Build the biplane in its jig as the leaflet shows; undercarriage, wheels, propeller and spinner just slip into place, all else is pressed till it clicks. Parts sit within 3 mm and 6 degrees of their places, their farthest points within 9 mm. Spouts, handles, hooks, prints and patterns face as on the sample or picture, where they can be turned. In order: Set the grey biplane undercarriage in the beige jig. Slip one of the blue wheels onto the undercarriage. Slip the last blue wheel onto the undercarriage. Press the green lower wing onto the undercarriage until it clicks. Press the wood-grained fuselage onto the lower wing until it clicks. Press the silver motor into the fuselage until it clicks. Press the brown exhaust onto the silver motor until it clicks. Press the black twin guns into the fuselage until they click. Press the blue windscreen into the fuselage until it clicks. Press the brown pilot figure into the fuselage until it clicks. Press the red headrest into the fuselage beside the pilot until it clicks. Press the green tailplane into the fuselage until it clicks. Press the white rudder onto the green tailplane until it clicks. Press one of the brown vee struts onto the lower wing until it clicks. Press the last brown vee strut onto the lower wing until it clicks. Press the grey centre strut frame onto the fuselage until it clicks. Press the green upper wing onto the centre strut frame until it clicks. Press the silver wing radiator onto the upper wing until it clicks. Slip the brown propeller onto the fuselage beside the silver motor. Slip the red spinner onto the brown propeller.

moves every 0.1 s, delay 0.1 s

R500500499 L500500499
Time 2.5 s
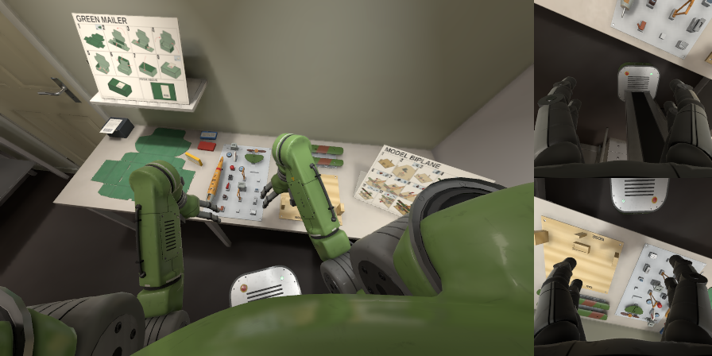C558 R514649322500600500402500478126t518426647i518574647m482574647r482426647e544614257 L440649301500600500598500522126t518574647i518426647m482426647r482574647e449612229

B498498495
B494492482
R501499499 B489483465
B484476449
B480472438
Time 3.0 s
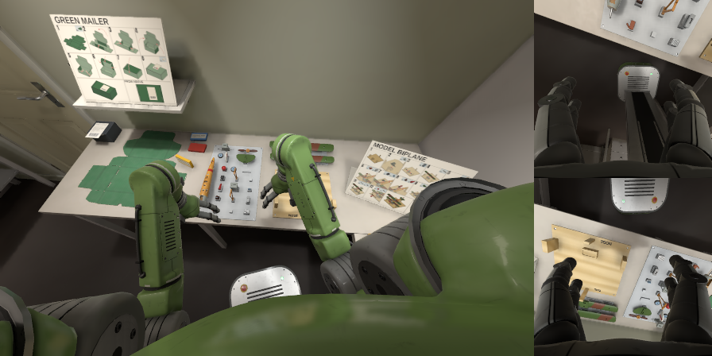C558 R516649322501600500402501478126t518426647i518574647m482574647r482426647e545614258 L441650301501600500598499522126t518574647i518426647m482426647r482574647e450612228

B478470433
B478469434
B480472440
L497500499 B484478450
B489485466
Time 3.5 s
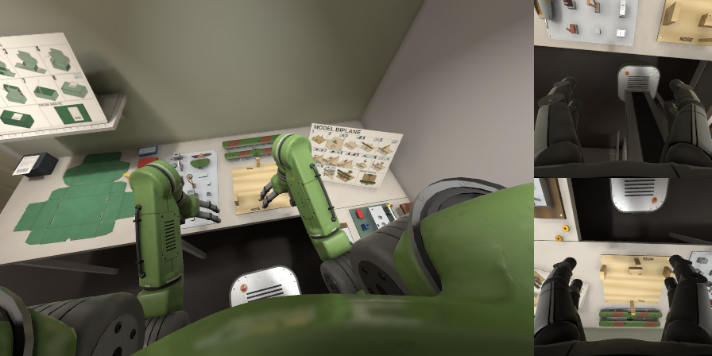C558 R514649322499600500402499478126t518426647i518574647m482574647r482426647e541614258 L439649301500600500598500522126t518574647i518426647m482426647r482574647e446612229

B495493484
hold
hold
hold
hold
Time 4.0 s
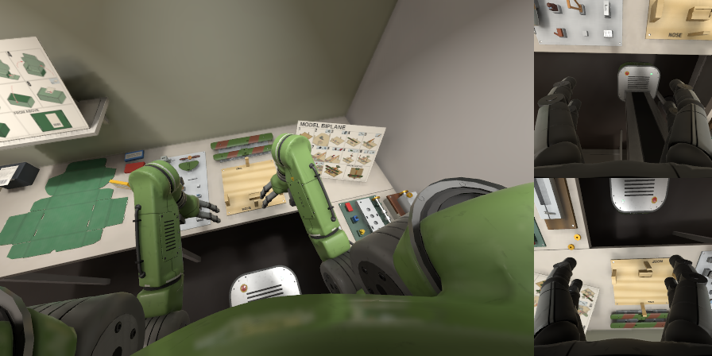C558 R514649322500600500402500478126t518426647i518574647m482574647r482426647e545614257 L440649301500600500598500522126t518574647i518426647m482426647r482574647e450612229

hold
hold
hold
hold
hold
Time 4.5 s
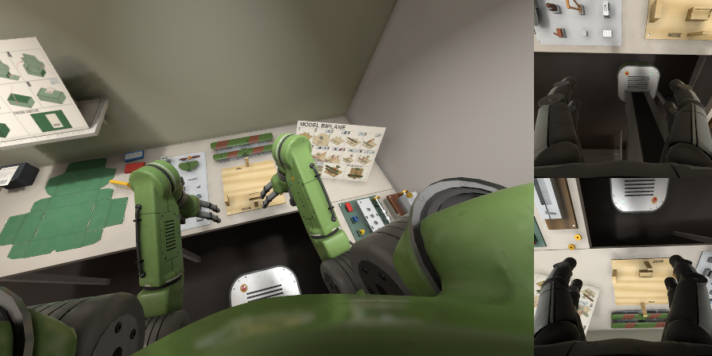C558 R514649322500600500402500478126t518426647i518574647m482574647r482426647e544614257 L439649301500600500598500522126t518574647i518426647m482426647r482574647e449612230

R504494510502497499500 L495501503500493500500
R511488522505494499500 L492501507499485500500
R519482536508490498500 L488502511499476500500
R524478546510487497500e493498523 L485502514499469500500
R528475552512486495500e494501530 L483503516499465500500e498503512
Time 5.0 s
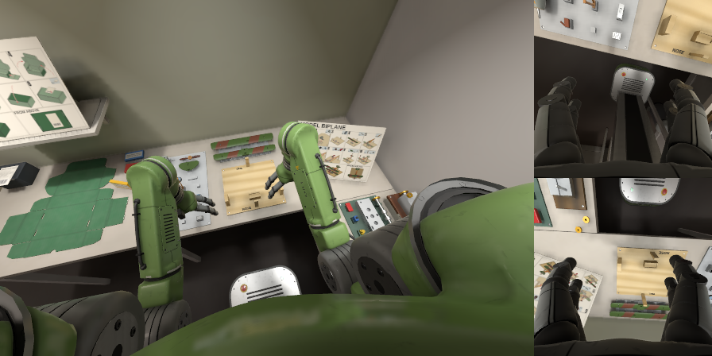C558 R520644334502600508405504468126t518426647i518574647m482574647r482426647e543613261 L436650305501600499589500546126t518574647i518426647m482426647r482574647e449613233

R530473553512486494500 L481503516498464501500
R533472549512485494500e499501531 L480503516498464501500e496497513
R535472543512485494500 L480503516499464501500
R537473535513486493500 L480503515498464501500
R538473528513486492500 L480502513498463502500
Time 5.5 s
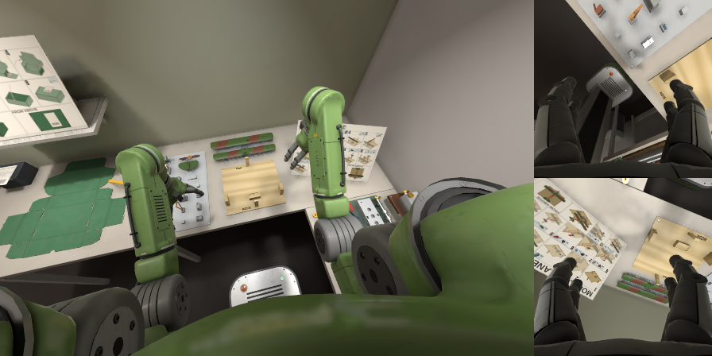C558 R537629360506596529418521447126t518426647i518574647m482574647r482426647e542611276 L426651313501600496541503591126t518574647i518426647m482426647r482574647e446611244

R537472524512486491500 L483503506499463502500
R536473522511486490500 L486503499499464502500
R535472522512487490500 L487503496498464503500
R534473522512487490500 L487503496498464503500
R533473525511488489500 L486503500498464503500
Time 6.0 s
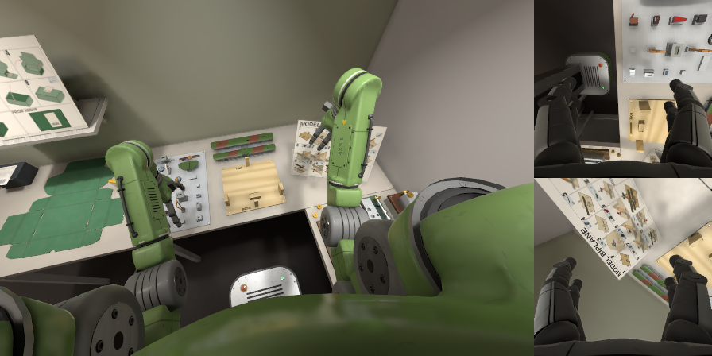C558 R556615374511586550439545435126t518426647i518574647m482574647r482426647e546611283 L417653315502600493475507597126t518574647i518426647m482426647r482574647e442613251

R532474528510488488500 L484503505498463502500
R530475531510489489500 L483503508498463503500
R527478530510490490500 L482503509498464503500
R521482524508493492500 L483503509498464503500
R515487515505496494500 L483503508498464504500
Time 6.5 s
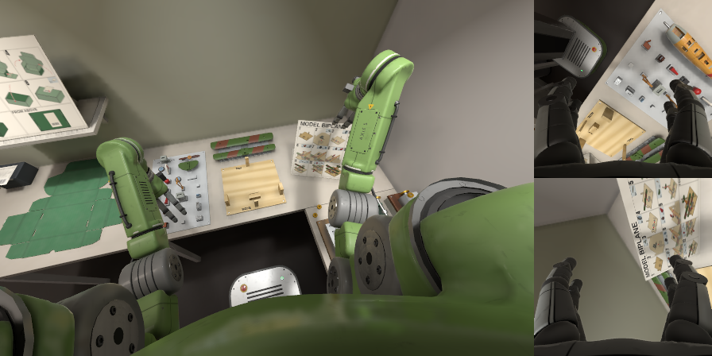C558 R572602389514574566463566434126t518426647i518574647m482574647r482426647e552609292 L408655319503599490420508560126t518574647i518426647m482426647r482574647e438614256

R508493506503498496500 L483503508497464504500
L483503508497464504500
L483503508498466504500
L485502508499469504500e491496512
R499500499 L489501506499476503500e493494510
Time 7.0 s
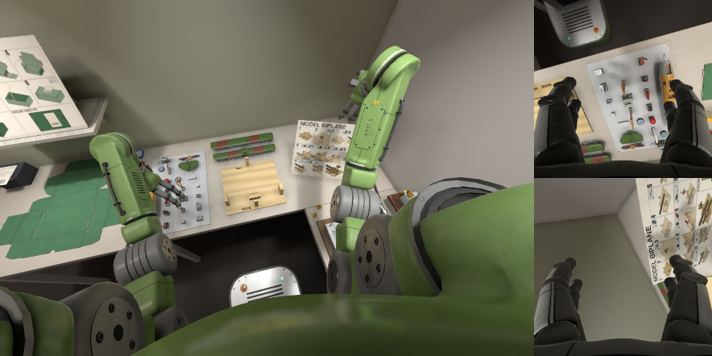C558 R575599392516571569468570436126t518426647i518574647m482574647r482426647e554608295 L399657324503599487400503499126t518574647i518426647m482426647r482574647e433613265

L492501503499484503500e495496507
L496501500500492502500e498500504
Le499500501
hold
R500499499 L501499499500500500500
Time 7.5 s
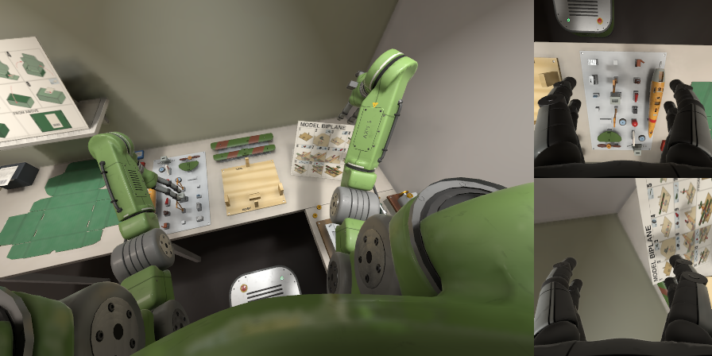C558 R575601392516571569468570436126t518426647i518574647m482574647r482426647e553609294 L396659325503599486402500478126t518574647i518426647m482426647r482574647e430613267

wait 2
L500499499
hold
R500499498 L500499498
R500498497 L500498498
L500498498
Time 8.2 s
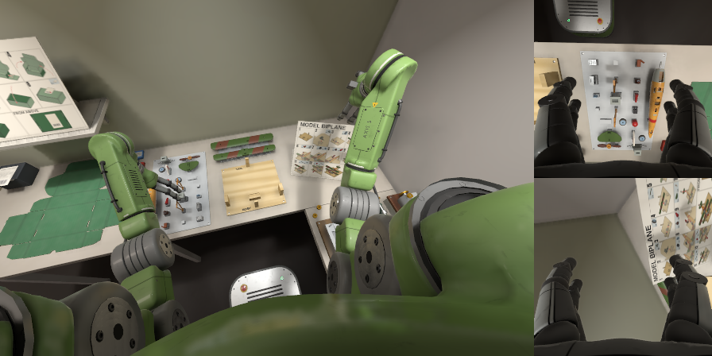C558 R575601392516571569468570436126t518426647i518574647m482574647r482426647e553609294 L397659325503599486402500478126t518574647i518426647m482426647r482574647e431613267

R501499498
hold
hold
R500501499e500501500 L500502499e500502501
R500507499e500508500 L500508499e500508501
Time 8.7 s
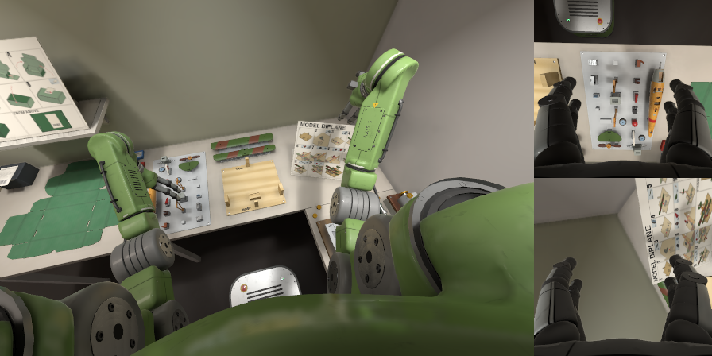C558 R575600392516571569468570436126t518426647i518574647m482574647r482426647e553609294 L397658325503599486402500478126t518574647i518426647m482426647r482574647e431612267

R500516499e500516500 L500516499e500516501
R500523499e500522499 L500523499e500522501
R499524499e500523499 L500524499e500524501
R500523499e500523500 L500523499e500524501
R500522498e500523501 L500522499e500523501
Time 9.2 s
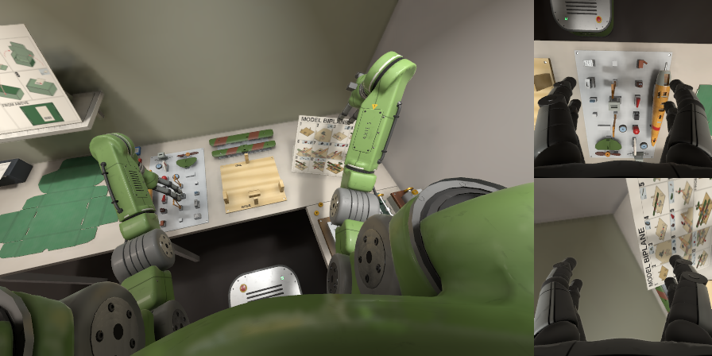C558 R575602392516571569468570436126t518426647i518574647m482574647r482426647e553608294 L397660325503599486402500478126t518574647i518426647m482426647r482574647e431612267

R500521498e500523501 L500522499e500523501
R500518498e501520503 L500518498e500520501
R500510499e501512503 L500509499e500512501
L500502499
hold
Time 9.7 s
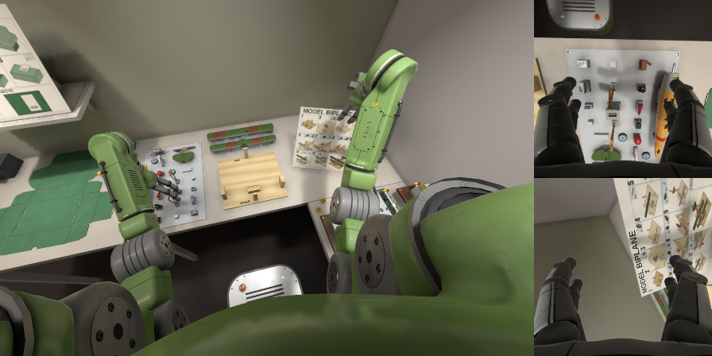C558 R575601392516571569468570436126t518426647i518574647m482574647r482426647e553609294 L396658325503599486402500478126t518574647i518426647m482426647r482574647e431612267

hold
hold
L500498500t500499500i500501500m500501500r500499500
L498492503501500500500t500494500i500506500m500506500r500494500
L494486509503500501500t500489500i500512500m500512500r500488500
L486491523506499502500t500489500i500511500m500511500r500489500e491491514
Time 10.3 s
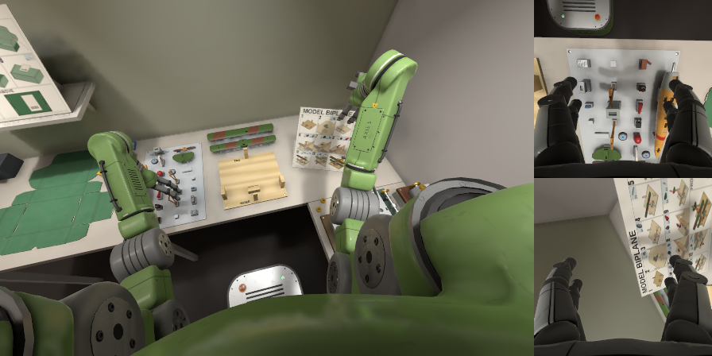C558 R575601392516571569468570436126t518426647i518574647m482574647r482426647e553609294 L396658326503599487402500478126t518572647i518428647m482428647r482572647e430612268

Re500498500 L478501536509499502500t500491500i500511500m500511500r500489500e486498522
L473506545511499502500t500494500i500511500m500511500r500489500
L471508547512499503500t500495500i500511500m500511500r500489500
R500498499 L471507548513499504500t500495500i500511500m500511500r500489500
L472507547513499504500t500493500i500511500m500511500r500489500
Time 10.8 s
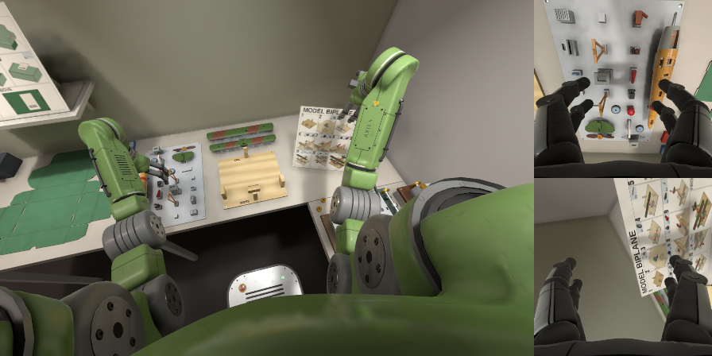C558 R575600392516571569468570436126t518426647i518574647m482574647r482426647e553608294 L385656345500600501403500477094t518557647i518447647m482447647r482553647e423610279

L472506547513499504500t500492500i500511500m500511500r500489500
L472507547513499503500t500491500i500511500m500511500r500489500
L473508544513499503500t500491500i500512500m500512500r500488500
L476509539512499503500t500491500i500512500m500512500r500488500
L485513526508499502500t500492500i500505500m500505500r500495500
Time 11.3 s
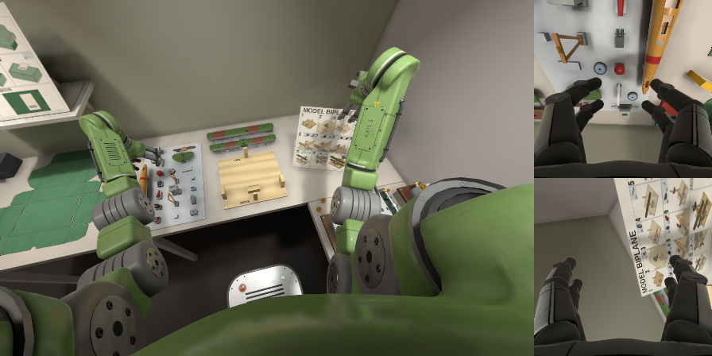C558 R575600392516571569468570436126t518426647i518574647m482574647r482426647e553608294 L370661371495598521403500475065t518544647i518464647m482464647r482536647e413606291

L493515512t500489500i500505500m500505500r500495500
L498511502502500501500t500488500
L500503499502500501500t500493499i500514497m500514497r500486497
Lt500498500i500501500m500501500r500499500
Lt500498500i500498500m500498500r500502500
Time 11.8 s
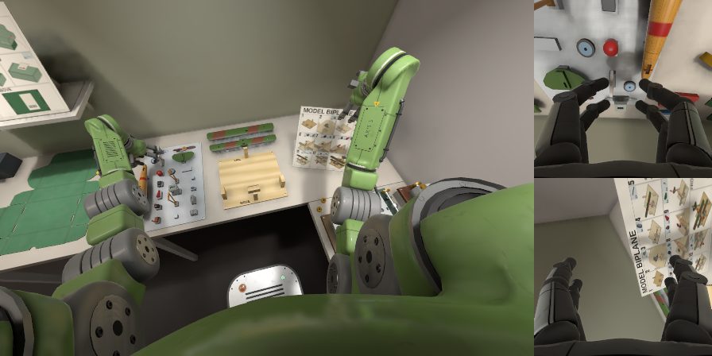C558 R575600392516571569468570436126t518426647i518574647m482574647r482426647e554608293 L366666378493596528403500475038t518529647i518475646m482475646r482525646e411603294

hold
hold
L500501499
hold
hold
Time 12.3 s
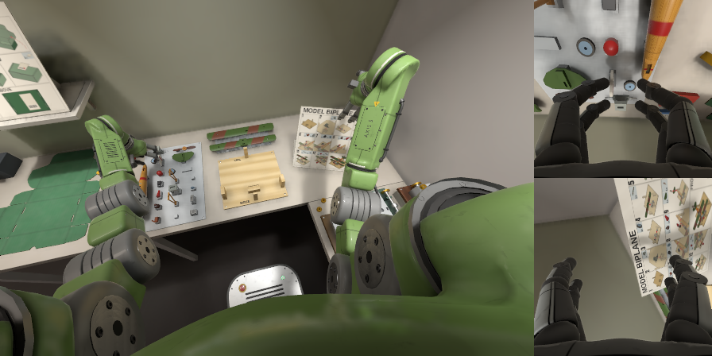C558 R575600392516571569468570436126t518426647i518574647m482574647r482426647e554608293 L366666378493596529403500475038t518527647i518473646m482473646r482527646e411604294

hold
B503500500
B511500500
B523500500
B534500500
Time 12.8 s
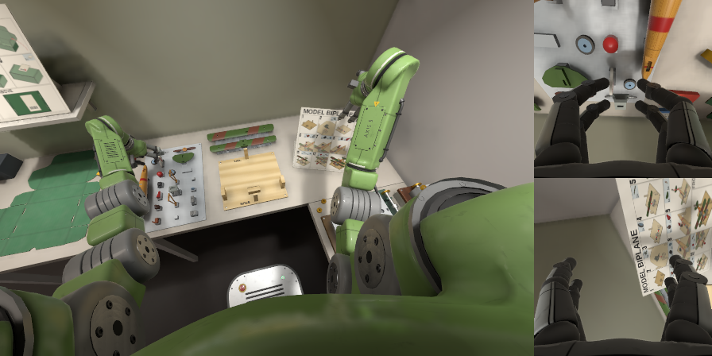C558 R575599393516570569468570436126t518426647i518574647m482574647r482426647e553608294 L365666379493595529403500475038t518527647i518473646m482473646r482527646e411604295

L500503504 B541500499
B544500499
B542500500
B537500500
B527500500
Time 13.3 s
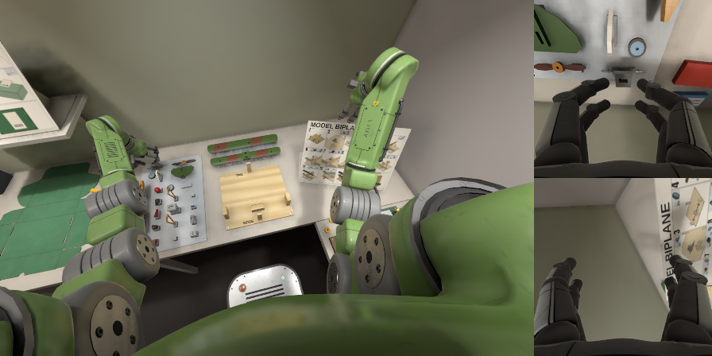C559 R575600392516571569468569435126t518426647i518574647m482574647r482426647e554608290 L366667378493596528403500475038t518527647i518473646m482473646r482527646e412603291

B515500500
hold
hold
hold
hold
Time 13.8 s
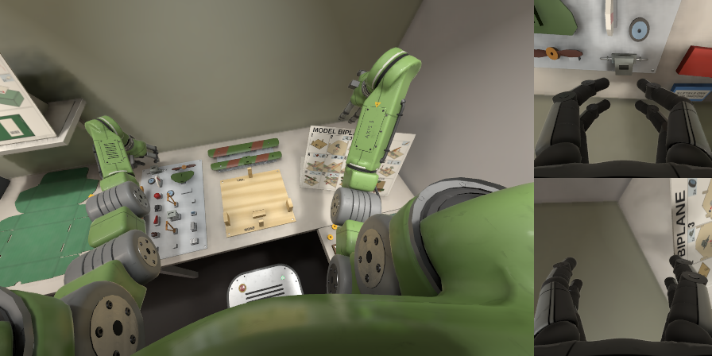C558 R576599391516571569468570436126t518426647i518574647m482574647r482426647e554608293 L366666378493595529403500475038t518527647i518473646m482473646r482527646e411604294

hold
hold
hold
hold
hold
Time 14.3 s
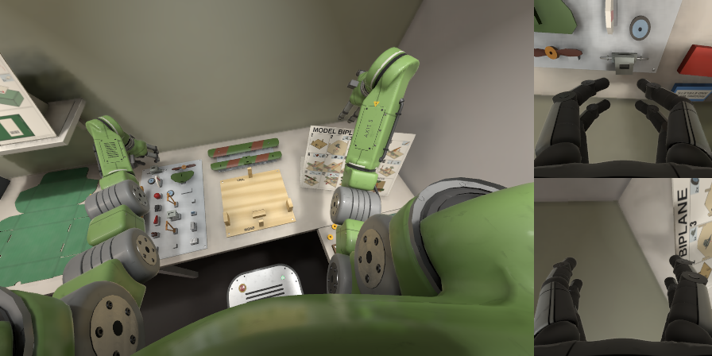C559 R575600392516571569468570436126t518426647i518574647m482574647r482426647e554608293 L366667378493596528403500475038t518527647i518473646m482473646r482527646e411604294

hold
L500508498
L500516499
L500513499
hold
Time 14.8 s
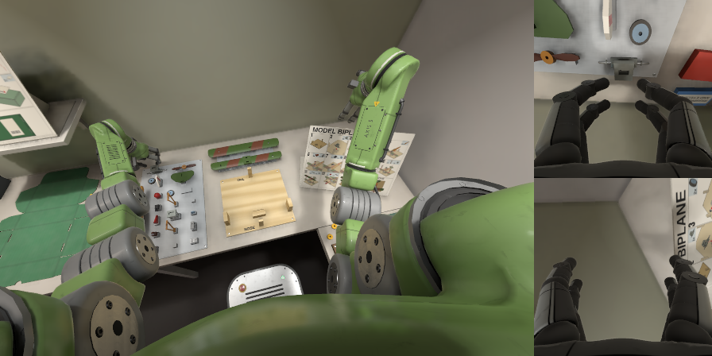C558 R575600392516571569468570436126t518426647i518574647m482574647r482426647e553608294 L366671378493596528403500475038t518527647i518473646m482473646r482527646e411604295

hold
hold
hold
hold
hold
hold
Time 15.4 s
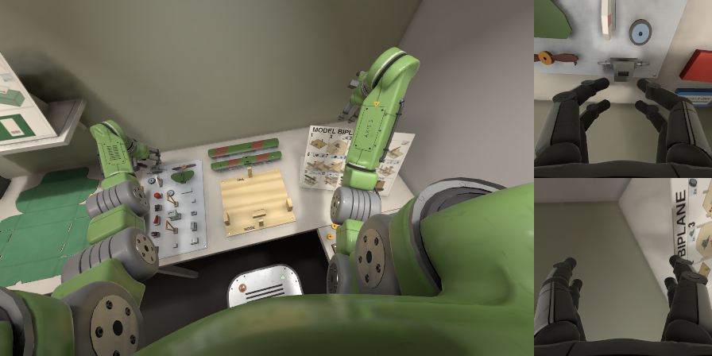C558 R575600392516571569468570436126t518426647i518574647m482574647r482426647e553608294 L366671378493596529403500475038t518527647i518473646m482473646r482527646e411604295

hold
hold
L501498498
hold
hold
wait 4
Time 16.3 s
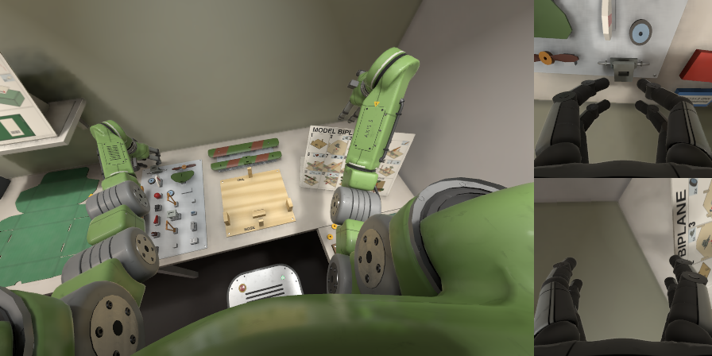C558 R575600392516571569468570436126t518426647i518574647m482574647r482426647e554608293 L366671378493596529403500475038t518527647i518473646m482473646r482527646e411604294

L500505497
L501511496
L501513496499499500500
L501511498
L501506499
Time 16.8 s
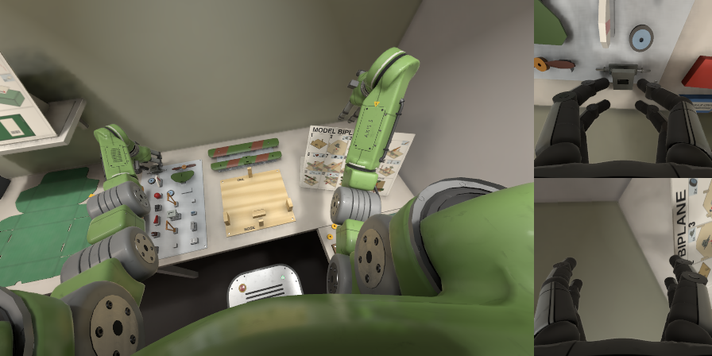C558 R575600392516571569468570436126t518426647i518574647m482574647r482426647e554608293 L366676377493596528403500474038t518527647i518473646m482473646r482527646e411605294

hold
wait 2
Lt500495500i500505500m500505500r500495500
hold
Lt500495500i500505500m500505500r500495500
Lt500495500i500505500m500505500r500495500
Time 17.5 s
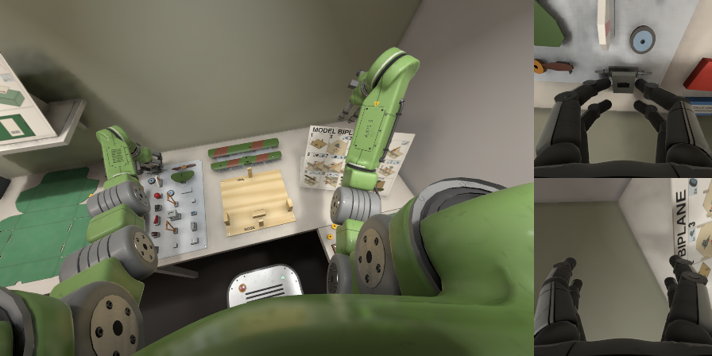C558 R575600392516571569468570436126t518426647i518574647m482574647r482426647e553608293 L366677377493596528403500474031t518523647i518476646m482476646r482524646e411605295

Lt500495500i500505500m500505500r500495500
Lt500500499i500499500m500505500r500495500
Lt500500499m500505500r500495500
Li500500499m500505500r500495500
Lm500505500r500495500
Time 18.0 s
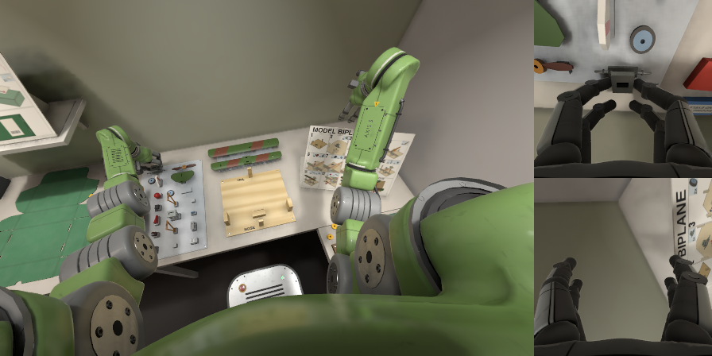C558 R575600392516571569468570436126t518426647i518574647m482574647r482426647e553608293 L366677377493596528403500474029t518521647i518477647m482483646r482517646e411605295

Lm500505500r500495500
Lm500505500r500495500
Lm500505500r500495500
Li500500501m500505500r500495500
Lm500505500r500495500
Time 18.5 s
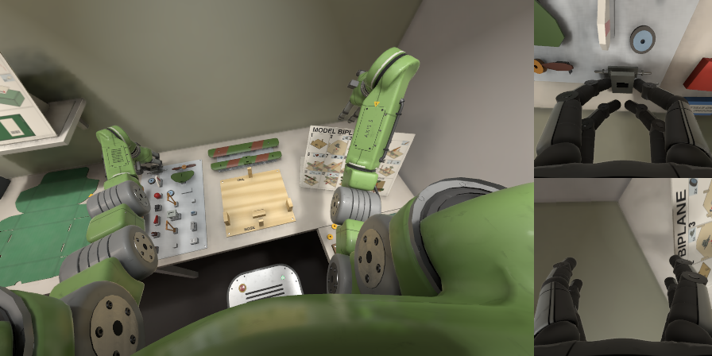C558 R575600392516571569468570436126t518426647i518574647m482574647r482426647e554608293 L366677377493596528403500474028t518521646i518477646m482490647r482510647e411605295

Lt500497499i500505499m500504498r500496498
Lt500489497i500516495m500514493r500486493
Lt500483494i500525490m500522487r500478487
Lt500481493i500526489m500524486r500476486
L500492498
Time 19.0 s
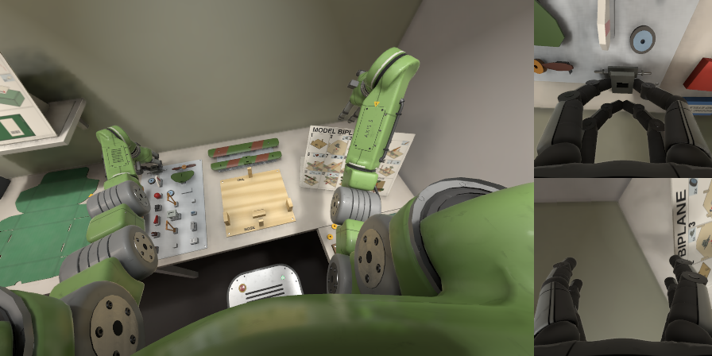C558 R575600392516571569468570436126t518426647i518574647m482574647r482426647e554608293 L366677377493596528403500474024t518519646i518479646m482495646r482505646e411605295

L500482498i500526489
L506472496
L518466491
L531470486500501500500
L544482481
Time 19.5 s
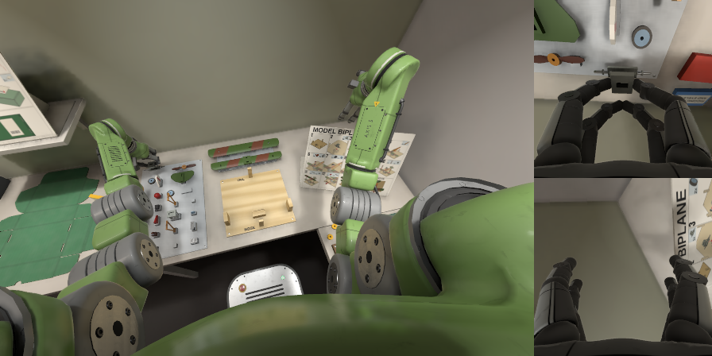C558 R575600392516571569468570436126t518426647i518574647m482574647r482426647e554608293 L369667376492596528403500474024t518518646i518479646m482495645r482505645e414608292

L551494477
L553499476
L553500477
L553501477
L553501477
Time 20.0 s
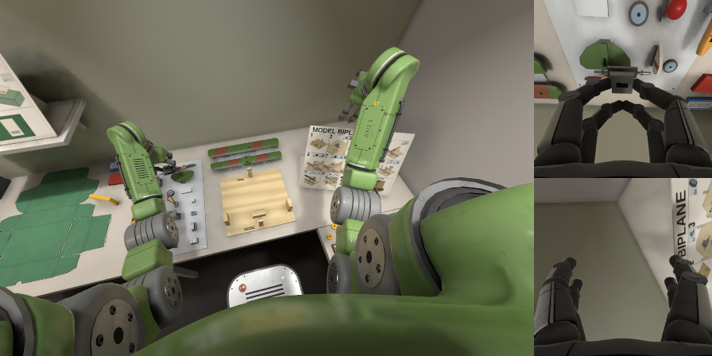C558 R575600392516571569468570436126t518426647i518574647m482574647r482426647e553608294 L393662365492595529403500475024t518518646i518479646m482495645r482505645e429621279

L553501477
L553500477499501500500
L553501476
L553501476
L553501477500501499500
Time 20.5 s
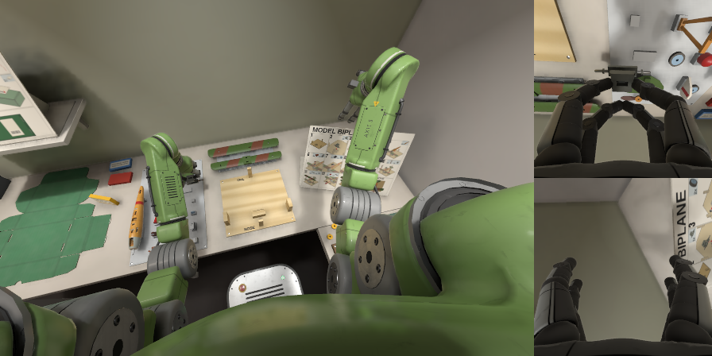C558 R575600392516571569468570436126t518426647i518574647m482574647r482426647e553608294 L421662353492596528403499475024t518518646i518479646m482495645r482505645e441629265

L553501477
L552501477
L552500476
L552500476499501499500
L552501476
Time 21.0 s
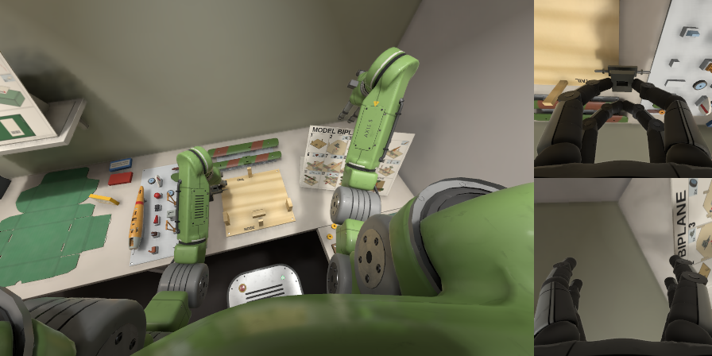C558 R575600392516571569468570436126t518426647i518574647m482574647r482426647e553608294 L448662342492595529403499476024t518518646i518479646m482495645r482505645e449632253

L552501477
L552501477
L552500477
L549502478
L544506480
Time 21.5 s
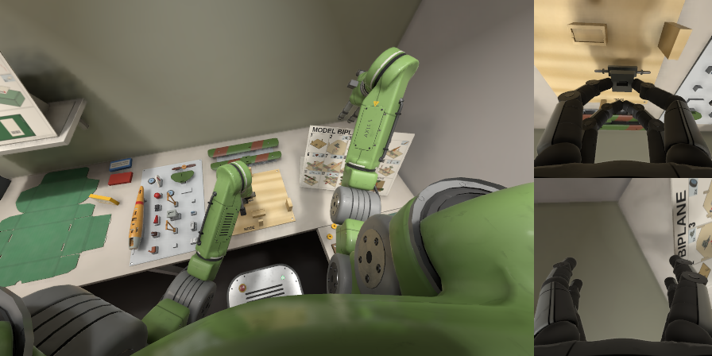C558 R575600392516571569468570436126t518426647i518574647m482574647r482426647e553608294 L476662330493596528403499476024t518518646i518479646m482495645r482505645e453633247

L532511485
L516516492500501499500
L504515497
L499508499
hold
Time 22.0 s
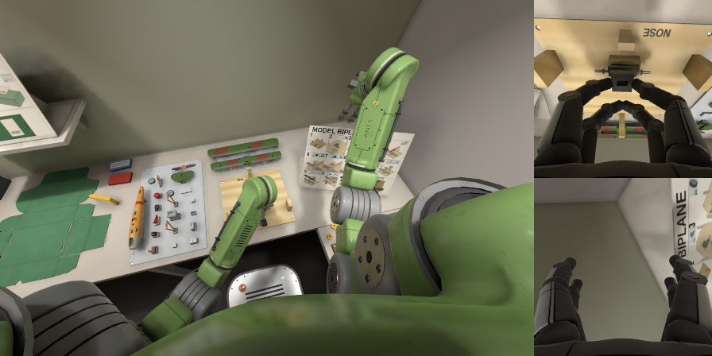C558 R575600392516571569468570436126t518426647i518574647m482574647r482426647e553608294 L490669324493596528403500477024t518518646i518479646m482495645r482505645e455635245

hold
hold
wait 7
L499500499
L498500499
hold
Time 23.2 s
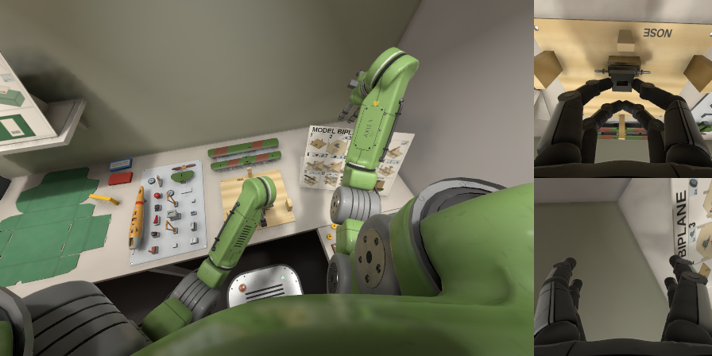C558 R575600392516571569468570436126t518426647i518574647m482574647r482426647e553608294 L490669324494596528403500477024t518518646i518479646m482495645r482505645e455636245

hold
hold
L498500500497500499500
L497501501495500498500
L498502501496500498500
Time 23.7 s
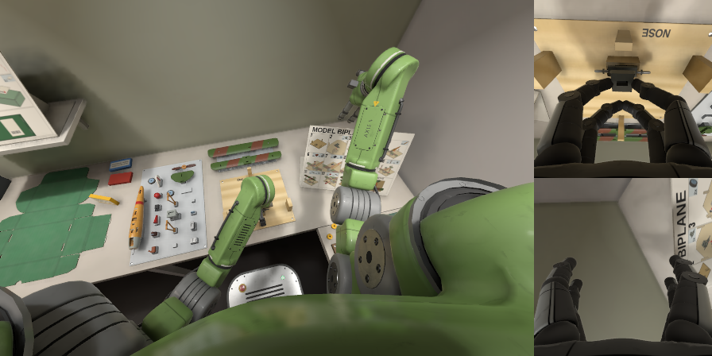C558 R575600392516571569468570436126t518426647i518574647m482574647r482426647e553608294 L489669324494597526403500477024t518518646i518479646m482495645r482505645e455635246

L498503501498500499500t500482492i500525490
L499503499
hold
hold
hold
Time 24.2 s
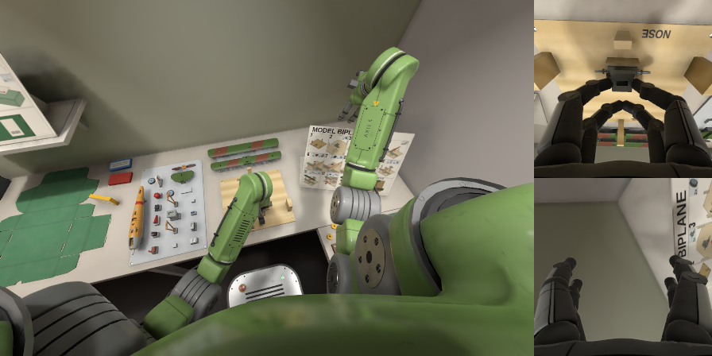C558 R575600392516571569468570436126t518426647i518574647m482574647r482426647e553608294 L489671324496597523403501477024t518518646i518479646m482495645r482505645e455635247

hold
L499501499
L499502499
hold
L499501499
hold
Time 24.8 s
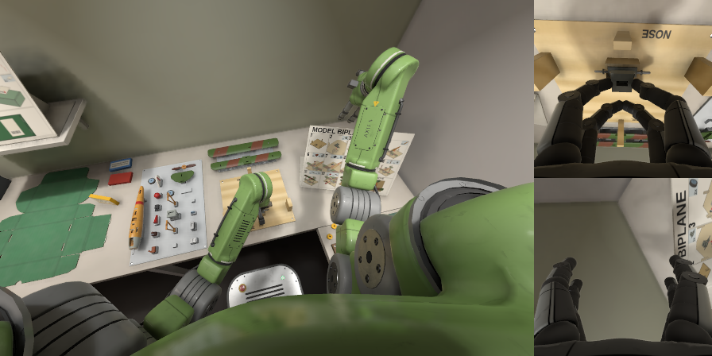C558 R575600392516571569468570436126t518426647i518574647m482574647r482426647e553608294 L489671324496597523403501477024t518518646i518479646m482495645r482505645e455635247

hold
Lt500486495i500521493m500519490r500481490
Lt500501502i500505501m500499501r500501501
Lt500528506i500480505m500474507r500526507
Lt500545503i500457502m500448505r500552505
Lt500544499i500453498m500446501r500554501
Lt500527495i500467495m500463496r500537496
Lt500513496i500484496m500475494r500525494
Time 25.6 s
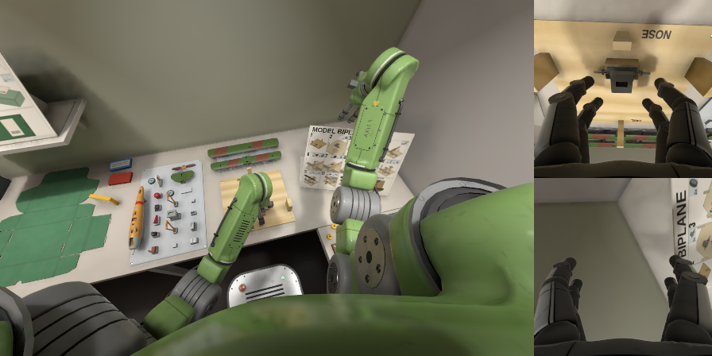C558 R575600392516571569468570436126t518426647i518574647m482574647r482426647e553608294 L489672324496597523403501477102t518560651i518442651m482451652r482549652e455636247

Lt500507498
hold
Lt500503499
hold
Lt500491500i500505500m500505500r500495500
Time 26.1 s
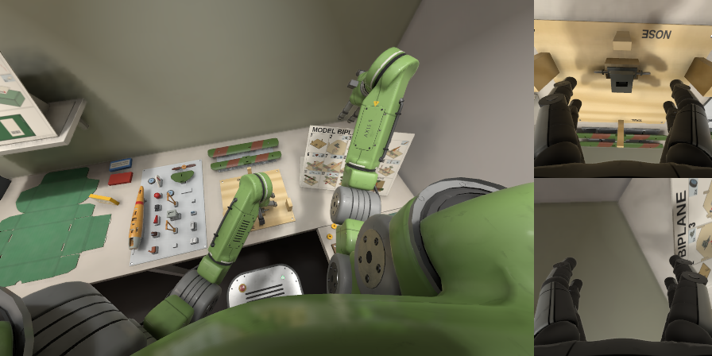C558 R575600392516571569468570436126t518426647i518574647m482574647r482426647e553608294 L489672324496597523403501477126t518575647i518426647m482427647r482573647e455636247

L499499499t500486500i500511500m500511500r500489500
L499493499t500488500i500511500m500512500r500488500
L500482499t500492500i500510500m500511500r500489500
L493473501500504501500t500494500i500510500m500511500r500489500
L482467504499510503500t500495500i500511500m500511500r500489500
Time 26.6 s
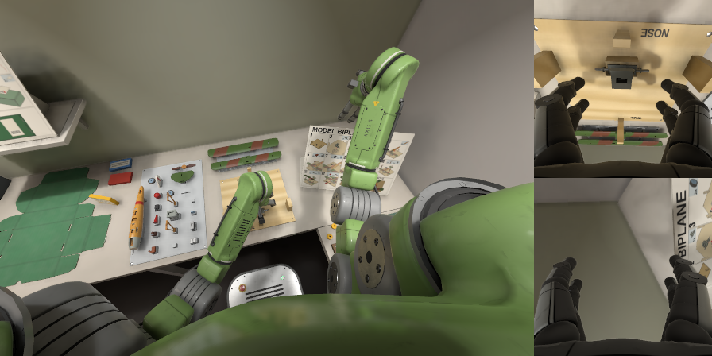C558 R575600392516571569468570436126t518426647i518574647m482574647r482426647e553608294 L489668324496597523403501477105t518560647i518439647m482440647r482560647e455634247

L468471509498517505500t500495500i500510500m500511500r500489500
L455484513498524507500t500494500i500511499m500511497r500489497
L447494515498528509500t500492500i500511495m500511493r500489493
L446498515497530509500t500492500i500511490m500512487r500488487
L446499515497530509500t500491497i500512485m500512487r500488487
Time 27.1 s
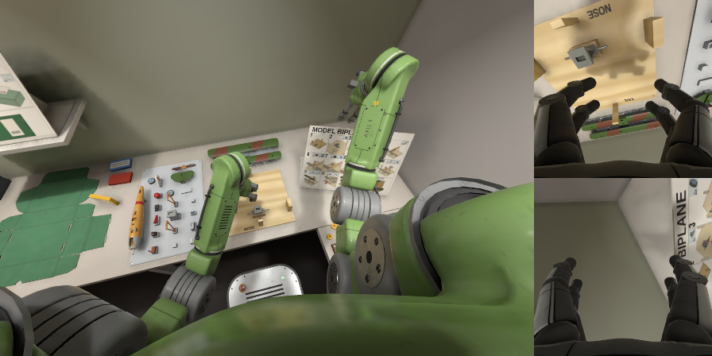C558 R575600392516571569468570436126t518426647i518574647m482574647r482426647e553608294 L471657330494597522401491511078t518550647i518457645m482458644r482542644e453628249

L446499515497530509500t500491493i500511489m500510491r500490491
L446499515497530509500t500491490i500503494m500503496r500497496
L447499516497530508500t500489487i500503498m500502499r500498499
L446499516497530508500t500490491
L446499516497530509500t500495500i500506498m500506498r500494498
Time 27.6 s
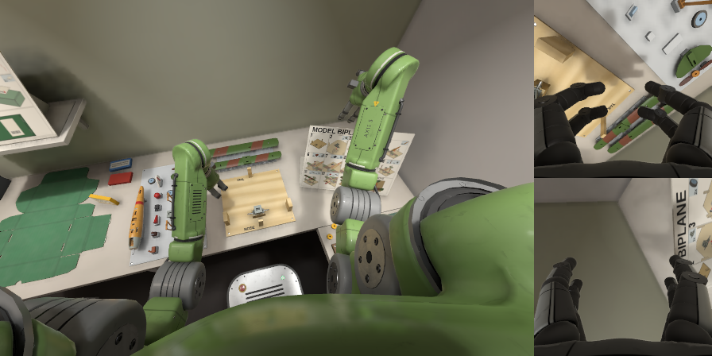C558 R575600392516571569468570436126t518426647i518574647m482574647r482426647e553608294 L443657339492598520424481562049t518534636i518470631m482471631r482529631e448624254

L446499516497530509500t500506506i500502500m500501500r500499500
L447499516497530508500t500503500
L447499515497529508500t500498495
L446499515497529508500t500495494i500499500
L446499516496530508500t500496497
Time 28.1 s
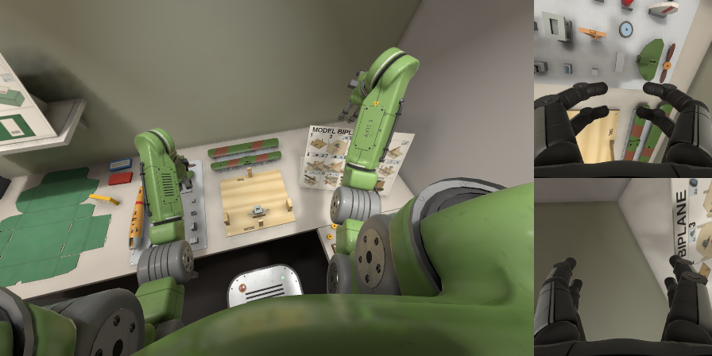C558 R575600392516571569468570436126t518426647i518574647m482574647r482426647e553608294 L417657346489598518465479591044t518533635i518473631m482473631r482527631e440619264

L447499517496530508500i500504498m500504498r500496498
L447498516496530508500t500499500i500499500m500499500r500501500
L446498516496530508500i500499500m500499500r500501500
L447499516496530508500i500498501
Re500501501 L447501516495530508500e472474524
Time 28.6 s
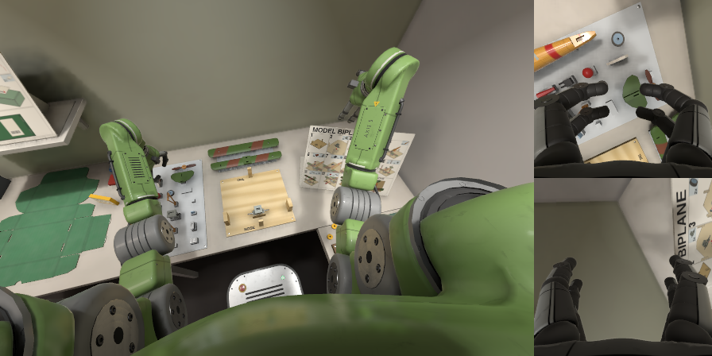C558 R575600392516571569468570436126t518426647i518574647m482574647r482426647e553608294 L386657356486597517526487596039t518528630i518473630m482473630r482527630e428611277

L450508516495528507500
L456520514496525506500
L469533510498518505500
L485541505500510503500
L497539502
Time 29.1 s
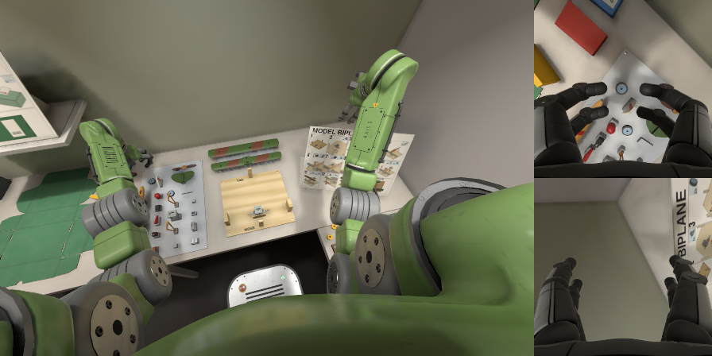C558 R575601392516571569468570436126t518426647i518574647m482574647r482426647e554609294 L362666363483597515566500575040t518528630i518472630m482472630r482528630e414602288

L502530500
L503518500
L502508499
hold
hold
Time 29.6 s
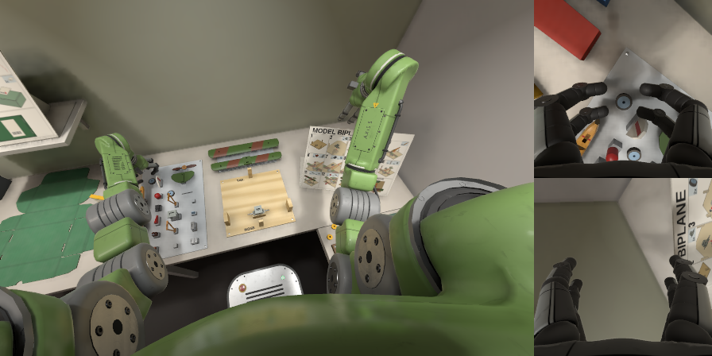C558 R575600392516571569468570436126t518426647i518574647m482574647r482426647e553609294 L360679364483597517569500573040t518528630i518472630m482472630r482528630e413606289

hold
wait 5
L501498499
hold
L501499499
hold
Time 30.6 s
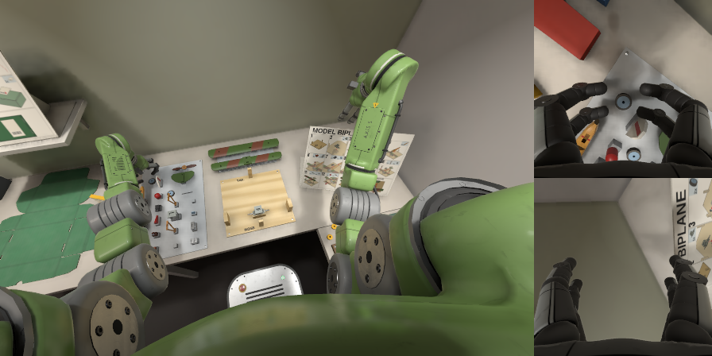C558 R575600392516571569468570436126t518426647i518574647m482574647r482426647e554609294 L361679364483597517569500573040t518528630i518472630m482472630r482528630e413606289

L501499499
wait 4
L501507499500502501500
L501515500500504501500
L501517500500504500500
L501513499
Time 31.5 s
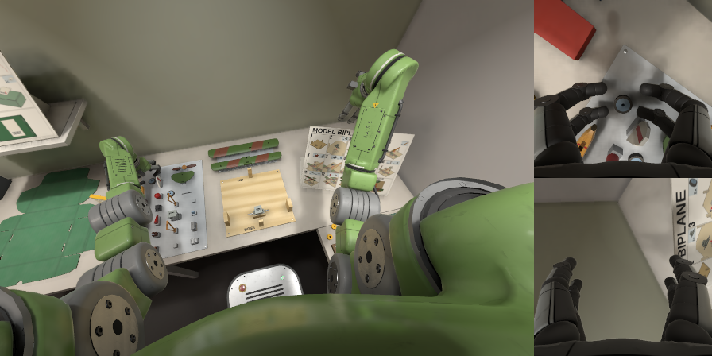C558 R575600392516571569468570436126t518426647i518574647m482574647r482426647e553609294 L361684364483597517571500570040t518528630i518472630m482472630r482528630e413607289

L501510498500501500500
L501508499
L501504499
hold
L501501498
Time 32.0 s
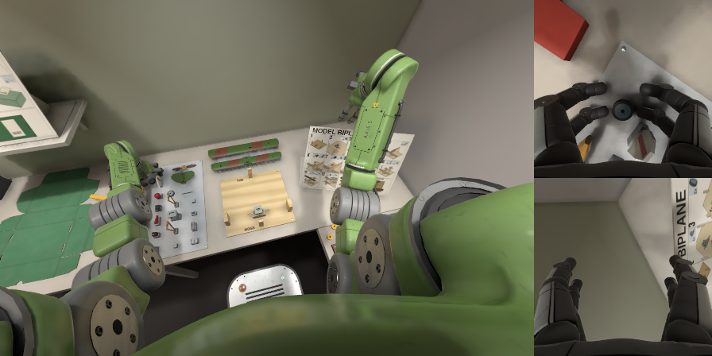C558 R575600392516571569468570436126t518426647i518574647m482574647r482426647e553609294 L361688364483597517572500569040t518528630i518472630m482473630r482527630e412607290

Lr500501501
Lm500499501
hold
Lt500497500i500503500m500502501r500498501
Lt500495500i500505500m500504501r500496501
Lt500495500i500505500m500505500
Li500505500m500505500r500495500
Lt500498500i500505500m500505500r500495500
Lt500498500i500505500m500505500
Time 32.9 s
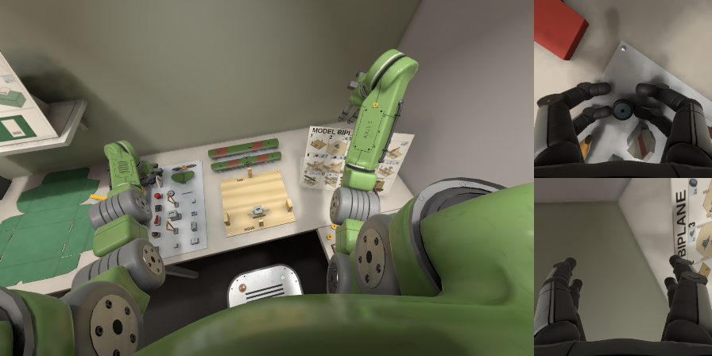C558 R575601392516571569468570436126t518426647i518574647m482574647r482426647e553609294 L361688364483597517572500569030t518523630i518477630m482477630r482523630e412607290

Lt500497500i500505500m500499500r500501500
Lt500497500i500505500m500499500r500501500
Lt500497500i500505500
Lt500497500i500505500
Lt500497500i500505500
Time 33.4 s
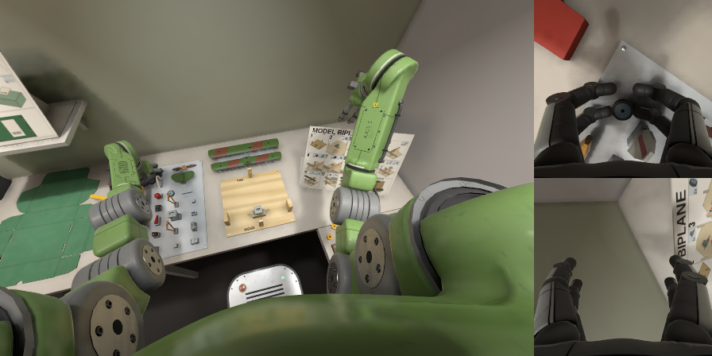C558 R575600392516571569468570436126t518426647i518574647m482574647r482426647e553609294 L361688364483597517572500569018t518519630i518485630m482478630r482523630e412607290

Lt500497500i500505500
Lt500497500i500505500
Lt500497500i500505500
Lt500497500i500505500
Lt500497500
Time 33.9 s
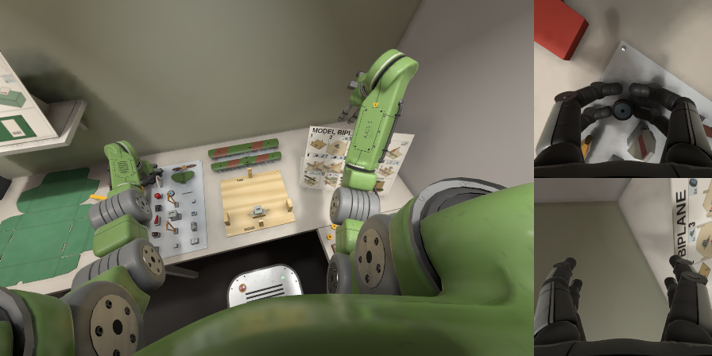C558 R575600392516571569468570436126t518426647i518574647m482574647r482426647e553609294 L361688364483597517572500569006t518514631i518492631m482478630r482523630e412607290

Lt500497500
Lt500497500
Lt500497500
Lt500497500
Lt500497500
Lt500497500
Lt500497500
Lt500496499
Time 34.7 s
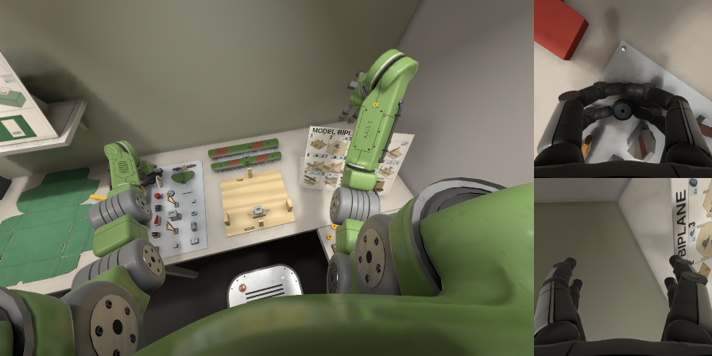C558 R575600392516571569468570436126t518426647i518574647m482574647r482426647e553609294 L361688364483597517572500569000t518507632i518494631m482478630r482523630e412607290

Lt500500498i500503498m500502500r500499500
Lt500500498i500505498m500503500r500497500
Li500505497
Li500504498
hold
hold
Lm500503499
hold
hold
hold
hold
Li500503498
hold
hold
Li500502498
Lt500499499
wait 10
L500499498
L500489498
L501477499
L503462498501498500500
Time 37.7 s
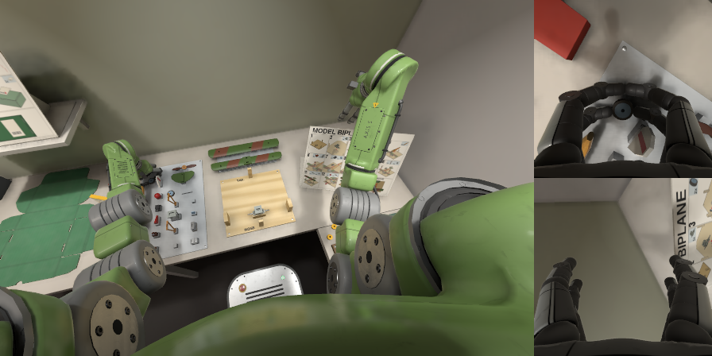C558 R575601392516571569468570436126t518426647i518574647m482574647r482426647e554609294 L361685364483597517572500569000t518509630i518496630m482478630r482522630e413607290

L508454494500495499500
L519455488500487497500
L531464482500478494500
L539478477500471493500
L542488475499469493500
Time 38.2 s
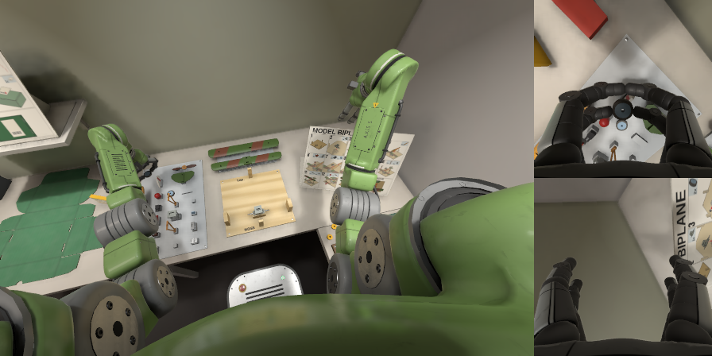C558 R575600392516571569468570436126t518426647i518574647m482574647r482426647e553609294 L370665358484598515554496584000t518509630i518496630m482478630r482522631e419607284

L543497475499468493500
L542501475499468493500
L542503474498468494500
L543503474498468495500
L543504475498467495500
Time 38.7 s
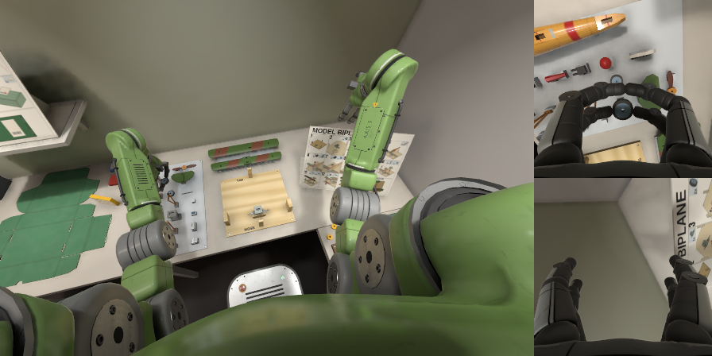C558 R575601392516571569468570436126t518426647i518574647m482574647r482426647e553609294 L393664345489599506499493600000t518509630i518496630m482478630r482522631e430613273

L542504475497467495500
L542504474497467496500
L543504474497468497500
L543504475496468497500
L542503475496468498500
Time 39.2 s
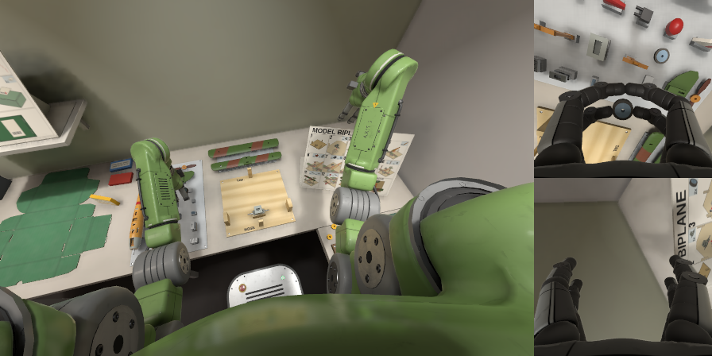C558 R575601392516571569468570436126t518426647i518574647m482574647r482426647e553609294 L415666332494600498444498583000t518509630i518496630m482478630r482522631e440619262

L542504475496467498500
L542504474496467499500
L542504474495468500500
L542504475495468500500
L543504475495467500500
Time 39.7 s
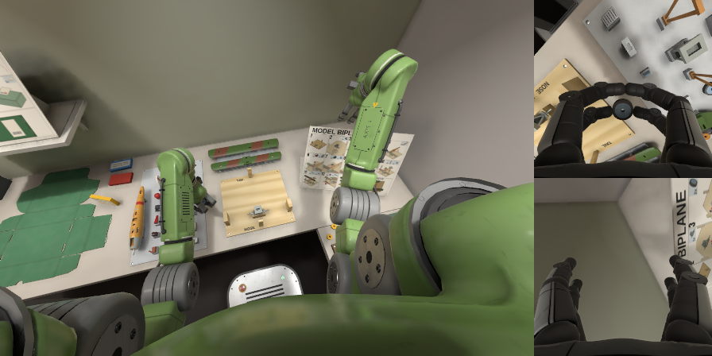C558 R575601392516571569468570436126t518426647i518574647m482574647r482426647e553609294 L437668319498599489407502538000t518509630i518496630m482478630r482522631e446622252

L542504474494468501500
L540504475494470501500
L536504478495472502500
L526508483496479501500
L515512490497488500500
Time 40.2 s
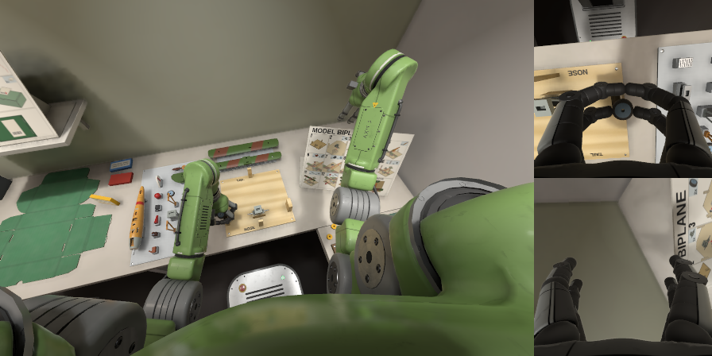C558 R575601392516571569468570436126t518426647i518574647m482574647r482426647e553609294 L458670307503598482401500484000t518509630i518496630m482478630r482522631e449623244

L507512495498495500500
L502508498
L500505498
L499505497
L500504496
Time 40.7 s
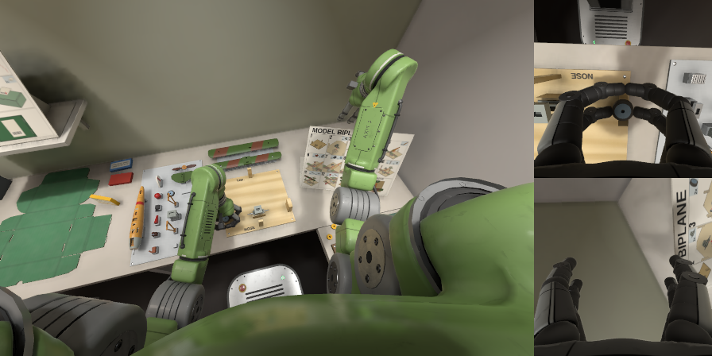C558 R575601392516571569468570436126t518426647i518574647m482574647r482426647e553609294 L461674305504598480403499477000t518509630i518496630m482479630r482522630e449626243

L500502495m500502500
L501500492
L502499489
L502501489
L501504491
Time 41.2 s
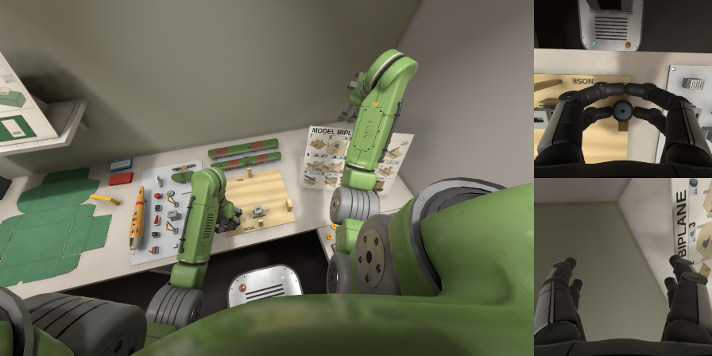C558 R575601392516571569468570436126t518426647i518574647m482574647r482426647e553609294 L461674303504598480403499477000t518509630i518496630m482478630r482522630e449626240

L500506495
L500508498
L500508500
L499508500
L499508499
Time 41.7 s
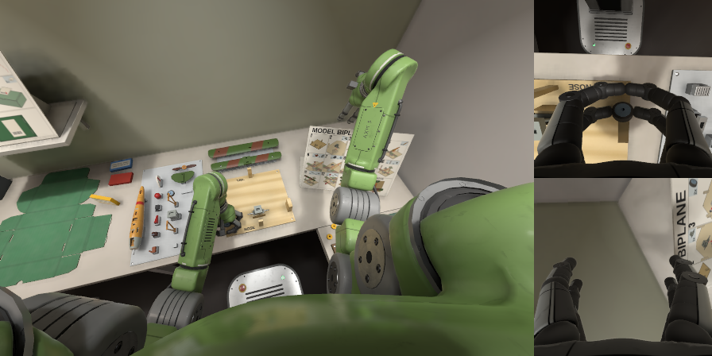C558 R575601392516571569468570436126t518426647i518574647m482574647r482426647e553609294 L462678301504598479403499478000t518509630i518496630m482478630r482522630e449629238

L500507498
L500504495
L501499494
L501490494
L501481496501501499500
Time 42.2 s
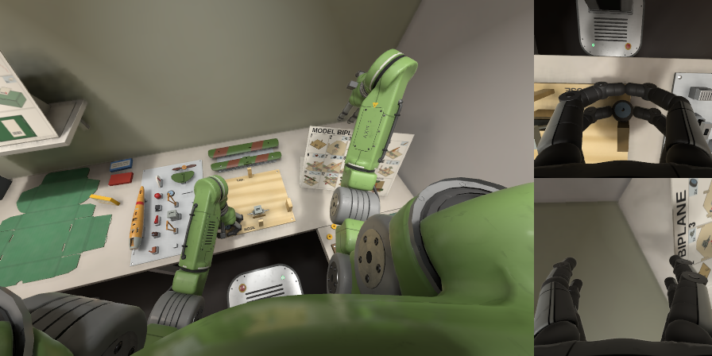C558 R575601392516571569468570436126t518426647i518574647m482574647r482426647e553609294 L462679299504598479403499478000t518509630i518496630m482478630r482522630e449631237

L502474500502507497500
L503473504503514496500
L504481507504522494500
L506491509506528493500
L506497511507530493500
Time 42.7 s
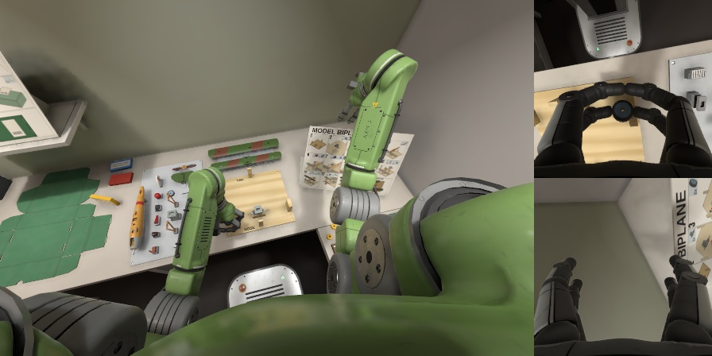C558 R575601392516571569468570436126t518426647i518574647m482574647r482426647e553609294 L464668302507598484400507502000t518509630i518496630m482478630r482522630e448623237

L506499511508531493500
L506500510508531493500
L506500510509531494500
L507500510509530495500
L506499509509528495500
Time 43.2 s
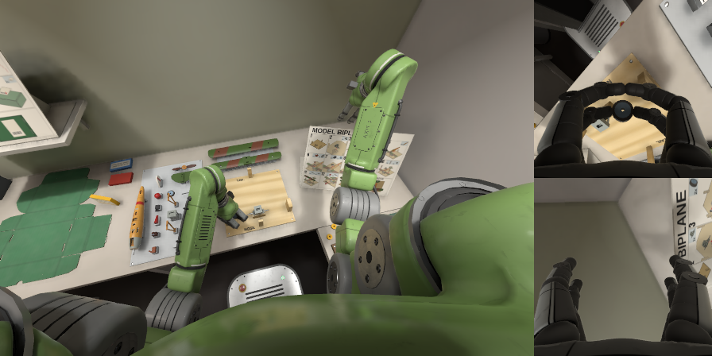C558 R575601392516571569468570436126t518426647i518574647m482574647r482426647e553609294 L467668308512599493419514557000t518509630i518496630m482478630r482522630e449625238

L504499505506518497500
hold
hold
L499500499
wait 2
L499500499
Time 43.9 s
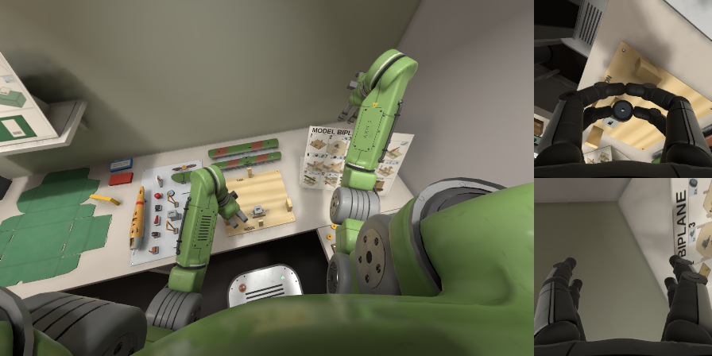C558 R575601392516571569468570436126t518426647i518574647m482574647r482426647e553609294 L469668310514599497433512574000t518509630i518496630m482478630r482522630e449626239

hold
L499500499
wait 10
L502499503504513498500
L504499507508526497500
L506503510510531497500
L507511510510529497500
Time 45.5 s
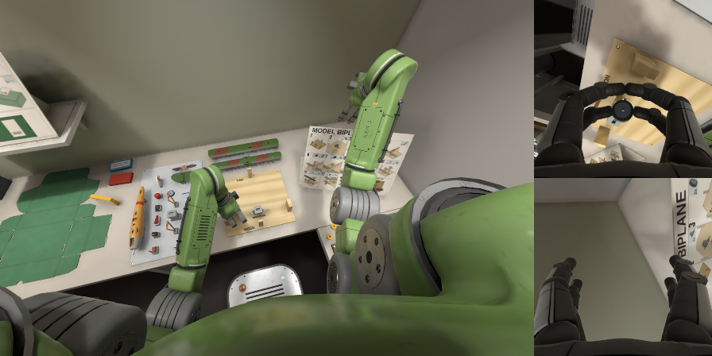C558 R575601392516571569468570436126t518426647i518574647m482574647r482426647e553609294 L470668312516599499448509585000t518509630i518496630m482478630r482522630e449626239

L506525507507520498500
L504537503504510499500
L503535501502504500500
L501525500
L500513499
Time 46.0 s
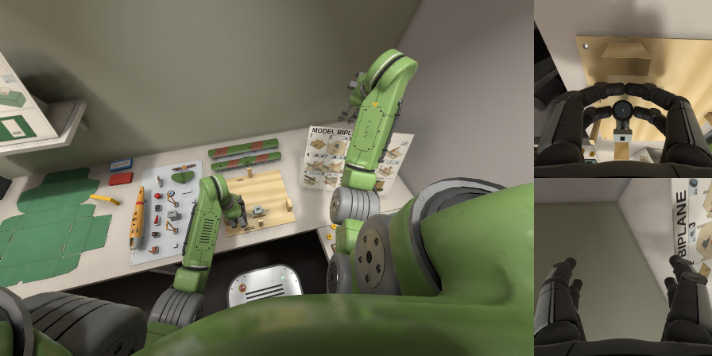C558 R575601392516571569468570436126t518426647i518574647m482574647r482426647e553609294 L473682316519598503478501598000t518509630i518496630m482478630r482522630e449631238

hold
hold
hold
hold
hold
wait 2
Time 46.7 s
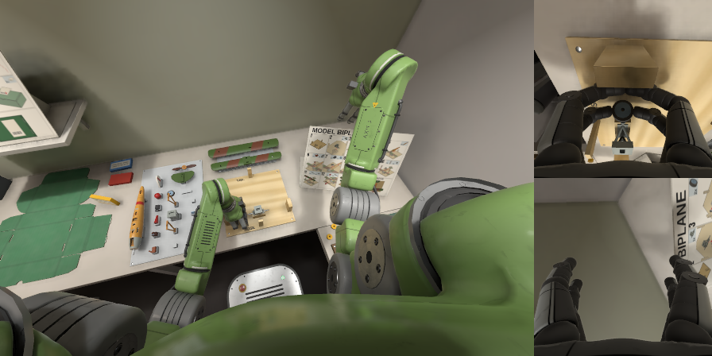C558 R575601392516571569468570436126t518426647i518574647m482574647r482426647e553609294 L473685316519598504478500597000t518509630i518496630m482478630r482522630e449632237

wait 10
L501500499502499496500
L502500500503499491500
L502500499503499489500
L502500500503499489500
L502501500502499492500
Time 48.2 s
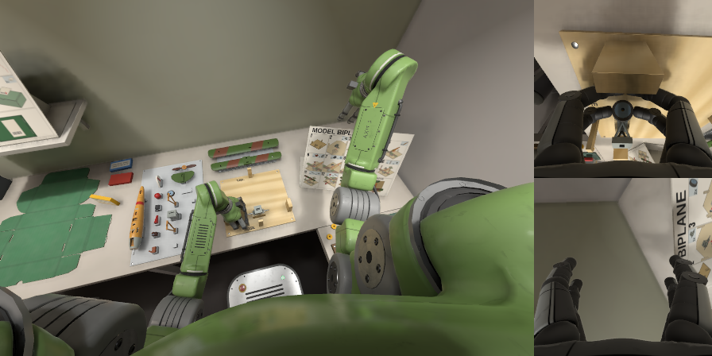C558 R575601392516571569468570436126t518426647i518574647m482574647r482426647e553609294 L474685316530595508476500597000t518509630i518496630m482478630r482522630e448633235

L502500500501500495500
L503499500
L504500500
L506500500
L506500500
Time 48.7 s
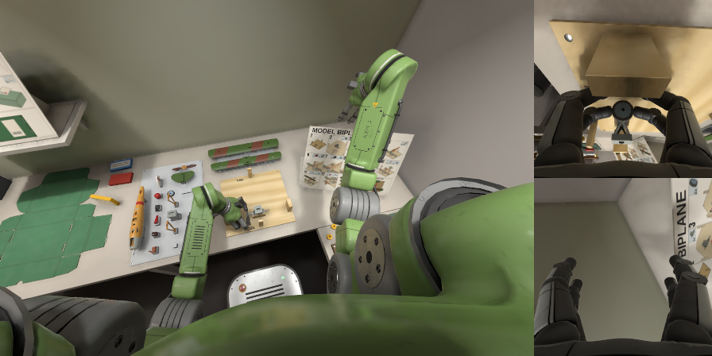C558 R575601392516571569468570436126t518426647i518574647m482574647r482426647e553609294 L476685317536593509476500597000t518509630i518496630m482478630r482522630e448634234

L505499501
L505499501
hold
L501500499
hold
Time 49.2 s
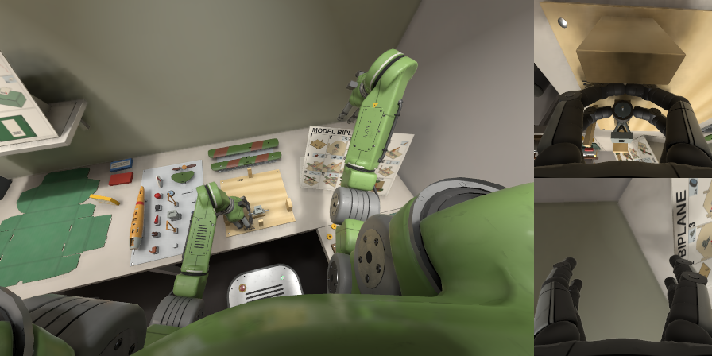C558 R575601392516571569468570436126t518426647i518574647m482574647r482426647e553609294 L478685317536593509476500597000t518509630i518496630m482478630r482522630e448634235

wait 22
Lt500500499i500501499r500498499
Lt500507501i500491501m500499500r500501500
Lt500516500i500481501m500495500r500504500
Lt500518502i500478501m500494501r500505501
Lt500512501r500505500
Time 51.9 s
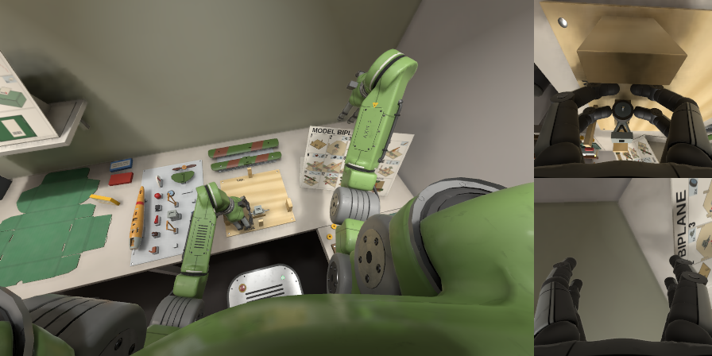C558 R575601392516571569468570436126t518426647i518574647m482574647r482426647e553609294 L479685317536593509476500597021t518520631i518484631m482476630r482524630e448634235

Lr500503500
Lm500499500
Lt500500499
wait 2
L500494499
L500484499
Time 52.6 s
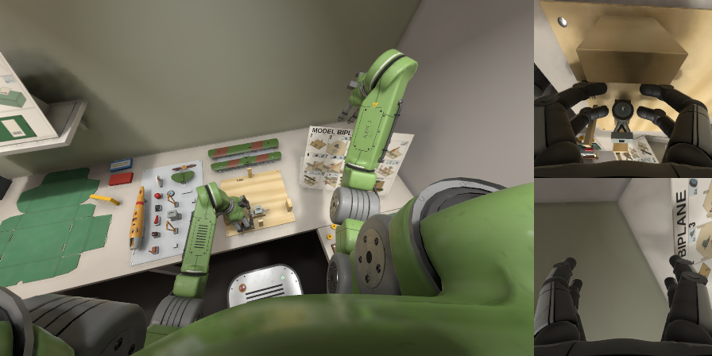C558 R575601392516571569468570436126t518426647i518574647m482574647r482426647e553609294 L479685317536593509476500597040t518528631i518472631m482472631r482528631e448634235

L497472500499497499500
L491462502497493499500
L484461505494486498500
L476468510490479497500
L469479513488474496500
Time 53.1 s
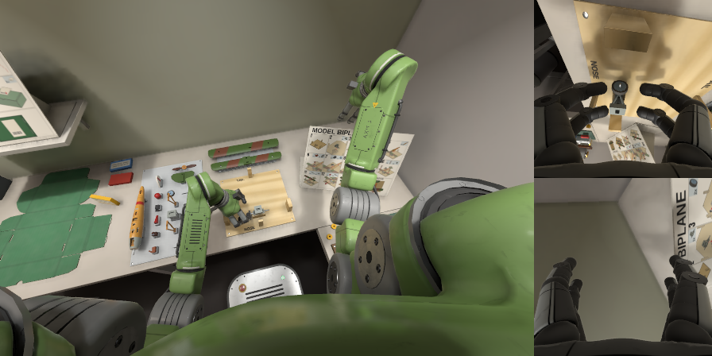C558 R575601392516571569468570436126t518426647i518574647m482574647r482426647e553609294 L475671318537593509466504594040t518528631i518472631m482472631r482528631e448631238

L466486513487472496500
L467491510486471496500
L468494506486471496500
L468496505487472497500
L468496507487472497500
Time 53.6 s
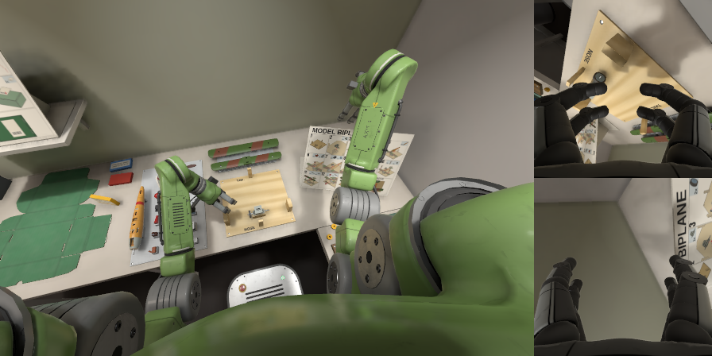C558 R575601392516571569468570436126t518426647i518574647m482574647r482426647e553609294 L459663324540591506426528561040t518528631i518472631m482472631r482528631e446628247

L468496508486472497500
L467496509486472497500
L467496510486472497500
L468496510485472497500
Re500501501 L468495509485472498500e485486519
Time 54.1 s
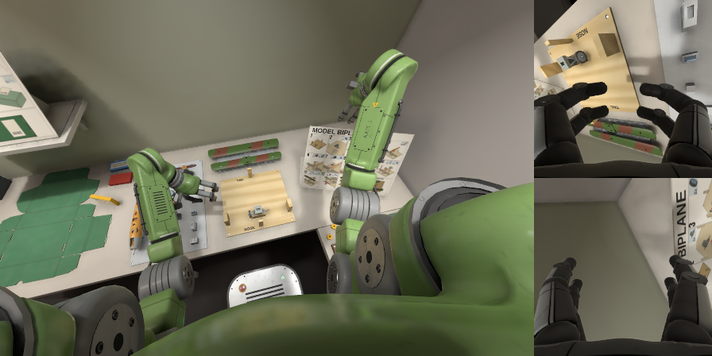C558 R575601392516571569468570436126t518426647i518574647m482574647r482426647e553609294 L442661329543590505410543508040t518528631i518472631m482472631r482528631e440625256

L467495509486473498500
L467495509486473498500
L468496509485472498500
L468496509485472498500
L467496509485473498500
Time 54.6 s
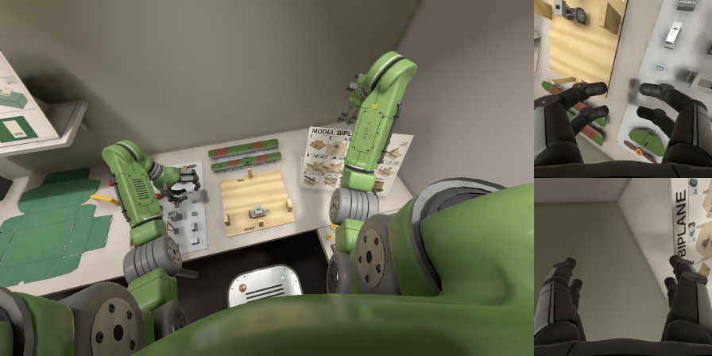C558 R575601392516571569468570436126t518426647i518574647m482574647r482426647e553610294 L425660335546589502423541452040t518528631i518472631m482472631r482528631e431620266

L468495509485473499500
L468495509484473499500
L468496509484473499500
L468498509485473499500
L469505509485473499500
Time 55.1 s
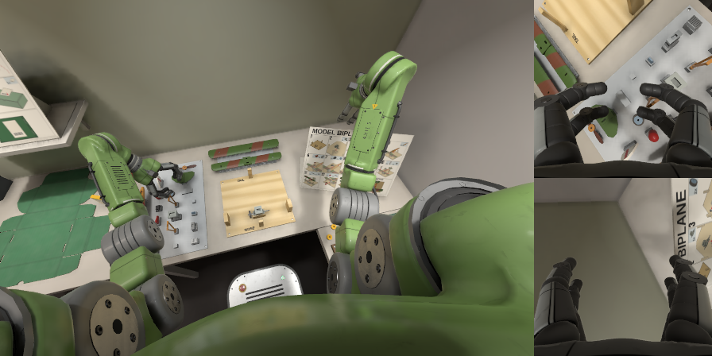C558 R575601392516571569468570436126t518426647i518574647m482574647r482426647e553610294 L407658340548588500459522411040t518528631i518472631m482472631r482528631e420613276

L470516509485474499500
L476528507488479500500
L487538503494489500500
L496539500499496501500
L500531498501499501500
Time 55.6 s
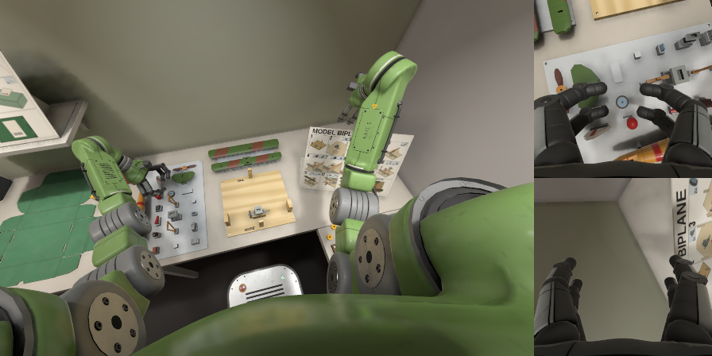C558 R575601392516571569468570436126t518426647i518574647m482574647r482426647e554610294 L394669344551586498497500400040t518528631i518472631m482472631r482528631e410615284

L502519498
L502508499
hold
hold
hold
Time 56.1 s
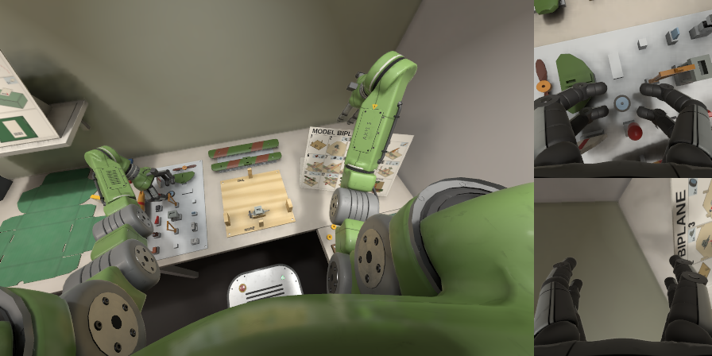C558 R575601392516571569468570436126t518426647i518574647m482574647r482426647e554610294 L394679344550586499498500400040t518528631i518472631m482472631r482528631e410617284

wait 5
L501499498
hold
hold
hold
L503507499t500498499i500502499m500502499r500498499
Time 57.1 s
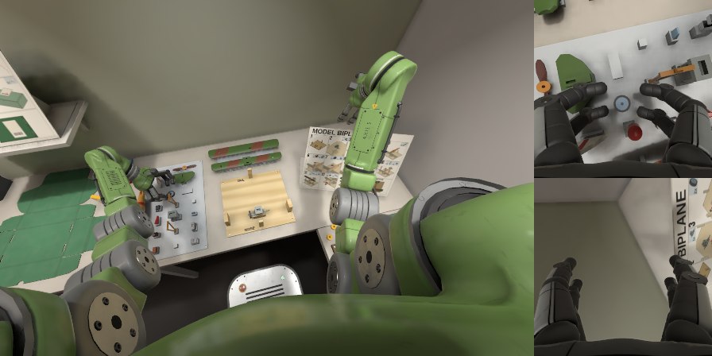C558 R575601392516571569468570436126t518426647i518574647m482574647r482426647e554610294 L394679344550587499498500400040t518528631i518472631m482472631r482528631e410617284

L506514499500501499500t500496499i500506498m500506498r500494498
L506515499t500498499i500502499m500502499r500498499
L503512499500500499500t500497499i500505499m500505499r500495499
L502511498t500501501i500498501m500498501r500502501
L501508498
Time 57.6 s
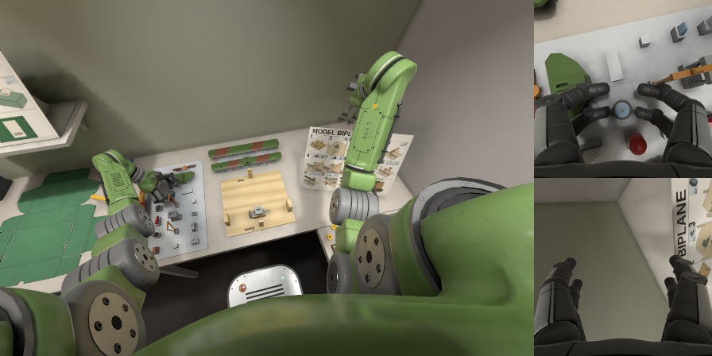C558 R575601392516571569468570436126t518426647i518574647m482574647r482426647e554610294 L396685344551586498497500400033t518525630i518476630m482476629r482524629e410618284

L501504499
L500501499
hold
Lm500499501
Lr500501501
hold
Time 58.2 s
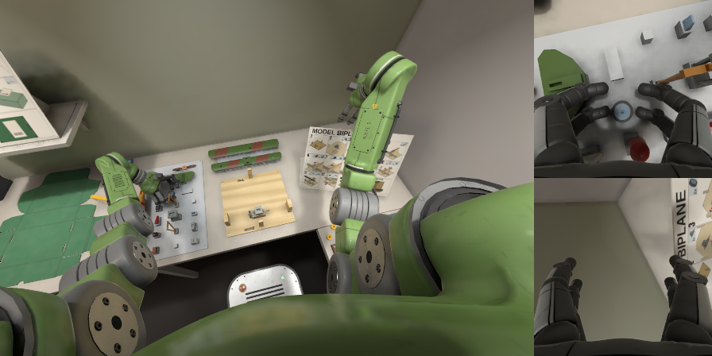C558 R575601392516571569468570436126t518426647i518574647m482574647r482426647e553610294 L396687344551586499497500400037t518526631i518474630m482475630r482526630e410617285

Lt500496500i500503500m500502501r500498501
Lt500494499i500505500m500505500r500496500
Lm500505500r500495500
Lt500497500i500505500m500505500r500495500
Li500505500m500502500r500499500
Lt500498500i500505500m500499500r500501500
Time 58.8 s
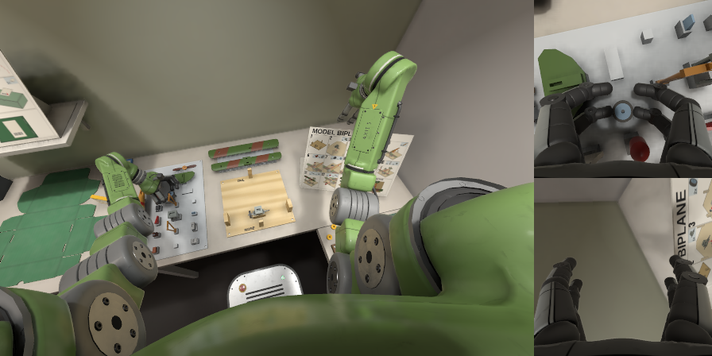C558 R575601392516571569468570436126t518426647i518574647m482574647r482426647e553610294 L396687344551586499497500400025t518520630i518480630m482479631r482522630e410617285

Lt500497500i500505500
Lt500497500i500505500
Lt500497500i500505500
Lt500497500i500505500
Lt500497500i500505500
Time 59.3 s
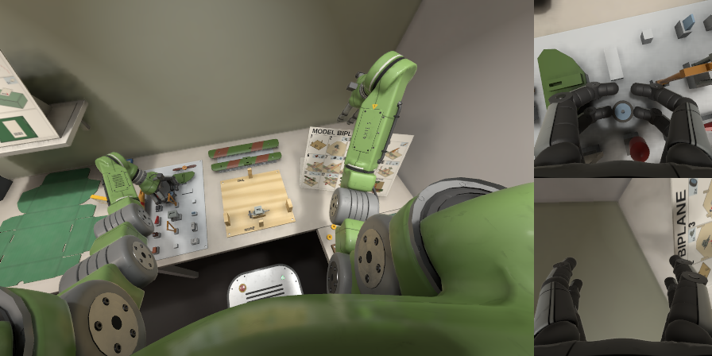C558 R575601392516571569468570436126t518426647i518574647m482574647r482426647e553610294 L396687344551586499497500400014t518517631i518487630m482478630r482523630e410617285

Lt500497500i500505500
Lt500497500i500505500
Li500505500
Lt500497500
hold
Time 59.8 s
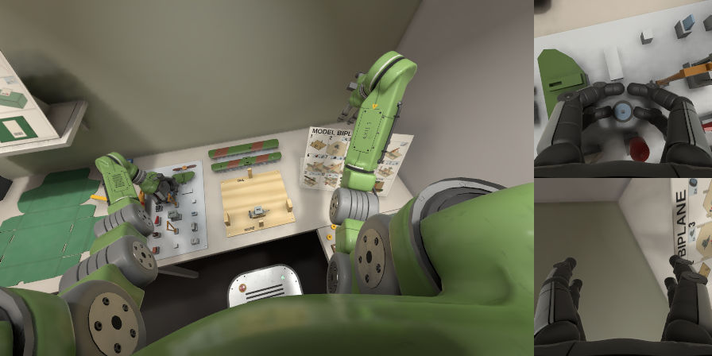C558 R575601392516571569468570436126t518426647i518574647m482574647r482426647e553610294 L396687344551586499497500400002t518512631i518495631m482478630r482523630e410617285

Lt500497500
Lt500497500
Lt500497500
Lt500497500
Lt500497500
Lt500496500
Lt500501498i500502498m500501500r500499500
Lt500500497i500505497m500503499r500497499
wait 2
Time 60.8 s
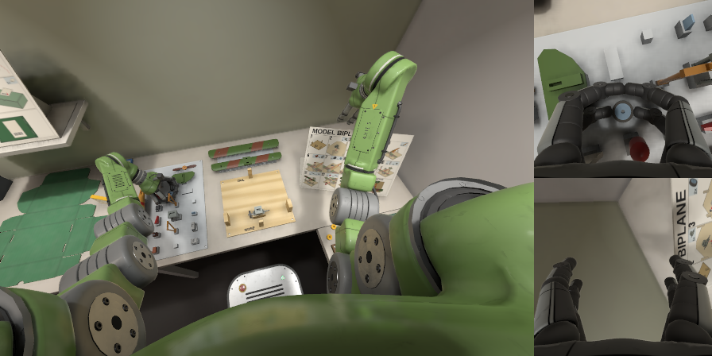C558 R575601392516571569468570436126t518426647i518574647m482574647r482426647e553610294 L396687344551586499497500400000t518508630i518495630m482478630r482522630e410617285

Lr500498500
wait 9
Li500502499
hold
hold
hold
hold
Lt500499500
hold
hold
Lt500499499
hold
hold
hold
hold
hold
L501497499
L501488499
L501476499
L501462498500501500500
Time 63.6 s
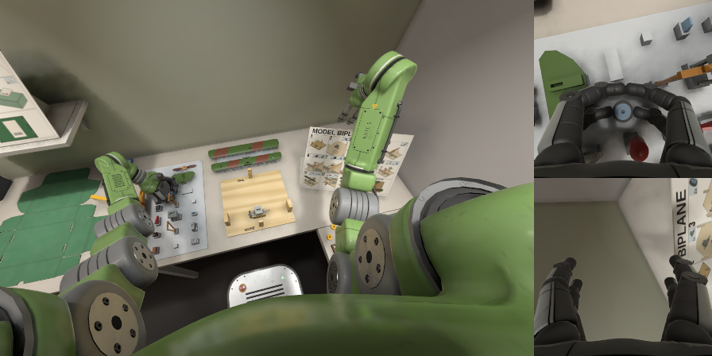C558 R575601392516571569468570436126t518426647i518574647m482574647r482426647e554610294 L396686344551586498497500400000t518509630i518496630m482479630r482522630e410618284

L503455497500502500500
L508459494501504501500
L514468492502507502500t500498499
L517473490503509503500
L524477486504513504500
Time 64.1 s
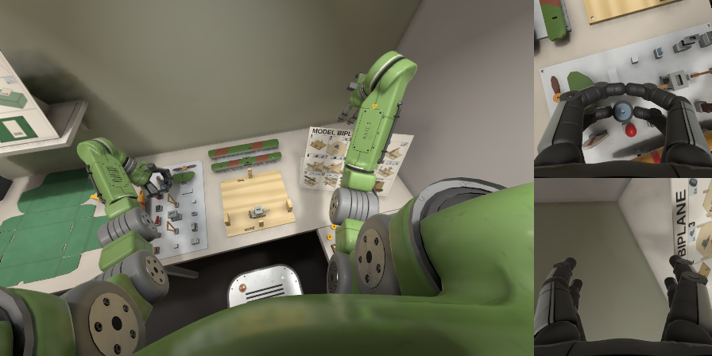C558 R575601392516571569468570436126t518426647i518574647m482574647r482426647e554610294 L399667342549587498492502400000t518509630i518496630m482479630r482522630e414617281

L535483479506519506500
L544490473506523507500
L549498470506526508500
L550505470506528508500
L550510471505529507500
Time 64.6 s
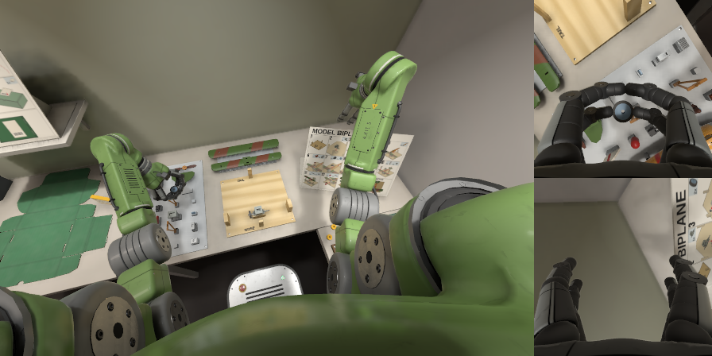C558 R575601392516571569468570436126t518426647i518574647m482574647r482426647e553610294 L417659331536593493458510410000t518509630i518496630m482479630r482522630e430613268

L549512471503528506500
L548512472502528506500
L548512471501529506500
L548513471500529506500
L547513472500527505500
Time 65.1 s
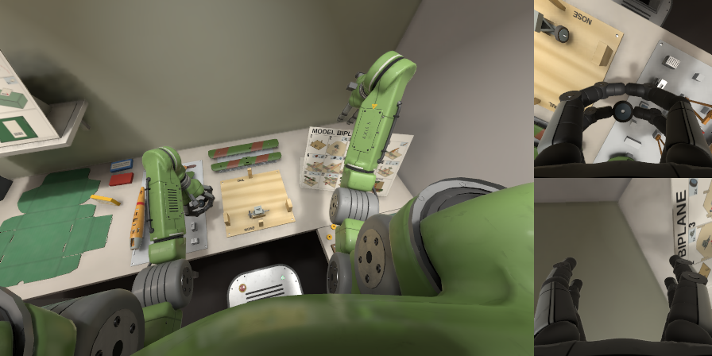C558 R575601392516571569468570436126t518426647i518574647m482574647r482426647e553610294 L442665316518597485418506443000t518509630i518496630m482479630r482522630e445617251

L542511475499524504500
L531512480498518502500
Re500501500 L517514489499510500500t500499499e502497494
L505513496
L500509498
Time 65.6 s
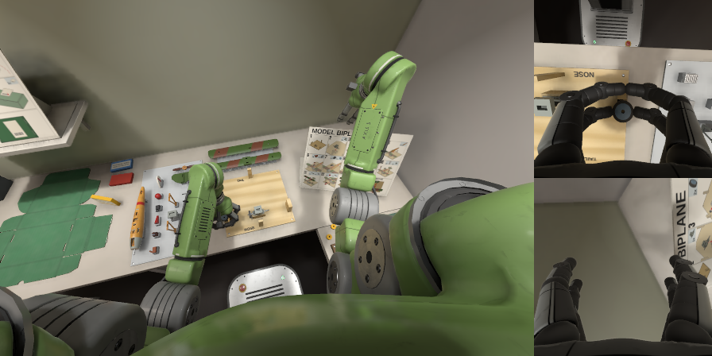C558 R575602392516571569468570436126t518426647i518574647m482574647r482426647e553610295 L460672305504598480403499477000t518509630i518496630m482479630r482522630e449619242

L500506498500500500500
L500504498
L500502496m500502500
L500500495
L501500492
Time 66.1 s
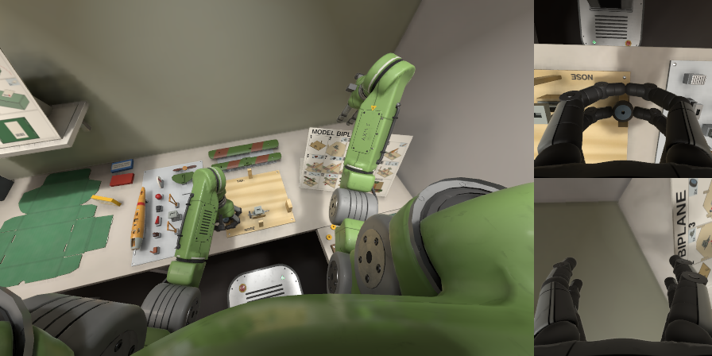C558 R575602392516571569468570436126t518426647i518574647m482574647r482426647e553611295 L461676305504598480403500478000t518509630i518496630m482479629r482522630e449620241

L501499490
L501500490
L501503492
L501505496
L500507498t500498499
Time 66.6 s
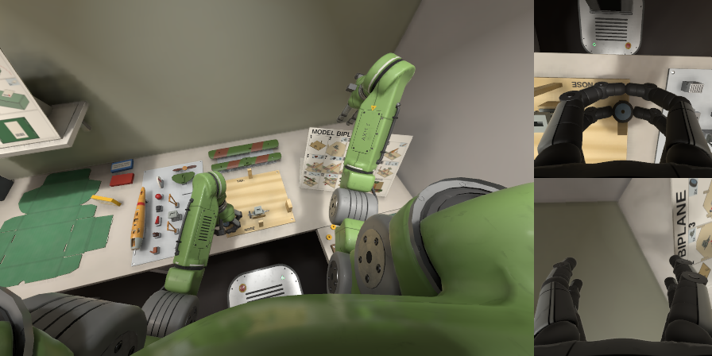C558 R575602392516571569468570436126t518426647i518574647m482574647r482426647e553611295 L461676301504598480403500478000t518509630i518496630m482479630r482522630e449620237

L500508499
L499508499
L499508500
L499507500
L500505497
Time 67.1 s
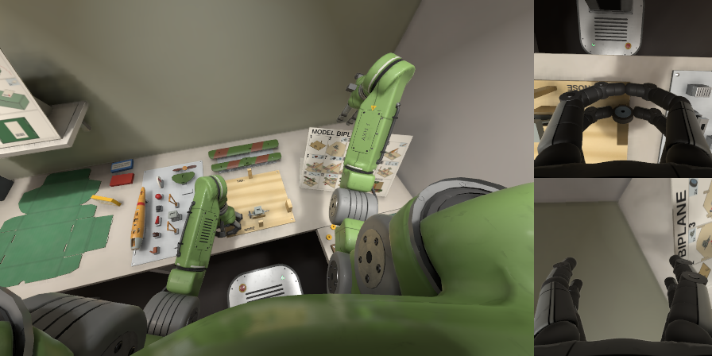C558 R575602392516571569468570436126t518426647i518574647m482574647r482426647e553611295 L461680301504598480403500478000t518509630i518496630m482479630r482522630e448622237

L501500493
L502491492
L501479495
L505473500500496501500
L514474507501487504500
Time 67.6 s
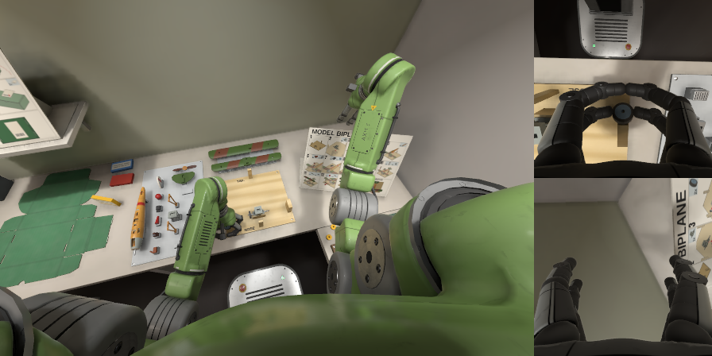C558 R575602392516571569468570436126t518426647i518574647m482574647r482426647e553611295 L462677299504598480403500477000t518509630i518496630m482479630r482522630e448621235

L524481512501478507500
L530490515502473509500
L532497516503470510500
L533500517504469510500
L533500517504469509500
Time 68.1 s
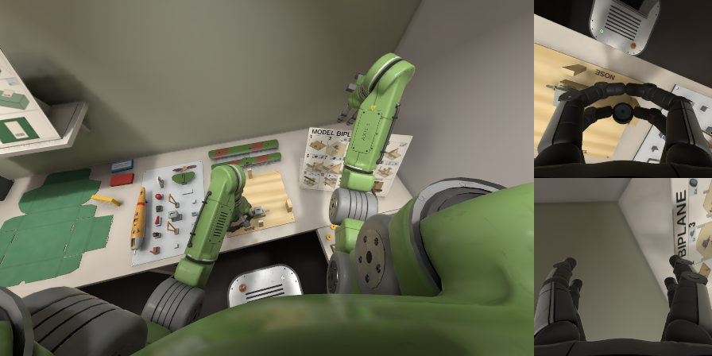C558 R575602392516571569468570436126t518426647i518574647m482574647r482426647e553611295 L474669305498599484419489442000t518509630i518496630m482479630r482522630e451621243

L533499516505469508500
L532499516506469508500
L532499516507469508500
L533499517507469507500
L533499517508470506500
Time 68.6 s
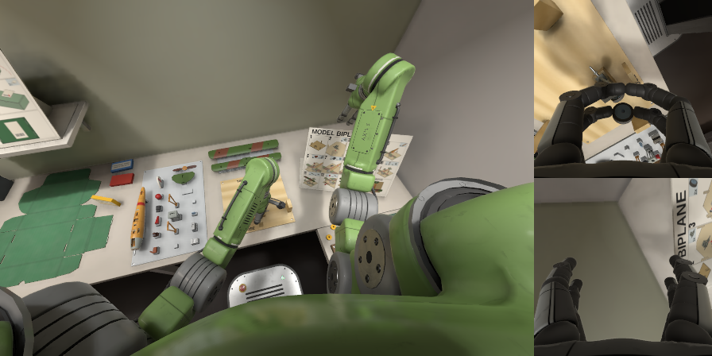C558 R575602392516571569468570436126t518426647i518574647m482574647r482426647e553611294 L492670315489599489466486407000t518509630i518496630m482479630r482522630e461624256

L532501516508470506500
L531505516509470506500
L524515513508475505500
L511530506505486502500
L501537500502495500500
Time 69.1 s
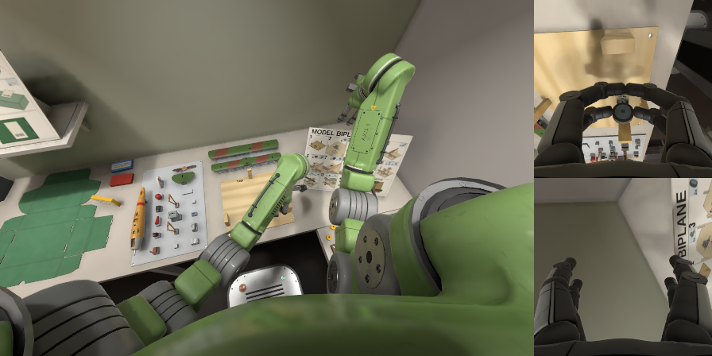C558 R575602392516571569468570436126t518426647i518574647m482574647r482426647e553611294 L508673324481598494519498402000t518509630i518496630m482479630r482522630e473627267

L496532498
L496521498
L498510498
L499502499t500499499
hold
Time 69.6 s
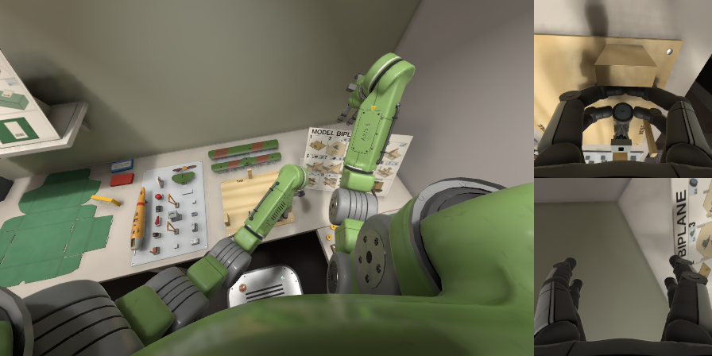C558 R575602392516571569468570436126t518426647i518574647m482574647r482426647e553611294 L508686324481598495524500403000t518509630i518496630m482479630r482522630e473634266

hold
hold
hold
L498499499
hold
hold
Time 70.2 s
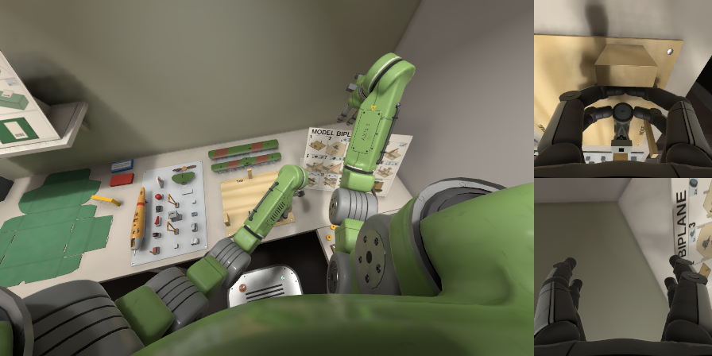C558 R575602392516571569468570436126t518426647i518574647m482574647r482426647e553611294 L508687324481598495523500403000t518509630i518496630m482479630r482522630e473634266

L499500499
hold
hold
hold
hold
hold
hold
hold
Lt500498499
hold
hold
hold
Lt500498500i500503499
hold
hold
Li500502498
Lt500499499
hold
hold
hold
Li500502499
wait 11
L499501499499500503500t500498499i500503499
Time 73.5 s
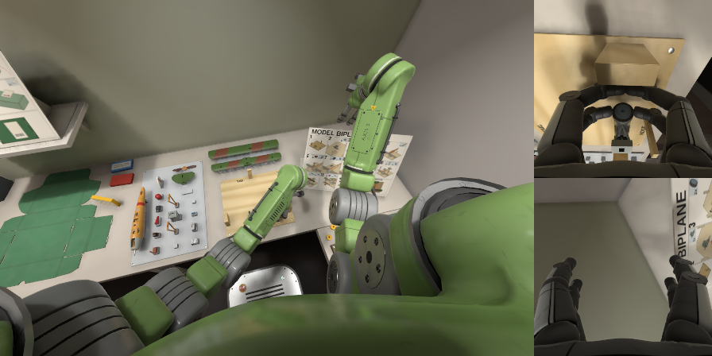C558 R575602392516571569468570436126t518426647i518574647m482574647r482426647e553611294 L508687324481598495523500403000t518509630i518496630m482479630r482522630e473634266

L499502499499499507500
L498501499499499507500
L498500499499500506500
L497500499499500504500t500499499i500502498
L497500498
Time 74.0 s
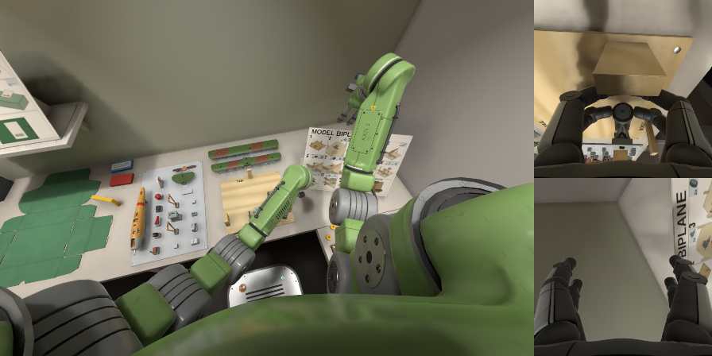C558 R575603392516571569468570436126t518426647i518574647m482574647r482426647e553611294 L507688324471596493524500403000t518509630i518496630m482479630r482522630e475632268

L495500498
L494500498500500500500i500502499
L494499498
L494499498
L494499498
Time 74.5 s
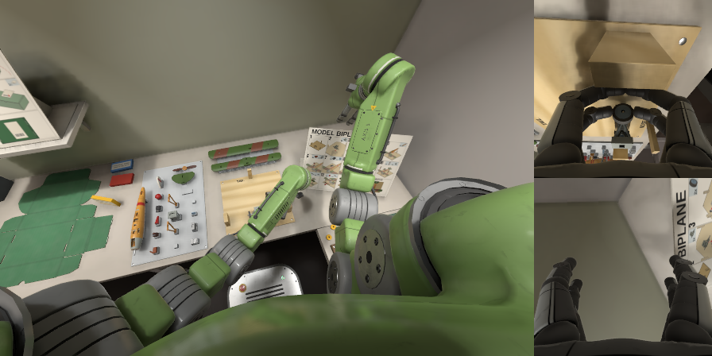C558 R575602392516571569468570436126t518426647i518574647m482574647r482426647e553611294 L505688324470595493524500403000t518509630i518496630m482479630r482522630e475632268

L494499498
L496500498
L498500498
hold
hold
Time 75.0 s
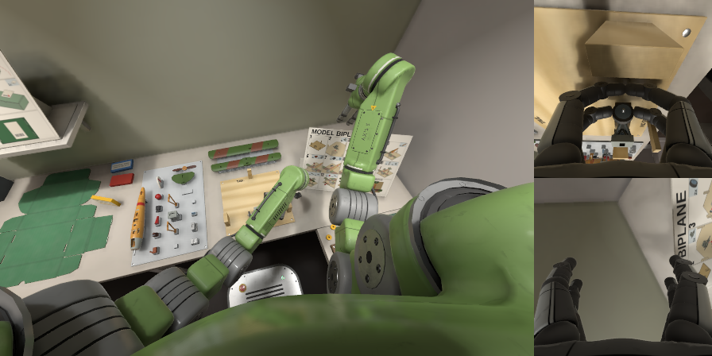C558 R575602392516571569468570436126t518426647i518574647m482574647r482426647e553611294 L503688323470595493524500403000t518509630i518496630m482479630r482522630e474633267

hold
hold
Lt500498499i500503499
L499500499500500500500
hold
hold
hold
Li500502498
Lt500499499
hold
Li500502499
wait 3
Li500501499
Lt500504501i500494501m500499500r500500499
Lt500513502i500483501m500496500r500503500
Lt500518501i500478501m500494501r500505501
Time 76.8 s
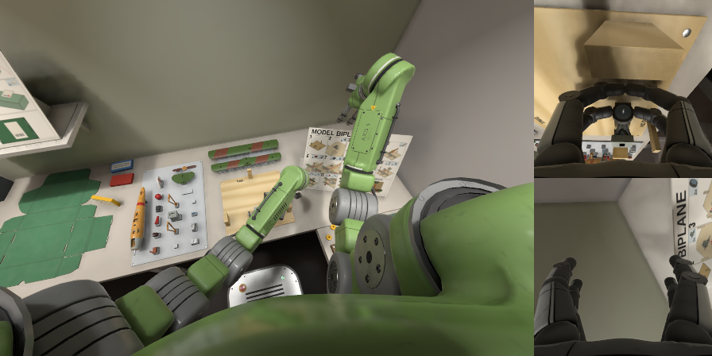C558 R575602392516571569468570436126t518426647i518574647m482574647r482426647e553611294 L503688323470595492524500403000t518510630i518495630m482479630r482522630e474633267

Lr500505501
Li500490500
hold
Lm500499500
hold
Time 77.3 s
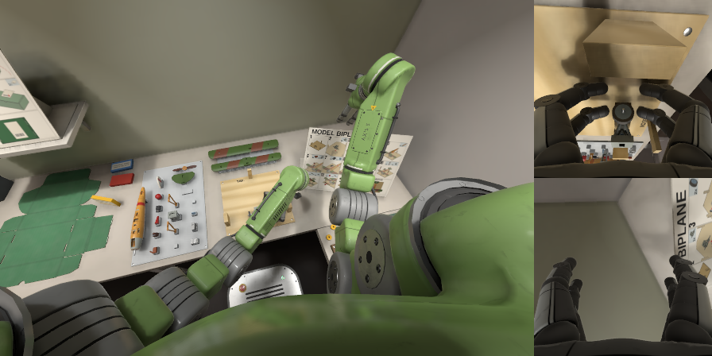C558 R575602392516571569468570436126t518426647i518574647m482574647r482426647e553611294 L503688323470595492524500403040t518528631i518472631m482473631r482528631e474633267

L499499499
L499497499
L499491499
L499484499
L500483499
L500486499
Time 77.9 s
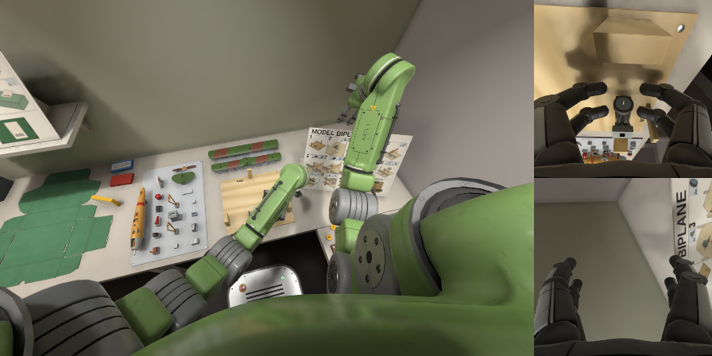C558 R575602392516571569468570436126t518426647i518574647m482574647r482426647e553611294 L503683323470595493524500403040t518528631i518472631m482472631r482528631e474632267

L500491499
hold
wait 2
Lt500502502i500498502m500498502r500502502
Lt500511510i500487511m500487511r500513511
Lt500526515i500470516m500470516r500530516
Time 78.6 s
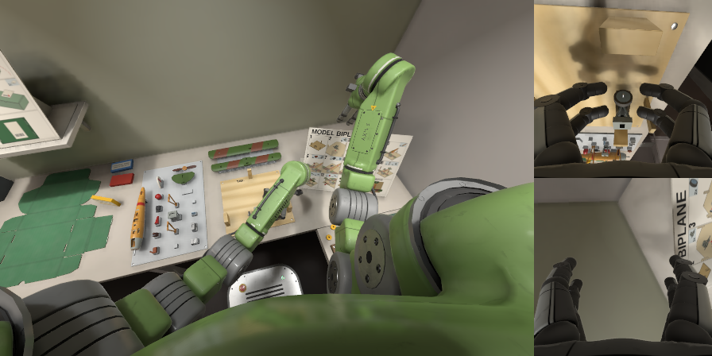C558 R575602392516571569468570436126t518426647i518574647m482574647r482426647e553611294 L503681323470595492524500403041t518529632i518472631m482472631r482528631e474630267

Lt500535512i500463512m500463512r500537512
L499499499t500531505i500470504m500469504r500530504
Lt500519500i500483500r500517500
Lt500509499
Lm500498500
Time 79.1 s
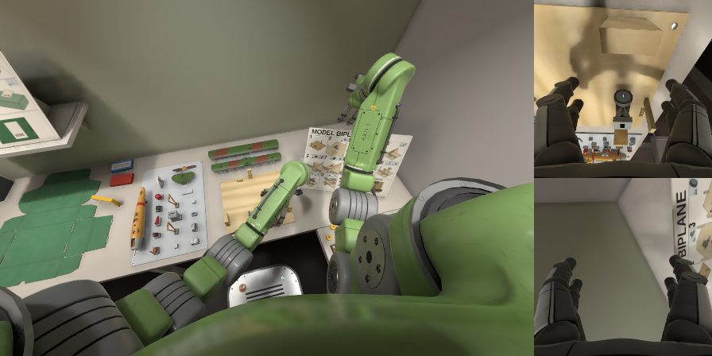C558 R575602392516571569468570436126t518426647i518574647m482574647r482426647e553611294 L503681323470595492524500403126t518571647i518428647m482428647r482572646e474630268

hold
Lt500499500i500501500m500501500r500499500
Rt500506500i500494500m500494500r500506500 Lt500491500i500506500m500507500r500494500
Rt500512500i500489500m500489500r500511500 Lt500488500i500512500m500512500r500488500
Rt500511500i500489500m500489500r500511500 Lt500489500i500511500m500512500r500489500
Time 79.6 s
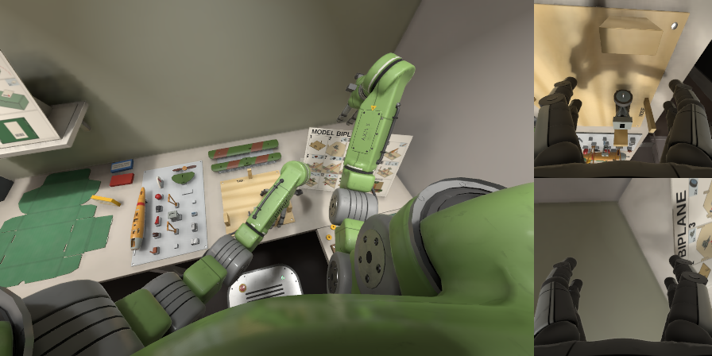C558 R575602392516571569468570436126t518426647i518573647m482573647r482427647e553611294 L503681323470595492524500403126t518573647i518427647m482427647r482573647e474630268

Rt500509499i500489499m500489499r500511499 Lt500492500i500510500m500511500r500489500
Rt500506500i500489500m500489500r500511500 Lt500495500i500510500m500511500r500489500
Rt500505500i500489500m500489500r500511500 Lt500496500i500510500m500511500r500489500
Rt500505500i500488500m500488500r500512500 Lt500495500i500510500m500511500r500489500
Rt500507500i500489500m500489500r500511500 Lt500493500i500510500m500511500r500489500
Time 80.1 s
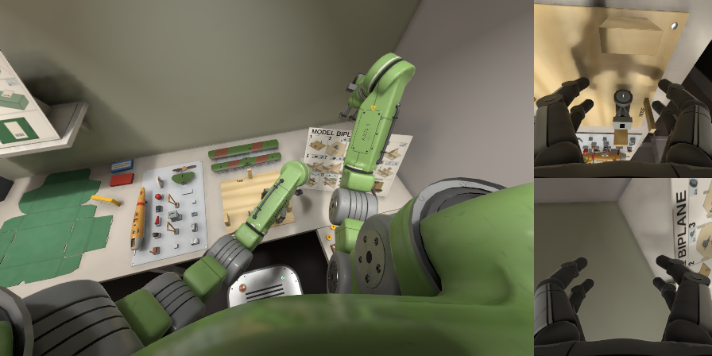C558 R575602392516571569468570436094t518443647i518553647m482553647r482447647e553611294 L503681323470595492524500403095t518557647i518446647m482448647r482553647e474630268

Rt500508500i500489500m500489500r500511500 Lt500492500i500511500m500512500r500489500
Rt500509500i500490500m500490500r500510500 Lt500492500i500511500m500512500r500489500
Rt500509500i500495500m500495500r500505500 Lt500492500i500511500m500510500r500489500
Rt500509500i500496500m500496500r500504500 Lt500491500i500505500m500505500r500495500
Rt500509500 Lt500492500i500505500m500503500r500495500
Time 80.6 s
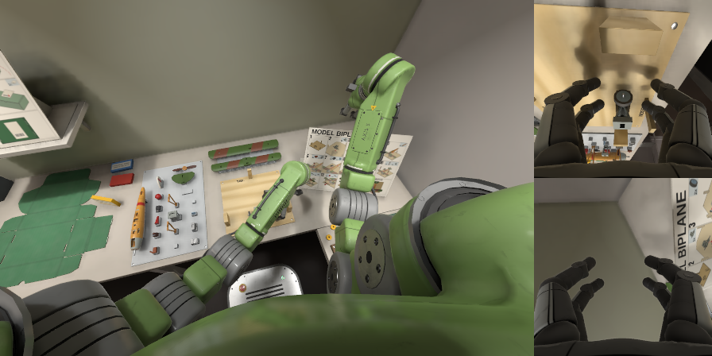C558 R575602392516571569468570436066t518456647i518538647m482538647r482462647e553611294 L503681323470595492524500403067t518545647i518462647m482465647r482536647e474630268

Rt500504500i500491499m500491499r500509499 Lt500490500i500504500m500502500
Rt500513498i500477495m500477495r500523495 Lt500497499i500508499m500507499r500492499
Rt500505499i500495499m500495499r500505499 Lt500498500i500502500m500501500r500499500
Rt500499500i500508501m500508501r500492501 Lt500497499i500503499m500502499r500498499
Lt500497500i500498500m500498500r500503500
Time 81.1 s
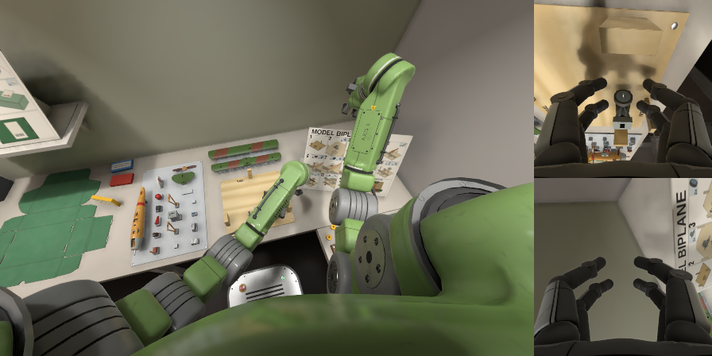C558 R575602392516571569468570436036t518470646i518522644m482522644r482478644e553611294 L503681323470595492524500403050t518535647i518470647m482470646r482529647e474630268

Lr500502500
Lt500499500i500498500
L499493499
L499482499
L491472499499502500500
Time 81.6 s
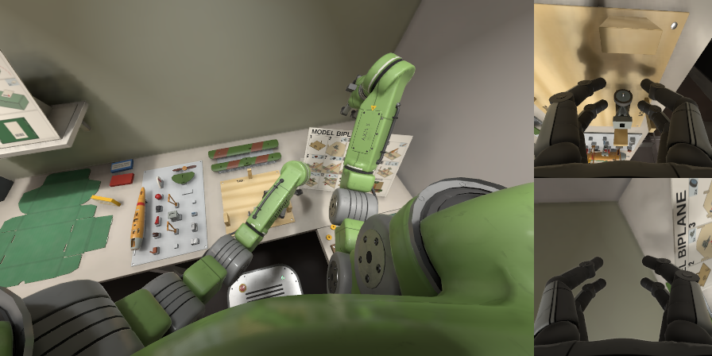C558 R575602392516571569468570436054t518465646i518535646m482535646r482465646e553611294 L503680323470595492524500403048t518532647i518468647m482469646r482531646e474630267

L480465500498506499500
R496494498500501501500 L465470500498511497500
R493487498500503503500 L453480502497514496500
R484489497498508508500 L445490502496517496500
R472501496497515514500 L444494503496518496500
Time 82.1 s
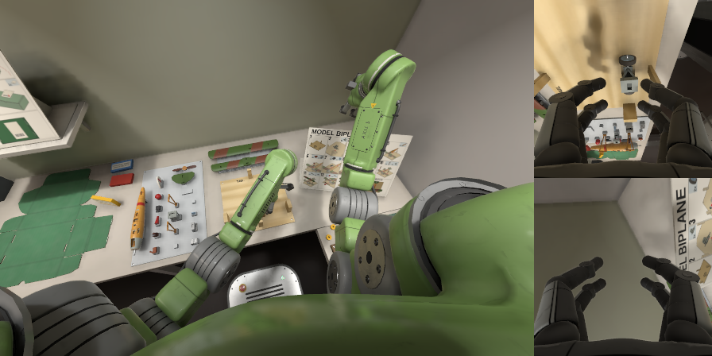C558 R574600392515571569466569436054t518465646i518535646m482535646r482465646e552609295 L490666324473596493510496401048t518532646i518468647m482469646r482532646e466619263

R463510496496520518500 L444496503496518496500
R460514495495522520500 L443495503497518496500
R460514495495523520500 L443495503497518496500
R459513495495524519500 L444495503497518496500
R459513495495524519500 L444496502497518497500
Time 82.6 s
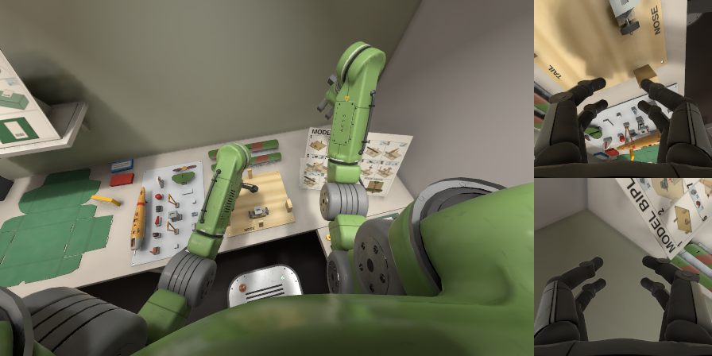C558 R556605390514580558427548451054t518465646i518535646m482535646r482465646e546608298 L461663326480598495477490403048t518532646i518468647m482469646r482532646e454620256

R459514495494525518500 L444496502498518497500
R460514495494526517500 L444495502498518497500
R459514495494526516500 L444495503498518497500
R459514495494526515500 L444496503499518497500
R460514495494527514500 L444495503499518496500
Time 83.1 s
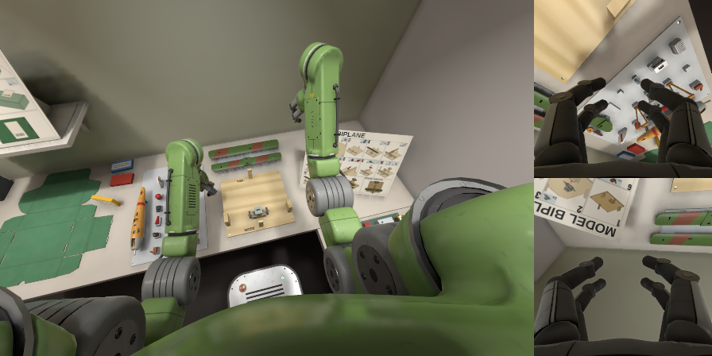C558 R535613388511589544402517490054t518465646i518535646m482535646r482465646e537606302 L431661328486599496446489417048t518532646i518468647m482469646r482532646e447618256

R460514495494528514500 L444495502499518496500
R460514495493528513500 L445495502499518497500
R460514495493528512500 L445495502500518497500
R460513495493528511500 L445495502500519497500
R460514495493528510500 L445495502500519497500
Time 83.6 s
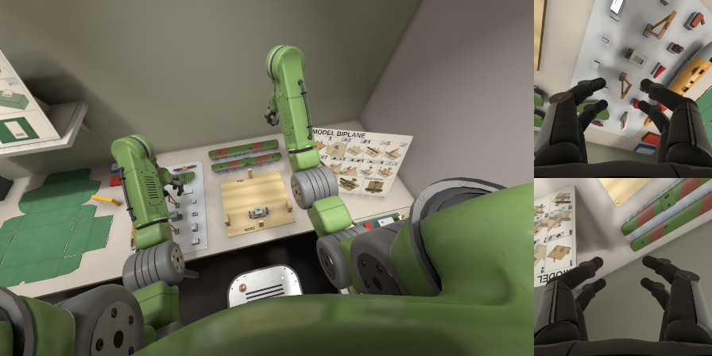C558 R513621385507596528408495540054t518465646i518535646m482535646r482465646e528604307 L402659330493600498421493439048t518532646i518468647m482469646r482532646e437614262

R461514495493529508500 L445495502500518497500
R461515495493529507500 L448495503501517498500
R461516495492529507500 L451495502501516498500
R461521495492529507500 L461495501501514499500e475474512
R462527495492529505500 L472496501501510499500
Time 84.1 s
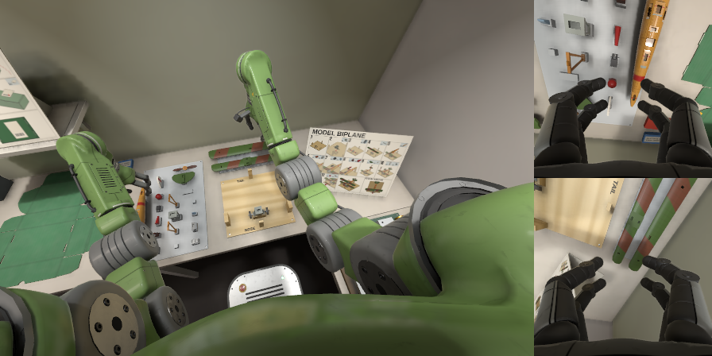C558 R492630383504599511442493581054t518465646i518535646m482535646r482465646e519602313 L374657331499600499405499468048t518532646i518468647m482469646r482532646e421607271

R470536495494524504500 L485497501501506500500
R479544497496517503500 L495498500
R490548498498510502500
R497547498
R501539498
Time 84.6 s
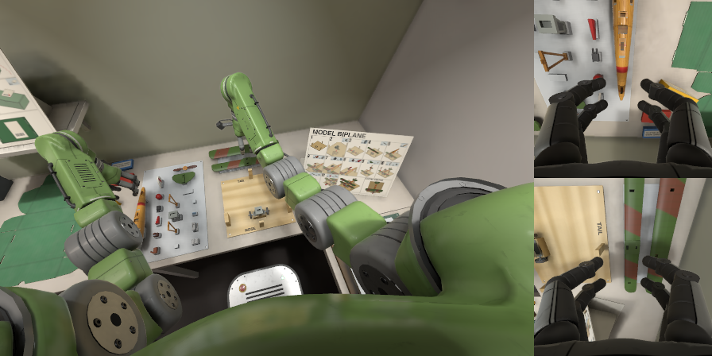C558 R477650381501600499477501597054t518465646i518535646m482535646r482465646e512609316 L366657332500600500403500477048t518532646i518468647m482469646r482532646e416601272

R502529499
R502517500
hold
R502500499
hold
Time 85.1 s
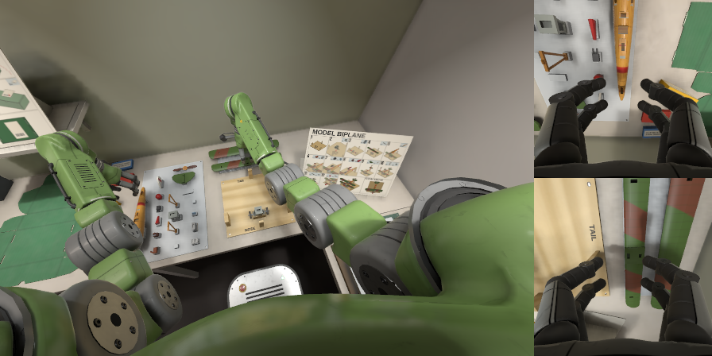C558 R477664381500600500478500597054t518465646i518535646m482535646r482465646e513614314 L365657332500600500403500477048t518532646i518468647m482469646r482532646e416601273

hold
hold
L502499499
R502499499 L503499499
R503499499 L504499500
hold
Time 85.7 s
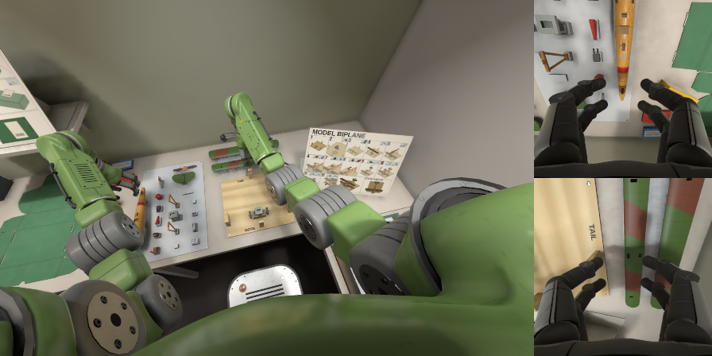C558 R477664381500600500477500597054t518465646i518535646m482535646r482465646e513614314 L366657332500600500403500477048t518532646i518468647m482469646r482532646e416601272

hold
hold
B502500500
B509500500
L501499499 B516500500
B517500500
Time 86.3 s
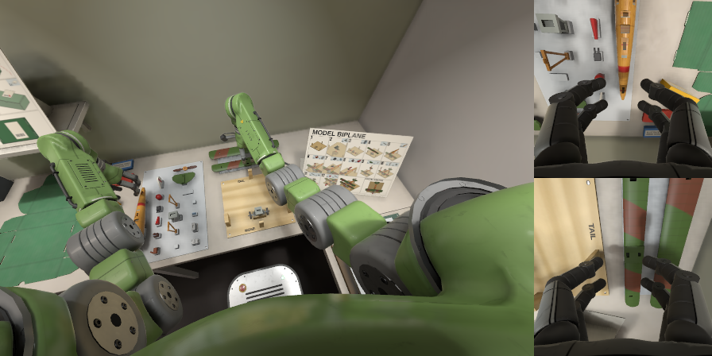C558 R477663382500600501477499597054t518465646i518535646m482535646r482465646e513614315 L366656332500600501403500477048t518532646i518468647m482469646r482532646e416601274

B511500500
hold
hold
hold
hold
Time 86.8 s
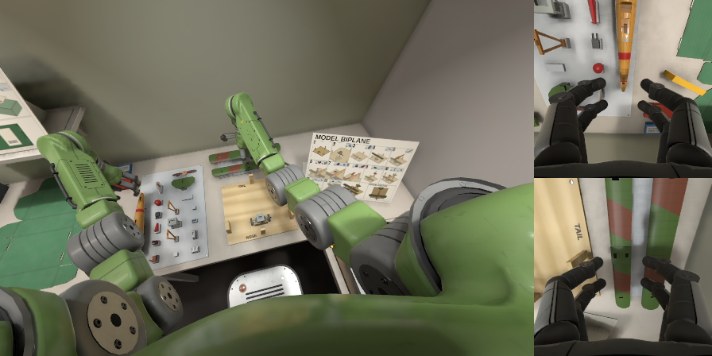C559 R477664380500600500477500597054t518465646i518535646m482535646r482465646e514615312 L367657330500600500403500477048t518532646i518468647m482469646r482532646e417601270

hold
hold
hold
hold
hold
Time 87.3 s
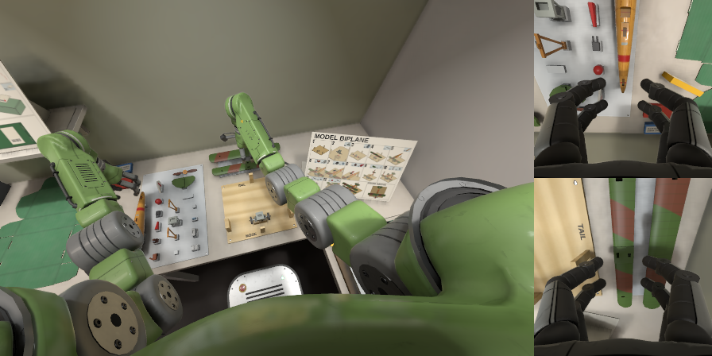C558 R477664381500600500477500597054t518465646i518535646m482535646r482465646e514614314 L366657332500600500403500477048t518532646i518468647m482469646r482532646e416601272

hold
R501507498e500506501
R501517499
R501526499
R500527499
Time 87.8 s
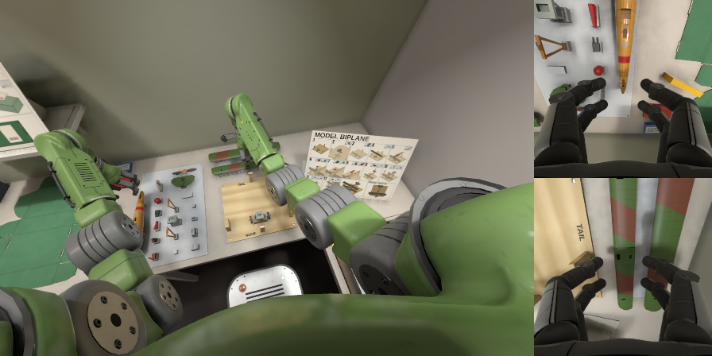C558 R477665381500600500477500597054t518465646i518535646m482535646r482465646e514615314 L366655332500600500403500477048t518532646i518468647m482469646r482532646e416600273

R501525498 L502500499
R501517498
R502508499
hold
hold
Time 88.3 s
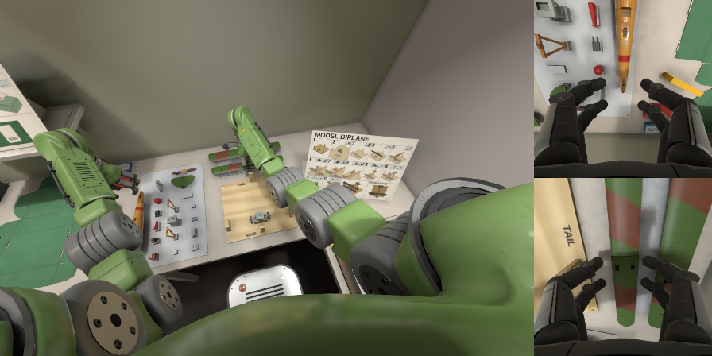C558 R477676381500600500477500597054t518465646i518535646m482535646r482465646e514616313 L366655332500600500403500477048t518532646i518468647m482469646r482532646e416600273

R501499499
hold
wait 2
R500505500
R499512501
R499514501
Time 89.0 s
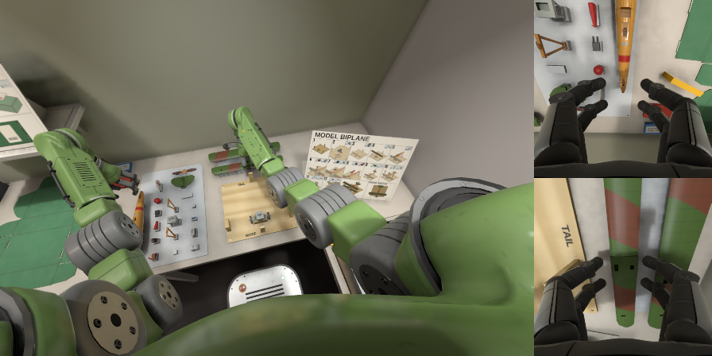C558 R477677381500600500477500597054t518465646i518535646m482535646r482465646e514616313 L366655332500600500403500477048t518532646i518468647m482469646r482532646e416600273

R501511500500500501500
R501505499
hold
hold
hold
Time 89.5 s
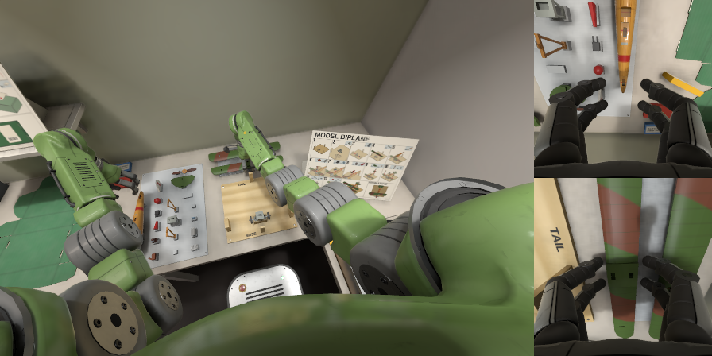C558 R476682382500600500477500597054t518465646i518535646m482535646r482465646e514615313 L366655332500600500403500477048t518532646i518468647m482469646r482532646e416600272

Rt500502500i500497500m500497500r500503500
Rt500505500i500495500m500495500r500505500
hold
Rt500505500i500495500m500495500r500505500
Rt500505500i500495500m500495500r500505500
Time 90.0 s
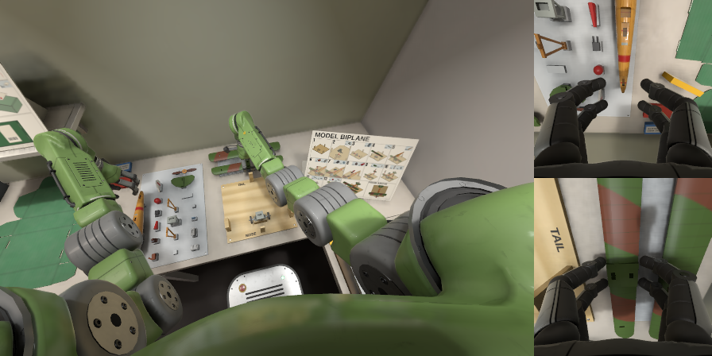C558 R476682382500600500477500597046t518469646i518532646m482532646r482469646e514615313 L366655332500600500403500477048t518532646i518468647m482469646r482532646e416600273

Rt500505500i500495500m500495500r500505500
Rt500503499i500495499m500495499r500505499
Rt500510497i500485496m500485496r500515496
Rt500517495i500475492m500475492r500525492
Rt500518494i500473490m500473490r500527490
R502498499i500474491m500474491r500526491
R502489499
R502479498
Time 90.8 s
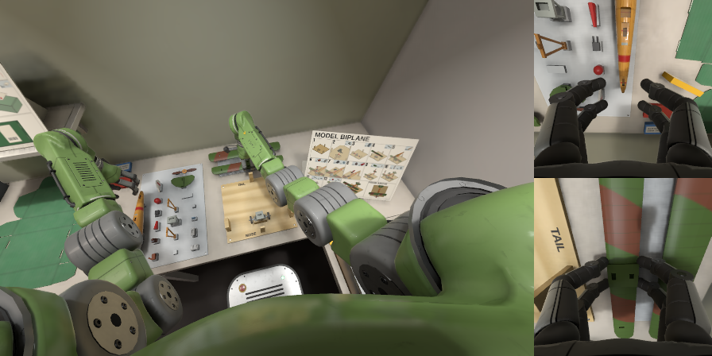C558 R476682382499600500477500597038t519473646i518527646m482527646r482472646e514615313 L366655332500600500403500477048t518532646i518468647m482469646r482532646e416600273

R503469492
R505464483
R508467470
R511475459
R512483456499499499500
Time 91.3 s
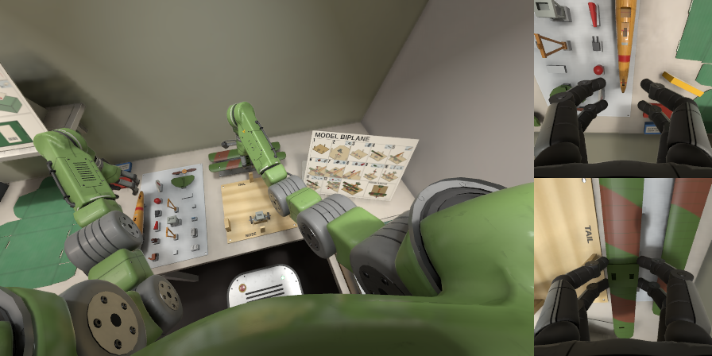C558 R478666373499600501477499597038t519473646i518527646m482527646r482472646e516621308 L366655332500600500403500477048t518532646i518468647m482469646r482532646e416600272

R511488460
R508492469499499500500
R506495478499499500500
R504497488
hold
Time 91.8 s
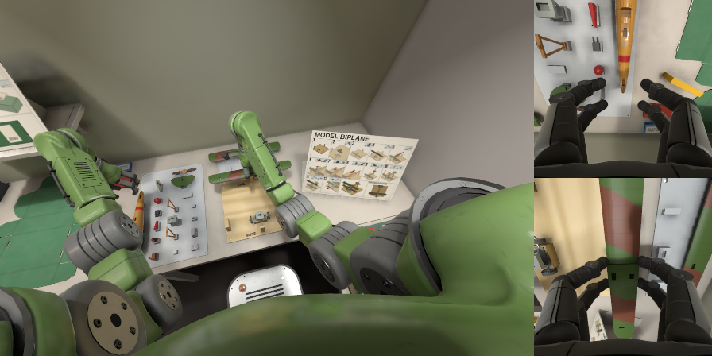C558 R482661357499600501476499597038t519473646i518527646m482527646r482472646e521628296 L366655332500600500403500477048t518532646i518468647m482469646r482532646e416600273

hold
hold
hold
hold
B497500500
B486500500
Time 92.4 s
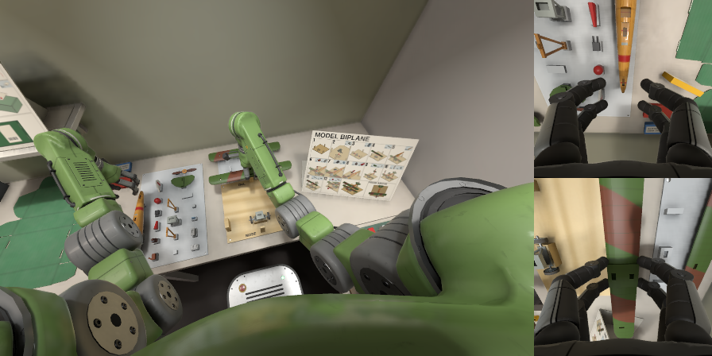C558 R482661357499600500476500597038t519473646i518527646m482527646r482472646e521627295 L366655332500600500403500477048t518532646i518468647m482469646r482532646e416600273

B471500501
B457500501
B447499501
B441499501
B441500502
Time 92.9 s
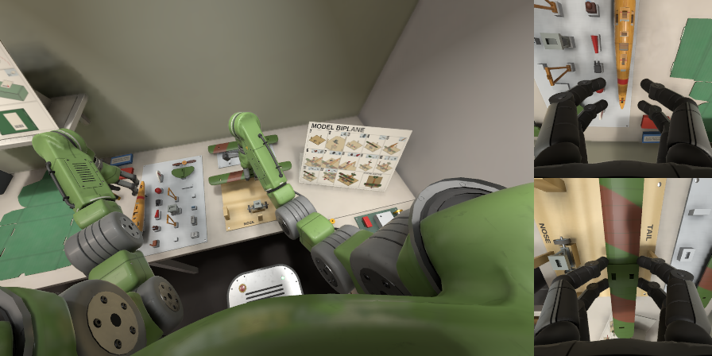C559 R483661355499600500476500597038t519473646i518527646m482527646r482472646e522627293 L367655330500600500403500477048t518532646i518468647m482469646r482532646e417600270

B445500502
B454500501
B467500501
B483500500
hold
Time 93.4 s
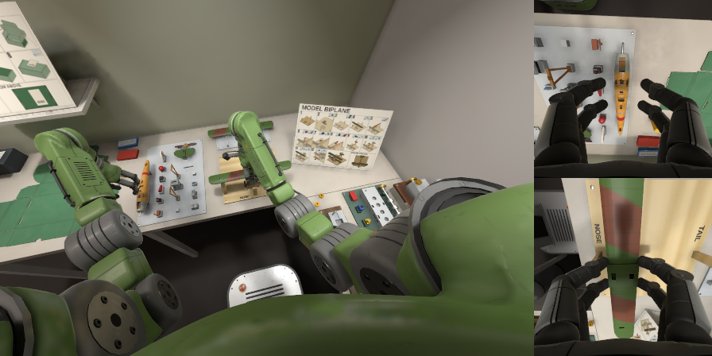C558 R482661358499600501476499597038t519473646i518527646m482527646r482472646e520627298 L366655333500600501403500477048t518532646i518468647m482469646r482532646e416600275

hold
hold
hold
hold
hold
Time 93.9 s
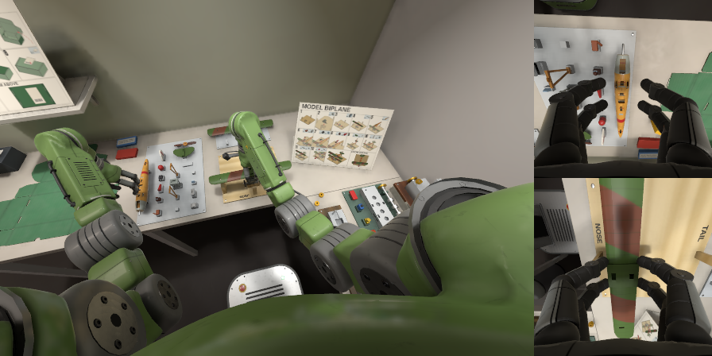C559 R483662356499600500476500597038t519473646i518527646m482527646r482472646e521627294 L366655331500600500403500477048t518532646i518468647m482469646r482532646e416600272

hold
hold
hold
hold
R502507500
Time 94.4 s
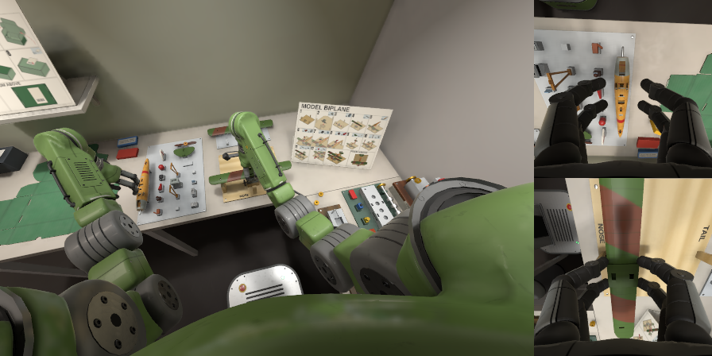C558 R482661357499600500476500597038t519473646i518527646m482527646r482472646e521627296 L366655332500600500403500477048t518532646i518468647m482469646r482532646e416600273

R504515499500501500500
R504517499
R502514500
R501509500
hold
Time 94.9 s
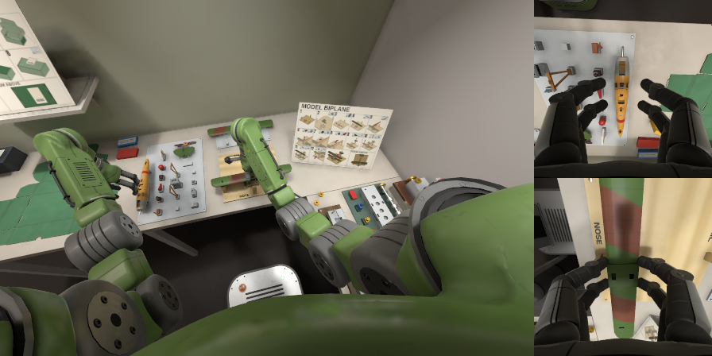C558 R483668357500600500477500597038t519473646i518527646m482527646r482472646e521630295 L366655332500600500403500477048t518532646i518468647m482469646r482532646e416600273

hold
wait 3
R502499499
hold
hold
hold
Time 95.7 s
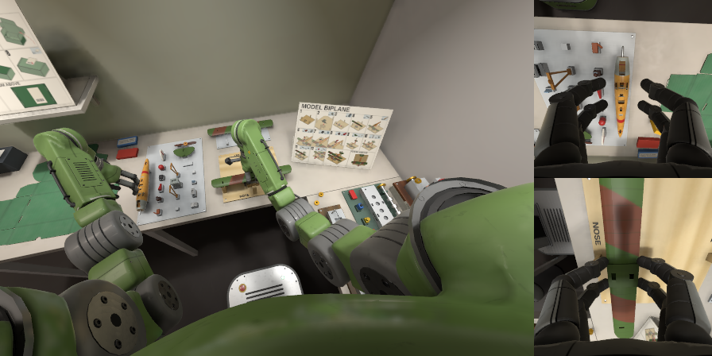C558 R483669357499600500477500597038t519473646i518527646m482527646r482472646e522631294 L366655332500600500403500477048t518532646i518468647m482469646r482532646e416600273

hold
hold
R501499499
hold
hold
R500502499
R500504498500500501500
R500504498
R501504499
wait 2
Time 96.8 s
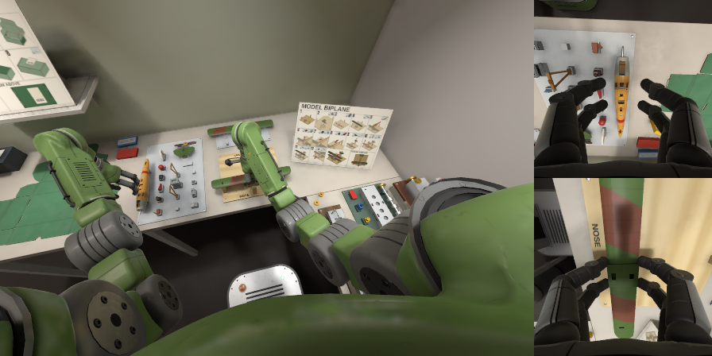C558 R483671357499600500476500597038t519473646i518527646m482527646r482472646e522632294 L366655332500600500403500477048t518532646i518468647m482469646r482532646e416600273

hold
Rt500509498i500487497m500487497r500514497
Rt500499500i500499500m500499500r500501500
Ri500501500m500501500r500499500
Rt500499500i500501500m500501500r500499500
Rt500499500i500502500m500502500r500499500
Rt500498500i500502500m500502500r500498500
Rt500495500i500504500m500504500r500496500
Rt500496500
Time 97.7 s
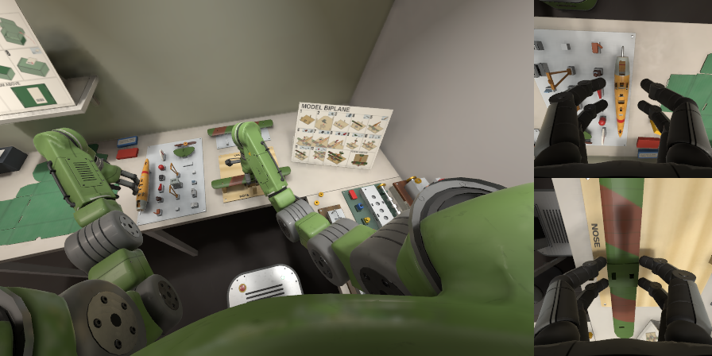C558 R483671357499600500477500597045t519469646i518531647m482531647r482469647e522632294 L366655332500600500403500477048t518532646i518468647m482469646r482532646e416600273

hold
hold
R502495499
R502487499
R502485500
hold
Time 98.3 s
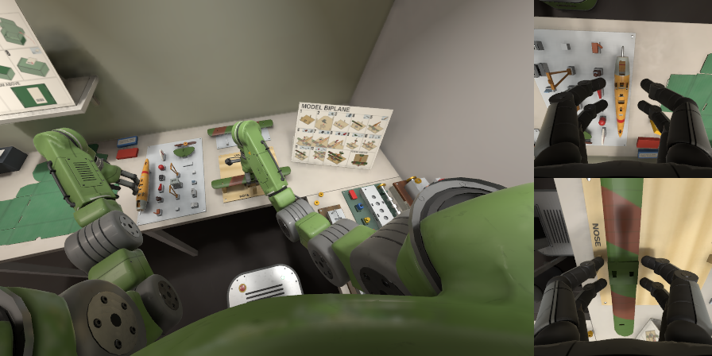C558 R483669357499600500477500597051t519466646i518534647m482534647r482466647e522631294 L366655332500600500403500477048t518532646i518468647m482469646r482532646e416600273

hold
R501499499
hold
Rt500505500i500495500m500495500r500505500
hold
Rt500505500i500495500m500495500r500505500
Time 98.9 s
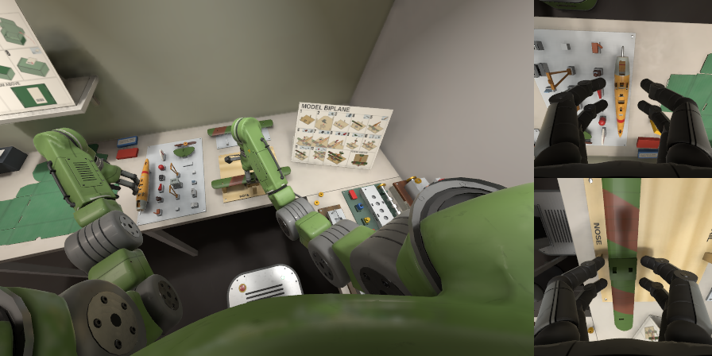C558 R483667357499600500477500597046t519469646i518532647m482532647r482468647e522630295 L366655332500600500403500477048t518532646i518468647m482469646r482532646e416600273

Rt500505500i500495500m500495500r500505500
Rt500505500i500495500m500495500r500505500
Rt500505500i500495500m500495500r500505500
Rt500505500i500495500m500495500r500505500
Rt500505500i500495500m500495500r500505500
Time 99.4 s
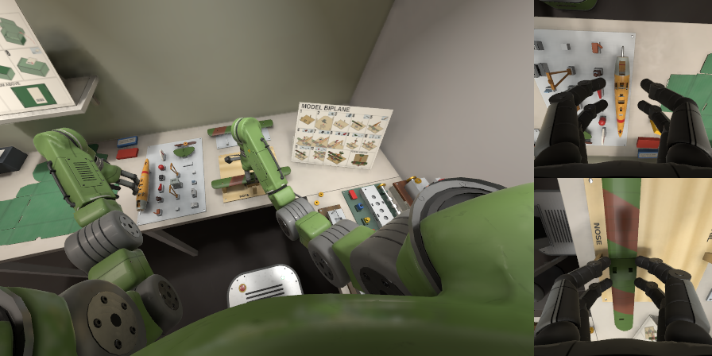C558 R483667357499600500477500597031t519477646i518524647m482524647r482476647e522630295 L366655332500600500403500477048t518532646i518468647m482469646r482532646e416600273

Rt500505500i500495500m500495500r500505500
Rt500505500i500495500m500495500r500505500
Rt500504500i500495500m500495500r500505500
Rt500505500i500495500m500495500r500505500
Rt500504500i500495500m500495500r500505500
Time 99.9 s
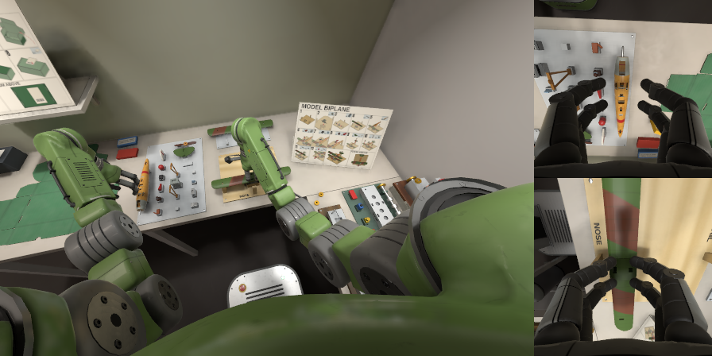C558 R483667357499600500477500597016t519484646i518517647m482517647r482483647e522630295 L366655332500600500403500477048t518532646i518468647m482469646r482532646e416600273

Rt500504500i500495500m500495500r500505500
Rt500504500i500495500m500495500r500505500
Rt500504500i500495500m500495500r500505500
Rt500504500i500495500m500495500r500505500
Rt500504500i500495500m500495500r500506500
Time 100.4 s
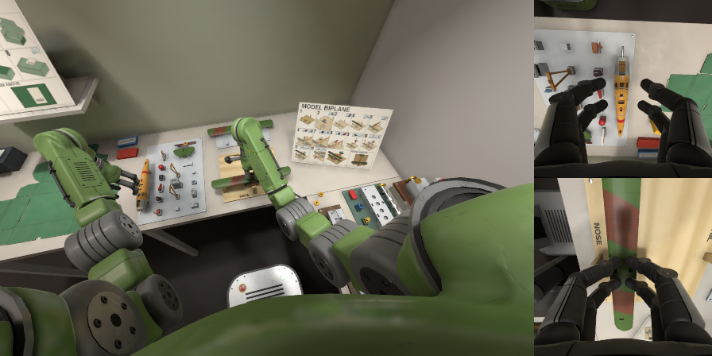C558 R483667357499600500477500597002t519491646i518510647m482510647r482490647e522630295 L366655332500600500403500477048t518532646i518468647m482469646r482532646e416600273

R501501499i500497500m500497500r500503500
R502503499t500505498i500492497m500492497r500508497
R502505498t500511494i500483491m500483491r500517491
R502506498t500512494i500482491m500482491r500518491
R501508498t500504498i500493497m500493497r500507497
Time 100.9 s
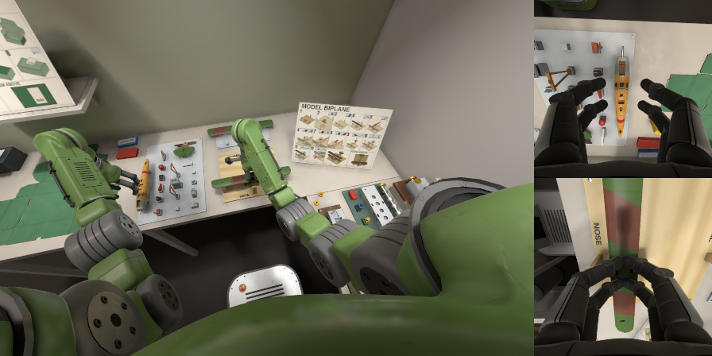C558 R483668357499600500477499597000t519495646i518506646m482506646r482495646e522631295 L366655332500600500403500477048t518532646i518468647m482469646r482532646e416600273

R501511498t500502499i500496498m500496498r500504498
R502513498t500502499
R502515498t500508496i500488494m500488494r500513494
R502516498499500500500t500515493i500479489m500479489r500522489
Rt500517491i500476486m500476486r500525486
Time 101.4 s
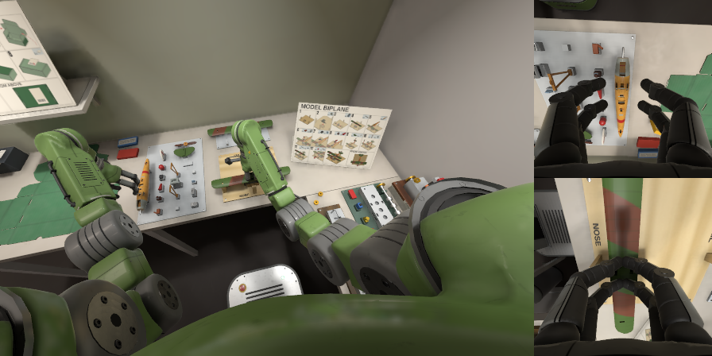C558 R482669358498600501477498597000t519494645i518505645m482505645r482494645e521631296 L366655333500600500403500477048t518532646i518468647m482469646r482532646e415600275

R502516498t500518492i500475486m500476487r500525487
Rt500517492
hold
hold
R502504499t500513494i500481489m500481490r500520490
R502493500t500494500i500502498m500502499r500498499
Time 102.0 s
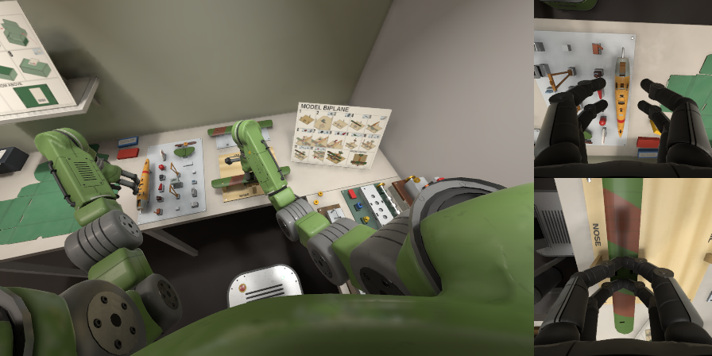C558 R482669358498600501477498597000t518495645i518505645m482505645r482495645e521632296 L366655333500600501403500477048t518532646i518468647m482469646r482532646e415600275

R504483502500498500500t500477502i500527502m500527502r500473502 L500499504
R509474502502495500500t500471502i500536502m500535502r500464502 L500499505
R521474503505486499500t500472500m500530501 L499514509
R531475507507478497500t500484499 L499532513500501500500
R537477511508473496500r500494499 L499535513
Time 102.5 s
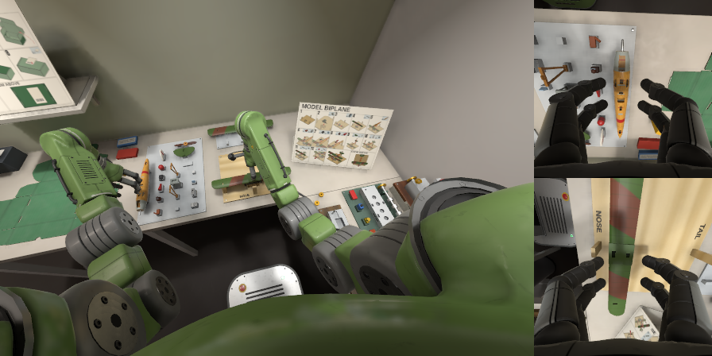C558 R489659359499600505463495593059t518463647i518537647m482538647r482462647e523628295 L365659336500600500403500478048t518532646i518468647m482469646r482532646e415601275

R539477513508471494500t500498500 L499528510
R540477514509470493500 L500515505
R540476513509470492500
R540476512508470491500 L501499498
R540477511507471490500
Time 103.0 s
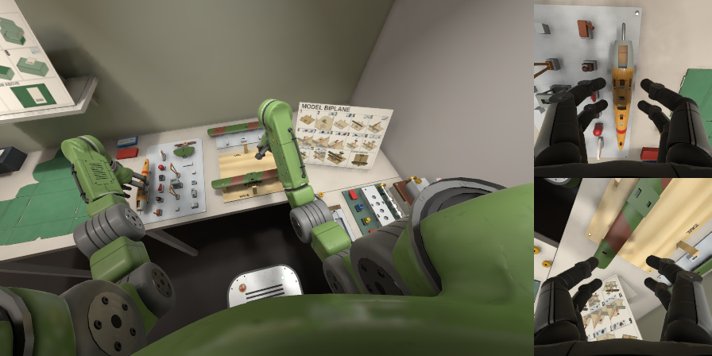C558 R509647366503598521420490559066t518459646i518541647m482541646r482459646e531625291 L365669339500600500402500478048t518532646i518468647m482469646r482532646e413604279

R540477512507471489500
R539477513508471488500
R539477514508472488500
R539477513507473487500
R540476512506473485500
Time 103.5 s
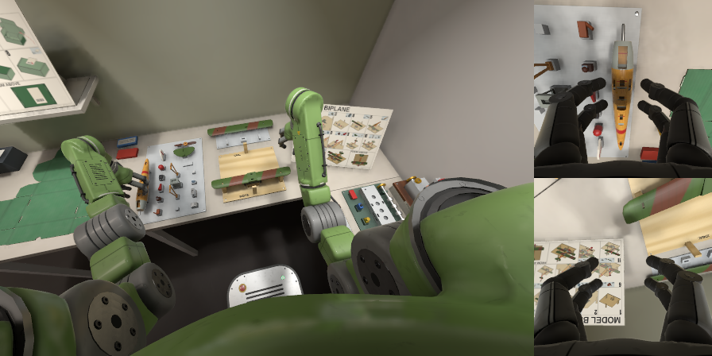C558 R530634374507592537401504510066t518459646i518541647m482541646r482459646e537622290 L365669339500600500402500478048t518532646i518468647m482469646r482532646e413605279

R540476512506473484500
R540477513507474484500
R539477513507474483500
R539477513506475482500
R540477513506475481500
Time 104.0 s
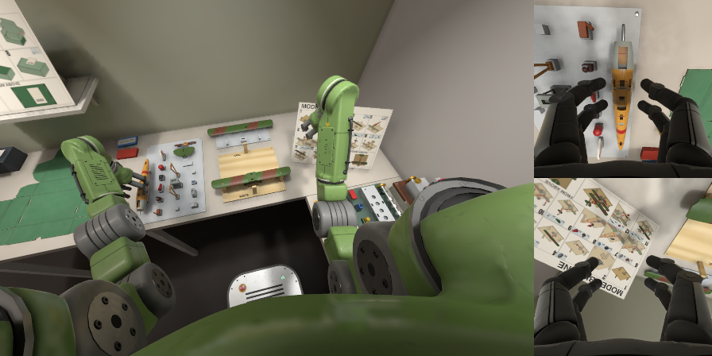C558 R550622382511585552413534465066t518459646i518541647m482541646r482459646e544620291 L365669339500600500402500478048t518532646i518468647m482469646r482532646e413605279

R540477512506476480500
R539477512506477480500
R536478511505479481500
R533480510504481482500
R526485508503485485500
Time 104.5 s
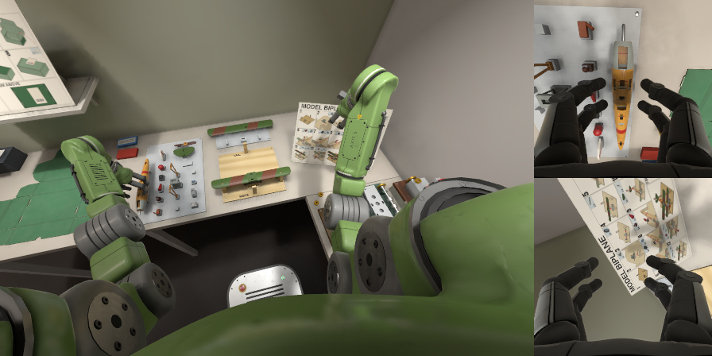C558 R570610389514575565451562439066t518459646i518541647m482541646r482459646e551617294 L365669339500600500402500478048t518532646i518468647m482469646r482532646e413605279

R518489505503490489500
R509495501
R503497499501499498500
hold
R500500499
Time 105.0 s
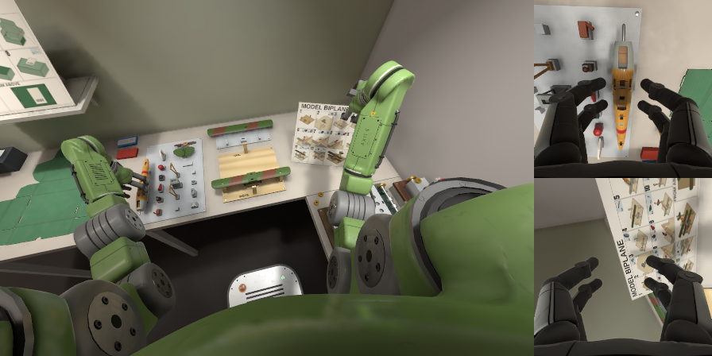C558 R577606391516571569468570436066t518459646i518541647m482541646r482459646e555616295 L365669339500600500402500478048t518532646i518468647m482469646r482532646e413605279

hold
hold
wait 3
R499499499 L500499498
Re495482483
Re495482483 L500500499
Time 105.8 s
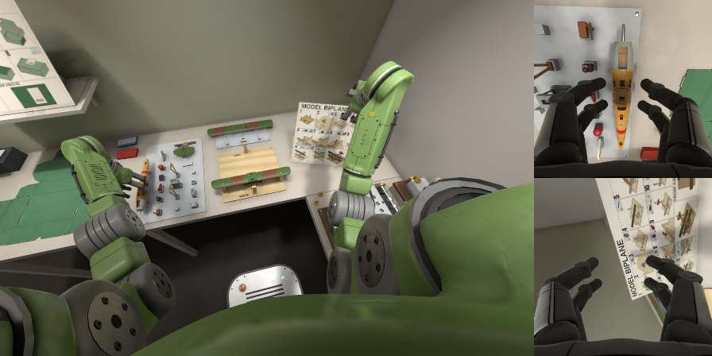C558 R577606391516571569468570436066t518459646i518541647m482541646r482459646e554616295 L364669339500600500402500478048t518532646i518468647m482469646r482532646e413605279

hold
L500499499
L500500499
R501500498 L501507498
L502515498
L502516498
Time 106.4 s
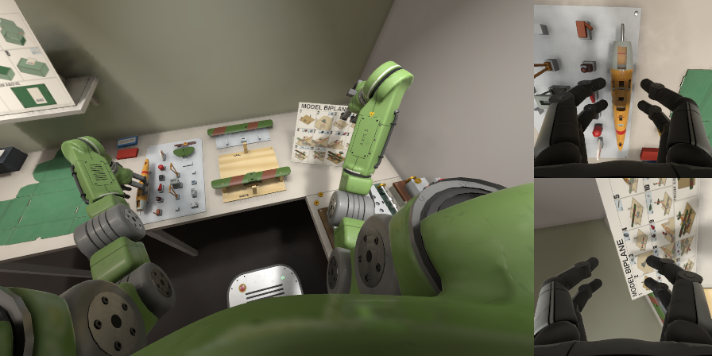C558 R577606391516571569468570436066t518459646i518541647m482541646r482459646e554616295 L364671339500600500402500478048t518532646i518468647m482469646r482532646e413605279

R500499499 L501512499
L501507499
hold
L501499499
hold
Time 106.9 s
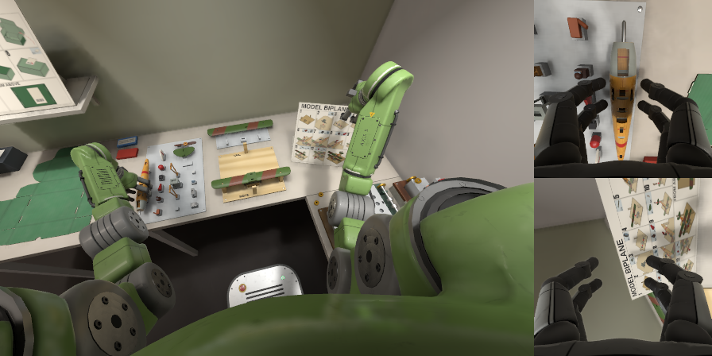C558 R577606391516571569468570436066t518459646i518541647m482541646r482459646e554616295 L365677339500600500402500478048t518532646i518468647m482469646r482532646e413608278

hold
hold
Lt500495500i500505500m500505500r500495500
hold
Lt500495500i500505500m500505500r500495500
Lt500495500i500505500m500505500r500495500
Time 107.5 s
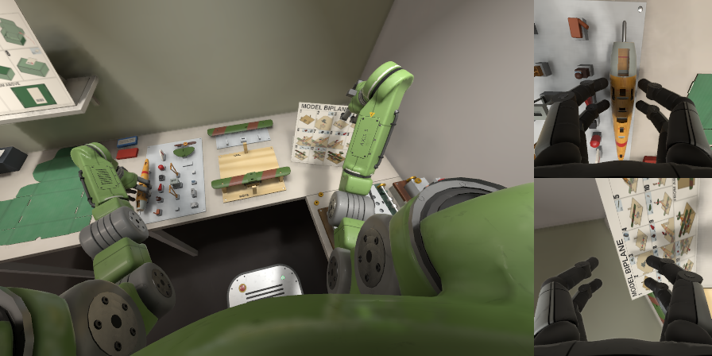C558 R577606391516571569468570436066t518459646i518541647m482541646r482459646e554616295 L365676339500600500402500478040t518528646i518472647m482473646r482528646e413608278

Lt500495500i500505500m500504500r500495500
Lt500495500i500505500m500505500r500495500
Lt500499500i500501500m500501500r500499500
Lt500493498i500511497m500511497r500490497
Lt500486495i500521493m500521493r500480493
Lt500482493i500527489m500527489r500474489
L500494499t500482493
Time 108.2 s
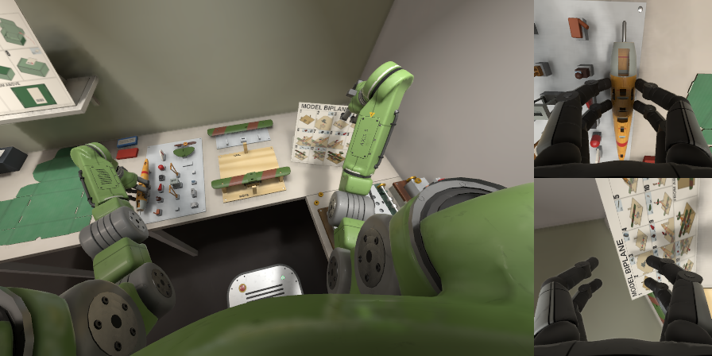C558 R577606391516571569468570436066t518459646i518541647m482541646r482459646e554616295 L365676339500600500402500478030t518523646i518477646m482477646r482523646e413608278

L500483499i500525490m500525490
L502469499
L505457499
L515454502
L530458504
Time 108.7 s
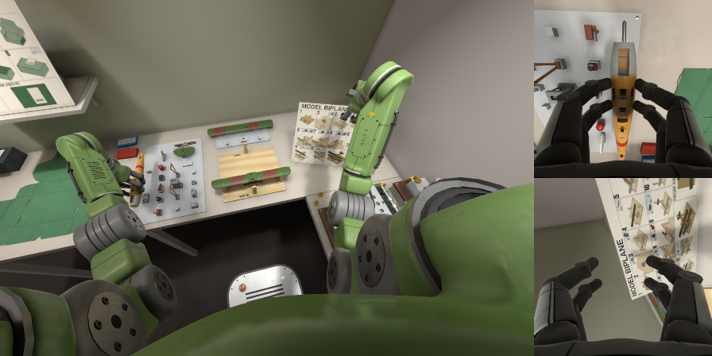C558 R577606391516571569468570436066t518459646i518541647m482541646r482459646e554616295 L366662339500600500402500478029t518522646i518478646m482478646r482522646e414604278

L544470506
L552483508
Re500501501 L556493509e526501496
L557499508e526504497
L557502508e525506496
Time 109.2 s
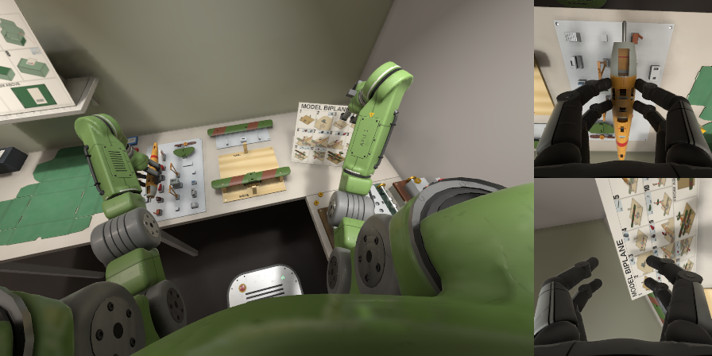C558 R576607391516571569468570436066t518459646i518541647m482541646r482459646e554617295 L390652343499600500402499478029t518522646i518478646m482478646r482522646e425602276

L556504508e523507497
L555503508e521506499
L556504508e520505499
L556503508e520504500
Re500499501 L555503508e519506503
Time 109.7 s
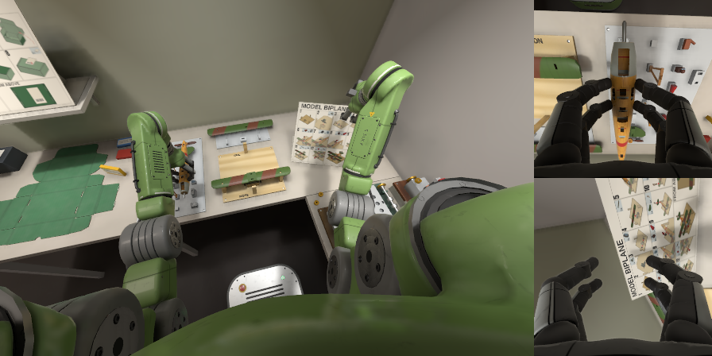C558 R576606391516571569468570436066t518459646i518541647m482541646r482459646e554616295 L420654347499600500402499478029t518522646i518478646m482478646r482522646e437605274

L555503507e518506504
L555503508
L555503508
L555503508
L554503508
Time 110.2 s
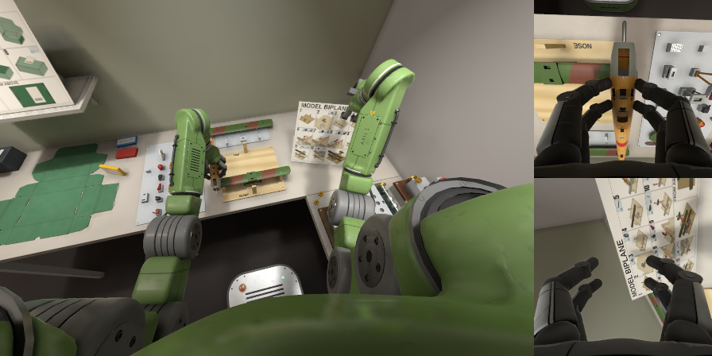C558 R576605391516571569468570436066t518459646i518541647m482541646r482459646e554616295 L449655352499600499402499478029t518522646i518478646m482478646r482522646e448606276

L554503508
L552503507
L549502506
L540504505e517496509
L526507503e511498507
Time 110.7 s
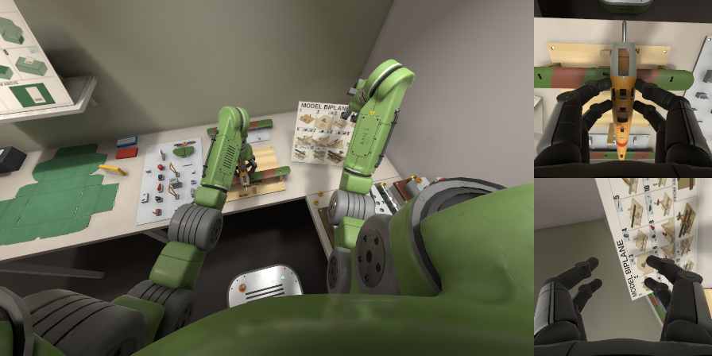C558 R576605391516571569467570436066t518459646i518541647m482541646r482459646e554616295 L477657356499600499402499478029t518522646i518478646m482478646r482522646e459607282

L512506501
L503503499
hold
hold
hold
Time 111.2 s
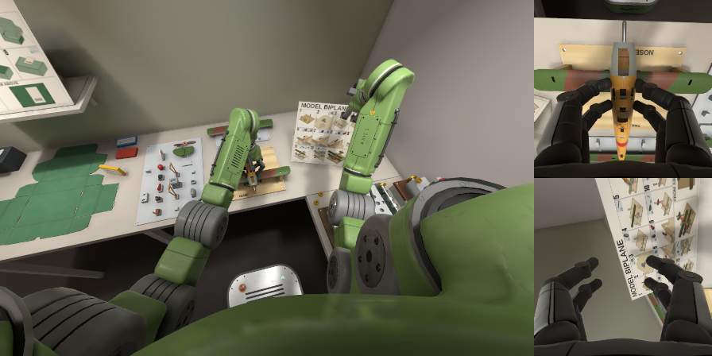C558 R576605391516571569468570436066t518459646i518541647m482541646r482459646e554616295 L482659357500600500402500478029t518522646i518478646m482478646r482522646e462607283

hold
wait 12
L498499499
hold
hold
hold
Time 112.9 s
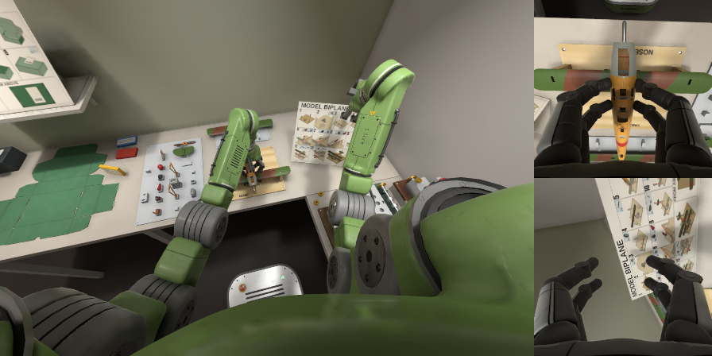C558 R576605391516571569467570436066t518459646i518541647m482541646r482459646e554616295 L482659357500600500402500478029t518522646i518478646m482478646r482522646e462607283

L500502499
L500505499500501500500
L500505499
L500504498
L500504498
hold
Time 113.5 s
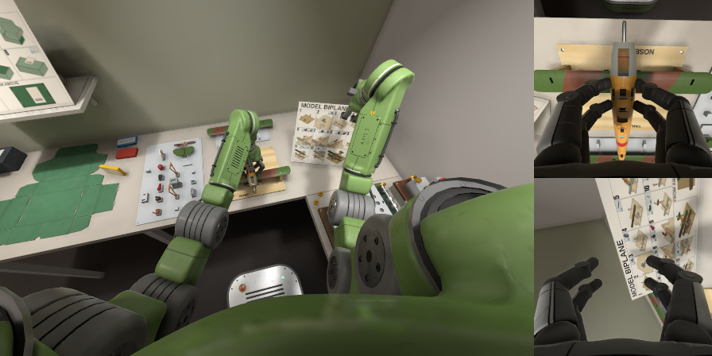C558 R576605391516571569467570436066t518459646i518541647m482541646r482459646e554616295 L482661358500600500402500479029t518522646i518478646m482478646r482522646e462608284

hold
hold
L499504498
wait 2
L499501498
L499498498
hold
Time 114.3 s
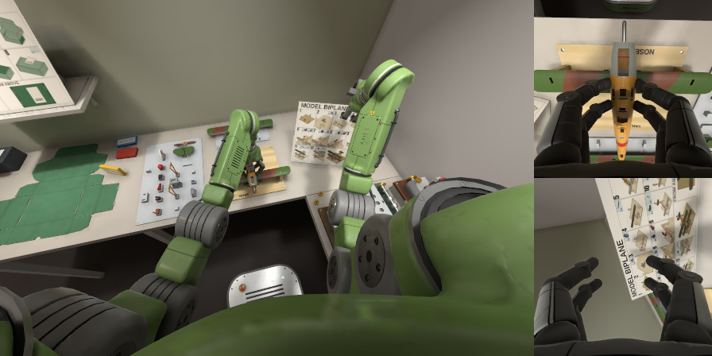C558 R576605391516571569467570436066t518459646i518541647m482541646r482459646e554616296 L482661358500600500402500479029t518522646i518478646m482478646r482522646e462607284

hold
hold
hold
hold
hold
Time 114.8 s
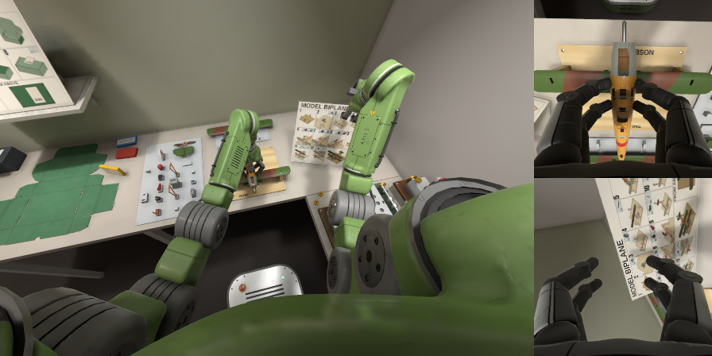C558 R576605391516571569467570436066t518459646i518541647m482541646r482459646e554616295 L482660357500600499402500479028t518522646i518478646m482478646r482522646e462607283

hold
L500500499
L500502498500500499500
L500503498
L500504498
L500505498m500526489r500476491
hold
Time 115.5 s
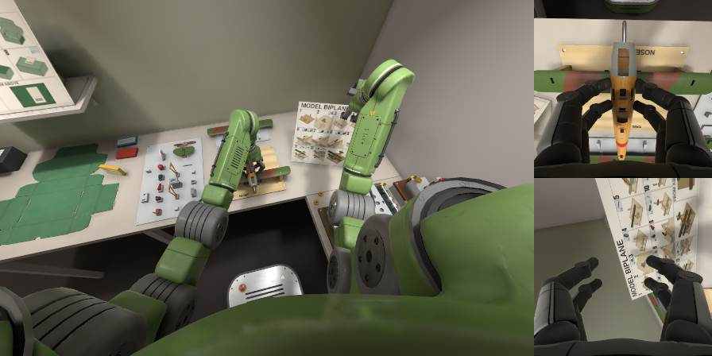C558 R576605391516571569468570436066t518459646i518541647m482541646r482459646e554616296 L483661358501600500402501479029t518522646i518478646m482478646r482522646e462608284

L499504498
hold
hold
L499501498
L499498498
hold
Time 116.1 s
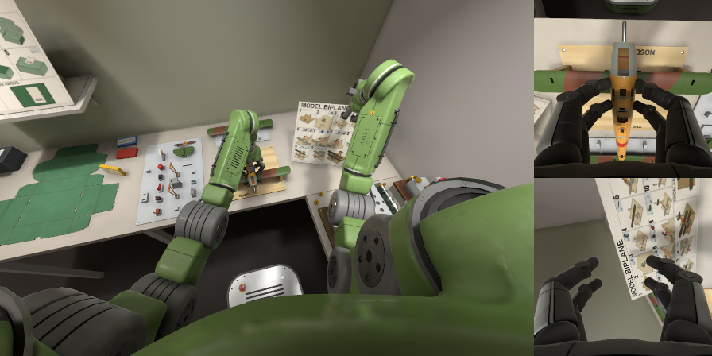C558 R576605391516571569467570436066t518459646i518541647m482541646r482459646e554616296 L482661358501600500402500479029t518522646i518478646m482478646r482522646e462608284

hold
hold
hold
hold
hold
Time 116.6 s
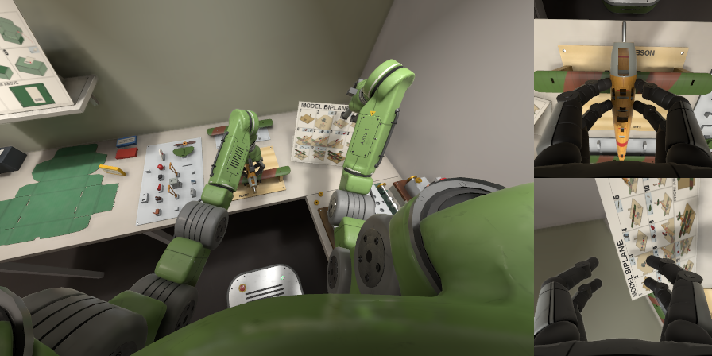C558 R576605391516571569467570436066t518459646i518541647m482541646r482459646e554616295 L482660357501600499402501479028t518522646i518478646m482478646r482522646e462608283

hold
L500502500
L500504500
L499503499
hold
hold
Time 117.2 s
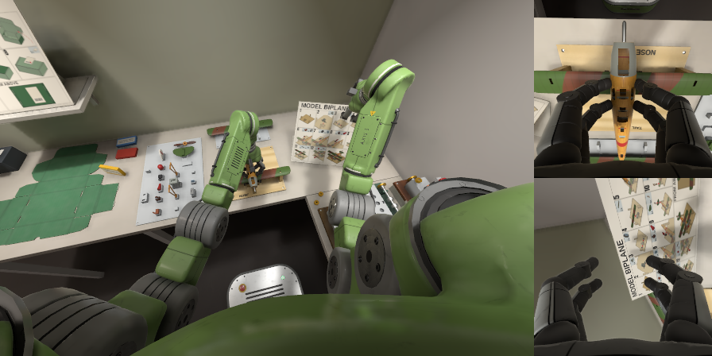C558 R576605391516571569467570436066t518459646i518541647m482541646r482459646e554616295 L483662357501600499402501479028t518522646i518478646m482478646r482522646e462608284

hold
L500503499
L500506498
L500509497
L499512497
hold
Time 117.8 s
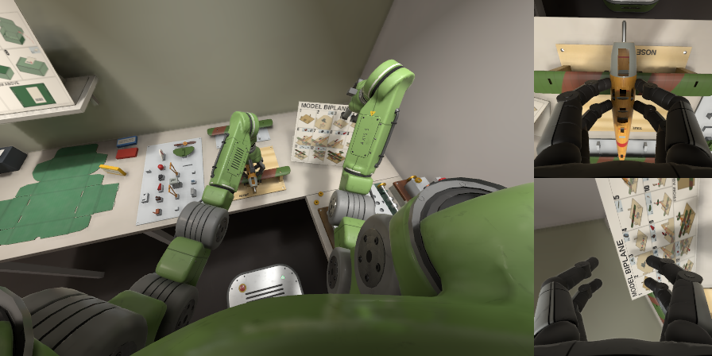C558 R576605391516571569467570436066t518459646i518541647m482541646r482459646e554616296 L483662358501600500402501479029t518522646i518478646m482478646r482522646e462609284

Lm500525490r500475490
hold
L499511497
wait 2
L499513496
L499515496
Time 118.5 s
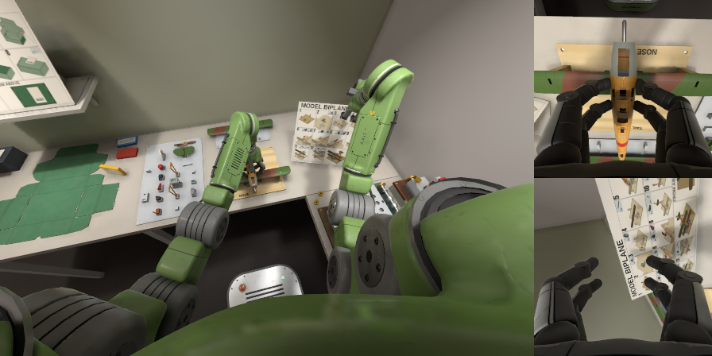C558 R576605392516571569467570436066t518459646i518541647m482541646r482459646e554616296 L483663359501600500402501479029t518522646i518478646m482478646r482522646e462609285

L499517496
L499518496
hold
L499517496
hold
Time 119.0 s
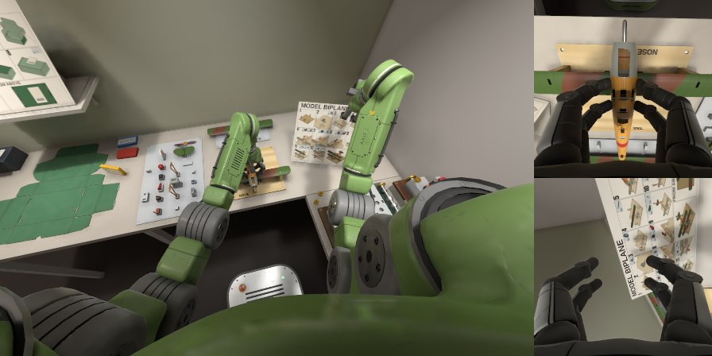C558 R576605392516571569468570436066t518459646i518541647m482541646r482459646e554616297 L483663359501600501402501479029t518523646i518478646m482478646r482523645e462609285

hold
L498507497
L498499499
L498498499
hold
hold
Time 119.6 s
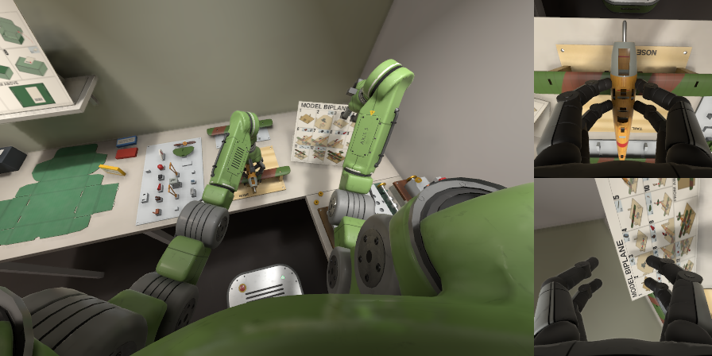C558 R576605392516571569467569436066t518459646i518541647m482541646r482459646e554615295 L483662357501600499402501479029t519522646i518478646m482478646r482523646e462608284

hold
L499499499
Lt500487495i500519493m500519493r500481493
Lt500496498i500507498m500507498r500493498
Lt500501500i500499500m500499500r500501500
Lt500501500i500499500m500499500r500501500
Lt500501500i500499500m500499500r500501500
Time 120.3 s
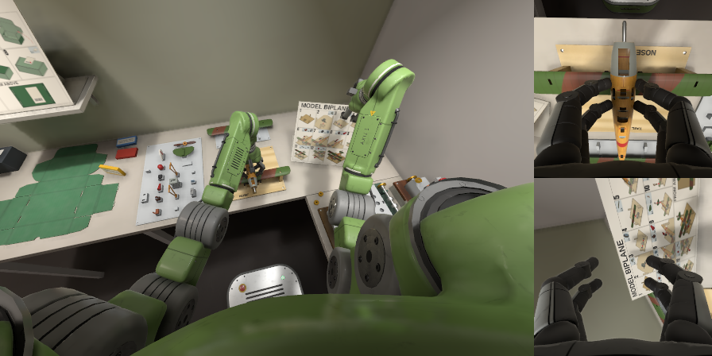C558 R576605391516571569467570436066t518459646i518541647m482541646r482459646e554616295 L482662357501600499402501479032t519524646i518476646m482476646r482524646e462609284

Lt500502500i500498500m500498500r500502500
Lt500505500i500495500m500494500r500505500
Lt500505500i500494500m500494500r500505500
hold
Lt500502500
L499498499
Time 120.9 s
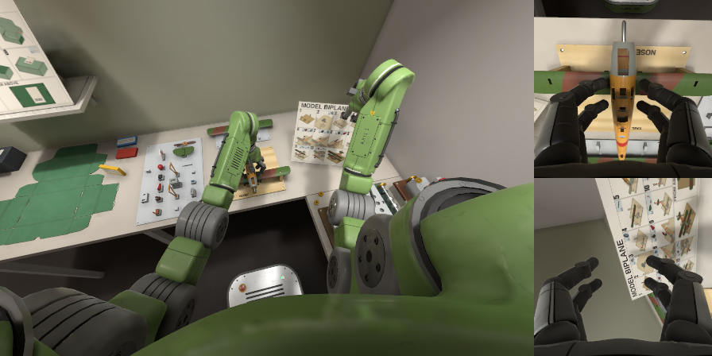C558 R576605391516571569467570436066t518459646i518541647m482541646r482459646e554616295 L482662357501600499402501479044t519530646i518470646m482470646r482530646e462609284

L499488499
L495479498
L478480495503500501500
L460488491505501501500
L448496488506501501500r500501500
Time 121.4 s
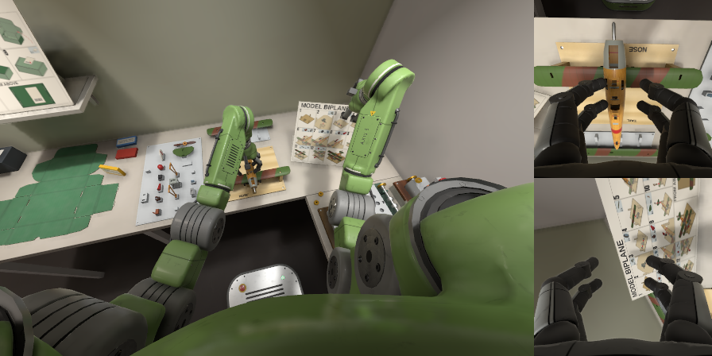C558 R576605391516571569467569436066t518459646i518541647m482541646r482459646e553615295 L476655356500600502402501479046t519530646i518469646m482469646r482530646e460607282

L443502488507501502500
L443506489507500502500
L443507490507500502500e482510475
L443506490507501503500
L443506489507501503500
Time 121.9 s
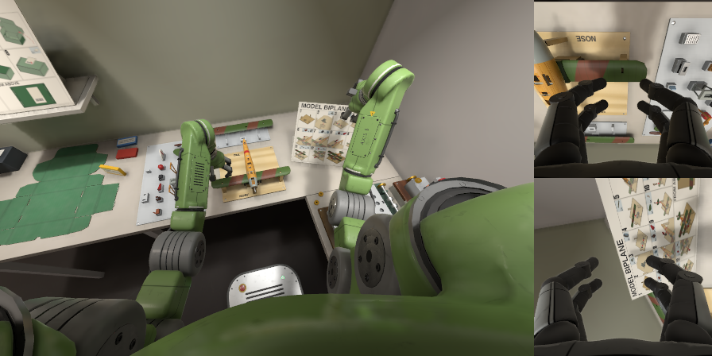C558 R576606391516571569468570436066t518459646i518541647m482541646r482459646e554616295 L447658352498599515402501481046t519530646i518469646m482469646r482531646e449614269

L444507488508501502500
L445508489508500502500
L453516491506500502500
L464525493504500502500
L481527495
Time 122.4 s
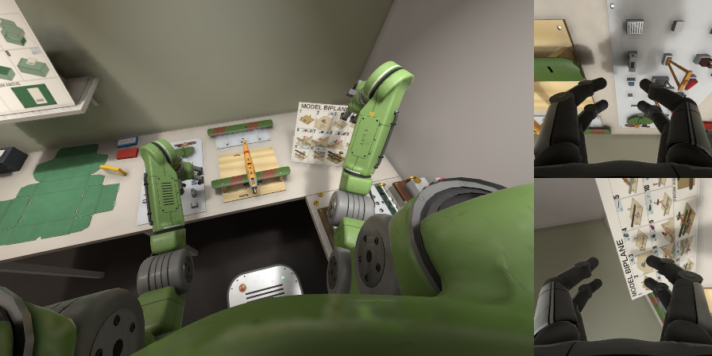C558 R576606391516571569468570436066t518459646i518541647m482541646r482459646e554616295 L420664348496596527402501482046t519530646i518469646m482469646r482531646e442620258

L494522498501500501500
L501512499
L501504499
hold
hold
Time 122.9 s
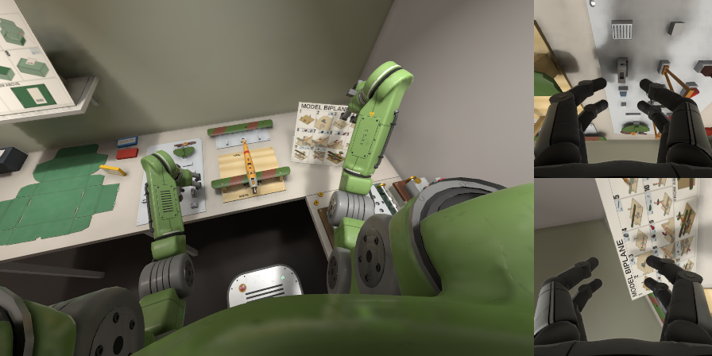C558 R576606391516571569468570436066t518459646i518541647m482541646r482459646e554616295 L417672347495596529402500482046t519530646i518469646m482469646r482531646e442624256

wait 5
L501499499
hold
hold
hold
Lt500496500i500505500m500505500r500496500
Lt500490500i500511500m500511500r500490500
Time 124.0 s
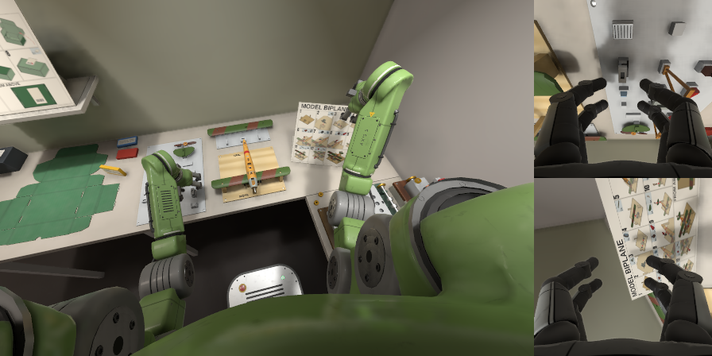C558 R576606391516571569468570436066t518459646i518541647m482541646r482459646e554616295 L417672347495596529402500482046t519530646i518469646m482469646r482531646e442624256

Lt500490500i500511500r500489500
Lt500497500i500506499m500506499r500494500
Lt500500501i500501500m500501500r500500501
Lt500500501i500501500m500501500r500499500
Lt500492498i500511497m500510497r500489497
Lt500498500i500501501m500501501r500498500
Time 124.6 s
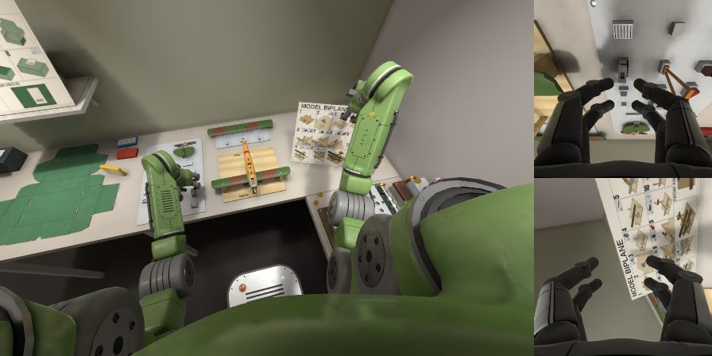C558 R576606391516571569468570436066t518459646i518541647m482541646r482459646e554616295 L417672347495596529402500482027t519522647i518479646m482479646r482522646e442624256

Lt500495499i500505499m500506499r500494499
Lt500502501i500496502m500496502r500504502
L500503499i500497501m500497501r500503501
L501509499
L502513499
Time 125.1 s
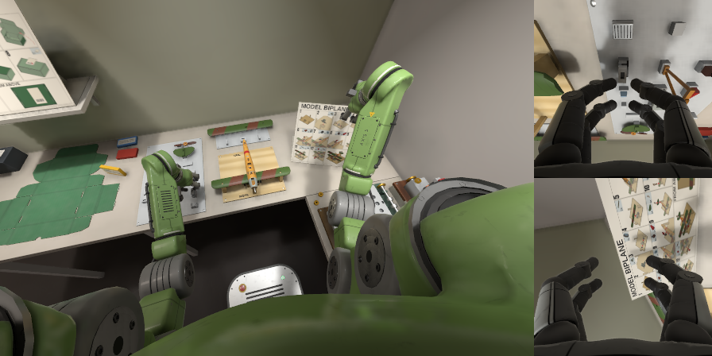C558 R576606391516571569468570436066t518459646i518541647m482541646r482459646e554616295 L417672347494596529402500482020t519518646i518482646m482482646r482518646e442624256

L502512499
L501509499
hold
hold
hold
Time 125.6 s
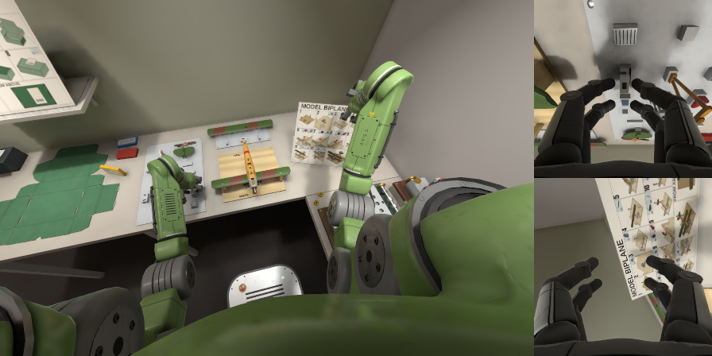C558 R576606391516571569468570436066t518459646i518541647m482541646r482459646e554616295 L418678347495596529402500482022t519519647i518481647m482481647r482519646e442626255

Lt500495500i500505500m500505500r500495500
hold
Lt500495500i500505500m500505500r500495500
Lt500495500i500505500m500505500r500495500
Lt500495500i500505500m500505500r500495500
Lt500500499i500501500m500505500r500495500
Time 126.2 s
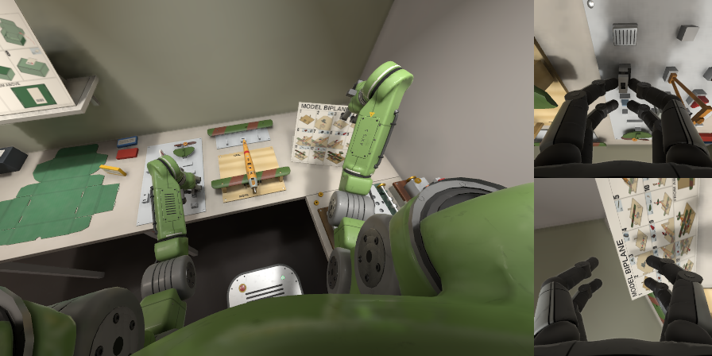C558 R576606391516571569468570436066t518459646i518541647m482541646r482459646e554616295 L418677347495596529402500482011t519513647i518486647m482487647r482514647e442626255

Lt500501499m500505500r500495500
Lm500505500r500495500
Lm500505500r500495500
Lt500493498i500511496m500509496r500492496
Lt500486494i500521490m500518490r500483490
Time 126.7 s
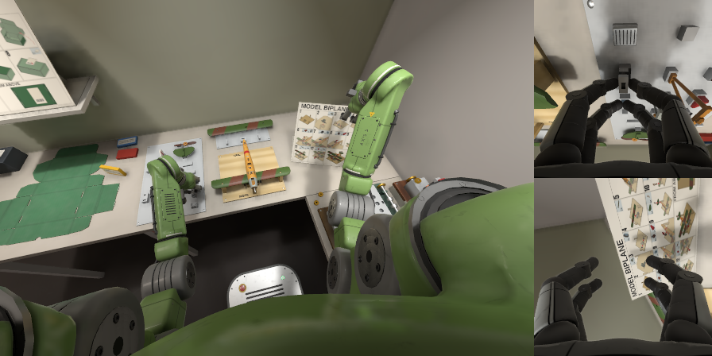C558 R576606391516571569468570436066t518459646i518541647m482541646r482459646e554616295 L418677347495596529402500482012t519514646i518487647m482493647r482507647e442626255

Lt500482492i500527486m500524485r500476485
L500493499t500483491r500477486
L500482499t500482492
L505471499
L517464500
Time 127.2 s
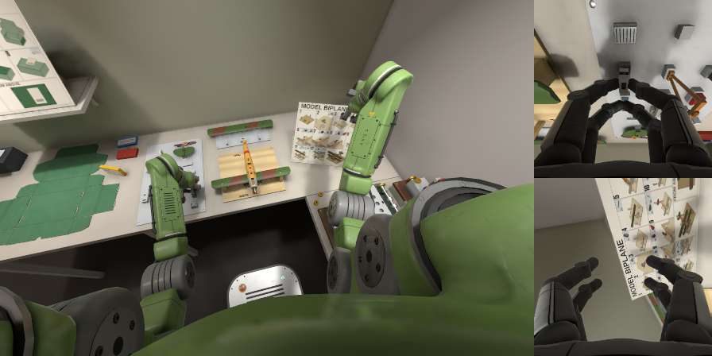C558 R576606391516571569468570436066t518459646i518541647m482541646r482459646e554616295 L418676347495596529402500482007t519512646i518489646m482495646r482505645e442625255

L531466500500499500500
Re500501501 L545474501e510490500
L553484501e512493501
L556488502e512496503
L557490501500499499500e513497505
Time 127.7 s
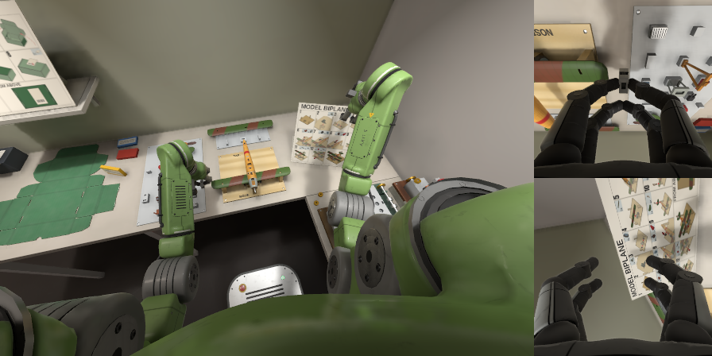C558 R576607391516571569468570436066t518459646i518541647m482541646r482459646e554617295 L436660348494596529402499481007t519512646i518489646m482495646r482505645e446621256

L556490501e513496508
L556490501e514495510
L556490501e516494511
L554490501500499499500
L550490501
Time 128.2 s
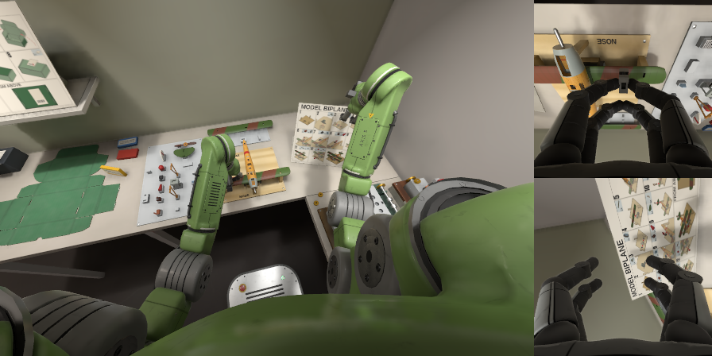C558 R576607391516571569468570436066t518459646i518541647m482541646r482459646e554617295 L466656349493596529402499480007t519512646i518489646m482495646r482505645e454619259

L541494500
L527501500500500500500
L514504499
hold
hold
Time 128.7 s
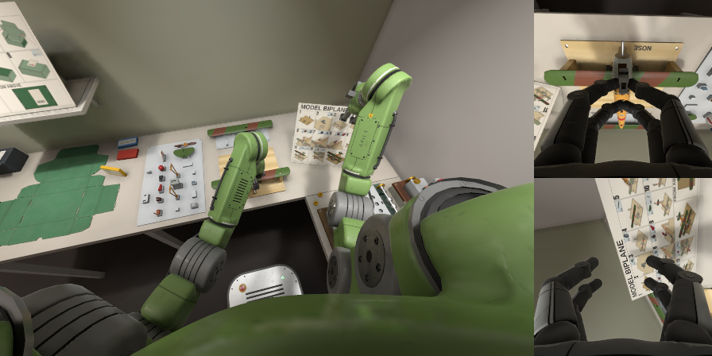C558 R576607391516571569467570436066t518459646i518541647m482541646r482459646e553617295 L484654349493596528402499478007t519512646i518489646m482495646r482505645e460618263

hold
hold
hold
hold
hold
Lt500482491i500525488
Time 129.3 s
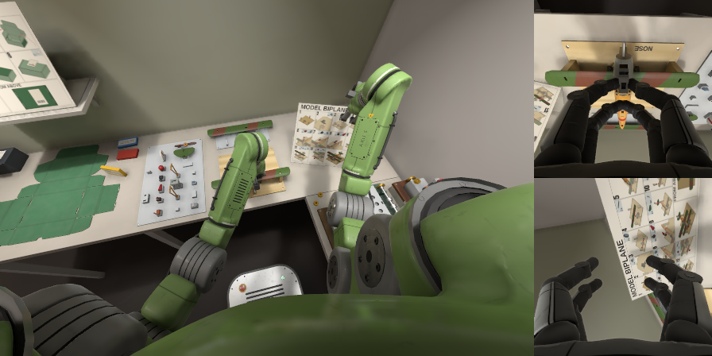C558 R576607391516571569467570436066t518459646i518541647m482541646r482459646e554617295 L484654349493596528402499479007t519512646i518489646m482495646r482505645e460618263

hold
hold
hold
L500500498
L500502498499500500500
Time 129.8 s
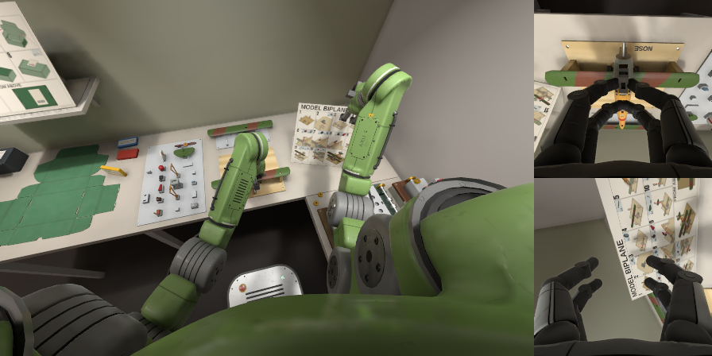C558 R576607391516571569467570436066t518459646i518541647m482541646r482459646e554617295 L484654349493596528402499479007t519511646i518489647m482495646r482505645e460618263

L499503498
L499503499
L499503500
L499502501
L499502501
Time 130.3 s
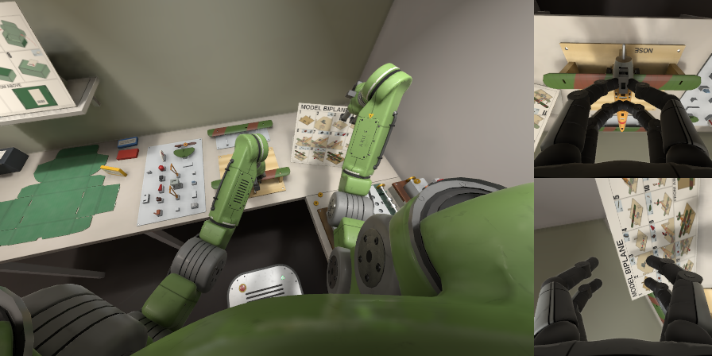C558 R576607391516571569467570436066t518459646i518541647m482541646r482459646e554617295 L484656349493596527402499479007t519511646i518489647m482495646r482505645e460618264

L499503500
L499503498
L499502498
hold
hold
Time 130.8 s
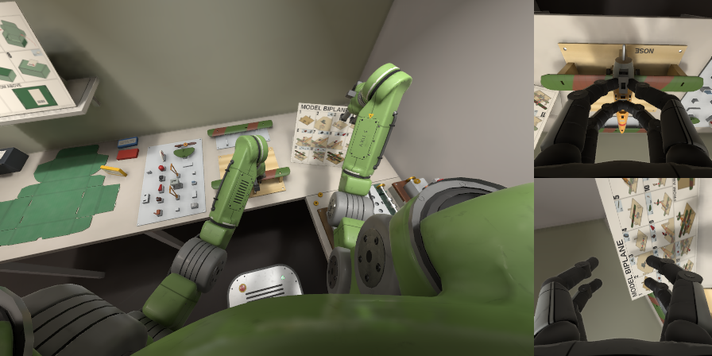C558 R576607391516571569467570436066t518459646i518541647m482541646r482459646e554617295 L484658349493596527402499479007t519511646i518489647m482495646r482505645e460619264

hold
hold
hold
L499499498
hold
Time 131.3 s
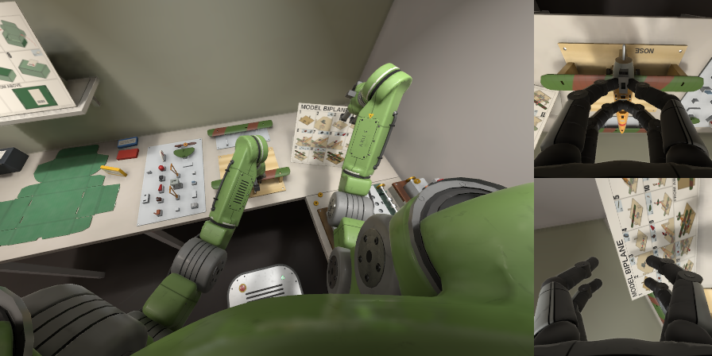C558 R576607391516571569467570436066t518459646i518541647m482541646r482459646e554617295 L484658350493596528402499479007t519511646i518489647m482495646r482505645e460619264

hold
hold
L499502499
L499505499
L499506499
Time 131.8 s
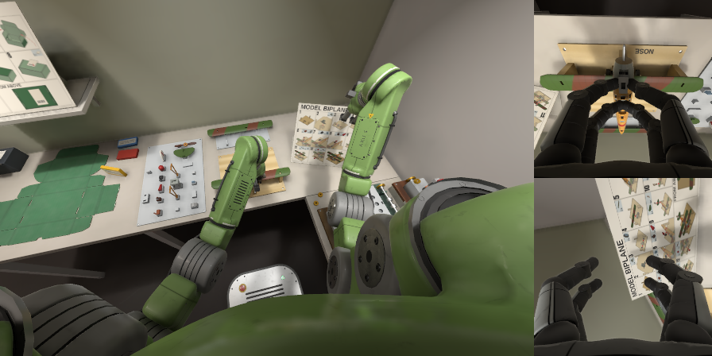C558 R576607391516571569467570436066t518459646i518541647m482541646r482459646e554617295 L484658349493596528402499479007t519511646i518489647m482495646r482505645e460619263

L499507498
L499507498
hold
hold
L498502499
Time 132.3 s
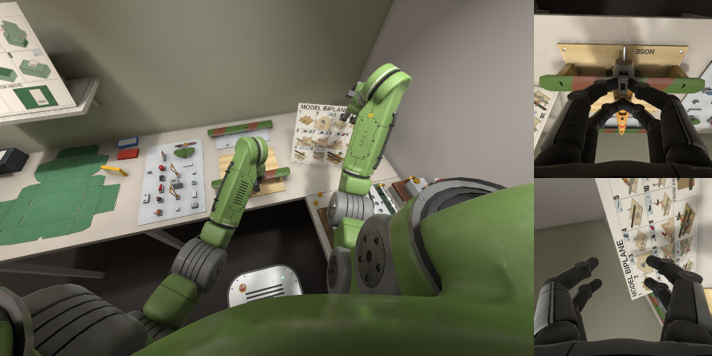C558 R576607392516571569467570436066t518459646i518541647m482541646r482459646e554617296 L484659350493596528402499479007t518511646i518489647m482495646r482505645e460620264

L499499498
L499499498
hold
hold
Lt500487494i500520491m500518490r500482491
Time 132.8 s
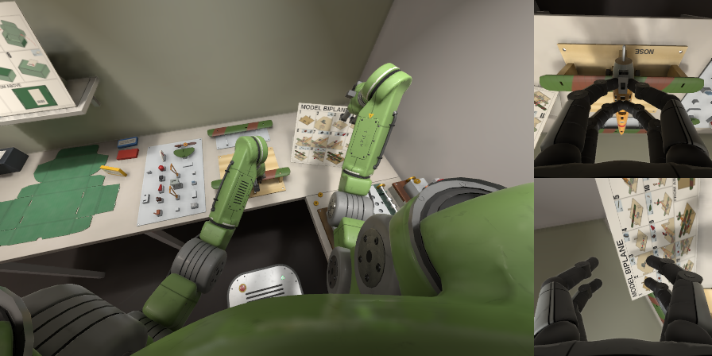C558 R576607391516571569467570436066t518459646i518541647m482541646r482459646e554617295 L484658349493596527402499479007t518511646i518488647m482495646r482505645e460619263

Lt500495498i500507497m500506497r500494497
Lt500501500i500499500m500499500r500501500
Lt500501500i500499500m500499500r500501500
Lt500502500i500499500m500499500r500501500
Lt500502500i500498500m500498500r500502500
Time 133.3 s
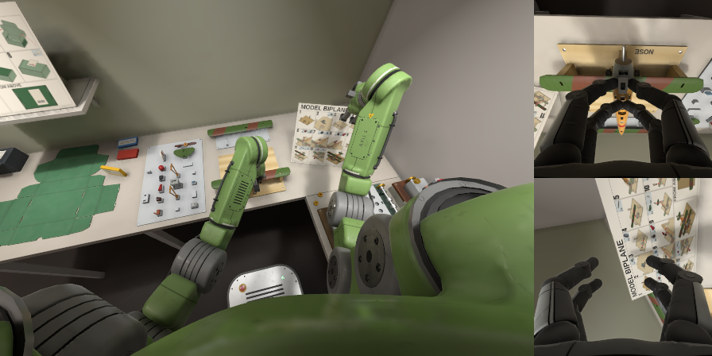C558 R576607391516571569467570436066t518459646i518541647m482541646r482459646e554617295 L484658349493596527402499479011t518513646i518486647m482493646r482507646e460619263

Lt500505500i500495500m500494500r500507500
Lt500505500m500491500r500509500
Lt500503500m500492500
Lt500500501i500499499m500494500
L499498499t500499500
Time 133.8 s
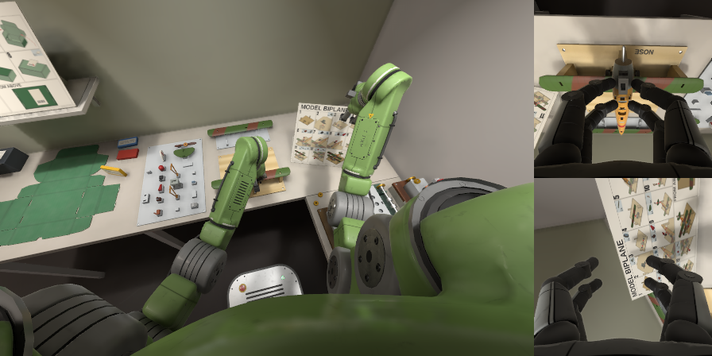C558 R576607391516571569467570436066t518459646i518541647m482541646r482459646e554617295 L484659349493596527402499479021t518519646i518482647m482484646r482516646e460619263

L499493499
L499487499498499499500r500501500
L499488500495499499500
L499493501493500498500
L499497500493500498500
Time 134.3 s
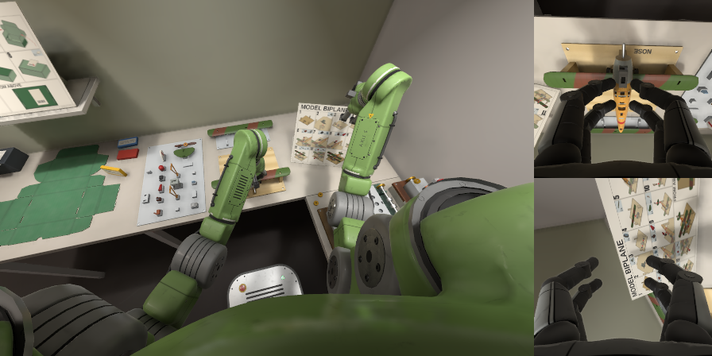C558 R576607391516571569467570436066t518459646i518541647m482541646r482459646e554617295 L484655349494597523402499478020t518517646i518482646m482482646r482517646e461617266

L499499500494500498500
hold
L499499498499500500500
hold
hold
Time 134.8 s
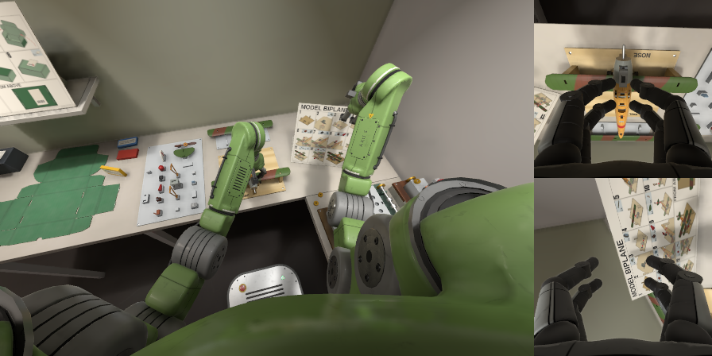C558 R576607391516571569467570436066t518459646i518541647m482541646r482459646e554617295 L484654349496599516402500478020t518517646i518482646m482482646r482518646e461614269

Lt500498500i500502500m500502500r500498500
Lt500496500i500504500m500504500r500496500
hold
Lt500496500i500504500m500504500r500496500
Lt500496500i500504500m500504500r500496500
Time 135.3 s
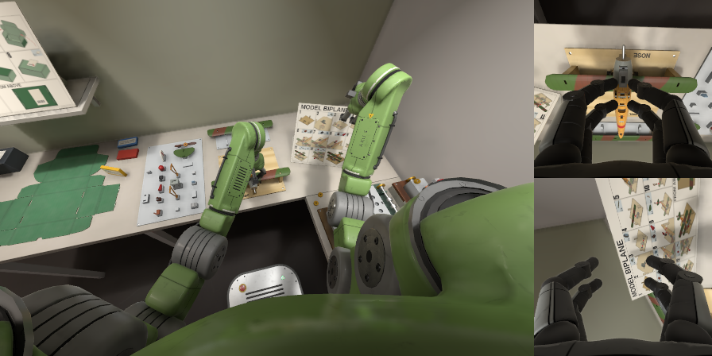C558 R576607391516571569467570436066t518459646i518541647m482541646r482459646e554617295 L484654349496599516402499478013t518514646i518485646m482486646r482514646e461614269

Lt500496500i500504500m500504500r500496500
Lt500496500i500504500m500504500r500496500
Lt500496500i500504500m500504500r500496500
Lt500496500i500504500m500504500r500496500
Lt500496500i500504500m500504500r500496500
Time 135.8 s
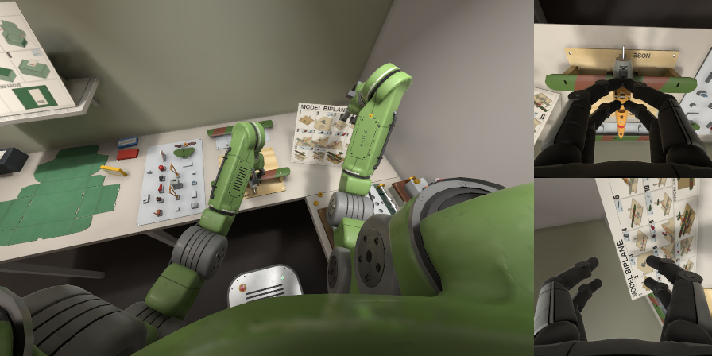C558 R576607391516571569467570436066t518459646i518541647m482541646r482459646e554617295 L484654349496599516402499478000t518507646i518491646m482491646r482509646e461614269

L499500499i500504500m500504500r500496500
L499504499t500498499i500504498m500504498r500496498
L499507499t500496498i500506497m500506497r500494497
L500508499
L499510498r500495498
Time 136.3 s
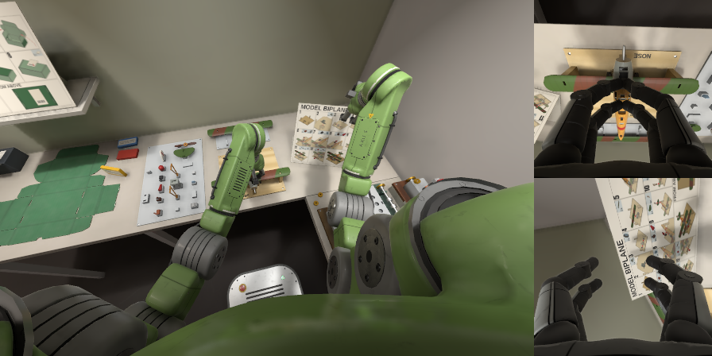C558 R576607391516571569467570436066t518459646i518541647m482541646r482459646e554617295 L484656350496599516402500478000t518506646i518493646m482494646r482506646e461615270

L498513498t500490496i500514495m500514494r500486494
L498516498t500483492i500522490m500523488r500478488
L498516498t500481489i500525487m500526485r500475485
Lt500481490
Li500523488
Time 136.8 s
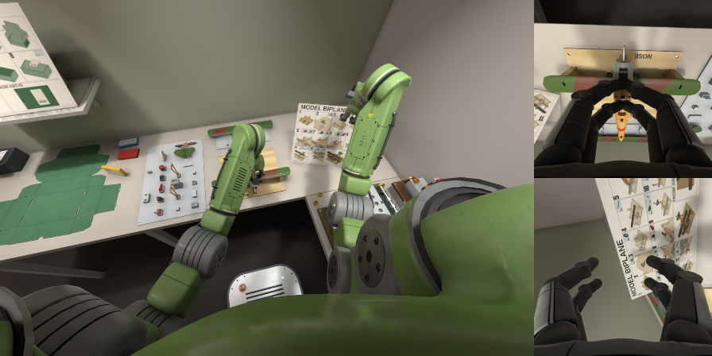C558 R576607392516571569467570436066t518459646i518541647m482541646r482459646e554617296 L484657351496599517402500478000t518505646i518495644m482495646r482505646e461615271

hold
hold
L499503498t500485492i500520490m500521488r500479488
L498492499t500497497i500506497m500507495r500493495
L495484499t500510500i500490501m500491500r500509500
L488480496502501500500t500515501i500484502m500485501r500515501
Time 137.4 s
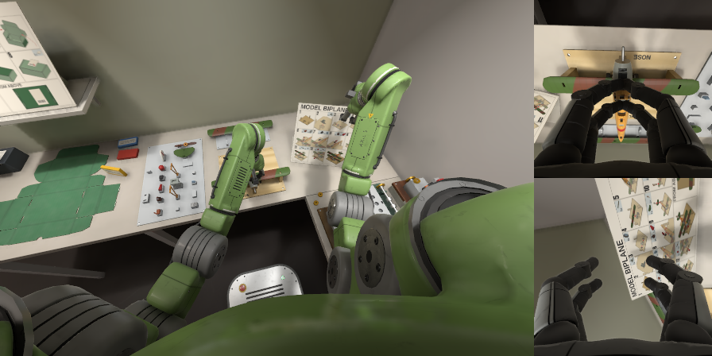C558 R576607392516571569468570436066t518459646i518541647m482541646r482459646e554617295 L484656350496599515402499478000t518506646i518495645m482495646r482505646e461614270

L472489490503502500500t500512501
L457500487504503500500
L448507486504503500500
L445508486504503500500
L445509487504503501500
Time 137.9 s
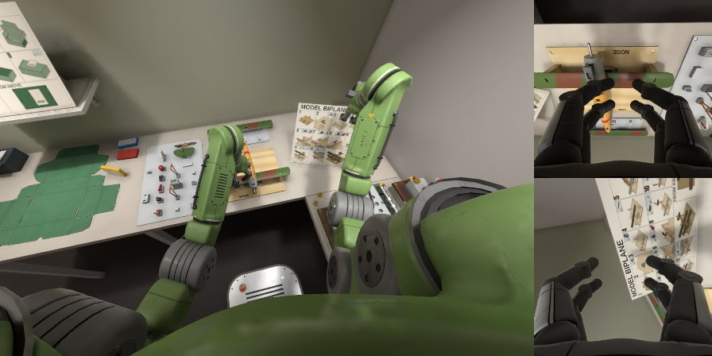C558 R576607391516571569468570436066t518459646i518541647m482541646r482459646e554617295 L468652346497598521402501482025t518520646i518480647m482480647r482520647e454617262

L445509487504503501500
L445509486504503501500
L445509485504503501500
L445508485504503501500
L445508486504503501500
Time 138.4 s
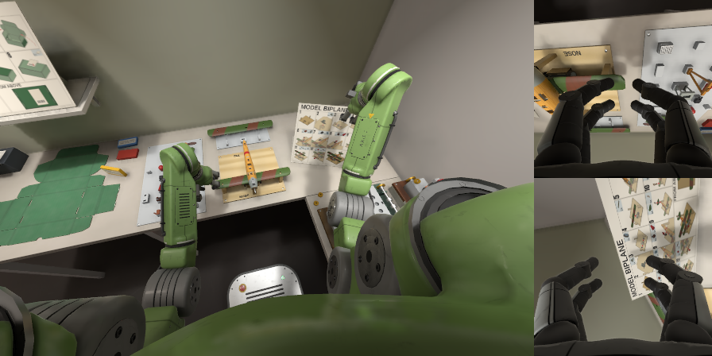C558 R576607391516571569467570436066t518459646i518541647m482541646r482459646e554617295 L439657339498596528401502488025t518520646i518480647m482480647r482520647e447622249

L445509488504503501500
L444509490504503501500
L445509487504503502500
L447508484504503502500
L447508483505503501500
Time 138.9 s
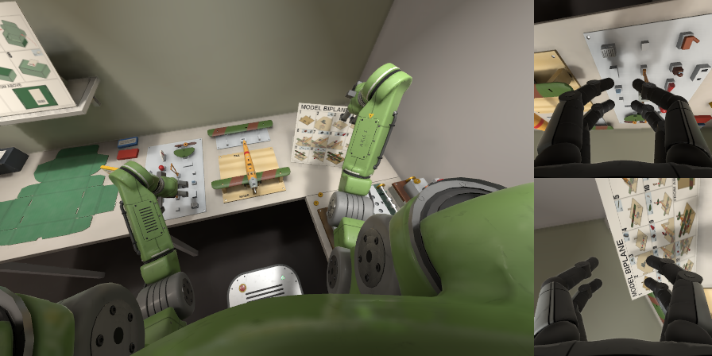C558 R576607391516571569468570436066t518459646i518541647m482541646r482459646e554617295 L409662333500593536400502494025t518520646i518480647m482480647r482520647e443625245

L447509485505502501500
L456518488503502501500
L468526491502501502500
L483527495
L495522498501500501500e500511499
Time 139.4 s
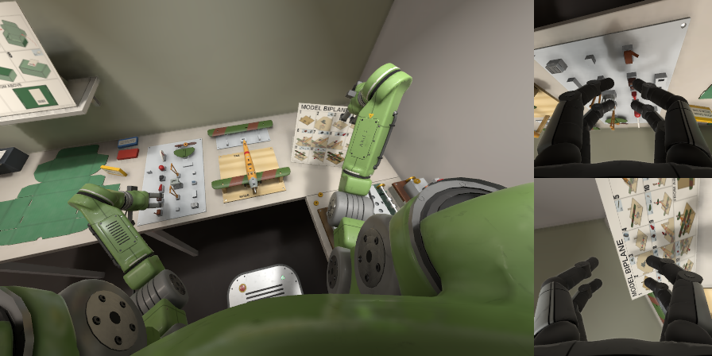C558 R576607391516571569468570436066t518459646i518541647m482541646r482459646e554617295 L385670327500591542400501499025t518520646i518480647m482480647r482520647e438628246

L500512499e500509500
Re500499499 Le500505500
hold
hold
hold
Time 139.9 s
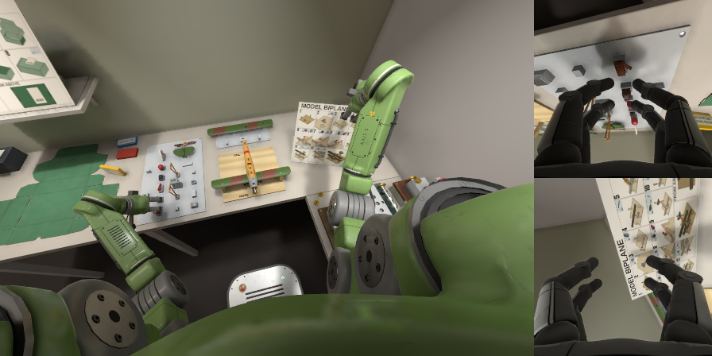C558 R576606391516571569468570436066t518459646i518541647m482541646r482459646e554616295 L384675327500590543400500499025t518520646i518480647m482480647r482520647e437630245

hold
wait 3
L501500499
hold
L501500500
hold
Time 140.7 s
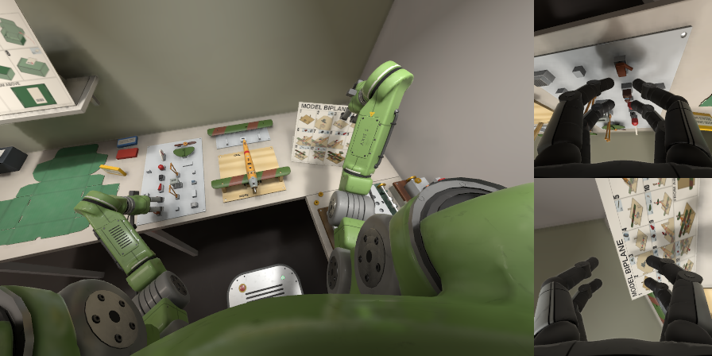C558 R576606391516571569468570436066t518459646i518541647m482541646r482459646e554616295 L384675327500590543400500499025t518520646i518480647m482480647r482520647e438630245

hold
L502505499
L503511499
L502513499
L500510499
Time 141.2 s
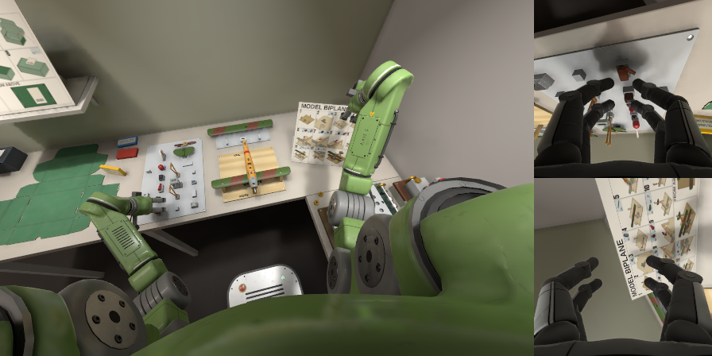C558 R576606391516571569468570436066t518459646i518541647m482541646r482459646e554616295 L385678327500591543400500499025t518520646i518480647m482480647r482520647e438630245

L500505499500500500500
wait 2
Lt500498500i500503500m500503500r500497500
Lt500496500i500505500m500506500r500495500
Lt500496500i500505500r500495500
Lt500496500i500505500m500506500r500495500
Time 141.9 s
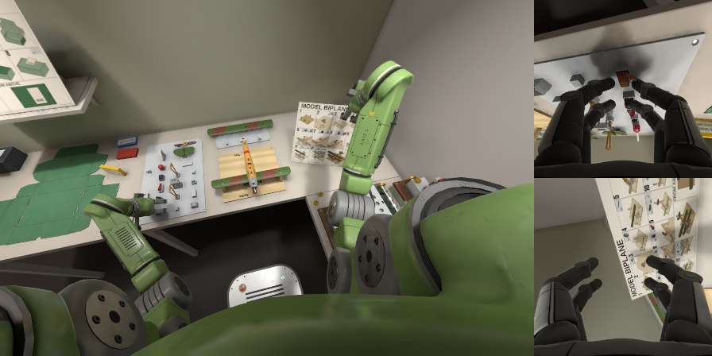C558 R576606391516571569468570436066t518459646i518541647m482541646r482459646e554616295 L385680327500591542400500499021t518518646i518482647m482482647r482518647e438633245

Lt500496500i500505500m500506500r500495500
Lt500496500i500505500m500506500r500495500
Lt501500500i500505500m500506500r500495500
Lt500501500i500501500m500506500r500495500
Lm500505500r500495500
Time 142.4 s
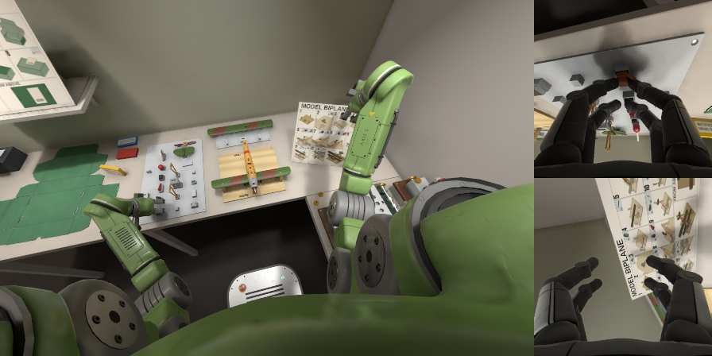C558 R576606391516571569468570436066t518459646i518541647m482541646r482459646e554616295 L385680327500591542400500499012t518515647i518487647m482491647r482511647e438633245

Lr500495500
Lt500494498i500509497m500507497r500494497
Lt500491496i500514494m500512493r500489494
L500498499t500493498i500511496m500509495r500492496
L500489499t500493498i500511496m500509496r500492496
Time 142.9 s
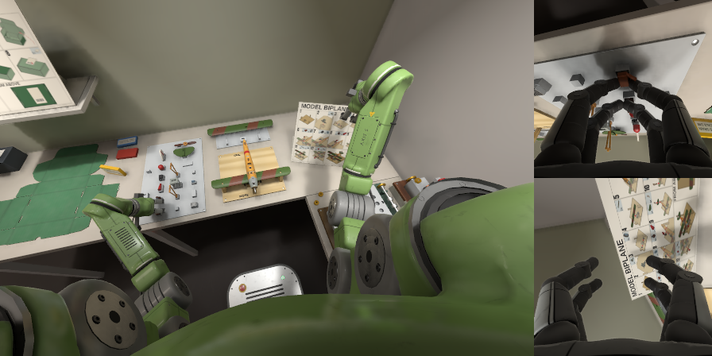C558 R576606391516571569468570436066t518459646i518541647m482541646r482459646e554616295 L385680327500591542400500499010t518514646i518489647m482495647r482507646e438633245

L500477499m500509496r500491496
L505465500
L513458502
L526462507t500492497i500512495m500511495r500490496
L536471512t500490496i500514494m500513494r500488494
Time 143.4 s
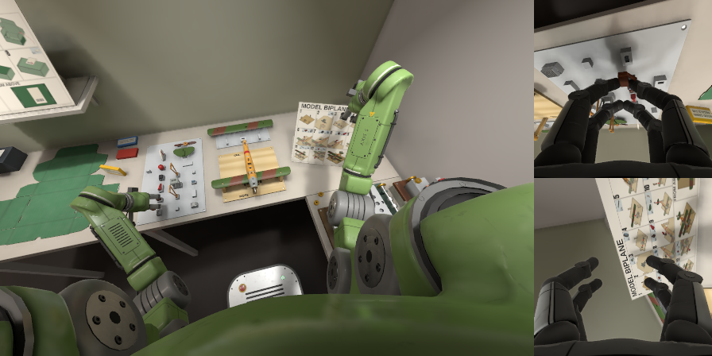C558 R576606391516571569468570436066t518459646i518541647m482541646r482459646e554616295 L387667327499590543400500499009t518514647i518489647m482495646r482507646e438630245

L542482517t500489496i500516493m500514493r500486494
L544489522t500489495i500517492m500515492r500485493
L546493524
L548494523r500486493
L550494521
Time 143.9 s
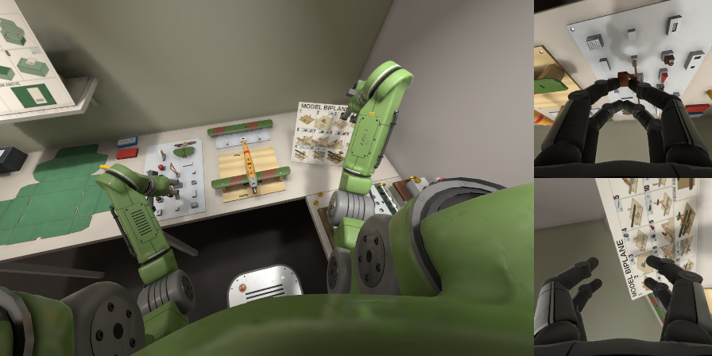C558 R576606391516571569468570436066t518459646i518541647m482541646r482459646e554616295 L409658337499591542400499499008t518513646i518489647m482496646r482506646e442629247

L552493518
L554493513t500489496i500518492m500516492r500485493
L555494508t500487495i500520491m500518491r500483491
L555494503t500486494i500521489m500519489r500482490
L554494499i500521490m500519490
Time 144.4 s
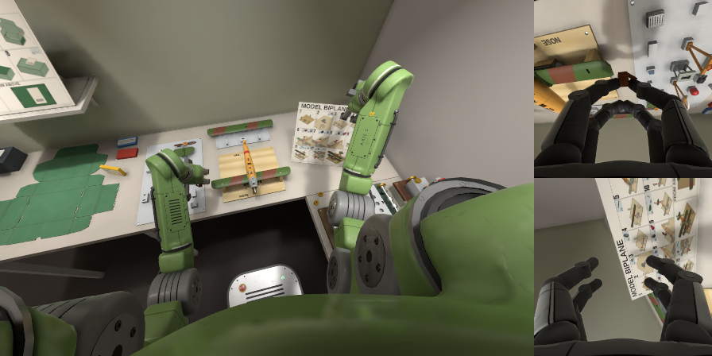C558 R576606391516571569468570436066t518459646i518541647m482541646r482459646e554616295 L437655346499591542400499499008t518514646i518490647m482496646r482506646e446629249

L552494497500500499500
L550494498
L550494503
L549494507
Re500499501 L547494510e515499521
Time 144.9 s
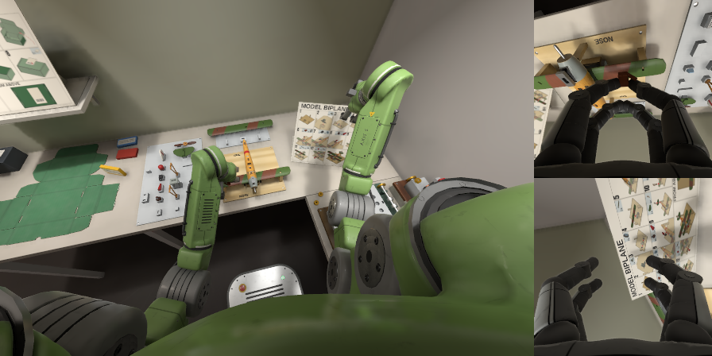C558 R576606391516571569468570436066t518459646i518541647m482541646r482459646e554616295 L465652346499591542400500498008t518514646i518490647m482496646r482506646e452629252

L544495510
L532500507
L519503503
L508504500
hold
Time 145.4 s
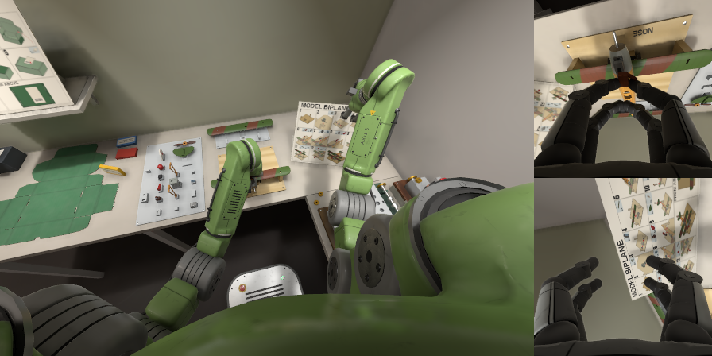C558 R576605391516571569467570436066t518459646i518541647m482541646r482459646e553615295 L484650350499591542400500499008t518514646i518490647m482496646r482506646e458627259

hold
hold
hold
hold
hold
hold
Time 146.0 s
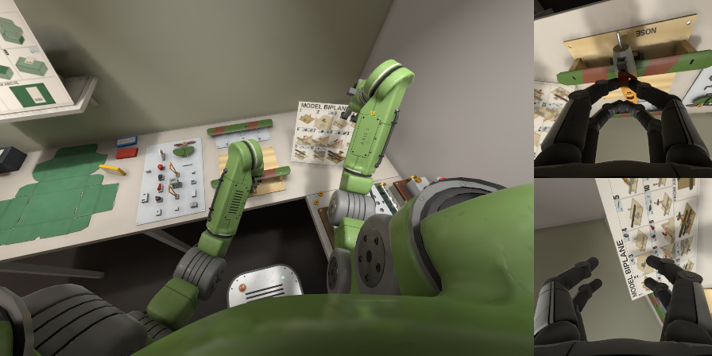C558 R576605391516571569467570436066t518459646i518541647m482541646r482459646e554615295 L485651351500591542400500499008t518514646i518490647m482496646r482506646e459627260

hold
hold
hold
L498499499
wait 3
L500502499
L501505499501500499500
L501506499
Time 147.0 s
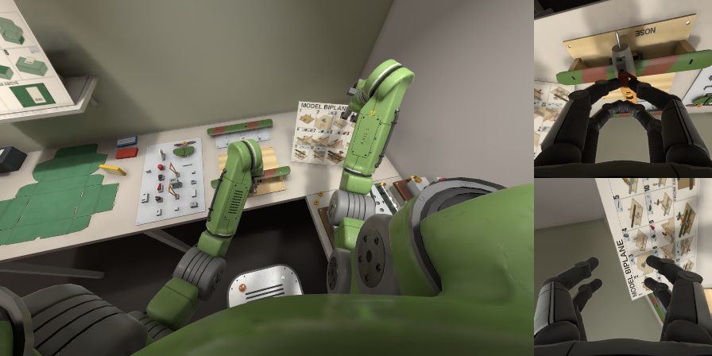C558 R576605391516571569467570436066t518459646i518541647m482541646r482459646e554615295 L485651351500591542400500499008t518514646i518490647m482496646r482506646e458627260

L500504499
L499502499
hold
hold
hold
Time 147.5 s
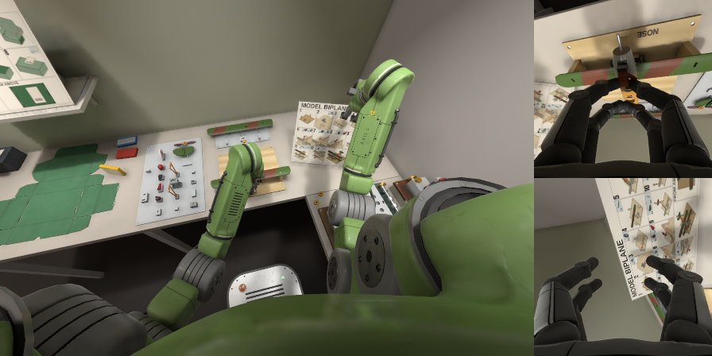C558 R576605391516571569467570436066t518459646i518541647m482541646r482459646e554615295 L485653351500590543400501499008t518514646i518490647m482496646r482506646e458628259

Lt500493498i500511496m500510496r500491496
Lt500499500i500501500m500501500r500499500
Lt500501500i500499500m500499500r500501500
Lt500501499i500499499m500499499r500501499
Lt500502499i500498499m500498499r500502499
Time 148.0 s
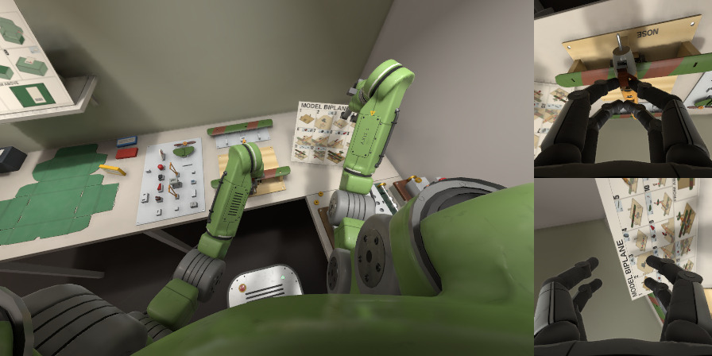C558 R576605391516571569467570436066t518459646i518541647m482541646r482459646e554615295 L485653351500590543400501499012t518515647i518488647m482494647r482508646e458628259

Lt500503500i500498500m500498500r500502500
Lt500506500i500494500m500491500r500508500
Lt500503500i500495500m500490500r500508501
Lt501500500i500497500m500492500
Lt500497500
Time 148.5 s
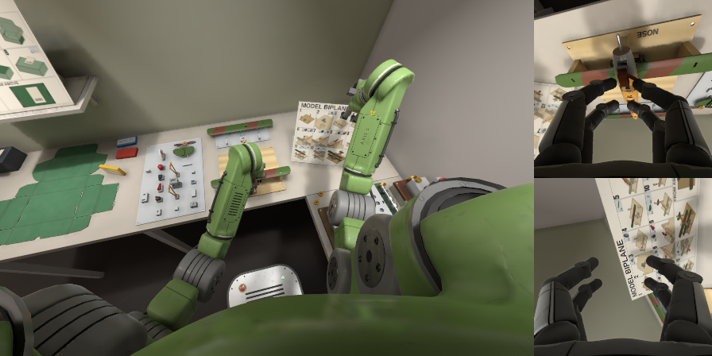C558 R576605391516571569467570436066t518459646i518541647m482541646r482459646e554615295 L485653351500590543400501499022t518520646i518483647m482485646r482515646e458628259

L500496499499500500500
L500490499498500500500
L499488499495500500500
L498493498490500500500
L499498498487500500500
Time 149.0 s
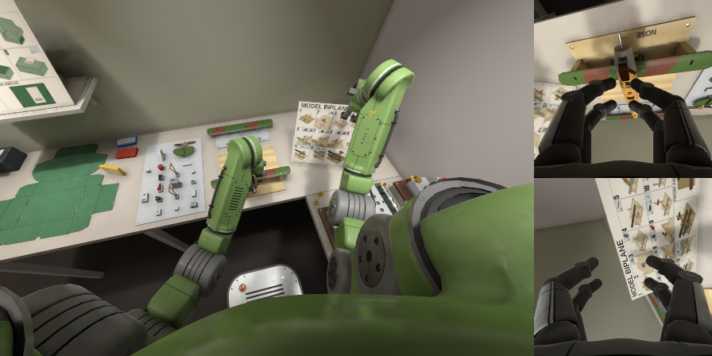C558 R576605391516571569467570436066t518459646i518541647m482541646r482459646e554615295 L485650351500593538400501499019t518517646i518483647m482483646r482517647e459626261

L499500498487500499500
L499500499489500499500
L499500498492500500500
L499499498495500500500
hold
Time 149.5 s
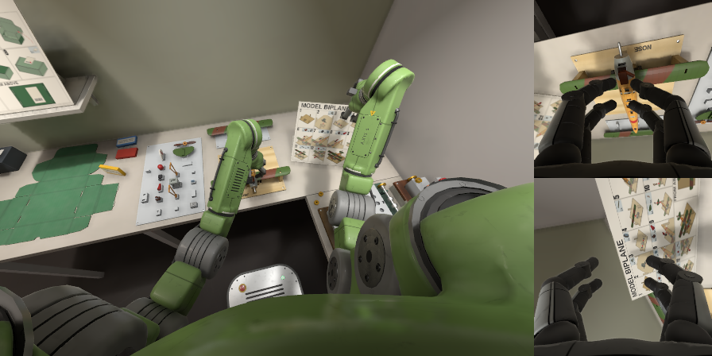C558 R576605391516571569467570436066t518459646i518541647m482541646r482459646e554615295 L485650350501598520400501499019t518517646i518483647m482483646r482517647e461619270

hold
hold
Lt500498500i500503500m500502500r500497500
Lt500496500i500505500m500504500r500495500
Lt500496500i500505500m500504500r500495500
Lt500496500i500505500m500505500r500495500
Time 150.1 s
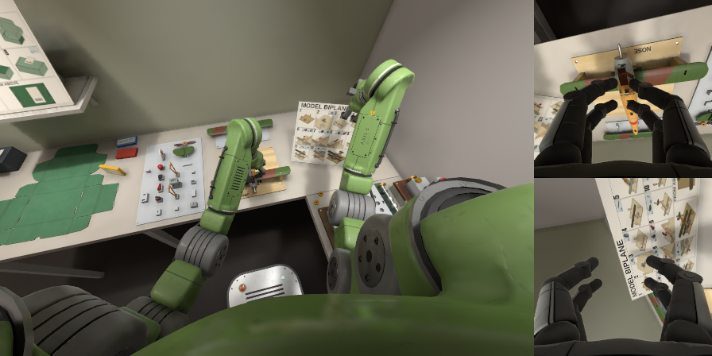C558 R576605391516571569467570436066t518459646i518541647m482541646r482459646e554615295 L485651349501598518400501499013t518515646i518486647m482485646r482514647e461618271

Lt500496500i500505500m500505500r500495500
Lt500496500i500505500m500505500r500495500
Lt500496500i500506500m500505500r500495500
Lt500496500i500505500m500505500r500495500
L500500499t500496500m500504500
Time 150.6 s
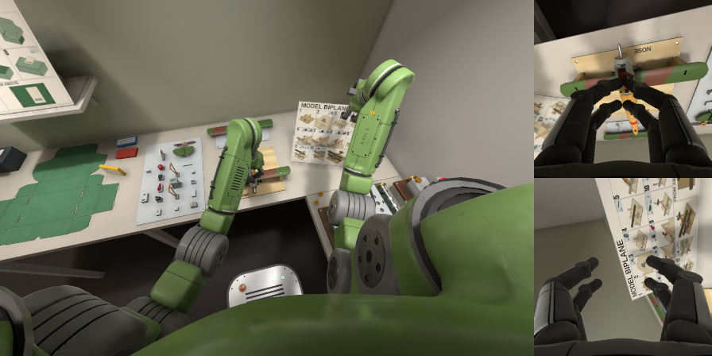C558 R576605391516571569467570436066t518459646i518541647m482541646r482459646e554615295 L485651349501598518400501499000t518508646i518493647m482492647r482507647e461618271

L500503499t500498499i500504498m500503498r500496498
L499506499t500494497i500511495m500510495r500489495
L499508499t500496498i500508497m500507497r500493497
L499510499i500506498
Lt500494498i500509497m500510497r500490496
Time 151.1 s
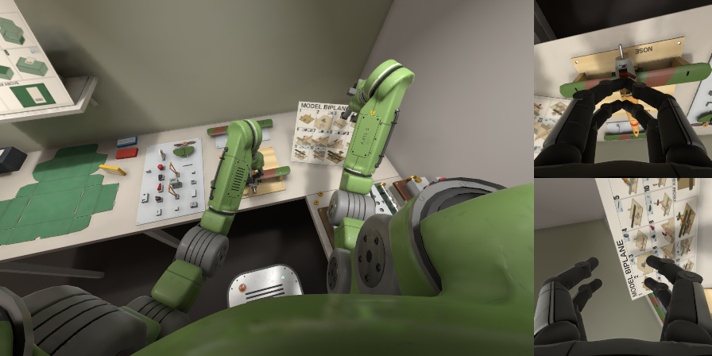C558 R576605391516571569467570436066t518459646i518541647m482541646r482459646e554615295 L485652350501598518400502499000t518508646i518496646m482493646r482505647e461619271

L498509498m500510496
hold
hold
hold
L498502498m500509496
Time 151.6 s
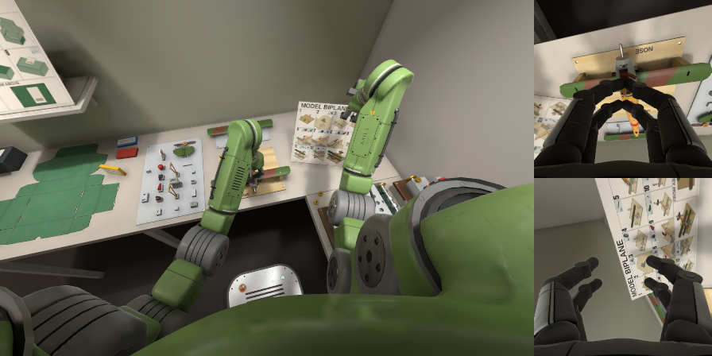C558 R576605392516571569467570436066t518459646i518541647m482541646r482459646e554615296 L486652350501598518400502499000t518508647i518496646m482494647r482505647e461619272

L497495498t500498498i500502498m500503497r500496497
L493487500t500507499i500492500m500493499r500507499
L487482500501499500500t500513500i500485500m500487500r500515500
L472489502502498501500i500485501m500487501
L456498505503498501500
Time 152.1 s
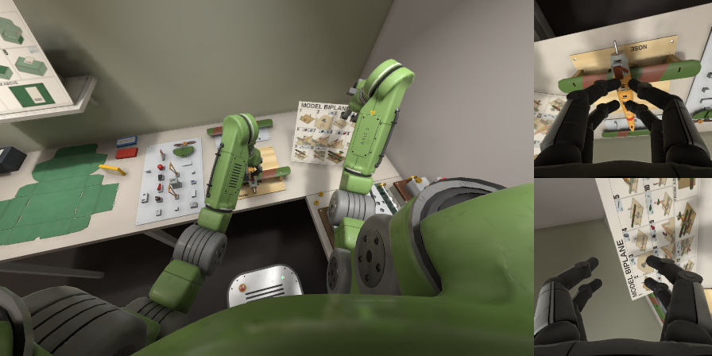C558 R576605391516571569468570436066t518459646i518541647m482541646r482459646e554615295 L482647350501598518400501498015t518517646i518486646m482485646r482514646e460617271

L446504507504497501500r500504500
L443506508504497501500t500501500
L444506507504497501500
L444506507504497501500
L444505507504497501500
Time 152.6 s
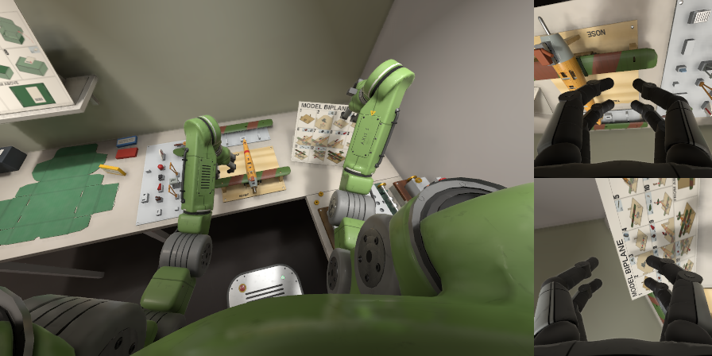C558 R576605391516571569468570436066t518459646i518541647m482541646r482459646e554615295 L454649355499597525400500493026t518521647i518479647m482479647r482520647e451620269

L443505507504497502500
L443505508504496502500
L443506508504496501500
L444506507504497501500e482498503
L444506507504497501500
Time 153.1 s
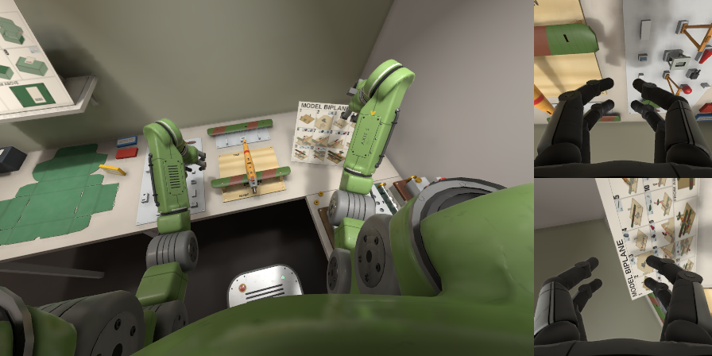C558 R576605391516571569468570436066t518459646i518541647m482541646r482459646e554615295 L424653360496595531401500487026t518521647i518479647m482479647r482520647e442623270

L444505507504497501500
L444506507504497501500
L444505508505497501500
L445506508505497501500
L446509507504497501500
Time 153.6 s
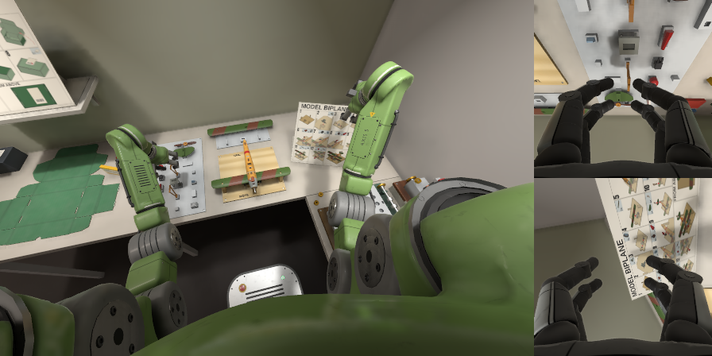C558 R576606391516571569468570436066t518459646i518541647m482541646r482459646e554616294 L394657364493593537402500482026t518521647i518479647m482479647r482520647e431622274

L449515507504497501500
L464526505
L480536502502498501500
L493534500
L500525499
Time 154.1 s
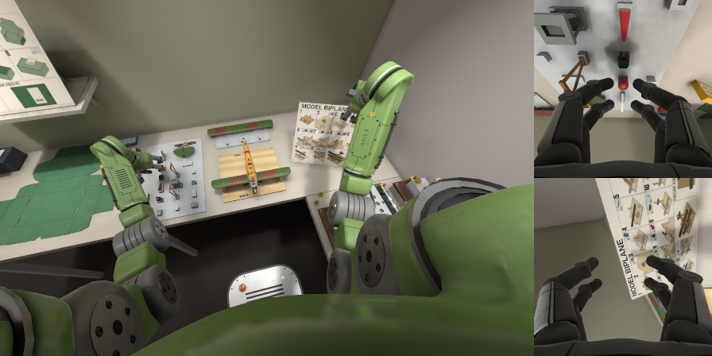C558 R577606391516571569468570436066t518459646i518541647m482541646r482459646e554616294 L374670367491591541402500478026t518521647i518479647m482479647r482520647e421621277

L502512500
L503505499
hold
hold
hold
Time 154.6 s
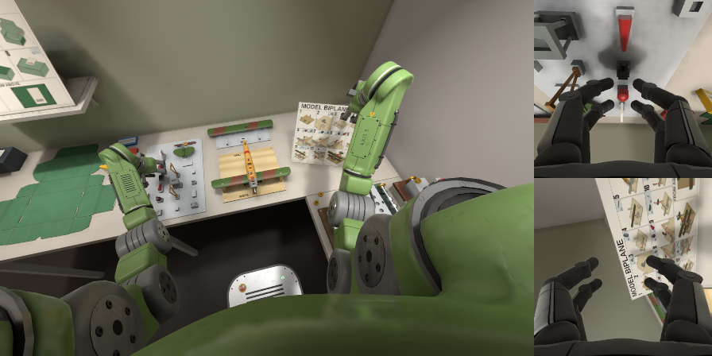C558 R577606391516571569468570436066t518459646i518541647m482541646r482459646e554616294 L375675367491591541402500478026t518521647i518479647m482479647r482520647e422623276

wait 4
L501499499
hold
hold
hold
L500505500
L501510500
L501512499
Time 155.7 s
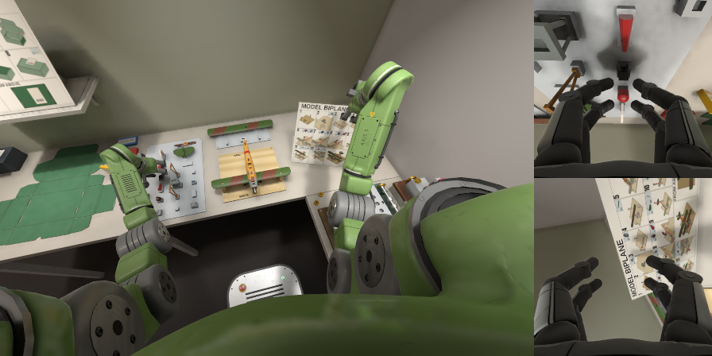C558 R576606391516571569468570436066t518459646i518541647m482541646r482459646e554616294 L375676368491591541402500478026t518521647i518479647m482479647r482520647e422623276

L500510499
L500506499
hold
hold
hold
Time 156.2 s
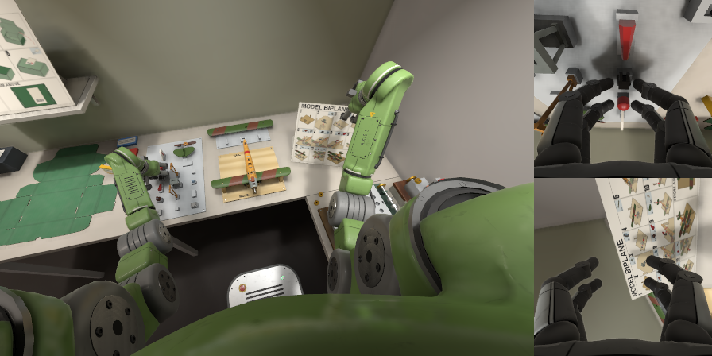C558 R577606391516571569468570436066t518459646i518541647m482541646r482459646e554616294 L375680368491591541402500478026t518521647i518479647m482479647r482520647e422624276

Lt500495500i500505500m500506500r500495500
hold
Lt500495500i500505500m500506500r500495500
Lt500495500i500505500m500506500r500495500
Lt500495500i500505500m500506500r500495500
Lt500501500i500505500m500506500r500495500
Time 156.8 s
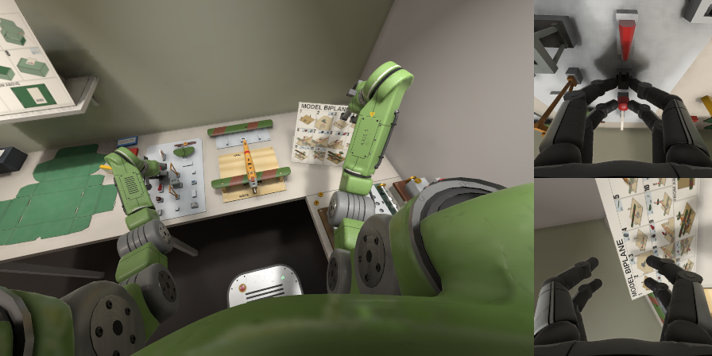C558 R577606391516571569468570436066t518459646i518541647m482541646r482459646e554616294 L375680368491591541402500478014t518515647i518485647m482487647r482514647e422624276

Li500500499m500506500r500494500
Lt500501499i500500499m500506499r500494499
Lr500494500
Lt500495499i500507498m500506498r500495498
Lt500488496i500517494m500515493r500486493
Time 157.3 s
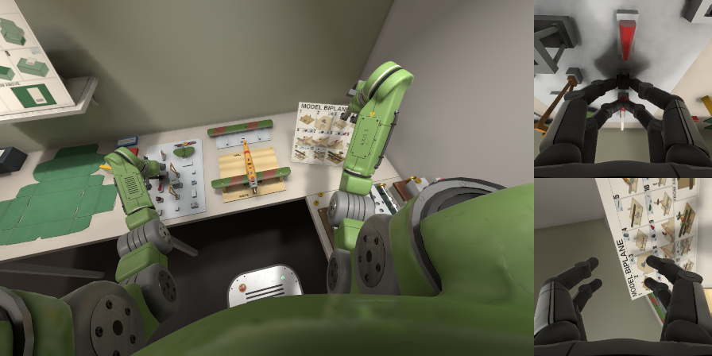C558 R577606391516571569468570436066t518459646i518541647m482541646r482459646e554616294 L375680368491591541402500478015t518516646i518486647m482494647r482507647e422624276

Lt500483492i500525488m500523486r500478486
L500493499t500482492i500526487m500524485r500477486
L500483499t500482491i500526487m500524485r500476486
L503470499t500482492m500524486
L509460498
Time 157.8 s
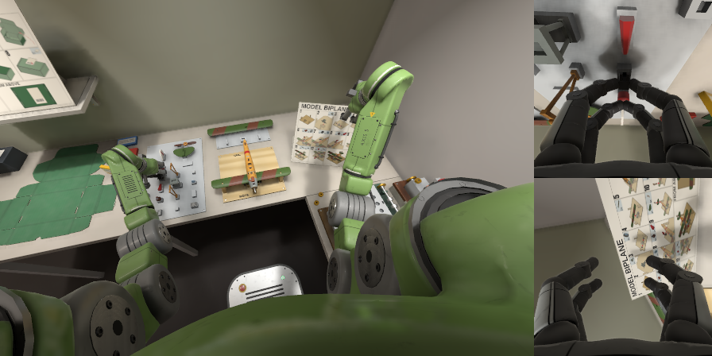C558 R577606391516571569468570436066t518459646i518541647m482541646r482459646e554616294 L375676368491591541402500478010t518514646i518488646m482496646r482506646e422624276

L520458497
L535466496
L548477496
L554487495
L556492495
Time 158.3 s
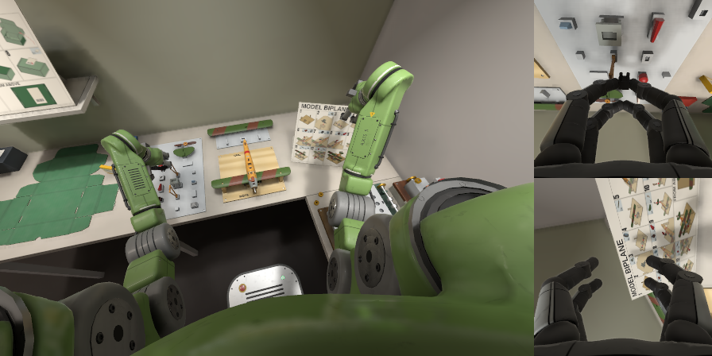C558 R577606391516571569468570436066t518459646i518541647m482541646r482459646e554616294 L391659366490590541403500478010t518514646i518488646m482496646r482506646e428623274

L556495495
L556495495
L555496494
L555495494
L555495494
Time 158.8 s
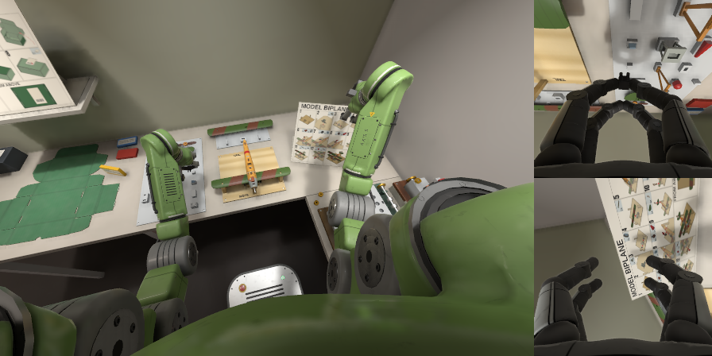C558 R576606391516571569468570436066t518459646i518541647m482541646r482459646e554616294 L421656364490591541403499478010t518514646i518488646m482496646r482506646e440627268

L555495495
L555496495
L555495495
L555495494
L554495494
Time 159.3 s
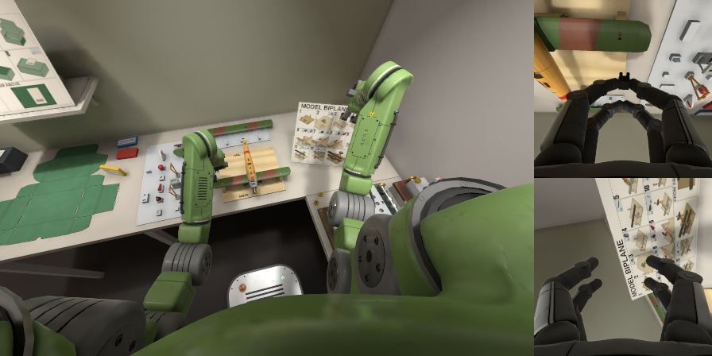C558 R576606391516571569467570436066t518459646i518541647m482541646r482459646e554616295 L450654361490591541403499478010t518514646i518488646m482496646r482506646e450628265

L554495494
L552495495e517494504
Re501502502 L549496495e517493505
L539499496e514496504
L526503496e509499502
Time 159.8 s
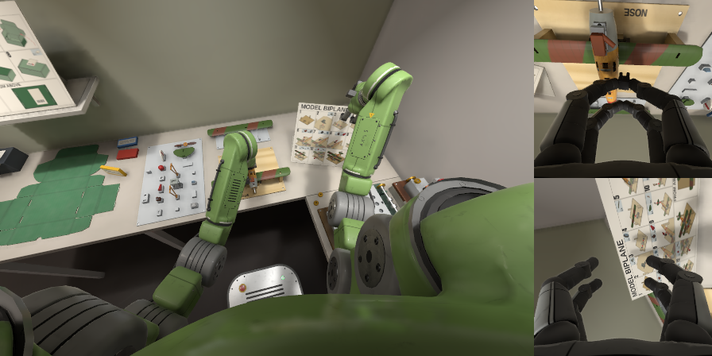C558 R576607391516571569468570436066t518459646i518541647m482541646r482459646e554616295 L477652359490591541403499478010t518514646i518488646m482496646r482506646e459626266

L512504498
L504503498
hold
L499499499
hold
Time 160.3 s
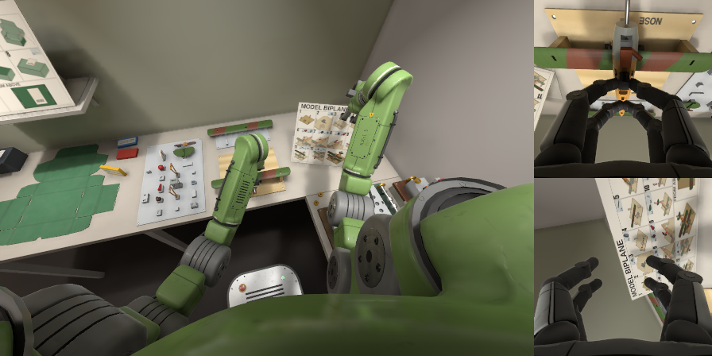C558 R576606391516571569468570436066t518459646i518541647m482541646r482459646e554616295 L483654358490591541402500478010t518514646i518488646m482496646r482506646e461626266

hold
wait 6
L498499499
hold
hold
hold
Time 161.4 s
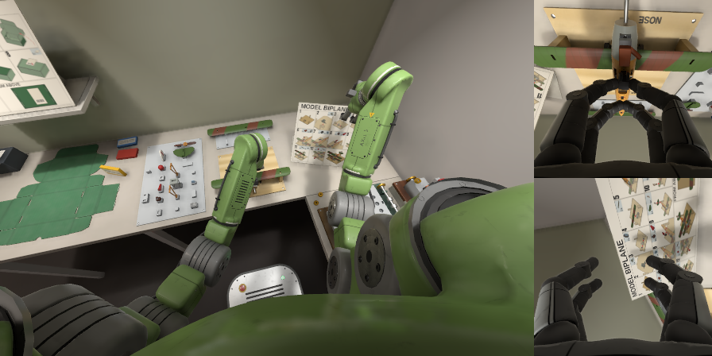C558 R576606391516571569467570436066t518459646i518541647m482541646r482459646e554616295 L482654358491591541402500478010t518514646i518488646m482496646r482506646e461626266

L500503498
L500507498
L500507498501500500500
L500505499
L499503499
L499501499
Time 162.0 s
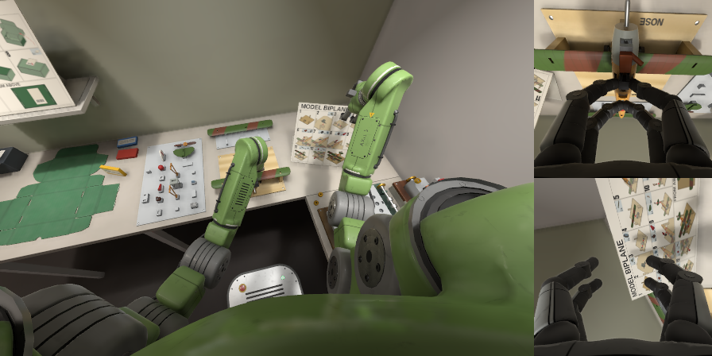C558 R576606391516571569467570436066t518459646i518541647m482541646r482459646e554616295 L483656358491590542402500478010t518514646i518488646m482496646r482506646e461627265

hold
hold
L499502499
L499504499
L499505499
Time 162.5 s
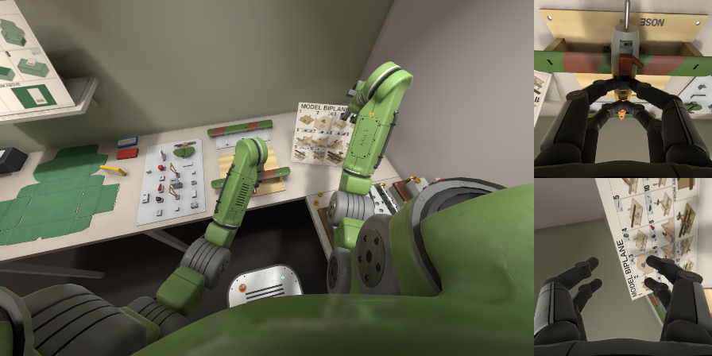C558 R576606391516571569467570436066t518459646i518541647m482541646r482459646e554616295 L483657358491590542402500478010t518514646i518488646m482496646r482506646e461628265

L499507499
L499507499
L499507499
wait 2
L499509499
L498511499
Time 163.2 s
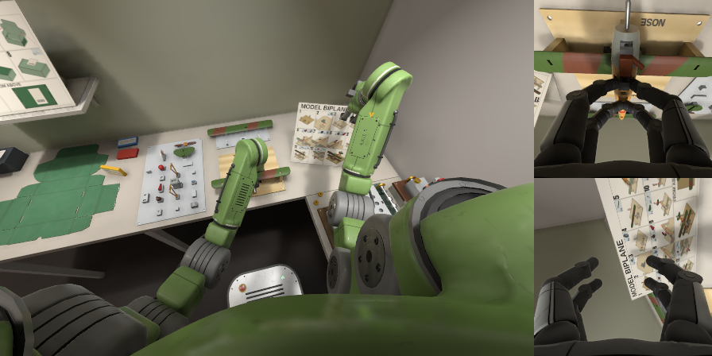C558 R576606392516571569467570436066t518459646i518541647m482541646r482459646e554616296 L483658359491590542403500478010t518514646i518488646m482496646r482506646e461628266

hold
hold
hold
L499504499
L499500499
L499499499
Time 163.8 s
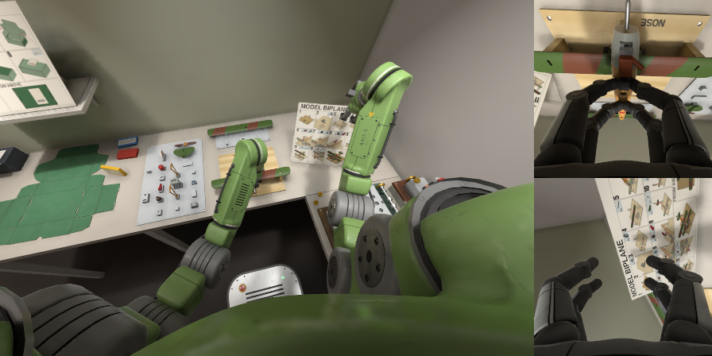C558 R576606392516571569467570436066t518459646i518541647m482541646r482459646e554616296 L483658359491590542403500478010t518514646i518488646m482496646r482506646e461628266

hold
hold
Lt500486494i500520491m500519490r500482491
Lt500495498i500507497m500507497r500494497
Lt500501500i500499500m500499500r500501500
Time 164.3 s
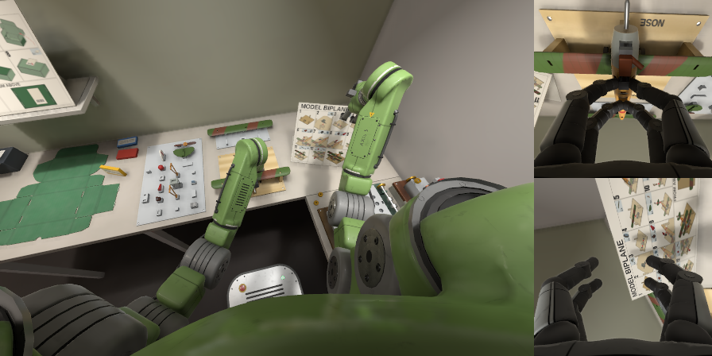C558 R576606391516571569467570436066t518459646i518541647m482541646r482459646e554616295 L483657358491590542402500478011t518514646i518487646m482495646r482507646e461628265

Lt500501500i500499500m500499500
Lt500502500i500499500m500498500r500501500
Lt500502500i500498500m500498500r500502500
Lt500506500i500495500m500493500r500507500
Li500493500m500488500r500510500
Lt500503500i500496500r500509500
Lt500499500
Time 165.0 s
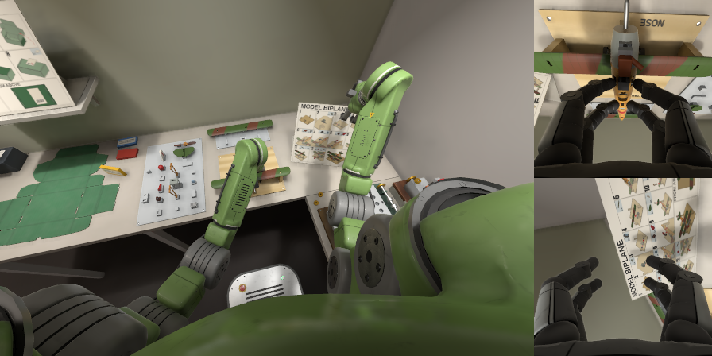C558 R576606391516571569467570436066t518459646i518541647m482541646r482459646e554616295 L483658358491590542402500478025t518521646i518481646m482485646r482515646e461628265

L499497499m500497500r500503500
L499488499
L495480499499500500500
L478485500498500500500
L460497502496500499500
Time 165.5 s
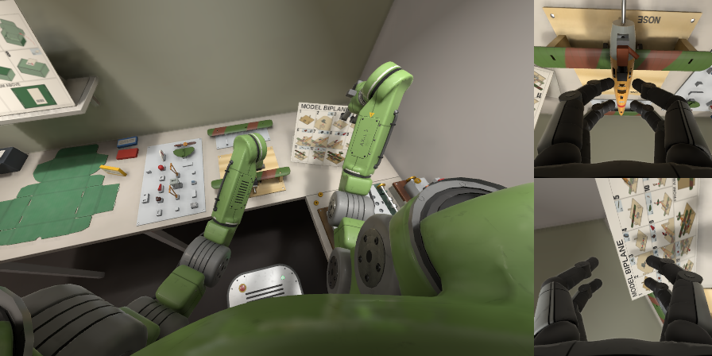C558 R576606391516571569467570436066t518459646i518541647m482541646r482459646e554616295 L481652358491591541402500478024t518520646i518480646m482481646r482519646e461626266

L450510502495500499500
L446516502494500499500
L446520502494500499500
L446519503495500498500
L446519502495500499500
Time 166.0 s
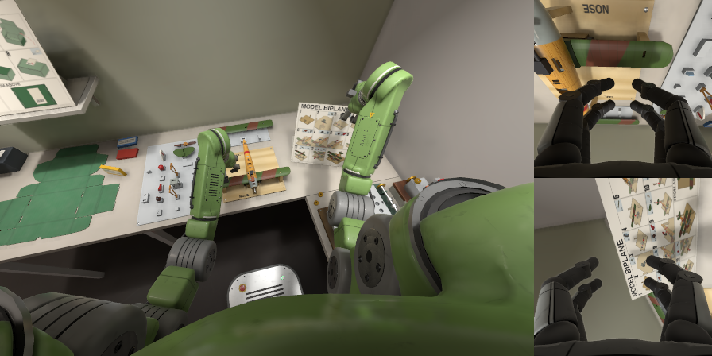C558 R576606391516571569468570436066t518459646i518541647m482541646r482459646e554616295 L455659360493595532402500478024t518520646i518480646m482481646r482519646e453627268

L446519502494500499500
L447520502494500499500
L447519502495500499500
L450518502495500499500
L454516502496500499500
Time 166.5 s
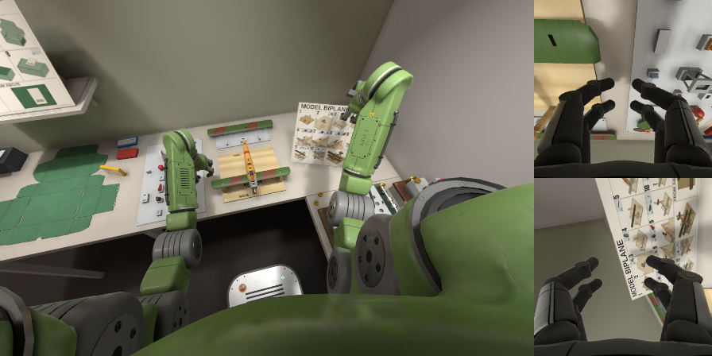C558 R576606391516571569468570436066t518459646i518541647m482541646r482459646e554616295 L426670361496598522402501479024t518520646i518480646m482481646r482519646e443626273

L466514501497500500500
L478511500498500500500
L490505499
hold
hold
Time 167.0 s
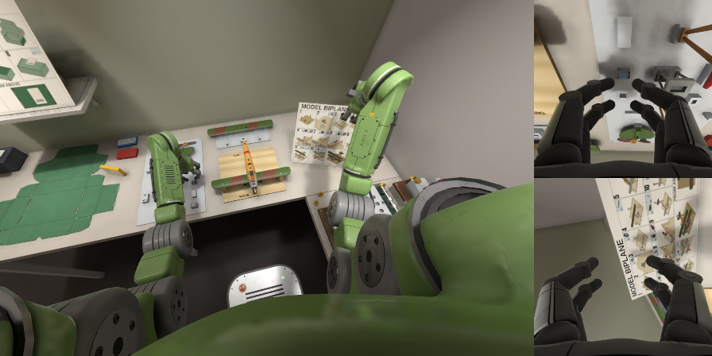C558 R577606391516571569468570436066t518459646i518541647m482541646r482459646e554616295 L414676362497599517402501479024t518520646i518480646m482481646r482519646e436624277

hold
hold
hold
hold
L499506499
L499511500
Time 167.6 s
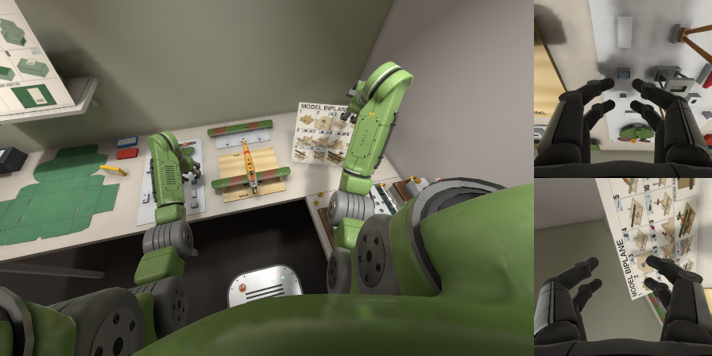C558 R576606391516571569468570436066t518459646i518541647m482541646r482459646e554616295 L414676362497598517402500479024t518520646i518480646m482481646r482519646e436624277

L500513499
L500510499
L500506499
hold
hold
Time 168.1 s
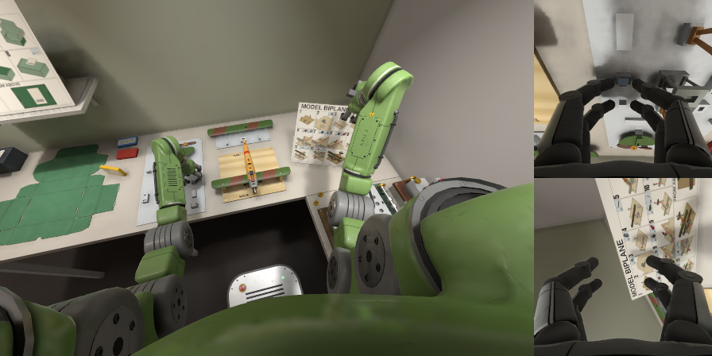C558 R576606391516571569468570436066t518459646i518541647m482541646r482459646e554616295 L413681362497598517402500479024t518520646i518480646m482481646r482519646e436626277

hold
Lt500496500i500505500m500504500r500496500
hold
Lt500495500i500505500m500504500r500496500
Lt500496500i500505500m500505500r500496500
Lt500496500i500505500r500496500
Lt500495500i500505500m500505500r500496500
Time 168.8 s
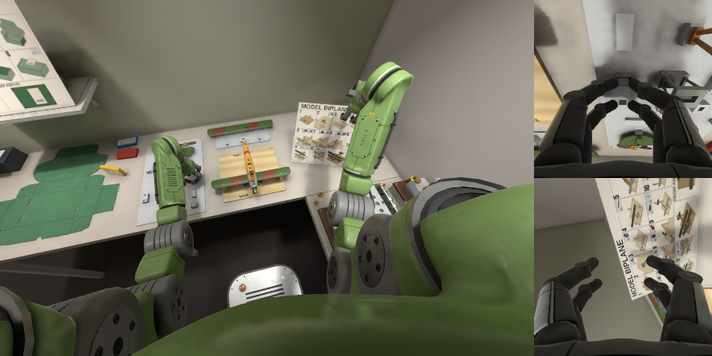C558 R576606391516571569468570436066t518459646i518541647m482541646r482459646e554616295 L413681362497598517402501479014t518515646i518485646m482485646r482516646e436626277

Lt500501500i500500499m500505500r500496500
Li500500499m500505500r500496500
Lm500505500r500496500
Lm500505500r500496500
Lr500496500
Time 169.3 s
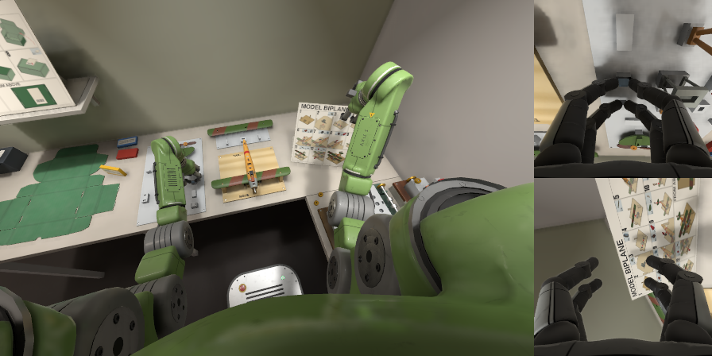C558 R576606391516571569468570436066t518459646i518541647m482541646r482459646e554616295 L413681362497598517402500479013t518515647i518486646m482492647r482509646e436626277

Lt500497499i500503499m500503499r500498499
Lt500492497i500511496m500510495r500490495
Lt500487494i500518492m500517490r500483491
L500494499t500486494i500519491m500519489r500481490
L500483499t500488495i500519491
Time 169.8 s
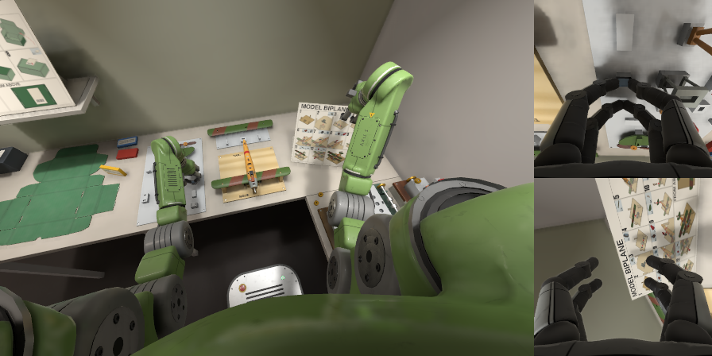C558 R576606391516571569468570436066t518459646i518541647m482541646r482459646e554616295 L413681362497598517402501479009t518512646i518488646m482495646r482507646e436626277

L509474499
L524471500
L539473501t500488495
L549479502
L554483503
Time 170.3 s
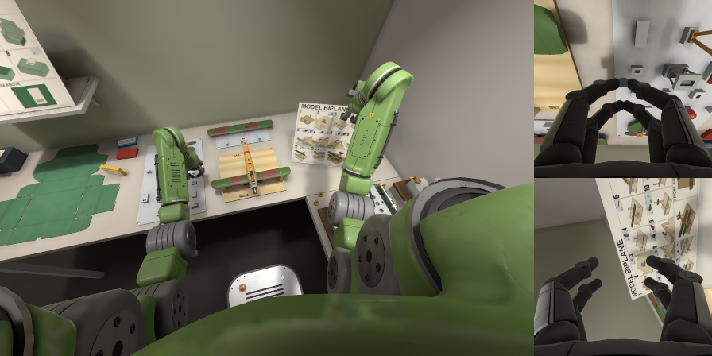C558 R577606391516571569468570436066t518459646i518541647m482541646r482459646e554616295 L423670363497598518402500479008t518512646i518488646m482496646r482506646e440624277

Re500501501 L554485502e520492504
L554484502
L554484502
L553485502
L553485502
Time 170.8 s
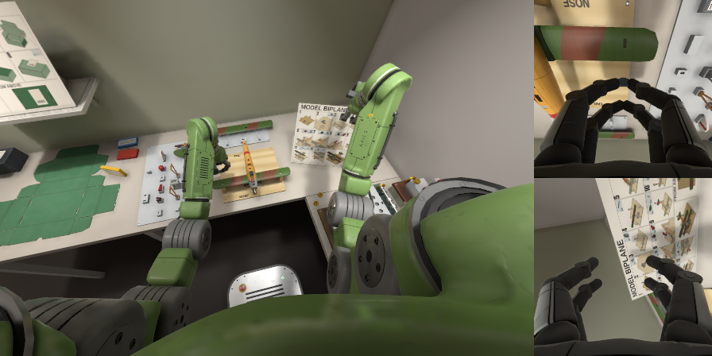C558 R576607391516571569468570436066t518459646i518541647m482541646r482459646e554617295 L451662364496598517402500479008t518512646i518488646m482496646r482506646e450621279

L552485502
L549485502
L539490501
L525497500
L513502499
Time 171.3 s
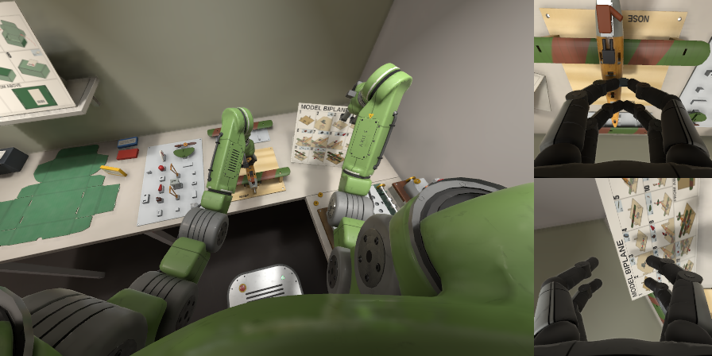C558 R576607391516571569467570436066t518459646i518541647m482541646r482459646e554617295 L477655366496598517402500479008t518512646i518488646m482496646r482506646e461616283

hold
hold
hold
hold
hold
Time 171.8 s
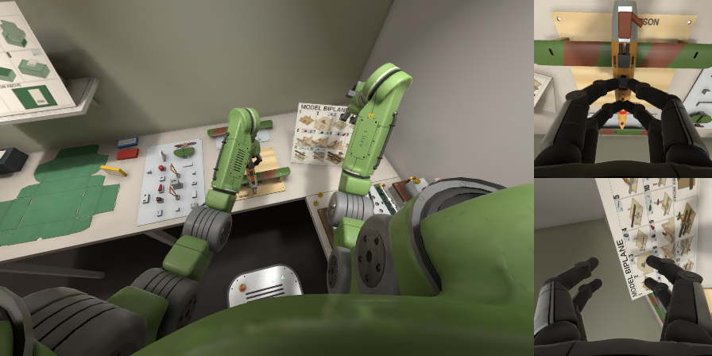C558 R576607391516571569467570436066t518459646i518541647m482541646r482459646e554617295 L481656366497598517402500479008t518512646i518488646m482496646r482506646e462616284

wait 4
L499502498501500500500
L499504498502500500500
L499506498
L500505498
hold
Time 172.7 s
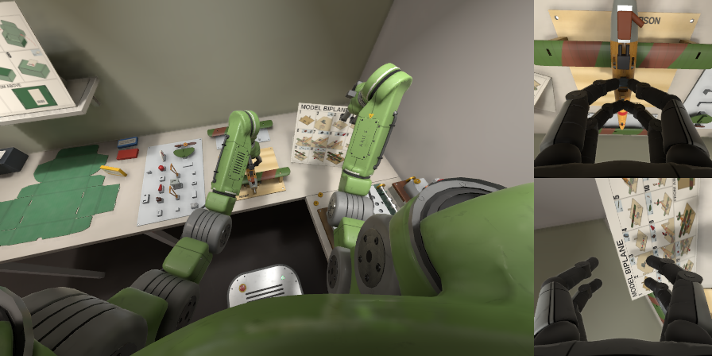C558 R576607391516571569467570436066t518459646i518541647m482541646r482459646e554617295 L481657366497598519402501479008t518512646i518488646m482496646r482506646e462618283

hold
hold
L499502499
L499505498
L499506498
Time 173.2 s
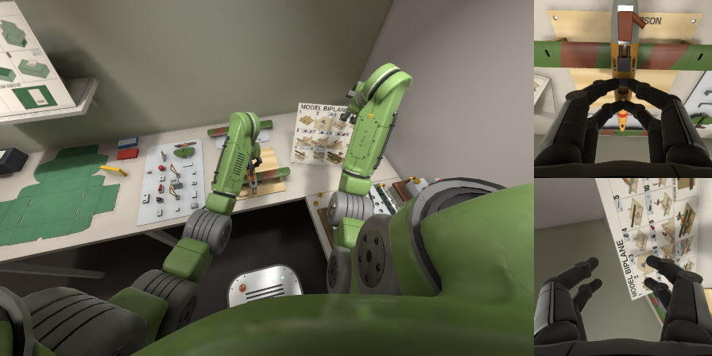C558 R576607391516571569467570436066t518459646i518541647m482541646r482459646e554617295 L481659366497598519402501479008t518512646i518488646m482496646r482506646e462618282

L499508498
hold
hold
hold
L498503498
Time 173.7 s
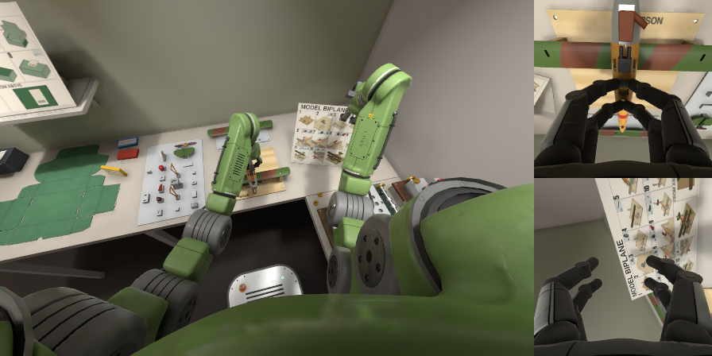C558 R576607392516571569467570436066t518459646i518541647m482541646r482459646e554617296 L481659366497598519402501479008t518513646i518489645m482496646r482506646e462619283

L498499498
L499499498500500501500
L499499498
hold
hold
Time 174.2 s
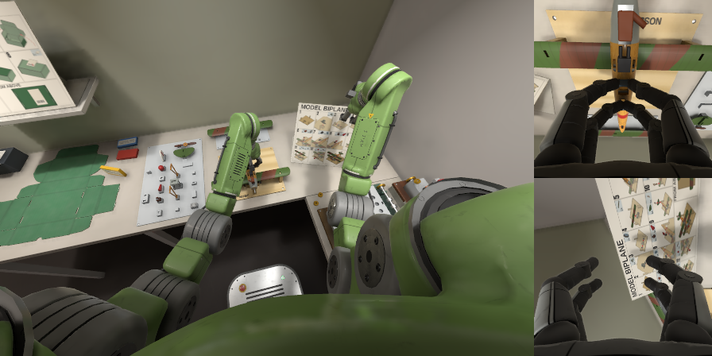C558 R576607391516571569467570436066t518459646i518541647m482541646r482459646e554617295 L481659366496598519402501479008t518512646i518488646m482496646r482506646e462618282

hold
Lt500491496i500514494m500514493r500486493
Lt500497499i500505498m500505498r500495498
Lt500501500i500499500m500499500r500501500
Lt500501500i500499500m500499500r500501500
Lt500502500i500499500m500499500r500502500
Lt500502500i500498500m500498500r500502500
Lt500506500i500494500m500493500r500507500
Lt500506500i500492500m500487500r500511500
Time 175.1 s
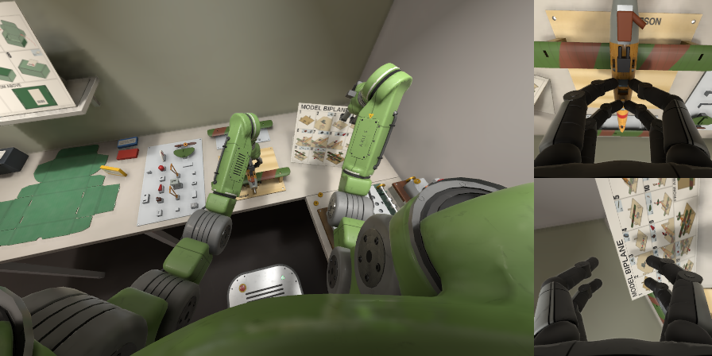C558 R576607391516571569467570436066t518459646i518541647m482541646r482459646e554617295 L481659366496598519402500479015t518515646i518485646m482493646r482510646e462619282

Lt500504500i500495500m500488500
hold
L499497499
L499489499
L496480498r500501500
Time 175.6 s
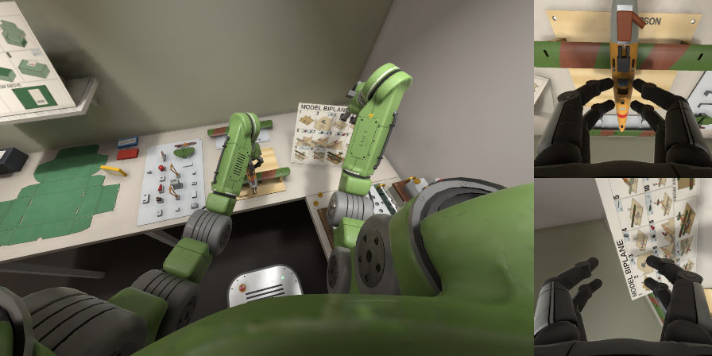C558 R576607391516571569467570436066t518459646i518541647m482541646r482459646e554617295 L481658366496598519402500479026t518521646i518479646m482480646r482520646e462618282

L481479494
L465484489501500500500
L453493486
L448500485502500501500
L446504485
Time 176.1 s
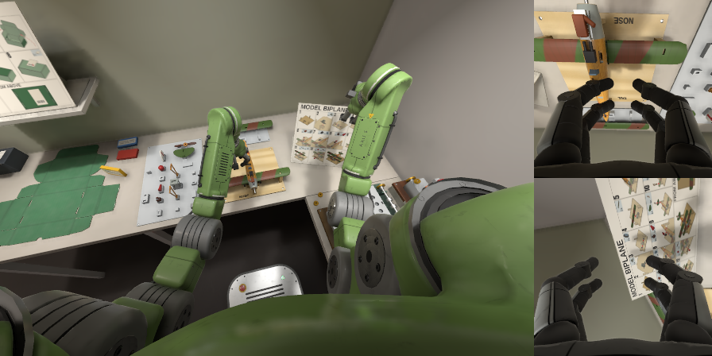C558 R576607391516571569467570436066t518459646i518541647m482541646r482459646e554617295 L465651362497598520402501479026t518521646i518479646m482480646r482521646e457618279

L447504485501500501500
L448504485501500501500
L447504485501500501500
L447504485501500501500
L447504484502500501500
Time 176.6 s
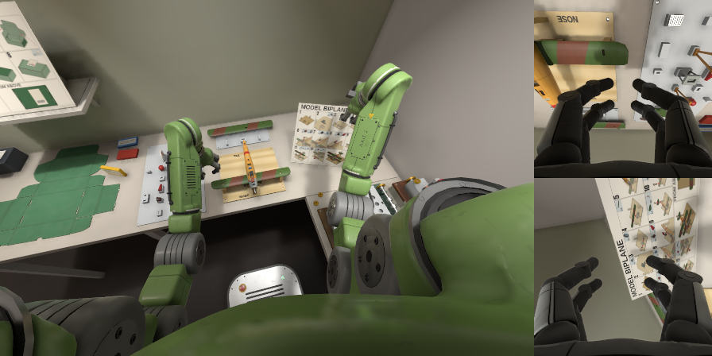C558 R576607391516571569467570436066t518459646i518541647m482541646r482459646e554617295 L437653354496597523402501479026t518521646i518479646m482480646r482521646e446623270

L447504484
L447503485501500501500
L448504485501500501500
L448504485502500501500
L447504485
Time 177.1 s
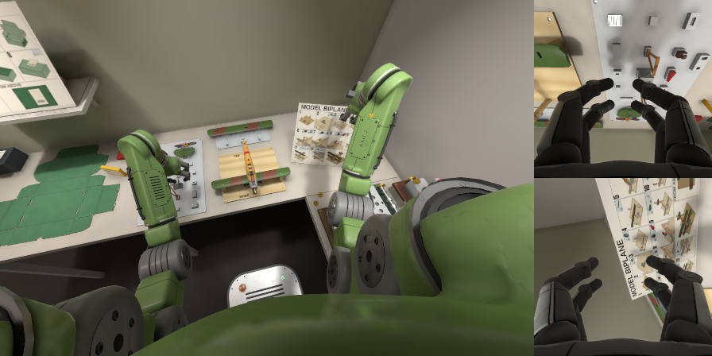C558 R576607391516571569468570436066t518459646i518541647m482541646r482459646e554617295 L410655347495596526402501480026t518521646i518479646m482480646r482521646e438625264

L447503485501500501500
L449508485501500501500
L453515486502500501500
L468527490
L483535494
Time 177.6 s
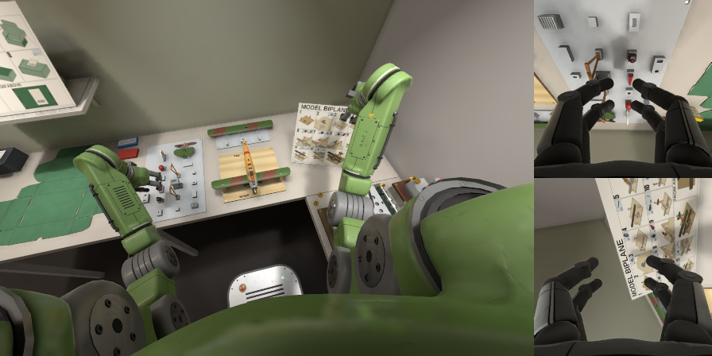C558 R576607391516571569468570436066t518459646i518541647m482541646r482459646e554617295 L383661340495596529402501480026t518521646i518479646m482480646r482521646e429626263

L495532497
L500523499
L501512500
L501503499
hold
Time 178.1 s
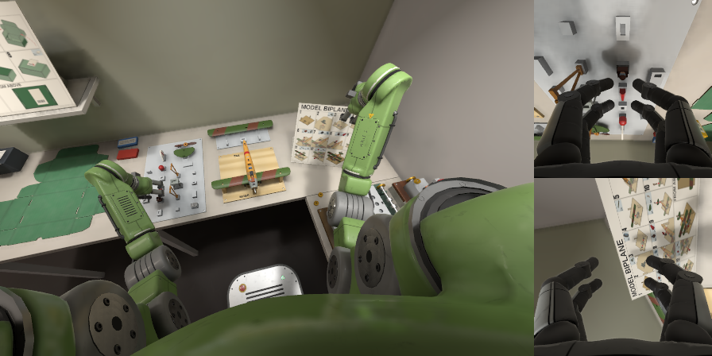C558 R576607391516571569468570436066t518459646i518541647m482541646r482459646e554617295 L381673339494596529402500480026t518521646i518479646m482480646r482521646e429630261

hold
hold
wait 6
L501505500500498500500
L501509501500496500500
L500510501500496501500
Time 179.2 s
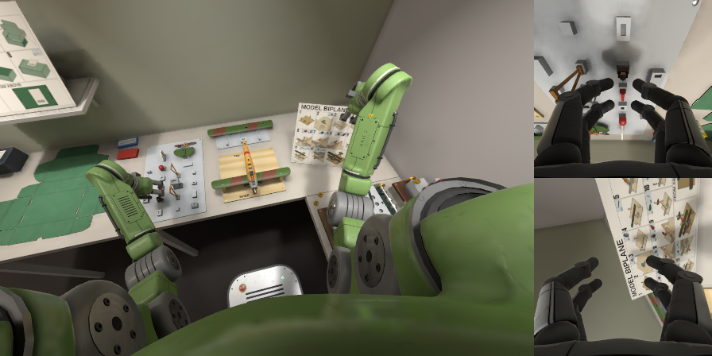C558 R576607391516571569468570436066t518459646i518541647m482541646r482459646e554617295 L381674339494596529402500479026t518521646i518479646m482480646r482521646e429630260

L500510500
L500509499500499500500
L500507499
L500504498
hold
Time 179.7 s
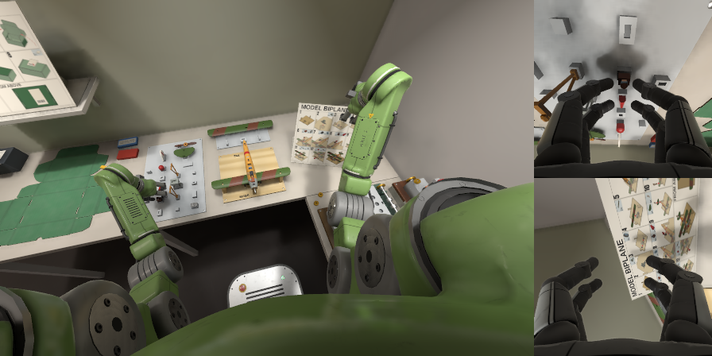C558 R576607391516571569468570436066t518459646i518541647m482541646r482459646e554617295 L381679340493596528403500475026t518521646i518479646m482480646r482521646e430632260

hold
hold
Lt500496500i500504500m500504500r500496500
hold
Lt500496500i500504500m500504500
Lt500496500i500504500m500504500r500496500
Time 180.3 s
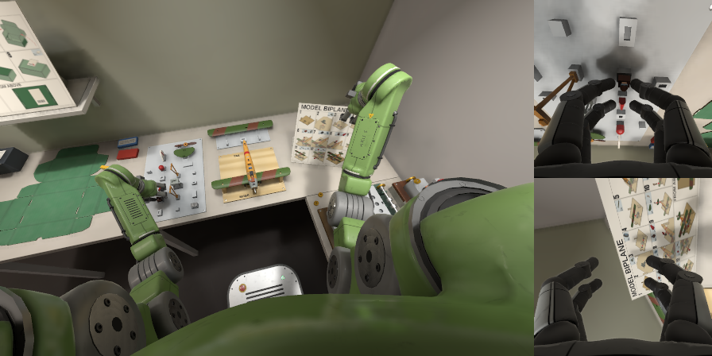C558 R576607391516571569468570436066t518459646i518541647m482541646r482459646e554617295 L381680340493596528403500475019t518517646i518482646m482483646r482518646e430632260

Lt500496500i500504500m500504500r500496500
Lt500496500i500504500m500504500
Lt500501500i500499500m500504500r500496500
Lm500504500r500496500
Lm500504501r500496501
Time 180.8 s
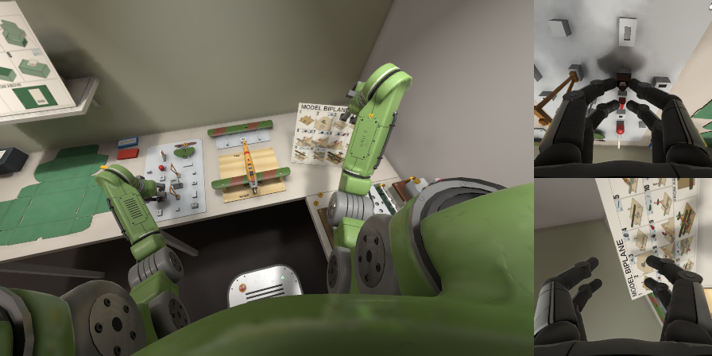C558 R576607391516571569468570436066t518459646i518541647m482541646r482459646e554617295 L381680340493596528403500475016t518515647i518483647m482488646r482512646e430632260

Lm500504500r500496500
Lm500505500r500495500
Lm500505500r500495500
Lt500496499i500506499m500505498r500495498
Lt500489496i500516494m500515492r500486492
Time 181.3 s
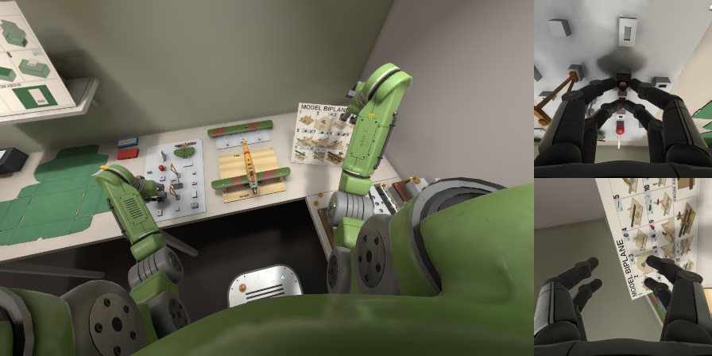C558 R576607391516571569468570436066t518459646i518541647m482541646r482459646e554617295 L381680340493596528403500475017t518515646i518483646m482493647r482507647e430632260

Lt500499500i500501500m500502499r500498499
Lt500494497i500509496m500511495r500489495
Lt500487494i500518492m500520489r500480490
Lt500483492i500525488m500526485r500474485
L500494500
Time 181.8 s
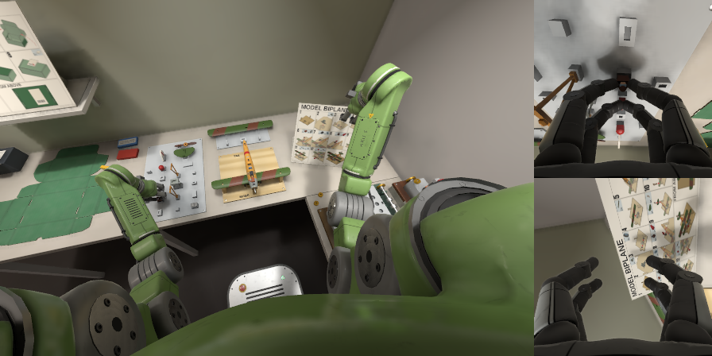C558 R576607391516571569468570436066t518459646i518541647m482541646r482459646e554617295 L381680340493596528403500475012t518513646i518486646m482495646r482506646e430632260

L500484499
L502470500i500523489
L504459500
L512455503
L525457507
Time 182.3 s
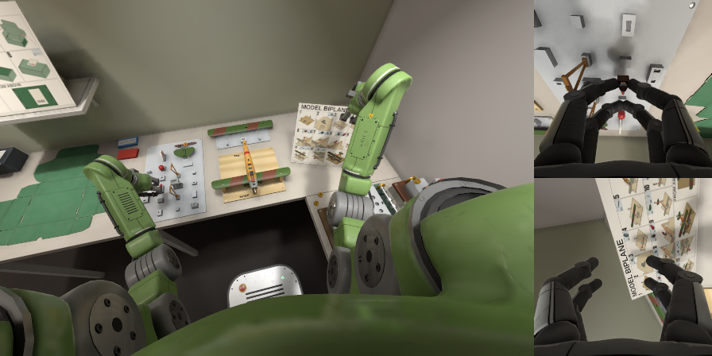C558 R576607391516571569468570436066t518459646i518541647m482541646r482459646e554617295 L382666340492596528403500475011t518513646i518486646m482495646r482505646e430629261

L538467511
L547478514500501500500
L551487516
L552495515
L552498515
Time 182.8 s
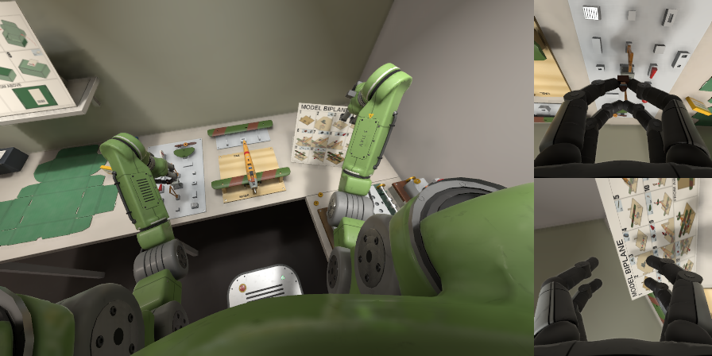C558 R576607391516571569468570436066t518459646i518541647m482541646r482459646e554617295 L404653347492596528403499475011t518513646i518486646m482495646r482505646e435626264

L552499515500501499500
L552498516
L552499516
L553499515500501499500
L553499515
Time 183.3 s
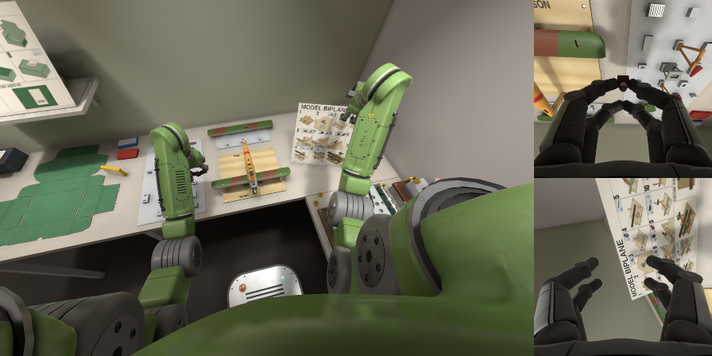C558 R576607391516571569468570436066t518459646i518541647m482541646r482459646e554617295 L432653356492596528403499476011t518513646i518486646m482495646r482505646e444626268

L552499515
L552499515501501500500
L552498516
L551498515
L549499514500501499500
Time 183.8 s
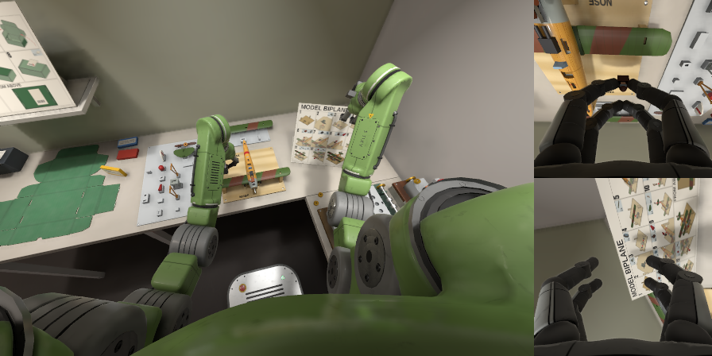C558 R576607391516571569468570436066t518459646i518541647m482541646r482459646e554617295 L460653364492596528403499477011t518513646i518486646m482495646r482505646e453624275

L546499513
L537500511
L524504507501501499500
L512505502
L503503500
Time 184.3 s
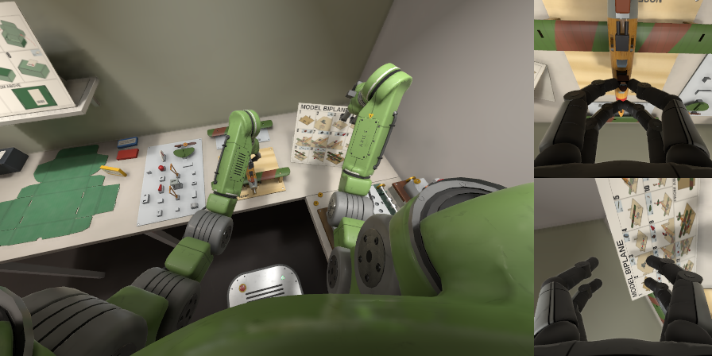C558 R576607391516571569467570436066t518459646i518541647m482541646r482459646e553617295 L479654370493596528402499478011t518513646i518486646m482495646r482505646e462620282

L499500499
hold
hold
hold
hold
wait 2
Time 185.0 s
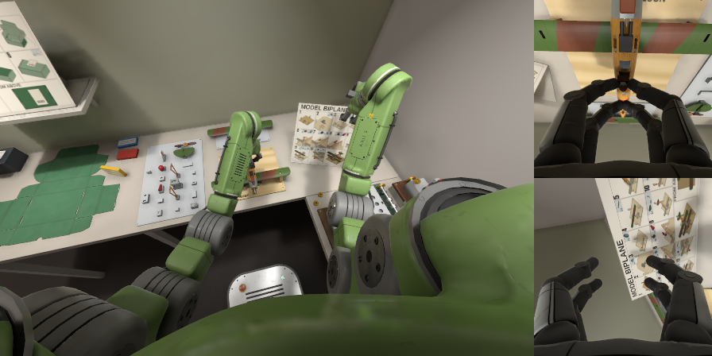C558 R576607391516571569467570436066t518459646i518541647m482541646r482459646e554617295 L480655370494596529402500479011t518513646i518486646m482495646r482505646e463620282

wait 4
L498499498
hold
L499499499
hold
hold
L499502498
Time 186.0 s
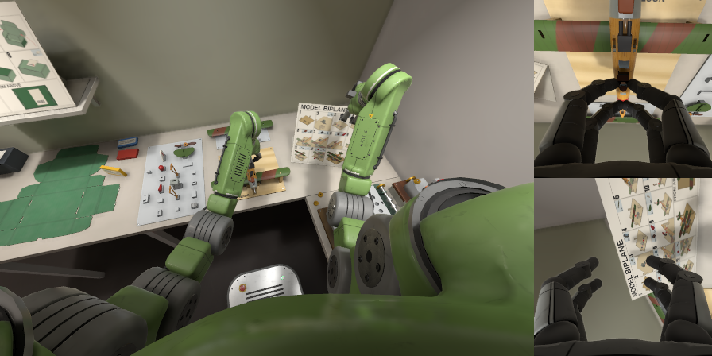C558 R576607391516571569467570436066t518459646i518541647m482541646r482459646e554617295 L480655370494596529402500479011t518513646i518486646m482495646r482505646e463620282

L498505498
L498506498
L499504499
L499502499
hold
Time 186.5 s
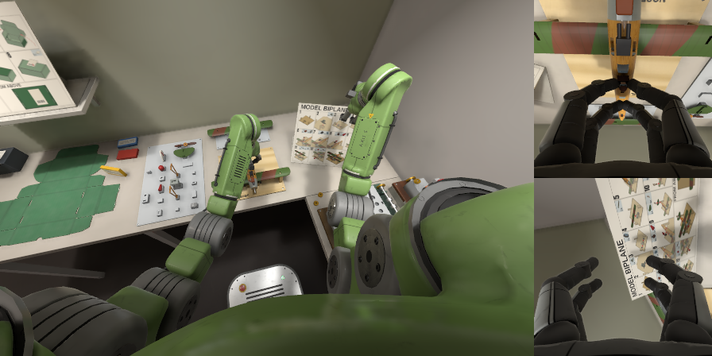C558 R576607391516571569467570436066t518459646i518541647m482541646r482459646e554617295 L479657370494596528402500479011t518513646i518486646m482495646r482505646e462621282

hold
L499503499
L499506499
L499508499
L499508499500500501500
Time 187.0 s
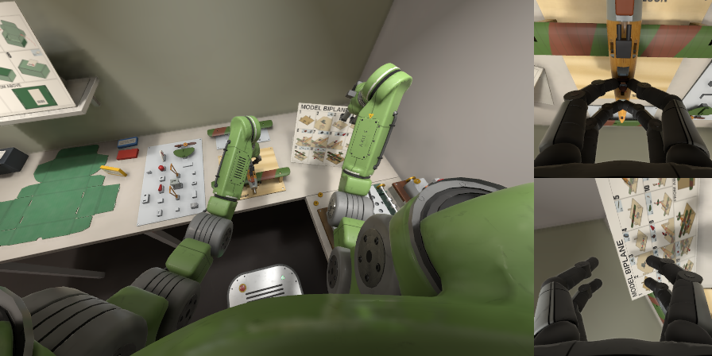C558 R576607391516571569467570436066t518459646i518541647m482541646r482459646e554617295 L479659370494596529402500479011t518513646i518486646m482495646r482505646e462622282

hold
L499508498499500500500
hold
hold
hold
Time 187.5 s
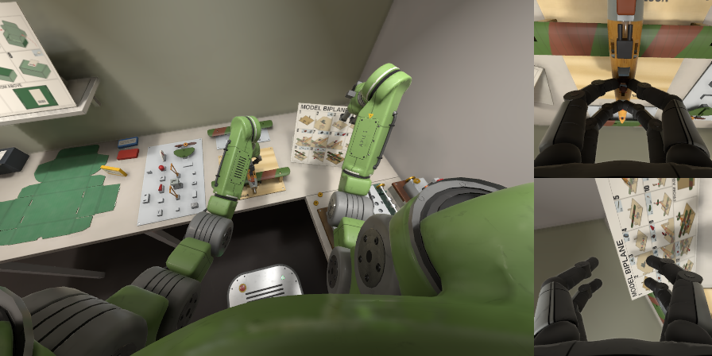C558 R576607392516571569467570436066t518459646i518541647m482541646r482459646e554617296 L480659371494596528402500478011t518513646i518487645m482495646r482505646e462622283

hold
L499509498
L498511498
L498512498
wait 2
L498505498
L499499498
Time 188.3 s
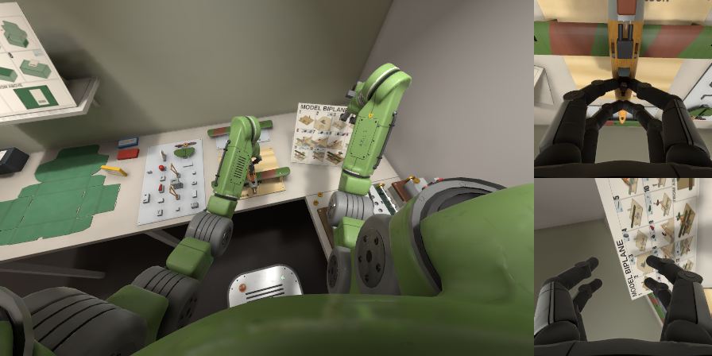C558 R576607392516571569467570436066t518459646i518541647m482541646r482459646e554617296 L480659371494596529402501478011t518514646i518487645m482495646r482505646e462622283

L499498498
hold
hold
Li500524488
hold
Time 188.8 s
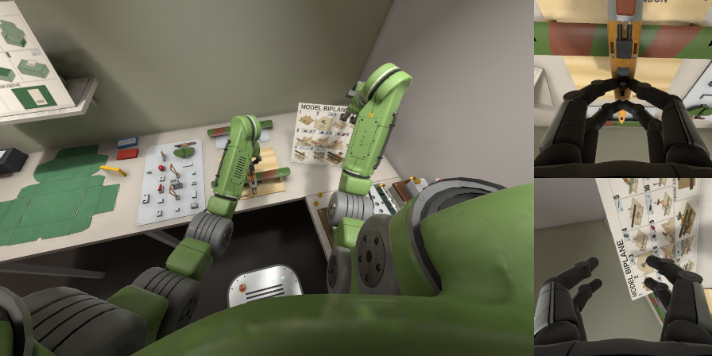C558 R576607391516571569467570436066t518459646i518541647m482541646r482459646e554617295 L479659370494596528402500479011t518513646i518486645m482495646r482505646e462622282

hold
Lt500492497i500513495m500513494r500487494
Lt500499500i500501500m500501500r500499500
Lt500501500i500499500m500499500r500501500
Lt500501500i500499500m500499500r500501500
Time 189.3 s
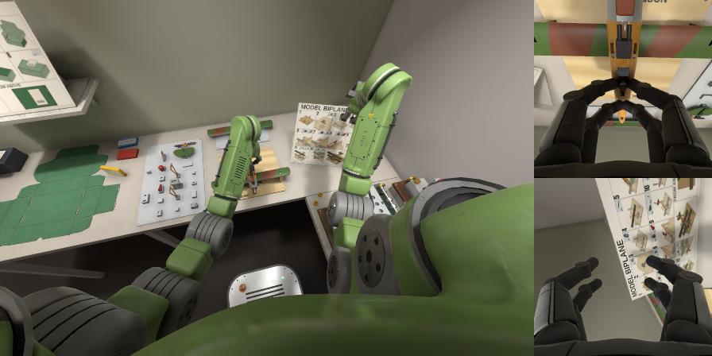C558 R576607391516571569467570436066t518459646i518541647m482541646r482459646e554617295 L480659370493596528402500479013t518514646i518485646m482494647r482506646e462622282

Lt500502499i500498499m500499499r500501499
Lt500502499i500498499m500498499r500502499
Lt500506500i500494500m500490500r500510500
Lt500505501i500495501m500488501r500511501
Lt500502501i500498501
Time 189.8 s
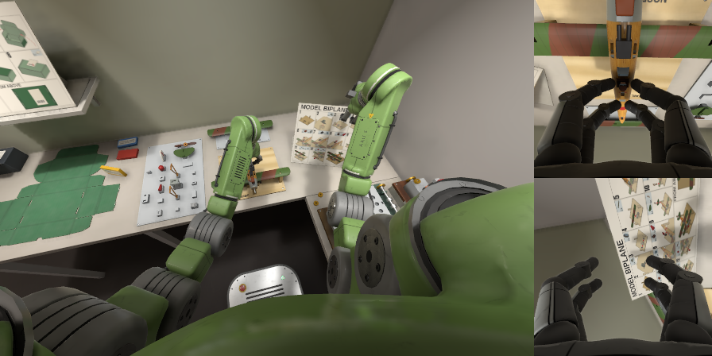C558 R576607391516571569467570436066t518459646i518541647m482541646r482459646e554617295 L480659370493596528402500479023t518519646i518480646m482488646r482513646e462622282

Li500501501m500495500r500505500
L499493499
L498482498
L487478497
L468484494499500500500
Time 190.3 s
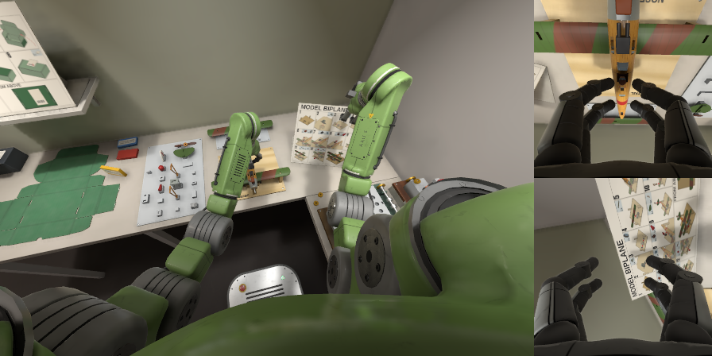C558 R576607391516571569467570436066t518459646i518541647m482541646r482459646e554617295 L479654370494596528402500479024t518520646i518480647m482481647r482520646e462621282

L453495491498500500500
L444503489498500500500
L443507489498500500500
L443508489498500500500
L444508490498500500500
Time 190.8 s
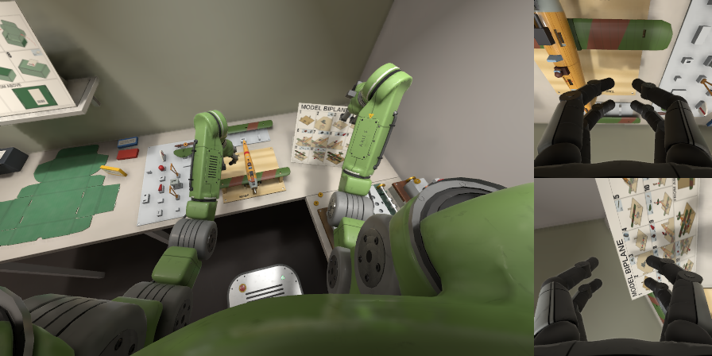C558 R576607391516571569468570436066t518459646i518541647m482541646r482459646e554617295 L453654366494597525402500479024t518520646i518480647m482481647r482520646e453622279

L443508490498499500500
L443508490498499500500
L442509489498500500500
L443509489498500500500
L443508489
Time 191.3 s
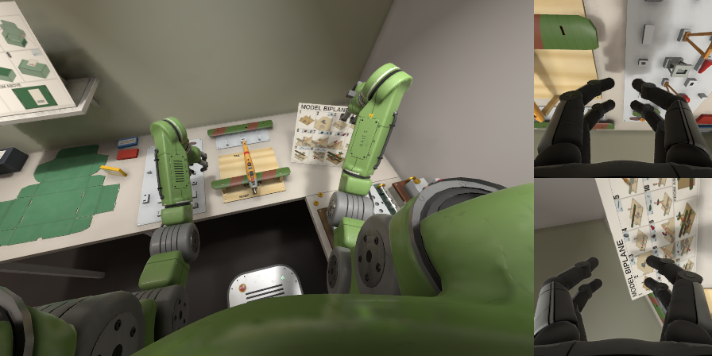C558 R576607391516571569468570436066t518459646i518541647m482541646r482459646e554617295 L423659361495597522402500479024t518520646i518480647m482481647r482520646e441624276

L444507489499500500500
L444508490498500500500
L444508490498499500500
L443508490498499500500
L449513490
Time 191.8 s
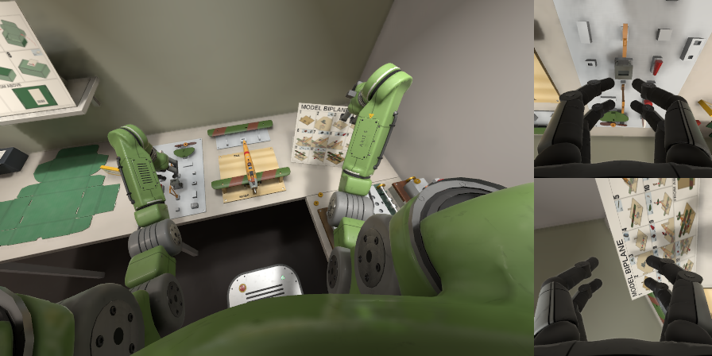C558 R576607391516571569468570436066t518459646i518541647m482541646r482459646e554617295 L393663356496598519402500478024t518520646i518480647m482481647r482520646e429623277

L459522491499500500500
L474527494
L489524497
L498517499
L502507500
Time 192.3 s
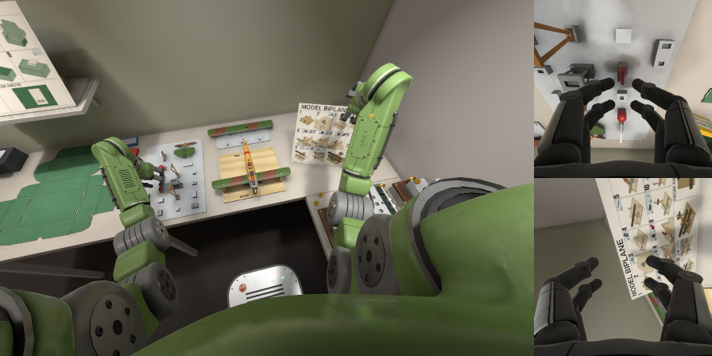C558 R577607391516571569468570436066t518459646i518541647m482541646r482459646e555617295 L378675353497599517402501478024t518520646i518480647m482481647r482520646e421622277

L502501499
L501499499
hold
hold
hold
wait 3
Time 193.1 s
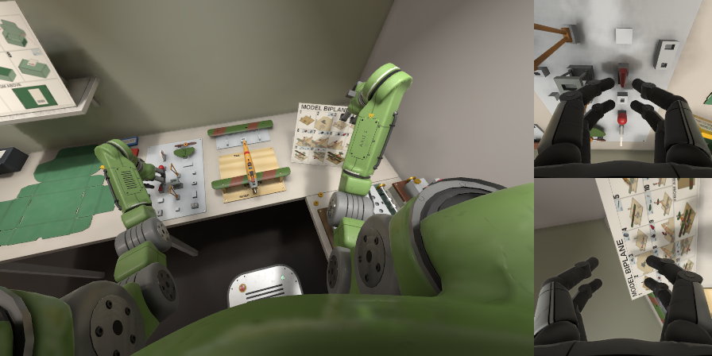C558 R577607391516571569468570436066t518459646i518541647m482541646r482459646e554617295 L378676353496598517402500478024t518520646i518480647m482481647r482520646e421623277

L501499499
hold
L501499499
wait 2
L500506499i500501500
L500512499t500496499i500506498m500506498r500495498
L500513499t500499500i500501500m500501500r500499500
L501510499t500496499i500506498m500506498r500494499
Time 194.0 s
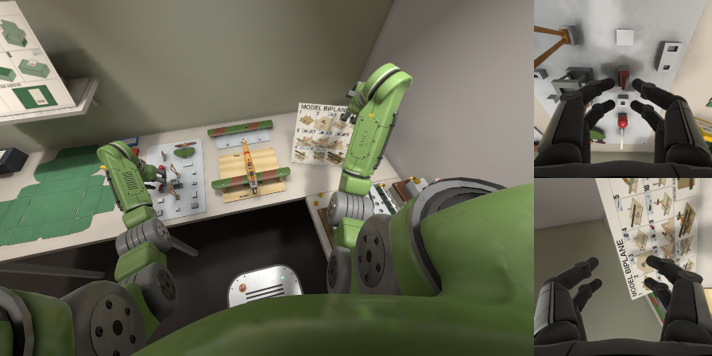C558 R576607391516571569468570436066t518459646i518541647m482541646r482459646e554617295 L378678353496598517402500478023t518520646i518481647m482481647r482520646e421623277

L500506499t500501501i500498501m500498501r500501501
hold
hold
Lt500501500
hold
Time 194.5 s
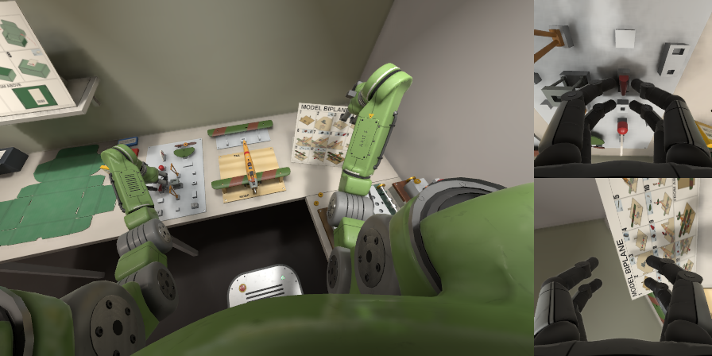C558 R577607391516571569468570436066t518459646i518541647m482541646r482459646e554617295 L378682353496598517402500478021t518519647i518482647m482482647r482518646e422624277

hold
Lt500495500i500505500m500505500r500496500
hold
Lt500495500i500505500m500505500r500495500
Lt500495500i500506500m500505500r500495500
Lt500495500i500505500m500505500r500496500
Lt500499500i500501500m500505500r500495500
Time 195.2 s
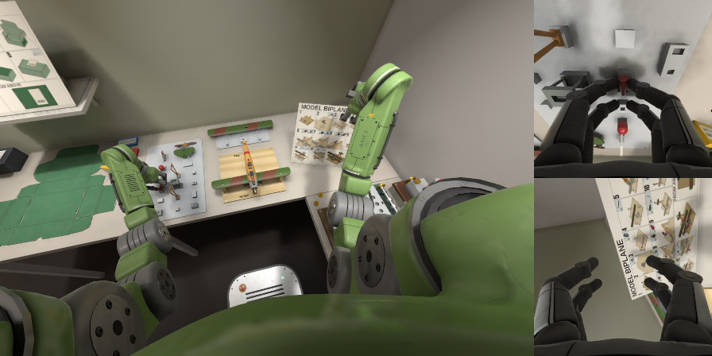C558 R577607391516571569468570436066t518459646i518541647m482541646r482459646e554617295 L378682353496598517402500478009t518512647i518487647m482488647r482512646e422624277

Lt500500499m500505500r500495500
Lm500505500r500495500
Li500501499m500504500r500495500
Lt500494498i500509497m500506497r500494497
Lt500489496i500516493m500513493r500487493
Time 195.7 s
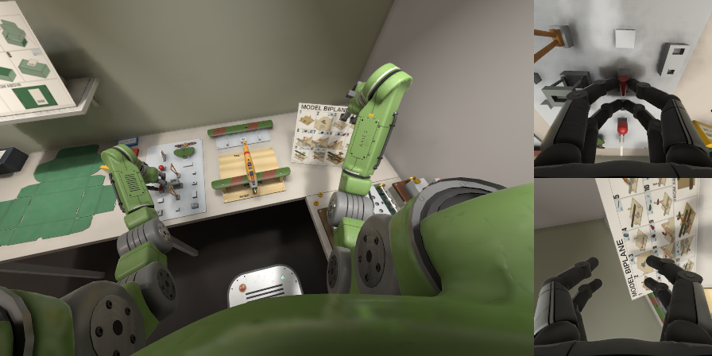C558 R577607391516571569468570436066t518459646i518541647m482541646r482459646e554617295 L378682353496598517402500478010t518513647i518487647m482493647r482507647e422624277

Lt500485494i500522490m500519489r500482490
L501493499
L501483499
L503470499
L508459498
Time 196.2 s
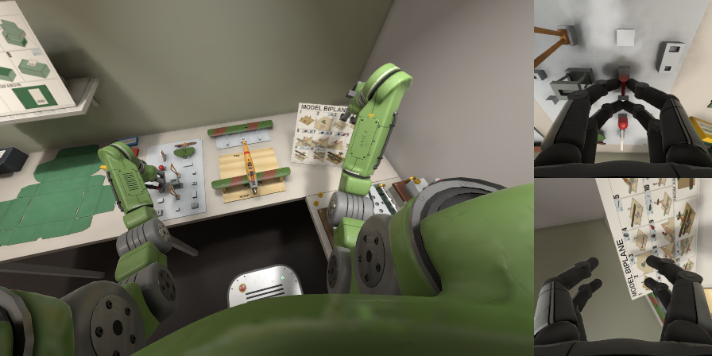C558 R577607391516571569468570436066t518459646i518541647m482541646r482459646e554617295 L378677353496598517402500478006t518511647i518489647m482495646r482506646e422624277

L520458496
L535464495
L547474493
L553483493499500500500
L555489492
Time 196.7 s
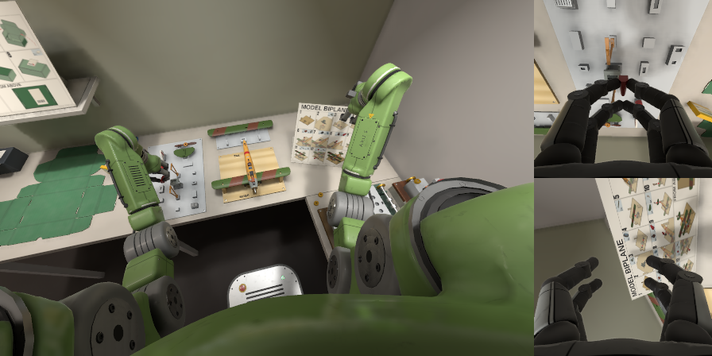C558 R577607391516571569468570436066t518459646i518541647m482541646r482459646e554617295 L394659351496598518402500478006t518511647i518489647m482495646r482506646e428622275

Re500501501 L556492492e524501488
L556492492
L555492492
L555493492
L555493492
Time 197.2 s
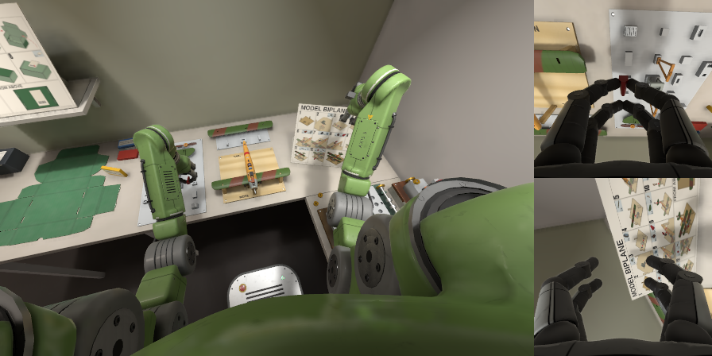C558 R576608391516571569468570436066t518459646i518541647m482541646r482459646e554618295 L423656347495598517402499478006t518511647i518489647m482495646r482506646e440625268

L555492492
L555492492
L555492492
L554492492
L554492492
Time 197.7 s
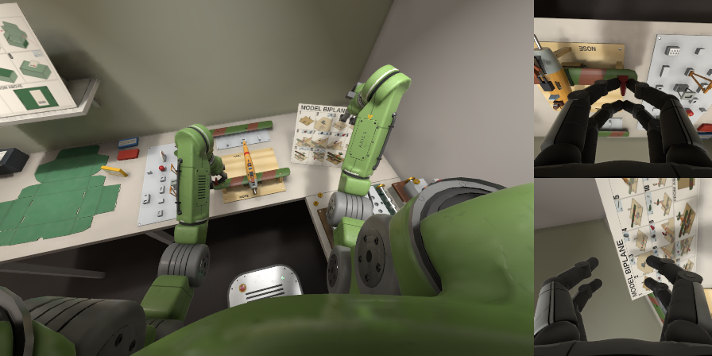C558 R576608391516571569468570436066t518459646i518541647m482541646r482459646e554618295 L452652344495598517402499478006t518511647i518489647m482495646r482506646e449625264

L554492492
L552492493
L548492493
L540493494
L529495495
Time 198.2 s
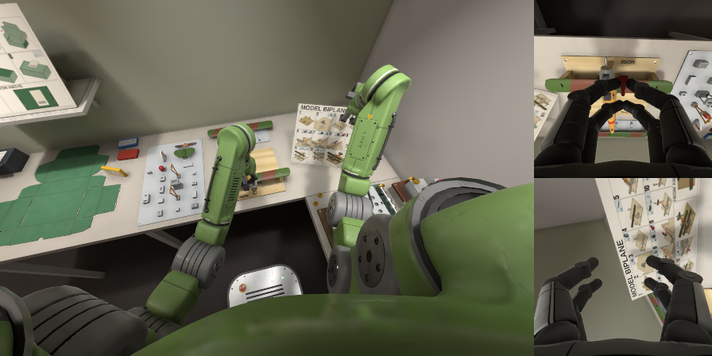C558 R576608391516571569467570436066t518459646i518541647m482541646r482459646e554618295 L480648340495598517402499478006t518511647i518489647m482495646r482506646e458622265

L517496497
L506498498
hold
hold
hold
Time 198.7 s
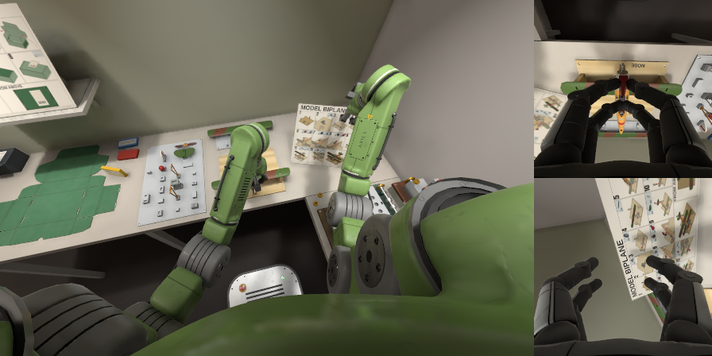C558 R576608391516571569468570436066t518459646i518541647m482541646r482459646e554618295 L486647339496598517402500478006t518511647i518489647m482495646r482506646e462621266

hold
L498500499
hold
hold
L499499498
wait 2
B506500500
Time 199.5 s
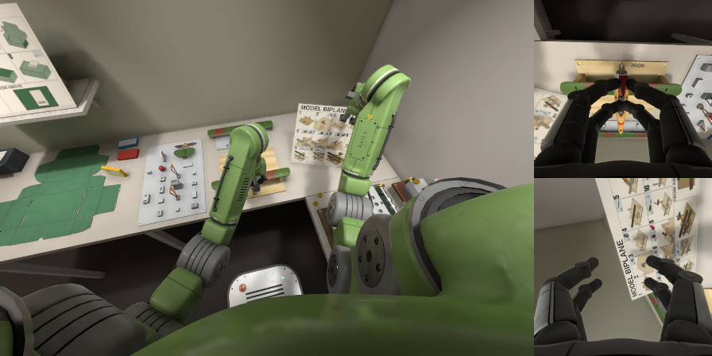C558 R576608391516571569467570436066t518459646i518541647m482541646r482459646e554618295 L486647339496598517402500478006t518511647i518489647m482495646r482506646e462621266

B517500501
B529500501
B539500501
B546500501
B549500501
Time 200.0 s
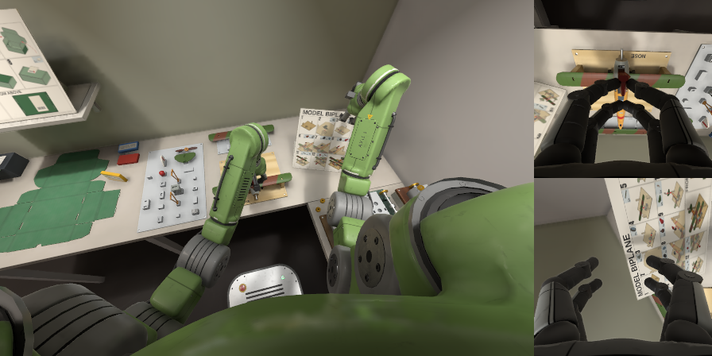C558 R576607392516570569467570436066t518459646i518541647m482541646r482459646e553618298 L486646340496598517402500478006t518511647i518489647m482495646r482506646e461621268

B548500501
B544500501
B536500501
B526500501
B514500501
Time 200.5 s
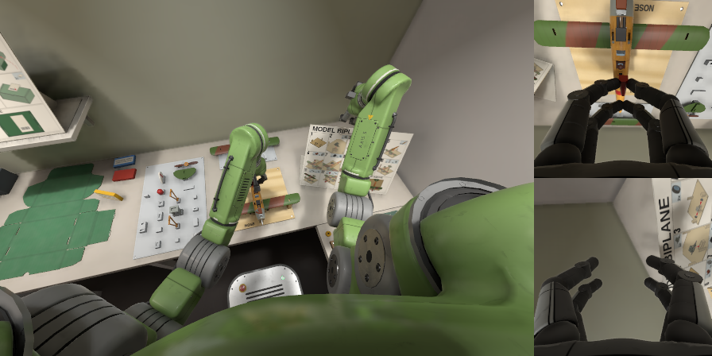C559 R576608391516571569468569436066t518459646i518541647m482541646r482459646e554618294 L486647338496599517402500478006t518511647i518489647m482495646r482506646e462621264

hold
hold
hold
hold
hold
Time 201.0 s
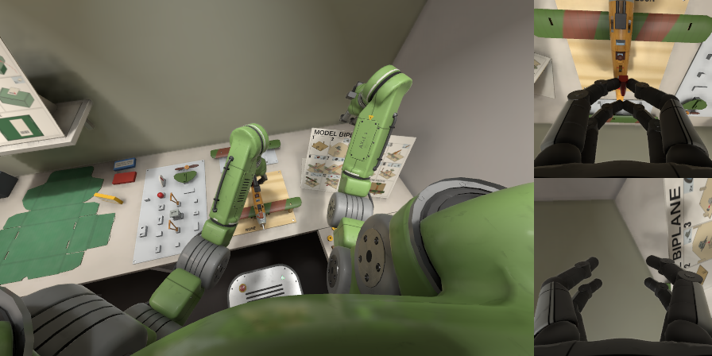C558 R576607391516571569467570436066t518459646i518541647m482541646r482459646e554618296 L486647339496598517402500478006t518511647i518489647m482495646r482506646e461621266

hold
hold
hold
hold
hold
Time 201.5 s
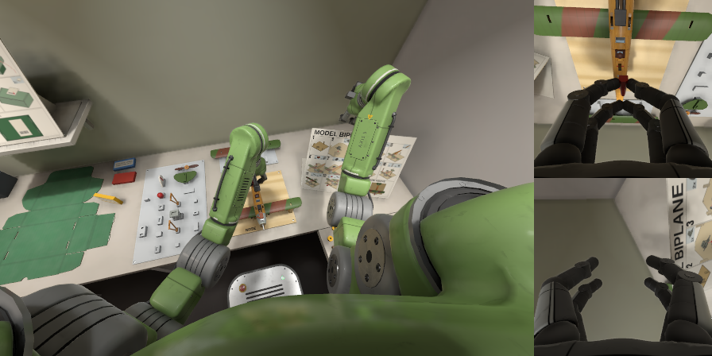C558 R576608391516571569468569436066t518459646i518541647m482541646r482459646e554618295 L486647339496599517402500478006t518511647i518489647m482495646r482506646e462621265

Re501503504 L502510498t500485493i500520491
L504520499e500514497
Re500501503 L504523499501501500500e499514496
L502519499
L500512498500500499500
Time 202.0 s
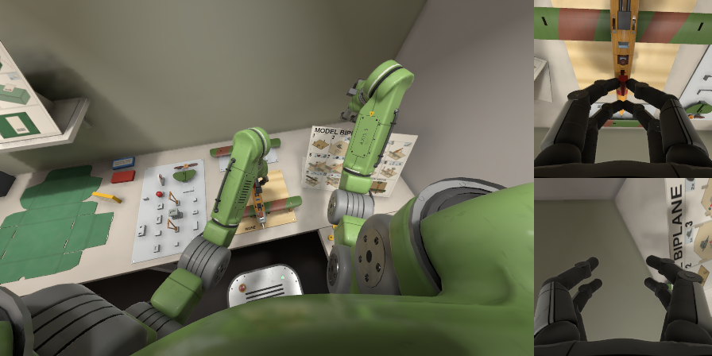C558 R576605391516571569467570436066t518459646i518541647m482541646r482459646e554616296 L487651339496598517402500479006t518511646i518489647m482495646r482506646e462623265

L499503498
hold
hold
hold
hold
hold
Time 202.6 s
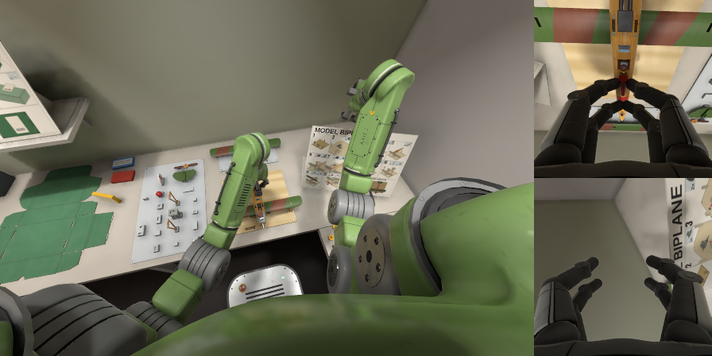C558 R576605391516571569467570436066t518459646i518541647m482541646r482459646e554616296 L488654339497598517402500479006t518511646i518489647m482495646r482506646e461625264

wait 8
L499502499501501500500
L499505499
L499506499
L499505499
hold
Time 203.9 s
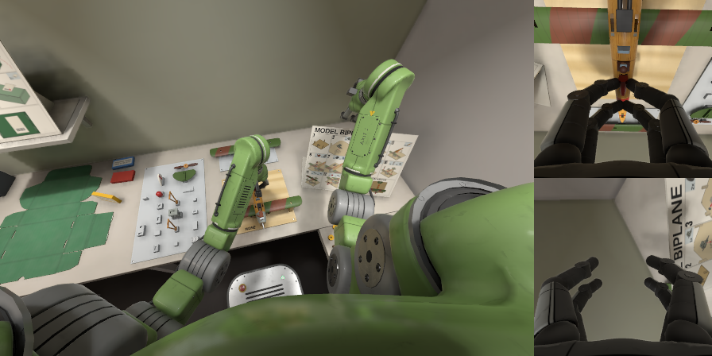C558 R576605391516571569467570436066t518459646i518541647m482541646r482459646e554616296 L487656339497598518402500480006t518511646i518489647m482495646r482506646e461626264

hold
hold
L500502499
L500505499
L499506499
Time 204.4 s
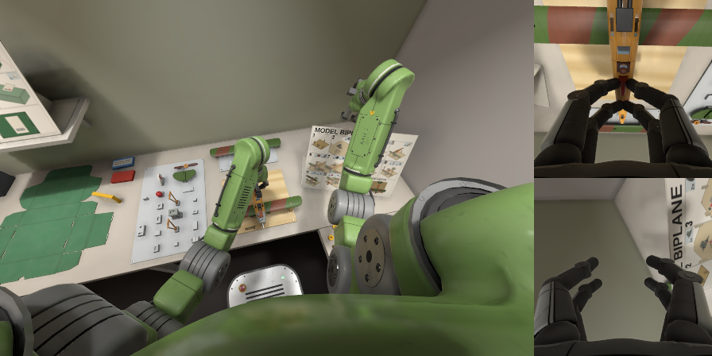C558 R576605391516571569467570436066t518459646i518541647m482541646r482459646e554616296 L488657339497598518402500479006t518511646i518489647m482495646r482506646e461627263

L499507498
L499508498
hold
hold
L498510498
L498512498
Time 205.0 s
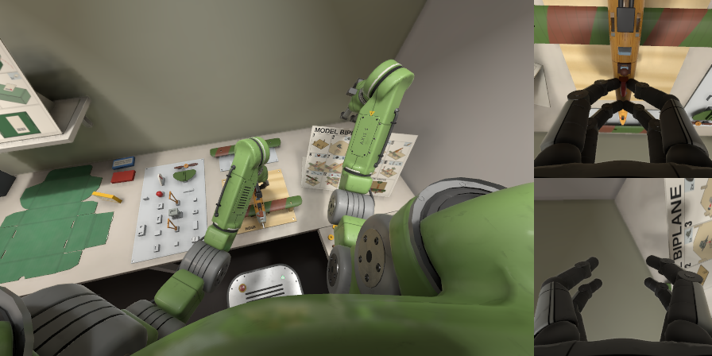C558 R576605392516571569467570436066t518459646i518541647m482541646r482459646e554616297 L488657340497598518402501480006t518511646i518489646m482495646r482506646e461627264

hold
hold
hold
L498514498
L498516498
L498516497
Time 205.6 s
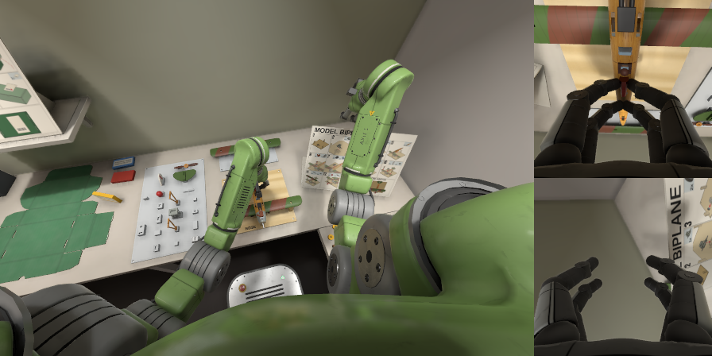C558 R576605392516571569467570436066t518459646i518541647m482541646r482459646e554616297 L488658340498598518402502480006t518511646i518490645m482495646r482506646e461628265

hold
hold
L498507498
L498498498
L498497498
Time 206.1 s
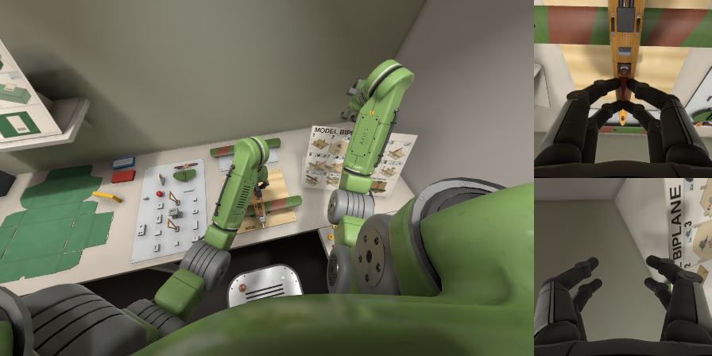C558 R576605392516571569467570436066t518459646i518541647m482541646r482459646e554616297 L488657340498598518402501479006t518511646i518489646m482495646r482506646e461627265

L499498498t500487494i500522490
hold
hold
hold
hold
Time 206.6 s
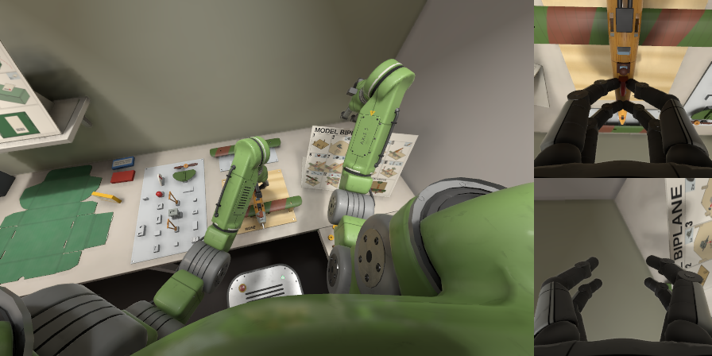C558 R576605391516571569468570436066t518459646i518541647m482541646r482459646e554616296 L487657339497598518402500479006t518511646i518489647m482495646r482506646e461627264

Lt500493498i500511496m500509496r500491496
Lt501500500i500501500m500501500r500499500
Lt500501500i500499500m500499500r500501500
Lt500501500i500498500m500499500r500501500
Lt500501499i500498499m500498499r500502499
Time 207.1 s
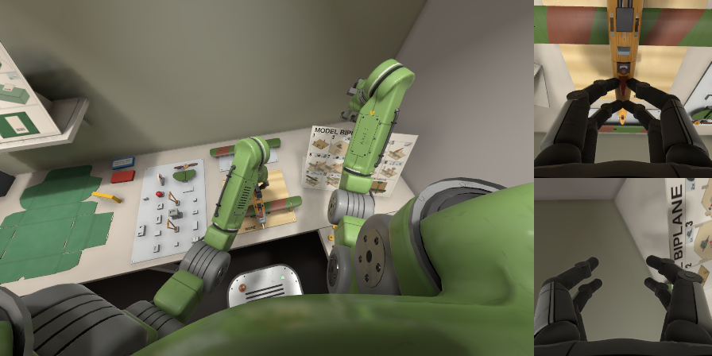C558 R576605391516571569467570436066t518459646i518541647m482541646r482459646e554616296 L488657339497598518402500480010t518513647i518487647m482493647r482507646e461627263

Lt500502499i500498499m500498499r500502499
Lt500505500i500495500m500491500r500508500
Li500497500r500508501
Lt500502500m500493501r500507501
hold
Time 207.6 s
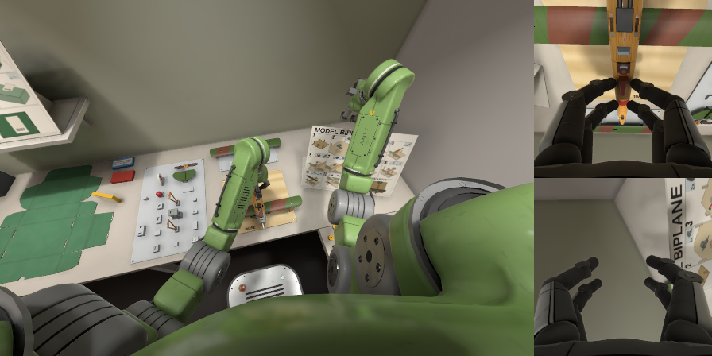C558 R576605391516571569467570436066t518459646i518541647m482541646r482459646e554616296 L488657339497598518402500480019t518518647i518483647m482485646r482515646e461627263

L499496500
L499489501m500499500
L499488501
L499493500
hold
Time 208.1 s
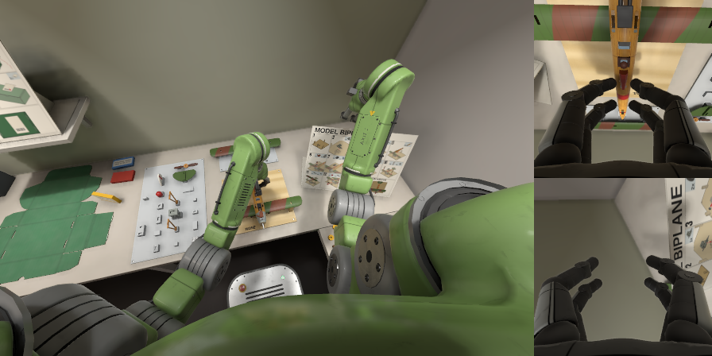C558 R576605391516571569467570436066t518459646i518541647m482541646r482459646e554616296 L487653340497598518402501480019t518517646i518483646m482483647r482517647e461625264

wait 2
Lt500496500i500505500m500505500r500495500
hold
Lt500496500i500505500m500505500r500495500
Lt500496500i500505500m500505500r500495500
Lt500496500i500505500m500505500r500495500
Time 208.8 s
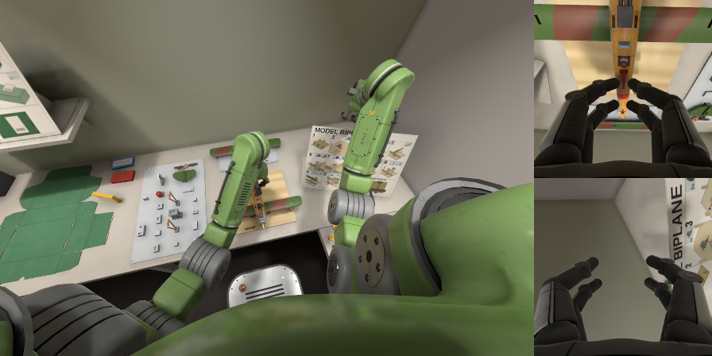C558 R576605391516571569467570436066t518459646i518541647m482541646r482459646e554616296 L487653340497598518402500480010t518513646i518487647m482487647r482513647e461625265

Lt500496500i500505500m500505500r500495500
Lt500496500i500505500m500505500r500495500
Lt500496500i500504500m500504500r500496500
L499502499t500496501i500503500
L499505498t500496498i500507497m500507497r500493497
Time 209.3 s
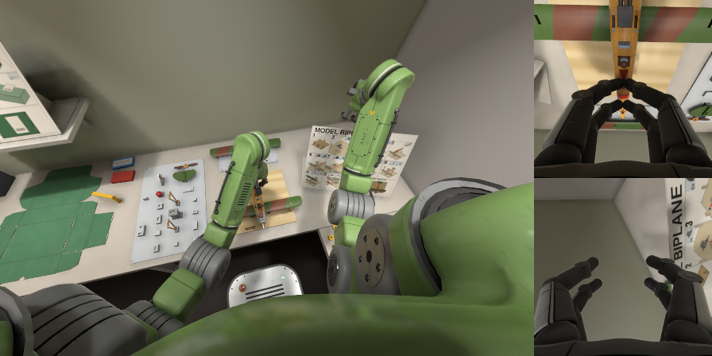C558 R576605391516571569467570436066t518459646i518541647m482541646r482459646e554616296 L487653340497598518402500480000t518508647i518493647m482493647r482507647e461625265

L499508498t500496498i500508497m500508497r500492497
L499509498t500494497i500511496m500511496r500489496
L499511498i500511495m500512495r500488495
L499514498t500493497i500513494m500513494r500487494
L499516498t500492497i500514494m500514493r500486493
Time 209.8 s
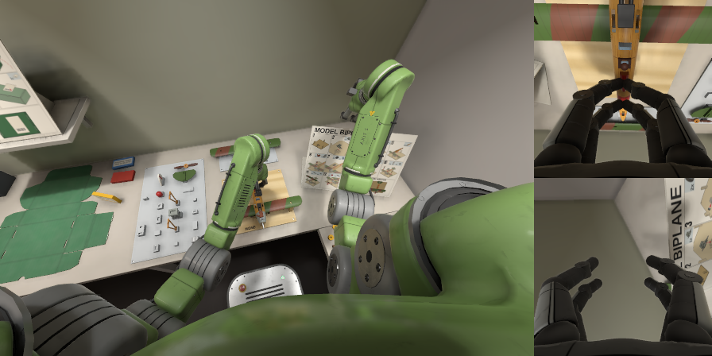C558 R576605392516571569467570436066t518459646i518541647m482541646r482459646e554616297 L488655340497598519402501479000t518506646i518494647m482494647r482506647e461626265

Lt500491497i500515494m500515493r500485493
Lt501490496i500516493m500517492r500484492
Lt501489496i500518492m500518491r500482491
Lt501488495i500519491m500519490r500481490
Li500520490m500520490r500480490
Lt501487494i500522489m500521488r500479488
L499508497t501491496i500517492m500516491r500483491
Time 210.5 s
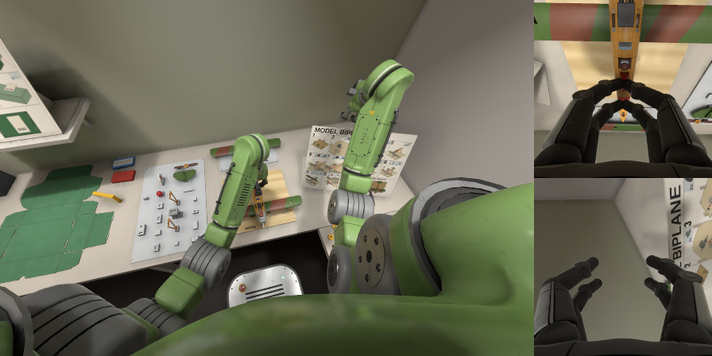C558 R576605392516571569467570436066t518459646i518541647m482541646r482459646e554616297 L488656341497598518402501480000t518506646i518494647m482495647r482505647e461627266

L499497498t501508500i500497498m500497498r500503498
L497488498500501501500t501526501i500475500m500474500r500526500
L493481499501503501500t500532501i500467500m500467500r500533500
L483486502500508501500t500524501
L469499507498516502500t500511500
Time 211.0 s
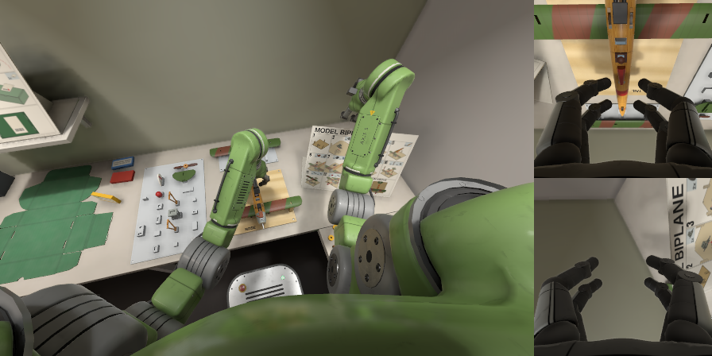C558 R576605391516571569467569436066t518459646i518541647m482541646r482459646e554616296 L486651340497598518401500483047t518533647i518470647m482470647r482530647e461624265

L458510512497522503500
L452515515497525504500r500502500
L451515515497525504500r500501500
L450515514497525503500
L451514514497525503500
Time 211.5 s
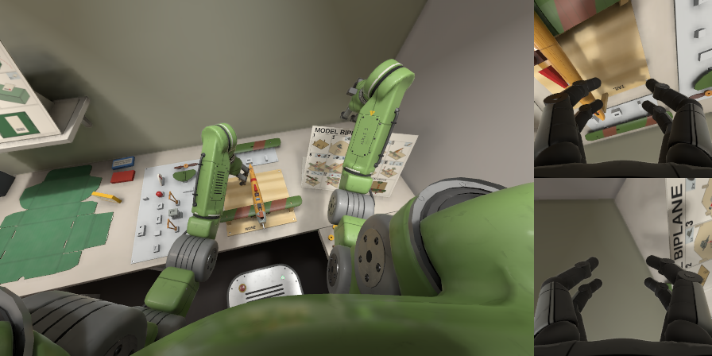C558 R576605391516571569468569436066t518459646i518541647m482541646r482459646e554616296 L463657347498599513403495524063t519539647i518461646m482461647r482539647e454623268

L451515514497526503500
L451515514497526502500
L451514514497526502500
L450514514497526502500
L450515515498526502500
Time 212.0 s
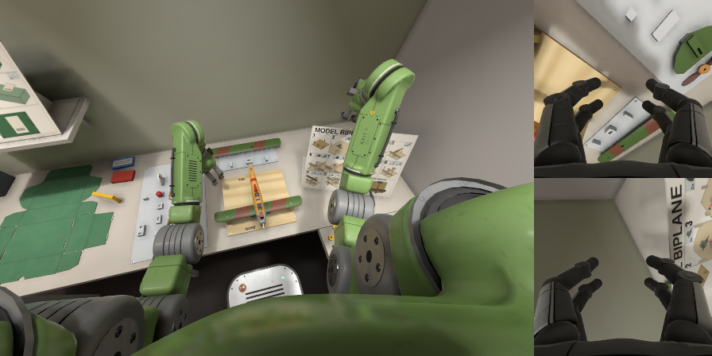C558 R576605391516571569468570436066t518459646i518541647m482541646r482459646e554616296 L437665356499600507425495566063t519540647i518461646m482461647r482539647e445620275

L451515514498526502500
L451514514498526501500
L453513514498524501500
L457512513498522501500
L466511510499519501500
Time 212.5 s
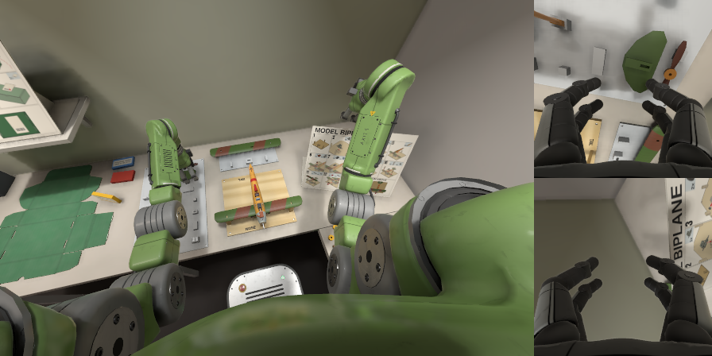C558 R576605391516571569468570436066t518459646i518541647m482541646r482459646e554616296 L412673363500600501463499593063t519540647i518461646m482461647r482539647e434614287

L476509507500513500500
L487507503500507500500
hold
hold
L501498499501500501500
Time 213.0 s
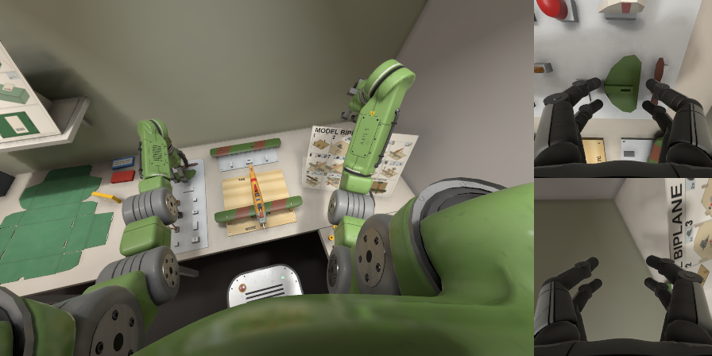C558 R577605391516571569468570436066t518459646i518541647m482541646r482459646e554616296 L403677366501600500479500598063t519540647i518461646m482461647r482539647e428609293

L500499499
hold
hold
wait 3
L501499499
hold
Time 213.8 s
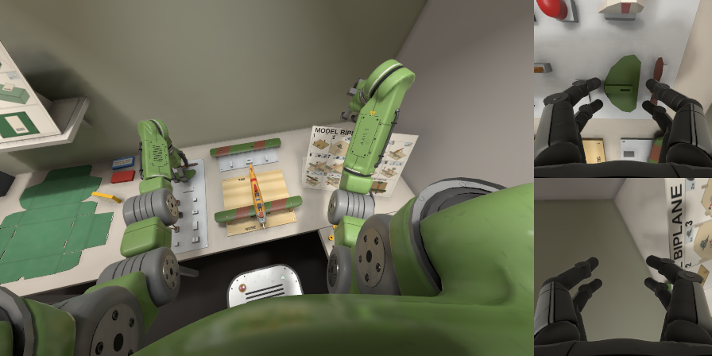C558 R577605391516571569468570436066t518459646i518541647m482541646r482459646e554616296 L403677366500600500479500598063t519540647i518461646m482461647r482539647e428610293

L501499499
hold
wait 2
L499506498
L498512497
L499513497
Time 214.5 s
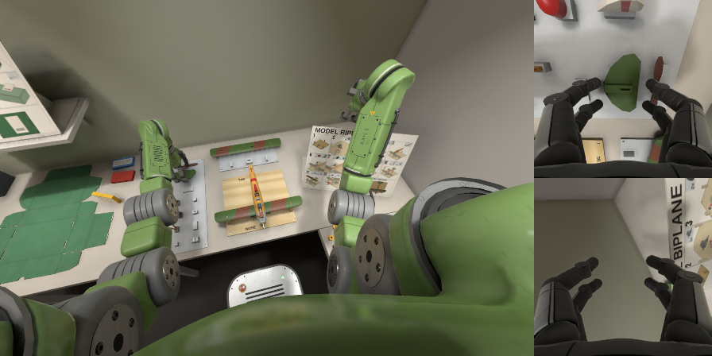C558 R576605391516571569468570436066t518459646i518541647m482541646r482459646e554616296 L403678366500600500479500598063t519540647i518461646m482461647r482539647e428610293

L499510498500500500500
L500506499
hold
hold
hold
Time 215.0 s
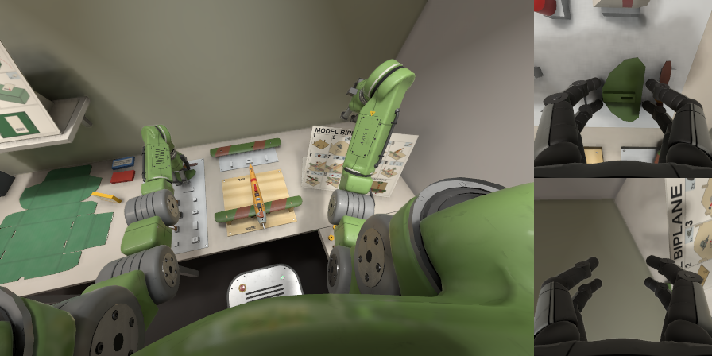C558 R577605391516571569468570436066t518459646i518541647m482541646r482459646e554616296 L403683366500600500479500598063t519540647i518461646m482461647r482539647e428611293

Lt500495500i500505500m500505500r500495500
hold
Lt500495500i500505500m500505500r500495500
Lt500495500i500505500m500505500r500495500
Lt500495500i500501500m500505500r500495500
Lt500498499i500503499m500503499r500497499
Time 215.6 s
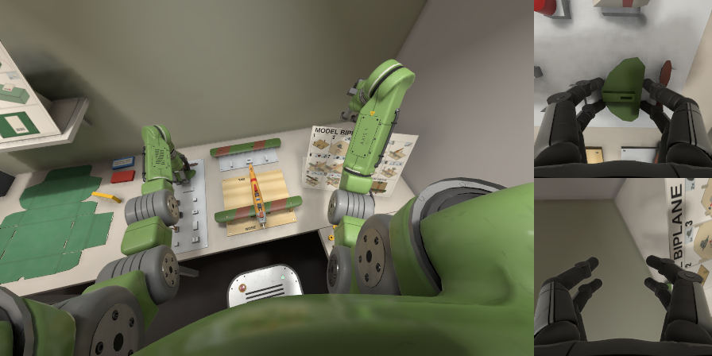C558 R577605391516571569468570436066t518459646i518541647m482541646r482459646e554616296 L403682366500600500479500598053t519534647i518466647m482466647r482534647e428611293

Lt500495498i500509498m500508498r500492498
Lt500491498i500515497m500514497r500487497
L500493498t500490498r500486497
L500482498
L510473499
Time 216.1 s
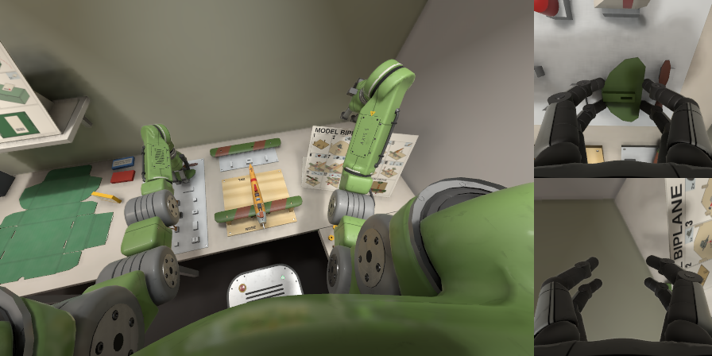C558 R577605391516571569468570436066t518459646i518541647m482541646r482459646e554616296 L403681366500600500479500598050t519533646i518467646m482468646r482533646e428611292

L527470499
L543475498
L552480499e523498497
Re499499499 L556484499e524496498
L557485499
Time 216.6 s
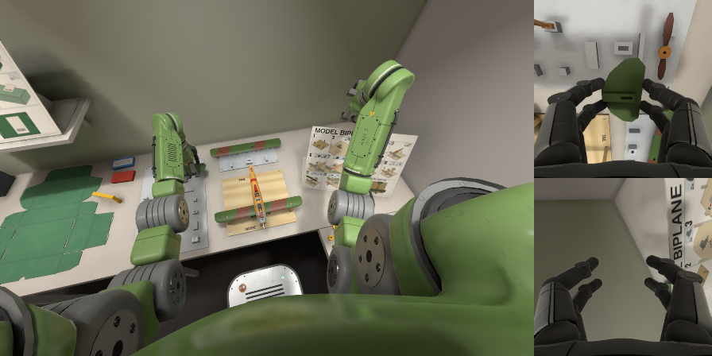C558 R576606391516571569467570436066t518459646i518541647m482541646r482459646e554617296 L421669366500600501479499598050t519533646i518467646m482468646r482533646e436612290

L556486498
L555486499
L555486499
L556485499
L556484498
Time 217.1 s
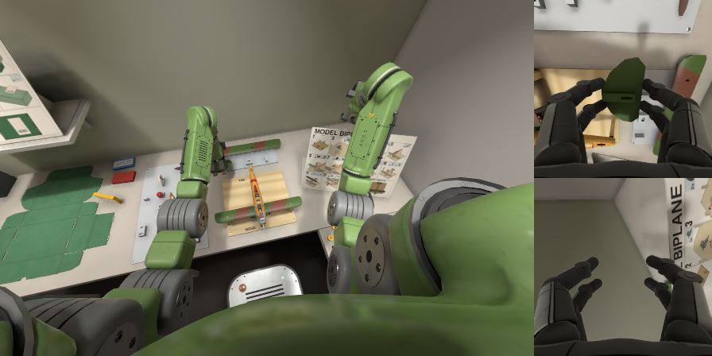C558 R576607391516571569467570436066t518459646i518541647m482541646r482459646e554617295 L451662365500600500479500598050t519533646i518467646m482468646r482533646e448611288

L556485498
L554488498
L550492498
L537500499
L518511499
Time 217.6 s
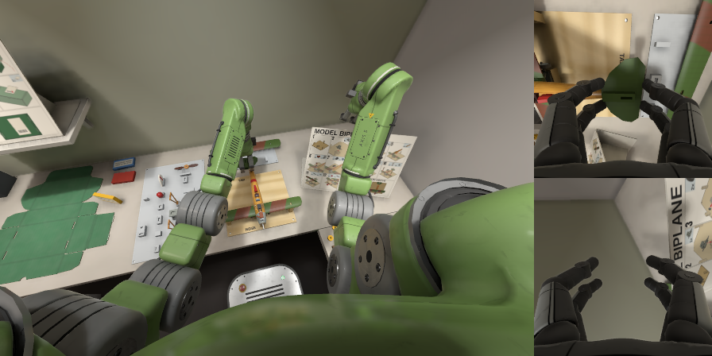C558 R576607391516571569467570436066t518459646i518541647m482541646r482459646e554617295 L480657365499600500479500598050t519533646i518467646m482468646r482533646e461607291

L504514499
L499508499
hold
L498499498
hold
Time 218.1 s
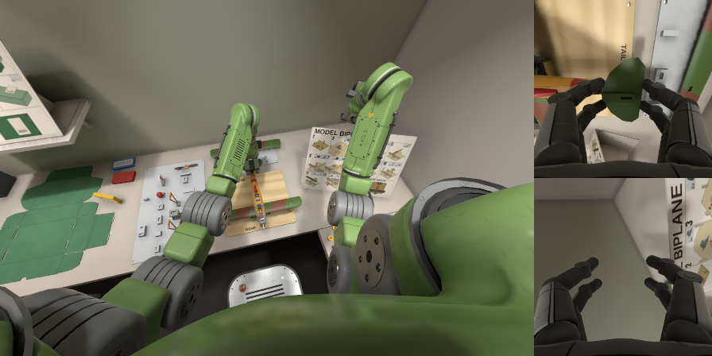C558 R576607391516571569468570436066t518459646i518541647m482541646r482459646e554617295 L482661365500600500479500598050t519533646i518467646m482468646r482533646e463609291

hold
hold
hold
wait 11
L498499499
hold
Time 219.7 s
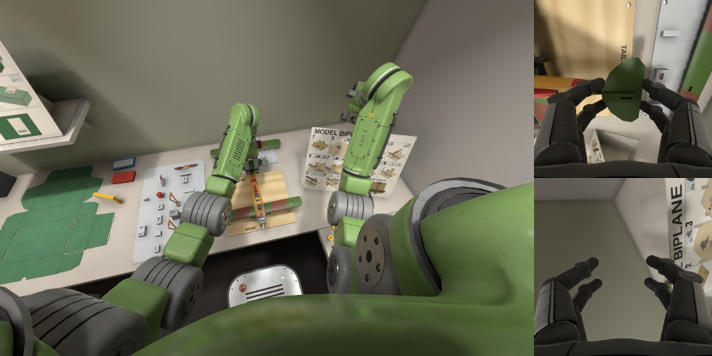C558 R576607391516571569467570436066t518459646i518541647m482541646r482459646e554617295 L482661365500600500479500598050t519533646i518467646m482468646r482533646e463609291

hold
hold
L499503498500499500500
L499506498500498500500
L499506498
L499504499
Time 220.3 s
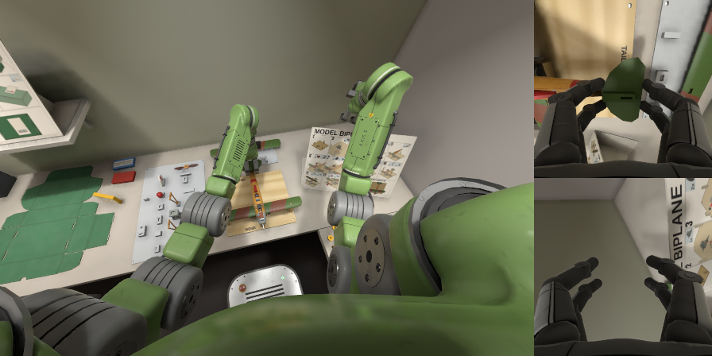C558 R576607391516571569467570436066t518459646i518541647m482541646r482459646e554617295 L482662365500600500478500597050t519533646i518467646m482468646r482533646e463610291

L499502499
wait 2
Lt500495499i500507499m500507499r500493499
Lt500501500i500501500m500501500r500499500
Li500499500m500499500r500501500
Lt500501500i500499500m500499500r500502500
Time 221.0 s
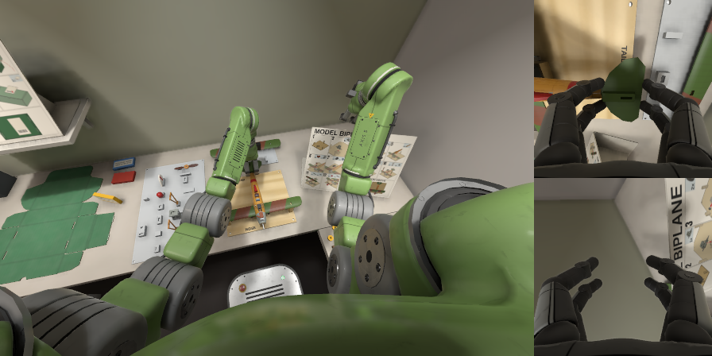C558 R576607391516571569467570436066t518459646i518541647m482541646r482459646e554617295 L482664365500600500478500597053t519534646i518466646m482467646r482534646e462610291

Lt500502500i500498500m500498500r500502500
Lt500503500i500498500m500497500r500502500
Li500498500r500502500
Lt500501500
L500494498
L502485497m500499500
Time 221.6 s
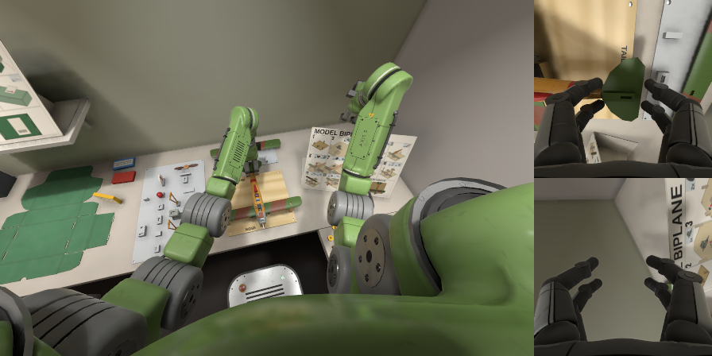C558 R576607391516571569467570436066t518459646i518541647m482541646r482459646e554617295 L482664365500600500478500597058t519537646i518463646m482463646r482537646e462610290

L507483495i500499500r500501500
L513489492
L513496492
hold
hold
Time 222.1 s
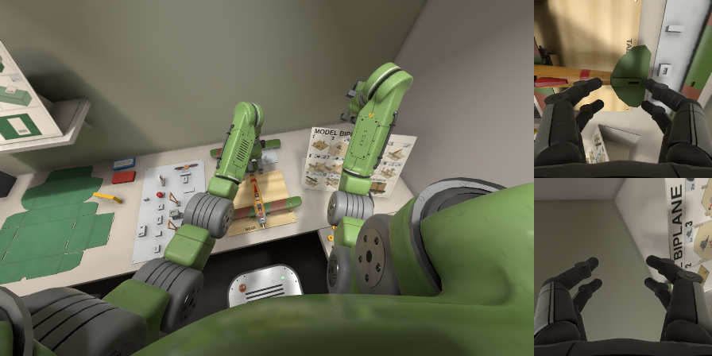C558 R576607391516571569467570436066t518459646i518541647m482541646r482459646e554617295 L486658363500600500477500597059t519537646i518463646m482463646r482537646e464609290

hold
hold
hold
Lt500495500i500505500m500505500r500495500
hold
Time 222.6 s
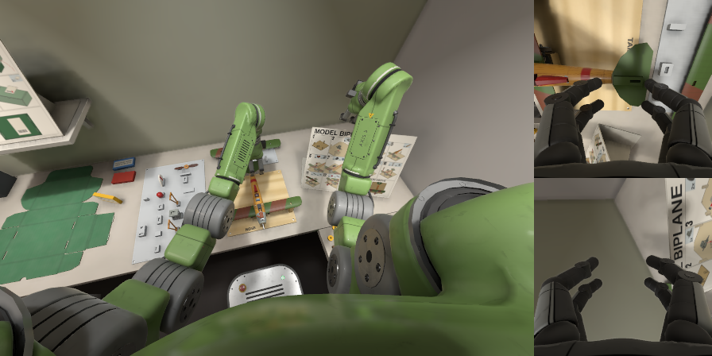C558 R576607391516571569468570436066t518459646i518541647m482541646r482459646e554617295 L486658363500600500477500597059t519537646i518463646m482463646r482537646e465609289

Lt500495500m500505500r500495500
Lt500495500i500505500m500505500r500495500
Lt500495500m500505500r500495500
Lt500495500i500504500m500505500r500495500
Lt500495500i500504500m500505500r500495500
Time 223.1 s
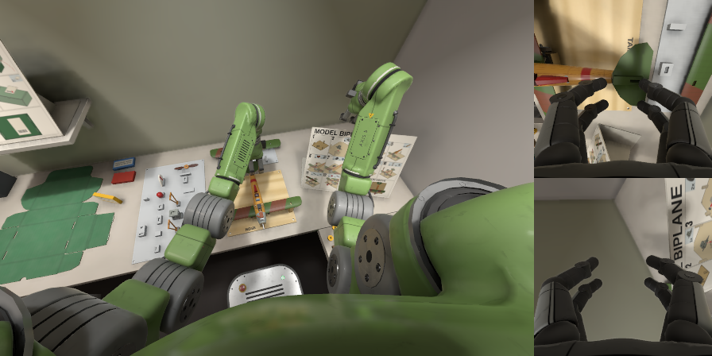C558 R576607391516571569467570436066t518459646i518541647m482541646r482459646e554617295 L486658363500600500478500597043t519529646i518470646m482471646r482530646e465609289

Lt500495500i500504500m500505500r500495500
Lt500495500i500504500m500505500r500495500
Lt500495500i500504500m500505500r500495500
Lt500495500i500504500m500505500r500495500
Lt500495500i500504500m500505500r500496500
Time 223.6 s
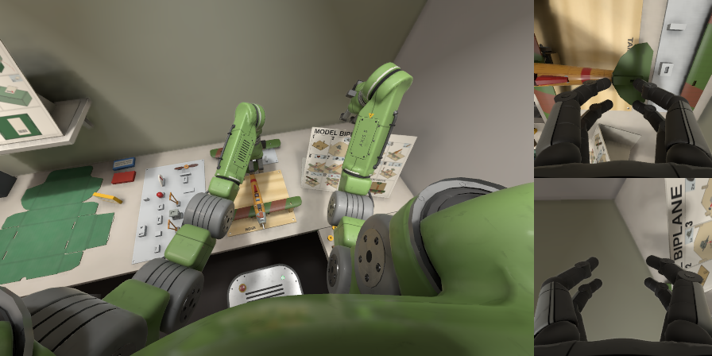C558 R576607391516571569467570436066t518459646i518541647m482541646r482459646e554617295 L486658363500600500478500597029t519520646i518476646m482478646r482522646e465609289

Lt500495500i500504500m500505500r500495500
Lt500496500i500504500m500505500r500496500
Lt500496500i500504500m500505500r500495500
Lt500496500i500504500m500505500r500495500
Lt500496500i500504500m500505500r500495500
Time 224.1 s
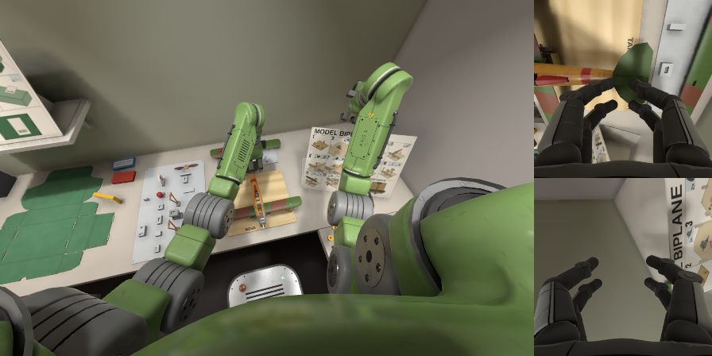C558 R576607391516571569467570436066t518459646i518541647m482541646r482459646e554617295 L486658363500600500477500597016t519513646i518481646m482485646r482516646e465609289

Lt500496500i500504500m500505500r500495500
Lt500496500i500504500m500505500r500495500
Lt500496500i500504500m500505500r500495500
Lt500496500i500504500m500505500r500495500
Lt500497500i500504500m500504500r500495500
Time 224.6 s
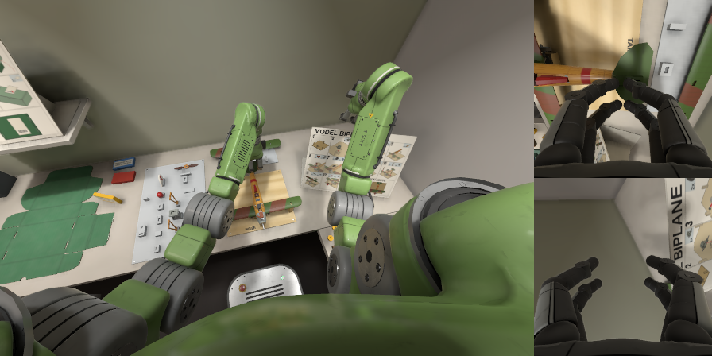C558 R576607391516571569467570436066t518459646i518541647m482541646r482459646e554617295 L486658363500600500478500597004t519507646i518487646m482492647r482508647e465609289

L500501498t500498500i500504500
L500505498i500504500
L499508498i500505500
L499508498i500505500m500503499
L499510497
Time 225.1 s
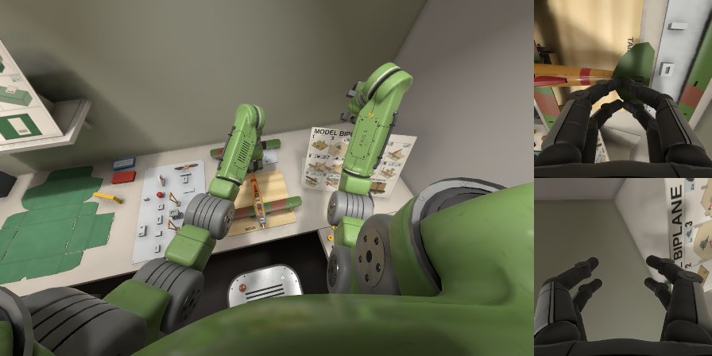C558 R576607391516571569467570436066t518459646i518541647m482541646r482459646e554617296 L487660363500600500477500597000t519505647i518491647m482493648r482507647e465610290

Lt500497498i500504498m500507497r500493497
Lt500493497i500509496m500512495r500488495
Lt500490495i500513494m500516492r500484492
hold
hold
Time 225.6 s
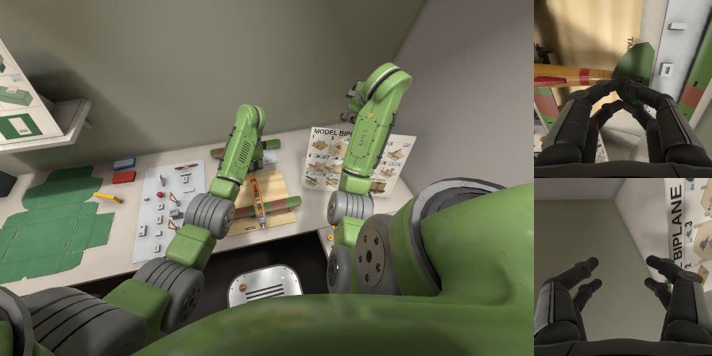C558 R576607392516571569467570436066t518459646i518541647m482541646r482459646e554617296 L487660363499600501477499597000t519504645i518492645m482494647r482505647e465610290

Lt500492497
L499509497
L499512497
L499514496
L499516496
L499516496
hold
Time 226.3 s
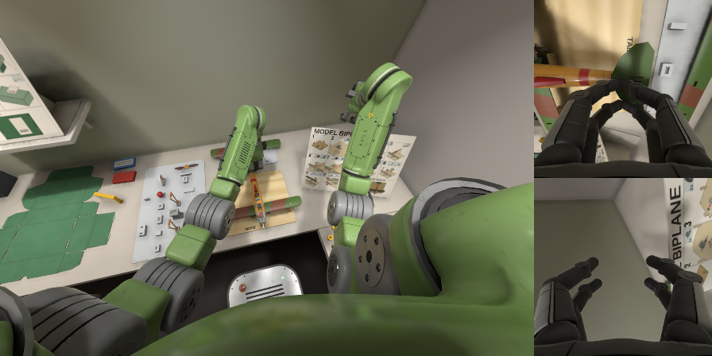C558 R576607392516571569467570436066t518459646i518541647m482541646r482459646e554618297 L487660364499600502477498597000t519503645i518492645m482495647r482505647e465610291

hold
hold
L498504497t500494498i500511496m500512494r500488494
L497493498t500502500i500503499m500503497r500497497
L494485499500498498500t500509501i500495501m500493499r500507499
L488480499501495499500t500511501i500492501m500490500r500510500
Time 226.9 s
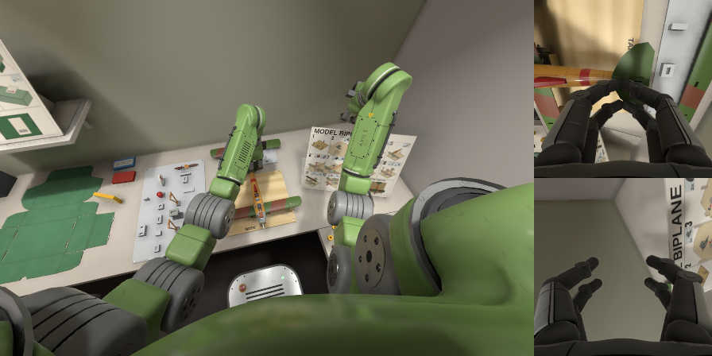C558 R576607392516571569467569436066t518459646i518541647m482541646r482459646e554617296 L486660363499600500478500597000t519504646i518492646m482494647r482506647e465609290

L472489497501489500500t500509501
L457499497501483500500
L447507498501479499500
L444509499501477500500
L444509499501477500500
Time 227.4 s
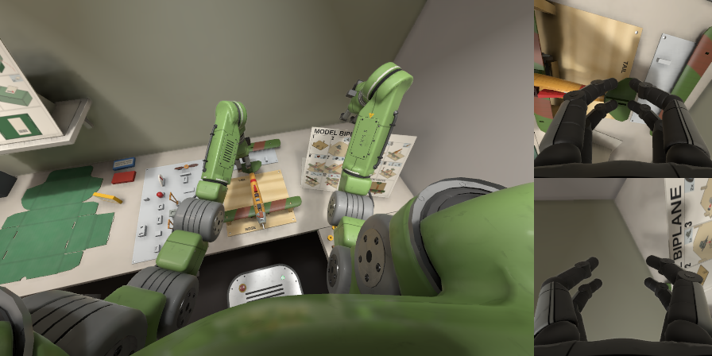C558 R576606391516571569467570436066t518459646i518541647m482541646r482459646e554617296 L470656363500600502456498590016t519516647i518485647m482484647r482515647e457611288

L444508499502478500500
L444508498502478500500
L444508498502477500500
L444508499502477500500
L444508499502477500500
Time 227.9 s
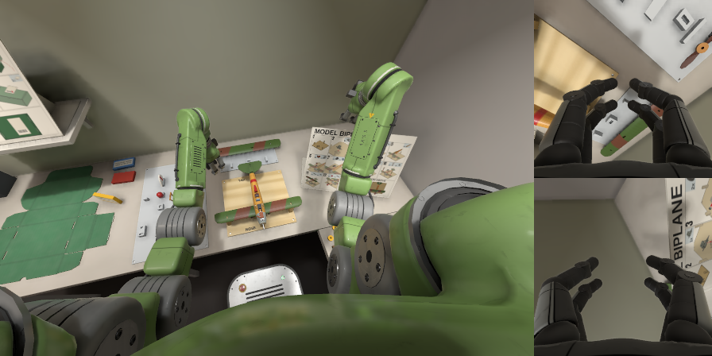C558 R576607391516571569467570436066t518459646i518541647m482541646r482459646e554617295 L441661363500600505423497564016t519516647i518484647m482484647r482516647e445616284

L444508499501478499500
L444508499501478499500
L444508499502477500500
L445508498502477500500
L445508498502477499500
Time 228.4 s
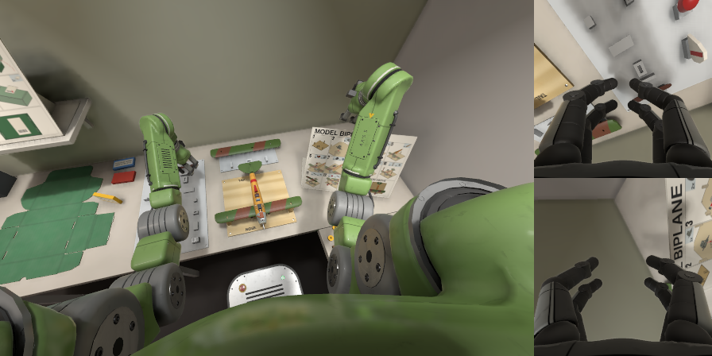C558 R576607391516571569468570436066t518459646i518541647m482541646r482459646e554617295 L411666363499600507404497527016t519516647i518484647m482484647r482516647e433617286

L446507499503478499500
L448507499503479499500
L453506499502481499500
L465506499501486500500
L478506499501491500500
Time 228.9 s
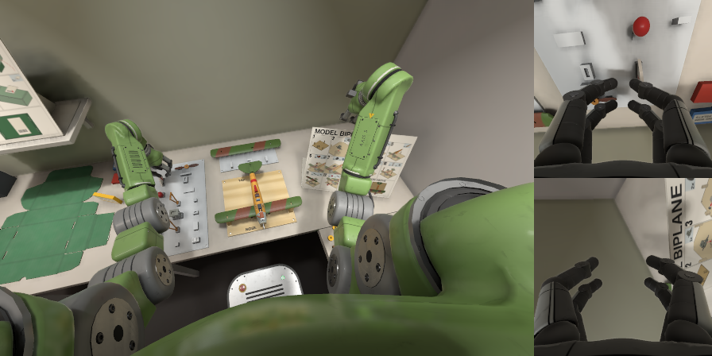C558 R577607391516571569468570436066t518459646i518541647m482541646r482459646e554617295 L385670363499600509400500490016t519516647i518484647m482484647r482516647e420614289

L491503498
L498500498
hold
hold
hold
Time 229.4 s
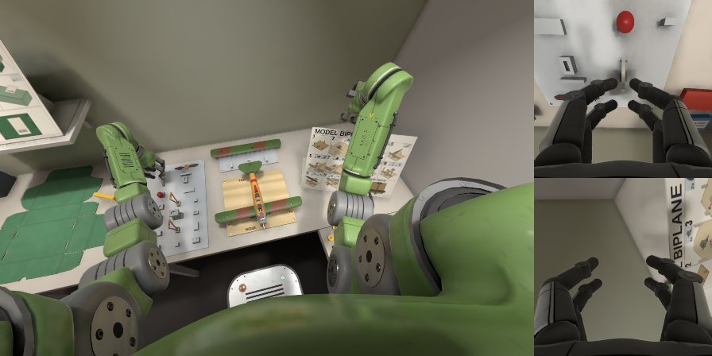C558 R577607391516571569468570436066t518459646i518541647m482541646r482459646e554617295 L377672363498599510402500479016t519516647i518484647m482484647r482516647e417613289

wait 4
L501499499
hold
hold
L501499499
hold
L501501499
L500507499500499500500
L500512499
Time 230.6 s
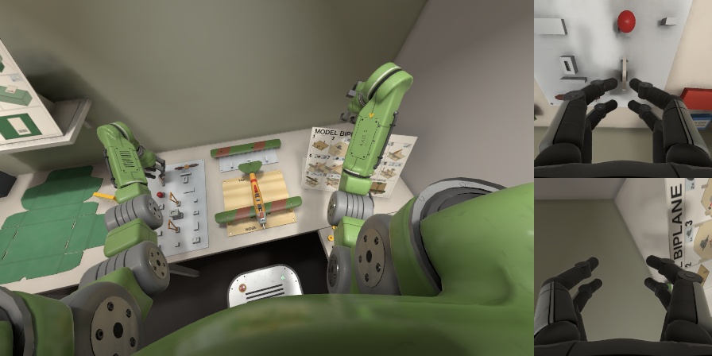C558 R577607391516571569468570436066t518459646i518541647m482541646r482459646e554617295 L377672363498599510402500479016t519516647i518484647m482484647r482516647e417613289

L500513500
L500511500
L500510499
L500508498
hold
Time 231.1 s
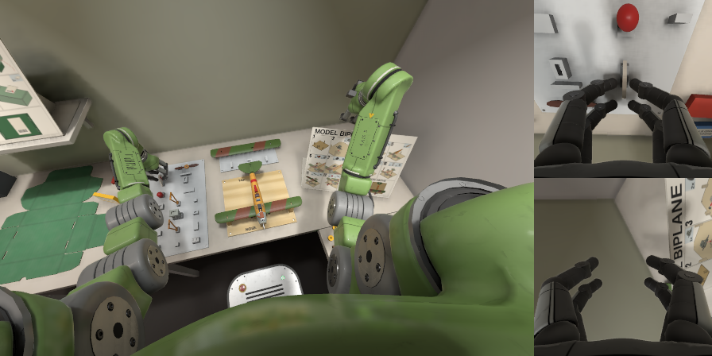C558 R577607391516571569468570436066t518459646i518541647m482541646r482459646e554617295 L377679363498600510402500479016t519516647i518484647m482484647r482516647e417614290

hold
hold
Lt500494500i500505500m500505500r500495500
hold
Lt500494500i500505500m500505500r500495500
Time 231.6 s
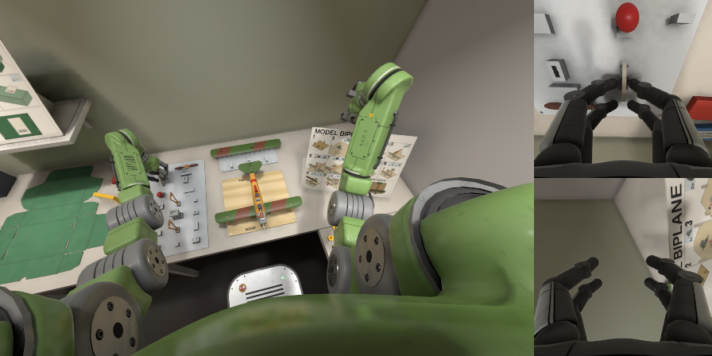C558 R577607391516571569468570436066t518459646i518541647m482541646r482459646e554617295 L377680363498599510402500479011t519513647i518486647m482486647r482514647e417614290

Lt500494500i500505500m500506500r500495500
Lt500494500i500505500m500505500r500495500
Lt500499500i500501500m500506500r500494500
Lt500495498i500507497m500505498r500495498
Lt500488494i500517492m500514493r500487493
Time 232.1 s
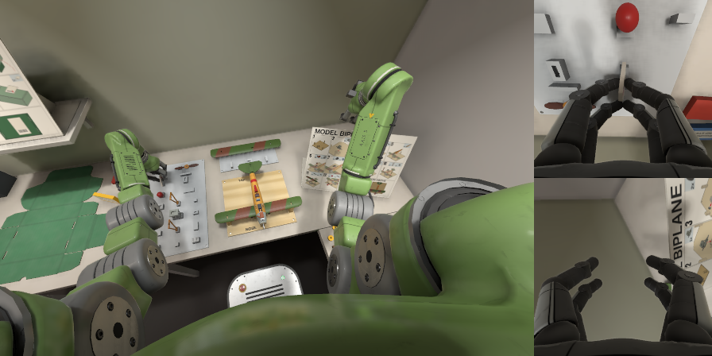C558 R577607391516571569468570436066t518459646i518541647m482541646r482459646e554617295 L377679363498599510402500479003t519508648i518489648m482493647r482507647e417614290

Lt500482490i500525486m500522486r500478486
Lt500481490i500527485m500524486r500477486
L501493499t500482490m500523486
L501483499
L510475500
L526473501
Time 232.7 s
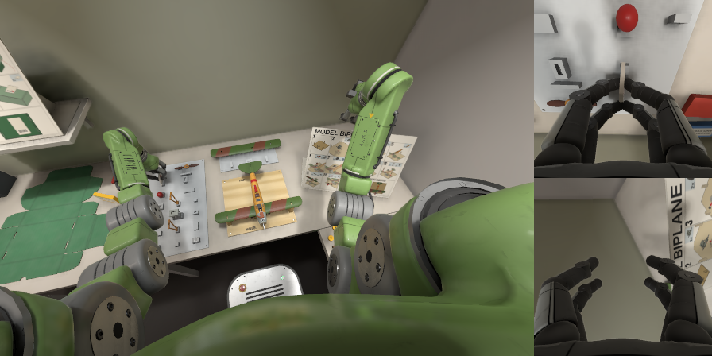C558 R577607391516571569468570436066t518459646i518541647m482541646r482459646e555617295 L377677363498599510402500479000t519506647i518491647m482495646r482505645e417614289

L541477502
L550484502
L555489502
L555490503
L555490503
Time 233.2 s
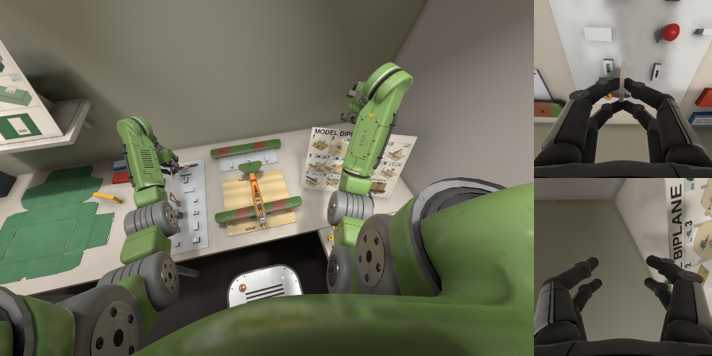C558 R576607391516571569468570436066t518459646i518541647m482541646r482459646e554617295 L398666365498599510402500479000t519506647i518491647m482495646r482505645e427618287

L555490503
L555491503
L555490503
L555490502
L555490503500499499500
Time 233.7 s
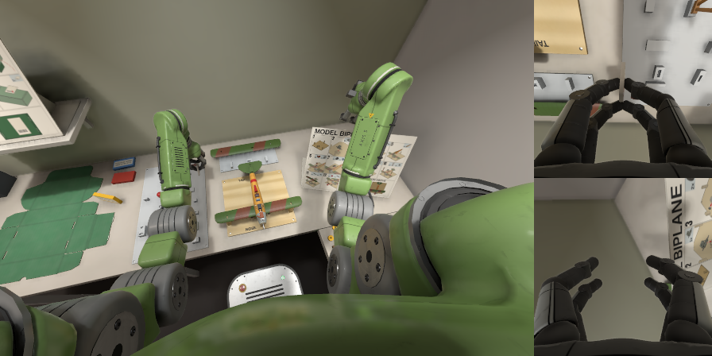C558 R576607391516571569468570436066t518459646i518541647m482541646r482459646e554617295 L427662367498599510402500479000t519506647i518491647m482495645r482505645e440619286

L555490503
L554490503
L554490502
L554490502
L553490502
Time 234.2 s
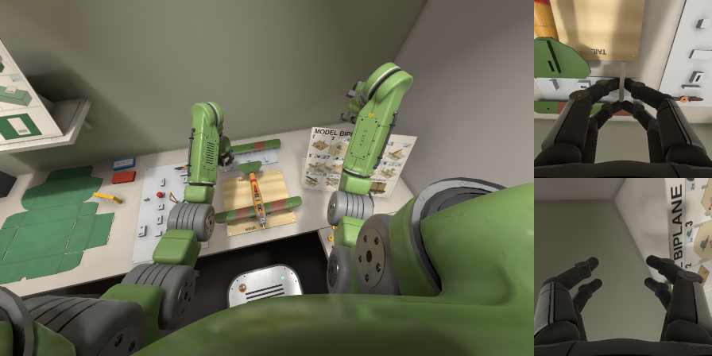C558 R576607391516571569467570436066t518459646i518541647m482541646r482459646e554617295 L456657368498599510403500478000t519506647i518491647m482495645r482505645e452617288

L549490502
L539494502
L525500501
L512503499
L504502498
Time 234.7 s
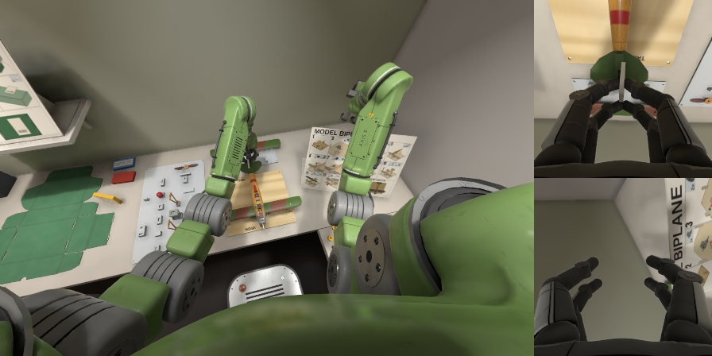C558 R576607391516571569467570436066t518459646i518541647m482541646r482459646e554617295 L479654370498599510403500478000t519506647i518491647m482495646r482505645e462614292

hold
hold
hold
hold
hold
hold
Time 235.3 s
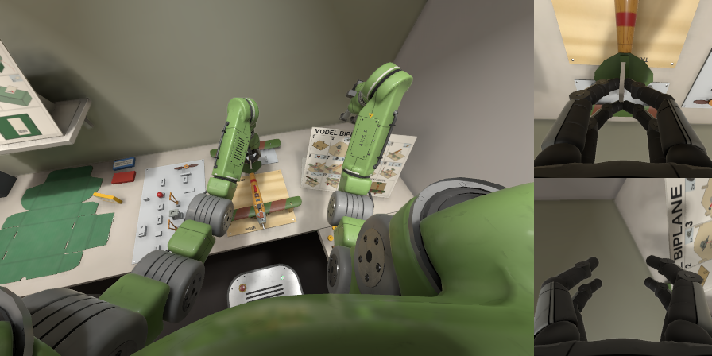C558 R576607391516571569467570436066t518459646i518541647m482541646r482459646e554617295 L481654370498599510403500478000t519506647i518491647m482495646r482505645e463614292

hold
L499499499
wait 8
L498499498
hold
hold
L499500499
hold
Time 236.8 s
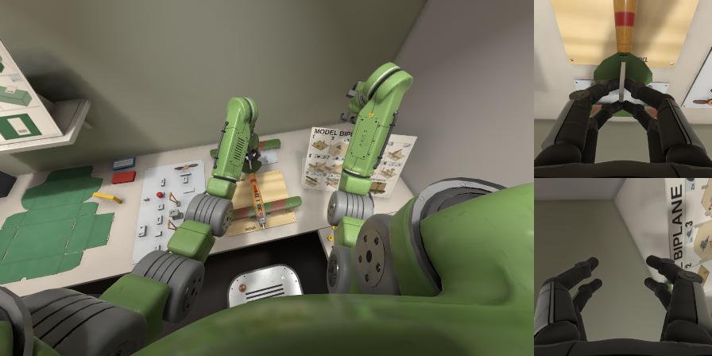C558 R576607391516571569467570436066t518459646i518541647m482541646r482459646e554617295 L480654370498599510403501478000t519506647i518491647m482495646r482505645e463614292

hold
L498500498501500498500
L498502498502500496500
L498503498502500496500
L498503499
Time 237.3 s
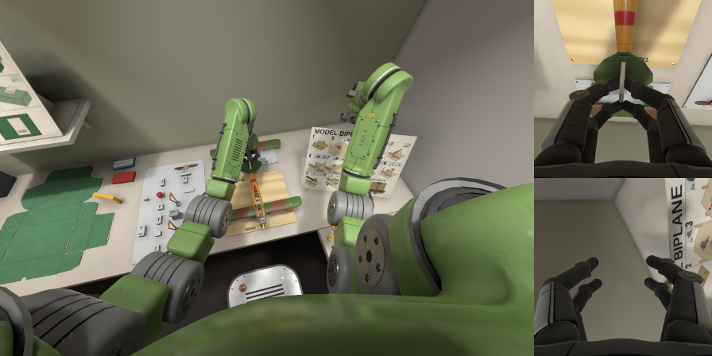C558 R576607391516571569467570436066t518459646i518541647m482541646r482459646e554617295 L480655370501599511403503478000t519506647i518491647m482495646r482505645e462616291

L498503499
L499504499500500499500
hold
hold
hold
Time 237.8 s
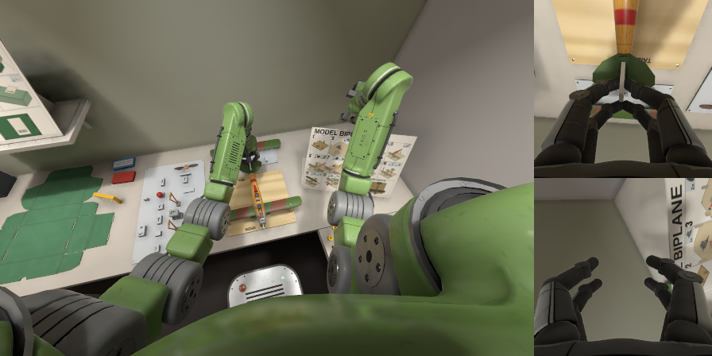C558 R576607391516571569467570436066t518459646i518541647m482541646r482459646e554617295 L480657370503599512403506478000t519506647i518491647m482495646r482505645e461617290

L499502498t500479488i500531481m500527483r500473483
L500506498t500472482i500540471m500536473r500465473
L500508498t500472481i500541470m500537472r500463472
L499510498i500541470
Lt500472482m500537472
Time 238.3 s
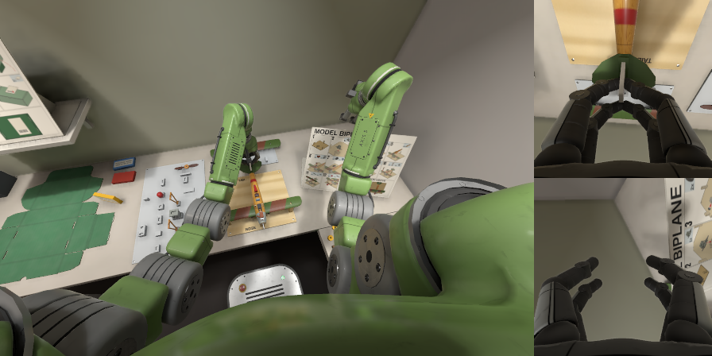C558 R576607391516571569467570436066t518459646i518541647m482541646r482459646e554617296 L480658370504599512403506478000t519506646i518491646m482495645r482505645e461618290

hold
hold
L499512498
L499514498
L499517497
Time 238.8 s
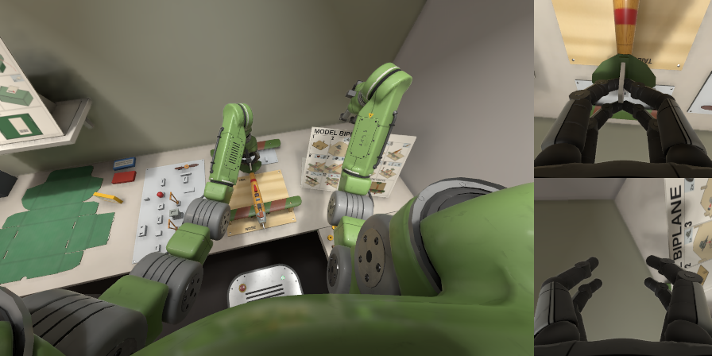C558 R576607392516571569467570436066t518459646i518541647m482541646r482459646e554618296 L480658371504599512403507478000t519505645i518491646m482495645r482505645e461617291

L500518497
L500518497
hold
Lt500472482i500540472
hold
hold
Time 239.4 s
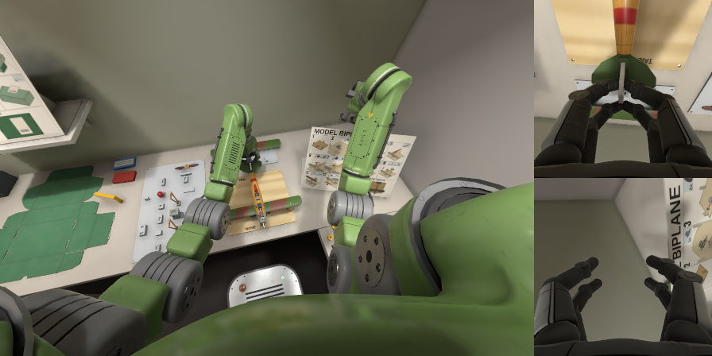C558 R576607392516571569468570436066t518459646i518541647m482541646r482459646e554618297 L480659372504599512403507478000t519505645i518491645m482495645r482505645e461618292

L499507498
L499499498
L500498499
hold
L499498498
hold
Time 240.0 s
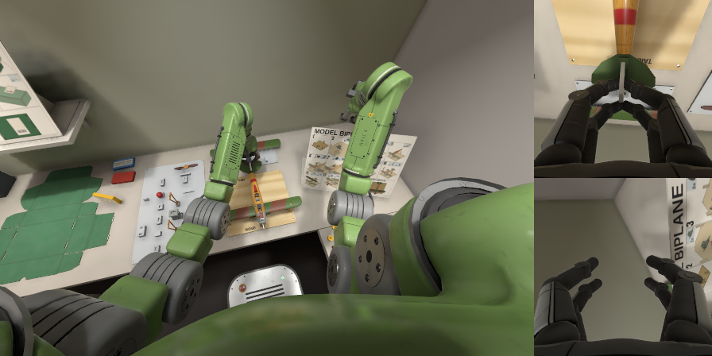C558 R576607391516571569467569436066t518459646i518541647m482541646r482459646e554617295 L480658370504599511403506478000t519505645i518491645m482495645r482505645e461617290

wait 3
Lt500478487i500532480m500529480r500471481
Lt500492496i500512495m500511495r500489495
Lt500501500i500500501m500499500r500501500
Lt500501500i500499500
Lt500501500i500499500m500499500r500501500
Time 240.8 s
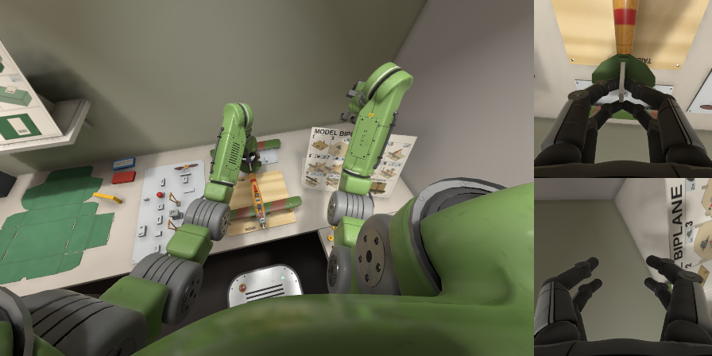C558 R576607391516571569467570436066t518459646i518541647m482541646r482459646e554617295 L480658370503599512403506478002t519507646i518490646m482494646r482506646e461617290

Lt500501499i500498499m500499499r500501499
Lt500505500i500495500m500494500r500505500
Lt500507500i500493500m500493501r500507501
Li500496500m500493501r500507501
Li500499500
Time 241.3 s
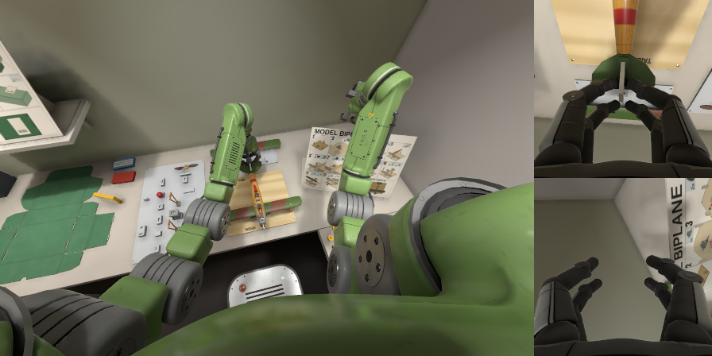C558 R576607391516571569467570436066t518459646i518541647m482541646r482459646e554617295 L480658370503599512403506478015t519514646i518483646m482487646r482512646e461617290

L500498499i500501500
L499489499
L497478498
L488470493501500501500
L477470487501500501500
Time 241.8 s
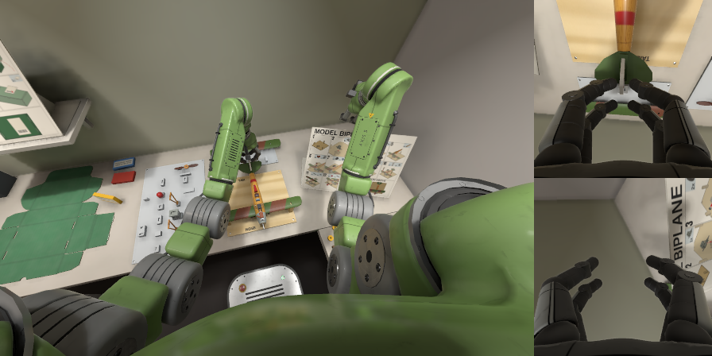C558 R576607391516571569467570436066t518459646i518541647m482541646r482459646e554617295 L479652370503599512403506478016t519516646i518484646m482485646r482515646e461616290

L464480481502500501500
L455493476503500502500
L451502474503500502500
L450504474502500502500
L450505474502500502500
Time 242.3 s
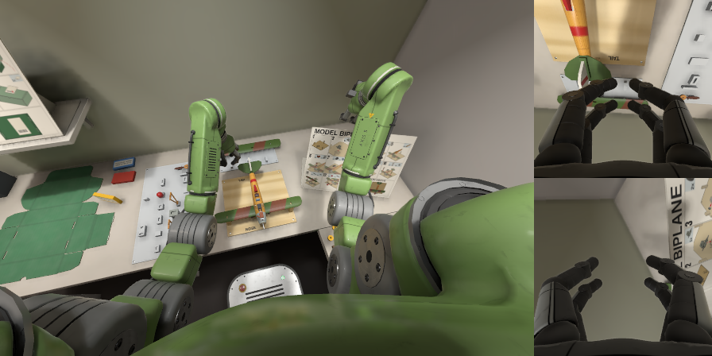C558 R576607391516571569467570436066t518459646i518541647m482541646r482459646e554617296 L461645361501598517403505478016t519516646i518484646m482484646r482515646e453618281

L450506474502500503500
L450506474503500503500
L450505474503500502500
L450505474502500502500
L450505474502500503500
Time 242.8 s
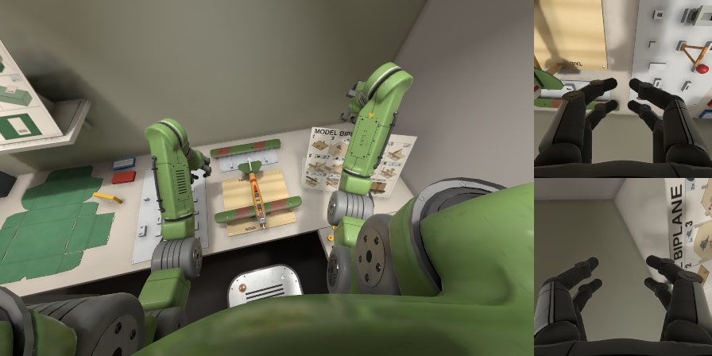C558 R576607391516571569467570436066t518459646i518541647m482541646r482459646e554617296 L432648347498597523402503479016t519516646i518484646m482484646r482515646e444625267

L451505474503500503500
L452505475503500502500
L455506476502500502500
L461507479502500502500
L475511487
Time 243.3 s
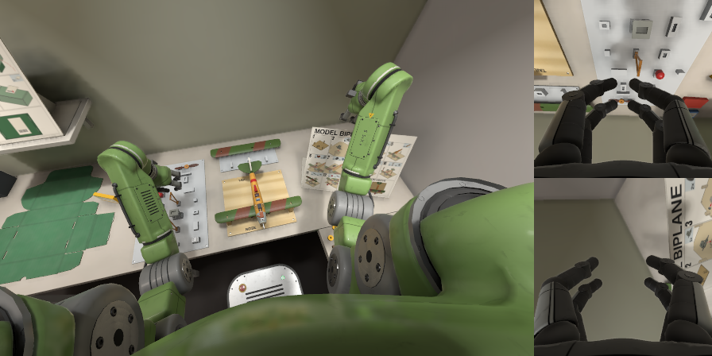C558 R576607391516571569468570436066t518459646i518541647m482541646r482459646e554617296 L407651334495596528402501479016t519516646i518484646m482484646r482515646e439629257

L488514494
L497510498
hold
L500500499
hold
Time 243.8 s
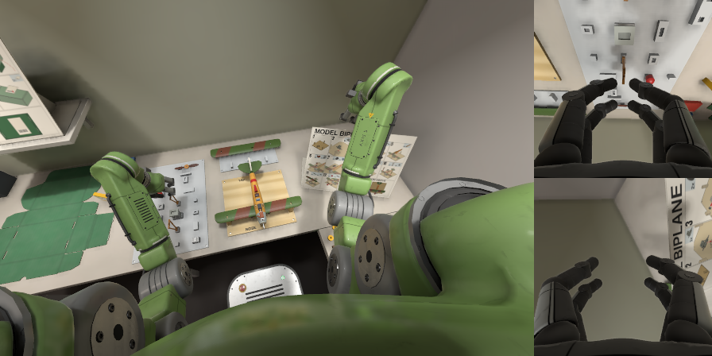C558 R576607391516571569468570436066t518459646i518541647m482541646r482459646e554617296 L403656332494596528402500479016t519516646i518484646m482484646r482515646e438632254

B499500500
B491500500
B475500500
B460501500
L502495492 B452501500
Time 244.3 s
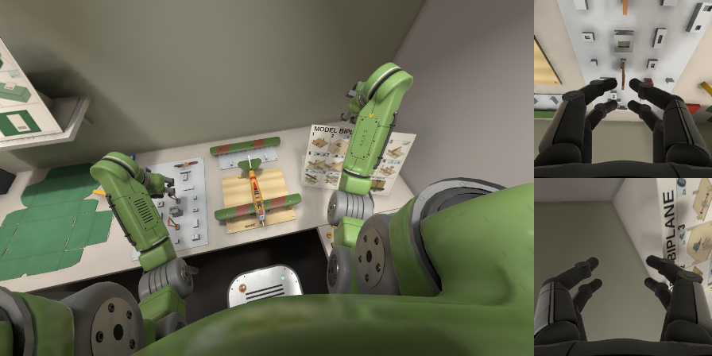C559 R577608390516571568468569435066t518459646i518541647m482541646r482459646e555617294 L403657330494596528402500479016t519516646i518484646m482484646r482515646e438632252

B452501500
B461500500
B477500500
hold
L498505510499500500500
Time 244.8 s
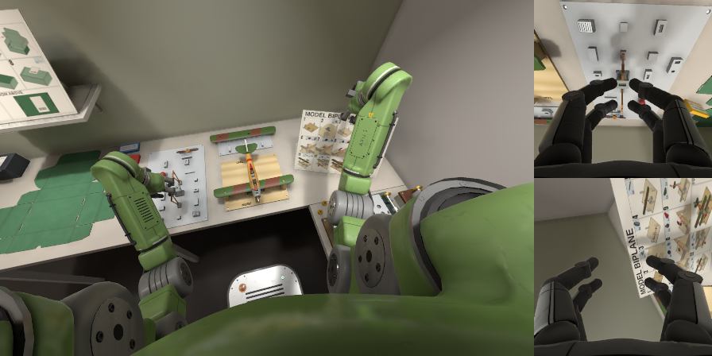C558 R576605393516570570467570437066t518459646i518541647m482541646r482459646e553618301 L402655334494595529402500479016t519516646i518484646m482484646r482515646e437632259

hold
hold
hold
hold
hold
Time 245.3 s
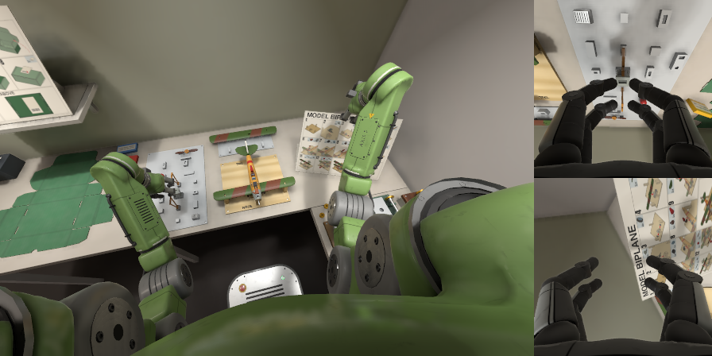C558 R577607391516571569468570436066t518459646i518541647m482541646r482459646e554617295 L403656331494596529402500479016t519516646i518484646m482484646r482515646e438632253

hold
hold
hold
L500509499
L501517497
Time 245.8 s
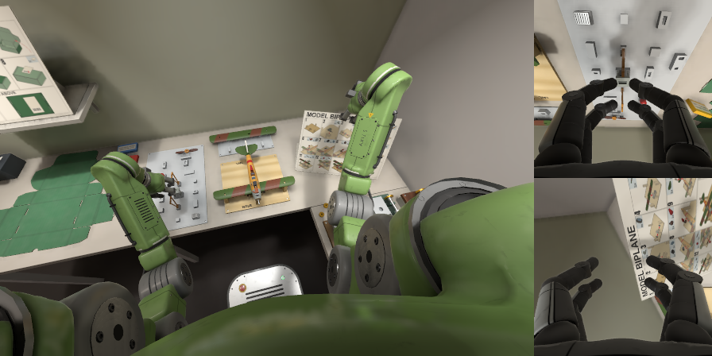C558 R576607391516571569468569436066t518459646i518541647m482541646r482459646e554617295 L402656332494596528402500479016t519516646i518484646m482484646r482515646e438632253

L501513497
L500504499
hold
hold
hold
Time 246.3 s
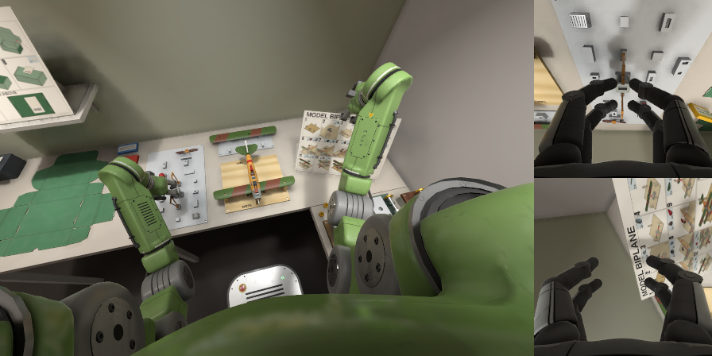C558 R576607391516571569468570436066t518459646i518541647m482541646r482459646e554617296 L403661332494596529402500479016t519516646i518484646m482484646r482515646e439634253

hold
hold
hold
hold
L501500499
hold
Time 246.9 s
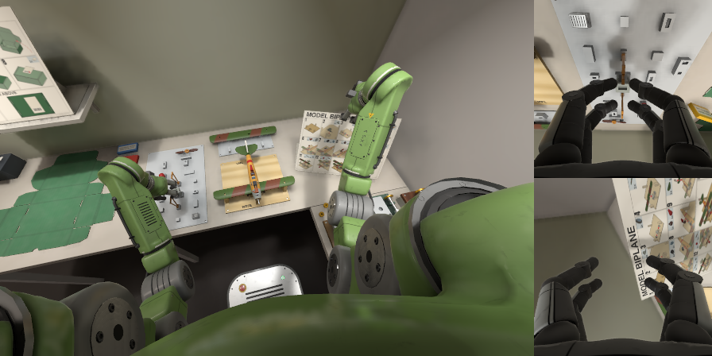C558 R576607391516571569468570436066t518459646i518541647m482541646r482459646e554617296 L403661332494596529402500479016t519516646i518484646m482484646r482515646e439634252

hold
hold
L500510498
L500520498
L500528498
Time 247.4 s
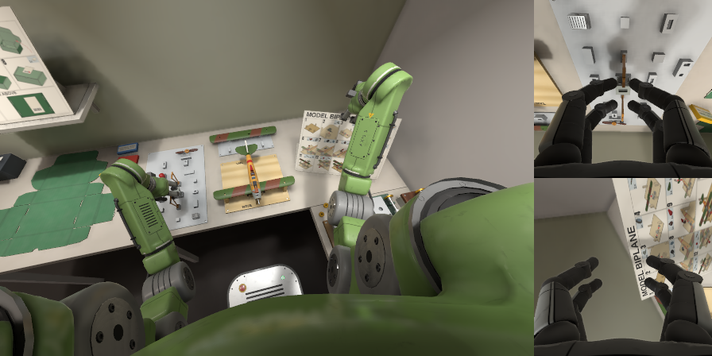C558 R576607391516571569468570436066t518459646i518541647m482541646r482459646e554617296 L403664332494596528402500479016t519516646i518484646m482484646r482515646e439634252

L500530499
L500525499
L501517499
L501512498
L500510498
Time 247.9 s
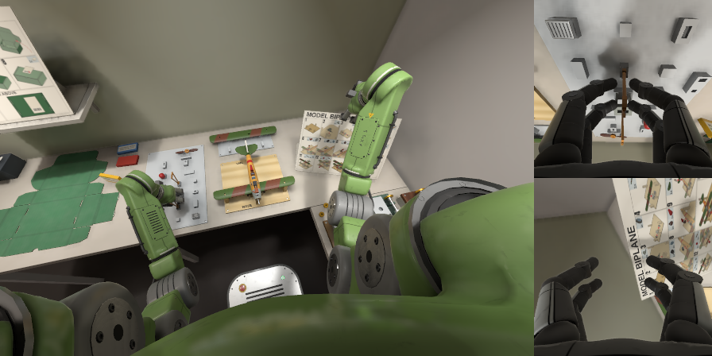C558 R576607391516571569468570436066t518459646i518541647m482541646r482459646e554617296 L403676332494596528402500479016t519516646i518484646m482484646r482515646e441638248

hold
L500501499
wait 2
Lt500496500i500504500m500505500r500496500
hold
Lt500496500i500504500m500505500r500496500
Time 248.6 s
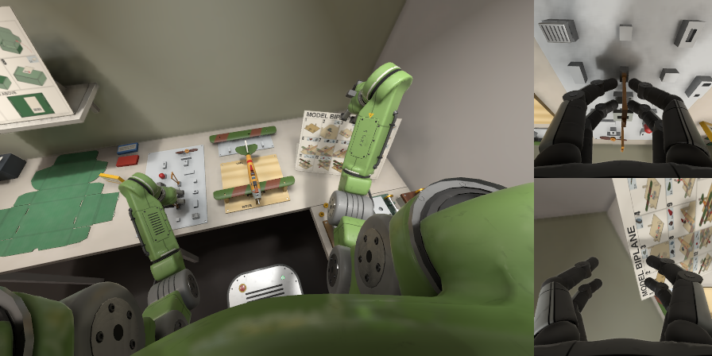C558 R576607391516571569468570436066t518459646i518541647m482541646r482459646e554617296 L403678332494596529402500479012t519514646i518486646m482487647r482514646e441639248

Lt500496500i500504500m500505500r500496500
Li500504500m500505500r500496500
Lt500496500i500504500m500505500r500496500
Lt500496500i500504500m500504500r500496500
Lt500498500i500502500r500496500
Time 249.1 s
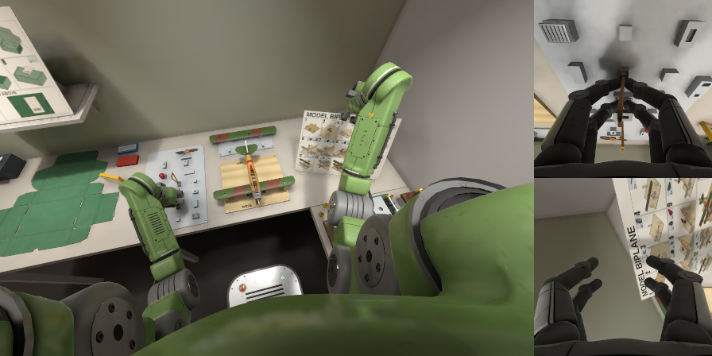C558 R576607391516571569468570436066t518459646i518541647m482541646r482459646e554617296 L403678332494596529402500479002t519508646i518491647m482493647r482508646e441639248

Lt500497498i500508497m500507496r500493497
Lt500493496i500513494m500513493r500488494
L500494499t500491495i500515492m500515492r500486492
L500484499t500490495i500514493m500516492r500486492
L505473500r500485493
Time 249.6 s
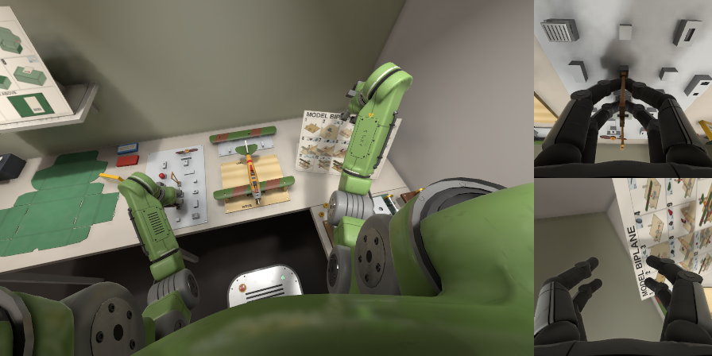C558 R576607391516571569468570436066t518459646i518541647m482541646r482459646e554617296 L403677332494596529402500479000t519507645i518494645m482495646r482506646e441639248

L515465502m500516492r500485493
L529468504t500489495i500515493m500517491r500484492
L542479506t500488494i500517491m500520489r500481490
L551489508t500486493i500520489m500522487r500479488
L553494511t500485492i500522488m500524486r500477487
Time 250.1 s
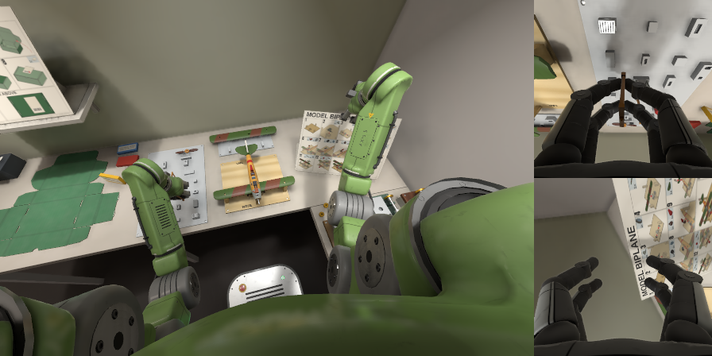C558 R576607391516571569468570436066t518459646i518541647m482541646r482459646e554617296 L417663334493596529402500479000t519506645i518494645m482496646r482506646e443636250

L554496510i500523487r500476486
L554496506500499499500t500487493i500520489m500522488r500479488
L552496504t500488494i500518491m500520489r500481490
L548496504t500486493i500520489m500522487r500479488
L538499504t500485492i500522488m500524486r500476487
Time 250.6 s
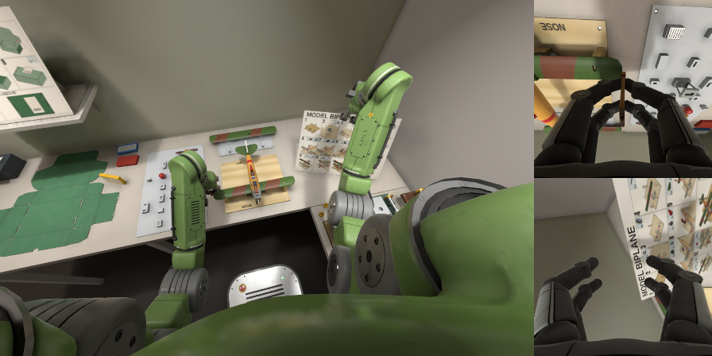C558 R576607391516571569468570436066t518459646i518541647m482541646r482459646e554617296 L445661338493596528403499478000t519506645i518494645m482496646r482506646e448636251

L525503503
L513505501t500487494i500519490m500521489r500480489
Lt500493497i500512495m500513494r500487494
Lt500494497i500509496m500511495r500490495
Lt500494497
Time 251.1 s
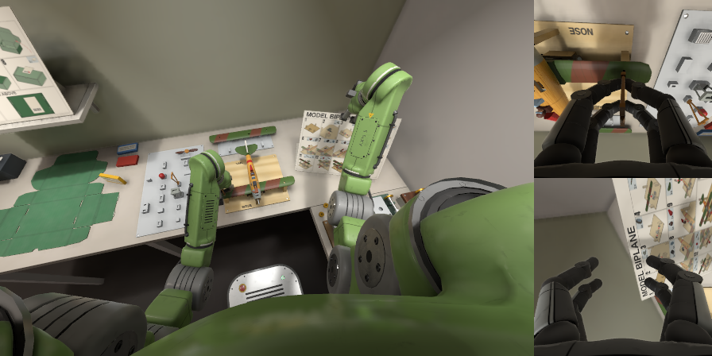C558 R576607391516571569467570436066t518459646i518541647m482541646r482459646e554617296 L455662339493596528403500478000t519506646i518494646m482495646r482506646e450636253

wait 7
L500500499
hold
hold
hold
hold
L499501500500501500500
L498504500501503499500
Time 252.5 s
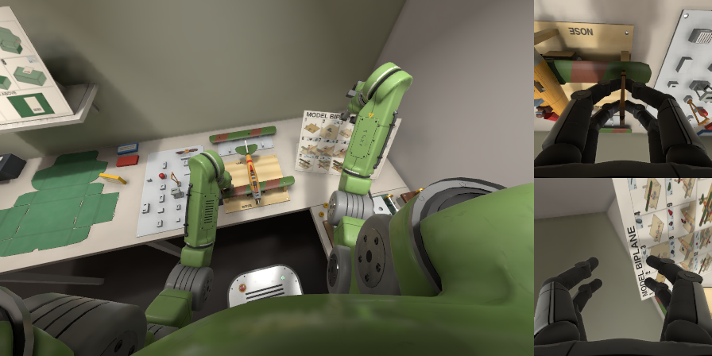C558 R576607391516571569467570436066t518459646i518541647m482541646r482459646e554617296 L455662339494596528402500478000t519506646i518493646m482495646r482507646e450636253

L498505500
L499505499
L500503499
hold
hold
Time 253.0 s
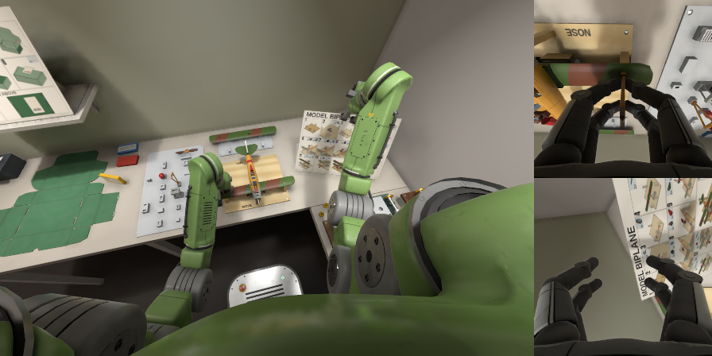C558 R576607391516571569468570436066t518459646i518541647m482541646r482459646e554617296 L455665340495596529402501481000t519506646i518493646m482495646r482507646e450637252

hold
L499502499t500489495i500515492m500517491r500484492
L499505499t500488494i500518491m500519489r500481490
L499507499t500487494m500520489
L500508498t500486493i500520490m500521488r500478489
L500507498t500484491i500524486m500525484r500474485
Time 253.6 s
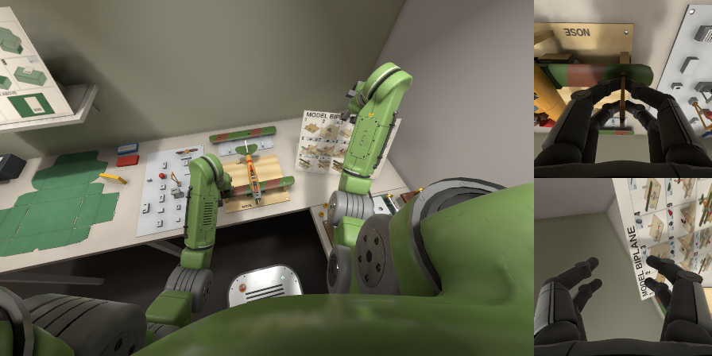C558 R576607392516571569467570436066t518459646i518541647m482541646r482459646e554617296 L454666340495595530402501480000t519506645i518494645m482496646r482506646e450637252

L500507498t500481489i500528483m500529481r500471482
Lt500478487i500531480m500533477r500468478
Lt500476485i500534477m500536474r500464475
Lt500474483i500537473m500538470r500462471
hold
Lm500538470
hold
L500506498
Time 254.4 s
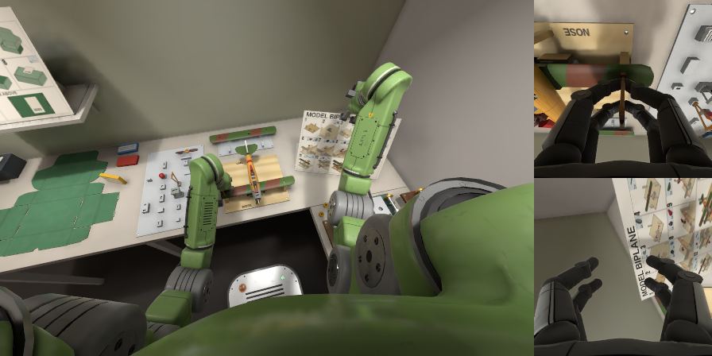C558 R576607392516571569467570436066t518459646i518541647m482541646r482459646e554617296 L455666341495595530402501480000t518504644i518494645m482496645r482506645e450637252

hold
L500503498
L500500498
L500499498
L500499498
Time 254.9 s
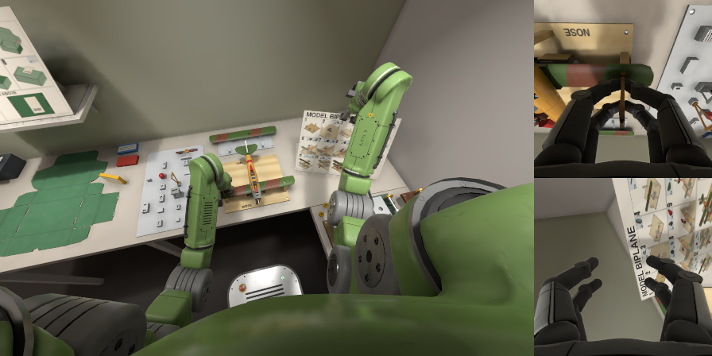C558 R576607392516571569467570436066t518459646i518541647m482541646r482459646e554617296 L455666340495596529402501480000t518504644i518495645m482496645r482506645e450637252

Lt500478486i500533478m500534475r500466476
Lt500484491i500525486m500527483r500473484
Lt500489495i500517492m500519490r500481490
Lt500489495
hold
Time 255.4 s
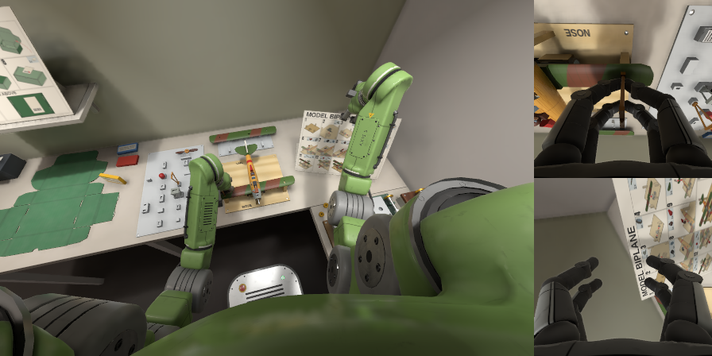C558 R576607391516571569467570436066t518459646i518541647m482541646r482459646e554617296 L455666340495595529402501480000t519505645i518494646m482496646r482506646e450637251

hold
hold
hold
hold
hold
Lt500490495i500514493m500516492r500484492
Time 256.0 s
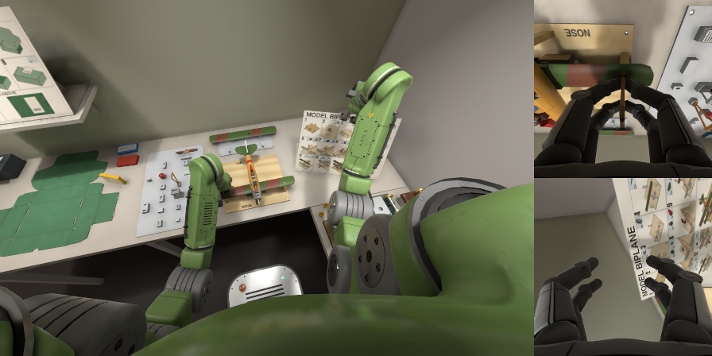C558 R576607391516571569467570436066t518459646i518541647m482541646r482459646e554617296 L455666340495596529402501480000t519506645i518494646m482496646r482506646e450637251

Lt500496498i500506497m500506497r500494497
Lt500501500i500499500m500499500r500501500
Lt500501500i500499500m500499500r500501500
Lt500502500i500499500m500499500r500501500
Lt500502500i500498500m500498500r500502500
Lt500505500i500495500m500494500r500504500
Lt500508501i500492501m500491500r500506500
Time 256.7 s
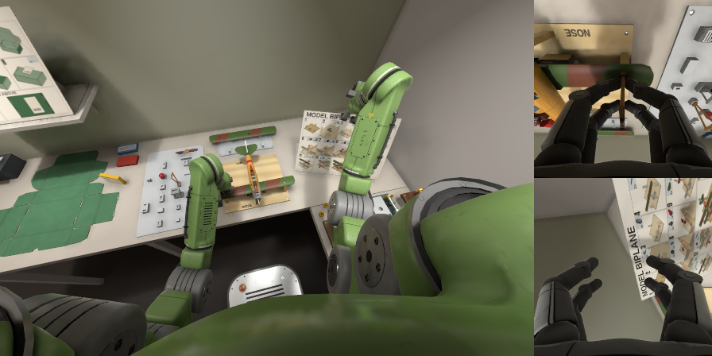C558 R576607391516571569467570436066t518459646i518541647m482541646r482459646e554617296 L455666340495596529402501480002t519509646i518491646m482493647r482509646e450637251

Lt500506501r500506500
Li500497500
L499498499i500499500
L499490499
L499479499
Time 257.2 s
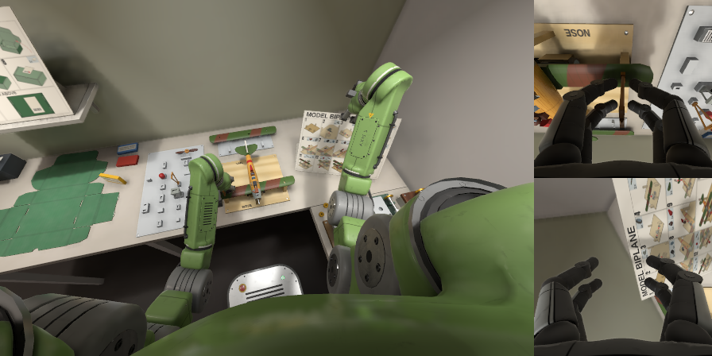C558 R576607391516571569467570436066t518459646i518541647m482541646r482459646e554617296 L455665340495596529402501481015t519516647i518484646m482484647r482516646e450637251

L499466499
L497457500499500500500
L488455504
L476459508498500499500
L463474512496500499500
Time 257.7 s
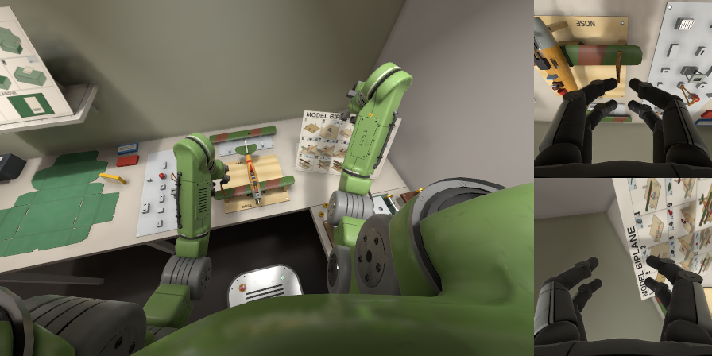C558 R576607391516571569467570436066t518459646i518541647m482541646r482459646e554617296 L451646341495596528402501481015t519516647i518484646m482484647r482516646e450630258

L453491516495500500500
L450506517495500500500
L451514517496499500500
L452519516496499500500
L453521516496500500500
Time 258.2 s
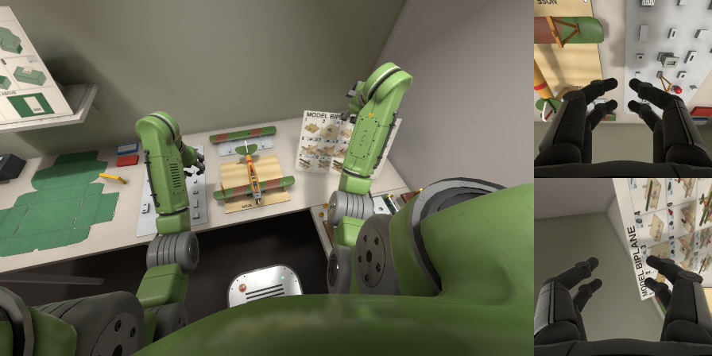C558 R576607391516571569468570436066t518459646i518541647m482541646r482459646e554617296 L427646350497598520402501480015t519516647i518484646m482484647r482516646e443622270

L453522515496500500500
L454522515497499500500
L457520515497499500500
L461519514497499500500
L471516510
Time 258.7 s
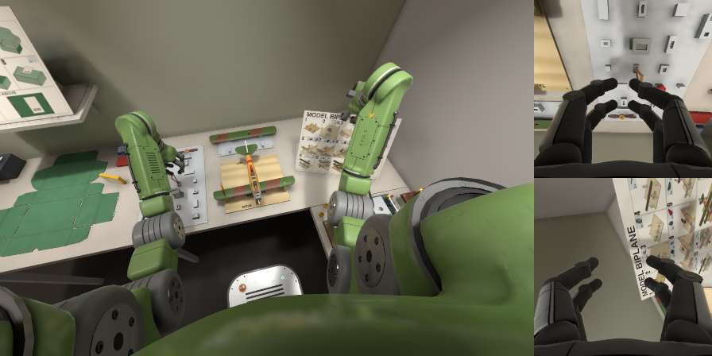C558 R576607391516571569468570436066t518459646i518541647m482541646r482459646e554617295 L404657358498599511402500479015t519516647i518484646m482484647r482516646e432620281

L481512506500500501500
L492507502
Le499490500
L500500499500500500500
Le501491499
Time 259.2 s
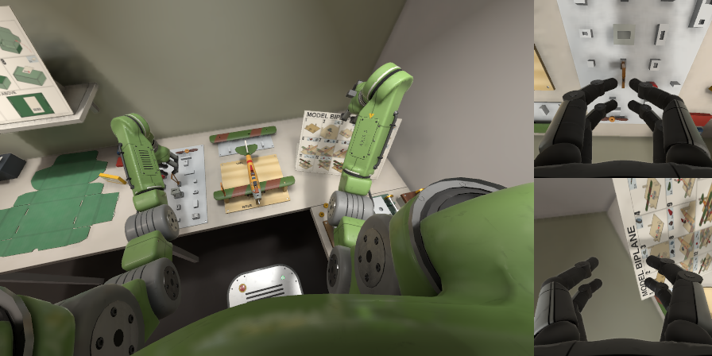C558 R577607391516571569468570436066t518459646i518541647m482541646r482459646e554617295 L397661361498599510402500479015t519516647i518484646m482484647r482516646e427618285

hold
hold
hold
hold
L501509499
L500520499
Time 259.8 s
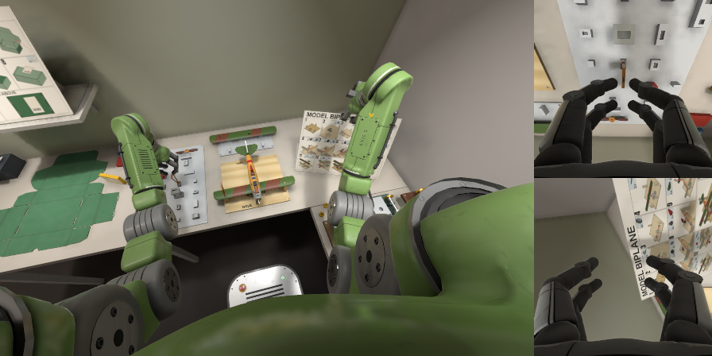C558 R577607391516571569468570436066t518459646i518541647m482541646r482459646e554617295 L397662361498599510402500479015t519516647i518484646m482484647r482516646e427616285

L500528499
L499530499
L500525499
L500517498
L500512498
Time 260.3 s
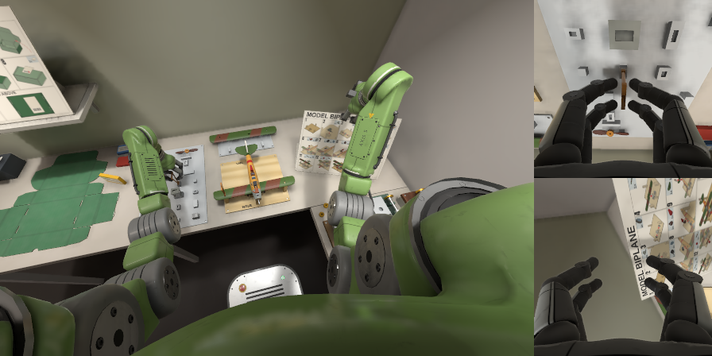C558 R577607391516571569468570436066t518459646i518541647m482541646r482459646e554617295 L397675361498600509402500479015t519516647i518484646m482484647r482516646e428621284

L500510499
L500505499
hold
hold
Lt500497500i500502500m500503500r500498500
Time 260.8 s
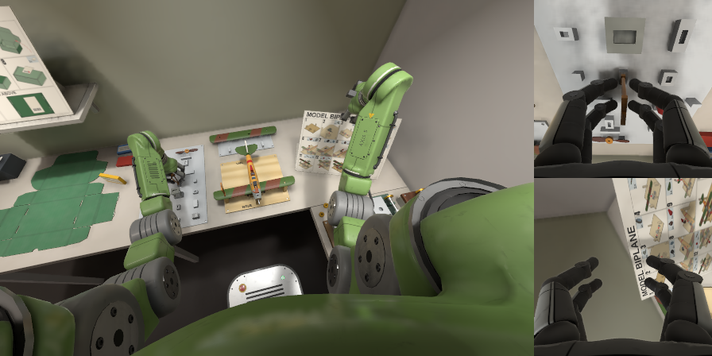C558 R576607391516571569468570436066t518459646i518541647m482541646r482459646e554617295 L396679361498599510402500479015t519516647i518484646m482484647r482516646e428622283

Lt500495500i500504500m500505500r500496500
Lt500495500i500505500m500505500r500496500
Lt500495500i500505500m500505500r500496500
Lt500495500i500505500m500505500r500496500
Lt500495500i500505500m500505500r500496500
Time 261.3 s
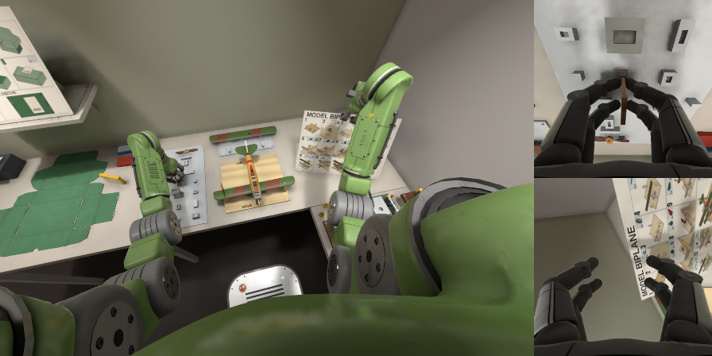C558 R576607391516571569468570436066t518459646i518541647m482541646r482459646e554617295 L396679361498599510402500479004t519509647i518490647m482490647r482511646e428622283

L500497499t500496500i500505500m500505500r500496500
L500488499t500500499i500500499r500495500
L502477499t500498499i500503499m500502499r500499500
L511467498t500491496i500512494m500511494r500490495
L523462497t500485493i500521490m500520489r500481490
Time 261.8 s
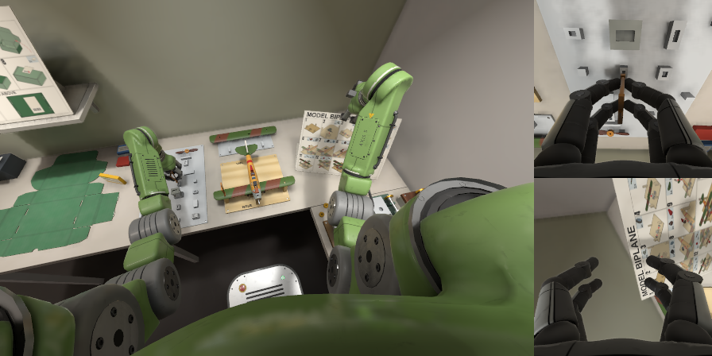C558 R577607391516571569468570436066t518459646i518541647m482541646r482459646e554617295 L397673361498599510402500479000t519507647i518491647m482494647r482508647e428621283

Re500501501 L538468497t500481490i500527485m500525485r500476486e516493497
L550478497
L556485497i500525486
L556488496
L556489496
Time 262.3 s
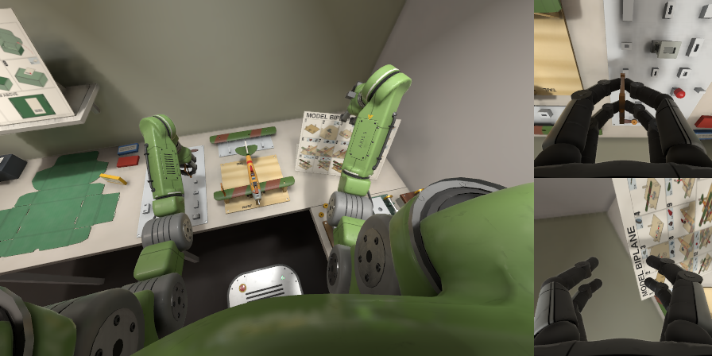C558 R576608391516571569467570436066t518459646i518541647m482541646r482459646e554619296 L420661359497599510402500479000t519504646i518493646m482496646r482506646e436620281

L556488496500499499500
L556488497
L555488496
L555488496t500486492i500522488m500520488r500480489
L555488496t500487493i500519490m500518490r500483490
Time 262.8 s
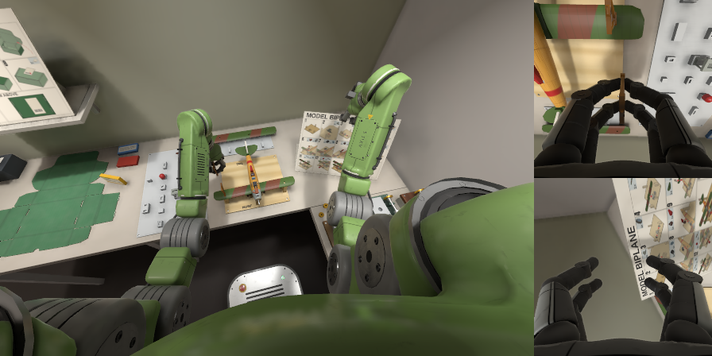C558 R576608391516571569468570436066t518459646i518541647m482541646r482459646e554619296 L450655358497599510402500478000t519504646i518493646m482496646r482506646e448620279

L555489496t500493496i500512495m500510495r500490495
L555489496t500493497
L555488496i500512495
L555487496
L554488496
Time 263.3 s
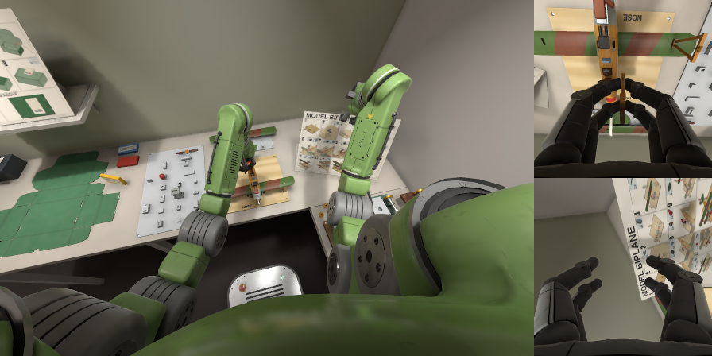C558 R576608391516571569467570436066t518459646i518541647m482541646r482459646e554619296 L479649356497599510402500478000t519506647i518493647m482496646r482507646e460617281

L554488496
L554489496t500490496i500513494m500512495r500488495
L554492496t500491496i500512495m500511495r500490496
L550505496t500490495i500515493m500513493r500487494
L543520496t500488494i500518491m500516492r500484492
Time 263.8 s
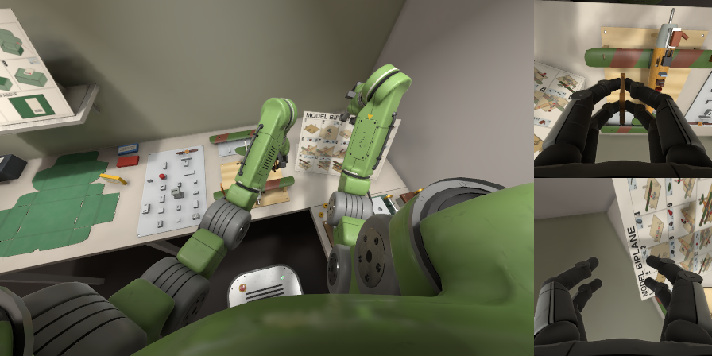C558 R576608391516571569467570436066t518459646i518541647m482541646r482459646e554619296 L509644355497599510402500478000t519505647i518493647m482496646r482507646e474611285

L525535497t500487493i500520489m500518490r500482490
L508541499t500485492i500522488m500520489r500479489
L499537499500499499500t500483491i500524486m500523487r500477488
L498526499i500525486m500524486r500476487
L498513499
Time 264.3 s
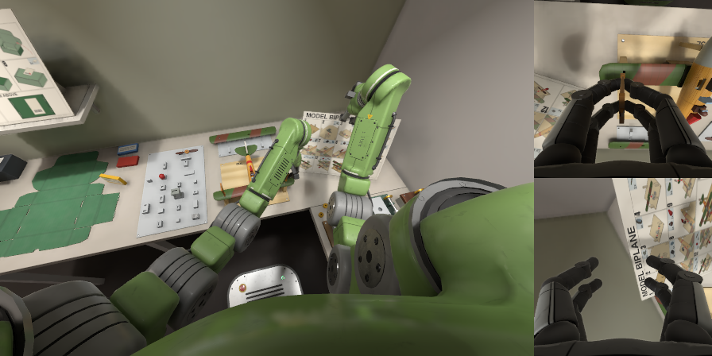C558 R576608391516571569468570436066t518459646i518541647m482541646r482459646e554619296 L518662354497600509403499477000t519504646i518493646m482496646r482507646e480617285

Lt500488494i500518491m500516491r500484492
Lt500493497i500512495m500510495r500490496
hold
hold
Lt500492496
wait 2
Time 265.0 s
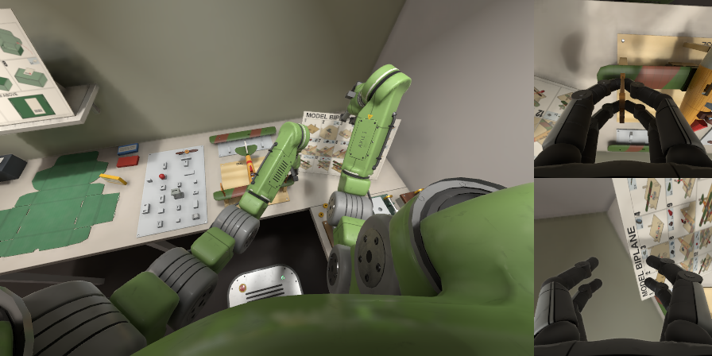C558 R576608391516571569467570436066t518459646i518541647m482541646r482459646e554619296 L518664354498600510403500477000t519505647i518493647m482496646r482507646e479619284

hold
Re501503504 L499502499e500506501
L498506499500500499500
L498506499
L498504499
Lt500490495i500515492m500513493r500487493
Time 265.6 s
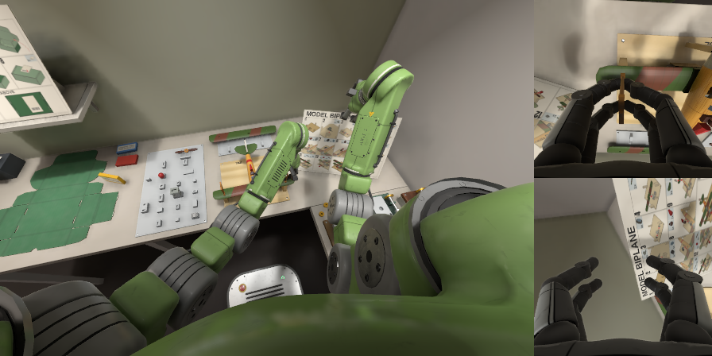C558 R576606391516571569468570436066t518459646i518541647m482541646r482459646e554617297 L518664354499600510403501477000t519505647i518493647m482496646r482507646e479619284

Lt500489494i500518491m500516492r500484492
Lt500487493i500520490m500518490r500482491
Lt500485492i500522488m500521488r500480489
Lt500484491i500524486m500523486r500478487
Lt500483491i500525486m500524486r500476487
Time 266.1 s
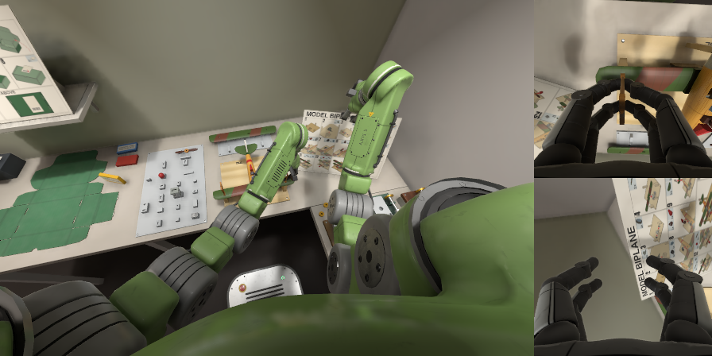C558 R576606391516571569467570436066t518459646i518541647m482541646r482459646e554618297 L518664355499600509403501478000t519504646i518493646m482496646r482507646e479619285

hold
Lr500477487
hold
hold
L499500499
L499497499
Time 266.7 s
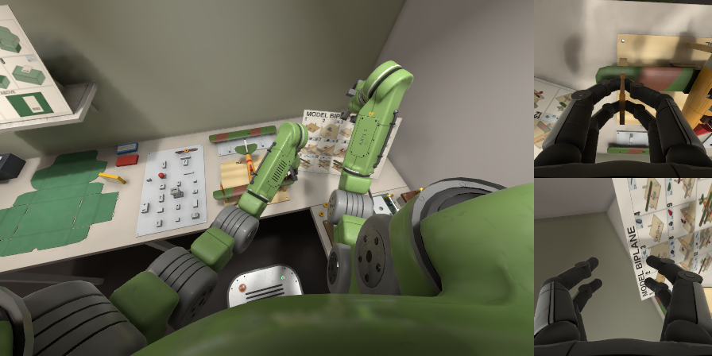C558 R576606391516571569467570436066t518459646i518541647m482541646r482459646e554618297 L518664355499600509403501478000t519504646i518494646m482496646r482506646e479619285

L499496499
Lt500487494i500520490m500518490r500482491
Lt500493497i500512495m500511495r500489495
Lm500510495r500490496
L499499498i500512495
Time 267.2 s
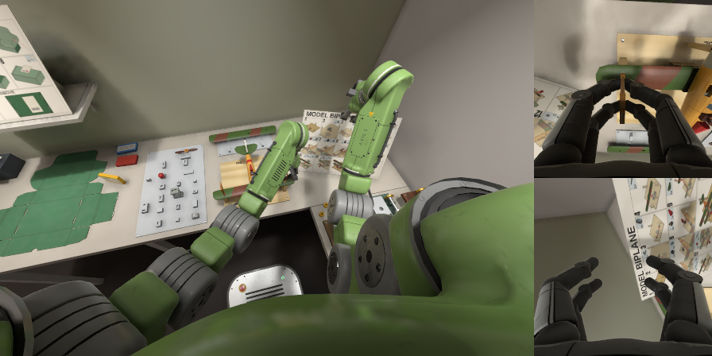C558 R576606391516571569467570436066t518459646i518541647m482541646r482459646e554617296 L517663354499600509403501477000t519505646i518493646m482496646r482507646e479619284

hold
hold
L499501499
L499503498500501500500
L499503498
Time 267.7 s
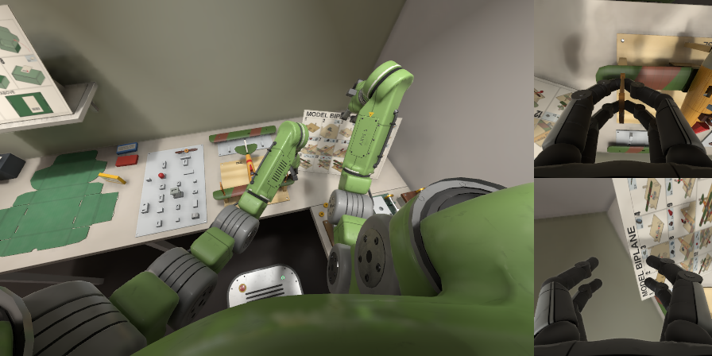C558 R576606391516571569467570436066t518459646i518541647m482541646r482459646e554617296 L517663354499600509403501477000t519505646i518493647m482496646r482507646e479619284

L499503498
L499504498t500490495i500515492m500513493r500487493
Lt500489494i500518491m500516492r500484492
Lt500487493i500520490m500518490r500482490
Lt500485492i500522488m500520488r500480489
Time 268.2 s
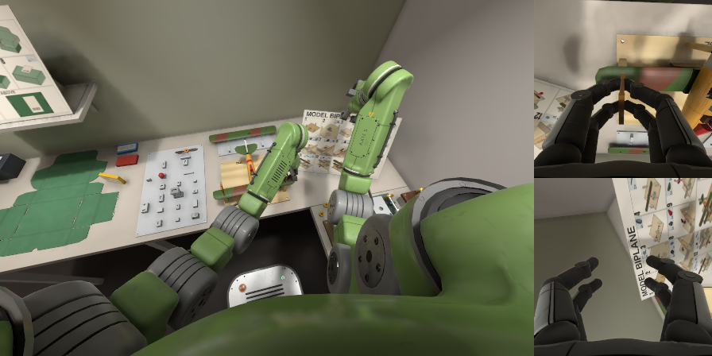C558 R576606391516571569467570436066t518459646i518541647m482541646r482459646e554618297 L518664354499600509402501478000t518505646i518493646m482496646r482507646e479619284

Lt500484492i500524487m500523487r500478488
Lt500483491i500525486m500524486r500477487
hold
hold
hold
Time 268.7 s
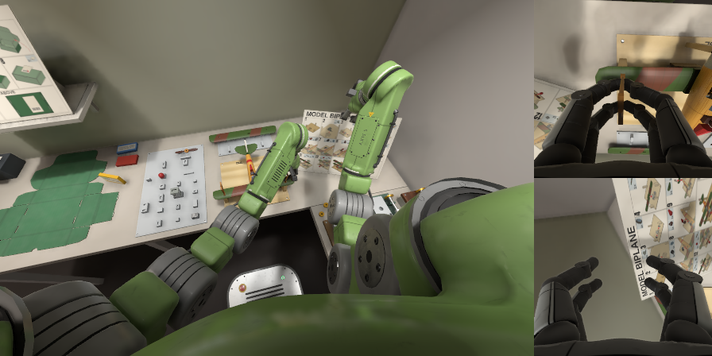C558 R576606391516571569467570436066t518459646i518541647m482541646r482459646e554618297 L518664354499600509402501478000t518504646i518493646m482496645r482507646e479619284

L499502498
L499499498
L499496498
L499496499
Lt500489495i500518491m500516492r500484492
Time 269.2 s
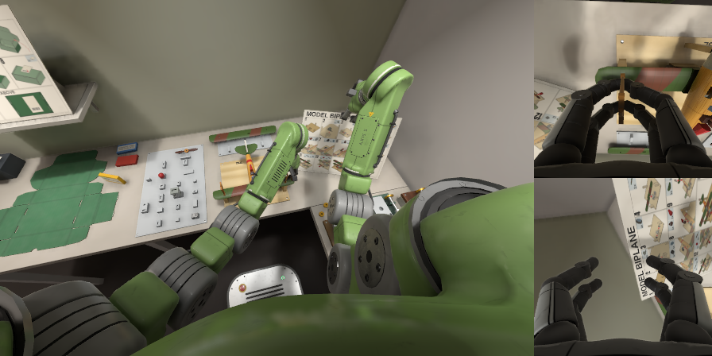C558 R576606391516571569467570436066t518459646i518541647m482541646r482459646e554617296 L517664354499600509402501478000t518504646i518493646m482496645r482507646e479619284

Lt500493497i500512495m500510495r500490495
hold
hold
hold
hold
L499501499
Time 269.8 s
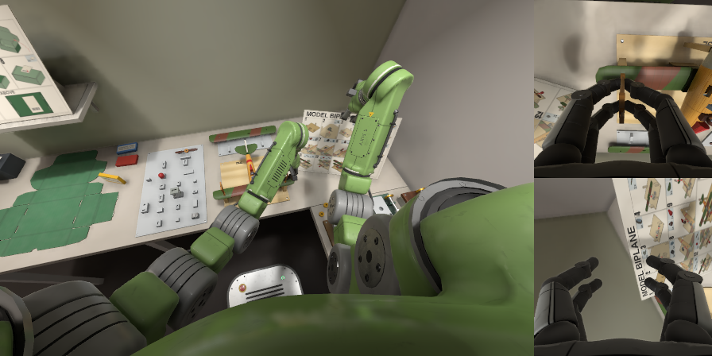C558 R576606391516571569467570436066t518459646i518541647m482541646r482459646e554617296 L517663354499600509402501478000t518505646i518493646m482496646r482507646e479619284

L499502500499499500500
L499503500
L499503499
L499503498t500491496i500514494m500512494r500488495
Lt500489495i500516492m500514493r500485493
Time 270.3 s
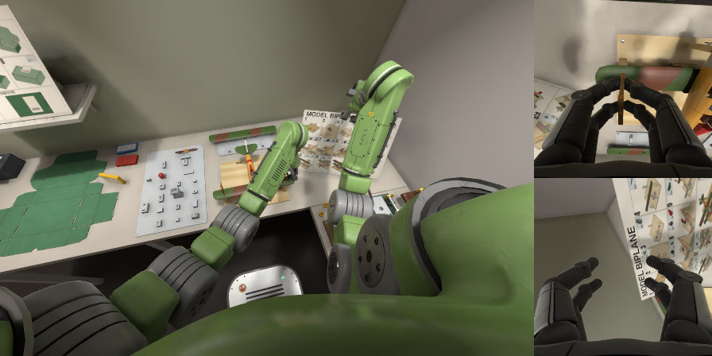C558 R576606391516571569467570436066t518459646i518541647m482541646r482459646e554617297 L517664355499600508403501477000t518505646i518493646m482496646r482507646e479618285

Lt500488494i500519491m500517491r500483492
Lt500486493i500521489m500519489r500481490
Lt500484491i500523487m500521487r500479488
Lt500483491i500525486m500524486r500476487
hold
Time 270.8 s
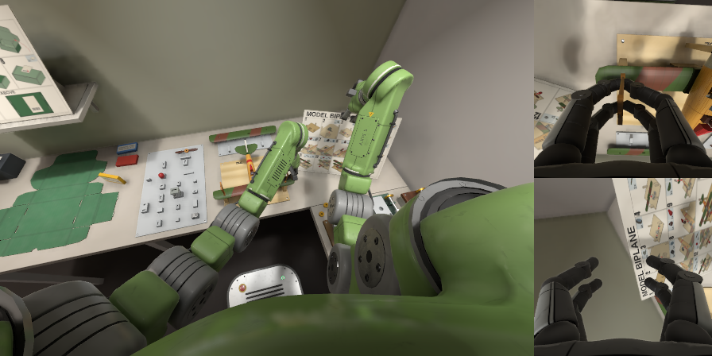C558 R576606391516571569467570436066t518459646i518541647m482541646r482459646e554618297 L518664355499600508403501477000t518504646i518493646m482496645r482507645e479618285

hold
Lm500523486
hold
hold
L498498498
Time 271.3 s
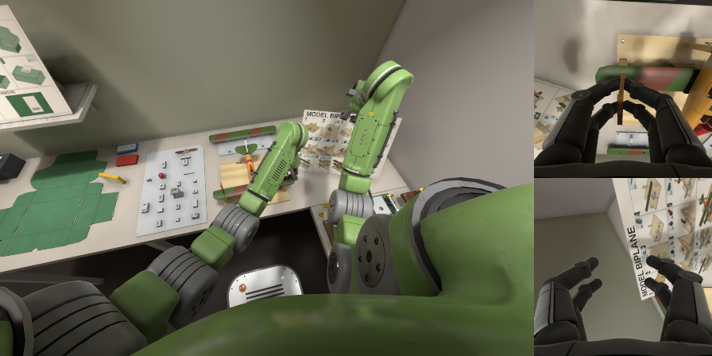C558 R576606391516571569467570436066t518459646i518541647m482541646r482459646e554618297 L518664355499600508403501477000t518504646i518493646m482496645r482506645e479618285

L499496498
L499496499m500522487r500478488
Lt500489495i500517492m500515492r500485493
Lt500493497i500512495m500510496r500490496
hold
hold
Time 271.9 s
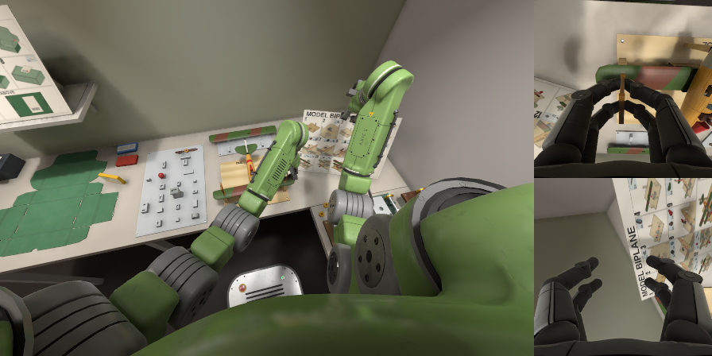C558 R576606391516571569467570436066t518459646i518541647m482541646r482459646e554617296 L517663354498600508403500477000t518505647i518493647m482496646r482507646e479618285

Lm500511495
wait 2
L499500498501500500500
L499501498502500499500
L499503498
L499503499
Lt500491496i500514494m500512494r500488495
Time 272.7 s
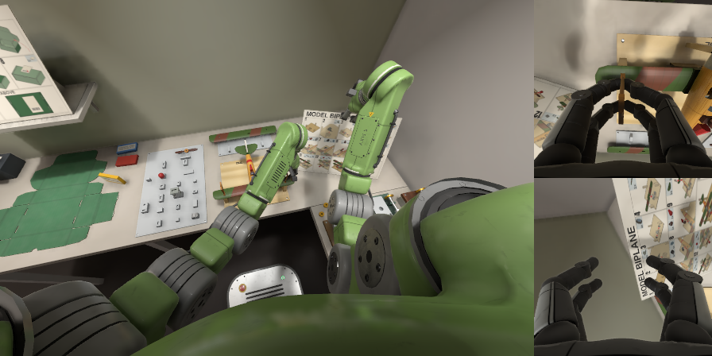C558 R576606391516571569467570436066t518459646i518541647m482541646r482459646e554617297 L517664354499599510403502478000t518505646i518493647m482496646r482507646e478619284

L499502499t500489495i500516492m500515492r500486493
Lt500488493i500519490m500517490r500483491
Lt500486493i500521489m500519489r500481490
Lt500485492i499523487m500521488r500478488
Lt500483491i499525485m500523486r500476486
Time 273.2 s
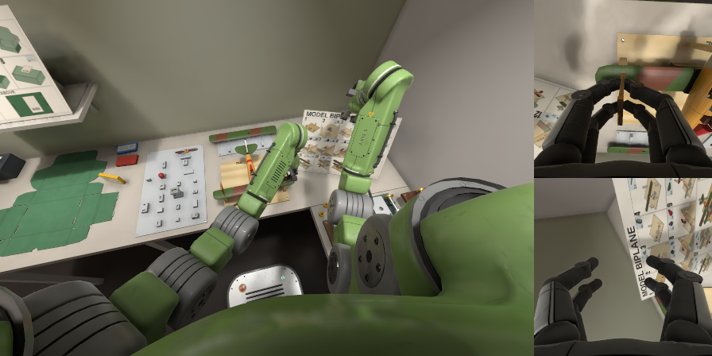C558 R576606391516571569467570436066t518459646i518541647m482541646r482459646e554618297 L517664355499600510403502478000t518504646i518493646m482496646r482507646e478619284

hold
Li499525486
hold
hold
L499499498
L499496498
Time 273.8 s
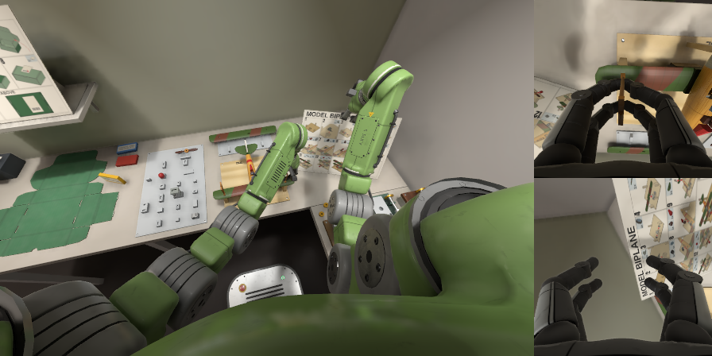C558 R576606391516571569467570436066t518459646i518541647m482541646r482459646e554618297 L517664355499600510403502478000t518504646i518494646m482496645r482506646e478619284

L499495499
Lt500488494i499518491m500516491r500484492
Lt500493497i499511495m500510495r500490496
Li499512495
hold
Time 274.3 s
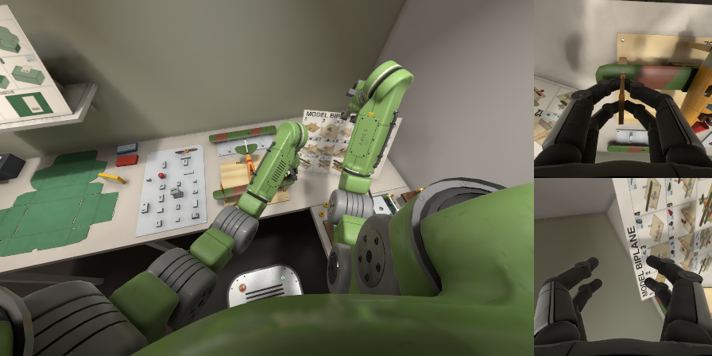C558 R576606391516571569467570436066t518459646i518541647m482541646r482459646e554617296 L517663354499599510403501477000t518505646i518493646m482496646r482507646e478619284

Li499512494
hold
hold
L500499498502500501500
L500500498504500501500
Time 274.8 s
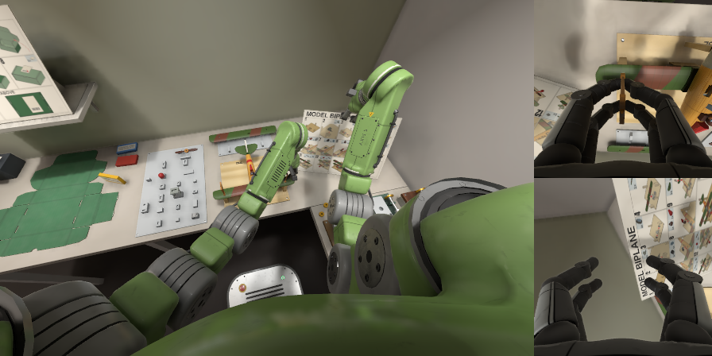C558 R576606391516571569467570436066t518459646i518541647m482541646r482459646e554617296 L517663354499600510403501477000t518505646i518493646m482496646r482507646e478619284

L499502498504500501500
L498504498
L499503499
hold
hold
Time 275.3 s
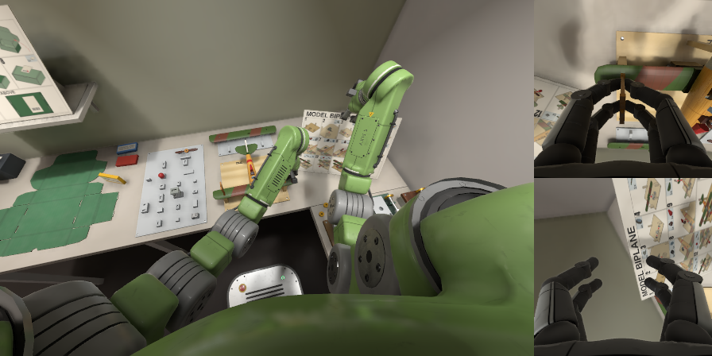C558 R576606391516571569467570436066t518459646i518541647m482541646r482459646e554617297 L517664354498599514403501477000t518505646i518493646m482496646r482507646e478621282

hold
hold
hold
hold
hold
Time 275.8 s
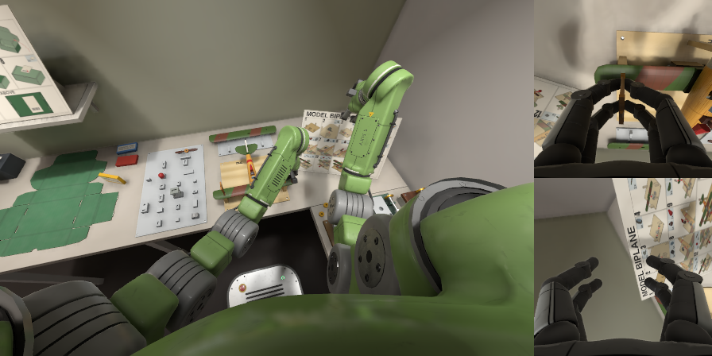C558 R576606391516571569467570436066t518459646i518541647m482541646r482459646e554617296 L517664354498599514403501478000t518505646i518493646m482496646r482507646e478621282

hold
Li499512495
hold
hold
hold
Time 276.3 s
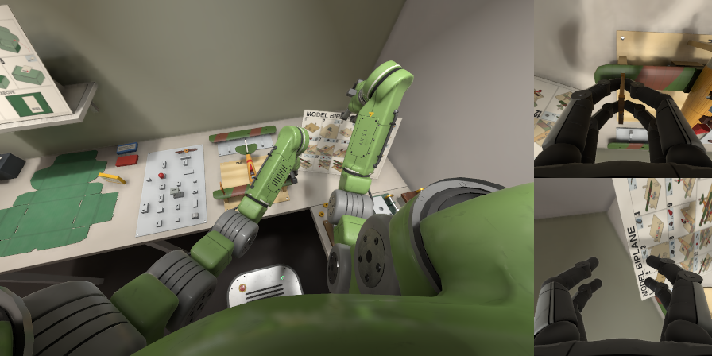C558 R576606391516571569467570436066t518459646i518541647m482541646r482459646e554617296 L517664354498599514403501478000t518505646i518493647m482496646r482507646e478621282

hold
hold
L499502499t500490495i499515493m500513494r500487494
L499505498t500487493i499520490m500518490r500482490
L499507498t500486493i499520489m500519490r500481490
L499508498t500484491i499525486m500523486r500477487
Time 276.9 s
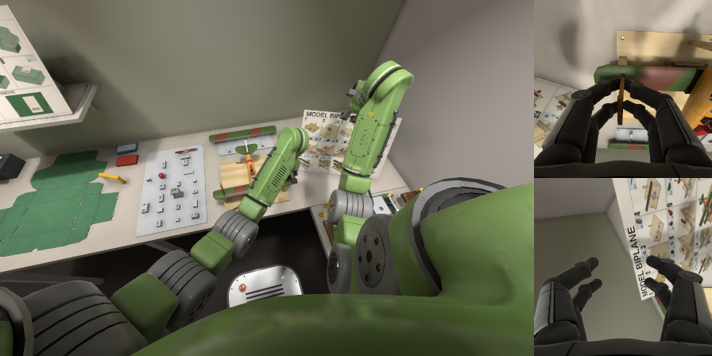C558 R576606391516571569467570436066t518459646i518541647m482541646r482459646e554618297 L517665355498599514403501478000t518504646i518493646m482496646r482507646e478621282

L499508498500500500500t500481489i499528483m500527483r500474484
L499507498t500478487i499531481m500530480r500470481
Lt500475485i499534477m500533476r500467477
Lt500473482i499538473m500536472r500463473
Lt500472481i499539471m500537470r500462471
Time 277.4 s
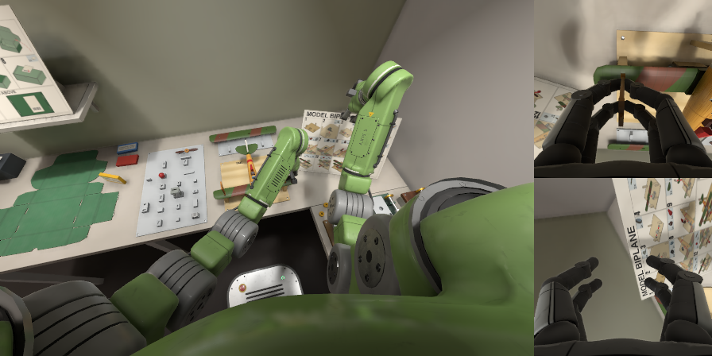C558 R576606392516571569468570436066t518459646i518541647m482541646r482459646e554618297 L518666355498599515403502478000t518504646i518494645m482497645r482506645e478621283

Li499539472m500537471r500462472
Li499539472
hold
hold
hold
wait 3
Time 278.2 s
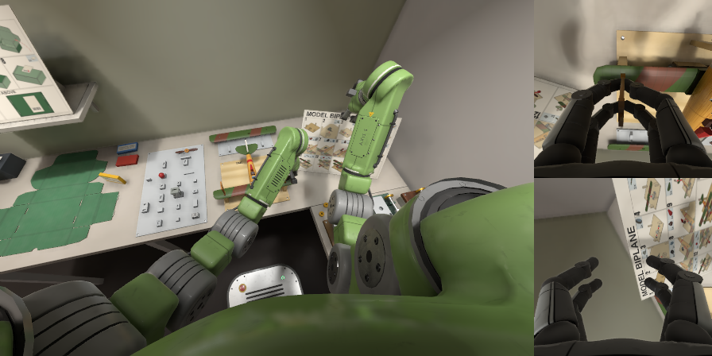C558 R576606392516571569468570436066t518459646i518541647m482541646r482459646e554618297 L517666355498599514403502478000t518504645i518494645m482497645r482506645e478621283

hold
hold
hold
Li499539472
Li499539472
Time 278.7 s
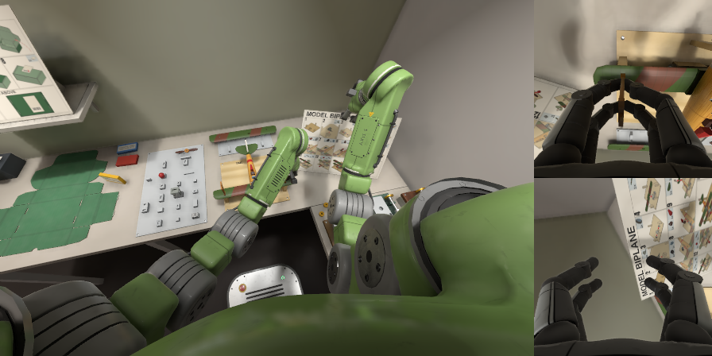C558 R576606392516571569468570436066t518459646i518541647m482541646r482459646e554618297 L517666355498599514403502478000t518504645i518494645m482497645r482506645e478621283

Li499539472
Li499539472
Li499539472
Li499539472
Li499539472
Li499539472
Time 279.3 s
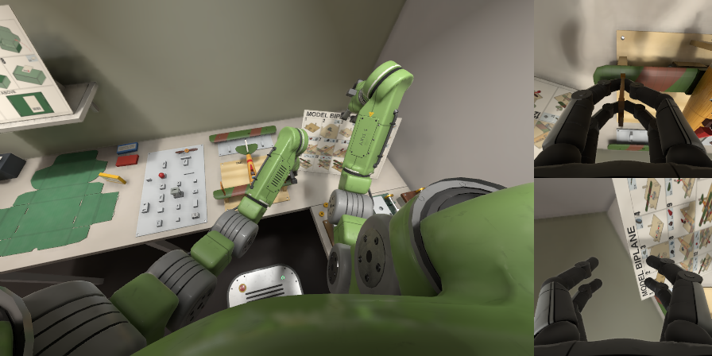C558 R576606392516571569468570436066t518459646i518541647m482541646r482459646e554618297 L517666355498599514403502478000t518504645i518494645m482497645r482506645e478621283

Li499539472
Li499539472
Li499539472
Li499539472
Li499539472
Li499539472
Li499539472
Lt501473482i499539472
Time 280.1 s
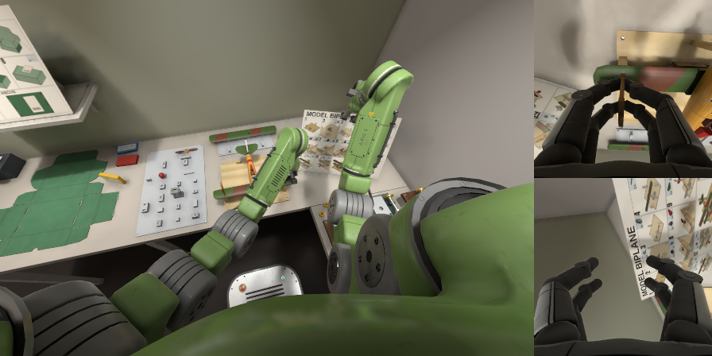C558 R576606392516571569468570436066t518459646i518541647m482541646r482459646e554618297 L517666355498599514403502478000t518504645i518494645m482497645r482506645e478621283

Li498539472
Li498539472
Lt500473482i498539472
Li498539472
Li498539472
Li498539472
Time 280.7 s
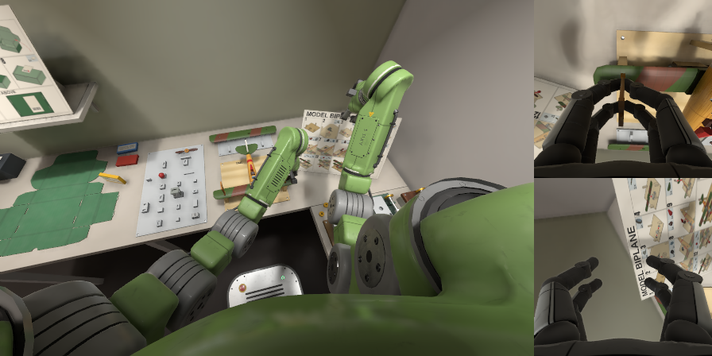C558 R576606392516571569468570436066t518459646i518541647m482541646r482459646e554618297 L517666355498599514403502478000t518504645i518494645m482497645r482506645e478621283

Li498539472
Li498539472
Li498539472
Li498539472
Li498539472
Li498539472
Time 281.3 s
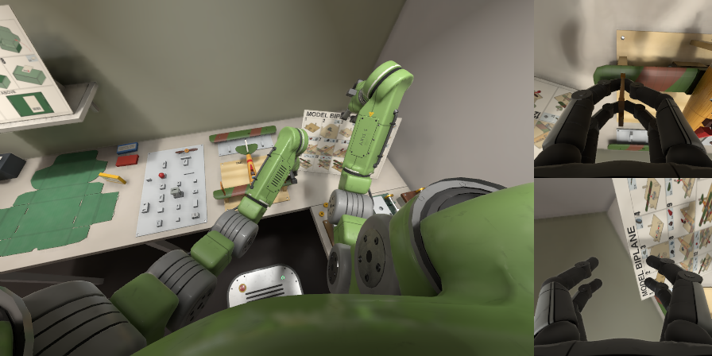C558 R576606392516571569468570436066t518459646i518541647m482541646r482459646e554618297 L517666355498599514403502478000t518504645i518494645m482497645r482506645e478621283

Li498539472
Li498539472
Li498539472
L499505498i498539472
L499501498i498539472
L499499498i498539471
L500499498i498539471
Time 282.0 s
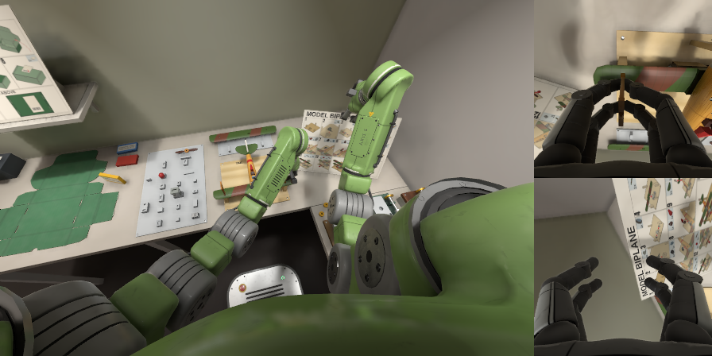C558 R576606392516571569467570436066t518459646i518541647m482541646r482459646e554617297 L517666355498599514403502478000t518504645i518494645m482497645r482506645e478621282

Li498539471
Li498539471
Li498538472m500536472r500463473
L499499499t500479487i498531480m500530480r500470480
Lt500485492i498523488m500522488r500478488
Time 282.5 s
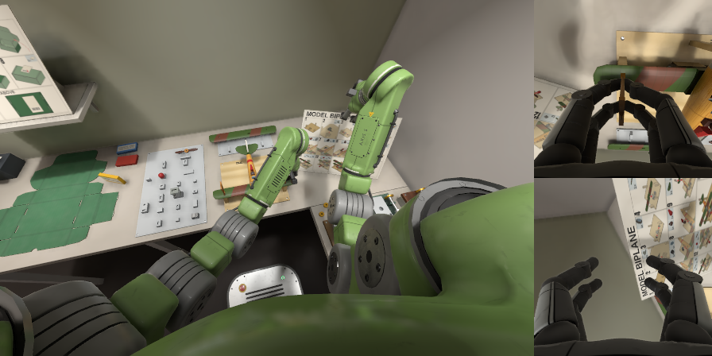C558 R576606391516571569467570436066t518459646i518541647m482541646r482459646e554617297 L517665354498599514403501478000t518504645i518494646m482497645r482506645e478621282

Lt500487494i498519490m500518490r500482490
Li498520490m500518490r500482491
Li498520490
Li498520490
Li498520489r500481490
Lt500490495i498514493m500513493r500487493
Lt500497498i500504498m500504498r500496498
Lt500501500i500499500m500499500r500501500
Lt500501500i500499500m500499500r500501500
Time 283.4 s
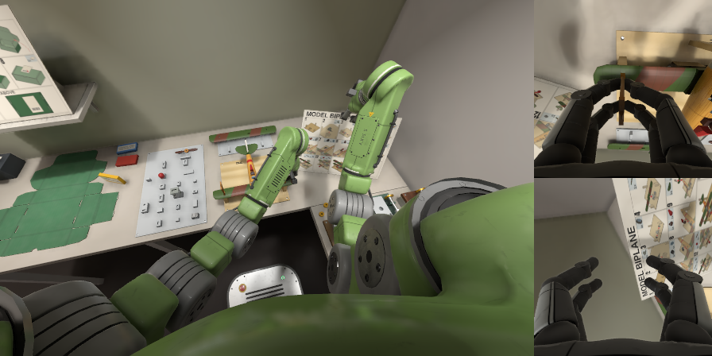C558 R576606391516571569467570436066t518459646i518541647m482541646r482459646e554617297 L517665354498599514403501478000t518506646i518492647m482495646r482508646e478621282

Lt500502500i500499500m500498500r500501500
Lt500502500i500498500m500498500r500502500
Lt500507500i500494500m500493500r500506500
Lt500514500i500486500m500488500r500512500
Lt500516500i500482500m500483501r500516501
Lt500515500i500484500m500483501r500516501
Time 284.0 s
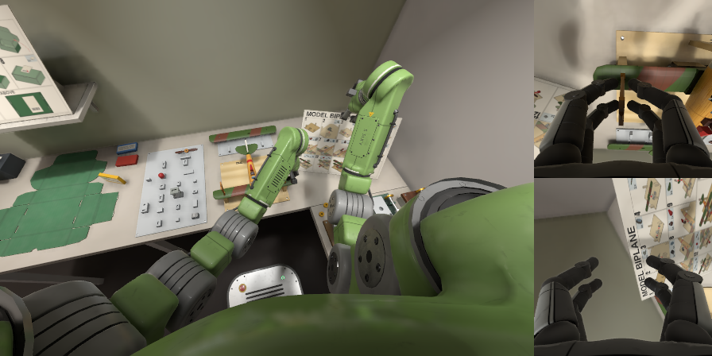C558 R576606391516571569467570436066t518459646i518541647m482541646r482459646e554617296 L517665354498599514403501478019t518517646i518483646m482486646r482517646e478621282

Li500491500r500510500
hold
Lr500501500
hold
L499496499
L499487499
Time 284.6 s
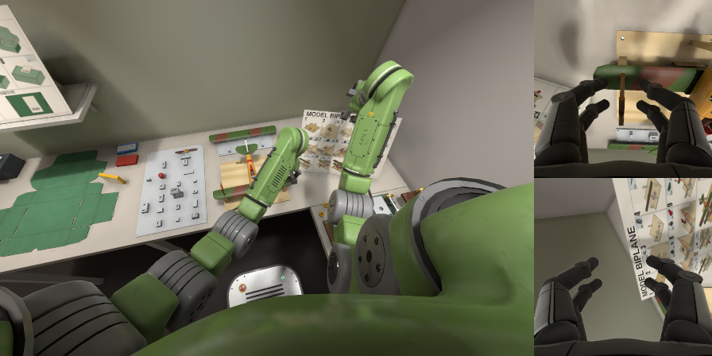C558 R576606391516571569467570436066t518459646i518541647m482541646r482459646e554617296 L517665354498599514403501478043t518529646i518471647m482471647r482529647e478621282

L500475498
L499462498
L497453498
L490448498
L481450498
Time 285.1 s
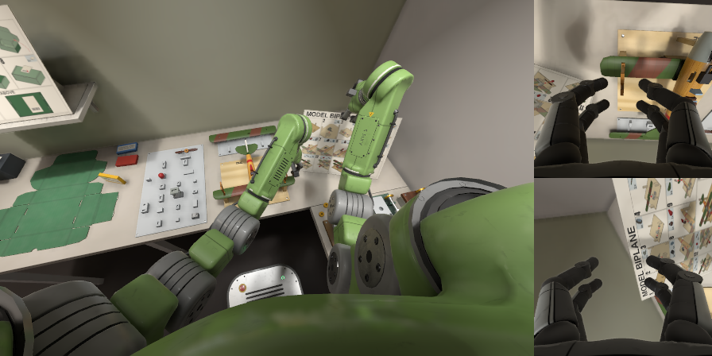C558 R576606391516571569467570436066t518459646i518541647m482541646r482459646e554617296 L517651354498599515403502478043t518529646i518471647m482471647r482529647e479616284

L466461497
L453475496
L446490494
L443501494498500501500
L443510495
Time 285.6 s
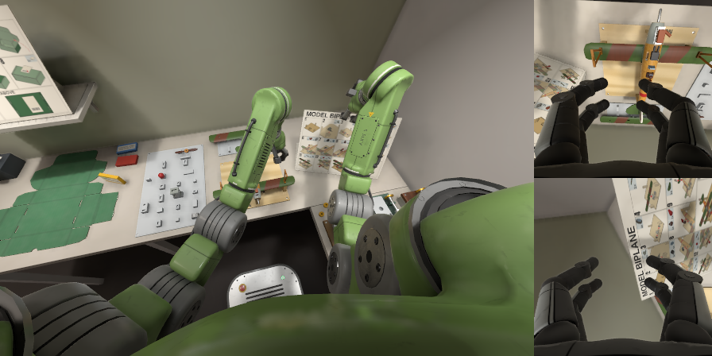C558 R576606391516571569467570436066t518459646i518541647m482541646r482459646e554617296 L499633353499599515403502478043t518529646i518471647m482471647r482529647e470609282

L444515496
L446518495499501501500
L446519495
L446519495
L446519495
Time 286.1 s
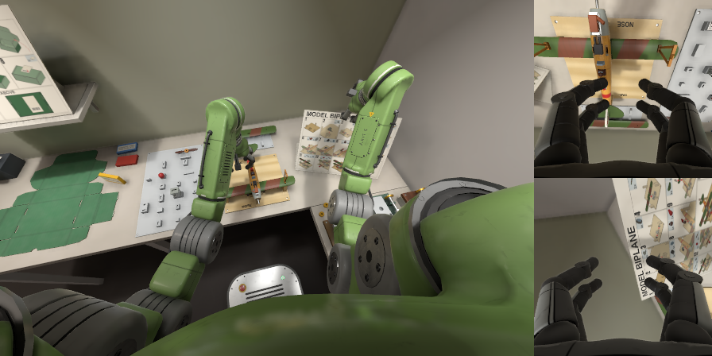C558 R576606391516571569467570436066t518459646i518541647m482541646r482459646e554617296 L470641351498599513402501479043t518529646i518471647m482471647r482529647e457615276

L447519495499500500500
L447519495
L447519495
L447520495
L447519495499500501500
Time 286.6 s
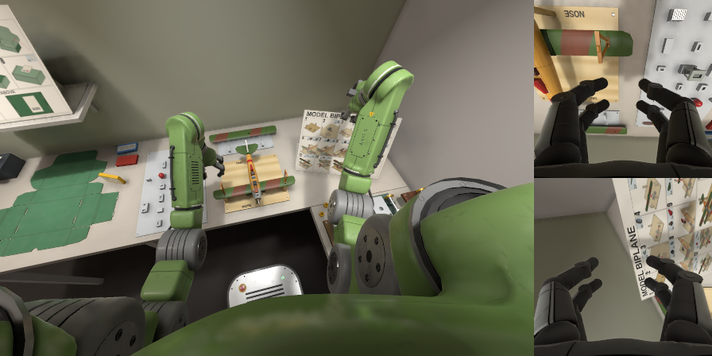C558 R576606391516571569468570436066t518459646i518541647m482541646r482459646e554618297 L442652349499599512402501479043t518529646i518471647m482471647r482529647e446622272

L447518496
L447518496
L448519495500500501500
L451518495
L457516496
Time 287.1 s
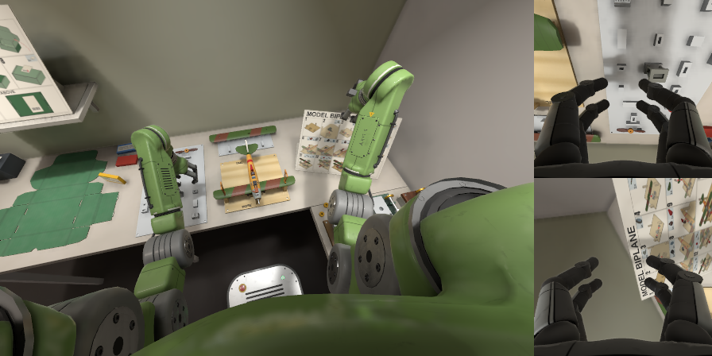C558 R576606391516571569468570436066t518459646i518541647m482541646r482459646e554618297 L414662348499599511402501479043t518529646i518471647m482471647r482529647e437626271

L469513496
L481509497500500501500
L491505498
hold
hold
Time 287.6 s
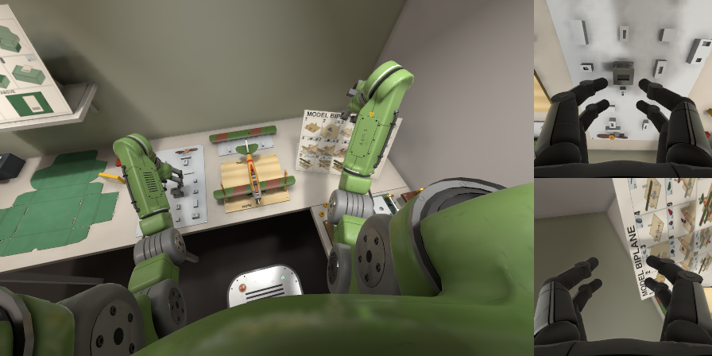C558 R577606391516571569468570436066t518459646i518541647m482541646r482459646e555618297 L400668346498599510402500479043t518529646i518471647m482471647r482529647e431627272

hold
hold
hold
hold
L500506499
L501512499
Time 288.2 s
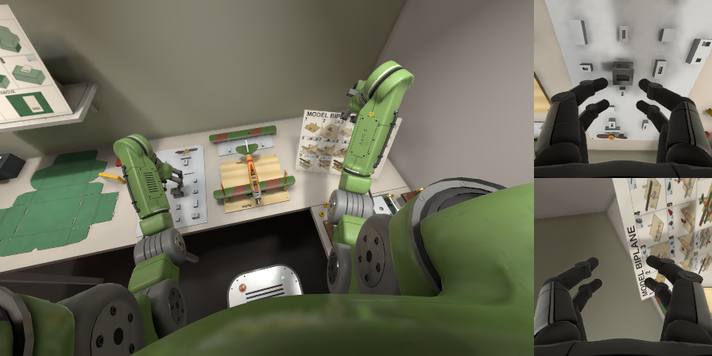C558 R576606391516571569468570436066t518459646i518541647m482541646r482459646e555618297 L399669346498599510402500479043t518529646i518471647m482471647r482529647e431627272

L501513499
L500510499
L500506499
hold
L500499499
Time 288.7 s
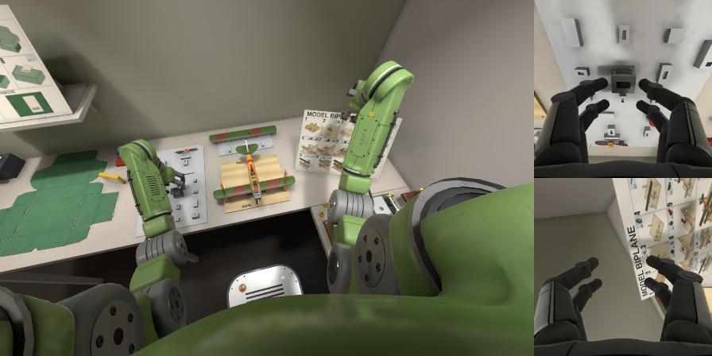C558 R576606391516571569468570436066t518459646i518541647m482541646r482459646e555618296 L400674346498599510402500479043t518529646i518471647m482471647r482529647e432629271

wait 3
Lt500495500i500505500m500506500r500495500
hold
Lt500495500i500505500m500506500r500494500
Lt500495500i500505500m500506500r500495500
Lt500495500i500505500m500506500r500494500
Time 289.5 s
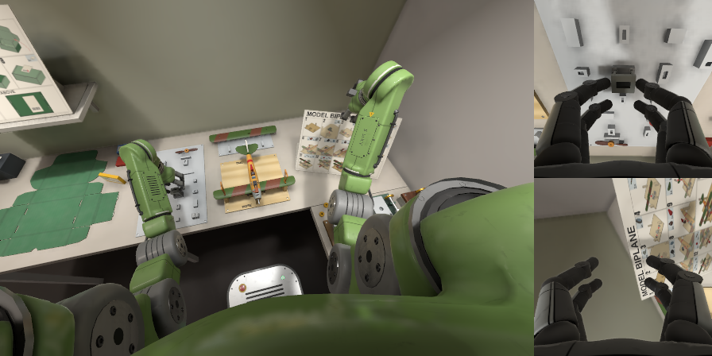C558 R576606391516571569468570436066t518459646i518541647m482541646r482459646e554618297 L400674346498599510402500479034t518525646i518475647m482476647r482525647e432629271

Lt500501500i500500499m500506500r500495500
Lt500501500i500500499m500506500r500494500
Lm500506500r500494500
Lm500506500r500494500
Li500499501m500506500r500494500
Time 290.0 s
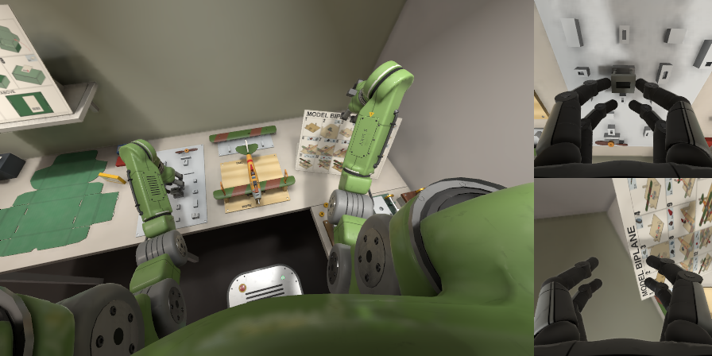C558 R576606391516571569468570436066t518459646i518541647m482541646r482459646e554618297 L400674346498599510402500479033t518524647i518476646m482485647r482516647e432629271

Lm500506500r500494500
Lm500506500r500494500
Lm500505500r500494500
Lt500496499i500506499m500505498r500495498
Lt500488497i500516495m500514493r500486493
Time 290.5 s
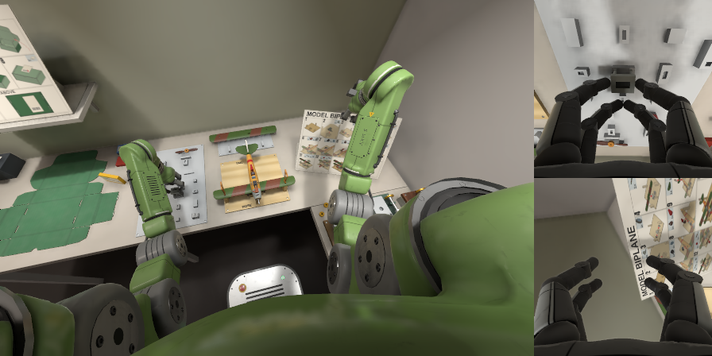C558 R576606391516571569468570436066t518459646i518541647m482541646r482459646e554618297 L400674346498599510402500479034t518524647i518474647m482493647r482508647e432629271

Lt500482493i500525490m500523486r500478487
L500493499t500481492i500527488m500525484r500475485
L500482499i500527489m500525485
L501468499r500476486
L502455499t500482493
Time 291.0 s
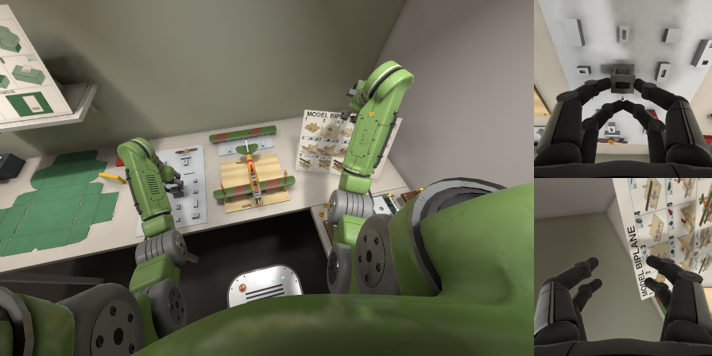C558 R576606391516571569468570436066t518459646i518541647m482541646r482459646e555617296 L400671346498599510402500479028t518521646i518477646m482496646r482506646e432628271

L509449499
L520449500
L534456500
L545465500
L553476499
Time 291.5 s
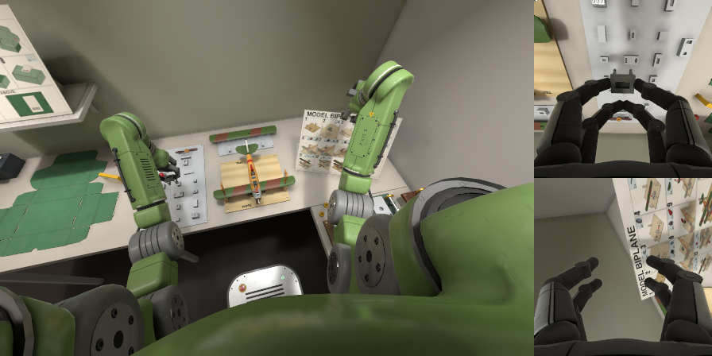C558 R577606391516571569468570436066t518459646i518541647m482541646r482459646e555618297 L408647347497599511402500479028t518521646i518477646m482496646r482506646e434618274

L557485500
L558492500
L558496500
L557498499
L558498499500499499500
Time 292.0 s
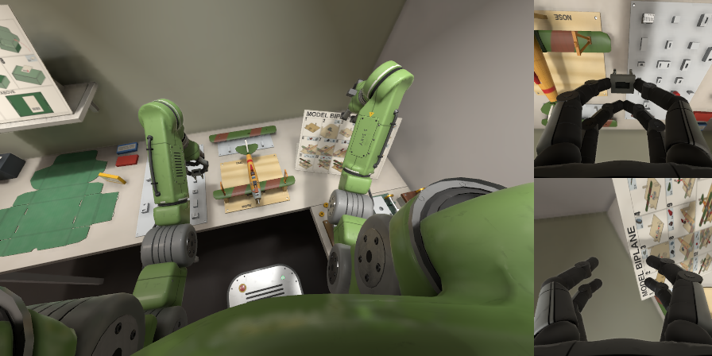C558 R576606391516571569467570436066t518459646i518541647m482541646r482459646e554617297 L434640347497599511402499479028t518521646i518477646m482496646r482506646e445613272

L558498500
L558497500
L557498499
L557498499
L552505499
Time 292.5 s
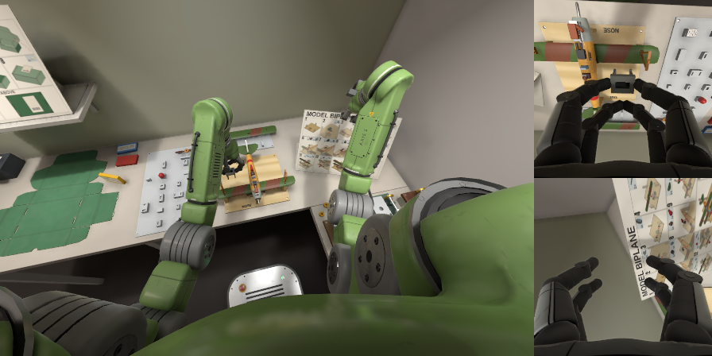C558 R576606391516571569467570436066t518459646i518541647m482541646r482459646e554617297 L468639347497599510402499478028t518521646i518477646m482496646r482506646e456611273

L541517499
L525525499
L510525499
L501518499
hold
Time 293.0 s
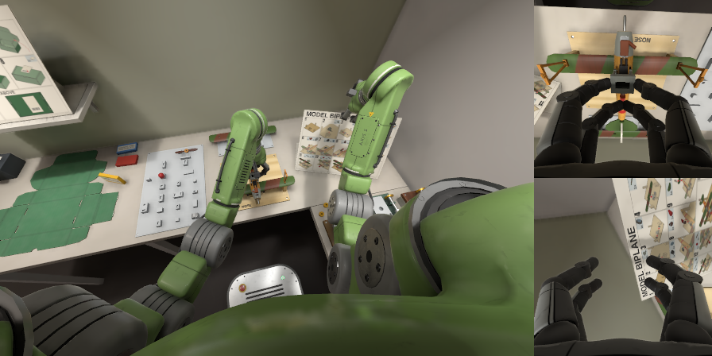C558 R576606391516571569467570436066t518459646i518541647m482541646r482459646e554617296 L486648347497599510402499478028t518521646i518477646m482496646r482506646e463618275

hold
hold
hold
hold
L499500499
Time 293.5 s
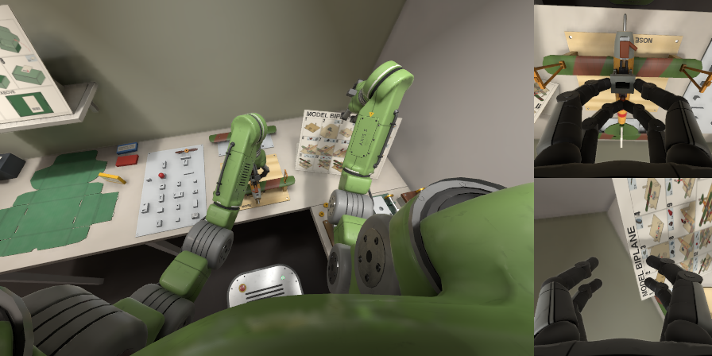C558 R576606391516571569467570436066t518459646i518541647m482541646r482459646e554618297 L486650347498599510402500478028t518521646i518477646m482496646r482506646e463620275

hold
hold
hold
L499501498
L498504498501500500500
L498505499
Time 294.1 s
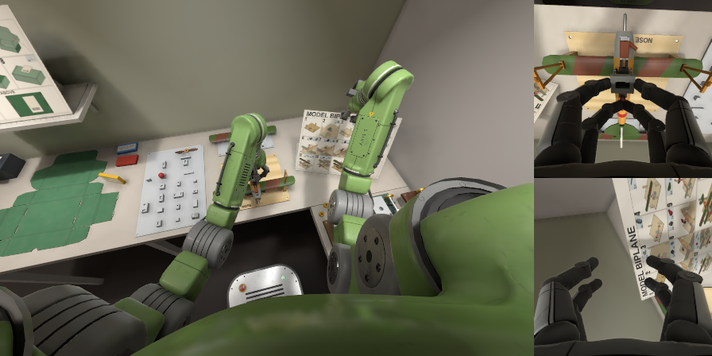C558 R576606391516571569467570436066t518459646i518541647m482541646r482459646e554617297 L486650347498599511402500478028t518521646i518477646m482496646r482506646e463620275

Re500501501 L499504499e499500498
L499502499
hold
hold
hold
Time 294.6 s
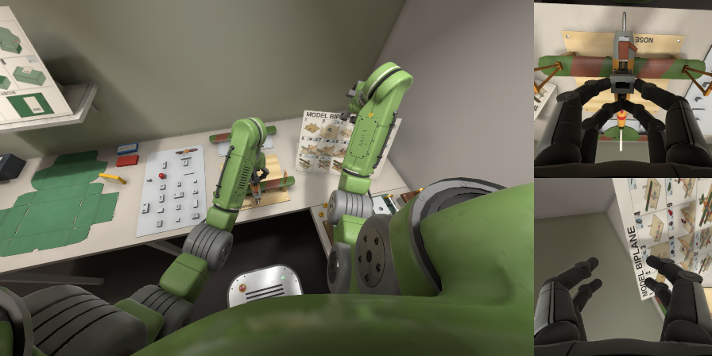C558 R576607391516571569467570436066t518459646i518541647m482541646r482459646e554618297 L486653347498599511402500478028t518521646i518477646m482496646r482506646e463621274

hold
hold
L499499499
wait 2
L499501499
L499504498
L499505498
L499505498
L499505498
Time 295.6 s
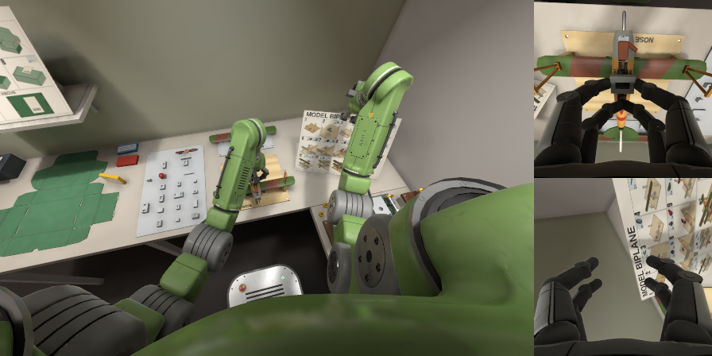C558 R576606391516571569467570436066t518459646i518541647m482541646r482459646e554618297 L486653347498599512402500478027t518521646i518477646m482496646r482506646e463622274

hold
hold
L499507498
L499509498
L499509498500501501500
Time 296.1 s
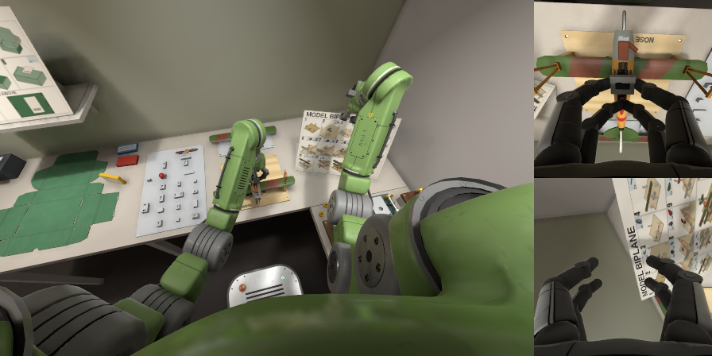C558 R576607392516571569467570436066t518459646i518541647m482541646r482459646e554618297 L486654348498599512402500478027t518521646i518478646m482496646r482506646e463622274

hold
hold
L498502498
L498498498
hold
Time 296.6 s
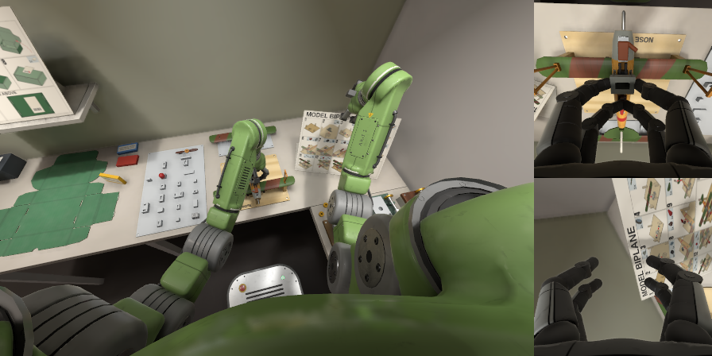C558 R576607392516571569467570436066t518459646i518541647m482541646r482459646e554618297 L486654348497599511402500479027t518521646i518477646m482496646r482506646e463622274

hold
L499499498
hold
L499500499
Lt500486495i500520493m500519490r500481490
Lt500495498i500507498m500507497r500493497
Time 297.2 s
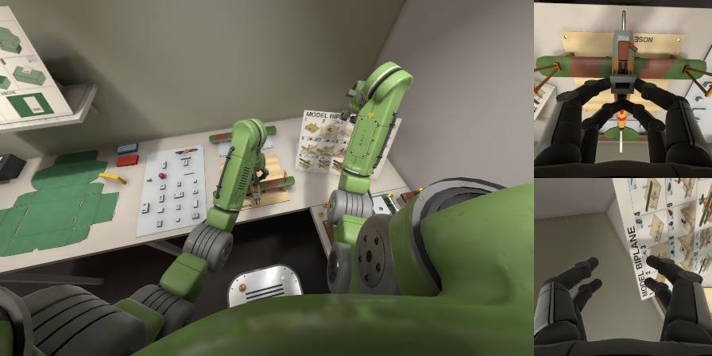C558 R576606391516571569467570436066t518459646i518541647m482541646r482459646e554618297 L486654347497599511402499479029t518521646i518476646m482495646r482506646e463622274

Lt500501500i500499500m500499500r500501500
Lt500501500i500499500r500501500
Lt500502500i500499500m500499500r500501500
Lt500502500i500499500m500498500r500502500
Lt500506500i500495500m500493500r500507500
Lt500509500i500490500m500484500r500516500
Lt500506500i500492500m500481500r500518500
Lt500501500i500497500
R499498498 L499497498t500497500i500502500m500492500
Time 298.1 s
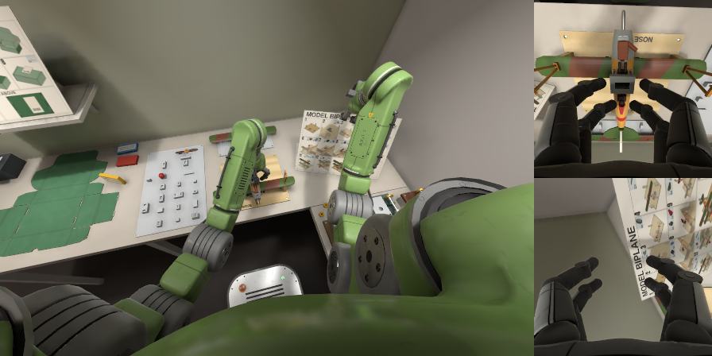C558 R576606391516571569467570436066t518459646i518541647m482541646r482459646e554618297 L486654347497599511402499479048t518531646i518467646m482480646r482521646e463622274

R496492498500502502500 L499488498i500504500
R490487498499505505500 L495479498i500504500
R478495496498511511500 L480478495i500503500
R468508495496517517500 L463483491501500500500
R461515494495521519500 L451491488
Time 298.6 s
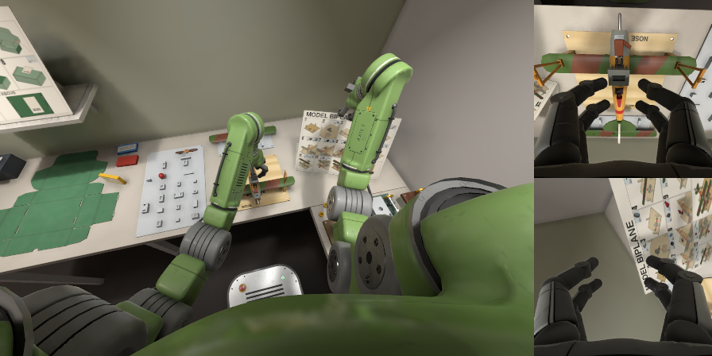C558 R572604391515573567457566438066t518459646i518541647m482541646r482459646e552616299 L482647346497599512402499479042t518528646i518470646m482472647r482528646e461618273

R458515494495523520500 L446497487501500500500
R459517494495524520500 L444500487
R460517494495524519500 L444501487501500501500
R460517494495525518500 L445501487
R460517494494526518500 L445500486501500501500
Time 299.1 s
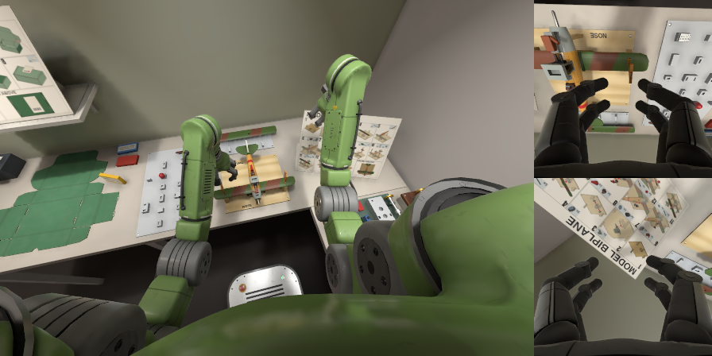C558 R552613388513583554416538461066t518459646i518541647m482541646r482459646e544616300 L455645341497599514402500479041t518528646i518471646m482472647r482528646e451619264

R460517494494526517500 L445500486
R459516495494526516500 L445501487501500501500
R459516495494527515500 L445501487
R460517494493528514500 L446502487501500501500
R460517494493528513500 L453510489
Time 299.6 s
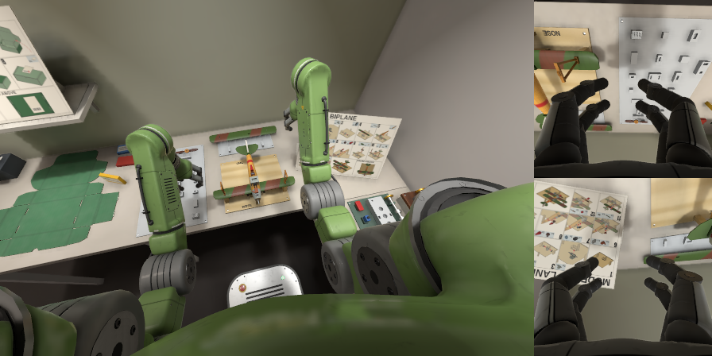C558 R530623385509592539400508506066t518459646i518541647m482541646r482459646e535615303 L426645334497599516402500479041t518528646i518471646m482472647r482528646e443620258

R461517494493528512500 L465518491
R460517495493528511500 L480522495
R461517495493529510500 L494520498501499501500
R461516494493529509500 L500512499
R461516493493529509500
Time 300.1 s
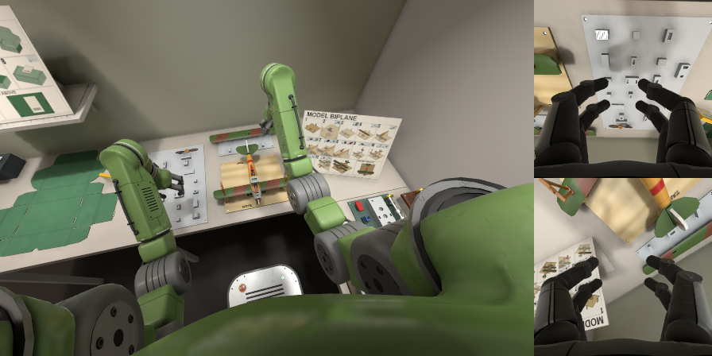C558 R509632382506597522417492555066t518459646i518541647m482541646r482459646e527613307 L410654331497599517402500479041t518528646i518471646m482472647r482528646e440626256

R461516494493530508500 L501499499500500500500
R461517494492530506500
R463516494492528505500 L501499499
R467514495493525504500
R476510496495520503500
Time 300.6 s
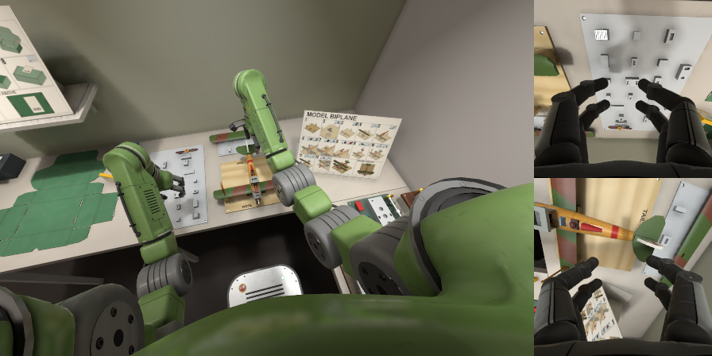C558 R487642379503600506458496591066t518459646i518541647m482541646r482459646e517610312 L410655331496598517402500479041t518528646i518471646m482472647r482528646e440627256

R484506497497514502500
R493502497499507502500
hold
hold
hold
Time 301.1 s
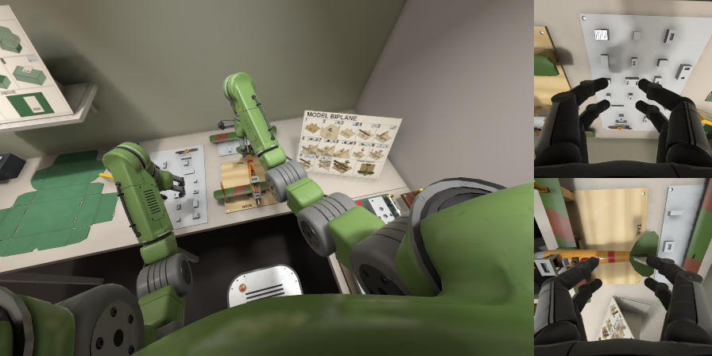C558 R479646378500600500479500598066t518459646i518541647m482541646r482459646e513610314 L410655331496598517402500479041t518528646i518471646m482472647r482528646e440627255

Re501485498 Le503478493
Re501485498 Le504473491
Re501485498
Re501485498
Re501485498
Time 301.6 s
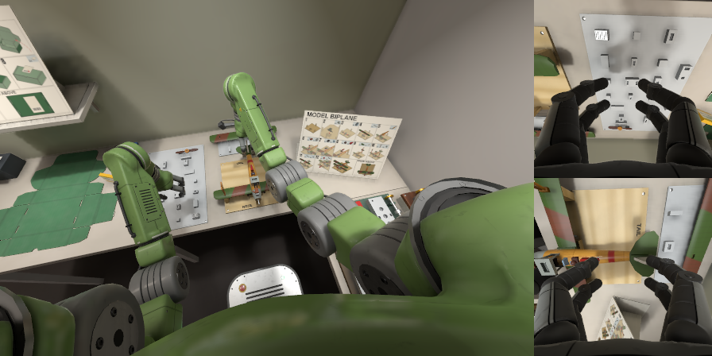C558 R479645378500600500479500598066t518459646i518541647m482541646r482459646e513610315 L410655331496599517402500479041t518528646i518471646m482472647r482528646e441620253

R501499500
hold
hold
B502500500
B508500500
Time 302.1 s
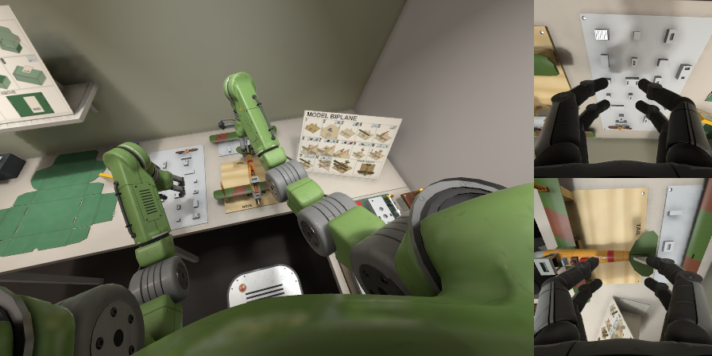C558 R479645378500600500479500598066t518459646i518541647m482541646r482459646e514610315 L410655331496598517402500479041t518528646i518471646m482472647r482528646e441620253

B518500500
B528499500
B536499500
B543499500
B548499499
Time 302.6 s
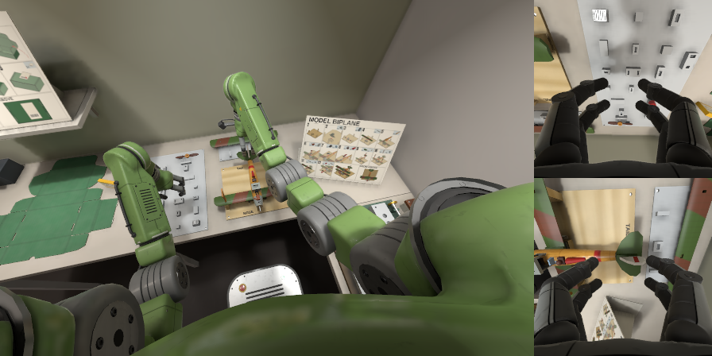C558 R479645379500600500479500598066t518459646i518541647m482541646r482459646e513610317 L410655332496598517402500479041t518528646i518471646m482472647r482528646e441620255

B551499499
B551499500
B550499500
B548499500
B543500500
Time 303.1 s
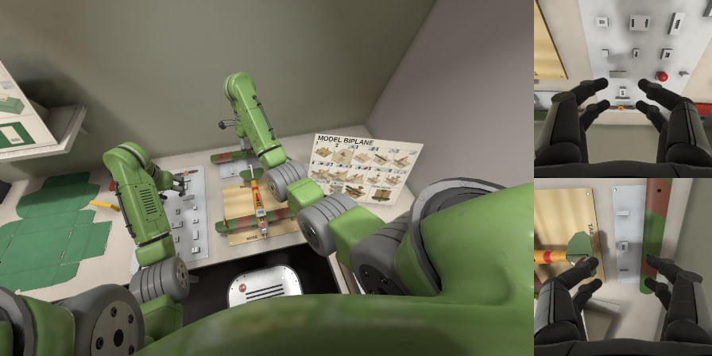C558 R479646378500600500479500598066t518459646i518541647m482541646r482459646e514610314 L410655331496599517402500479041t518528646i518471646m482472647r482528646e441620253

B537500500
B529500500
B520499500
B510500500
hold
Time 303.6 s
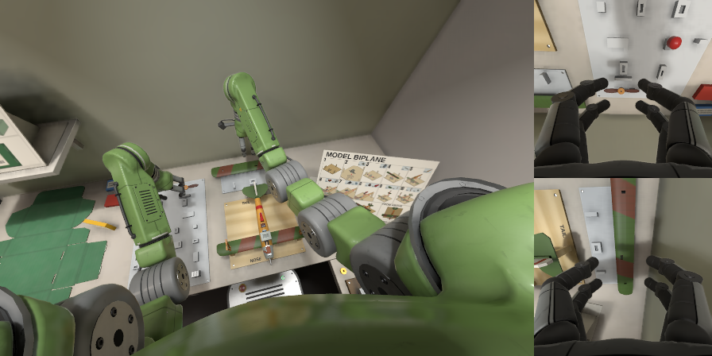C559 R479646378500600500479500598066t518459646i518541647m482541646r482459646e514610313 L411656330497599517402500479041t518528646i518471646m482472647r482528646e442620251

hold
hold
hold
hold
hold
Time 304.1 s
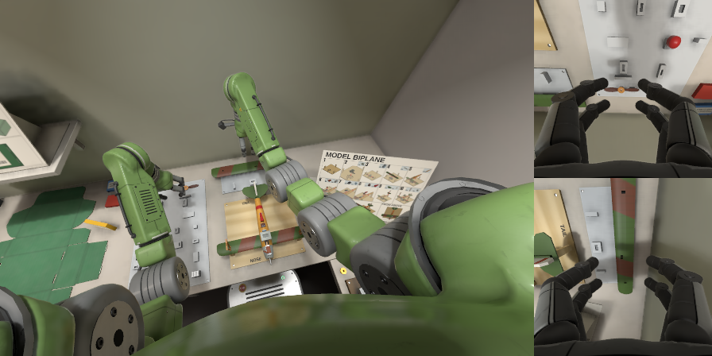C558 R479645379500600500479500598066t518459646i518541647m482541646r482459646e513610316 L410655331496598517402500479041t518528646i518471646m482472647r482528646e441620254

hold
hold
R501500497
R501510498
R500522499
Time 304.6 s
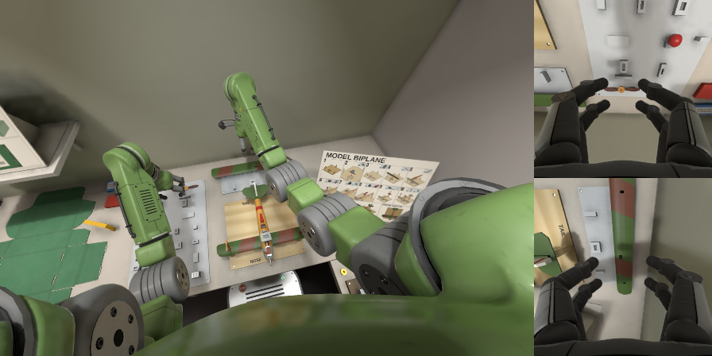C558 R479646378500600500479500598066t518459646i518541647m482541646r482459646e513611315 L410655331496598517402500479041t518528646i518471646m482472647r482528646e441620253

R500537500
R500546500
R501550499
R501547499 L501499499
R501537499
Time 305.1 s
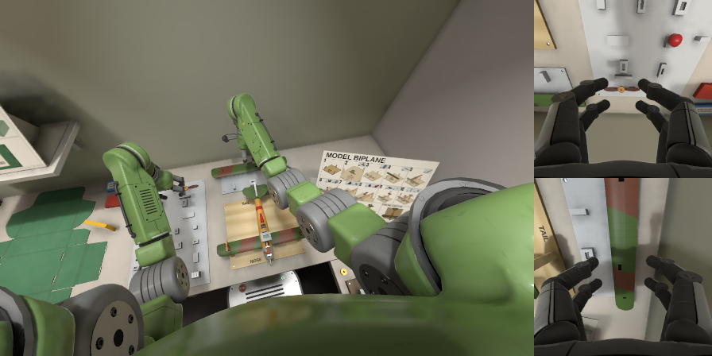C558 R479665379500600499479501598066t518459646i518541647m482541646r482459646e515617312 L410655331496598517402500479041t518528646i518471646m482472647r482528646e441620253

R501526499
R501513499
hold
hold
hold
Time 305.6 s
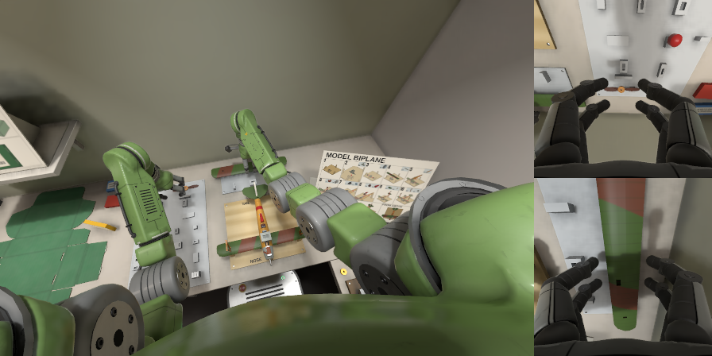C558 R479678379500600500479500598066t518459646i518541647m482541646r482459646e516620311 L410655331496598517402500479041t518528646i518471646m482472647r482528646e441620253

hold
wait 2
R500506499
R499512500
R499514499
R500510499
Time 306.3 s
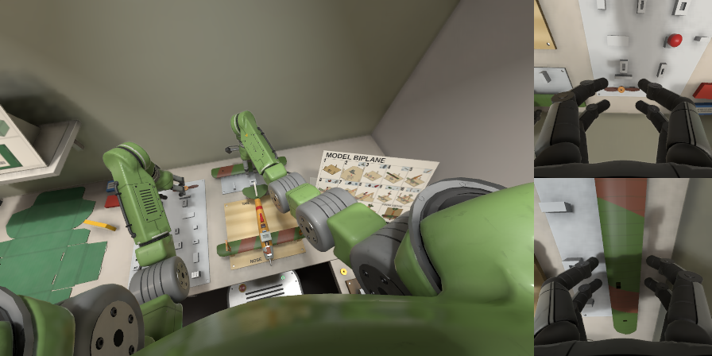C558 R479680379500600500479500598066t518459646i518541647m482541646r482459646e515619311 L410655331496598517402500479041t518528646i518471646m482472647r482528646e441620253

R501506499
hold
hold
hold
Rt500505500i500495499m500495500r500505500
hold
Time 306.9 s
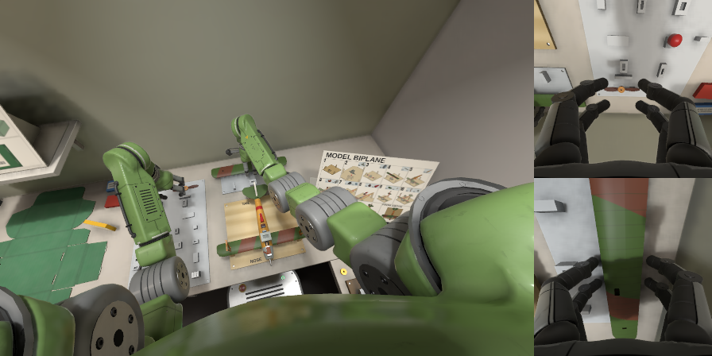C558 R479683379500600500479500598066t518459646i518541647m482541646r482459646e515619311 L410655331496598517402500479041t518528646i518471646m482472647r482528646e441620253

Rt500505500i500495500m500495500r500505500
Rt500505500i500495500m500495500r500505500
Rt500505500i500495500m500495500r500505500
Rt500499500i500500501m500495500r500505500
Rt500504499i500494499m500494499r500506499
Rt500509499i500487498m500488498r500512498
Rt500513497i500481495m500482496r500518496
Ri500482496
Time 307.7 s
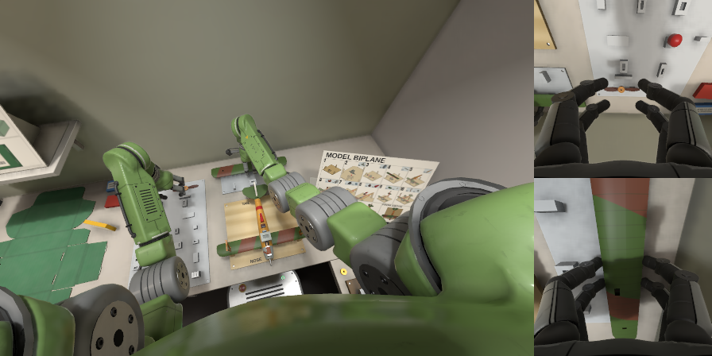C558 R479683379500600500479500598052t518466646i518534647m482534646r482466647e515619311 L410655331496598517402500479041t518528646i518471646m482472647r482528646e441620253

R501493498i500483496
R502482496
R503470489
R506461479
R507461474
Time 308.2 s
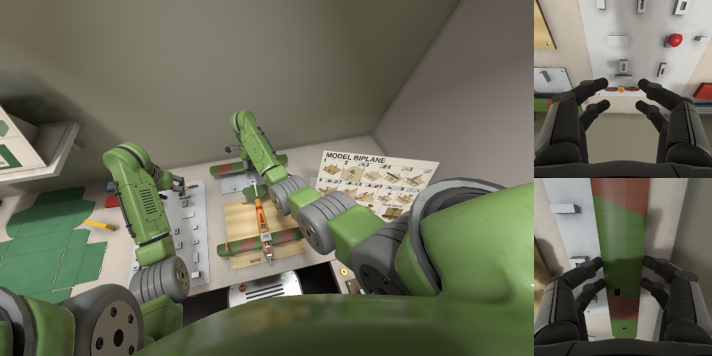C558 R479675376500600500479499598051t518466646i518534646m482534646r482466646e516621309 L410655331496599517402500479041t518528646i518471646m482472647r482528646e441620253

R506469478
R505477483499500499500
R504480485
R504480486
R504478485
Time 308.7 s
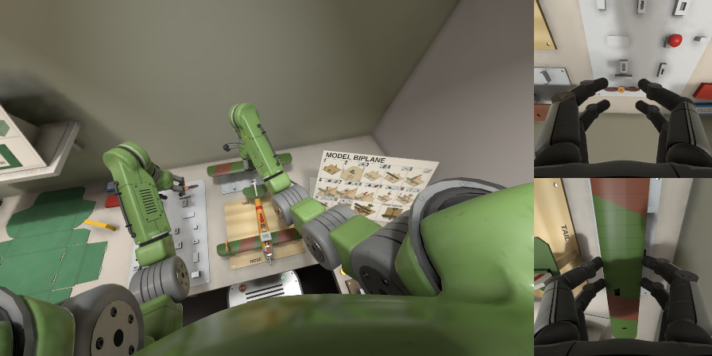C558 R482661366500600501479499598051t518466646i518534646m482534646r482466646e518625303 L410655331496598517402500479041t518528646i518471646m482472647r482528646e441620253

R505477483
R506475481
R505475483
R504477485
R503481489
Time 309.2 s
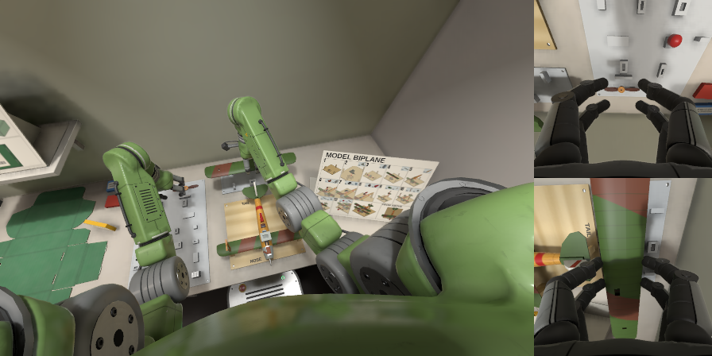C558 R484649358500600500479500598051t518466646i518534646m482534646r482466646e521616297 L410655331496598517402500479041t518528646i518471646m482472647r482528646e441620253

R502489494500499500500
hold
hold
hold
hold
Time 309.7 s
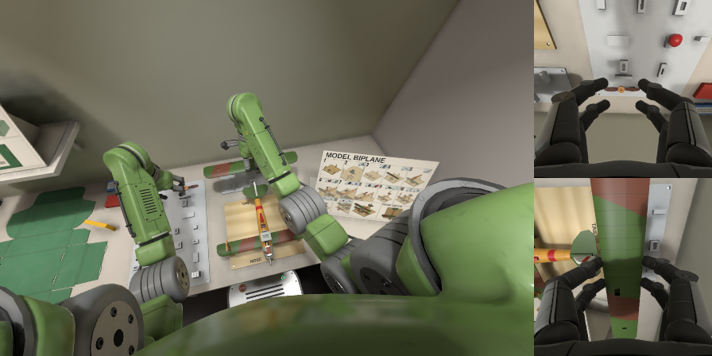C558 R484646355500600500478500598051t518466646i518534646m482534646r482466646e522611294 L410655331496598517402500479041t518528646i518471646m482472647r482528646e441620253

hold
hold
R500500500
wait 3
B498500500
B491500500
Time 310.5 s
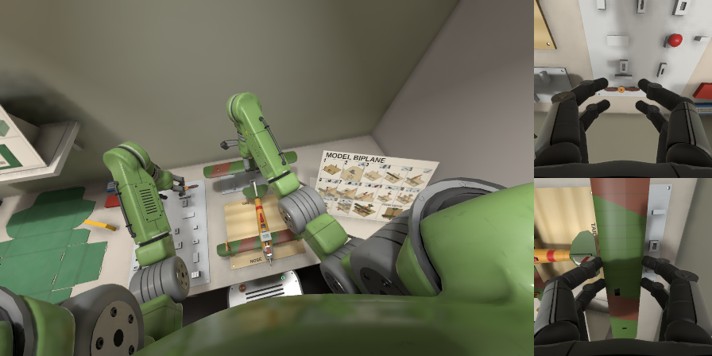C558 R484646356500600500478500598051t518466646i518534646m482534646r482466646e522611294 L410655331496598517402500479041t518528646i518471646m482472647r482528646e441620253

B479500500
B466501500
B455501500
R502495493 B446501499
B439501499
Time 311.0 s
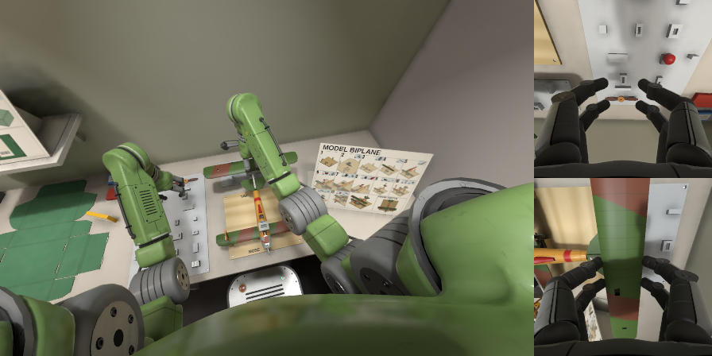C559 R485646354500600500478500598051t518466646i518534646m482534646r482466646e522611291 L411656329496599517402500479041t518528646i518471646m482472647r482528646e441620250

B435501500
B434501500
B436501500
B441501499
B447501500
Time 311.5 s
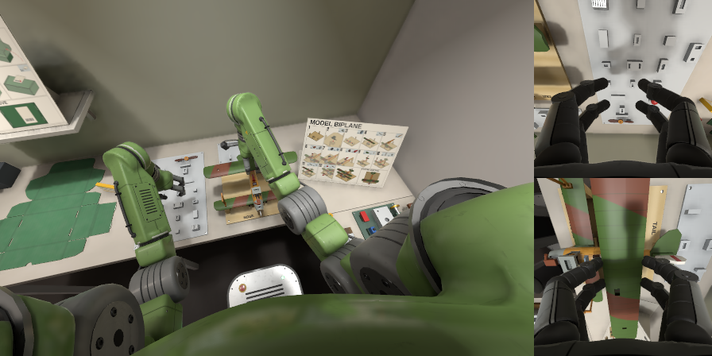C558 R484645356500600500478500598051t518466646i518534646m482534646r482466646e522611295 L410655331496598517402500479041t518528646i518471646m482472647r482528646e441620254

B455501500
B465501500
B477500500
B490500500
hold
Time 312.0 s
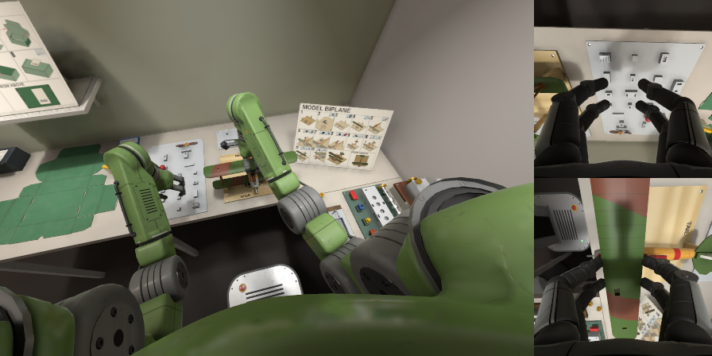C558 R484645357500600501478499598051t518466646i518534646m482534646r482466646e521611296 L410655332496598517402500479041t518528646i518471646m482472647r482528646e440620256

hold
hold
hold
hold
hold
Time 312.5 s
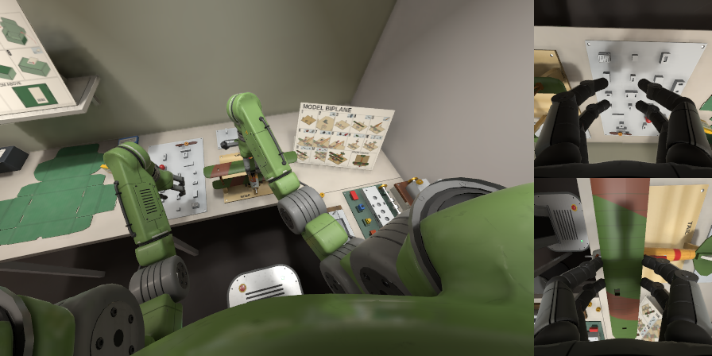C559 R484646355500600500478500598051t518466646i518534646m482534646r482466646e522611293 L410656331496599517402500479041t518528646i518471646m482472647r482528646e441620252

hold
hold
hold
hold
R502508500
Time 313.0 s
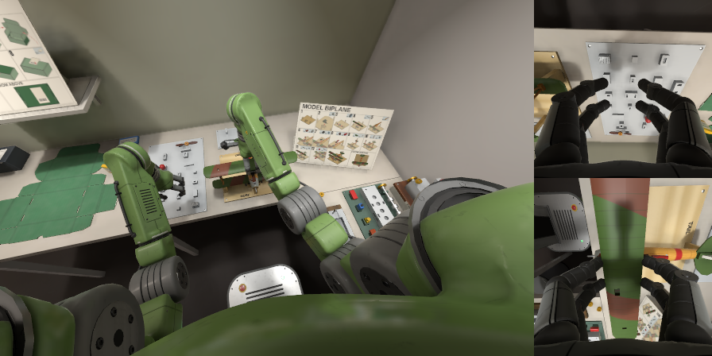C558 R484646356500600500478500598051t518466646i518534646m482534646r482466646e522611294 L410655331496598517402500479041t518528646i518471646m482472647r482528646e441620253

R504516500e502511500
R504513500e502507499
R502505500
hold
hold
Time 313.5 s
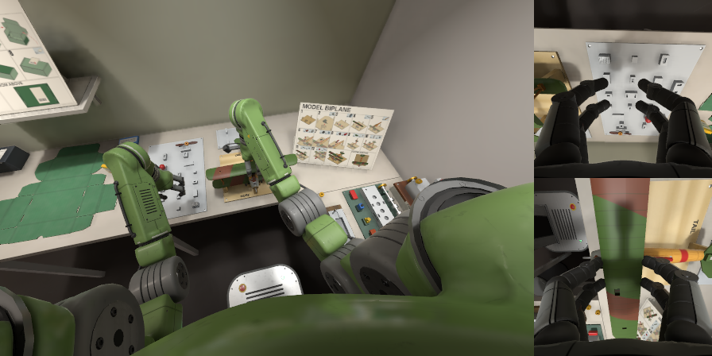C558 R485651356500600500478500598051t518466646i518534646m482534646r482466646e522614294 L410655331496598517402500479041t518528646i518471646m482472647r482528646e441620253

hold
hold
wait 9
R499501498
R497503497
R498504498
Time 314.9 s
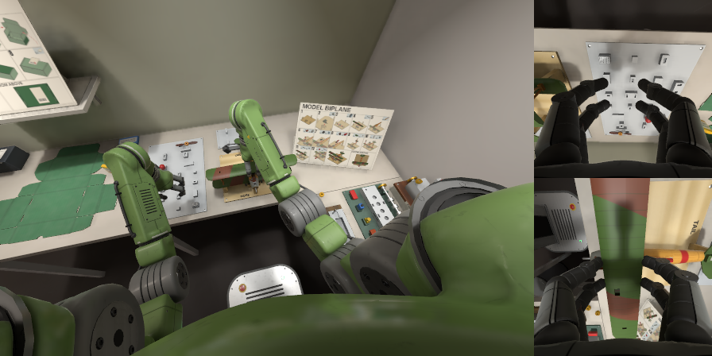C558 R485651356500600500478500598051t518466646i518534646m482534646r482466646e522614294 L410655331496598517402500479041t518528646i518471646m482472647r482528646e441620253

R499503499501500501500e501501500
Re501500500
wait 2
Rt500505500i500491499m500491499r500509499
Rt500499500i500499500m500499500r500501500
Ri500501500m500501500r500499500
Rt500499500i500502500m500502500r500499500
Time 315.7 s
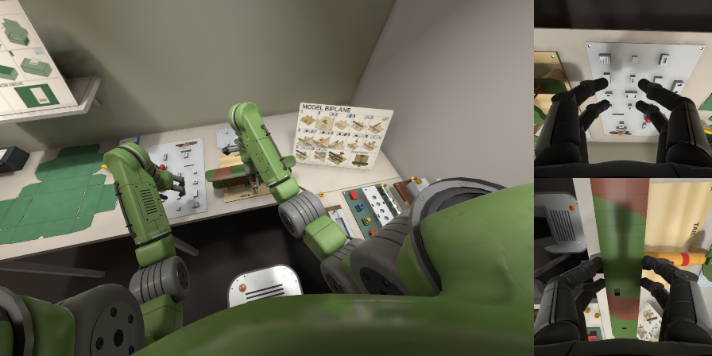C558 R484653356499600501478499598054t518464646i518535647m482535647r482465647e522615293 L410656331496598517402500479041t518528646i518471646m482472647r482528646e441620253

Rt500498500i500502500m500502500r500498500
Rt500497500i500502500m500502500r500497500
Ri500503500m500503500r500497500
Rt500498500i500503500m500503500r500497500
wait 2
R501495498
R502487497
R502485496
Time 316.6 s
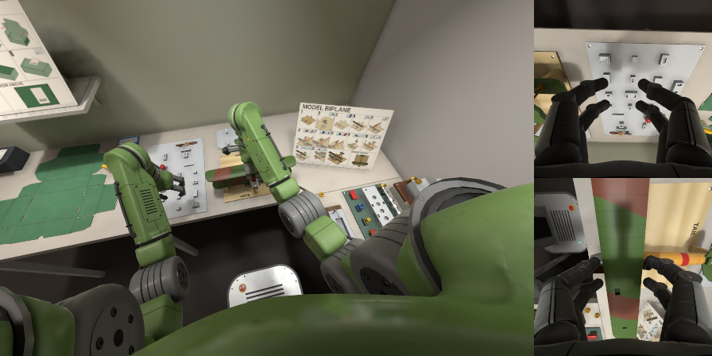C558 R484652356499600501478499598062t518461646i518539647m482539647r482460647e522615293 L410656331496598517402500479041t518528646i518471646m482472647r482528646e441620253

Re500487500
hold
hold
R500499500
Rt500505500i500495500m500495500r500505500
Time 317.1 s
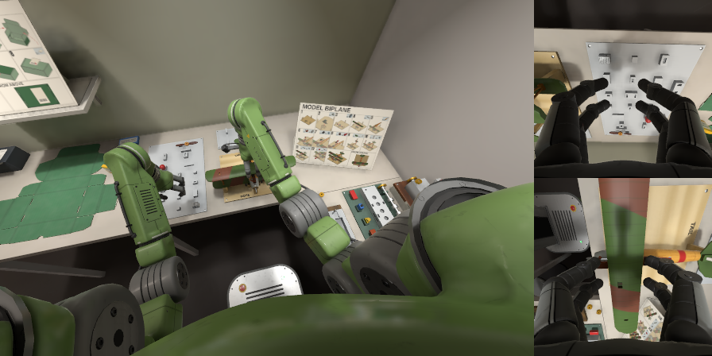C558 R484649355499600501478499598062t518461646i518539647m482539647r482460647e523612293 L410656331496598517402500479041t518528646i518471646m482472647r482528646e441620253

R501499499
Rt500505500i500495500m500495500r500505500
Rt500505500i500495500m500495500r500505500
Rt500505500i500495500m500495500r500505500
Rt500505500i500495500m500495500r500505500
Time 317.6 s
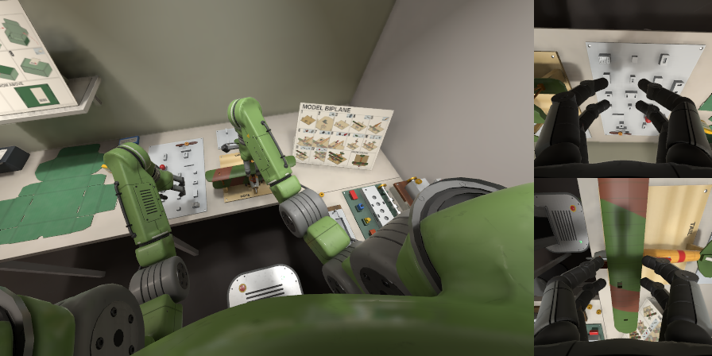C558 R484648355499600501478499598051t518467646i518534647m482534647r482466647e523612292 L410656331496598517402500479041t518528646i518471646m482472647r482528646e441620253

Rt500505500i500495500m500495500r500505500
Rt500505500i500495500m500495500r500505500
Rt500505500i500495500m500495500r500505500
Rt500505500i500495500m500495500r500505500
Rt500505500i500495500m500495500r500505500
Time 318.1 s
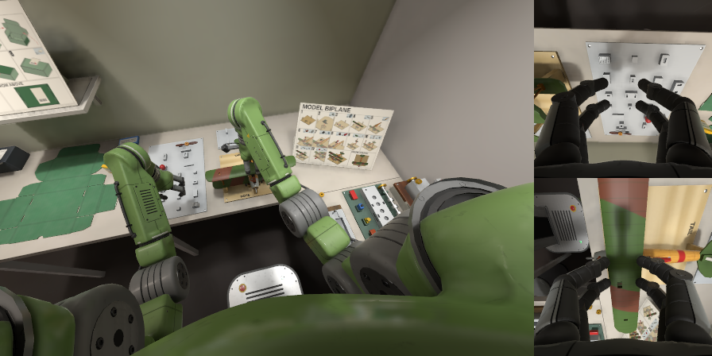C558 R484648355499600501478499598035t518475646i518526647m482526647r482473647e523612292 L410656331496598517402500479041t518528646i518471646m482472647r482528646e441620253

Rt500505500i500495500m500495500r500505500
Rt500505500i500495500m500495500r500505500
Rt500505500i500495500m500495500r500505500
Rt500505500i500495500m500495500r500505500
Rt500504500i500495500m500495500r500505500
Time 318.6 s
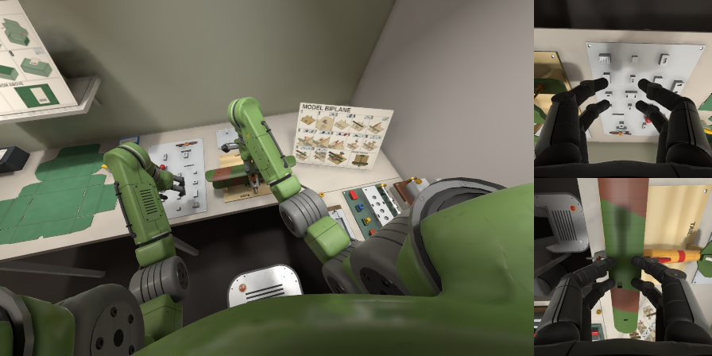C558 R484648355499600501478499598019t518483646i518519647m482519647r482481647e523612292 L410656331496598517402500479041t518528646i518471646m482472647r482528646e441620253

Rt500504500i500495500m500495500r500505500
Rt500504500i500495500m500495500r500505500
Rt500504500i500495500m500495500r500505500
Rt500504500i500495500m500495500r500505500
Rt500504500i500495500m500495500r500505500
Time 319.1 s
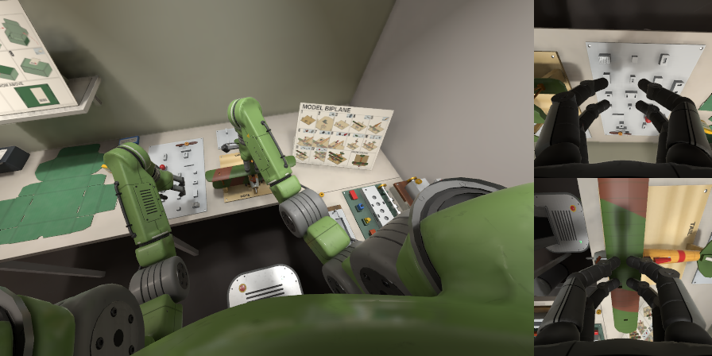C558 R484648355499600501478499598005t518490646i518512647m482512647r482488647e523612292 L410656331496598517402500479041t518528646i518471646m482472647r482528646e441620253

Rt500504500i500494500m500494500r500506500
R501501499t500501500i500498499m500498499r500502499
R501504499t500504498i500493497m500493497r500507497e500498499 Le500501501
R501506498t500509496i500487494m500487494r500513494e501499500
R501507498t500512495i500482492m500483492r500517492e501501500
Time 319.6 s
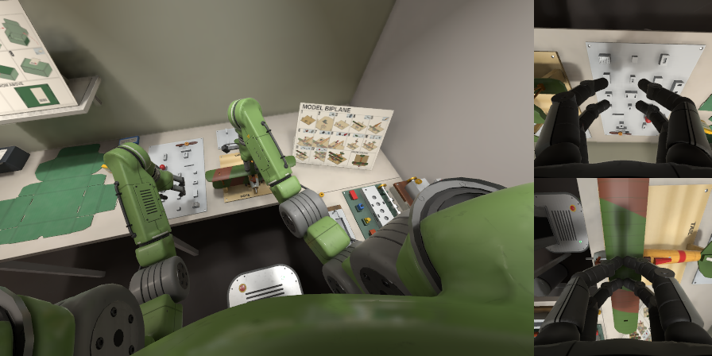C558 R484649355499600501478499598000t518494646i518507647m482506646r482493646e523612292 L410656331496599517402500479041t518528646i518471646m482472647r482528646e441620253

R501509498i500483492e500504500
R501512497t500511495e501506499
R501514497e501508499
R501517497e501508498
R501519497
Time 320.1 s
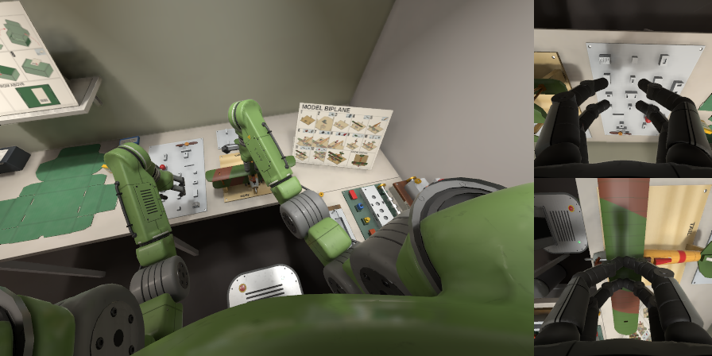C558 R484650356499600502478498598000t518495646i518506646m482505646r482494646e523612293 L410656331496598517402500479041t518528646i518471646m482472647r482528646e440621255

hold
hold
hold
R500507498t500508496i500486493m500487494r500513494 Lm500501500
R501496500t500498499i500498497m500499498r500501498 Lt500495499i500508498m500508498r500492498
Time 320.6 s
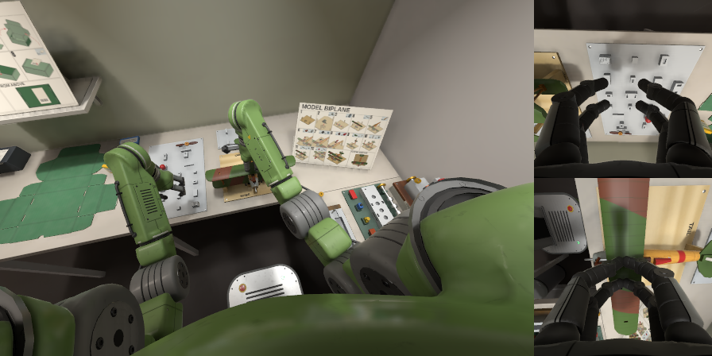C558 R484650356499600503478497598000t518495646i518506646m482505646r482495646e523612293 L410655332496598517402500479041t518528646i518471646m482472647r482528646e440620255

R503486501499498499500t500486500i500512500m500512500r500487500 Lt500499500i500502500m500502500r500498500
R508477502501495499500t500483501i500517501m500517501r500483501 Lt500497500i500505499m500505499r500495499
R520477503504486498500 Lt500491498i500513497m500514497r500487497
R531481507507477497500e513487491 L502497497t500499500i500502500m500502500r500498500e500501500
R537484511508472496500 L504496499t500503501i500495502m500494502r500505502
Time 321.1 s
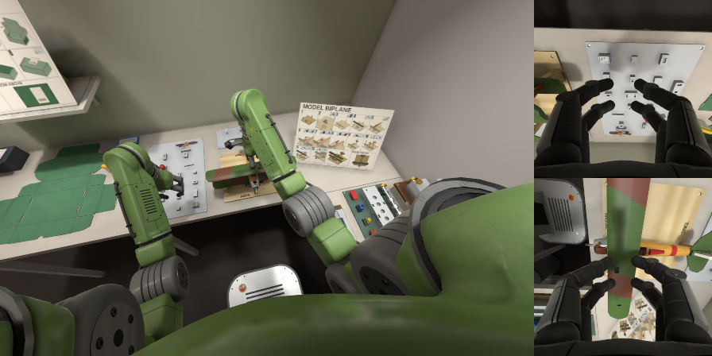C558 R490642357501600505464496593027t518478647i518521647m482521647r482479646e525606291 L410655331497598517402500479023t518521645i518482644m482483644r482518644e441620253

R539485514508471495500 L506498502
R539485515508471493500e513504495 L511515504e500501502
R539484515508471492500 L516534505m500498500e506513495
R539485513508470491500 L519544505r500501500
R540484512508470490500 L518541504
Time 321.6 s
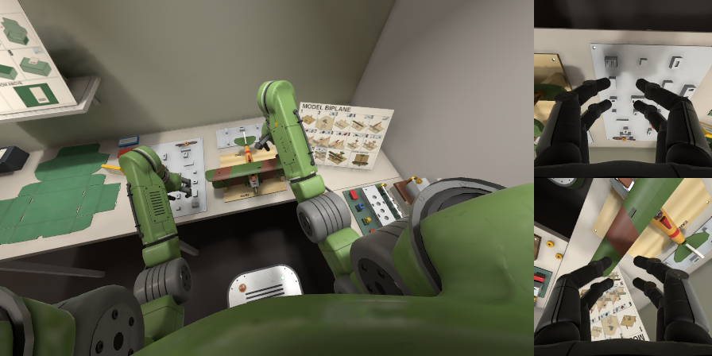C558 R510632365505598521421490560029t518477647i518523647m482523647r482477647e532604287 L415663333496599516402500479035t518525646i518474647m482475647r482525647e442621253

R539483512507471489500 L513531503
R539484513507472488500 L508523501
R539485514507472487500 L504512500
R539486513506472487500
R539485513506473485500
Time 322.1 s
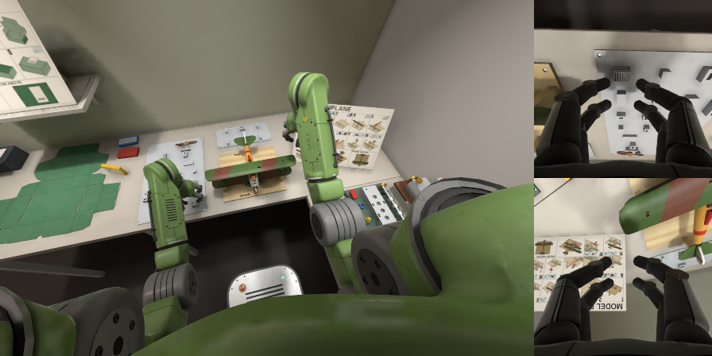C558 R531624373508592537401505511029t518477647i518523647m482523647r482477647e539603284 L420676334496599517402500479035t518525646i518474647m482475647r482525647e444628251

R539484513507473484500
R539484513506473484500
R539485513506474483500
R539485513506475482500
R538485513506476481500
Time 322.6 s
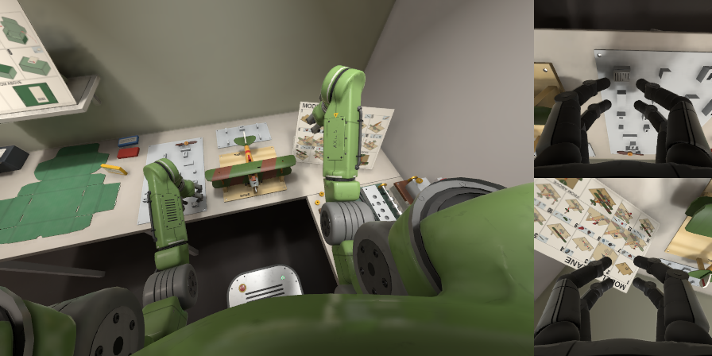C558 R552616381512585552412534466029t518477647i518523647m482523647r482477647e544604283 L420676334496598517402500479035t518525646i518474647m482475647r482525647e444628251

R539484513506476480500
R538484512505476480500
R536485512504478480500
R532487511504481482500
R525490508504486486500
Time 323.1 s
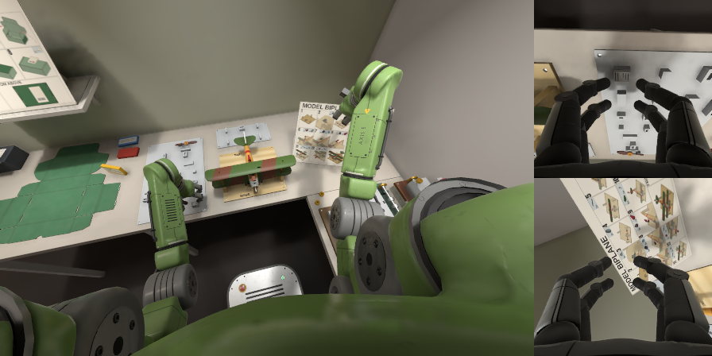C558 R572608389515575564451562439029t518477647i518523647m482523647r482477647e550603285 L420676334496598517402500479035t518525646i518474647m482475647r482525647e444628251

R517493505503491489500
R509496501502495494500
hold
hold
R499499499
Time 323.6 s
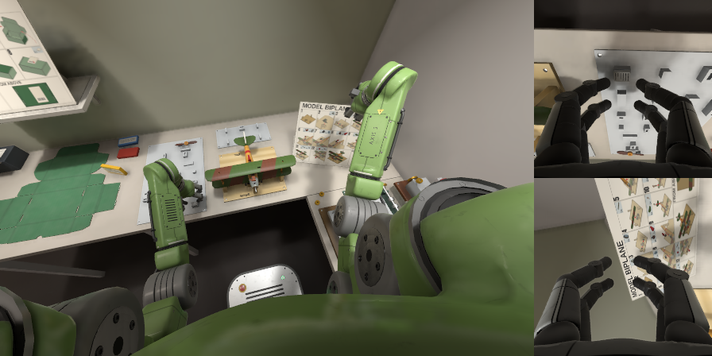C558 R578606391516571569467570436029t518477647i518523647m482523647r482477647e552603285 L420676334496598517402500479035t518525646i518474647m482475647r482525647e444628251

hold
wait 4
R499499498 L500500500
hold
hold
hold
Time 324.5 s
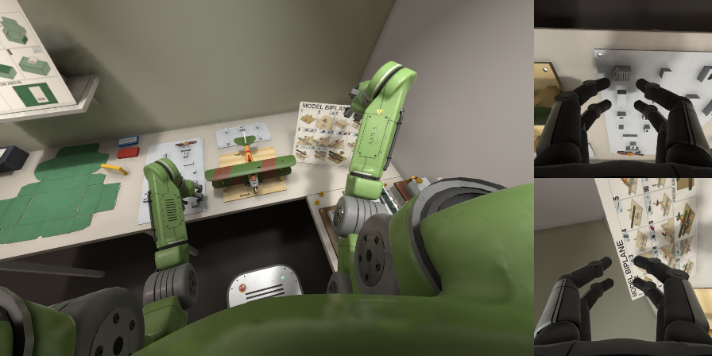C558 R578605391516571569467570436029t518477647i518523647m482523647r482477647e552603285 L420676335496598517402500479035t518525646i518474647m482475647r482525647e443628251

L502505499
L503511498
L502513498
L500510499
hold
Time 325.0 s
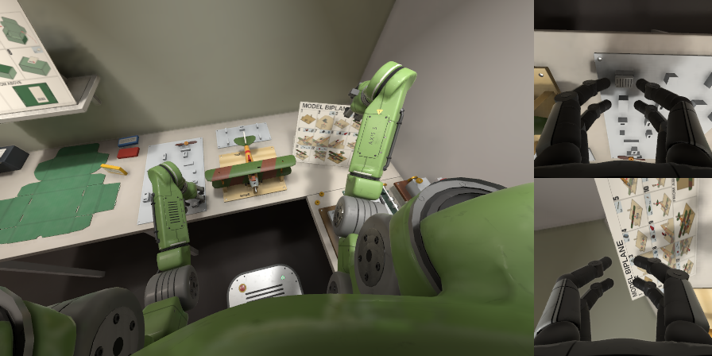C558 R578605391516571569467570436029t518477647i518523647m482523647r482477647e552603285 L421680334496599517402500479035t518525646i518474647m482475647r482525647e444629250

L500501499
hold
L500500499
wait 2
Lt500496500i500505500m500505500r500495500
hold
Lt500495500i500505500m500505500r500495500
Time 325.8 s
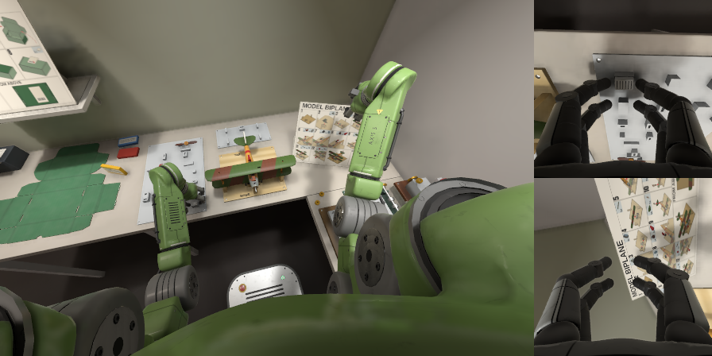C558 R578606391516571569467570436029t518477647i518523647m482523647r482477647e552603285 L421681334496598517402500479031t518523646i518476647m482477647r482523647e444630250

Lt500496500i500505500m500505500r500495500
Lt500496500i500505500m500505500r500495500
Lt500501500i500505500m500505500r500495500
Lt500501500i500501500m500505500r500495500
Li500500499m500505500r500495500
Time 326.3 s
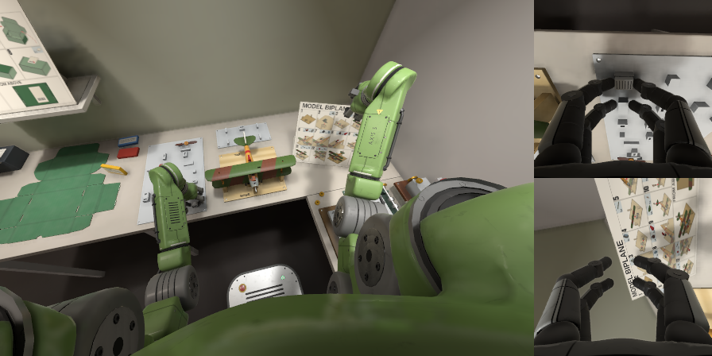C558 R578605391516571569467570436029t518477647i518523647m482523647r482477647e552603285 L421681334496598517402500479024t518521647i518482647m482484647r482516647e444630250

Lm500505500r500495500
Lm500505500r500495500
Lm500505500r500495500
Lm500505500r500494500
Lt500499500r500497500
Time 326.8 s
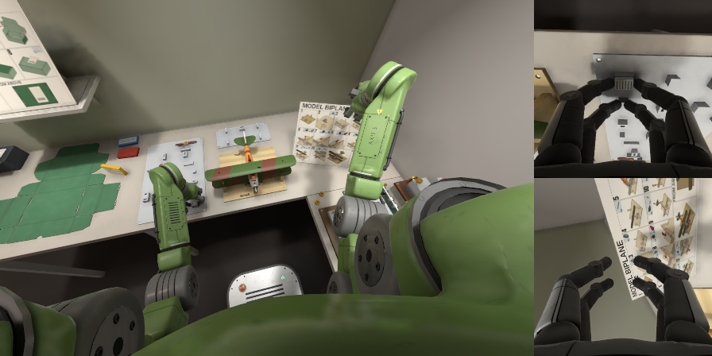C558 R578605391516571569467570436029t518477647i518523647m482523647r482477647e552603285 L421681334496598517402500479025t518521647i518481646m482491647r482509647e444630250

Lt500494498i500507498m500506497r500494497
Lt500490497i500514496m500512494r500488494
Lt500487496i500518494m500516492r500484492
L500493499t500488496r500485492
L500482499
L500469499
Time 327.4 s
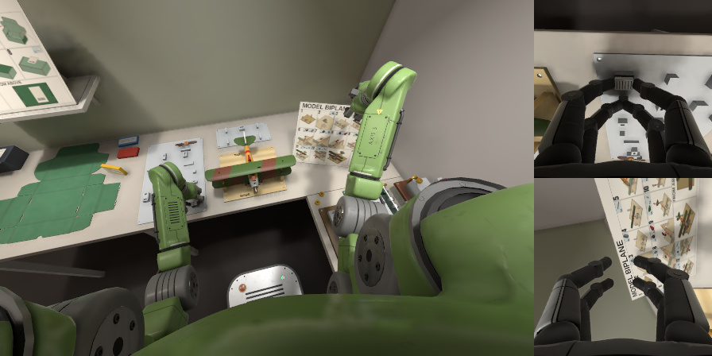C558 R578606391516571569467570436029t518477647i518523647m482523647r482477647e552603285 L421679334496598517402500479021t518519646i518483646m482494646r482505646e444630250

L500457499
L503449500
L509446503
L519448506
L530455510
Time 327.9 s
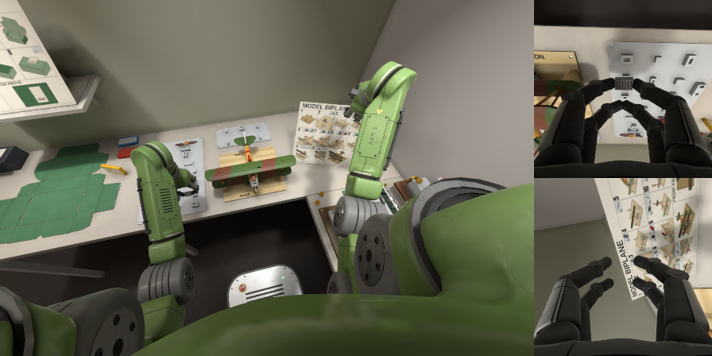C558 R578605391516571569467570436029t518477647i518523647m482523647r482477647e552603285 L424655335496598517402500479021t518519646i518483646m482494646r482505646e443622254

L540465514
L547475516
L551485517
L553493518
L554498519e517496520
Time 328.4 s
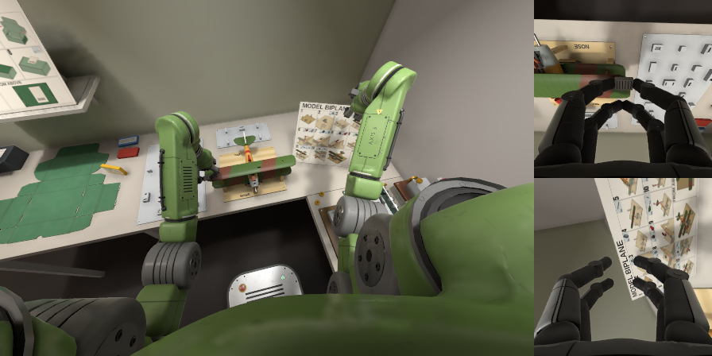C558 R578606391516571569467570436029t518477647i518523647m482523647r482477647e552603285 L447641344496598517402499479021t518519646i518483646m482494646r482505646e448613262

L554501518e518495520
L554503518
L553503518
L551503518
L548503517
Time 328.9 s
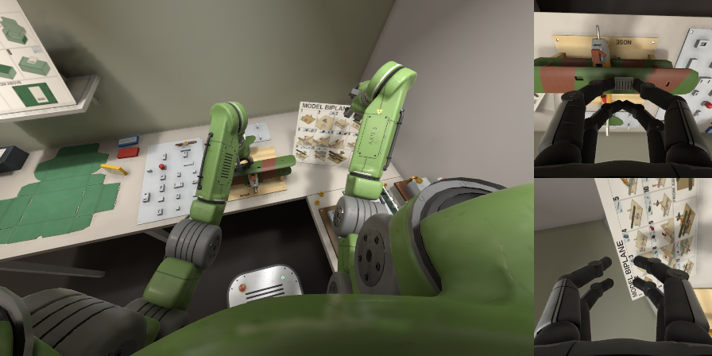C558 R578605391516571569467570436029t518477647i518523647m482523647r482477647e552603285 L475642354496599516402499479020t518519646i518483646m482494646r482505646e458611274

L539504513501500499500
L525507508
L512507504
hold
L499500499
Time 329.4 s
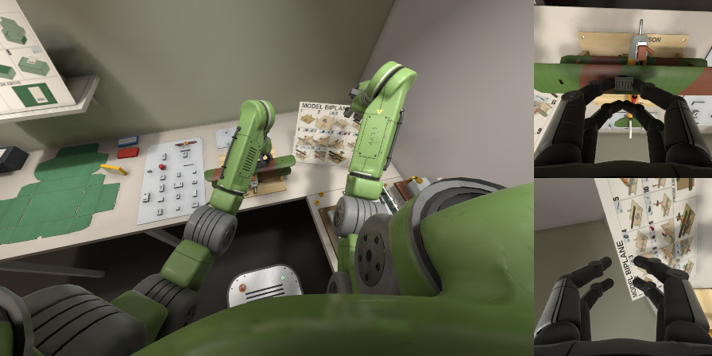C558 R578606391516571569467570436029t518477647i518523647m482523647r482477647e552603285 L491645359496599517402499478020t518519646i518483646m482494646r482505646e466610281

hold
hold
hold
hold
hold
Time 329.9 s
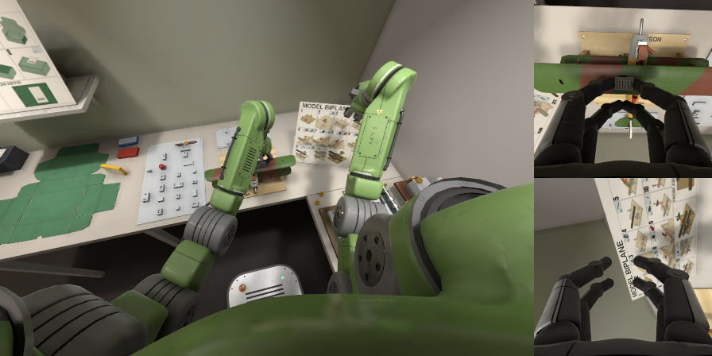C558 R578606391516571569467570436029t518477647i518523647m482523647r482477647e552603285 L490645359496598517402500479020t518519646i518483646m482494646r482505646e466610281

hold
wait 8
L500502499
L501504499
L501504499
L500503499501501500500
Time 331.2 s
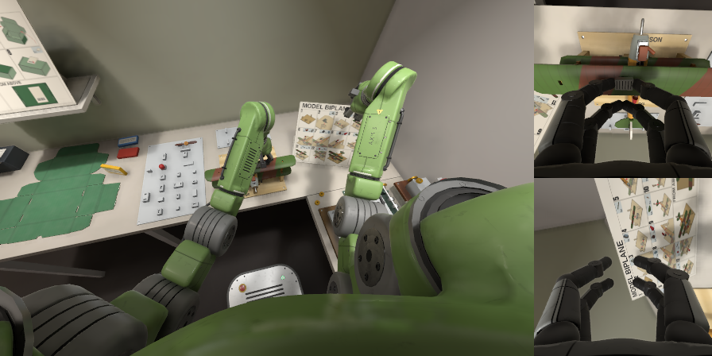C558 R578605391516571569467570436029t518477647i518523647m482523647r482477647e552603285 L491646359496599517402500479020t518519646i518483646m482494646r482505646e466611281

hold
hold
hold
hold
Lt500491497i500513495m500511495r500489495
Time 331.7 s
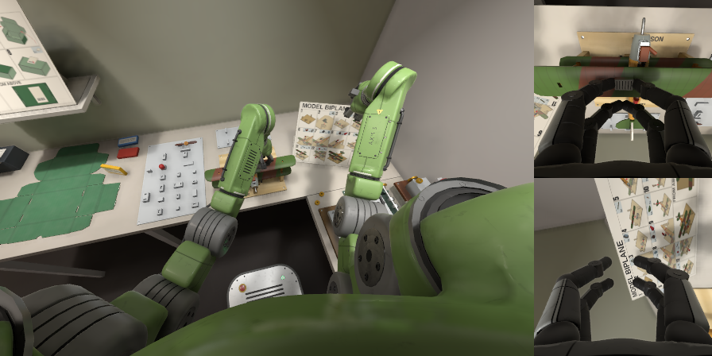C558 R578606391516571569467570436029t518477647i518523647m482523647r482477647e552603285 L491647359496598518402500479021t518519646i518483646m482494646r482505646e466612280

Lt500497499i500505498m500504498r500496498
Lt500501500i500499500m500499500r500501500
Lt500501500i500499500m500499500r500501500
Lt500502500i500498500m500498500r500501500
Lt500502500i500498500m500498500r500502500
Lt500505500i500494500m500493500r500507500
Lt500506500i500493500m500486500r500515500
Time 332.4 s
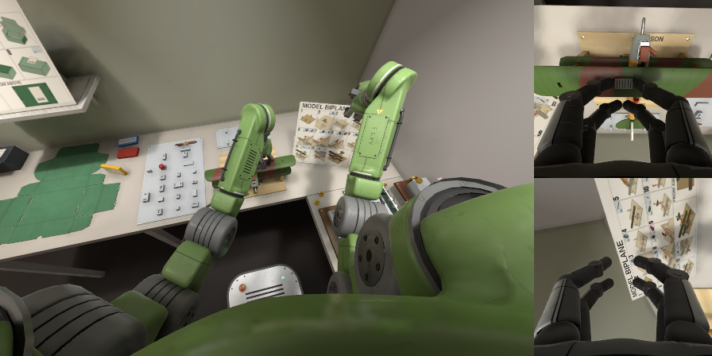C558 R578606391516571569467570436029t518477647i518523647m482523647r482477647e552603285 L491647359496598518402500479027t518522647i518480647m482491646r482508646e466612281

Lt500504500m500486500r500514500
Lt500501500
Lt500497500r500505500
L499494499
L499489498
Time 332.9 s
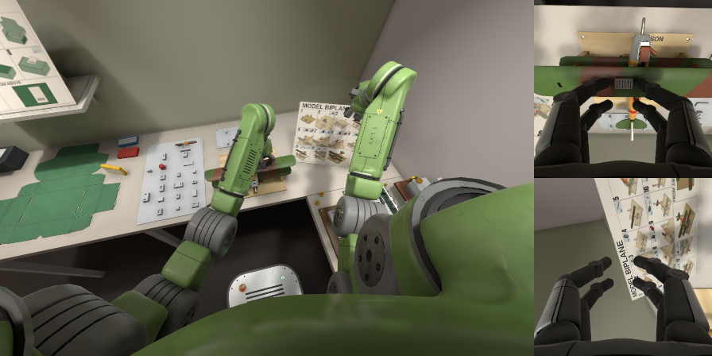C558 R578606391516571569467570436029t518477647i518523647m482523647r482477647e552603285 L491647359496598518402500479036t518525647i518473647m482477646r482523646e466612281

L499490498i500501500
Li500503500
hold
hold
Lt500495500i500504500m500504500r500496500
Li500505500
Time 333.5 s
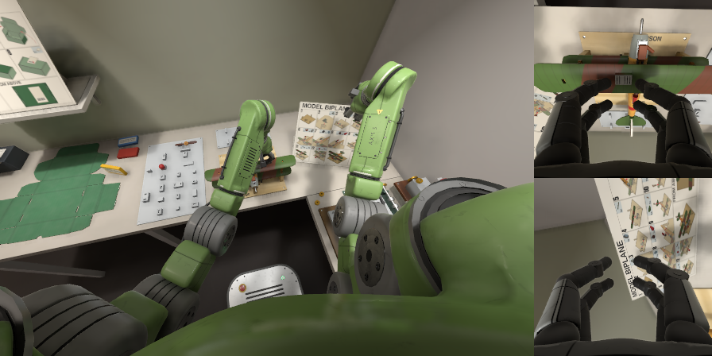C558 R578606391516571569467570436029t518477647i518523647m482523647r482477647e552603285 L491644359496598518402500479032t518524647i518476647m482476646r482524646e466610281

Lt500495500i500505500m500504500r500496500
Lt500495500i500505500m500504500r500496500
Lt500495500i500505500m500504500r500496500
Lt500495500i500505500m500504500r500496500
Lt500495500i500505500m500504500r500496500
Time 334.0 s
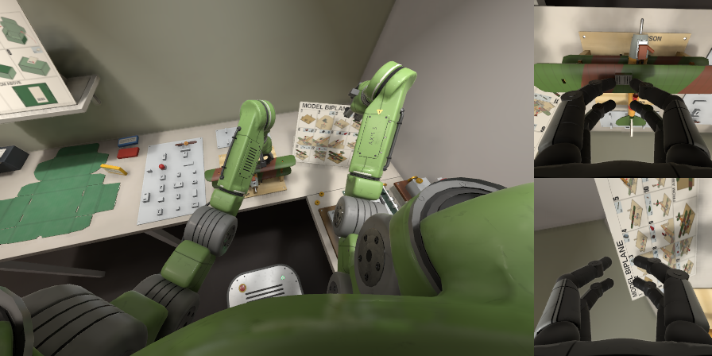C558 R578605391516571569467570436029t518477647i518523647m482523647r482477647e552603285 L491644359496598518402500479017t518516647i518483647m482482646r482518646e466610281

Lt500495500i500505500m500504500r500496500
Lt500495500i500505500m500504500r500496500
Lt500495500i500505500m500504500r500496500
Lt500495500i500505500m500504500r500496500
Lt500496500i500505500m500504500r500496500
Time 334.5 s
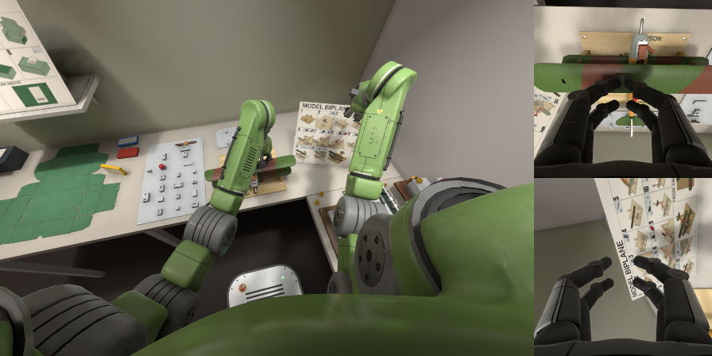C558 R578606391516571569467570436029t518477647i518523647m482523647r482477647e552603285 L491644359496598518402500479002t518508647i518490647m482488646r482512646e466610281

L499501499i500505500m500505500r500496500
L499505499m500505500r500496500
L499508499m500505500r500495500
L499510498t500496498i500506498m500503499r500497499
L499512499t500491496i500512494m500509495r500491495
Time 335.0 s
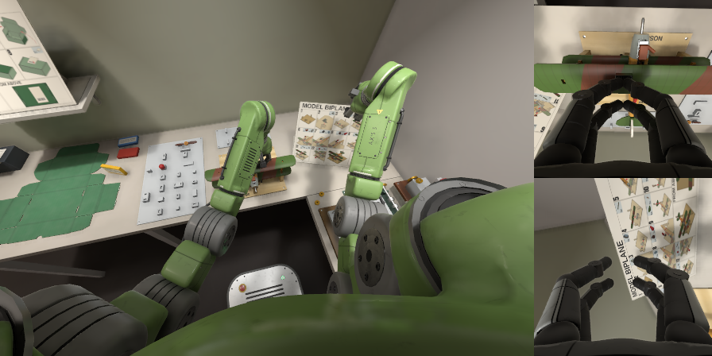C558 R578605391516571569467570436029t518477647i518523647m482523647r482477647e552603285 L491645359497598518402500479000t518506647i518493647m482494647r482508647e466611281

Lt500487494i500518491m500515492r500485492
L498511499499500500500t500487494i500519491m500515492r500485492
Lt500487494
hold
hold
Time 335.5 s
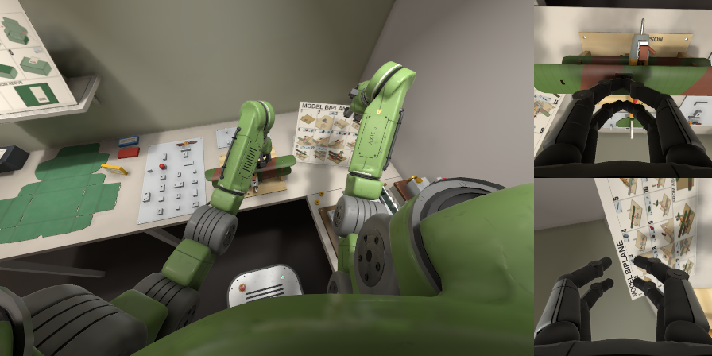C558 R578606391516571569467570437029t518477647i518523647m482523647r482477647e552604286 L491645360497598517402501479000t518505646i518494647m482495646r482506646e467611282

L499503499t500490495i500515493m500512494r500488494
L498495499t500502498i500502497m500500498r500500498
L494487499501502500500t500515500i500487500m500486501r500513501
L487482500501506500500t500518500i500482500m500482501r500518501
L471490500499514501500t500514501
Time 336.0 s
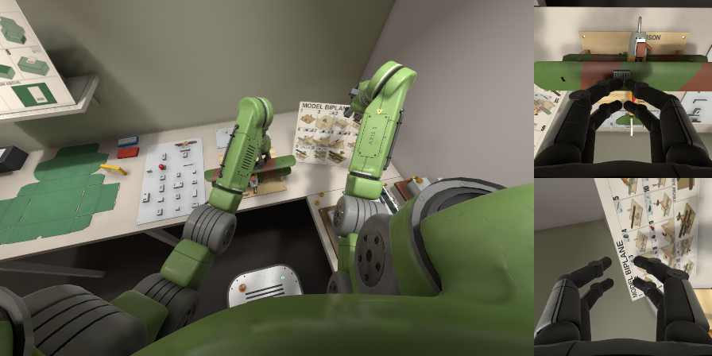C558 R578606391516571569467569436029t518477647i518523647m482523647r482477647e552603284 L489642359497598517402500482009t518514646i518489646m482488646r482512646e466609281

L454500503498522501500
L445506505498527500500
L442507506498529500500r500501500
L442508506498529501500m500499500
L443508506499529501500
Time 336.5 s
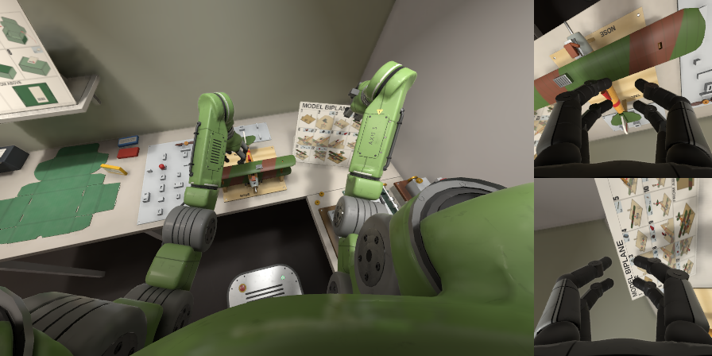C558 R578605391516571569467570436029t518477647i518523647m482523647r482477647e552603285 L465643362503599513403500525032t518524647i518476646m482477647r482524646e455608282

L443507505500530500500
L443507505500530500500
L442507505500529500500
Re500501501 L442507506501529499500e473483512
L443508506501529499500
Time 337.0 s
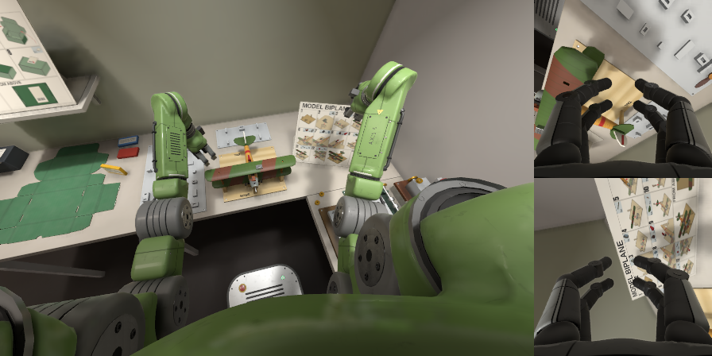C558 R578605391516571569467570436029t518477647i518523647m482523647r482477647e552603285 L438647365510599509426501568032t518524647i518476646m482476647r482524646e441604285

L444510505502529499500
L449519504502526499500
L455528504502522499500
L472539502502514500500
L488543501502507500500
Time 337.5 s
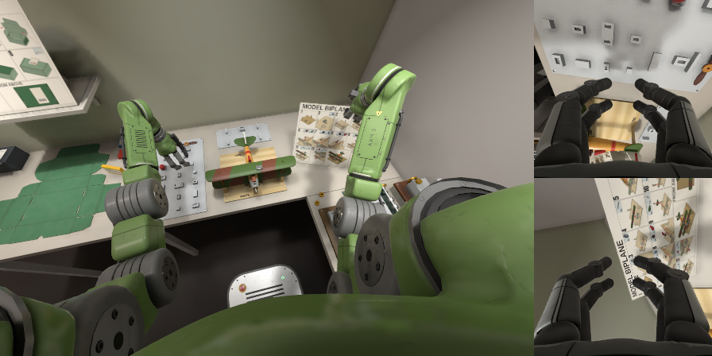C558 R578606391516571569467570436029t518477647i518523647m482523647r482477647e552605285 L408659369517598504469501595032t518524647i518476646m482476647r482524646e427598293

L498538499
L502526499
L502513499
hold
hold
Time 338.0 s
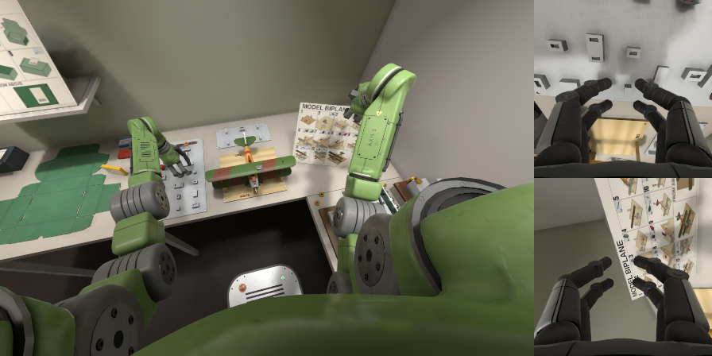C558 R578606390516571569467570436029t518477647i518523647m482523647r482477647e552605285 L407674369517598505472500596032t518524647i518476646m482476647r482524646e424604294

hold
B502500500
B509500500
B519500500
B529499500
L500503503 B537499500
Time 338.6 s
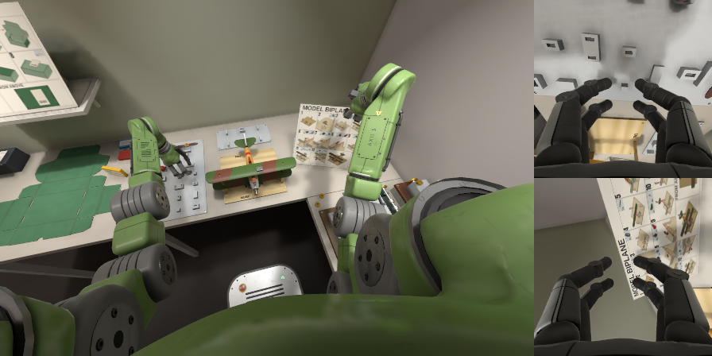C558 R578606391516570569467570437029t518477647i518523647m482523647r482477647e552605287 L407673370517598506472499596032t518524647i518476646m482476647r482524646e424604297

B544499500
B548500500
B550500500
B550500500
B548499500
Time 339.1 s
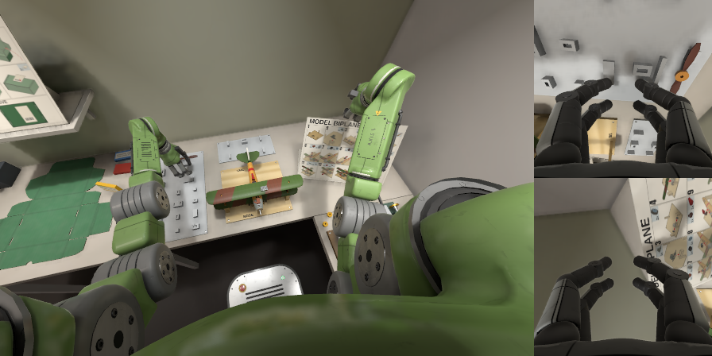C558 R578607391516571569467569436029t518477647i518523647m482523647r482477647e552605284 L407674369517598505472500596032t518524647i518476646m482476647r482524646e425604294

B544499501
B538499501
B530500500
B521500500
B510500500
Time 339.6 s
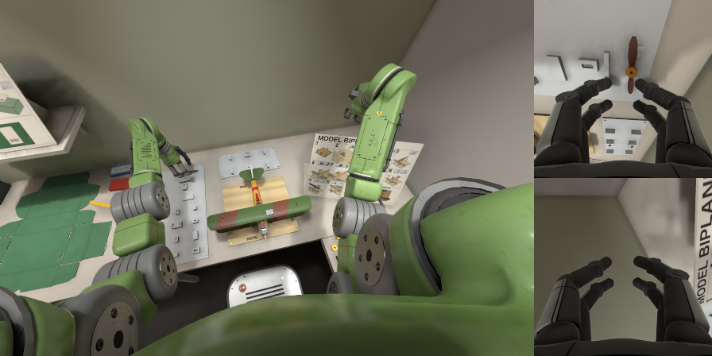C559 R578607390516571569467569436029t518477647i518523647m482523647r482477647e552605283 L407674368517598505472500596032t518524647i518476646m482476647r482524646e425604292

hold
hold
hold
hold
hold
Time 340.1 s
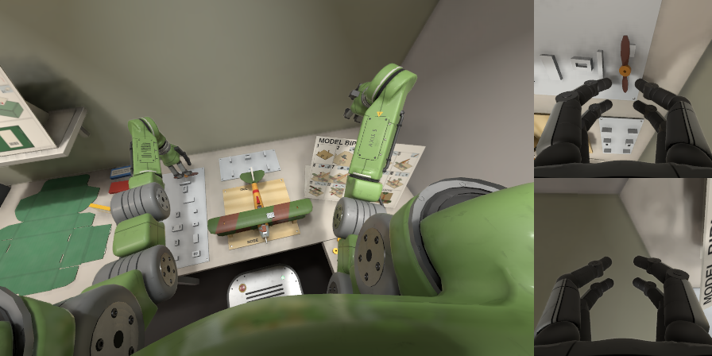C558 R578606390516570569467570437029t518477647i518523647m482523647r482477647e552605285 L407673369517598505472499596032t518524647i518476646m482476647r482524646e425604295

hold
hold
hold
hold
hold
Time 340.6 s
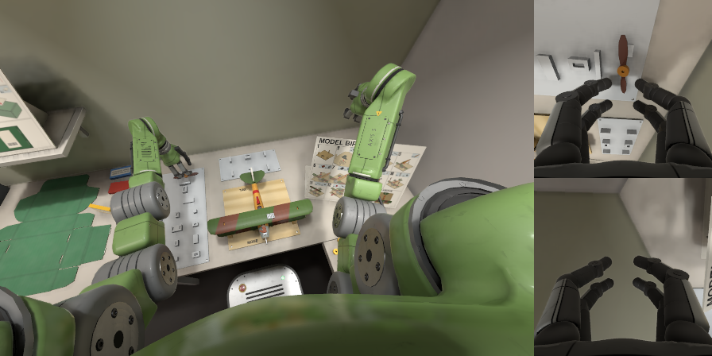C558 R578607390516571569467570436029t518477647i518523647m482523647r482477647e552605284 L407674369517598505472500596032t518524647i518476646m482476647r482524646e425604294

L502509500
L503517501
L502513501
hold
L500499498
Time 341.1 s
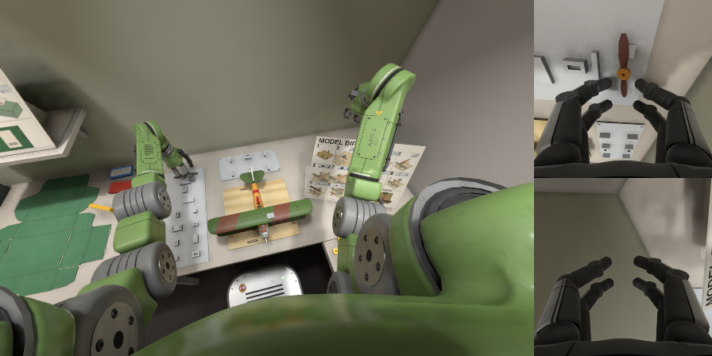C558 R578607391516571569467570436029t518477647i518523647m482523647r482477647e552605285 L408679369517598505472500596032t518524647i518476646m482476647r482524646e425605295

hold
hold
hold
hold
hold
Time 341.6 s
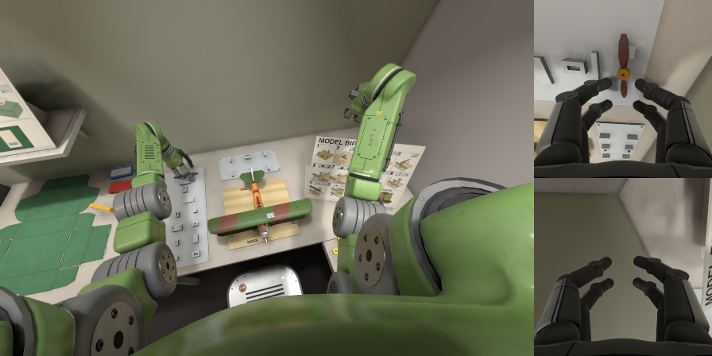C558 R578606391516571569467570436029t518477647i518523647m482523647r482477647e552605285 L408678370517598505472500596032t518524647i518476646m482476647r482524646e425605295

hold
hold
L499505498
L498512498500500501500
L498513498
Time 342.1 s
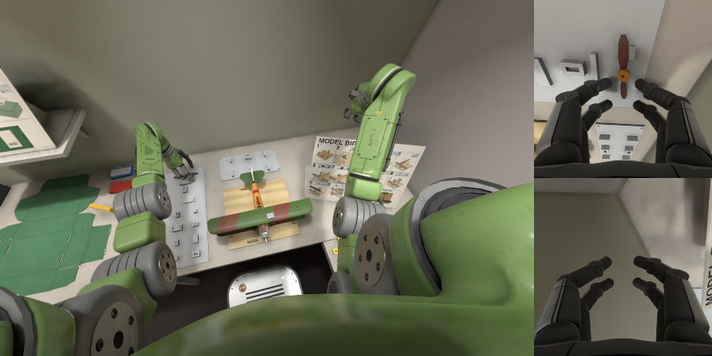C558 R578606391516571569467570436029t518477647i518523647m482523647r482477647e552605285 L407680369517598505472500596032t518524647i518476646m482476647r482524646e425605295

L500510499
L500506499500500500500
hold
hold
hold
hold
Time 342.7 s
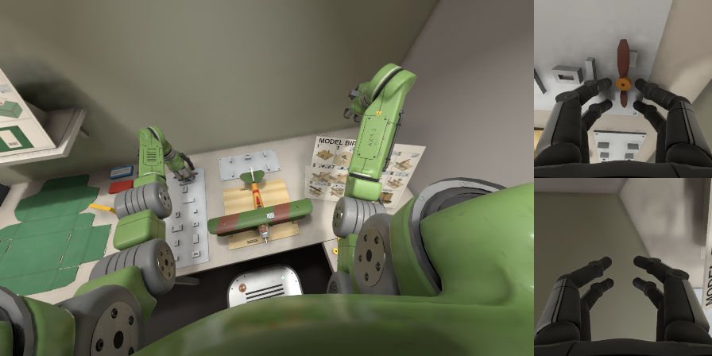C558 R578606391516571569467570436029t518477647i518523647m482523647r482477647e552605285 L407684369516599505472500596032t518524647i518476646m482476647r482524646e424606296

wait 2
Lt500495500i500504500m500505500r500495500
L501499499
Lt500495500i500504500m500505500
Lt500495500i500504500m500505500r500495500
Lt500495500i500504500m500505500
Lt500498500i500504500m500505500r500495500
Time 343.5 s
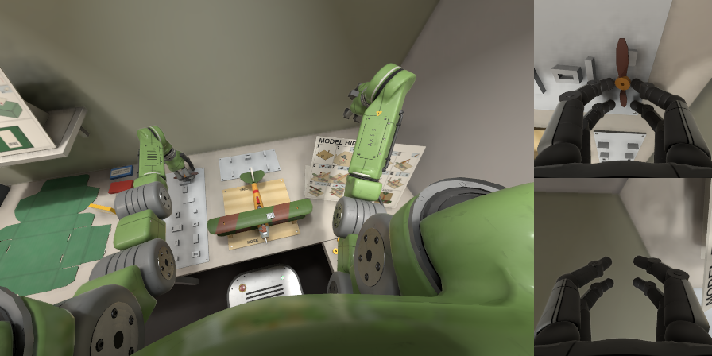C558 R578606391516571569467570436029t518477647i518523647m482523647r482477647e552605285 L407684369516599505472500596021t518518647i518481646m482482647r482519646e425606296

Lt500501500i500499500m500505500r500495500
Lm500505500r500495500
Lm500505500r500495500
Lm500505500r500495500
Lm500505500r500495500
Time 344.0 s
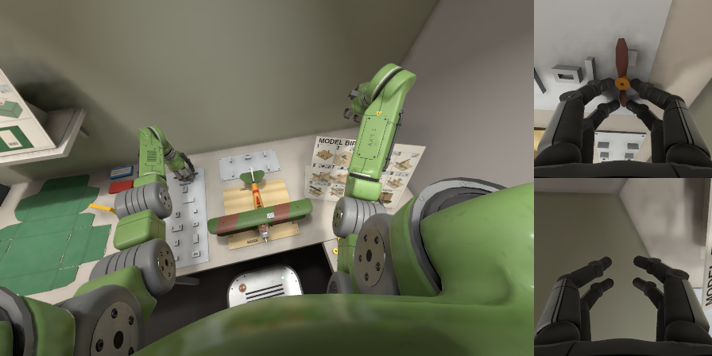C558 R578606391516571569467570436029t518477647i518523647m482523647r482477647e552605285 L407684369516599505472500596022t518518647i518480647m482489647r482512647e424606296

Lm500505500r500495500
Lt500498499i500501499m500501499r500499499
Lt500495498i500506498m500505497r500495497
hold
Li500506499
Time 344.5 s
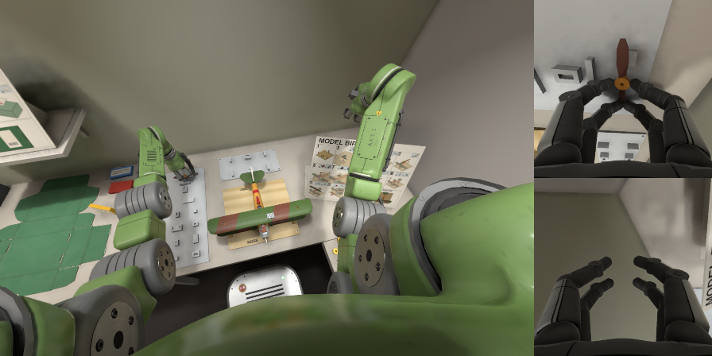C558 R578606391516571569467570436029t518477647i518523647m482523647r482477647e552605285 L407684369516599505472500596020t518516646i518481646m482494646r482507646e424606296

Lr500496499
hold
hold
hold
hold
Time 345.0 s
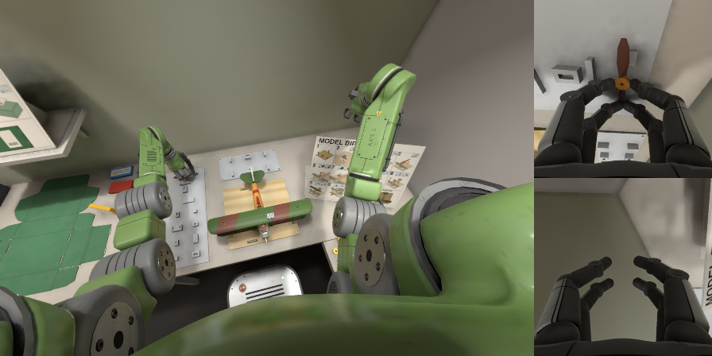C558 R578606391516571569467570436029t518477647i518523647m482523647r482477647e552605285 L407684369516599505472500596019t518516646i518481646m482494646r482507646e424606296

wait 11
L500497499
L500495499
L500492498
L500492498
L500494498
hold
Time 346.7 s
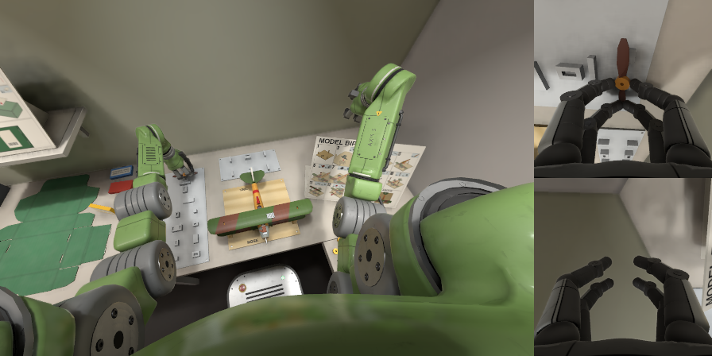C558 R578606391516571569467570436029t518477647i518523647m482523647r482477647e552605285 L407682369516599505472500596019t518516646i518481646m482494646r482507646e425606295

hold
hold
hold
L489499499499501500500
L479500498498501499500
L478500499498501499500
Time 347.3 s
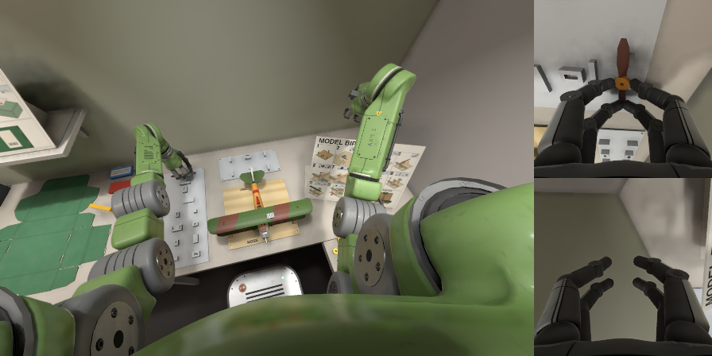C558 R578606391516571569467570436029t518477647i518523647m482523647r482477647e552605285 L404681369516599503473501596019t518516646i518481646m482494646r482507646e423605296

L485501498
Re500499501 L492502499e495498505
L498503498e498503502
Re500499501 L501502498e500503502
L501500498e500500501
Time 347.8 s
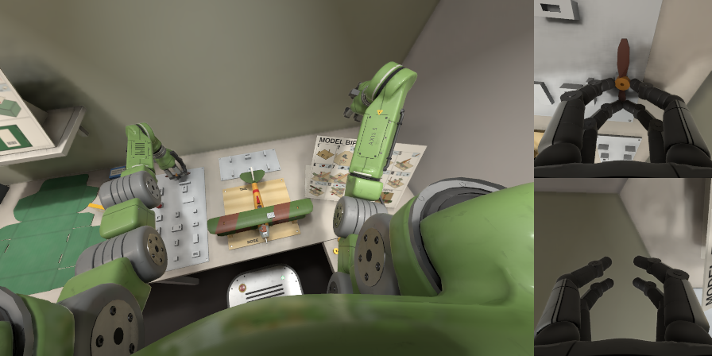C558 R578605390516571569467570436029t518477647i518523647m482523647r482477647e552604284 L399682369517598502474503596019t518516646i518482646m482494646r482507646e419600299

Le500500502
hold
hold
hold
hold
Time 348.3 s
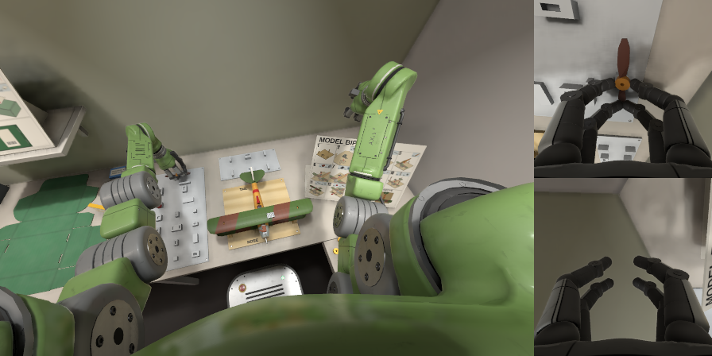C558 R578605391516571569467570436029t518477647i518523647m482523647r482477647e552603284 L399682369517599502474503596019t518516646i518482646m482494646r482507646e419601299

Lt500498500i500504499m500503499r500497499
Lt500499500i500501500m500501500r500499500
Lt500500499i500499500m500499500r500501500
Lt500501500i500498500m500499500r500501500
Lt500502500i500498500m500498500r500502500
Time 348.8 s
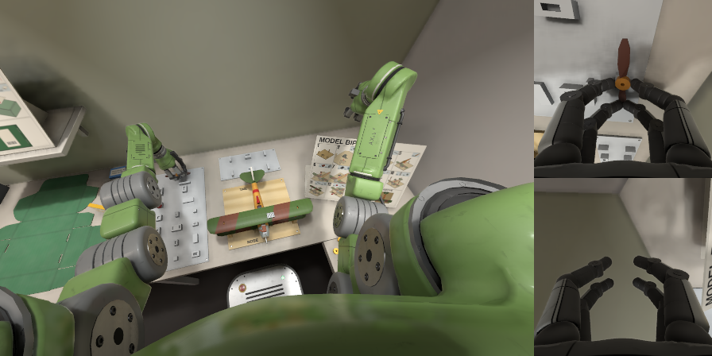C558 R578605391516571569467570436029t518477647i518523647m482523647r482477647e552603284 L399682369517599502474503596021t518517646i518481646m482493646r482508646e419601299

Lt500503500i500497500m500497500r500503500
Lt500506500i500494500m500492500r500508500
Lt500507500i500493500m500485500r500514500
Lt500504500i500496500
Lt500501500i500500501r500508500
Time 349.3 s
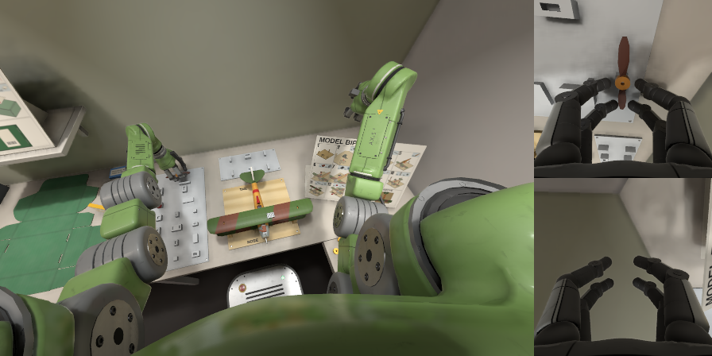C558 R578605390516571569467570436029t518477647i518523647m482523647r482477647e552603284 L399682369517599502474503596035t518525647i518474646m482482646r482518646e419601299

Lt500499500i500502500m500496500r500504500
L501500498500501503500
L501500498499501506500
L502501498499501509500
L502501498499501510500
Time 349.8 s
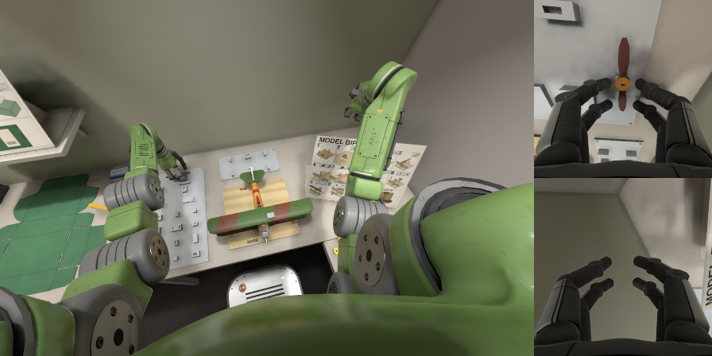C558 R578605390516571569467570436029t518477647i518523647m482523647r482477647e552603284 L399682369512599501474502597033t518524647i518475647m482476646r482524646e420602299

L501501497500501509500
L501500498500500506500
L501500498500500503500
hold
L500499499
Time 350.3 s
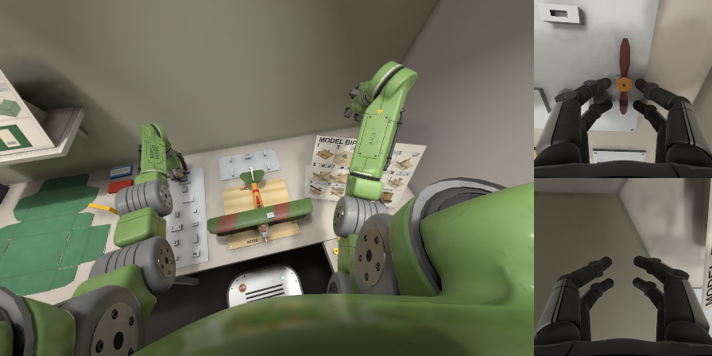C558 R578605391516571569467570436029t518477647i518523647m482523647r482477647e552603284 L399683368500600500475500597033t518524647i518475647m482476646r482524646e425605297

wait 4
Lt500495500i500505500m500504500r500495500
hold
Lt500495500i500505500m500504500
Lt500495500i500505500m500504500r500495500
Lt500495500i500505500m500504500
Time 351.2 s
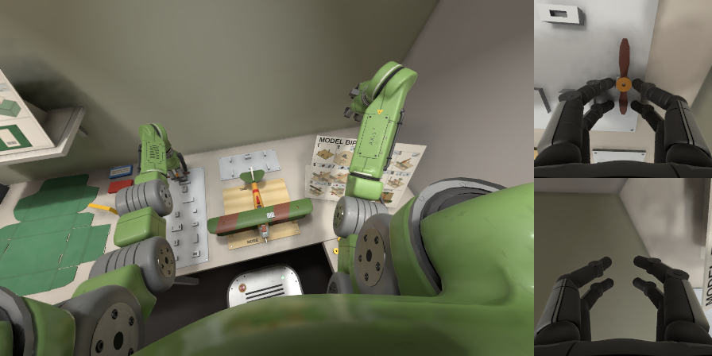C558 R578605391516571569467570436029t518477647i518523647m482523647r482477647e552603284 L399683369500600500475500597023t518519647i518480647m482480646r482520646e425605297

Lt500495500i500505500m500504500r500495500
Lt500501500i500500499m500504500r500495500
Li500500499m500504500r500495500
Lm500504500r500495500
Lm500504500r500498500
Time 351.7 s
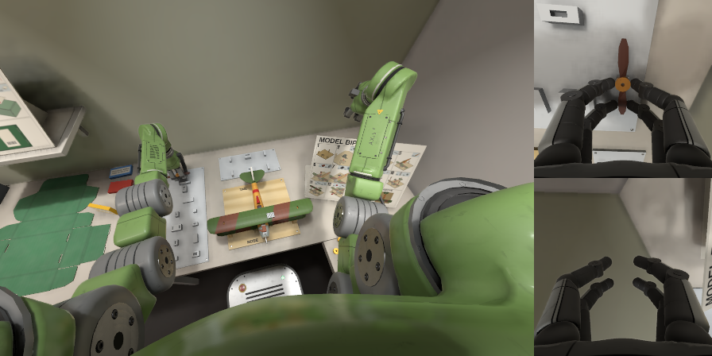C558 R578605391516571569467570436029t518477647i518523647m482523647r482477647e552603284 L399683369500600500475500597021t518518647i518481647m482485646r482513647e425605297

Lt500496499i500504499m500503499r500496498
Lt500495499i500506499m500504498r500495498
L500493498m500504498
L500482498t500497499i500505498
L500473499
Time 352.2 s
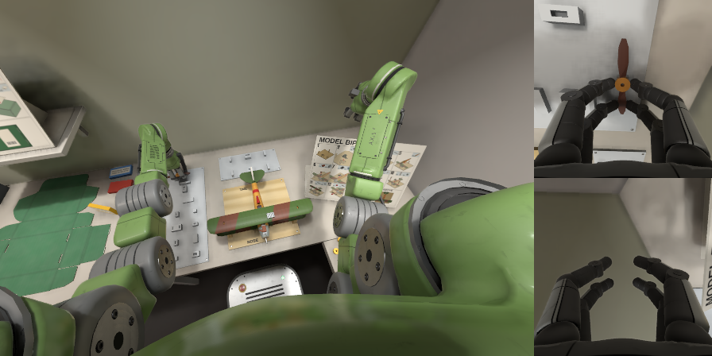C558 R578605390516571569467570436029t518477647i518523647m482523647r482477647e552603284 L399682368500600500475500597018t518516647i518482647m482486646r482512647e425605297

L500470499
L501476498
L501487498
L500496499
hold
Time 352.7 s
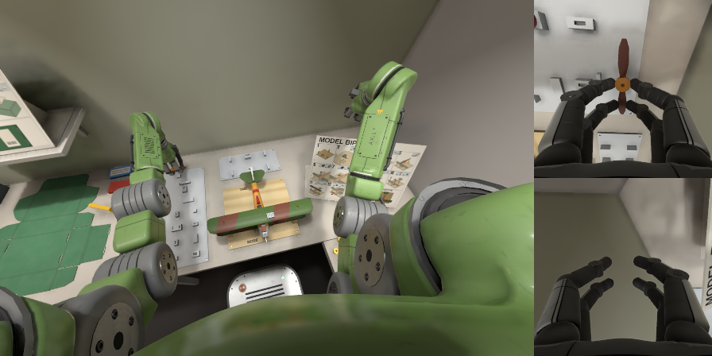C558 R578605391516571569467570436029t518477647i518523647m482523647r482477647e552603285 L399671368500600501475499597018t518516647i518482646m482487646r482512647e426602296

hold
B498500500
B490500500
B478500500
B466501499
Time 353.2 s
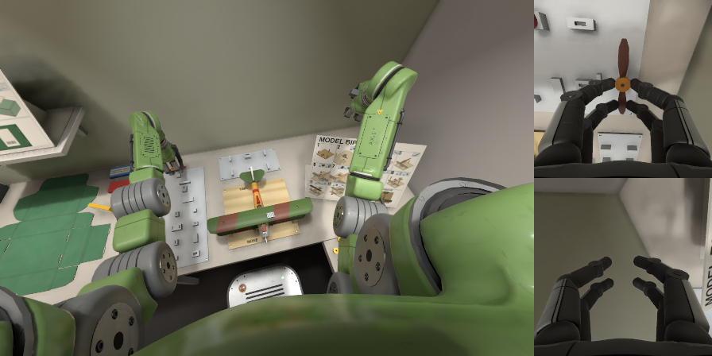C559 R578606390516571569467569436029t518477647i518523647m482523647r482477647e553603283 L399671368500600500475500597018t518516647i518482646m482487646r482512647e426602294

B456501499
B447501499
B440501499
B436501499
B433501499
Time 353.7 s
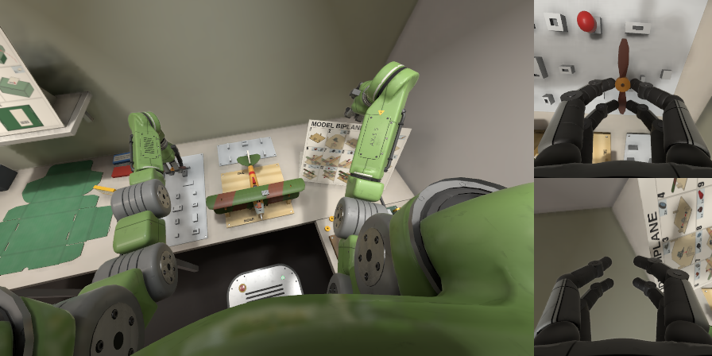C558 R578605390516571569467570437029t518477647i518523647m482523647r482477647e552603284 L399670368500600500475500597018t518516647i518482646m482487646r482512647e426602295

B433501499
B434502499
B438501499
B443501499
B451501499
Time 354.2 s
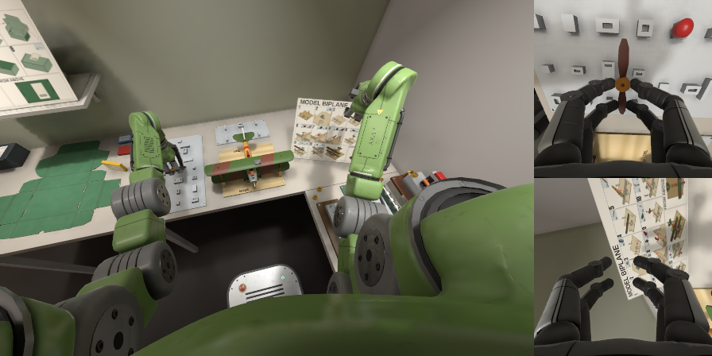C558 R578605391516571569467570437029t518477647i518523647m482523647r482477647e552603285 L399670369500600500475500597018t518516647i518482646m482487646r482512647e425602296

B460501500
B470500500
B482500500
hold
hold
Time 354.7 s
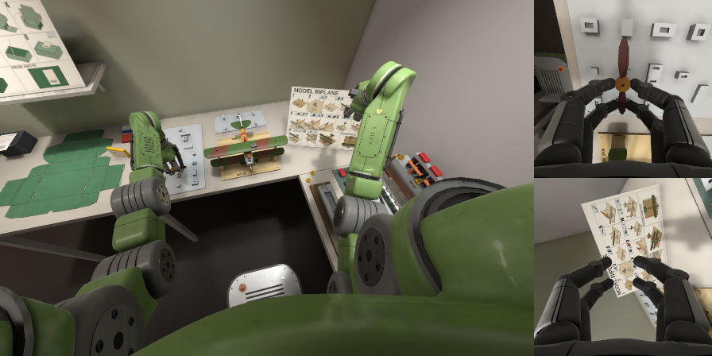C558 R578605392516570569467570437029t518477647i518523647m482523647r482477647e552603287 L398670370500600501475499597018t518516647i518482646m482487646r482512647e425602298

L500501501 B500500500
L505495495499503503500
L512487487499507506500
L520479481498513510500
L524477478497517513500
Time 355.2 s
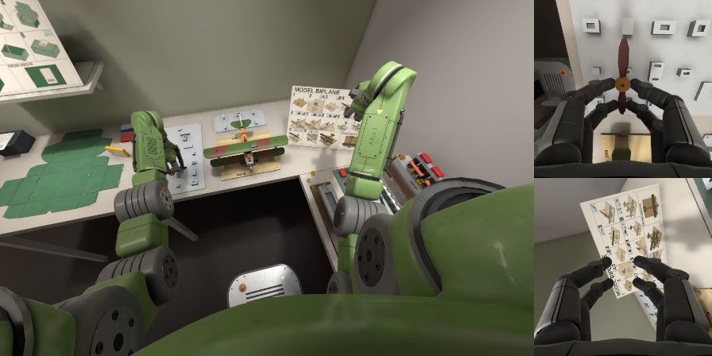C559 R578606390516571569467569436029t518477647i518523647m482523647r482477647e553603283 L400670367497600499478500598018t518516647i518482646m482487646r482512647e429603292

L528476478496520516500
L530478479496523517500
L530480481496524517500
L529484482496525517500
L528487485496525517500
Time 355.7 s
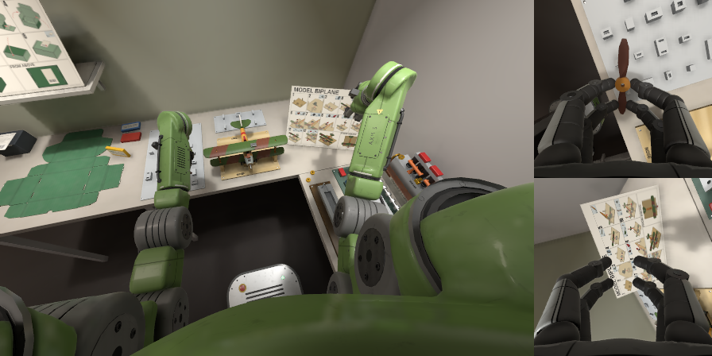C558 R578606391516571569467570436029t518477647i518523647m482523647r482477647e552603285 L414657356468595502517504598018t518516647i518482646m482487646r482512647e443606278

L527490487497525517500
L525494490497525517500
Re500499501 L524498493498524517500e513514475
Re500498501 L524501496498524517500e510516476
L524503497499524518500
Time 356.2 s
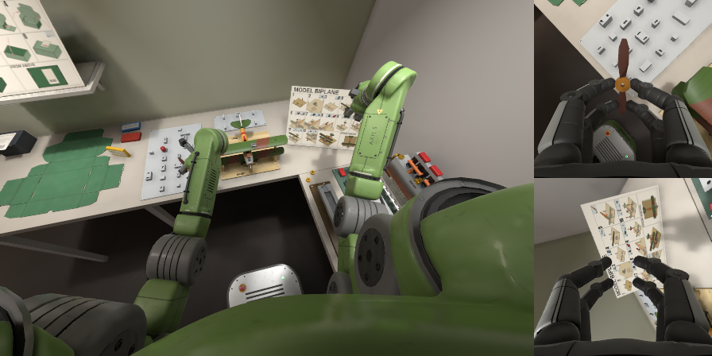C558 R578605391516571569467570436029t518477647i518523647m482523647r482477647e552603285 L427651351444581518555520581018t518516647i518482646m482487646r482512647e452610264

L523505498499524518500
L523507499499524518500
L523509500500524518500
L523510501500523518500
L523512502500523519500
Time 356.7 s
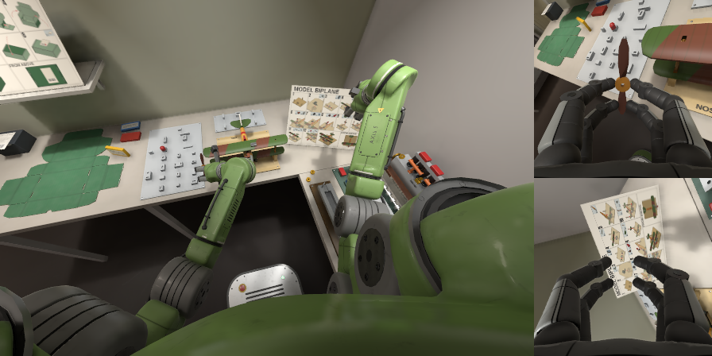C558 R578605391516571569467570436029t518477647i518523647m482523647r482477647e552602285 L440653352434561544574543551018t518516647i518482646m482487646r482512647e454617251

L523512502501523520500
L523513502501522520500
L523512502501522520500
L524513501501522521500
L525512500501521522500
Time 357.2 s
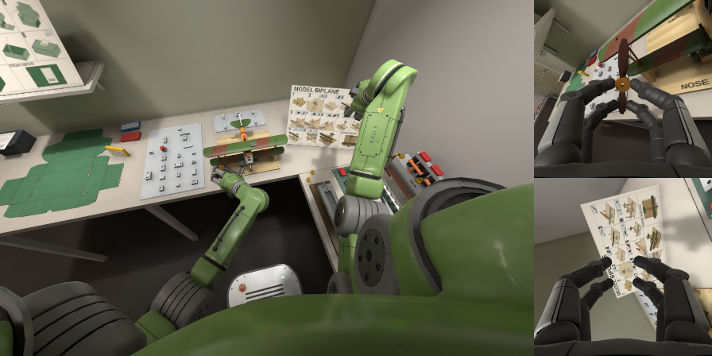C558 R578605391516571569467570436029t518477647i518523647m482523647r482477647e552602285 L453659354440537571568570521018t518516647i518482646m482487646r482512647e453622243

L525511500501520523500
L525510501501519523500
L525509502501519523500
L525507502502518523500
L522506503501515522500
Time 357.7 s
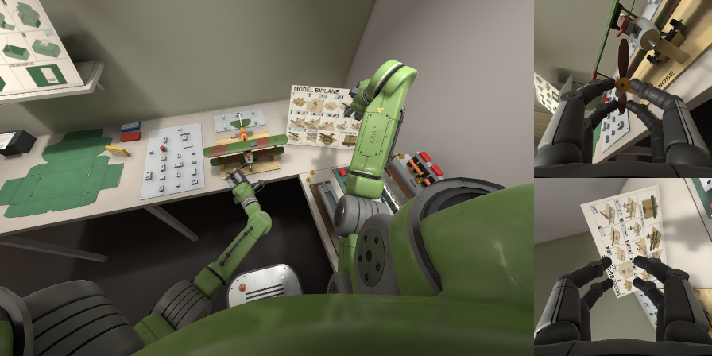C558 R578605391516571569467570436029t518477647i518523647m482523647r482477647e552602285 L467664356459514590537593502018t518516647i518482646m482487646r482512647e452627240

L520503505501512520500
L516501506501510516500
L512501506501508513500
L507500504500505509500
L504499502500503505500
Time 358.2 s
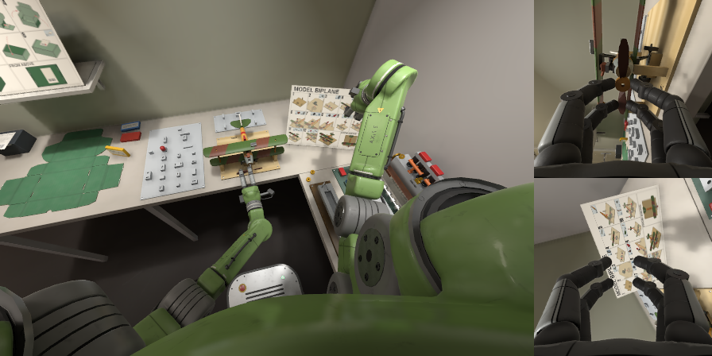C558 R578605391516571569467570436029t518477647i518523647m482523647r482477647e552602285 L477666358475502597507600500018t518516647i518482646m482487646r482512647e453630242

hold
L500499499
hold
hold
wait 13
L499499499500498500500
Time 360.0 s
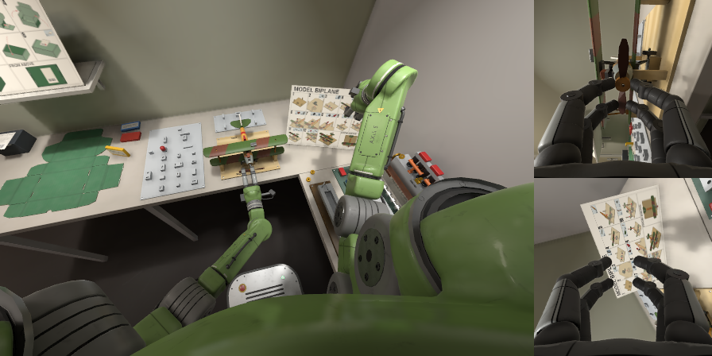C558 R578605391516571569467570436029t518477647i518523647m482523647r482477647e552602285 L479666360479501598500600499018t518516647i518482646m482487646r482512647e453630242

L498499499501496499500
L498499500
L499500502
L499500502
L499499501
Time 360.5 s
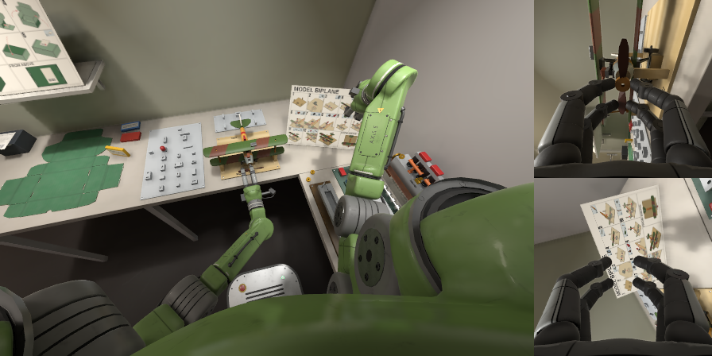C558 R578605391516571569467570436029t518477647i518523647m482523647r482477647e552602285 L478666360475500597501600500018t518516647i518482646m482487646r482512647e454630243

L499499501
L499499501
L499500501
L499499501
L499499501
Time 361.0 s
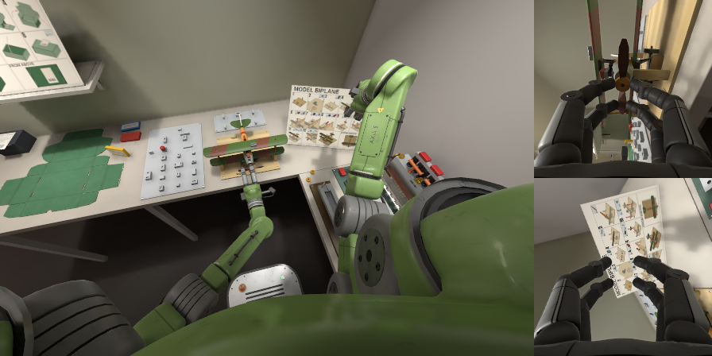C558 R578605391516571569467570436029t518477647i518523647m482523647r482477647e552602285 L478666361475500597501600500018t518516647i518482646m482487646r482512647e455630244

hold
L499499500
hold
hold
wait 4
L499500502
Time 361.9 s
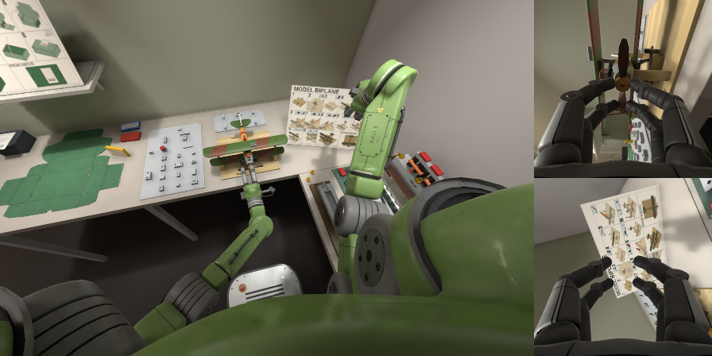C558 R578605391516571569467570436029t518477647i518523647m482523647r482477647e552602285 L478666362475500597501600500018t518516647i518482646m482487646r482512647e455630245

L498500504
L498499506
L498499506
L498499506
L497500505
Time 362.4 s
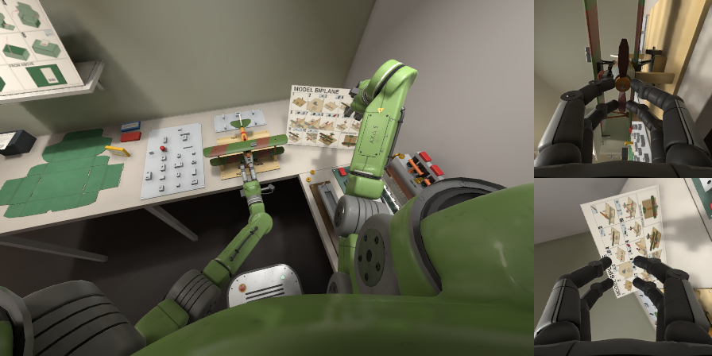C558 R578605391516571569467570436029t518477647i518523647m482523647r482477647e552602285 L477666365475500597501600500018t518516647i518482646m482487646r482512647e456630246

hold
L499499500
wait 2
Lt500498499i500503499m500502499r500498499
Lt500499500i500500501m500501500r500499500
Lt500501500i500499500m500499500r500501500
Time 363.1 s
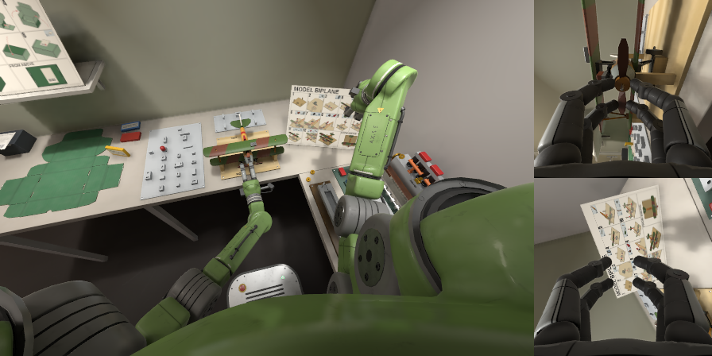C558 R578605391516571569467570436029t518477647i518523647m482523647r482477647e552602285 L477666366475500597501600500019t518516646i518482646m482486646r482512647e456630247

Lt500502500i500498500m500498500r500502500
Lt500503500i500498500m500497500r500503500
Lt500503500i500497500m500497500r500503500
Lt500507500i500492500m500493500r500509500
Lt500504500i500492500
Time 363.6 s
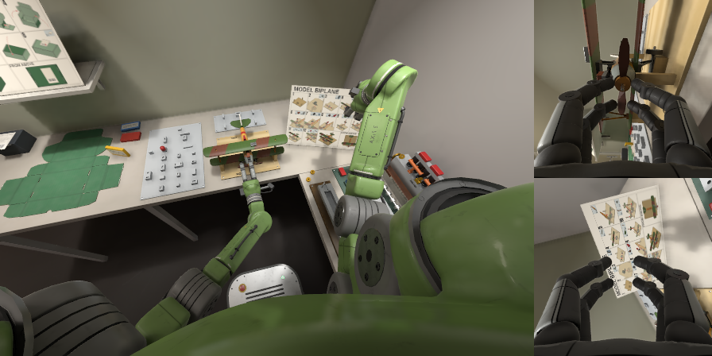C558 R578605391516571569467570436029t518477647i518523647m482523647r482477647e552602285 L477666366475500597501600500024t518519647i518480646m482483647r482515647e456630247

Li500497500
Li500501500
Li500504500m500499500
hold
hold
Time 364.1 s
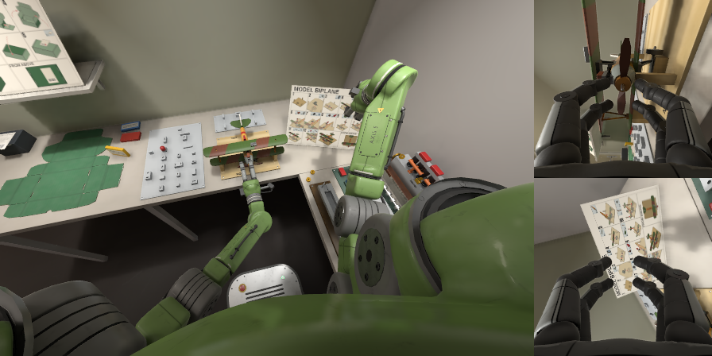C558 R578605391516571569467570436029t518477647i518523647m482523647r482477647e552602285 L477666366475500597501600500032t518523647i518475646m482478647r482523647e456630247

hold
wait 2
L501499492t500501500i500498501m500498500r500502500
L503499485
L503500482
L502499483500499499500
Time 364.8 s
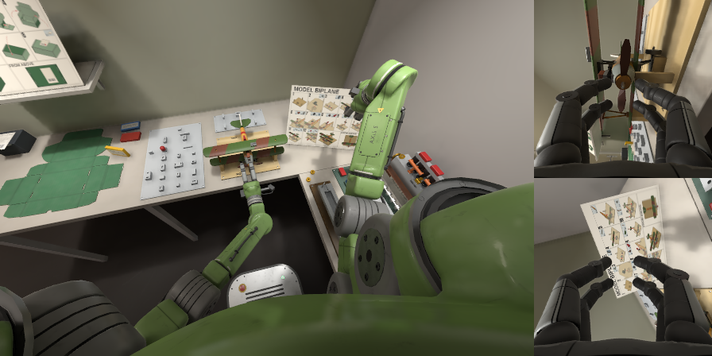C558 R578605391516571569467570436029t518477647i518523647m482523647r482477647e552602285 L478666363475500597501600500032t518524647i518476647m482476647r482524647e455630245

L496495488501497496500
L490490494501495491500
L482484497502491485500
L477480497502488480500
L472477496503485477500
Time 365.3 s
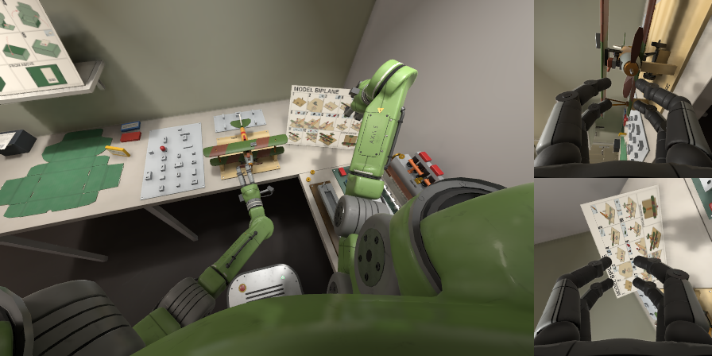C558 R578605391516571569467570436029t518477647i518523647m482523647r482477647e552602285 L474662358468503595513599502033t518524647i518476647m482475647r482525647e453629242

L470476496503483475500
L469476496503482475500
L469477496503481475500
L469479497503480476500
L470481498503479476500
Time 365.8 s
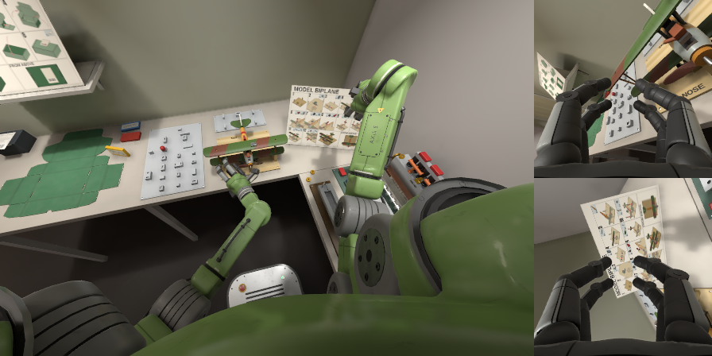C558 R578605391516571569467570436029t518477647i518523647m482523647r482477647e552602285 L458651357446518582552584516033t518524647i518476647m482475647r482525647e452624241

L470483499503478477500
L470486499503478478500
L470488499503477479500
L471490499504476479500
L471492500504476479500
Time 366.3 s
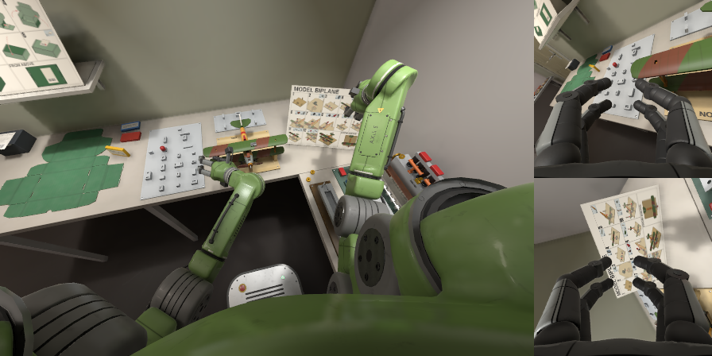C558 R578605391516571569467570436029t518477647i518523647m482523647r482477647e552602285 L442644356430540559570555545033t518524647i518476647m482475647r482525647e454619248

L471494500503476480500
L471497501503476481500
L471499501504475481500
L471501501504475481500
L471503502505475482500
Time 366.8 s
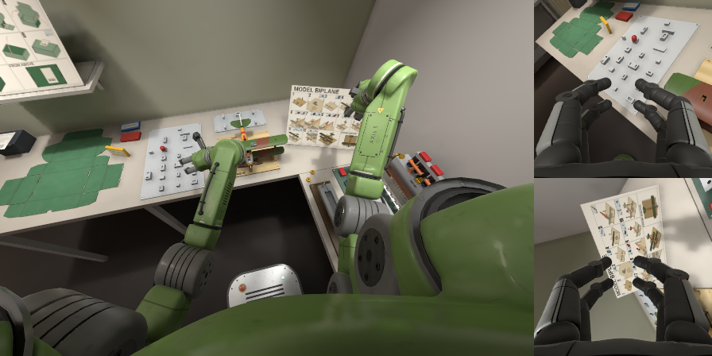C558 R578605391516571569467570436029t518477647i518523647m482523647r482477647e552602285 L427642356429564531558527577033t518524647i518476647m482475647r482525647e454614262

L471505502505475482500
L471507502505475482500
L470508502505475483500
L470510503505475483500
L470512503506475483500
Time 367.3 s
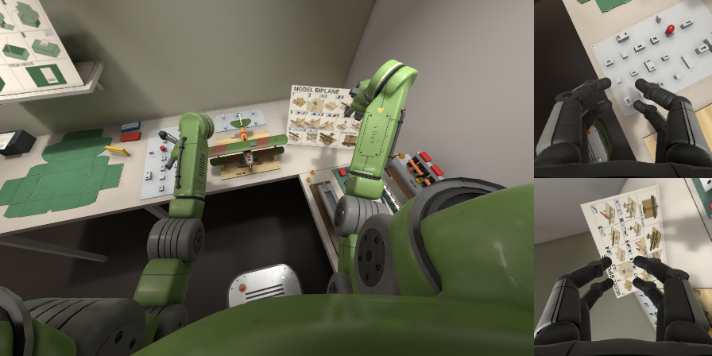C558 R578605391516571569467570436029t518477647i518523647m482523647r482477647e552602285 L412646357445583507521506598033t518524647i518476647m482475647r482525647e448608276

L469514503506475482500e474490519
Re500498500 L468516503506475482500e472492518
L468517503507475483500
L468520503507476483500
L468520503507476483500
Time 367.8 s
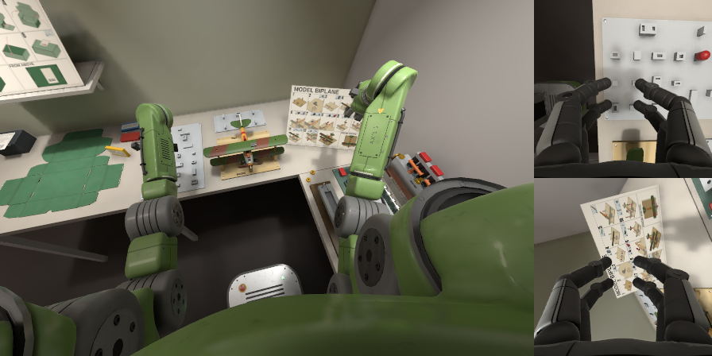C558 R578605391516571569467570436029t518477647i518523647m482523647r482477647e552602284 L397655359474597497474496597033t518524647i518476647m482475647r482525647e434605287

L470519503507478484500
L474517502507481486500
L479514501506485489500
L484512501505489491500
L489508500504493494500
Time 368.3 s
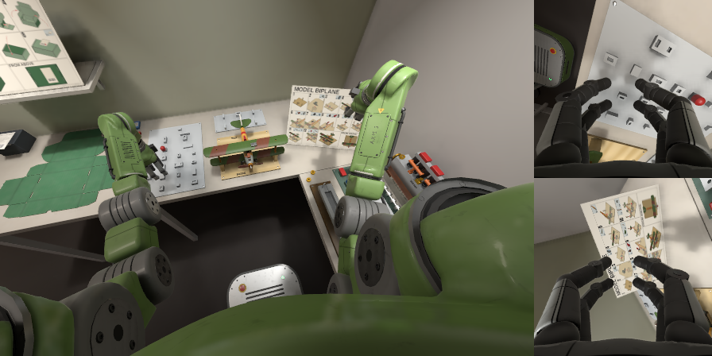C558 R578605391516571569467570436029t518477647i518523647m482523647r482477647e552602284 L383665361502600503439499580033t518524647i518476647m482475647r482525647e418605290

L494504500503496497500
L497501500501498499500
hold
hold
hold
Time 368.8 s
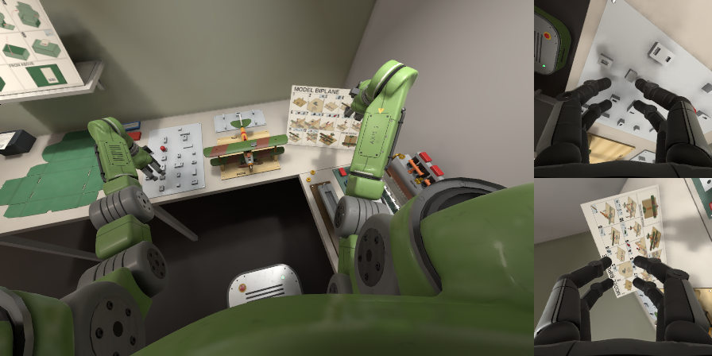C558 R578605391516571569467570436029t518477647i518523647m482523647r482477647e552602284 L380668362508599507433500575033t518524647i518476647m482475647r482525647e414604291

hold
hold
L501499498
hold
L501499499
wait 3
B505500500
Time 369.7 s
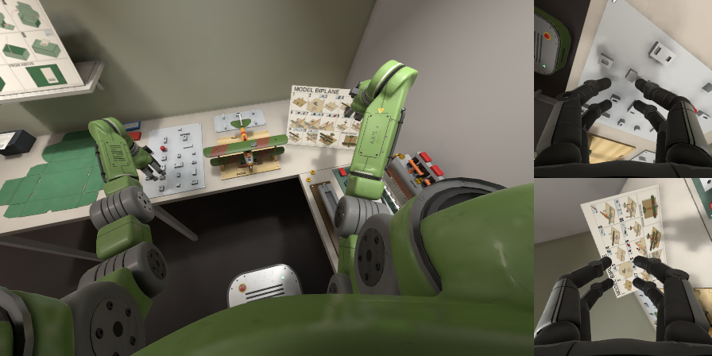C558 R578605391516571569467570436029t518477647i518523647m482523647r482477647e552602284 L380668361508599507434500575033t518524647i518476647m482475647r482525647e415605291

B514500500
B525500500
B535499500
B542499500
B547499500
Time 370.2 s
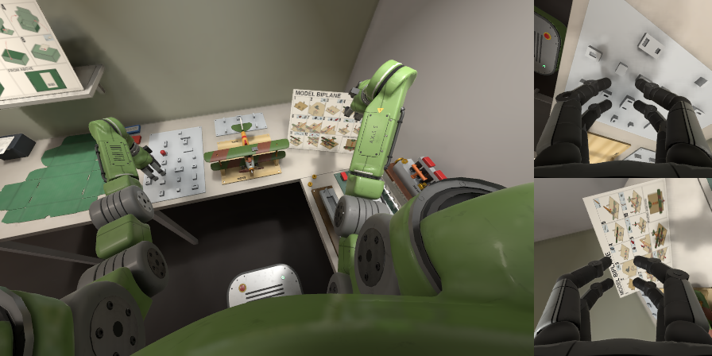C558 R578604392516570569467570437029t518477647i518523647m482523647r482477647e552602287 L380667363508599507434500575033t518524647i518476647m482475647r482525647e414605293

B549500500
B549500500
B547499499
B542499499
B536499500
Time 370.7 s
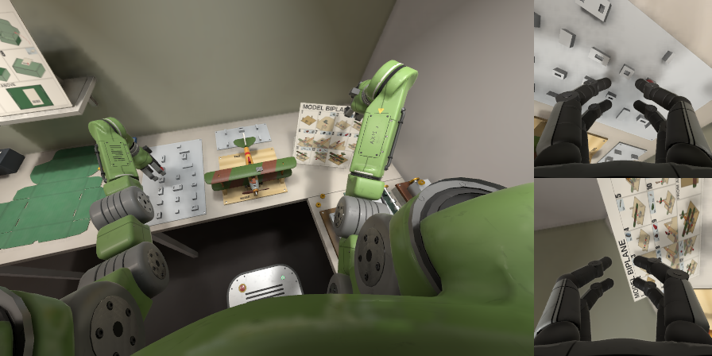C559 R578605390516571569467570436029t518477647i518523647m482523647r482477647e552602283 L380668361508599506434500575033t518524647i518476647m482475647r482525647e415605290

B527500500
B518500500
hold
hold
hold
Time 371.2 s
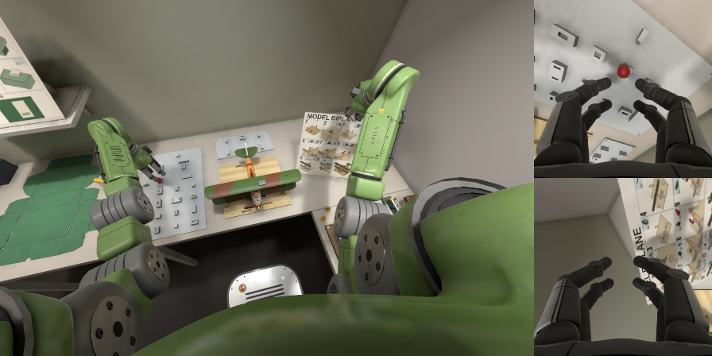C559 R578605389516571569467570436029t518477647i518523647m482523647r482477647e553602282 L380668360508600506434500575033t518524647i518476647m482475647r482525647e415605288

hold
hold
hold
hold
hold
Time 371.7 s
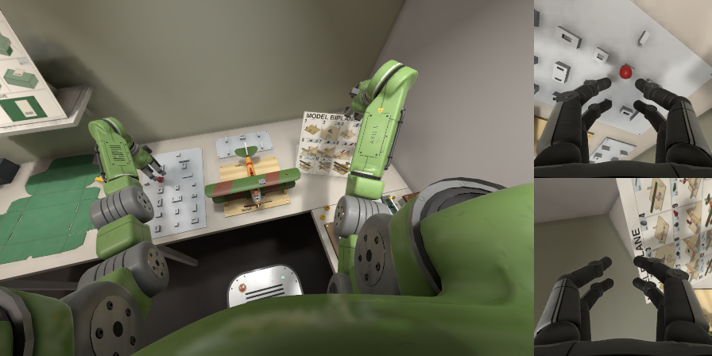C558 R578605391516571569467570436029t518477647i518523647m482523647r482477647e552602284 L380668362508599507434500575033t518524647i518476647m482475647r482525647e414605291

hold
hold
hold
L500509502
L500517505
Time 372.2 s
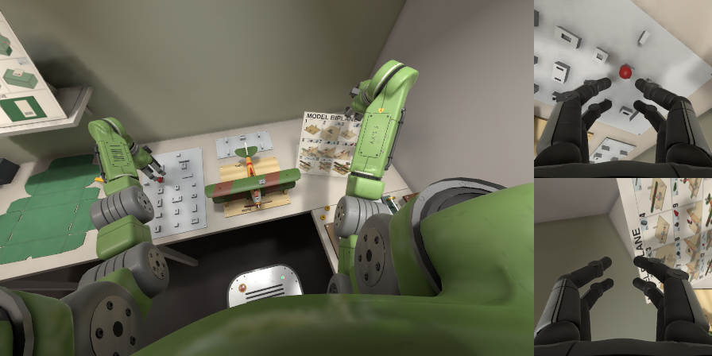C558 R578605391516571569467570437029t518477647i518523647m482523647r482477647e552602284 L380668362508599507434500575033t518524647i518476647m482475647r482525647e415605291

L500514504
hold
hold
hold
hold
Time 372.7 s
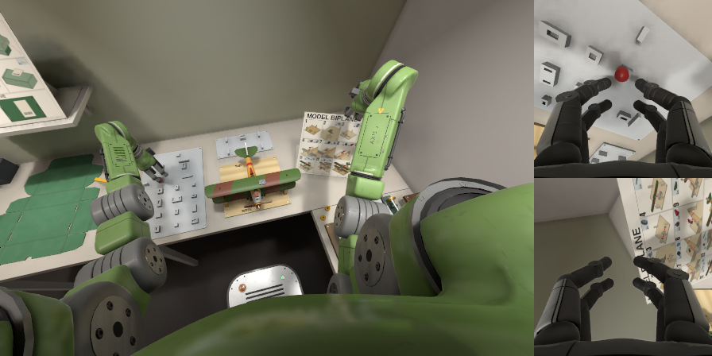C558 R578605390516571569467570436029t518477647i518523647m482523647r482477647e552602284 L380673363508599506434500575033t518524647i518476647m482475647r482525647e414605292

hold
hold
hold
hold
hold
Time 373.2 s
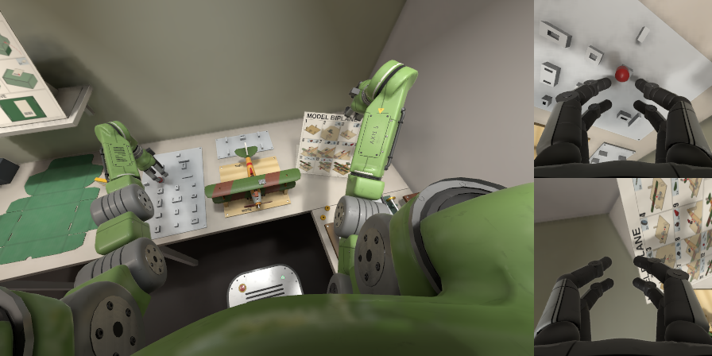C558 R578605391516571569467570436029t518477647i518523647m482523647r482477647e552602284 L380673363508599507434500575033t518524647i518476647m482475647r482525647e414605292

L500507497
L500516495501500500500
L501518496
L500513498
L500506499
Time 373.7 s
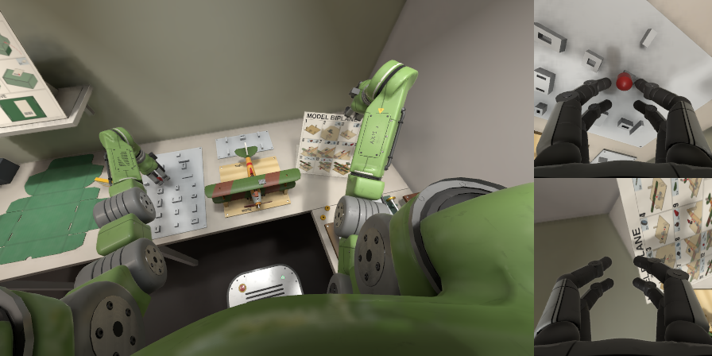C558 R578605391516571569467570436029t518477647i518523647m482523647r482477647e552602284 L380679362508599507434500575033t518524647i518476647m482475647r482525647e414607291

hold
hold
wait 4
Lt500495500i500506500m500505500r500494500
hold
Lt500495500i500506500m500505500r500494500
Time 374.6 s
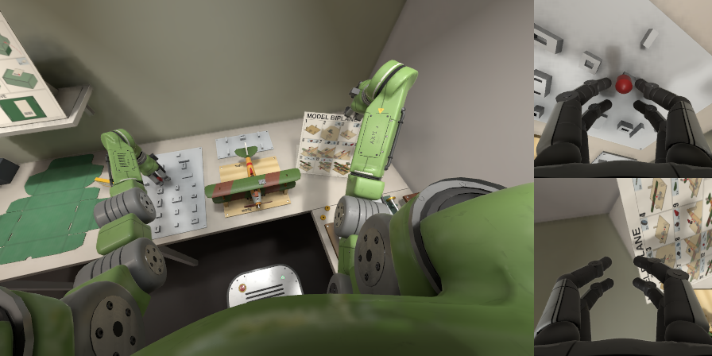C558 R578605391516571569467570436029t518477647i518523647m482523647r482477647e552602284 L379680362508599507434500575033t518524647i518476647m482475647r482525647e414608291

Lt500495500i500506500m500505500r500494500
Lt500495500i500506500m500505500r500494500
Lt500500499i500501500m500505500r500494500
Li500501499m500505500r500494500
Lm500505500r500494500
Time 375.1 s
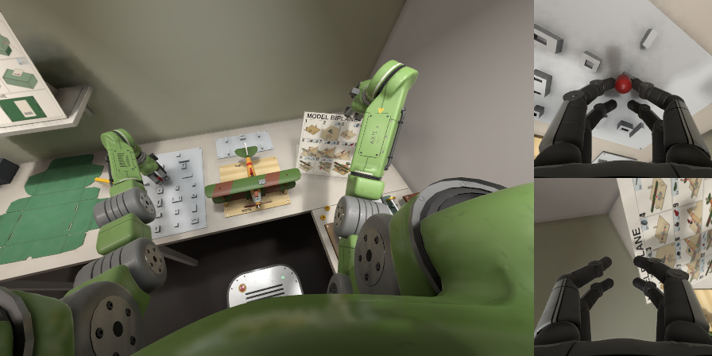C558 R578605391516571569467570436029t518477647i518523647m482523647r482477647e552602284 L379680362508599507434500575020t518518647i518483648m482484647r482514647e414608291

Lm500505500r500494499
Lt500501501m500505500r500494500
Lm500505500r500495500
Lm500505500
Lt500497499i500504499m500503499r500497498
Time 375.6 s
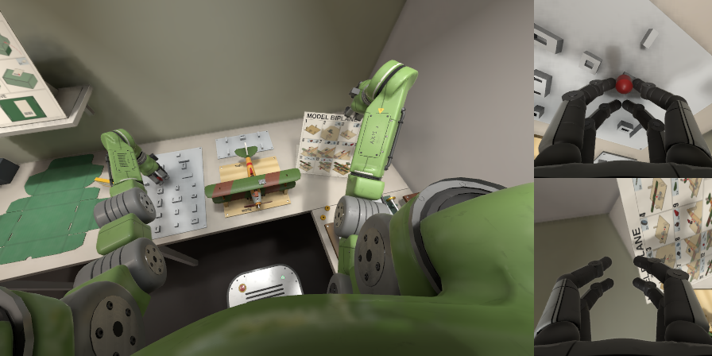C558 R578605391516571569467570436029t518477647i518523647m482523647r482477647e552602284 L379680362508599507434500575022t518520647i518483647m482491647r482506647e414608291

Lt500494499i500508498m500507497r500493497
L501494499
L501485499t500495499r500493497
L500478499
L500475499
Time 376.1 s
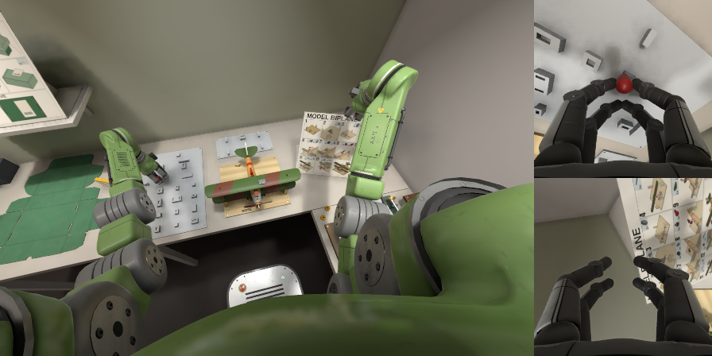C558 R578605391516571569467570436029t518477647i518523647m482523647r482477647e552602284 L380677362508599507434500575018t518518647i518484647m482493647r482505647e414607291

L501480498t500496498
L501489499
hold
hold
hold
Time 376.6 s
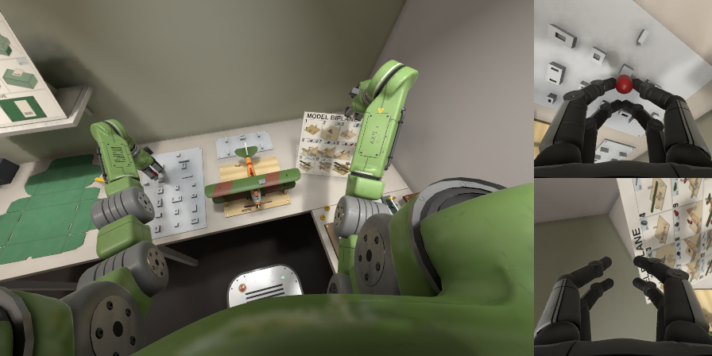C558 R578605391516571569467570436029t518477647i518523647m482523647r482477647e552602284 L379670362508599508434499575018t518518647i518484647m482493647r482505647e414605291

B497500500
B487500500
B472500500
B458501499
B447501499
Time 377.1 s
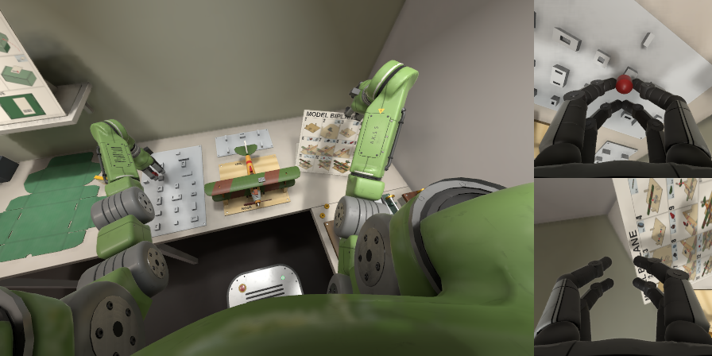C559 R578606389516571568467569436029t518477647i518523647m482523647r482477647e553602280 L380671360508599507434500575018t518519647i518484647m482493647r482505647e415605287

B440501499
B438501499
B441501499
B447501499
B457501499
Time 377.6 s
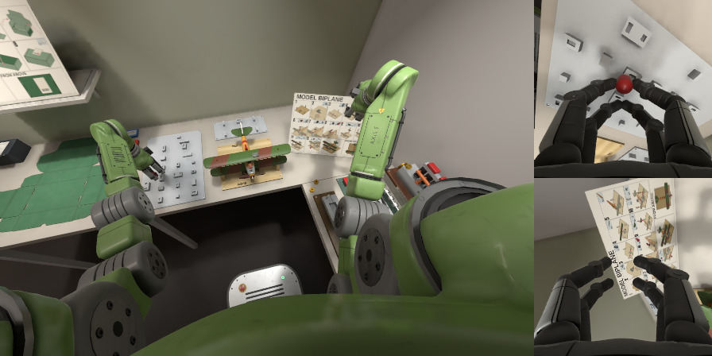C558 R578604391516570569467570437029t518477647i518523647m482523647r482477647e552602286 L379669363508599508434499575018t518519647i518484647m482493647r482505647e414606293

B470501500
B484500500
hold
hold
hold
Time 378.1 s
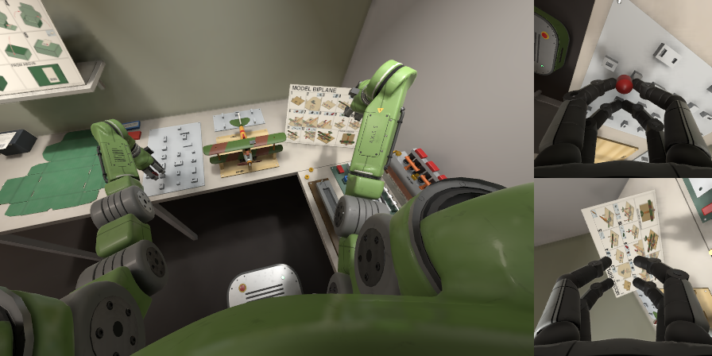C558 R578604392516570569467570437029t518477647i518523647m482523647r482477647e552602286 L379669363508599508434499575018t518519647i518484647m482493647r482505647e414605293

hold
hold
hold
hold
hold
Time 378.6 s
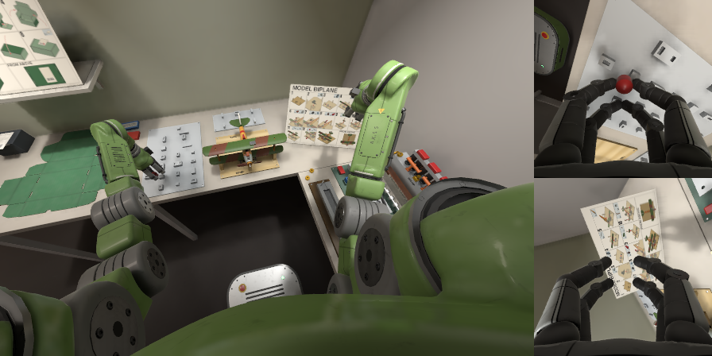C558 R578605390516571569467570437029t518477647i518523647m482523647r482477647e552602284 L380670362508599507434500575018t518519647i518484647m482493647r482505647e415606291

hold
hold
L506495499499504503500
L512489498498509506500
L519483498497514510500
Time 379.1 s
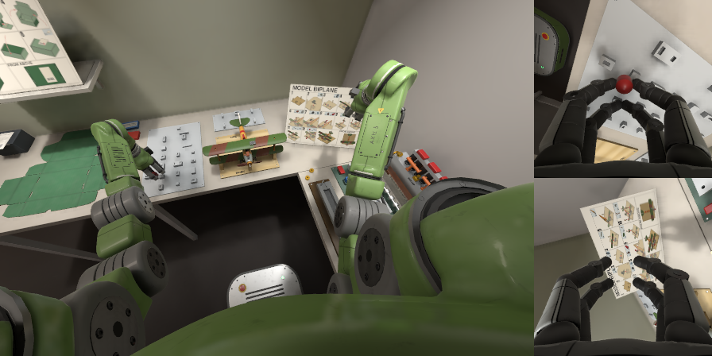C558 R578605390516571569467570436029t518477647i518523647m482523647r482477647e552602284 L380669362507600507435499576018t518519647i518484647m482493647r482505647e416606290

L525480498495519512500
L529478498494522514500
L531477499493525516500
L532478499493526516500
L532479498494526516500
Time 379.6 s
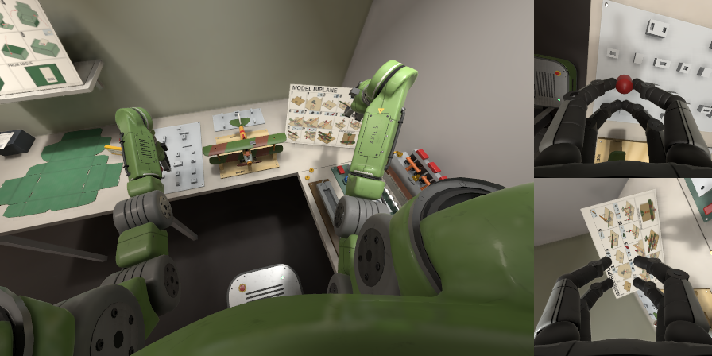C558 R578605391516571569467570436029t518477647i518523647m482523647r482477647e552602284 L392659362485599500466495594018t518519647i518484647m482493647r482505647e428606289

L531481497494526516500
L530482497494526516500
L530484498494526516500
L530486498494526516500
L529488497494526516500
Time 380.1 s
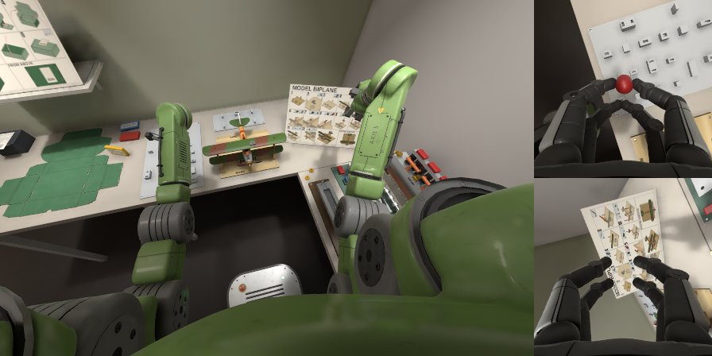C558 R578605391516571569467570436029t518477647i518523647m482523647r482477647e552602284 L408649361457590505515502599018t518519647i518484647m482493647r482505647e443607283

L529489496494525516500
L529491496494525517500
L529494496495525517500
L529497495495525517500
L528498495495525517500i500507497
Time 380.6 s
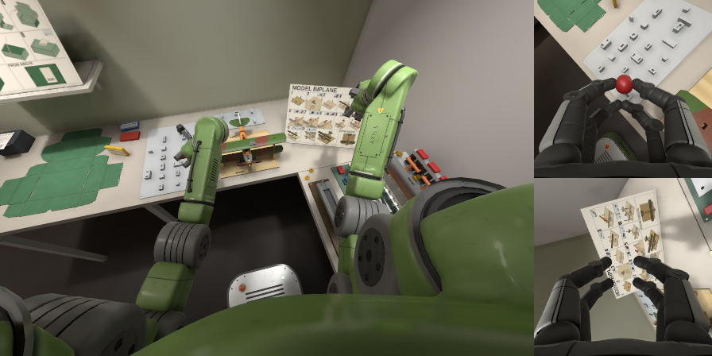C558 R578605391516571569467570436029t518477647i518523647m482523647r482477647e552602284 L423644360437575522554523581018t518519647i518484647m482493647r482505647e453611271

L528500495496525518500
L528502495496524519500
L529505494496524519500
L528507494497524519500
L528509493497523520500
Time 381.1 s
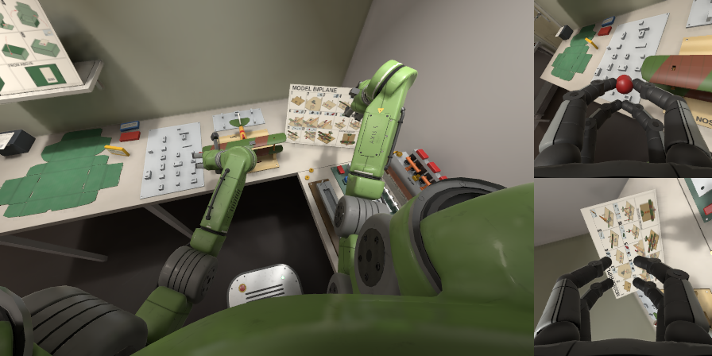C558 R578605391516571569467570436029t518477647i518523647m482523647r482477647e552602284 L439643359431555547572550548018t518519647i518485646m482493647r482505647e456617257

L529511493497523521500
L529513493498522521500
L529516493498522522500
L530518494499521523500
L530519495499520523500
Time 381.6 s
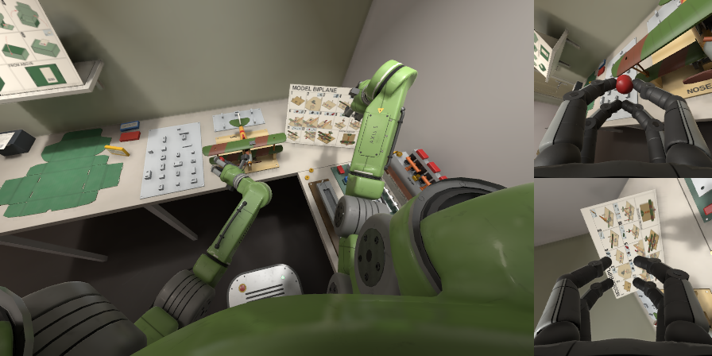C558 R578605391516571569467570436029t518477647i518523647m482523647r482477647e552602285 L455649357439532572560579516018t518519647i518485646m482493647r482505647e454623245

L530521497499520524500
L529522499500519524500
L527521501500516523500
L524519503501512521500
L519516505501509517500
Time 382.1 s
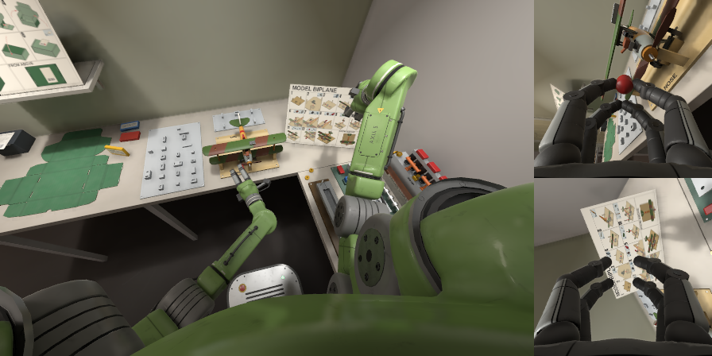C558 R578605391516571569467570436029t518477647i518523647m482523647r482477647e552602285 L471660356458510590523597500018t518519647i518485646m482493647r482505647e454629242

L514513505500507513500
L509508504500505509500
L505505502500503506500
hold
hold
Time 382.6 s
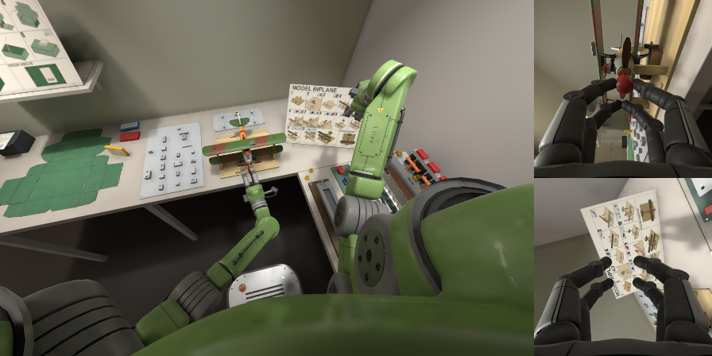C558 R578605391516571569467570436029t518477647i518523647m482523647r482477647e552602285 L479666359467500594500600500018t518519647i518485646m482493647r482505647e457631245

L499499499
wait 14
L499499499
L498499499
hold
hold
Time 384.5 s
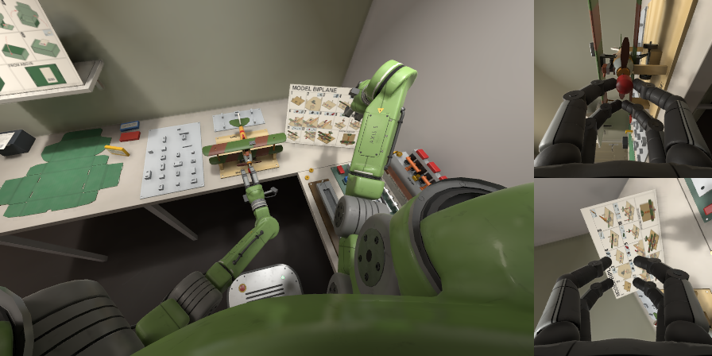C558 R578605391516571569467570436029t518477647i518523647m482523647r482477647e552602285 L478666359467500594500600499018t518519647i518485646m482493647r482505647e456631245

hold
L499499501499500500500
L498498504498500499500
L498498504498500499500
L499498502
L499499501
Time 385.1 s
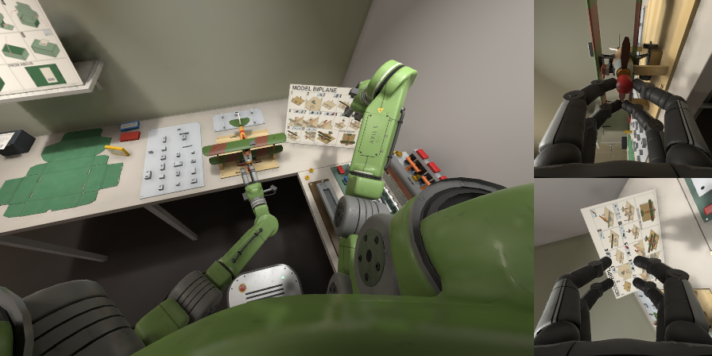C558 R578605391516571569467570436029t518477647i518523647m482523647r482477647e552602285 L478666361467503594501600497018t518519647i518485646m482493647r482505647e456631246

L499499501
L499499501
L499499502
hold
L499499501
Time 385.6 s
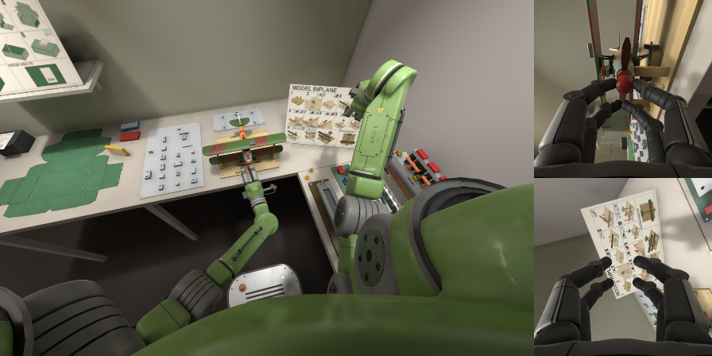C558 R578605391516571569467570436029t518477647i518523647m482523647r482477647e552602285 L478665362467503594501600497018t518519647i518485646m482493647r482505647e457631246

L499499501
hold
L499500500
hold
L499499499
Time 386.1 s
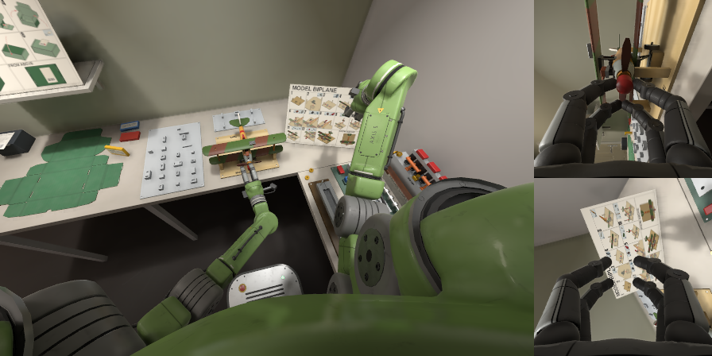C558 R578605391516571569467570436029t518477647i518523647m482523647r482477647e552602285 L477665363467503594501600497018t518519647i518485646m482493647r482505647e457631247

hold
hold
hold
hold
L498500501
L498500504
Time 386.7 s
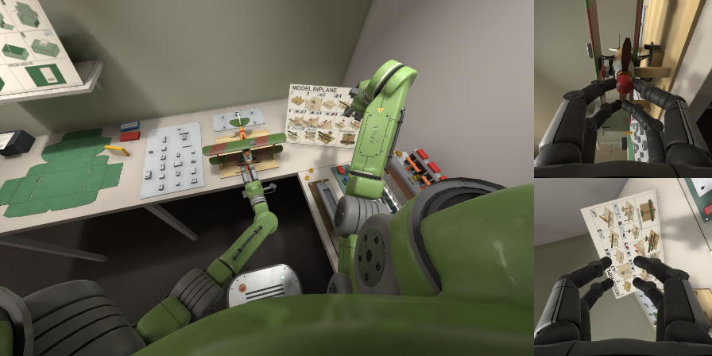C558 R578605391516571569467570436029t518477647i518523647m482523647r482477647e552602285 L477665363467503594501600497018t518519647i518485646m482493647r482505647e457631247

L498499506
L498499505
L498499503
hold
hold
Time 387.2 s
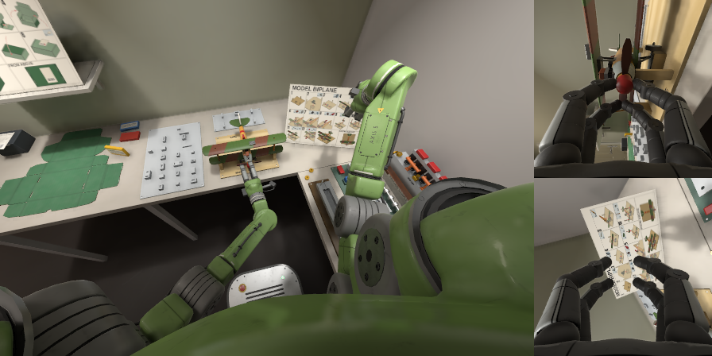C558 R578605391516571569467570436029t518477647i518523647m482523647r482477647e552602285 L477665365467503594501600497018t518519647i518485646m482493647r482505647e458631249

L499499500
L499499501
L499499501
hold
L499499500500500500500
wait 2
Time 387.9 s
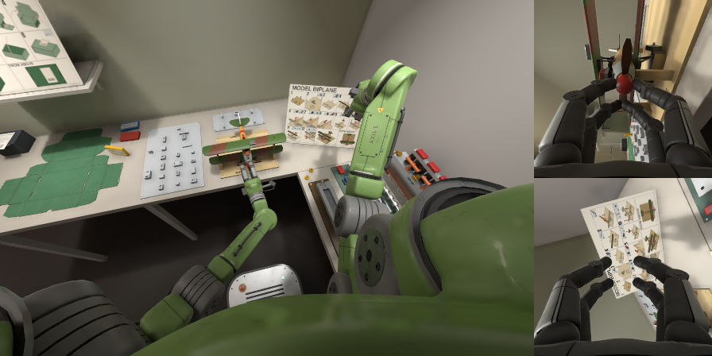C558 R578605391516571569467570436029t518477647i518523647m482523647r482477647e552602285 L477665366467503594500600497018t518519646i518485646m482493647r482505647e458631249

hold
L499499499
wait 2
Lt500497499i500504499m500504498r500495498
Lt500499500i500501500m500502500r500498500
Lt500501500i500499500m500499500r500501500
Lt500501500i500499500m500499500r500501500
Lt500502500i500498500m500498500r500502500
Lt500502500i500497500m500498500r500503500
L499500499t500506500i500494500m500493500r500507500
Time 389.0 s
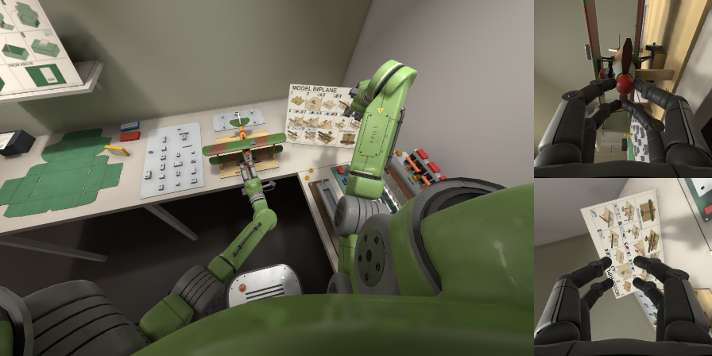C558 R578605391516571569467570436029t518477647i518523647m482523647r482477647e552602285 L477665366467503594501600497022t518521647i518483646m482490647r482507647e458631249

Lt500506500i500493500m500486499r500514499
Lt500503500i500495501r500515500
Lt500499500i500498500r500511500
L500499498t500497500
L501499492
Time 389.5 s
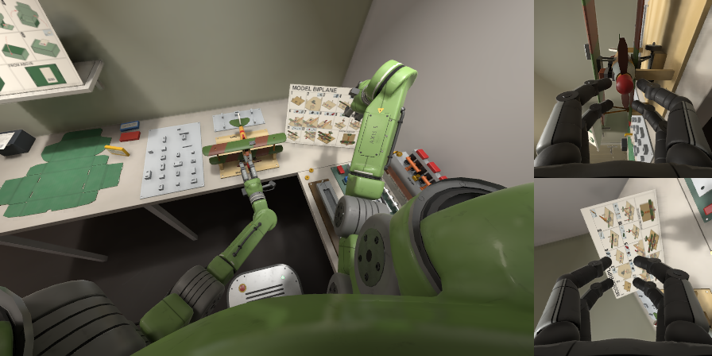C558 R578605391516571569467570436029t518477647i518523647m482523647r482477647e552602285 L477665366467503594501600497033t518526647i518477647m482477646r482523647e458631249

L502499487
L502499485
L502500487
L501499492
hold
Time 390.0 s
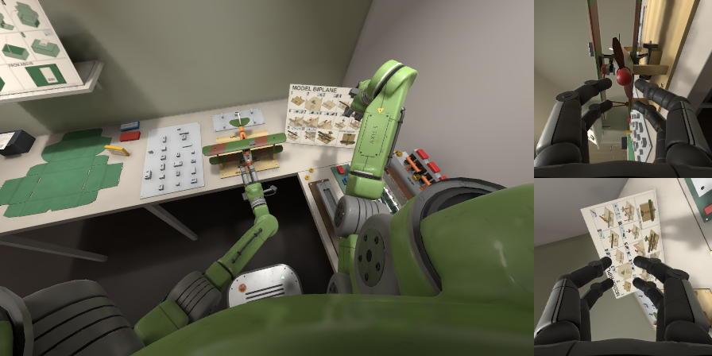C558 R578605391516571569467570436029t518477647i518523647m482523647r482477647e552602285 L478665360467503594501600497031t518524647i518477646m482476646r482524647e456631245

L500499499
hold
hold
hold
hold
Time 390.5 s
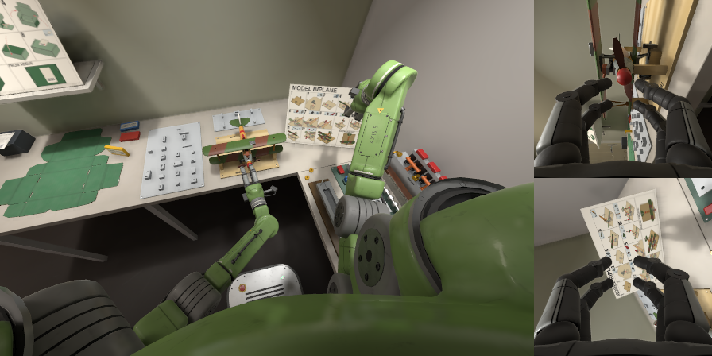C558 R578605391516571569467570436029t518477647i518523647m482523647r482477647e552602285 L478665360467503594500600497031t518524647i518477646m482476646r482524647e456631245

L496501499500497500500
L493502498500493500500
L490503498500489500500
L488503498501486500500
L488503499502486500500
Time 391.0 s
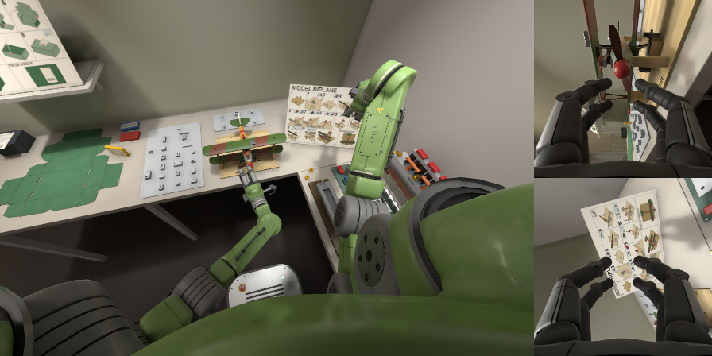C558 R578605391516571569467570436029t518477647i518523647m482523647r482477647e552602285 L475667359456503590501600497031t518524647i518477646m482476646r482524647e458631248

L489503502502488501500
L489502508501492501500
L491500513501495500500
L493496512
L496493508
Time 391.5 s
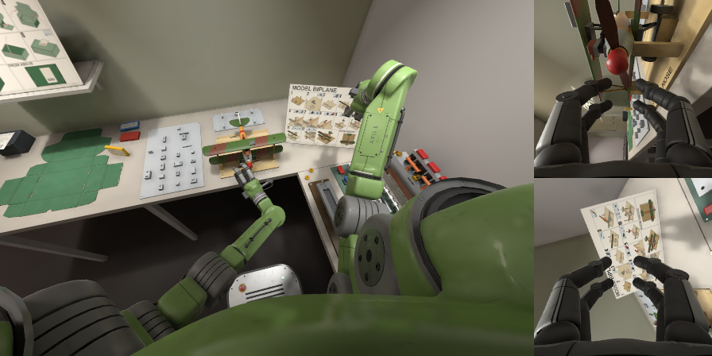C558 R578605391516571569467570436029t518477647i518523647m482523647r482477647e552602284 L469668363443500582500600500031t518524647i518477646m482476646r482524647e465630257

L498493503500500500500
L499495500
L499497499
L499497499
L500497499
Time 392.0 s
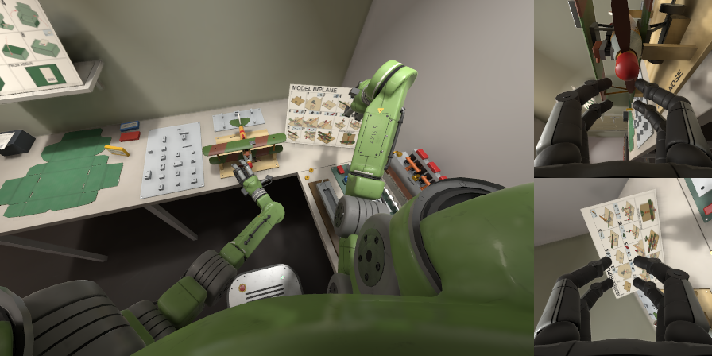C558 R578605391516571569467570436029t518477647i518523647m482523647r482477647e552602285 L468665365442500582500600500031t518524647i518477646m482476646r482524647e465630258

hold
L500498499
hold
L500498499
L500498499
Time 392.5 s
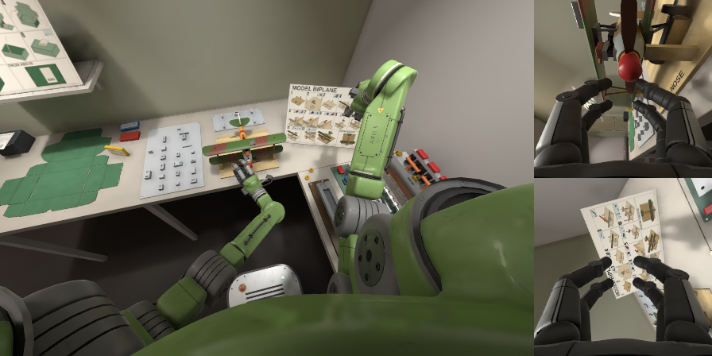C558 R578605391516571569467570436029t518477647i518523647m482523647r482477647e552602284 L468664365442500582500600500031t518524647i518477646m482476646r482524647e465629257

hold
L499498499
hold
hold
L500499499
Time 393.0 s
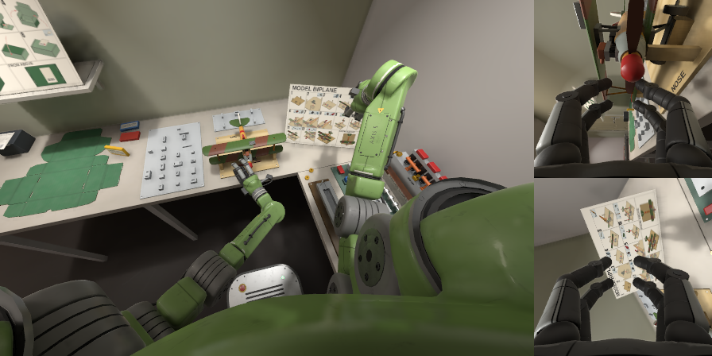C558 R578605391516571569467570436029t518477647i518523647m482523647r482477647e552602284 L469664365442500582500600500031t518524647i518477646m482476646r482524647e464629257

L500498499
hold
hold
hold
hold
hold
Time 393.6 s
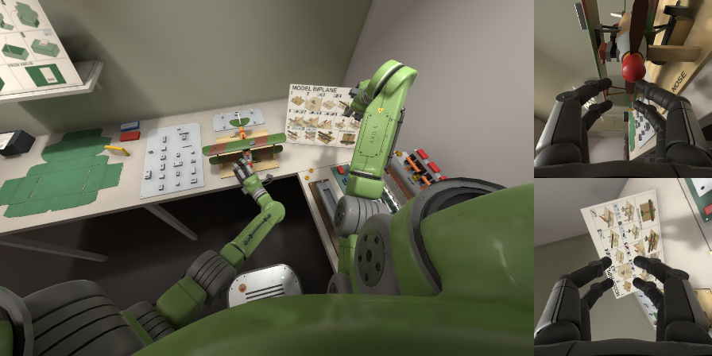C558 R578605391516571569467570436029t518477647i518523647m482523647r482477647e552602284 L469664365442500582500600500031t518524647i518477646m482476646r482524647e464629257

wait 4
L499501499
L498503499
L498503499
L499502499
hold
hold
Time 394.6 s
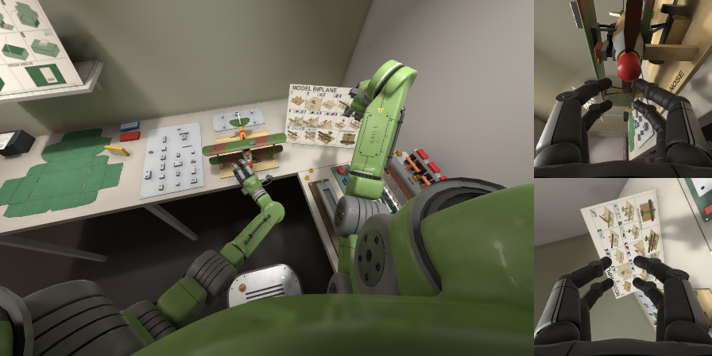C558 R578605391516571569467570436029t518477647i518523647m482523647r482477647e552602284 L468665365442500582500600500031t518524647i518477646m482476646r482524647e465630258

hold
hold
L502499487
L505499475500501500500
L509500469499504500500
Re500501501 L513500471499508499500e486498474
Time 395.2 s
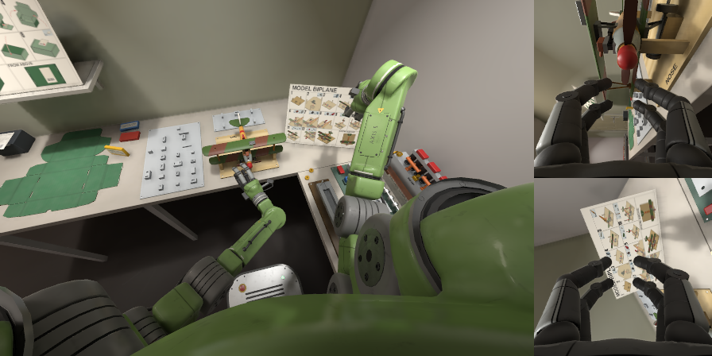C558 R578605391516571569467570436029t518477647i518523647m482523647r482477647e552602284 L470665358444500583500600500031t518524647i518477646m482476646r482524647e463630254

L514500480499513499500
L514501490499517499500
L513502495500517500500
L512501496502516501500
L509500496503513501500
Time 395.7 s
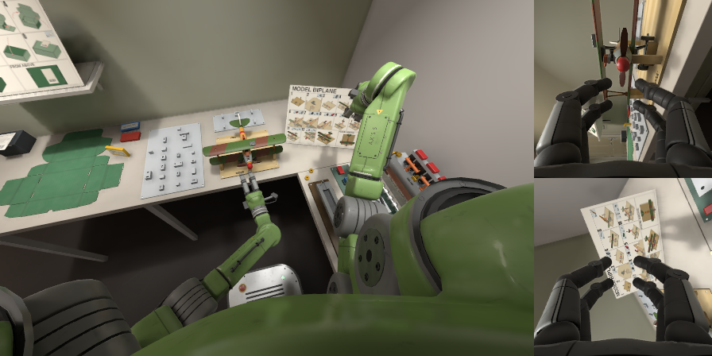C558 R578606391516571569467570436029t518477647i518523647m482523647r482477647e552603285 L479667352467502594501600498031t518524647i518477646m482476646r482524647e454631242

L506500496502509500500
hold
L501500499
hold
hold
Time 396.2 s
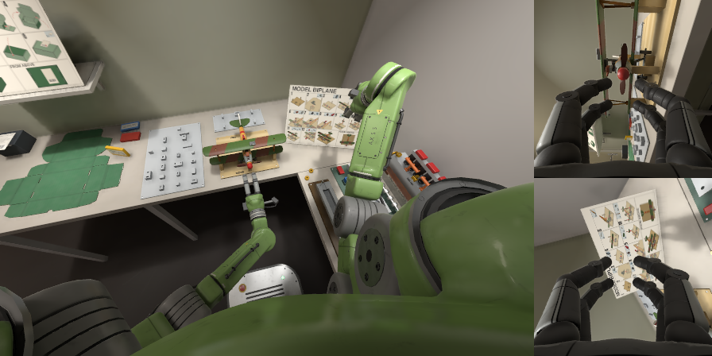C558 R578606391516571569467570436029t518477647i518523647m482523647r482477647e552603285 L481667351477500597500600500031t518524647i518477646m482476646r482524647e451631238

hold
hold
hold
hold
hold
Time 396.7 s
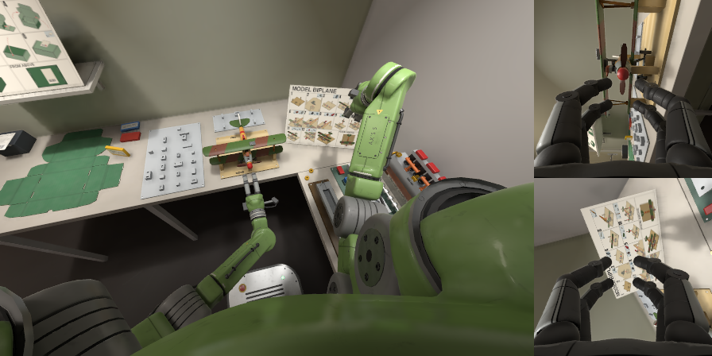C558 R578606391516571569467570436029t518477647i518523647m482523647r482477647e552603285 L481667351477500597500600500031t518524647i518477646m482476646r482524647e451631238

hold
hold
hold
hold
hold
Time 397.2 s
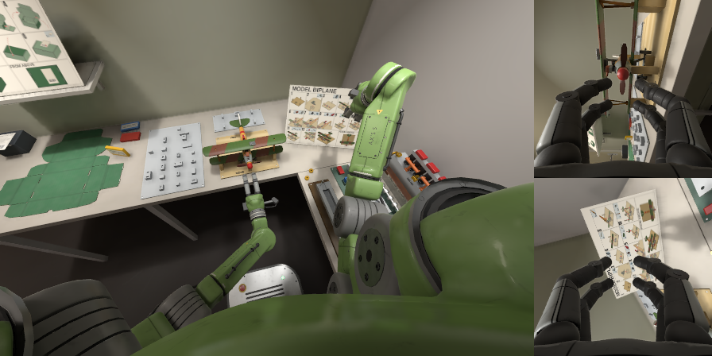C558 R578606391516571569467570436029t518477647i518523647m482523647r482477647e552603285 L481667351477500597500600500031t518524647i518477646m482476646r482524647e451631238

done
